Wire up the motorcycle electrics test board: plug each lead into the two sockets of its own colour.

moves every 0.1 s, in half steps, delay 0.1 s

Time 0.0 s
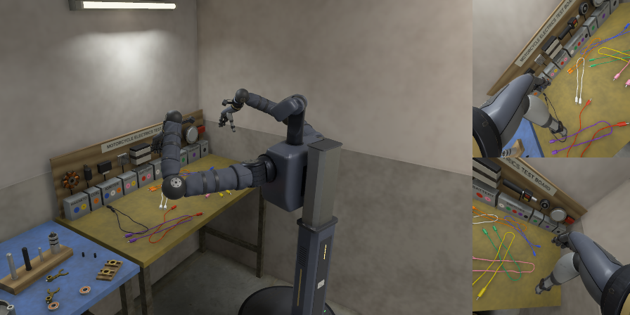C523 R488662740500600500436500577096t515488623i521606624m504606625r487607622l472604602e574647744 L421665644500600500564500424096t515512623i521394624m504394625r487393622l472396602e442666563

hold
Lm500502500
Li498500500m500519499r500511501l500502501
Li496500500m500544485r500542494l502524507
Li495500500m501556462r502564467l506554496
Li496500500m502543456r503553447l507562468
Lm502520467r502525453l504540454
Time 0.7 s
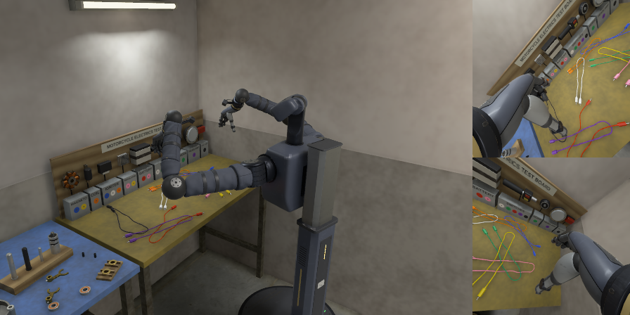C523 R488662740500600500436500576096t515488623i521606624m504606625r487607622l472604602e574647744 L421665644500600500564500424077t515512623i517395624m505446601r488448605l476435606e442666563

Lm501505486r501504475l502513464
Lm501501493
Lm500500495r500500498
Rm500498500 Lr500500498l501500498
Ri498500500m500481499r500489501l500498501
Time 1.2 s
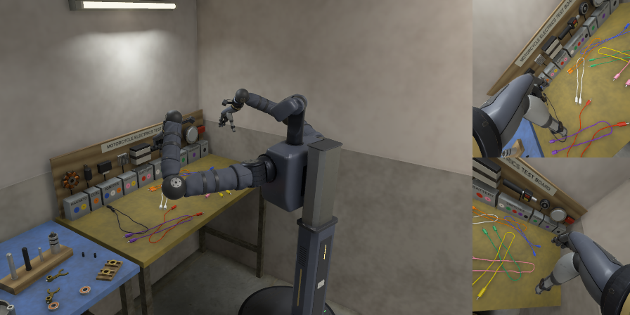C523 R488662740500600500436500576096t515488623i521606624m504606625r487607622l472604602e574647744 L421665644500600500564500424072t515512623i515395624m506457574r490460567l479461563e442666563

Ri496500500m500456485r500458494l502476507 Ll500500498
Ri495500500m502444462r502436467l506446496 Ll500500498
Rm502457456r503447447l507438468 Ll500500498
Ri498500500m502480467r502475452l504460454
Rm501495486
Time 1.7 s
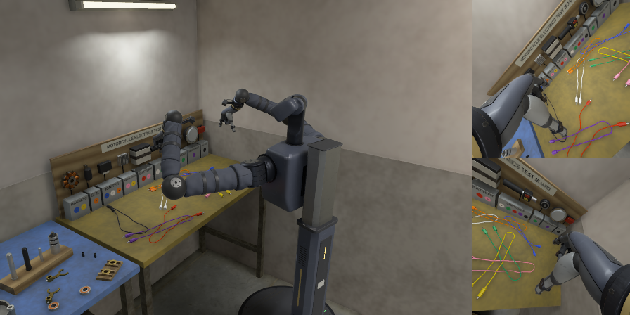C523 R488662740500600500436500576072t515488623i516604624m506546586r490540582l478542588e574647744 L421665644500600500564500424072t515512623i515395624m506457574r490460566l479461560e442666563

Rm500498493l501500485
Rm500500495r500500498l501500497
R500496500l501500498 L500496500
R500486500e500488500 L500486500e500488500
R500474500r500500499l500500498e500474500 L500474500e502472499
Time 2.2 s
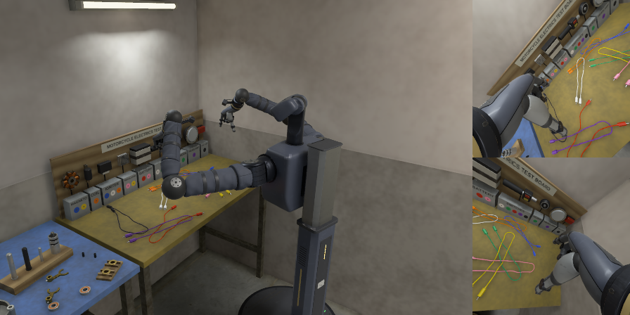C523 R488660740500600500436500576072t515488623i516605624m506543574r490540567l479539562e574646744 L421664644500600500564500424072t515512623i515395624m506457574r490460566l479461560e442665563

R502462499l500500498e500462500 L502462499e500462500
R502452499e500456500 L502452499e498460504
R502446499e499450498 L500446500e497454507
R500452500e500454500 L501452502e499454503
R501456502e500456500 L501456502e500456500
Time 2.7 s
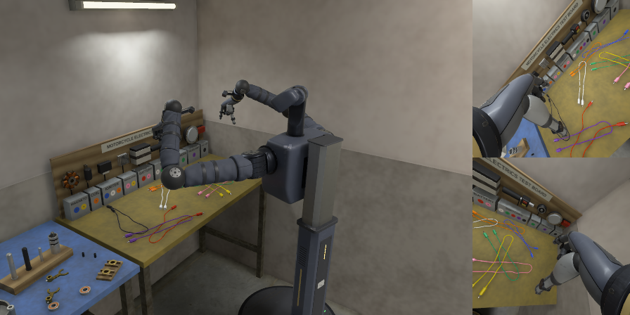C523 R488648739500600500436500576072t515488623i516605624m506543574r490540566l478539560e573634744 L421651644500600500564500424072t515512623i515395624m506457574r490460566l479461560e442654564

R501458502e500456500 L500458500e500458500
R501458502e500456500 L500456500e500458500
R500458500e500458500 L500458500e500456500
R500458500e500458500 L500458500e500458500
R500460500e500460500 L502460499e502460499
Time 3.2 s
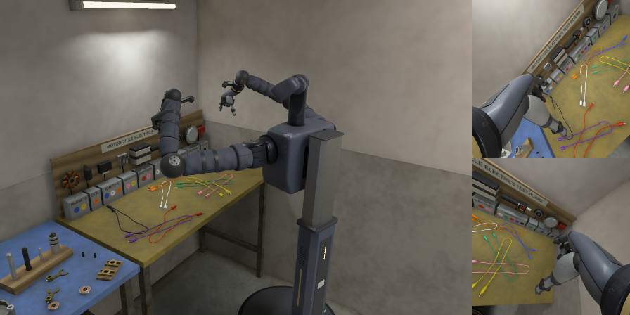C523 R488638740500600500436500576072t515488623i516605624m506543574r490540566l478539560e574624744 L421641644500600500564500424072t515512623i515395624m506457574r490460566l479461560e442644564

R500458500e500460500 L502458499e500460500
R500458500e500460500 L500458500e500458500
R502460499e500460500 L500460500e500458500
R502462499e500462500 L500462500e502460499
R500464500e501464502 L500464500e502462499
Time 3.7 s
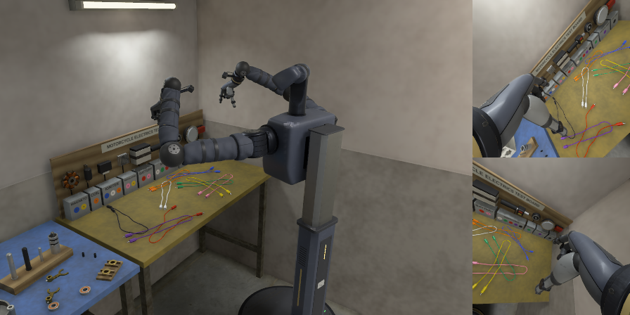C523 R488626739500600500436500576072t515488623i516605624m506543574r490540566l478539560e574611744 L421629644500600500564500424072t515512623i515395624m506457574r490460566l479461560e442631564

R500472500e502466503 L500472500e503462491
R500484500e501476502 L501484502e504474492
Re500492500
R500500500
hold
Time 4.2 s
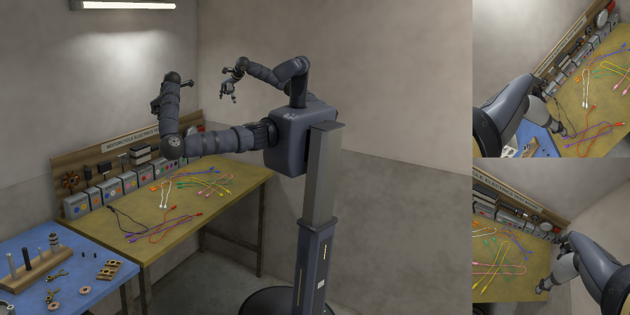C523 R488622740500600500436500577072t515488623i516605624m506543574r490540566l478539560e574607744 L421625644500600500564500424072t515512623i515395624m506457574r490460566l479461560e442626563

hold
hold
B500500503
L502500499 B500500510
B500500521
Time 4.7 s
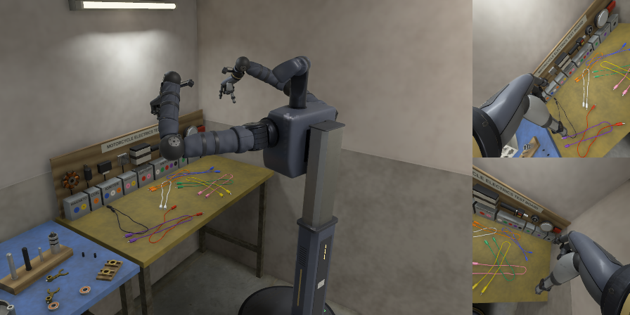C523 R487622739500600500435500576072t515488623i516605624m506543574r490540566l478539560e574607744 L421625644500600500565500424072t515512623i515395624m506457574r490460566l479461560e442626563

L498500497 B501500533
L498500494 B501500543
R497500495 B501500553
B501500560
L501498497 B501500567
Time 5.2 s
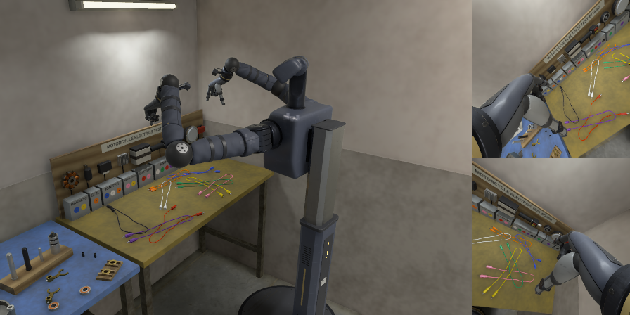C523 R467622723500600500423500564072t515488623i516605624m506543574r490540566l478539560e551607743 L419625617500600500577500436072t515512623i515395624m506457574r490460566l479461560e455626541

R500498500 B501500572
B501500577
R501498497 B501500579
B501500579
L502500499 B501500578
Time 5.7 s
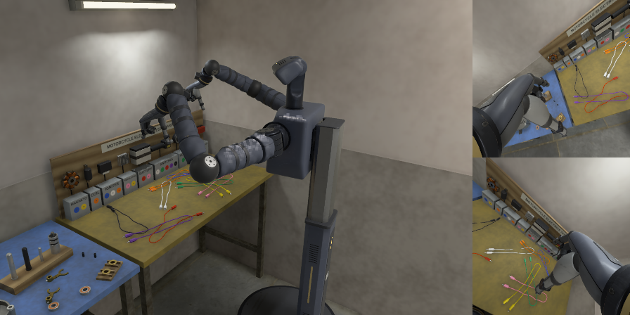C523 R444622693500600500409500542072t515488623i516605624m506543574r490540566l478539560e523607735 L424625578500600500591500458072t515512623i515395624m506457574r490460566l479461560e475626516

B501500576
B501500572
B501500566
B501500558
B501500550
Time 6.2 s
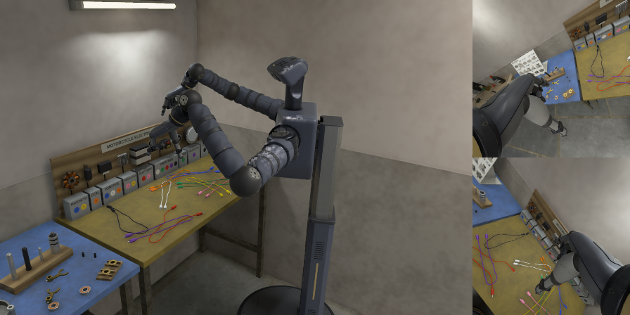C523 R428622653500600500401500514072t515488623i516605624m506543574r490540566l478539560e489607715 L442625538500600500599500486072t515512623i515395624m506457574r490460566l479461560e513626492

R501500504 L501498504 B501500540
B500500530
B500500519
R501500504 L498498504 B501500508
R501500504 B506500496
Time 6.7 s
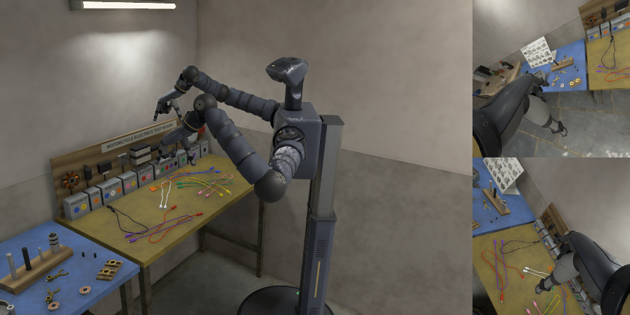C523 R426622639500600500400500504072t515488623i516605624m506543574r490540566l478539560e480607706 L451625526500600500600500496072t515512623i515395624m506457574r490460566l479461560e525626487

L498500504 B515500484
B528499472
R490504507 L489504505 B539499461
B549498453
L487504506 B557497446
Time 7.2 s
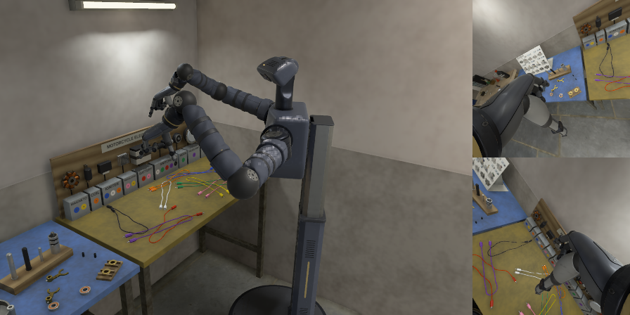C523 R415621654500600500401500514072t515488623i516605624m506543574r490540566l478539560e476607714 L430625538500600500599500487072t515512623i515395624m506457574r490460566l479461560e504626491

B562497440
L499498506 B564497438
B565496437
R502500503 B563496438
B559497444
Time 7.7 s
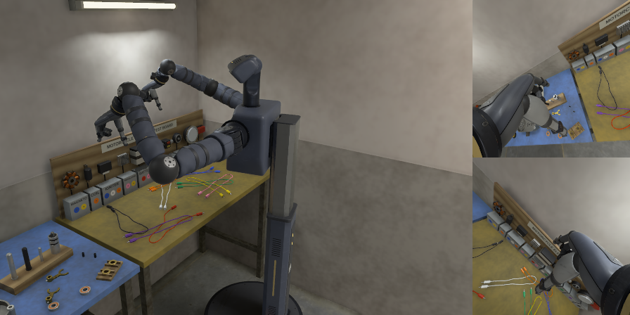C523 R391622699500600500408500538072t515488623i516605624m506543574r490540566l478539560e466607743 L376625584500600500592500462072t515512623i515395624m506457574r490460566l479461560e432626521

B552497451
B543498458
R508494494 L508496494 B533499468
R509494492 B521499481
L509496492 B509499491
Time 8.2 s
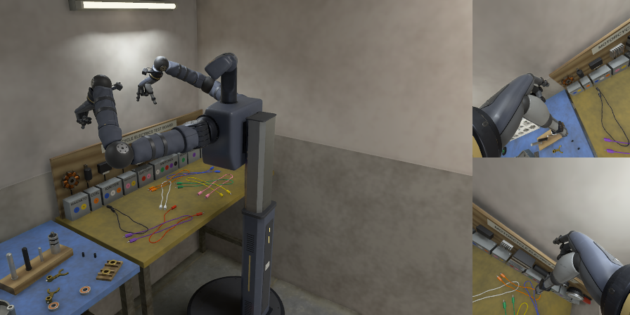C523 R382622727500600500414501551072t515488623i516605624m506543574r490540566l478539560e463607759 L351625615500600500586499449072t515512623i515395624m506457574r490460566l479461560e398626544

R506496491 L508498490
hold
hold
hold
hold
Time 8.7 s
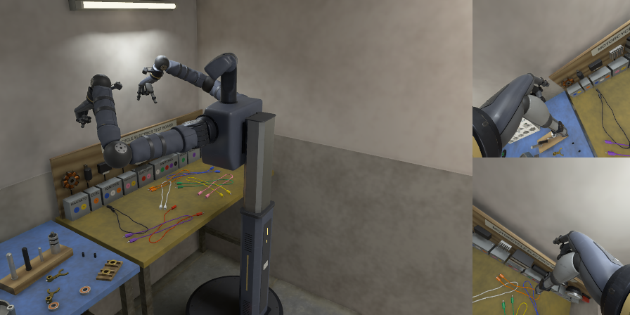C523 R383621726500600500414500551072t515488623i516605624m506543574r490540566l478539560e462607759 L352625614500600500586500449072t515512623i515395624m506457574r490460566l479461560e399626544

Rt500507501i499493501 L498522511497508502500t500493502i500512502 B500500500
Rt500512501i499489501 L501546519493520505500t500488501i500517499
Rt500512501i500488501 L501570529489532508500t500489501i500516497
Rt500511498i500487493 L499588537486542512500t500490499i500512489
Rt500511492i500487487 L496598544486544515500t500491495i501512484
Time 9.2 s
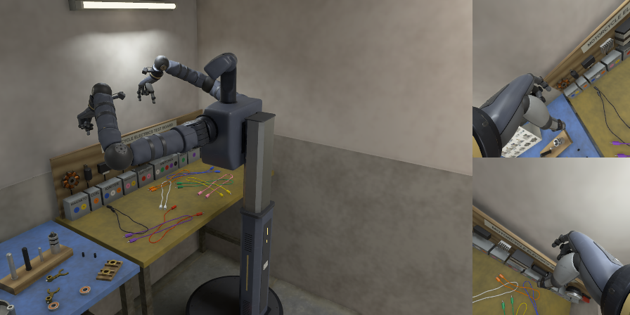C523 R383621726500600500414500551051t515501624i515591624m506543574r490540566l478539560e462607759 L351639620493600493573500432049t515500624i515414621m506457574r490460566l479461560e400629542

Rt500513484i501487483 L496598544487544516500t500489489i501510487
Rt500511484i501490488 L498598543489544515500t500488484i501510493
Rt501511489i502490495 L499596540491542516500t501490486i501509498
Rt501512496i501491499 L499596540493542517500t501489492i500506500
Ri500495500 L496598539494542516500t501490497i500505500
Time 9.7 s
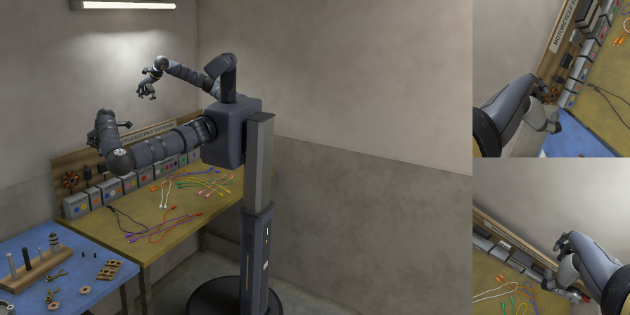C523 R383622726500600500414500551025t516518607i517573608m506543574r490540566l478539560e462607759 L349663630477597488544500410026t516484608i517429608m506457574r490460566l479461560e401633542

Rt500503500i500496500 L495598542495540518500t500497499i500503499
L494598541497540517500t500496498i502508497m500500498r500499498l500499498
L496596539498540518500t500499500i500501500m500500501r500499500l500500499e491526516
Rt500501500 L495596538498538518500t501497500i500499501m500500501e491532518
Rt500501499i500497499l501500499 L495596538501538519500t500498500i499500500m500500501r500500501e490538524
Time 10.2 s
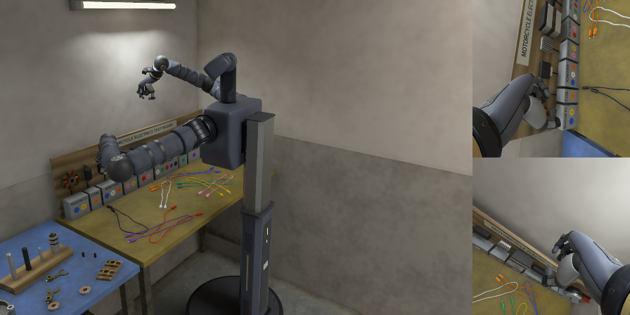C523 R383622726500600500414500551018t516523607i517568608m506543574r490540566l478539560e462607759 L347689641458591497507500400015t517476606i518435607m506457574r490459565l478461559e399641546

Rt501501500i500500499 L495598538503538518500t500498500i499498500
Rt500501499i500498499 L492598537503538518500t500499500i500499500
Rt501501500i500501500 L490598538504538517500
Rt500501500 L489598537506536515500
L487594534506534515500
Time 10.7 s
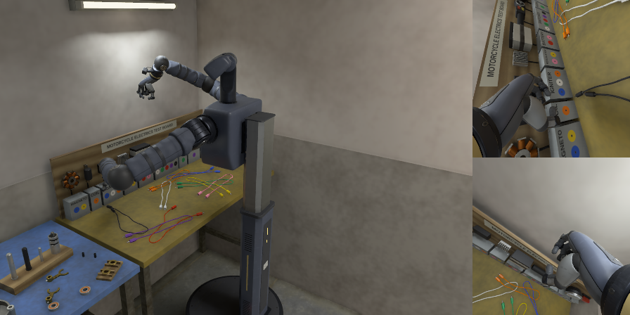C523 R383622726500600500414500551015t517525606i517567607m506543574r490540566l479539559e462607759 L344715652447583516472500404014t517474606i517433608m506457574r490459566l478461559e396652553

L488584528504530512500
L486568522502522510500
L489548515502512506500
L492532510
L495514506
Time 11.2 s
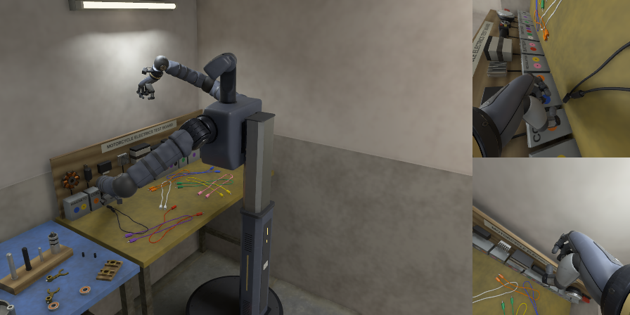C523 R383622726500600500414500551015t517526606i517568607m506543574r490540566l479539559e462607759 L341734659445578529454500411014t517474606i517433608m506457574r490459566l478461559e396665564

L498504501
hold
hold
hold
L503510501501502502500
L503522501
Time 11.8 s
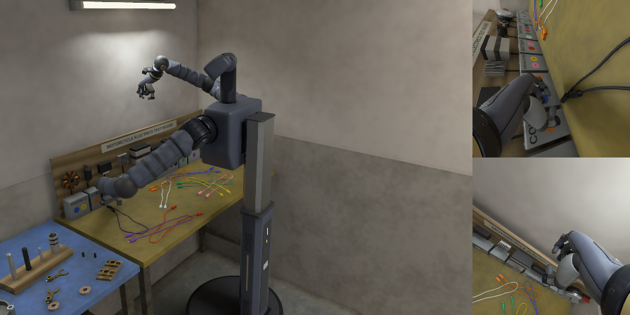C523 R383622726500600500414500551015t517526606i517568607m506543574r490540566l479539559e462607759 L340735659444578529454500411014t517474606i517433608m506457574r490459566l478461559e396667565

L504530502
L501532502
L501528502
L500522500
L502516499
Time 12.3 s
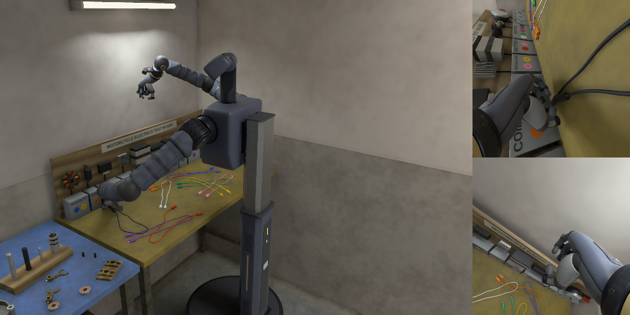C523 R383622726500600500414500551015t517526606i517568607m506543574r490540566l479539559e462607759 L341743660444578529453500412014t517474606i517433608m506457574r490459566l478461559e398672568

L502512499
L499506498
L500504500
L500504500
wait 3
Li499499501
hold
Lt501500501
hold
Lt501496501i500503501
Lt501495500i501505500
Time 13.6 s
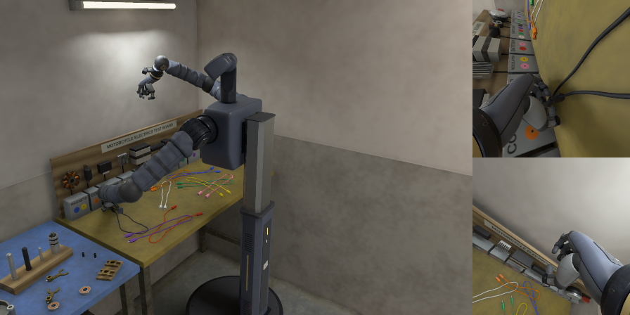C523 R383622726500600500414500551015t517526606i517568607m506543574r490540566l479539559e462607759 L341745660444578529453500412014t517474606i517433607m506457574r490459566l478461559e399674569

hold
Li501505500
Li500505500
Lt500499500
Lt500498500i500505500
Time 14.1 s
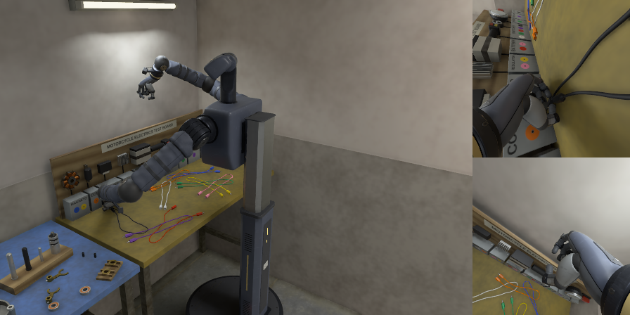C523 R383622726500600500414500551015t517526606i517568607m506543574r490540566l479539559e462607759 L341745660444578530453500412006t518469606i518438608m506457574r490459566l478461559e399674569

Lt500497500i501505500
Lt500496500
Lt500498499i500502499
Lt501492495i501508495m500500498r500500498l501499498
Lt502486492i503513492m500500497r500500497
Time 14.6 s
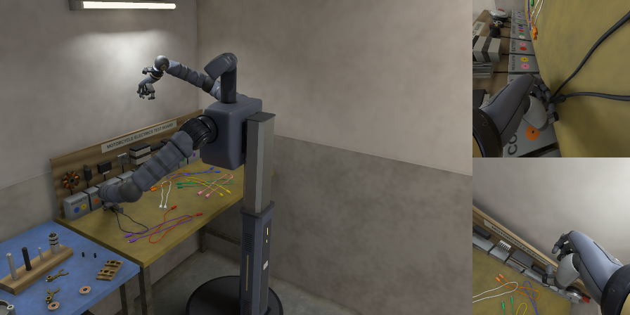C523 R383622726500600500414500551015t517526606i517568607m506543574r490540566l479539559e462607759 L341745660444578530453500412003t517467606i518441608m506457574r490459566l478461559e399674569

Lt502485491i503515491m500500497l501499497
Lt502485492i502516491m500500497r500500497
Li499515492m500500497r500500497l500500498
L501502497m500500497l500500498
L499496498m500500497r500500497l500500498
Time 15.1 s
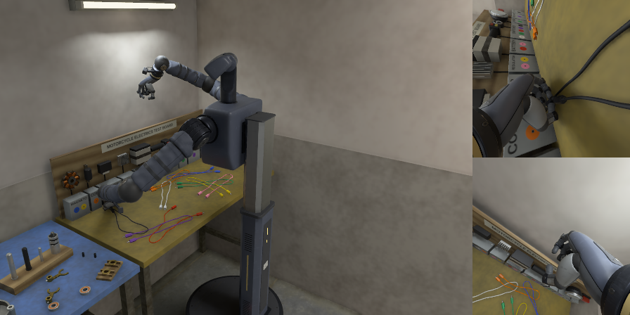C523 R383622726500600500414500551015t517526606i517568607m506543574r490540566l479539559e462607759 L341745660444578530453500412001t517465606i520442607m506457569r490459561l479460555e399673569

L497488499
L498480501t502488494i501511494m500500497r500499497l500499498
L501474502t502493496i501507496m500500497l500499498
L503474501i501506497r500499497l500499498e490478490
L502484499m500499498l500499498
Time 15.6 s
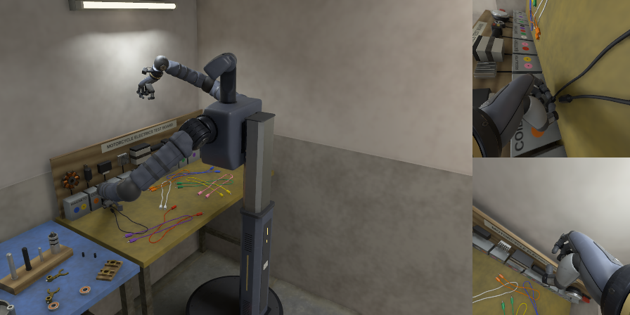C523 R383622726500600500414500551015t517526606i517568607m506543574r490540566l479539559e462607759 L341740660444578529453500412001t518466606i518443607m506457565r490459558l478459552e397670567

Lt500493496r499499498
hold
hold
hold
L510478498
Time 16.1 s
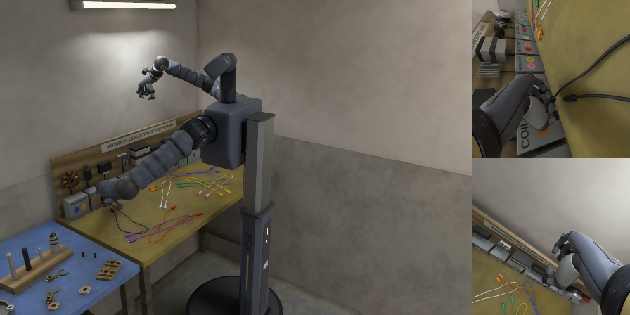C523 R383622726500600500414500551015t517526606i517568607m506543574r490540566l479539559e462607759 L341739660444578529453500412002t519466606i518442607m506456563r490458556l478458551e397669567

L525456495
L549442493501496502500
L573444496500494500500
L589454502500494500500
L596466504500494500500m500499499r500499500
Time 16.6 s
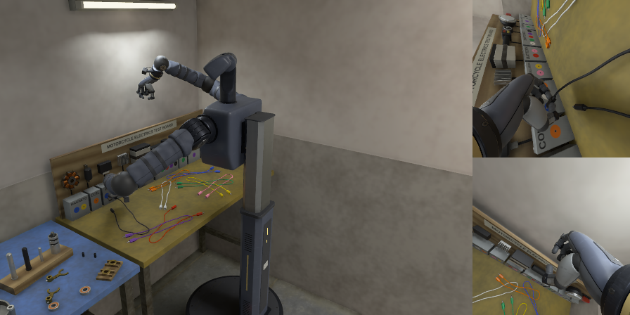C523 R383622726500600500414500551015t517526606i517568607m506543574r490540566l479539559e462607759 L353727658443577528456500410002t519466606i518442607m506456563r490458556l478458551e398659556

L599476506501494497500
L599482509499492498500
L587490510500492500500
L572494509501492502500
L552498505501494502500
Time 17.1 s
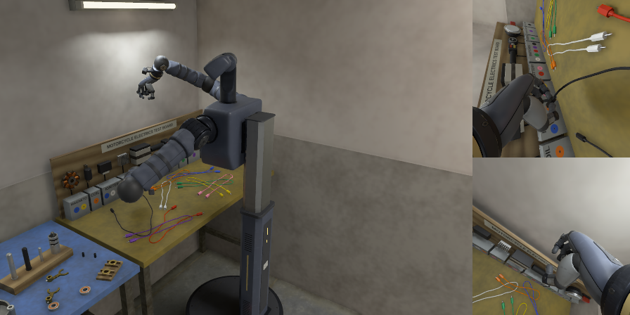C523 R383622726500600500414500551015t517526606i517568607m506543574r490540566l479539559e462607759 L376722660442578525461500408003t519466606i518443607m506455562r490457556l478458551e405665551

L537500504500496500500
L519500504
L506500501
hold
hold
B500500497
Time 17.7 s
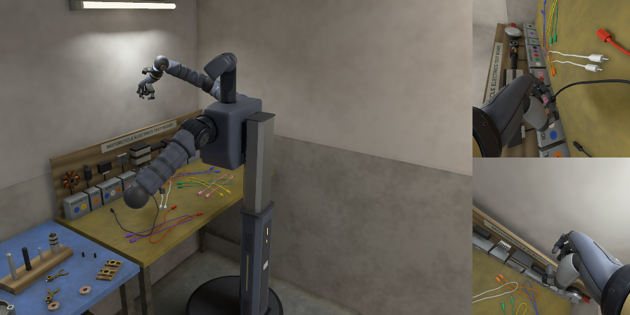C523 R383622726500600500414500551015t517526606i517568607m506543574r490540566l479539559e462607759 L385722661441577523464500407003t519466606i518443607m506455562r490457556l478458551e410669551

B500500488
B500500473
R502500503 L501500504 B500500457
B500500444
R505500507 B500500435
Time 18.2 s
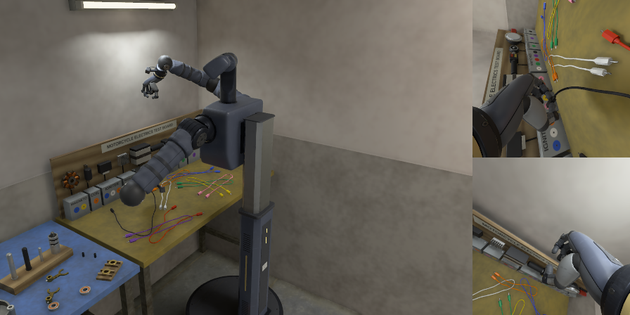C523 R389622734500600500418500557015t517526606i517568607m506543574r490540566l479539559e471607762 L386722669443577527457500410003t519466606i518443607m506455562r490457556l478458551e403669558

B500500430
B500500427
B500500428
B500500433
B500500441
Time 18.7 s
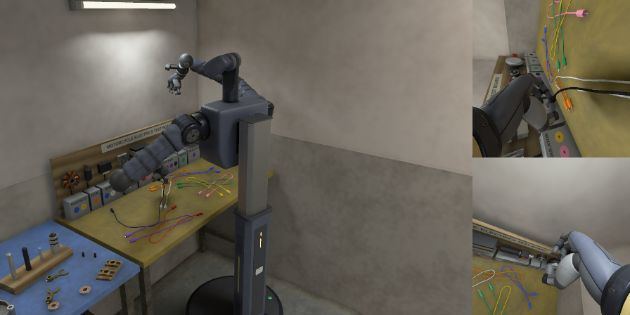C523 R417622760500600500435500576015t517526606i517568607m506543574r490540566l479539559e503607766 L398722699452577541435500424003t518466606i518443607m506455562r490457556l478458551e385670586

B500500451
B500500464
B500500479
R495500496 L498500497
hold
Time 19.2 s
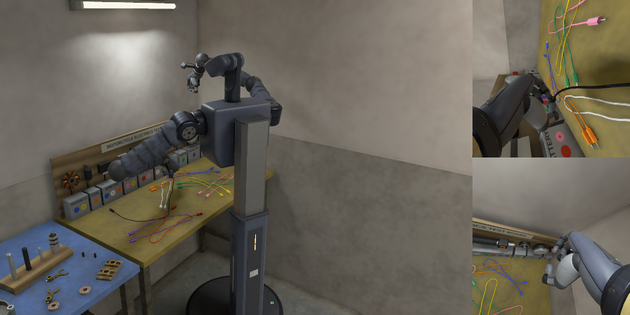C523 R438622773500600500449500586015t517526606i517568607m506543574r490540566l479539559e524607764 L409722715459577548424500435003t518466606i518443607m506455562r490457556l478458551e378670606

hold
hold
hold
L510490518500498500500t499493496
L518484536500496500500
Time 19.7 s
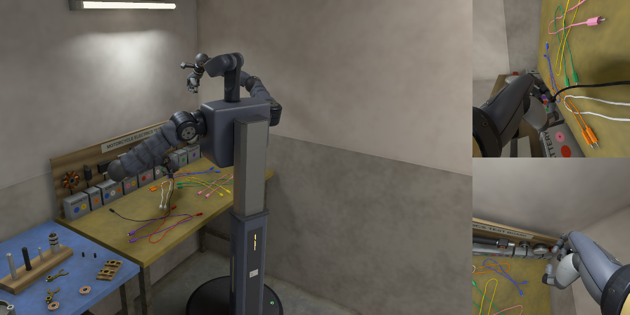C523 R438622772500600500449500586015t517526606i517568607m506543574r490540566l479539559e523607764 L409722715459577548424500435003t518466606i518443607m506455562r490457556l478458551e378670607

L527488559500490500500
L532496578500486500500
L533502589500486500500t500492496i501508496
L530508589500486500500
L527514588500486500500t501491495i502509495
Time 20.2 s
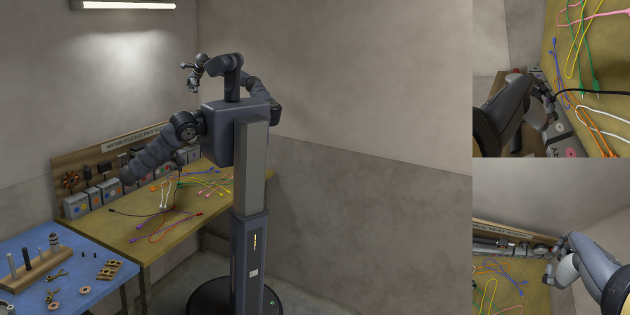C523 R438622772500600500449500586015t517526606i517568607m506543574r490540566l479539559e523607764 L415720731455578544430500429002t517466606i518442608m506455562r490457556l478458551e385683622

L524516588500486500500t501489494i502511494
L520520588500486500500t501487493i502512493
L514524587500488500500t502486492i503514492
L506530586500488500500t502484491i503515491
L498534582500488500500
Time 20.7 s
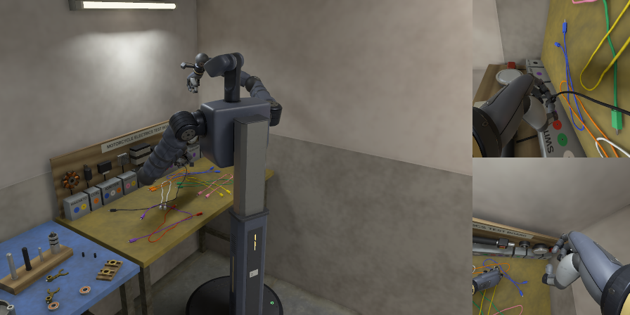C523 R438622772500600500449500586015t517526606i517568607m506543574r490540566l479539559e523607764 L421726758449578537441499420002t517466606i518443608m506455562r490457556l478458551e401693650

L488534567503492501500
L479532551503496501500
L478526532
L481518518500498500500
L489508508t502486492i502513492
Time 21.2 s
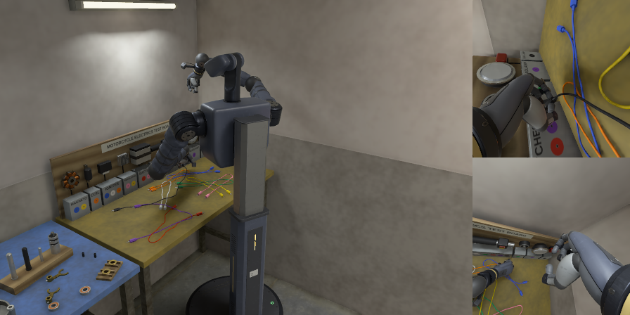C523 R438622772500600500449500586015t517526606i517568607m506543574r490540566l479539559e523607764 L417734772447578534445500416002t517465606i519443608m506455562r490457556l478458551e407692660

L497500502502500499500t502491495i501509495
Lt502494497i501506497
hold
hold
hold
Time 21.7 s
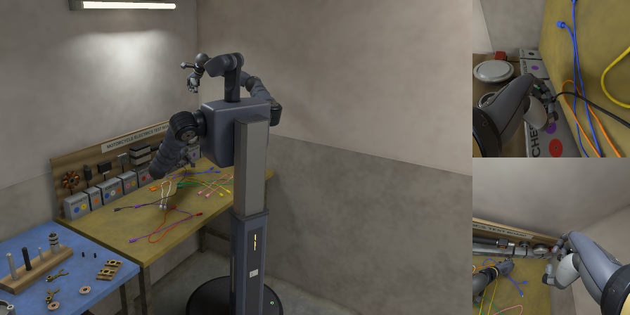C523 R438622772500600500449500586015t517526606i517568607m506543574r490540566l479539559e523607764 L416735773447578534445500416002t518466606i519442608m506455562r490457556l478458551e407692660

L492506506499492498500
L482510510497486495500
L485506510
L490502510
L493502507
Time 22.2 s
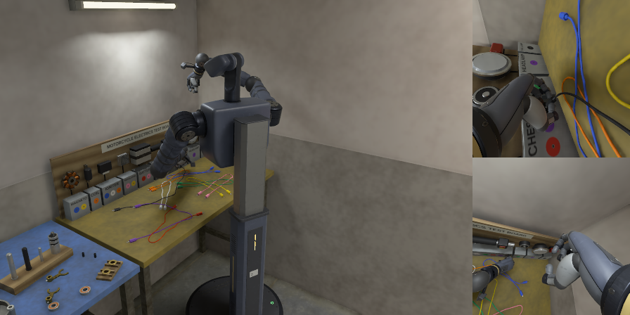C523 R438622773500600500449500586015t517526606i517568607m506543574r490540566l479539559e523607764 L413736774447580530451500413002t518466606i519442608m506455562r490457556l478458551e408691662

L493502505
L495498503
L495496503
L493494505t500491496i501508496
L492494503t500490495i501510495
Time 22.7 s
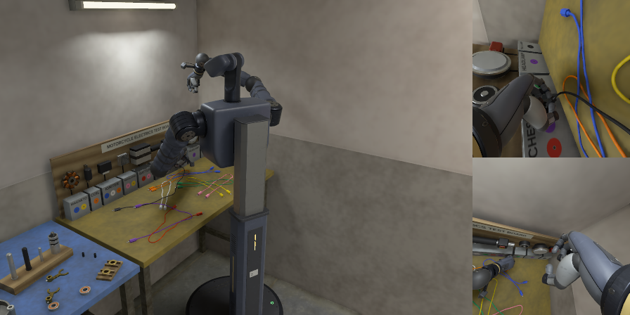C523 R438622772500600500449500586015t517526606i517568607m506543574r490540566l479539559e523607764 L412736775447580530451500413002t518466606i519443608m506455562r490457556l478458551e408691663

Lt500488494i501511494
Lt500486492i502512492
Lt501484491i503514491
hold
Lt501483490i502515491
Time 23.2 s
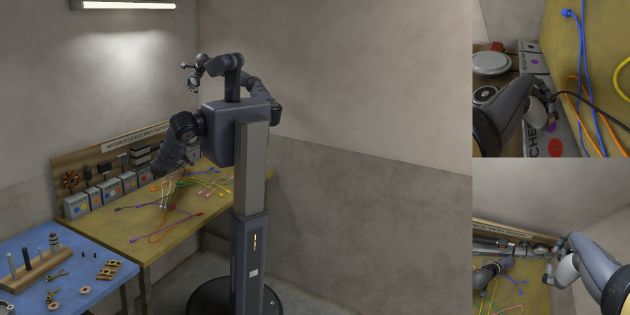C523 R438622772500600500449500586015t517526606i517568607m506543574r490540566l479539559e523607764 L412736775447580530451500413002t518466606i520443607m506455562r490457556l478458551e408691663

Lt501483491
hold
hold
hold
L490494502506506508500
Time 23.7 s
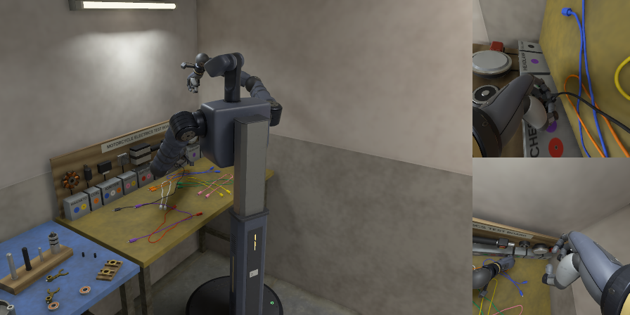C523 R438622772500600500449500586015t517526606i517568607m506543574r490540566l479539559e523607764 L412736776447580530451500413002t518465606i519443607m506455562r490457556l478458551e408690663

L483490504511514516500
L477492506514520520500
L474494508515520519500
L471494511517518517500
L466494511516516516500
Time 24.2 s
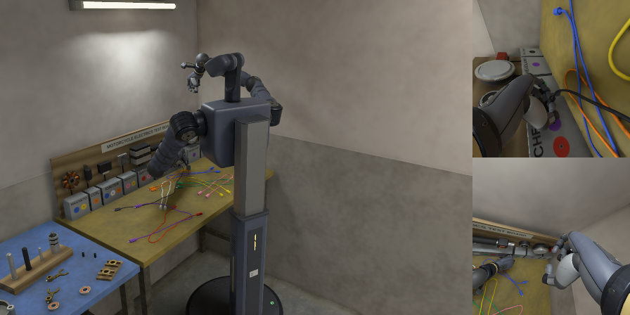C523 R438622772500600500449500586015t517526606i517568607m506543574r490540566l479539559e523607764 L410735777443568546438501421002t521465606i519442607m506455562r490457556l478458551e404690660

L465496512
L465498512503502505500
L470498509
hold
L479498505
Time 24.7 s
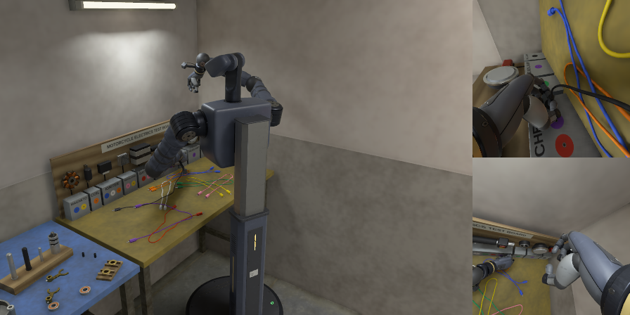C523 R439621772500600500449500586015t517526606i517568607m506543574r490540566l479539559e524607763 L408734778443563553433502426001t523464605i519442607m506455562r490457556l478458551e402689659

L487498502
L493498500
L497500499
L497500499
hold
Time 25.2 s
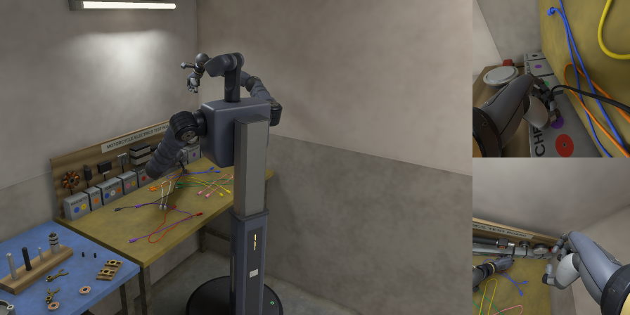C523 R438622772500600500448500586015t517526606i517568607m506543574r490540566l479539559e523607764 L409734778442562553434502425001t523464606i519442607m506455562r490457556l478458551e403690659

hold
R500500500 L498500501t498492496i501509496
L500500500t501500500i500501500
Lt500501500i500499500
L499498498t500503501i500497500
R498500501 L502492496t500504501i500496500
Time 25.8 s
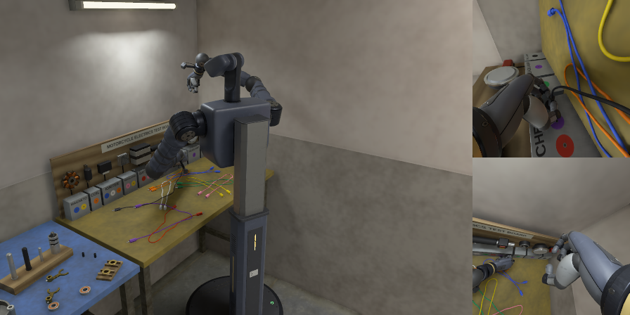C523 R438622772500600500448500586015t517526606i517568607m506543574r490540566l479539559e523607764 L409734777442562553434502425004t523466607i519440608m506455562r490457556l478458551e403691658

L507482493t498508500i499492500m500501503r500501502l500501501
R499500498 L518470487t497507500i499492500m500501506r501503503l501503503
L528460481t496505500i499495500m500500507r500502506l500501504
L542454473t496502500m500500506r500501504l501501503
L554454465m500500505r500500503l501500506
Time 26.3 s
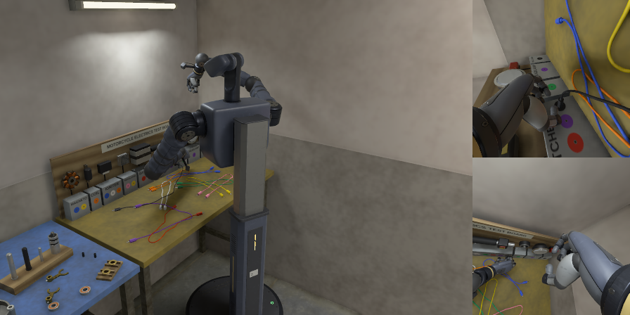C523 R438622772500600500449500586015t517526606i517568607m506543574r490540566l479539559e523607764 L415725773442562553434502425015t519474607i518432608m506455569r490460561l478460554e403691655

L560458461m500501504r500499504
L564462458m500501503
L567468456r500500502
L565474457m500500501r500500502
L557482463r500501501
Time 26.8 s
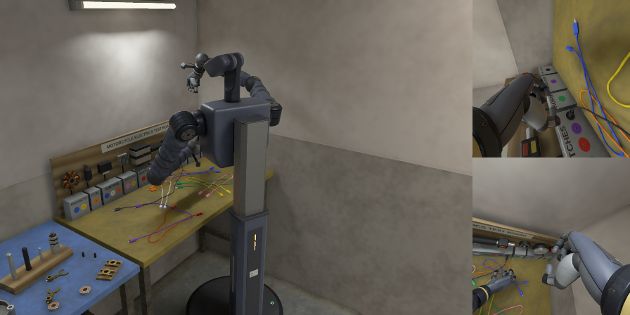C523 R438622772500600500449500586015t517526606i517568607m506543574r490540566l479539559e523607764 L430716763442562553434502425015t517474607i517432608m506457574r490459565l479460559e406695651

L549490469
L536498478
L522504487
L510506493
L503502498
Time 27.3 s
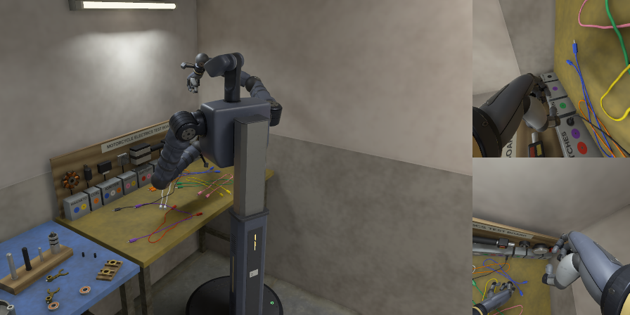C523 R438622772500600500449500586015t517526606i517568607m506543574r490540566l479539559e523607764 L441715757442562553434502425015t517474607i517432608m506456574r490460566l479460559e412699648

hold
hold
L500500500
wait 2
Lt500501501i499499502
Lt501506508i498491511
Lt500519516i497477517
Lt500529516i499470514
Lt498530509i500476506
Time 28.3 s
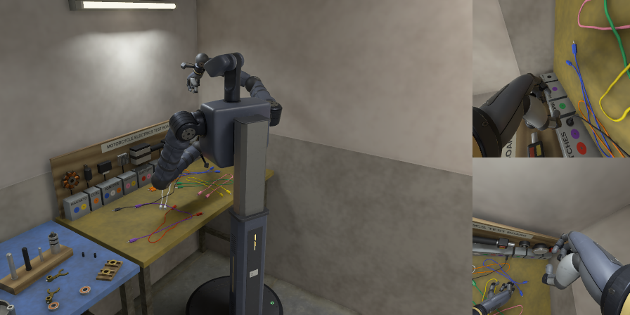C523 R438622772500600500449500586015t517526606i517568607m506543574r490540566l479539559e523607764 L441715757442562553434502425035t518485619i514416623m506456574r490460566l479460559e412699647

hold
Lt498509499i500494499
Lt499504499i500496499
hold
hold
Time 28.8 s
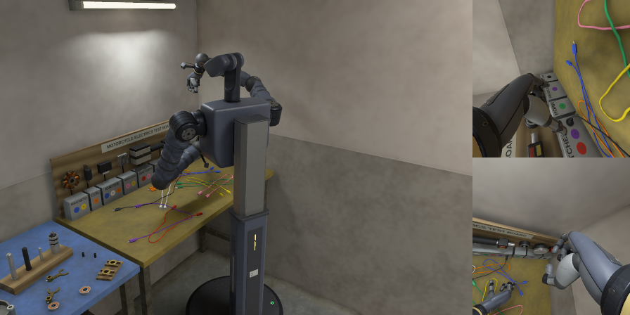C523 R438622772500600500449500586015t517526606i517568607m506543574r490540566l479539559e523607764 L441715757442562553434502425070t515511623i515396624m506456574r490460566l479460559e412699647

L489494481500494500500t500491501i500509501e490498490
L476486458499486498500t500489501i500517502e488502472
L461486437498478497500t500487501i500516501e497510453
L452490424498468497500t500488500i500513500e505514441
L446494416497464499500t500488500i500511500
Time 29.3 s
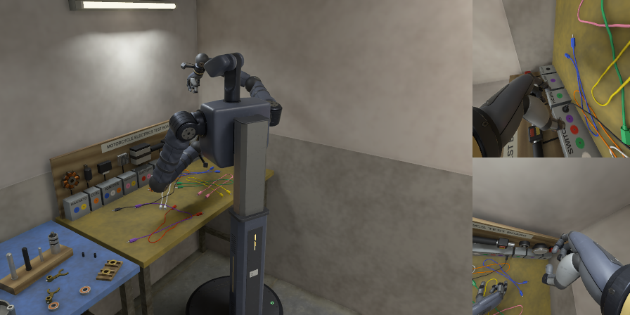C523 R438622772500600500449500586015t517526606i517568607m506543574r490540566l479539559e523607764 L433713744436564542446502416048t515498625i515413625m506456574r490460566l479460559e411701638

L445498417497464499500t500488500i500512500
L445500417498464497500t500488500i500512500
L442502416498464497500t500489500i500512500
L443502415499466498500t500491500i500505500
L443504415499466498500t500491500i500505500
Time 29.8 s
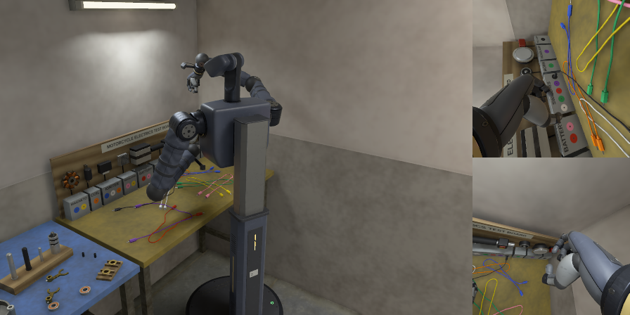C523 R438622772500600500449500586015t517526606i517568607m506543574r490540566l479539559e523607764 L418713721428566519476501403023t515481625i515429626m506456574r490460566l479460559e412702620

L442506416499464498500t500499499i500505499
L442508416498464497500t501489497i502516496m500500498r500500498l500500499
L442510416498466497500t500499500i500501500m500500501r500500501l500501500e492482440
L440510417499466498500t500490498i501507498m500500499r500500499l500500499e489476439
L440512417499464498500t499502501i499493502m500500501r500500501l500500501e493474441
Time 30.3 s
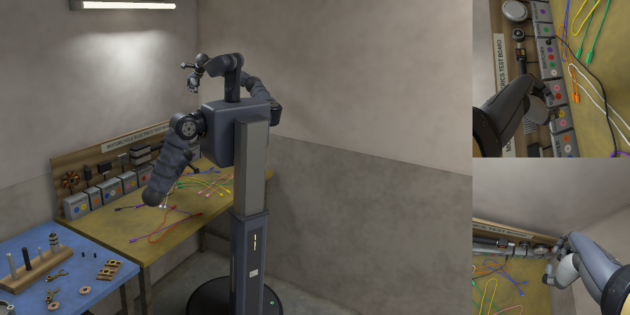C523 R438622772500600500449500586015t517526606i517568607m506543574r490540566l479539559e523607764 L404715699427568498504501400011t516473623i516438624m506456574r490460565l479461559e411699606

L441516419499464498500t500497500i500503500
L441520419499464498500t501491498i501509498m500500497r500499498l500500498
L441522419501464497500t500502501i499497501m500500501r500500501l500500501
L442528421501464497500r500500501l500500501
L445534424501464497500m500500502
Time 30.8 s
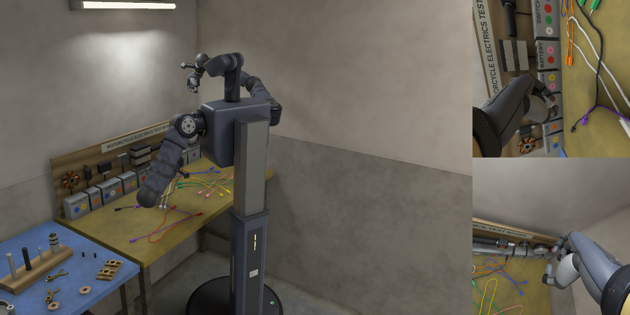C523 R438622772500600500449500586015t517526606i517568607m506543574r490540566l479539559e523607764 L386721674435571472540500408009t515470624i515437625m506457574r490460566l479461559e410689587

L455540439501468497500
L466542455499474498500e506494484
L480538475499486498500
L489530488
L498516497
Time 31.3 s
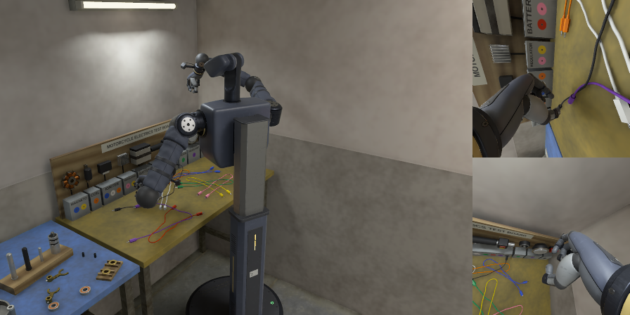C523 R438622772500600500449500586015t517526606i517568607m506543574r490540566l479539559e523607764 L379731663443572461556499417014t515474624i515433626m506456574r490460566l478461560e412687582

L500506500
hold
hold
hold
L504510502501498502500
L506520505501496502500
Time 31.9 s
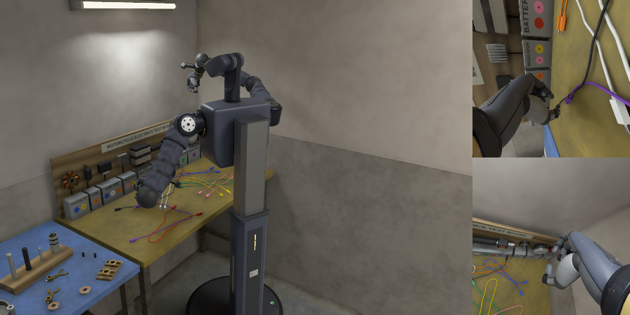C523 R438622772500600500449500586015t517526606i517568607m506543574r490540566l479539559e523607764 L379732663443572461556500417014t515474624i515433626m506456574r490460566l478461560e413687582

L505528504500496500500
L504530502
L503530501
L501524502
L500516500
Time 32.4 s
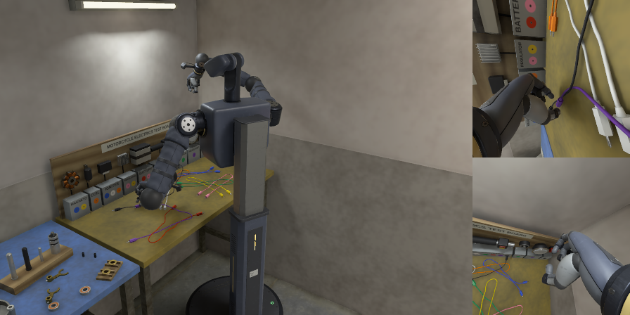C523 R438622772500600500449500586015t517526606i517568607m506543574r490540566l479539559e523607764 L380739663443572459558500419014t515474624i515433626m506456574r490460566l478461560e415690584

L502510499
L502506499
hold
hold
hold
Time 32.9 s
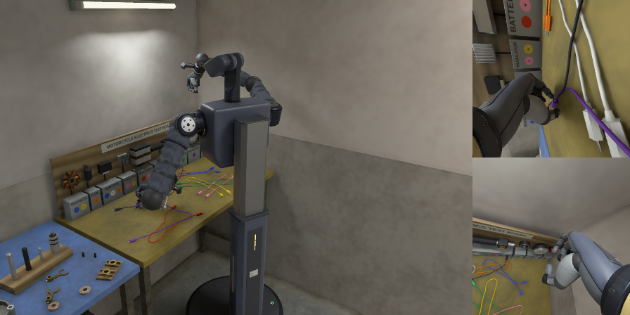C523 R438622772500600500449500586015t517526606i517568607m506543574r490540566l479539559e523607764 L380741663443572460558500419014t515474624i515433626m506456574r490460566l478461560e416690584

hold
Lt500494500i501506500
hold
Lt500494500i501506500
Lt500495500i500506500
Lt500496500i500506500
Lt500495500i501507500
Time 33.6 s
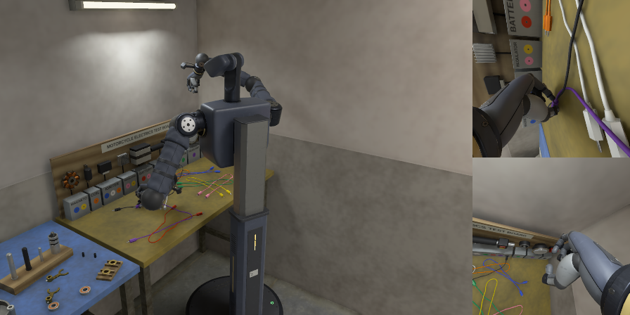C523 R438622772500600500449500586015t517526606i517568607m506543574r490540566l479539559e523607764 L380741663443572460558500419003t515467625i516441626m506456574r490460566l478461560e416690584

Lt500495499i501506498l500500499
Lt501488497i502513496m500500498r500500498l501500498
Lt502482494i503519493m500500497r500500497l501500497
Lt502481494i503519493m500500497
Lm500500497r500500497l501500497
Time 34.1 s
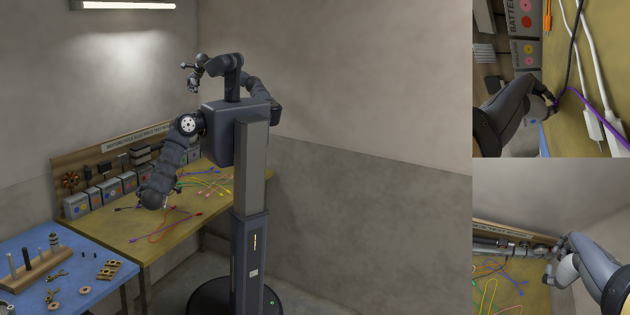C523 R438622772500600500449500586015t517526606i517568607m506543574r490540566l479539559e523607764 L380741663443572460558500419000t515465625i516444626m506456571r490460564l479461557e416690584

Lt502481493i503519492m500500497r500500497
L500498500m500500497l500500498
L500494500m500500497r500500497l500500498
L500488500
L500482500m500500497r500500497l500499498
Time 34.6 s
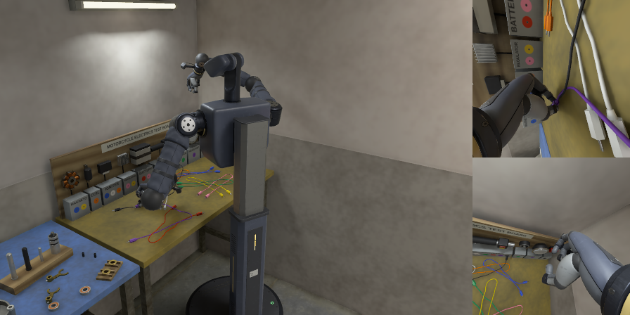C523 R438622772500600500449500586015t517526606i517568607m506543574r490540566l479539559e523607764 L380740663443572460558500419000t515465625i516444626m506456567r490460560l479461554e416690584

L500476500
L500474500
L500478500m500499497r500499498l500499498
Lt502481493i503519492
hold
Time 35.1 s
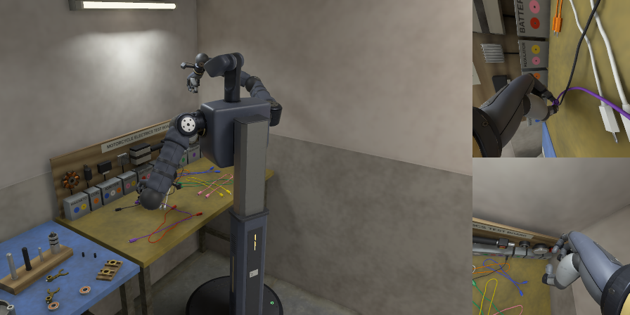C523 R438622772500600500449500586015t517526606i517568607m506543574r490540566l479539559e523607764 L380735663443572460558500419000t515465625i516444626m507455563r491459557l478459552e415689583

Lr499498499l500499499
hold
hold
L503478501500504500500
L507460503500510500500e479482490
L511458505500526500500
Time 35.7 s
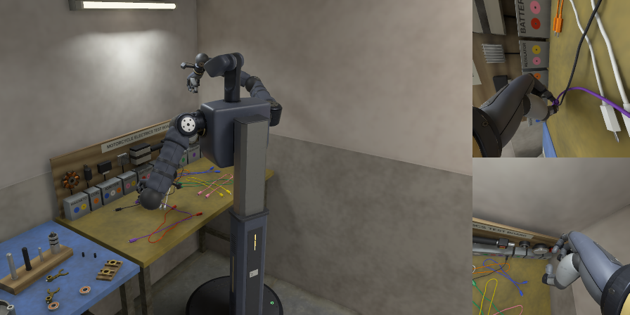C523 R438622772500600500449500586015t517526606i517568607m506543574r490540566l479539559e523607764 L380733664443572460557500418000t515465625i516444626m507455563r490458556l478458551e415689583

L515468507500544500500
L516482506500554500500
L515494507500556500500
L514502510500556500500
L511508512500554500500e437416490
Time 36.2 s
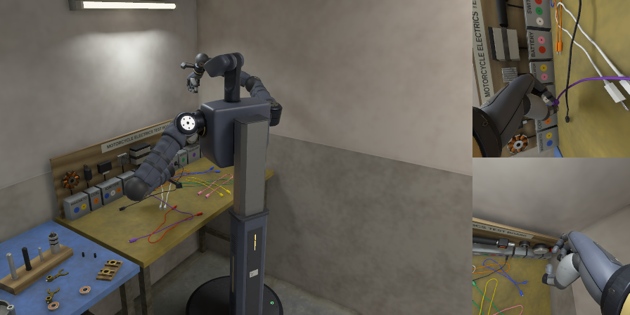C523 R438622772500600500449500586015t517526606i517568607m506543574r490540566l479539559e523607764 L383726667431572488516500401000t515465625i516444626m507455563r490458556l478458551e399668573

L506514513500554500500e438418502
L502518513500554500500
L499522516502556499500
L494526519502554499500
L487530519499546498500
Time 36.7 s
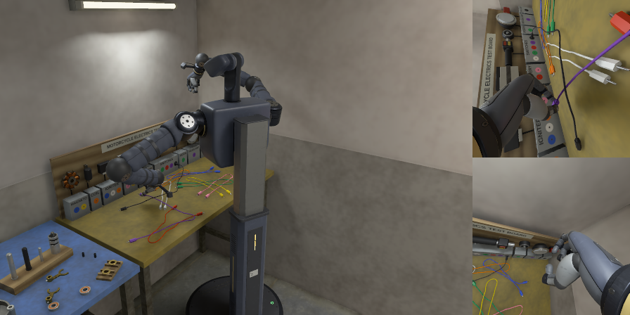C523 R438622772500600500449500586015t517526606i517568607m506543574r490540566l479539559e523607764 L384731672434571524466500406000t515465625i516444626m507455563r490458556l478458551e386651574

L480530521499536498500
L481526518500522500500
L483518514
L490508507
L497502502
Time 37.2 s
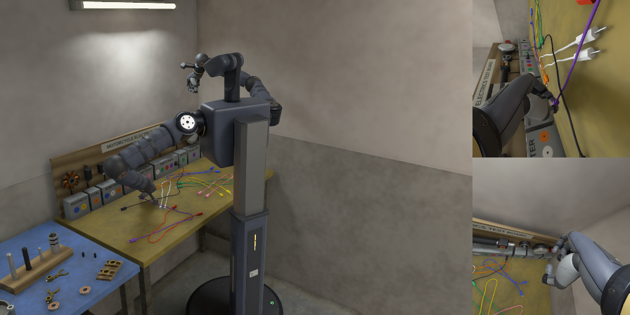C523 R438622772500600500449500586015t517526606i517568607m506543574r490540566l479539559e523607764 L380737677441571538446499416000t515465625i516444626m507455563r490458556l478458551e385653577

hold
hold
hold
L503506501
L503512501499502498500
L501514502
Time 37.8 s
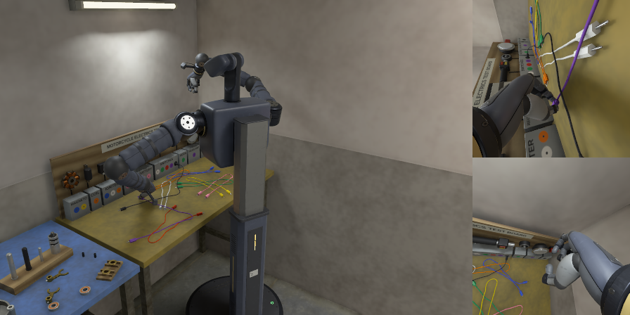C523 R438622772500600500449500586015t517526606i517568607m506543574r490540566l479539559e523607764 L380738677441572538446500416000t515465625i516444626m507455563r490458556l478458551e385654577

L500512500
L500510500
L500506500
L500502500502500499500
hold
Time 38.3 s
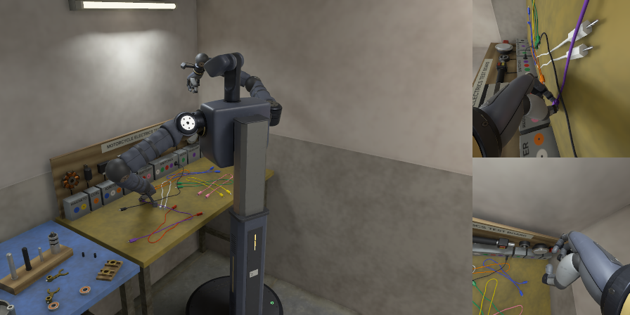C523 R438622772500600500449500586015t517526606i517568607m506543574r490540566l479539559e523607764 L380741677442572538445500416000t515465625i516444626m507455563r490458556l478458551e386656577

hold
hold
hold
L502500499t501490497i501510497
L503500501t500499500i500501500
Lt500501500i500499500
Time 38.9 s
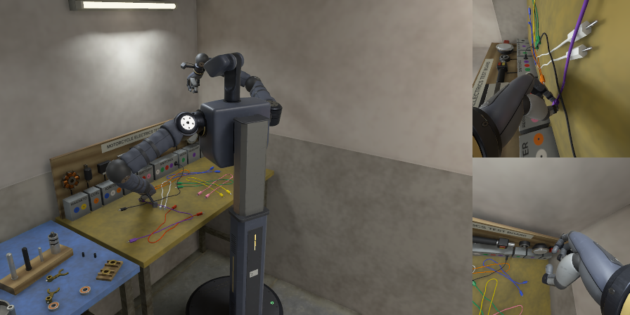C523 R438622772500600500449500586015t517526606i517568607m506543574r490540566l479539559e523607764 L380741677442572538445500416001t514465625i516443626m507455563r490458556l478458551e387657576

L502496499t500503500i500498500
L502490499t501503499i500497499
L502480499t500507499i499491499m500500502r500501502l500501501
L502466499t500508499i499490499m500503504r500503503l501503503
L503454498t500506500m500500505r500502506l500501504
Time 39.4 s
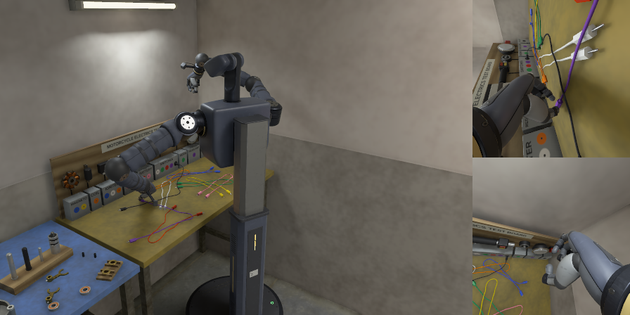C523 R438622772500600500449500586015t517526606i517568607m506543574r490540566l479539559e523607764 L381738677442572538445500416009t514471624i515438626m507455564r490458557l478459551e386655576

L505440497t501502500m500500504r500501504l500501503
L504432495i500499500m500501504r500500503l501501506e461414517
L507440495m500500506r500500502e471428518
L509452499r500500502e507472483
L506464498500500500500i500501500r500500502e530504462
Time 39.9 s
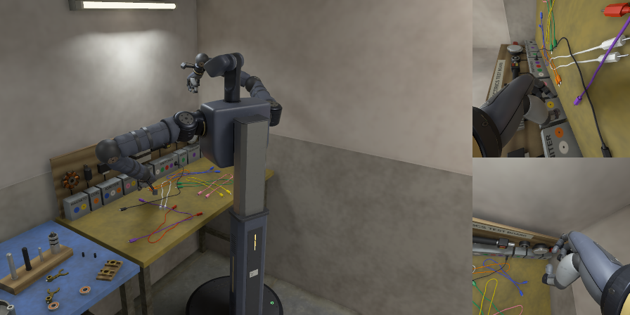C523 R438622772500600500449500586015t517526606i517568607m506543574r490540566l479539559e523607764 L382723676442572538445500417015t515474624i515431625m507457571r490460563l479461558e378637579

L502472496m499500502r500500502e531510464
L501484497r500500502e520508479
hold
Lr500500501
L501500502
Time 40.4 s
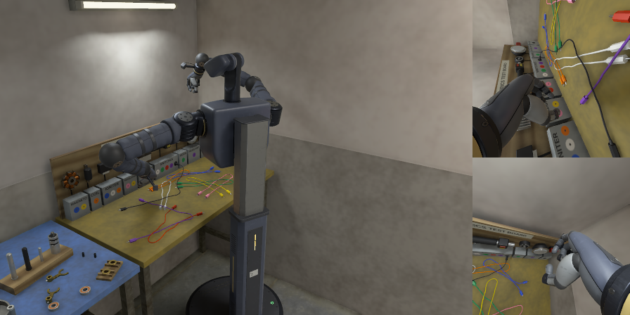C523 R438622772500600500449500586015t517526606i517568607m506543574r490540566l479539559e523607764 L383718676442572538445501416015t515474624i515432625m506457574r490460565l479461559e384638572

hold
hold
hold
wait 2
Lt500502501i500497501
Lt500511502i499486502
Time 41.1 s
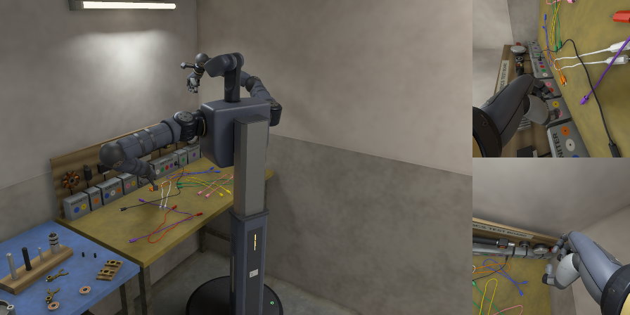C523 R438622772500600500449500586015t517526606i517568607m506543574r490540566l479539559e523607764 L383718676442572538445501416015t515474624i515432625m506457574r490460565l479461559e384638572

Lt499525502i499473501
Lt500531499i500470498
Lt501527497i501477497
Lt501516497i501487497
hold
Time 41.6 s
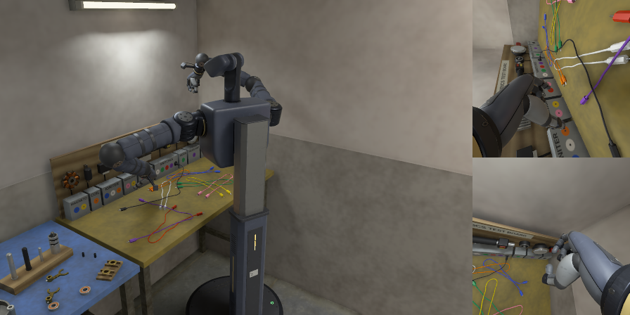C523 R438622772500600500449500586015t517526606i517568607m506543574r490540566l479539559e523607764 L383718676442572538445501416065t515507624i515398625m506457574r490460565l479461559e384638572

hold
L494492492500492500500t500498501i500501501e519510482
L487486485499480498500t500489501i500509502e538522467
L478486476499464498500t500485501i500511502e550536460
L474490469499454498500i500515497e560550461
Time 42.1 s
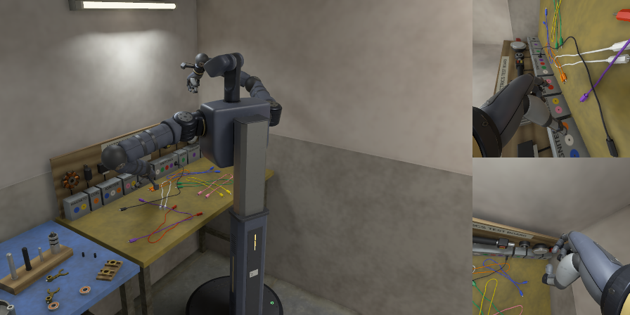C523 R437622772500600500449500586015t517526606i517568607m506543574r490540566l479539559e523607764 L381717674440573534451501413068t515510624i515397625m506457574r490460565l479461559e388640569

L470498467499450496500i500512494e566562466
L467504467499448496500i500511487e560564481
L466510468498448497500i501511485e549562490
L464514469498448497500t500496494i501510489e543562502
L464520469501448497500t500490486i501510494e540564509
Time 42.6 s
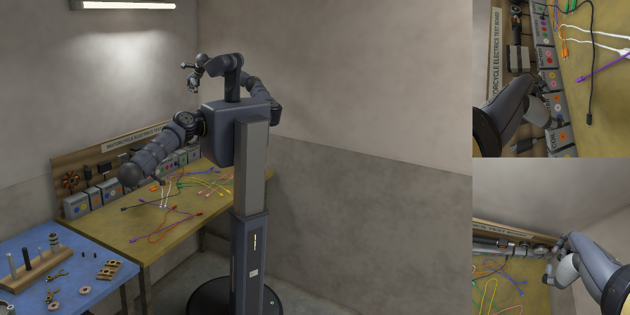C523 R438622772500600500449500586015t517526606i517568607m506543574r490540566l479539559e523607764 L372717663434575500500500400042t516496624i516421611m506457574r490460566l479461559e405659562

L464526469501448497500t500489483i501509498e540568516
L463536472501448497500t500491487i500506500e539572524
L464544476501450497500t501491493i501504500e538574534
L471552483501460497500t501490498i500502500e534566535
L479552490501472497500t500499499i501504499e527552532
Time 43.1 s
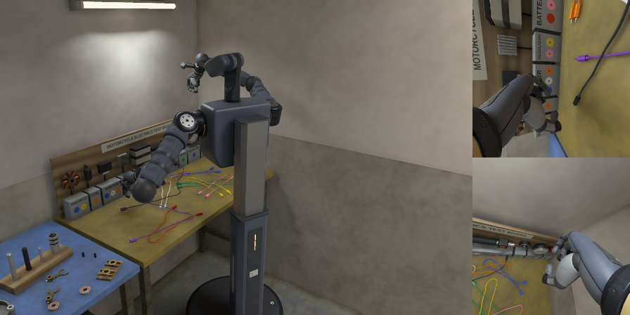C523 R438622772500600500449500586015t517526606i517568607m506543574r490540566l479539559e523607764 L362727655444578471545500411021t516480607i517431608m506457574r490460566l479461559e415677569

L487542495500484500500t500501500i500501500e518532522
L494528499t500499500
L498514501
Lt501495500
Lt500498499i500502499
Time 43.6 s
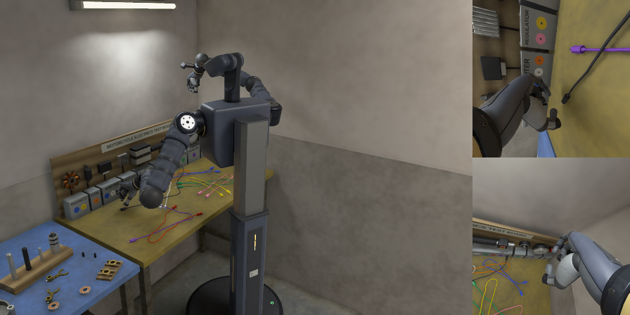C523 R438622772500600500449500586015t517526606i517568607m506543574r490540566l479539559e523607764 L360735654447578466554500416016t517476607i517433608m506457574r490460566l479461559e418682573

Lt501498500i500499500
Lt500499500
Li500499500
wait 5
L500512500
L502526499
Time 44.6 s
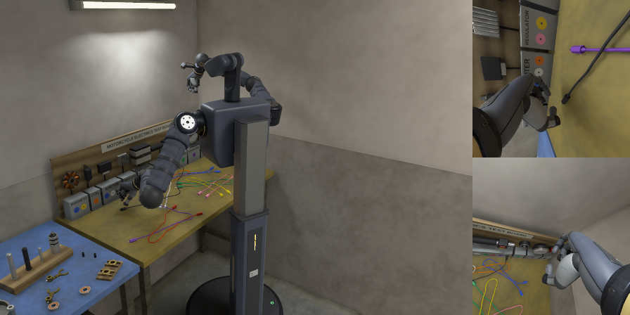C523 R438622772500600500449500586015t517526606i517568607m506543574r490540566l479539559e523607764 L360735654447578466554500416014t517474606i517432607m506457574r490460566l479461559e418682573

L502534499
L500534500
L500530500
L500524500
L500516500
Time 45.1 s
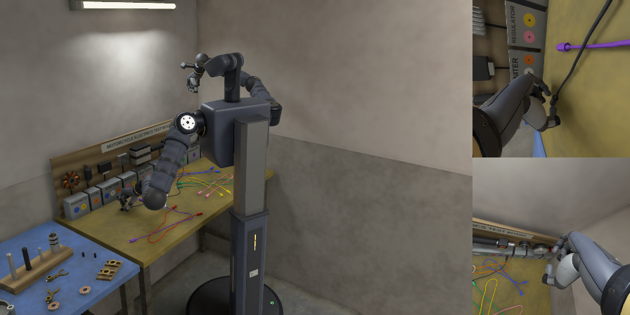C523 R438622772500600500449500586015t517526606i517568607m506543574r490540566l479539559e523607764 L360743653447578466554500416014t517474606i517432607m506457574r490460566l479461559e420685574

L502512499
hold
hold
L500504500
Li500500501
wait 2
Lt501495500i500505500
hold
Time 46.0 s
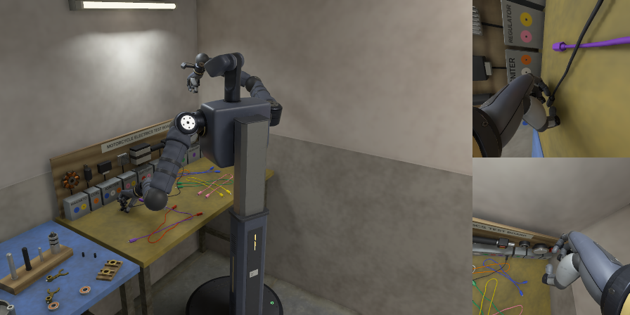C523 R438622772500600500449500586015t517526606i517568607m506543574r490540566l479539559e523607764 L360745654447578466554500416014t517474606i517433607m506457574r490460566l479461559e421686575

hold
Li501505500
hold
Lt500499500i500505500
Lt500498500i500505500
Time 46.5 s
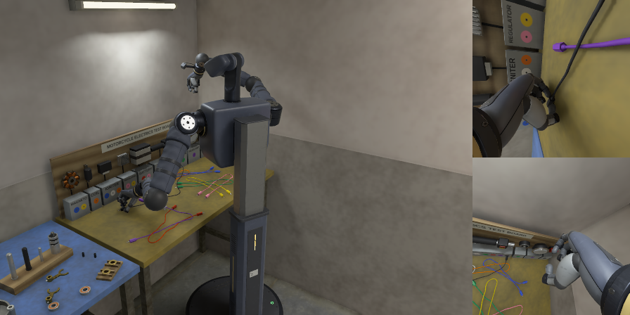C523 R438622772500600500449500586015t517526606i517568607m506543574r490540566l479539559e523607764 L360745654447578466554501416006t517468606i518438607m506457574r490460566l479461559e421686575

Lt500497500
Lt500497500i500505500
Lt500501500i500501500
Lt501496497i501505497m500500499r500499499l500500499
Lt502489494i502511494m501500497r500500497l500500498
Lt502484491i503515491l501500497
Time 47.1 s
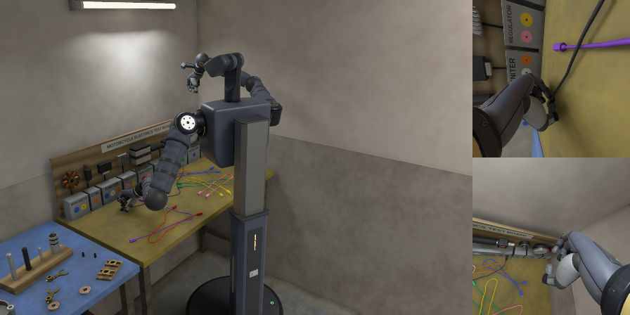C523 R438622772500600500449500586015t517526606i517568607m506543574r490540566l479539559e523607764 L360745654447578466554500416002t517466605i518441607m506457573r490460564l479461558e421686575

Lt502486492i503514492m500500497r500500497
L503498498t502485492i503515492m500500497r500500497l501499497
L504486499t502485493m500500497
L507468503t501487494i502513494m500500497r500500497l500500498
L512452506t501491496i502508496m500500497r500499497l500500498
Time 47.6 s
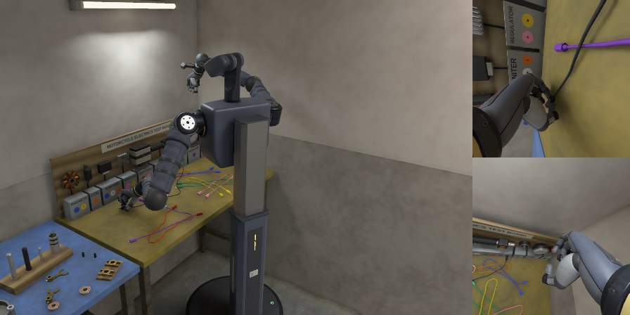C523 R438622772500600500449500586015t517526606i517568607m506543574r490540566l479539559e523607764 L361742654447578466554500416000t518465606i521442607m507457568r490460560l479460555e421685574

L526442516500502500500t500494497i499506497m500500497l500500498e487490495
L542436532500506500500m500500497r500499498l500499498
L555438547500510500500t502494497m500500497r500499498
L562448557500512500500i500505497m500499498l500499499
L560460555500512500500
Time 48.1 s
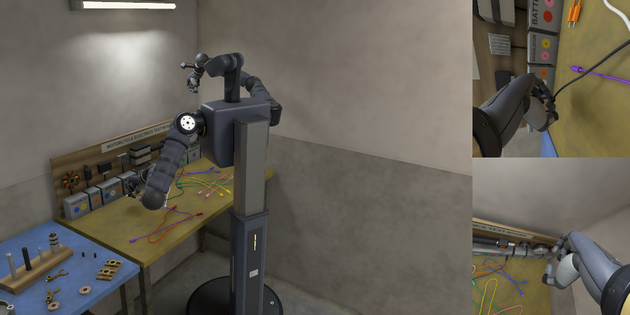C523 R438622772500600500449500586015t517526606i517568607m506543574r490540566l479539559e523607764 L370727662445578469549500413001t518466606i518442607m507457564r490459557l479460552e419685575

L553474548500510500500m500498499r499499499l500499499
L542484539500508500500t500493496i501505498
L529490528500506500500r499499499l500499499
L517496517500504500500r500499499
L507498507
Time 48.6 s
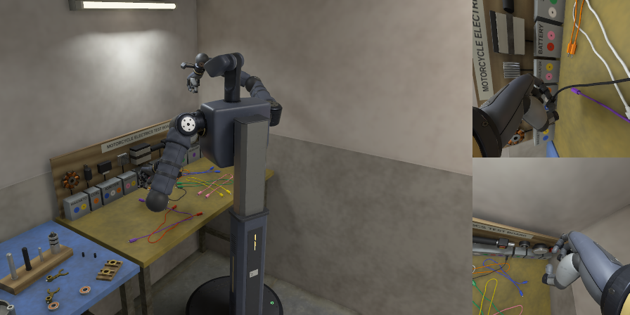C523 R438622772500600500449500586015t517526606i517568607m506543574r490540566l479539559e523607764 L382722673443578474542500409003t518466606i519442607m507455563r490458556l478458551e421692584

L503500501
hold
L500500500
hold
B500500497
B500500488
B500500475
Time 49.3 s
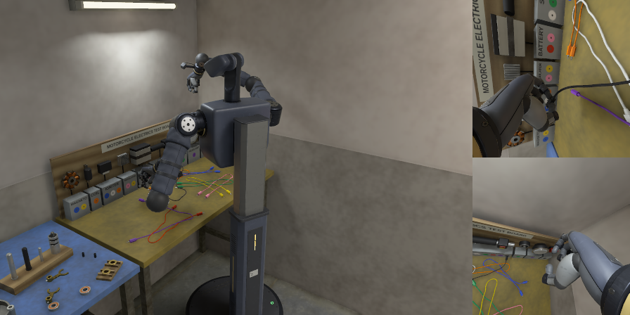C523 R438622772500600500449500586015t517526606i517568607m506543574r490540566l479539559e524607763 L383722674443578474542500409003t518466606i519442607m507455563r490457555l478458551e421693584

R504500502 B500500462
L504500502 B500500451
B500500442
R503500501 L502498503 B500500434
L501498502500502500500 B500500428
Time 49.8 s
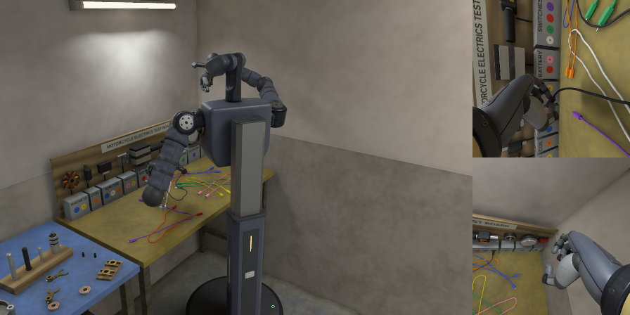C523 R458622781500600500462500593015t517526606i517568607m506543574r490540566l479539559e542607759 L389722691440578483528500404003t518466606i519442607m507455563r490457555l478458551e413693597

R502498499 B500500424
B500500423
B500500424
R502500499 L500500500 B500500427
B500500432
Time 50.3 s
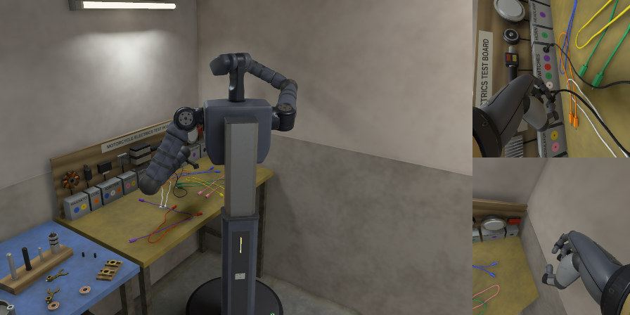C523 R503622787500600500492500600015t517526606i517568607m506543574r490540566l479539559e579607739 L410722723437578503496500400003t518466606i519442607m507455563r490457555l478458551e403693629

B500500439
R497500499 B500500449
L499500498 B500500460
B500500471
R496500501 B500500484
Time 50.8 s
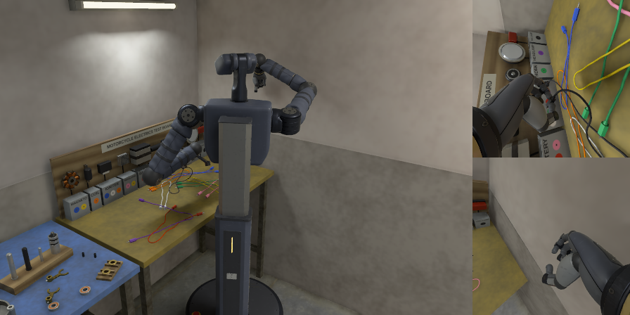C523 R530622784500600500511500599015t517526606i517568607m506543574r490540566l479539559e593607726 L427722739439578514478500402003t518466606i519442607m507455563r490457555l478458551e403693645

L496500498
R496500501
hold
hold
L502500499500498500500
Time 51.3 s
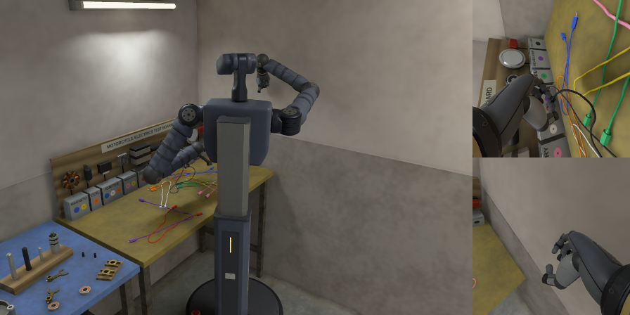C523 R533622784500600500513500599015t517526606i517568607m506543574r490540566l479539559e595607723 L429722741439578516475500403003t518466606i519442607m507455563r490457555l478458551e403692647

hold
hold
hold
L508492519
L520486540500502500500
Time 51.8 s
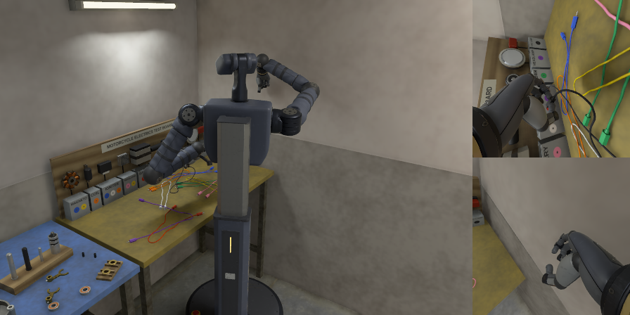C523 R534622784500600500513500599015t517526606i517568607m506543574r490540566l479539559e595607723 L429722741439578515476500403003t518466606i519442607m507455563r490457555l478458551e403693647

L532488563500506500500
L539494580500510500500
L541498591500512500500
L541502591500510500500t500492496i501506498
L540504589500510500500t500490495i501508497
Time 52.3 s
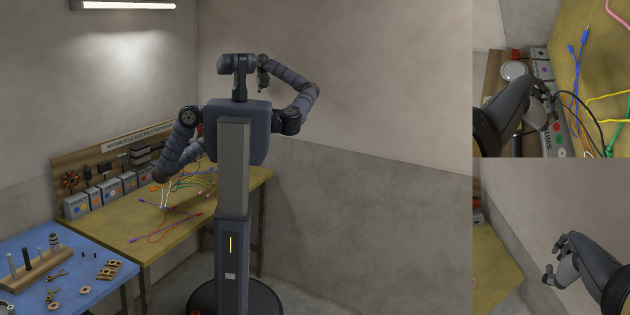C523 R534622784500600500513500599015t517526606i517568607m506543574r490540566l479539559e595607723 L438720761440578520469500405003t518466606i519442607m507455563r490457555l478458551e412700670

L540504589502512499500t501489494i502509495
L538506590502512499500t501487493i502511494
L537508591499510498500t502486492i503512493
L534510591499510498500t502484491i503514492
L534512591502512499500
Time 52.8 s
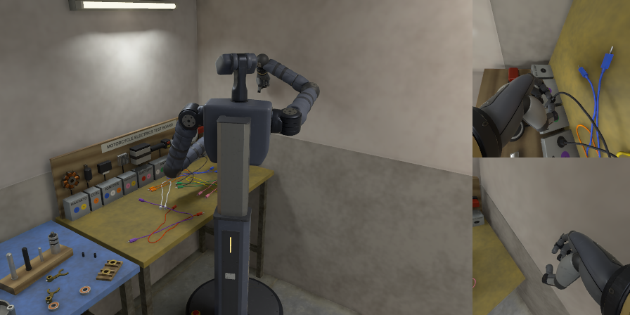C523 R534622784500600500513500599015t517526606i517568607m506543574r490540566l479539559e595607723 L447722783442578524461499408002t517465606i520442607m507455563r490457555l478458551e421701687

L534514591502512499500t503484491i497514492
L530514592502510499500
L528518593502510499500
L523522593502510499500
L518524592502512499500
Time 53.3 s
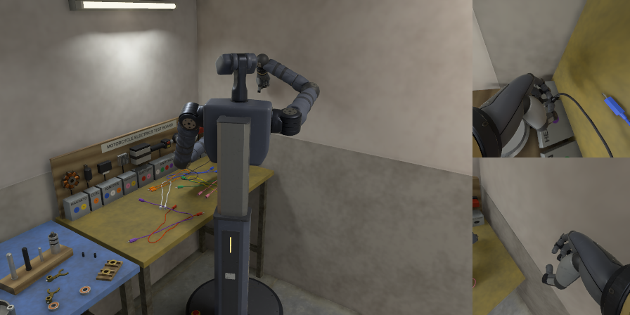C523 R534622784500600500513500599015t517526606i517568607m506543574r490540566l479539559e595607723 L456726811445578530452500412001t517465606i520442608m507455563r490457555l478458551e433695709

L511528590502512499500
L499530576502508499500
L489528558502506499500
L486524539
L486518522
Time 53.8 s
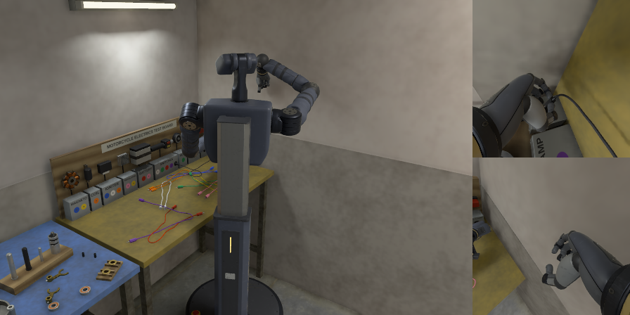C523 R534622784500600500513500599015t517526606i517568607m506543574r490540566l479539559e595607723 L457733831447578534446500416001t517465606i520442608m507455563r490457555l478458551e439687721

L491510508t504485492i502514492
L496504501500500500500t503490495i501510495m500500499r500499500
Lt503492496i501507497
Lt501492496
L500500500
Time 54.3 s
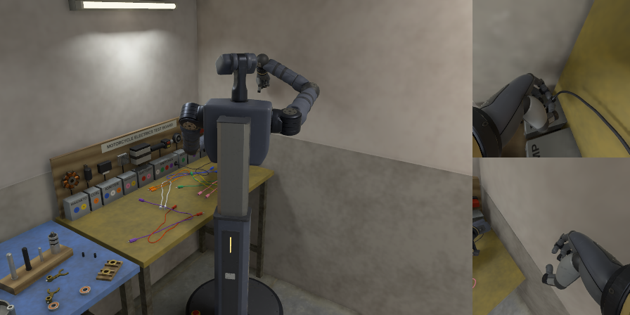C523 R534622784500600500513500599015t517526606i517568607m506543574r490540566l479539559e595607723 L455735834447578535445500416002t518465606i519442608m507455562r490457556l478458551e440685723

Lm500500501
hold
hold
hold
L493502505498496497500
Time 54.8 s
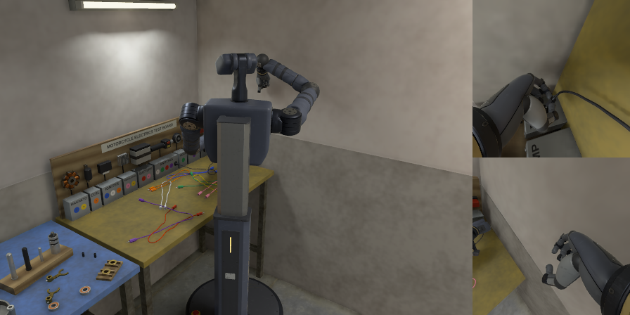C523 R534622784500600500513500599015t517526606i517568607m506543574r490540566l479539559e595607723 L455735834447578535445500416002t518465606i519442608m507455563r490457556l478458551e440685723

L485504510497494495500
L486502512
L490502510499498498500
L492502506
L493500505
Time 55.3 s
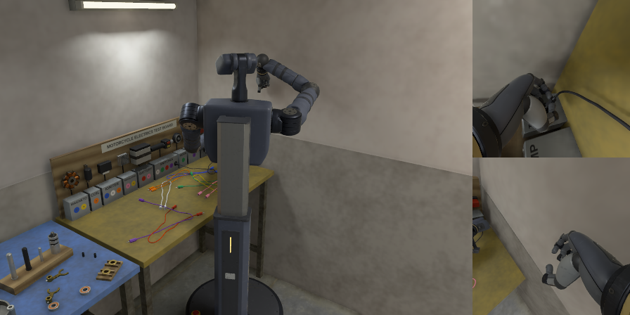C523 R534622784500600500513500599015t517526606i517568607m506543574r490540566l479539559e595607723 L453736836448580532448500415002t518465606i519442608m507455563r490457556l478458551e441683726

L495498503
L495496503
L494498502
L494496502
Lt501491495i501508496
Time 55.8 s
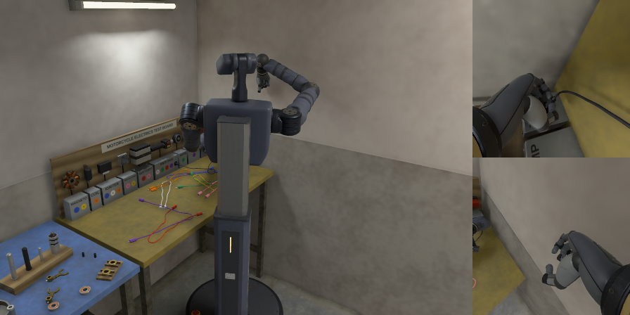C523 R534622784500600500513500599015t517526606i517568607m506543574r490540566l479539559e595607723 L452736837448580531448500415002t518465606i519442608m507455563r490457556l478458551e441682727

Lt501489494i501509495
Lt501487493i501511494
Lt502486492i502512493
Lt502484491i503514492
Lt502483490i503515491
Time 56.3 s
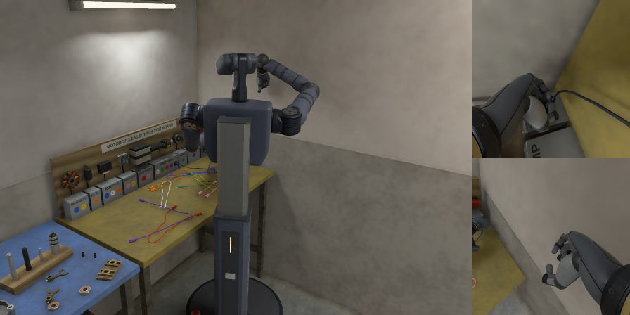C523 R534622784500600500513500599015t517526606i517568607m506543574r490540566l479539559e595607723 L452735837448580531448500415002t519465606i519442608m507455563r490457556l478458551e441682727

hold
hold
hold
hold
hold
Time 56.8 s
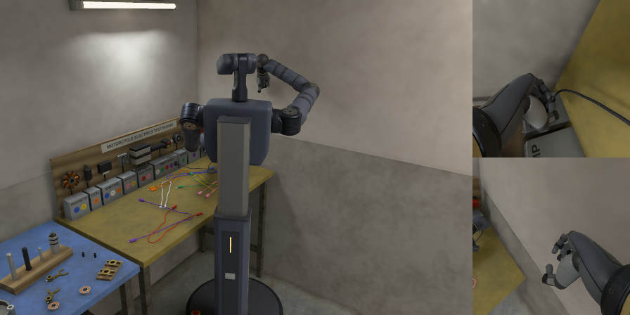C523 R534622784500600500513500599015t517526606i517568607m506543574r490540566l479539559e595607723 L452735837448580532448500415002t519465606i518443608m507455563r490457556l478458551e441681727

hold
hold
hold
L491496501506508508500
L485492503511516516500
L479494505515520519500
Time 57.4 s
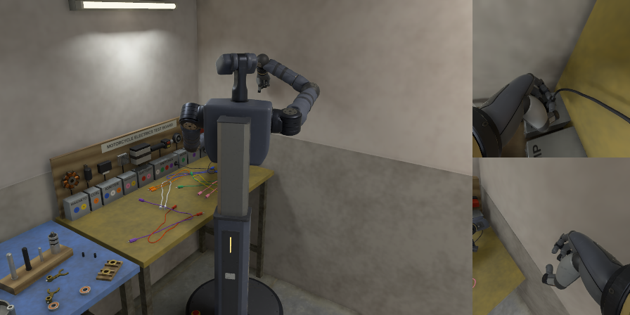C523 R534622784500600500513500599015t517526606i517568607m506543574r490540566l479539559e595607723 L451735837446575538443500418002t520465606i518443608m507455563r490457556l478458551e439683726

L476496507515520519500
L471494508515518519500
L465496510515514514500t496484490
L466498511508508509500
R494500502 L465498510t496484491
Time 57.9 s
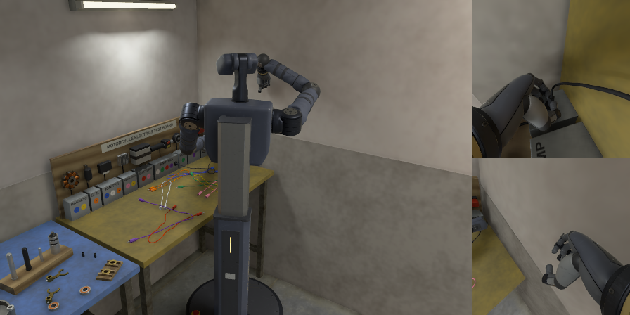C523 R534622783500600500513500599015t517526606i517568607m506543574r490540566l479539559e595607723 L449734839445564554431501427001t524464606i518442607m507455563r490457556l478458551e435684723

R492500503 L466498511502500503500
L468498510
L477498506
L485498503
L491498501
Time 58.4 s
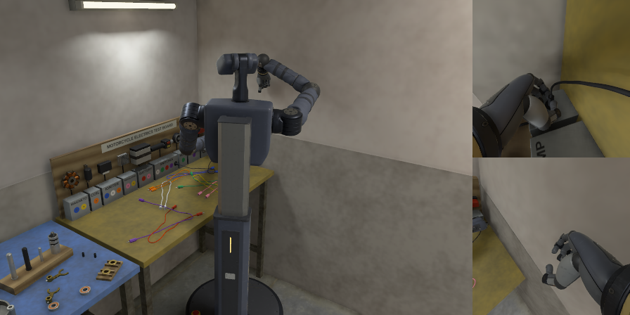C523 R534622784500600500513500599015t517526606i517568607m506543574r490540566l479539559e595607723 L449734839445563555430501428000t524464605i518442607m507455563r490457556l478458551e434685722

L496500501
R499500498 L496500501
hold
R502500499 L494500502
L495498503
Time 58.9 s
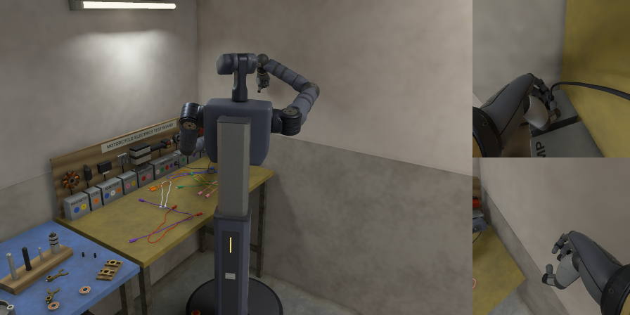C523 R534622784500600500513500599015t517526606i517568607m506543574r490540566l479539559e595607723 L449734839444562555431501428000t523464606i518442607m507455563r490457556l478458551e435685722

hold
L497498502t498488493i503512494
L498500501t499496498i501504498
L500500500500500500500t500501500i499499500
R497500499 L501502497t499502500i495498500
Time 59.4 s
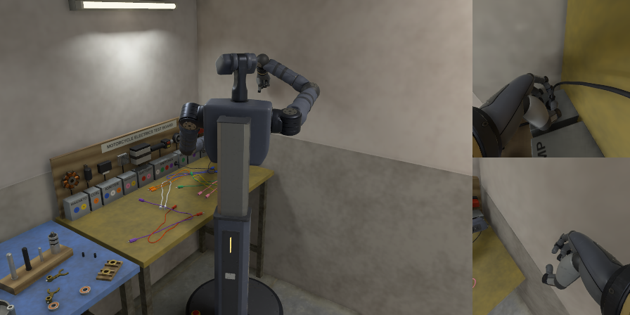C523 R534622784500600500513500599015t517526606i517568607m506543574r490540566l479539559e595607723 L449734839444563554431501428002t524465606i521442607m507455563r490457556l478458551e435685722

L501498497t499503500i498497500
L501490494t500504500i499496500
L504478488t497508501i498492499m500501505r500502504l500502504
L504466471500496500500t496507501i499494500m500502507l500501503
L500462451499490498500t495504501i499496500m500502507r500502507l501502506
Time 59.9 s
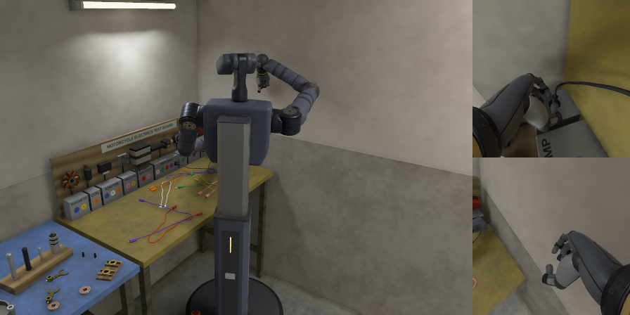C523 R533622784500600500513500599015t517526606i517568607m506543574r490540566l479539559e595607723 L450731837444562554431501428011t522471607i518435607m507455565r490458557l478459552e433686721

L494462431498484497500t497501499m500500506e464526452
L487464414498480497500t498500499m500500505r500500502l500500503
L481470406498476497500r500500502l500500502
L479478403495476496500t499500500r500500502l500500502
L479484403495476496500
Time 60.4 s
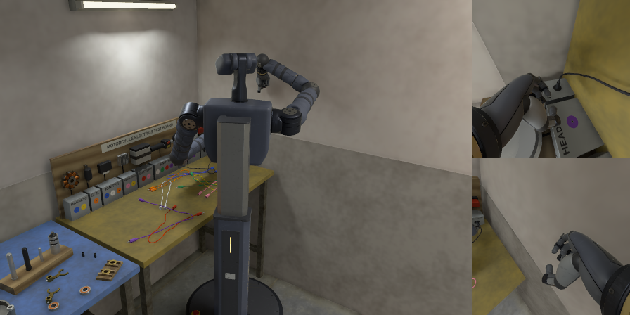C523 R533622784500600500513500599015t517526606i517568607m506543574r490540566l479539559e595607723 L447721815438565543444502417014t518473606i517433607m507457574r490459563l478460558e425693707

L476486402498474497500r500500502
L475490401498474497500l501500501
L475494401496476498500r500501501
L473496402497476495500
L473498402497474495500
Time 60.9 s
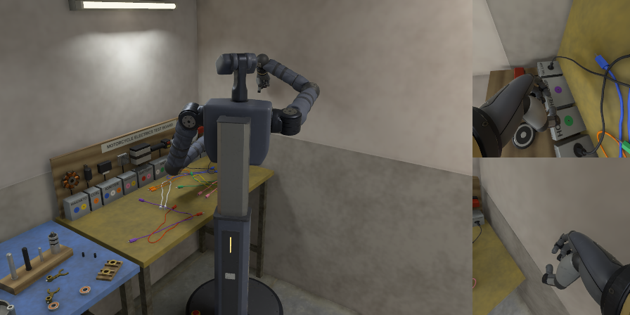C523 R534622784500600500513500599015t517526606i517568607m506543574r490540566l479539559e595607723 L440719788433569528463501407014t517473606i517433607m507457574r490459566l479461559e420700690

L473500402498474497500
L475504401498474497500e489508432
L473506402498474497500e490504429
L471508403498476497500e495502426
L471510403497476495500e497498422
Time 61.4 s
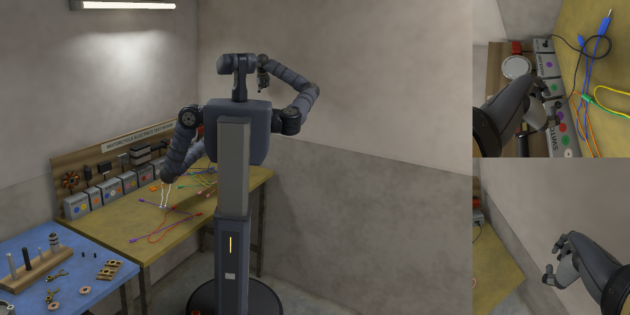C523 R534622784500600500513500599015t517526606i517568607m506543574r490540566l479539559e595607723 L433719761432572511485501401014t517473606i517433607m507457574r490460566l479461560e417703670

L470514401497474495500e497494419
L473518402499474496500e499490418
L473522405499474496500e499486415
L472528407499472496500e501480417
L474534411499474496500
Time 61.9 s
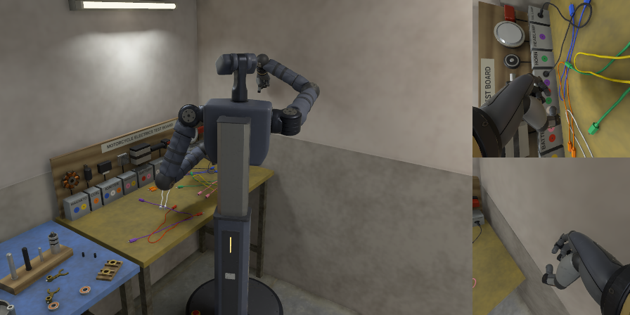C523 R534622784500600500513500599015t517526606i517568607m506543574r490540566l479539559e595607723 L425725731436576493511501401014t517473606i517433607m507457574r490460566l479461560e416699643

L479538427499478496500
L485540447499482496500
L493536469499488498500
L497530485
L498518494
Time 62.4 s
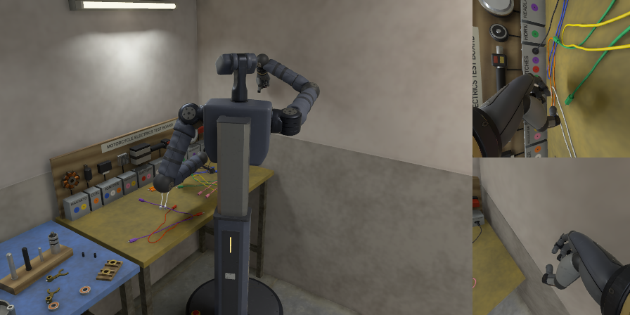C523 R534622784500600500513500599015t517526606i517568607m506543574r490540566l479539559e595607723 L422734718439578485524500403014t517473606i517433607m507457574r490460566l479461560e418695631

L499506498
hold
hold
hold
L503512501500498500500
L503524501500494500500
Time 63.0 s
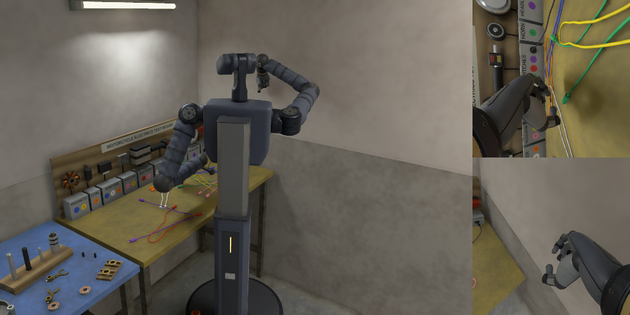C523 R534622784500600500513500599015t517526606i517568607m506543574r490540566l479539559e595607723 L422735718439578484525500403014t517473606i517433607m507457574r490460566l479461560e418695631

L503532501
L503534501
L502530499
L500524500
L499518498e495500503
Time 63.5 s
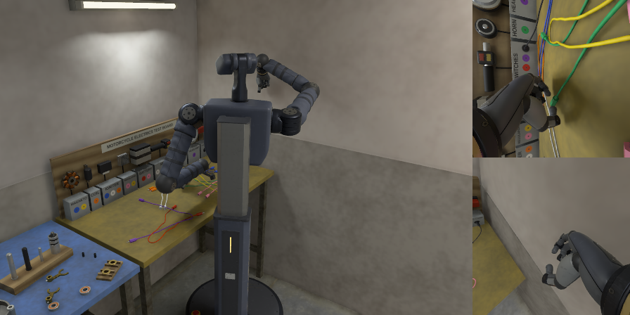C523 R534622784500600500513500599015t517526606i517568607m506543574r490540566l479539559e595607723 L422743718440578483527500404014t517473606i517433607m507457574r490460566l479461560e421696632

L500512500
L500506500
hold
L500504500500500500500
Li500500501
Lt501501501
L500504500500500500500
Li500499501
hold
L499504498t501496500i500504500
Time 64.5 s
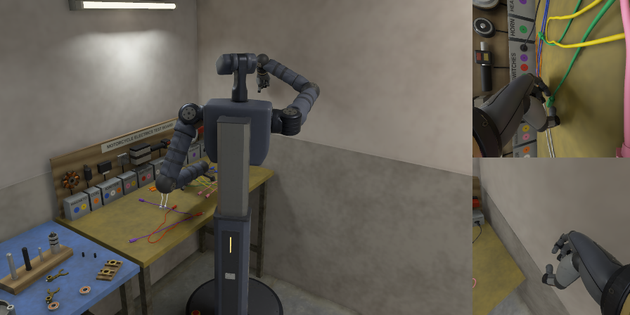C523 R534622783500600500513500599015t517526606i517568607m506543574r490540566l479539559e595607723 L422745718439578483527501404014t517473606i517433608m507457574r490460566l479461560e420696632

Lt501495500
Li501505500
Li501505500
hold
Lt500499500i500505500
Lt500498500i500504500
Li500504500
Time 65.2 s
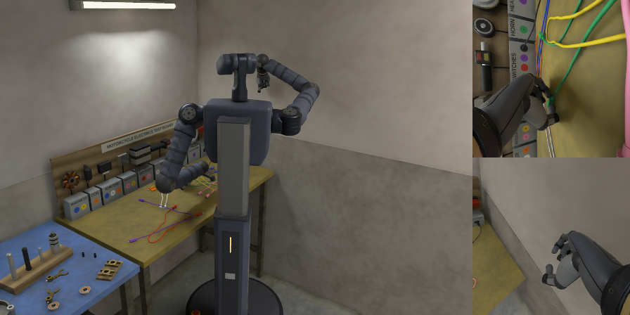C523 R534622783500600500513500599015t517526606i517568607m506543574r490540566l479539559e595607723 L422745718439578484527501404005t517468606i518439607m507457574r490460566l479461560e420696632

Lt501497500i501504500
Lt501501500i500500501
Lt501495497i501505497m500500499r500500499l500500499
Lt502489494i502511494m500500497r500500497l500500497
L501502497t502484491i503515491
L501492497t502485492i503514492m500500497r500500497
L500478500t502485492i503515492m500500497r500500497l501500498
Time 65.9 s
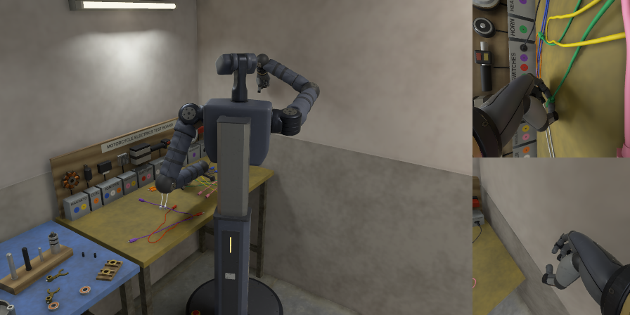C523 R534622784500600500513500599015t517526606i517568607m506543574r490540566l479539559e595607723 L422745718440578483527500404001t518465605i519442606m507457571r490460563l479461557e420696632

L498460504500502500500t501489495i502511495m500500497l501499498
L496446508500506500500t500493497i501507497m500500497r500500497l501499498
L489434520500522500500t500494497i501506497m500500497r500500497l500500498
L481430533498538501500m500500497l500500498e424466514
L474446543500548500500m500500497r500499497l500500498e400450518
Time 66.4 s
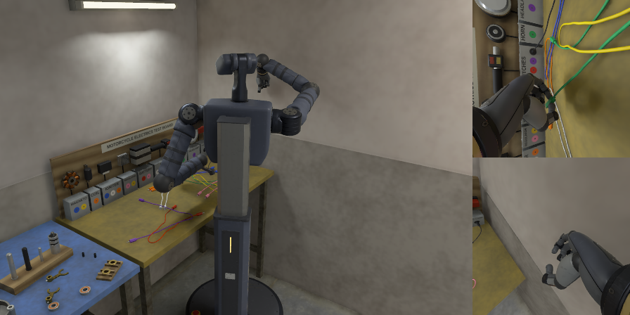C523 R534622784500600500513500599015t517526606i517568607m506543574r490540566l479539559e595607723 L421734720439578488520500402002t518466606i518442607m507457567r490460560l479460554e416694632

R498500501 L468468549500552500500t500492496i501507497m500500497l500499498
L465488551500554500500t501490495i502508496m500499498
L461502556500554500500t501489494i502510495r499499499l500499499
L453518559500554500500t501487493i502511493m500499499r499499499l500499499
L448528558502550499500t501486492i502513492r499498499
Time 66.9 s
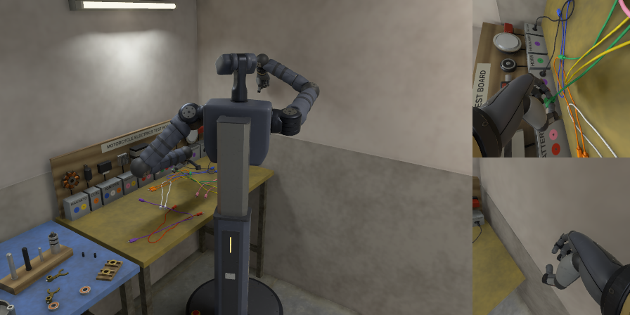C523 R534622784500600500513500599015t517526606i517568607m506543574r490540566l479539559e595607723 L411726737440577520468500405002t517466606i519442607m507456563r490459557l479459552e385672640

L449534550502536499500t502484491i503514491
L457534540502522499500
L468526527500512500500t502483491i503515491
L479516515500504500500t501485492i502514492
L489508505t501490495i502510495m500499499r500499499
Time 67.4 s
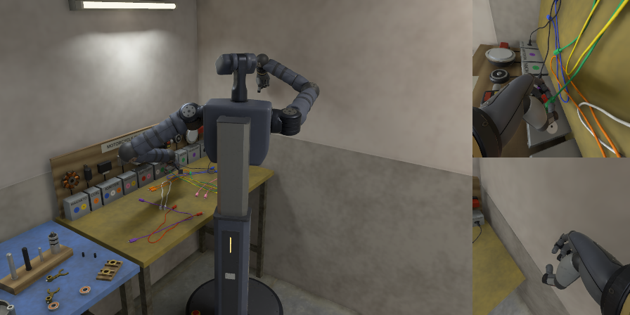C523 R533622784500600500513500599015t517526606i517568607m506543574r490540566l479539559e595607723 L400734748447578535445500416001t518465606i518442607m507455563r490457556l478458551e377664648

Lt500493497i501507497
L500500500
Lt501492496
Lm500500501
hold
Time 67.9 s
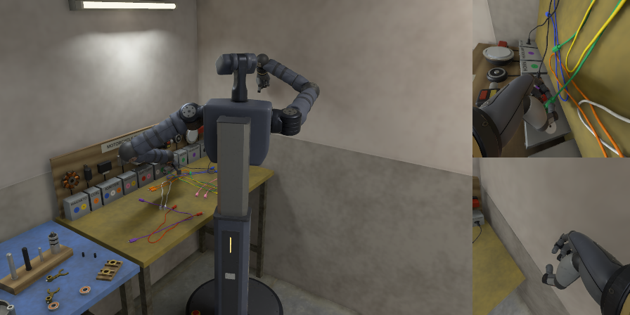C523 R534622784500600500513500599015t517526606i517568607m506543574r490540566l479539559e595607723 L400735749447578535445500416002t517466606i518442608m507454562r490457555l478458551e377664647

hold
hold
L493502505498498497500
L487504509495496493500
L487504509e488486518
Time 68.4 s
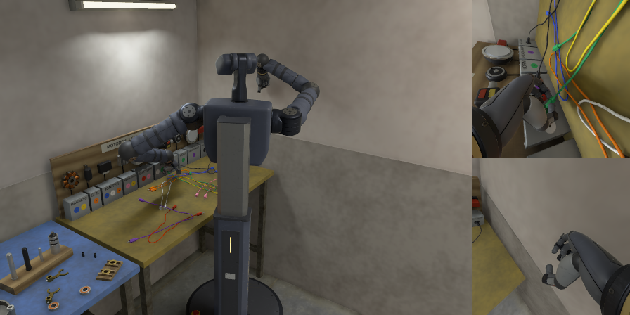C523 R534622784500600500513500599015t517526606i517568607m506543574r490540566l479539559e595607723 L398735749448579533447500415002t517466606i518442608m507454563r490457555l478458551e376663649

L491502508
L495502506
L495500506
L493498505
L492496503
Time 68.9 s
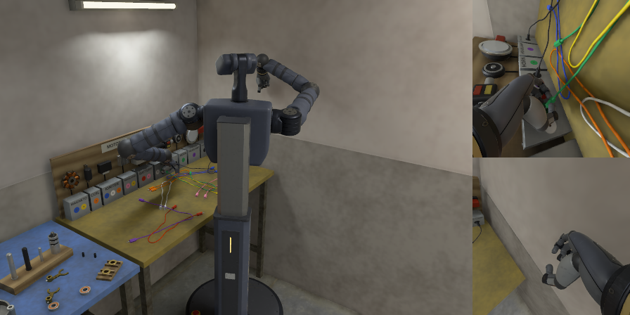C523 R534622784500600500513500599015t517526606i517568607m506543574r490540566l479539559e595607723 L396736751449580532447500415002t518466606i518442608m507454563r490457555l478458551e375662652

hold
Li502508496
Lt501489495i502510495
Lt501488494i503511494
Lt501486492i502513492
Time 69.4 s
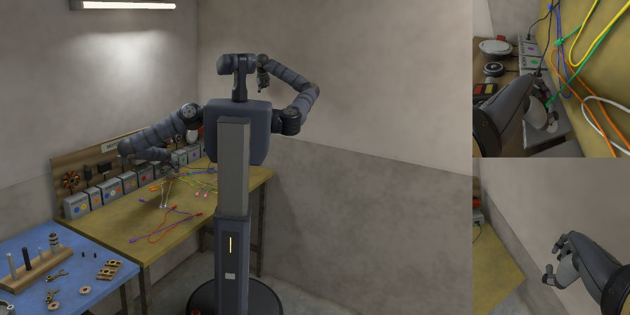C523 R534622784500600500513500599015t517526606i517568607m506543574r490540566l479539559e595607723 L396735751449580532447500415002t518466606i520443608m507454563r490457555l478458551e375661652

Lt501485491i502514491
Lt501486492i499512493
Lt501485491i501513492
Lt502483490i503515490
hold
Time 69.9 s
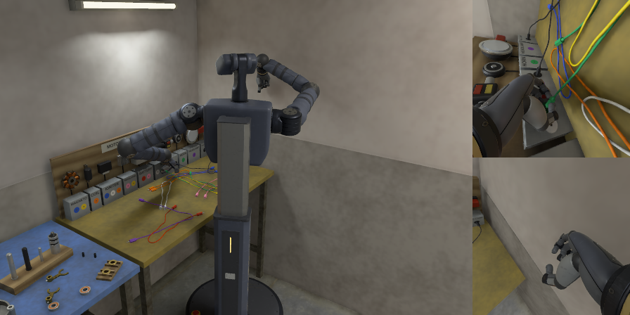C523 R534622784500600500513500599015t517526606i517568607m506543574r490540566l479539559e595607723 L396736751449580532447500415002t518465606i518443607m507454563r490457555l478458551e375661652

L496498501501502502500
L492496503505508507500t501485492i502514492
L486492505509516513500t500487493i501512493
L481494508513518515500t500486492i501513493
L480496509514520517500t500484490i501514491
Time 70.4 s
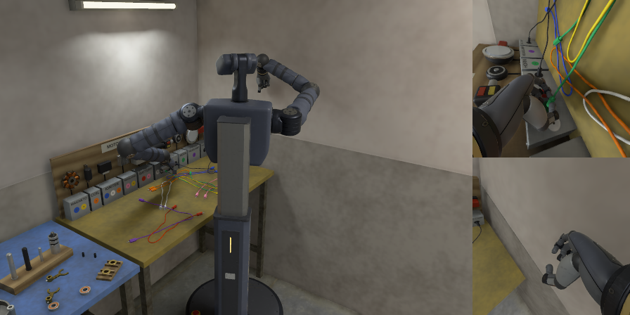C523 R534622784500600500513500599015t517526606i517568607m506543574r490540566l479539559e595607723 L394735752447574541439500421002t520465606i522443607m507454563r490457555l478458551e375661649

L475496513514518517500t499483490i499515491
L470498516513516515500
L468498517510510510500t498484491
L465498517
hold
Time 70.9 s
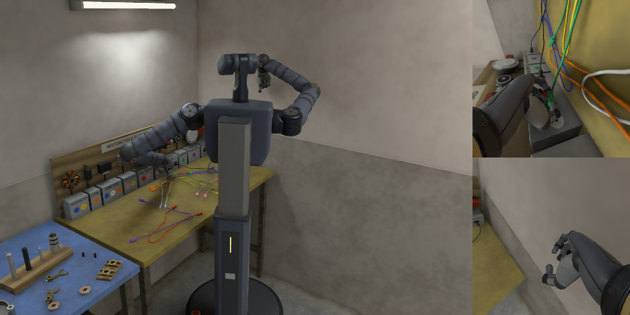C523 R535622783500600500513500599015t517526606i517568607m506543574r490540566l479539559e595607723 L393734753446565554430501429001t523464605i521442607m507454563r490457555l478458551e378664645

L474498511
L483498507
R491500501 L491498504
L497500502
L501500502
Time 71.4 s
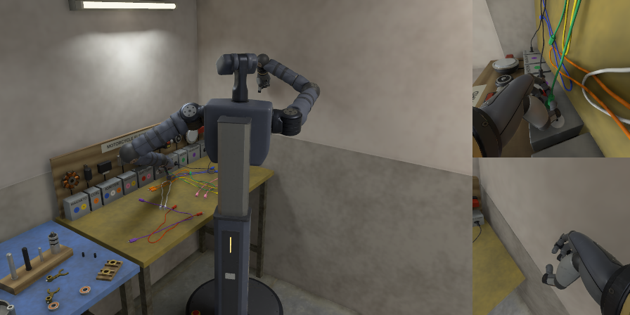C523 R534622784500600500513500599015t517526606i517568607m506543574r490540566l479539559e595607723 L393734753446565554430501428001t523464606i521441607m507454563r490457555l478458551e378665644

R500500500
hold
hold
hold
L499500498500500500500t498488493i500513494
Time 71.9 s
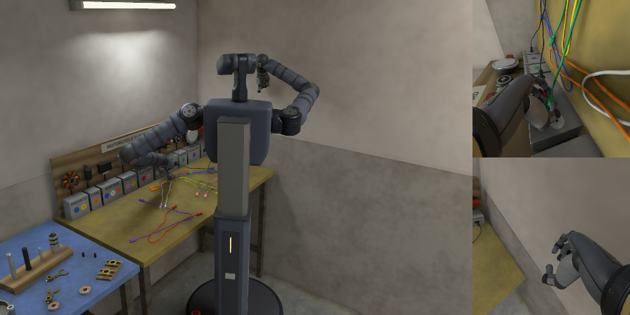C523 R534622784500600500513500599015t517526606i517568607m506543574r490540566l479539559e595607723 L393734753445565553430501428001t522464606i521442607m507454563r490457555l478458551e379665644

Lt499496498i500504498
L501500497t500501500i499500500
L501498497t499502500i497498500
L504488495t500503500i500497500
L505476489t500504500i500496499
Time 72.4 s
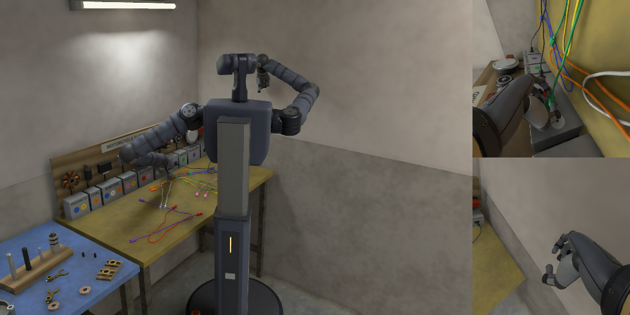C523 R534622784500600500513500599015t517526606i517568607m506543574r490540566l479539559e595607723 L393733753445565553431500428005t522467606i521439608m507454563r490457555l478458551e378664644

L506464474499500498500t498507500i499493499m500501505r500502504l500502504
L504454456499498498500t496506500i497494500m500502507r500501503l500501503
L499454432498496497500t496504500m500502507r500502507l501502506
L492460415495494496500i498499500m500501506r500501503l500500503e519452416
L487470419495494496500t498501500m500500505r500503504l500500503e550486400
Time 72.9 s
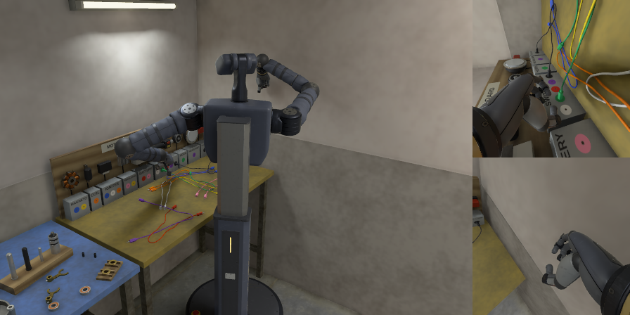C523 R533622784500600500513500599015t517526606i517568607m506543574r490540566l479539559e595607723 L394722739446567550432501426014t519473606i518432608m507457571r490459561l478460556e378652630

L485482430498494497500i499500500r500502503l500500502e578522392
L487488436498494497500t499500500r500501503e592536402
L485490437496496498500e598532413
L486492434496496498500r500499501l501500501e601528425
L484496431498496497500r500499501e605522434
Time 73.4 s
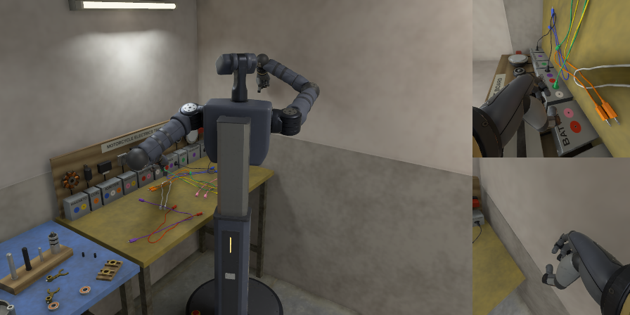C523 R534622784500600500513500599015t517526606i517568607m506543574r490540566l479539559e595607723 L390719722446570546436500423014t517474606i517433607m507456574r490461565l478460558e397658609

L480500419498494497500r500499501e614518440
L477504407495494496500l500501501e620514448
L476510402494494495500r500500501e612510461
L473516405495494493500e595504473
R500500500 L469530407497494495500e573502483
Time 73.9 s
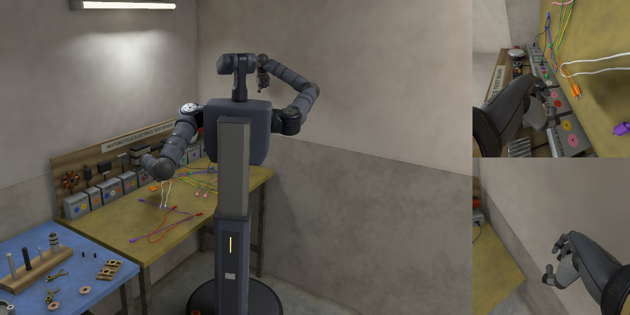C523 R534622784500600500513500599015t517526606i517568607m506543574r490540566l479539559e595607723 L384720698446574540441500420014t517473606i517433607m507456574r490460566l479461560e427661594

L470540411497494495500e552500491
L473546429495494496500e525500495
L479548452495494496500e502500499
L486544473e488498501
L492534489e484496501
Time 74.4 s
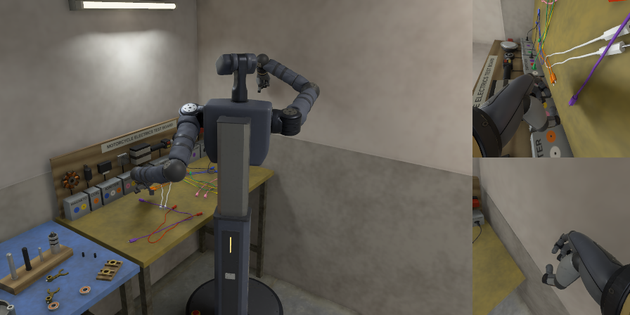C523 R534622784500600500513500599015t517526606i517568607m506543574r490540566l479539559e595607723 L377732679448578535445500416014t517473606i517433607m507456574r490460566l478461560e438662592

L496520498
hold
hold
hold
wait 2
L500512500500494500500
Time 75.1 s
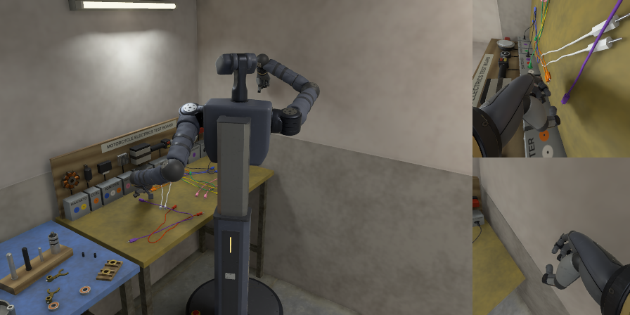C523 R534622784500600500513500599015t517526606i517568607m506543574r490540566l479539559e595607723 L377735678447578535445500416014t517473606i517433607m507456574r490460566l478461560e436662592

L501524502500490500500
L503532501e497512507
L500534500500496500500e493512507
L500530500
L500524500
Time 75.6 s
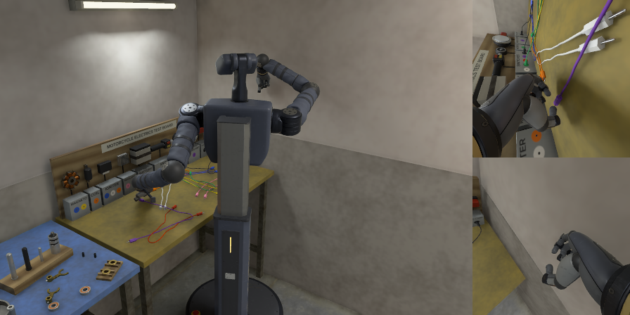C523 R534622784500600500513500599015t517526606i517568607m506543574r490540566l479539559e595607723 L377742678446578532450500414014t517473606i517433607m507456574r490460566l478461560e437666594

L502518499
L500512500
L500506500
hold
hold
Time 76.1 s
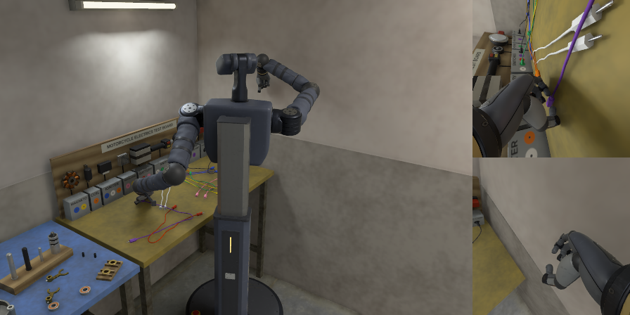C523 R534622784500600500513500599015t517526606i517568607m506543574r490540566l479539559e595607723 L377745678446578532450500414014t517473606i517433607m507456574r490460566l478461560e437668595

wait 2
Lt501496501i500503501
Li501504501
Lt501496500
Lt501497500i501505500
Li500505500
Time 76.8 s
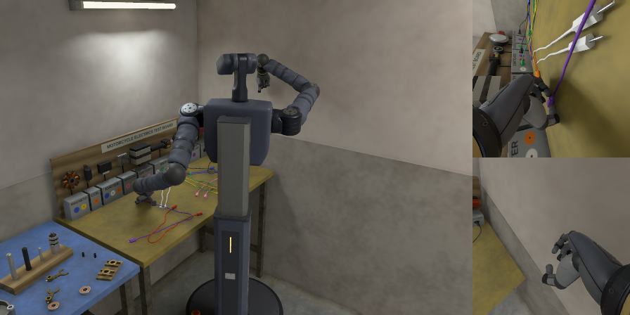C523 R534622784500600500513500599015t517526606i517568607m506543574r490540566l479539559e595607723 L377745679446578532450500414009t517470606i518435608m507456574r490460566l478461560e437668595

Li500505500
Lt500498500i500505500
Lt500498500i500505500
Lt500497500
Lt500499499i500502499
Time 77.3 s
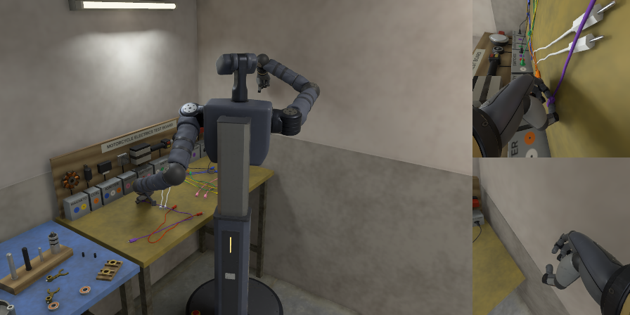C523 R534622784500600500513500599015t517526606i517568607m506543574r490540566l479539559e595607723 L377745679446578532450500414004t517467606i518440608m507456574r490460566l478461560e437668595

Lt501493496i501508496m500500498r500499498l500499498
Lt502487492i503513492m500500497r500500497l501500497
L499502498t502485492i503515492m500500497
L501492497t502485492i503515492m500500497r500500497l501499497
L504480499m500500497r500500497l501499498
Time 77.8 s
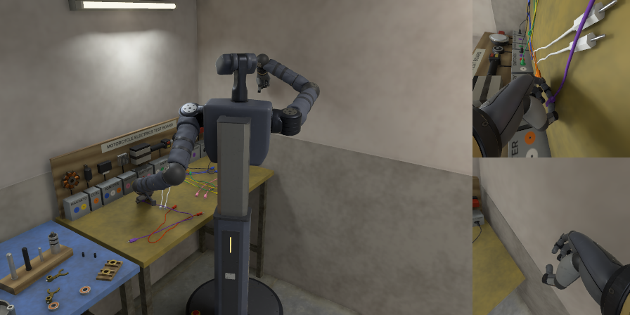C523 R534622784500600500513500599015t517526606i517568607m506543574r490540566l479539559e595607723 L377745679446578532450500414001t517465605i520442607m507456571r490460563l479461557e437668595

L508460509t502487493i502513493m500500497l501500498
L516450520t501491496i502509496m500500497r500500497l500500498
L529444541503502498500t500494497i501506497m500500497l500500498e497482492
L539444560507502495500m500500497r500499497l500500498e502498499
L546454573508502494500m500500497r500499497l500499498e495512506
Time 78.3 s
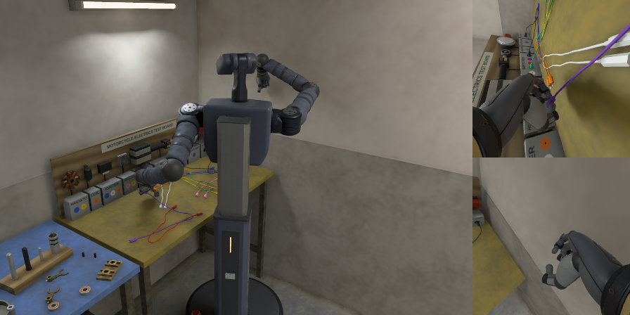C523 R533622784500600500513500599015t517526606i517568607m506543574r490540566l479539559e595607723 L382733685447578533449502414002t518466606i519442607m507456566r490460559l479460554e436662592

L549466581508502494500i501506497m500500497e490526514
L547474585509502496500e498546526
L548480586509502496500m500499499r499499499l500499499e509562538
L546488587508500494500e519574548
L547492589508500494500e521578558
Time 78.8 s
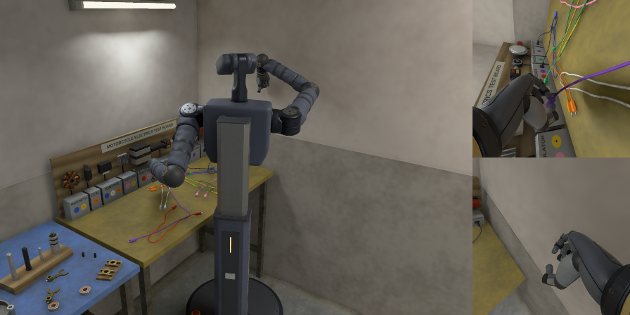C523 R533622784500600500513500599015t517526606i517568607m506543574r490540566l479539559e595607723 L395725707451577540448511415002t518466606i518442607m507456563r490459557l478459551e436671598

L546496590508502494500r500498499e507570559
L543500590508502494500e483554556
L538504590508502494500e466544556
L538506590508502494500t500492496i501507497e461540559
L537510591508502494500e460540565
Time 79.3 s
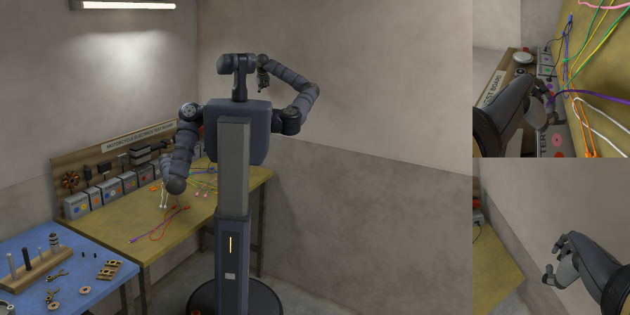C523 R534622784500600500513500599015t517526606i517568607m506543574r490540566l479539559e595607723 L406725732455577546448520417002t518466606i518442607m507455563r490457556l478458551e435688613

L532516592508502494500t501490495i502508496e459536570
L525520592509502496500t501492496i501507496m500500499e454530574
L518524590509502496500t501491495i502509495e460526576
L506528576507502495500t501489494i501510494e475524569
L496528561t501487493i502512494e484518557
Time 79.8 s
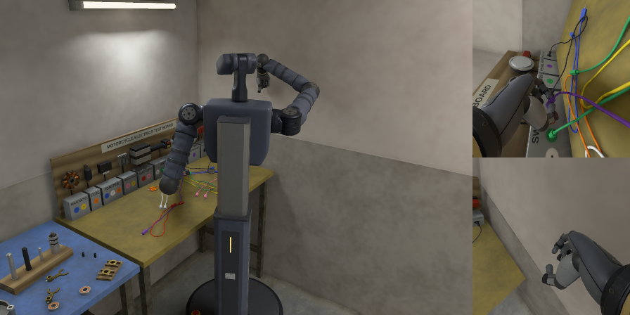C523 R534622784500600500513500599015t517526606i517568607m506543574r490540566l479539559e595607723 L413730757459575553448528420002t517466606i519442607m507455562r490457556l478458551e424698632

L489524540502500499500t502486492i503513493e484508540
L487516524i503512493
L490510510t501488494i502510494
Lt500493497i501506497
hold
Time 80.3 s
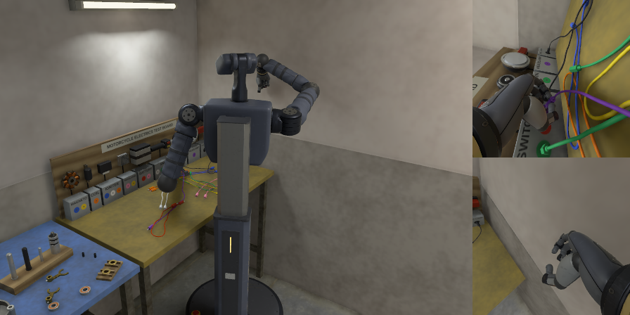C523 R533622784500600500513500599015t517526606i517568607m506543574r490540566l479539559e595607723 L410735765460574553448529420002t518466606i518443607m507455562r490457556l478458551e420700642

hold
Lt501493496
hold
hold
L494498502498504494500
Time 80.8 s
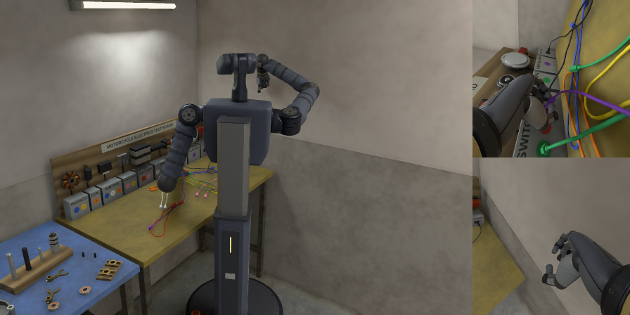C523 R534622784500600500513500599015t517526606i517568607m506543574r490540566l479539559e595607723 L410735765460574553448529420002t518466606i518442607m507455562r490457556l478458551e420700642

L487498506496510491500
L487500509495508493500
L490502507
L493500507
L496498508
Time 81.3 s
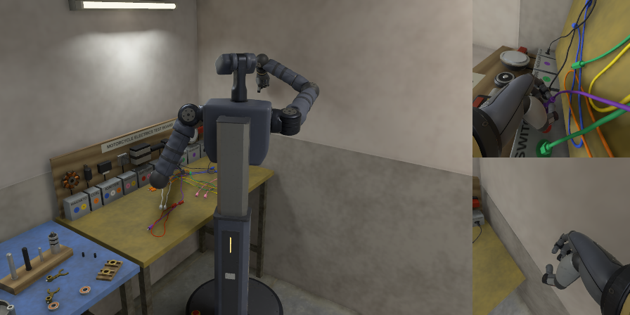C523 R533622784500600500513500599015t517526606i517568607m506543574r490540566l479539559e595607723 L408735767466578553446530422002t518466606i518442607m507455562r490457556l478458551e410696645

L495498506
L492500503
L494500502
hold
Lt501491496i502508496
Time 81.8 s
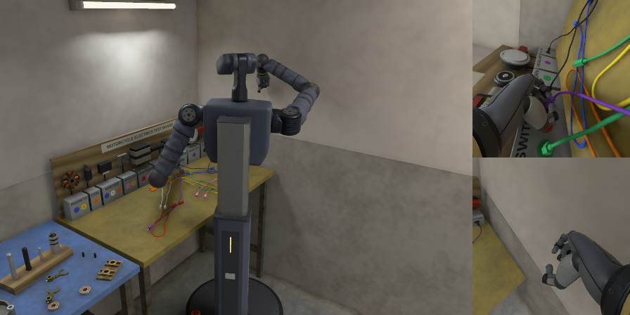C523 R534622784500600500513500599015t517526606i517568607m506543574r490540566l479539559e595607723 L407735768466577553445530422002t518466606i518442607m507455562r490457556l478458551e409696645

Lt501490495i502509495
Lt501488494i502511494
Lt500492496i500507497
Li501507496
Lt501489494i502509495
L497500502501502502500t501487493i502511494
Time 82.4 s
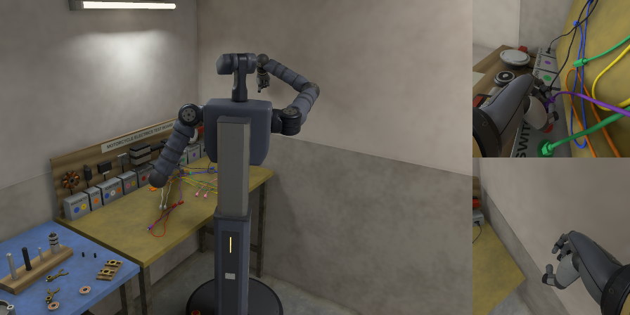C523 R534622784500600500513500599015t517526606i517568607m506543574r490540566l479539559e595607723 L407735768466577553445530422002t518466606i518443607m507455562r490457556l478458551e409696645

L492498503506508508500t501485492i502513493
L486494505513514518500t501484491i503514492
L481496508516518523500
L479496512518518522500
L475498513518518519500
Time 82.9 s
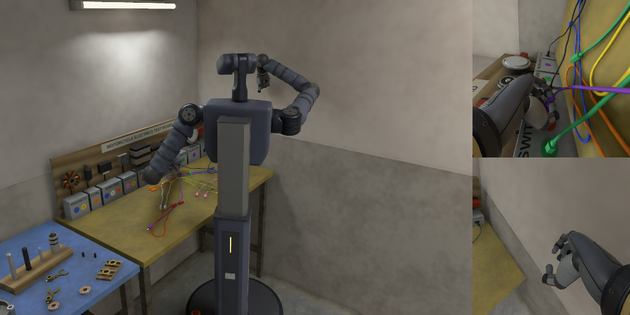C523 R534622783500600500513500599015t517526606i517568607m506543574r490540566l479539559e595607723 L405735769463570562435529429002t520466606i520443607m507455562r490457556l478458551e401691645

L470498513517516517500
L468498513511510512500
L472498512
R491500501 L474498511
L475498510
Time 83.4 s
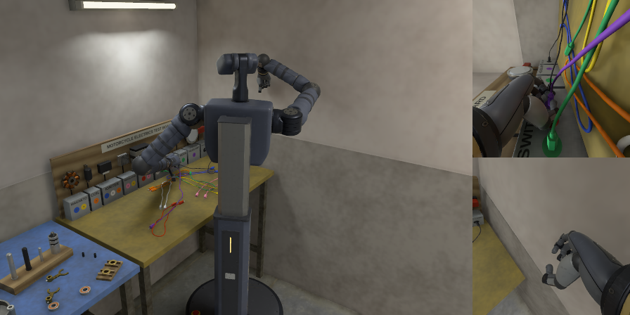C523 R535622783500600500513500599015t517526606i517568607m506543574r490540566l479539559e595607723 L403734770463558572425527440000t524462604i518441606m507455562r490457556l478458551e390682649

L483498507
L492498503
L498498501
R497500499 L503498501
hold
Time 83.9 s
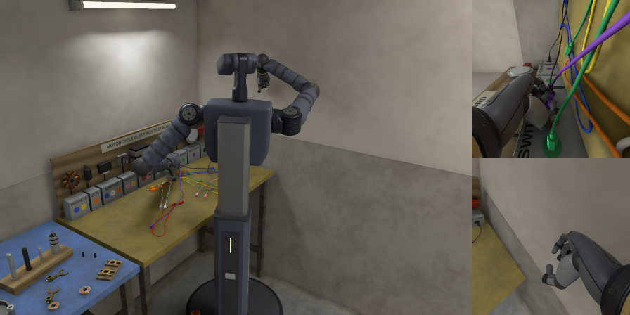C523 R533622784500600500513500599015t517526606i517568607m506543574r490540566l479539559e595607723 L404734770463558572425527440000t524462605i518441607m507455562r490457556l478458551e391683648

hold
hold
L498498501
R499498498 Lt498490494i502511494
L500498500t499496498i501504498
L499500498500500500500t500501500i500499500
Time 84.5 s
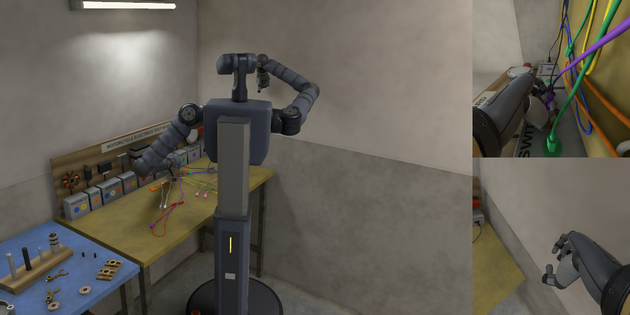C523 R534622784500600500513500599015t517526606i517568607m506543574r490540566l479539559e595607723 L404734770463558572425527440000t523464606i518442607m507455562r490457556l478458551e392684648

L501500497t500502500i500498500
L501498497t500503501i500497500
L505490497t500504501i500497500
L511476492t497508501i499492500m500501505r500502504l500502504
R500500500 L526464485t496507501m500500507r500501503l500501503
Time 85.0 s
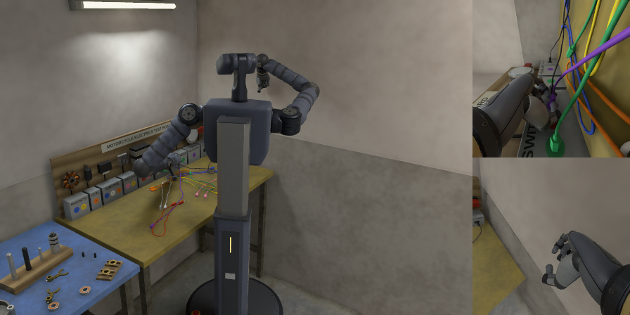C523 R533622784500600500513500599015t517526606i517568607m506543574r490540566l479539559e595607723 L405732769463558572425527440006t524468607i518438607m507455562r490457556l478458551e392684647

L539454475t495506501i499495500m499499507r500502507l501502506
L556450461t496502499m499500506r500501504
L570448454m500501505r500500504l500500503
L577454449m500501504r500500502l500500502e588530441
L578462448r500500502l500500502e590524444
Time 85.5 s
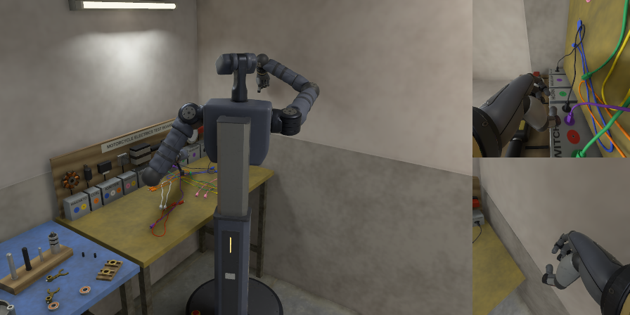C523 R533622784500600500513500599015t517526606i517568607m506543574r490540566l479539559e595607723 L419720760463558572425527440015t518474606i517432607m506456572r490459563l478460557e405689635

L570472454r500500502
L559482462m500500501r500500502
L542494473r500501501
L529504482r500501501
L513506491
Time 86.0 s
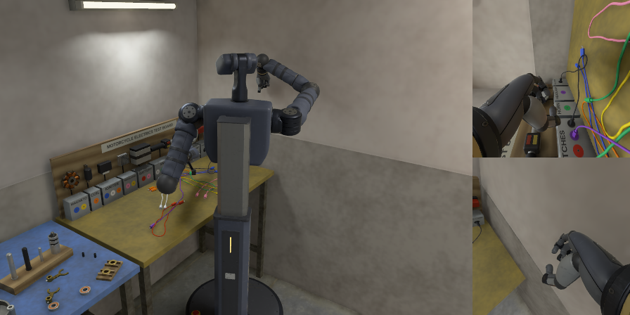C523 R534622784500600500513500599015t517526606i517568607m506543574r490540566l479539559e595607723 L435715750463558572425527440015t518474606i517432607m506456574r490460566l478461559e425692622

hold
L500500500
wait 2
Lt500501502i500499503
Lt500506509i498492511
Lt501520517i497478517
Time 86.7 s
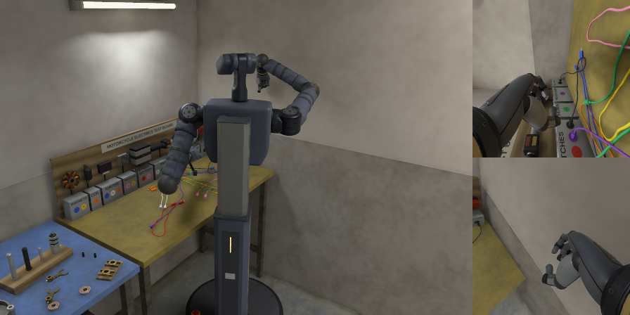C523 R534622784500600500513500599015t517526606i517568607m506543574r490540566l479539559e595607723 L436715749463558572425527440018t518475609i517429612m506456574r490460566l478461559e425692622

Lt499528516i498470513
Lt500530509i500476506
Lt499520501
Lt498510499i501493499
Lt497505499
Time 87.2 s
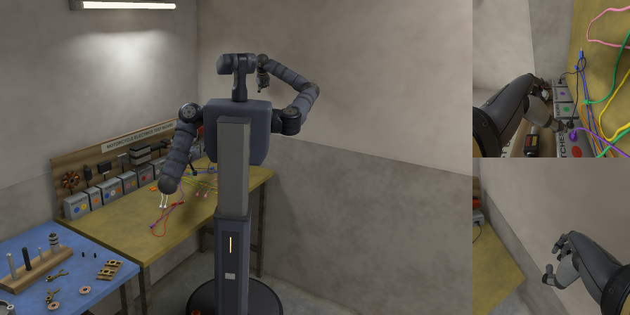C523 R534622784500600500513500599015t517526606i517568607m506543574r490540566l479539559e595607723 L435715749463558572425527440069t516511624i515397624m506456574r490460566l478461559e425692622

Lt498502499
hold
L501498504498504501500t500493501i500508501
L499496513492514503500t500484501i500512501
L500502524487528506500t500483501i500512500
L496512537482542510500t500487500i500506499
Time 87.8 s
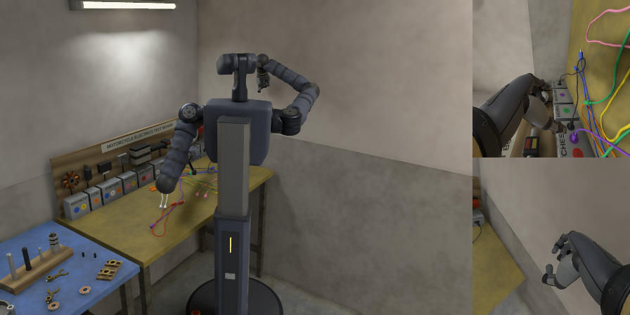C523 R534622784500600500513500599015t517526606i517568607m506543574r490540566l479539559e595607723 L436715750465559573422525443060t515505624i515404627m506456574r490460566l478461559e420692624

L492526542479548512500t500486500i500508499e330428616
L492536545480548516500t500485500i500512500e358420628
L495544542483546517500t500486500i500512500e390416630
L494548533486540515500t500490500i500512500e421420621
L490548524491528511500t500492500i500512500e452438592
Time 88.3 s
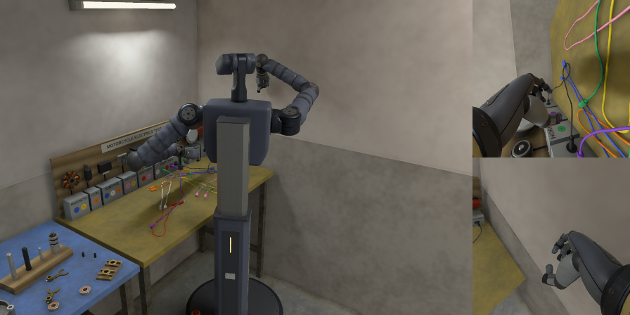C523 R533622784500600500513500599015t517526606i517568607m506543574r490540566l479539559e595607723 L435724762489570571402505480027t515481624i515421625m506456574r490460566l478461559e379671660

L490540514495514506500t500501500i500503500
L495526506497506502500t501491498i501511498m500500498r500500498l501500499
L498512501t500497500i500504500m500500499r499500500l501500500
Lt501492498i501510498r500500499
Lt499503501i499498501m500500501r500500501l500500501
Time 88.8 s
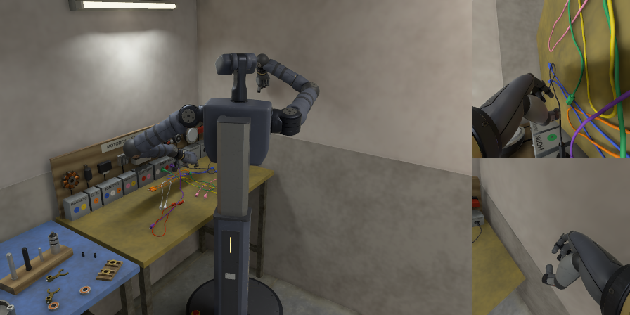C523 R533622784500600500513500599015t517526606i517568607m506543574r490540566l479539559e595607723 L433732765493572569400500490013t516473623i516434625m506456573r490460565l479461559e377667667

Lt500496499i500504499
Lt499503501i499497501
hold
hold
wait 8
L498510494500490500500t500499500i500501500
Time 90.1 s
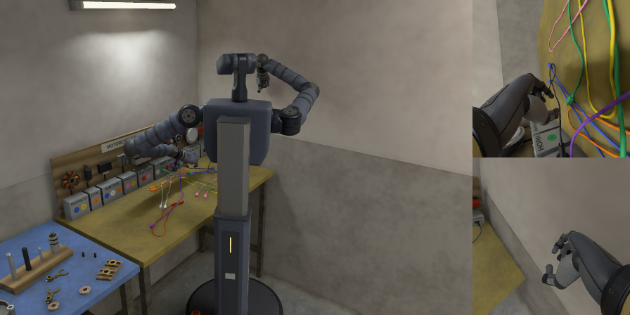C523 R533622784500600500513500599015t517526606i517568607m506543574r490540566l479539559e595607723 L434732765493572569400500490014t515474624i515433625m506456574r490460566l479461560e377667667

L496520491500482500500t500494499i500506499m500500499r500500499l500500499
L496528491500484500500t500498500i500502500m500500501r500499500l500501500
L497532495t501493498i501507498m500500498r500500498l500500499
L498530497t500502501i500498501m500500501r500500501l500500501
L498522501500498500500t500502501
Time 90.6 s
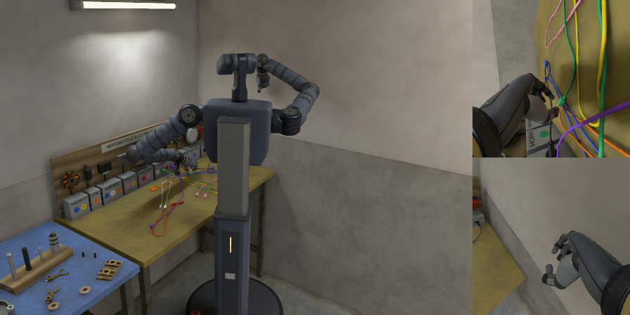C523 R534622783500600500513500599015t517526606i517568607m506543574r490540566l479539559e595607723 L433737763487572568402500481008t515470624i516437625m506457574r490459565l478461559e381674662

L500516500i499496501r500500501
L500510500
L500506500
hold
hold
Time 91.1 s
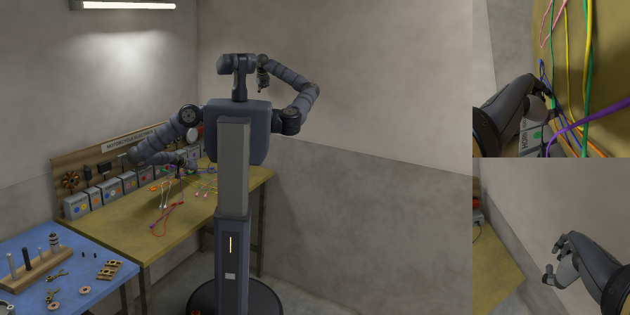C523 R534622784500600500513500599015t517526606i517568607m506543574r490540566l479539559e595607723 L433741763486572568402500480011t515472625i515435625m506456574r490460566l478461560e382675663

hold
hold
Lt500494500i500504500
hold
Lt500494500i500505500
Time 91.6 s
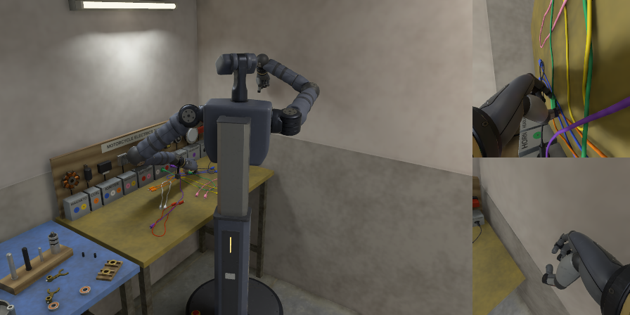C523 R534622784500600500513500599015t517526606i517568607m506543574r490540566l479539559e595607723 L433741763486572568402500480009t515470625i515435626m506456574r490460566l478461560e382675663

Lt501495499i501505499
Lt501489497i502512497m500500498r500500498l501500498
Lt502482494i503518494m500500497r500500497
Lt502481493i503519493m500500497l501500497
Lt502482494i503518494m500500497r500500497l501500497
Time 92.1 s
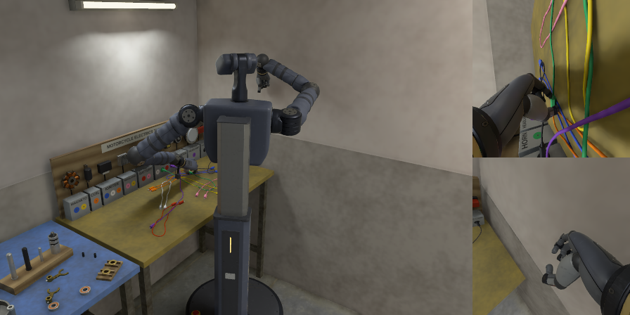C523 R534622784500600500513500599015t517526606i517568607m506543574r490540566l479539559e595607723 L433741763486572568402500480004t515466624i515439625m506456572r490460564l479461558e382675663

L499500498m500500497r500500497
L499496498m500500497r500500497l501500498
L500490500m500500497r500500497l500500498
L500484500
L500478500t502481494m500500497r500499497l500500498
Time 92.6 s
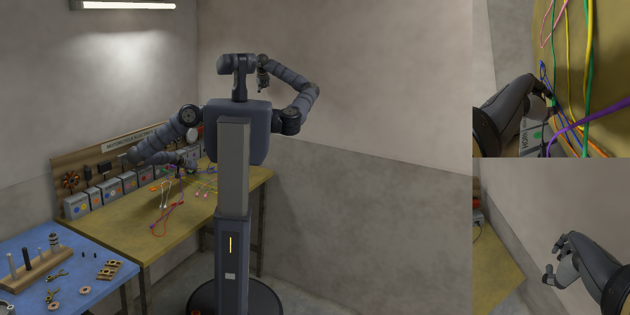C523 R533622784500600500513500599015t517526606i517568607m506543574r490540566l479539559e595607723 L432740763486572568402500480003t514467624i516441625m507456568r490460560l479461555e381675662

L501474502
L500476500m500500497r500499498l500499498
L500484500
Lm500499497r499499498
hold
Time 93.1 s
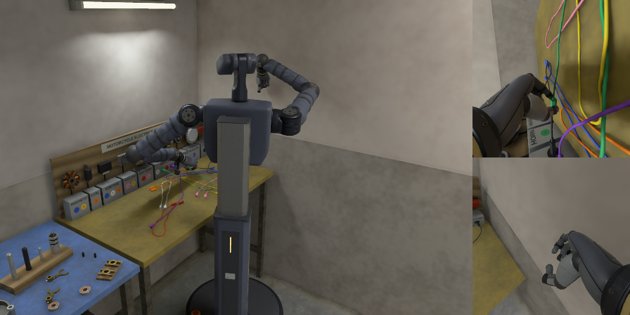C523 R533622784500600500513500599015t517526606i517568607m506543574r490540566l479539559e595607723 L432735763486572568402500480003t514466625i516441625m507456565r490459557l479460552e381673661

Lr499499499l500499499
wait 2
L504478502502498499500
L510456508502492499500
L515450521500474500500
L514458534498454501500e622622472
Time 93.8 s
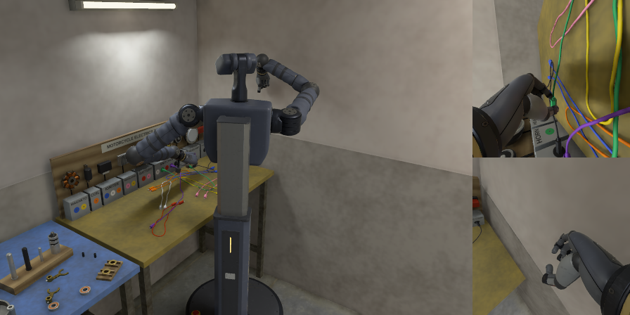C523 R533622784500600500513500599015t517526606i517568607m506543574r490540566l479539559e595607723 L433731764485572568403501477003t514466625i516441625m507455563r490458556l478459551e382675660

L509472545501442502500
L505490553501440502500
L499506559500442500500
L493516561500444500500
L484524555500452500500
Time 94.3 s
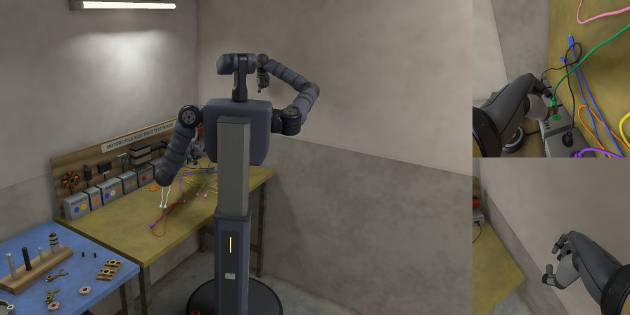C523 R534622784500600500513500599015t517526606i517568607m506543574r490540566l479539559e595607723 L433726777452572550428501430003t514466625i516442625m507455563r490458556l478459551e425705663

L479528546501464502500e552512547
L480524534501482502500e507500534
L480518521501494502500e492498520
L487510509e496498508
hold
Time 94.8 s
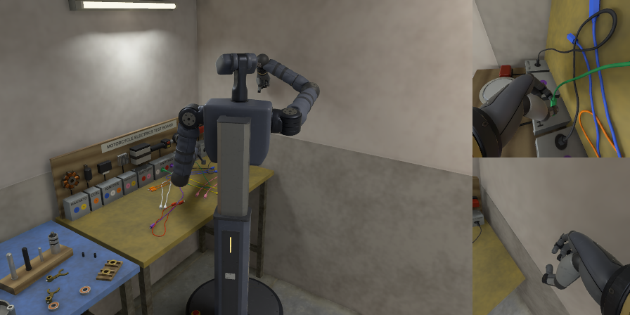C523 R534622784500600500513500599015t517526606i517568607m506543574r490540566l479539559e595607723 L428731786442572538445500416003t514466625i516442625m507455563r490458556l478459551e431707671

hold
hold
hold
L500502500
hold
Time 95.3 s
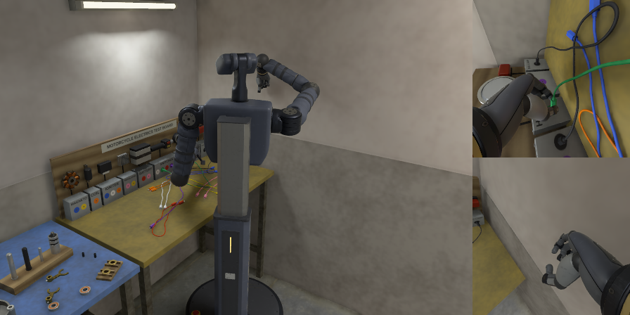C523 R534622784500600500513500599015t517526606i517568607m506543574r490540566l479539559e595607723 L428732786442572538445500416003t514466625i516442625m507455563r490458556l478459551e431707671

hold
L497500499501514504500
L493500497503526508500
L488500496506532508500
L486502497505530507500
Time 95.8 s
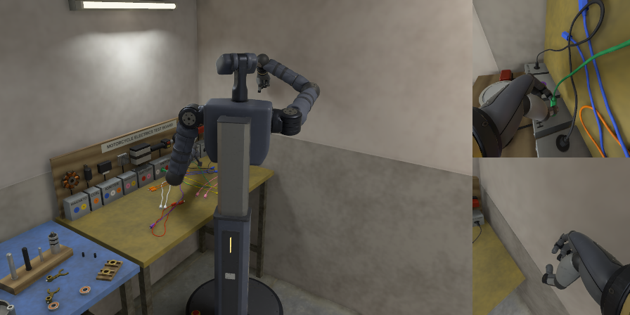C523 R534622784500600500513500599015t517526606i517568607m506543574r490540566l479539559e595607723 L427732786445568549433499426003t514466625i516442625m507455563r490458556l478459551e420704669

L490502502503520505500
L493502507
L497500509t504481494r500499500l500499500
L496500508
L493500505
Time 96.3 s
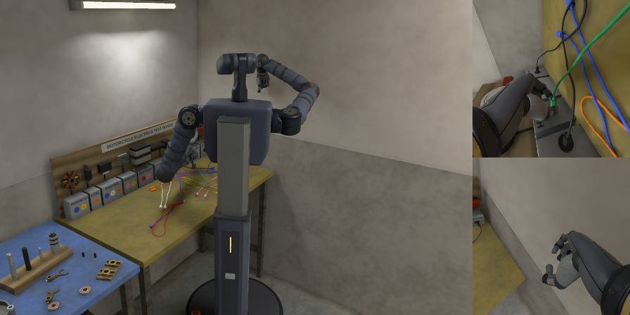C523 R534622784500600500513500599015t517526606i517568607m506543574r490540566l479539559e595607723 L425732788448566554427499432003t514466625i516442625m507455563r490458556l478458551e413701669

L491500504
hold
hold
hold
Lt501482493
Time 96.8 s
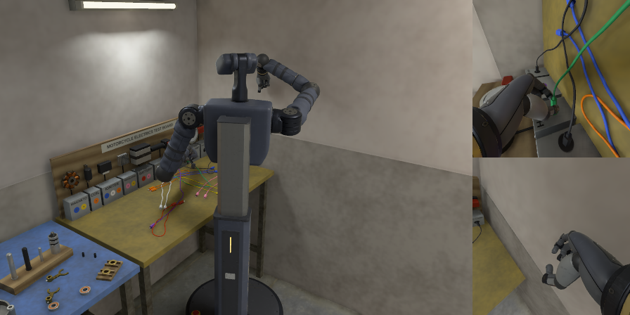C523 R534622784500600500513500599015t517526606i517568607m506543574r490540566l479539559e595607723 L424732788448566554427499432003t516466625i516442625m507455563r490457556l478458551e412700670

hold
hold
L499498498
L503498498
L510500493
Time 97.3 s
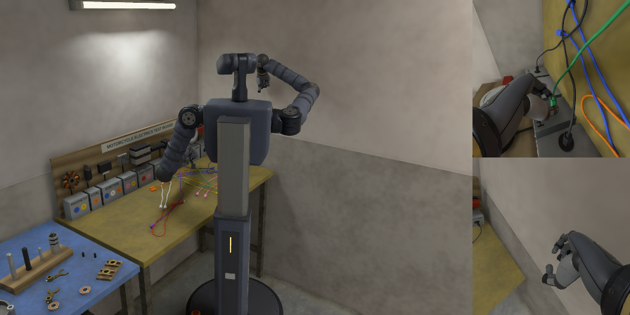C523 R534622784500600500513500599015t517526606i517568607m506543574r490540566l479539559e595607723 L424732788448566554427499432003t515466625i516442625m507455563r490457556l478458551e413700670

L513500491
L510500493
hold
hold
hold
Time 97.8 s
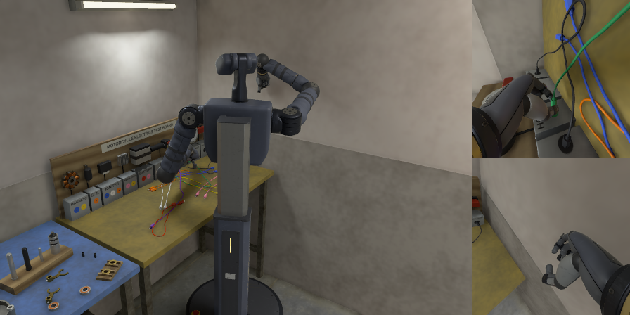C523 R534622784500600500513500599015t517526606i517568607m506543574r490540566l479539559e595607723 L426732787448566554427499432003t515466625i516442625m507455563r490457556l478458551e414701669

hold
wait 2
L501498497501500502500
L501498497501502502500
L500500500501502502500
L495500506
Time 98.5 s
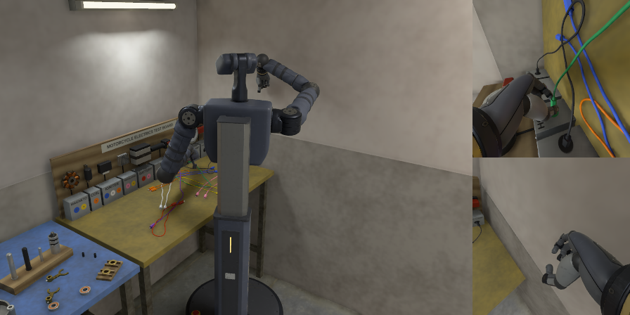C523 R534622784500600500513500599015t517526606i517568607m506543574r490540566l479539559e595607723 L426732787448565555426499432003t515466625i516442625m507455563r490457556l478458551e414701668

L491500508
L491500508
L493502507
L495500506
L493500505
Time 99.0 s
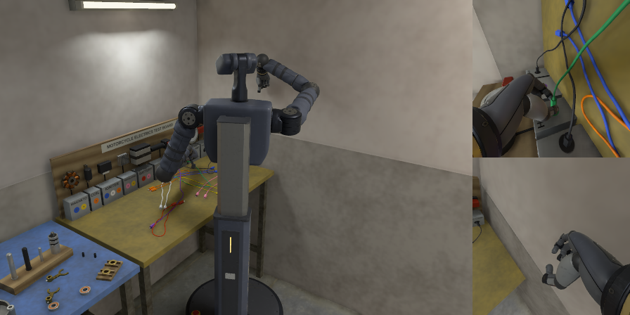C523 R533622784500600500513500599015t517526606i517568607m506543574r490540566l479539559e595607723 L424732789448565555426498432003t515466625i516442625m507455563r490457556l478458551e412700670

hold
L496498501
hold
hold
Lt501482494
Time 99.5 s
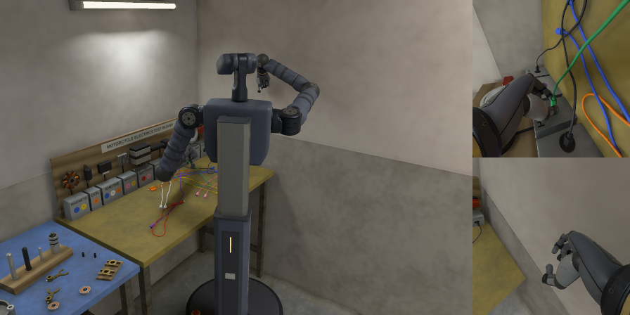C523 R534622784500600500513500599015t517526606i517568607m506543574r490540566l479539559e595607723 L424732789448565555426499433003t515466625i516442625m507455563r490457556l478458551e412700670

hold
hold
L497502502505500511500
L497504502510500518500
L496504501509500513500
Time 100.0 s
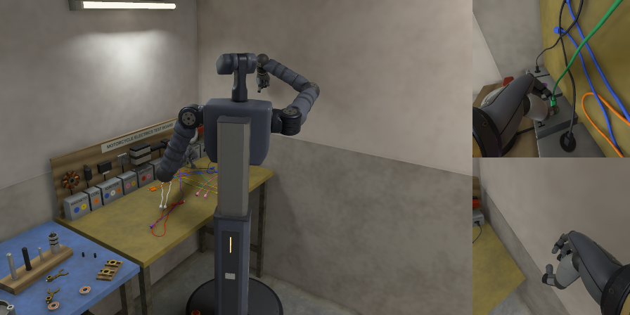C523 R534622784500600500513500599015t517526606i517568607m506543574r490540566l479539559e595607723 L424732789444560557426496433003t515466625i516442625m507455563r490457556l478458551e414701669

L496500501
hold
hold
hold
hold
L491500504t502474489i504522490
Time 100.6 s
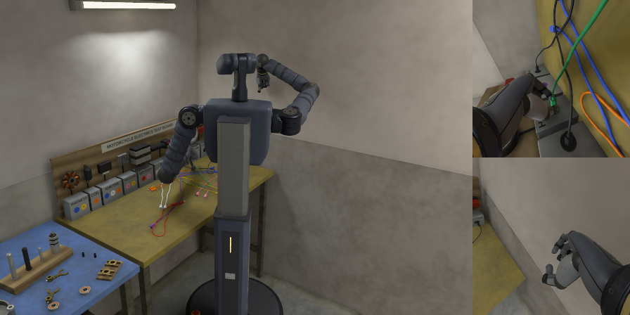C523 R534622784500600500513500599015t517526606i517568607m506543574r490540566l479539559e595607723 L424732789443558559426496433003t515466625i516442625m507455563r490457556l478458551e415702668

L487500506t502470486i505527487
L484500509t503469486i505527487
L484498509
L481498511
L479498512t502470486
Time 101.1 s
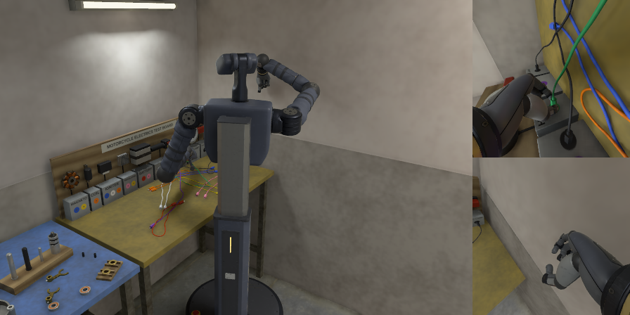C523 R534622783500600500513500599015t517526606i517568607m506543574r490540566l479539559e595607723 L422732790443558559426496433001t515465624i517442624m507455563r490457556l478458551e414701669

L478500513
L481500511
hold
L482500510
L490502507
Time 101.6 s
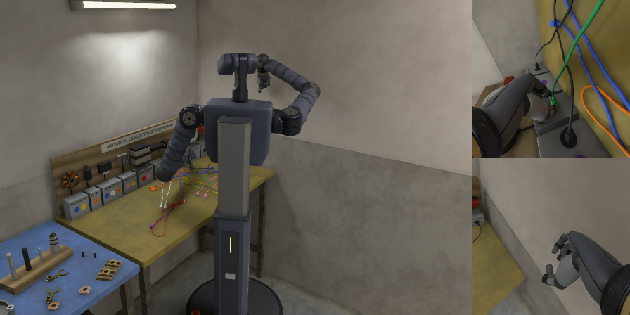C523 R534622783500600500513500599015t517526606i517568607m506543574r490540566l479539559e595607723 L421732790443558559426496433001t516464624i517442624m507455563r490457556l478458551e412700670

L495502503
L500502500
L503500501
L503500501
hold
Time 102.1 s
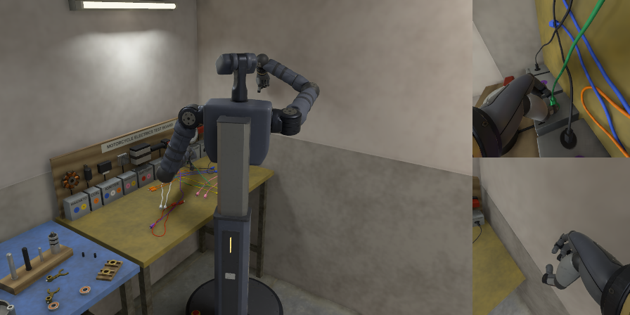C523 R533622784500600500513500599015t517526606i517568607m506543574r490540566l479539559e595607723 L421732790443558558426496432001t515465624i516442624m507455563r490457556l478458551e414701669

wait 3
L503500501
hold
hold
Lt501476491i503521491
Lt500492498i501507498
L504498499t500501500i499499500
L503498498t500502500i496498500
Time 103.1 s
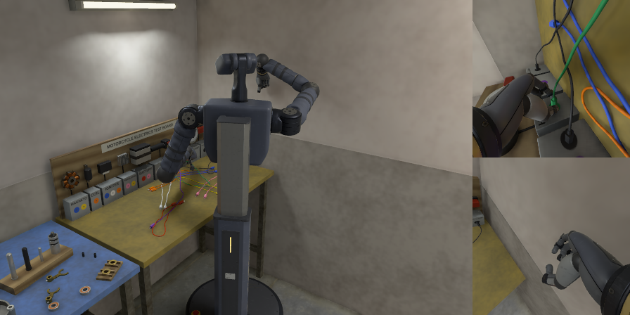C523 R533622784500600500513500599015t517526606i517568607m506543574r490540566l479539559e595607723 L422732790443557559427496432002t515466625i521443625m507455563r490457556l478458551e414701670

L507490495t500502499i498497499
L511478492t501502499i499496499
L521466485t501507499i499491500m500501505r500501502l501502503
L533458477t501506500i499494501m500501504r500502506l500501503e518510487
L549454466t500504500i499496501m500502508r500501504l500501504
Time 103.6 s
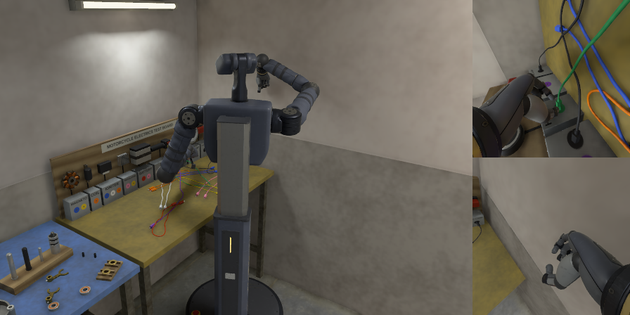C523 R534622784500600500513500599015t517526606i517568607m506543574r490540566l479539559e595607723 L425728789443558559426496433010t515471624i516437624m507455563r490457556l478458552e415701668

L564454458m500501507r500501503
L570458454r500500502l501502504
L572466453m499499503
L565476457r500500502l501501503
L554486465m500499502r500500502
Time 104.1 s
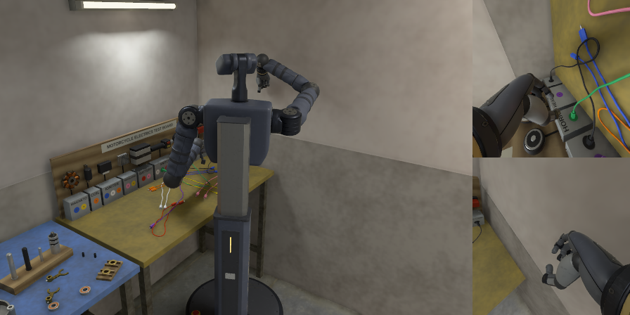C523 R534622784500600500513500599015t517526606i517568607m506543574r490540566l479539559e595607723 L441717778443558559426496433015t515475624i515433625m507457573r490459562l478461557e425705662

L539494475r500500502
L526502485m500500501r500500502l500500501e510500490
L511504492e498498497
hold
Li500499500r500501501l501500500
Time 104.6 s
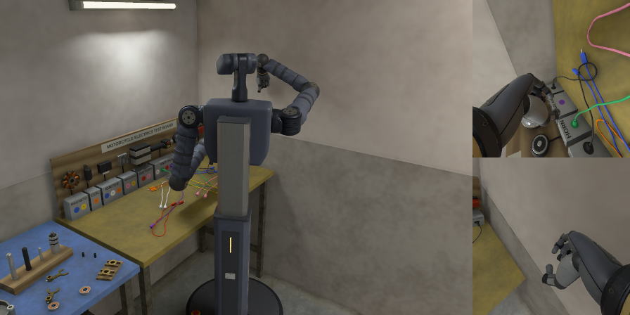C523 R534622784500600500513500599015t517526606i517568607m506543574r490540566l479539559e595607723 L451715772443557559426496432015t515475624i515433625m506457574r490459565l478461559e430706658

hold
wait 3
L499502498
hold
hold
hold
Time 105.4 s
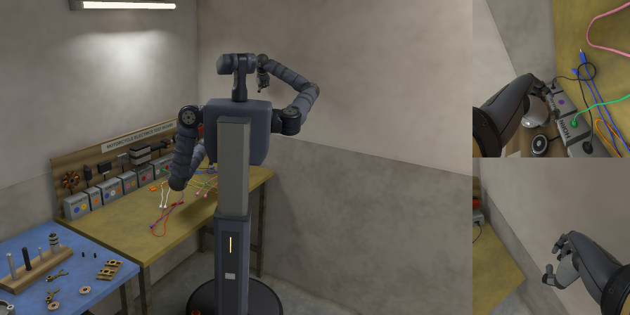C523 R534622784500600500513500599015t517526606i517568607m506543574r490540566l479539559e595607723 L450715771443558559426496432016t515475624i515432625m506457574r490460566l479461559e430706658

L494500499497498499500
L474506494496488498500e501500497
L439512482491468494500e500500490
L399520463486446490500e503498483
L364522441485426489500e504498478
L343520414486408488500e503498473
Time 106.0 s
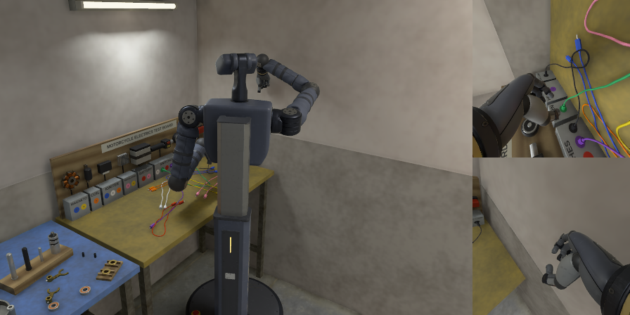C523 R534622784500600500513500599015t517526606i517568607m506543574r490540566l479539559e595607723 L437718767434564541443494418016t515475624i515432625m506457574r490460566l479461559e430706656

L335512388492394489500e504496471
L344504370499388491500e506496469
L364494361505388497500e507496471
L392486366509396503500e506496477
L420484385510414508500e504496481
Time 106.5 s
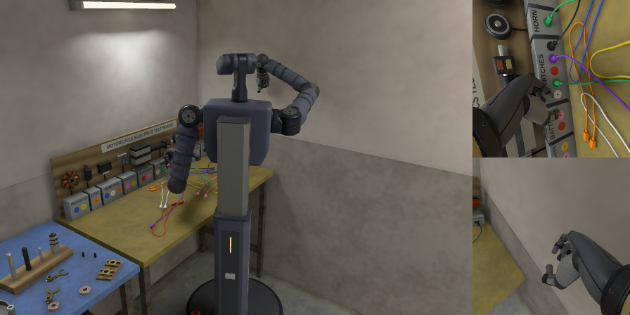C523 R533622784500600500513500599015t517526606i517568607m506543574r490540566l479539559e595607723 L397721734436572472532492406016t515475624i515432625m506457574r490460566l479461559e431705648

L448486414508438509500e504498488
L473490451505464507500e501498494
L492494481
L499498496498496501500
L500500500
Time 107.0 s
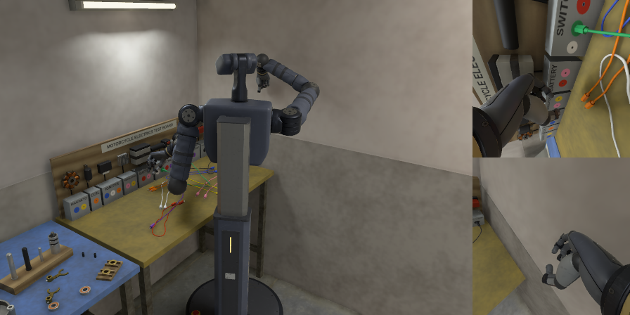C523 R533622784500600500513500599015t517526606i517568607m506543574r490540566l479539559e595607723 L385718713453572450573500431016t515475624i515432625m506457574r490460566l479461559e432704644

hold
hold
L500502500
L500518500t501498500i500502500
L500534500t501489498i501511498m500500498r500499498l500500499e488492486
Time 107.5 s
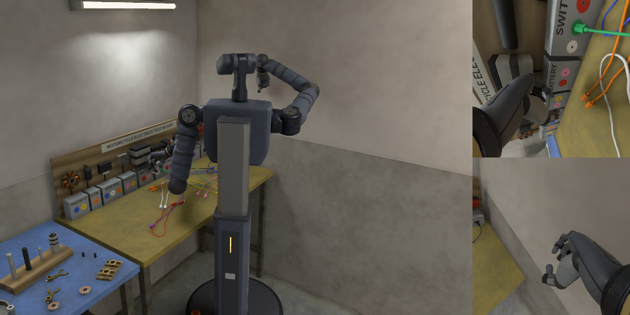C523 R533622784500600500513500599015t517526606i517568607m506543574r490540566l479539559e595607723 L385720714453572449573500432015t515475624i515432625m506457574r490460566l479461559e432704644

L500548500t500499500i500501500m500499500r500499500l500500501e465486481
L500554500501502502500t501488497i501511497m500500498r500500499l500500499e454484483
L500546500t499502501i499497501m500500501r500500501l500500501e472490488
L500530500t500496499i500505499m500501500r500500499l500500499e492496496
L502514499t499506502i499494502m500500502r500500501l500500501
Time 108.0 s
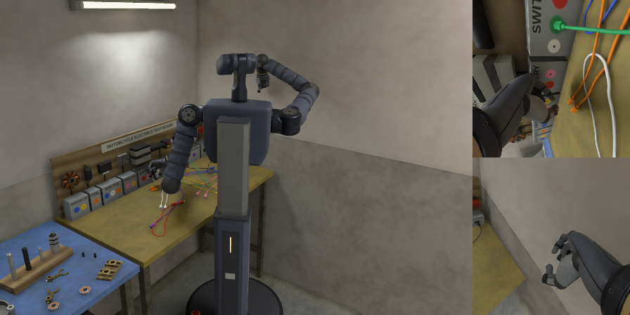C523 R533622784500600500513500599015t517526606i517568607m506543574r490540566l479539559e595607723 L385731714452572450572500431004t515467623i516439624m506457573r490460565l479461559e425701641

Lt500504501i500497501m500500501
Li499496501
hold
hold
L499512503t500499500
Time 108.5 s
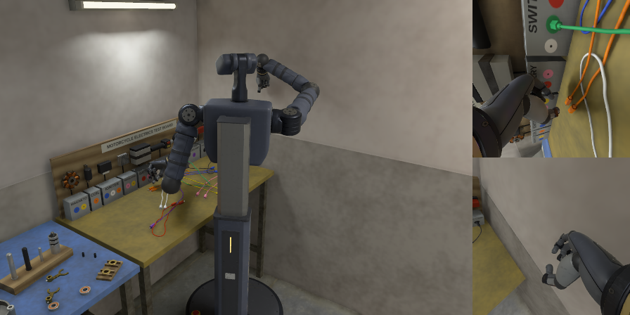C523 R533622784500600500513500599015t517526606i517568607m506543574r490540566l479539559e595607723 L385732714452572450572500431010t515471624i515436625m506457574r490460566l478461560e425701641

L499522506
L501528504
L501532502499500498500
L500528500
L499522498
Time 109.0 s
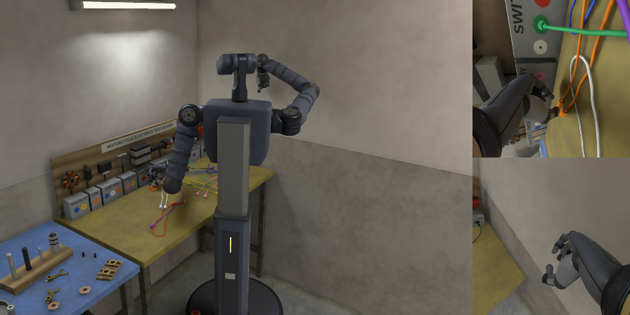C523 R533622784500600500513500599015t517526606i517568607m506543574r490540566l479539559e595607723 L385738714452572449573499431009t515470624i515436625m506457574r490460566l478461560e426702641

L500516500
L500512500t500501501
hold
Lt500501500
hold
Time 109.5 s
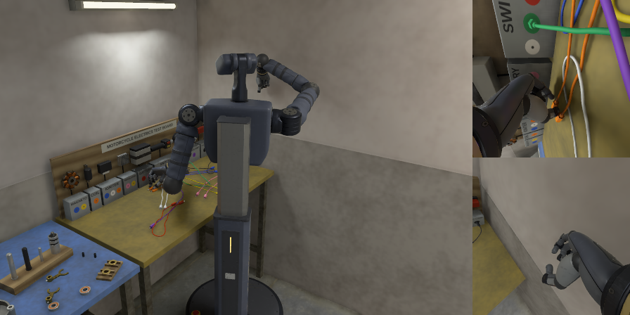C523 R533622784500600500513500599015t517526606i517568607m506543574r490540566l479539559e595607723 L385742714452572449572500431009t515470625i515436625m506457574r490460566l478461560e427702641

hold
hold
Lt500496500i500504500
hold
Lt500496500i500505500
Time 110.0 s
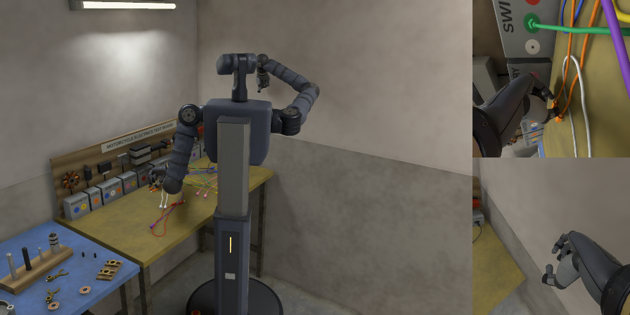C523 R533622784500600500513500599015t517526606i517568607m506543574r490540566l479539559e595607723 L385741714452572449572500431006t515468624i515438625m506457574r490460566l478461560e427702641

Lt500496500i500505500
Lt500496500i500505500
Lt500498500
Lt501496499i501505498m500500499r500500499l501500499
Lt501492497i501509496m500500497r500500497l501500497
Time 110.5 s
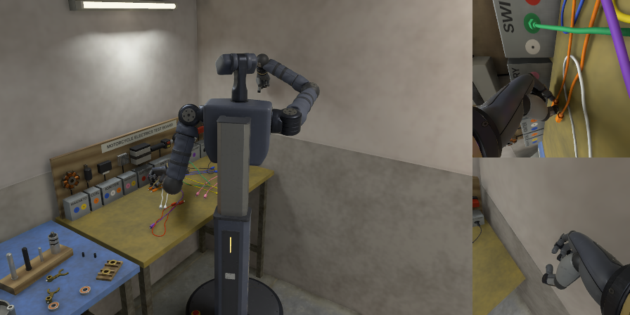C523 R534622784500600500513500599015t517526606i517568607m506543574r490540566l479539559e595607723 L385741714452572449572500431002t515466625i516442626m506457574r490460566l478461560e427702641

Lt501491497
L501490497t501489497i502510497m500500497r500500497
L504476495t501489497m500500497r500500497l501500497
L505460489500502500500m500500497
L505448479500508500500i501511496m500500497r500500497e485484471
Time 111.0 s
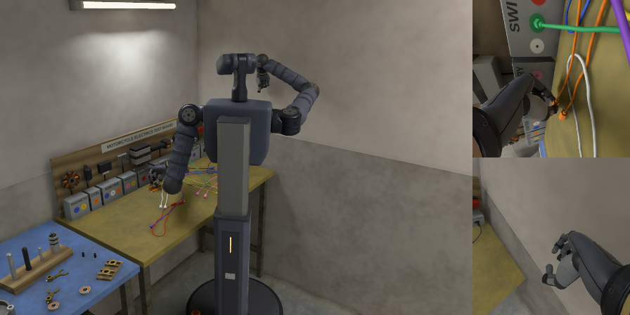C523 R533622784500600500513500599015t517526606i517568607m506543574r490540566l479539559e595607723 L385738714452572449572499431000t515464624i516443625m506456570r490460562l479461556e427702641

L499440460500524500500t501489496i501512496m500500497r500500497l500500498e467458428
L492438442500542500500m500500497l500500498
L486448434500552500500t501487496i502513496m500500497r500499497l500500498
L482464435500556500500m500500497l500499498
L477480436500558500500t502485495i503514494m500500497e474354375
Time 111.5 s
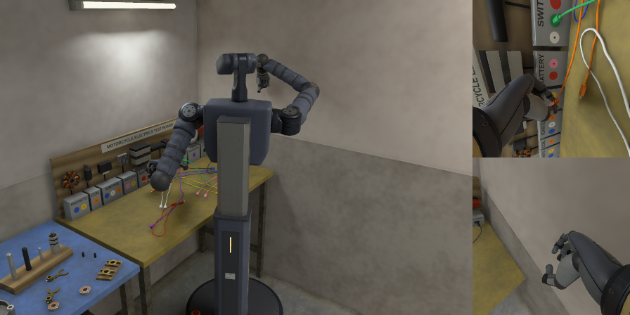C523 R533622784500600500513500599015t517526606i517568607m506543574r490540566l479539559e595607723 L383723701438572468546500411000t515464624i516443626m506456566r490460558l479461553e418687619

L477490438500556500500t502484495i503515494m500499498r499499499e530374392
L479496449499546498500t502483494i503516493m500499498l500499499e591432417
L479500459500538500500r500499499e617480448
L479502463502534499500i502517493r500499499l500499499e606498470
L480502468503530501500r500498499e575498485
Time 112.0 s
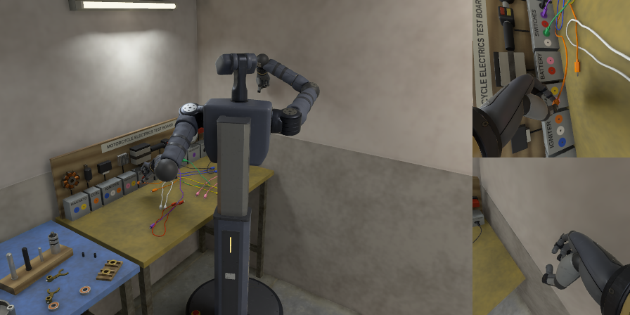C523 R534622784500600500513500599015t517526606i517568607m506543574r490540566l479539559e595607723 L377722688431573499501499400000t515464624i516444625m507455563r490458556l478459551e435662593

L480504475501526502500e544498494
L481506479500524500500e525500497
L481506479500524500500e513500498
L484506480500524500500e506498498
L481508479500524500500e496498501
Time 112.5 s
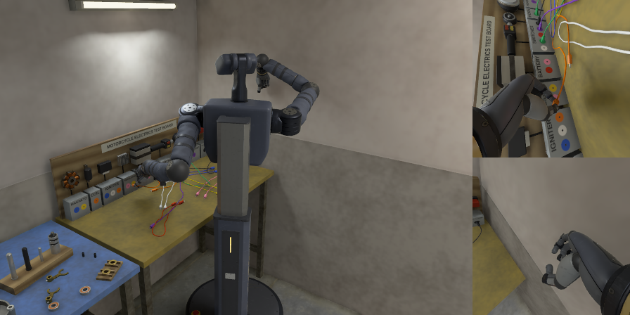C523 R533622784500600500513500599015t517526606i517568607m506543574r490540566l479539559e595607723 L372723683432572513480500402000t515464624i516444625m507455562r490457556l478458551e442662592

L476512480500528500500e484498501
L472516481500530500500e472500502
L470516482500530500500
L464520486500530500500e475530520
L457526494500530500500
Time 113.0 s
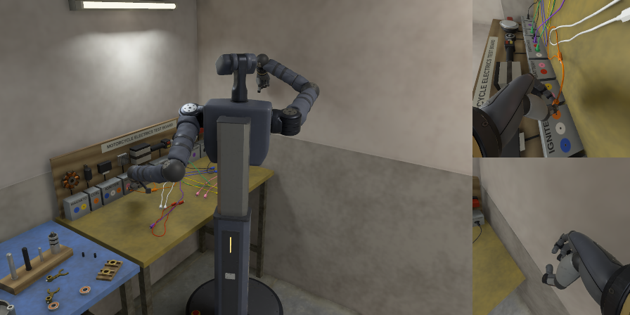C523 R533622784500600500513500599015t517526606i517568607m506543574r490540566l479539559e595607723 L364727678438572532454499411000t515464624i516444625m507455562r490457556l478458551e436664594

L461528503502520499500
L471522508500508500500
L483512507
hold
hold
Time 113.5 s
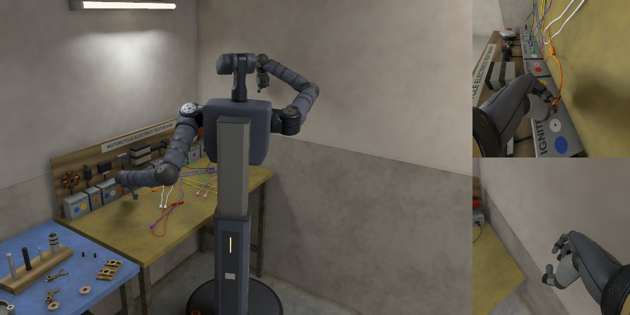C523 R533622784500600500513500599015t517526606i517568607m506543574r490540566l479539559e595607723 L357732679442572538446500416000t515464624i516444625m507455562r490457556l478458551e430670598

L502500499
hold
hold
hold
hold
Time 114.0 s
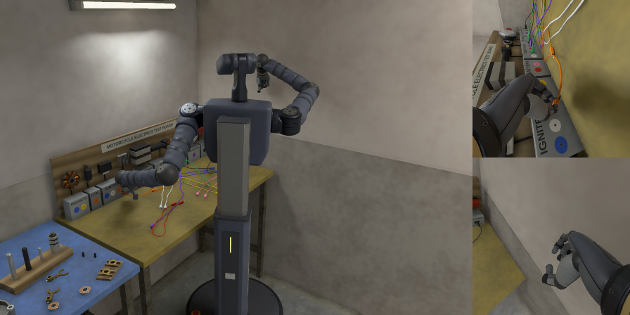C523 R533622784500600500513500599015t517526606i517568607m506543574r490540566l479539559e595607723 L357732679442572537446500416000t515464624i516444625m507455562r490457556l478458551e430670598

L500496500500502500500
L498494501
L495494503500502500500
L495494503500504500500
L495496503
L493500505
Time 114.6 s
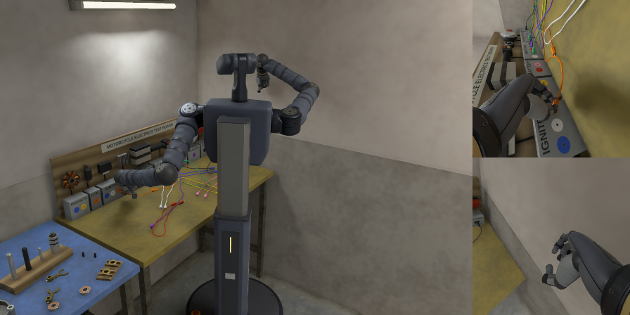C523 R533622784500600500513500599015t517526606i517568607m506543574r490540566l479539559e595607723 L356731679443572539444500417000t515464624i516444625m507455562r490457556l478458551e428669598

L493502507
L493502507t503483494i503516494
L495500506
L493500505
hold
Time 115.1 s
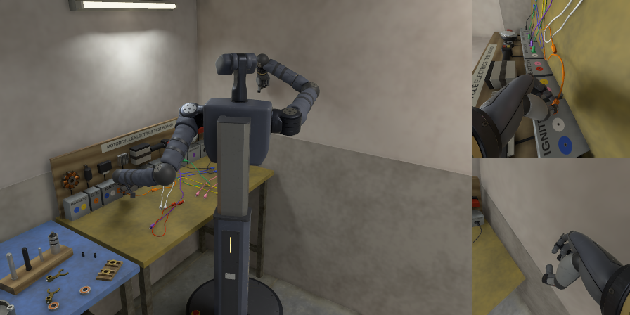C523 R533622784500600500513500599015t517526606i517568607m506543574r490540566l479539559e595607723 L355731681443572539444500417000t515464624i517444626m507455562r490457556l478458551e426670599

hold
hold
hold
hold
L496500501507500510500
L496502501513500518500
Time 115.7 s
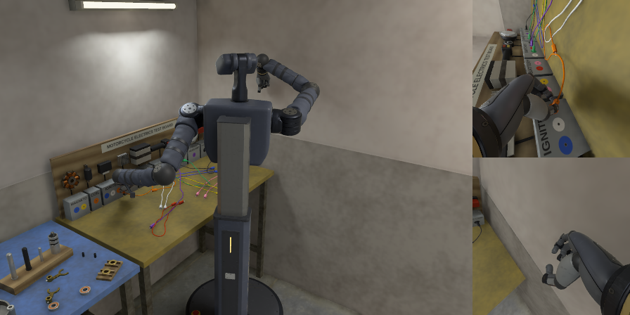C523 R534622784500600500513500599015t517526606i517568607m506543574r490540566l479539559e595607723 L355731681443572539444500417000t516464624i517444626m507455562r490457556l478458551e426670600

L497502502509498513500
hold
hold
hold
L494500502501500502500
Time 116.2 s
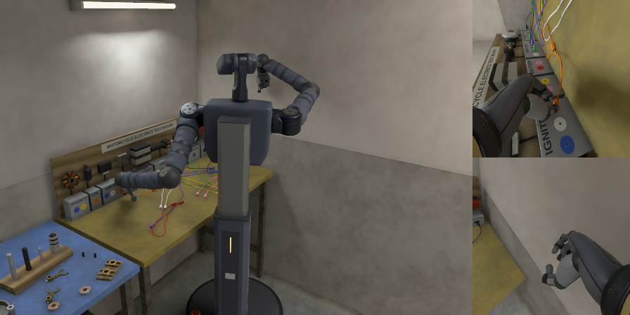C523 R534622784500600500513500599015t517526606i517568607m506543574r490540566l479539559e595607723 L354731681437565542444500417000t517464624i517444626m507455562r490457556l478458551e431674601

hold
hold
hold
L491500504t501480492i503520491
L487500506t503472487i505528486
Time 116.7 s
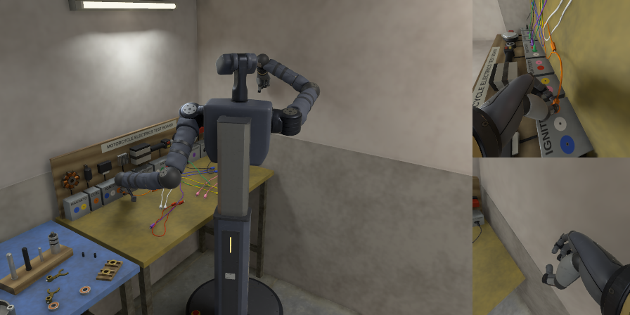C523 R534622784500600500513500599015t517526606i517568607m506543574r490540566l479539559e595607723 L354731681437565543444500417000t517463624i517443626m507455562r490457556l478458551e432674601

L483500507t503471486i506529485
L481500508t503471486i506529485
L480500509t502472487
L475500510
L475502510
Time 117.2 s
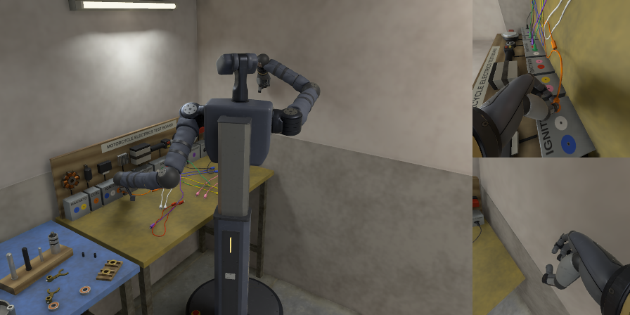C523 R534622783500600500513500599015t517526606i517568607m506543574r490540566l479539559e595607723 L353730682437565543444500417000t518462623i516444625m507455562r490457556l478458551e429675602

L474502511
hold
hold
L488502504
L496504501e502496496
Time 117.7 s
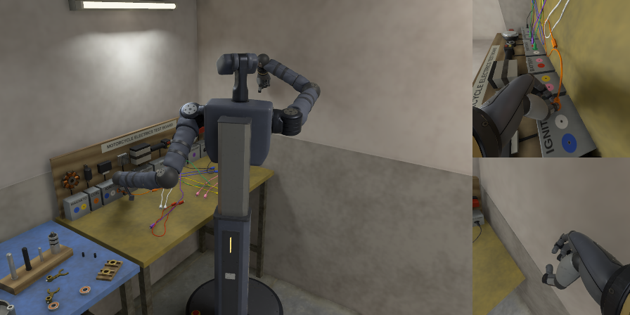C523 R534622783500600500513500599015t517526606i517568607m506543574r490540566l479539559e595607723 L352730683438565543443500418000t518462624i516444625m507455562r490457556l478458551e428675602

L498504501
L502502499
hold
L500502500
hold
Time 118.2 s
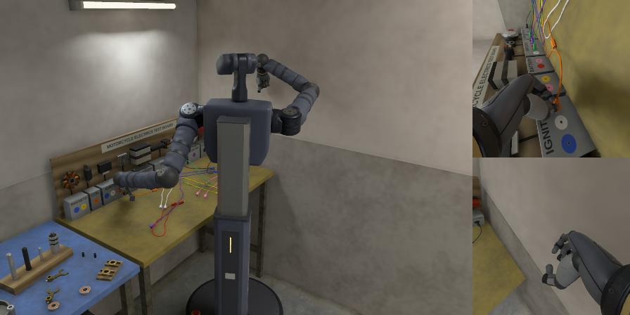C523 R534622784500600500513500599015t517526606i517568607m506543574r490540566l479539559e595607723 L352730682437565543444500417000t517463624i516445625m507455562r490457556l478459551e429674601

hold
Le511516509
Lt503471486e527542525
Le539558541
Le538564551
Le536562558
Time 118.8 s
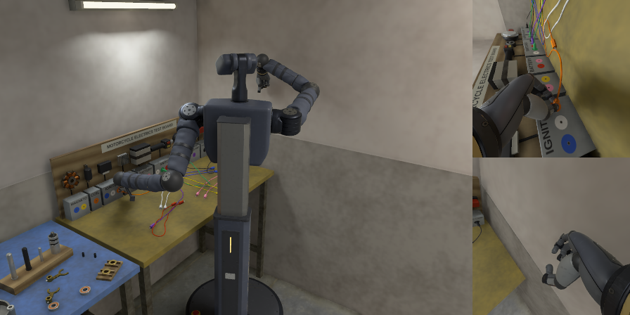C523 R534622784500600500513500599015t517526606i517568607m506543574r490540566l479539559e595607723 L352730682437564543444500417000t517463624i516445625m507455562r490457556l478458551e434682606

Le531560566
Le527556571
Le521552576
Le516548579
Le512542584
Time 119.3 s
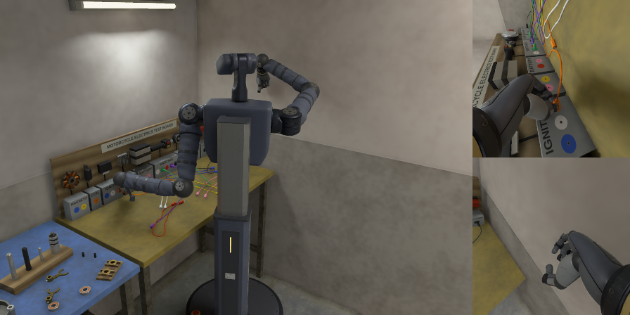C523 R534622784500600500513500599015t517526606i517568607m506543574r490540566l479539559e595607723 L352731682437564543444500417000t517463624i516445625m507455562r490457556l478459551e442697624

Le504536587
Lt505471486e500530590
Le495526591
Le488520591
Lt503479491i504520491e485512581
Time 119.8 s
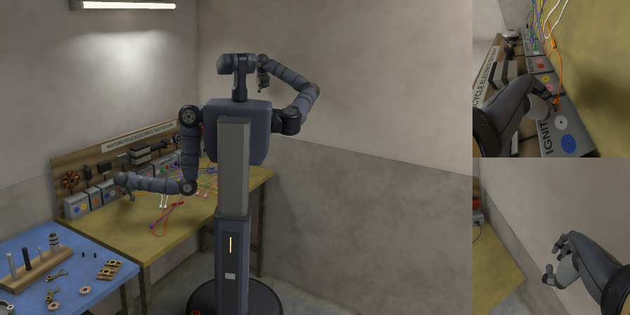C523 R534622784500600500513500599015t517526606i517568607m506543574r490540566l479539559e595607723 L352731682437564543444500417000t517463624i516445625m507455562r490457556l478458551e443706648

L500500500t501494498i501506498
L502498499500500500500t500501500i500499500
Lt500502500i500498500
L502494499t500502500i500497500
L507486495t500503500i499496500m500500501
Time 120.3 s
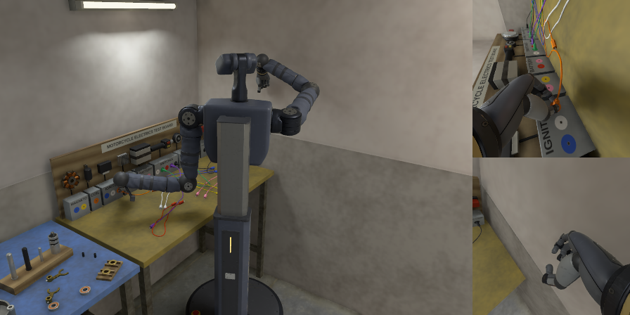C523 R533622784500600500513500599015t517526606i517568607m506543574r490540566l479539559e595607723 L353730682437564543444500417002t516466624i516442626m507455562r490457556l478459551e442708658

L515476490t499509500i499490500m500500502r500501502l500501501
L528466481t499508500m500501507r500502506l500502505e517500496
L544458472m500501505r500502504l500501504e519502516
L560458461i500498500m500501507r500502507l501501506e522504538
L572462453m500500505e522504543
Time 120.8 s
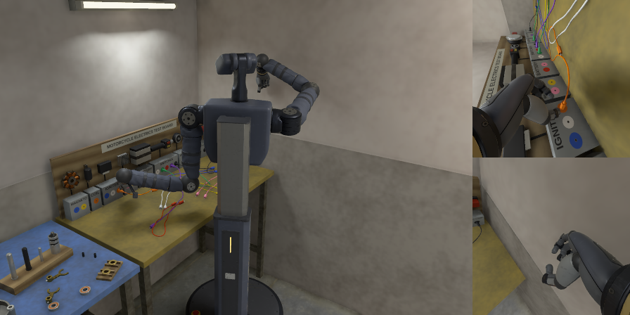C523 R533622784500600500513500599015t517526606i517568607m506543574r490540566l479539559e595607723 L359723678437564543444500417014t515474624i515432625m507456568r490459560l478460554e445708658

L568474455m500500505r500500505l501501504e530502518
L559486462r500500502l500500502e538498488
L543496470e534496479
L527502479
L511504492
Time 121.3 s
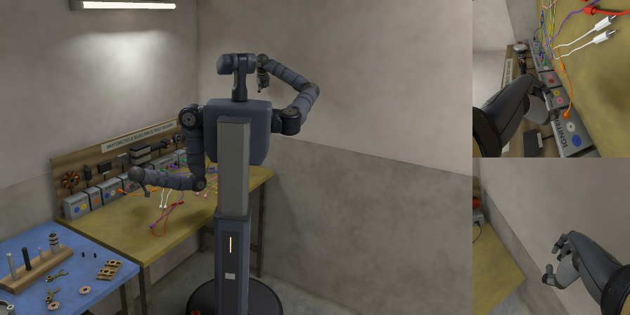C523 R534622784500600500513500599015t517526606i517568607m506543574r490540566l479539559e595607723 L375717668437564543444500417015t515474624i515432625m507456573r490460566l478461559e454708661

hold
L498500501
hold
hold
hold
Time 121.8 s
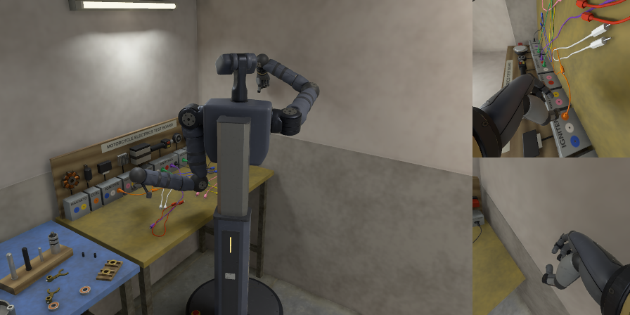C523 R533622784500600500513500599015t517526606i517568607m506543574r490540566l479539559e595607723 L377718667437564543444500417015t515474624i515432625m507456574r490460566l478461559e455708661

L499500503
L497498507501500497500
L496496512503500493500
L495494521503498491500e493500497
L495492528504498488500e493500497
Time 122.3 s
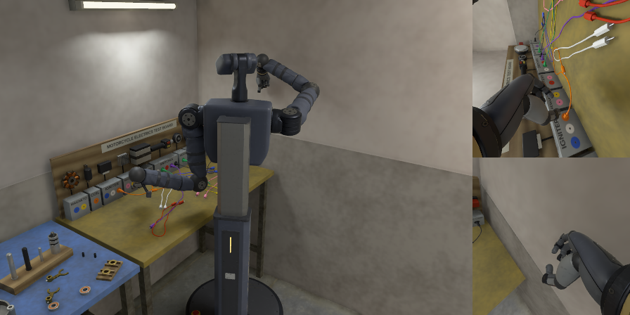C523 R534622784500600500513500599015t517526606i517568607m506543574r490540566l479539559e595607723 L376717668439566544444503417015t515474624i515432625m507456574r490460566l478461559e454708661

L493488532503496483500e490500500
L493484539504496481500e484500501
L493484546505496479500e484502501
L494480551506496477500e481502504
L496476557505496472500e479500505
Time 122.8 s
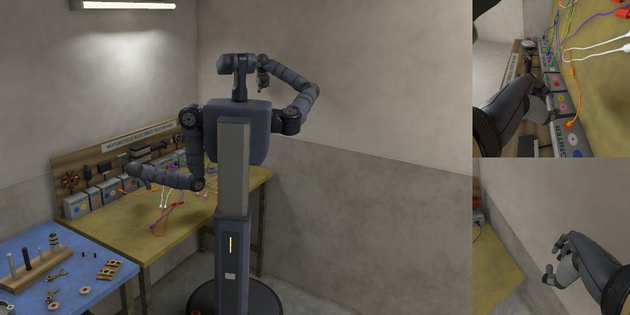C523 R534622784500600500513500599015t517526606i517568607m506543574r490540566l479539559e595607723 L375714678448573544448513416015t515474624i515432625m507456574r490460566l478461559e451708661

L499474562506494469500e478500503
L502472567504494468500e478500503
L507470570503496466500e475500505
L513466574501494463500e473498507
L518466575500494461500e473498507
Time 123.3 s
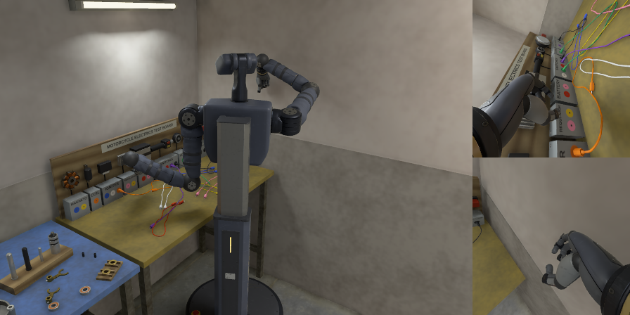C523 R534622784500600500513500599015t517526606i517568607m506543574r490540566l479539559e595607723 L376707697471585545460532414015t515474624i515432625m507456574r490460566l478461559e444708662

L524464576499494460500e473498507
L531462576498494458500e472498505
L538460576495494457500e470498506
L544460574492494454500e471496508
L549460573491492455500e471494508
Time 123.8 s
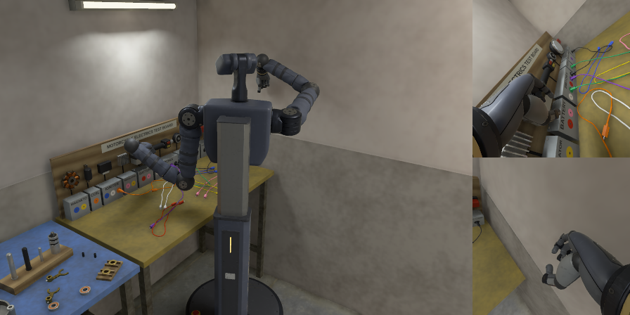C523 R534622784500600500513500599015t517526606i517568607m506543574r490540566l479539559e595607723 L385697717503591540479540411015t515474624i515432625m507456574r490460566l478461559e436708664

L554462570486492456500e472494505
L560464565485492457500e472494505
L565468562481492459500e472494505
L569474561478492462500e468492503
L574482561474492467500e464490501
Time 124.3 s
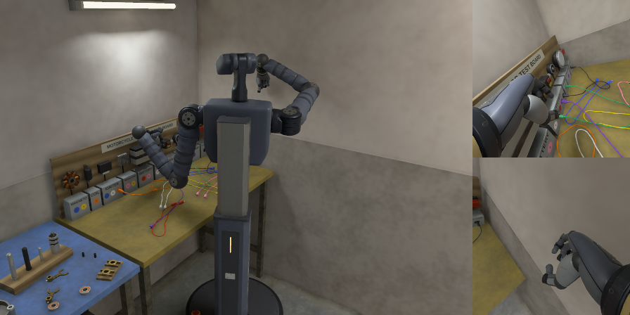C523 R533622784500600500513500599015t517526606i517568607m506543574r490540566l479539559e595607723 L400688734534589530498532405015t515474624i515432625m507456574r490460566l478461559e429706665

L574494558474492477500e464490498
L569510550476494490500e465490495
L560526541479496505500e466488490
L550536533484498516500e466488487
L542544525488502525500e468486486
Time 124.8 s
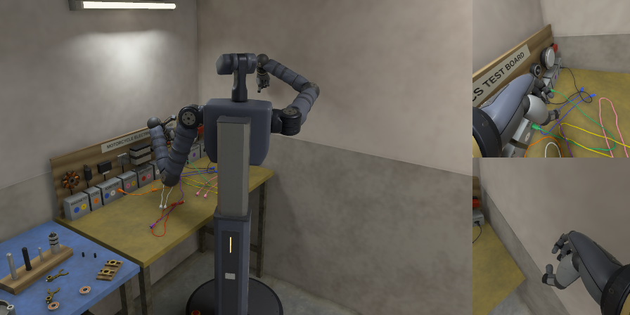C523 R534622784500600500513500599015t517526606i517568607m506543574r490540566l479539559e595607723 L421690749545589510507508401015t515474624i515432625m507456574r490460566l478461559e417703664

L534548518491506528500e470486484
L531548513496510529500e473486485
L529546507498510528500e475488485
L527544501498510526500e478488486
L526538499499512523500e479488488
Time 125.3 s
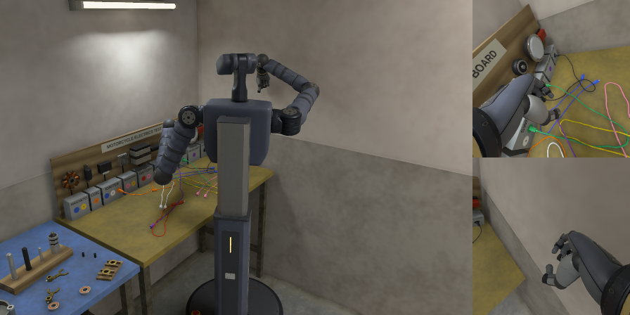C523 R533622784500600500513500599015t517526606i517568607m506543574r490540566l479539559e595607723 L429703752521598502499502400015t515474624i515432625m507456574r490460566l478461559e410699660

L524534496500512522500e482488491
L520530494501510519500e484490491
L517526496500508514500e487492492
L514520495500506510500e489492495
L511514495500506507500e492494496
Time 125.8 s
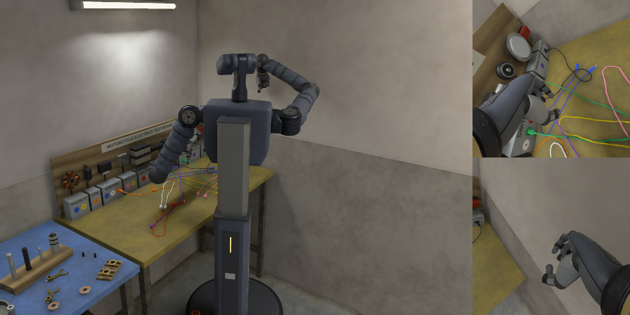C523 R533622784500600500513500599015t517526606i517568607m506543574r490540566l479539559e595607723 L433711751504600500490501401015t515474624i515432625m507456574r490460566l478461559e406697658

L507510495501504504500e495496496
L503504498499502503500
hold
hold
hold
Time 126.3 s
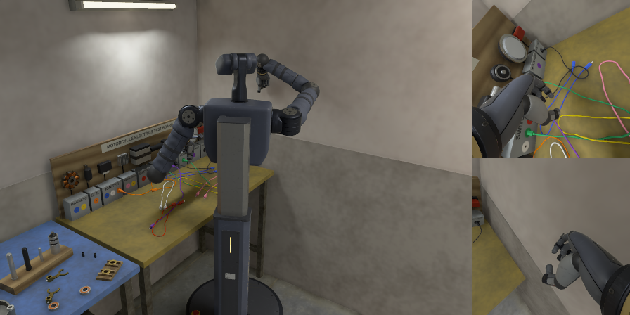C523 R533622784500600500513500599015t517526606i517568607m506543574r490540566l479539559e595607723 L435713750500600500487500401015t515474624i515432625m507456574r490460566l478461559e405696658

L500500500
L501504494497498502500e491494501
L501510487492496506500e476484504
L500516478488494511500e462474509
L497524468483492514500e452466511
L490528461481488518500e443456516
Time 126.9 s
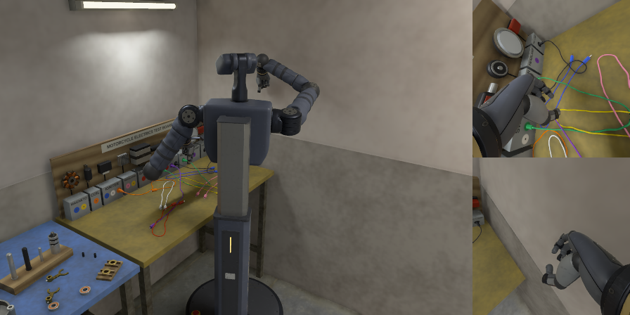C523 R534622784500600500513500599015t517526606i517568607m506543574r490540566l479539559e595607723 L434716747495600493491492401015t515474624i515432625m507456574r490460566l478461559e400693659

L479530452482484523500e436444520
L467532442482482527500e433434522
L454530437483478531500e433426527
L442524433486476536500e436418530
L429516433493476539500e443414530
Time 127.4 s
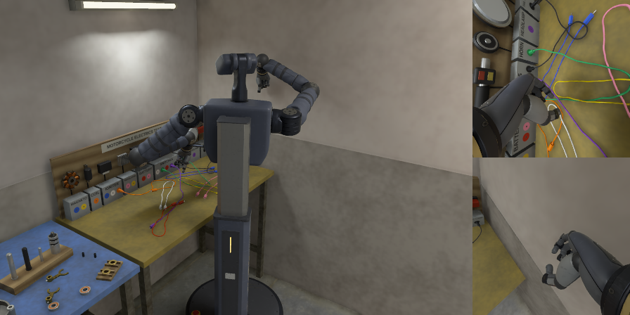C523 R533622784500600500513500599015t517526606i517568607m506543574r490540566l479539559e595607723 L425724731474593474512476404015t515474624i515432625m507456574r490460566l478461559e383677664

L420508434499476540500e450412530
L416498439503478539500e458412531
L415488445506480537500e467416530
L421480453508484533500e476424524
L430476463509486530500e484440523
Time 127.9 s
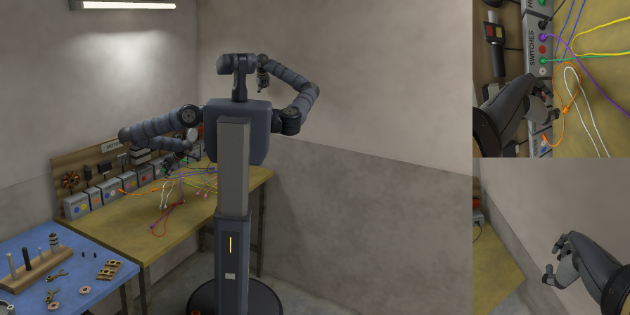C523 R533622784500600500513500599015t517526606i517568607m506543574r490540566l479539559e595607723 L402723714449580468538487408015t515474624i515432625m507456574r490460566l478461559e370653672

L443476471509490523500e489448515
L458482478507494517500e494462512
L475488485504496512500
L489494495
hold
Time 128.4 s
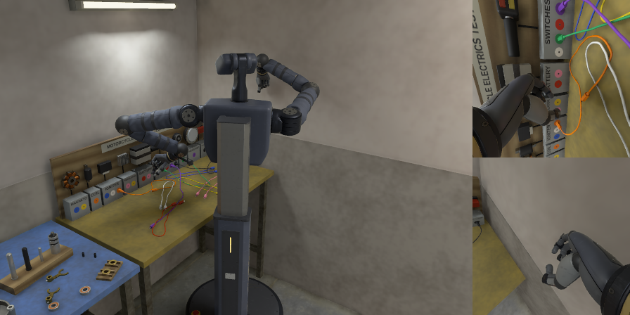C523 R533622784500600500513500599015t517526606i517568607m506543574r490540566l479539559e595607723 L390718708438572469545500411015t515474624i515432625m507456574r490460566l478461559e367640676

hold
hold
L503518501t500499500i500502500
L503536501t500494499i501507499m500500499r500500498l501500499
L500550500t500499500i500501500m499500501r500500501l501500500
L500554500r500500501
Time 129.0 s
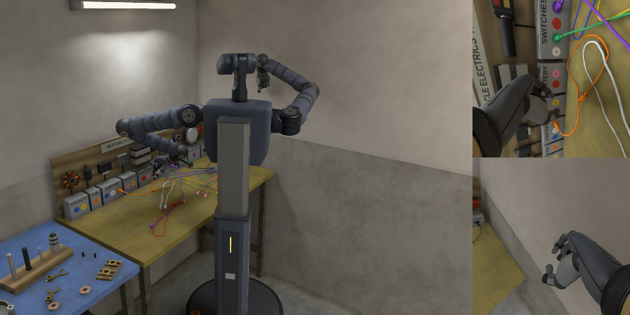C523 R534622784500600500513500599015t517526606i517568607m506543574r490540566l479539559e595607723 L390722708438572468545500411013t515473624i515434625m507456573r490460565l478461559e368645674

L502546499500502500500
L502530499
L502514499
hold
L500500500
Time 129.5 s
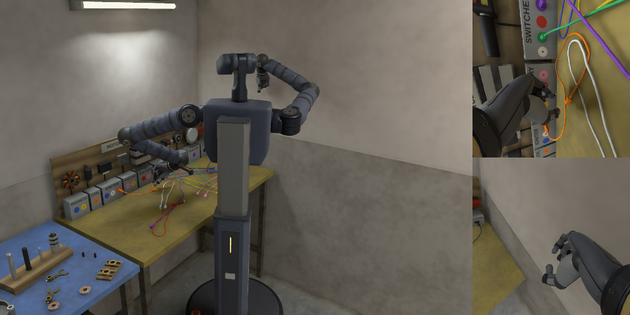C523 R533622784500600500513500599015t517526606i517568607m506543574r490540566l479539559e595607723 L391732708438572469544500410013t515473624i516434625m506456575r490460566l479461559e370653671

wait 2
L497510499502496499500
L497522499502494499500
L499530498
L499530498500498500500
L500526500
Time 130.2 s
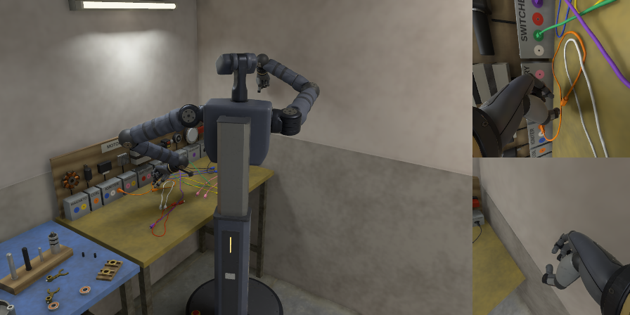C523 R533622784500600500513500599015t517526606i517568607m506543574r490540566l479539559e595607723 L390737708439572467547500412013t515473624i516434625m506456575r490460566l479461559e372658669

L500522500
L500516500
L502510499
L500506500
L500502500
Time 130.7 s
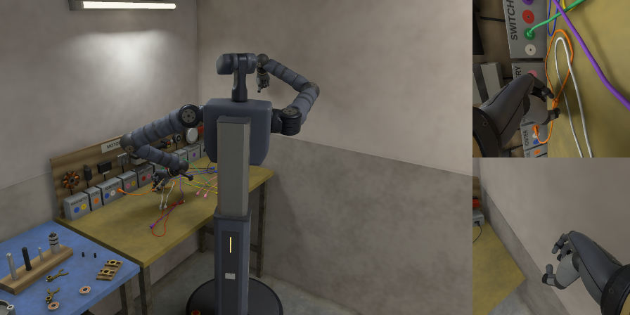C523 R533622784500600500513500599015t517526606i517568607m506543574r490540566l479539559e595607723 L390741708439572467547500412013t515473624i516434625m506456575r490460566l479461559e373660668

hold
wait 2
Lt500496500i500505500
hold
Li500505500
Lt499497500i500506500
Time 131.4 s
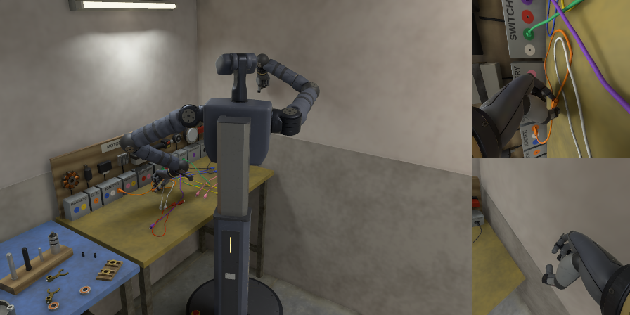C523 R533622784500600500513500599015t517526606i517568607m506543574r490540566l479539559e595607723 L390742708439572467547500412009t515470624i516437626m506456574r490460566l479461559e373661668

Lt499497500i500505500
Lt500497500i501506500
Lt500496500i501506500
Lt500498500i500504499
Lt501494498i501508497m500500498r500500498l500500499
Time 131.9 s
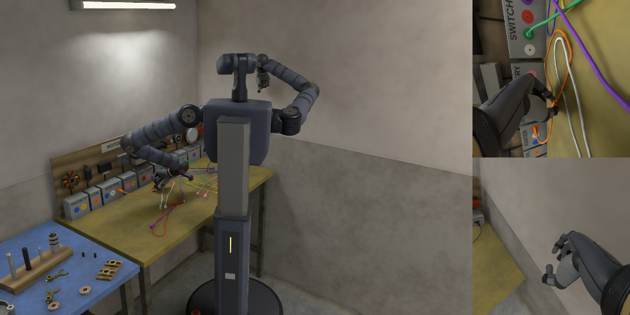C523 R533622784500600500513500599015t517526606i517568607m506543574r490540566l479539559e595607723 L390741708439572467547500412003t515467624i516442626m506456574r490460566l479461559e373661668

Lt501491497i501510496m501500497r500500497l500500497
Lt501490496
Lt501488497i502511497m500500497r500500497
L504498502i502511496m500500497r500500497l501499498
L511496505i502512496m500500497l501499498
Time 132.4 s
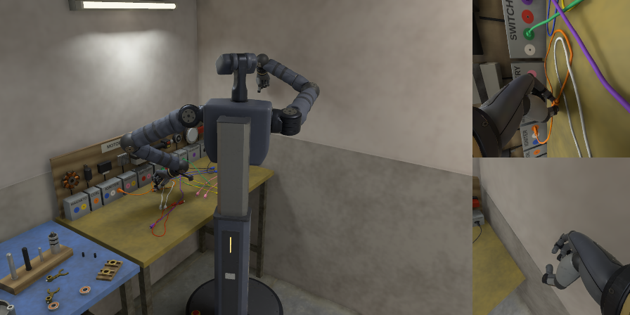C523 R533622784500600500513500599015t517526606i517568607m506543574r490540566l479539559e595607723 L390741708439572467547500412001t514466624i516444626m506456571r490460563l479461556e373661668

L518494509m500500497r500500497l501499498
L526494513t502488496m500500497r500500497l500500498
L531492517t502487496i502512495m500500497l500500498
L534488518m500500497r500499497l500500498
L526482513i502513495m500500497l500499498
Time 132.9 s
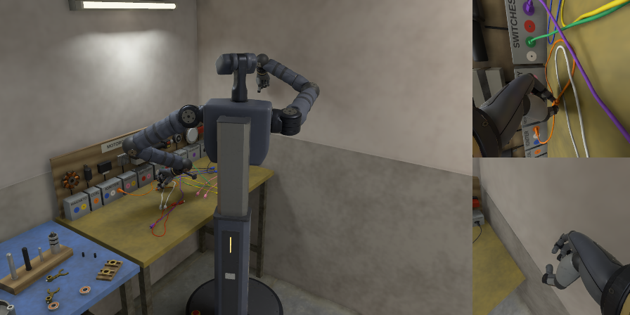C523 R533622784500600500513500599015t517526606i517568607m506543574r490540566l479539559e595607723 L395740711439572467547500412000t515466624i516445626m506456567r490460559l479460553e376665669

L513476505t502487496
L501480502m500499498r499499499
L500490500t502486496i502514495l500499499
Lr499498499
L500500500t503486495
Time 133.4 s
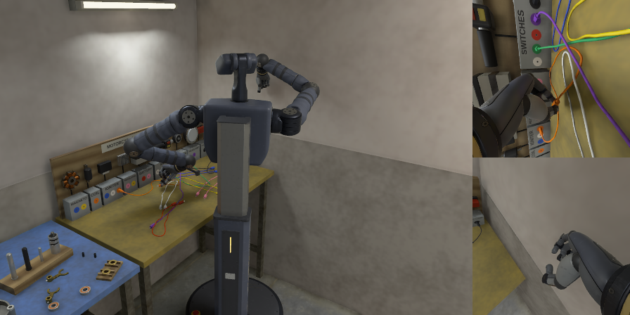C523 R533622784500600500513500599015t517526606i517568607m506543574r490540566l479539559e595607723 L399736712439572467547500412001t515466624i516445626m506455563r490459556l478458551e376667670

Lt503485495i503515494
hold
Lt502485495i503516494
hold
Li502516493
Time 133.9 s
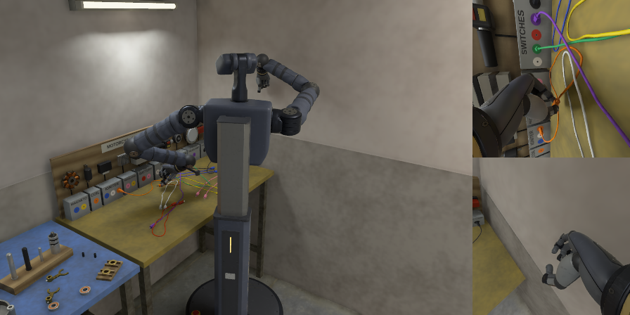C523 R533622784500600500513500599015t517526606i517568607m506543574r490540566l479539559e595607723 L399736712439572467547500412000t515465624i517445626m506455563r490457556l478458551e376666670

Lt502484494i502517493
L499488496
L498468490
L488454472500506500500
L473448448500518500500
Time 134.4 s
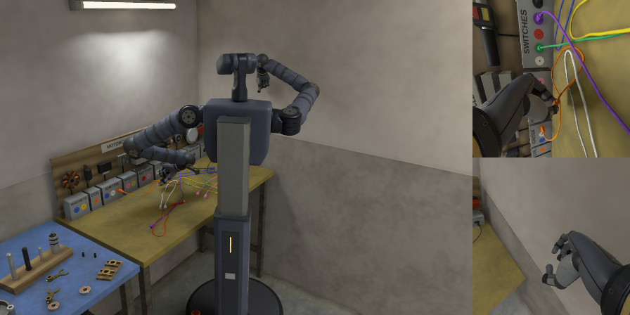C523 R533622784500600500513500599015t517526606i517568607m506543574r490540566l479539559e595607723 L399733712439572467547500412000t515465624i516445626m506455563r490457556l478458551e375664670

L461454430500526500500
L455466422500530500500
L450476421500534500500
L447484420498534501500
L444490420498534501500
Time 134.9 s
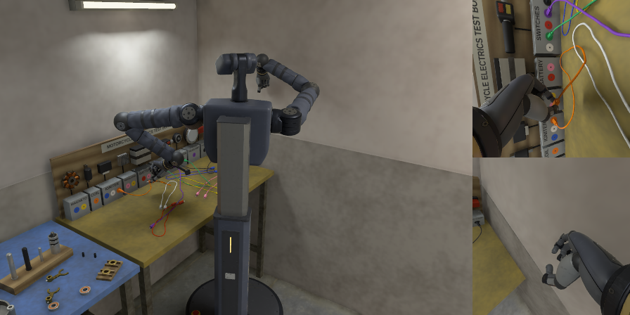C523 R533622784500600500513500599015t517526606i517568607m506543574r490540566l479539559e595607723 L387721692432572486521501402000t515465624i516445626m506455563r490457556l478458551e367629679

L441494419500534500500
L439498419500534500500
L437502420500534500500
L435506424500534500500
L434508426500534500500
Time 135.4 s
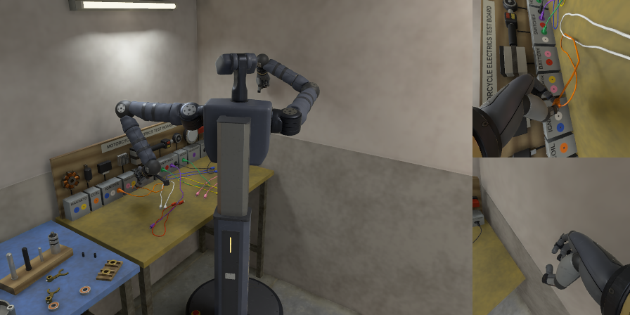C523 R533622784500600500513500599015t517526606i517568607m506543574r490540566l479539559e595607723 L370721671431572508489500401000t515465624i516445626m506455563r490457556l478458551e367625681

L433512428498534501500
L431516429498534501500
L428520435501534502500
L425524440501532502500e500538447
L428528455500528500500e502540450
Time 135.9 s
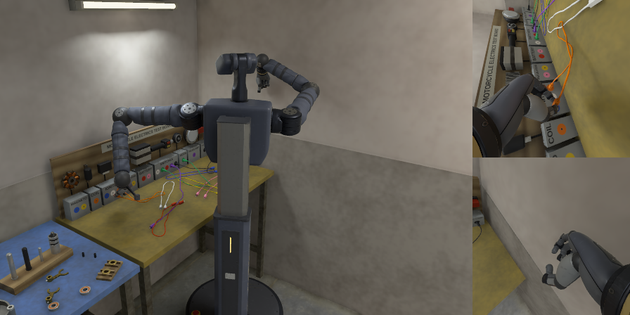C523 R534622784500600500513500599015t517526606i517568607m506543574r490540566l479539559e595607723 L354724655436572528461500408000t515465624i516445626m506455563r490457556l478458551e366631672

L436528474500522500500e504536461
L450526491498514501500
L465522502
L480512506
hold
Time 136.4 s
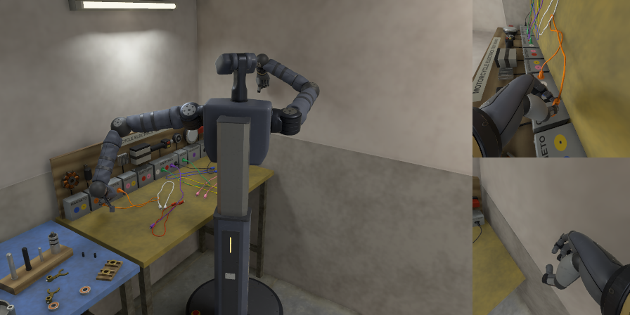C523 R533622784500600500513500599015t517526606i517568607m506543574r490540566l479539559e595607723 L339732649442572538445501416000t515465624i516445626m506455563r490457556l478458551e367639662

hold
hold
hold
hold
L497496502
L493494505
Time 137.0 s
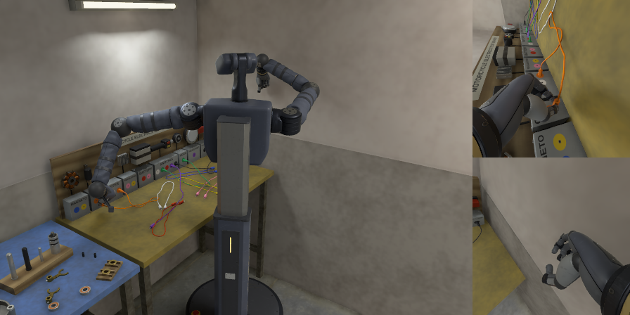C523 R533622784500600500513500599015t517526606i517568607m506543574r490540566l479539559e595607723 L338732649442572538446500416000t515465624i516445626m506455563r490457556l478458551e367639662

L492492506500502500500
L493492507
L493494507
L493498507
L493502507
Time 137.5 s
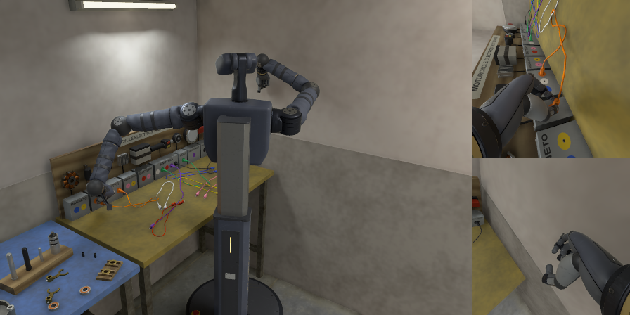C523 R533622784500600500513500599015t517526606i517568607m506543574r490540566l479539559e595607723 L336730651442572538445500416000t515465624i516445626m506455563r490457556l478458551e367638663

L493502507
L493500505
L492498503
hold
hold
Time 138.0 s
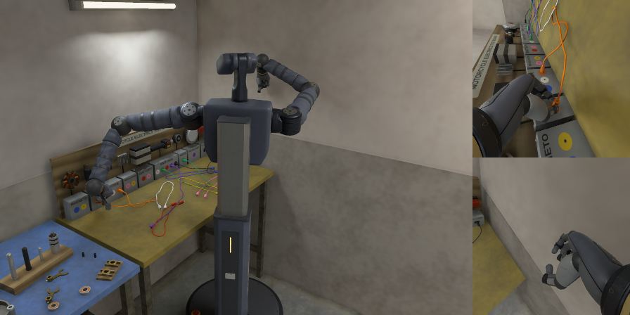C523 R534622784500600500513500599015t517526606i517568607m506543574r490540566l479539559e595607723 L334730652442572538445500417000t516465624i516445626m506455563r490457556l478458551e366638664

hold
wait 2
L497502502507500510500
L495504503513500518500
L494504502510500515500
hold
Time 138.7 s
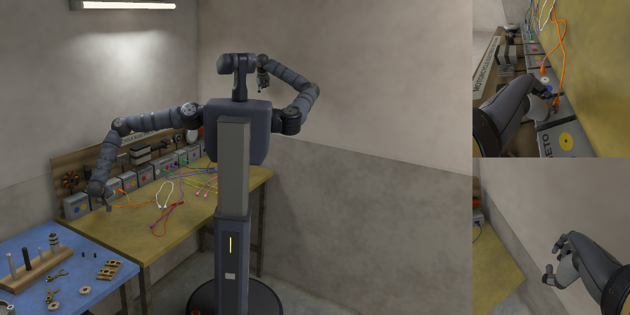C523 R534622784500600500513500599015t517526606i517568607m506543574r490540566l479539559e595607723 L334731652437566542445501417000t516465624i516445626m506455563r490457556l478458551e367640661

hold
hold
hold
hold
L489498505t501481493i504520491
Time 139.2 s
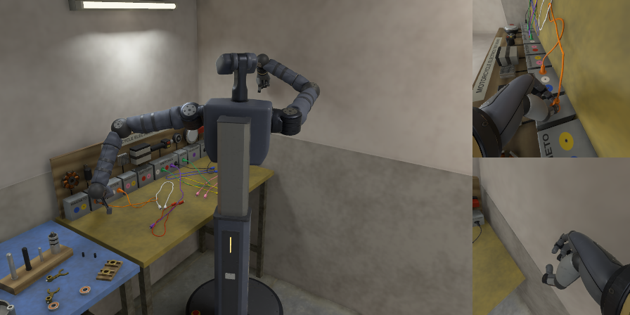C523 R534622784500600500513500599015t517526606i517568607m506543574r490540566l479539559e595607723 L334731652437565542445501417000t516465624i516445626m506455563r490457556l478458551e367640661

L486498507t502473488i506528485
L484500509t502472487i506529484
L482500510t502471487i506529484
L478500510
L476500512
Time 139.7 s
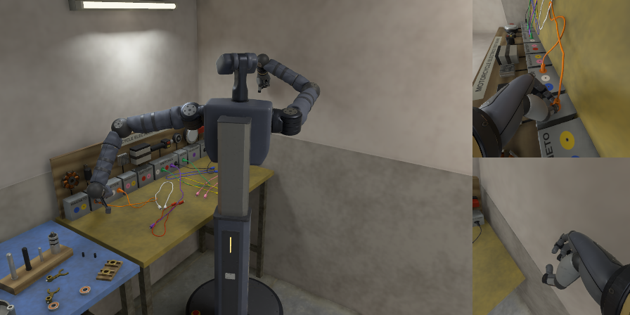C523 R534622783500600500513500599015t517526606i517568607m506543574r490540566l479539559e595607723 L333730653437565542445501417000t516464624i517446625m506455563r490457556l478458551e367640661

L475502513
L473502514
hold
hold
L487502506
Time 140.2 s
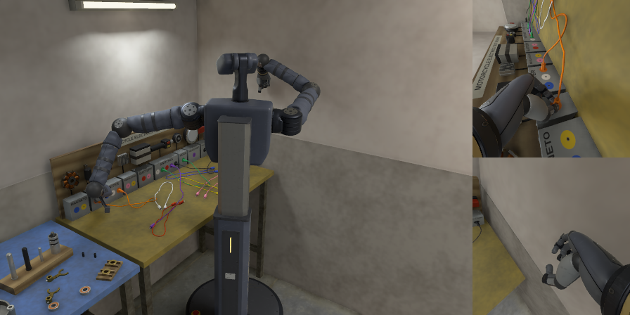C523 R534622784500600500513500599015t517526606i517568607m506543574r490540566l479539559e595607723 L332730654437565542445501417000t517464623i517446625m506455563r490457556l478458551e367640662

L494502502
L498502501
L500502500
L500502500
Lt503471487
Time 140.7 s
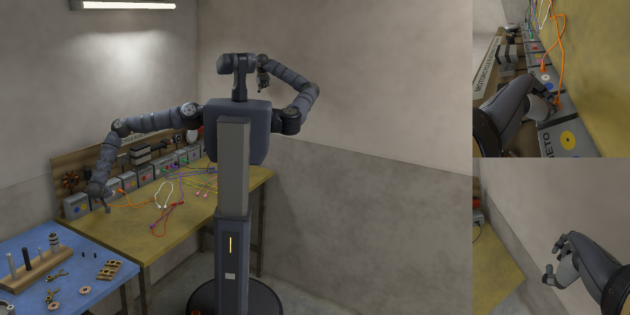C523 R534622784500600500513500599015t517526606i517568607m506543574r490540566l479539559e595607723 L332731654437565542445501417000t516464624i516446625m506455563r490457556l478458551e367640662

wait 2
L500500500t502478491i504523489
Lt501492497i502508497
Lt500501500i500499500
L502498499t500502500i499498500
L508488497t500503500i499498500
L514476495t500503500i499497500
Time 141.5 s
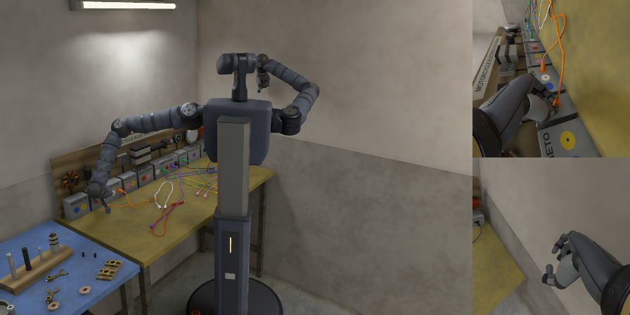C523 R533622784500600500513500599015t517526606i517568607m506543574r490540566l479539559e595607723 L332730653436564542445500417003t516467624i516443626m506455563r490457556l478458551e367639662

L527466496500490500500t500506500i499491500m500502503r500500503l500502504
L539462500500474500500m500501504r500501504l500501503
L551464503502458499500t499504501m500501508r500502507l501502506
L559468508501446497500r500501504l500500503
L563474510499442498500m500500503r500499504l500500503
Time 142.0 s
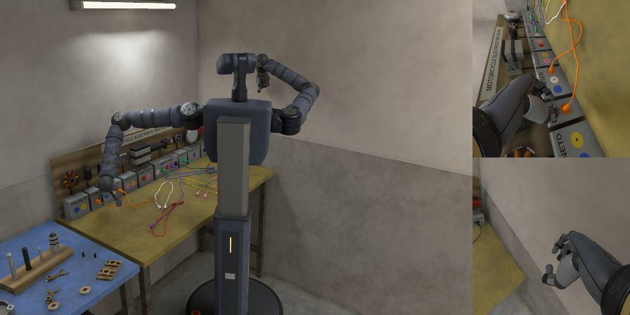C523 R533622784500600500513500599015t517526606i517568607m506543574r490540566l479539559e595607723 L342721653429565527466501406012t515473624i515434626m507457569r490459561l478460555e366631672

L561480511499440498500m500500502r500500502l500500502
L560484512501440497500m500500502r500500502
L558486513502440496500
L557490512501440497500m500500502r500501501l501500501
L557494512501440497500m500500502r500501501
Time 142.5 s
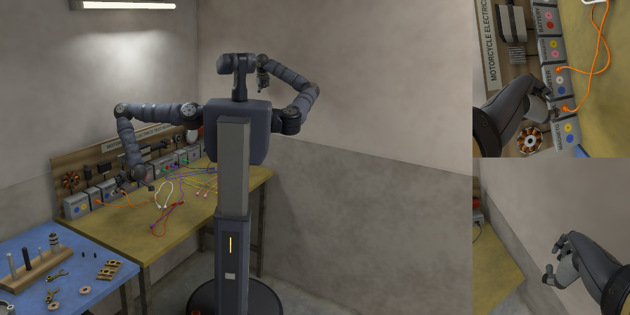C523 R533622784500600500513500599015t517526606i517568607m506543574r490540566l479539559e595607723 L358716654427567485521501402013t515473625i515434626m507457573r490459564l478460558e367624680

L555496513501440497500l501501501
L552496512501440497500r500500501
L550498512501440497500r500500501l500501501
L548500510502440499500
L548504510502440499500
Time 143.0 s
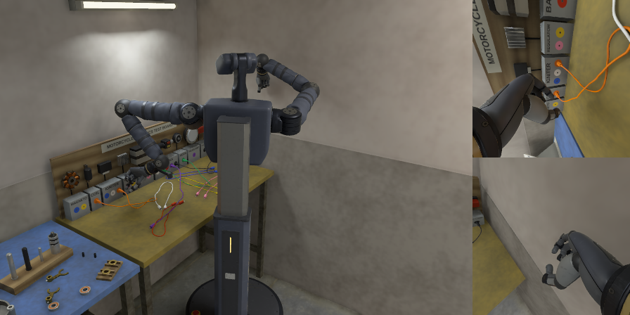C523 R533622784500600500513500599015t517526606i517568607m506543574r490540566l479539559e595607723 L373716657448569449570501429013t515473625i515434626m507457574r490460566l479461560e367622681

L549506507501440497500
L546506507501440497500
L546508507500438500500
L545510508500438500500
L543512506502440499500
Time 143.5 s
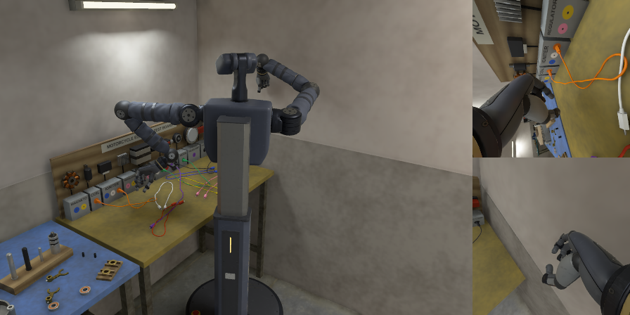C523 R533622784500600500513500599015t517526606i517568607m506543574r490540566l479539559e595607723 L387718658484570431597501478013t515473625i515434626m507457574r490460566l478461560e367625680

L542516505502440499500
L541522503502438499500
L538526503502438499500
L536530502503442501500
L529532499503450501500
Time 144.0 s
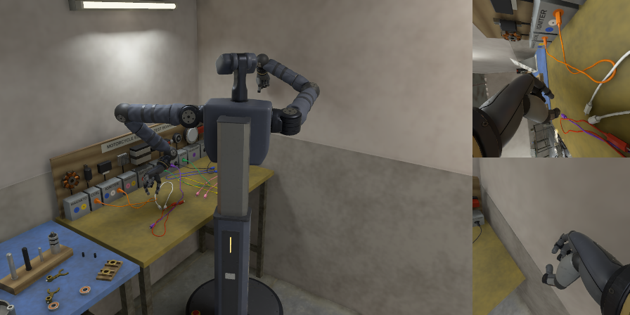C523 R533622784500600500513500599015t517526606i517568607m506543574r490540566l479539559e595607723 L400723660523572434594500533013t515473625i515434626m507457574r490460566l478461560e367628679

L522534500500458500500
L512532499500476500500
L507528500500492500500
L503516498
L500506500
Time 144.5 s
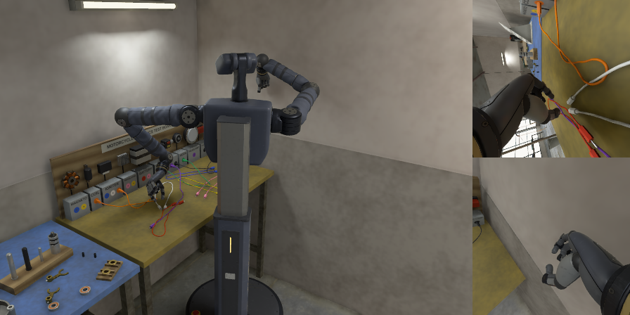C523 R533622784500600500513500599015t517526606i517568607m506543574r490540566l479539559e595607723 L405731660539572442583500556013t515473625i515434626m507457574r490460566l478461560e367632678

L500500500500500500500
hold
hold
hold
L499510506500508500500i500499500
L498522508500514500500
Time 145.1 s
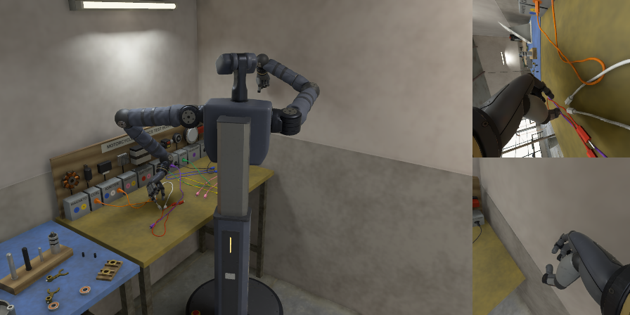C523 R533622784500600500513500599015t517526606i517568607m506543574r490540566l479539559e595607723 L405732661539572442583500556013t515473625i515434626m507457574r490460566l478461560e367633678

L498530508502510499500
L499530506502506499500
L499528503
L503522501
L500516500
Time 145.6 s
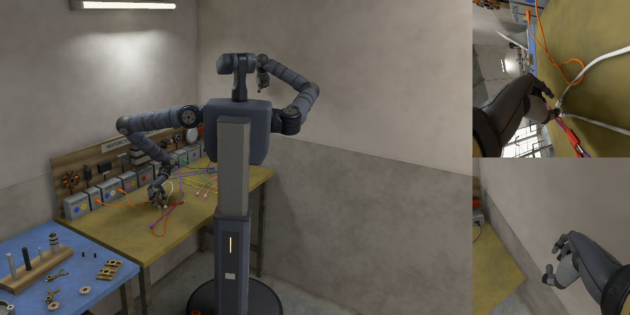C523 R533622784500600500513500599015t517526606i517568607m506543574r490540566l479539559e595607723 L404739662535572440587499549013t515473625i515433626m507457574r490460566l478461560e368642677

L500512500
hold
hold
hold
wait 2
Lt500493500i500506500
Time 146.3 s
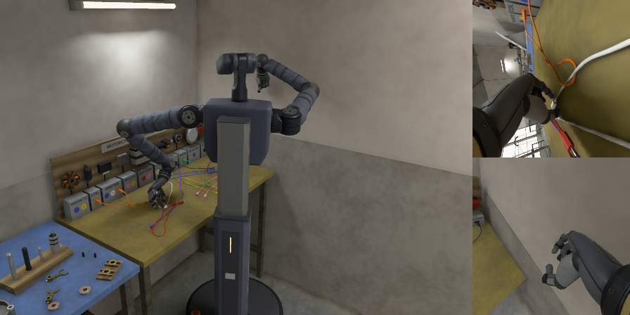C523 R533622784500600500513500599015t517526606i517568607m506543574r490540566l479539559e595607723 L404742662535572440587499549013t515473625i515433626m507457574r490460566l478461560e368645676

hold
Lt500493500i500506500
Lt500494500i501506500
Lt500494500i501506500
Lt500497499i500502499
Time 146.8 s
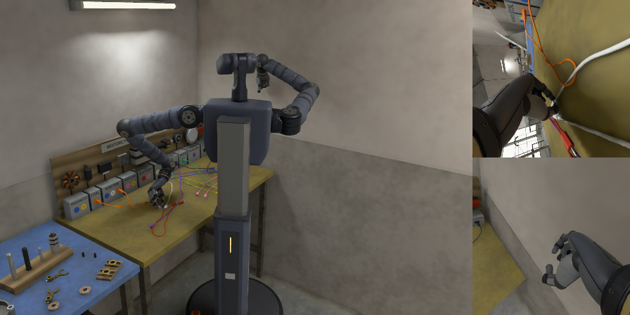C523 R533622784500600500513500599015t517526606i517568607m506543574r490540566l479539559e595607723 L404742662535572440587499549002t515466625i516440626m507457574r490460566l478461560e368644676

Lt501493497i501507497m500500499r500500499l500500499
Lt501488495i502512495m500500497r500500497l501500497
Lt502484494i503516494
Lm500500497r500500497l501499497
Lt502485495m500500497r500500497l501499497
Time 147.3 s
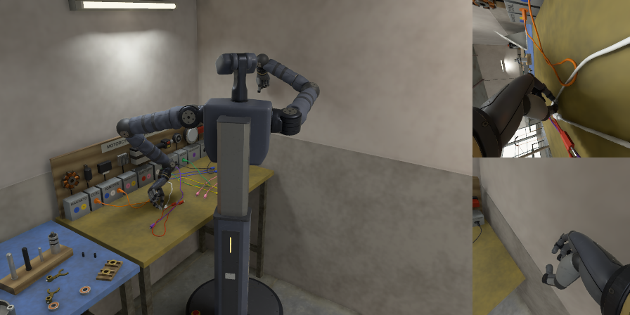C523 R533622784500600500513500599015t517526606i517568607m506543574r490540566l479539559e595607723 L404741662535572440587499549000t515463624i516442625m507457572r490460564l479461557e368644676

Li502516494m500500497
L500498500t502484494m500500497r500500497l500500498
L500494500m500500497r500500497l500500498
L502488499m500500497l500500498
L502482499m500500497r500499497l500499498
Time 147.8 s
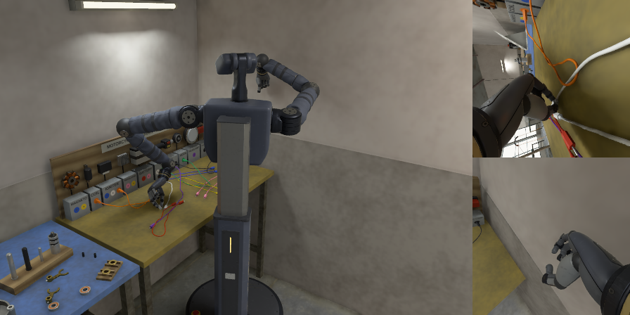C523 R533622784500600500513500599015t517526606i517568607m506543574r490540566l479539559e595607723 L404741662535572440587499549000t515463624i516442625m507456567r490460559l479460554e368644676

L500476500i503516494m500500497l500499498
L500474500
L500480500
L502490499m500499498r500499499l500499499
hold
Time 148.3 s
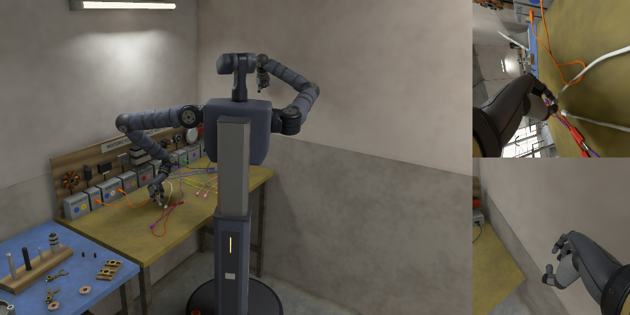C523 R533622784500600500513500599015t517526606i517568607m506543574r490540566l479539559e595607723 L405735662535572440587499549000t515463624i516442625m507456564r490459557l478459551e367638677

hold
Lr499498499
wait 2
L496478501
L490456500500504500500
L485450503500522500500
L481456504498544501500
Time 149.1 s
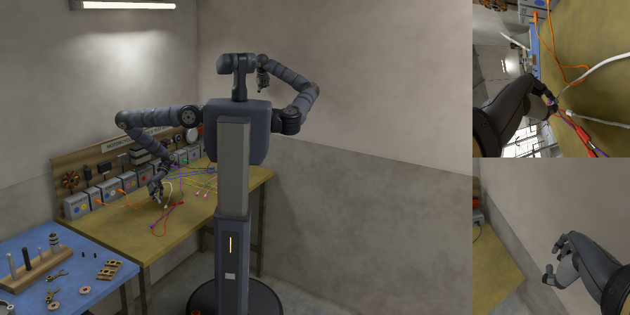C523 R533622784500600500513500599015t517526606i517568607m506543574r490540566l479539559e595607723 L403729662533572439588499547000t515463624i516442625m507455563r490457556l478458551e367631679

L479468505498556501500
L478476503500556500500
L477484502500556500500
L477488502500558500500
L478490500500558500500
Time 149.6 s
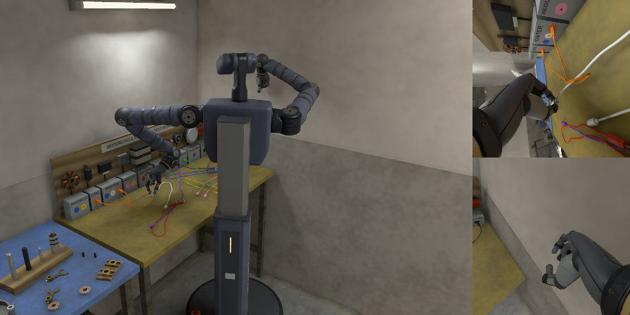C523 R533622784500600500513500599015t517526606i517568607m506543574r490540566l479539559e595607723 L396722663503572431600500503000t515463624i516442625m507455562r490457556l478458551e367632679

L478492500501556502500
L476494500501556502500
L473496499500556500500
L473498499500558500500
L473500499501558502500t503484495
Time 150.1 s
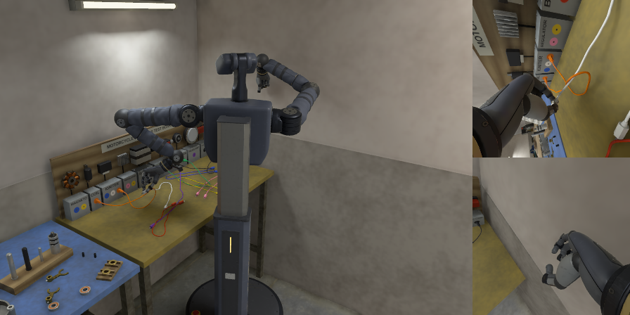C523 R533622784500600500513500599015t517526606i517568607m506543574r490540566l479539559e595607723 L387720663464572441585499447000t515463624i516442625m507455562r490457556l478458551e367632677

L473502499503556501500
L470502499502556499500
L468504500500558500500
L468506500500558500500
L468506500502556499500
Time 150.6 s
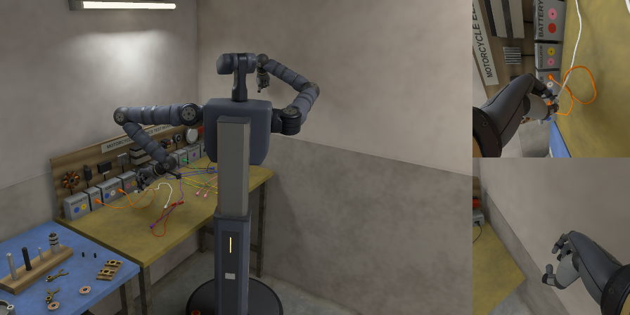C523 R534622784500600500513500599015t517526606i517568607m506543574r490540566l479539559e595607723 L379721664440572464551500414000t516463624i516442625m507455562r490457556l478458551e366630676

L466508500502556499500
L464510501502558499500
L462510502502558499500
L460512501500556500500
L458516502500556500500
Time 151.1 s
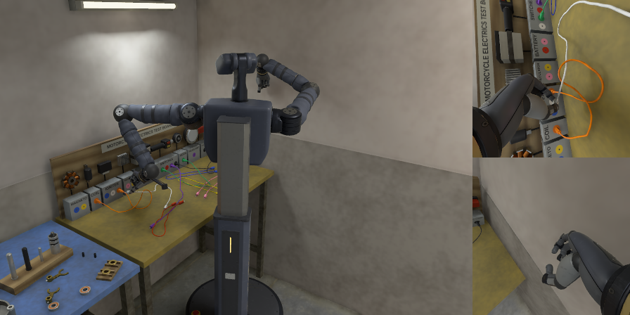C523 R533622784500600500513500599015t517526606i517568607m506543574r490540566l479539559e595607723 L368723665431572504495500400000t516463624i516442625m507455562r490457556l478458551e366627677

L453518506500556500500
L451520507500554500500
L454522510502546499500
L459524514500534500500
L467522516500518500500
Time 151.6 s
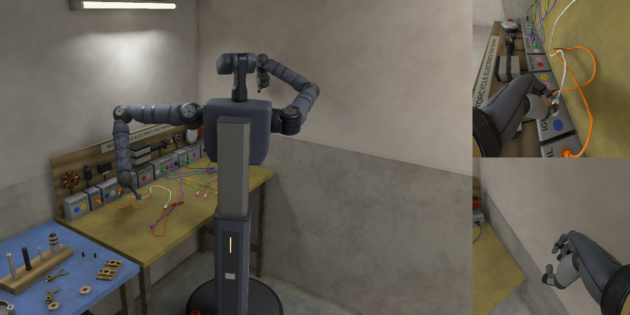C523 R533622784500600500513500599015t517526606i517568607m506543574r490540566l479539559e595607723 L356729668440572536449500414000t516463624i516442625m507455562r490457556l478458551e366629675

L476516514
L489508508
hold
hold
hold
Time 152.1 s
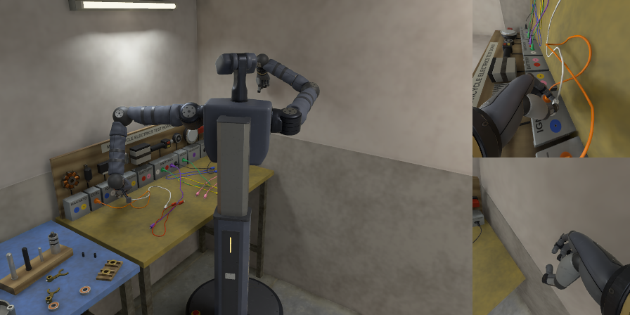C523 R533622784500600500513500599015t517526606i517568607m506543574r490540566l479539559e595607723 L352732671442572538445500416000t516463624i516442625m507455562r490457556l478458551e366629675

hold
L499496498500502500500
L498494497
L498492497500504500500
L499494498
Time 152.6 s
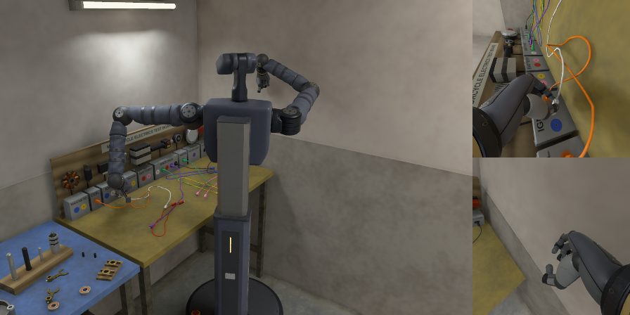C523 R533622784500600500513500599015t517526606i517568607m506543574r490540566l479539559e595607723 L352731671443572539444500417000t516463624i516442625m507455562r490457556l478458551e366629675

L494496502500502500500
L490500507
L491500508
L494500509
L493500505
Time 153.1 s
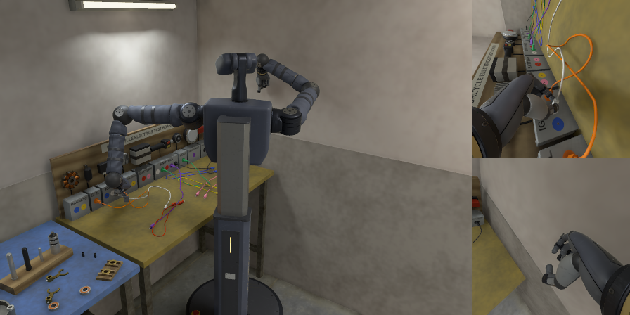C523 R533622784500600500513500599015t517526606i517568607m506543574r490540566l479539559e595607723 L350731672443572540443500418000t516463624i516442625m507455562r490457556l478458551e366629675

L492500503
hold
hold
hold
hold
L498500501
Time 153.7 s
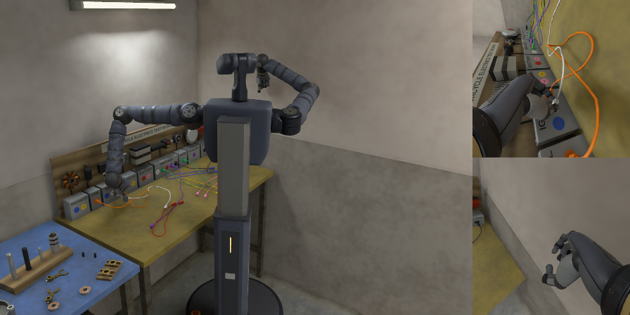C523 R534622784500600500513500599015t517526606i517568607m506543574r490540566l479539559e595607723 L349731672443572540443500418000t517463624i516442625m507455562r490457556l478458551e366628675

hold
hold
hold
L497502502507500510500t500485494
L497504502513500518500
L497502502509500513500
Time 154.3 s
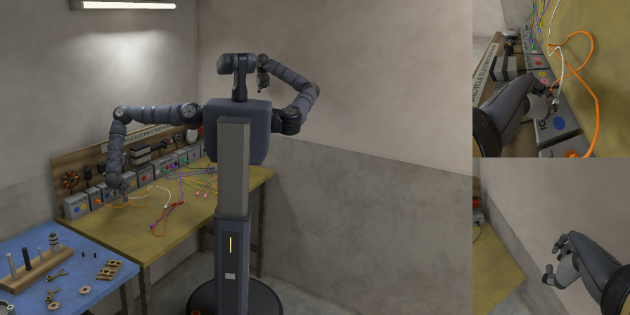C523 R534622784500600500513500599015t517526606i517568607m506543574r490540566l479539559e595607723 L349731672441570541443500418000t517463624i516442625m507455562r490457556l478458551e366629675

hold
hold
hold
L497500502501500502500
hold
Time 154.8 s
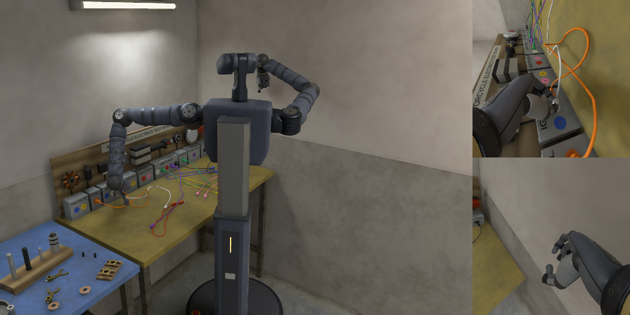C523 R534622784500600500513500599015t517526606i517568607m506543574r490540566l479539559e595607723 L349731673438565543443500418000t517463624i516442625m507455562r490457556l478458551e366631673

hold
L492502506t501477490i504524489m500500501
L489502508t502473487i505529485
L484500509t502472487
L484498509i506529485
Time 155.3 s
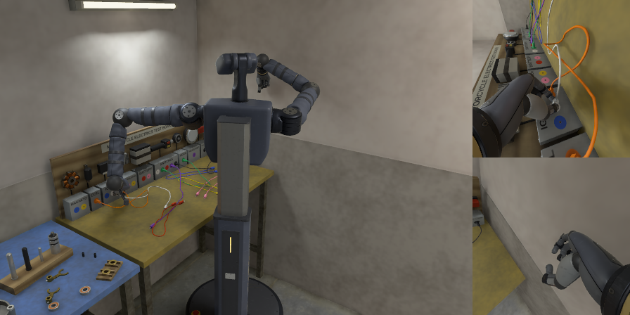C523 R534622784500600500513500599015t517526606i517568607m506543574r490540566l479539559e595607723 L348731673437565544443500418000t516462624i516443625m507455563r490457556l478458551e366631673

L481500511m500500499
L478500513
L478502513
L478502513
L476502512
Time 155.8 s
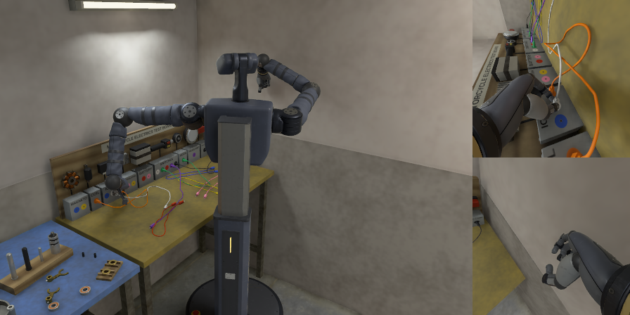C523 R534622783500600500513500599015t517526606i517568607m506543574r490540566l479539559e595607723 L347730674438565544443500418000t518462624i516443625m507455562r490457556l478458551e366631674

L481502508
L491502504
L497502502
L500502500t501472486i506528486
L502502499
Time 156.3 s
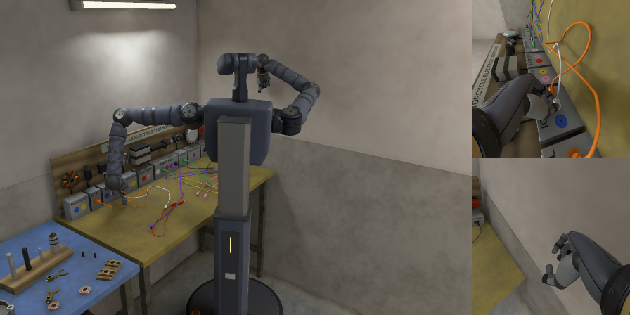C523 R534622784500600500513500599015t517526606i517568607m506543574r490540566l479539559e595607723 L347730674438565544443500418000t518462624i516443625m507455562r490457556l478458551e366631674

L502502499
L502500499
hold
hold
hold
hold
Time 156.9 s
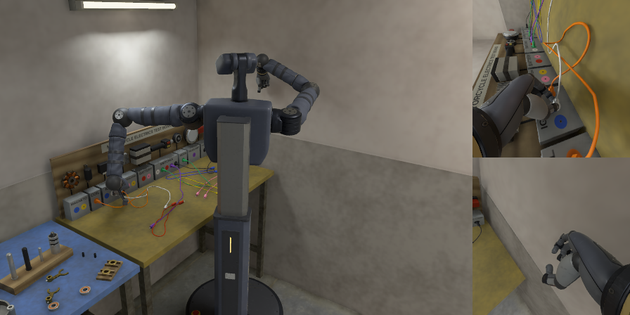C523 R533622784500600500513500599015t517526606i517568607m506543574r490540566l479539559e595607723 L347731674437564544443500418000t517462624i516443625m507455562r490457556l478458551e366631674

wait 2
L501498497t501485494i503515494
Lt500501500i500501500
Lt500502500i500499500
L503496498t500502500i499498500
L507488495t500503500i499497500
L513476494t500506500i500495500m500500502r500501502l500501501
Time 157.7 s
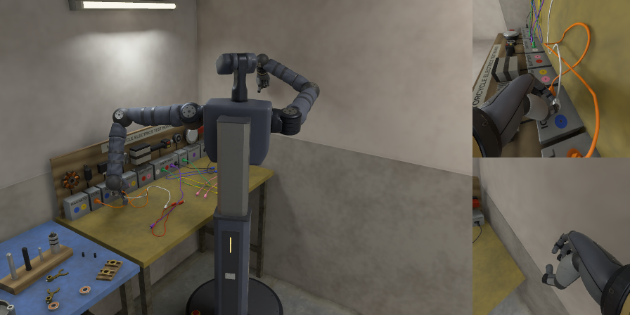C523 R533622784500600500513500599015t517526606i517568607m506543574r490540566l479539559e595607723 L347730674437564544443500418001t517464624i516440625m507455562r490457556l478458551e366631674

L528466491500508500500t499506500i500496500m500501507r501504503l501503503
L545458488500520500500m500501505r500501505l500501504
L566456486499534498500t498502500m500502505r500501504l501501503
L581460483498548497500m499500505r500500507l501500506
L589468484498556497500m499500505r500501505
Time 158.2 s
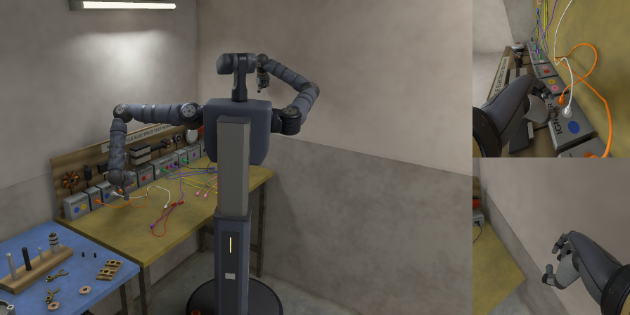C523 R533622784500600500513500599015t517526606i517568607m506543574r490540566l479539559e595607723 L360720671447565554429500430009t516470624i516436625m507457569r490459561l478460555e366625678

L593478487498558497500m499499504r500500504
L594486488496560498500i499500500r500500502
L595492490496562498500m500500502
L595500493496562498500m500500501
L593506494496562498500
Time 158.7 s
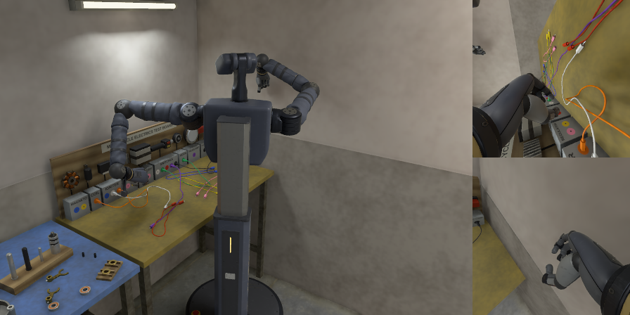C523 R533622784500600500513500599015t517526606i517568607m506543574r490540566l479539559e595607723 L386715668483568571403500477010t515471624i515436625m506457574r490460566l479460559e367621682

L593512497497562499500
L590520496496562501500
L587530498496562501500
L580540500496560501500
L562546501496552501500
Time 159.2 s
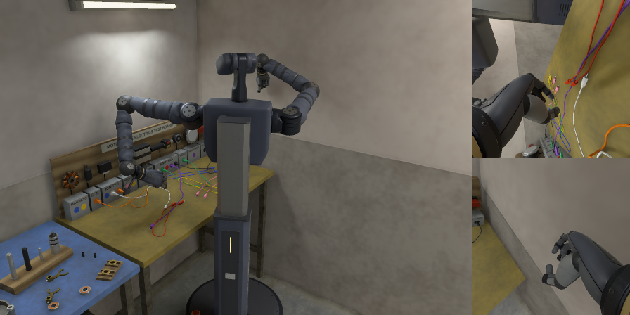C523 R534622784500600500513500599015t517526606i517568607m506543574r490540566l479539559e595607723 L412721667522570568405499532010t515471624i515436625m506457574r490460566l479460559e368618685

L543550502496542501500
L524546503497524502500
L511534502498508501500
L504518499
hold
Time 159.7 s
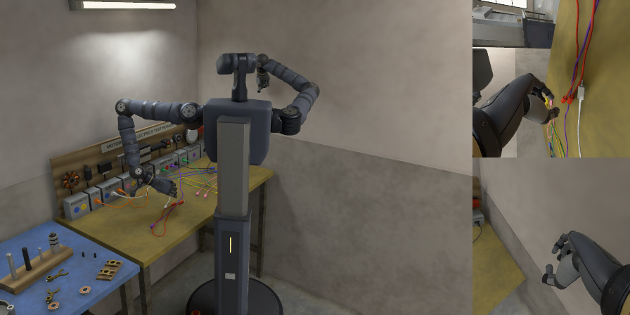C523 R533622784500600500513500599015t517526606i517568607m506543574r490540566l479539559e595607723 L421731667538571559416500554010t515471624i515436625m506457574r490460566l479460559e367622682

hold
hold
L500500500
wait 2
L497510502500496500500t500501500i500499500
L495522503500492500500
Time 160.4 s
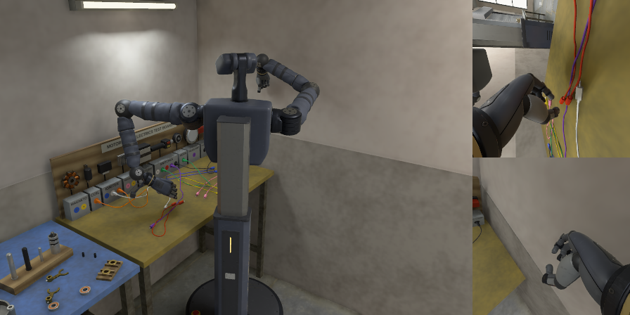C523 R533622784500600500513500599015t517526606i517568607m506543574r490540566l479539559e595607723 L421732667538572559416500554010t515471624i515436625m506457574r490460566l479460559e367623682

L495528503
L498530501
L498526501498498501500
L501520502
L500514500500500500500
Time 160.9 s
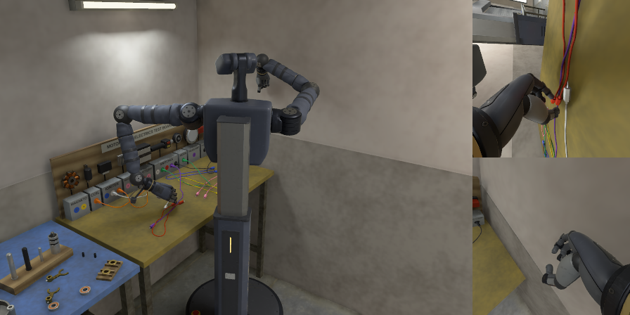C523 R533622784500600500513500599015t517526606i517568607m506543574r490540566l479539559e595607723 L420739668535572560414500550011t515472624i515435625m506457574r490460566l479460559e366629677

L500508500
L497504502
L493504505
L491504504
L493504505
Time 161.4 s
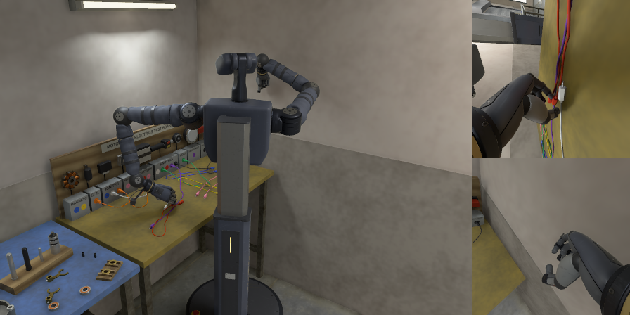C523 R533622784500600500513500599015t517526606i517568607m506543574r490540566l479539559e595607723 L419741669535572560414500551011t515472624i515434625m506457574r490460566l479460559e366630676

L497504502
hold
hold
hold
hold
Lt500496501
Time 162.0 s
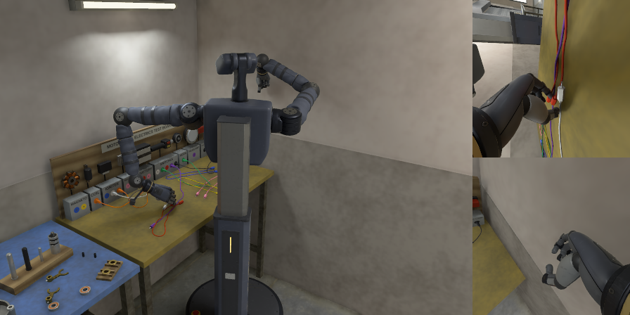C523 R534622784500600500513500599015t517526606i517568607m506543574r490540566l479539559e595607723 L418741669535572560414500551011t515472624i515434625m506457574r490460566l479460559e366630676

Lt500496500
Lt500495500
Lt500495500
Lt500496500
Lt500496500
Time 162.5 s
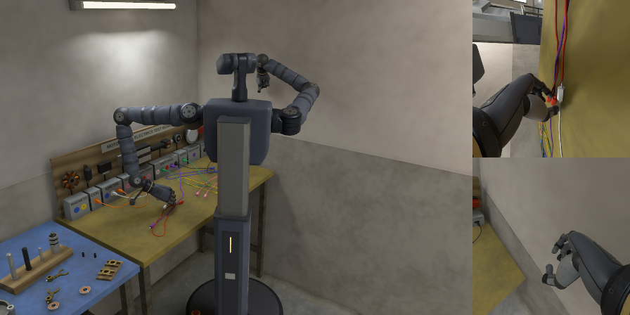C523 R534622784500600500513500599015t517526606i517568607m506543574r490540566l479539559e595607723 L418741669535572560414500551006t515466624i515434625m506457574r490460566l479460559e366630676

Lt500495500
hold
Lt500496500
Lt500496500
Lt500498499i500504499
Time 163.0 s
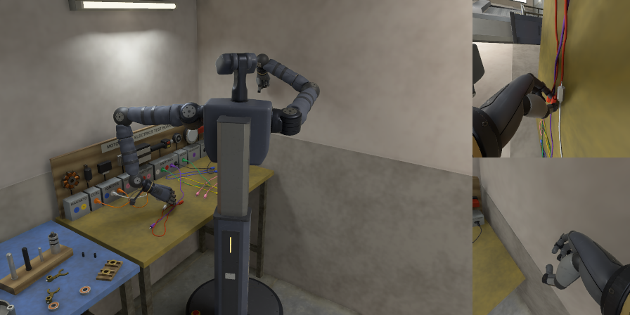C523 R534622784500600500513500599015t517526606i517568607m506543574r490540566l479539559e595607723 L418741669535572560414500551000t515460625i515434626m506457574r490460566l479460559e366630676

Lt501493497i502509498m500500498r500500498l500500499
Lt501488495i502515496m500500497r500500497l500500497
Lt502486494i503517495m500500497
L498494501m500500497r500500497
L499482503t502486494m500500497r500500497l501499498
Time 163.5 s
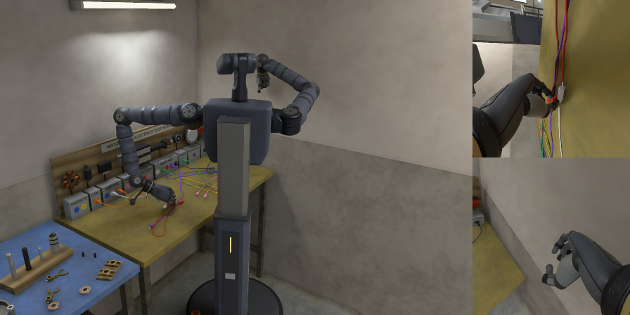C523 R534622784500600500513500599015t517526606i517568607m506543574r490540566l479539559e595607723 L418741669535572560414500551000t516457623i515437625m506457571r490460563l479460557e366630676

L501466509500498500500t501486494m500500497l501499498
L503452518500496500500m500500497r500500497l501499498
L503444537500484500500m500500497l500500498
L506442561500466500500m500500497r500499497l500500498
L507448580500454500500
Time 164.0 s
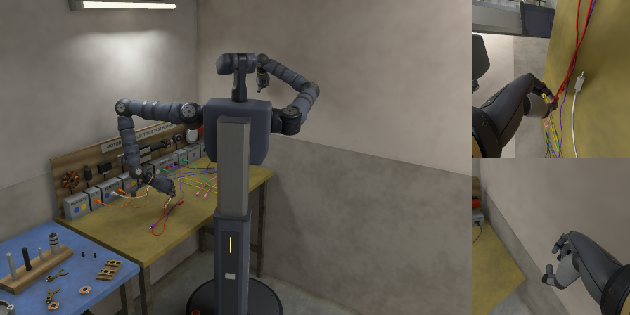C523 R533622784500600500513500599015t517526606i517568607m506543574r490540566l479539559e595607723 L418730675530572563410500543000t516457623i516437625m506456567r490460560l479459554e367622683

L508460592500448500500m500500497r500499498l500499498
L507472598502444499500
L506480600503442501500m500499498r499499498
L505488601503444501500
L504494604502444499500
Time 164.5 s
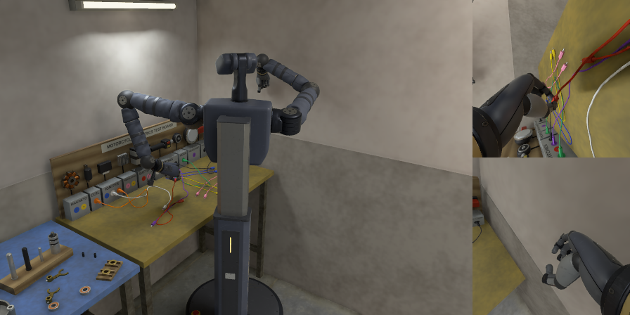C523 R533622784500600500513500599015t517526606i517568607m506543574r490540566l479539559e595607723 L419721704492572569401500489000t516457623i516437625m506456563r490458556l478458551e369613687

L503500605500444500500
L498506606500444500500
L495510606500444500500
L494514607503444501500
L490518605501446502500
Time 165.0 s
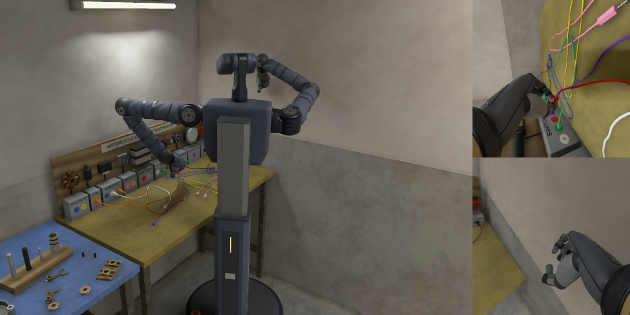C523 R533622784500600500513500599015t517526606i517568607m506543574r490540566l479539559e595607723 L417723729462572558416500445000t516457623i516437625m506455563r490458556l478458551e367620682

L483524602500450500500
L479528593500456500500
L476530575500468500500
L476526553502480499500
L478520532
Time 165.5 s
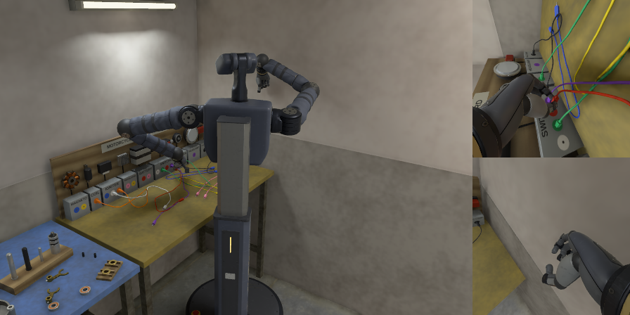C523 R533622784500600500513500599015t517526606i517568607m506543574r490540566l479539559e595607723 L410729752443572539443499418000t516457623i516437625m506455563r490458556l478458551e369645677

L484514516
hold
hold
hold
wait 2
L500500500
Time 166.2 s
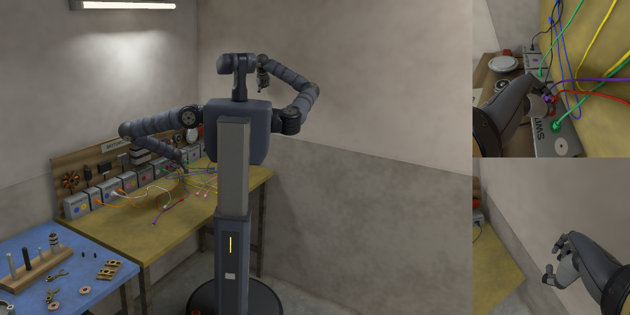C523 R533622784500600500513500599015t517526606i517568607m506543574r490540566l479539559e595607723 L408732755442572539445500417000t516457623i516437625m506455563r490458556l478458551e370649677

L497498499
L492494498501500502500
L487492499
L487492499501502504500
L488494501
L490498502
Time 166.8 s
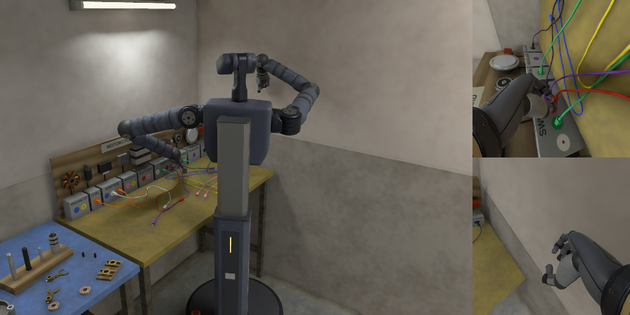C523 R533622784500600500513500599015t517526606i517568607m506543574r490540566l479539559e595607723 L405731755441571539444500417000t516457623i516437625m506455563r490458556l478458551e369646677

L492500506t502487495r500499499
L493500507
L493500507
L493500505
L495500503
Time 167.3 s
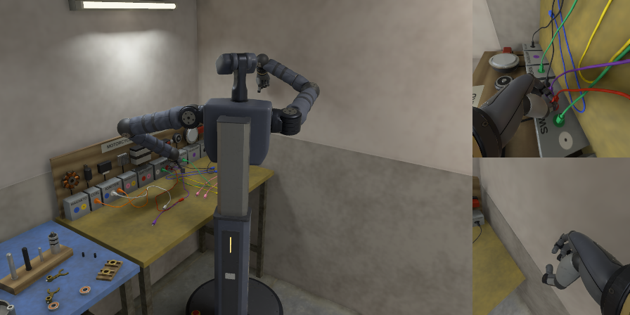C523 R533622784500600500513500599015t517526606i517568607m506543574r490540566l479539559e595607723 L403730756441570539444499417000t516458623i516438625m506455563r490457556l478458551e369645678

hold
hold
hold
hold
hold
L497502502507500510500
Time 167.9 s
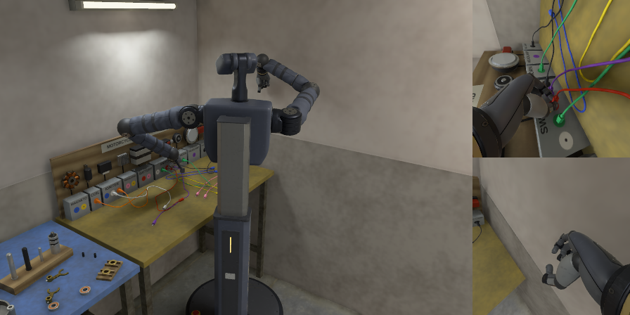C523 R534622784500600500513500599015t517526606i517568607m506543574r490540566l479539559e595607723 L403730757441570540444499417000t517458623i516438625m506455563r490457556l478458551e369645678

L497502502511500516500
L496502501509500513500
hold
hold
hold
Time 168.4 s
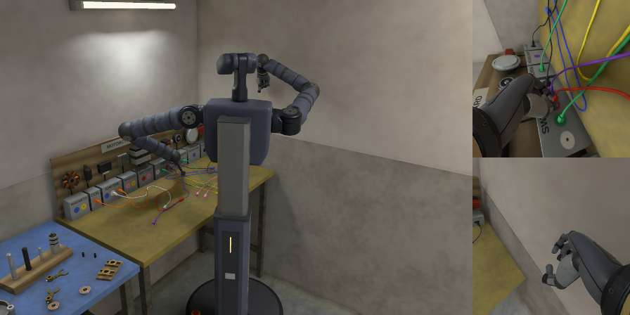C523 R534622784500600500513500599015t517526606i517568607m506543574r490540566l479539559e595607723 L402730757436563543444500417000t517458623i516438625m506455563r490457556l478458551e370649677

hold
L491500504t500479490i503522491r500499500
L486500507t501474487i504527488
L482500510i505527488
L480500509501498502500
L478502510
L476502512
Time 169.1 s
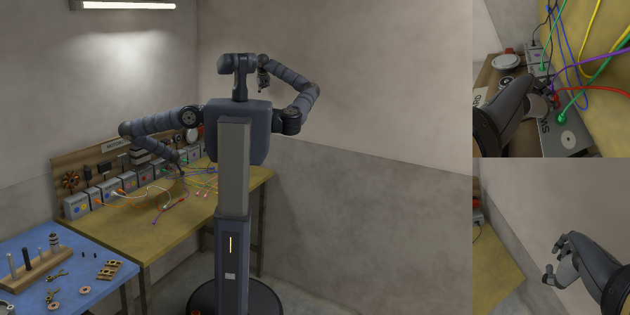C523 R534622783500600500513500599015t517526606i517568607m506543574r490540566l479539559e595607723 L401730757436564544444500417000t518456623i516438625m506455563r490457556l478458551e369647677

L476502512
L475502513
hold
L476504512
L483504507
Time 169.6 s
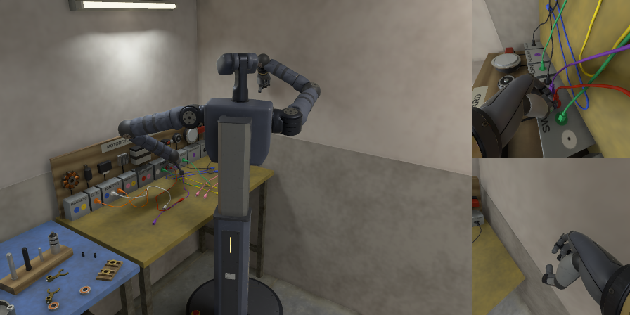C523 R534622783500600500513500599015t517526606i517568607m506543574r490540566l479539559e595607723 L401730758437564544443500418000t519456623i516439624m506455563r490457556l478458551e369647677

L489504505
L494504502
L497504502t500475487
hold
L494502502
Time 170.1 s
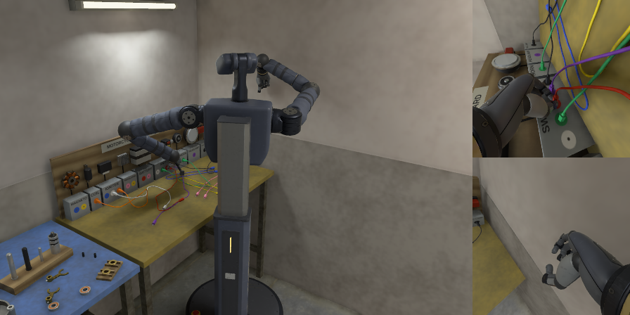C523 R534622784500600500513500599015t517526606i517568607m506543574r490540566l479539559e595607723 L401730758436563544444500417000t518456623i516439624m506455563r490457556l478458551e369648677

hold
hold
L496500501t501480491i504520492
L498500501t500493497i501507498
L500500500t500501500i499499500
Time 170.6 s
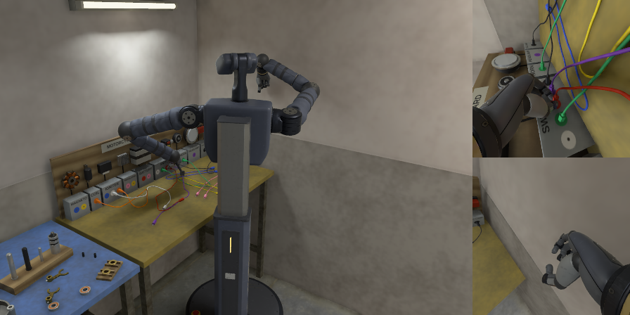C523 R534622784500600500513500599015t517526606i517568607m506543574r490540566l479539559e595607723 L401730758436563543444500417000t518457623i517438625m506455563r490457556l478458551e369648677

L502500499t500502500i499498500
L509504496498500497500t500503500i500497500
L518506495494498492500t500503500i500497500
L524508493493498490500
L523508491493498490500i499500500
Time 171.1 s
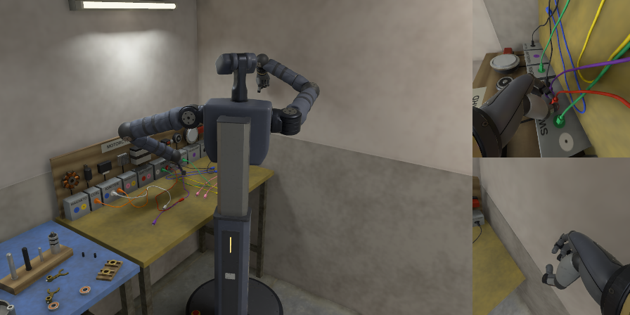C523 R533622784500600500513500599015t517526606i517568607m506543574r490540566l479539559e595607723 L404731757437566541445500417002t517462624i516434625m506455563r490457556l478458551e370649677

L515506494t501499499i500503500
Li500505500
Lt499507500i500503500m500501505r500502503l500501501
Li500501500
Lr500502503l500501501
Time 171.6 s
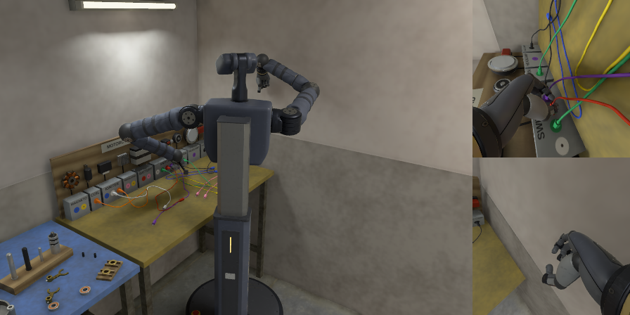C523 R533622784500600500513500599015t517526606i517568607m506543574r490540566l479539559e595607723 L406732756440569539445500416004t517466623i516437625m506457566r490458558l478459552e370650677

Lt499504501i500499500m500500505r500502503l501501505
Lt498503501m500500505r500502504l500500504
Li499499500m500500505r500500506l500501503
Lm500500502r500499504l500500502
Lm500500502r500499503
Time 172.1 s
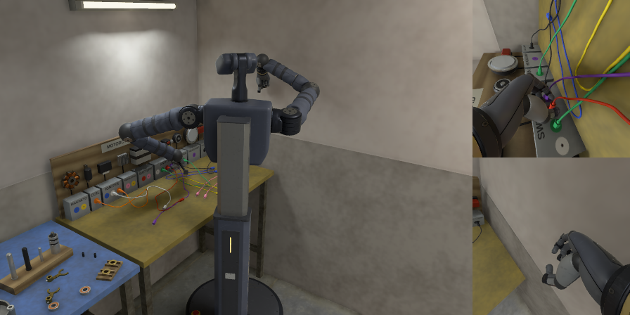C523 R534622784500600500513500599015t517526606i517568607m506543574r490540566l479539559e595607723 L406732756439569539445500416010t515471624i515436625m507457572r490460564l478460556e370650677

Ll501500502
L498500501r500500501
Ll500500502
hold
Ll500500501
hold
L502500499t500495500i500504500
L502502496501500497500
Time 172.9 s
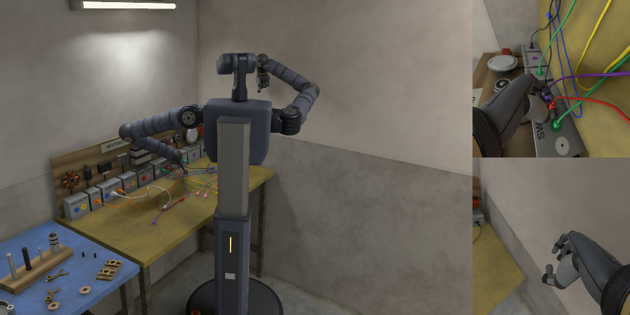C523 R533622784500600500513500599015t517526606i517568607m506543574r490540566l479539559e595607723 L406732756439569539445500416010t515471624i515435625m507457574r490460566l478460559e370650677

L504502495t500495500
Lt500495500i501504500
Lt500496500i501504500
Lt500495500i501504500
L498498501t500495500i500504500
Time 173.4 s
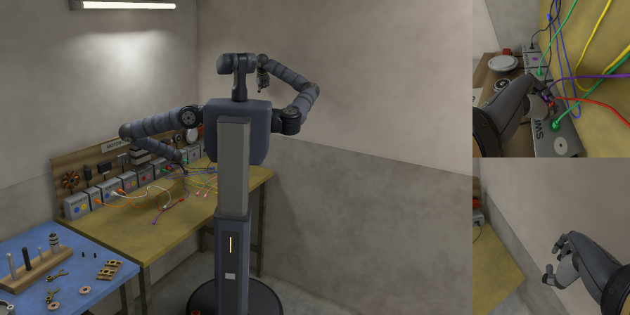C523 R533622784500600500513500599015t517526606i517568607m506543574r490540566l479539559e595607723 L407733755440570539445500416000t515464625i516441625m507457574r490460566l478460559e370650677

L498496501t500495500i500504500
L495496503t500499500i500501500
L487496506t500491497i501508497r500500499
L482496510t501484494i503515494m500500497r500500497l500500498
L479496512t501477491i504521491l501500497
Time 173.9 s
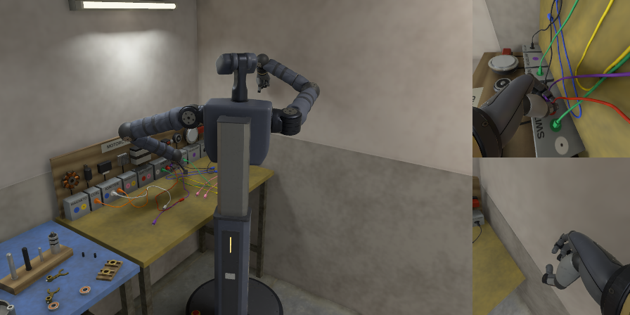C523 R534622784500600500513500599015t517526606i517568607m506543574r490540566l479539559e595607723 L406732756441570539445500416000t517461625i516444625m507457574r490460565l478460559e370649677

L473496514m500500497r500500497
L468498517t500479491m500500497r500500497l501499498
L462500519m500500497l501500498
L460500520m500500497r500500497l500500498
L465498520
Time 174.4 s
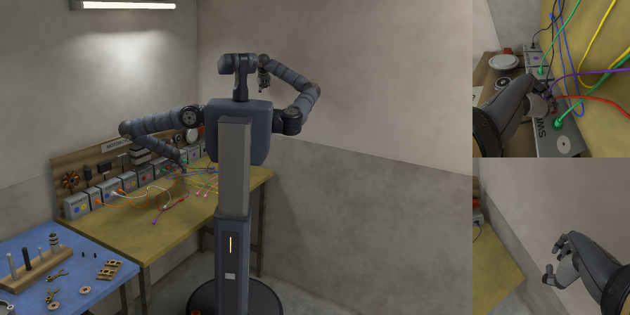C523 R535622783500600500513500599015t517526606i517568607m506543574r490540566l479539559e595607723 L405731756442572539444501417000t518459624i516446625m507457569r490460561l479460555e369646677

Lm500500497r500499497l500500498
L465498517
L469498514m500500497r500499498l500499498
L471498515
L475500517m500499498r499499498l500499498
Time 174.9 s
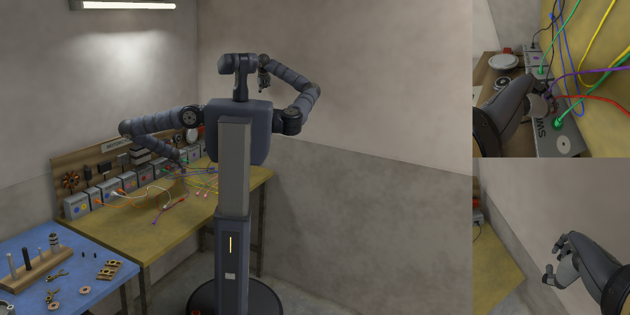C523 R535622783500600500513500599015t517526606i517568607m506543574r490540566l479539559e595607723 L405731756442572539444501417000t518459624i516446625m507456565r490459558l479460553e369646677

L477500519
hold
hold
hold
L486502507
L496506501
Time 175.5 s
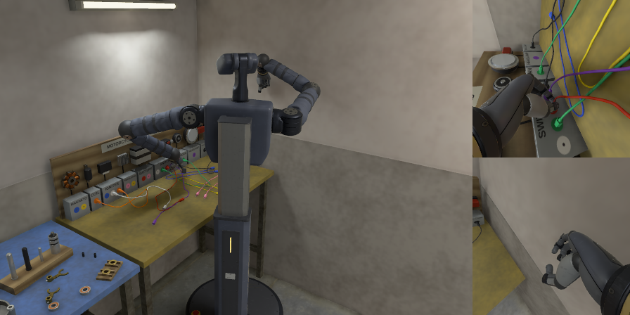C523 R534622783500600500513500599015t517526606i517568607m506543574r490540566l479539559e595607723 L405731757442571539444500417000t518460625i516446625m507455564r490458556l478459551e369647677

L496506501
L496504501
hold
hold
L498500501m500499499r500499500l500499500
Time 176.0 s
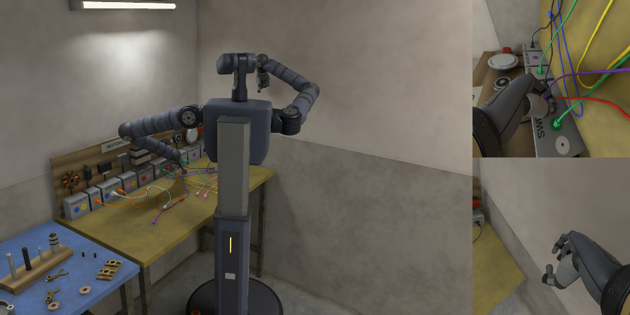C523 R534622784500600500513500599015t517526606i517568607m506543574r490540566l479539559e595607723 L405732757441570539445500416000t518460625i516446625m507455564r490458556l478459551e370649677

L502500499t499487494i502511495m500500502r500500501l500500501
L502500499499500498500t498502498i500498499m500500504r500501506l501501503
Lt497513500i499488500m500503508l501501505
Lt498514500i499487500m499501508l500501504
L503496498t498514501i499487501r500500502
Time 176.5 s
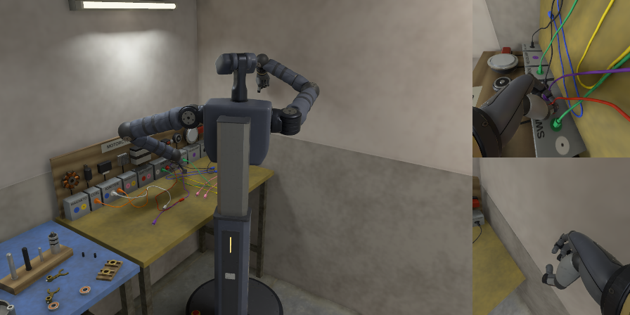C523 R533622784500600500513500599015t517526606i517568607m506543574r490540566l479539559e595607723 L405732757441571539445500416003t516466624i516440625m507457569r490459561l479460555e370649677

L505488497t499506500i499495500m500499503r500500502l500500502
L507480493t500501500m500500502r500500502
L515470487r500500502
L528460481i500501500r500500502l500500501
L542454473
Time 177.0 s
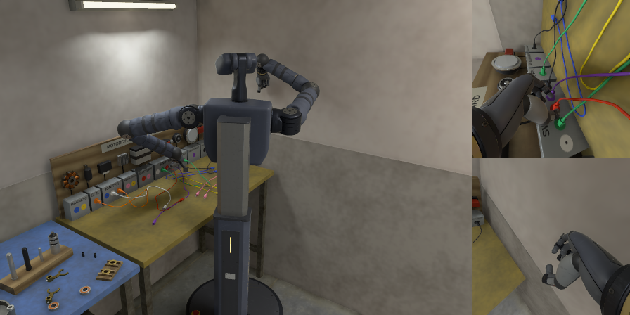C523 R533622784500600500513500599015t517526606i517568607m506543574r490540566l479539559e595607723 L408727754441571539445501416016t515475624i515431625m506457574r490459564l478460558e369645678

L554454465
L562458459r500501501l501501501
L564464458
L557474463
L546484468l500500501
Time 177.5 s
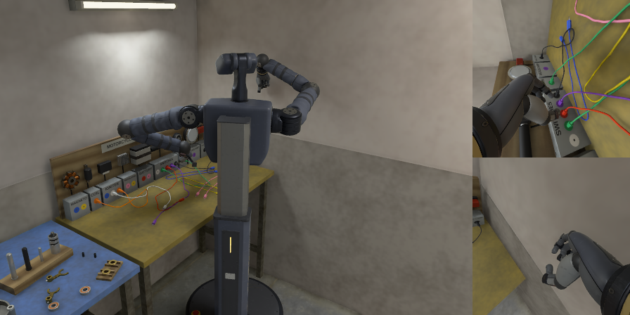C523 R534622784500600500513500599015t517526606i517568607m506543574r490540566l479539559e595607723 L421717746441571539445501416015t515475624i515432625m506457574r490460566l478461559e369647677

L534494476
L524500486
L513502494
L503502498
hold
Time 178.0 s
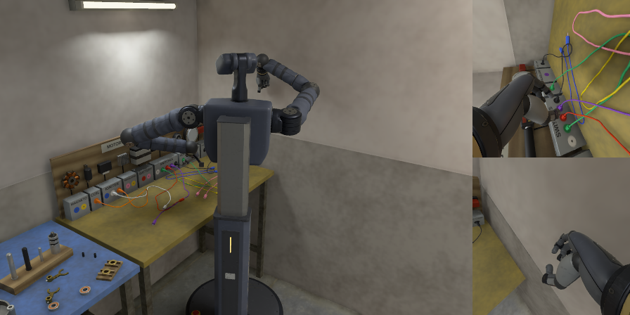C523 R533622784500600500513500599015t517526606i517568607m506543574r490540566l479539559e595607723 L430715740441571539445500416015t515475624i515432625m506457574r490460566l478461560e372656675

hold
hold
B497500505
B489500519
B477499537
R493496490 L497498492 B468499552
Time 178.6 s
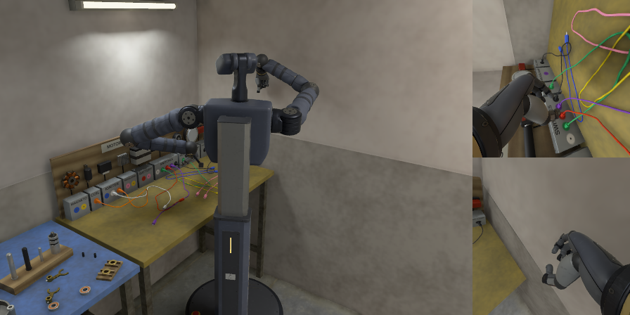C523 R529623783500600499510501599015t517526606i517568607m506543574r490540566l479539559e590607723 L427715736439571537448500415015t515475624i515432625m506457574r490460566l478461560e370656664

R490492485 L494496487 B465498558
B467498556
L501500502 B473499545
B484499525
R509506513
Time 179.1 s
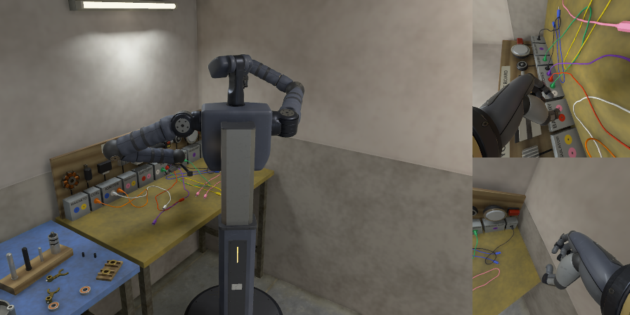C523 R500621766500600501491500600015t517526606i517568607m506543574r490540566l479539559e573606722 L409715701434571526465501406015t515475624i515432625m506457574r490460566l478461560e367656625

R508506511 L504502509
hold
L500500500
hold
hold
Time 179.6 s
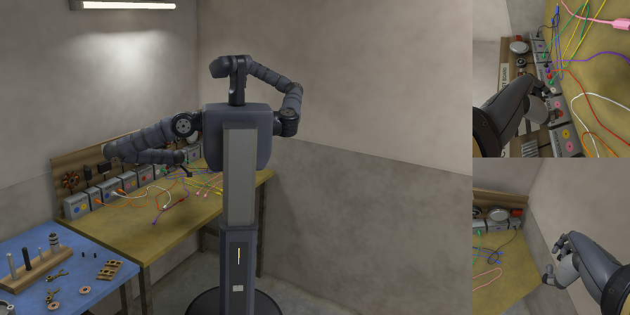C523 R500622768500600500491500600015t517526606i517568607m506543574r490540566l479539559e574607722 L409715702434571525465500406015t515475624i515432625m506457574r490460566l478461560e367656626

hold
hold
hold
hold
L502492489500490500500t500499500
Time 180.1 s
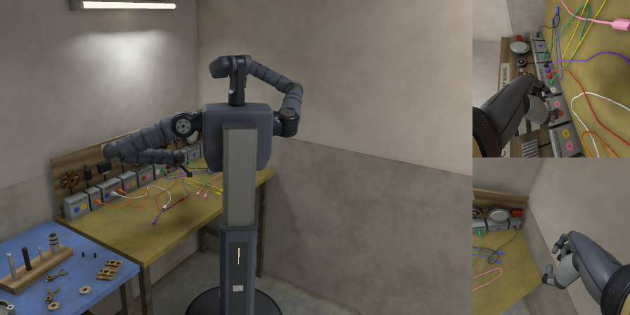C523 R500622768500600500491500600015t517526606i517568607m506543574r490540566l479539559e574607722 L409715702434571525465500406015t515475624i515432625m506457574r490460566l478461560e367656626

L502486479500478500500t501492499i501506499m500500499r500500499l501500499
L504488471500462500500t500498500i500501500m500499500r500499500l501500500
L505492465500448500500t501491498i501508498m500500498r500499498l501500498
L507496461500442500500t499500500i500499500m500500501r500500501l500501500
L505498458500442500500t499503501i499499501
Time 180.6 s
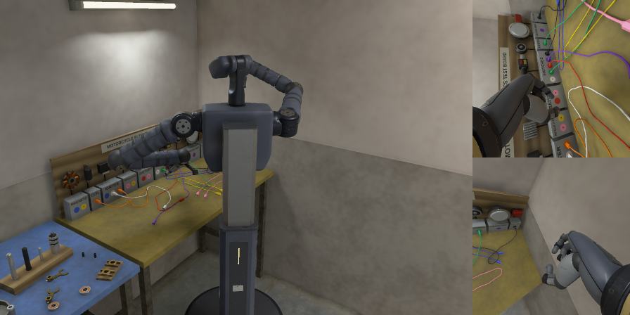C523 R500622767500600500491500600015t517526606i517568607m506543574r490540566l479539559e574607722 L410713694430571503496501400007t516468623i516437624m506456573r490459565l479460559e377673625

L503502459500444500500t499505501r500500501l500500501e579590484
L503504462500444500500e622606444
L502508457500442500500e664606417
L500510454498442501500e677584426
L499514452498442501500e667558450
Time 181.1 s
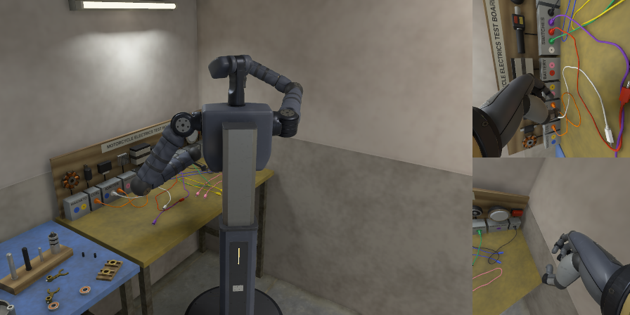C523 R500622767500600500491500600015t517526606i517568607m506543574r490540566l479539559e574607722 L411713683437572471542501409012t515472624i515434626m506457574r490460566l479461559e401694615

L498518455498442501500e650538471
L496522456499442503500e633524485
L496524456499444503500e620514497
L498530458498444501500e605508507
L497538461500444500500e591502515
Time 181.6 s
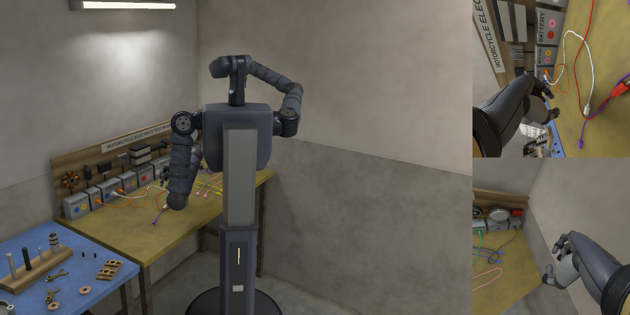C523 R500622767500600500491500600015t517526606i517568607m506543574r490540566l479539559e574607722 L411719668464572440586500448012t515472624i515434626m506457574r490460566l479461559e445704608

L496544469501450502500e569500518
L496546476501460502500e544500518
L497540485500478500500e516500509
L498532494500492500500e496500498
L499518498e491500494
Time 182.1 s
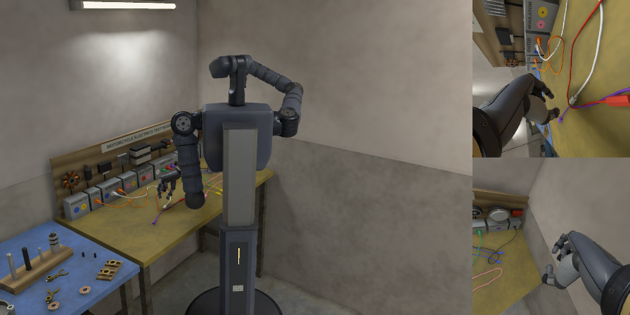C523 R500622767500600500491500600015t517526606i517568607m506543574r490540566l479539559e574607722 L412729661487572432598500481012t515472624i515434626m506457574r490460566l479461559e456704611

L502506499
hold
L500500500
hold
hold
L499510503500504500500i500501500
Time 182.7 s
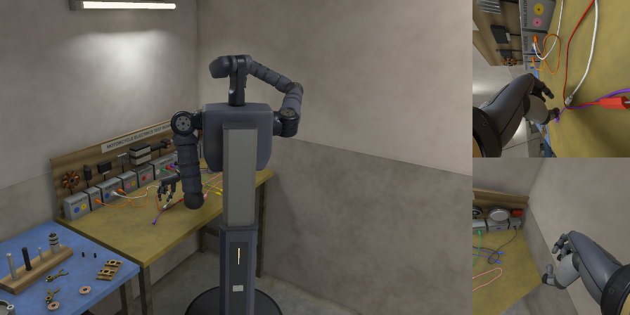C523 R500622767500600500491500600015t517526606i517568607m506543574r490540566l479539559e574607722 L412732661487572432598500482012t515472624i515434626m506457574r490460566l479461559e455704610

L499520506500508500500t500499500i500502500e484502494
L499528506e469502494
L499532503e468502496
L498528501500502500500e474500498
L500522500e482500498
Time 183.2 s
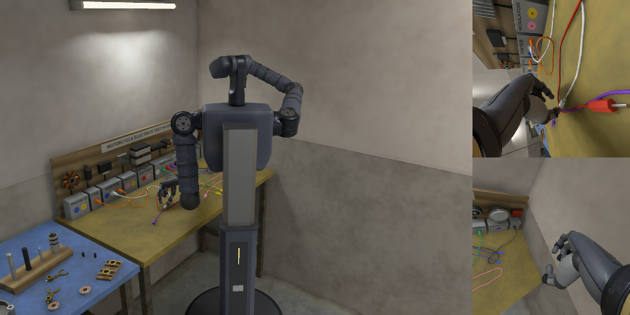C523 R500622767500600500491500600015t517526606i517568607m506543574r490540566l479539559e574607722 L411738662484572432598500478011t515472624i515435626m506457574r490460566l479461559e448705609

L502514499500500500500
L502510499
L500506500
hold
Lt502500501
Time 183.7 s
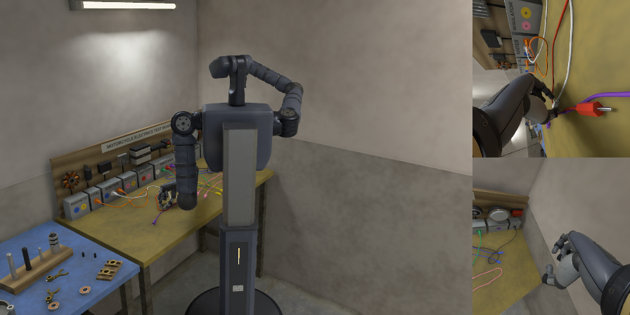C523 R501622767500600500491500600015t517526606i517568607m506543574r490540566l479539559e574607722 L411741662484572432597500477010t513471624i515435626m506457574r490460566l479461559e448705609

hold
Lt503500501
hold
Lt503501500
hold
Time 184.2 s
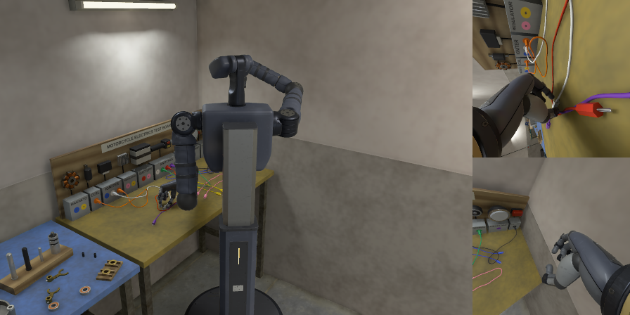C523 R500622767500600500491500600015t517526606i517568607m506543574r490540566l479539559e574607722 L411741662484572432597500477009t514470625i515435626m506457574r490460566l479461559e448705609

L500498500t501495500i500505500
L501478504i501506500
L501456512500502500500t500495500i501506500e515502511
L502440530500518500500t500495500i501506500e510504515
L504434548500534500500t500495500i501506500
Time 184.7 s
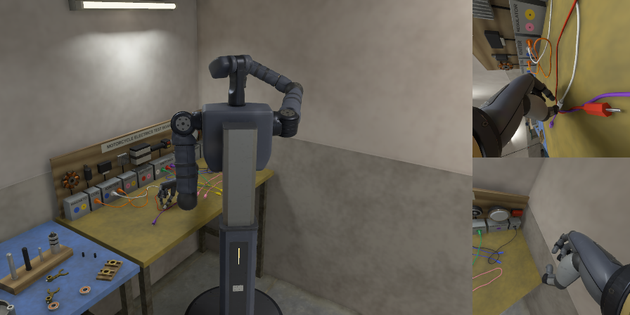C523 R500622767500600500491500600015t517526606i517568607m506543574r490540566l479539559e574607722 L411737663484572432597500477002t515466625i516441626m506457575r490460566l479461559e449705610

L504444558500546500500t500495500i501506500
L503460564500552500500t500495500i501506500
L502472567500556500500t500498499i500503499
L502478567500556500500t500492497i501509497m500500498r500500499l500500499
L501486565500556500500t501485494i502515494m500500497r500500497l500500497
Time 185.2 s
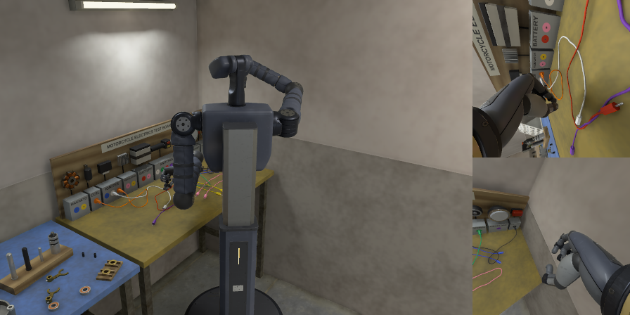C523 R500622767500600500491500600015t517526606i517568607m506543574r490540566l479539559e574607722 L411723681455572447576500435000t515461625i517449625m506457575r490460566l479461559e440706614

L500490566500556500500t500494499i500502499m500500497l501500497e443496503
L498494567502556499500t500495499i500499500m500500497r500500497l500500498e437492505
L495498567502556499500t500495499m500500499r500500499
L492500566502556499500t501493498i501504498m500500499
L492502566502556499500t501494498m500500499r500499499l500500499
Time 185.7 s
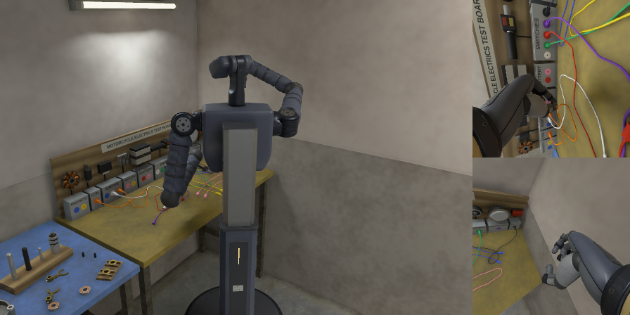C523 R500622767500600500491500600015t517526606i517568607m506543574r490540566l479539559e574607722 L410721700434571477533500406000t514459625i517448626m506457571r490460563l478461556e424704615

L490506566502556499500m500500498r500499498l501499499
L485510566500556500500i501505499
L482514569500556500500
L479518571501556497500t501496499
L474522572501556497500
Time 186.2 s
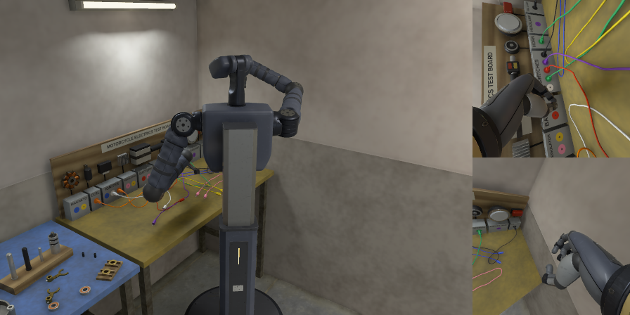C523 R500622767500600500491500600015t517526606i517568607m506543574r490540566l479539559e574607722 L406723720431571512481499402000t515458624i517447626m506457569r490459561l479460555e402696618

L469524571501554497500
L466526560501542497500
L465526548502528499500i501504498l500500499
L471524532502516499500
L479516519t500496498
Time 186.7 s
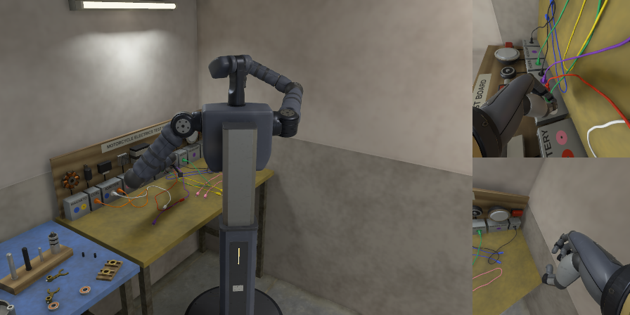C523 R500622767500600500491500600015t517526606i517568607m506543574r490540566l479539559e574607722 L399729736440571536447499415000t515459624i517448626m506457569r490459561l479460555e387686624

L489508508i500504499
hold
hold
L500500500
hold
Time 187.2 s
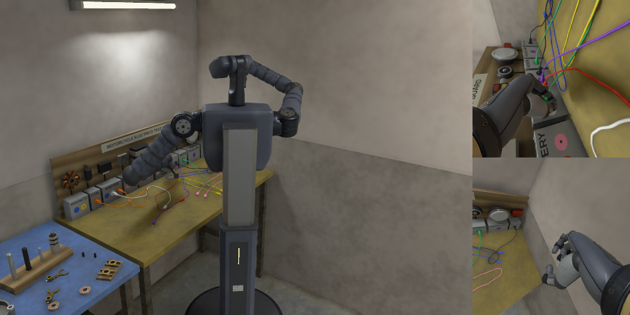C523 R500622767500600500491500600015t517526606i517568607m506543574r490540566l479539559e574607722 L396732739442572538445500416000t514459624i517448626m506457569r490459561l479460555e386684626

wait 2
Lt501498499i501501499l500500501
L502500499t500506500i499493501m500500502r500500502l500500502
Lt500515500i498484501m500500505l500501504
Lt500518500i498482500m500500505
Lt500513500r500500502l501501503
Li499494499r500500502
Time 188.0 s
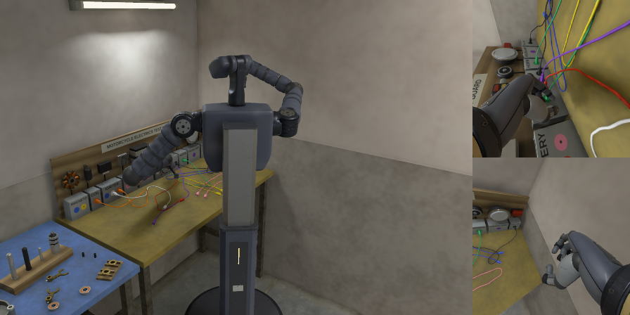C523 R500622767500600500491500600015t517526606i517568607m506543574r490540566l479539559e574607722 L397732739442572538445500416014t514473624i516433626m506457573r490459563l478461558e386684626

Lt500501500r500500502
hold
Lr500501501
Lr500501501
Lt501499500
hold
L502492496
L507482493
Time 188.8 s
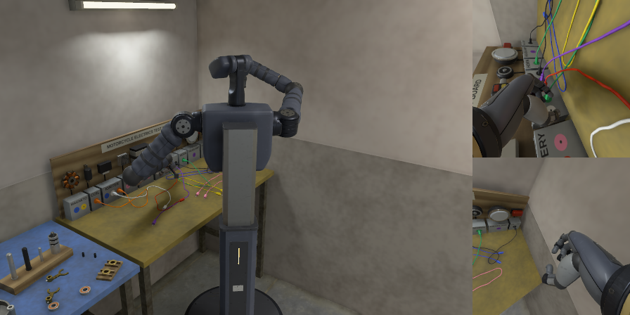C523 R500622767500600500491500600015t517526606i517568607m506543574r490540566l479539559e574607722 L397731739442572538445500416018t515476624i515429625m506457574r490460566l479461560e386684626

L512470482500494500500
L517458469500484500500e506504481
L522454451500470500500
L525458431500454500500
L526464418500442500500
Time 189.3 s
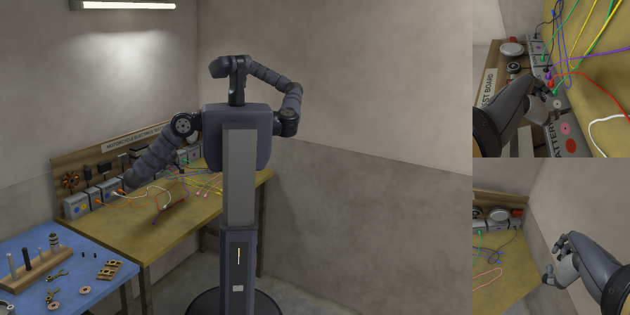C523 R500622767500600500491500600015t517526606i517568607m506543574r490540566l479539559e574607722 L401722730436572528459500409018t515476624i515429625m506457574r490460566l479461560e388686622

L523470414500438500500
L520478413498436501500
L518488414498436501500
L518494414498436501500
L516498414498438501500e579526491
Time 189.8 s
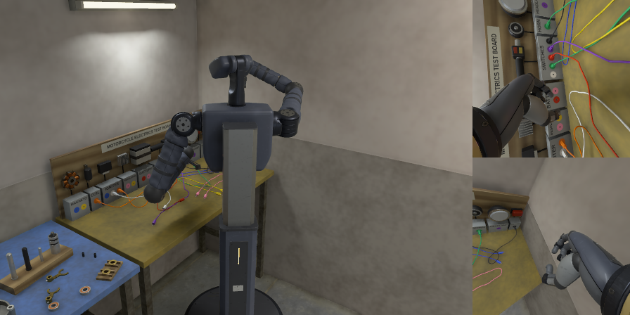C523 R500622767500600500491500600015t517526606i517568607m506543574r490540566l479539559e574607722 L406716703432572486521500402018t515476624i515429625m506457574r490460566l479461560e416701614

L514502415498438501500e584522488
L512506416498438501500e593518484
L512514416498436501500e595512483
L509518418498436501500e580504486
L508526421498438501500e567500488
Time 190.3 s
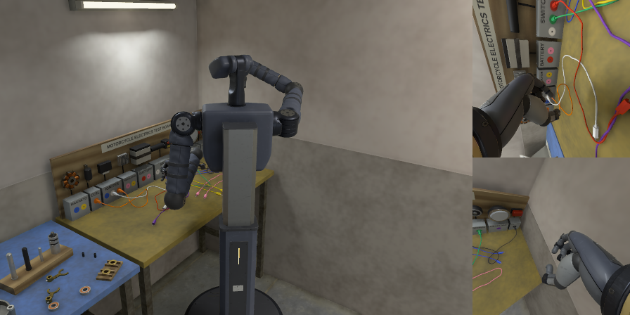C523 R500622767500600500491500600015t517526606i517568607m506543574r490540566l479539559e574607722 L410718681448572454566500425018t515476624i515429625m506457574r490460566l479461560e434704610

L506534425498438501500e562498488
L505540433497444499500e555498491
L502544447499452498500
L500544466500466500500
L502538482e504498495
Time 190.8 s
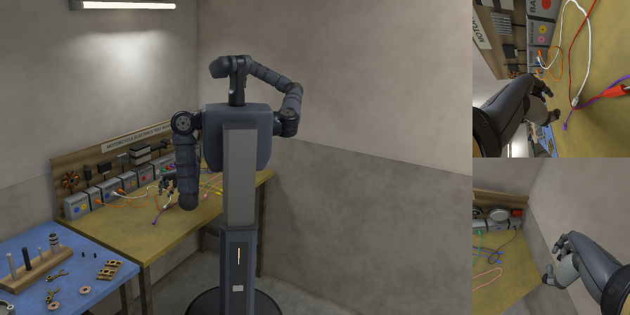C523 R500622767500600500491500600015t517526606i517568607m506543574r490540566l479539559e574607722 L412728662479572434595500469018t515476624i515429625m506457574r490460566l479461560e451704607

L501526494498496501500e488498494
Le492500498
L500502500
hold
hold
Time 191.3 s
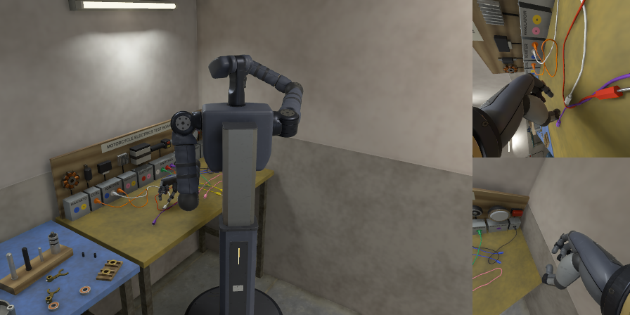C523 R500622767500600500491500600015t517526606i517568607m506543574r490540566l479539559e574607722 L413732661480572433596500471018t515476624i515429625m506457574r490460566l479461560e449704606

hold
hold
L494510502502492499500t500497500i500503500
L490520502502484499500
L492526503500486500500i500503500
L495528503t500500501i499500500e490504507
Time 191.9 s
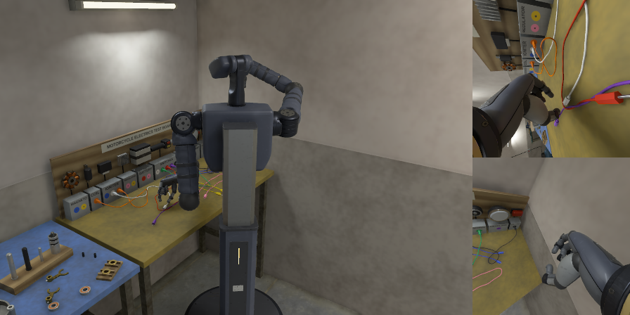C523 R500622767500600500491500600015t517526606i517568607m506543574r490540566l479539559e574607722 L411735662485572432597500478014t515473624i515432626m506457574r490460566l479461560e451704609

L498526501t500497499i500503499e483502500
L500518500t500499500i500501500e486500497
L500512500t500496499i501504499e494500499
L500508500t500492498i501509498m500500497r500500498l500500498
L496504501t501486496i502515495r500500497l500500497
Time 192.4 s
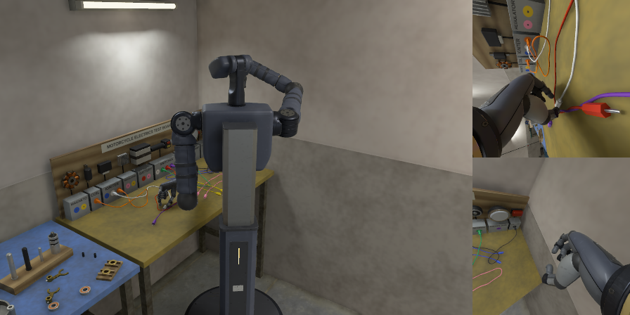C523 R500622767500600500491500600015t517526606i517568607m506543574r490540566l479539559e574607722 L411740662485572432598500479011t516471624i515433625m506457574r490460566l479461560e448705609

L491504501t500502501i500497501m500500501r500500501l500500501
L490506502t500499501i500499501m500500501r500499500l500499500
L490508502t500502501i499496502m500500499r500499499l500499499
L494506502t500505501i499496501m500500501r500500501l500500501
L497504499t501506501
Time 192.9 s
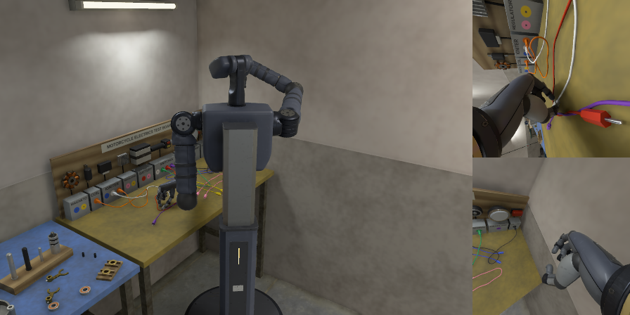C523 R500622767500600500491500600015t517526606i517568607m506543574r490540566l479539559e574607722 L409741662485572432598500479004t514466623i516439624m506457572r490459564l479460558e447705610

Lt502507502i499496501l500500501
Ll500500501
Lt501501500
Lt500498500i500501500
hold
hold
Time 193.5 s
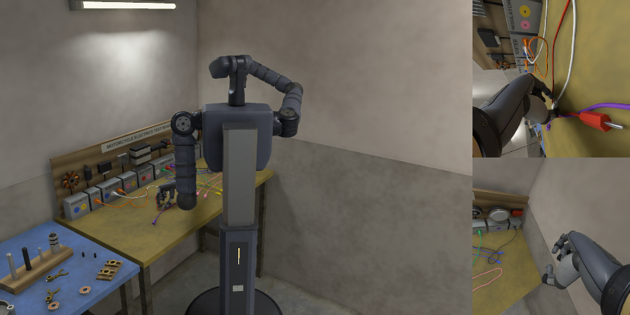C523 R500622767500600500491500600015t517526606i517568607m506543574r490540566l479539559e574607722 L409742662485572432598500479011t515472625i515435626m506457574r490460566l478461560e447705610

Lt500494500i501505500
hold
L500502500t500494500i500506500
Lt500494500i500506500
Lt500499500i500506500
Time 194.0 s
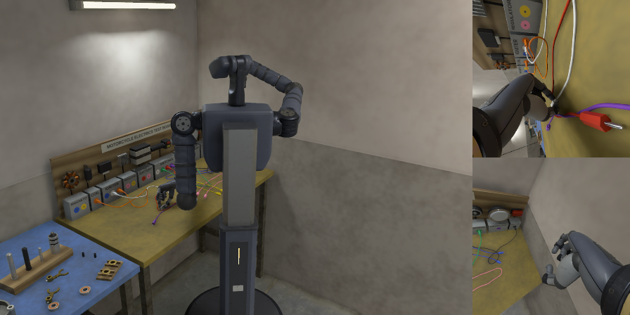C523 R500622767500600500491500600015t517526606i517568607m506543574r490540566l479539559e574607722 L409742662485572432598500479003t515466625i515440626m506457574r490460566l478461560e447705610

Lt501495498i501505498l500500499
Lt501489496i502511496m500500498r500500498l501500497
Lt502482493i503516493m500500497r500500497
L500500500i503517493
Lt502482494i503517493m500500497r500500497l501500497
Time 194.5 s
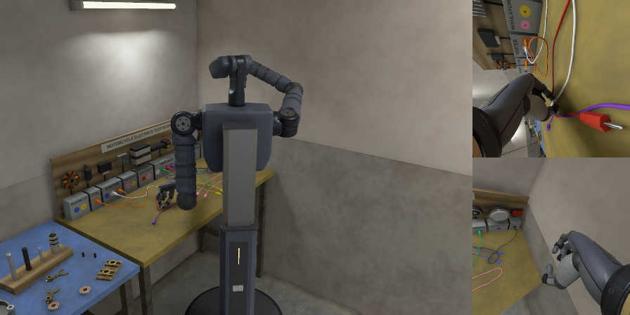C523 R500622767500600500491500600015t517526606i517568607m506543574r490540566l479539559e574607722 L409742662485572432598500479000t515465624i516442625m507457572r490460564l479461557e447705610

L501498502m500500497r500500497
L501494504m500500497
L501488509m500500497r500500497l500500498
L504480512
L502476510m500500497r500500497l500500498e509502513
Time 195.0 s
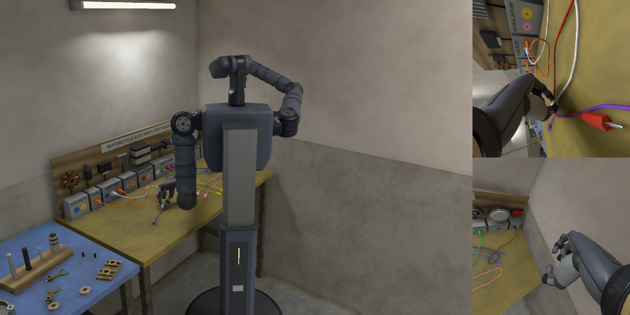C523 R500622767500600500491500600015t517526606i517568607m506543574r490540566l479539559e574607722 L409739664485572432598500479000t515464624i516442625m507456568r491460560l479461554e447705611

L502474506e518500509
L501478502t503483494m500500497r499499498l500499498e516500506
hold
hold
Lm500499498r500498499l500499499
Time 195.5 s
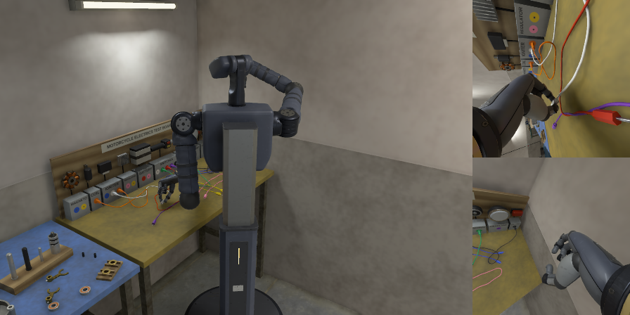C523 R500622767500600500491500600015t517526606i517568607m506543574r490540566l479539559e574607722 L410735665485572432598500479000t515464624i516442625m507456564r490460557l479460552e450705613

hold
hold
L500476507e515502511
L500454517500504500500e523504523
L503446539500524500500e493504517
L506450557500548500500e459504507
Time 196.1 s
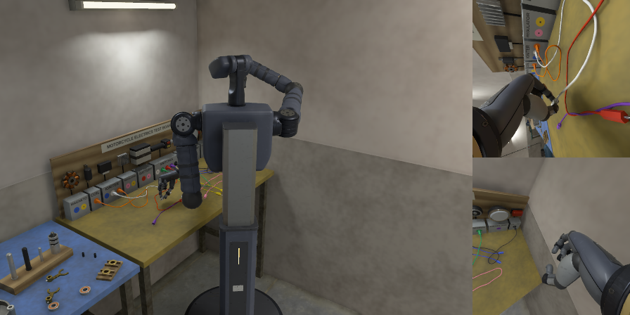C523 R500622767500600500491500600015t517526606i517568607m506543574r490540566l479539559e574607722 L410729667483572433597500476001t515464624i516442625m507455563r490458556l478459551e452706615

L507462566500560500500e450504501
L505474567500560500500
L504482568500560500500e451500500
L505488570500560500500e436496498
L502494569502562499500e433492498
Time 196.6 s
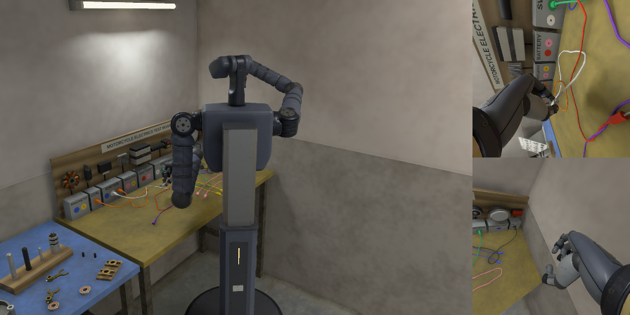C523 R500622767500600500491500600015t517526606i517568607m506543574r490540566l479539559e574607722 L410720688448572454566500425001t515464624i516442625m507455563r490458556l478459551e437706617

L499500569502562499500e433490495
L496502568502560499500e447490493
L495504569502560499500e447486493
L492506569502562499500
L490510570502562499500
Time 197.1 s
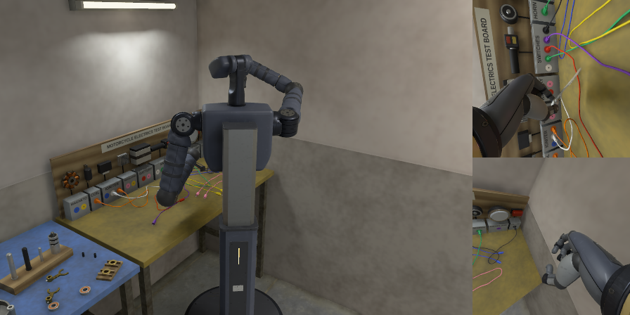C523 R500622767500600500491500600015t517526606i517568607m506543574r490540566l479539559e574607722 L408721707432572485521500402001t515464624i516442625m507455563r490458556l478459551e424704616

L486514571502560499500
L481518571502560499500
L475522573502562499500
L470526572501560497500
L467528564501548497500
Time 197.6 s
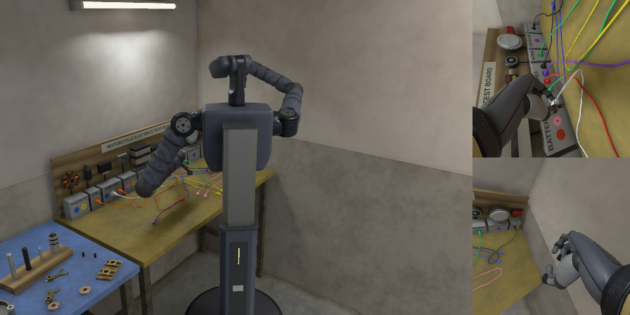C523 R500622767500600500491500600015t517526606i517568607m506543574r490540566l479539559e574607722 L403726730436571528460499409001t515464624i516442625m507455563r490458556l478459551e395691620

L466528553501536497500
L469524536502520499500
L474518523502506499500
L488510511
L495502503
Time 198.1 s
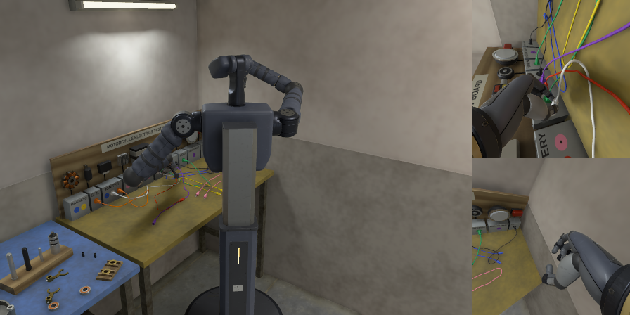C523 R500622767500600500491500600015t517526606i517568607m506543574r490540566l479539559e574607722 L397731739442572538445500417001t515464624i516442625m507455563r490458556l478459551e387685625

hold
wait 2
L496496501500496500500
L492494503500492500500
L492496506
L493500507501498502500
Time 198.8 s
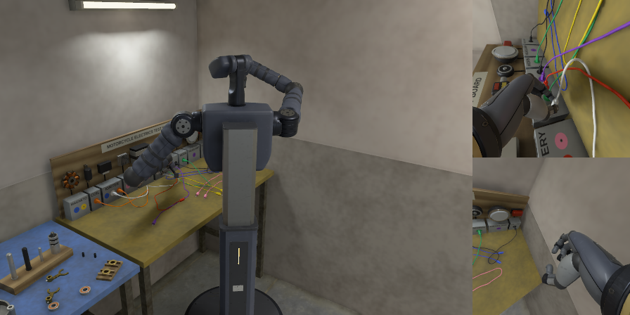C523 R500622767500600500491500600015t517526606i517568607m506543574r490540566l479539559e574607722 L395731739441572536448500415001t515464624i516442625m507455563r490458556l478459551e387686626

L493502507
L492502506
L492500506
L493498505
hold
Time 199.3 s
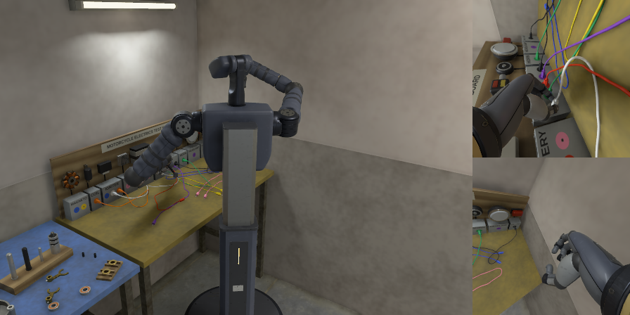C523 R500622767500600500491500600015t517526606i517568607m506543574r490540566l479539559e574607722 L394731741440571537448500415001t515464624i516442625m507455563r490458556l478459551e387686627

hold
hold
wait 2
L497502499506500508500
L496504501511500516500
L498502501509500513500
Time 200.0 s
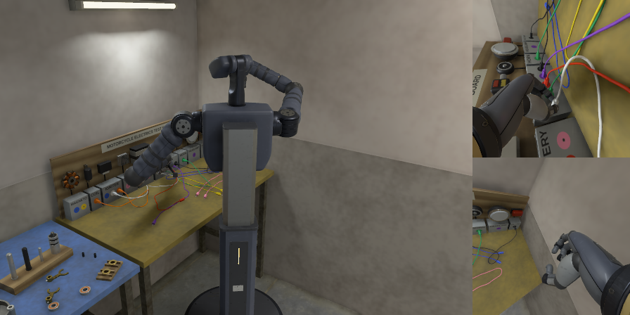C523 R500622767500600500491500600015t517526606i517568607m506543574r490540566l479539559e574607722 L393731741438568539448501415000t516464624i516442625m507455563r490458556l478459551e390688626

L498500501
hold
Lt500483494r500499499l500499500
hold
hold
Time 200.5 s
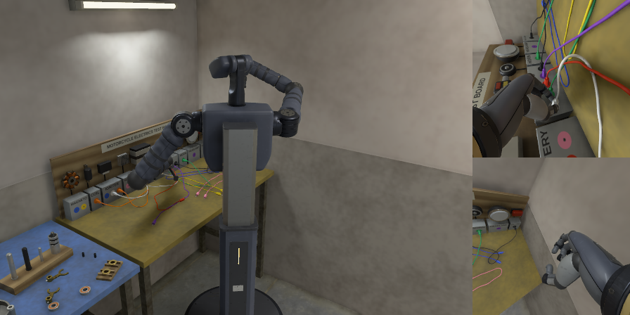C523 R500622767500600500491500600015t517526606i517568607m506543574r490540566l479539559e574607722 L393731741435564540448501415001t516464624i516443625m507455563r490457556l478458551e391689625

L492500503t502475490i505524489r499500500
L487500506t503471487i506528486
L486500507t503470486i506529485
L484500509
L481500508
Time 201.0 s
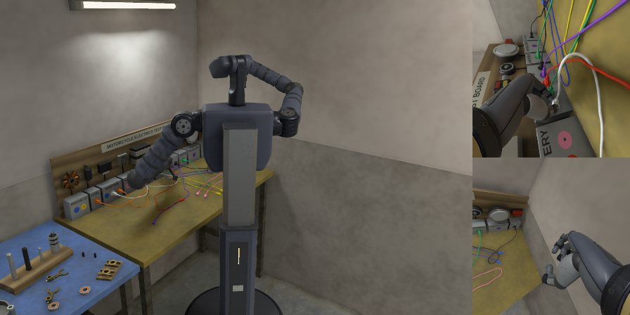C523 R501622767500600500491500600015t517526606i517568607m506543574r490540566l479539559e574607722 L392731742435564541448501415000t516463624i516443625m507455563r489457556l478458551e390688626

L480500509
L478500510
L480502509
hold
L483502507
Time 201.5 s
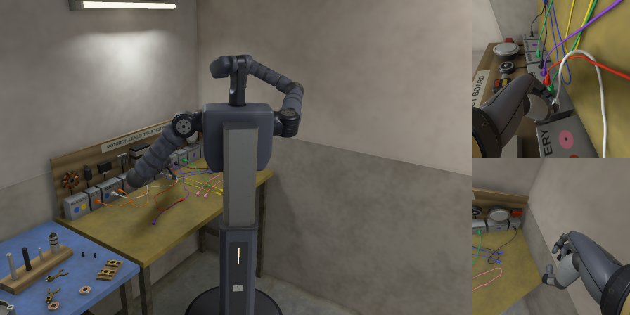C523 R501622767500600500491500600015t517526606i517568607m506543574r490540566l479539559e574607722 L391731743436565541447501415000t517463624i516443625m507455563r489457556l478458551e389687627

L488502504
L496502501
L500502500t501472487
L503502498
hold
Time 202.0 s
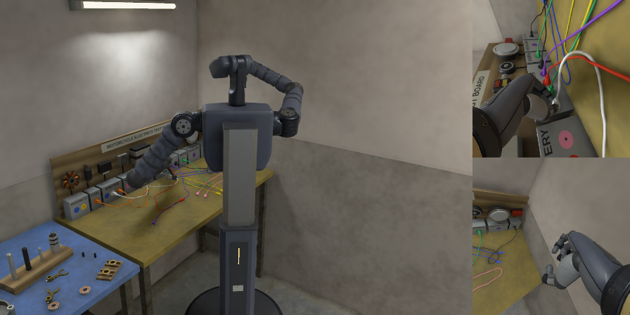C523 R500622767500600500491500600015t517526606i517568607m506543574r490540566l479539559e574607722 L391731743435564541448501415000t516463624i516443625m507455563r489457556l478458551e390688626

hold
hold
Lt501485495i503516494
Lt501500500i500501500
L502500499t500501500i500499500
L502498499t500502500i499498500
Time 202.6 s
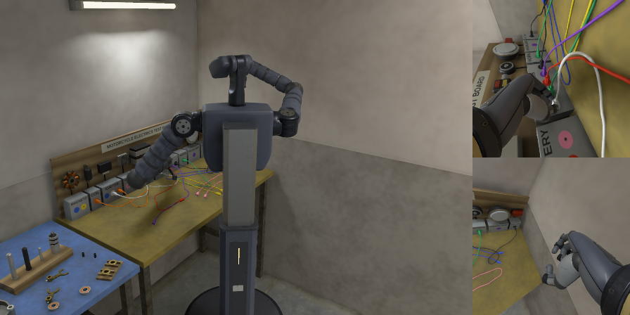C523 R500622767500600500491500600015t517526606i517568607m506543574r490540566l479539559e574607722 L391731742435564540448501415001t515464624i516441626m507455563r489457556l478458551e390688626

L505488497t500503499i500497499
L510478493t500508499i499493499m500500502r500501502l500501501
L521466485t500509500m500503504r501503503l501502505
L534458479t500507501m500501507r500502506l500501503
L549456469i500498501m500500504r500501504l501502505
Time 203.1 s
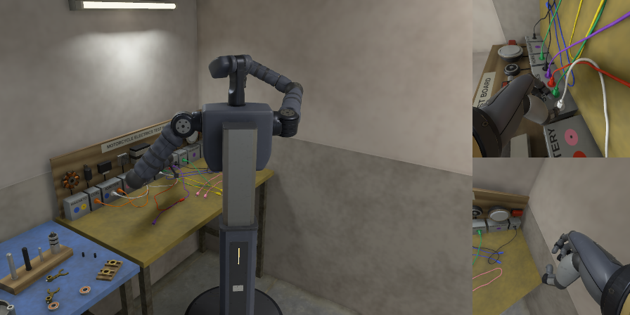C523 R500622767500600500491500600015t517526606i517568607m506543574r490540566l479539559e574607722 L396724739435564540448501415013t515473624i515433625m507457567r490460559l478460554e389687624

L562456459m500500503r500500503l501501504
L570462454m499500502r500500502l501501504
L572468453r500500502l500500502
L564478458m500500502r500500502l500500502
L552488466m500500502r500500502
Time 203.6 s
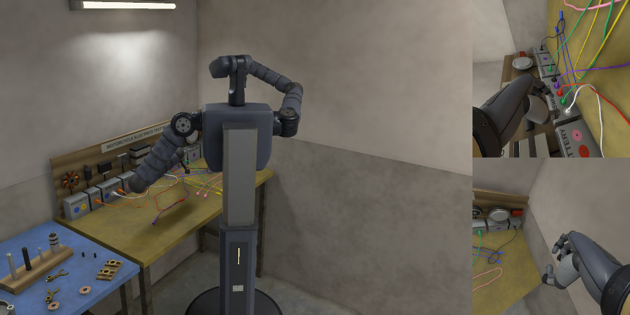C523 R500622767500600500491500600015t517526606i517568607m506543574r490540566l479539559e574607722 L412715729435564541448501415015t515475625i515432626m506457570r490460563l478461558e393690619

L536496475m500500502r500500502
L523502484m500500502r500500502
L511504492m500500502
hold
Lm500499502
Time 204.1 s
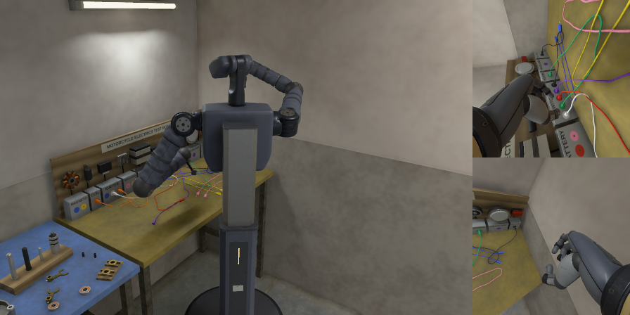C523 R500622767500600500491500600015t517526606i517568607m506543574r490540566l479539559e574607722 L419715724435564540448501415015t515475625i515432626m506457573r490460566l478461560e399693616

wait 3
L499498503503500501500
L496492508507502500500
L492488510513504501500
L489482512516506501500
L488476514519508504500e484486487
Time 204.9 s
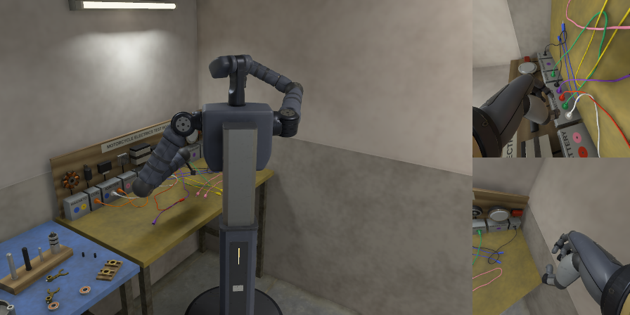C523 R500622767500600500491500600015t517526606i517568607m506543574r490540566l479539559e574607722 L418713726435561546446506416015t515475625i515432626m506456574r490460566l478461560e398692614

L487470516524512503500
L490468517525516505500
L494464516528520505500
L500462510529524507500e485478474
L506460505528530509500e480472475
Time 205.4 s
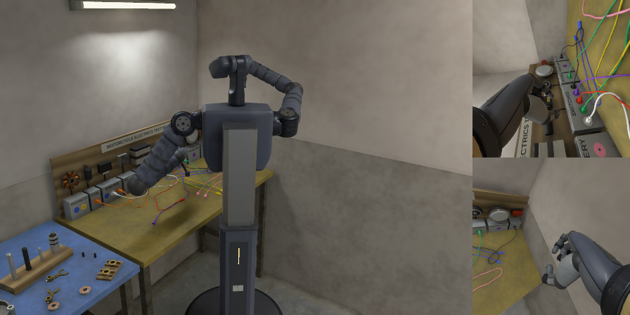C523 R500622767500600500491500600015t517526606i517568607m506543574r490540566l479539559e574607722 L416704731442546567435522428015t515475625i515432626m506456574r490460566l478461560e393686609

L514464500524536510500e480470475
L522470490521542512500e482470474
L530478479516546513500e482470474
L535488470509550513500
L539500461505554514500e479466480
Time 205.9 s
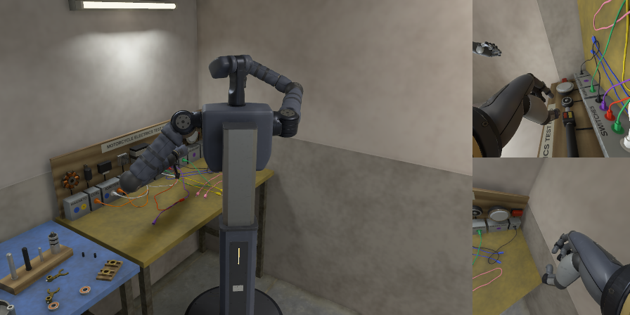C523 R500622767500600500491500600015t517526606i517568607m506543574r490540566l479539559e574607722 L422695729468526591411525462015t515475625i515432626m506456574r490460566l478461560e387677602

L541512450499556516500e484468480
L537524438490554517500e483466483
L530532431485554517500e481464487
L522540424481552518500e480464489
L513544420477550519500e483468493
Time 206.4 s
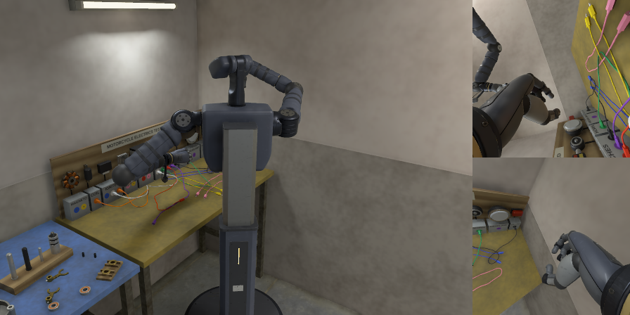C523 R500622767500600500491500600015t517526606i517568607m506543574r490540566l479539559e574607722 L433701714512531594401510510015t515475625i515432626m506456574r490460566l478461560e383668597

L503544417472546519500e482470495
L495542419470540521500e483470497
L488538423472536519500e484472499
L483532429473532517500e487476499
L479526439474526515500e488480501
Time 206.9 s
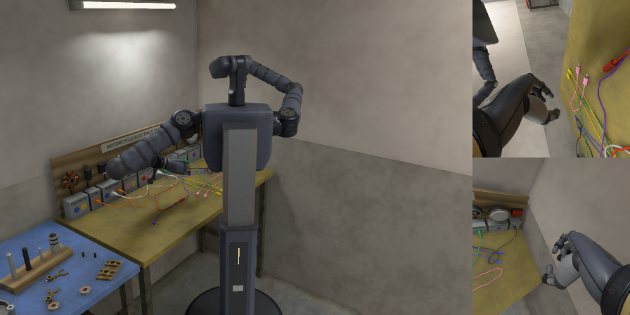C523 R500622767500600500491500600015t517526606i517568607m506543574r490540566l479539559e574607722 L434712693536554576410500543015t515475625i515432626m506456574r490460566l478461560e380662596

L480520450479520512500e491484501
L484516460482516510500e491488501
L488510472489510508500e494490502
L493504486493506505500e496494501
L498500494
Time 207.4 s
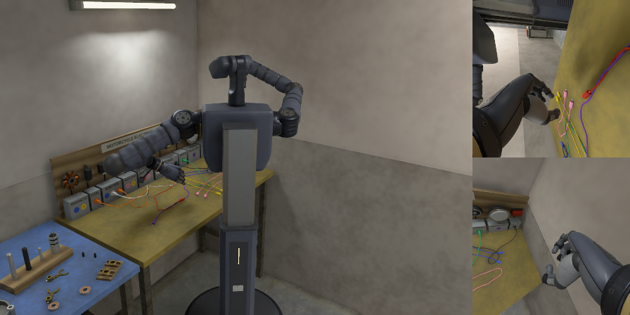C523 R500622767500600500491500600015t517526606i517568607m506543574r490540566l479539559e574607722 L429718680541571558419500558015t515475625i515432626m506456574r490460566l478461560e378658595

hold
hold
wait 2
L500518500t500499500
L500538500
L500550500
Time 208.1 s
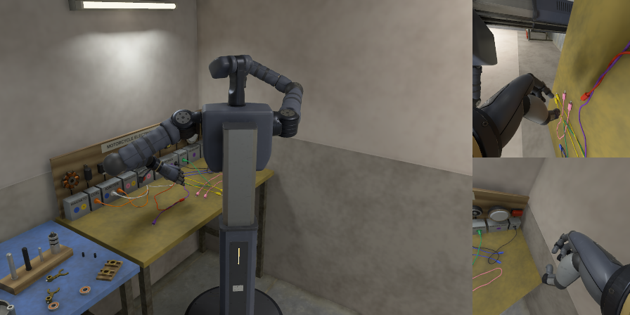C523 R500622767500600500491500600015t517526606i517568607m506543574r490540566l479539559e574607722 L429719679541572556419500559015t515474625i515432626m506456574r490460566l478461560e378658596

L500554500498500501500
L500544500
L500530500
L502514499
L502504499
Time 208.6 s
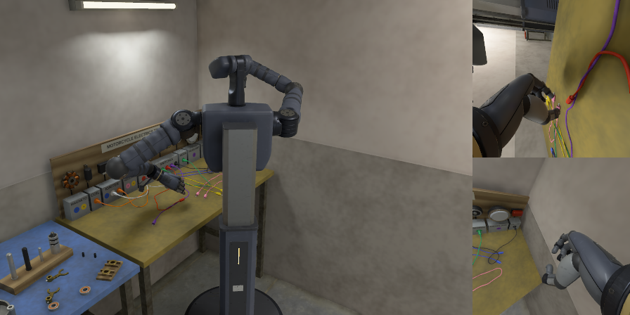C523 R500622767500600500491500600015t517526606i517568607m506543574r490540566l479539559e574607722 L429731679541572556419500559014t515474625i515432626m506456574r490460566l478461560e379663598

hold
hold
hold
L501510502500510500500t500497499i500504499
L504520502502518499500t501493498i501509498m500500498r500500498l501500498
L502528503502514499500t500498499i500503499m499500500r500500499l501500500
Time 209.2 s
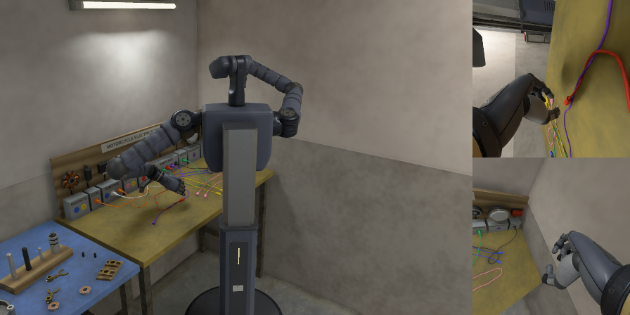C523 R500622767500600500491500600015t517526606i517568607m506543574r490540566l479539559e574607722 L430734679545572553423500564010t515471624i515436625m506456574r490460566l479461559e378665601

L501530502500506500500t500495499i500505499m500500499r500500499l500500499
L502524499t500493498i501507498m500500497r500500497l500500498
L502518499t501491498i502509497
L502512499t499504502i499495502m500500502r500500502l500500501
L502508499t499508503i498491503m500500502r500500502l500500502
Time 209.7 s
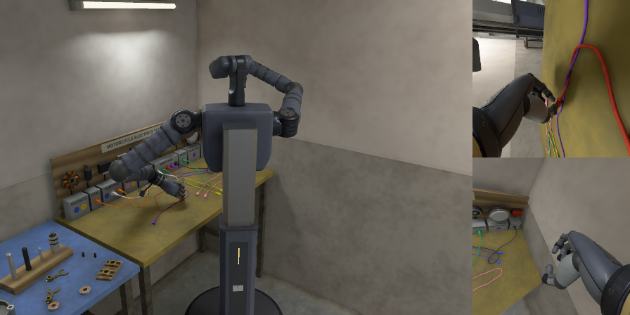C523 R500622767500600500491500600015t517526606i517568607m506543574r490540566l479539559e574607722 L430740679546572552425500566000t516463622i517444623m506457571r490460563l479461557e380669603

L504504495t499509503m500500502
L509504492t500504501m500500501r500500501
L510504490
L510506490
hold
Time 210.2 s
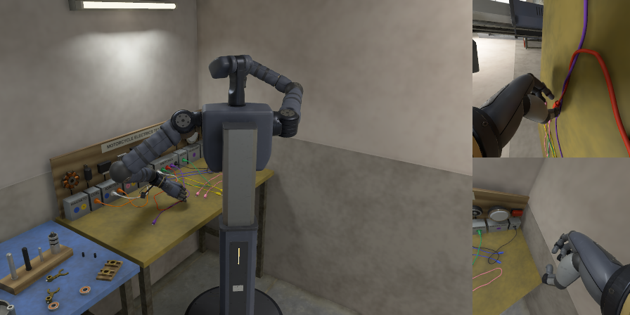C523 R500622767500600500491500600015t517526606i517568607m506543574r490540566l479539559e574607722 L432741677546572552425500566011t514472625i515436626m506457574r490460566l478461559e380669603

L502502499t501499499
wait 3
Lt502499500
hold
Lt502498500
hold
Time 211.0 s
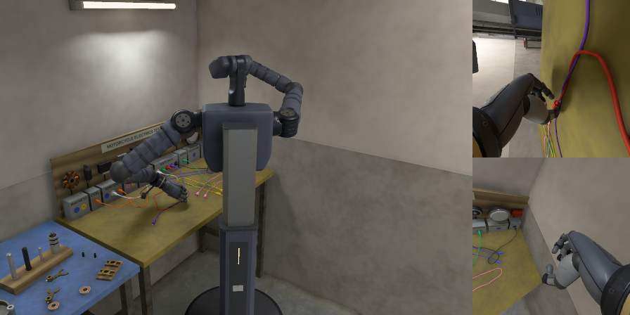C523 R500622767500600500491500600015t517526606i517568607m506543574r490540566l479539559e574607722 L432742677546572552425500566010t515471624i515435626m506457574r490460566l478461559e381669602

Lt501500500i501506500
L502500499
L502500496i501507499
Li501507499
L502500499
L502496499i500504500
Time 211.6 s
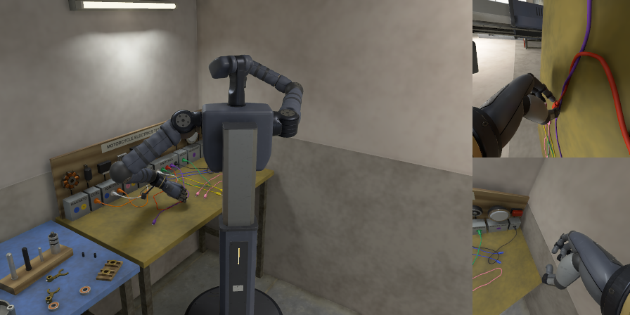C523 R500622767500600500491500600015t517526606i517568607m506543574r490540566l479539559e574607722 L433742677546572552425500566007t514472624i516445625m506457574r490460566l478461559e381669602

L500490500i500504500
L499484503
L499480503i501504499
L498476501i501504499
L500476500
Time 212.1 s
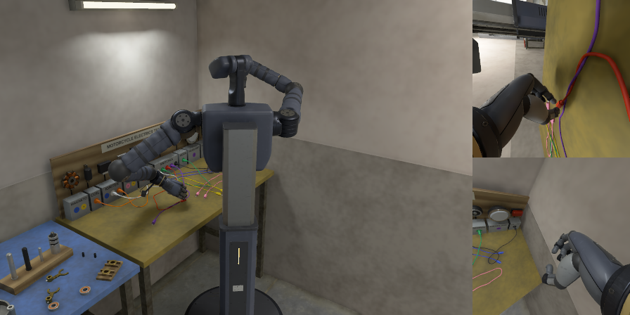C523 R500622767500600500491500600015t517526606i517568607m506543574r490540566l479539559e574607722 L432737677546572552425500566003t515472624i517450625m506457574r490460566l478461559e379667602

L500484500t500494499i500503499
L500494500t499496500i499498501
Lt499495500
Lt500497501
Lt500496500
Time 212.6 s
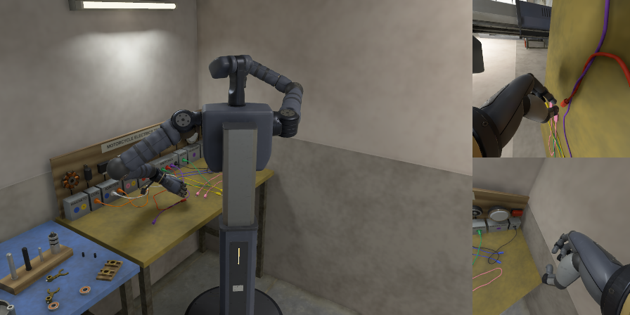C523 R500622767500600500491500600015t517526606i517568607m506543574r490540566l479539559e574607722 L433735677546572552425500566000t515467624i517449625m506457574r490460566l478461559e378665601

Lt500495500
Lt500495500
Lt500495500
L500500500500502500500t500502500i499495500
L499502503500506500500t500509500i498486501
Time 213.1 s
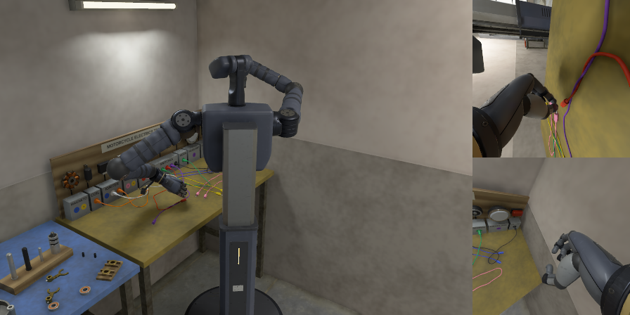C523 R500622767500600500491500600015t517526606i517568607m506543574r490540566l479539559e574607722 L433735677546572552425500566000t515462624i516448626m506457574r490460566l478461559e378665602

L498502504501510502500i498487501
L498502504501514502500i498487500
L498504504500514500500i500497499
L499504506500512500500
L501502504500512500500
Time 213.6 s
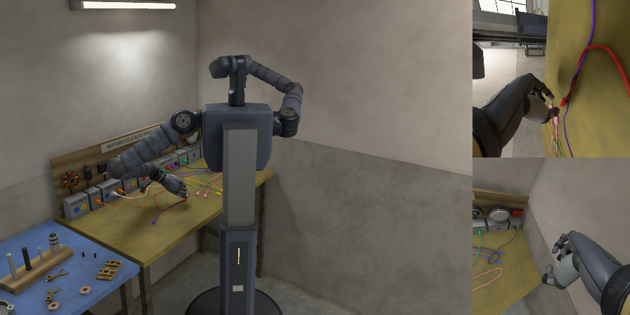C523 R500622767500600500491500600015t517526606i517568607m506543574r490540566l479539559e574607722 L432736678551572548432500574010t515470624i515435626m506457574r490460566l478461559e377667606

L501508502
L500514500
L502518499
L500516500
L500514500
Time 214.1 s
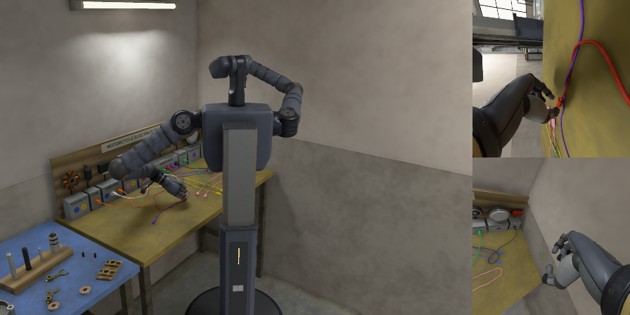C523 R500622767500600500491500600015t517526606i517568607m506543574r490540566l479539559e574607722 L432739678553572545435499576009t515471624i515436626m506457574r490460566l478461559e378669609

L500510500
L503508498
L504508495
L504506495
hold
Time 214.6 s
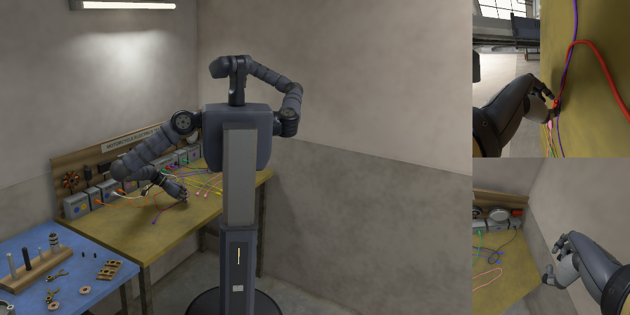C523 R500622767500600500491500600015t517526606i517568607m506543574r490540566l479539559e574607722 L433742678553572545435499576010t514472625i515436626m506457574r490460566l478461559e379671608

Lt501499500
hold
Lt502498500
hold
Lt503497500
Lt503497499
Lt502493500i501506500
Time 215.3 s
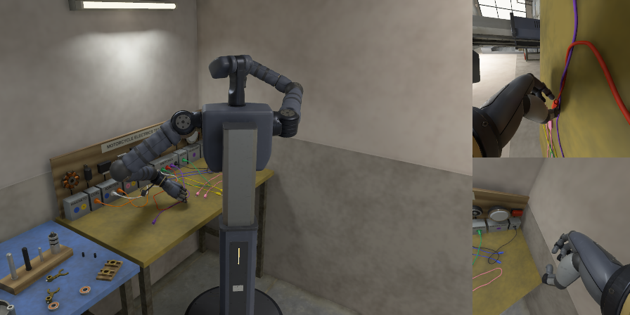C523 R500622767500600500491500600015t517526606i517568607m506543574r490540566l479539559e574607722 L433742677553572545435499576010t514472625i515436626m506457574r490460566l478461559e379670608

Lt501493500
Lt501494500i501507500
Lt501493499i500507499
Lt501496499i500504499
Lt502489497i501509497m500500499r500500499
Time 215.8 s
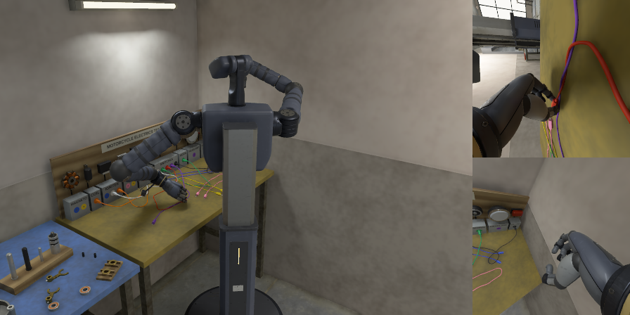C523 R500622767500600500491500600015t517526606i517568607m506543574r490540566l479539559e574607722 L433742677553572545435499576004t514468625i516442626m506457574r490460566l478461559e379670608

Lt503483495i503515494m500500497r500500497l501500497
Lt503479493i503519492
Lm500500497r500500497
Lm500500497r500500497l501499498
Lm500500497l501499498
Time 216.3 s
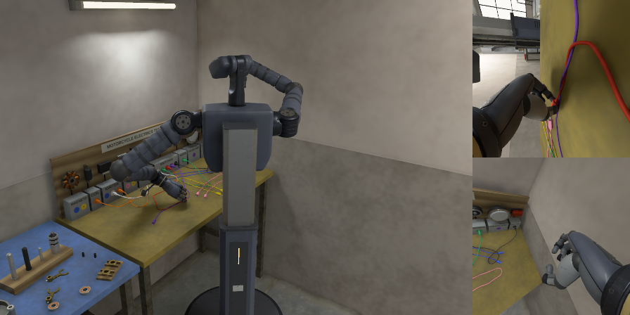C523 R500622767500600500491500600015t517526606i517568607m506543574r490540566l479539559e574607722 L433742677553572545435499576001t513466625i516444626m506456571r490460563l479461556e379671608

Lm500500497r500500497l500500498
Lm500500497r500500497l500500498
hold
Lm500500497r500499498l500499498
hold
Lm500500497r500499498l500499498
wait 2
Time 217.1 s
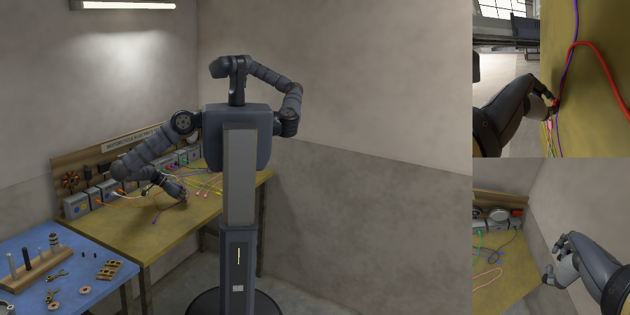C523 R500622767500600500491500600015t517526606i517568607m506543574r490540566l479539559e574607722 L433742677553572545435499576001t513466625i516444626m507456564r490459557l478459552e379671608

L498476501m500499499r499498499l500499499
L493452505500498500500e487474492
L482434513500480500500t503486496i502513496m500499499e487462475
L472430519500460500500t503490497i502509497r500499500e494456453
L466440524500448500500t503489497i502510497
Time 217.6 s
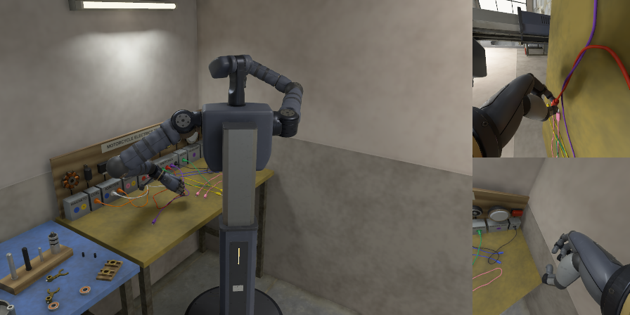C523 R500622768500600500491500600015t517526606i517568607m506543574r490540566l479539559e574607722 L430731680548572550428500569002t513466625i516443626m507455563r490458556l478458551e377665606

L463458528500442500500t502487496i502512496
L460472530502440499500t502485496i502514495
L460480533502440499500t502484495i502516494
L461488535500440500500t503482494i503517493
L459492536500440500500t503484495i503516494
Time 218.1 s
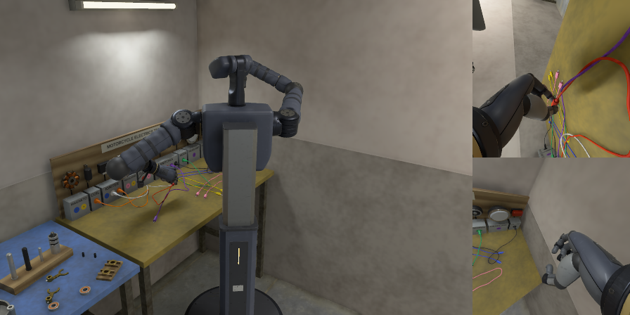C523 R500622767500600500491500600015t517526606i517568607m506543574r490540566l479539559e574607722 L417722689512572568401500517002t513465625i516443626m507455563r490457556l478458551e383660589

L457496537503440501500t502486496i502514495
L457500537503440501500t502484494i502515494e522512482
L457504540500440500500t503482494i503517493e534534489
L454506542500440500500t503480493i503519492e543552495
L453508545500440500500e558574503
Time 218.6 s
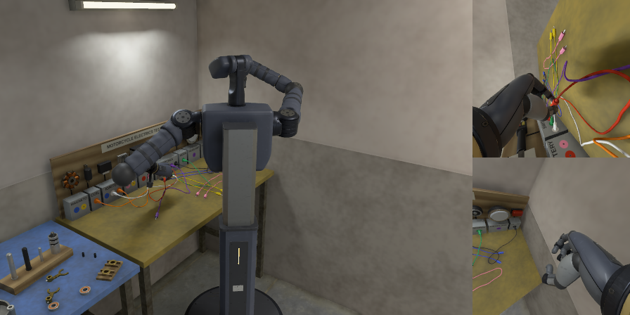C523 R500622767500600500491500600015t517526606i517568607m506543574r490540566l479539559e574607722 L405722698477572566406500467001t513465625i516443626m507455563r490457556l478458551e389664585

L452514546500440500500
L447520549500440500500
L442526550500442500500
L445530548500452500500
L453530540498466501500
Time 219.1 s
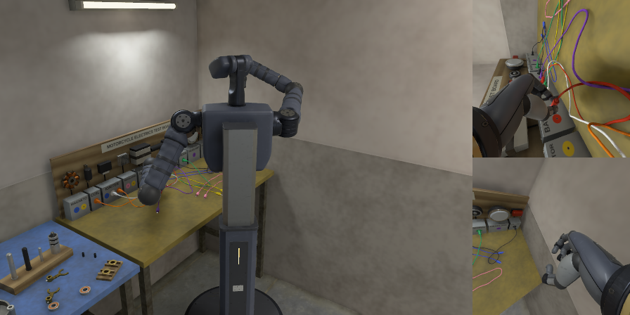C523 R500622767500600500491500600015t517526606i517568607m506543574r490540566l479539559e574607722 L389727710447572545436501423001t513465625i516444626m507455563r490457556l478458551e411690593

L463524528498482501500e517526542
L474518515e492506520
L486510507t503483494i503516494
Lt503489497i502511497
Lt502490497i501509497
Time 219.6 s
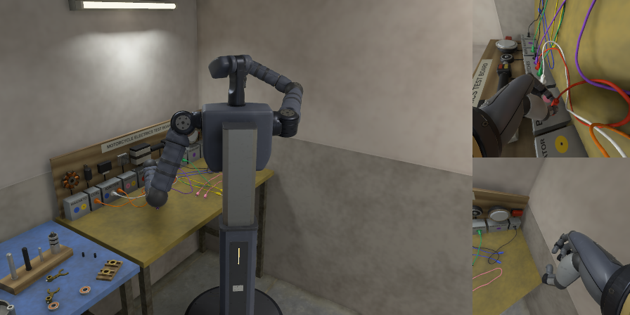C523 R500622767500600500491500600015t517526606i517568607m506543574r490540566l479539559e574607722 L381732716442572538445500416001t513465625i516443626m507455563r490457556l478458551e416697603

Ll500500501
Lm500500501
hold
hold
L494498502
L487496506
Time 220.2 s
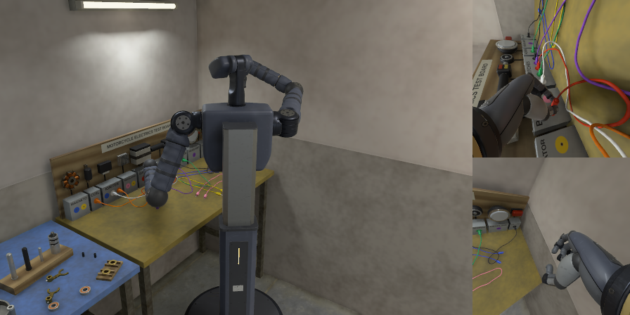C523 R500622767500600500491500600015t517526606i517568607m506543574r490540566l479539559e574607722 L381732716442572538445500416002t514466625i516443626m507455563r490457556l478458551e416697603

L486498507
L490500507
L493502507
L495502506
L493500505
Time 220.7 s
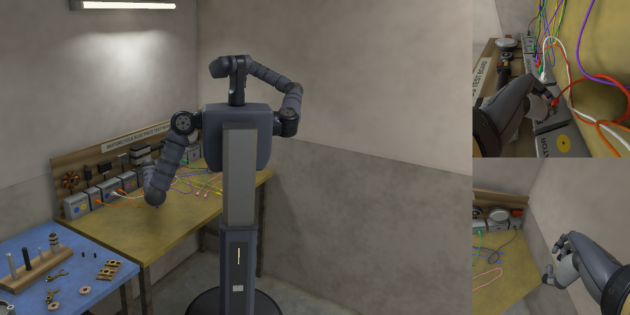C523 R500622767500600500491500600015t517526606i517568607m506543574r490540566l479539559e574607722 L378732718442572538445500416002t514466625i516443626m507455563r490457556l478458551e414697605

L493498505
hold
hold
Lt501489497i502512496
Lt501490497i502510496
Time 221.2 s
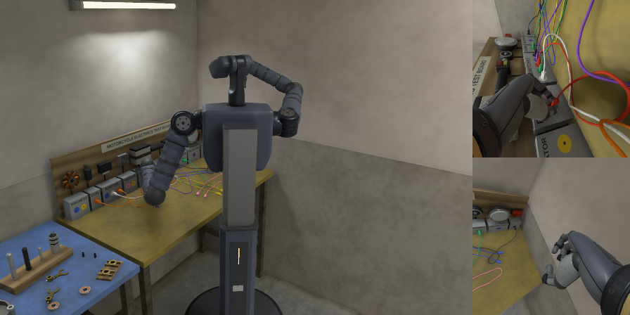C523 R500622767500600500491500600015t517526606i517568607m506543574r490540566l479539559e574607722 L378731718442572538445500416002t514466625i516443626m507455563r490457556l478458551e413697605

hold
Lt501488497i502512496
Lt500490497i501510497
hold
L498500501501500502500t501487496i502513496
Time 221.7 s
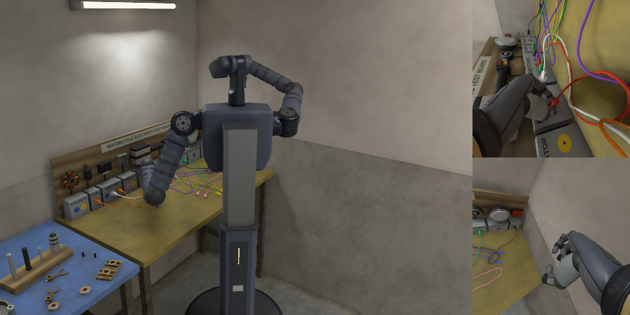C523 R500622767500600500491500600015t517526606i517568607m506543574r490540566l479539559e574607722 L378731718442572538445500416002t514466625i516443626m507455564r490457556l478458551e413697605

L498500501507500510500t501489497i502511496m500500499
L498500501511500516500
L498500501509500513500t501487496i502512495
Lt501485495i502513495l501500500
L497500502t501483495i502515495
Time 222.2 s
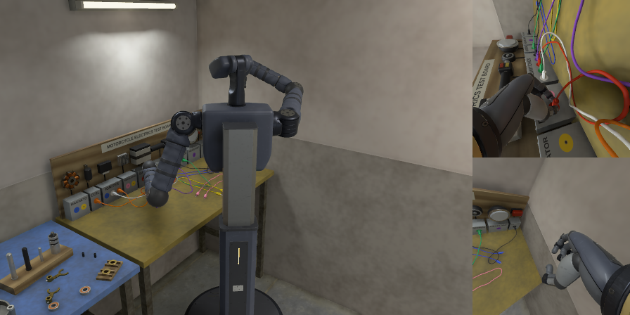C523 R501622767500600500491500600015t517526606i517568607m506543574r490540566l479539559e574607722 L377731718436564542445500416002t514466625i516444625m507455563r490457556l478458551e417698604

Lt501482494i503516494
Lt501480493i503518493
hold
hold
hold
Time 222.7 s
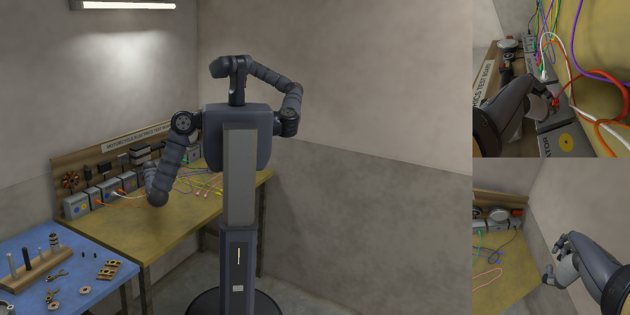C523 R501622767500600500491500600015t517526606i517568607m506543574r490540566l479539559e574607722 L377731718436564542445500416001t514465625i516444626m507455563r490457556l478458551e417698604

L493500505t503473489i505526488
L489498508t504469486i506530484
L484498509t504468485i506530484
L484500509
L482498510
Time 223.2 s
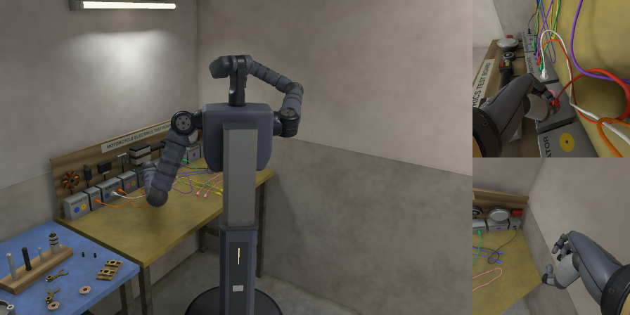C523 R501622767500600500491500600015t517526606i517568607m506543574r490540566l479539559e574607722 L376731719436564542445500416000t514464624i517445625m507455563r490457556l478458551e415698605

L478498510
L476500512
Le479494508
L480502509t504469486
L485502506
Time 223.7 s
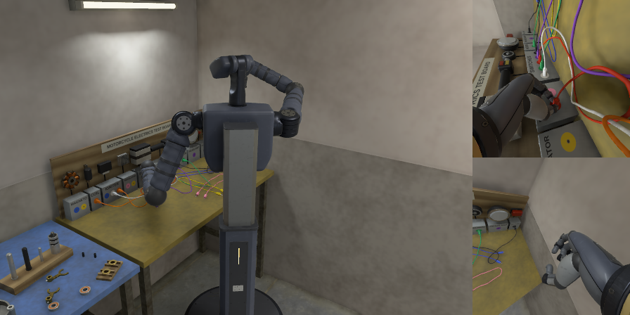C523 R501622767500600500491500600015t517526606i517568607m506543574r490540566l479539559e574607722 L375731720436565542445500417000t515464624i517445625m507455563r490457556l478458551e413697605

L490502502
L497502499
L501504497
L503504498
L503502498
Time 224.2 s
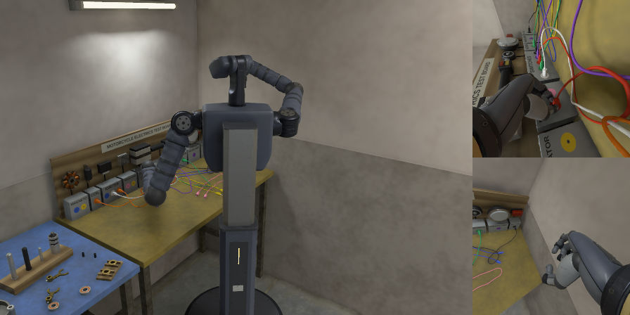C523 R500622768500600500491500600015t517526606i517568607m506543574r490540566l479539559e574607722 L375731720436564542445500416000t515464624i516445626m507455563r490457556l478458551e414698605

hold
hold
R499500498
R495504496498500504500
R487512495495498511500
R479518490490498517500
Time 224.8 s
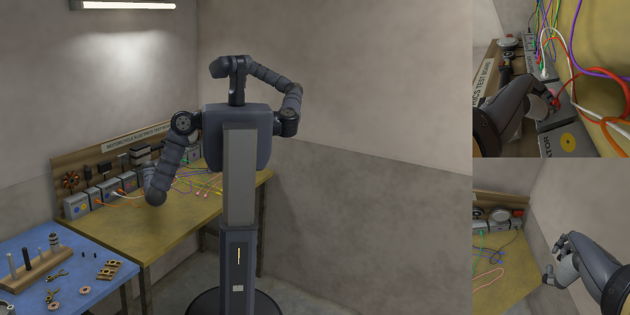C523 R499623767498600499491501600015t517526606i517568607m506543574r490540566l479539559e574607722 L375731720436564542445500416000t514464624i516445625m507455563r490457556l478458551e414698605

R470524484487498524500e505524504
R459532480482498530500e509530503
R452534473476498539500e506542505
R444532466470498545500e508548504
R443528460462502551500e511556502
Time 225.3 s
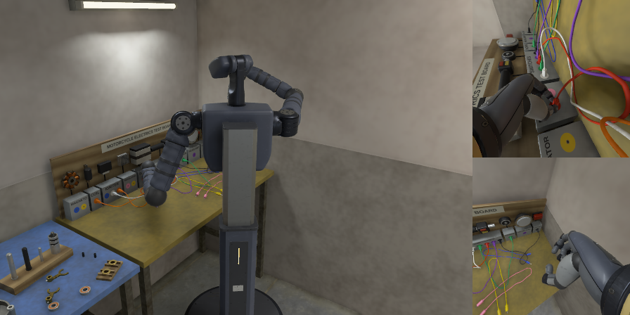C523 R488630761471594482486515598015t517526606i517568607m506543574r490540566l479539559e575615723 L375731720436564542445500416000t514464624i516445625m507455563r490457556l478458551e414698605

R441520453457504557500e513564501
R443510450449506563500e515570497
R447498449441510566500e514578493
R457484452430514568500e514582488
R468470461421516569500e521584481
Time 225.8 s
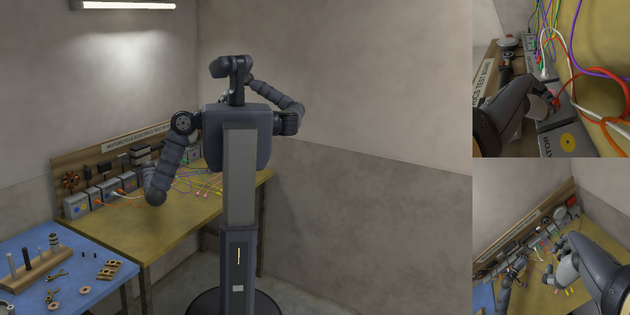C523 R470630745424539448473553581015t517526606i517568607m506543574r490540566l479539559e579637722 L375731720436564542445500416000t514464624i516445625m507455563r490457556l478458551e414697605

R483458473413518570500e517586476
R502450489405520571500e522590468
R526448509397520569500e523590460
R548454530388520570500e520592452
R568468552384518571500e523590442
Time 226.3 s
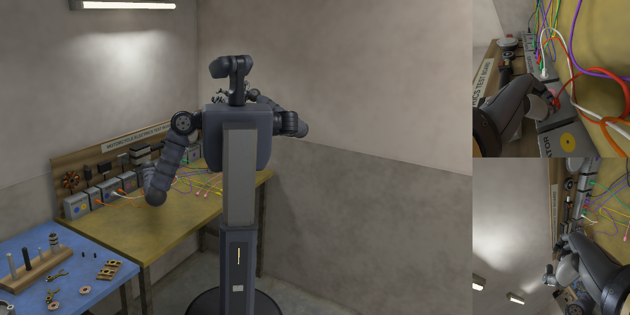C523 R471615745418452467443576532015t517526606i517568607m506543574r490540566l479539559e584655716 L375731720436564542445500416000t514464624i516445625m507455563r490457556l478458551e414698605

R586492572379518572500e526586436
R604518583378516573500e526580428
R618550589376516574500e526576421
R625582586376514574500
R627612575377516576500
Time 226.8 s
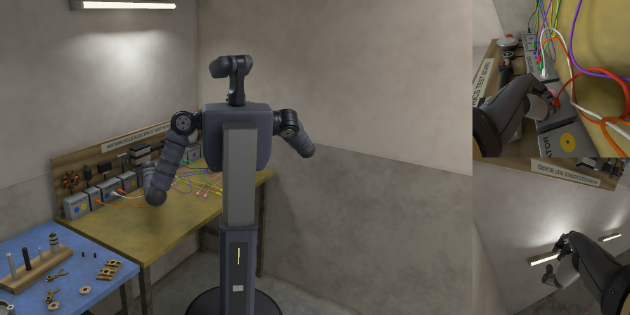C523 R502622772473432568404515477015t517526606i517568607m506543574r490540566l479539559e593680694 L375731720436564542445500416000t514464624i516445625m507455563r490457556l478458551e414698605

R626638556380518576500
R622662535384520575500
R616676509389524575500
R607680482393528574500e523528406
R598672459401532568500e522518412
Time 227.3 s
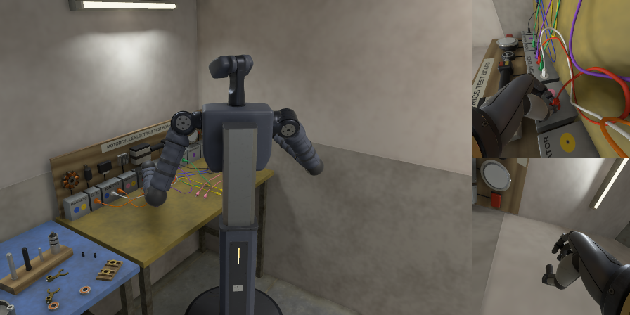C523 R533663781506517598417447514015t517526606i517568607m506543574r490540566l479539559e598690674 L375731720436564542445500416000t514464624i516445625m507455563r490457556l478458551e414698605

R592646443412538559500e512516419
R584614435424538545500e503514430 Lt506468485
R574584431436536535500e497514439
R566564430445534526500e491512448
R559550430450530520500e490512454
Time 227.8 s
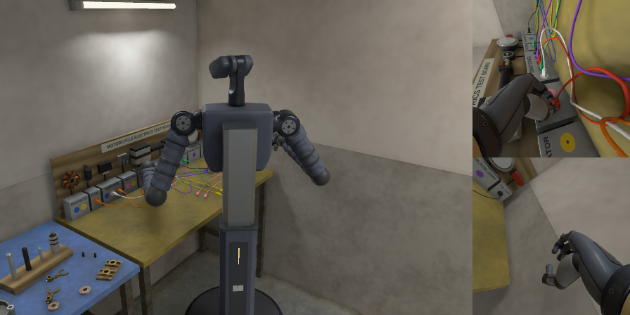C523 R557700761509584554462453580015t517526606i517568607m506543574r490540566l479539559e602694650 L375731720436564542445500416000t514464624i516445625m507455563r490457556l478458551e414698605

R552540427457524515500e489510456
R544534426460520513500e489508459
R536530429464518511500e490504465
R529524433468516510500e491504470
R524518440471512508500e492502474
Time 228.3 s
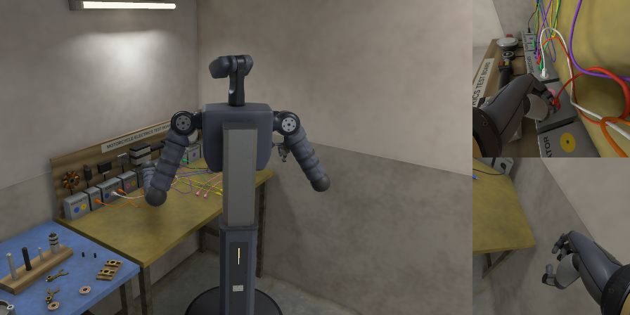C523 R568709742505597522482479596015t517526606i517568607m506543574r490540566l479539559e600695641 L375731720436564542445500416000t514464624i516445625m507455563r490457556l478458551e414698605

R518514446475510505500e495500479
R514510454479508505500e495500482
R511508463483506504500e497502485
R508504473488504504500e499500491
R506502484e499500496
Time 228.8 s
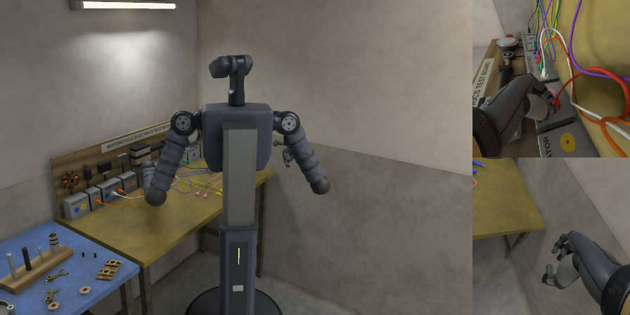C523 R572713729500600502490498600015t517526606i517568607m506543574r490540566l479539559e598696634 L375731720436564542445500416000t514464624i516445625m507455563r490457556l478458551e414698605

R503500493497500499500e499500498
hold
R500500500
hold
Lt505471488i505527487
Lt502486495i502513495
Lt500501500i500499500
Lt500502500i500499500
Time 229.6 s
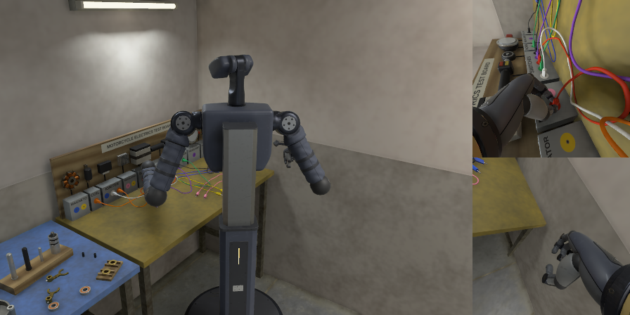C523 R572713727500600500491500600015t517526606i517568607m506543574r490540566l479539559e598696633 L376731720436564542445500416000t514464624i516444626m507455563r490457556l478458551e414698605

L502498499t500503500i500498500
L503490498t501503500i500497500
L507482495t501508500i499491499m500500502r500501502l500501501
L513470491499502498500i499491499m500501507r500500504l501502505
L522460487495502493500t501505500m500501505r500501504l500501503
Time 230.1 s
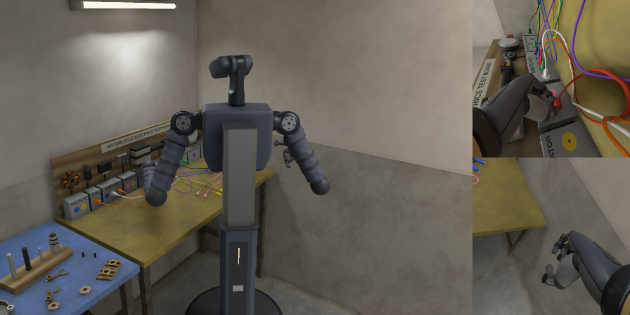C523 R572713727500600500491500600015t517526606i517568607m506543574r490540566l479539559e598696633 L376729719436564542445500416007t514469625i516439626m507455563r490457556l478458551e415698604

L535452480491504487500m499501507r500502506l500502505
L547448477485506479500m499500505r500502505l500501504e477486492
L555446474481508472500m500500505r500501504e462482497
L558450472477510470500m500500502r500500502
L553460475477510470500m500500502r500500502l501500501
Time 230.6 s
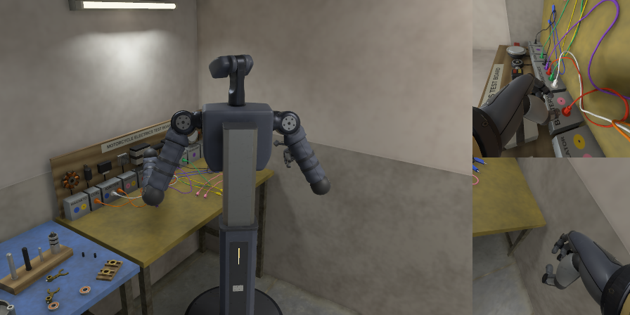C523 R572713727500600500491500600015t517526606i517568607m506543574r490540566l479539559e598696633 L389716713451579537440500420015t515474625i515432625m506456573r490460564l478461558e409694602

L543468482479510473500
L531480488484508480500
L517488493487504485500l500500501
L506492498492502491500
hold
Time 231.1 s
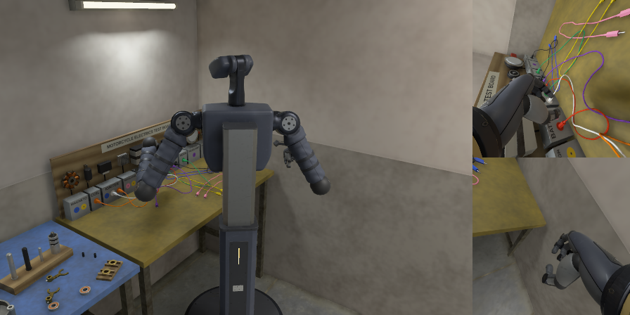C523 R572713727500600500491500600015t517526606i517568607m506543574r490540566l479539559e598696633 L399710708470592526435500424015t515474625i515432625m506457574r490460566l479461559e402692607

L500500500
hold
hold
hold
B500500505
B500500517
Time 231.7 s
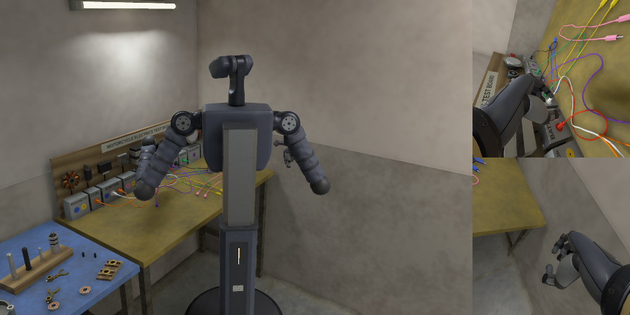C523 R572713727500600500491500600015t517526606i517568607m506543574r490540566l479539559e598696633 L399710708470592525435500424015t515474625i515432625m506457574r490460566l479461560e402692607

B500500534
R498500501 L498500497 B500500549
B500500560
B500500567
R497500499 B500500570
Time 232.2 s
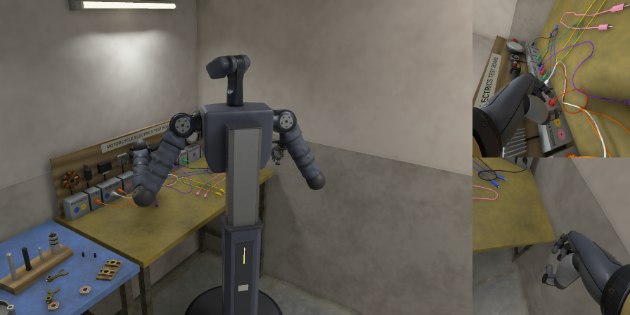C523 R551713739500600500472500596015t517526606i517568607m506543574r490540566l479539559e594696651 L384710687466592519450500413015t515474625i515432625m506457574r490460566l479461560e407692588

B501500570
B501500567
B501500560
B501500548
R503498501 B501500533
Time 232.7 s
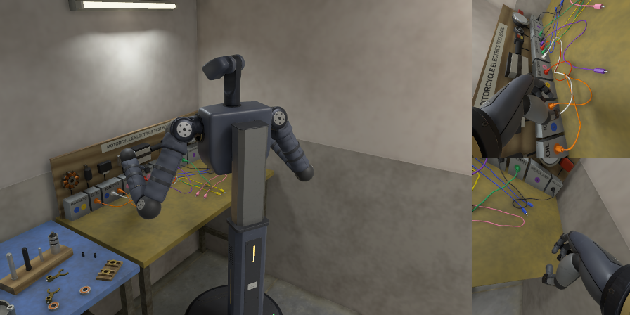C523 R524713747500600500452500588015t517526606i517568607m506543574r490540566l479539559e586696669 L373710660463592511470500404015t515474625i515432625m506457574r490460566l479461560e415692570

L501500502 B501500518
R503500501
R503502501 L502500503
L501500502
hold
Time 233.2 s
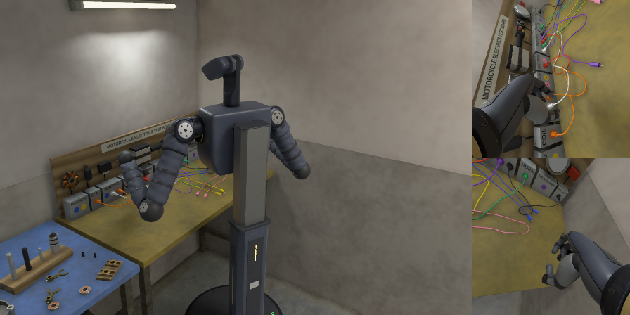C523 R518713748500600500448500585015t517526606i517568607m506543574r490540566l479539559e583696675 L371710654462592510475500403015t515474625i515432625m506457574r490460566l479461560e419692565

hold
R478502510504506492500t500502500i500499500
R454504525509514484500t500504499i500496499m500500498r500501498l500500499
R430506539511522478500t500501500i500499500m501500500r500501500l500501500
R414510545513526469500t500503499i500497499m500500499r500500499l500500499
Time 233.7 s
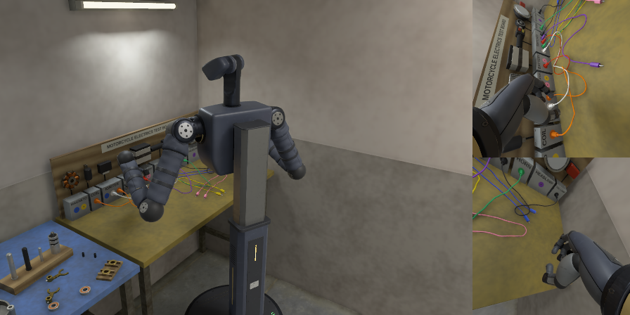C523 R510714753511599505456500590011t517528606i518566607m506543573r490540565l479539559e572700683 L371710654462592510475500403015t515474625i515432625m506457574r490460566l479461560e419692565

R407514548513528466500t500499501i500501501m500500502r500500501l500500501
R407518548513528466500t500499500
R408522547512528465500r500500501
R411528547509526464500
R416540544508526465500
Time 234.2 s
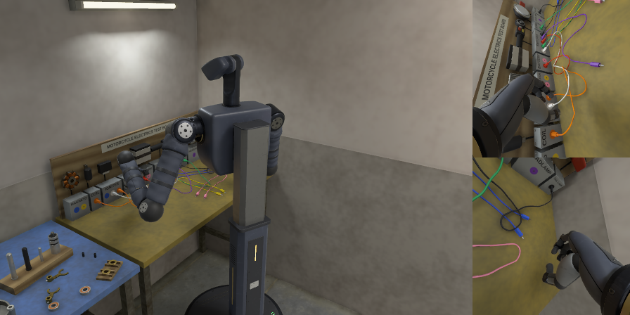C523 R489719764540591508479501598012t517527606i518566608m506543575r490540566l478539560e544702697 L371710654462592510475500403015t515474625i515432625m506457574r490460566l479461560e419692565

R424548541506524469500
R441554531503520473500
R462556522501516480500
R481550511500508490500
R493538505501502497500
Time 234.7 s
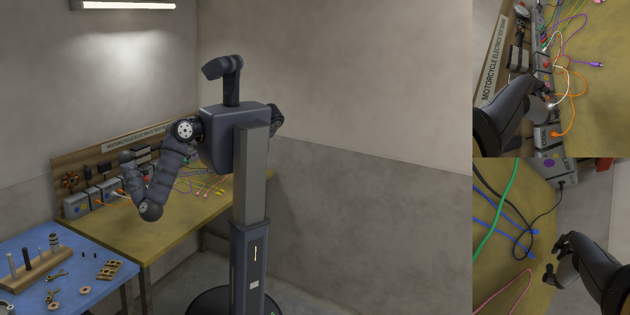C523 R473731773563578501498500600013t517527606i518567608m506543575r490540566l478539560e514693706 L371710654462592510475500403015t515474625i515432625m506457574r490460566l479461560e419692565

R500522500
R500508500
hold
hold
hold
hold
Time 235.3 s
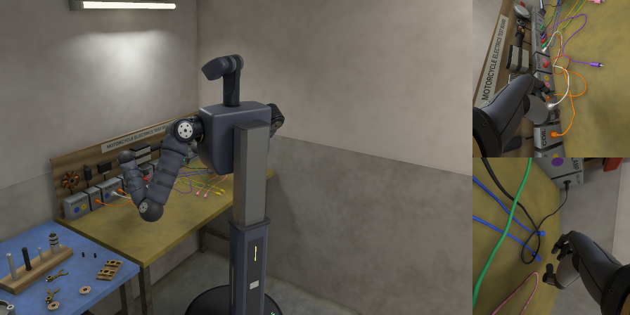C523 R473735773563578501498500600013t517527606i518567608m506543575r490540566l478539560e512692705 L371710654462592510475500403015t515474625i515432625m506457574r490460566l479461560e419692565

R503512501500494500500t500499500i499501500
R504524499500488500500
R504530499500490500500i500501500
R502532499500494500500
R500528500
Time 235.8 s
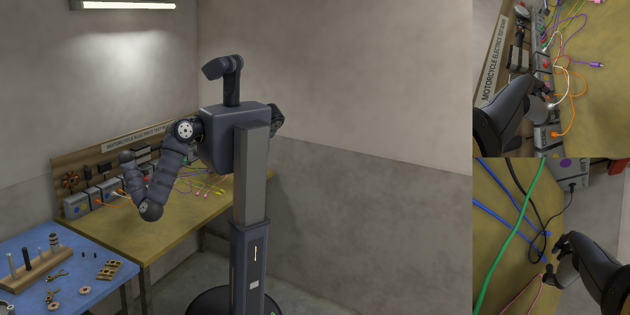C523 R473741773563578505492500600014t517526606i517568608m506543575r490540566l478539560e514694704 L371710654462592510475500403015t515474625i515432625m506457574r490460566l479461560e419692565

R500524500
R500516500
R500510500
R500508500
R500506500
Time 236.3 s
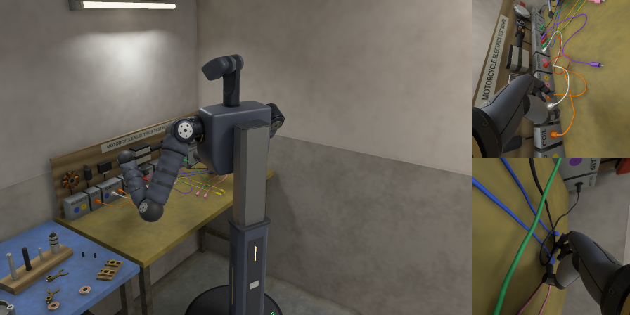C523 R474745773563578505491500600014t517526606i517568608m506543575r490540566l478539560e513694704 L371710654462592510475500403015t515474625i515432625m506457574r490460566l479461560e419692565

hold
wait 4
Rt501505500i501495500
hold
hold
Ri500495500
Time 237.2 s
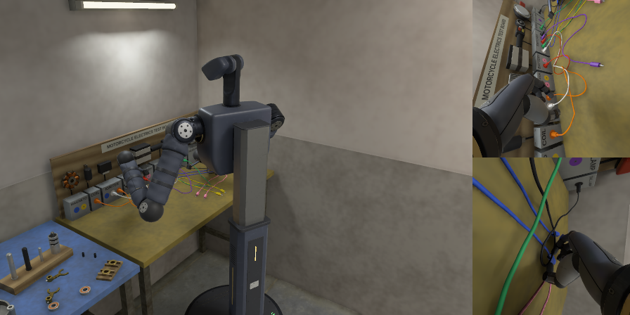C523 R473745773563578506491500600009t518530606i518564608m506543575r490540566l478539560e513694704 L371710654462592510475500403015t515474625i515432625m506457574r490460566l479461560e419692565

Ri500495500
Rt500501500
Rt500502500i501495500
Rt500503500i501495500
Rt500504500
Rt500502499i500498499m500500499
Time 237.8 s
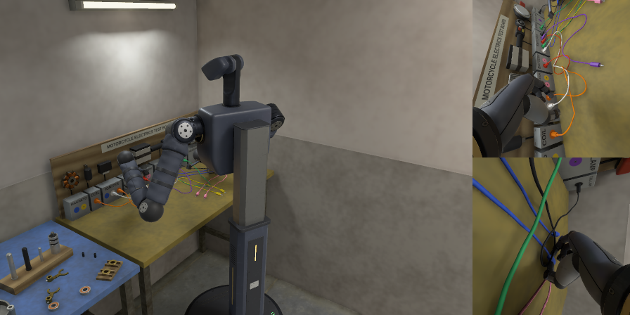C523 R473745773563578506491500600003t517533606i519559608m506543575r490540566l478539560e513694704 L371710654462592510475500403015t515474625i515432625m506457574r490460566l479461560e419692565

Rt501509495i501492495m500500497r500500497l500500498
Rt502514491i503486491l501500497
R502496499t502515492i503485491m500500497r500500497
R502482499t502516492i503484491m500500497r500500497l501501497
R503464501t502514493i503486492m500500497r500500497
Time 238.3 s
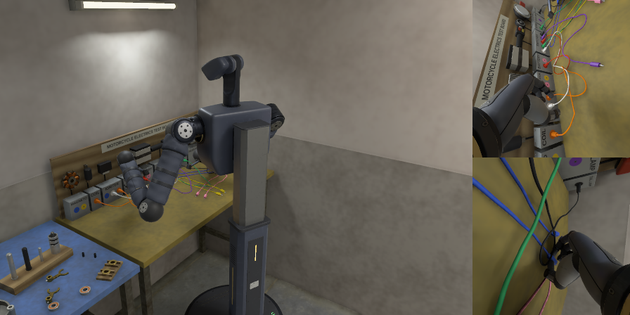C523 R473744773563578506491500600001t518534605i519558607m506543571r490540563l479539557e513694704 L371710654462592510475500403015t515474625i515432625m506457574r490460566l479461560e419692565

R504446499t501509496i501491496m500500497l501500498
R506426498502494499500t500507497i500494497m500500497r500500497l500500498
R508406497501486494500m500500497l500500498e529500517
R508394494500480490500t500508496i501493496m500500497r500501497l500500498
R507390495502476489500t501510495i502491495m500500497l500501498
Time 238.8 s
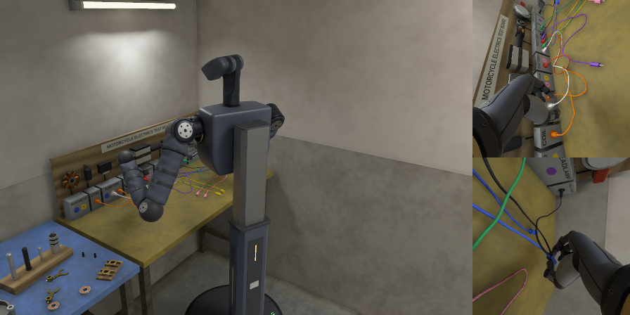C523 R475722773564576512482500598001t518534606i518558608m506543566r490540559l479540553e520694707 L371710654462592510475500403015t515474625i515432625m506457574r490460566l479461560e419692565

R505392494504472488500t501511494i502489494r500501498l500501498
R506390491504470488500t501513493i502488493m500501498r500501499
R505390489505468487500t501515492i503486492l500501499
R504390488507466485500t501516490i503485491r499501499e523480537
R504392485508464487500m500501499r499501499e520478535
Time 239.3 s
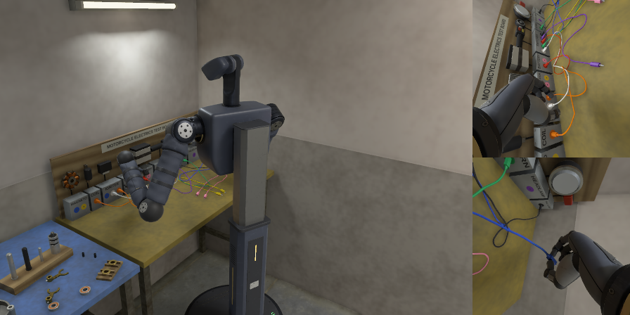C523 R476695771566568532457499590001t518534606i518557607m506544563r490541557l478541551e525692712 L371710654462592510475500403015t515474625i515432625m506457574r490460566l479461560e419692565

R504392485508464487500r499501499e508486519
R503392483510462486500e496494505
R502392482511460488500e493492507
R504392481514460488500e500482522
R504392481515458490500
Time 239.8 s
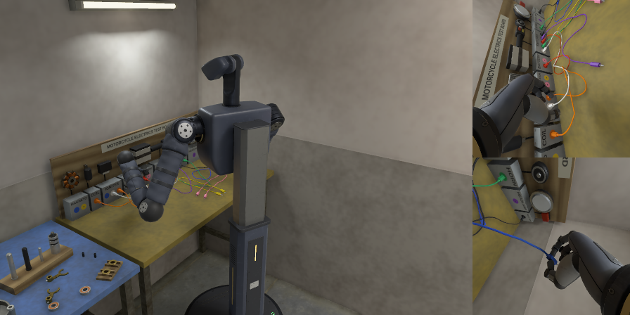C523 R477662767554555564425497566001t518535606i519557608m506545562r489542556l478542551e527687719 L371710654462592510475500403015t515474625i515432625m506457574r490460566l479461560e419692565

R502394479515456490500
R503394476516456491500
R501394473517456493500
R499394471518454495500
R498396470519454496500e504446544
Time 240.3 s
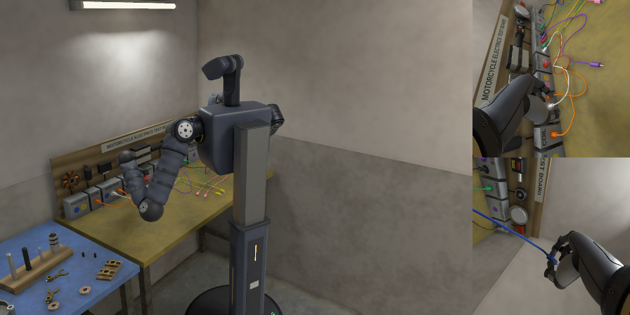C523 R476633761525539588404496529001t518535606i519557608m506545562r489542556l478542551e527677729 L371710654462592510475500403015t515474625i515432625m506457574r490460566l479461560e419692565

R500396468519454496500e504442544
R499396467519452499500
R497398463520452501500
R496400459519452504500
R493400459519452506500e504436531
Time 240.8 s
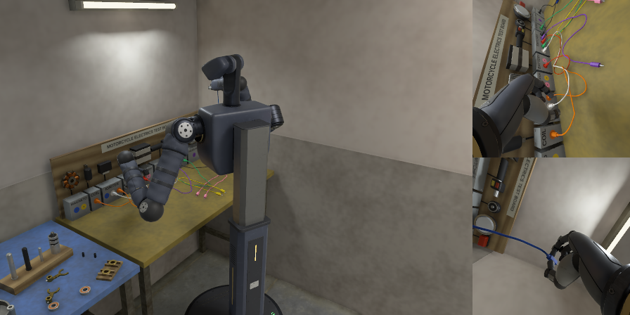C523 R474607753488523597401495489001t518535606i519557608m506545562r489542556l478542551e526664737 L371710655462592510475500403015t515474625i515432625m506457574r490460566l479461560e419692565

R491402455519452506500e506436530
R493404451517452507500e488440521
R490406446516452509500e469446512
R484410443515454511500e462448505
R483414437514458512500e458450502
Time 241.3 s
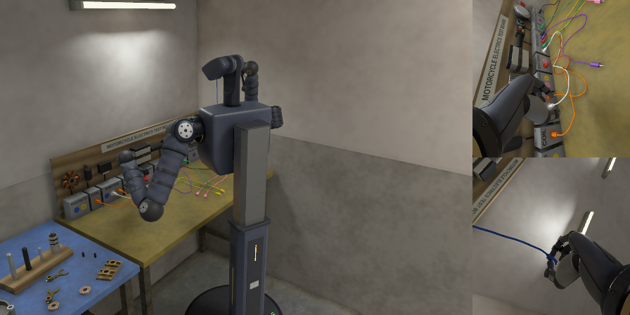C523 R469578737443504582418494443001t518535606i519557608m506545562r489542556l478542551e520645743 L371710655462592510475500403015t515474625i515432625m506457574r490460566l479461560e419692565

R481418430512460511500t502515491r500501500e453444499
R479428432510468510500e467442498
R479444434506478508500e484448501
R480460443502488503500e506452508
R484470453e506450505
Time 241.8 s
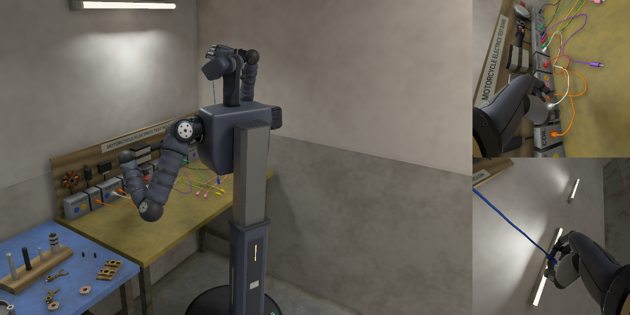C523 R463560719424493565436493424001t518535606i519557608m506545562r490543556l478542551e514630744 L371710654462592510475500403015t515474625i515432625m506457574r490460566l479461560e419692565

R488480465e496464501
R491488472e489478498
R493494483e494488499
hold
hold
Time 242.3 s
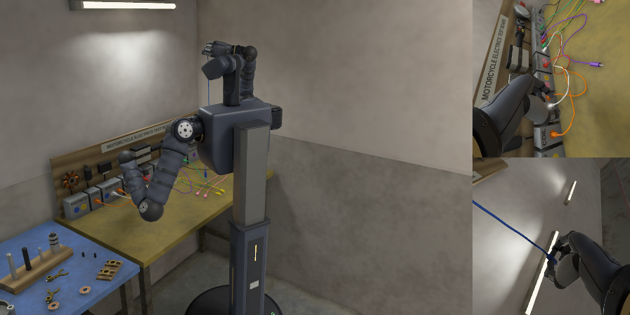C523 R461557713424493565436493424001t518535606i519557608m506545562r490543556l478542551e513623744 L371710654462592510475500403015t515474625i515432625m506457574r490460566l479461560e419692565

hold
hold
hold
hold
hold
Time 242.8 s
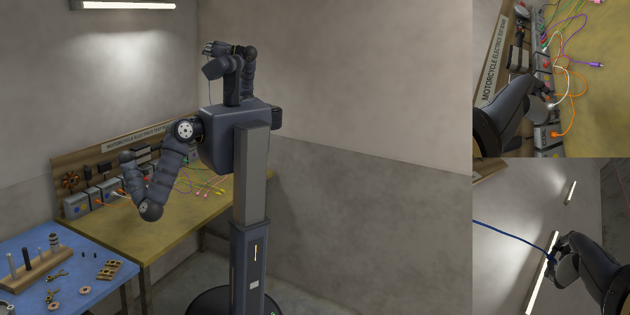C523 R461557713424493564436493424001t518535606i519557608m506545562r490543556l478542551e513623744 L371710654462592510475500403015t515474625i515432625m506457574r490460566l479461560e419692565

hold
hold
hold
hold
hold
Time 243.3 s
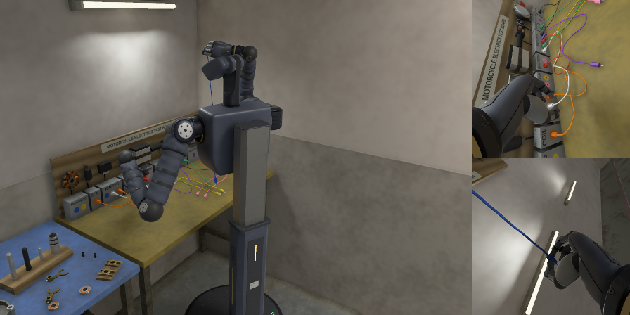C523 R461557713424493564436493424001t518535606i519557608m506545562r490543556l478542551e513623744 L371710654462592510475500403015t515474625i515432625m506457574r490460566l479461560e419692565

Rt503515491
hold
hold
hold
hold
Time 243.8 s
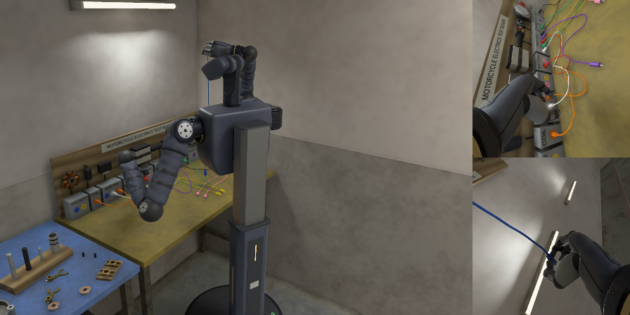C523 R461557713424493565436493424001t520535606i519557607m506545562r490543556l478542551e513623744 L371710654462592510475500403015t515474625i515432625m506457574r490460566l479461560e419692565

hold
hold
hold
hold
hold
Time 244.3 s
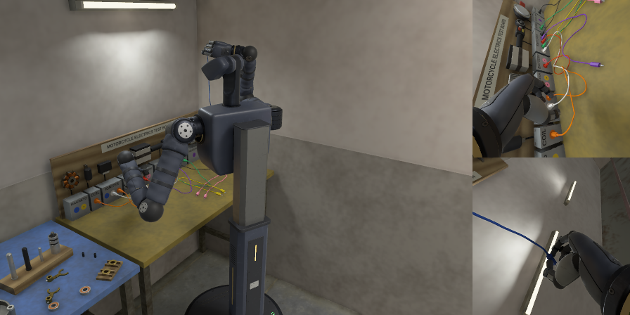C523 R461557713424493564436493424001t520535606i519557607m506545562r490543556l478542551e513623744 L371710654462592510475500403015t515474625i515432625m506457574r490460566l479461560e419692565

hold
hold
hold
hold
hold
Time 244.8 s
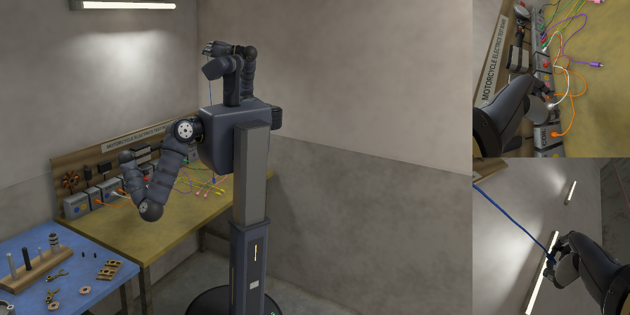C523 R461557713424493564436493424001t520535606i519557607m506545562r490543556l478542551e513623744 L371710654462592510475500403015t515474625i515432625m506457574r490460566l479461560e419692565

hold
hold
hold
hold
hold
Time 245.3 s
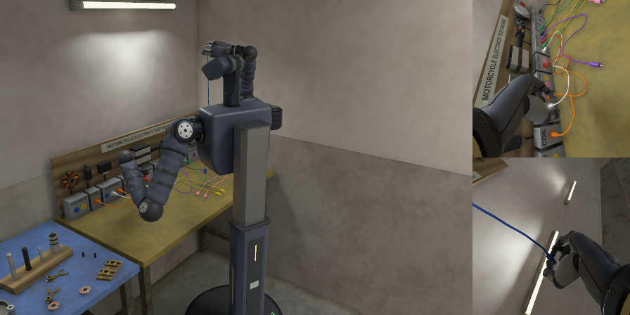C523 R461557713424493565436493424001t520535606i519557607m506545562r490543556l478542551e513623744 L371710654462592510475500403015t515474625i515432625m506457574r490460566l479461560e419692565

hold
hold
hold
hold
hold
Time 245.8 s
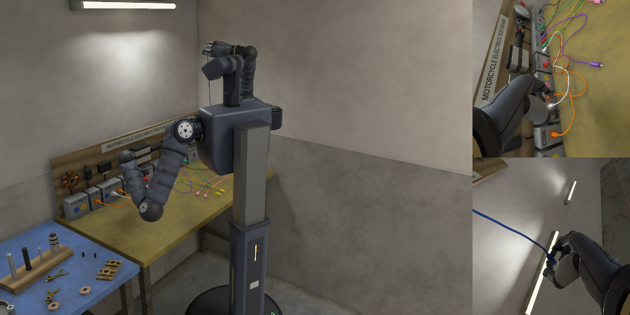C523 R461557713424493564436493424001t520535606i519557607m506545562r490543556l478542551e513623744 L371710654462592510475500403015t515474625i515432625m506457574r490460566l479461560e419692565

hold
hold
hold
Rt499516491
hold
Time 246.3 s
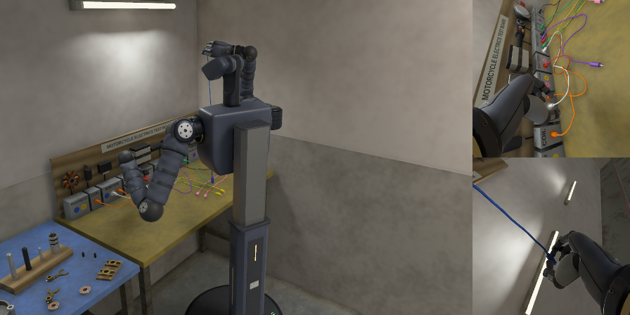C523 R461557713424493564436493424001t520535606i519557607m506545562r490543556l478542551e513623744 L371710654462592510475500403015t515474625i515432625m506457574r490460566l479461560e419692565

hold
hold
hold
hold
hold
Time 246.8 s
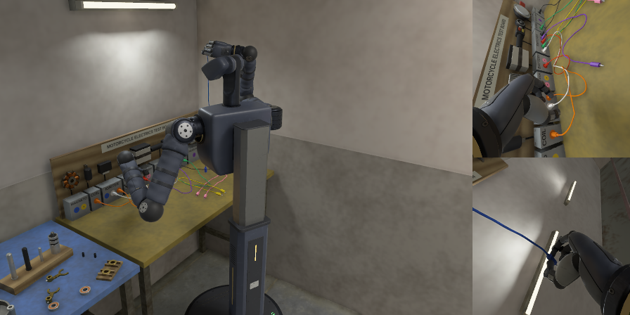C523 R461557713424493564436493424001t519535606i519557607m506545562r490543556l478542551e513623744 L371710654462592510475500403015t515474625i515432625m506457574r490460566l479461560e419692565

hold
hold
hold
hold
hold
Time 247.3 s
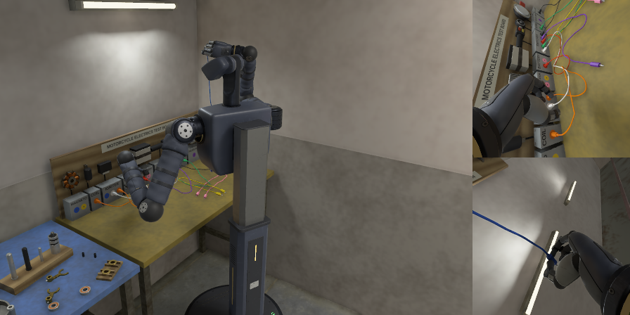C523 R461557713424493564436493424001t518535606i519557607m506545562r490543556l478542551e513623744 L371710654462592510475500403015t515474625i515432625m506457574r490460566l479461560e419692565

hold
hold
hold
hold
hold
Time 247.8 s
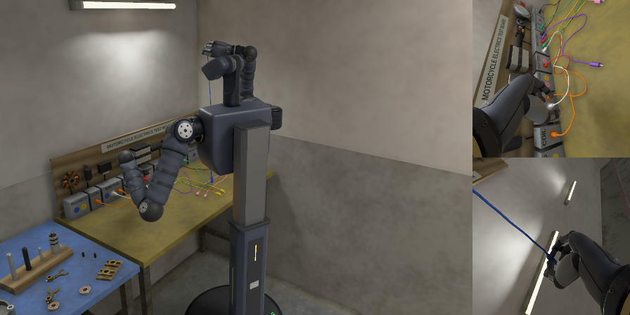C523 R461557713424493564436493424001t518535606i519557607m506545562r490543556l478542551e513623744 L371710654462592510475500403015t515474625i515432625m506457574r490460566l479461560e419692565

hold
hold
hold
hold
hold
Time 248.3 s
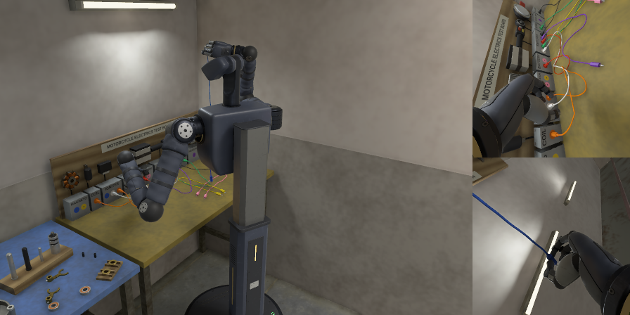C523 R461557713424493564436493424001t518535606i519557607m506545562r490543556l478542551e513623744 L371710654462592510475500403015t515474625i515432625m506457574r490460566l479461560e419692565

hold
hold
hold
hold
B500500501
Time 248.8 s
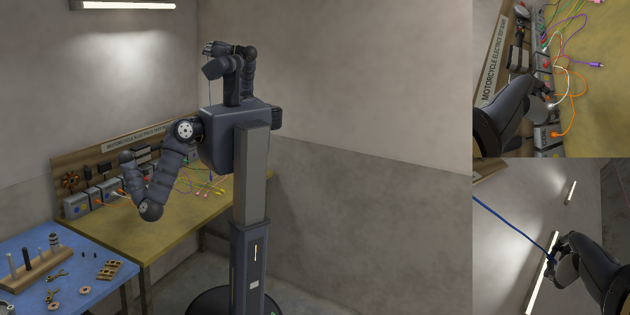C523 R461557713424493565436493424001t518535606i519557607m506545562r490543556l478542551e513623744 L371710654462592510475500403015t515474625i515432625m506457574r490460566l479461560e419692565

B500500507
B500500515
B500500525
L499500498 B500500534
R498500497 B500500542
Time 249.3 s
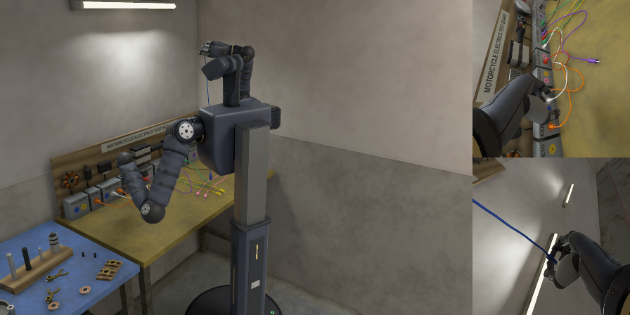C523 R456557711421493560440493420001t518535606i519557607m506545562r490543556l478542551e508623744 L369710648462592507480500402015t515474625i515432625m506457574r490460566l479461560e421692561

Rt502515491i502487492 L501500497 B500500549
R499500498501498502500t501511494i501491495 L501500497 B500500556
Rt500507496i500494497r500501499l500500499 B500500563
R499500498500500500500 B500500568
B500500573
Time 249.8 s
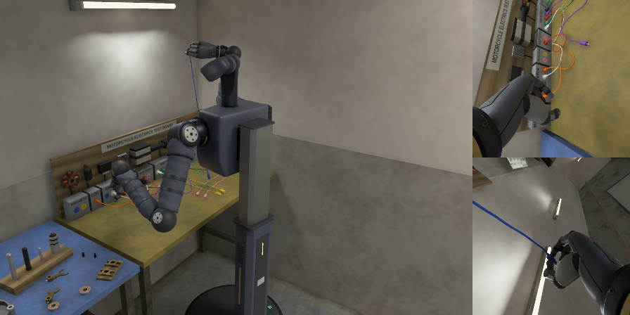C523 R437557698409493540461493408002t519534606i518557607m506545562r490544555l478542550e478624742 L367710616461592498503500400015t515474625i515432625m506457574r490460566l479461560e438692543

Rl501500500 B500500577
L501500497 B500500580
B500500581
B500500582
B500500582
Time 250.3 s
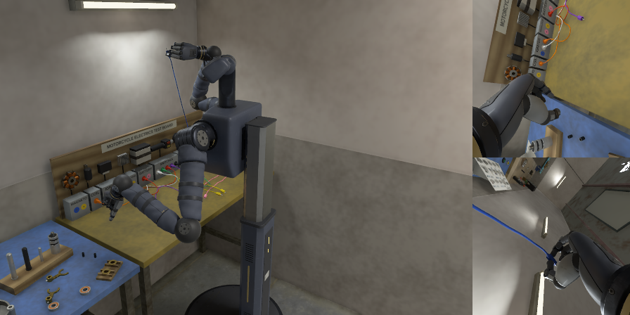C523 R417557675401493511489493401002t518534606i518557607m506545562r490544555l478542550e443624730 L375710576463592487533500405015t515474625i515432625m506457574r490460566l479461560e464692528

B500500582
B500500580
B500500576
B500500572
B500500567
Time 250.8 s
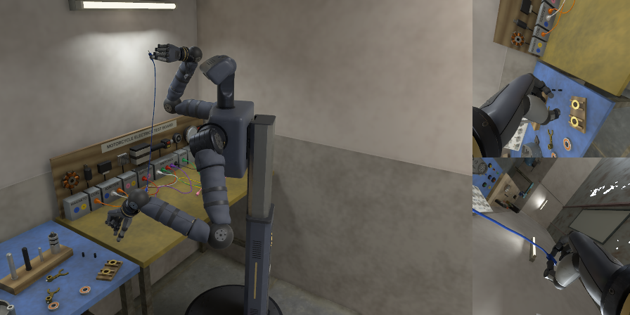C523 R406557651401493485516493402002t518534606i518557607m506545562r490544555l478542550e419624713 L391710544468592478556500417015t515474625i515432625m506457574r490460566l479461560e487692522

B500500561
B500500554
L499500503 B500500547
B500500540
B500500532
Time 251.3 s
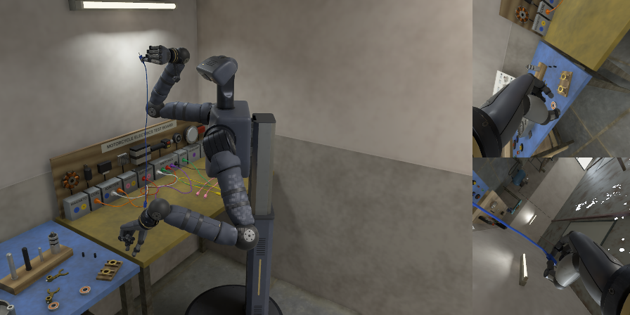C523 R402557630407493464536493407002t518534606i518557607m506545562r490544555l478542550e401624692 L409710523473592472572500431015t515474625i515432625m506457574r490460566l479461560e510692522

R499498503 L498498501 B500500523
B501500513
R501500504 L498500501
hold
hold
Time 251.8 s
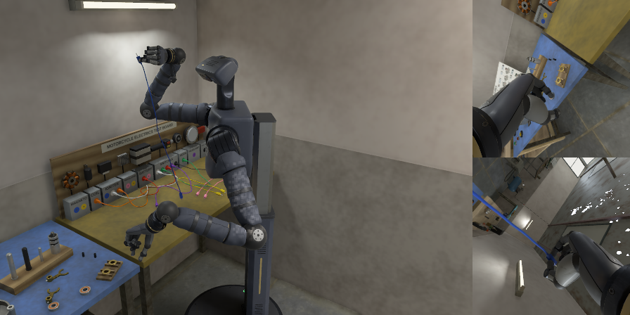C523 R401557625409493459542493409002t518534606i518557607m506545562r490544555l478542550e396624685 L415710518475592470576500435015t515474625i515432625m506457574r490460566l479461560e516692522

hold
hold
hold
hold
hold
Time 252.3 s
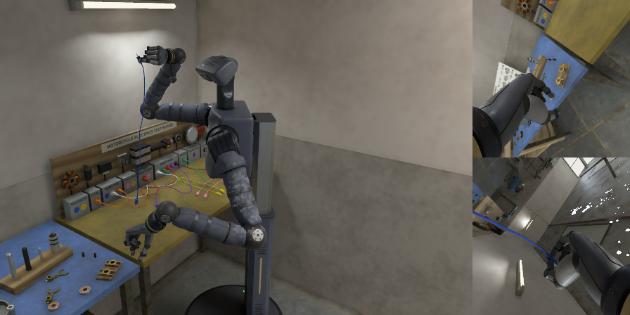C523 R401557625409493459541493409002t518534606i518557607m506545562r490544555l478542550e396624685 L415710518475592470576500435015t515474625i515432625m506457574r490460566l479461560e516692522

hold
hold
hold
hold
hold
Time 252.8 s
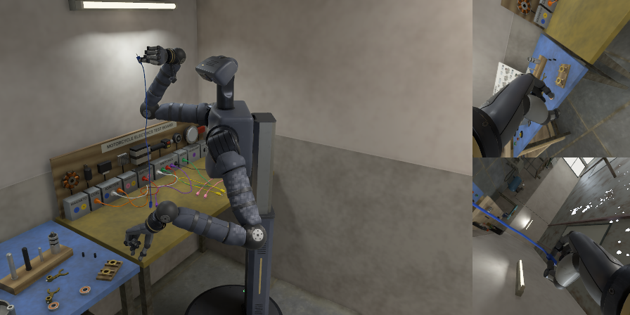C523 R401557625409493459541493409002t518534606i518557607m506545562r490544555l478542550e396624685 L414710518475592470576500435015t515474625i515432625m506457574r490460566l479461560e516692522

hold
R497522495
R492546489
R485572481
R480588478e510598498
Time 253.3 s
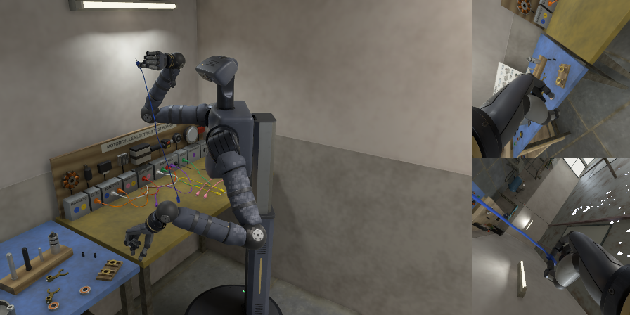C523 R399566622409493459541493409002t518534606i518557607m506545562r490544555l478542550e396633685 L415710518475592470576500435015t515474625i515432625m506457574r490460566l479461560e516692522

R478596476502502499500e517606496
R481596477501502497500
R481596477503506493500
R478596479504508492500e535586505
R476594480506510491500t500509495i502492496r500499500e537582501
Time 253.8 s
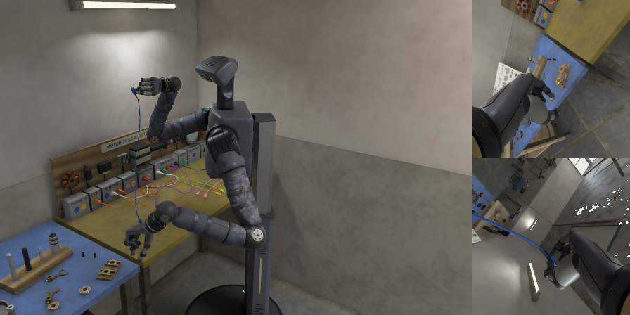C523 R393592616407497463537493407002t518534606i518557607m506545562r490544555l478542550e403660686 L415710518475592470576500435015t515474625i515432625m506457574r490460566l479461560e516692522

R476596480505512489500t499507496i501494497
R475594481504512488500t500509495i502492496
R473596482505512487500t500507496i501494497
R474596484505514487500e552564501
R474596487505516487500e554562497
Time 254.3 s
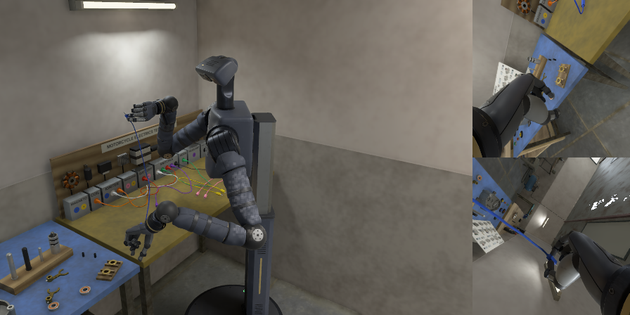C523 R387616612404507473527494404002t518534606i519558608m506545562r490543555l478542550e413676687 L414710518475592470576500435015t515474625i515432625m506457574r490460566l479461560e516692522

R474594487504516485500e553556495
R471594486505516482500e551548496
R469594487505518482500e550542495
R467594491505518482500e549538493
R465594492502518482500
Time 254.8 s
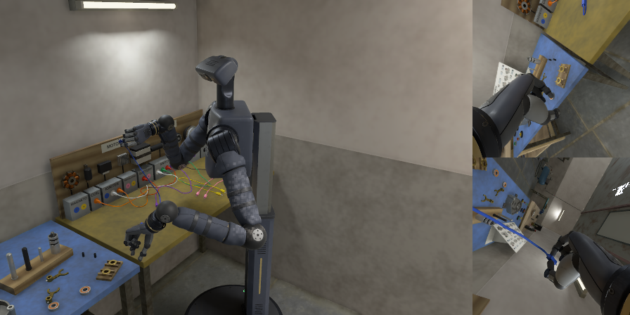C523 R379642609403523489511495401002t518534606i519558608m506545562r490543555l478542550e428690686 L414710518475592470576500435015t515474625i515432625m506457574r490460566l479461560e516692522

R465594492502520482500e532522500
R464592493501520480500e517510507
R462592497501520480500t501508496i501493497e519512499
R458592500500520478500t501507496i501494497e513508498
R458592500500522478500t501508496i501493497e503502501
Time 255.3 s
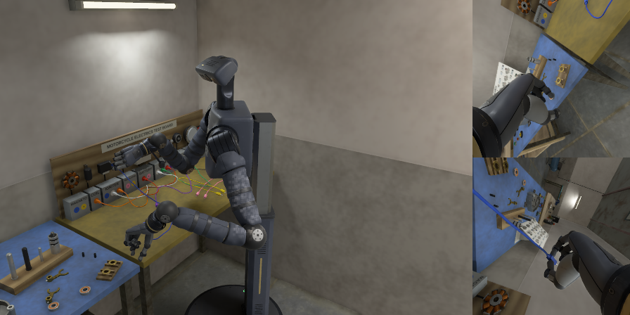C523 R368671608410542508489497401002t518534606i519558608m506545562r490543555l478542550e437697686 L415710518475592470576500435015t515474625i515432625m506457574r490460566l479461560e516692522

R456590504498522480500e503500498
R453588506498522480500t500510495i501491496e496496501
R451586507495520479500t501511494i502490495e492496496
R451586510495520479500t501513492i502488493e486494497
R449584514494520480500t502515491i502487492e482490498
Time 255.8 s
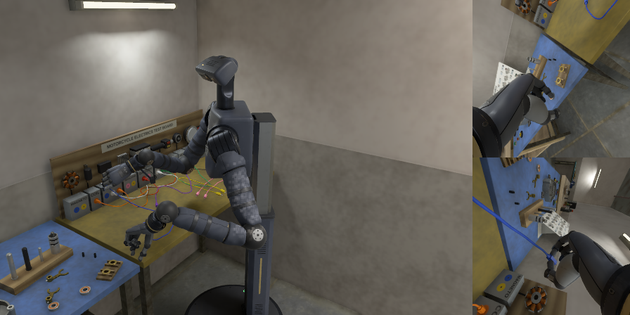C523 R357693610421558523471498404002t518534606i520557608m506545562r490543555l478542550e436696686 L415710518475592470576500435015t515474625i515432625m506457574r490460566l479461560e516692522

R444580517495520482500t502516491i501486491e484492491
R443580520495520482500
R440576522493518483500
R438572526491516484500
R436570530493516486500
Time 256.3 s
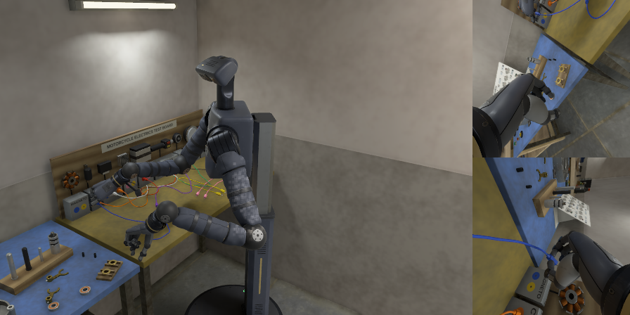C523 R340718616439573533452500412001t518535606i518557607m506545562r490543555l478542550e431694681 L415710518475592470576500435015t515474625i515432625m506457574r490460566l479461560e516692522

R433566537495514489500
R433560537494510492500
R439548535
R450536530499502498500
R463524523
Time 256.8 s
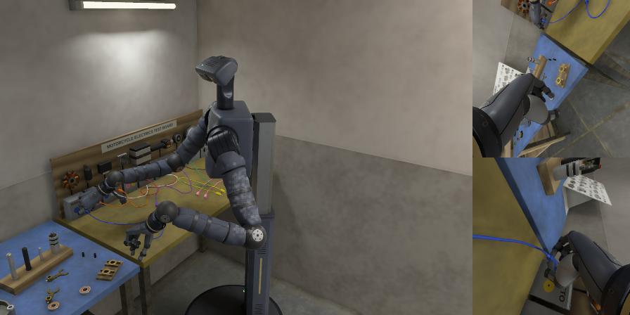C523 R325732625447578535445500416001t518535606i518557607m506545562r490543555l478542550e426690678 L414710518475592470576500435015t515474625i515432625m506457574r490460566l479461560e516692522

R475516517
R489508508t502514492i503487493
R497500502t502510495i502492496r500501500
Rt501507496i501494497
hold
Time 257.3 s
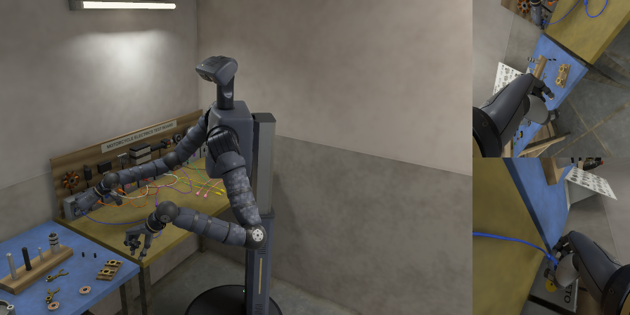C523 R320735627447578535445500416002t518534606i519557608m506545562r490543555l478542550e422687676 L414710518475592470576500435015t515474625i515432625m506457574r490460566l479461560e516692522

hold
hold
hold
hold
hold
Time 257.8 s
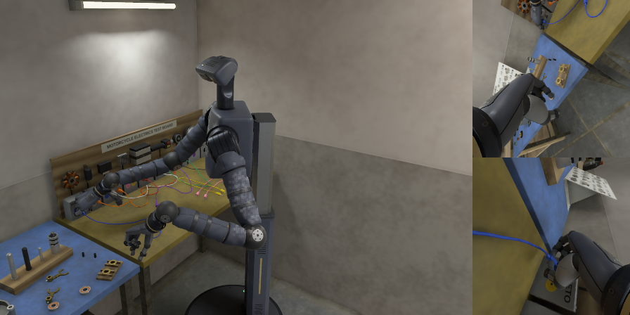C523 R321735627447578535445500416002t518534606i518558608m506545562r490544556l478542550e423687676 L414710518475592470576500435015t515474625i515432625m506457574r490460566l479461560e516692522

hold
hold
hold
hold
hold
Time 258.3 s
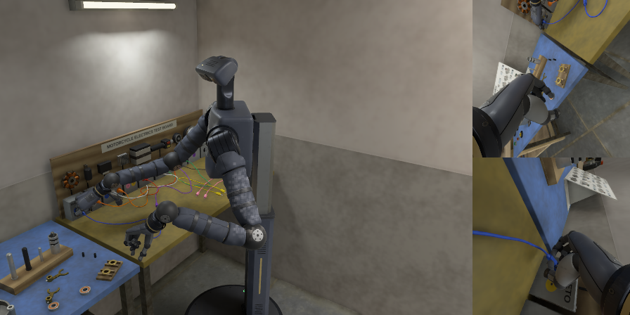C523 R321735627447578535445500416002t518534606i518558608m506545562r490544556l478542550e423687677 L414710518475592470576500435015t515474625i515432625m506457574r490460566l479461560e516692522

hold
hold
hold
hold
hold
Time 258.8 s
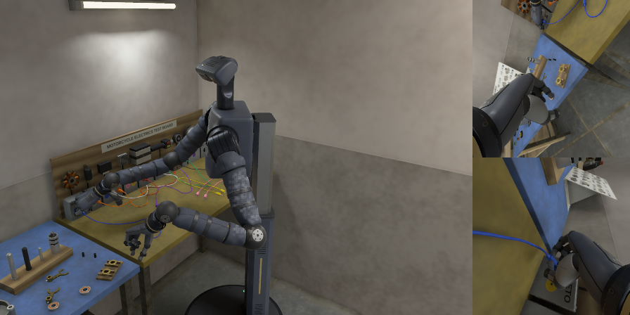C523 R321735627447578535445500416002t518534606i518558608m506545562r490544556l478542550e423687677 L414710518475592470576500435015t515474625i515432625m506457574r490460566l479461560e516692522

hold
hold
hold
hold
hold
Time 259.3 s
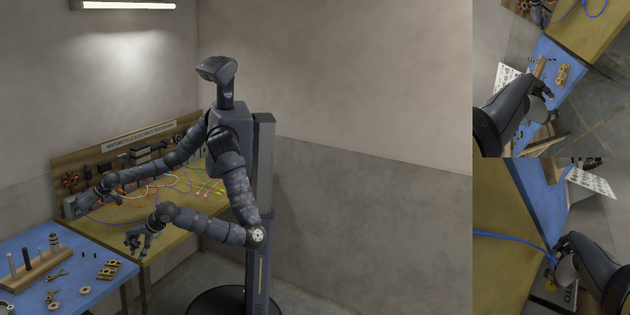C523 R321735627447578535445500416002t518534606i518558608m506545562r490544556l478542550e423687677 L414710518475592470576500435015t515474625i515432625m506457574r490460566l479461560e516692522

R492504506498500497500
R484508511497500495500
R484506511497500495500
R489504508
R491502504
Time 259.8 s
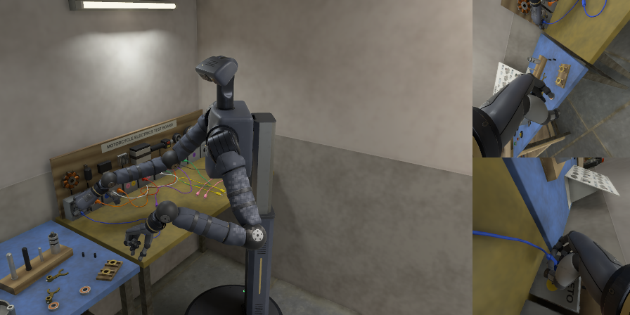C523 R317736629450580533445500416002t518534606i518558608m506545562r490544556l478542550e420685676 L414710518475592470576500435015t515474625i515432625m506457574r490460566l479461560e516692522

R494502502
R494498502
R495496503
R495496503
R496496505t500509496i502492496
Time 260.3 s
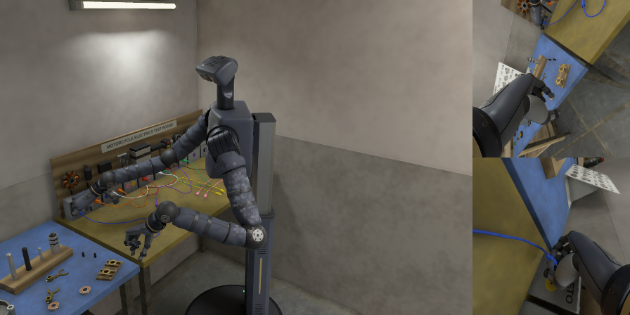C523 R316736630450580533445500416002t519534606i518558607m506545562r490544556l478542550e419684676 L415710518475592470576500435015t515474625i515432625m506457574r490460566l479461560e516692522

Rt500510495i502490495
Rt500512494i502489494
Rt500514492i502488493
Rt500515491i503486492
Rt500516491
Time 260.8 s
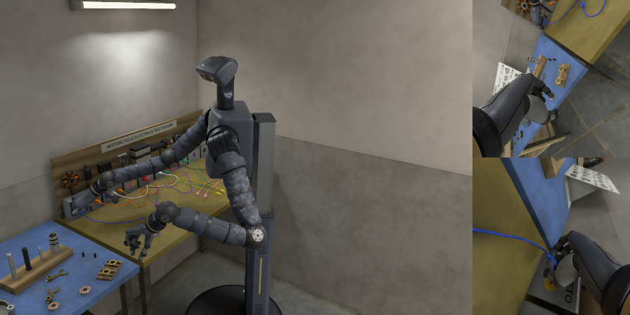C523 R316736630450580533445500416002t519534606i518557607m506545562r490544556l478542550e419684676 L415710518475592470576500435015t515474625i515432625m506457574r490460566l479461560e516692522

hold
R498498504
hold
hold
hold
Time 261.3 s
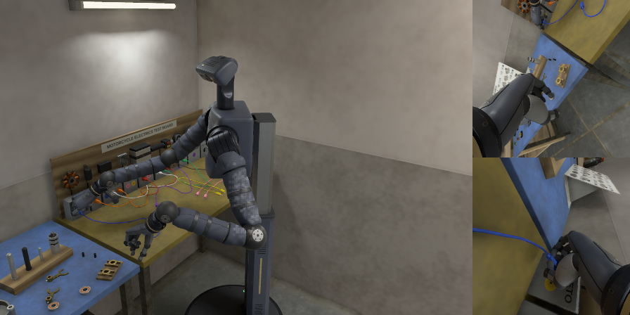C523 R316736630450580533445500416002t519534606i518557607m506545562r490544556l478542550e419684676 L415710518475592470576500435015t515474625i515432625m506457574r490460566l479461560e516692522

hold
hold
hold
hold
hold
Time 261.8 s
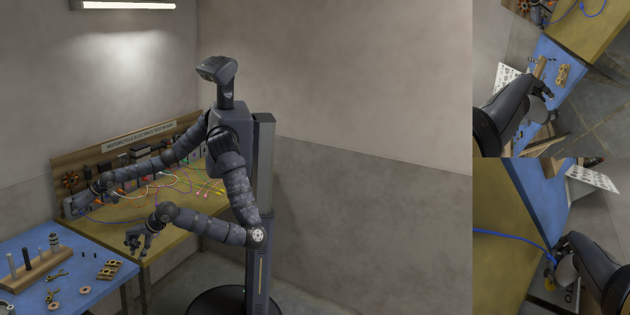C523 R316736630450580533445500416002t519534606i518557607m506545562r490544556l478542550e419684676 L415710518475592470576500435015t515474625i515432625m506457574r490460566l479461560e516692522

hold
hold
hold
hold
hold
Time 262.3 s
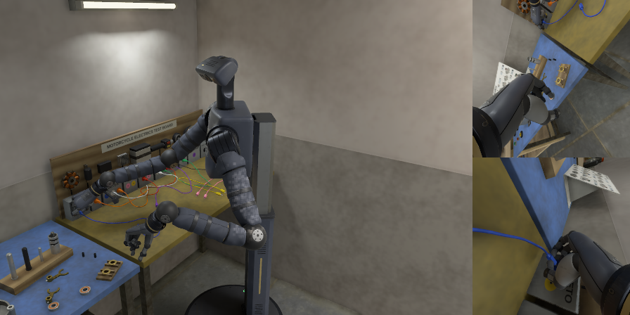C523 R316736630450580533445500416002t519534606i518557607m506545562r490544556l478542550e419684676 L415710518475592470576500435015t515474625i515432625m506457574r490460566l479461560e516692522

hold
hold
hold
hold
hold
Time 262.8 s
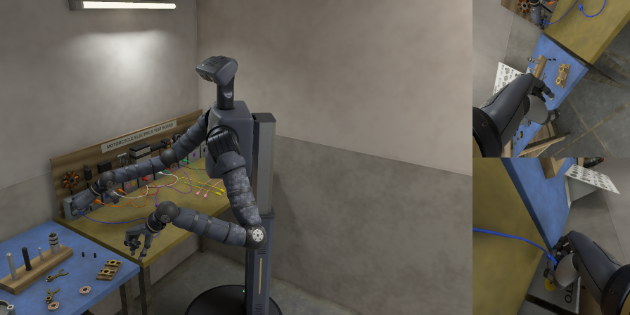C523 R316736630450580533445500416002t519534606i518557607m506545562r490544556l478542550e419684676 L415710518475592470576500435015t515474625i515432625m506457574r490460566l479461560e516692522

R492494510504492509500
R489492515510484518500
R484492519512480521500
R479494522510480522500
R477494526510482522500
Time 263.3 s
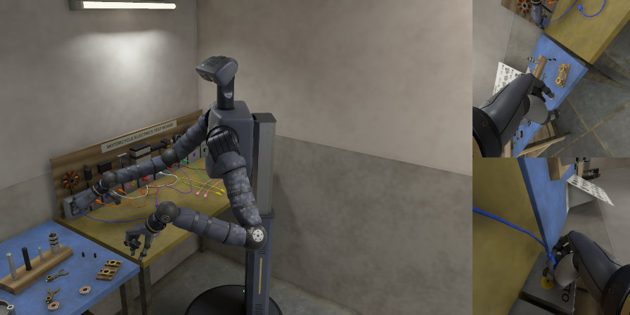C523 R315735631438572531455500411001t521535606i519557607m506545562r490544556l478542550e420684679 L415710518475592470576500435015t515474625i515432625m506457574r490460566l479461560e516692522

R473496528509484520500
R473496531506490513500
R471496535
hold
R477498526 L495500503
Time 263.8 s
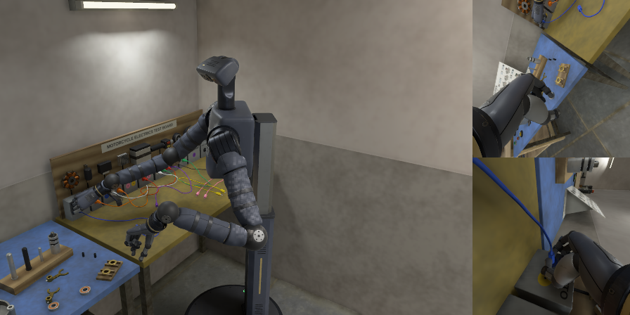C523 R313734632427563527465500406000t525536604i519558606m506545562r490544556l478542550e420684683 L415710518475592470576500435015t515474625i515432625m506457574r490460566l479461560e516692522

R485498520
R492498513 L495500506
R496500508501502502500
R497500502 L499498503
R497500502
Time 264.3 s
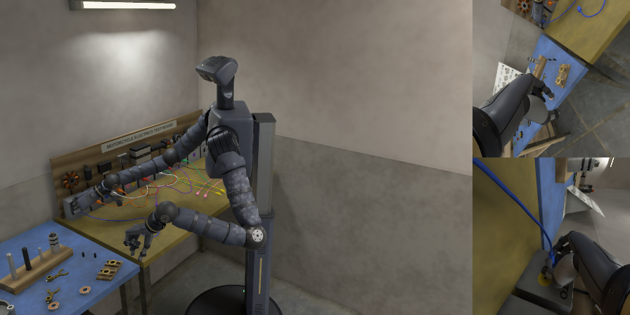C523 R313734632427563528464500407000t524536605i519558607m506545562r490544556l478542550e421685682 L414710518475592470576500435015t515474625i515432625m506457574r490460566l479461560e516692522

hold
hold
R495500503
L500500500
Rt497514492i503485492
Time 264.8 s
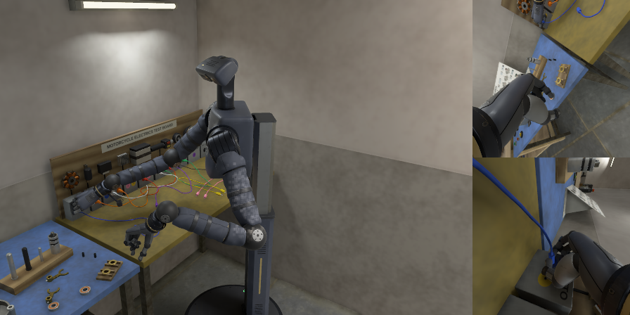C523 R313734632427563528464500407000t523536606i519558607m506545562r490544556l478542550e421685682 L415710518475592470576500435015t515474625i515432625m506457574r490460566l479461560e516692522

hold
R496500505 L497500502
hold
L498500501
hold
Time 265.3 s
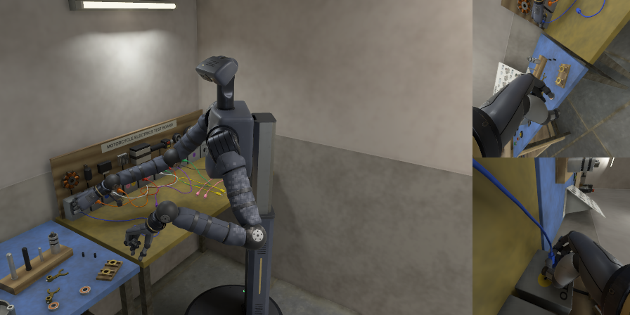C523 R313734632427563528464500407000t523536606i519557607m506545562r490544556l478542550e421685682 L415710518475592470576500435015t515474625i515432625m506457574r490460566l479461560e516692522

hold
hold
hold
hold
hold
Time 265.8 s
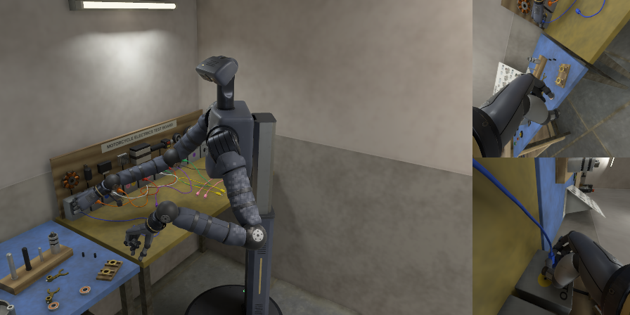C523 R313734632427563528464500407000t523536606i519557607m506545562r490544556l478542550e421685682 L415710518475592470576500435015t515474625i515432625m506457574r490460566l479461560e516692522

hold
hold
hold
hold
hold
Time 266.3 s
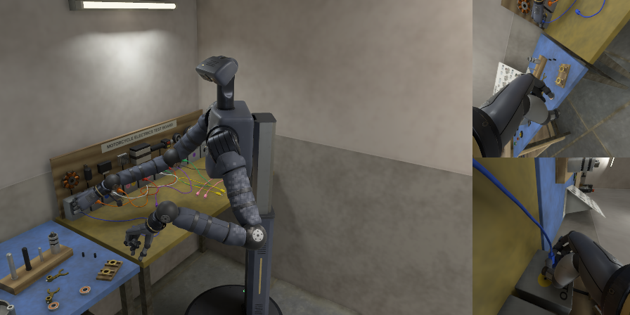C523 R313734632427563528464500407000t523536606i519557607m506545562r490544556l478542550e421685682 L415710518475592470576500435015t515474625i515432625m506457574r490460566l479461560e516692522

hold
hold
hold
hold
hold
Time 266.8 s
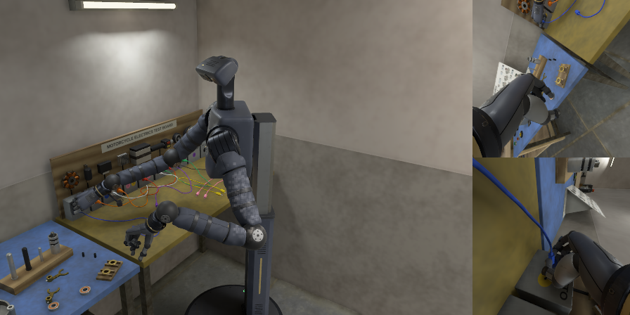C523 R313734632427563528464500407000t523536606i519557607m506545562r490544556l478542550e421685682 L415710518475592470576500435015t515474625i515432625m506457574r490460566l479461560e516692522

hold
hold
hold
Rt498515491i503486492
hold
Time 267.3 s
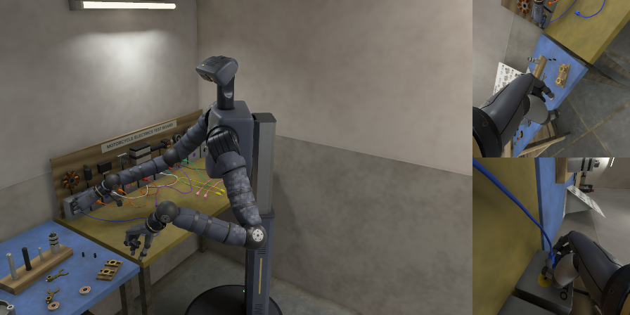C523 R313734632427563528464500407000t523536606i519557607m506545562r490544556l478542550e421685682 L415710518475592470576500435015t515474625i515432625m506457574r490460566l479461560e516692522

hold
hold
hold
hold
hold
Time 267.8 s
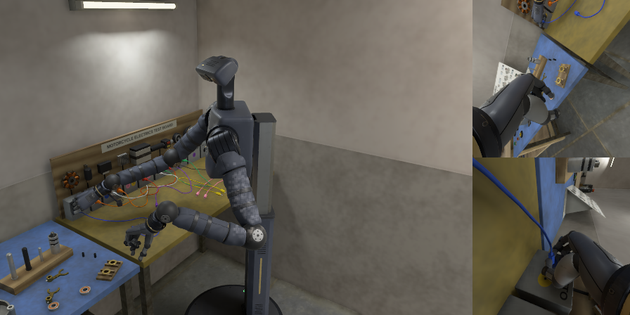C523 R313734632427563528464500407000t523536606i519557607m506545562r490544556l478542550e421685682 L415710518475592470576500435015t515474625i515432625m506457574r490460566l479461560e516692522

hold
hold
R498500504t499510495i502491496
R501500502t499502499i500497499
R501502502500500500500t500499500i500501500
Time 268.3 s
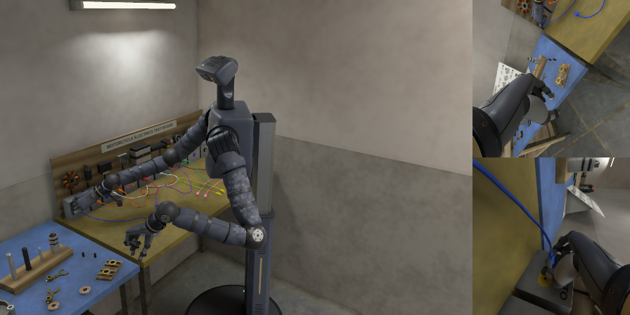C523 R313734632427563528464500407001t524536606i519557607m506545562r490544556l478542550e421685682 L415710518475592470576500435015t515474625i515432625m506457574r490460566l479461560e516692522

R501500502t500498500i500502500
R504490499t500496501i499503500
R511478495t499495500i499505500m500500501r500499501l500500501
R526466489500502500500t497493501i499508500m500499505r500498504l501497503
R543458485499506498500t495495501m500498507r500498506l500499504
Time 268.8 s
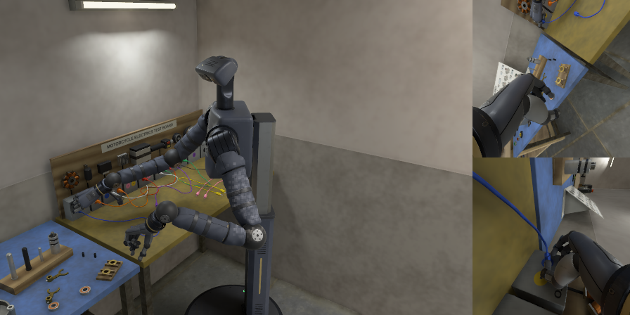C523 R315731631427563528463500407008t523531606i518562607m506545563r490543556l478542551e422686684 L414710518475592470576500435015t515474625i515432625m506457574r490460566l479461560e516692522

R563456478498512497500t495497500m500498507r500499503l501498506
R579458474497518495500i500501500m500500506r500497504l500499505
R589466474497522492500t498499499m500500505r500498504e550536487
R593472477497524492500e540526494
R597482474495524493500l501500502e530518501
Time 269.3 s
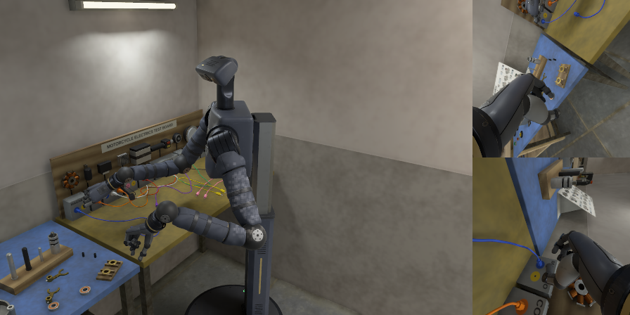C523 R338720625436567538449499414014t518526606i517568607m506543573r490539564l478539558e435696684 L414710518475592470576500435015t515474625i515432625m506457574r490460566l479461560e516692522

R597492474495524493500r500500502e529518497
R598500476497524492500r500501502e538522481
R598504473494524492500
R598512473494524492500
R597520474495524493500
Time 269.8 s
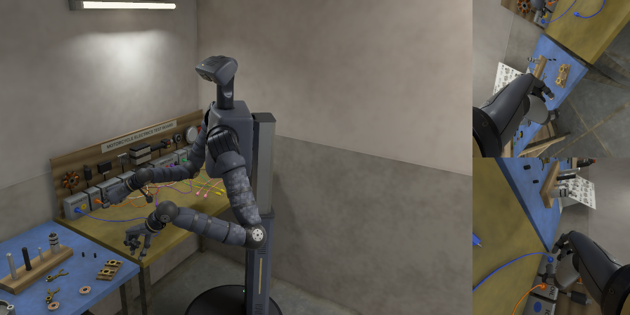C523 R362719619448573546433499426014t517526606i517568607m506543574r490540566l479539560e443700681 L414710518475592470576500435015t515474625i515432625m506457574r490460566l479461560e516692522

R593530477495524493500
R587540478494524495500
R569546484494520495500
R546548490497516495500
R524544496
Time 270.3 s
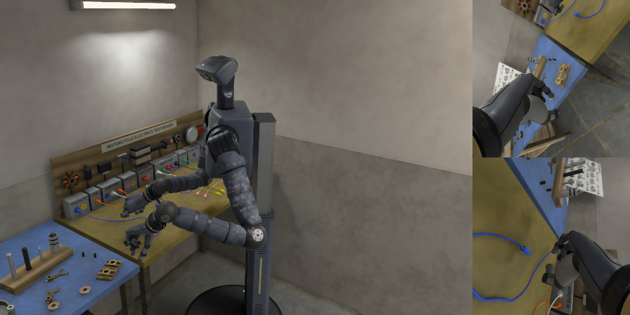C523 R384729615462577551419499441014t517526606i517568607m506543574r490540566l479539560e460706673 L415710518475592470576500435015t515474625i515432625m506457574r490460566l479461560e516692522

R509534496
R502518499500500500500
R500504500
hold
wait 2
R495510493500484500500e488498521
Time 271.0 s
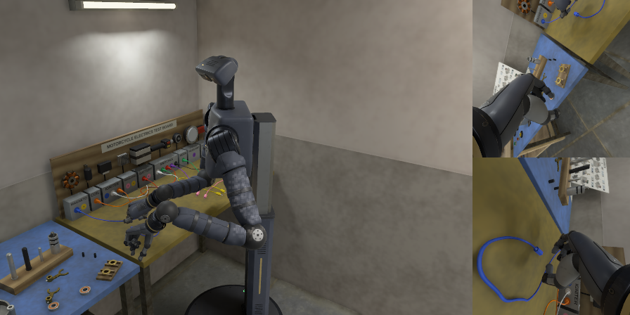C523 R386735614464578552418500443014t517526606i517568607m506543574r490540566l479539560e464707672 L415710518475592470576500435015t515474625i515432625m506457574r490460566l479461560e516692522

R491520487500468500500
R492528489499468498500
R494534492499478498500
R497532495500488500500
R499526496
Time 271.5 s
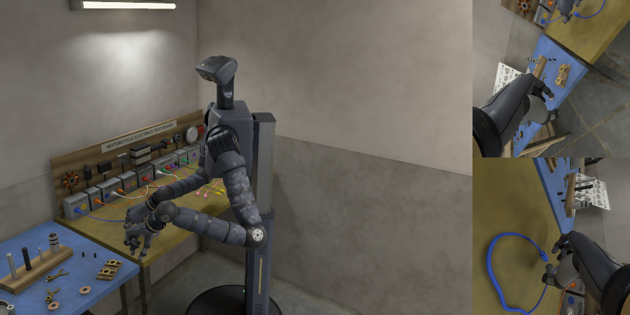C523 R384742611455578543431500427014t517526606i517568607m506543574r490540566l479539560e460706679 L414710518475592470576500435015t515474625i515432625m506457574r490460566l479461560e516692522

R499520498
R500514500
hold
R501504502
hold
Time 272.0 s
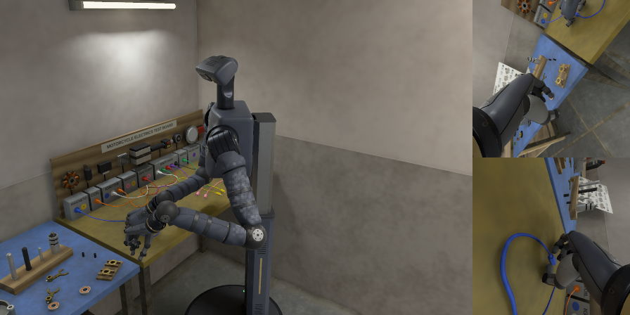C523 R384745611454578543432500427014t517526606i517568607m506543574r490540566l479539560e461706678 L415710518475592470576500435015t515474625i515432625m506457574r490460566l479461560e516692522

Rt500500501i500500501
hold
hold
Rt501505500i501495500
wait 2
Ri500495500
hold
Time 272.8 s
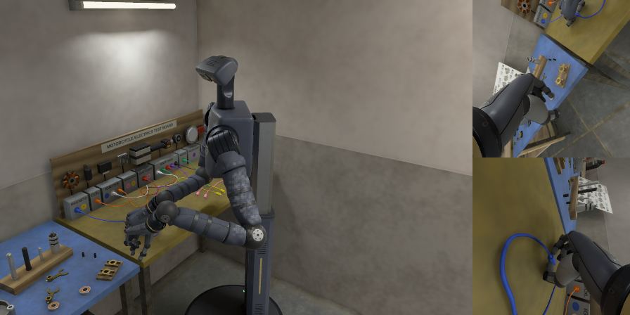C523 R384745610454578542432500427008t517531606i518564607m506543574r490540566l479539560e461706678 L415710518475592470576500435015t515474625i515432625m506457574r490460566l479461560e516692522

Rt500501500i500496500
Rt500502500i500496500
Rt500503500i500496500
Rt500503501i500496501
Rt500501499i500498499
Rt501507496i501493496m500500498r500500498l500501498
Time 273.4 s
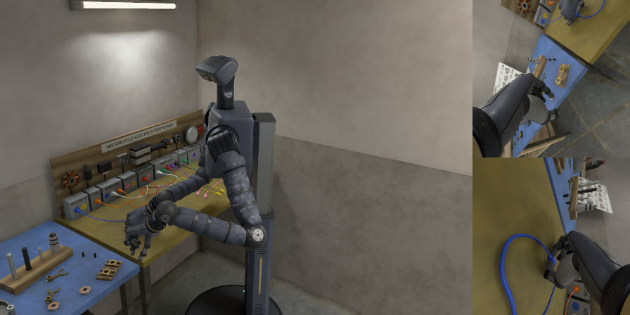C523 R384745610454578542432499427003t517533606i518560608m506543574r490540566l479539560e461706678 L415710518475592470576500435015t515474625i515432625m506457574r490460566l479461560e516692522

Rt502513492i503487492m500500497r500500497l500500497
R501498502t502515492i503486492m500500497l501500497
R501486502t502515492i502485492m500500497r500500497l501500497
R499472506t502515492m500500497r500500497
R495454511t502512495i501489495m500500497l500500498
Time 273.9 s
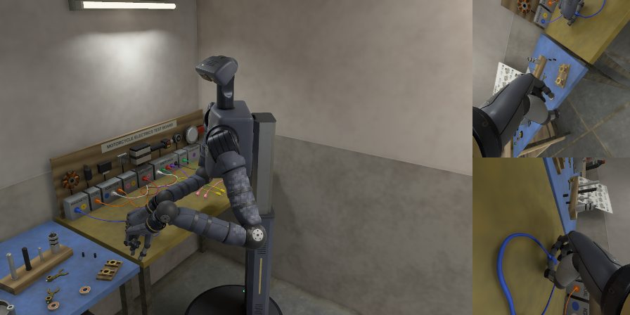C523 R384743611454578543432500427001t517535605i520558607m506543570r490540562l479539556e461706679 L414710518475592470576500435015t515474625i515432625m506457574r490460566l479461560e516692522

R487442524503498498500t501507497i499493497m500500497r500500497l500500498
R477436540505496494500t501506497i499494497m500500497l500500498
R466440556507494493500m500500497r500501497l500501498
R459454567509494492500m500500497r500501497l500501498e455482548
R455470575510492490500
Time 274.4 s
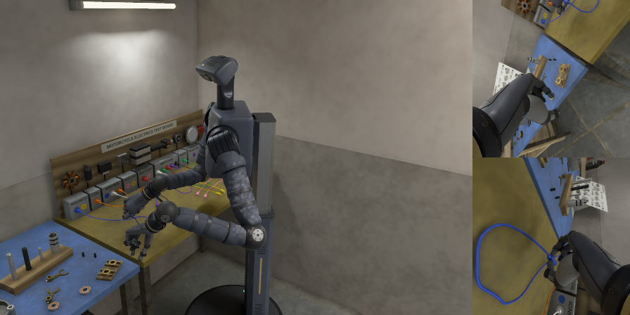C523 R380729619455578544434505425001t518534606i518558607m506543566r490540559l479539553e456705684 L415710518475592470576500435015t515474625i515432625m506457574r490460566l479461560e516692522

R450482579511492492500
R448490580511492492500m500501499r499501499l500501499
R447500578510494490500
R446508577510494490500
R445514575510494493500m500501499r500502499l500501500
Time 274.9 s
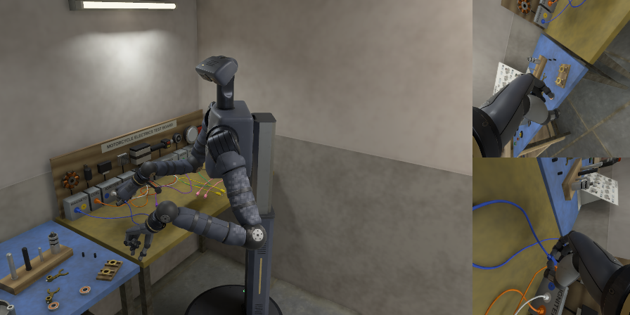C523 R366725640458577549441518422002t518534606i518558607m506544563r490542556l478541551e445698698 L415710518475592470576500435015t515474625i515432625m506457574r490460566l479461560e516692522

R444520573510492493500
R444528570510492493500
R449528563507496495500t500508496i501493497
R454528549505498497500
R465526534t501510495i502492496
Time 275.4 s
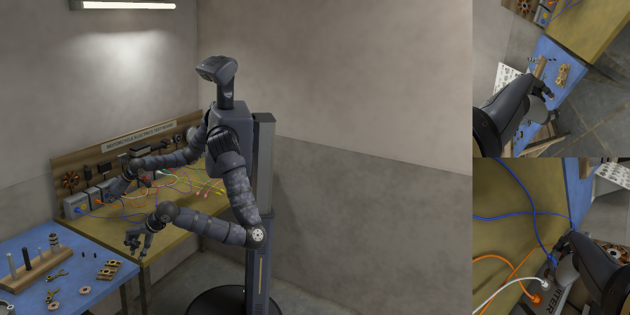C523 R351731659460575553447528420002t518534606i518558607m506545562r490543556l478542551e439692707 L414710518475592470576500435015t515474625i515432625m506457574r490460566l479461560e516692522

R474520523t501507497i501494497
R485512513
hold
hold
hold
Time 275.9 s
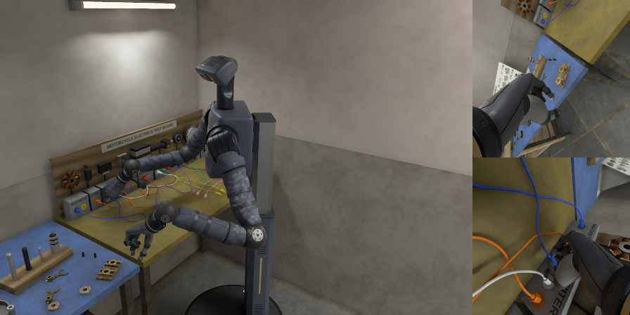C523 R345735665461575554447530420002t518534606i518558607m506545562r490543556l478542551e437690707 L414710518475592470576500435015t515474625i515432625m506457574r490460566l479461560e516692522

hold
hold
R493500505498502497500
R487498506495504493500
R486498505495504493500
R489502505
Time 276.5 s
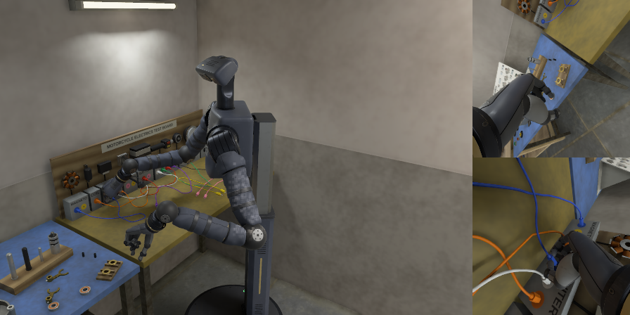C523 R343735665464577553447529421002t518534606i518558607m506545562r490543556l478542551e436689707 L414710518475592470576500435015t515474625i515432625m506457574r490460566l479461560e516692522

R491504504
R492502503
R493498505
R493498505
R495498503
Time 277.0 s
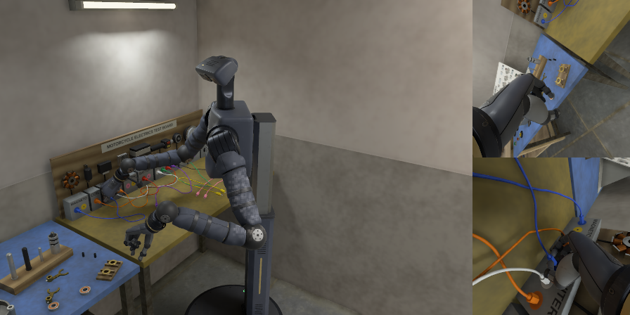C523 R341736667465577553447530421002t518534606i518558607m506545562r490543556l478542551e434689706 L414710518475592470576500435015t515474625i515432625m506457574r490460566l479461560e516692522

hold
Rt500509495i501492496
Rt500511494i502491495
Rt500513493i502489494
Rt501514492i503488493
Rt501516491i503487492
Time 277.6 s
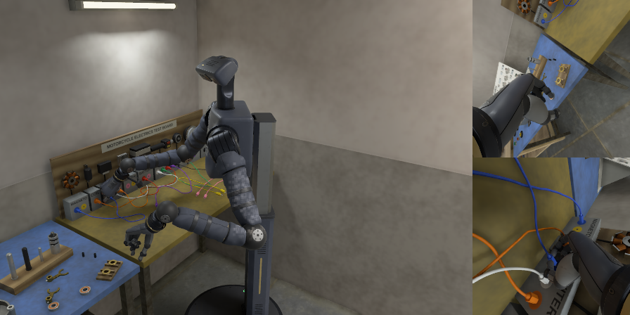C523 R341735667465577553447530421002t518534606i518558607m506545562r490543556l478542551e434688706 L415710518475592470576500435015t515474625i515432625m506457574r490460566l479461560e516692522

Rt501516490i503486491
Ri500487492
Ri503486492
hold
Rt500512494i501490495l500500499
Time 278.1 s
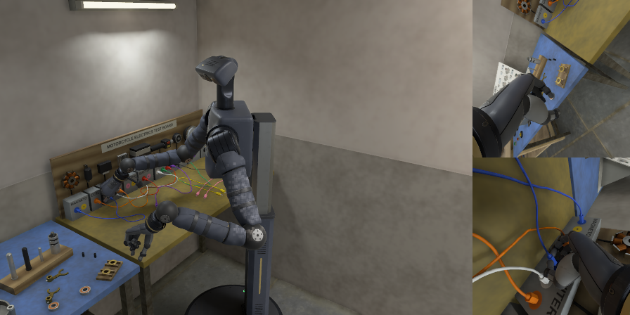C523 R341735667465577553446530421001t519535606i520557607m506545562r490543556l478542551e434688706 L414710518475592470576500435015t515474625i515432625m506457574r490460566l479461560e516692522

R495496506503494505500t500510495i501491496
R489492512507486510500t500512494i502490495
R485492517506482513500t499513492i501488493
R484496519506480513500t500515491i502486492l501500501
R479496519506482515500t499516490
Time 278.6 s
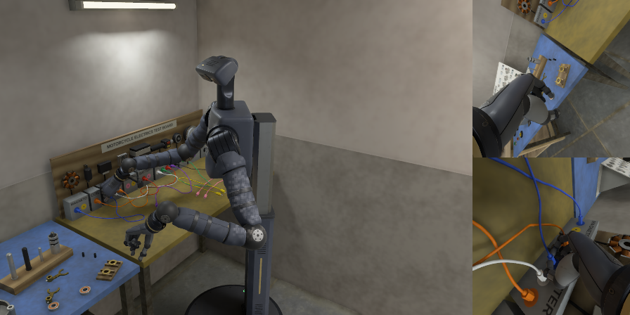C523 R340734668456574552452529418002t520535606i521557607m506545562r490543556l478542550e435688709 L415710518475592470576500435015t515474625i515432625m506457574r490460566l479461560e516692522

R473496524505484514500t499516491
R472494527504490509500
R475492527
hold
hold
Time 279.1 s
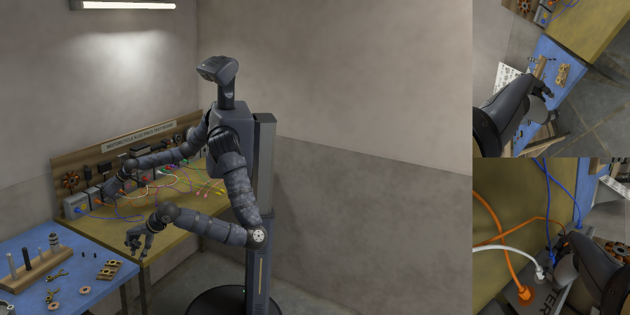C523 R338734669445568548460529413001t523536605i518558607m506545562r490544556l478542551e436687712 L415710518475592470576500435015t515474625i515432625m506457574r490460566l479461560e516692522

R484494519
R492496513
R496496505
R498498501
R498498501
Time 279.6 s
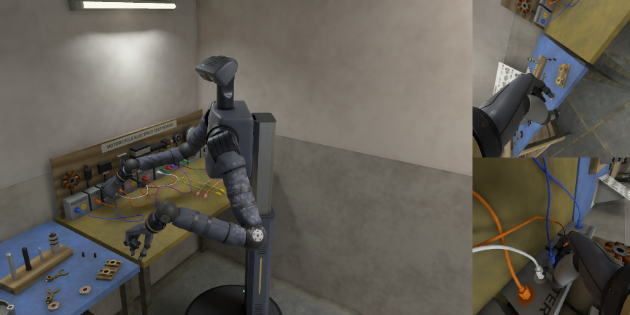C523 R338734669444567549459529413001t523536605i518559607m506545562r490544556l478542551e437687712 L414710518475592470576500435015t515474625i515432625m506457574r490460566l479461560e516692522

hold
hold
R498500501t499508496i502491496
R500500500t500501500i500499500
R500500500500498500500t500499500i500501500
R500500500t500498500i499503500
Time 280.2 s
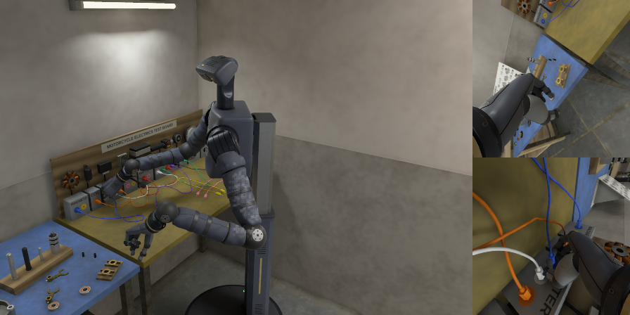C523 R338734668444567549459528413001t522536606i519558607m506545562r490544556l478542551e437687712 L414710518475592470576500435015t515474625i515432625m506457574r490460566l479461560e516692522

R504492499t500496500i499504500
R511480495t499494500i499507500m500499502r500499502l500499501
R521466485t497492500i499508500m500499507r500498503l501498503
R533460477t496494500i499505500m500498508r500498507l501497504
R549456469m500499507r500499504l500498505
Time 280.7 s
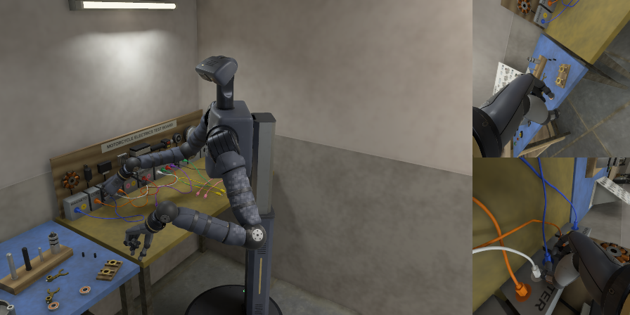C523 R340730667444567548460528413011t521529606i517566608m506544565r490542557l478541552e437687714 L414710518475592470576500435015t515474625i515432625m506457574r490460566l479461560e516692522

R563454461m500500505l500500504
R571460455t499500500m500501504r500500502l500499503
R570468454l501500502
R564478458r500500502
R554486465r500500502l500500501
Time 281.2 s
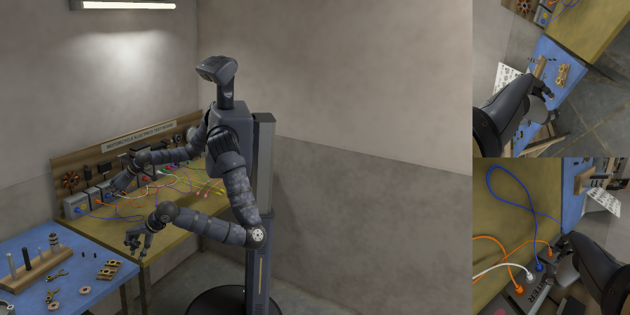C523 R357719656444567548460528413015t518526606i517568608m506544574r490541563l479539558e442689714 L415710518475592470576500435015t515474625i515432625m506457574r490460566l479461560e516692522

R538498474l500500501
R525504483l500500501
R511504492r500499501
hold
Rr500499501
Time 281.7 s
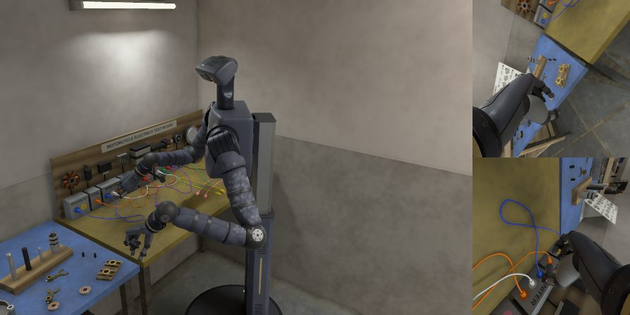C523 R366718650444567548460529413015t518526606i517568608m506544574r490541565l479539559e445692712 L414710518475592470576500435015t515474625i515432625m506457574r490460566l479461560e516692522

hold
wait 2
R496498498499500503500
R491496494499498506500
R485492489496496508500
R478488486494494512500e493494505
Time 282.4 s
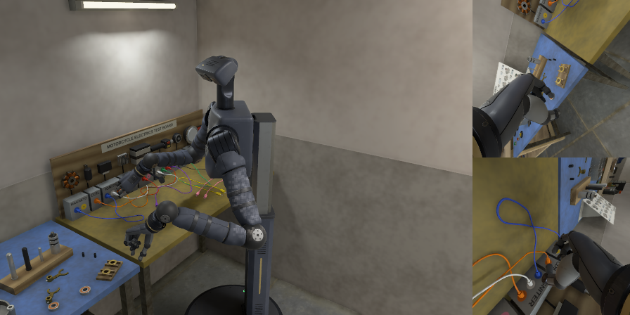C523 R364717649441566546460526412015t518526606i517568608m506544574r490540566l479539559e444692712 L414710518475592470576500435015t515474625i515432625m506457574r490460566l479461560e516692522

R472484481493492517500e490490507
R468482476490490521500e489490508
R466478472489488522500e489490508
R466472468488484525500e487488509
R464466462488480528500e487486509
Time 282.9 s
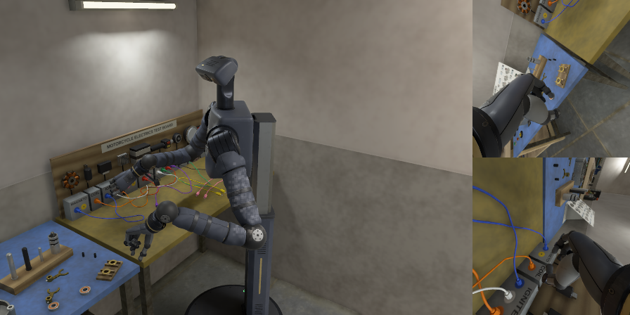C523 R355711641425557534466511407015t518526606i517568608m506544574r490540566l479539559e441689713 L414710518475592470576500435015t515474625i515432625m506457574r490460566l479461560e516692522

R465462461487476531500e485484510
R470458457486474532500e485482513
R475454454487470534500e482480513
R483454451490464534500e482480513
R493452451491460533500e483478514
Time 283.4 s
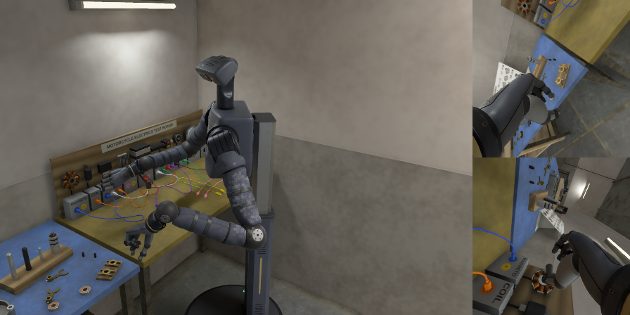C523 R347699628406534506491493401015t518526606i517568608m506544574r490540566l479539559e437684716 L414710518475592470576500435015t515474625i515432625m506457574r490460566l479461560e516692522

R505454451494456533500e481474515
R517462451496452532500e481474515
R531472457499448527500
R541482461503444525500
R552494469508442521500e484472516
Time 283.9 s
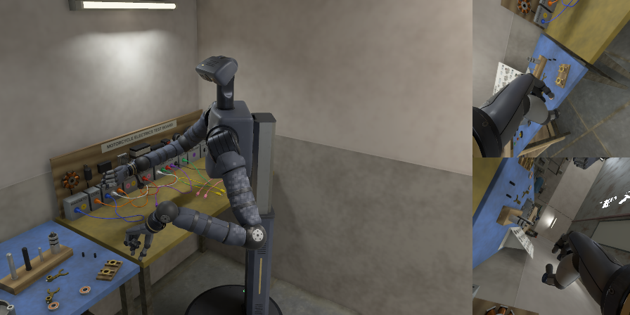C523 R353689614408507462538494408015t518526606i517568608m506544574r490540566l479539559e432677721 L414710518475592470576500435015t515474625i515432625m506457574r490460566l479461560e516692522

R560510478513440515500e486472515
R566524493518440512500e486470515
R569536508522442507500e486470515
R571546521527442503500e486470515
R568552535530444498500e488470514
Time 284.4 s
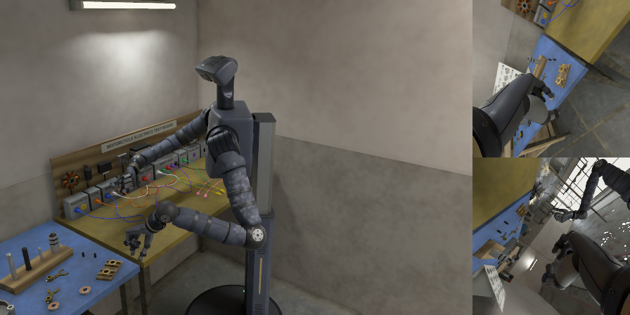C523 R372696612440510421580513441015t518526606i517568608m506544574r490540566l479539559e428670725 L414710518475592470576500435015t515474625i515432625m506457574r490460566l479461560e516692522

R564554550534448496500e489470512
R562554564536452492500e492472513
R555554576538456491500e492474513
R548550583538460488500e492476510
R541542586538464488500e491476508
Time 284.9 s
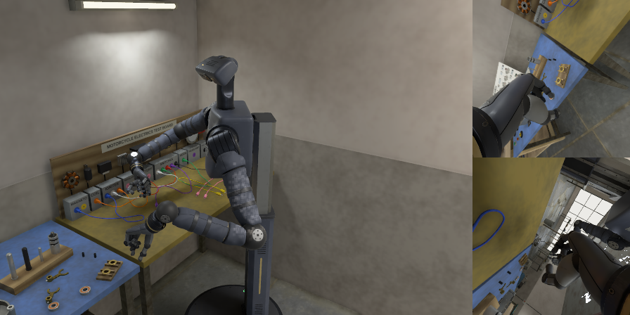C523 R389712630479542411597519486015t518526606i517568608m506544574r490540566l479539559e427663729 L415710518475592470576500435015t515474625i515432625m506457574r490460566l479461560e516692522

R536534587538468488500e494478509
R531528586535472488500e496482508
R525520582532476487500e497484507
R521514576531480488500e499488506
R516508565528484491500e498488504
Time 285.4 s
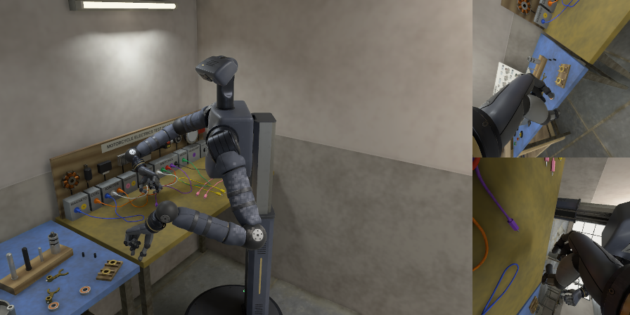C523 R397720652503566425599509513015t518526606i517568608m506544574r490540566l479539559e426658731 L414710518475592470576500435015t515474625i515432625m506457574r490460566l479461560e516692522

R512506552521488492500
R510504542517490493500
R506502530513494494500
R503500518508496497500
hold
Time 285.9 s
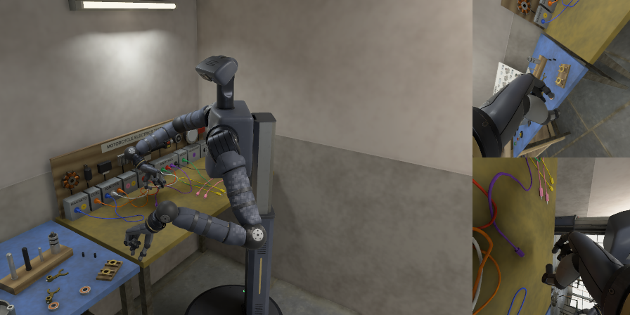C523 R400721665515578439597500523015t518526606i517568608m506544574r490540566l479539559e425656732 L414710518475592470576500435015t515474625i515432625m506457574r490460566l479461560e516692522

hold
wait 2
R502516499
R502536499i500499500
R500552500
R500554500
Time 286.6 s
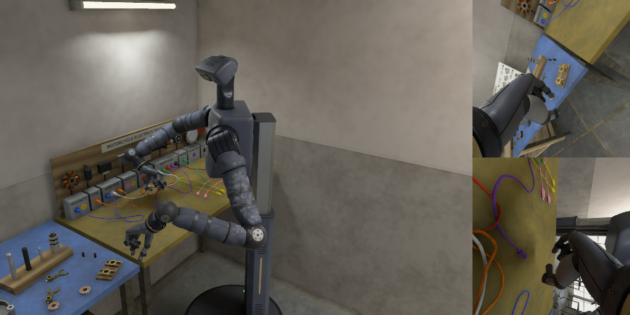C523 R400726665515578439597500523015t518526606i517568608m506544574r490540566l479539559e425658730 L415710518475592470576500435015t515474625i515432625m506457574r490460566l479461560e516692522

R500544500
R502530499
R500514500
hold
R500500500
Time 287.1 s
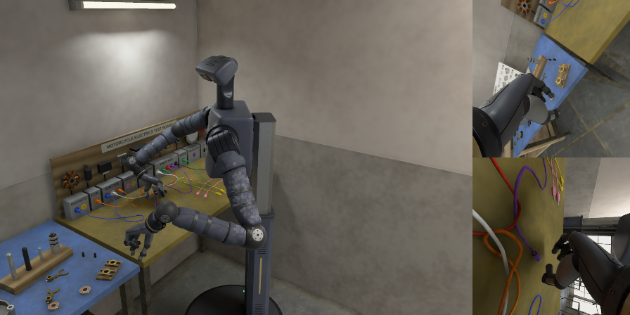C523 R400735665515578439597500523015t518526606i517568608m506544574r490540566l479539559e425661727 L414710518475592470576500435015t515474625i515432625m506457574r490460566l479461560e516692522

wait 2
R501512502500498500500
R501524502500496500500
R501532502500496500500
R498534501
R500530500
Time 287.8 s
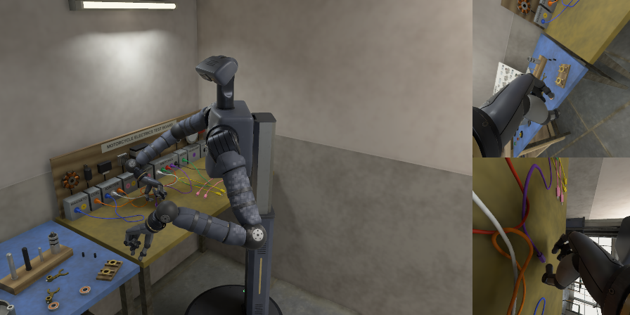C523 R401739665516578439597500525015t518526606i517568608m506544574r490540566l479539559e424663725 L414710518475592470576500435015t515474625i515432625m506457574r490460566l479461560e516692522

R501524502
R501518502
R500512500
R499506498
R500504500
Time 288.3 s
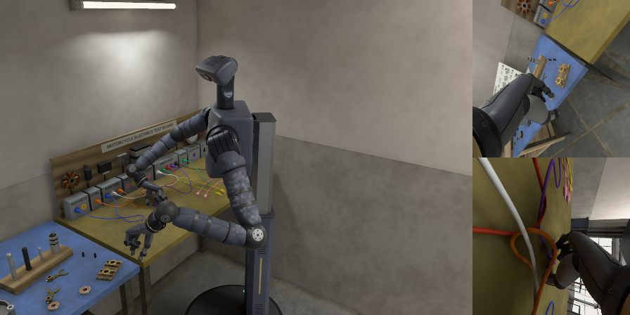C523 R401745665516578439597500526014t517526606i517568607m506544574r490540566l479539559e424666723 L415710518475592470576500435015t515474625i515432625m506457574r490460566l479461560e516692522

Rt500500501
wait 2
Rt500505501i500495501
hold
Rt501504500
Rt501502500i501495500
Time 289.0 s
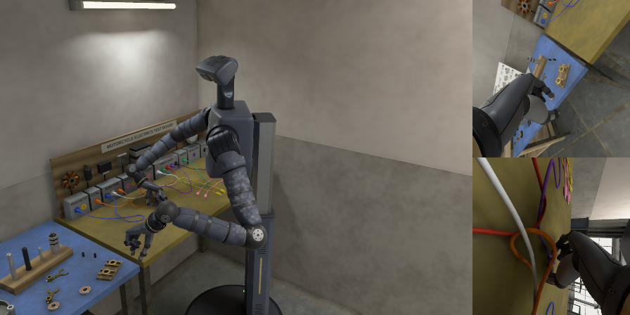C523 R401745665516578439597500526009t517530607i517565608m506544574r490540566l479539559e424666723 L415710518475592470576500435015t515474625i515432625m506457574r490460566l479461560e516692522

Ri501495500
Rt500501500
Rt500502500i500495500
Rt500503500i500495500
hold
Rt500501500i500499500
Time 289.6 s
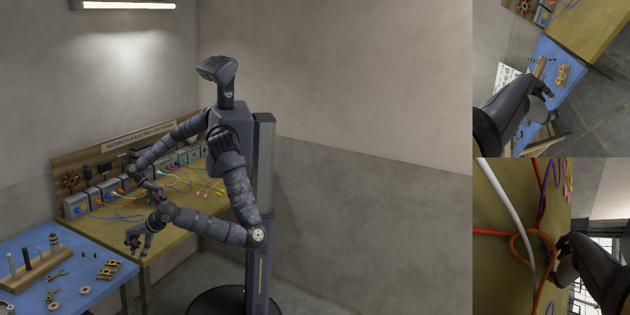C523 R401745665516578439597500526004t517533606i518560608m506544574r490540566l479539559e424666723 L415710518475592470576500435015t515474625i515432625m506457574r490460566l479461560e516692522

Rt501504497i501495497m500500499r500500499l500500499
Rt502511494i502489494m500500497r500500497l501500498
Rt502515491i503485491l501500497
Rm500500497r500500497
R499496503i503485492m500500497r500500497l501501497
R499486506t502514493m500500497r500500497
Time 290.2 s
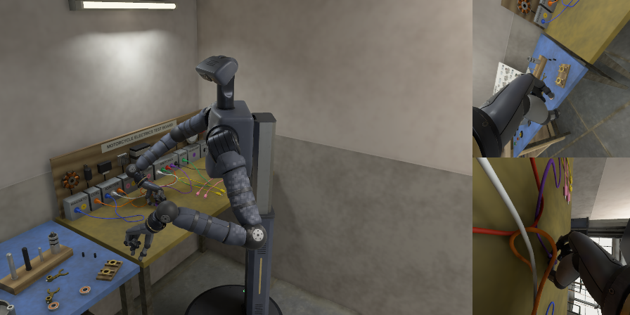C523 R401745665516578439597500526001t517535605i520558606m507544571r490540562l479539556e424666723 L415710518475592470576500435015t515474625i515432625m506457574r490460566l479461560e516692522

R504470512t502513494i502487494m500500497r500500497l500500498
R512456524498502501500t501508496i501491496m500500497r500500497l500500498
R522450546499514503500t500506497i501494497m500500497l500500498
R531450569501532504500i501493497m500500497r500501497l500501498
R538456586499544506500t501509495i502492496m500500497
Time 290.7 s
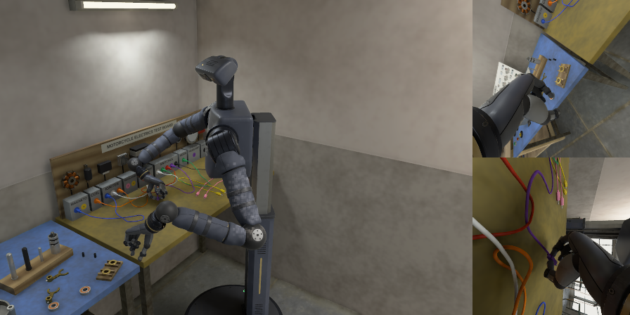C523 R403735672510578438598502518002t518534606i518558607m507544566r491540558l479540553e433658737 L414710518475592470576500435015t515474625i515432625m506457574r490460566l479461560e516692522

R541464594497548507500t501511494i502490495l500501499
R541472594499550506500t501513493i502489494m500501498r499501499l500501499
R539478595501550504500t501508496i501493496
R539484595501550504500t500506497i501494497r499501499l500501499
R540486596500550507500r500502499
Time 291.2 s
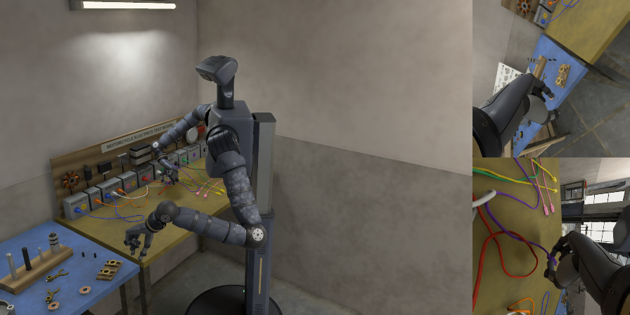C523 R413727698478578441596507473002t518534606i518558607m507545563r490541556l478541551e459638755 L414710518475592470576500435015t515474625i515432625m506457574r490460566l479461560e516692522

R540490599502550506500
R540492599503550505500t501508497i502493497
R539494597503550505500
R539496597503550505500e542446500
R539498597503550505500e538460498
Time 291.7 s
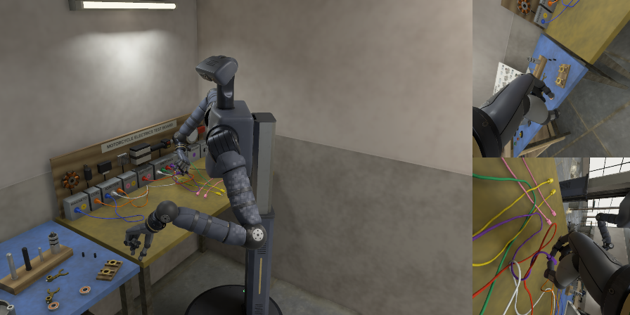C523 R421725722452577458576512436002t518534606i520558608m507545563r490543556l478542551e472621758 L415710518475592470576500435015t515474625i515432625m506457574r490460566l479461560e516692522

R537500599505550504500t501509496i500492496e537466497
R537500599504550502500t501508496
R535502600505552504500t501510495i500491495
R535504600507552503500t501511494i502489494
R534504598506552501500t501513492i502488493
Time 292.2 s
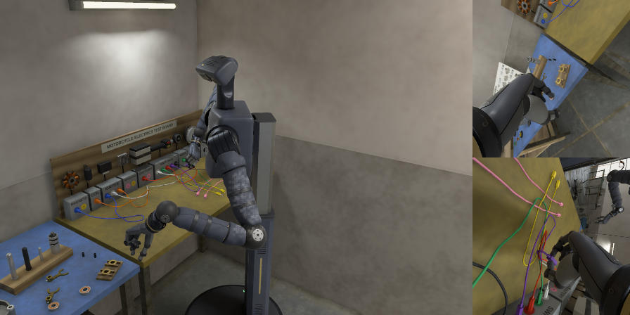C523 R430725750436576489537518409002t518534607i518558607m507545563r490543556l478542551e480613757 L415710518475592470576500435015t515474625i515432625m506457574r490460566l479461560e516692522

R532506599506552501500t502515491i503487492
R530510599507552500500t502516490i503485491
R528512600507552500500t502516491
R526512601507552500500
R522516602507552500500i503485491
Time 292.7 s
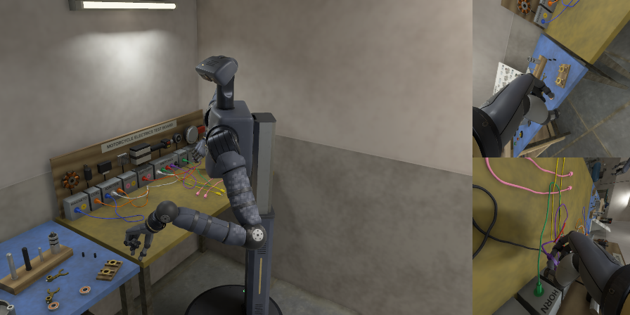C523 R439727779439576524491523403001t519535606i519557607m507545563r490543556l478542551e483614757 L414710518475592470576500435015t515474625i515432625m506457574r490460566l479461560e516692522

R516520601508552497500
R511522592507548495500
R500524578505538497500
R493522556504524499500
R487520534
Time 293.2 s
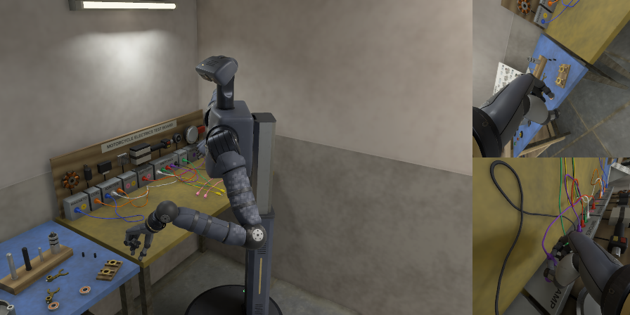C523 R443732805458575551451529418001t519535606i519557607m507545563r490543556l478542551e477623758 L415710518475592470576500435015t515474625i515432625m506457574r490460566l479461560e516692522

R488514518t500515492i503486492
R495506506500500500500t499510495i502490495
Rt498507496i501493496
R500500500
hold
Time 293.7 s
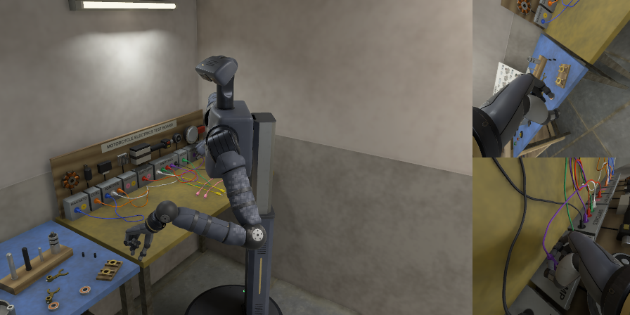C523 R441735810460574553448529420001t518535606i518557607m507545563r490543556l478542551e472628758 L414710518475592470576500435015t515474625i515432625m506457574r490460566l479461560e516692522

Rt500508496
hold
hold
hold
R493500505497510495500
R484500509494516492500
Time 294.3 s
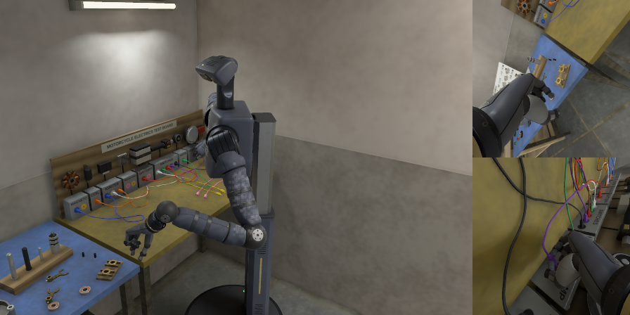C523 R441735811460574554448529420002t517534606i518557607m507545563r490543556l478542551e472629758 L414710518475592470576500435015t515474625i515432625m506457574r490460566l479461560e516692522

R482500510495512493500
R486500507
R491502504
R492502503
R493502505
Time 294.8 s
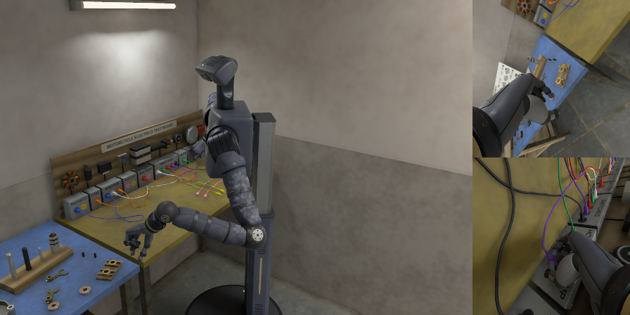C523 R437736813467577554443529424002t517534606i518557607m507545563r490543556l478542551e471629758 L414710518475592470576500435015t515474625i515432625m506457574r490460566l479461560e516692522

R493500505
hold
Ri502492496
Rt500510495i502490495
Rt500512494i502489494
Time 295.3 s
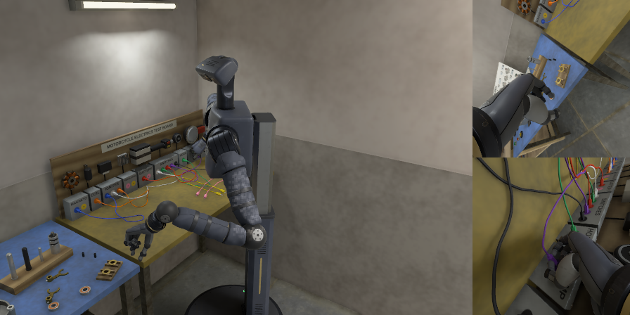C523 R437736813467577554443529424002t517534606i519557607m507545563r490543556l478542551e471630758 L415710518475592470576500435015t515474625i515432625m506457574r490460566l479461560e516692522

Rt501514493i502487493
Rt501515492i503486492
Rt501517491i503484491
Rt501517490
hold
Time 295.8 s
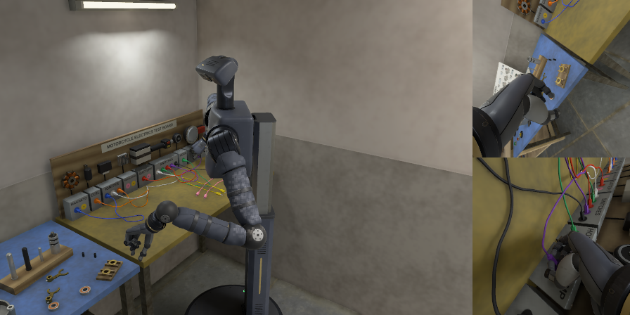C523 R437736813467577554443529424001t517535606i519557607m507545563r490543556l478542551e471630758 L415710518475592470576500435015t515474625i515432625m506457574r490460566l479461560e516692522

R497498502500498500500
R493494507505492507500
R488490514508486511500
R483492517509482516500
R479494519509482516500
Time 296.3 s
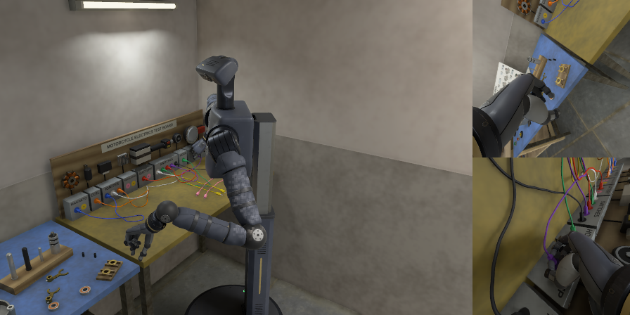C523 R436735814459574554447529420001t517535606i520557608m507545563r490543556l478542550e469633757 L415710518475592470576500435015t515474625i515432625m506457574r490460566l479461560e516692522

R474494523509482516500e487550492
R471492525507484517500t502516491i502484490e496554491
R474494525
R471492525
R473492524502502503500 L497500502
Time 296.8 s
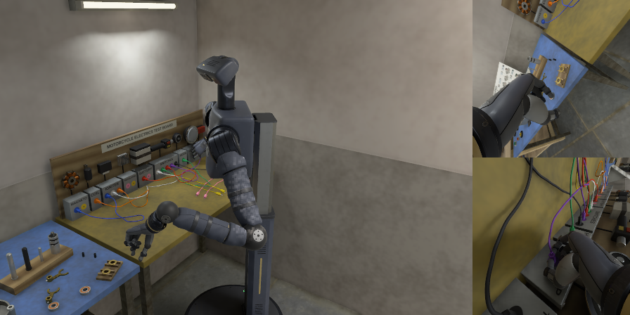C523 R433735816445567550455527415001t520536604i519559608m507545563r490543556l478542550e467642756 L415710518475592470576500435015t515474625i515432625m506457574r490460566l479461560e516692522

R474492523
R483494517
R490494510
R492496503
R496496498 L497500502
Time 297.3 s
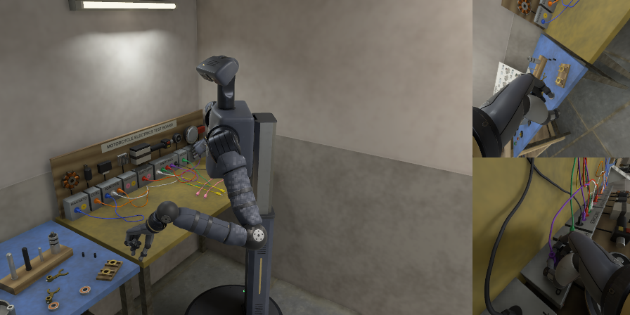C523 R433735816445566551455528415001t520536604i519559608m507545563r490543556l478542550e467640756 L415710518475592470576500435015t515474625i515432625m506457574r490460566l479461560e516692522

R496496498
hold
hold
R498498501t499508496i501491496 L498502501
R502500499t500500499i500499500
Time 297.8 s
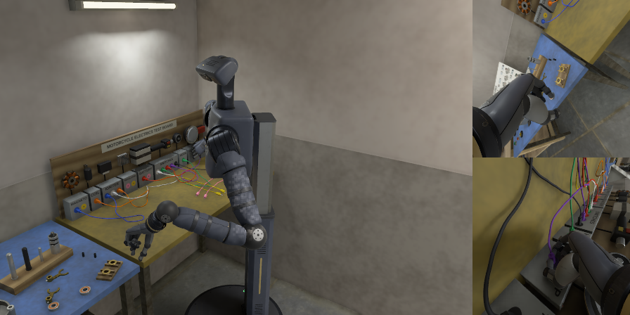C523 R433735815445566551454528415001t520536605i519558608m507545563r490543556l478542551e468639756 L415710518475592470576500435015t515474625i515432625m506457574r490460566l479461560e516692522

Rt500498500i500501500
R502496499t500497500i500503500
R504488495t500496500i500504499 L500498500
R506476488t499493501i499508499m500499503r500499502l500499501
R511466470499492498500i499508500m500499506r500497503l501498505
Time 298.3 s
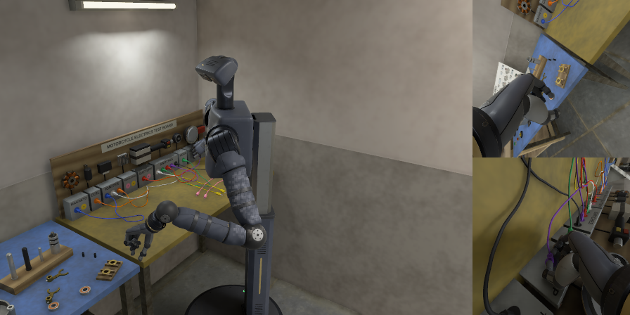C523 R435732814445565552454528416009t520530606i518563607m507545563r490543556l478542551e469634757 L414710519475592470576500435015t515474625i515432625m506457574r490460566l479461560e516692522

R513460449497482499500t498496500i499505500r500498506l500499504
R516460428494470499500t498499500m500500506r500499504l501498504
R516462411492460498500m500500506r500500503l500499504
R515470402492454498500r500501504l501499504 L500500500
R514476398492452498500
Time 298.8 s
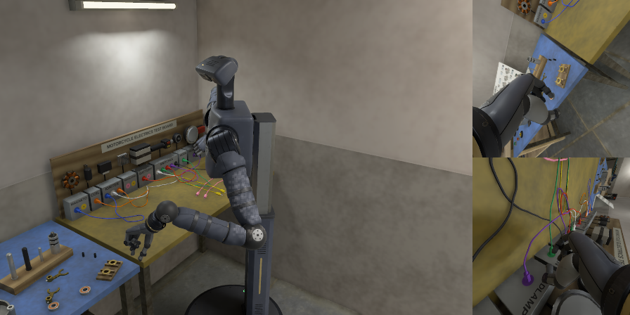C523 R438723796435568535476525406014t517527606i517568608m507544572r490541562l478539557e475620758 L414710518475592470576500435015t515474625i515432625m506457574r490460566l479461560e516692522

R512482394491450497500m500500501r500500502
R512486394491450497500r500500502l500500501
R510490395492452496500r500499501
R510494395491452494500m500500501r500499501
R512498394491450494500r500499501
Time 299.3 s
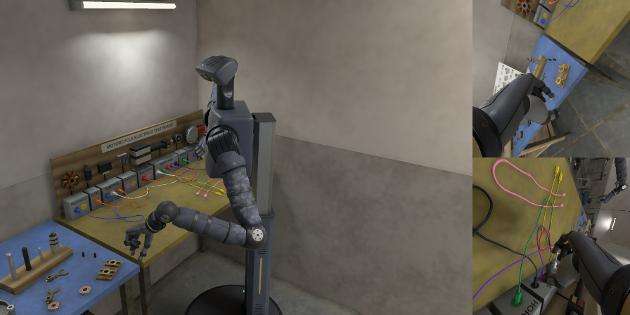C523 R441719764430571496524518405014t517527606i517568608m507544574r490540565l479539559e479608756 L414710518475592470576500435015t515474625i515432625m506457574r490460566l479461560e516692522

R509500394493450493500
R509502394494450492500
R509504394494450492500
R507508395494450492500
R507512395496450491500
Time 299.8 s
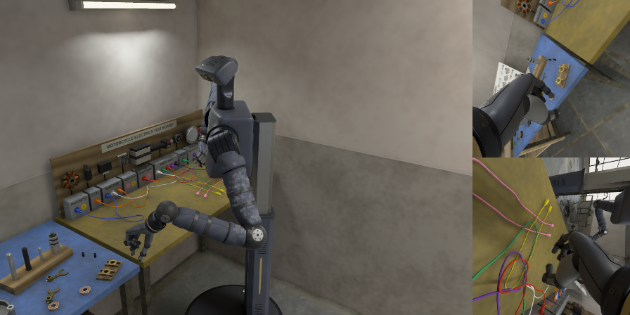C523 R444719737443574465562511422014t517527606i517568608m507544574r490540566l479539559e477605756 L414710518475592470576500435015t515474625i515432625m506457574r490460566l479461560e516692522

R507516395497450492500
R507520398497450492500
R507526398498448490500
R506532403500448490500
R505540423502454492500
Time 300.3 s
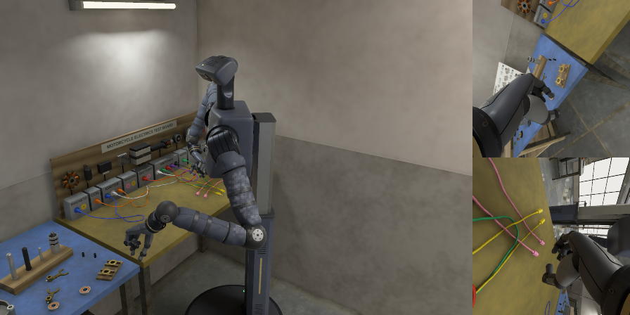C523 R448726705475577441593503464014t517527606i517568608m507544574r490540566l479539559e469618757 L414710518475592470576500435015t515474625i515432625m506457574r490460566l479461560e516692522

R503542444501462494500
R502538467501478497500
R501530484502492499500
R501518494
hold
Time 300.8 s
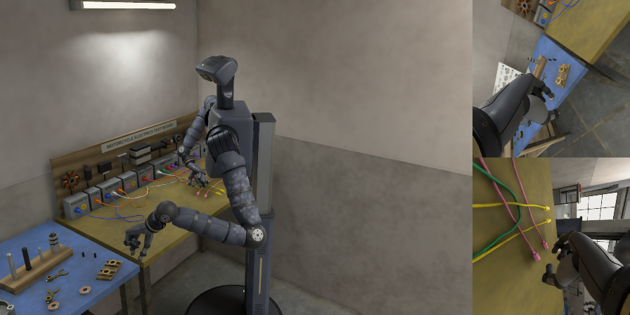C523 R449735697488578438598500481014t517527606i517568608m507544574r490540566l479539559e467633757 L414710518475592470576500435015t515474625i515432625m506457574r490460566l479461560e516692522

hold
hold
hold
R501512502500502500500
R502524503500506500500
R504532502
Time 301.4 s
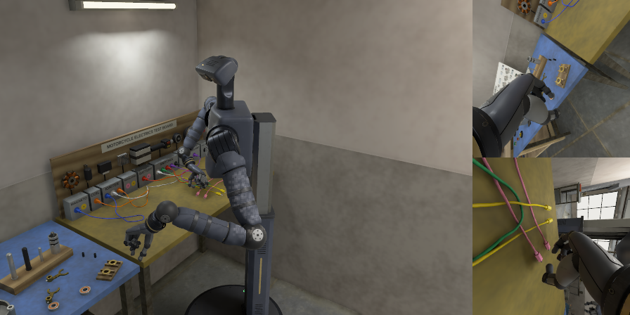C523 R449737697487578439598500480014t517527606i517568608m507544574r490540566l479539559e467634757 L414710518475592470576500435015t515474625i515432625m506457574r490460566l479461560e516692522

R503534501498502501500
R500530500
R500524500
R500518500
R500512500
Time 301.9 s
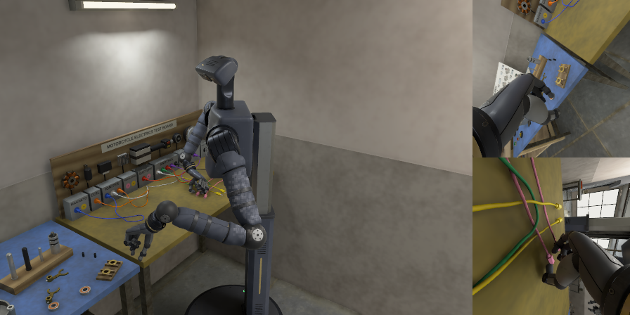C523 R449744697486577438598500478014t517527606i517568608m507544574r490540566l479539559e466640756 L414710518475592470576500435015t515474625i515432625m506457574r490460566l479461560e516692522

R500506500
hold
hold
Rt500499501i500500501
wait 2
Rt501504501i501496501
hold
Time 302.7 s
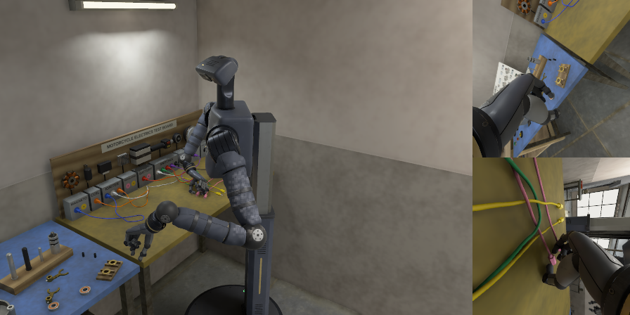C523 R449745697486578438598500478014t517527606i517567607m507544574r490540566l479539559e466642756 L415710518475592470576500435015t515474625i515432625m506457574r490460566l479461560e516692522

R498504501500500500500i501495500
Rt501503500i501495500
hold
R498504501t500499500i500495501
Rt500496500
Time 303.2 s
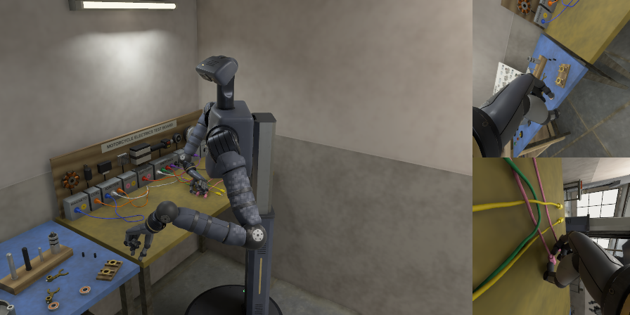C523 R449745697486578438598500478007t517531606i518563607m507544574r490540566l479539559e466642756 L415710518475592470576500435015t515474625i515432625m506457574r490460566l479461560e516692522

Ri500496501
Ri501495500
hold
Ri501495500
Ri500496501
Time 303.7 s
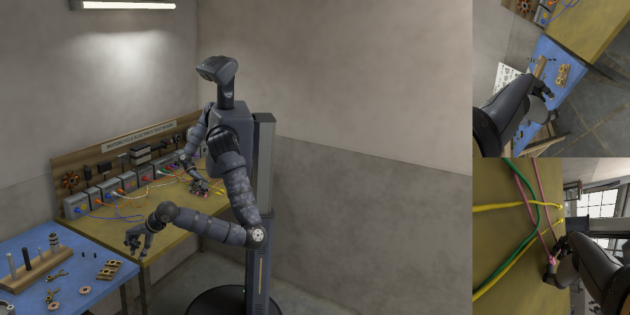C523 R450745697487578438598500478009t517527606i519558607m507544574r490540566l479539559e466642756 L415710518475592470576500435015t515474625i515432625m506457574r490460566l479461560e516692522

Ri500496501
Ri500496501
Ri501495500
hold
Rt501504499i501497499m500500499
Rt501511496i501493495m500500497r500500498l500501498
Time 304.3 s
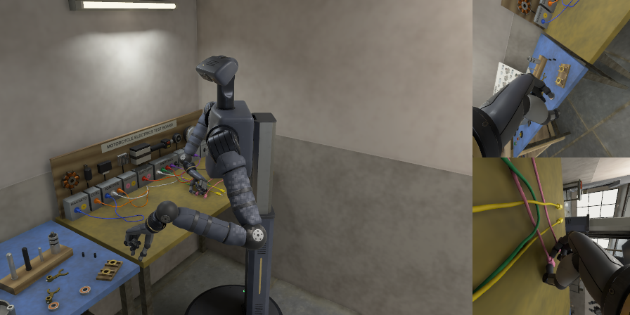C523 R450745697486578438598500478007t517527606i519554607m507544574r490540566l479539559e466641756 L415710518475592470576500435015t515474625i515432625m506457574r490460566l479461560e516692522

Rt502517493i503488492r500500497l501500497
Rt502516492i503486490m500500497
R498498501t502515492i504483490m500500497r500500497l501501497
R498484501m500500497r500500497l501500498
R494466502500502500500i504482489m500500497l500500498
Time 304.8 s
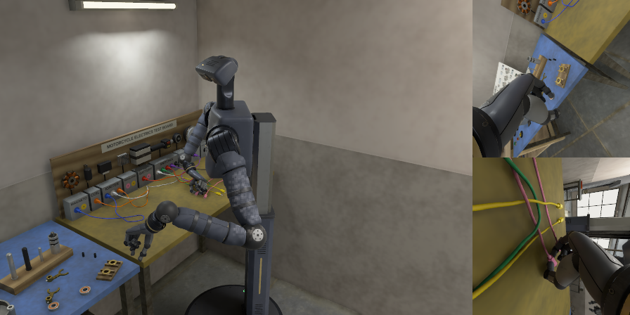C523 R449744697486578439598500478002t518533606i519555608m507544570r491540562l479540556e466640756 L414710518475592470576500435015t515474625i515432625m506457574r490460566l479461560e516692522

R486450505499506498500t500509494i503486492m500500497r500500497l500500498
R476444507498520497500t499505496i502490494m500500497l500500498
R462442512498540494500t498504496i502490495m500500497r500500497l500501498
R451448517497554492500m500500497r499501498l500501498
R446460520494560492500t498505496i502489494m500500497
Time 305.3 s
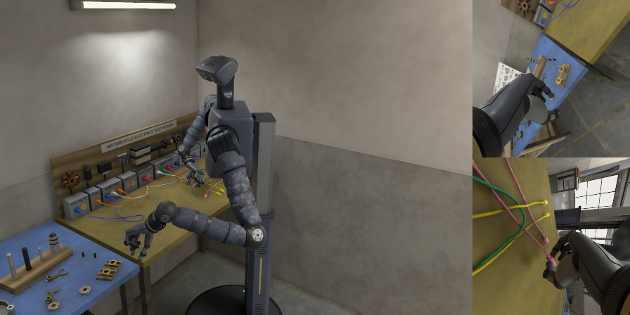C523 R442731699476578442591497458002t519533607i519555608m507544565r491540558l479540553e468626757 L414710518475592470576500435015t515474625i515432625m506457574r490460566l479461560e516692522

R446474520493560493500t499507495i502488493m500501498r499501499l500501499
R445482519493560493500t499509494i502486491r500501499l500501499
R443488520494560495500t499511493i503485490
R442492521492560496500t499509494i503486491r500501499
R442496521491560497500t500510493i503485490r500501499
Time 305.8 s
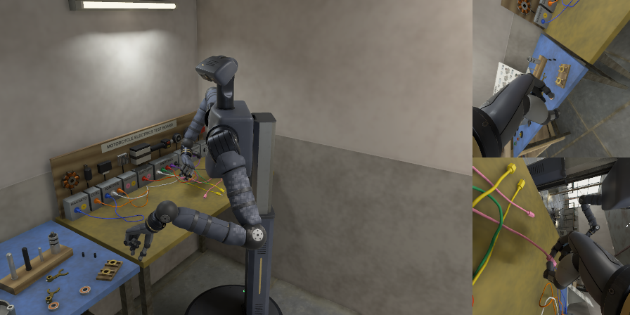C523 R426725705453578458554488417002t518533607i519555608m507545563r490541557l478542551e469620757 L414710518475592470576500435015t515474625i515432625m506457574r490460566l479461560e516692522

R442498521491560497500t500509494i503486491
R440502522492560498500t500510493i503485490r500502499
R438506523492560498500t500512492i504484489
R438508523491560501500t500514491i504482488
R435512526490560502500
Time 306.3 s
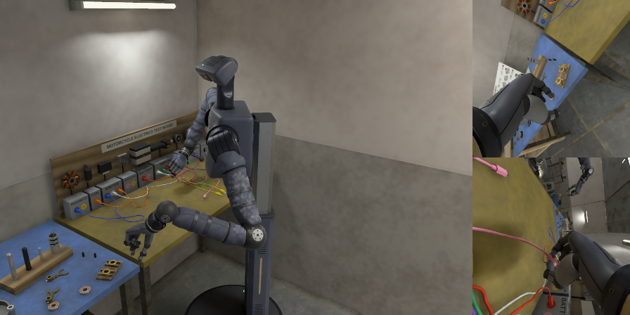C523 R409725712438576483502479402002t518533607i519555608m507545563r490543556l478542551e469623758 L414710518475592470576500435015t515474625i515432625m506457574r490460566l479461560e516692522

R433518527490560502500
R428522530492560503500
R431526531493552505500
R439528528495542503500
R451526524497526502500
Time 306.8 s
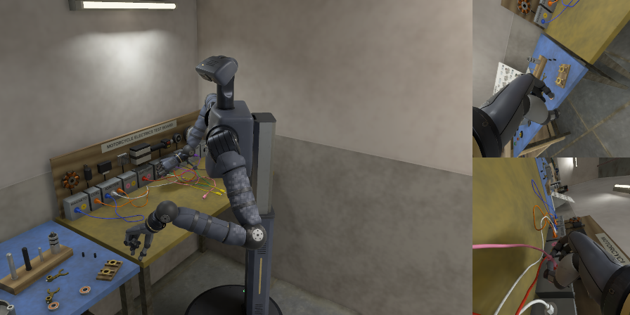C523 R391731721435575510454471416002t518533607i519555608m507545563r490543556l478542551e467634757 L414710518475592470576500435015t515474625i515432625m506457574r490460566l479461560e516692522

R465520517499512503500
R478512510t499512492i503484489
Rt499507494i503488492m500500499
Rt498504496i502490494
hold
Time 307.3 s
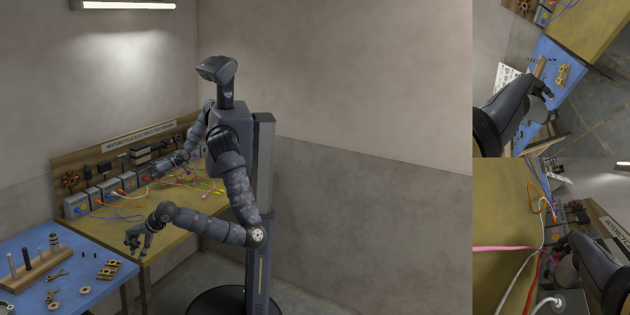C523 R384735725435574515448470420002t518533607i519555608m507545563r490543556l478542551e465638756 L414710518475592470576500435015t515474625i515432625m506457574r490460566l479461560e516692522

hold
hold
hold
R497502502502494503500
R493504505505488507500
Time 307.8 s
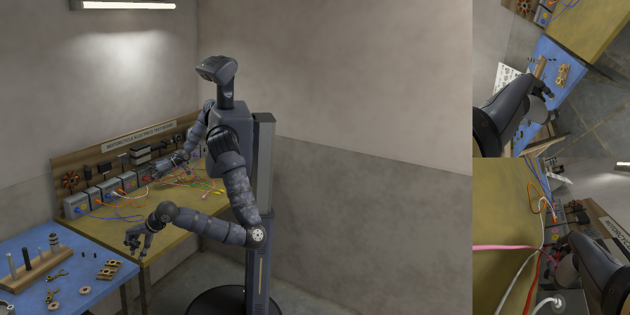C523 R384735725434574515448470420002t517533607i520555609m507545562r490543556l478542551e465638756 L414710518475592470576500435015t515474625i515432625m506457574r490460566l479461560e516692522

R492504506506486508500
R491504504506488508500
R490504502503492505500
R490502502
R490500502
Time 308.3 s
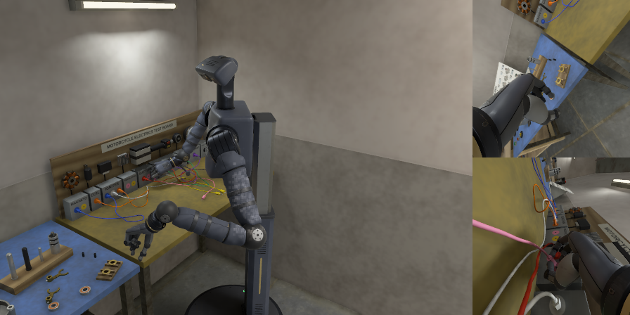C523 R382736726429569511458471414002t517533607i520555609m507545562r490543556l478542551e464641755 L414710518475592470576500435015t515474625i515432625m506457574r490460566l479461560e516692522

R491498501
R494498502
R493498505t499505496
R495496506t500507495i502488492m500500501
R493494505t500508494i502486491
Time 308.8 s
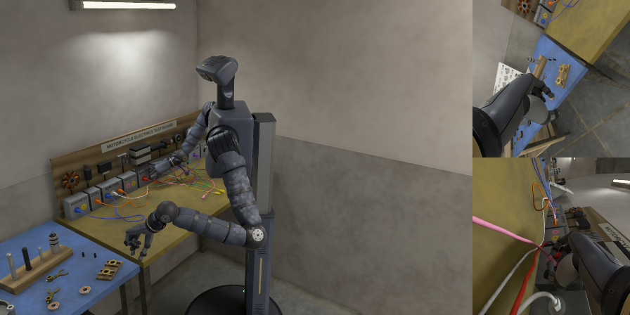C523 R381736726429570511458471414002t517533607i520555608m507545562r490543556l478542551e464641755 L415710518475592470576500435015t515474625i515432625m506457574r490460566l479461560e516692522

Rt500510493i503484490
R497498502t500512492i504483489
Rt499514491i504482487
hold
hold
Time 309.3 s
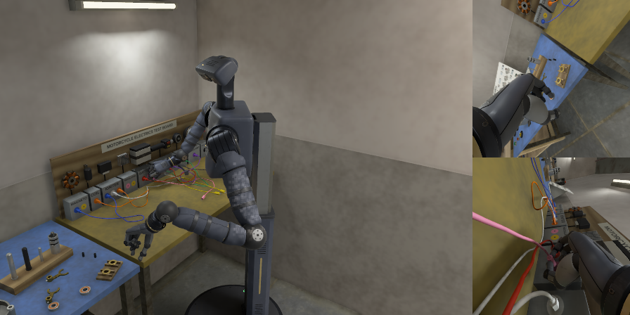C523 R380735727429569511458471414002t518533607i519555608m507545563r490543556l478542551e464641755 L415710518475592470576500435015t515474625i515432625m506457574r490460566l479461560e516692522

R493496507505492507500
R488492514508484511500
R481492518507482514500i504483488
R478494520507482514500
R474498523509482513500
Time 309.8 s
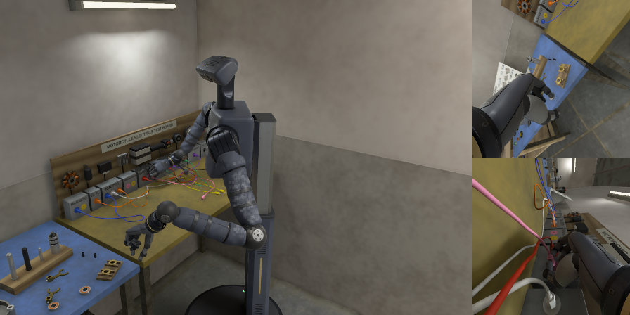C523 R379734728423564505470472409002t521533607i519555608m507545563r490543556l478542551e463643755 L415710518475592470576500435015t515474625i515432625m506457574r490460566l479461560e516692522

R471498528508486511500t498514491i503483490
R470498531504492509500
R468498532
hold
hold
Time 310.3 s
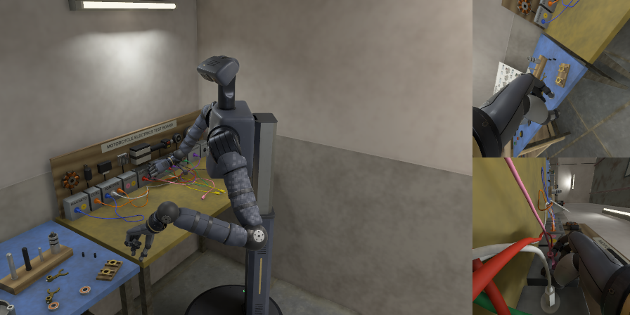C523 R378734728419558499481473406001t525535604i520556607m507545563r490543556l478542551e462645754 L415710518475592470576500435015t515474625i515432625m506457574r490460566l479461560e516692522

R479498522
R486498515
R490498510
R493498505
hold
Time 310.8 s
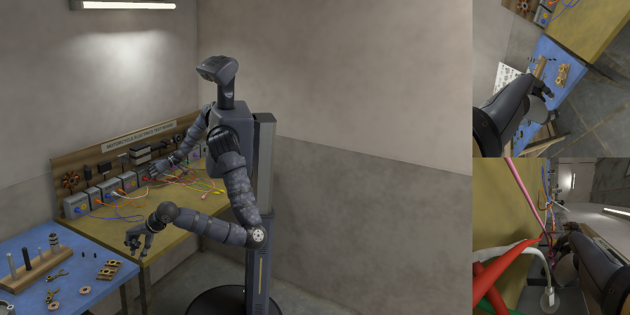C523 R378734728419558500480473406001t524534605i520556607m507545563r490543556l478542551e462644754 L415710518475592470576500435015t515474625i515432625m506457574r490460566l479461560e516692522

hold
hold
R493500505t498507497i501491496
R497500502500500500500t500501500i500499500
R498500501t500499500i500501500
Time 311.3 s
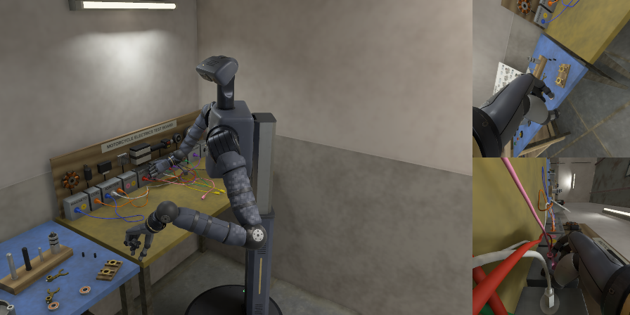C523 R378734728419558501480474406002t524534606i519556608m507545563r490543556l478542551e462644754 L415710518475592470576500435015t515474625i515432625m506457574r490460566l479461560e516692522

R500502500500504500500t500497500i500502500
R505502497497520499500t500496500i500503500
R511500492494538499500t498494500i499508500m500499503r500499502l500499501
R518500487494548499500t495494501m500499507r500496503l501497503
R519500489497546499500t495499501i499505500m500498507r500499505l500498505
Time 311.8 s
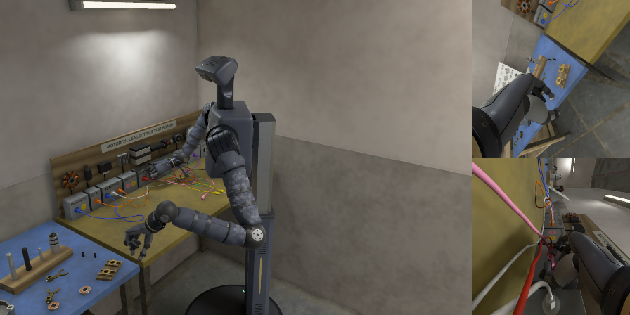C523 R380734727420559514463471412010t523528606i519562608m507544564r490543557l478541551e464643755 L414710518475592470576500435015t515474625i515432625m506457574r490460566l479461560e516692522

R513502494499530498500t496501500i499502500m499499507r500499504
Rt497502500m499500505r500501505l500500502
Rr500499505l501500502
Rt499501500
Rr500500502
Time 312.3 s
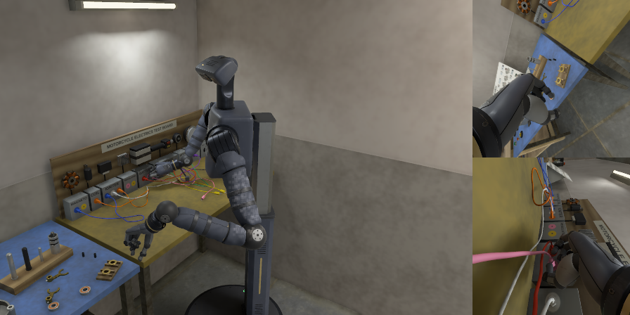C523 R382734727425560528447471420011t518528607i518566608m506543573r490541564l479539556e466643755 L414710518475592470576500435015t515474625i515432625m506457574r490460566l479461560e516692522

Rr500500501l500500502
hold
Rm500500501l500500502
Rt500504500i500496500
R501502502t500505500i500495500
R503504501
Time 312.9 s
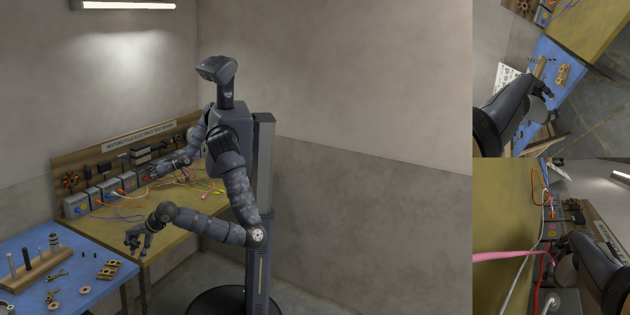C523 R382734727425560528447471420007t518531607i518563608m506543574r490540566l479539559e466643755 L414710518475592470576500435015t515474625i515432625m506457574r490460566l479461560e516692522

Ri501495500
Ri501495500
Rt500501500i501495500
Rt500502500i500495500
R498498501t500503500i500500499
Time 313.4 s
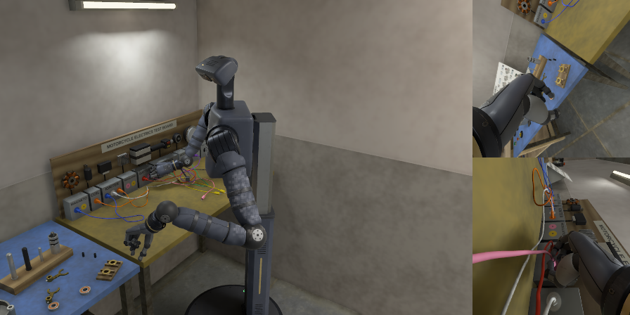C523 R382735726425560528448471420001t518534607i519557609m506543574r490540566l479539559e466644755 L414710518475592470576500435015t515474625i515432625m506457574r490460566l479461560e516692522

R495496503t500502498i500497498
R490496507t501508495i502491494m500500497r500500498l500500498
R485498510t501514491i503485491r500500497
R481498515t501516490i503484490m500500497l501500497
R478498520i503483490m500500497r500500497
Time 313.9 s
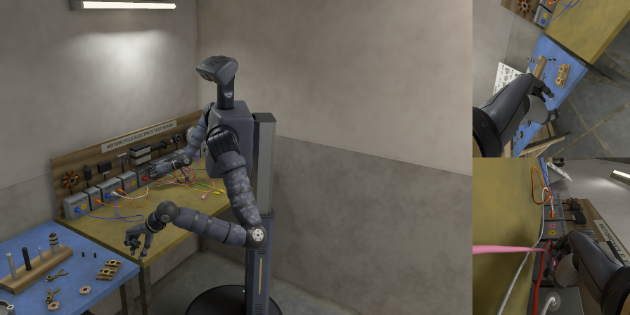C523 R381734727425560527448471420001t519534606i519558608m506543572r490540564l479539558e466644755 L415710518475592470576500435015t515474625i515432625m506457574r490460566l479461560e516692522

R473500524t500516491m500500497r500500497l501501498
R471500528m500500497l501501498
R472500529t499515493m500500497r500500497l500500498
R473500528t500515493m500500497l500500498
R475500527m500500497r500500497l500500498
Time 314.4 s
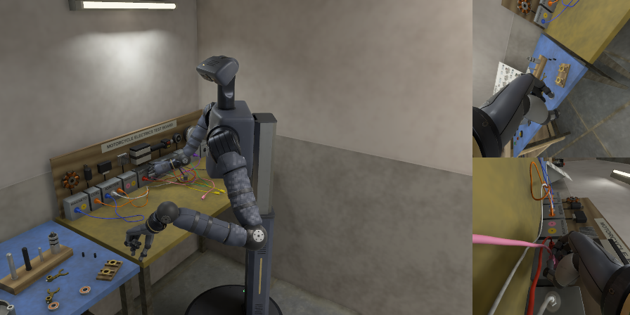C523 R379734729425560527448471420001t520535604i519559608m506544567r491540559l479540554e465645755 L415710518475592470576500435015t515474625i515432625m506457574r490460566l479461560e516692522

R477500526
R482500523m500500497r499501498l500501498
R487500516
R489500512
R490500507m500502499r500502499l500501499
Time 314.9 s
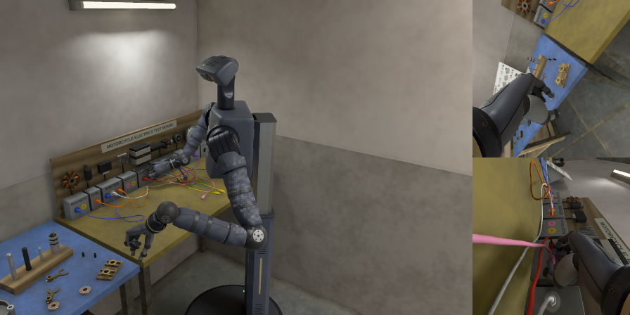C523 R379734729425560527448471420001t520535605i519559608m506544563r490541557l479541552e465644755 L415710518475592470576500435015t515474625i515432625m506457574r490460566l479461560e516692522

hold
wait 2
R493500505
R495500503
hold
R495500503
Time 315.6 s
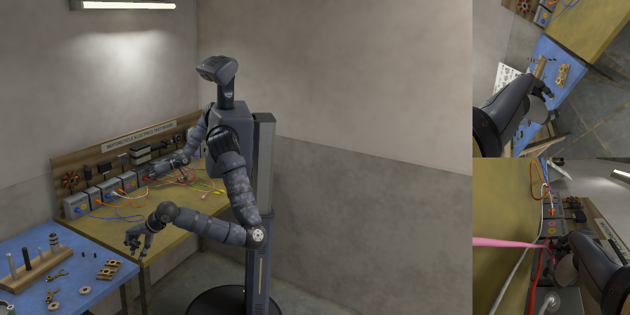C523 R379734728425560528448471420002t520535605i519558609m506546563r490543556l478542551e465644755 L415710518475592470576500435015t515474625i515432625m506457574r490460566l479461560e516692522

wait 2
R498500501t500508496i502490495
R500500500500500500500t500501500i500499500
Rt500498500i499502500
R500498500t500496501i499503500
R506488498t500495501i499504499
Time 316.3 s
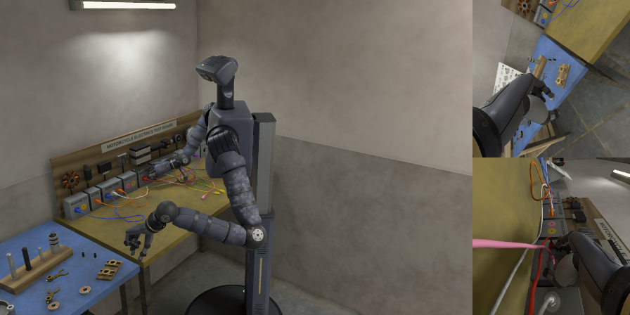C523 R379734728425560527448471420004t520534605i519559609m506546563r490543556l478542551e465644755 L415710518475592470576500435015t515474625i515432625m506457574r490460566l479461560e516692522

R514476495500498500500t499494501i499507499m500499503r500499502l500499501
R528468491501488497500t498498500i499505499m500499506r500497503l501497503
R542464488501476497500r500498506l500498505
R556464486502460496500m500500506r500499504
R567468485504446495500i500499500m500500505r500500503l500500502
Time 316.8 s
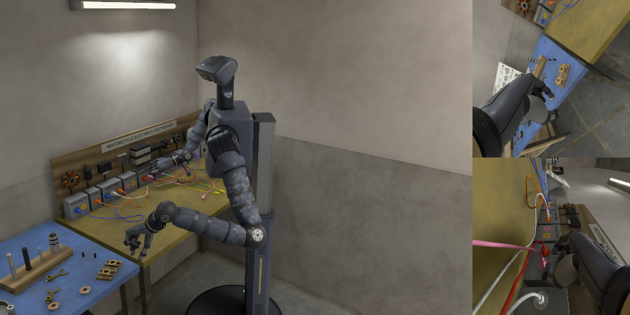C523 R386727726422560518458472414011t518529606i517566608m506544568r490540560l478539555e468632757 L414710518475592470576500435015t515474625i515432625m506457574r490460566l479461560e516692522

R572472484504440495500m500499505r500500502l501500502
R575480485504438495500m500500502r500500502
R573484486505438494500m500500502r500500502
R573488486505438494500m500500501r500500502l500500502
R573490486507438495500r500500502
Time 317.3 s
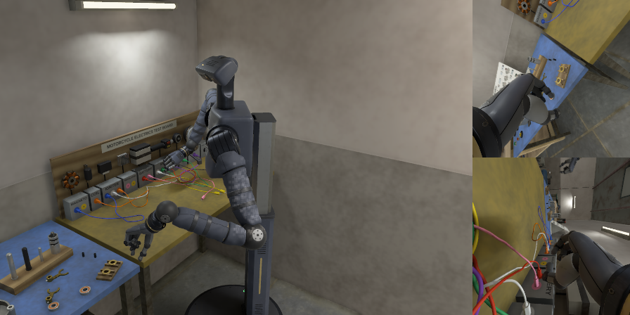C523 R404721721425563483503477403010t518529606i517565608m506544573r490540563l479539557e469622757 L414710518475592470576500435015t515474625i515432625m506457574r490460566l479461560e516692522

R574492487507438495500r500500502l500500502
R572494489508438497500
R571496487509438499500
R571498487507438500500
R571500487507438500500e503502501
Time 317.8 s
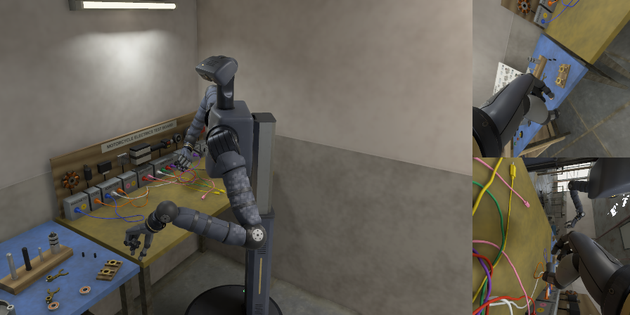C523 R424719716446568450555483418010t518529606i517565608m506544574r490540566l479539559e469618757 L414710518475592470576500435015t515474625i515432625m506457574r490460566l479461560e516692522

R570502485507438500500e506504501
R570502485506438501500
R570504485507438503500
R569506486507438503500
R569508486505440504500
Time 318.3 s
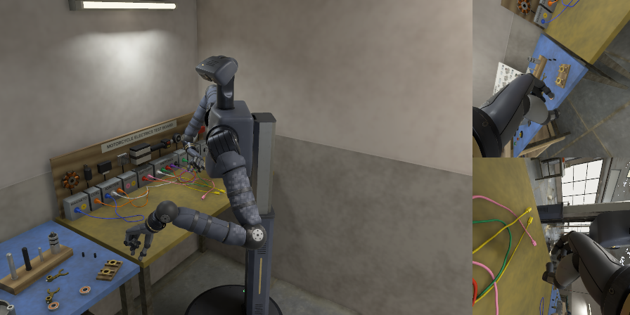C523 R445719712479571433591488459010t518529606i517565608m506544574r490540566l479539559e469618757 L414710518475592470576500435015t515474625i515432625m506457574r490460566l479461560e516692522

R569510486505440504500
R567510488505440507500
R565512489505440507500
R565516489505438507500
R562522488505438507500
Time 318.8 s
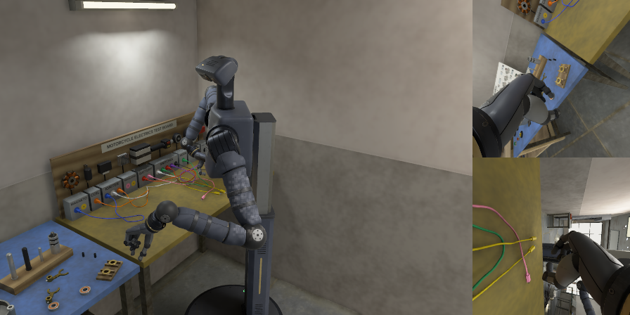C523 R465722709514574434599494514010t518529606i517565608m506544574r490540566l479539559e468620757 L414710518475592470576500435015t515474625i515432625m506457574r490460566l479461560e516692522

R559526491502440506500
R555530491502442506500
R544532494502448506500
R533534494502458506500
R519532496501476504500
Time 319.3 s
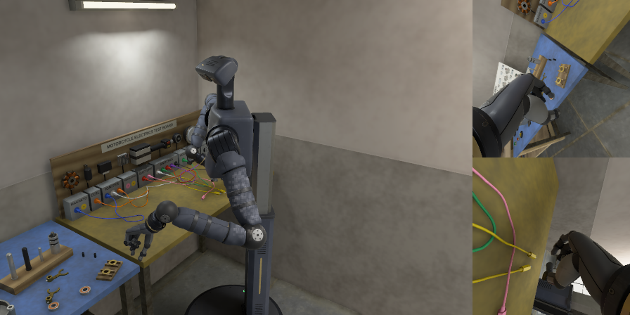C523 R481729707541577451578499563010t518529606i517565608m506544574r490540566l479539559e468631757 L414710518475592470576500435015t515474625i515432625m506457574r490460566l479461560e516692522

R510528498
R506518501500498500500
hold
hold
hold
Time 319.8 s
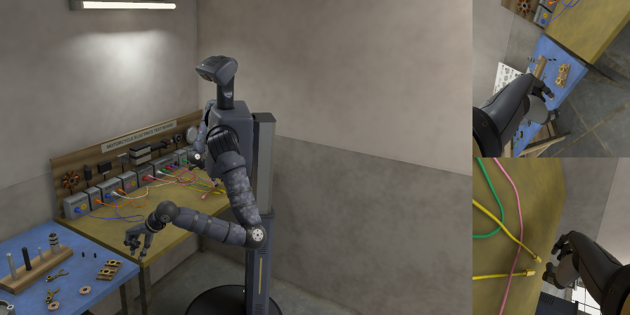C523 R484735707545578456570500571010t518529606i517565608m506544574r490540566l479539559e468638756 L414710518475592470576500435015t515474625i515432625m506457574r490460566l479461560e516692522

hold
R501506497502484499500
R501514494502472499500
R501522494500472500500
R501526497500480500500
R501526497
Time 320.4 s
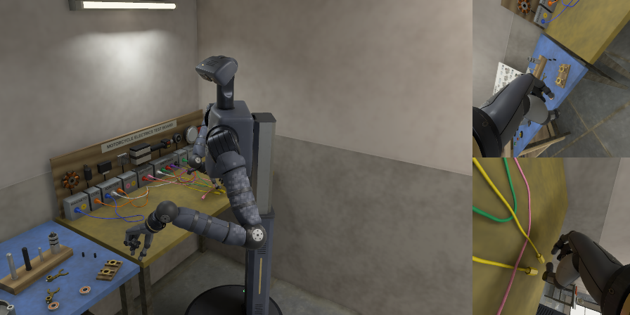C523 R484738706552578464557500582010t518529606i518565608m506544574r490540566l479539559e469646755 L414710518475592470576500435015t515474625i515432625m506457574r490460566l479461560e516692522

R500520500
R500514500
R501508502
R506506505
R510504510
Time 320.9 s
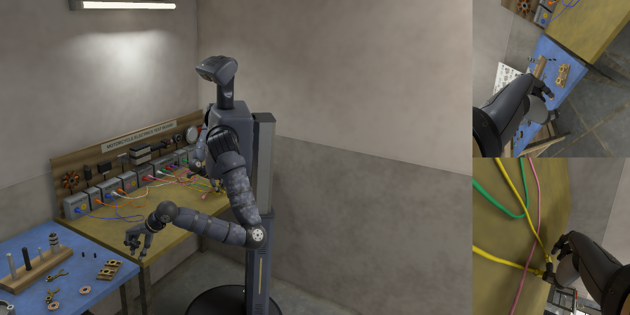C523 R485743707553578465555500583010t518529606i518565608m506544574r490540566l479539559e469651754 L414710518475592470576500435015t515474625i515432625m506457574r490460566l479461560e516692522

R509506513
R508510511
R506512508t500500501
R506514505
R505512504502498499500
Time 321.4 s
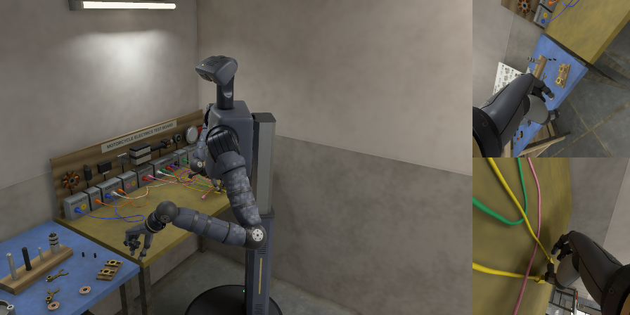C523 R486744709552578465556500583010t515529606i518565608m506544574r490540566l479539559e469649754 L414710518475592470576500435015t515474625i515432625m506457574r490460566l479461560e516692522

hold
R500504500t503500500
Rt503501500
hold
Ri500499500
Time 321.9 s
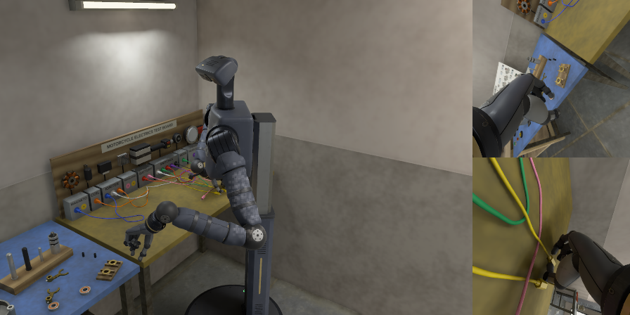C523 R487745709553578466555499584010t517529606i518565608m506544574r490540566l479539559e470650754 L414710518475592470576500435015t515474625i515432625m506457574r490460566l479461560e516692522

hold
hold
Rt503501500
Rt501500500i500495500
hold
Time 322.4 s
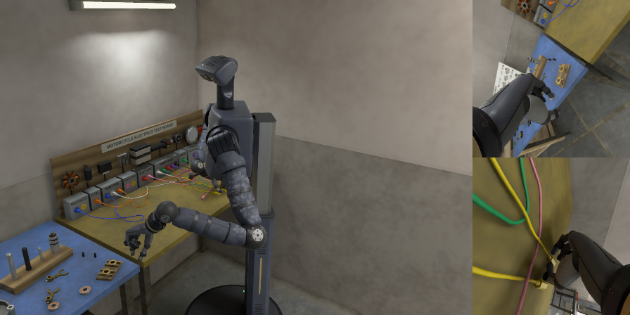C523 R487745709553578466555499584010t517529606i518564607m506544574r490540566l479539559e470650754 L414710518475592470576500435015t515474625i515432625m506457574r490460566l479461560e516692522

hold
Ri500495500
hold
Ri500495500
Ri500495500
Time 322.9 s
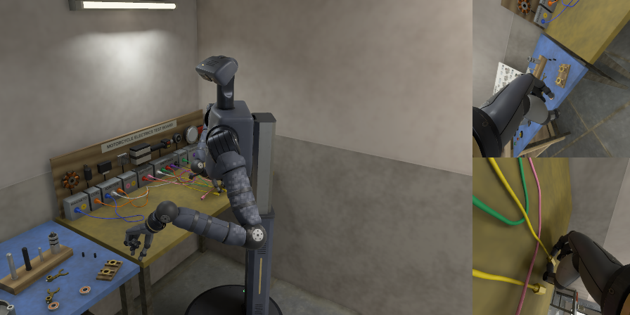C523 R487745710553578466555499584007t517529606i518559607m506544574r490540566l479539559e470650754 L414710518475592470576500435015t515474625i515432625m506457574r490460566l479461560e516692522

hold
Ri500495500
hold
Ri500496500
Ri500498500
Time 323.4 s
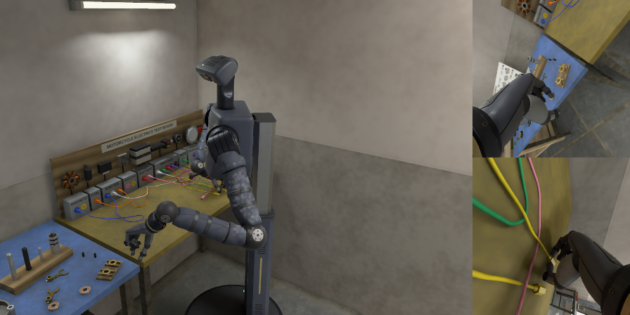C523 R487745710553578466555499584005t517529606i519555607m506543574r490540566l479539559e470650754 L415710518475592470576500435015t515474625i515432625m506457574r490460566l479461560e516692522

Rt501506498i501495498m500500499r500500499l500500499
Rt501513495i502490494m500500497r500500497l501500497
Rt502517492i503485490
R499504498m500500497r500500497
Rt502516491i504482489m500500497r500500497l501500498
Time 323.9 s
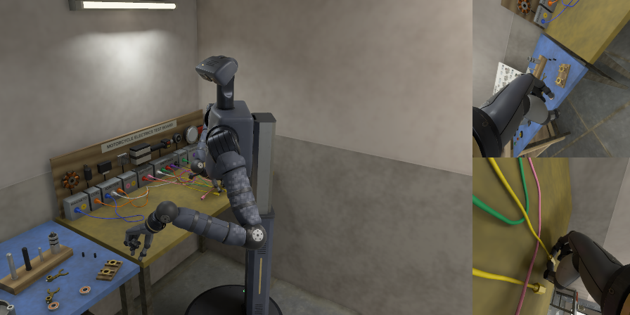C523 R487745709553578466555499584002t518532606i519556608m506544571r490540563l479539557e470650754 L414710518475592470576500435015t515474625i515432625m506457574r490460566l479461560e516692522

Ri503483489m500500497l500500498
Rm500500497r500500497l500500498
Rm500500497r500500497l500500498
hold
Rm500500497r500501497l500501498
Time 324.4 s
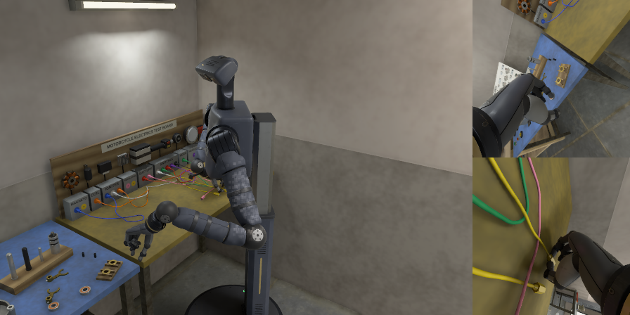C523 R487745709553578466555499584002t518533607i519556608m506544566r491540559l479539554e470650754 L414710518475592470576500435015t515474625i515432625m506457574r490460566l479461560e516692522

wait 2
R494482499m500501498r499501499l500501499
R486460497500504500500
R467446494500520500500t501514491i503483489r499501499l500501499
R449442489500536500500t500511493i503486491r500501499l500501499
R438452487500550500500t500513492i503484490r500502499
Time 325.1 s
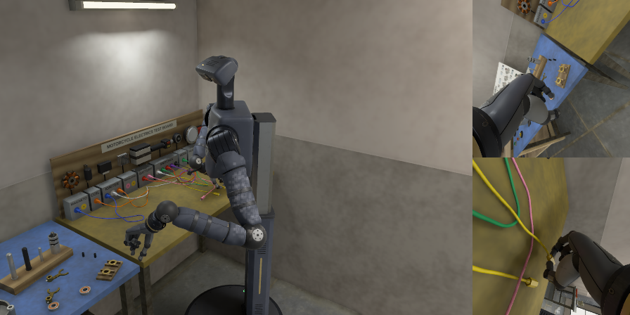C523 R483738709550578463560499580002t518533607i519556608m506545563r490541557l478541552e469644755 L415710518475592470576500435015t515474625i515432625m506457574r490460566l479461560e516692522

R436464488499556498500t501515491i504483489
R434474490497558499500t501516490i504482488
R434478490498558501500
R434482490500560500500
R434486490500560500500
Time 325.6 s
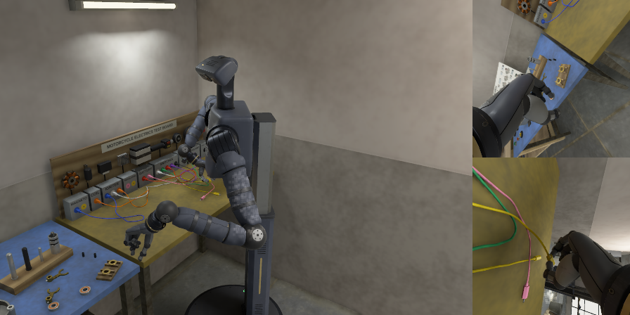C523 R463728704523578442593499536002t519533607i519556609m506545563r490543556l478542551e467630757 L414710518475592470576500435015t515474625i515432625m506457574r490460566l479461560e516692522

R433490488498558501500
R434492490498558501500
R433492491500560500500t500514491i504484489
R433494491500560500500t500516490i504482488
R434496490500558500500
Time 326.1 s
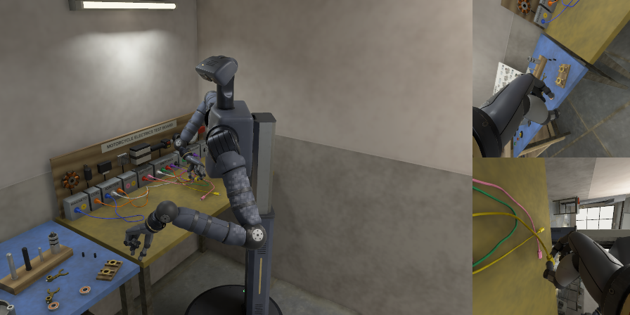C523 R444725701489578439598499481002t519533607i519556609m506545563r490543556l478542551e467625757 L414710518475592470576500435015t515474625i515432625m506457574r490460566l479461560e516692522

R434498490500558500500
R433498491499558503500i504482487
R431500492499558503500
R433502491500558500500
R432502489500558500500
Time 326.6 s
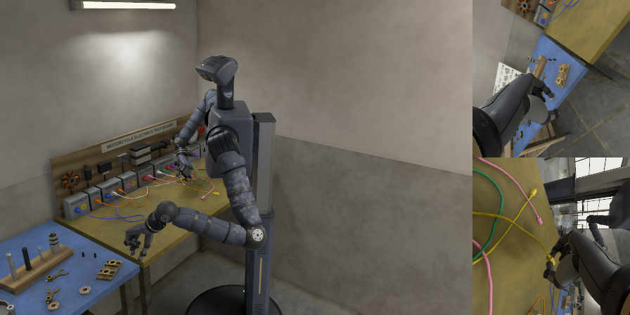C523 R426725699461578451578500437002t518533608i519555609m506545563r490543556l478542551e467624757 L414710518475592470576500435015t515474625i515432625m506457574r490460566l479461560e516692522

R432502489499558503500
R431504492499560503500
R431506492500560500500
R431508492500558500500
R428508491499558503500
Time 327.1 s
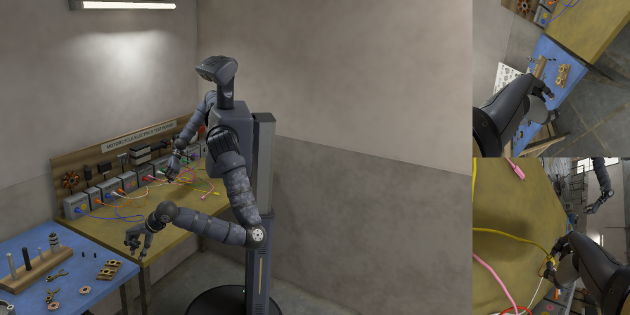C523 R406726698441578480533500406002t518533608i519555609m506545563r490543556l478542551e467626757 L414710518475592470576500435015t515474625i515432625m506457574r490460566l479461560e516692522

R428508491499556503500
R437508493501550502500
R447510493501542502500
R451512495500540500500e518574490
R440514498500548500500e518596480
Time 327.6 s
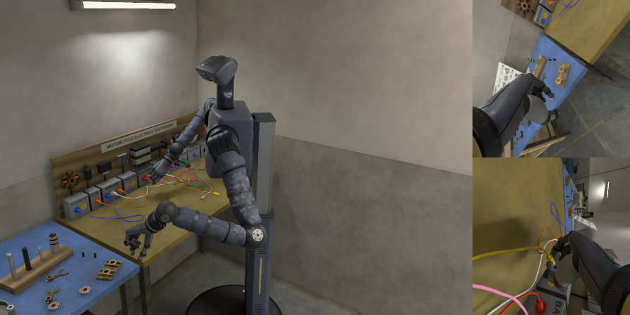C523 R389728698438578510485500401002t518533608i519556609m506545563r490543556l478542551e467638756 L414710518475592470576500435015t515474625i515432625m506457574r490460566l479461560e516692522

R431516502501552502500e514612468
R431518506501546502500
R441520507501534502500
R456518506499518503500
R471516508
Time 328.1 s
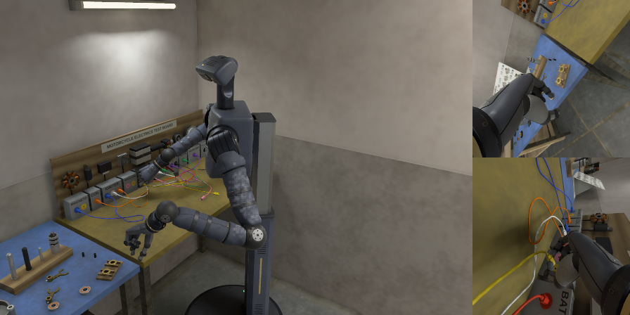C523 R373733700447578534447501415002t518533607i519556609m506545563r490543556l478542551e468662749 L414710518475592470576500435015t515474625i515432625m506457574r490460566l479461560e516692522

R486508507t500514491i503484489
Rt500509494i503487492m500501499
R500500500t500506495i502490494
hold
hold
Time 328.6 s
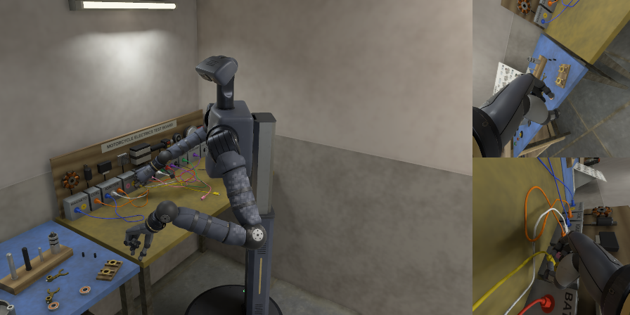C523 R369735702447578534445500416003t518533607i519556609m506546562r490543556l478542551e467665747 L414710518475592470576500435015t515474625i515432625m506457574r490460566l479461560e516692522

R491496501500504500500m500500501
R482494505500508500500
R482494505
R486498505
R491502504
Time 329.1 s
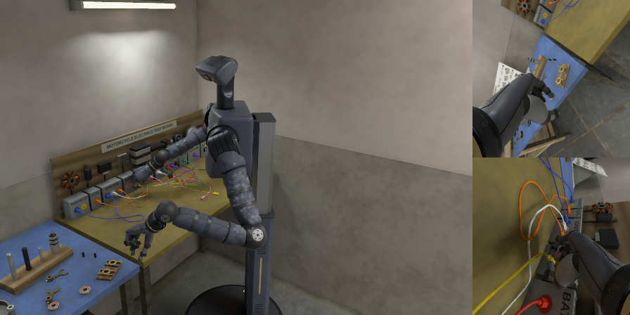C523 R366734703449578536442500418002t517533607i522555609m506546563r490543556l478542551e465666746 L414710518475592470576500435015t515474625i515432625m506457574r490460566l479461560e516692522

R492502503
R493500505
R492498506t501506496i499489493
Rt501508495i500488492
Rt501510494i500486491
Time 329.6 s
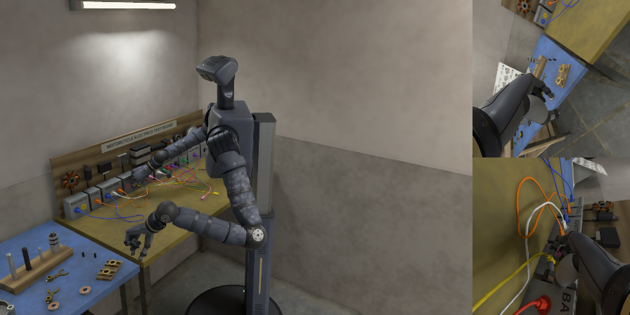C523 R365735703449578536442500418002t518533607i522555609m506546563r490543556l478542551e464666746 L415710518475592470576500435015t515474625i515432625m506457574r490460566l479461560e516692522

R495500506t501512493i500485490
Rt500511493
Rt500512493
Rt500514492i503483489
Rt501515490i504482487
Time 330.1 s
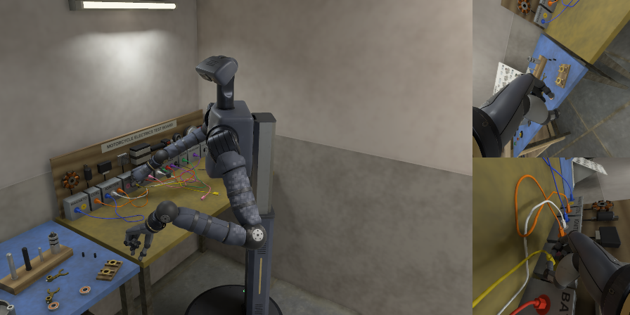C523 R364735704449578536442500418003t519533607i519556609m506546563r490543556l478542551e464666746 L415710518475592470576500435015t515474625i515432625m506457574r490460566l479461560e516692522

hold
hold
Ri504482488
hold
hold
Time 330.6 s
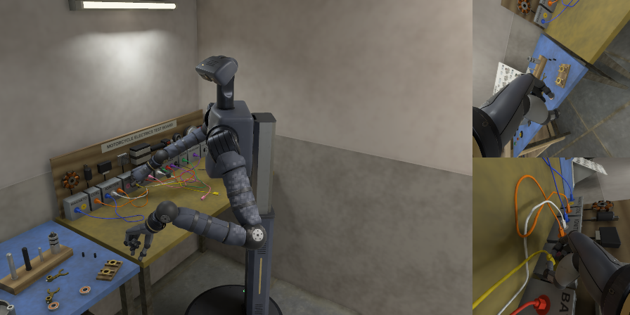C523 R364735703449578536443500418003t519533607i519556609m506546563r490543556l478542551e464666746 L415710518475592470576500435015t515474625i515432625m506457574r490460566l479461560e516692522

R494500509505492507500
R489498515510484515500
R484498519513482518500
R482498520510482518500
R478498525508482519500t498515491
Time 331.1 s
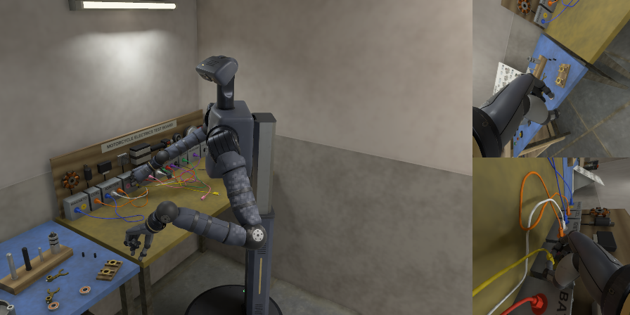C523 R363734705439571535450500413003t521533607i519556608m506546563r490543556l478542551e465666746 L415710518475592470576500435015t515474625i515432625m506457574r490460566l479461560e516692522

R475500527510484518500
R475500527507490510500
R472500529
hold
R474500525
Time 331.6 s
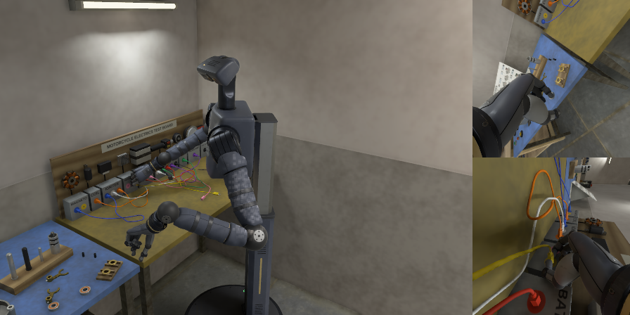C523 R361734706428563530461499408002t522534606i519557608m506546563r490543556l478542551e466666746 L415710518475592470576500435015t515474625i515432625m506457574r490460566l479461560e516692522

R483500517
R491500511
R495500506501500502500
R497500502
R497500502
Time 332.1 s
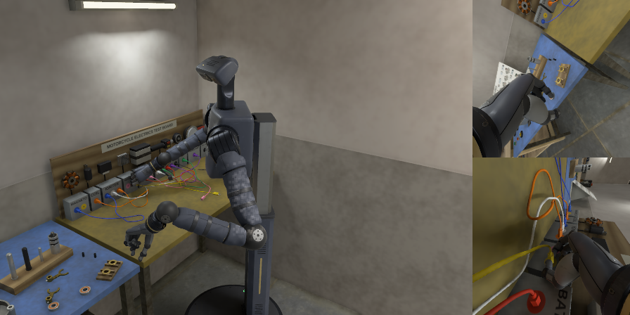C523 R361734706428563531461500408002t522533606i519556608m506546563r490543556l478542551e467667746 L415710518475592470576500435015t515474625i515432625m506457574r490460566l479461560e516692522

Rt498515491i504482489
R495500503
hold
Rt499512493i503487492
R498500501t499504498i501495498
R501500497t500499500i500501500
Rt500497500i500502500
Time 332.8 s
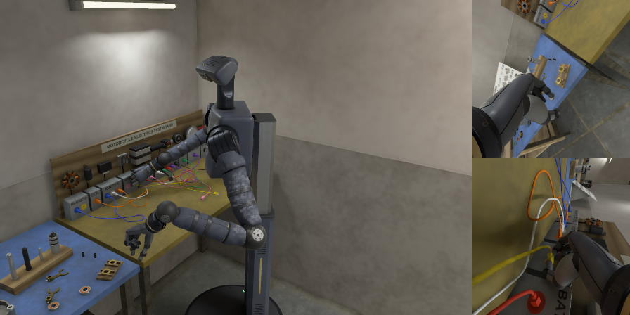C523 R361734705428562531461500408003t521533607i519556608m506546563r490543556l478542551e468667746 L415710518475592470576500435015t515474625i515432625m506457574r490460566l479461560e516692522

R502498499t500497499i499504500
R505488497t500495501i499504500
R511478492t498492501i499511500m500499505r500498504l500498504
R521468485t497496500i499509500m500499506r500499504l500499503
R534460479m500500506r500498507l501498506
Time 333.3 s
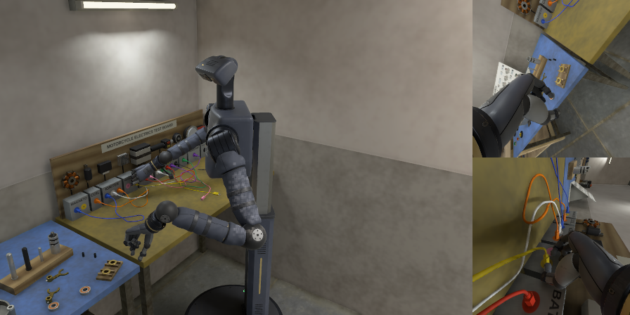C523 R364729703428562530461500408016t520524608i517566608m506545566r490542559l478540553e470665747 L414710518475592470576500435015t515474625i515432625m506457574r490460566l479461560e516692522

R550456467t498501499m500500506r500500504l501500503
R564456458m500499505r500500504l500500503
R569460452t499501500m500499504r500500502l500500502
R571468451r500500502
R564480458m500500501
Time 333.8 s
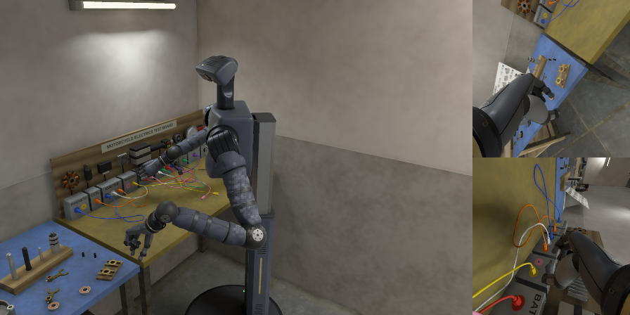C523 R381719692428562530461500408015t518526607i517568608m506544573r490541564l478540558e481663749 L414710518475592470576500435015t515474625i515432625m506457574r490460566l479461560e516692522

R552488466r500499501l501500501
R536496475m500500501r500499501
R525502483
R511504492r500500501l500499501
R503502498r500500501
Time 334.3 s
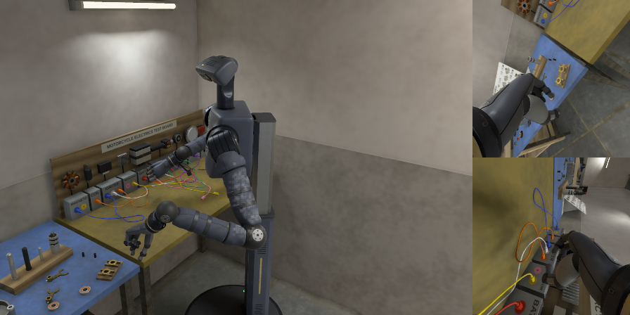C523 R390717687428562531461500408015t518526607i517568608m506544574r490540565l479540559e488665748 L414710518475592470576500435015t515474625i515432625m506457574r490460566l479461560e516692522

hold
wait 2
B496500500
B485500500
B470500500
B456500499
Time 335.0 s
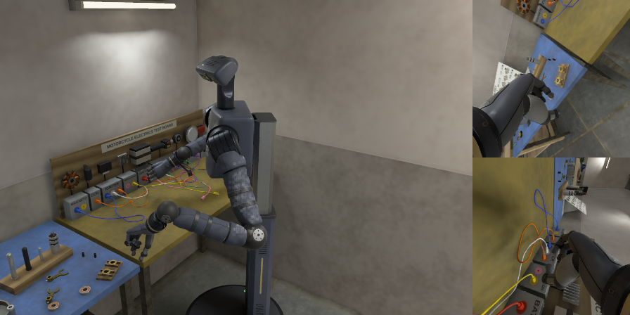C523 R393718687428563530461500408015t518526607i517568608m506544574r490540566l478539560e494665748 L417711518476592470576499436015t515474625i515432625m506457574r490460566l479461560e522692523

B447500499
B443500499
B445500499
B453500499
B465500499
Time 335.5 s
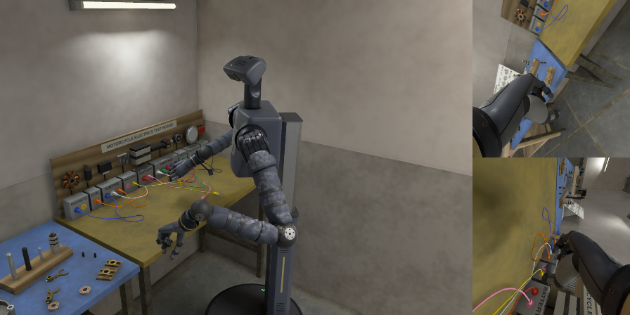C523 R423717690428562530461500408015t518526607i517568608m506544574r490540566l478539560e523665751 L447710522475592470576500435015t515474625i515432625m506457574r490460566l479461560e551692526

B479500499
hold
hold
hold
hold
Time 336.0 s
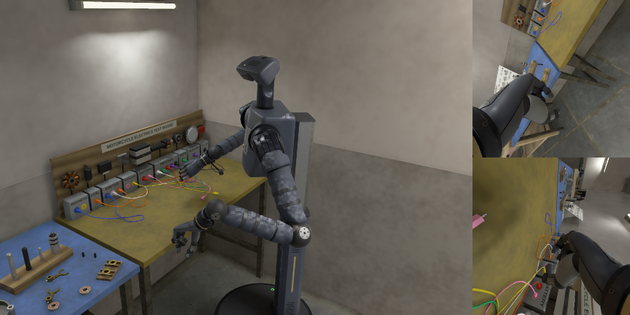C523 R429718691428562531461500408015t518526607i517568608m506544574r490540566l478539560e528665751 L454710523475592470576500435015t515474625i515432625m506457574r490460566l479461560e555692526

hold
hold
hold
hold
hold
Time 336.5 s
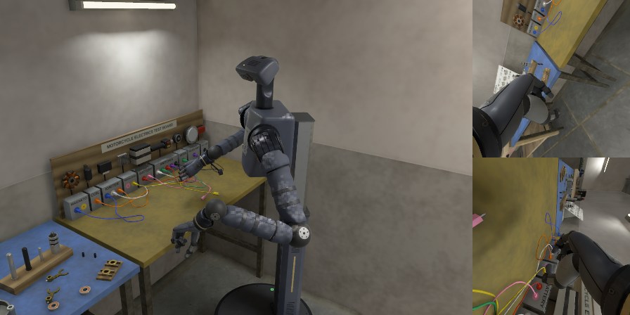C523 R430718691428562531461500408015t518526607i517568608m506544574r490540566l478539560e528665751 L454710522475592470576500435015t515474625i515432625m506457574r490460566l479461560e556692526

hold
hold
R498496497499498503500
R490490492497494507500
R483482485495490511500e492498503
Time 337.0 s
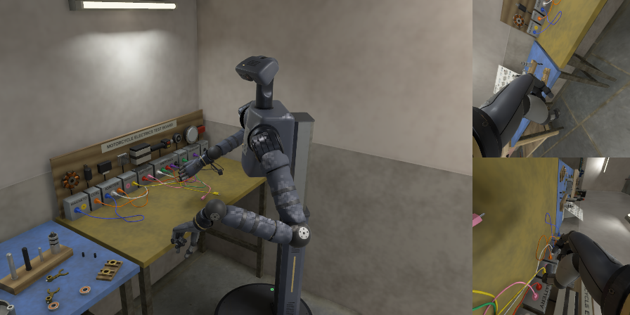C523 R429717690427561529462499408015t518526607i517568608m506544574r490540566l478539560e528665751 L454710522475592470576500435015t515474625i515432625m506457574r490460566l479461560e556692526

R478476479494484516500e488496504
R478470472492478520500e490498502
R482466467490472521500e490496502
R485462461492466523500e488496504
R492464457493460522500e483496504
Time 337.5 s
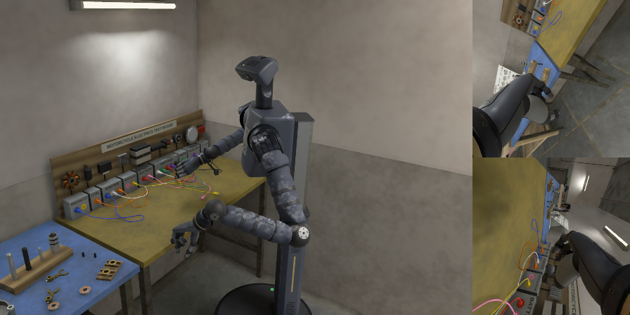C523 R424710683415551513478488403015t518526607i517568608m506544574r490540566l478539560e526664752 L454710522475592470576500435015t515474625i515432625m506457574r490460566l479461560e556692526

R503470452495454521500e482494505
R514476454497450517500e482494505
R529488458502444510500e482494505
R540500467506442505500e482492505
R550512477511442502500e481490504
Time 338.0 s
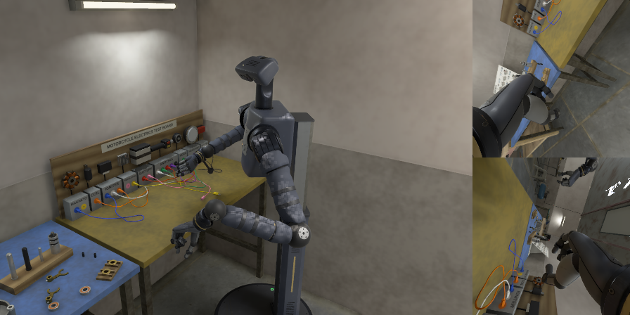C523 R426702670411537473524485404015t518526607i517568608m506544574r490540566l478539560e521663753 L454710522475592470576500435015t515474625i515432625m506457574r490460566l479461560e556692526

R555522491517444496500e481492504
R558532506520446491500e481492504
R560538519524450486500e481490504
R557540533527454483500e483490504
R552540544529458482500e483492504
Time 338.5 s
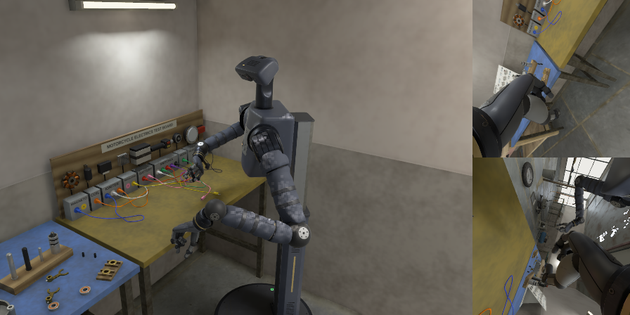C523 R442709667436548439567496426015t518526607i517568608m506544574r490540566l478539560e516660754 L454710522475592470576500435015t515474625i515432625m506457574r490460566l479461560e556692526

R546536548529464482500e485492503
R539530549529472482500e487494502
R530524547526478485500e490494502
R526516541521484488500e494496502
R519510531516488491500e496496501
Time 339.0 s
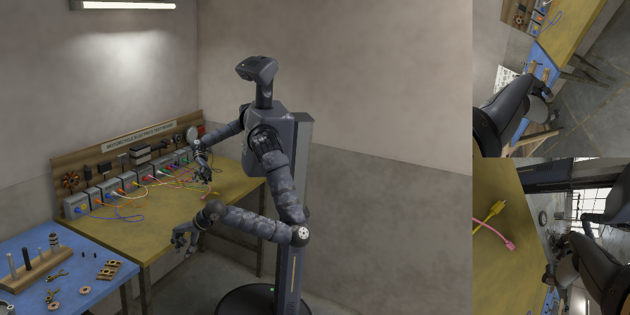C523 R454719680464572440586500449015t518526607i517568608m506544574r490540566l478539560e513658755 L454710522475592470576500435015t515474625i515432625m506457574r490460566l479461560e556692526

R510506518510492493500
R503504508
hold
hold
hold
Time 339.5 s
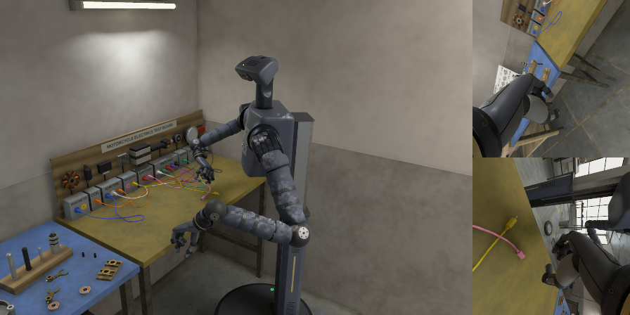C523 R457721685472578444589500455015t518526607i517568608m506544574r490540566l478539560e512658755 L454710522475592470576500435015t515474625i515432625m506457574r490460566l479461560e556692526

R501516497i500499500
R499534498
R500550500
R500554500
R502544499
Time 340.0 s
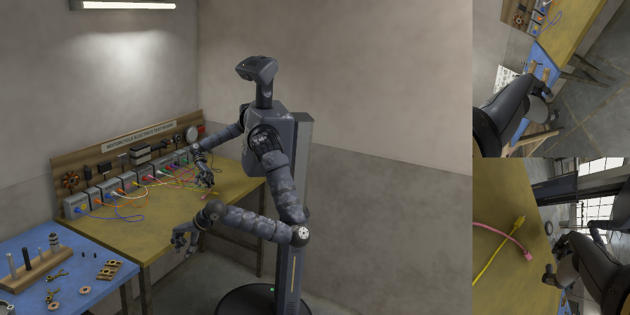C523 R457729685472578444589500455014t518526607i517568608m506544574r490540566l478539560e512662753 L454710522475592470576500435015t515474625i515432625m506457574r490460566l479461560e556692526

R500528500
R500514500
hold
hold
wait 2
R500512500
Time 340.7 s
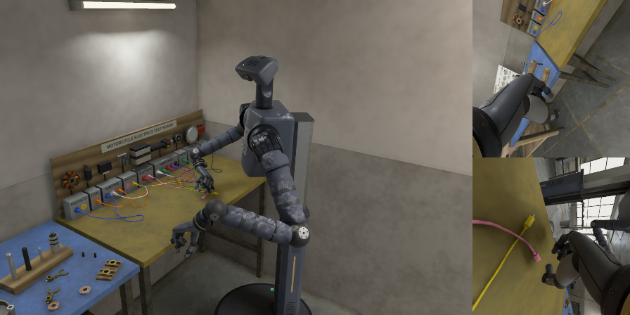C523 R457735685472578444589500455014t518526607i517568608m506544574r490540566l478539560e512667751 L454710522475592470576500435015t515474625i515432625m506457574r490460566l479461560e556692526

R500526500
R502534499501502502500
R500534500
R500530500500500500500
R500524500
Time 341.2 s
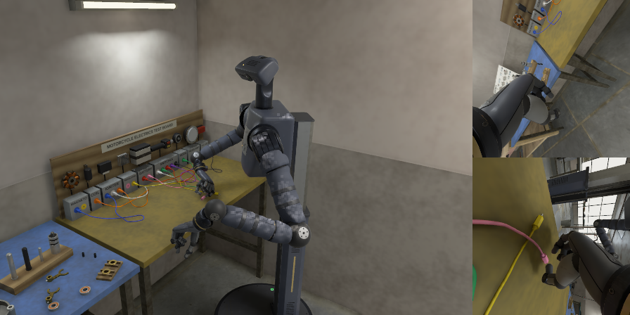C523 R457742685471578444589501454014t518526607i517568608m506544574r490540566l478539560e513671748 L454710522475592470576500435015t515474625i515432625m506457574r490460566l479461560e556692526

R500518500
R500512500
R500506500
hold
hold
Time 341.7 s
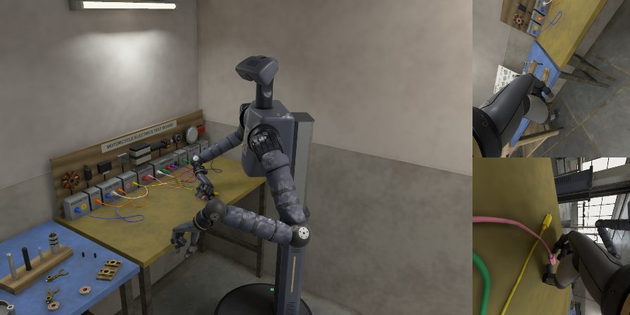C523 R457745684471578444589500454014t517526606i517568608m506544574r490540566l478539560e512673747 L454710522475592470576500435015t515474625i515432625m506457574r490460566l479461560e556692526

hold
hold
Rt501504500i501495500
hold
hold
Rt500503500i500495500
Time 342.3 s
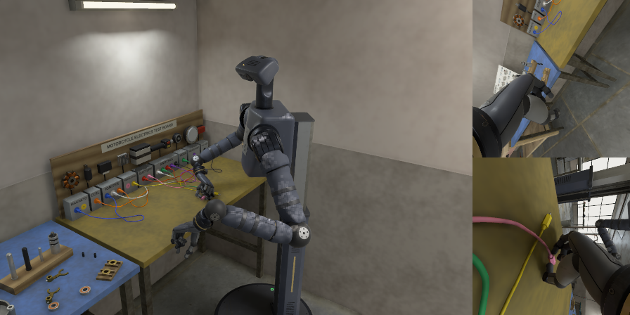C523 R457745684471578444589500454010t518529606i518564608m506544574r490540566l478539560e512673747 L454710522475592470576500435015t515474625i515432625m506457574r490460566l479461560e556692526

Ri500495500
Rt500502500
Rt500502500i500495500
Rt500503500
Rt500503500i500495500
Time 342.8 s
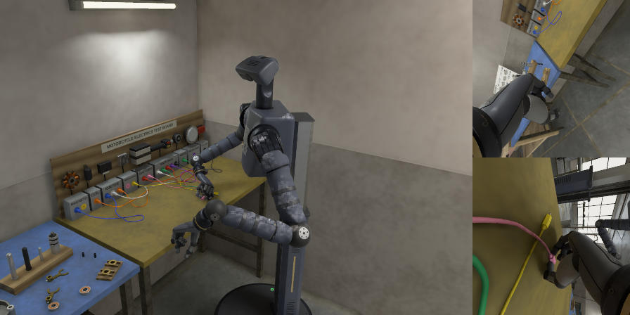C523 R457745684471578444589500454004t517533606i518560608m506544574r490540566l478539560e512673747 L454710522475592470576500435015t515474625i515432625m506457574r490460566l479461560e556692526

Rt501501499i501498499
Rt502507496i502492496m500500497r500500498l500501498
Rt502513492i503487492r500500497l501500497
R499498503t502515492i503485492m500500497l501501497
R498486504t501515492i502485492m500500497r500500497l501501497
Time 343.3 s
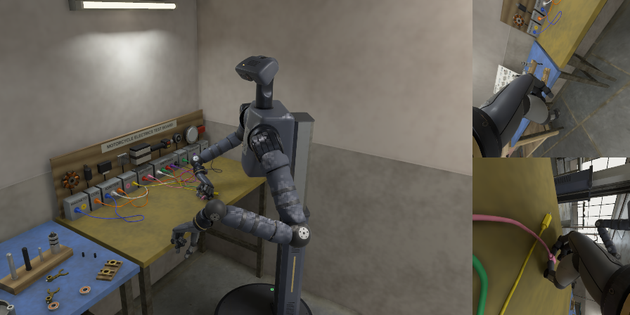C523 R457745684471578444589500454001t518535605i521558606m506544572r490540564l479539557e512672747 L454710522475592470576500435015t515474625i515432625m506457574r490460566l479461560e556692526

R492470503m500500497r500500497
R483456500500502500500t501511495i502489495m500500497l500500498
R466446497501514502500t500506497i501493497m500500497r500500497l500500498
R444440497503532505500i501494497m500500497l500500498e504480512
R426446498505548507500t500507496i501493496m500500497r500501497l500501498
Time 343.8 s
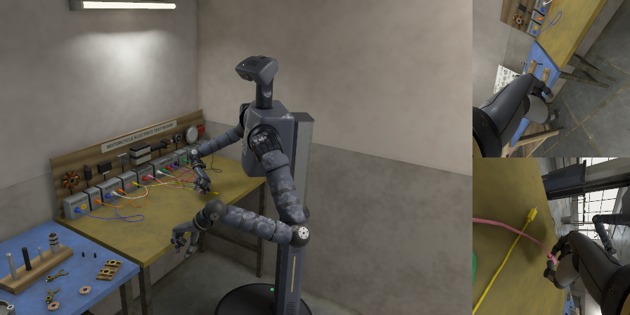C523 R451735684466578447585502448001t518534606i518558607m506544567r490540560l479540554e511668750 L454710522475592470576500435015t515474625i515432625m506457574r490460566l479461560e556692526

R414458499506554508500t500507497i501494497m500500497r500501497l500501498
R408468498506556508500t500508496i501492496m500500497l500501498
R406476497507556507500t500510495i502491495m500501498r500501498
R404486499509556506500t500512494i502489494l500501499
R401490498509556506500t501513493i503488493m500501499r499501499
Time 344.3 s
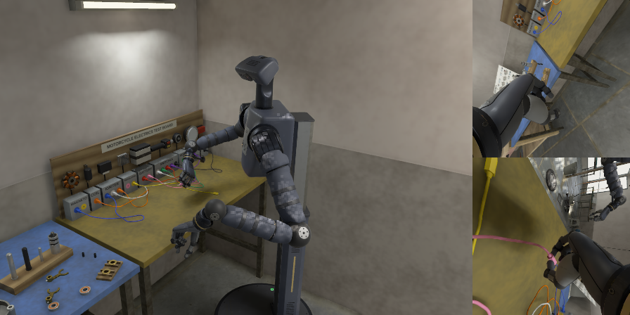C523 R424725685440578480545511411002t518534606i518557607m506545563r490542556l478542551e508668749 L454710522475592470576500435015t515474625i515432625m506457574r490460566l479461560e556692526

R402496500509556506500t501515492i503486492r499502499e462536470
R402500500509556503500t501516491i503486491e457546459
R402504502509556503500t501517491i503484491e452552448
R400506504511556502500
R401512505510556500500
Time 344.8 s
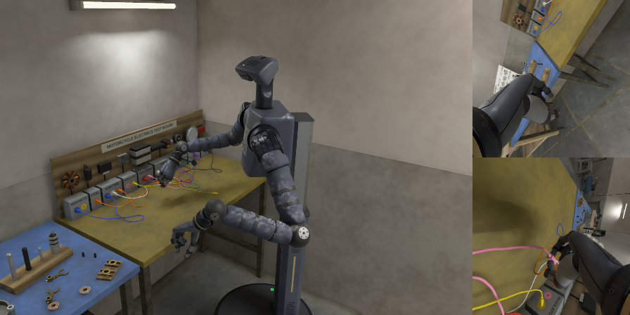C523 R400725687437576515500519402001t518535606i519557607m506545562r490543556l478542551e499677741 L454710522475592470576500435015t515474625i515432625m506457574r490460566l479461560e556692526

R400516506509554499500
R404520509510552498500
R404524513510550498500
R414526513508542497500
R430528515506530498500
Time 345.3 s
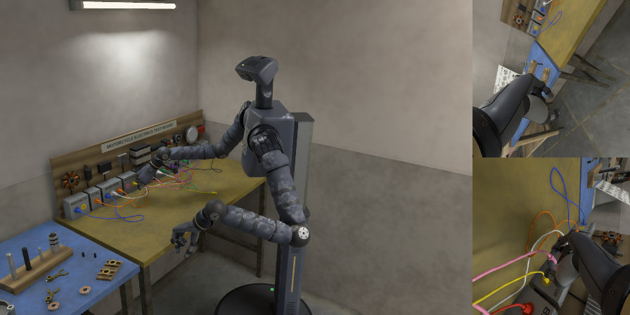C523 R374730691454575547456527414001t517535606i519557608m506545562r490543556l478542551e481688719 L454710522475592470576500435015t515474625i515432625m506457574r490460566l479461560e556692526

R450524515504516499500
R466520514
R480514509502502499500
Rt502512494i502488493
R500502500t502508496i501492495
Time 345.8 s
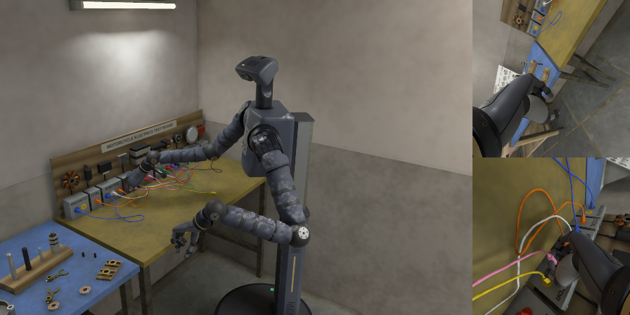C523 R364735694461574554447529420001t517535606i519557608m506545562r490543556l478542551e470686709 L454710522475592470576500435015t515474625i515432625m506457574r490460566l479461560e556692526

Rt501507497i501493496
hold
hold
R492502506498502497500
R484504509495504493500
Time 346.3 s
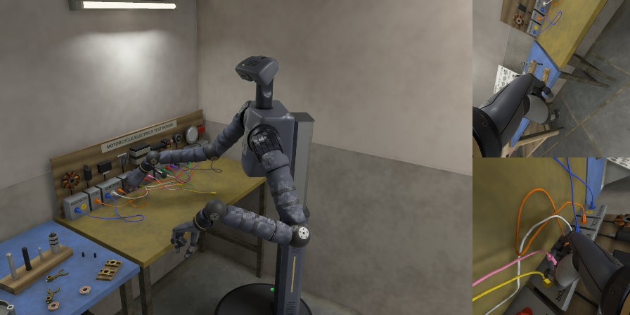C523 R364735695461575554447530421002t518534607i518557608m506545562r490543556l478542551e469686708 L454710522475592470576500435015t515474625i515432625m506457574r490460566l479461560e556692526

R483502504
R488502504
R491502504
R493502505
R493500505
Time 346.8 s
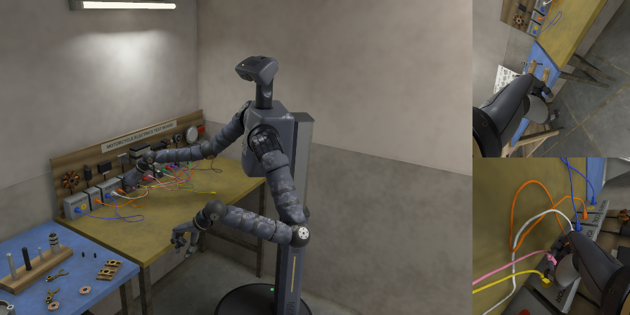C523 R361736696463576553447529421002t518534607i518557608m506545562r490543556l478542551e466684707 L454710522475592470576500435015t515474625i515432625m506457574r490460566l479461560e556692526

R493498505
hold
hold
Rt501510495i502491495
Rt501512494i502490494
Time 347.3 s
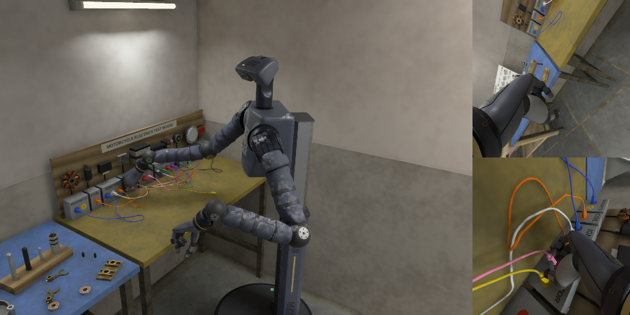C523 R360735696463576553447529421002t518534607i519557608m506545562r490543556l478542551e465683706 L454710522475592470576500435015t515474625i515432625m506457574r490460566l479461560e556692526

Rt501514493i502488493
hold
Rt501512493i501489493
Rt502514492i500488492
Rt502516491i500486491
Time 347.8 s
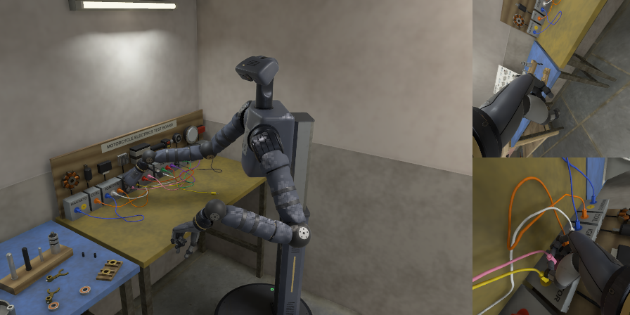C523 R360735697463576553447530421001t517535606i519557608m506545562r490543556l478542551e465683706 L454710522475592470576500435015t515474625i515432625m506457574r490460566l479461560e556692526

R498500501t503517490i504484490
hold
Rt502516491
hold
hold
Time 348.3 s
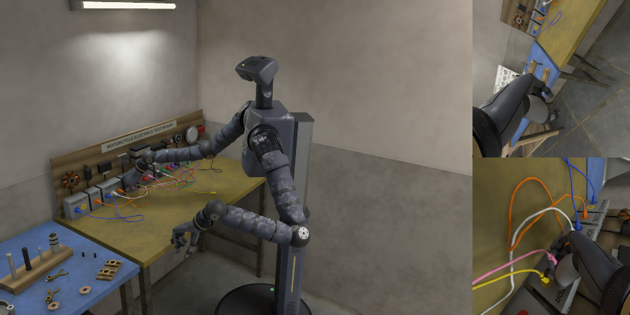C523 R360736696463576553447530421001t518535606i518557608m506545562r490543556l478542551e465683706 L454710522475592470576500435015t515474625i515432625m506457574r490460566l479461560e556692526

R494494509503494505500
R489492512508486511500
R485492517509482516500
R482492520507482517500
R478490525507482517500
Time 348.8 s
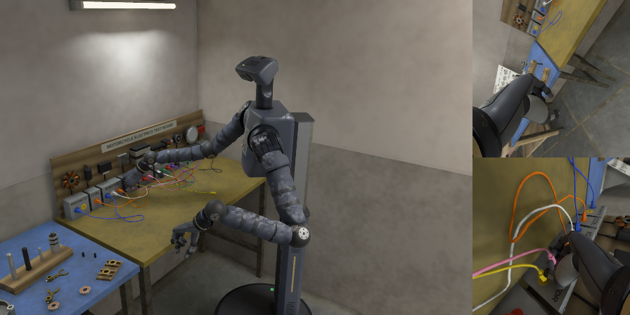C523 R358735698450570552454529416001t520535606i518558608m506545562r490543556l478542551e467684709 L454710522475592470576500435015t515474625i515432625m506457574r490460566l479461560e556692526

R475492527506486515500
R475492527502492510500
R476492529
hold
hold
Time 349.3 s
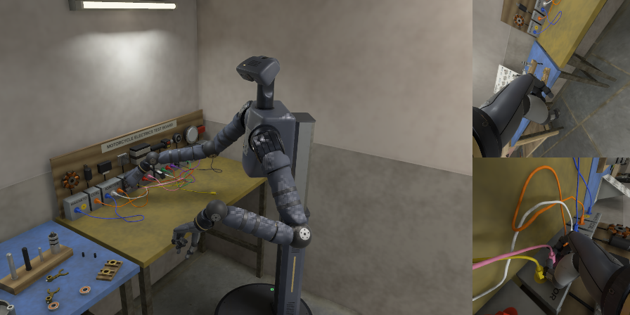C523 R356734698442565549459529413001t522536605i518558607m506545562r490543556l478542551e468683711 L455710522475592470576500435015t515474625i515432625m506457574r490460566l479461560e556692526

R486494522 L495500506
R493494515
R497496507
R499498503 L499498503
hold
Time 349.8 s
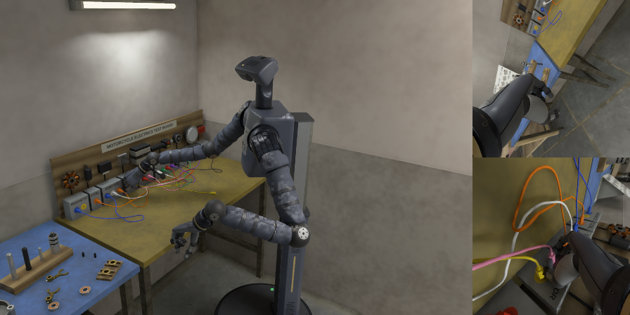C523 R356734698442565549458529414000t522536605i518558608m506545562r490543556l478542551e469684711 L454710522475592470576500435015t515474625i515432625m506457574r490460566l479461560e555692526

hold
R499498506
hold
Rt499511494i503487493
R499498503t500504498i501495498
R501500502t500499500i500501500
Rt500498500i499502500
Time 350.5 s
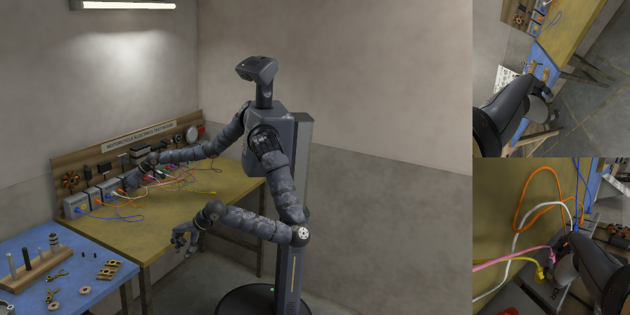C523 R357734698442565549458528414001t522536606i519559608m506545562r490543556l478542551e469684711 L454710522475592470576500435015t515474625i515432625m506457574r490460566l479461560e556692526

R501498502t500496501i499503500
R503490498t500495501i499504500
R510480493t498492500i499508500m500499505r500498504l501498503
R521466485t497494500i499508499m500498507l500499503e516500520
R536458478t496496500i499504500m500498508r500498507l500499504
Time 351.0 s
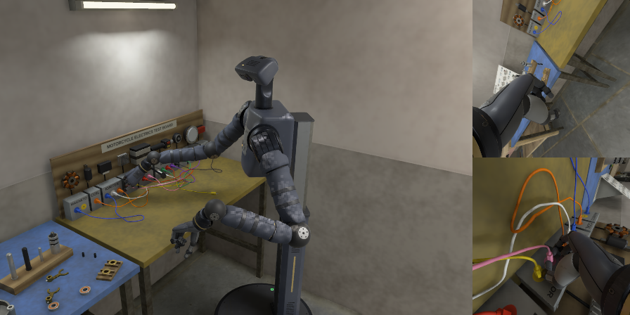C523 R358731697442564549458528414011t521529606i517566608m506544565r490542557l478541552e471685714 L454710522475592470576500435015t515474625i515432625m506457574r490460566l479461560e556692526

R552456466i500501500m500500506r500500504l500499502
R564456458t498499500i500499500m500500505r500500503l501498504
R570460454r500500502
R572468453r500500502l501499503
R565478457r500500502
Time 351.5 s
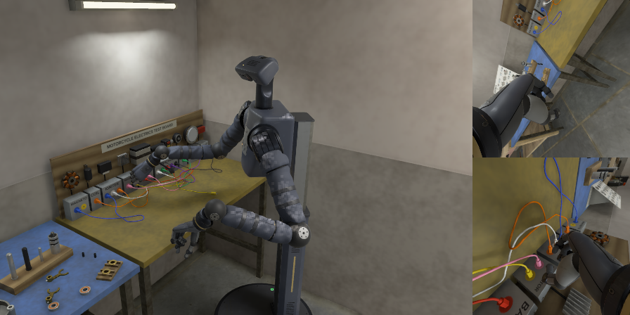C523 R374720687441564549458528414014t517526606i517568608m506543574r490541563l479539557e482689718 L454710522475592470576500435015t515474625i515432625m506457574r490460566l479461560e556692526

R553486463r500500502l500500502
R536496475
R525504483r500499501
hold
R503502498
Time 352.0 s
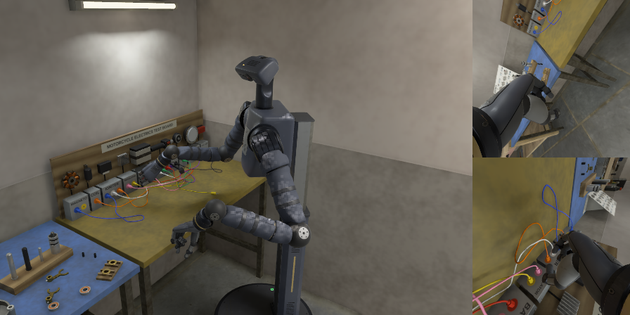C523 R385718680442564549458528414014t517526606i517568608m506543574r490541566l478539560e487692718 L454710522475592470576500435015t515474625i515432625m506457574r490460566l479461560e556692526

R500500500
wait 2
B503500505
B511500518
Re496496505 B522501537
R494504495 L495504496 B531501552
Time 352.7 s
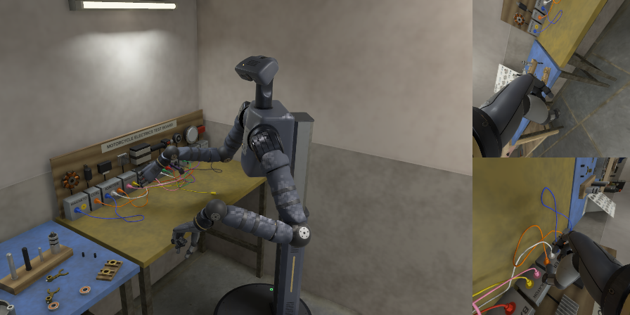C523 R383717677440564548460528413014t517526606i517568608m506543574r490540566l478539560e484692716 L455710521475592469577500437015t515474625i515432625m506457574r490460566l479461560e556692526

L494504495 B535502558
B534502555
B527501545
B517501526
R506496505
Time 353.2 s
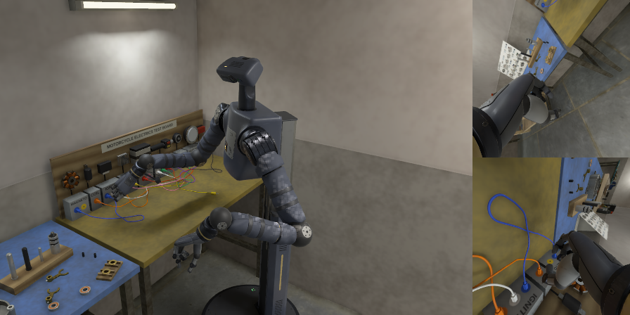C523 R357718639433565536478529407015t517526606i517568608m506543574r490540566l478539560e447692699 L459710501482592466589500454015t515474625i515432625m506457574r490460566l479461560e558692528

R506496508 L503496505
hold
hold
hold
R515496507500492500500
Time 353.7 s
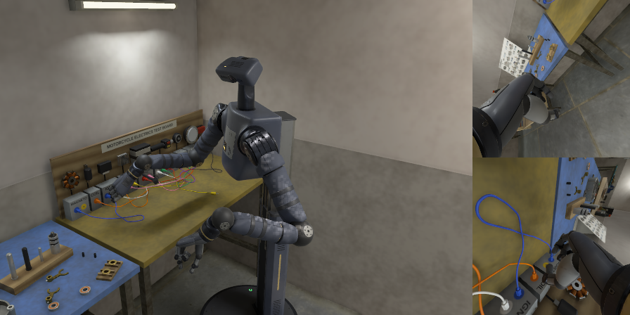C523 R358718639432564535479528406015t517526606i517568608m506543574r490540566l478539560e448692700 L460710501482592465589500454015t515474625i515432625m506457574r490460566l479461560e558692528

R535490519497482499500
R553488531496464498500
R565490538496448498500
R569494540495440496500
R572498540494440495500e520392613
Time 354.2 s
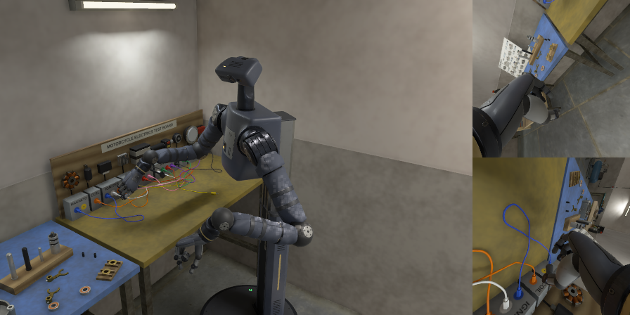C523 R370716645426566511508526404014t517526606i517568608m506543574r490540566l478539560e454679723 L460710501482592465589500454015t515474625i515432625m506457574r490460566l479461560e558692528

R573498542494440495500e514384597
R574500544495440493500e515394575
R574500544497440495500e517416552
R572500545497440495500e520438535
R574502544497440492500
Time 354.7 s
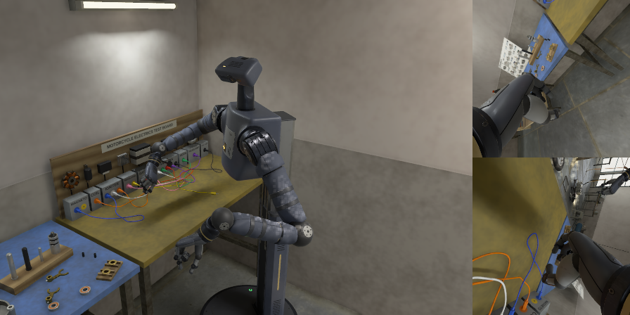C523 R390716654434569469559521422015t517526606i517568608m506543574r490540566l478539560e459654741 L460710501482592465589500454015t515474625i515432625m506457574r490460566l479461560e558692528

R574502544497438492500
R574502544498438494500
R574504544500438493500
R577506544502440492500
R577508544502440492500
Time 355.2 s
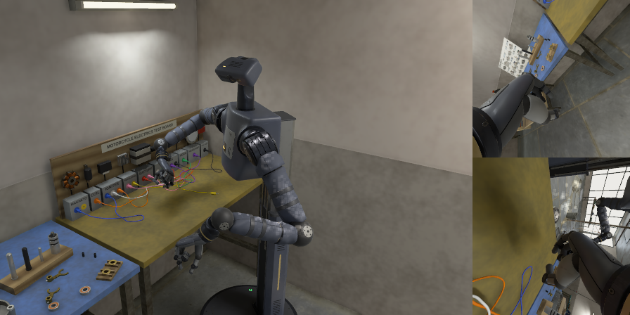C523 R409716664461571441590516460015t517526606i517568608m506543574r490540566l478539560e461647744 L460710501482592465589500454015t515474625i515432625m506457574r490460566l479461560e558692528

R575508545503438493500
R575508545504438495500
R575510545504438495500
R574512544505438494500
R573512542505440494500
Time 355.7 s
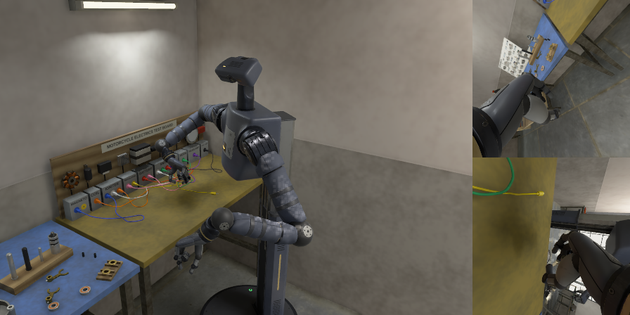C523 R430718675501573432598512515015t517526606i517568608m506543574r490540566l478539560e460643745 L460710501482592465589500454015t515474625i515432625m506457574r490460566l479461560e558692528

R573514542505440494500
R571514543507438495500
R570516541508438497500
R569520540508440497500
R567522536506440498500
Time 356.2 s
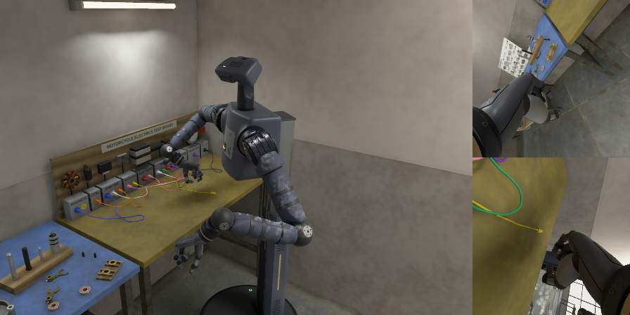C523 R451722687539576448575506566014t517526606i517568608m506543574r490540566l478539560e460644745 L460710501482592465589500454015t515474625i515432625m506457574r490460566l479461560e558692528

R564526536506440498500
R560530534507442500500
R548532527507450500500
R535532519506460501500
R522530511503476501500
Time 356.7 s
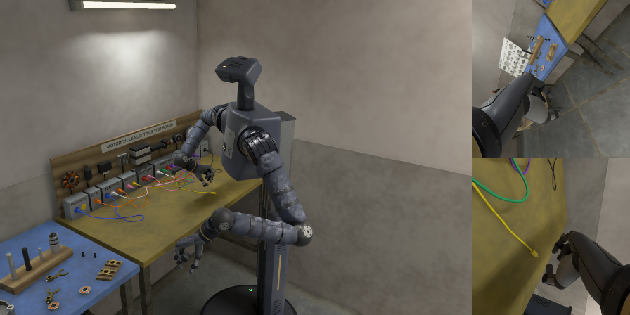C523 R469730698561577482528501596014t517526606i517568608m506543574r490540566l478539560e463653743 L460710501482592465589500454015t515474625i515432625m506457574r490460566l479461560e558692528

R512528506
R504518502
hold
R500500500501500502500
hold
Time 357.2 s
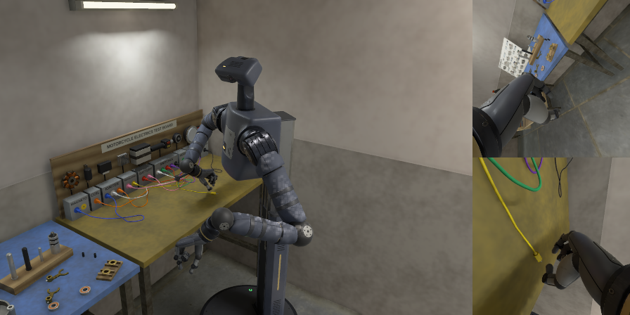C523 R471735700562578486521500598015t517526606i517568608m506543574r490540566l478539560e464656742 L460710501482592465589500454015t515474625i515432625m506457574r490460566l479461560e558692528

hold
R501510502
R502524503
R501532502
R500534500
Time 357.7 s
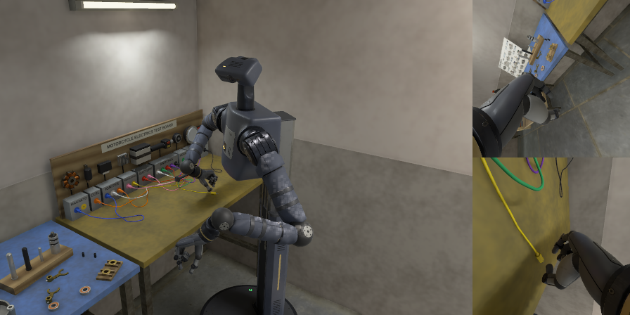C523 R471737700561578487521500598015t517526606i517568608m506543574r490540566l478539560e465657742 L460710501482592465589500454015t515474625i515432625m506457574r490460566l479461560e558692528

R500528500
R502522499
R500518500
R500512500
R500506500
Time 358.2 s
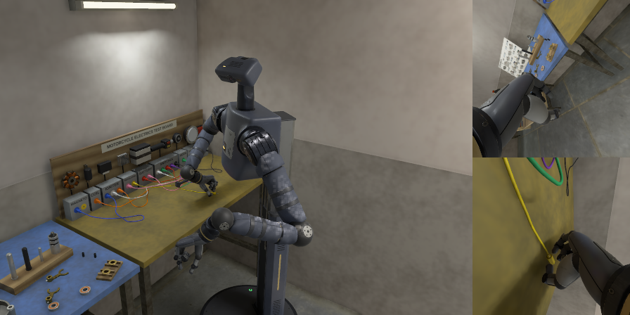C523 R472745700561578487521500598015t517526606i517568608m506543574r490540566l478539560e466662740 L460710501482592465589500454015t515474625i515432625m506457574r490460566l479461560e558692528

Ri500499500
hold
Rt500500501
hold
hold
Rt501505500i501495500
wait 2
Ri500496500
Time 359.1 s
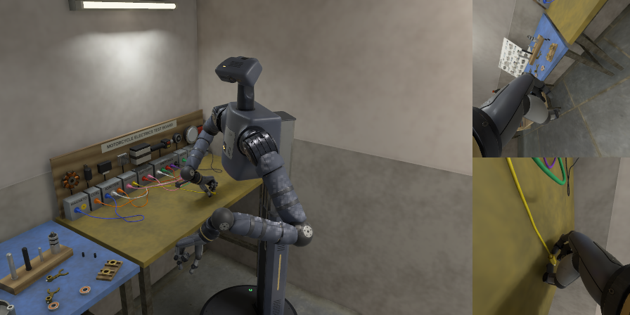C523 R472745700561578487521500598010t517529606i518565607m506543574r490540566l478539560e466663740 L460710501482592465589500454015t515474625i515432625m506457574r490460566l479461560e558692528

Ri500496500
Rt500501500
Rt500502501i500496501
Rt500503501i500496501
Rt500504500
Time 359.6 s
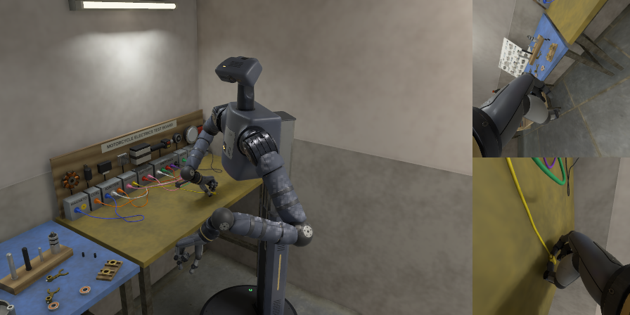C523 R472745700561578487521500598005t517532606i518561607m506543574r490540566l478539560e466663740 L460710501482592465589500454015t515474625i515432625m506457574r490460566l479461560e558692528

Ri501495500
Rt501502498i501497498
Rt502508495i502491495m500500498r500500498l501501498
Rt502514492i503486492m500500497r500500497
Rt502515491i503485491m500500497l501500497
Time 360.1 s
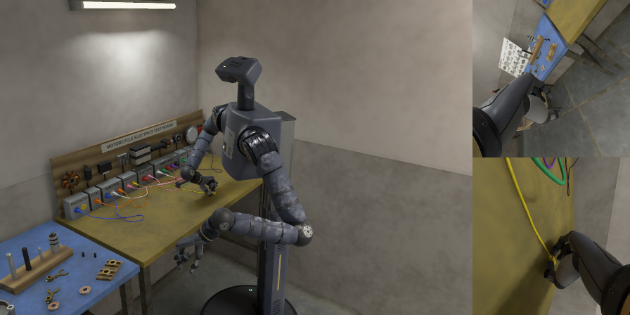C523 R472745700561578487521500598002t517534606i519559607m507543573r490540565l479539559e466663740 L460710501482592465589500454015t515474625i515432625m506457574r490460566l479461560e558692528

R497496499t502515492i503485492m500500497r500500497l501500497
R491484501t502515492m500500497r500500497
R484468501500502500500t502514493i503487493m500500497l500500498
R476454500t501509496i502491496m500500497r500500497l500500498e479468508
R462444495502514499500t500506497i501494497m500500497l500500498e471462508
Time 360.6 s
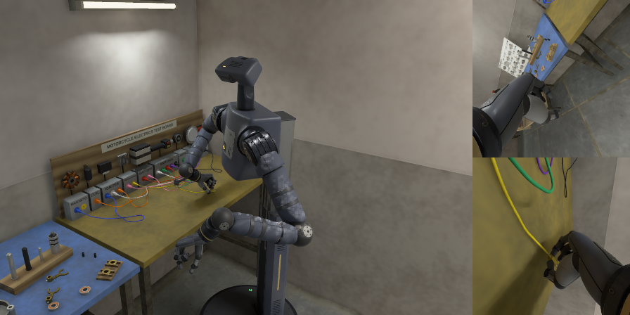C523 R469740700561578486522500598001t518535606i518558607m507543568r490540561l479539555e465660740 L460710501482592465589500454015t515474625i515432625m506457574r490460566l479461560e558692528

R448436485505538497500m500500497r500501497l500501498e466456507
R441438478507554495500t500508496i501493497m500500497l500501498e472462505
R438446475507558495500t501510495i502491496m500501498r500501498l500501498
R441456471507560495500t501512494i502490495m500501498r500501498
R442464469505560494500t501513492i502488493m500501499l500501499
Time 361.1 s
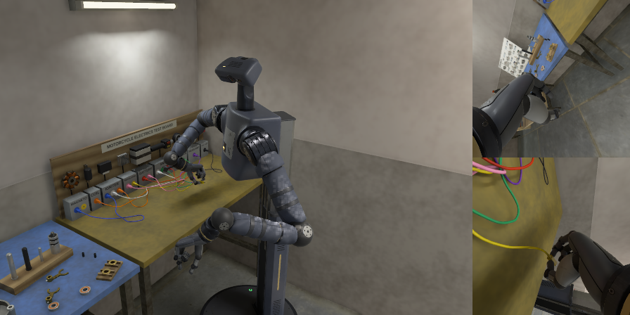C523 R454725694554578467558494581001t517534606i519557608m507544564r490541557l478541552e458651742 L460710501482592465589500454015t515474625i515432625m506457574r490460566l479461560e558692528

R444470468505560494500t502515492i502487492m500501499r500501499
R444474466504560492500t502516490i503486491r499502499
R444478466504560492500
R445482463503560493500t502517490i503484490
R448484463502558492500i503484491
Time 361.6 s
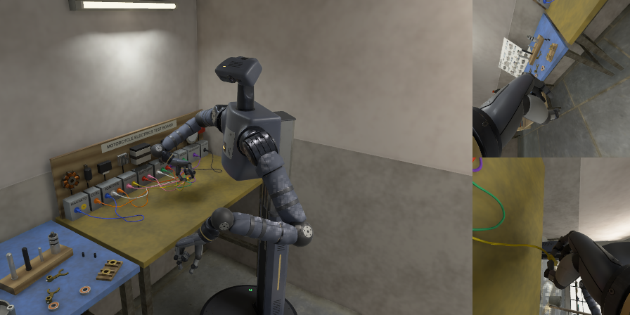C523 R437717683531577445594485532001t518535606i518557607m507545563r490543556l478542551e456651741 L460710501482592465589500454015t515474625i515432625m506457574r490460566l479461560e558692528

R448484463500558493500
R447486462500560493500
R447488462500560493500
R447490462497560492500
R445492460497560492500
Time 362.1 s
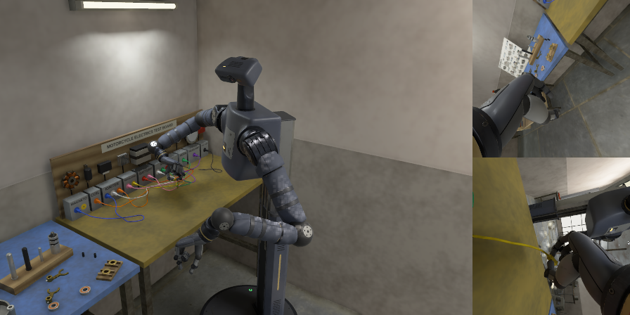C523 R423714673506576436596478483001t518535606i519557608m507545563r489543556l478542551e456650741 L460710501482592465589500454015t515474625i515432625m506457574r490460566l479461560e558692528

R445494460497560492500
R447494459495558493500
R447496459495558496500
R446498457495560496500
R445498456494560495500
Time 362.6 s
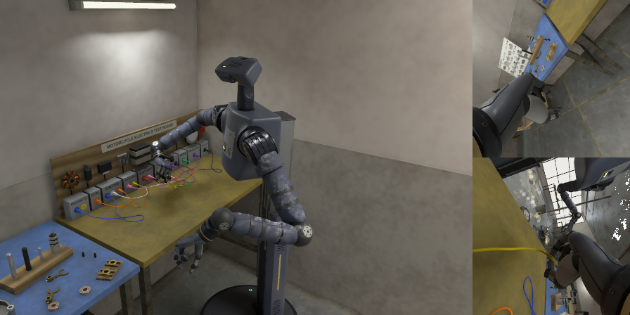C523 R405712661473575439568470433001t517535606i519557608m507545563r489543556l478542551e459649743 L460710501482592465589500454015t515474625i515432625m506457574r490460566l479461560e558692528

R445498453492560496500
R445500453492560498500
R444500451493560500500
R443502450493560500500
R441502446493560500500
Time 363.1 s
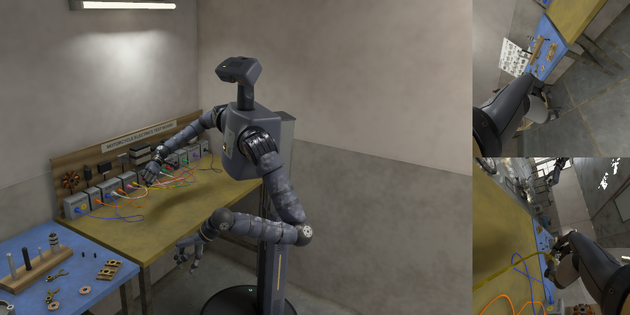C523 R388712649446573458521463410001t517535606i519557608m507545563r489543556l478542551e460655741 L460710501482592465589500454015t515474625i515432625m506457574r490460566l479461560e558692528

R438504443491560501500
R436504440490558502500
R440504442492554503500e444536454
R447504449495546503500e452544448
R460506457498536504500
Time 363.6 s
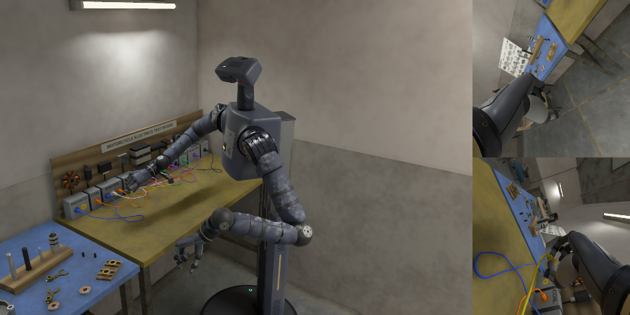C523 R371714636431570484475456414001t517535606i519557608m507545563r489543556l478542551e448665731 L460710501482592465589500454015t515474625i515432625m506457574r490460566l479461560e558692528

R470504467498524504500
R484502480498514501500
R492500491
hold
hold
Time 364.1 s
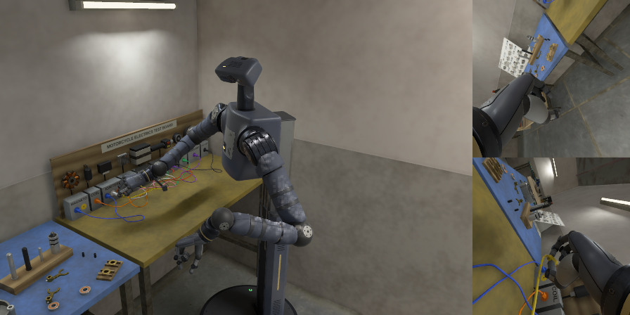C523 R367714632428569492465454418001t516535606i519557608m507545563r489543556l478542551e445670725 L460710501482592465589500454015t515474625i515432625m506457574r490460566l479461560e558692528

hold
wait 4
Rt504517491i502484490
hold
hold
hold
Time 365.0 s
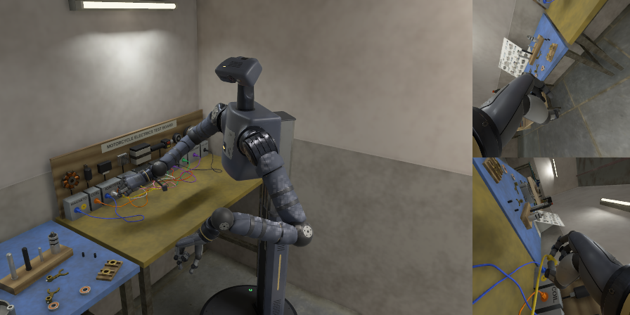C523 R367714632428569492465454418001t517535606i520557608m507545563r489543556l478542551e445670725 L460710501482592465589500454015t515474625i515432625m506457574r490460566l479461560e558692528

hold
hold
R481508496504504499500
R457516494506506498500
R432526489509510496500t504516492i502486491
R417532489511512495500t504517490i502484489
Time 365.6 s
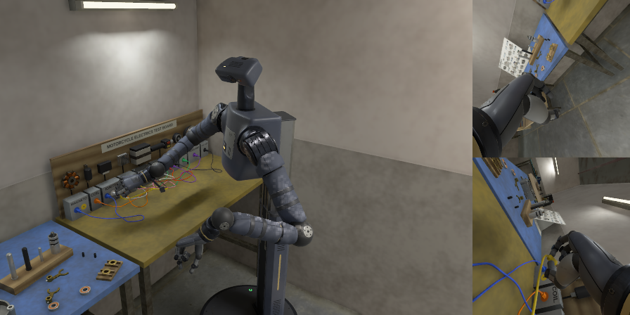C523 R361717632429570496462457418001t517535606i520557608m507545563r489543556l478542551e440672719 L460710501482592465589500454015t515474625i515432625m506457574r490460566l479461560e558692528

R412536493510514493500
R414538499510512493500i503485490
R417542504511512495500
R418542508509510496500e459500438
R431540514507508495500
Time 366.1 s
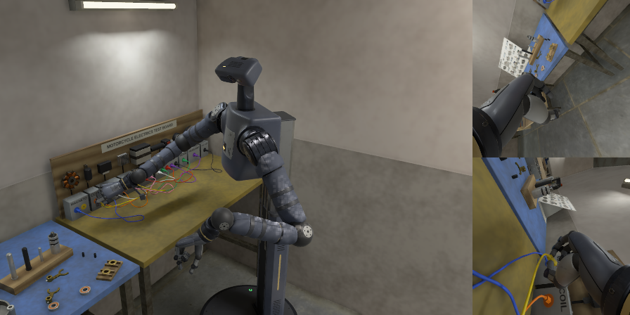C523 R340726631433573510452467419001t518534606i519557608m507545563r489543556l478542551e431674706 L460710501482592465589500454015t515474625i515432625m506457574r490460566l479461560e558692528

R445532516
R464526515502502499500
R476516512
R490508507t502516492i503487492
R497504502t501511495i502491495m500500499l500501499
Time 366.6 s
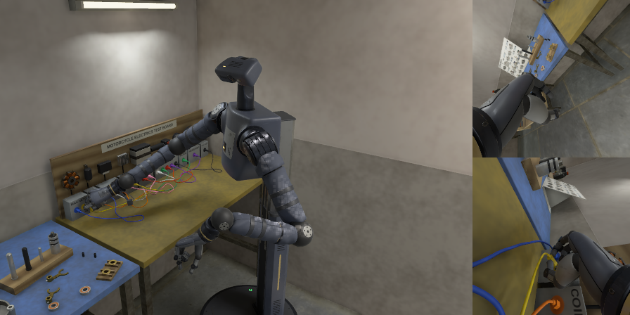C523 R326735635435574515448471420001t519534606i519557607m507545563r489543556l478542551e425675695 L460710501482592465589500454015t515474625i515432625m506457574r490460566l479461560e558692528

Rt500508496i501493496
hold
hold
R496500505497490495500m500500501l501499500
R491500511494480492500
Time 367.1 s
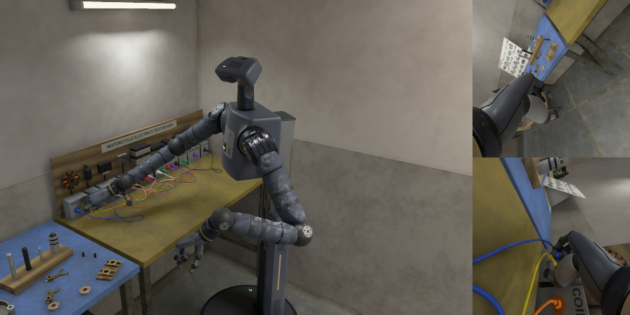C523 R326735635435575514449471419002t519534607i518557607m507545562r489543556l478543550e425674696 L460710501482592465589500454015t515474625i515432625m506457574r490460566l479461560e558692528

R486500512495484493500t501510496
R487502506t500509496
R491502501
R491498501
R492498503
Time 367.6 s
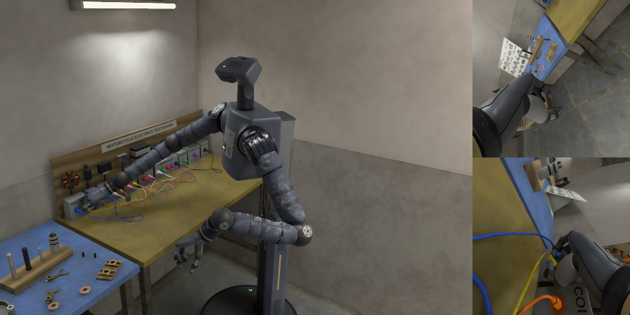C523 R323736637437577506455470416002t518534607i518557607m507545563r489543556l478542550e422670695 L460710501482592465589500454015t515474625i515432625m506457574r490460566l479461560e558692528

R495498506
R495498506t501510495
Rt501511494i502491495
Rt501513493i502489494
Rt501515492i503488493
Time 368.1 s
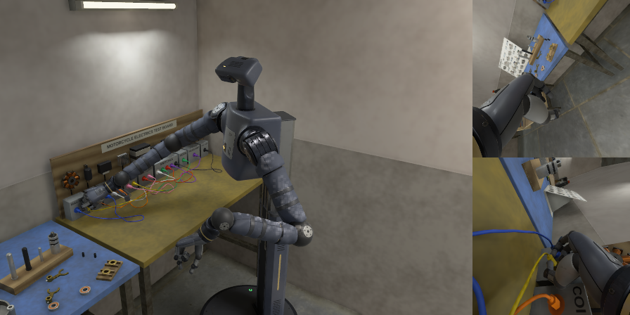C523 R322735637437577506455470416002t519534607i519557607m507545563r489543556l478542550e421669695 L460710501482592465589500454015t515474625i515432625m506457574r490460566l479461560e558692528

Rt501516491i503486492
Rt501518490i503485491
hold
hold
R493496507506494508500
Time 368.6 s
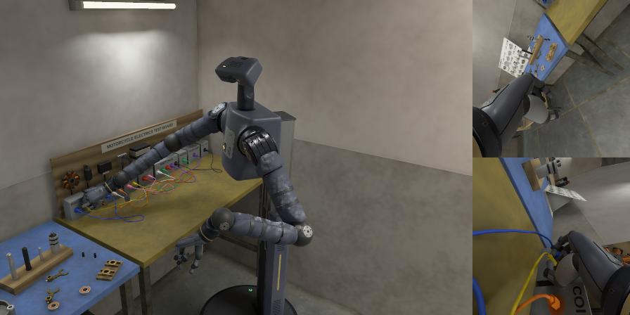C523 R322735637437577506455470416001t519534607i519557607m507545563r489543556l478542550e421669695 L460710501482592465589500454015t515474625i515432625m506457574r490460566l479461560e558692528

R488494511511486519500
R483494517513482522500
R479496522513482522500
R476498522512482524500
R474498525510486522500
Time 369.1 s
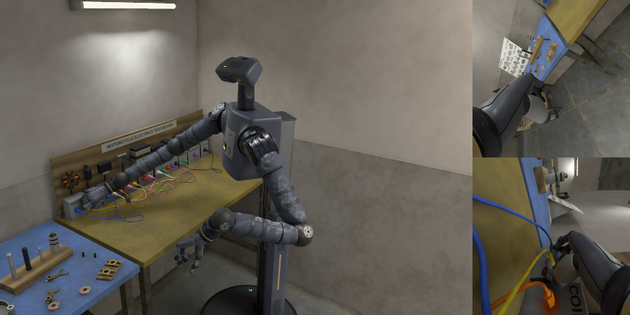C523 R320734638425566502473472408001t523535606i519556607m507545563r489543556l478542550e425674694 L460710501482592465589500454015t515474625i515432625m506457574r490460566l479461560e558692528

R472498529507492514500
R471498532 L495500503
L493500505
hold
R487500519
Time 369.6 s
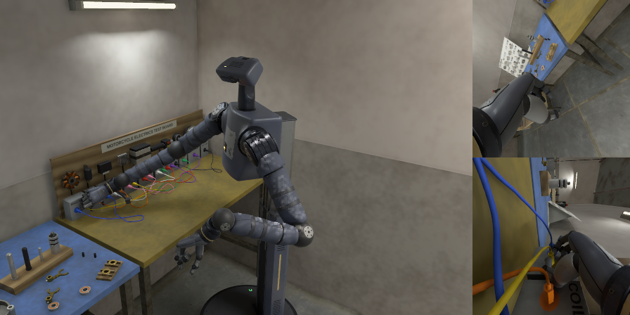C523 R318734639420559499481473405000t525537605i519558607m507545563r489543556l478542550e426678691 L460710501482592465589500454015t515474625i515432625m506457574r490460566l479461560e558692528

R494500512
R497500507
R499500503
R498500501 L501498502
hold
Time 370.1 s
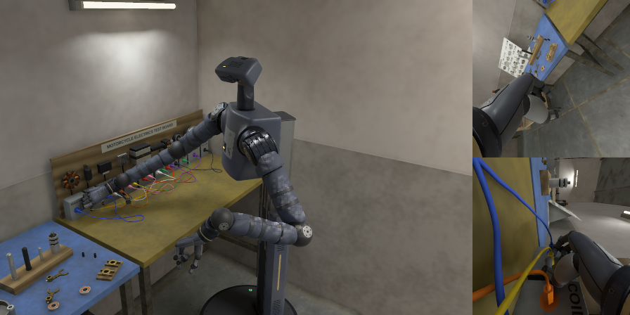C523 R319734639419559501480474406000t524537606i519558607m507545563r489543556l478542550e427678692 L460710501482592465589500454015t515474625i515432625m506457574r490460566l479461560e558692528

R498498504
R497498502 L500500500
R498500501t498511493i502487494
Rt499504498i501495498
R502500499t500499500i500501500
R502500499500502500500t500498500i500502500
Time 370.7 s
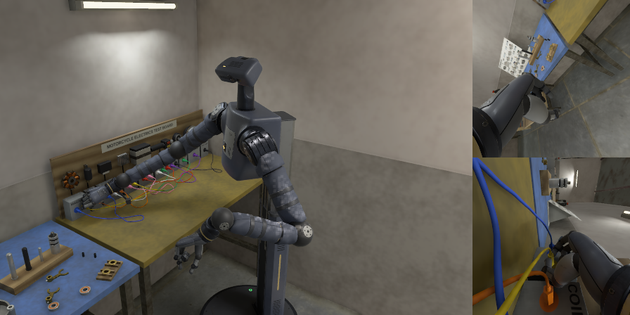C523 R319734639419559501480474406001t525536606i519558607m507545563r489543556l478542550e427678692 L460710501482592465589500454015t515474625i515432625m506457574r490460566l479461560e558692528

R501498502t500497501i500503500
R504490499t500496501i500504500
R511480495t497488500i499512500m500499505r500498504l501498502
R520468491t494483500i498516500m500499506r500499503l500498505
R531460486t494487500i498513500m500500506r500498507l500499504
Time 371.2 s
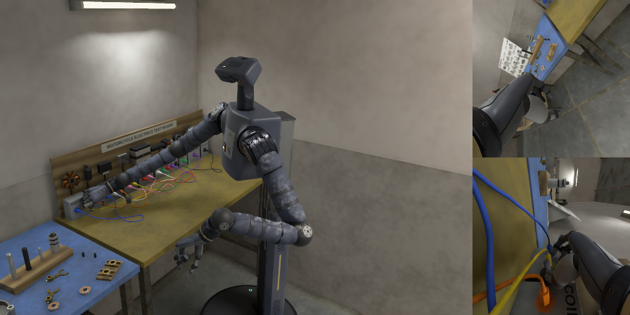C523 R320731638420559501479474406009t524530607i519564608m507545564r490543556l478541551e428677695 L460710501482592465589500454015t515474625i515432625m506457574r490460566l479461560e558692528

R545454481t494493500m500500506r500500504l500499506
R559454473i499502500m500500505r500499503
R570458471m500499504r500500502l501499504
R574464470t499500499r500500502l501500502 L500500500
R574468470r500500502
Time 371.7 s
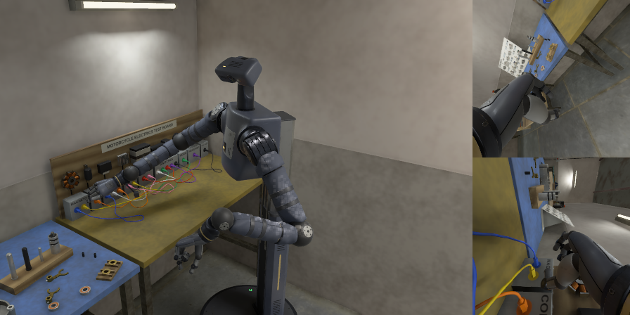C523 R334720633419559502479474406028t516517607i516577608m507544573r490541563l478539558e430671708 L460710501482592465589500454015t515474625i515432625m506457574r490460566l479461560e558692528

R573472471r500500502
R565480474e512494521
R553484478r500499501
R539490485
R528494491
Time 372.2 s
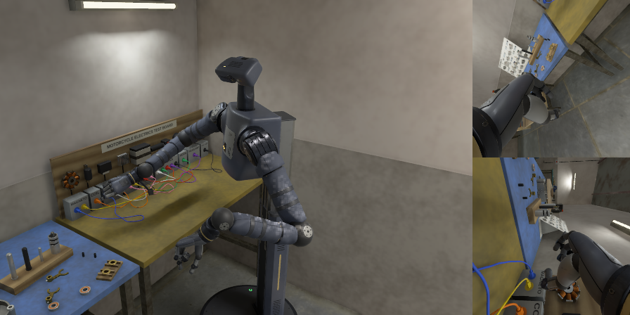C523 R352713626419559502479474406028t516517606i516577608m507543574r490541565l479539559e434670715 L460710501482592465589500454015t515474625i515432625m506457574r490460566l479461560e558692528

R514496495
hold
hold
hold
hold
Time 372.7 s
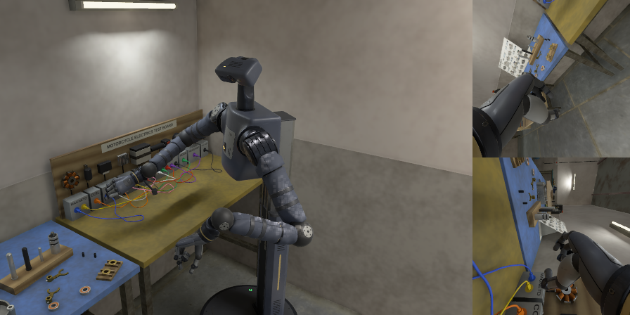C523 R356713624419559501479474406028t516517606i516577608m507543574r490540566l479539559e435670716 L460710501482592465589500454015t515474625i515432625m506457574r490460566l479461560e558692528

hold
hold
hold
hold
hold
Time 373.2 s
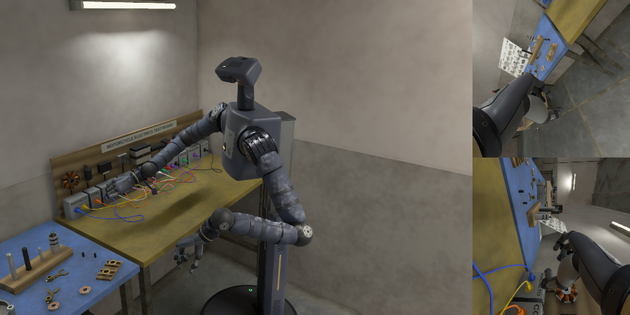C523 R356712624419559501479474406028t516517606i516577608m507543574r490540566l479539559e435670716 L460710501482592465589500454015t515474625i515432625m506457574r490460566l479461560e558692528

done
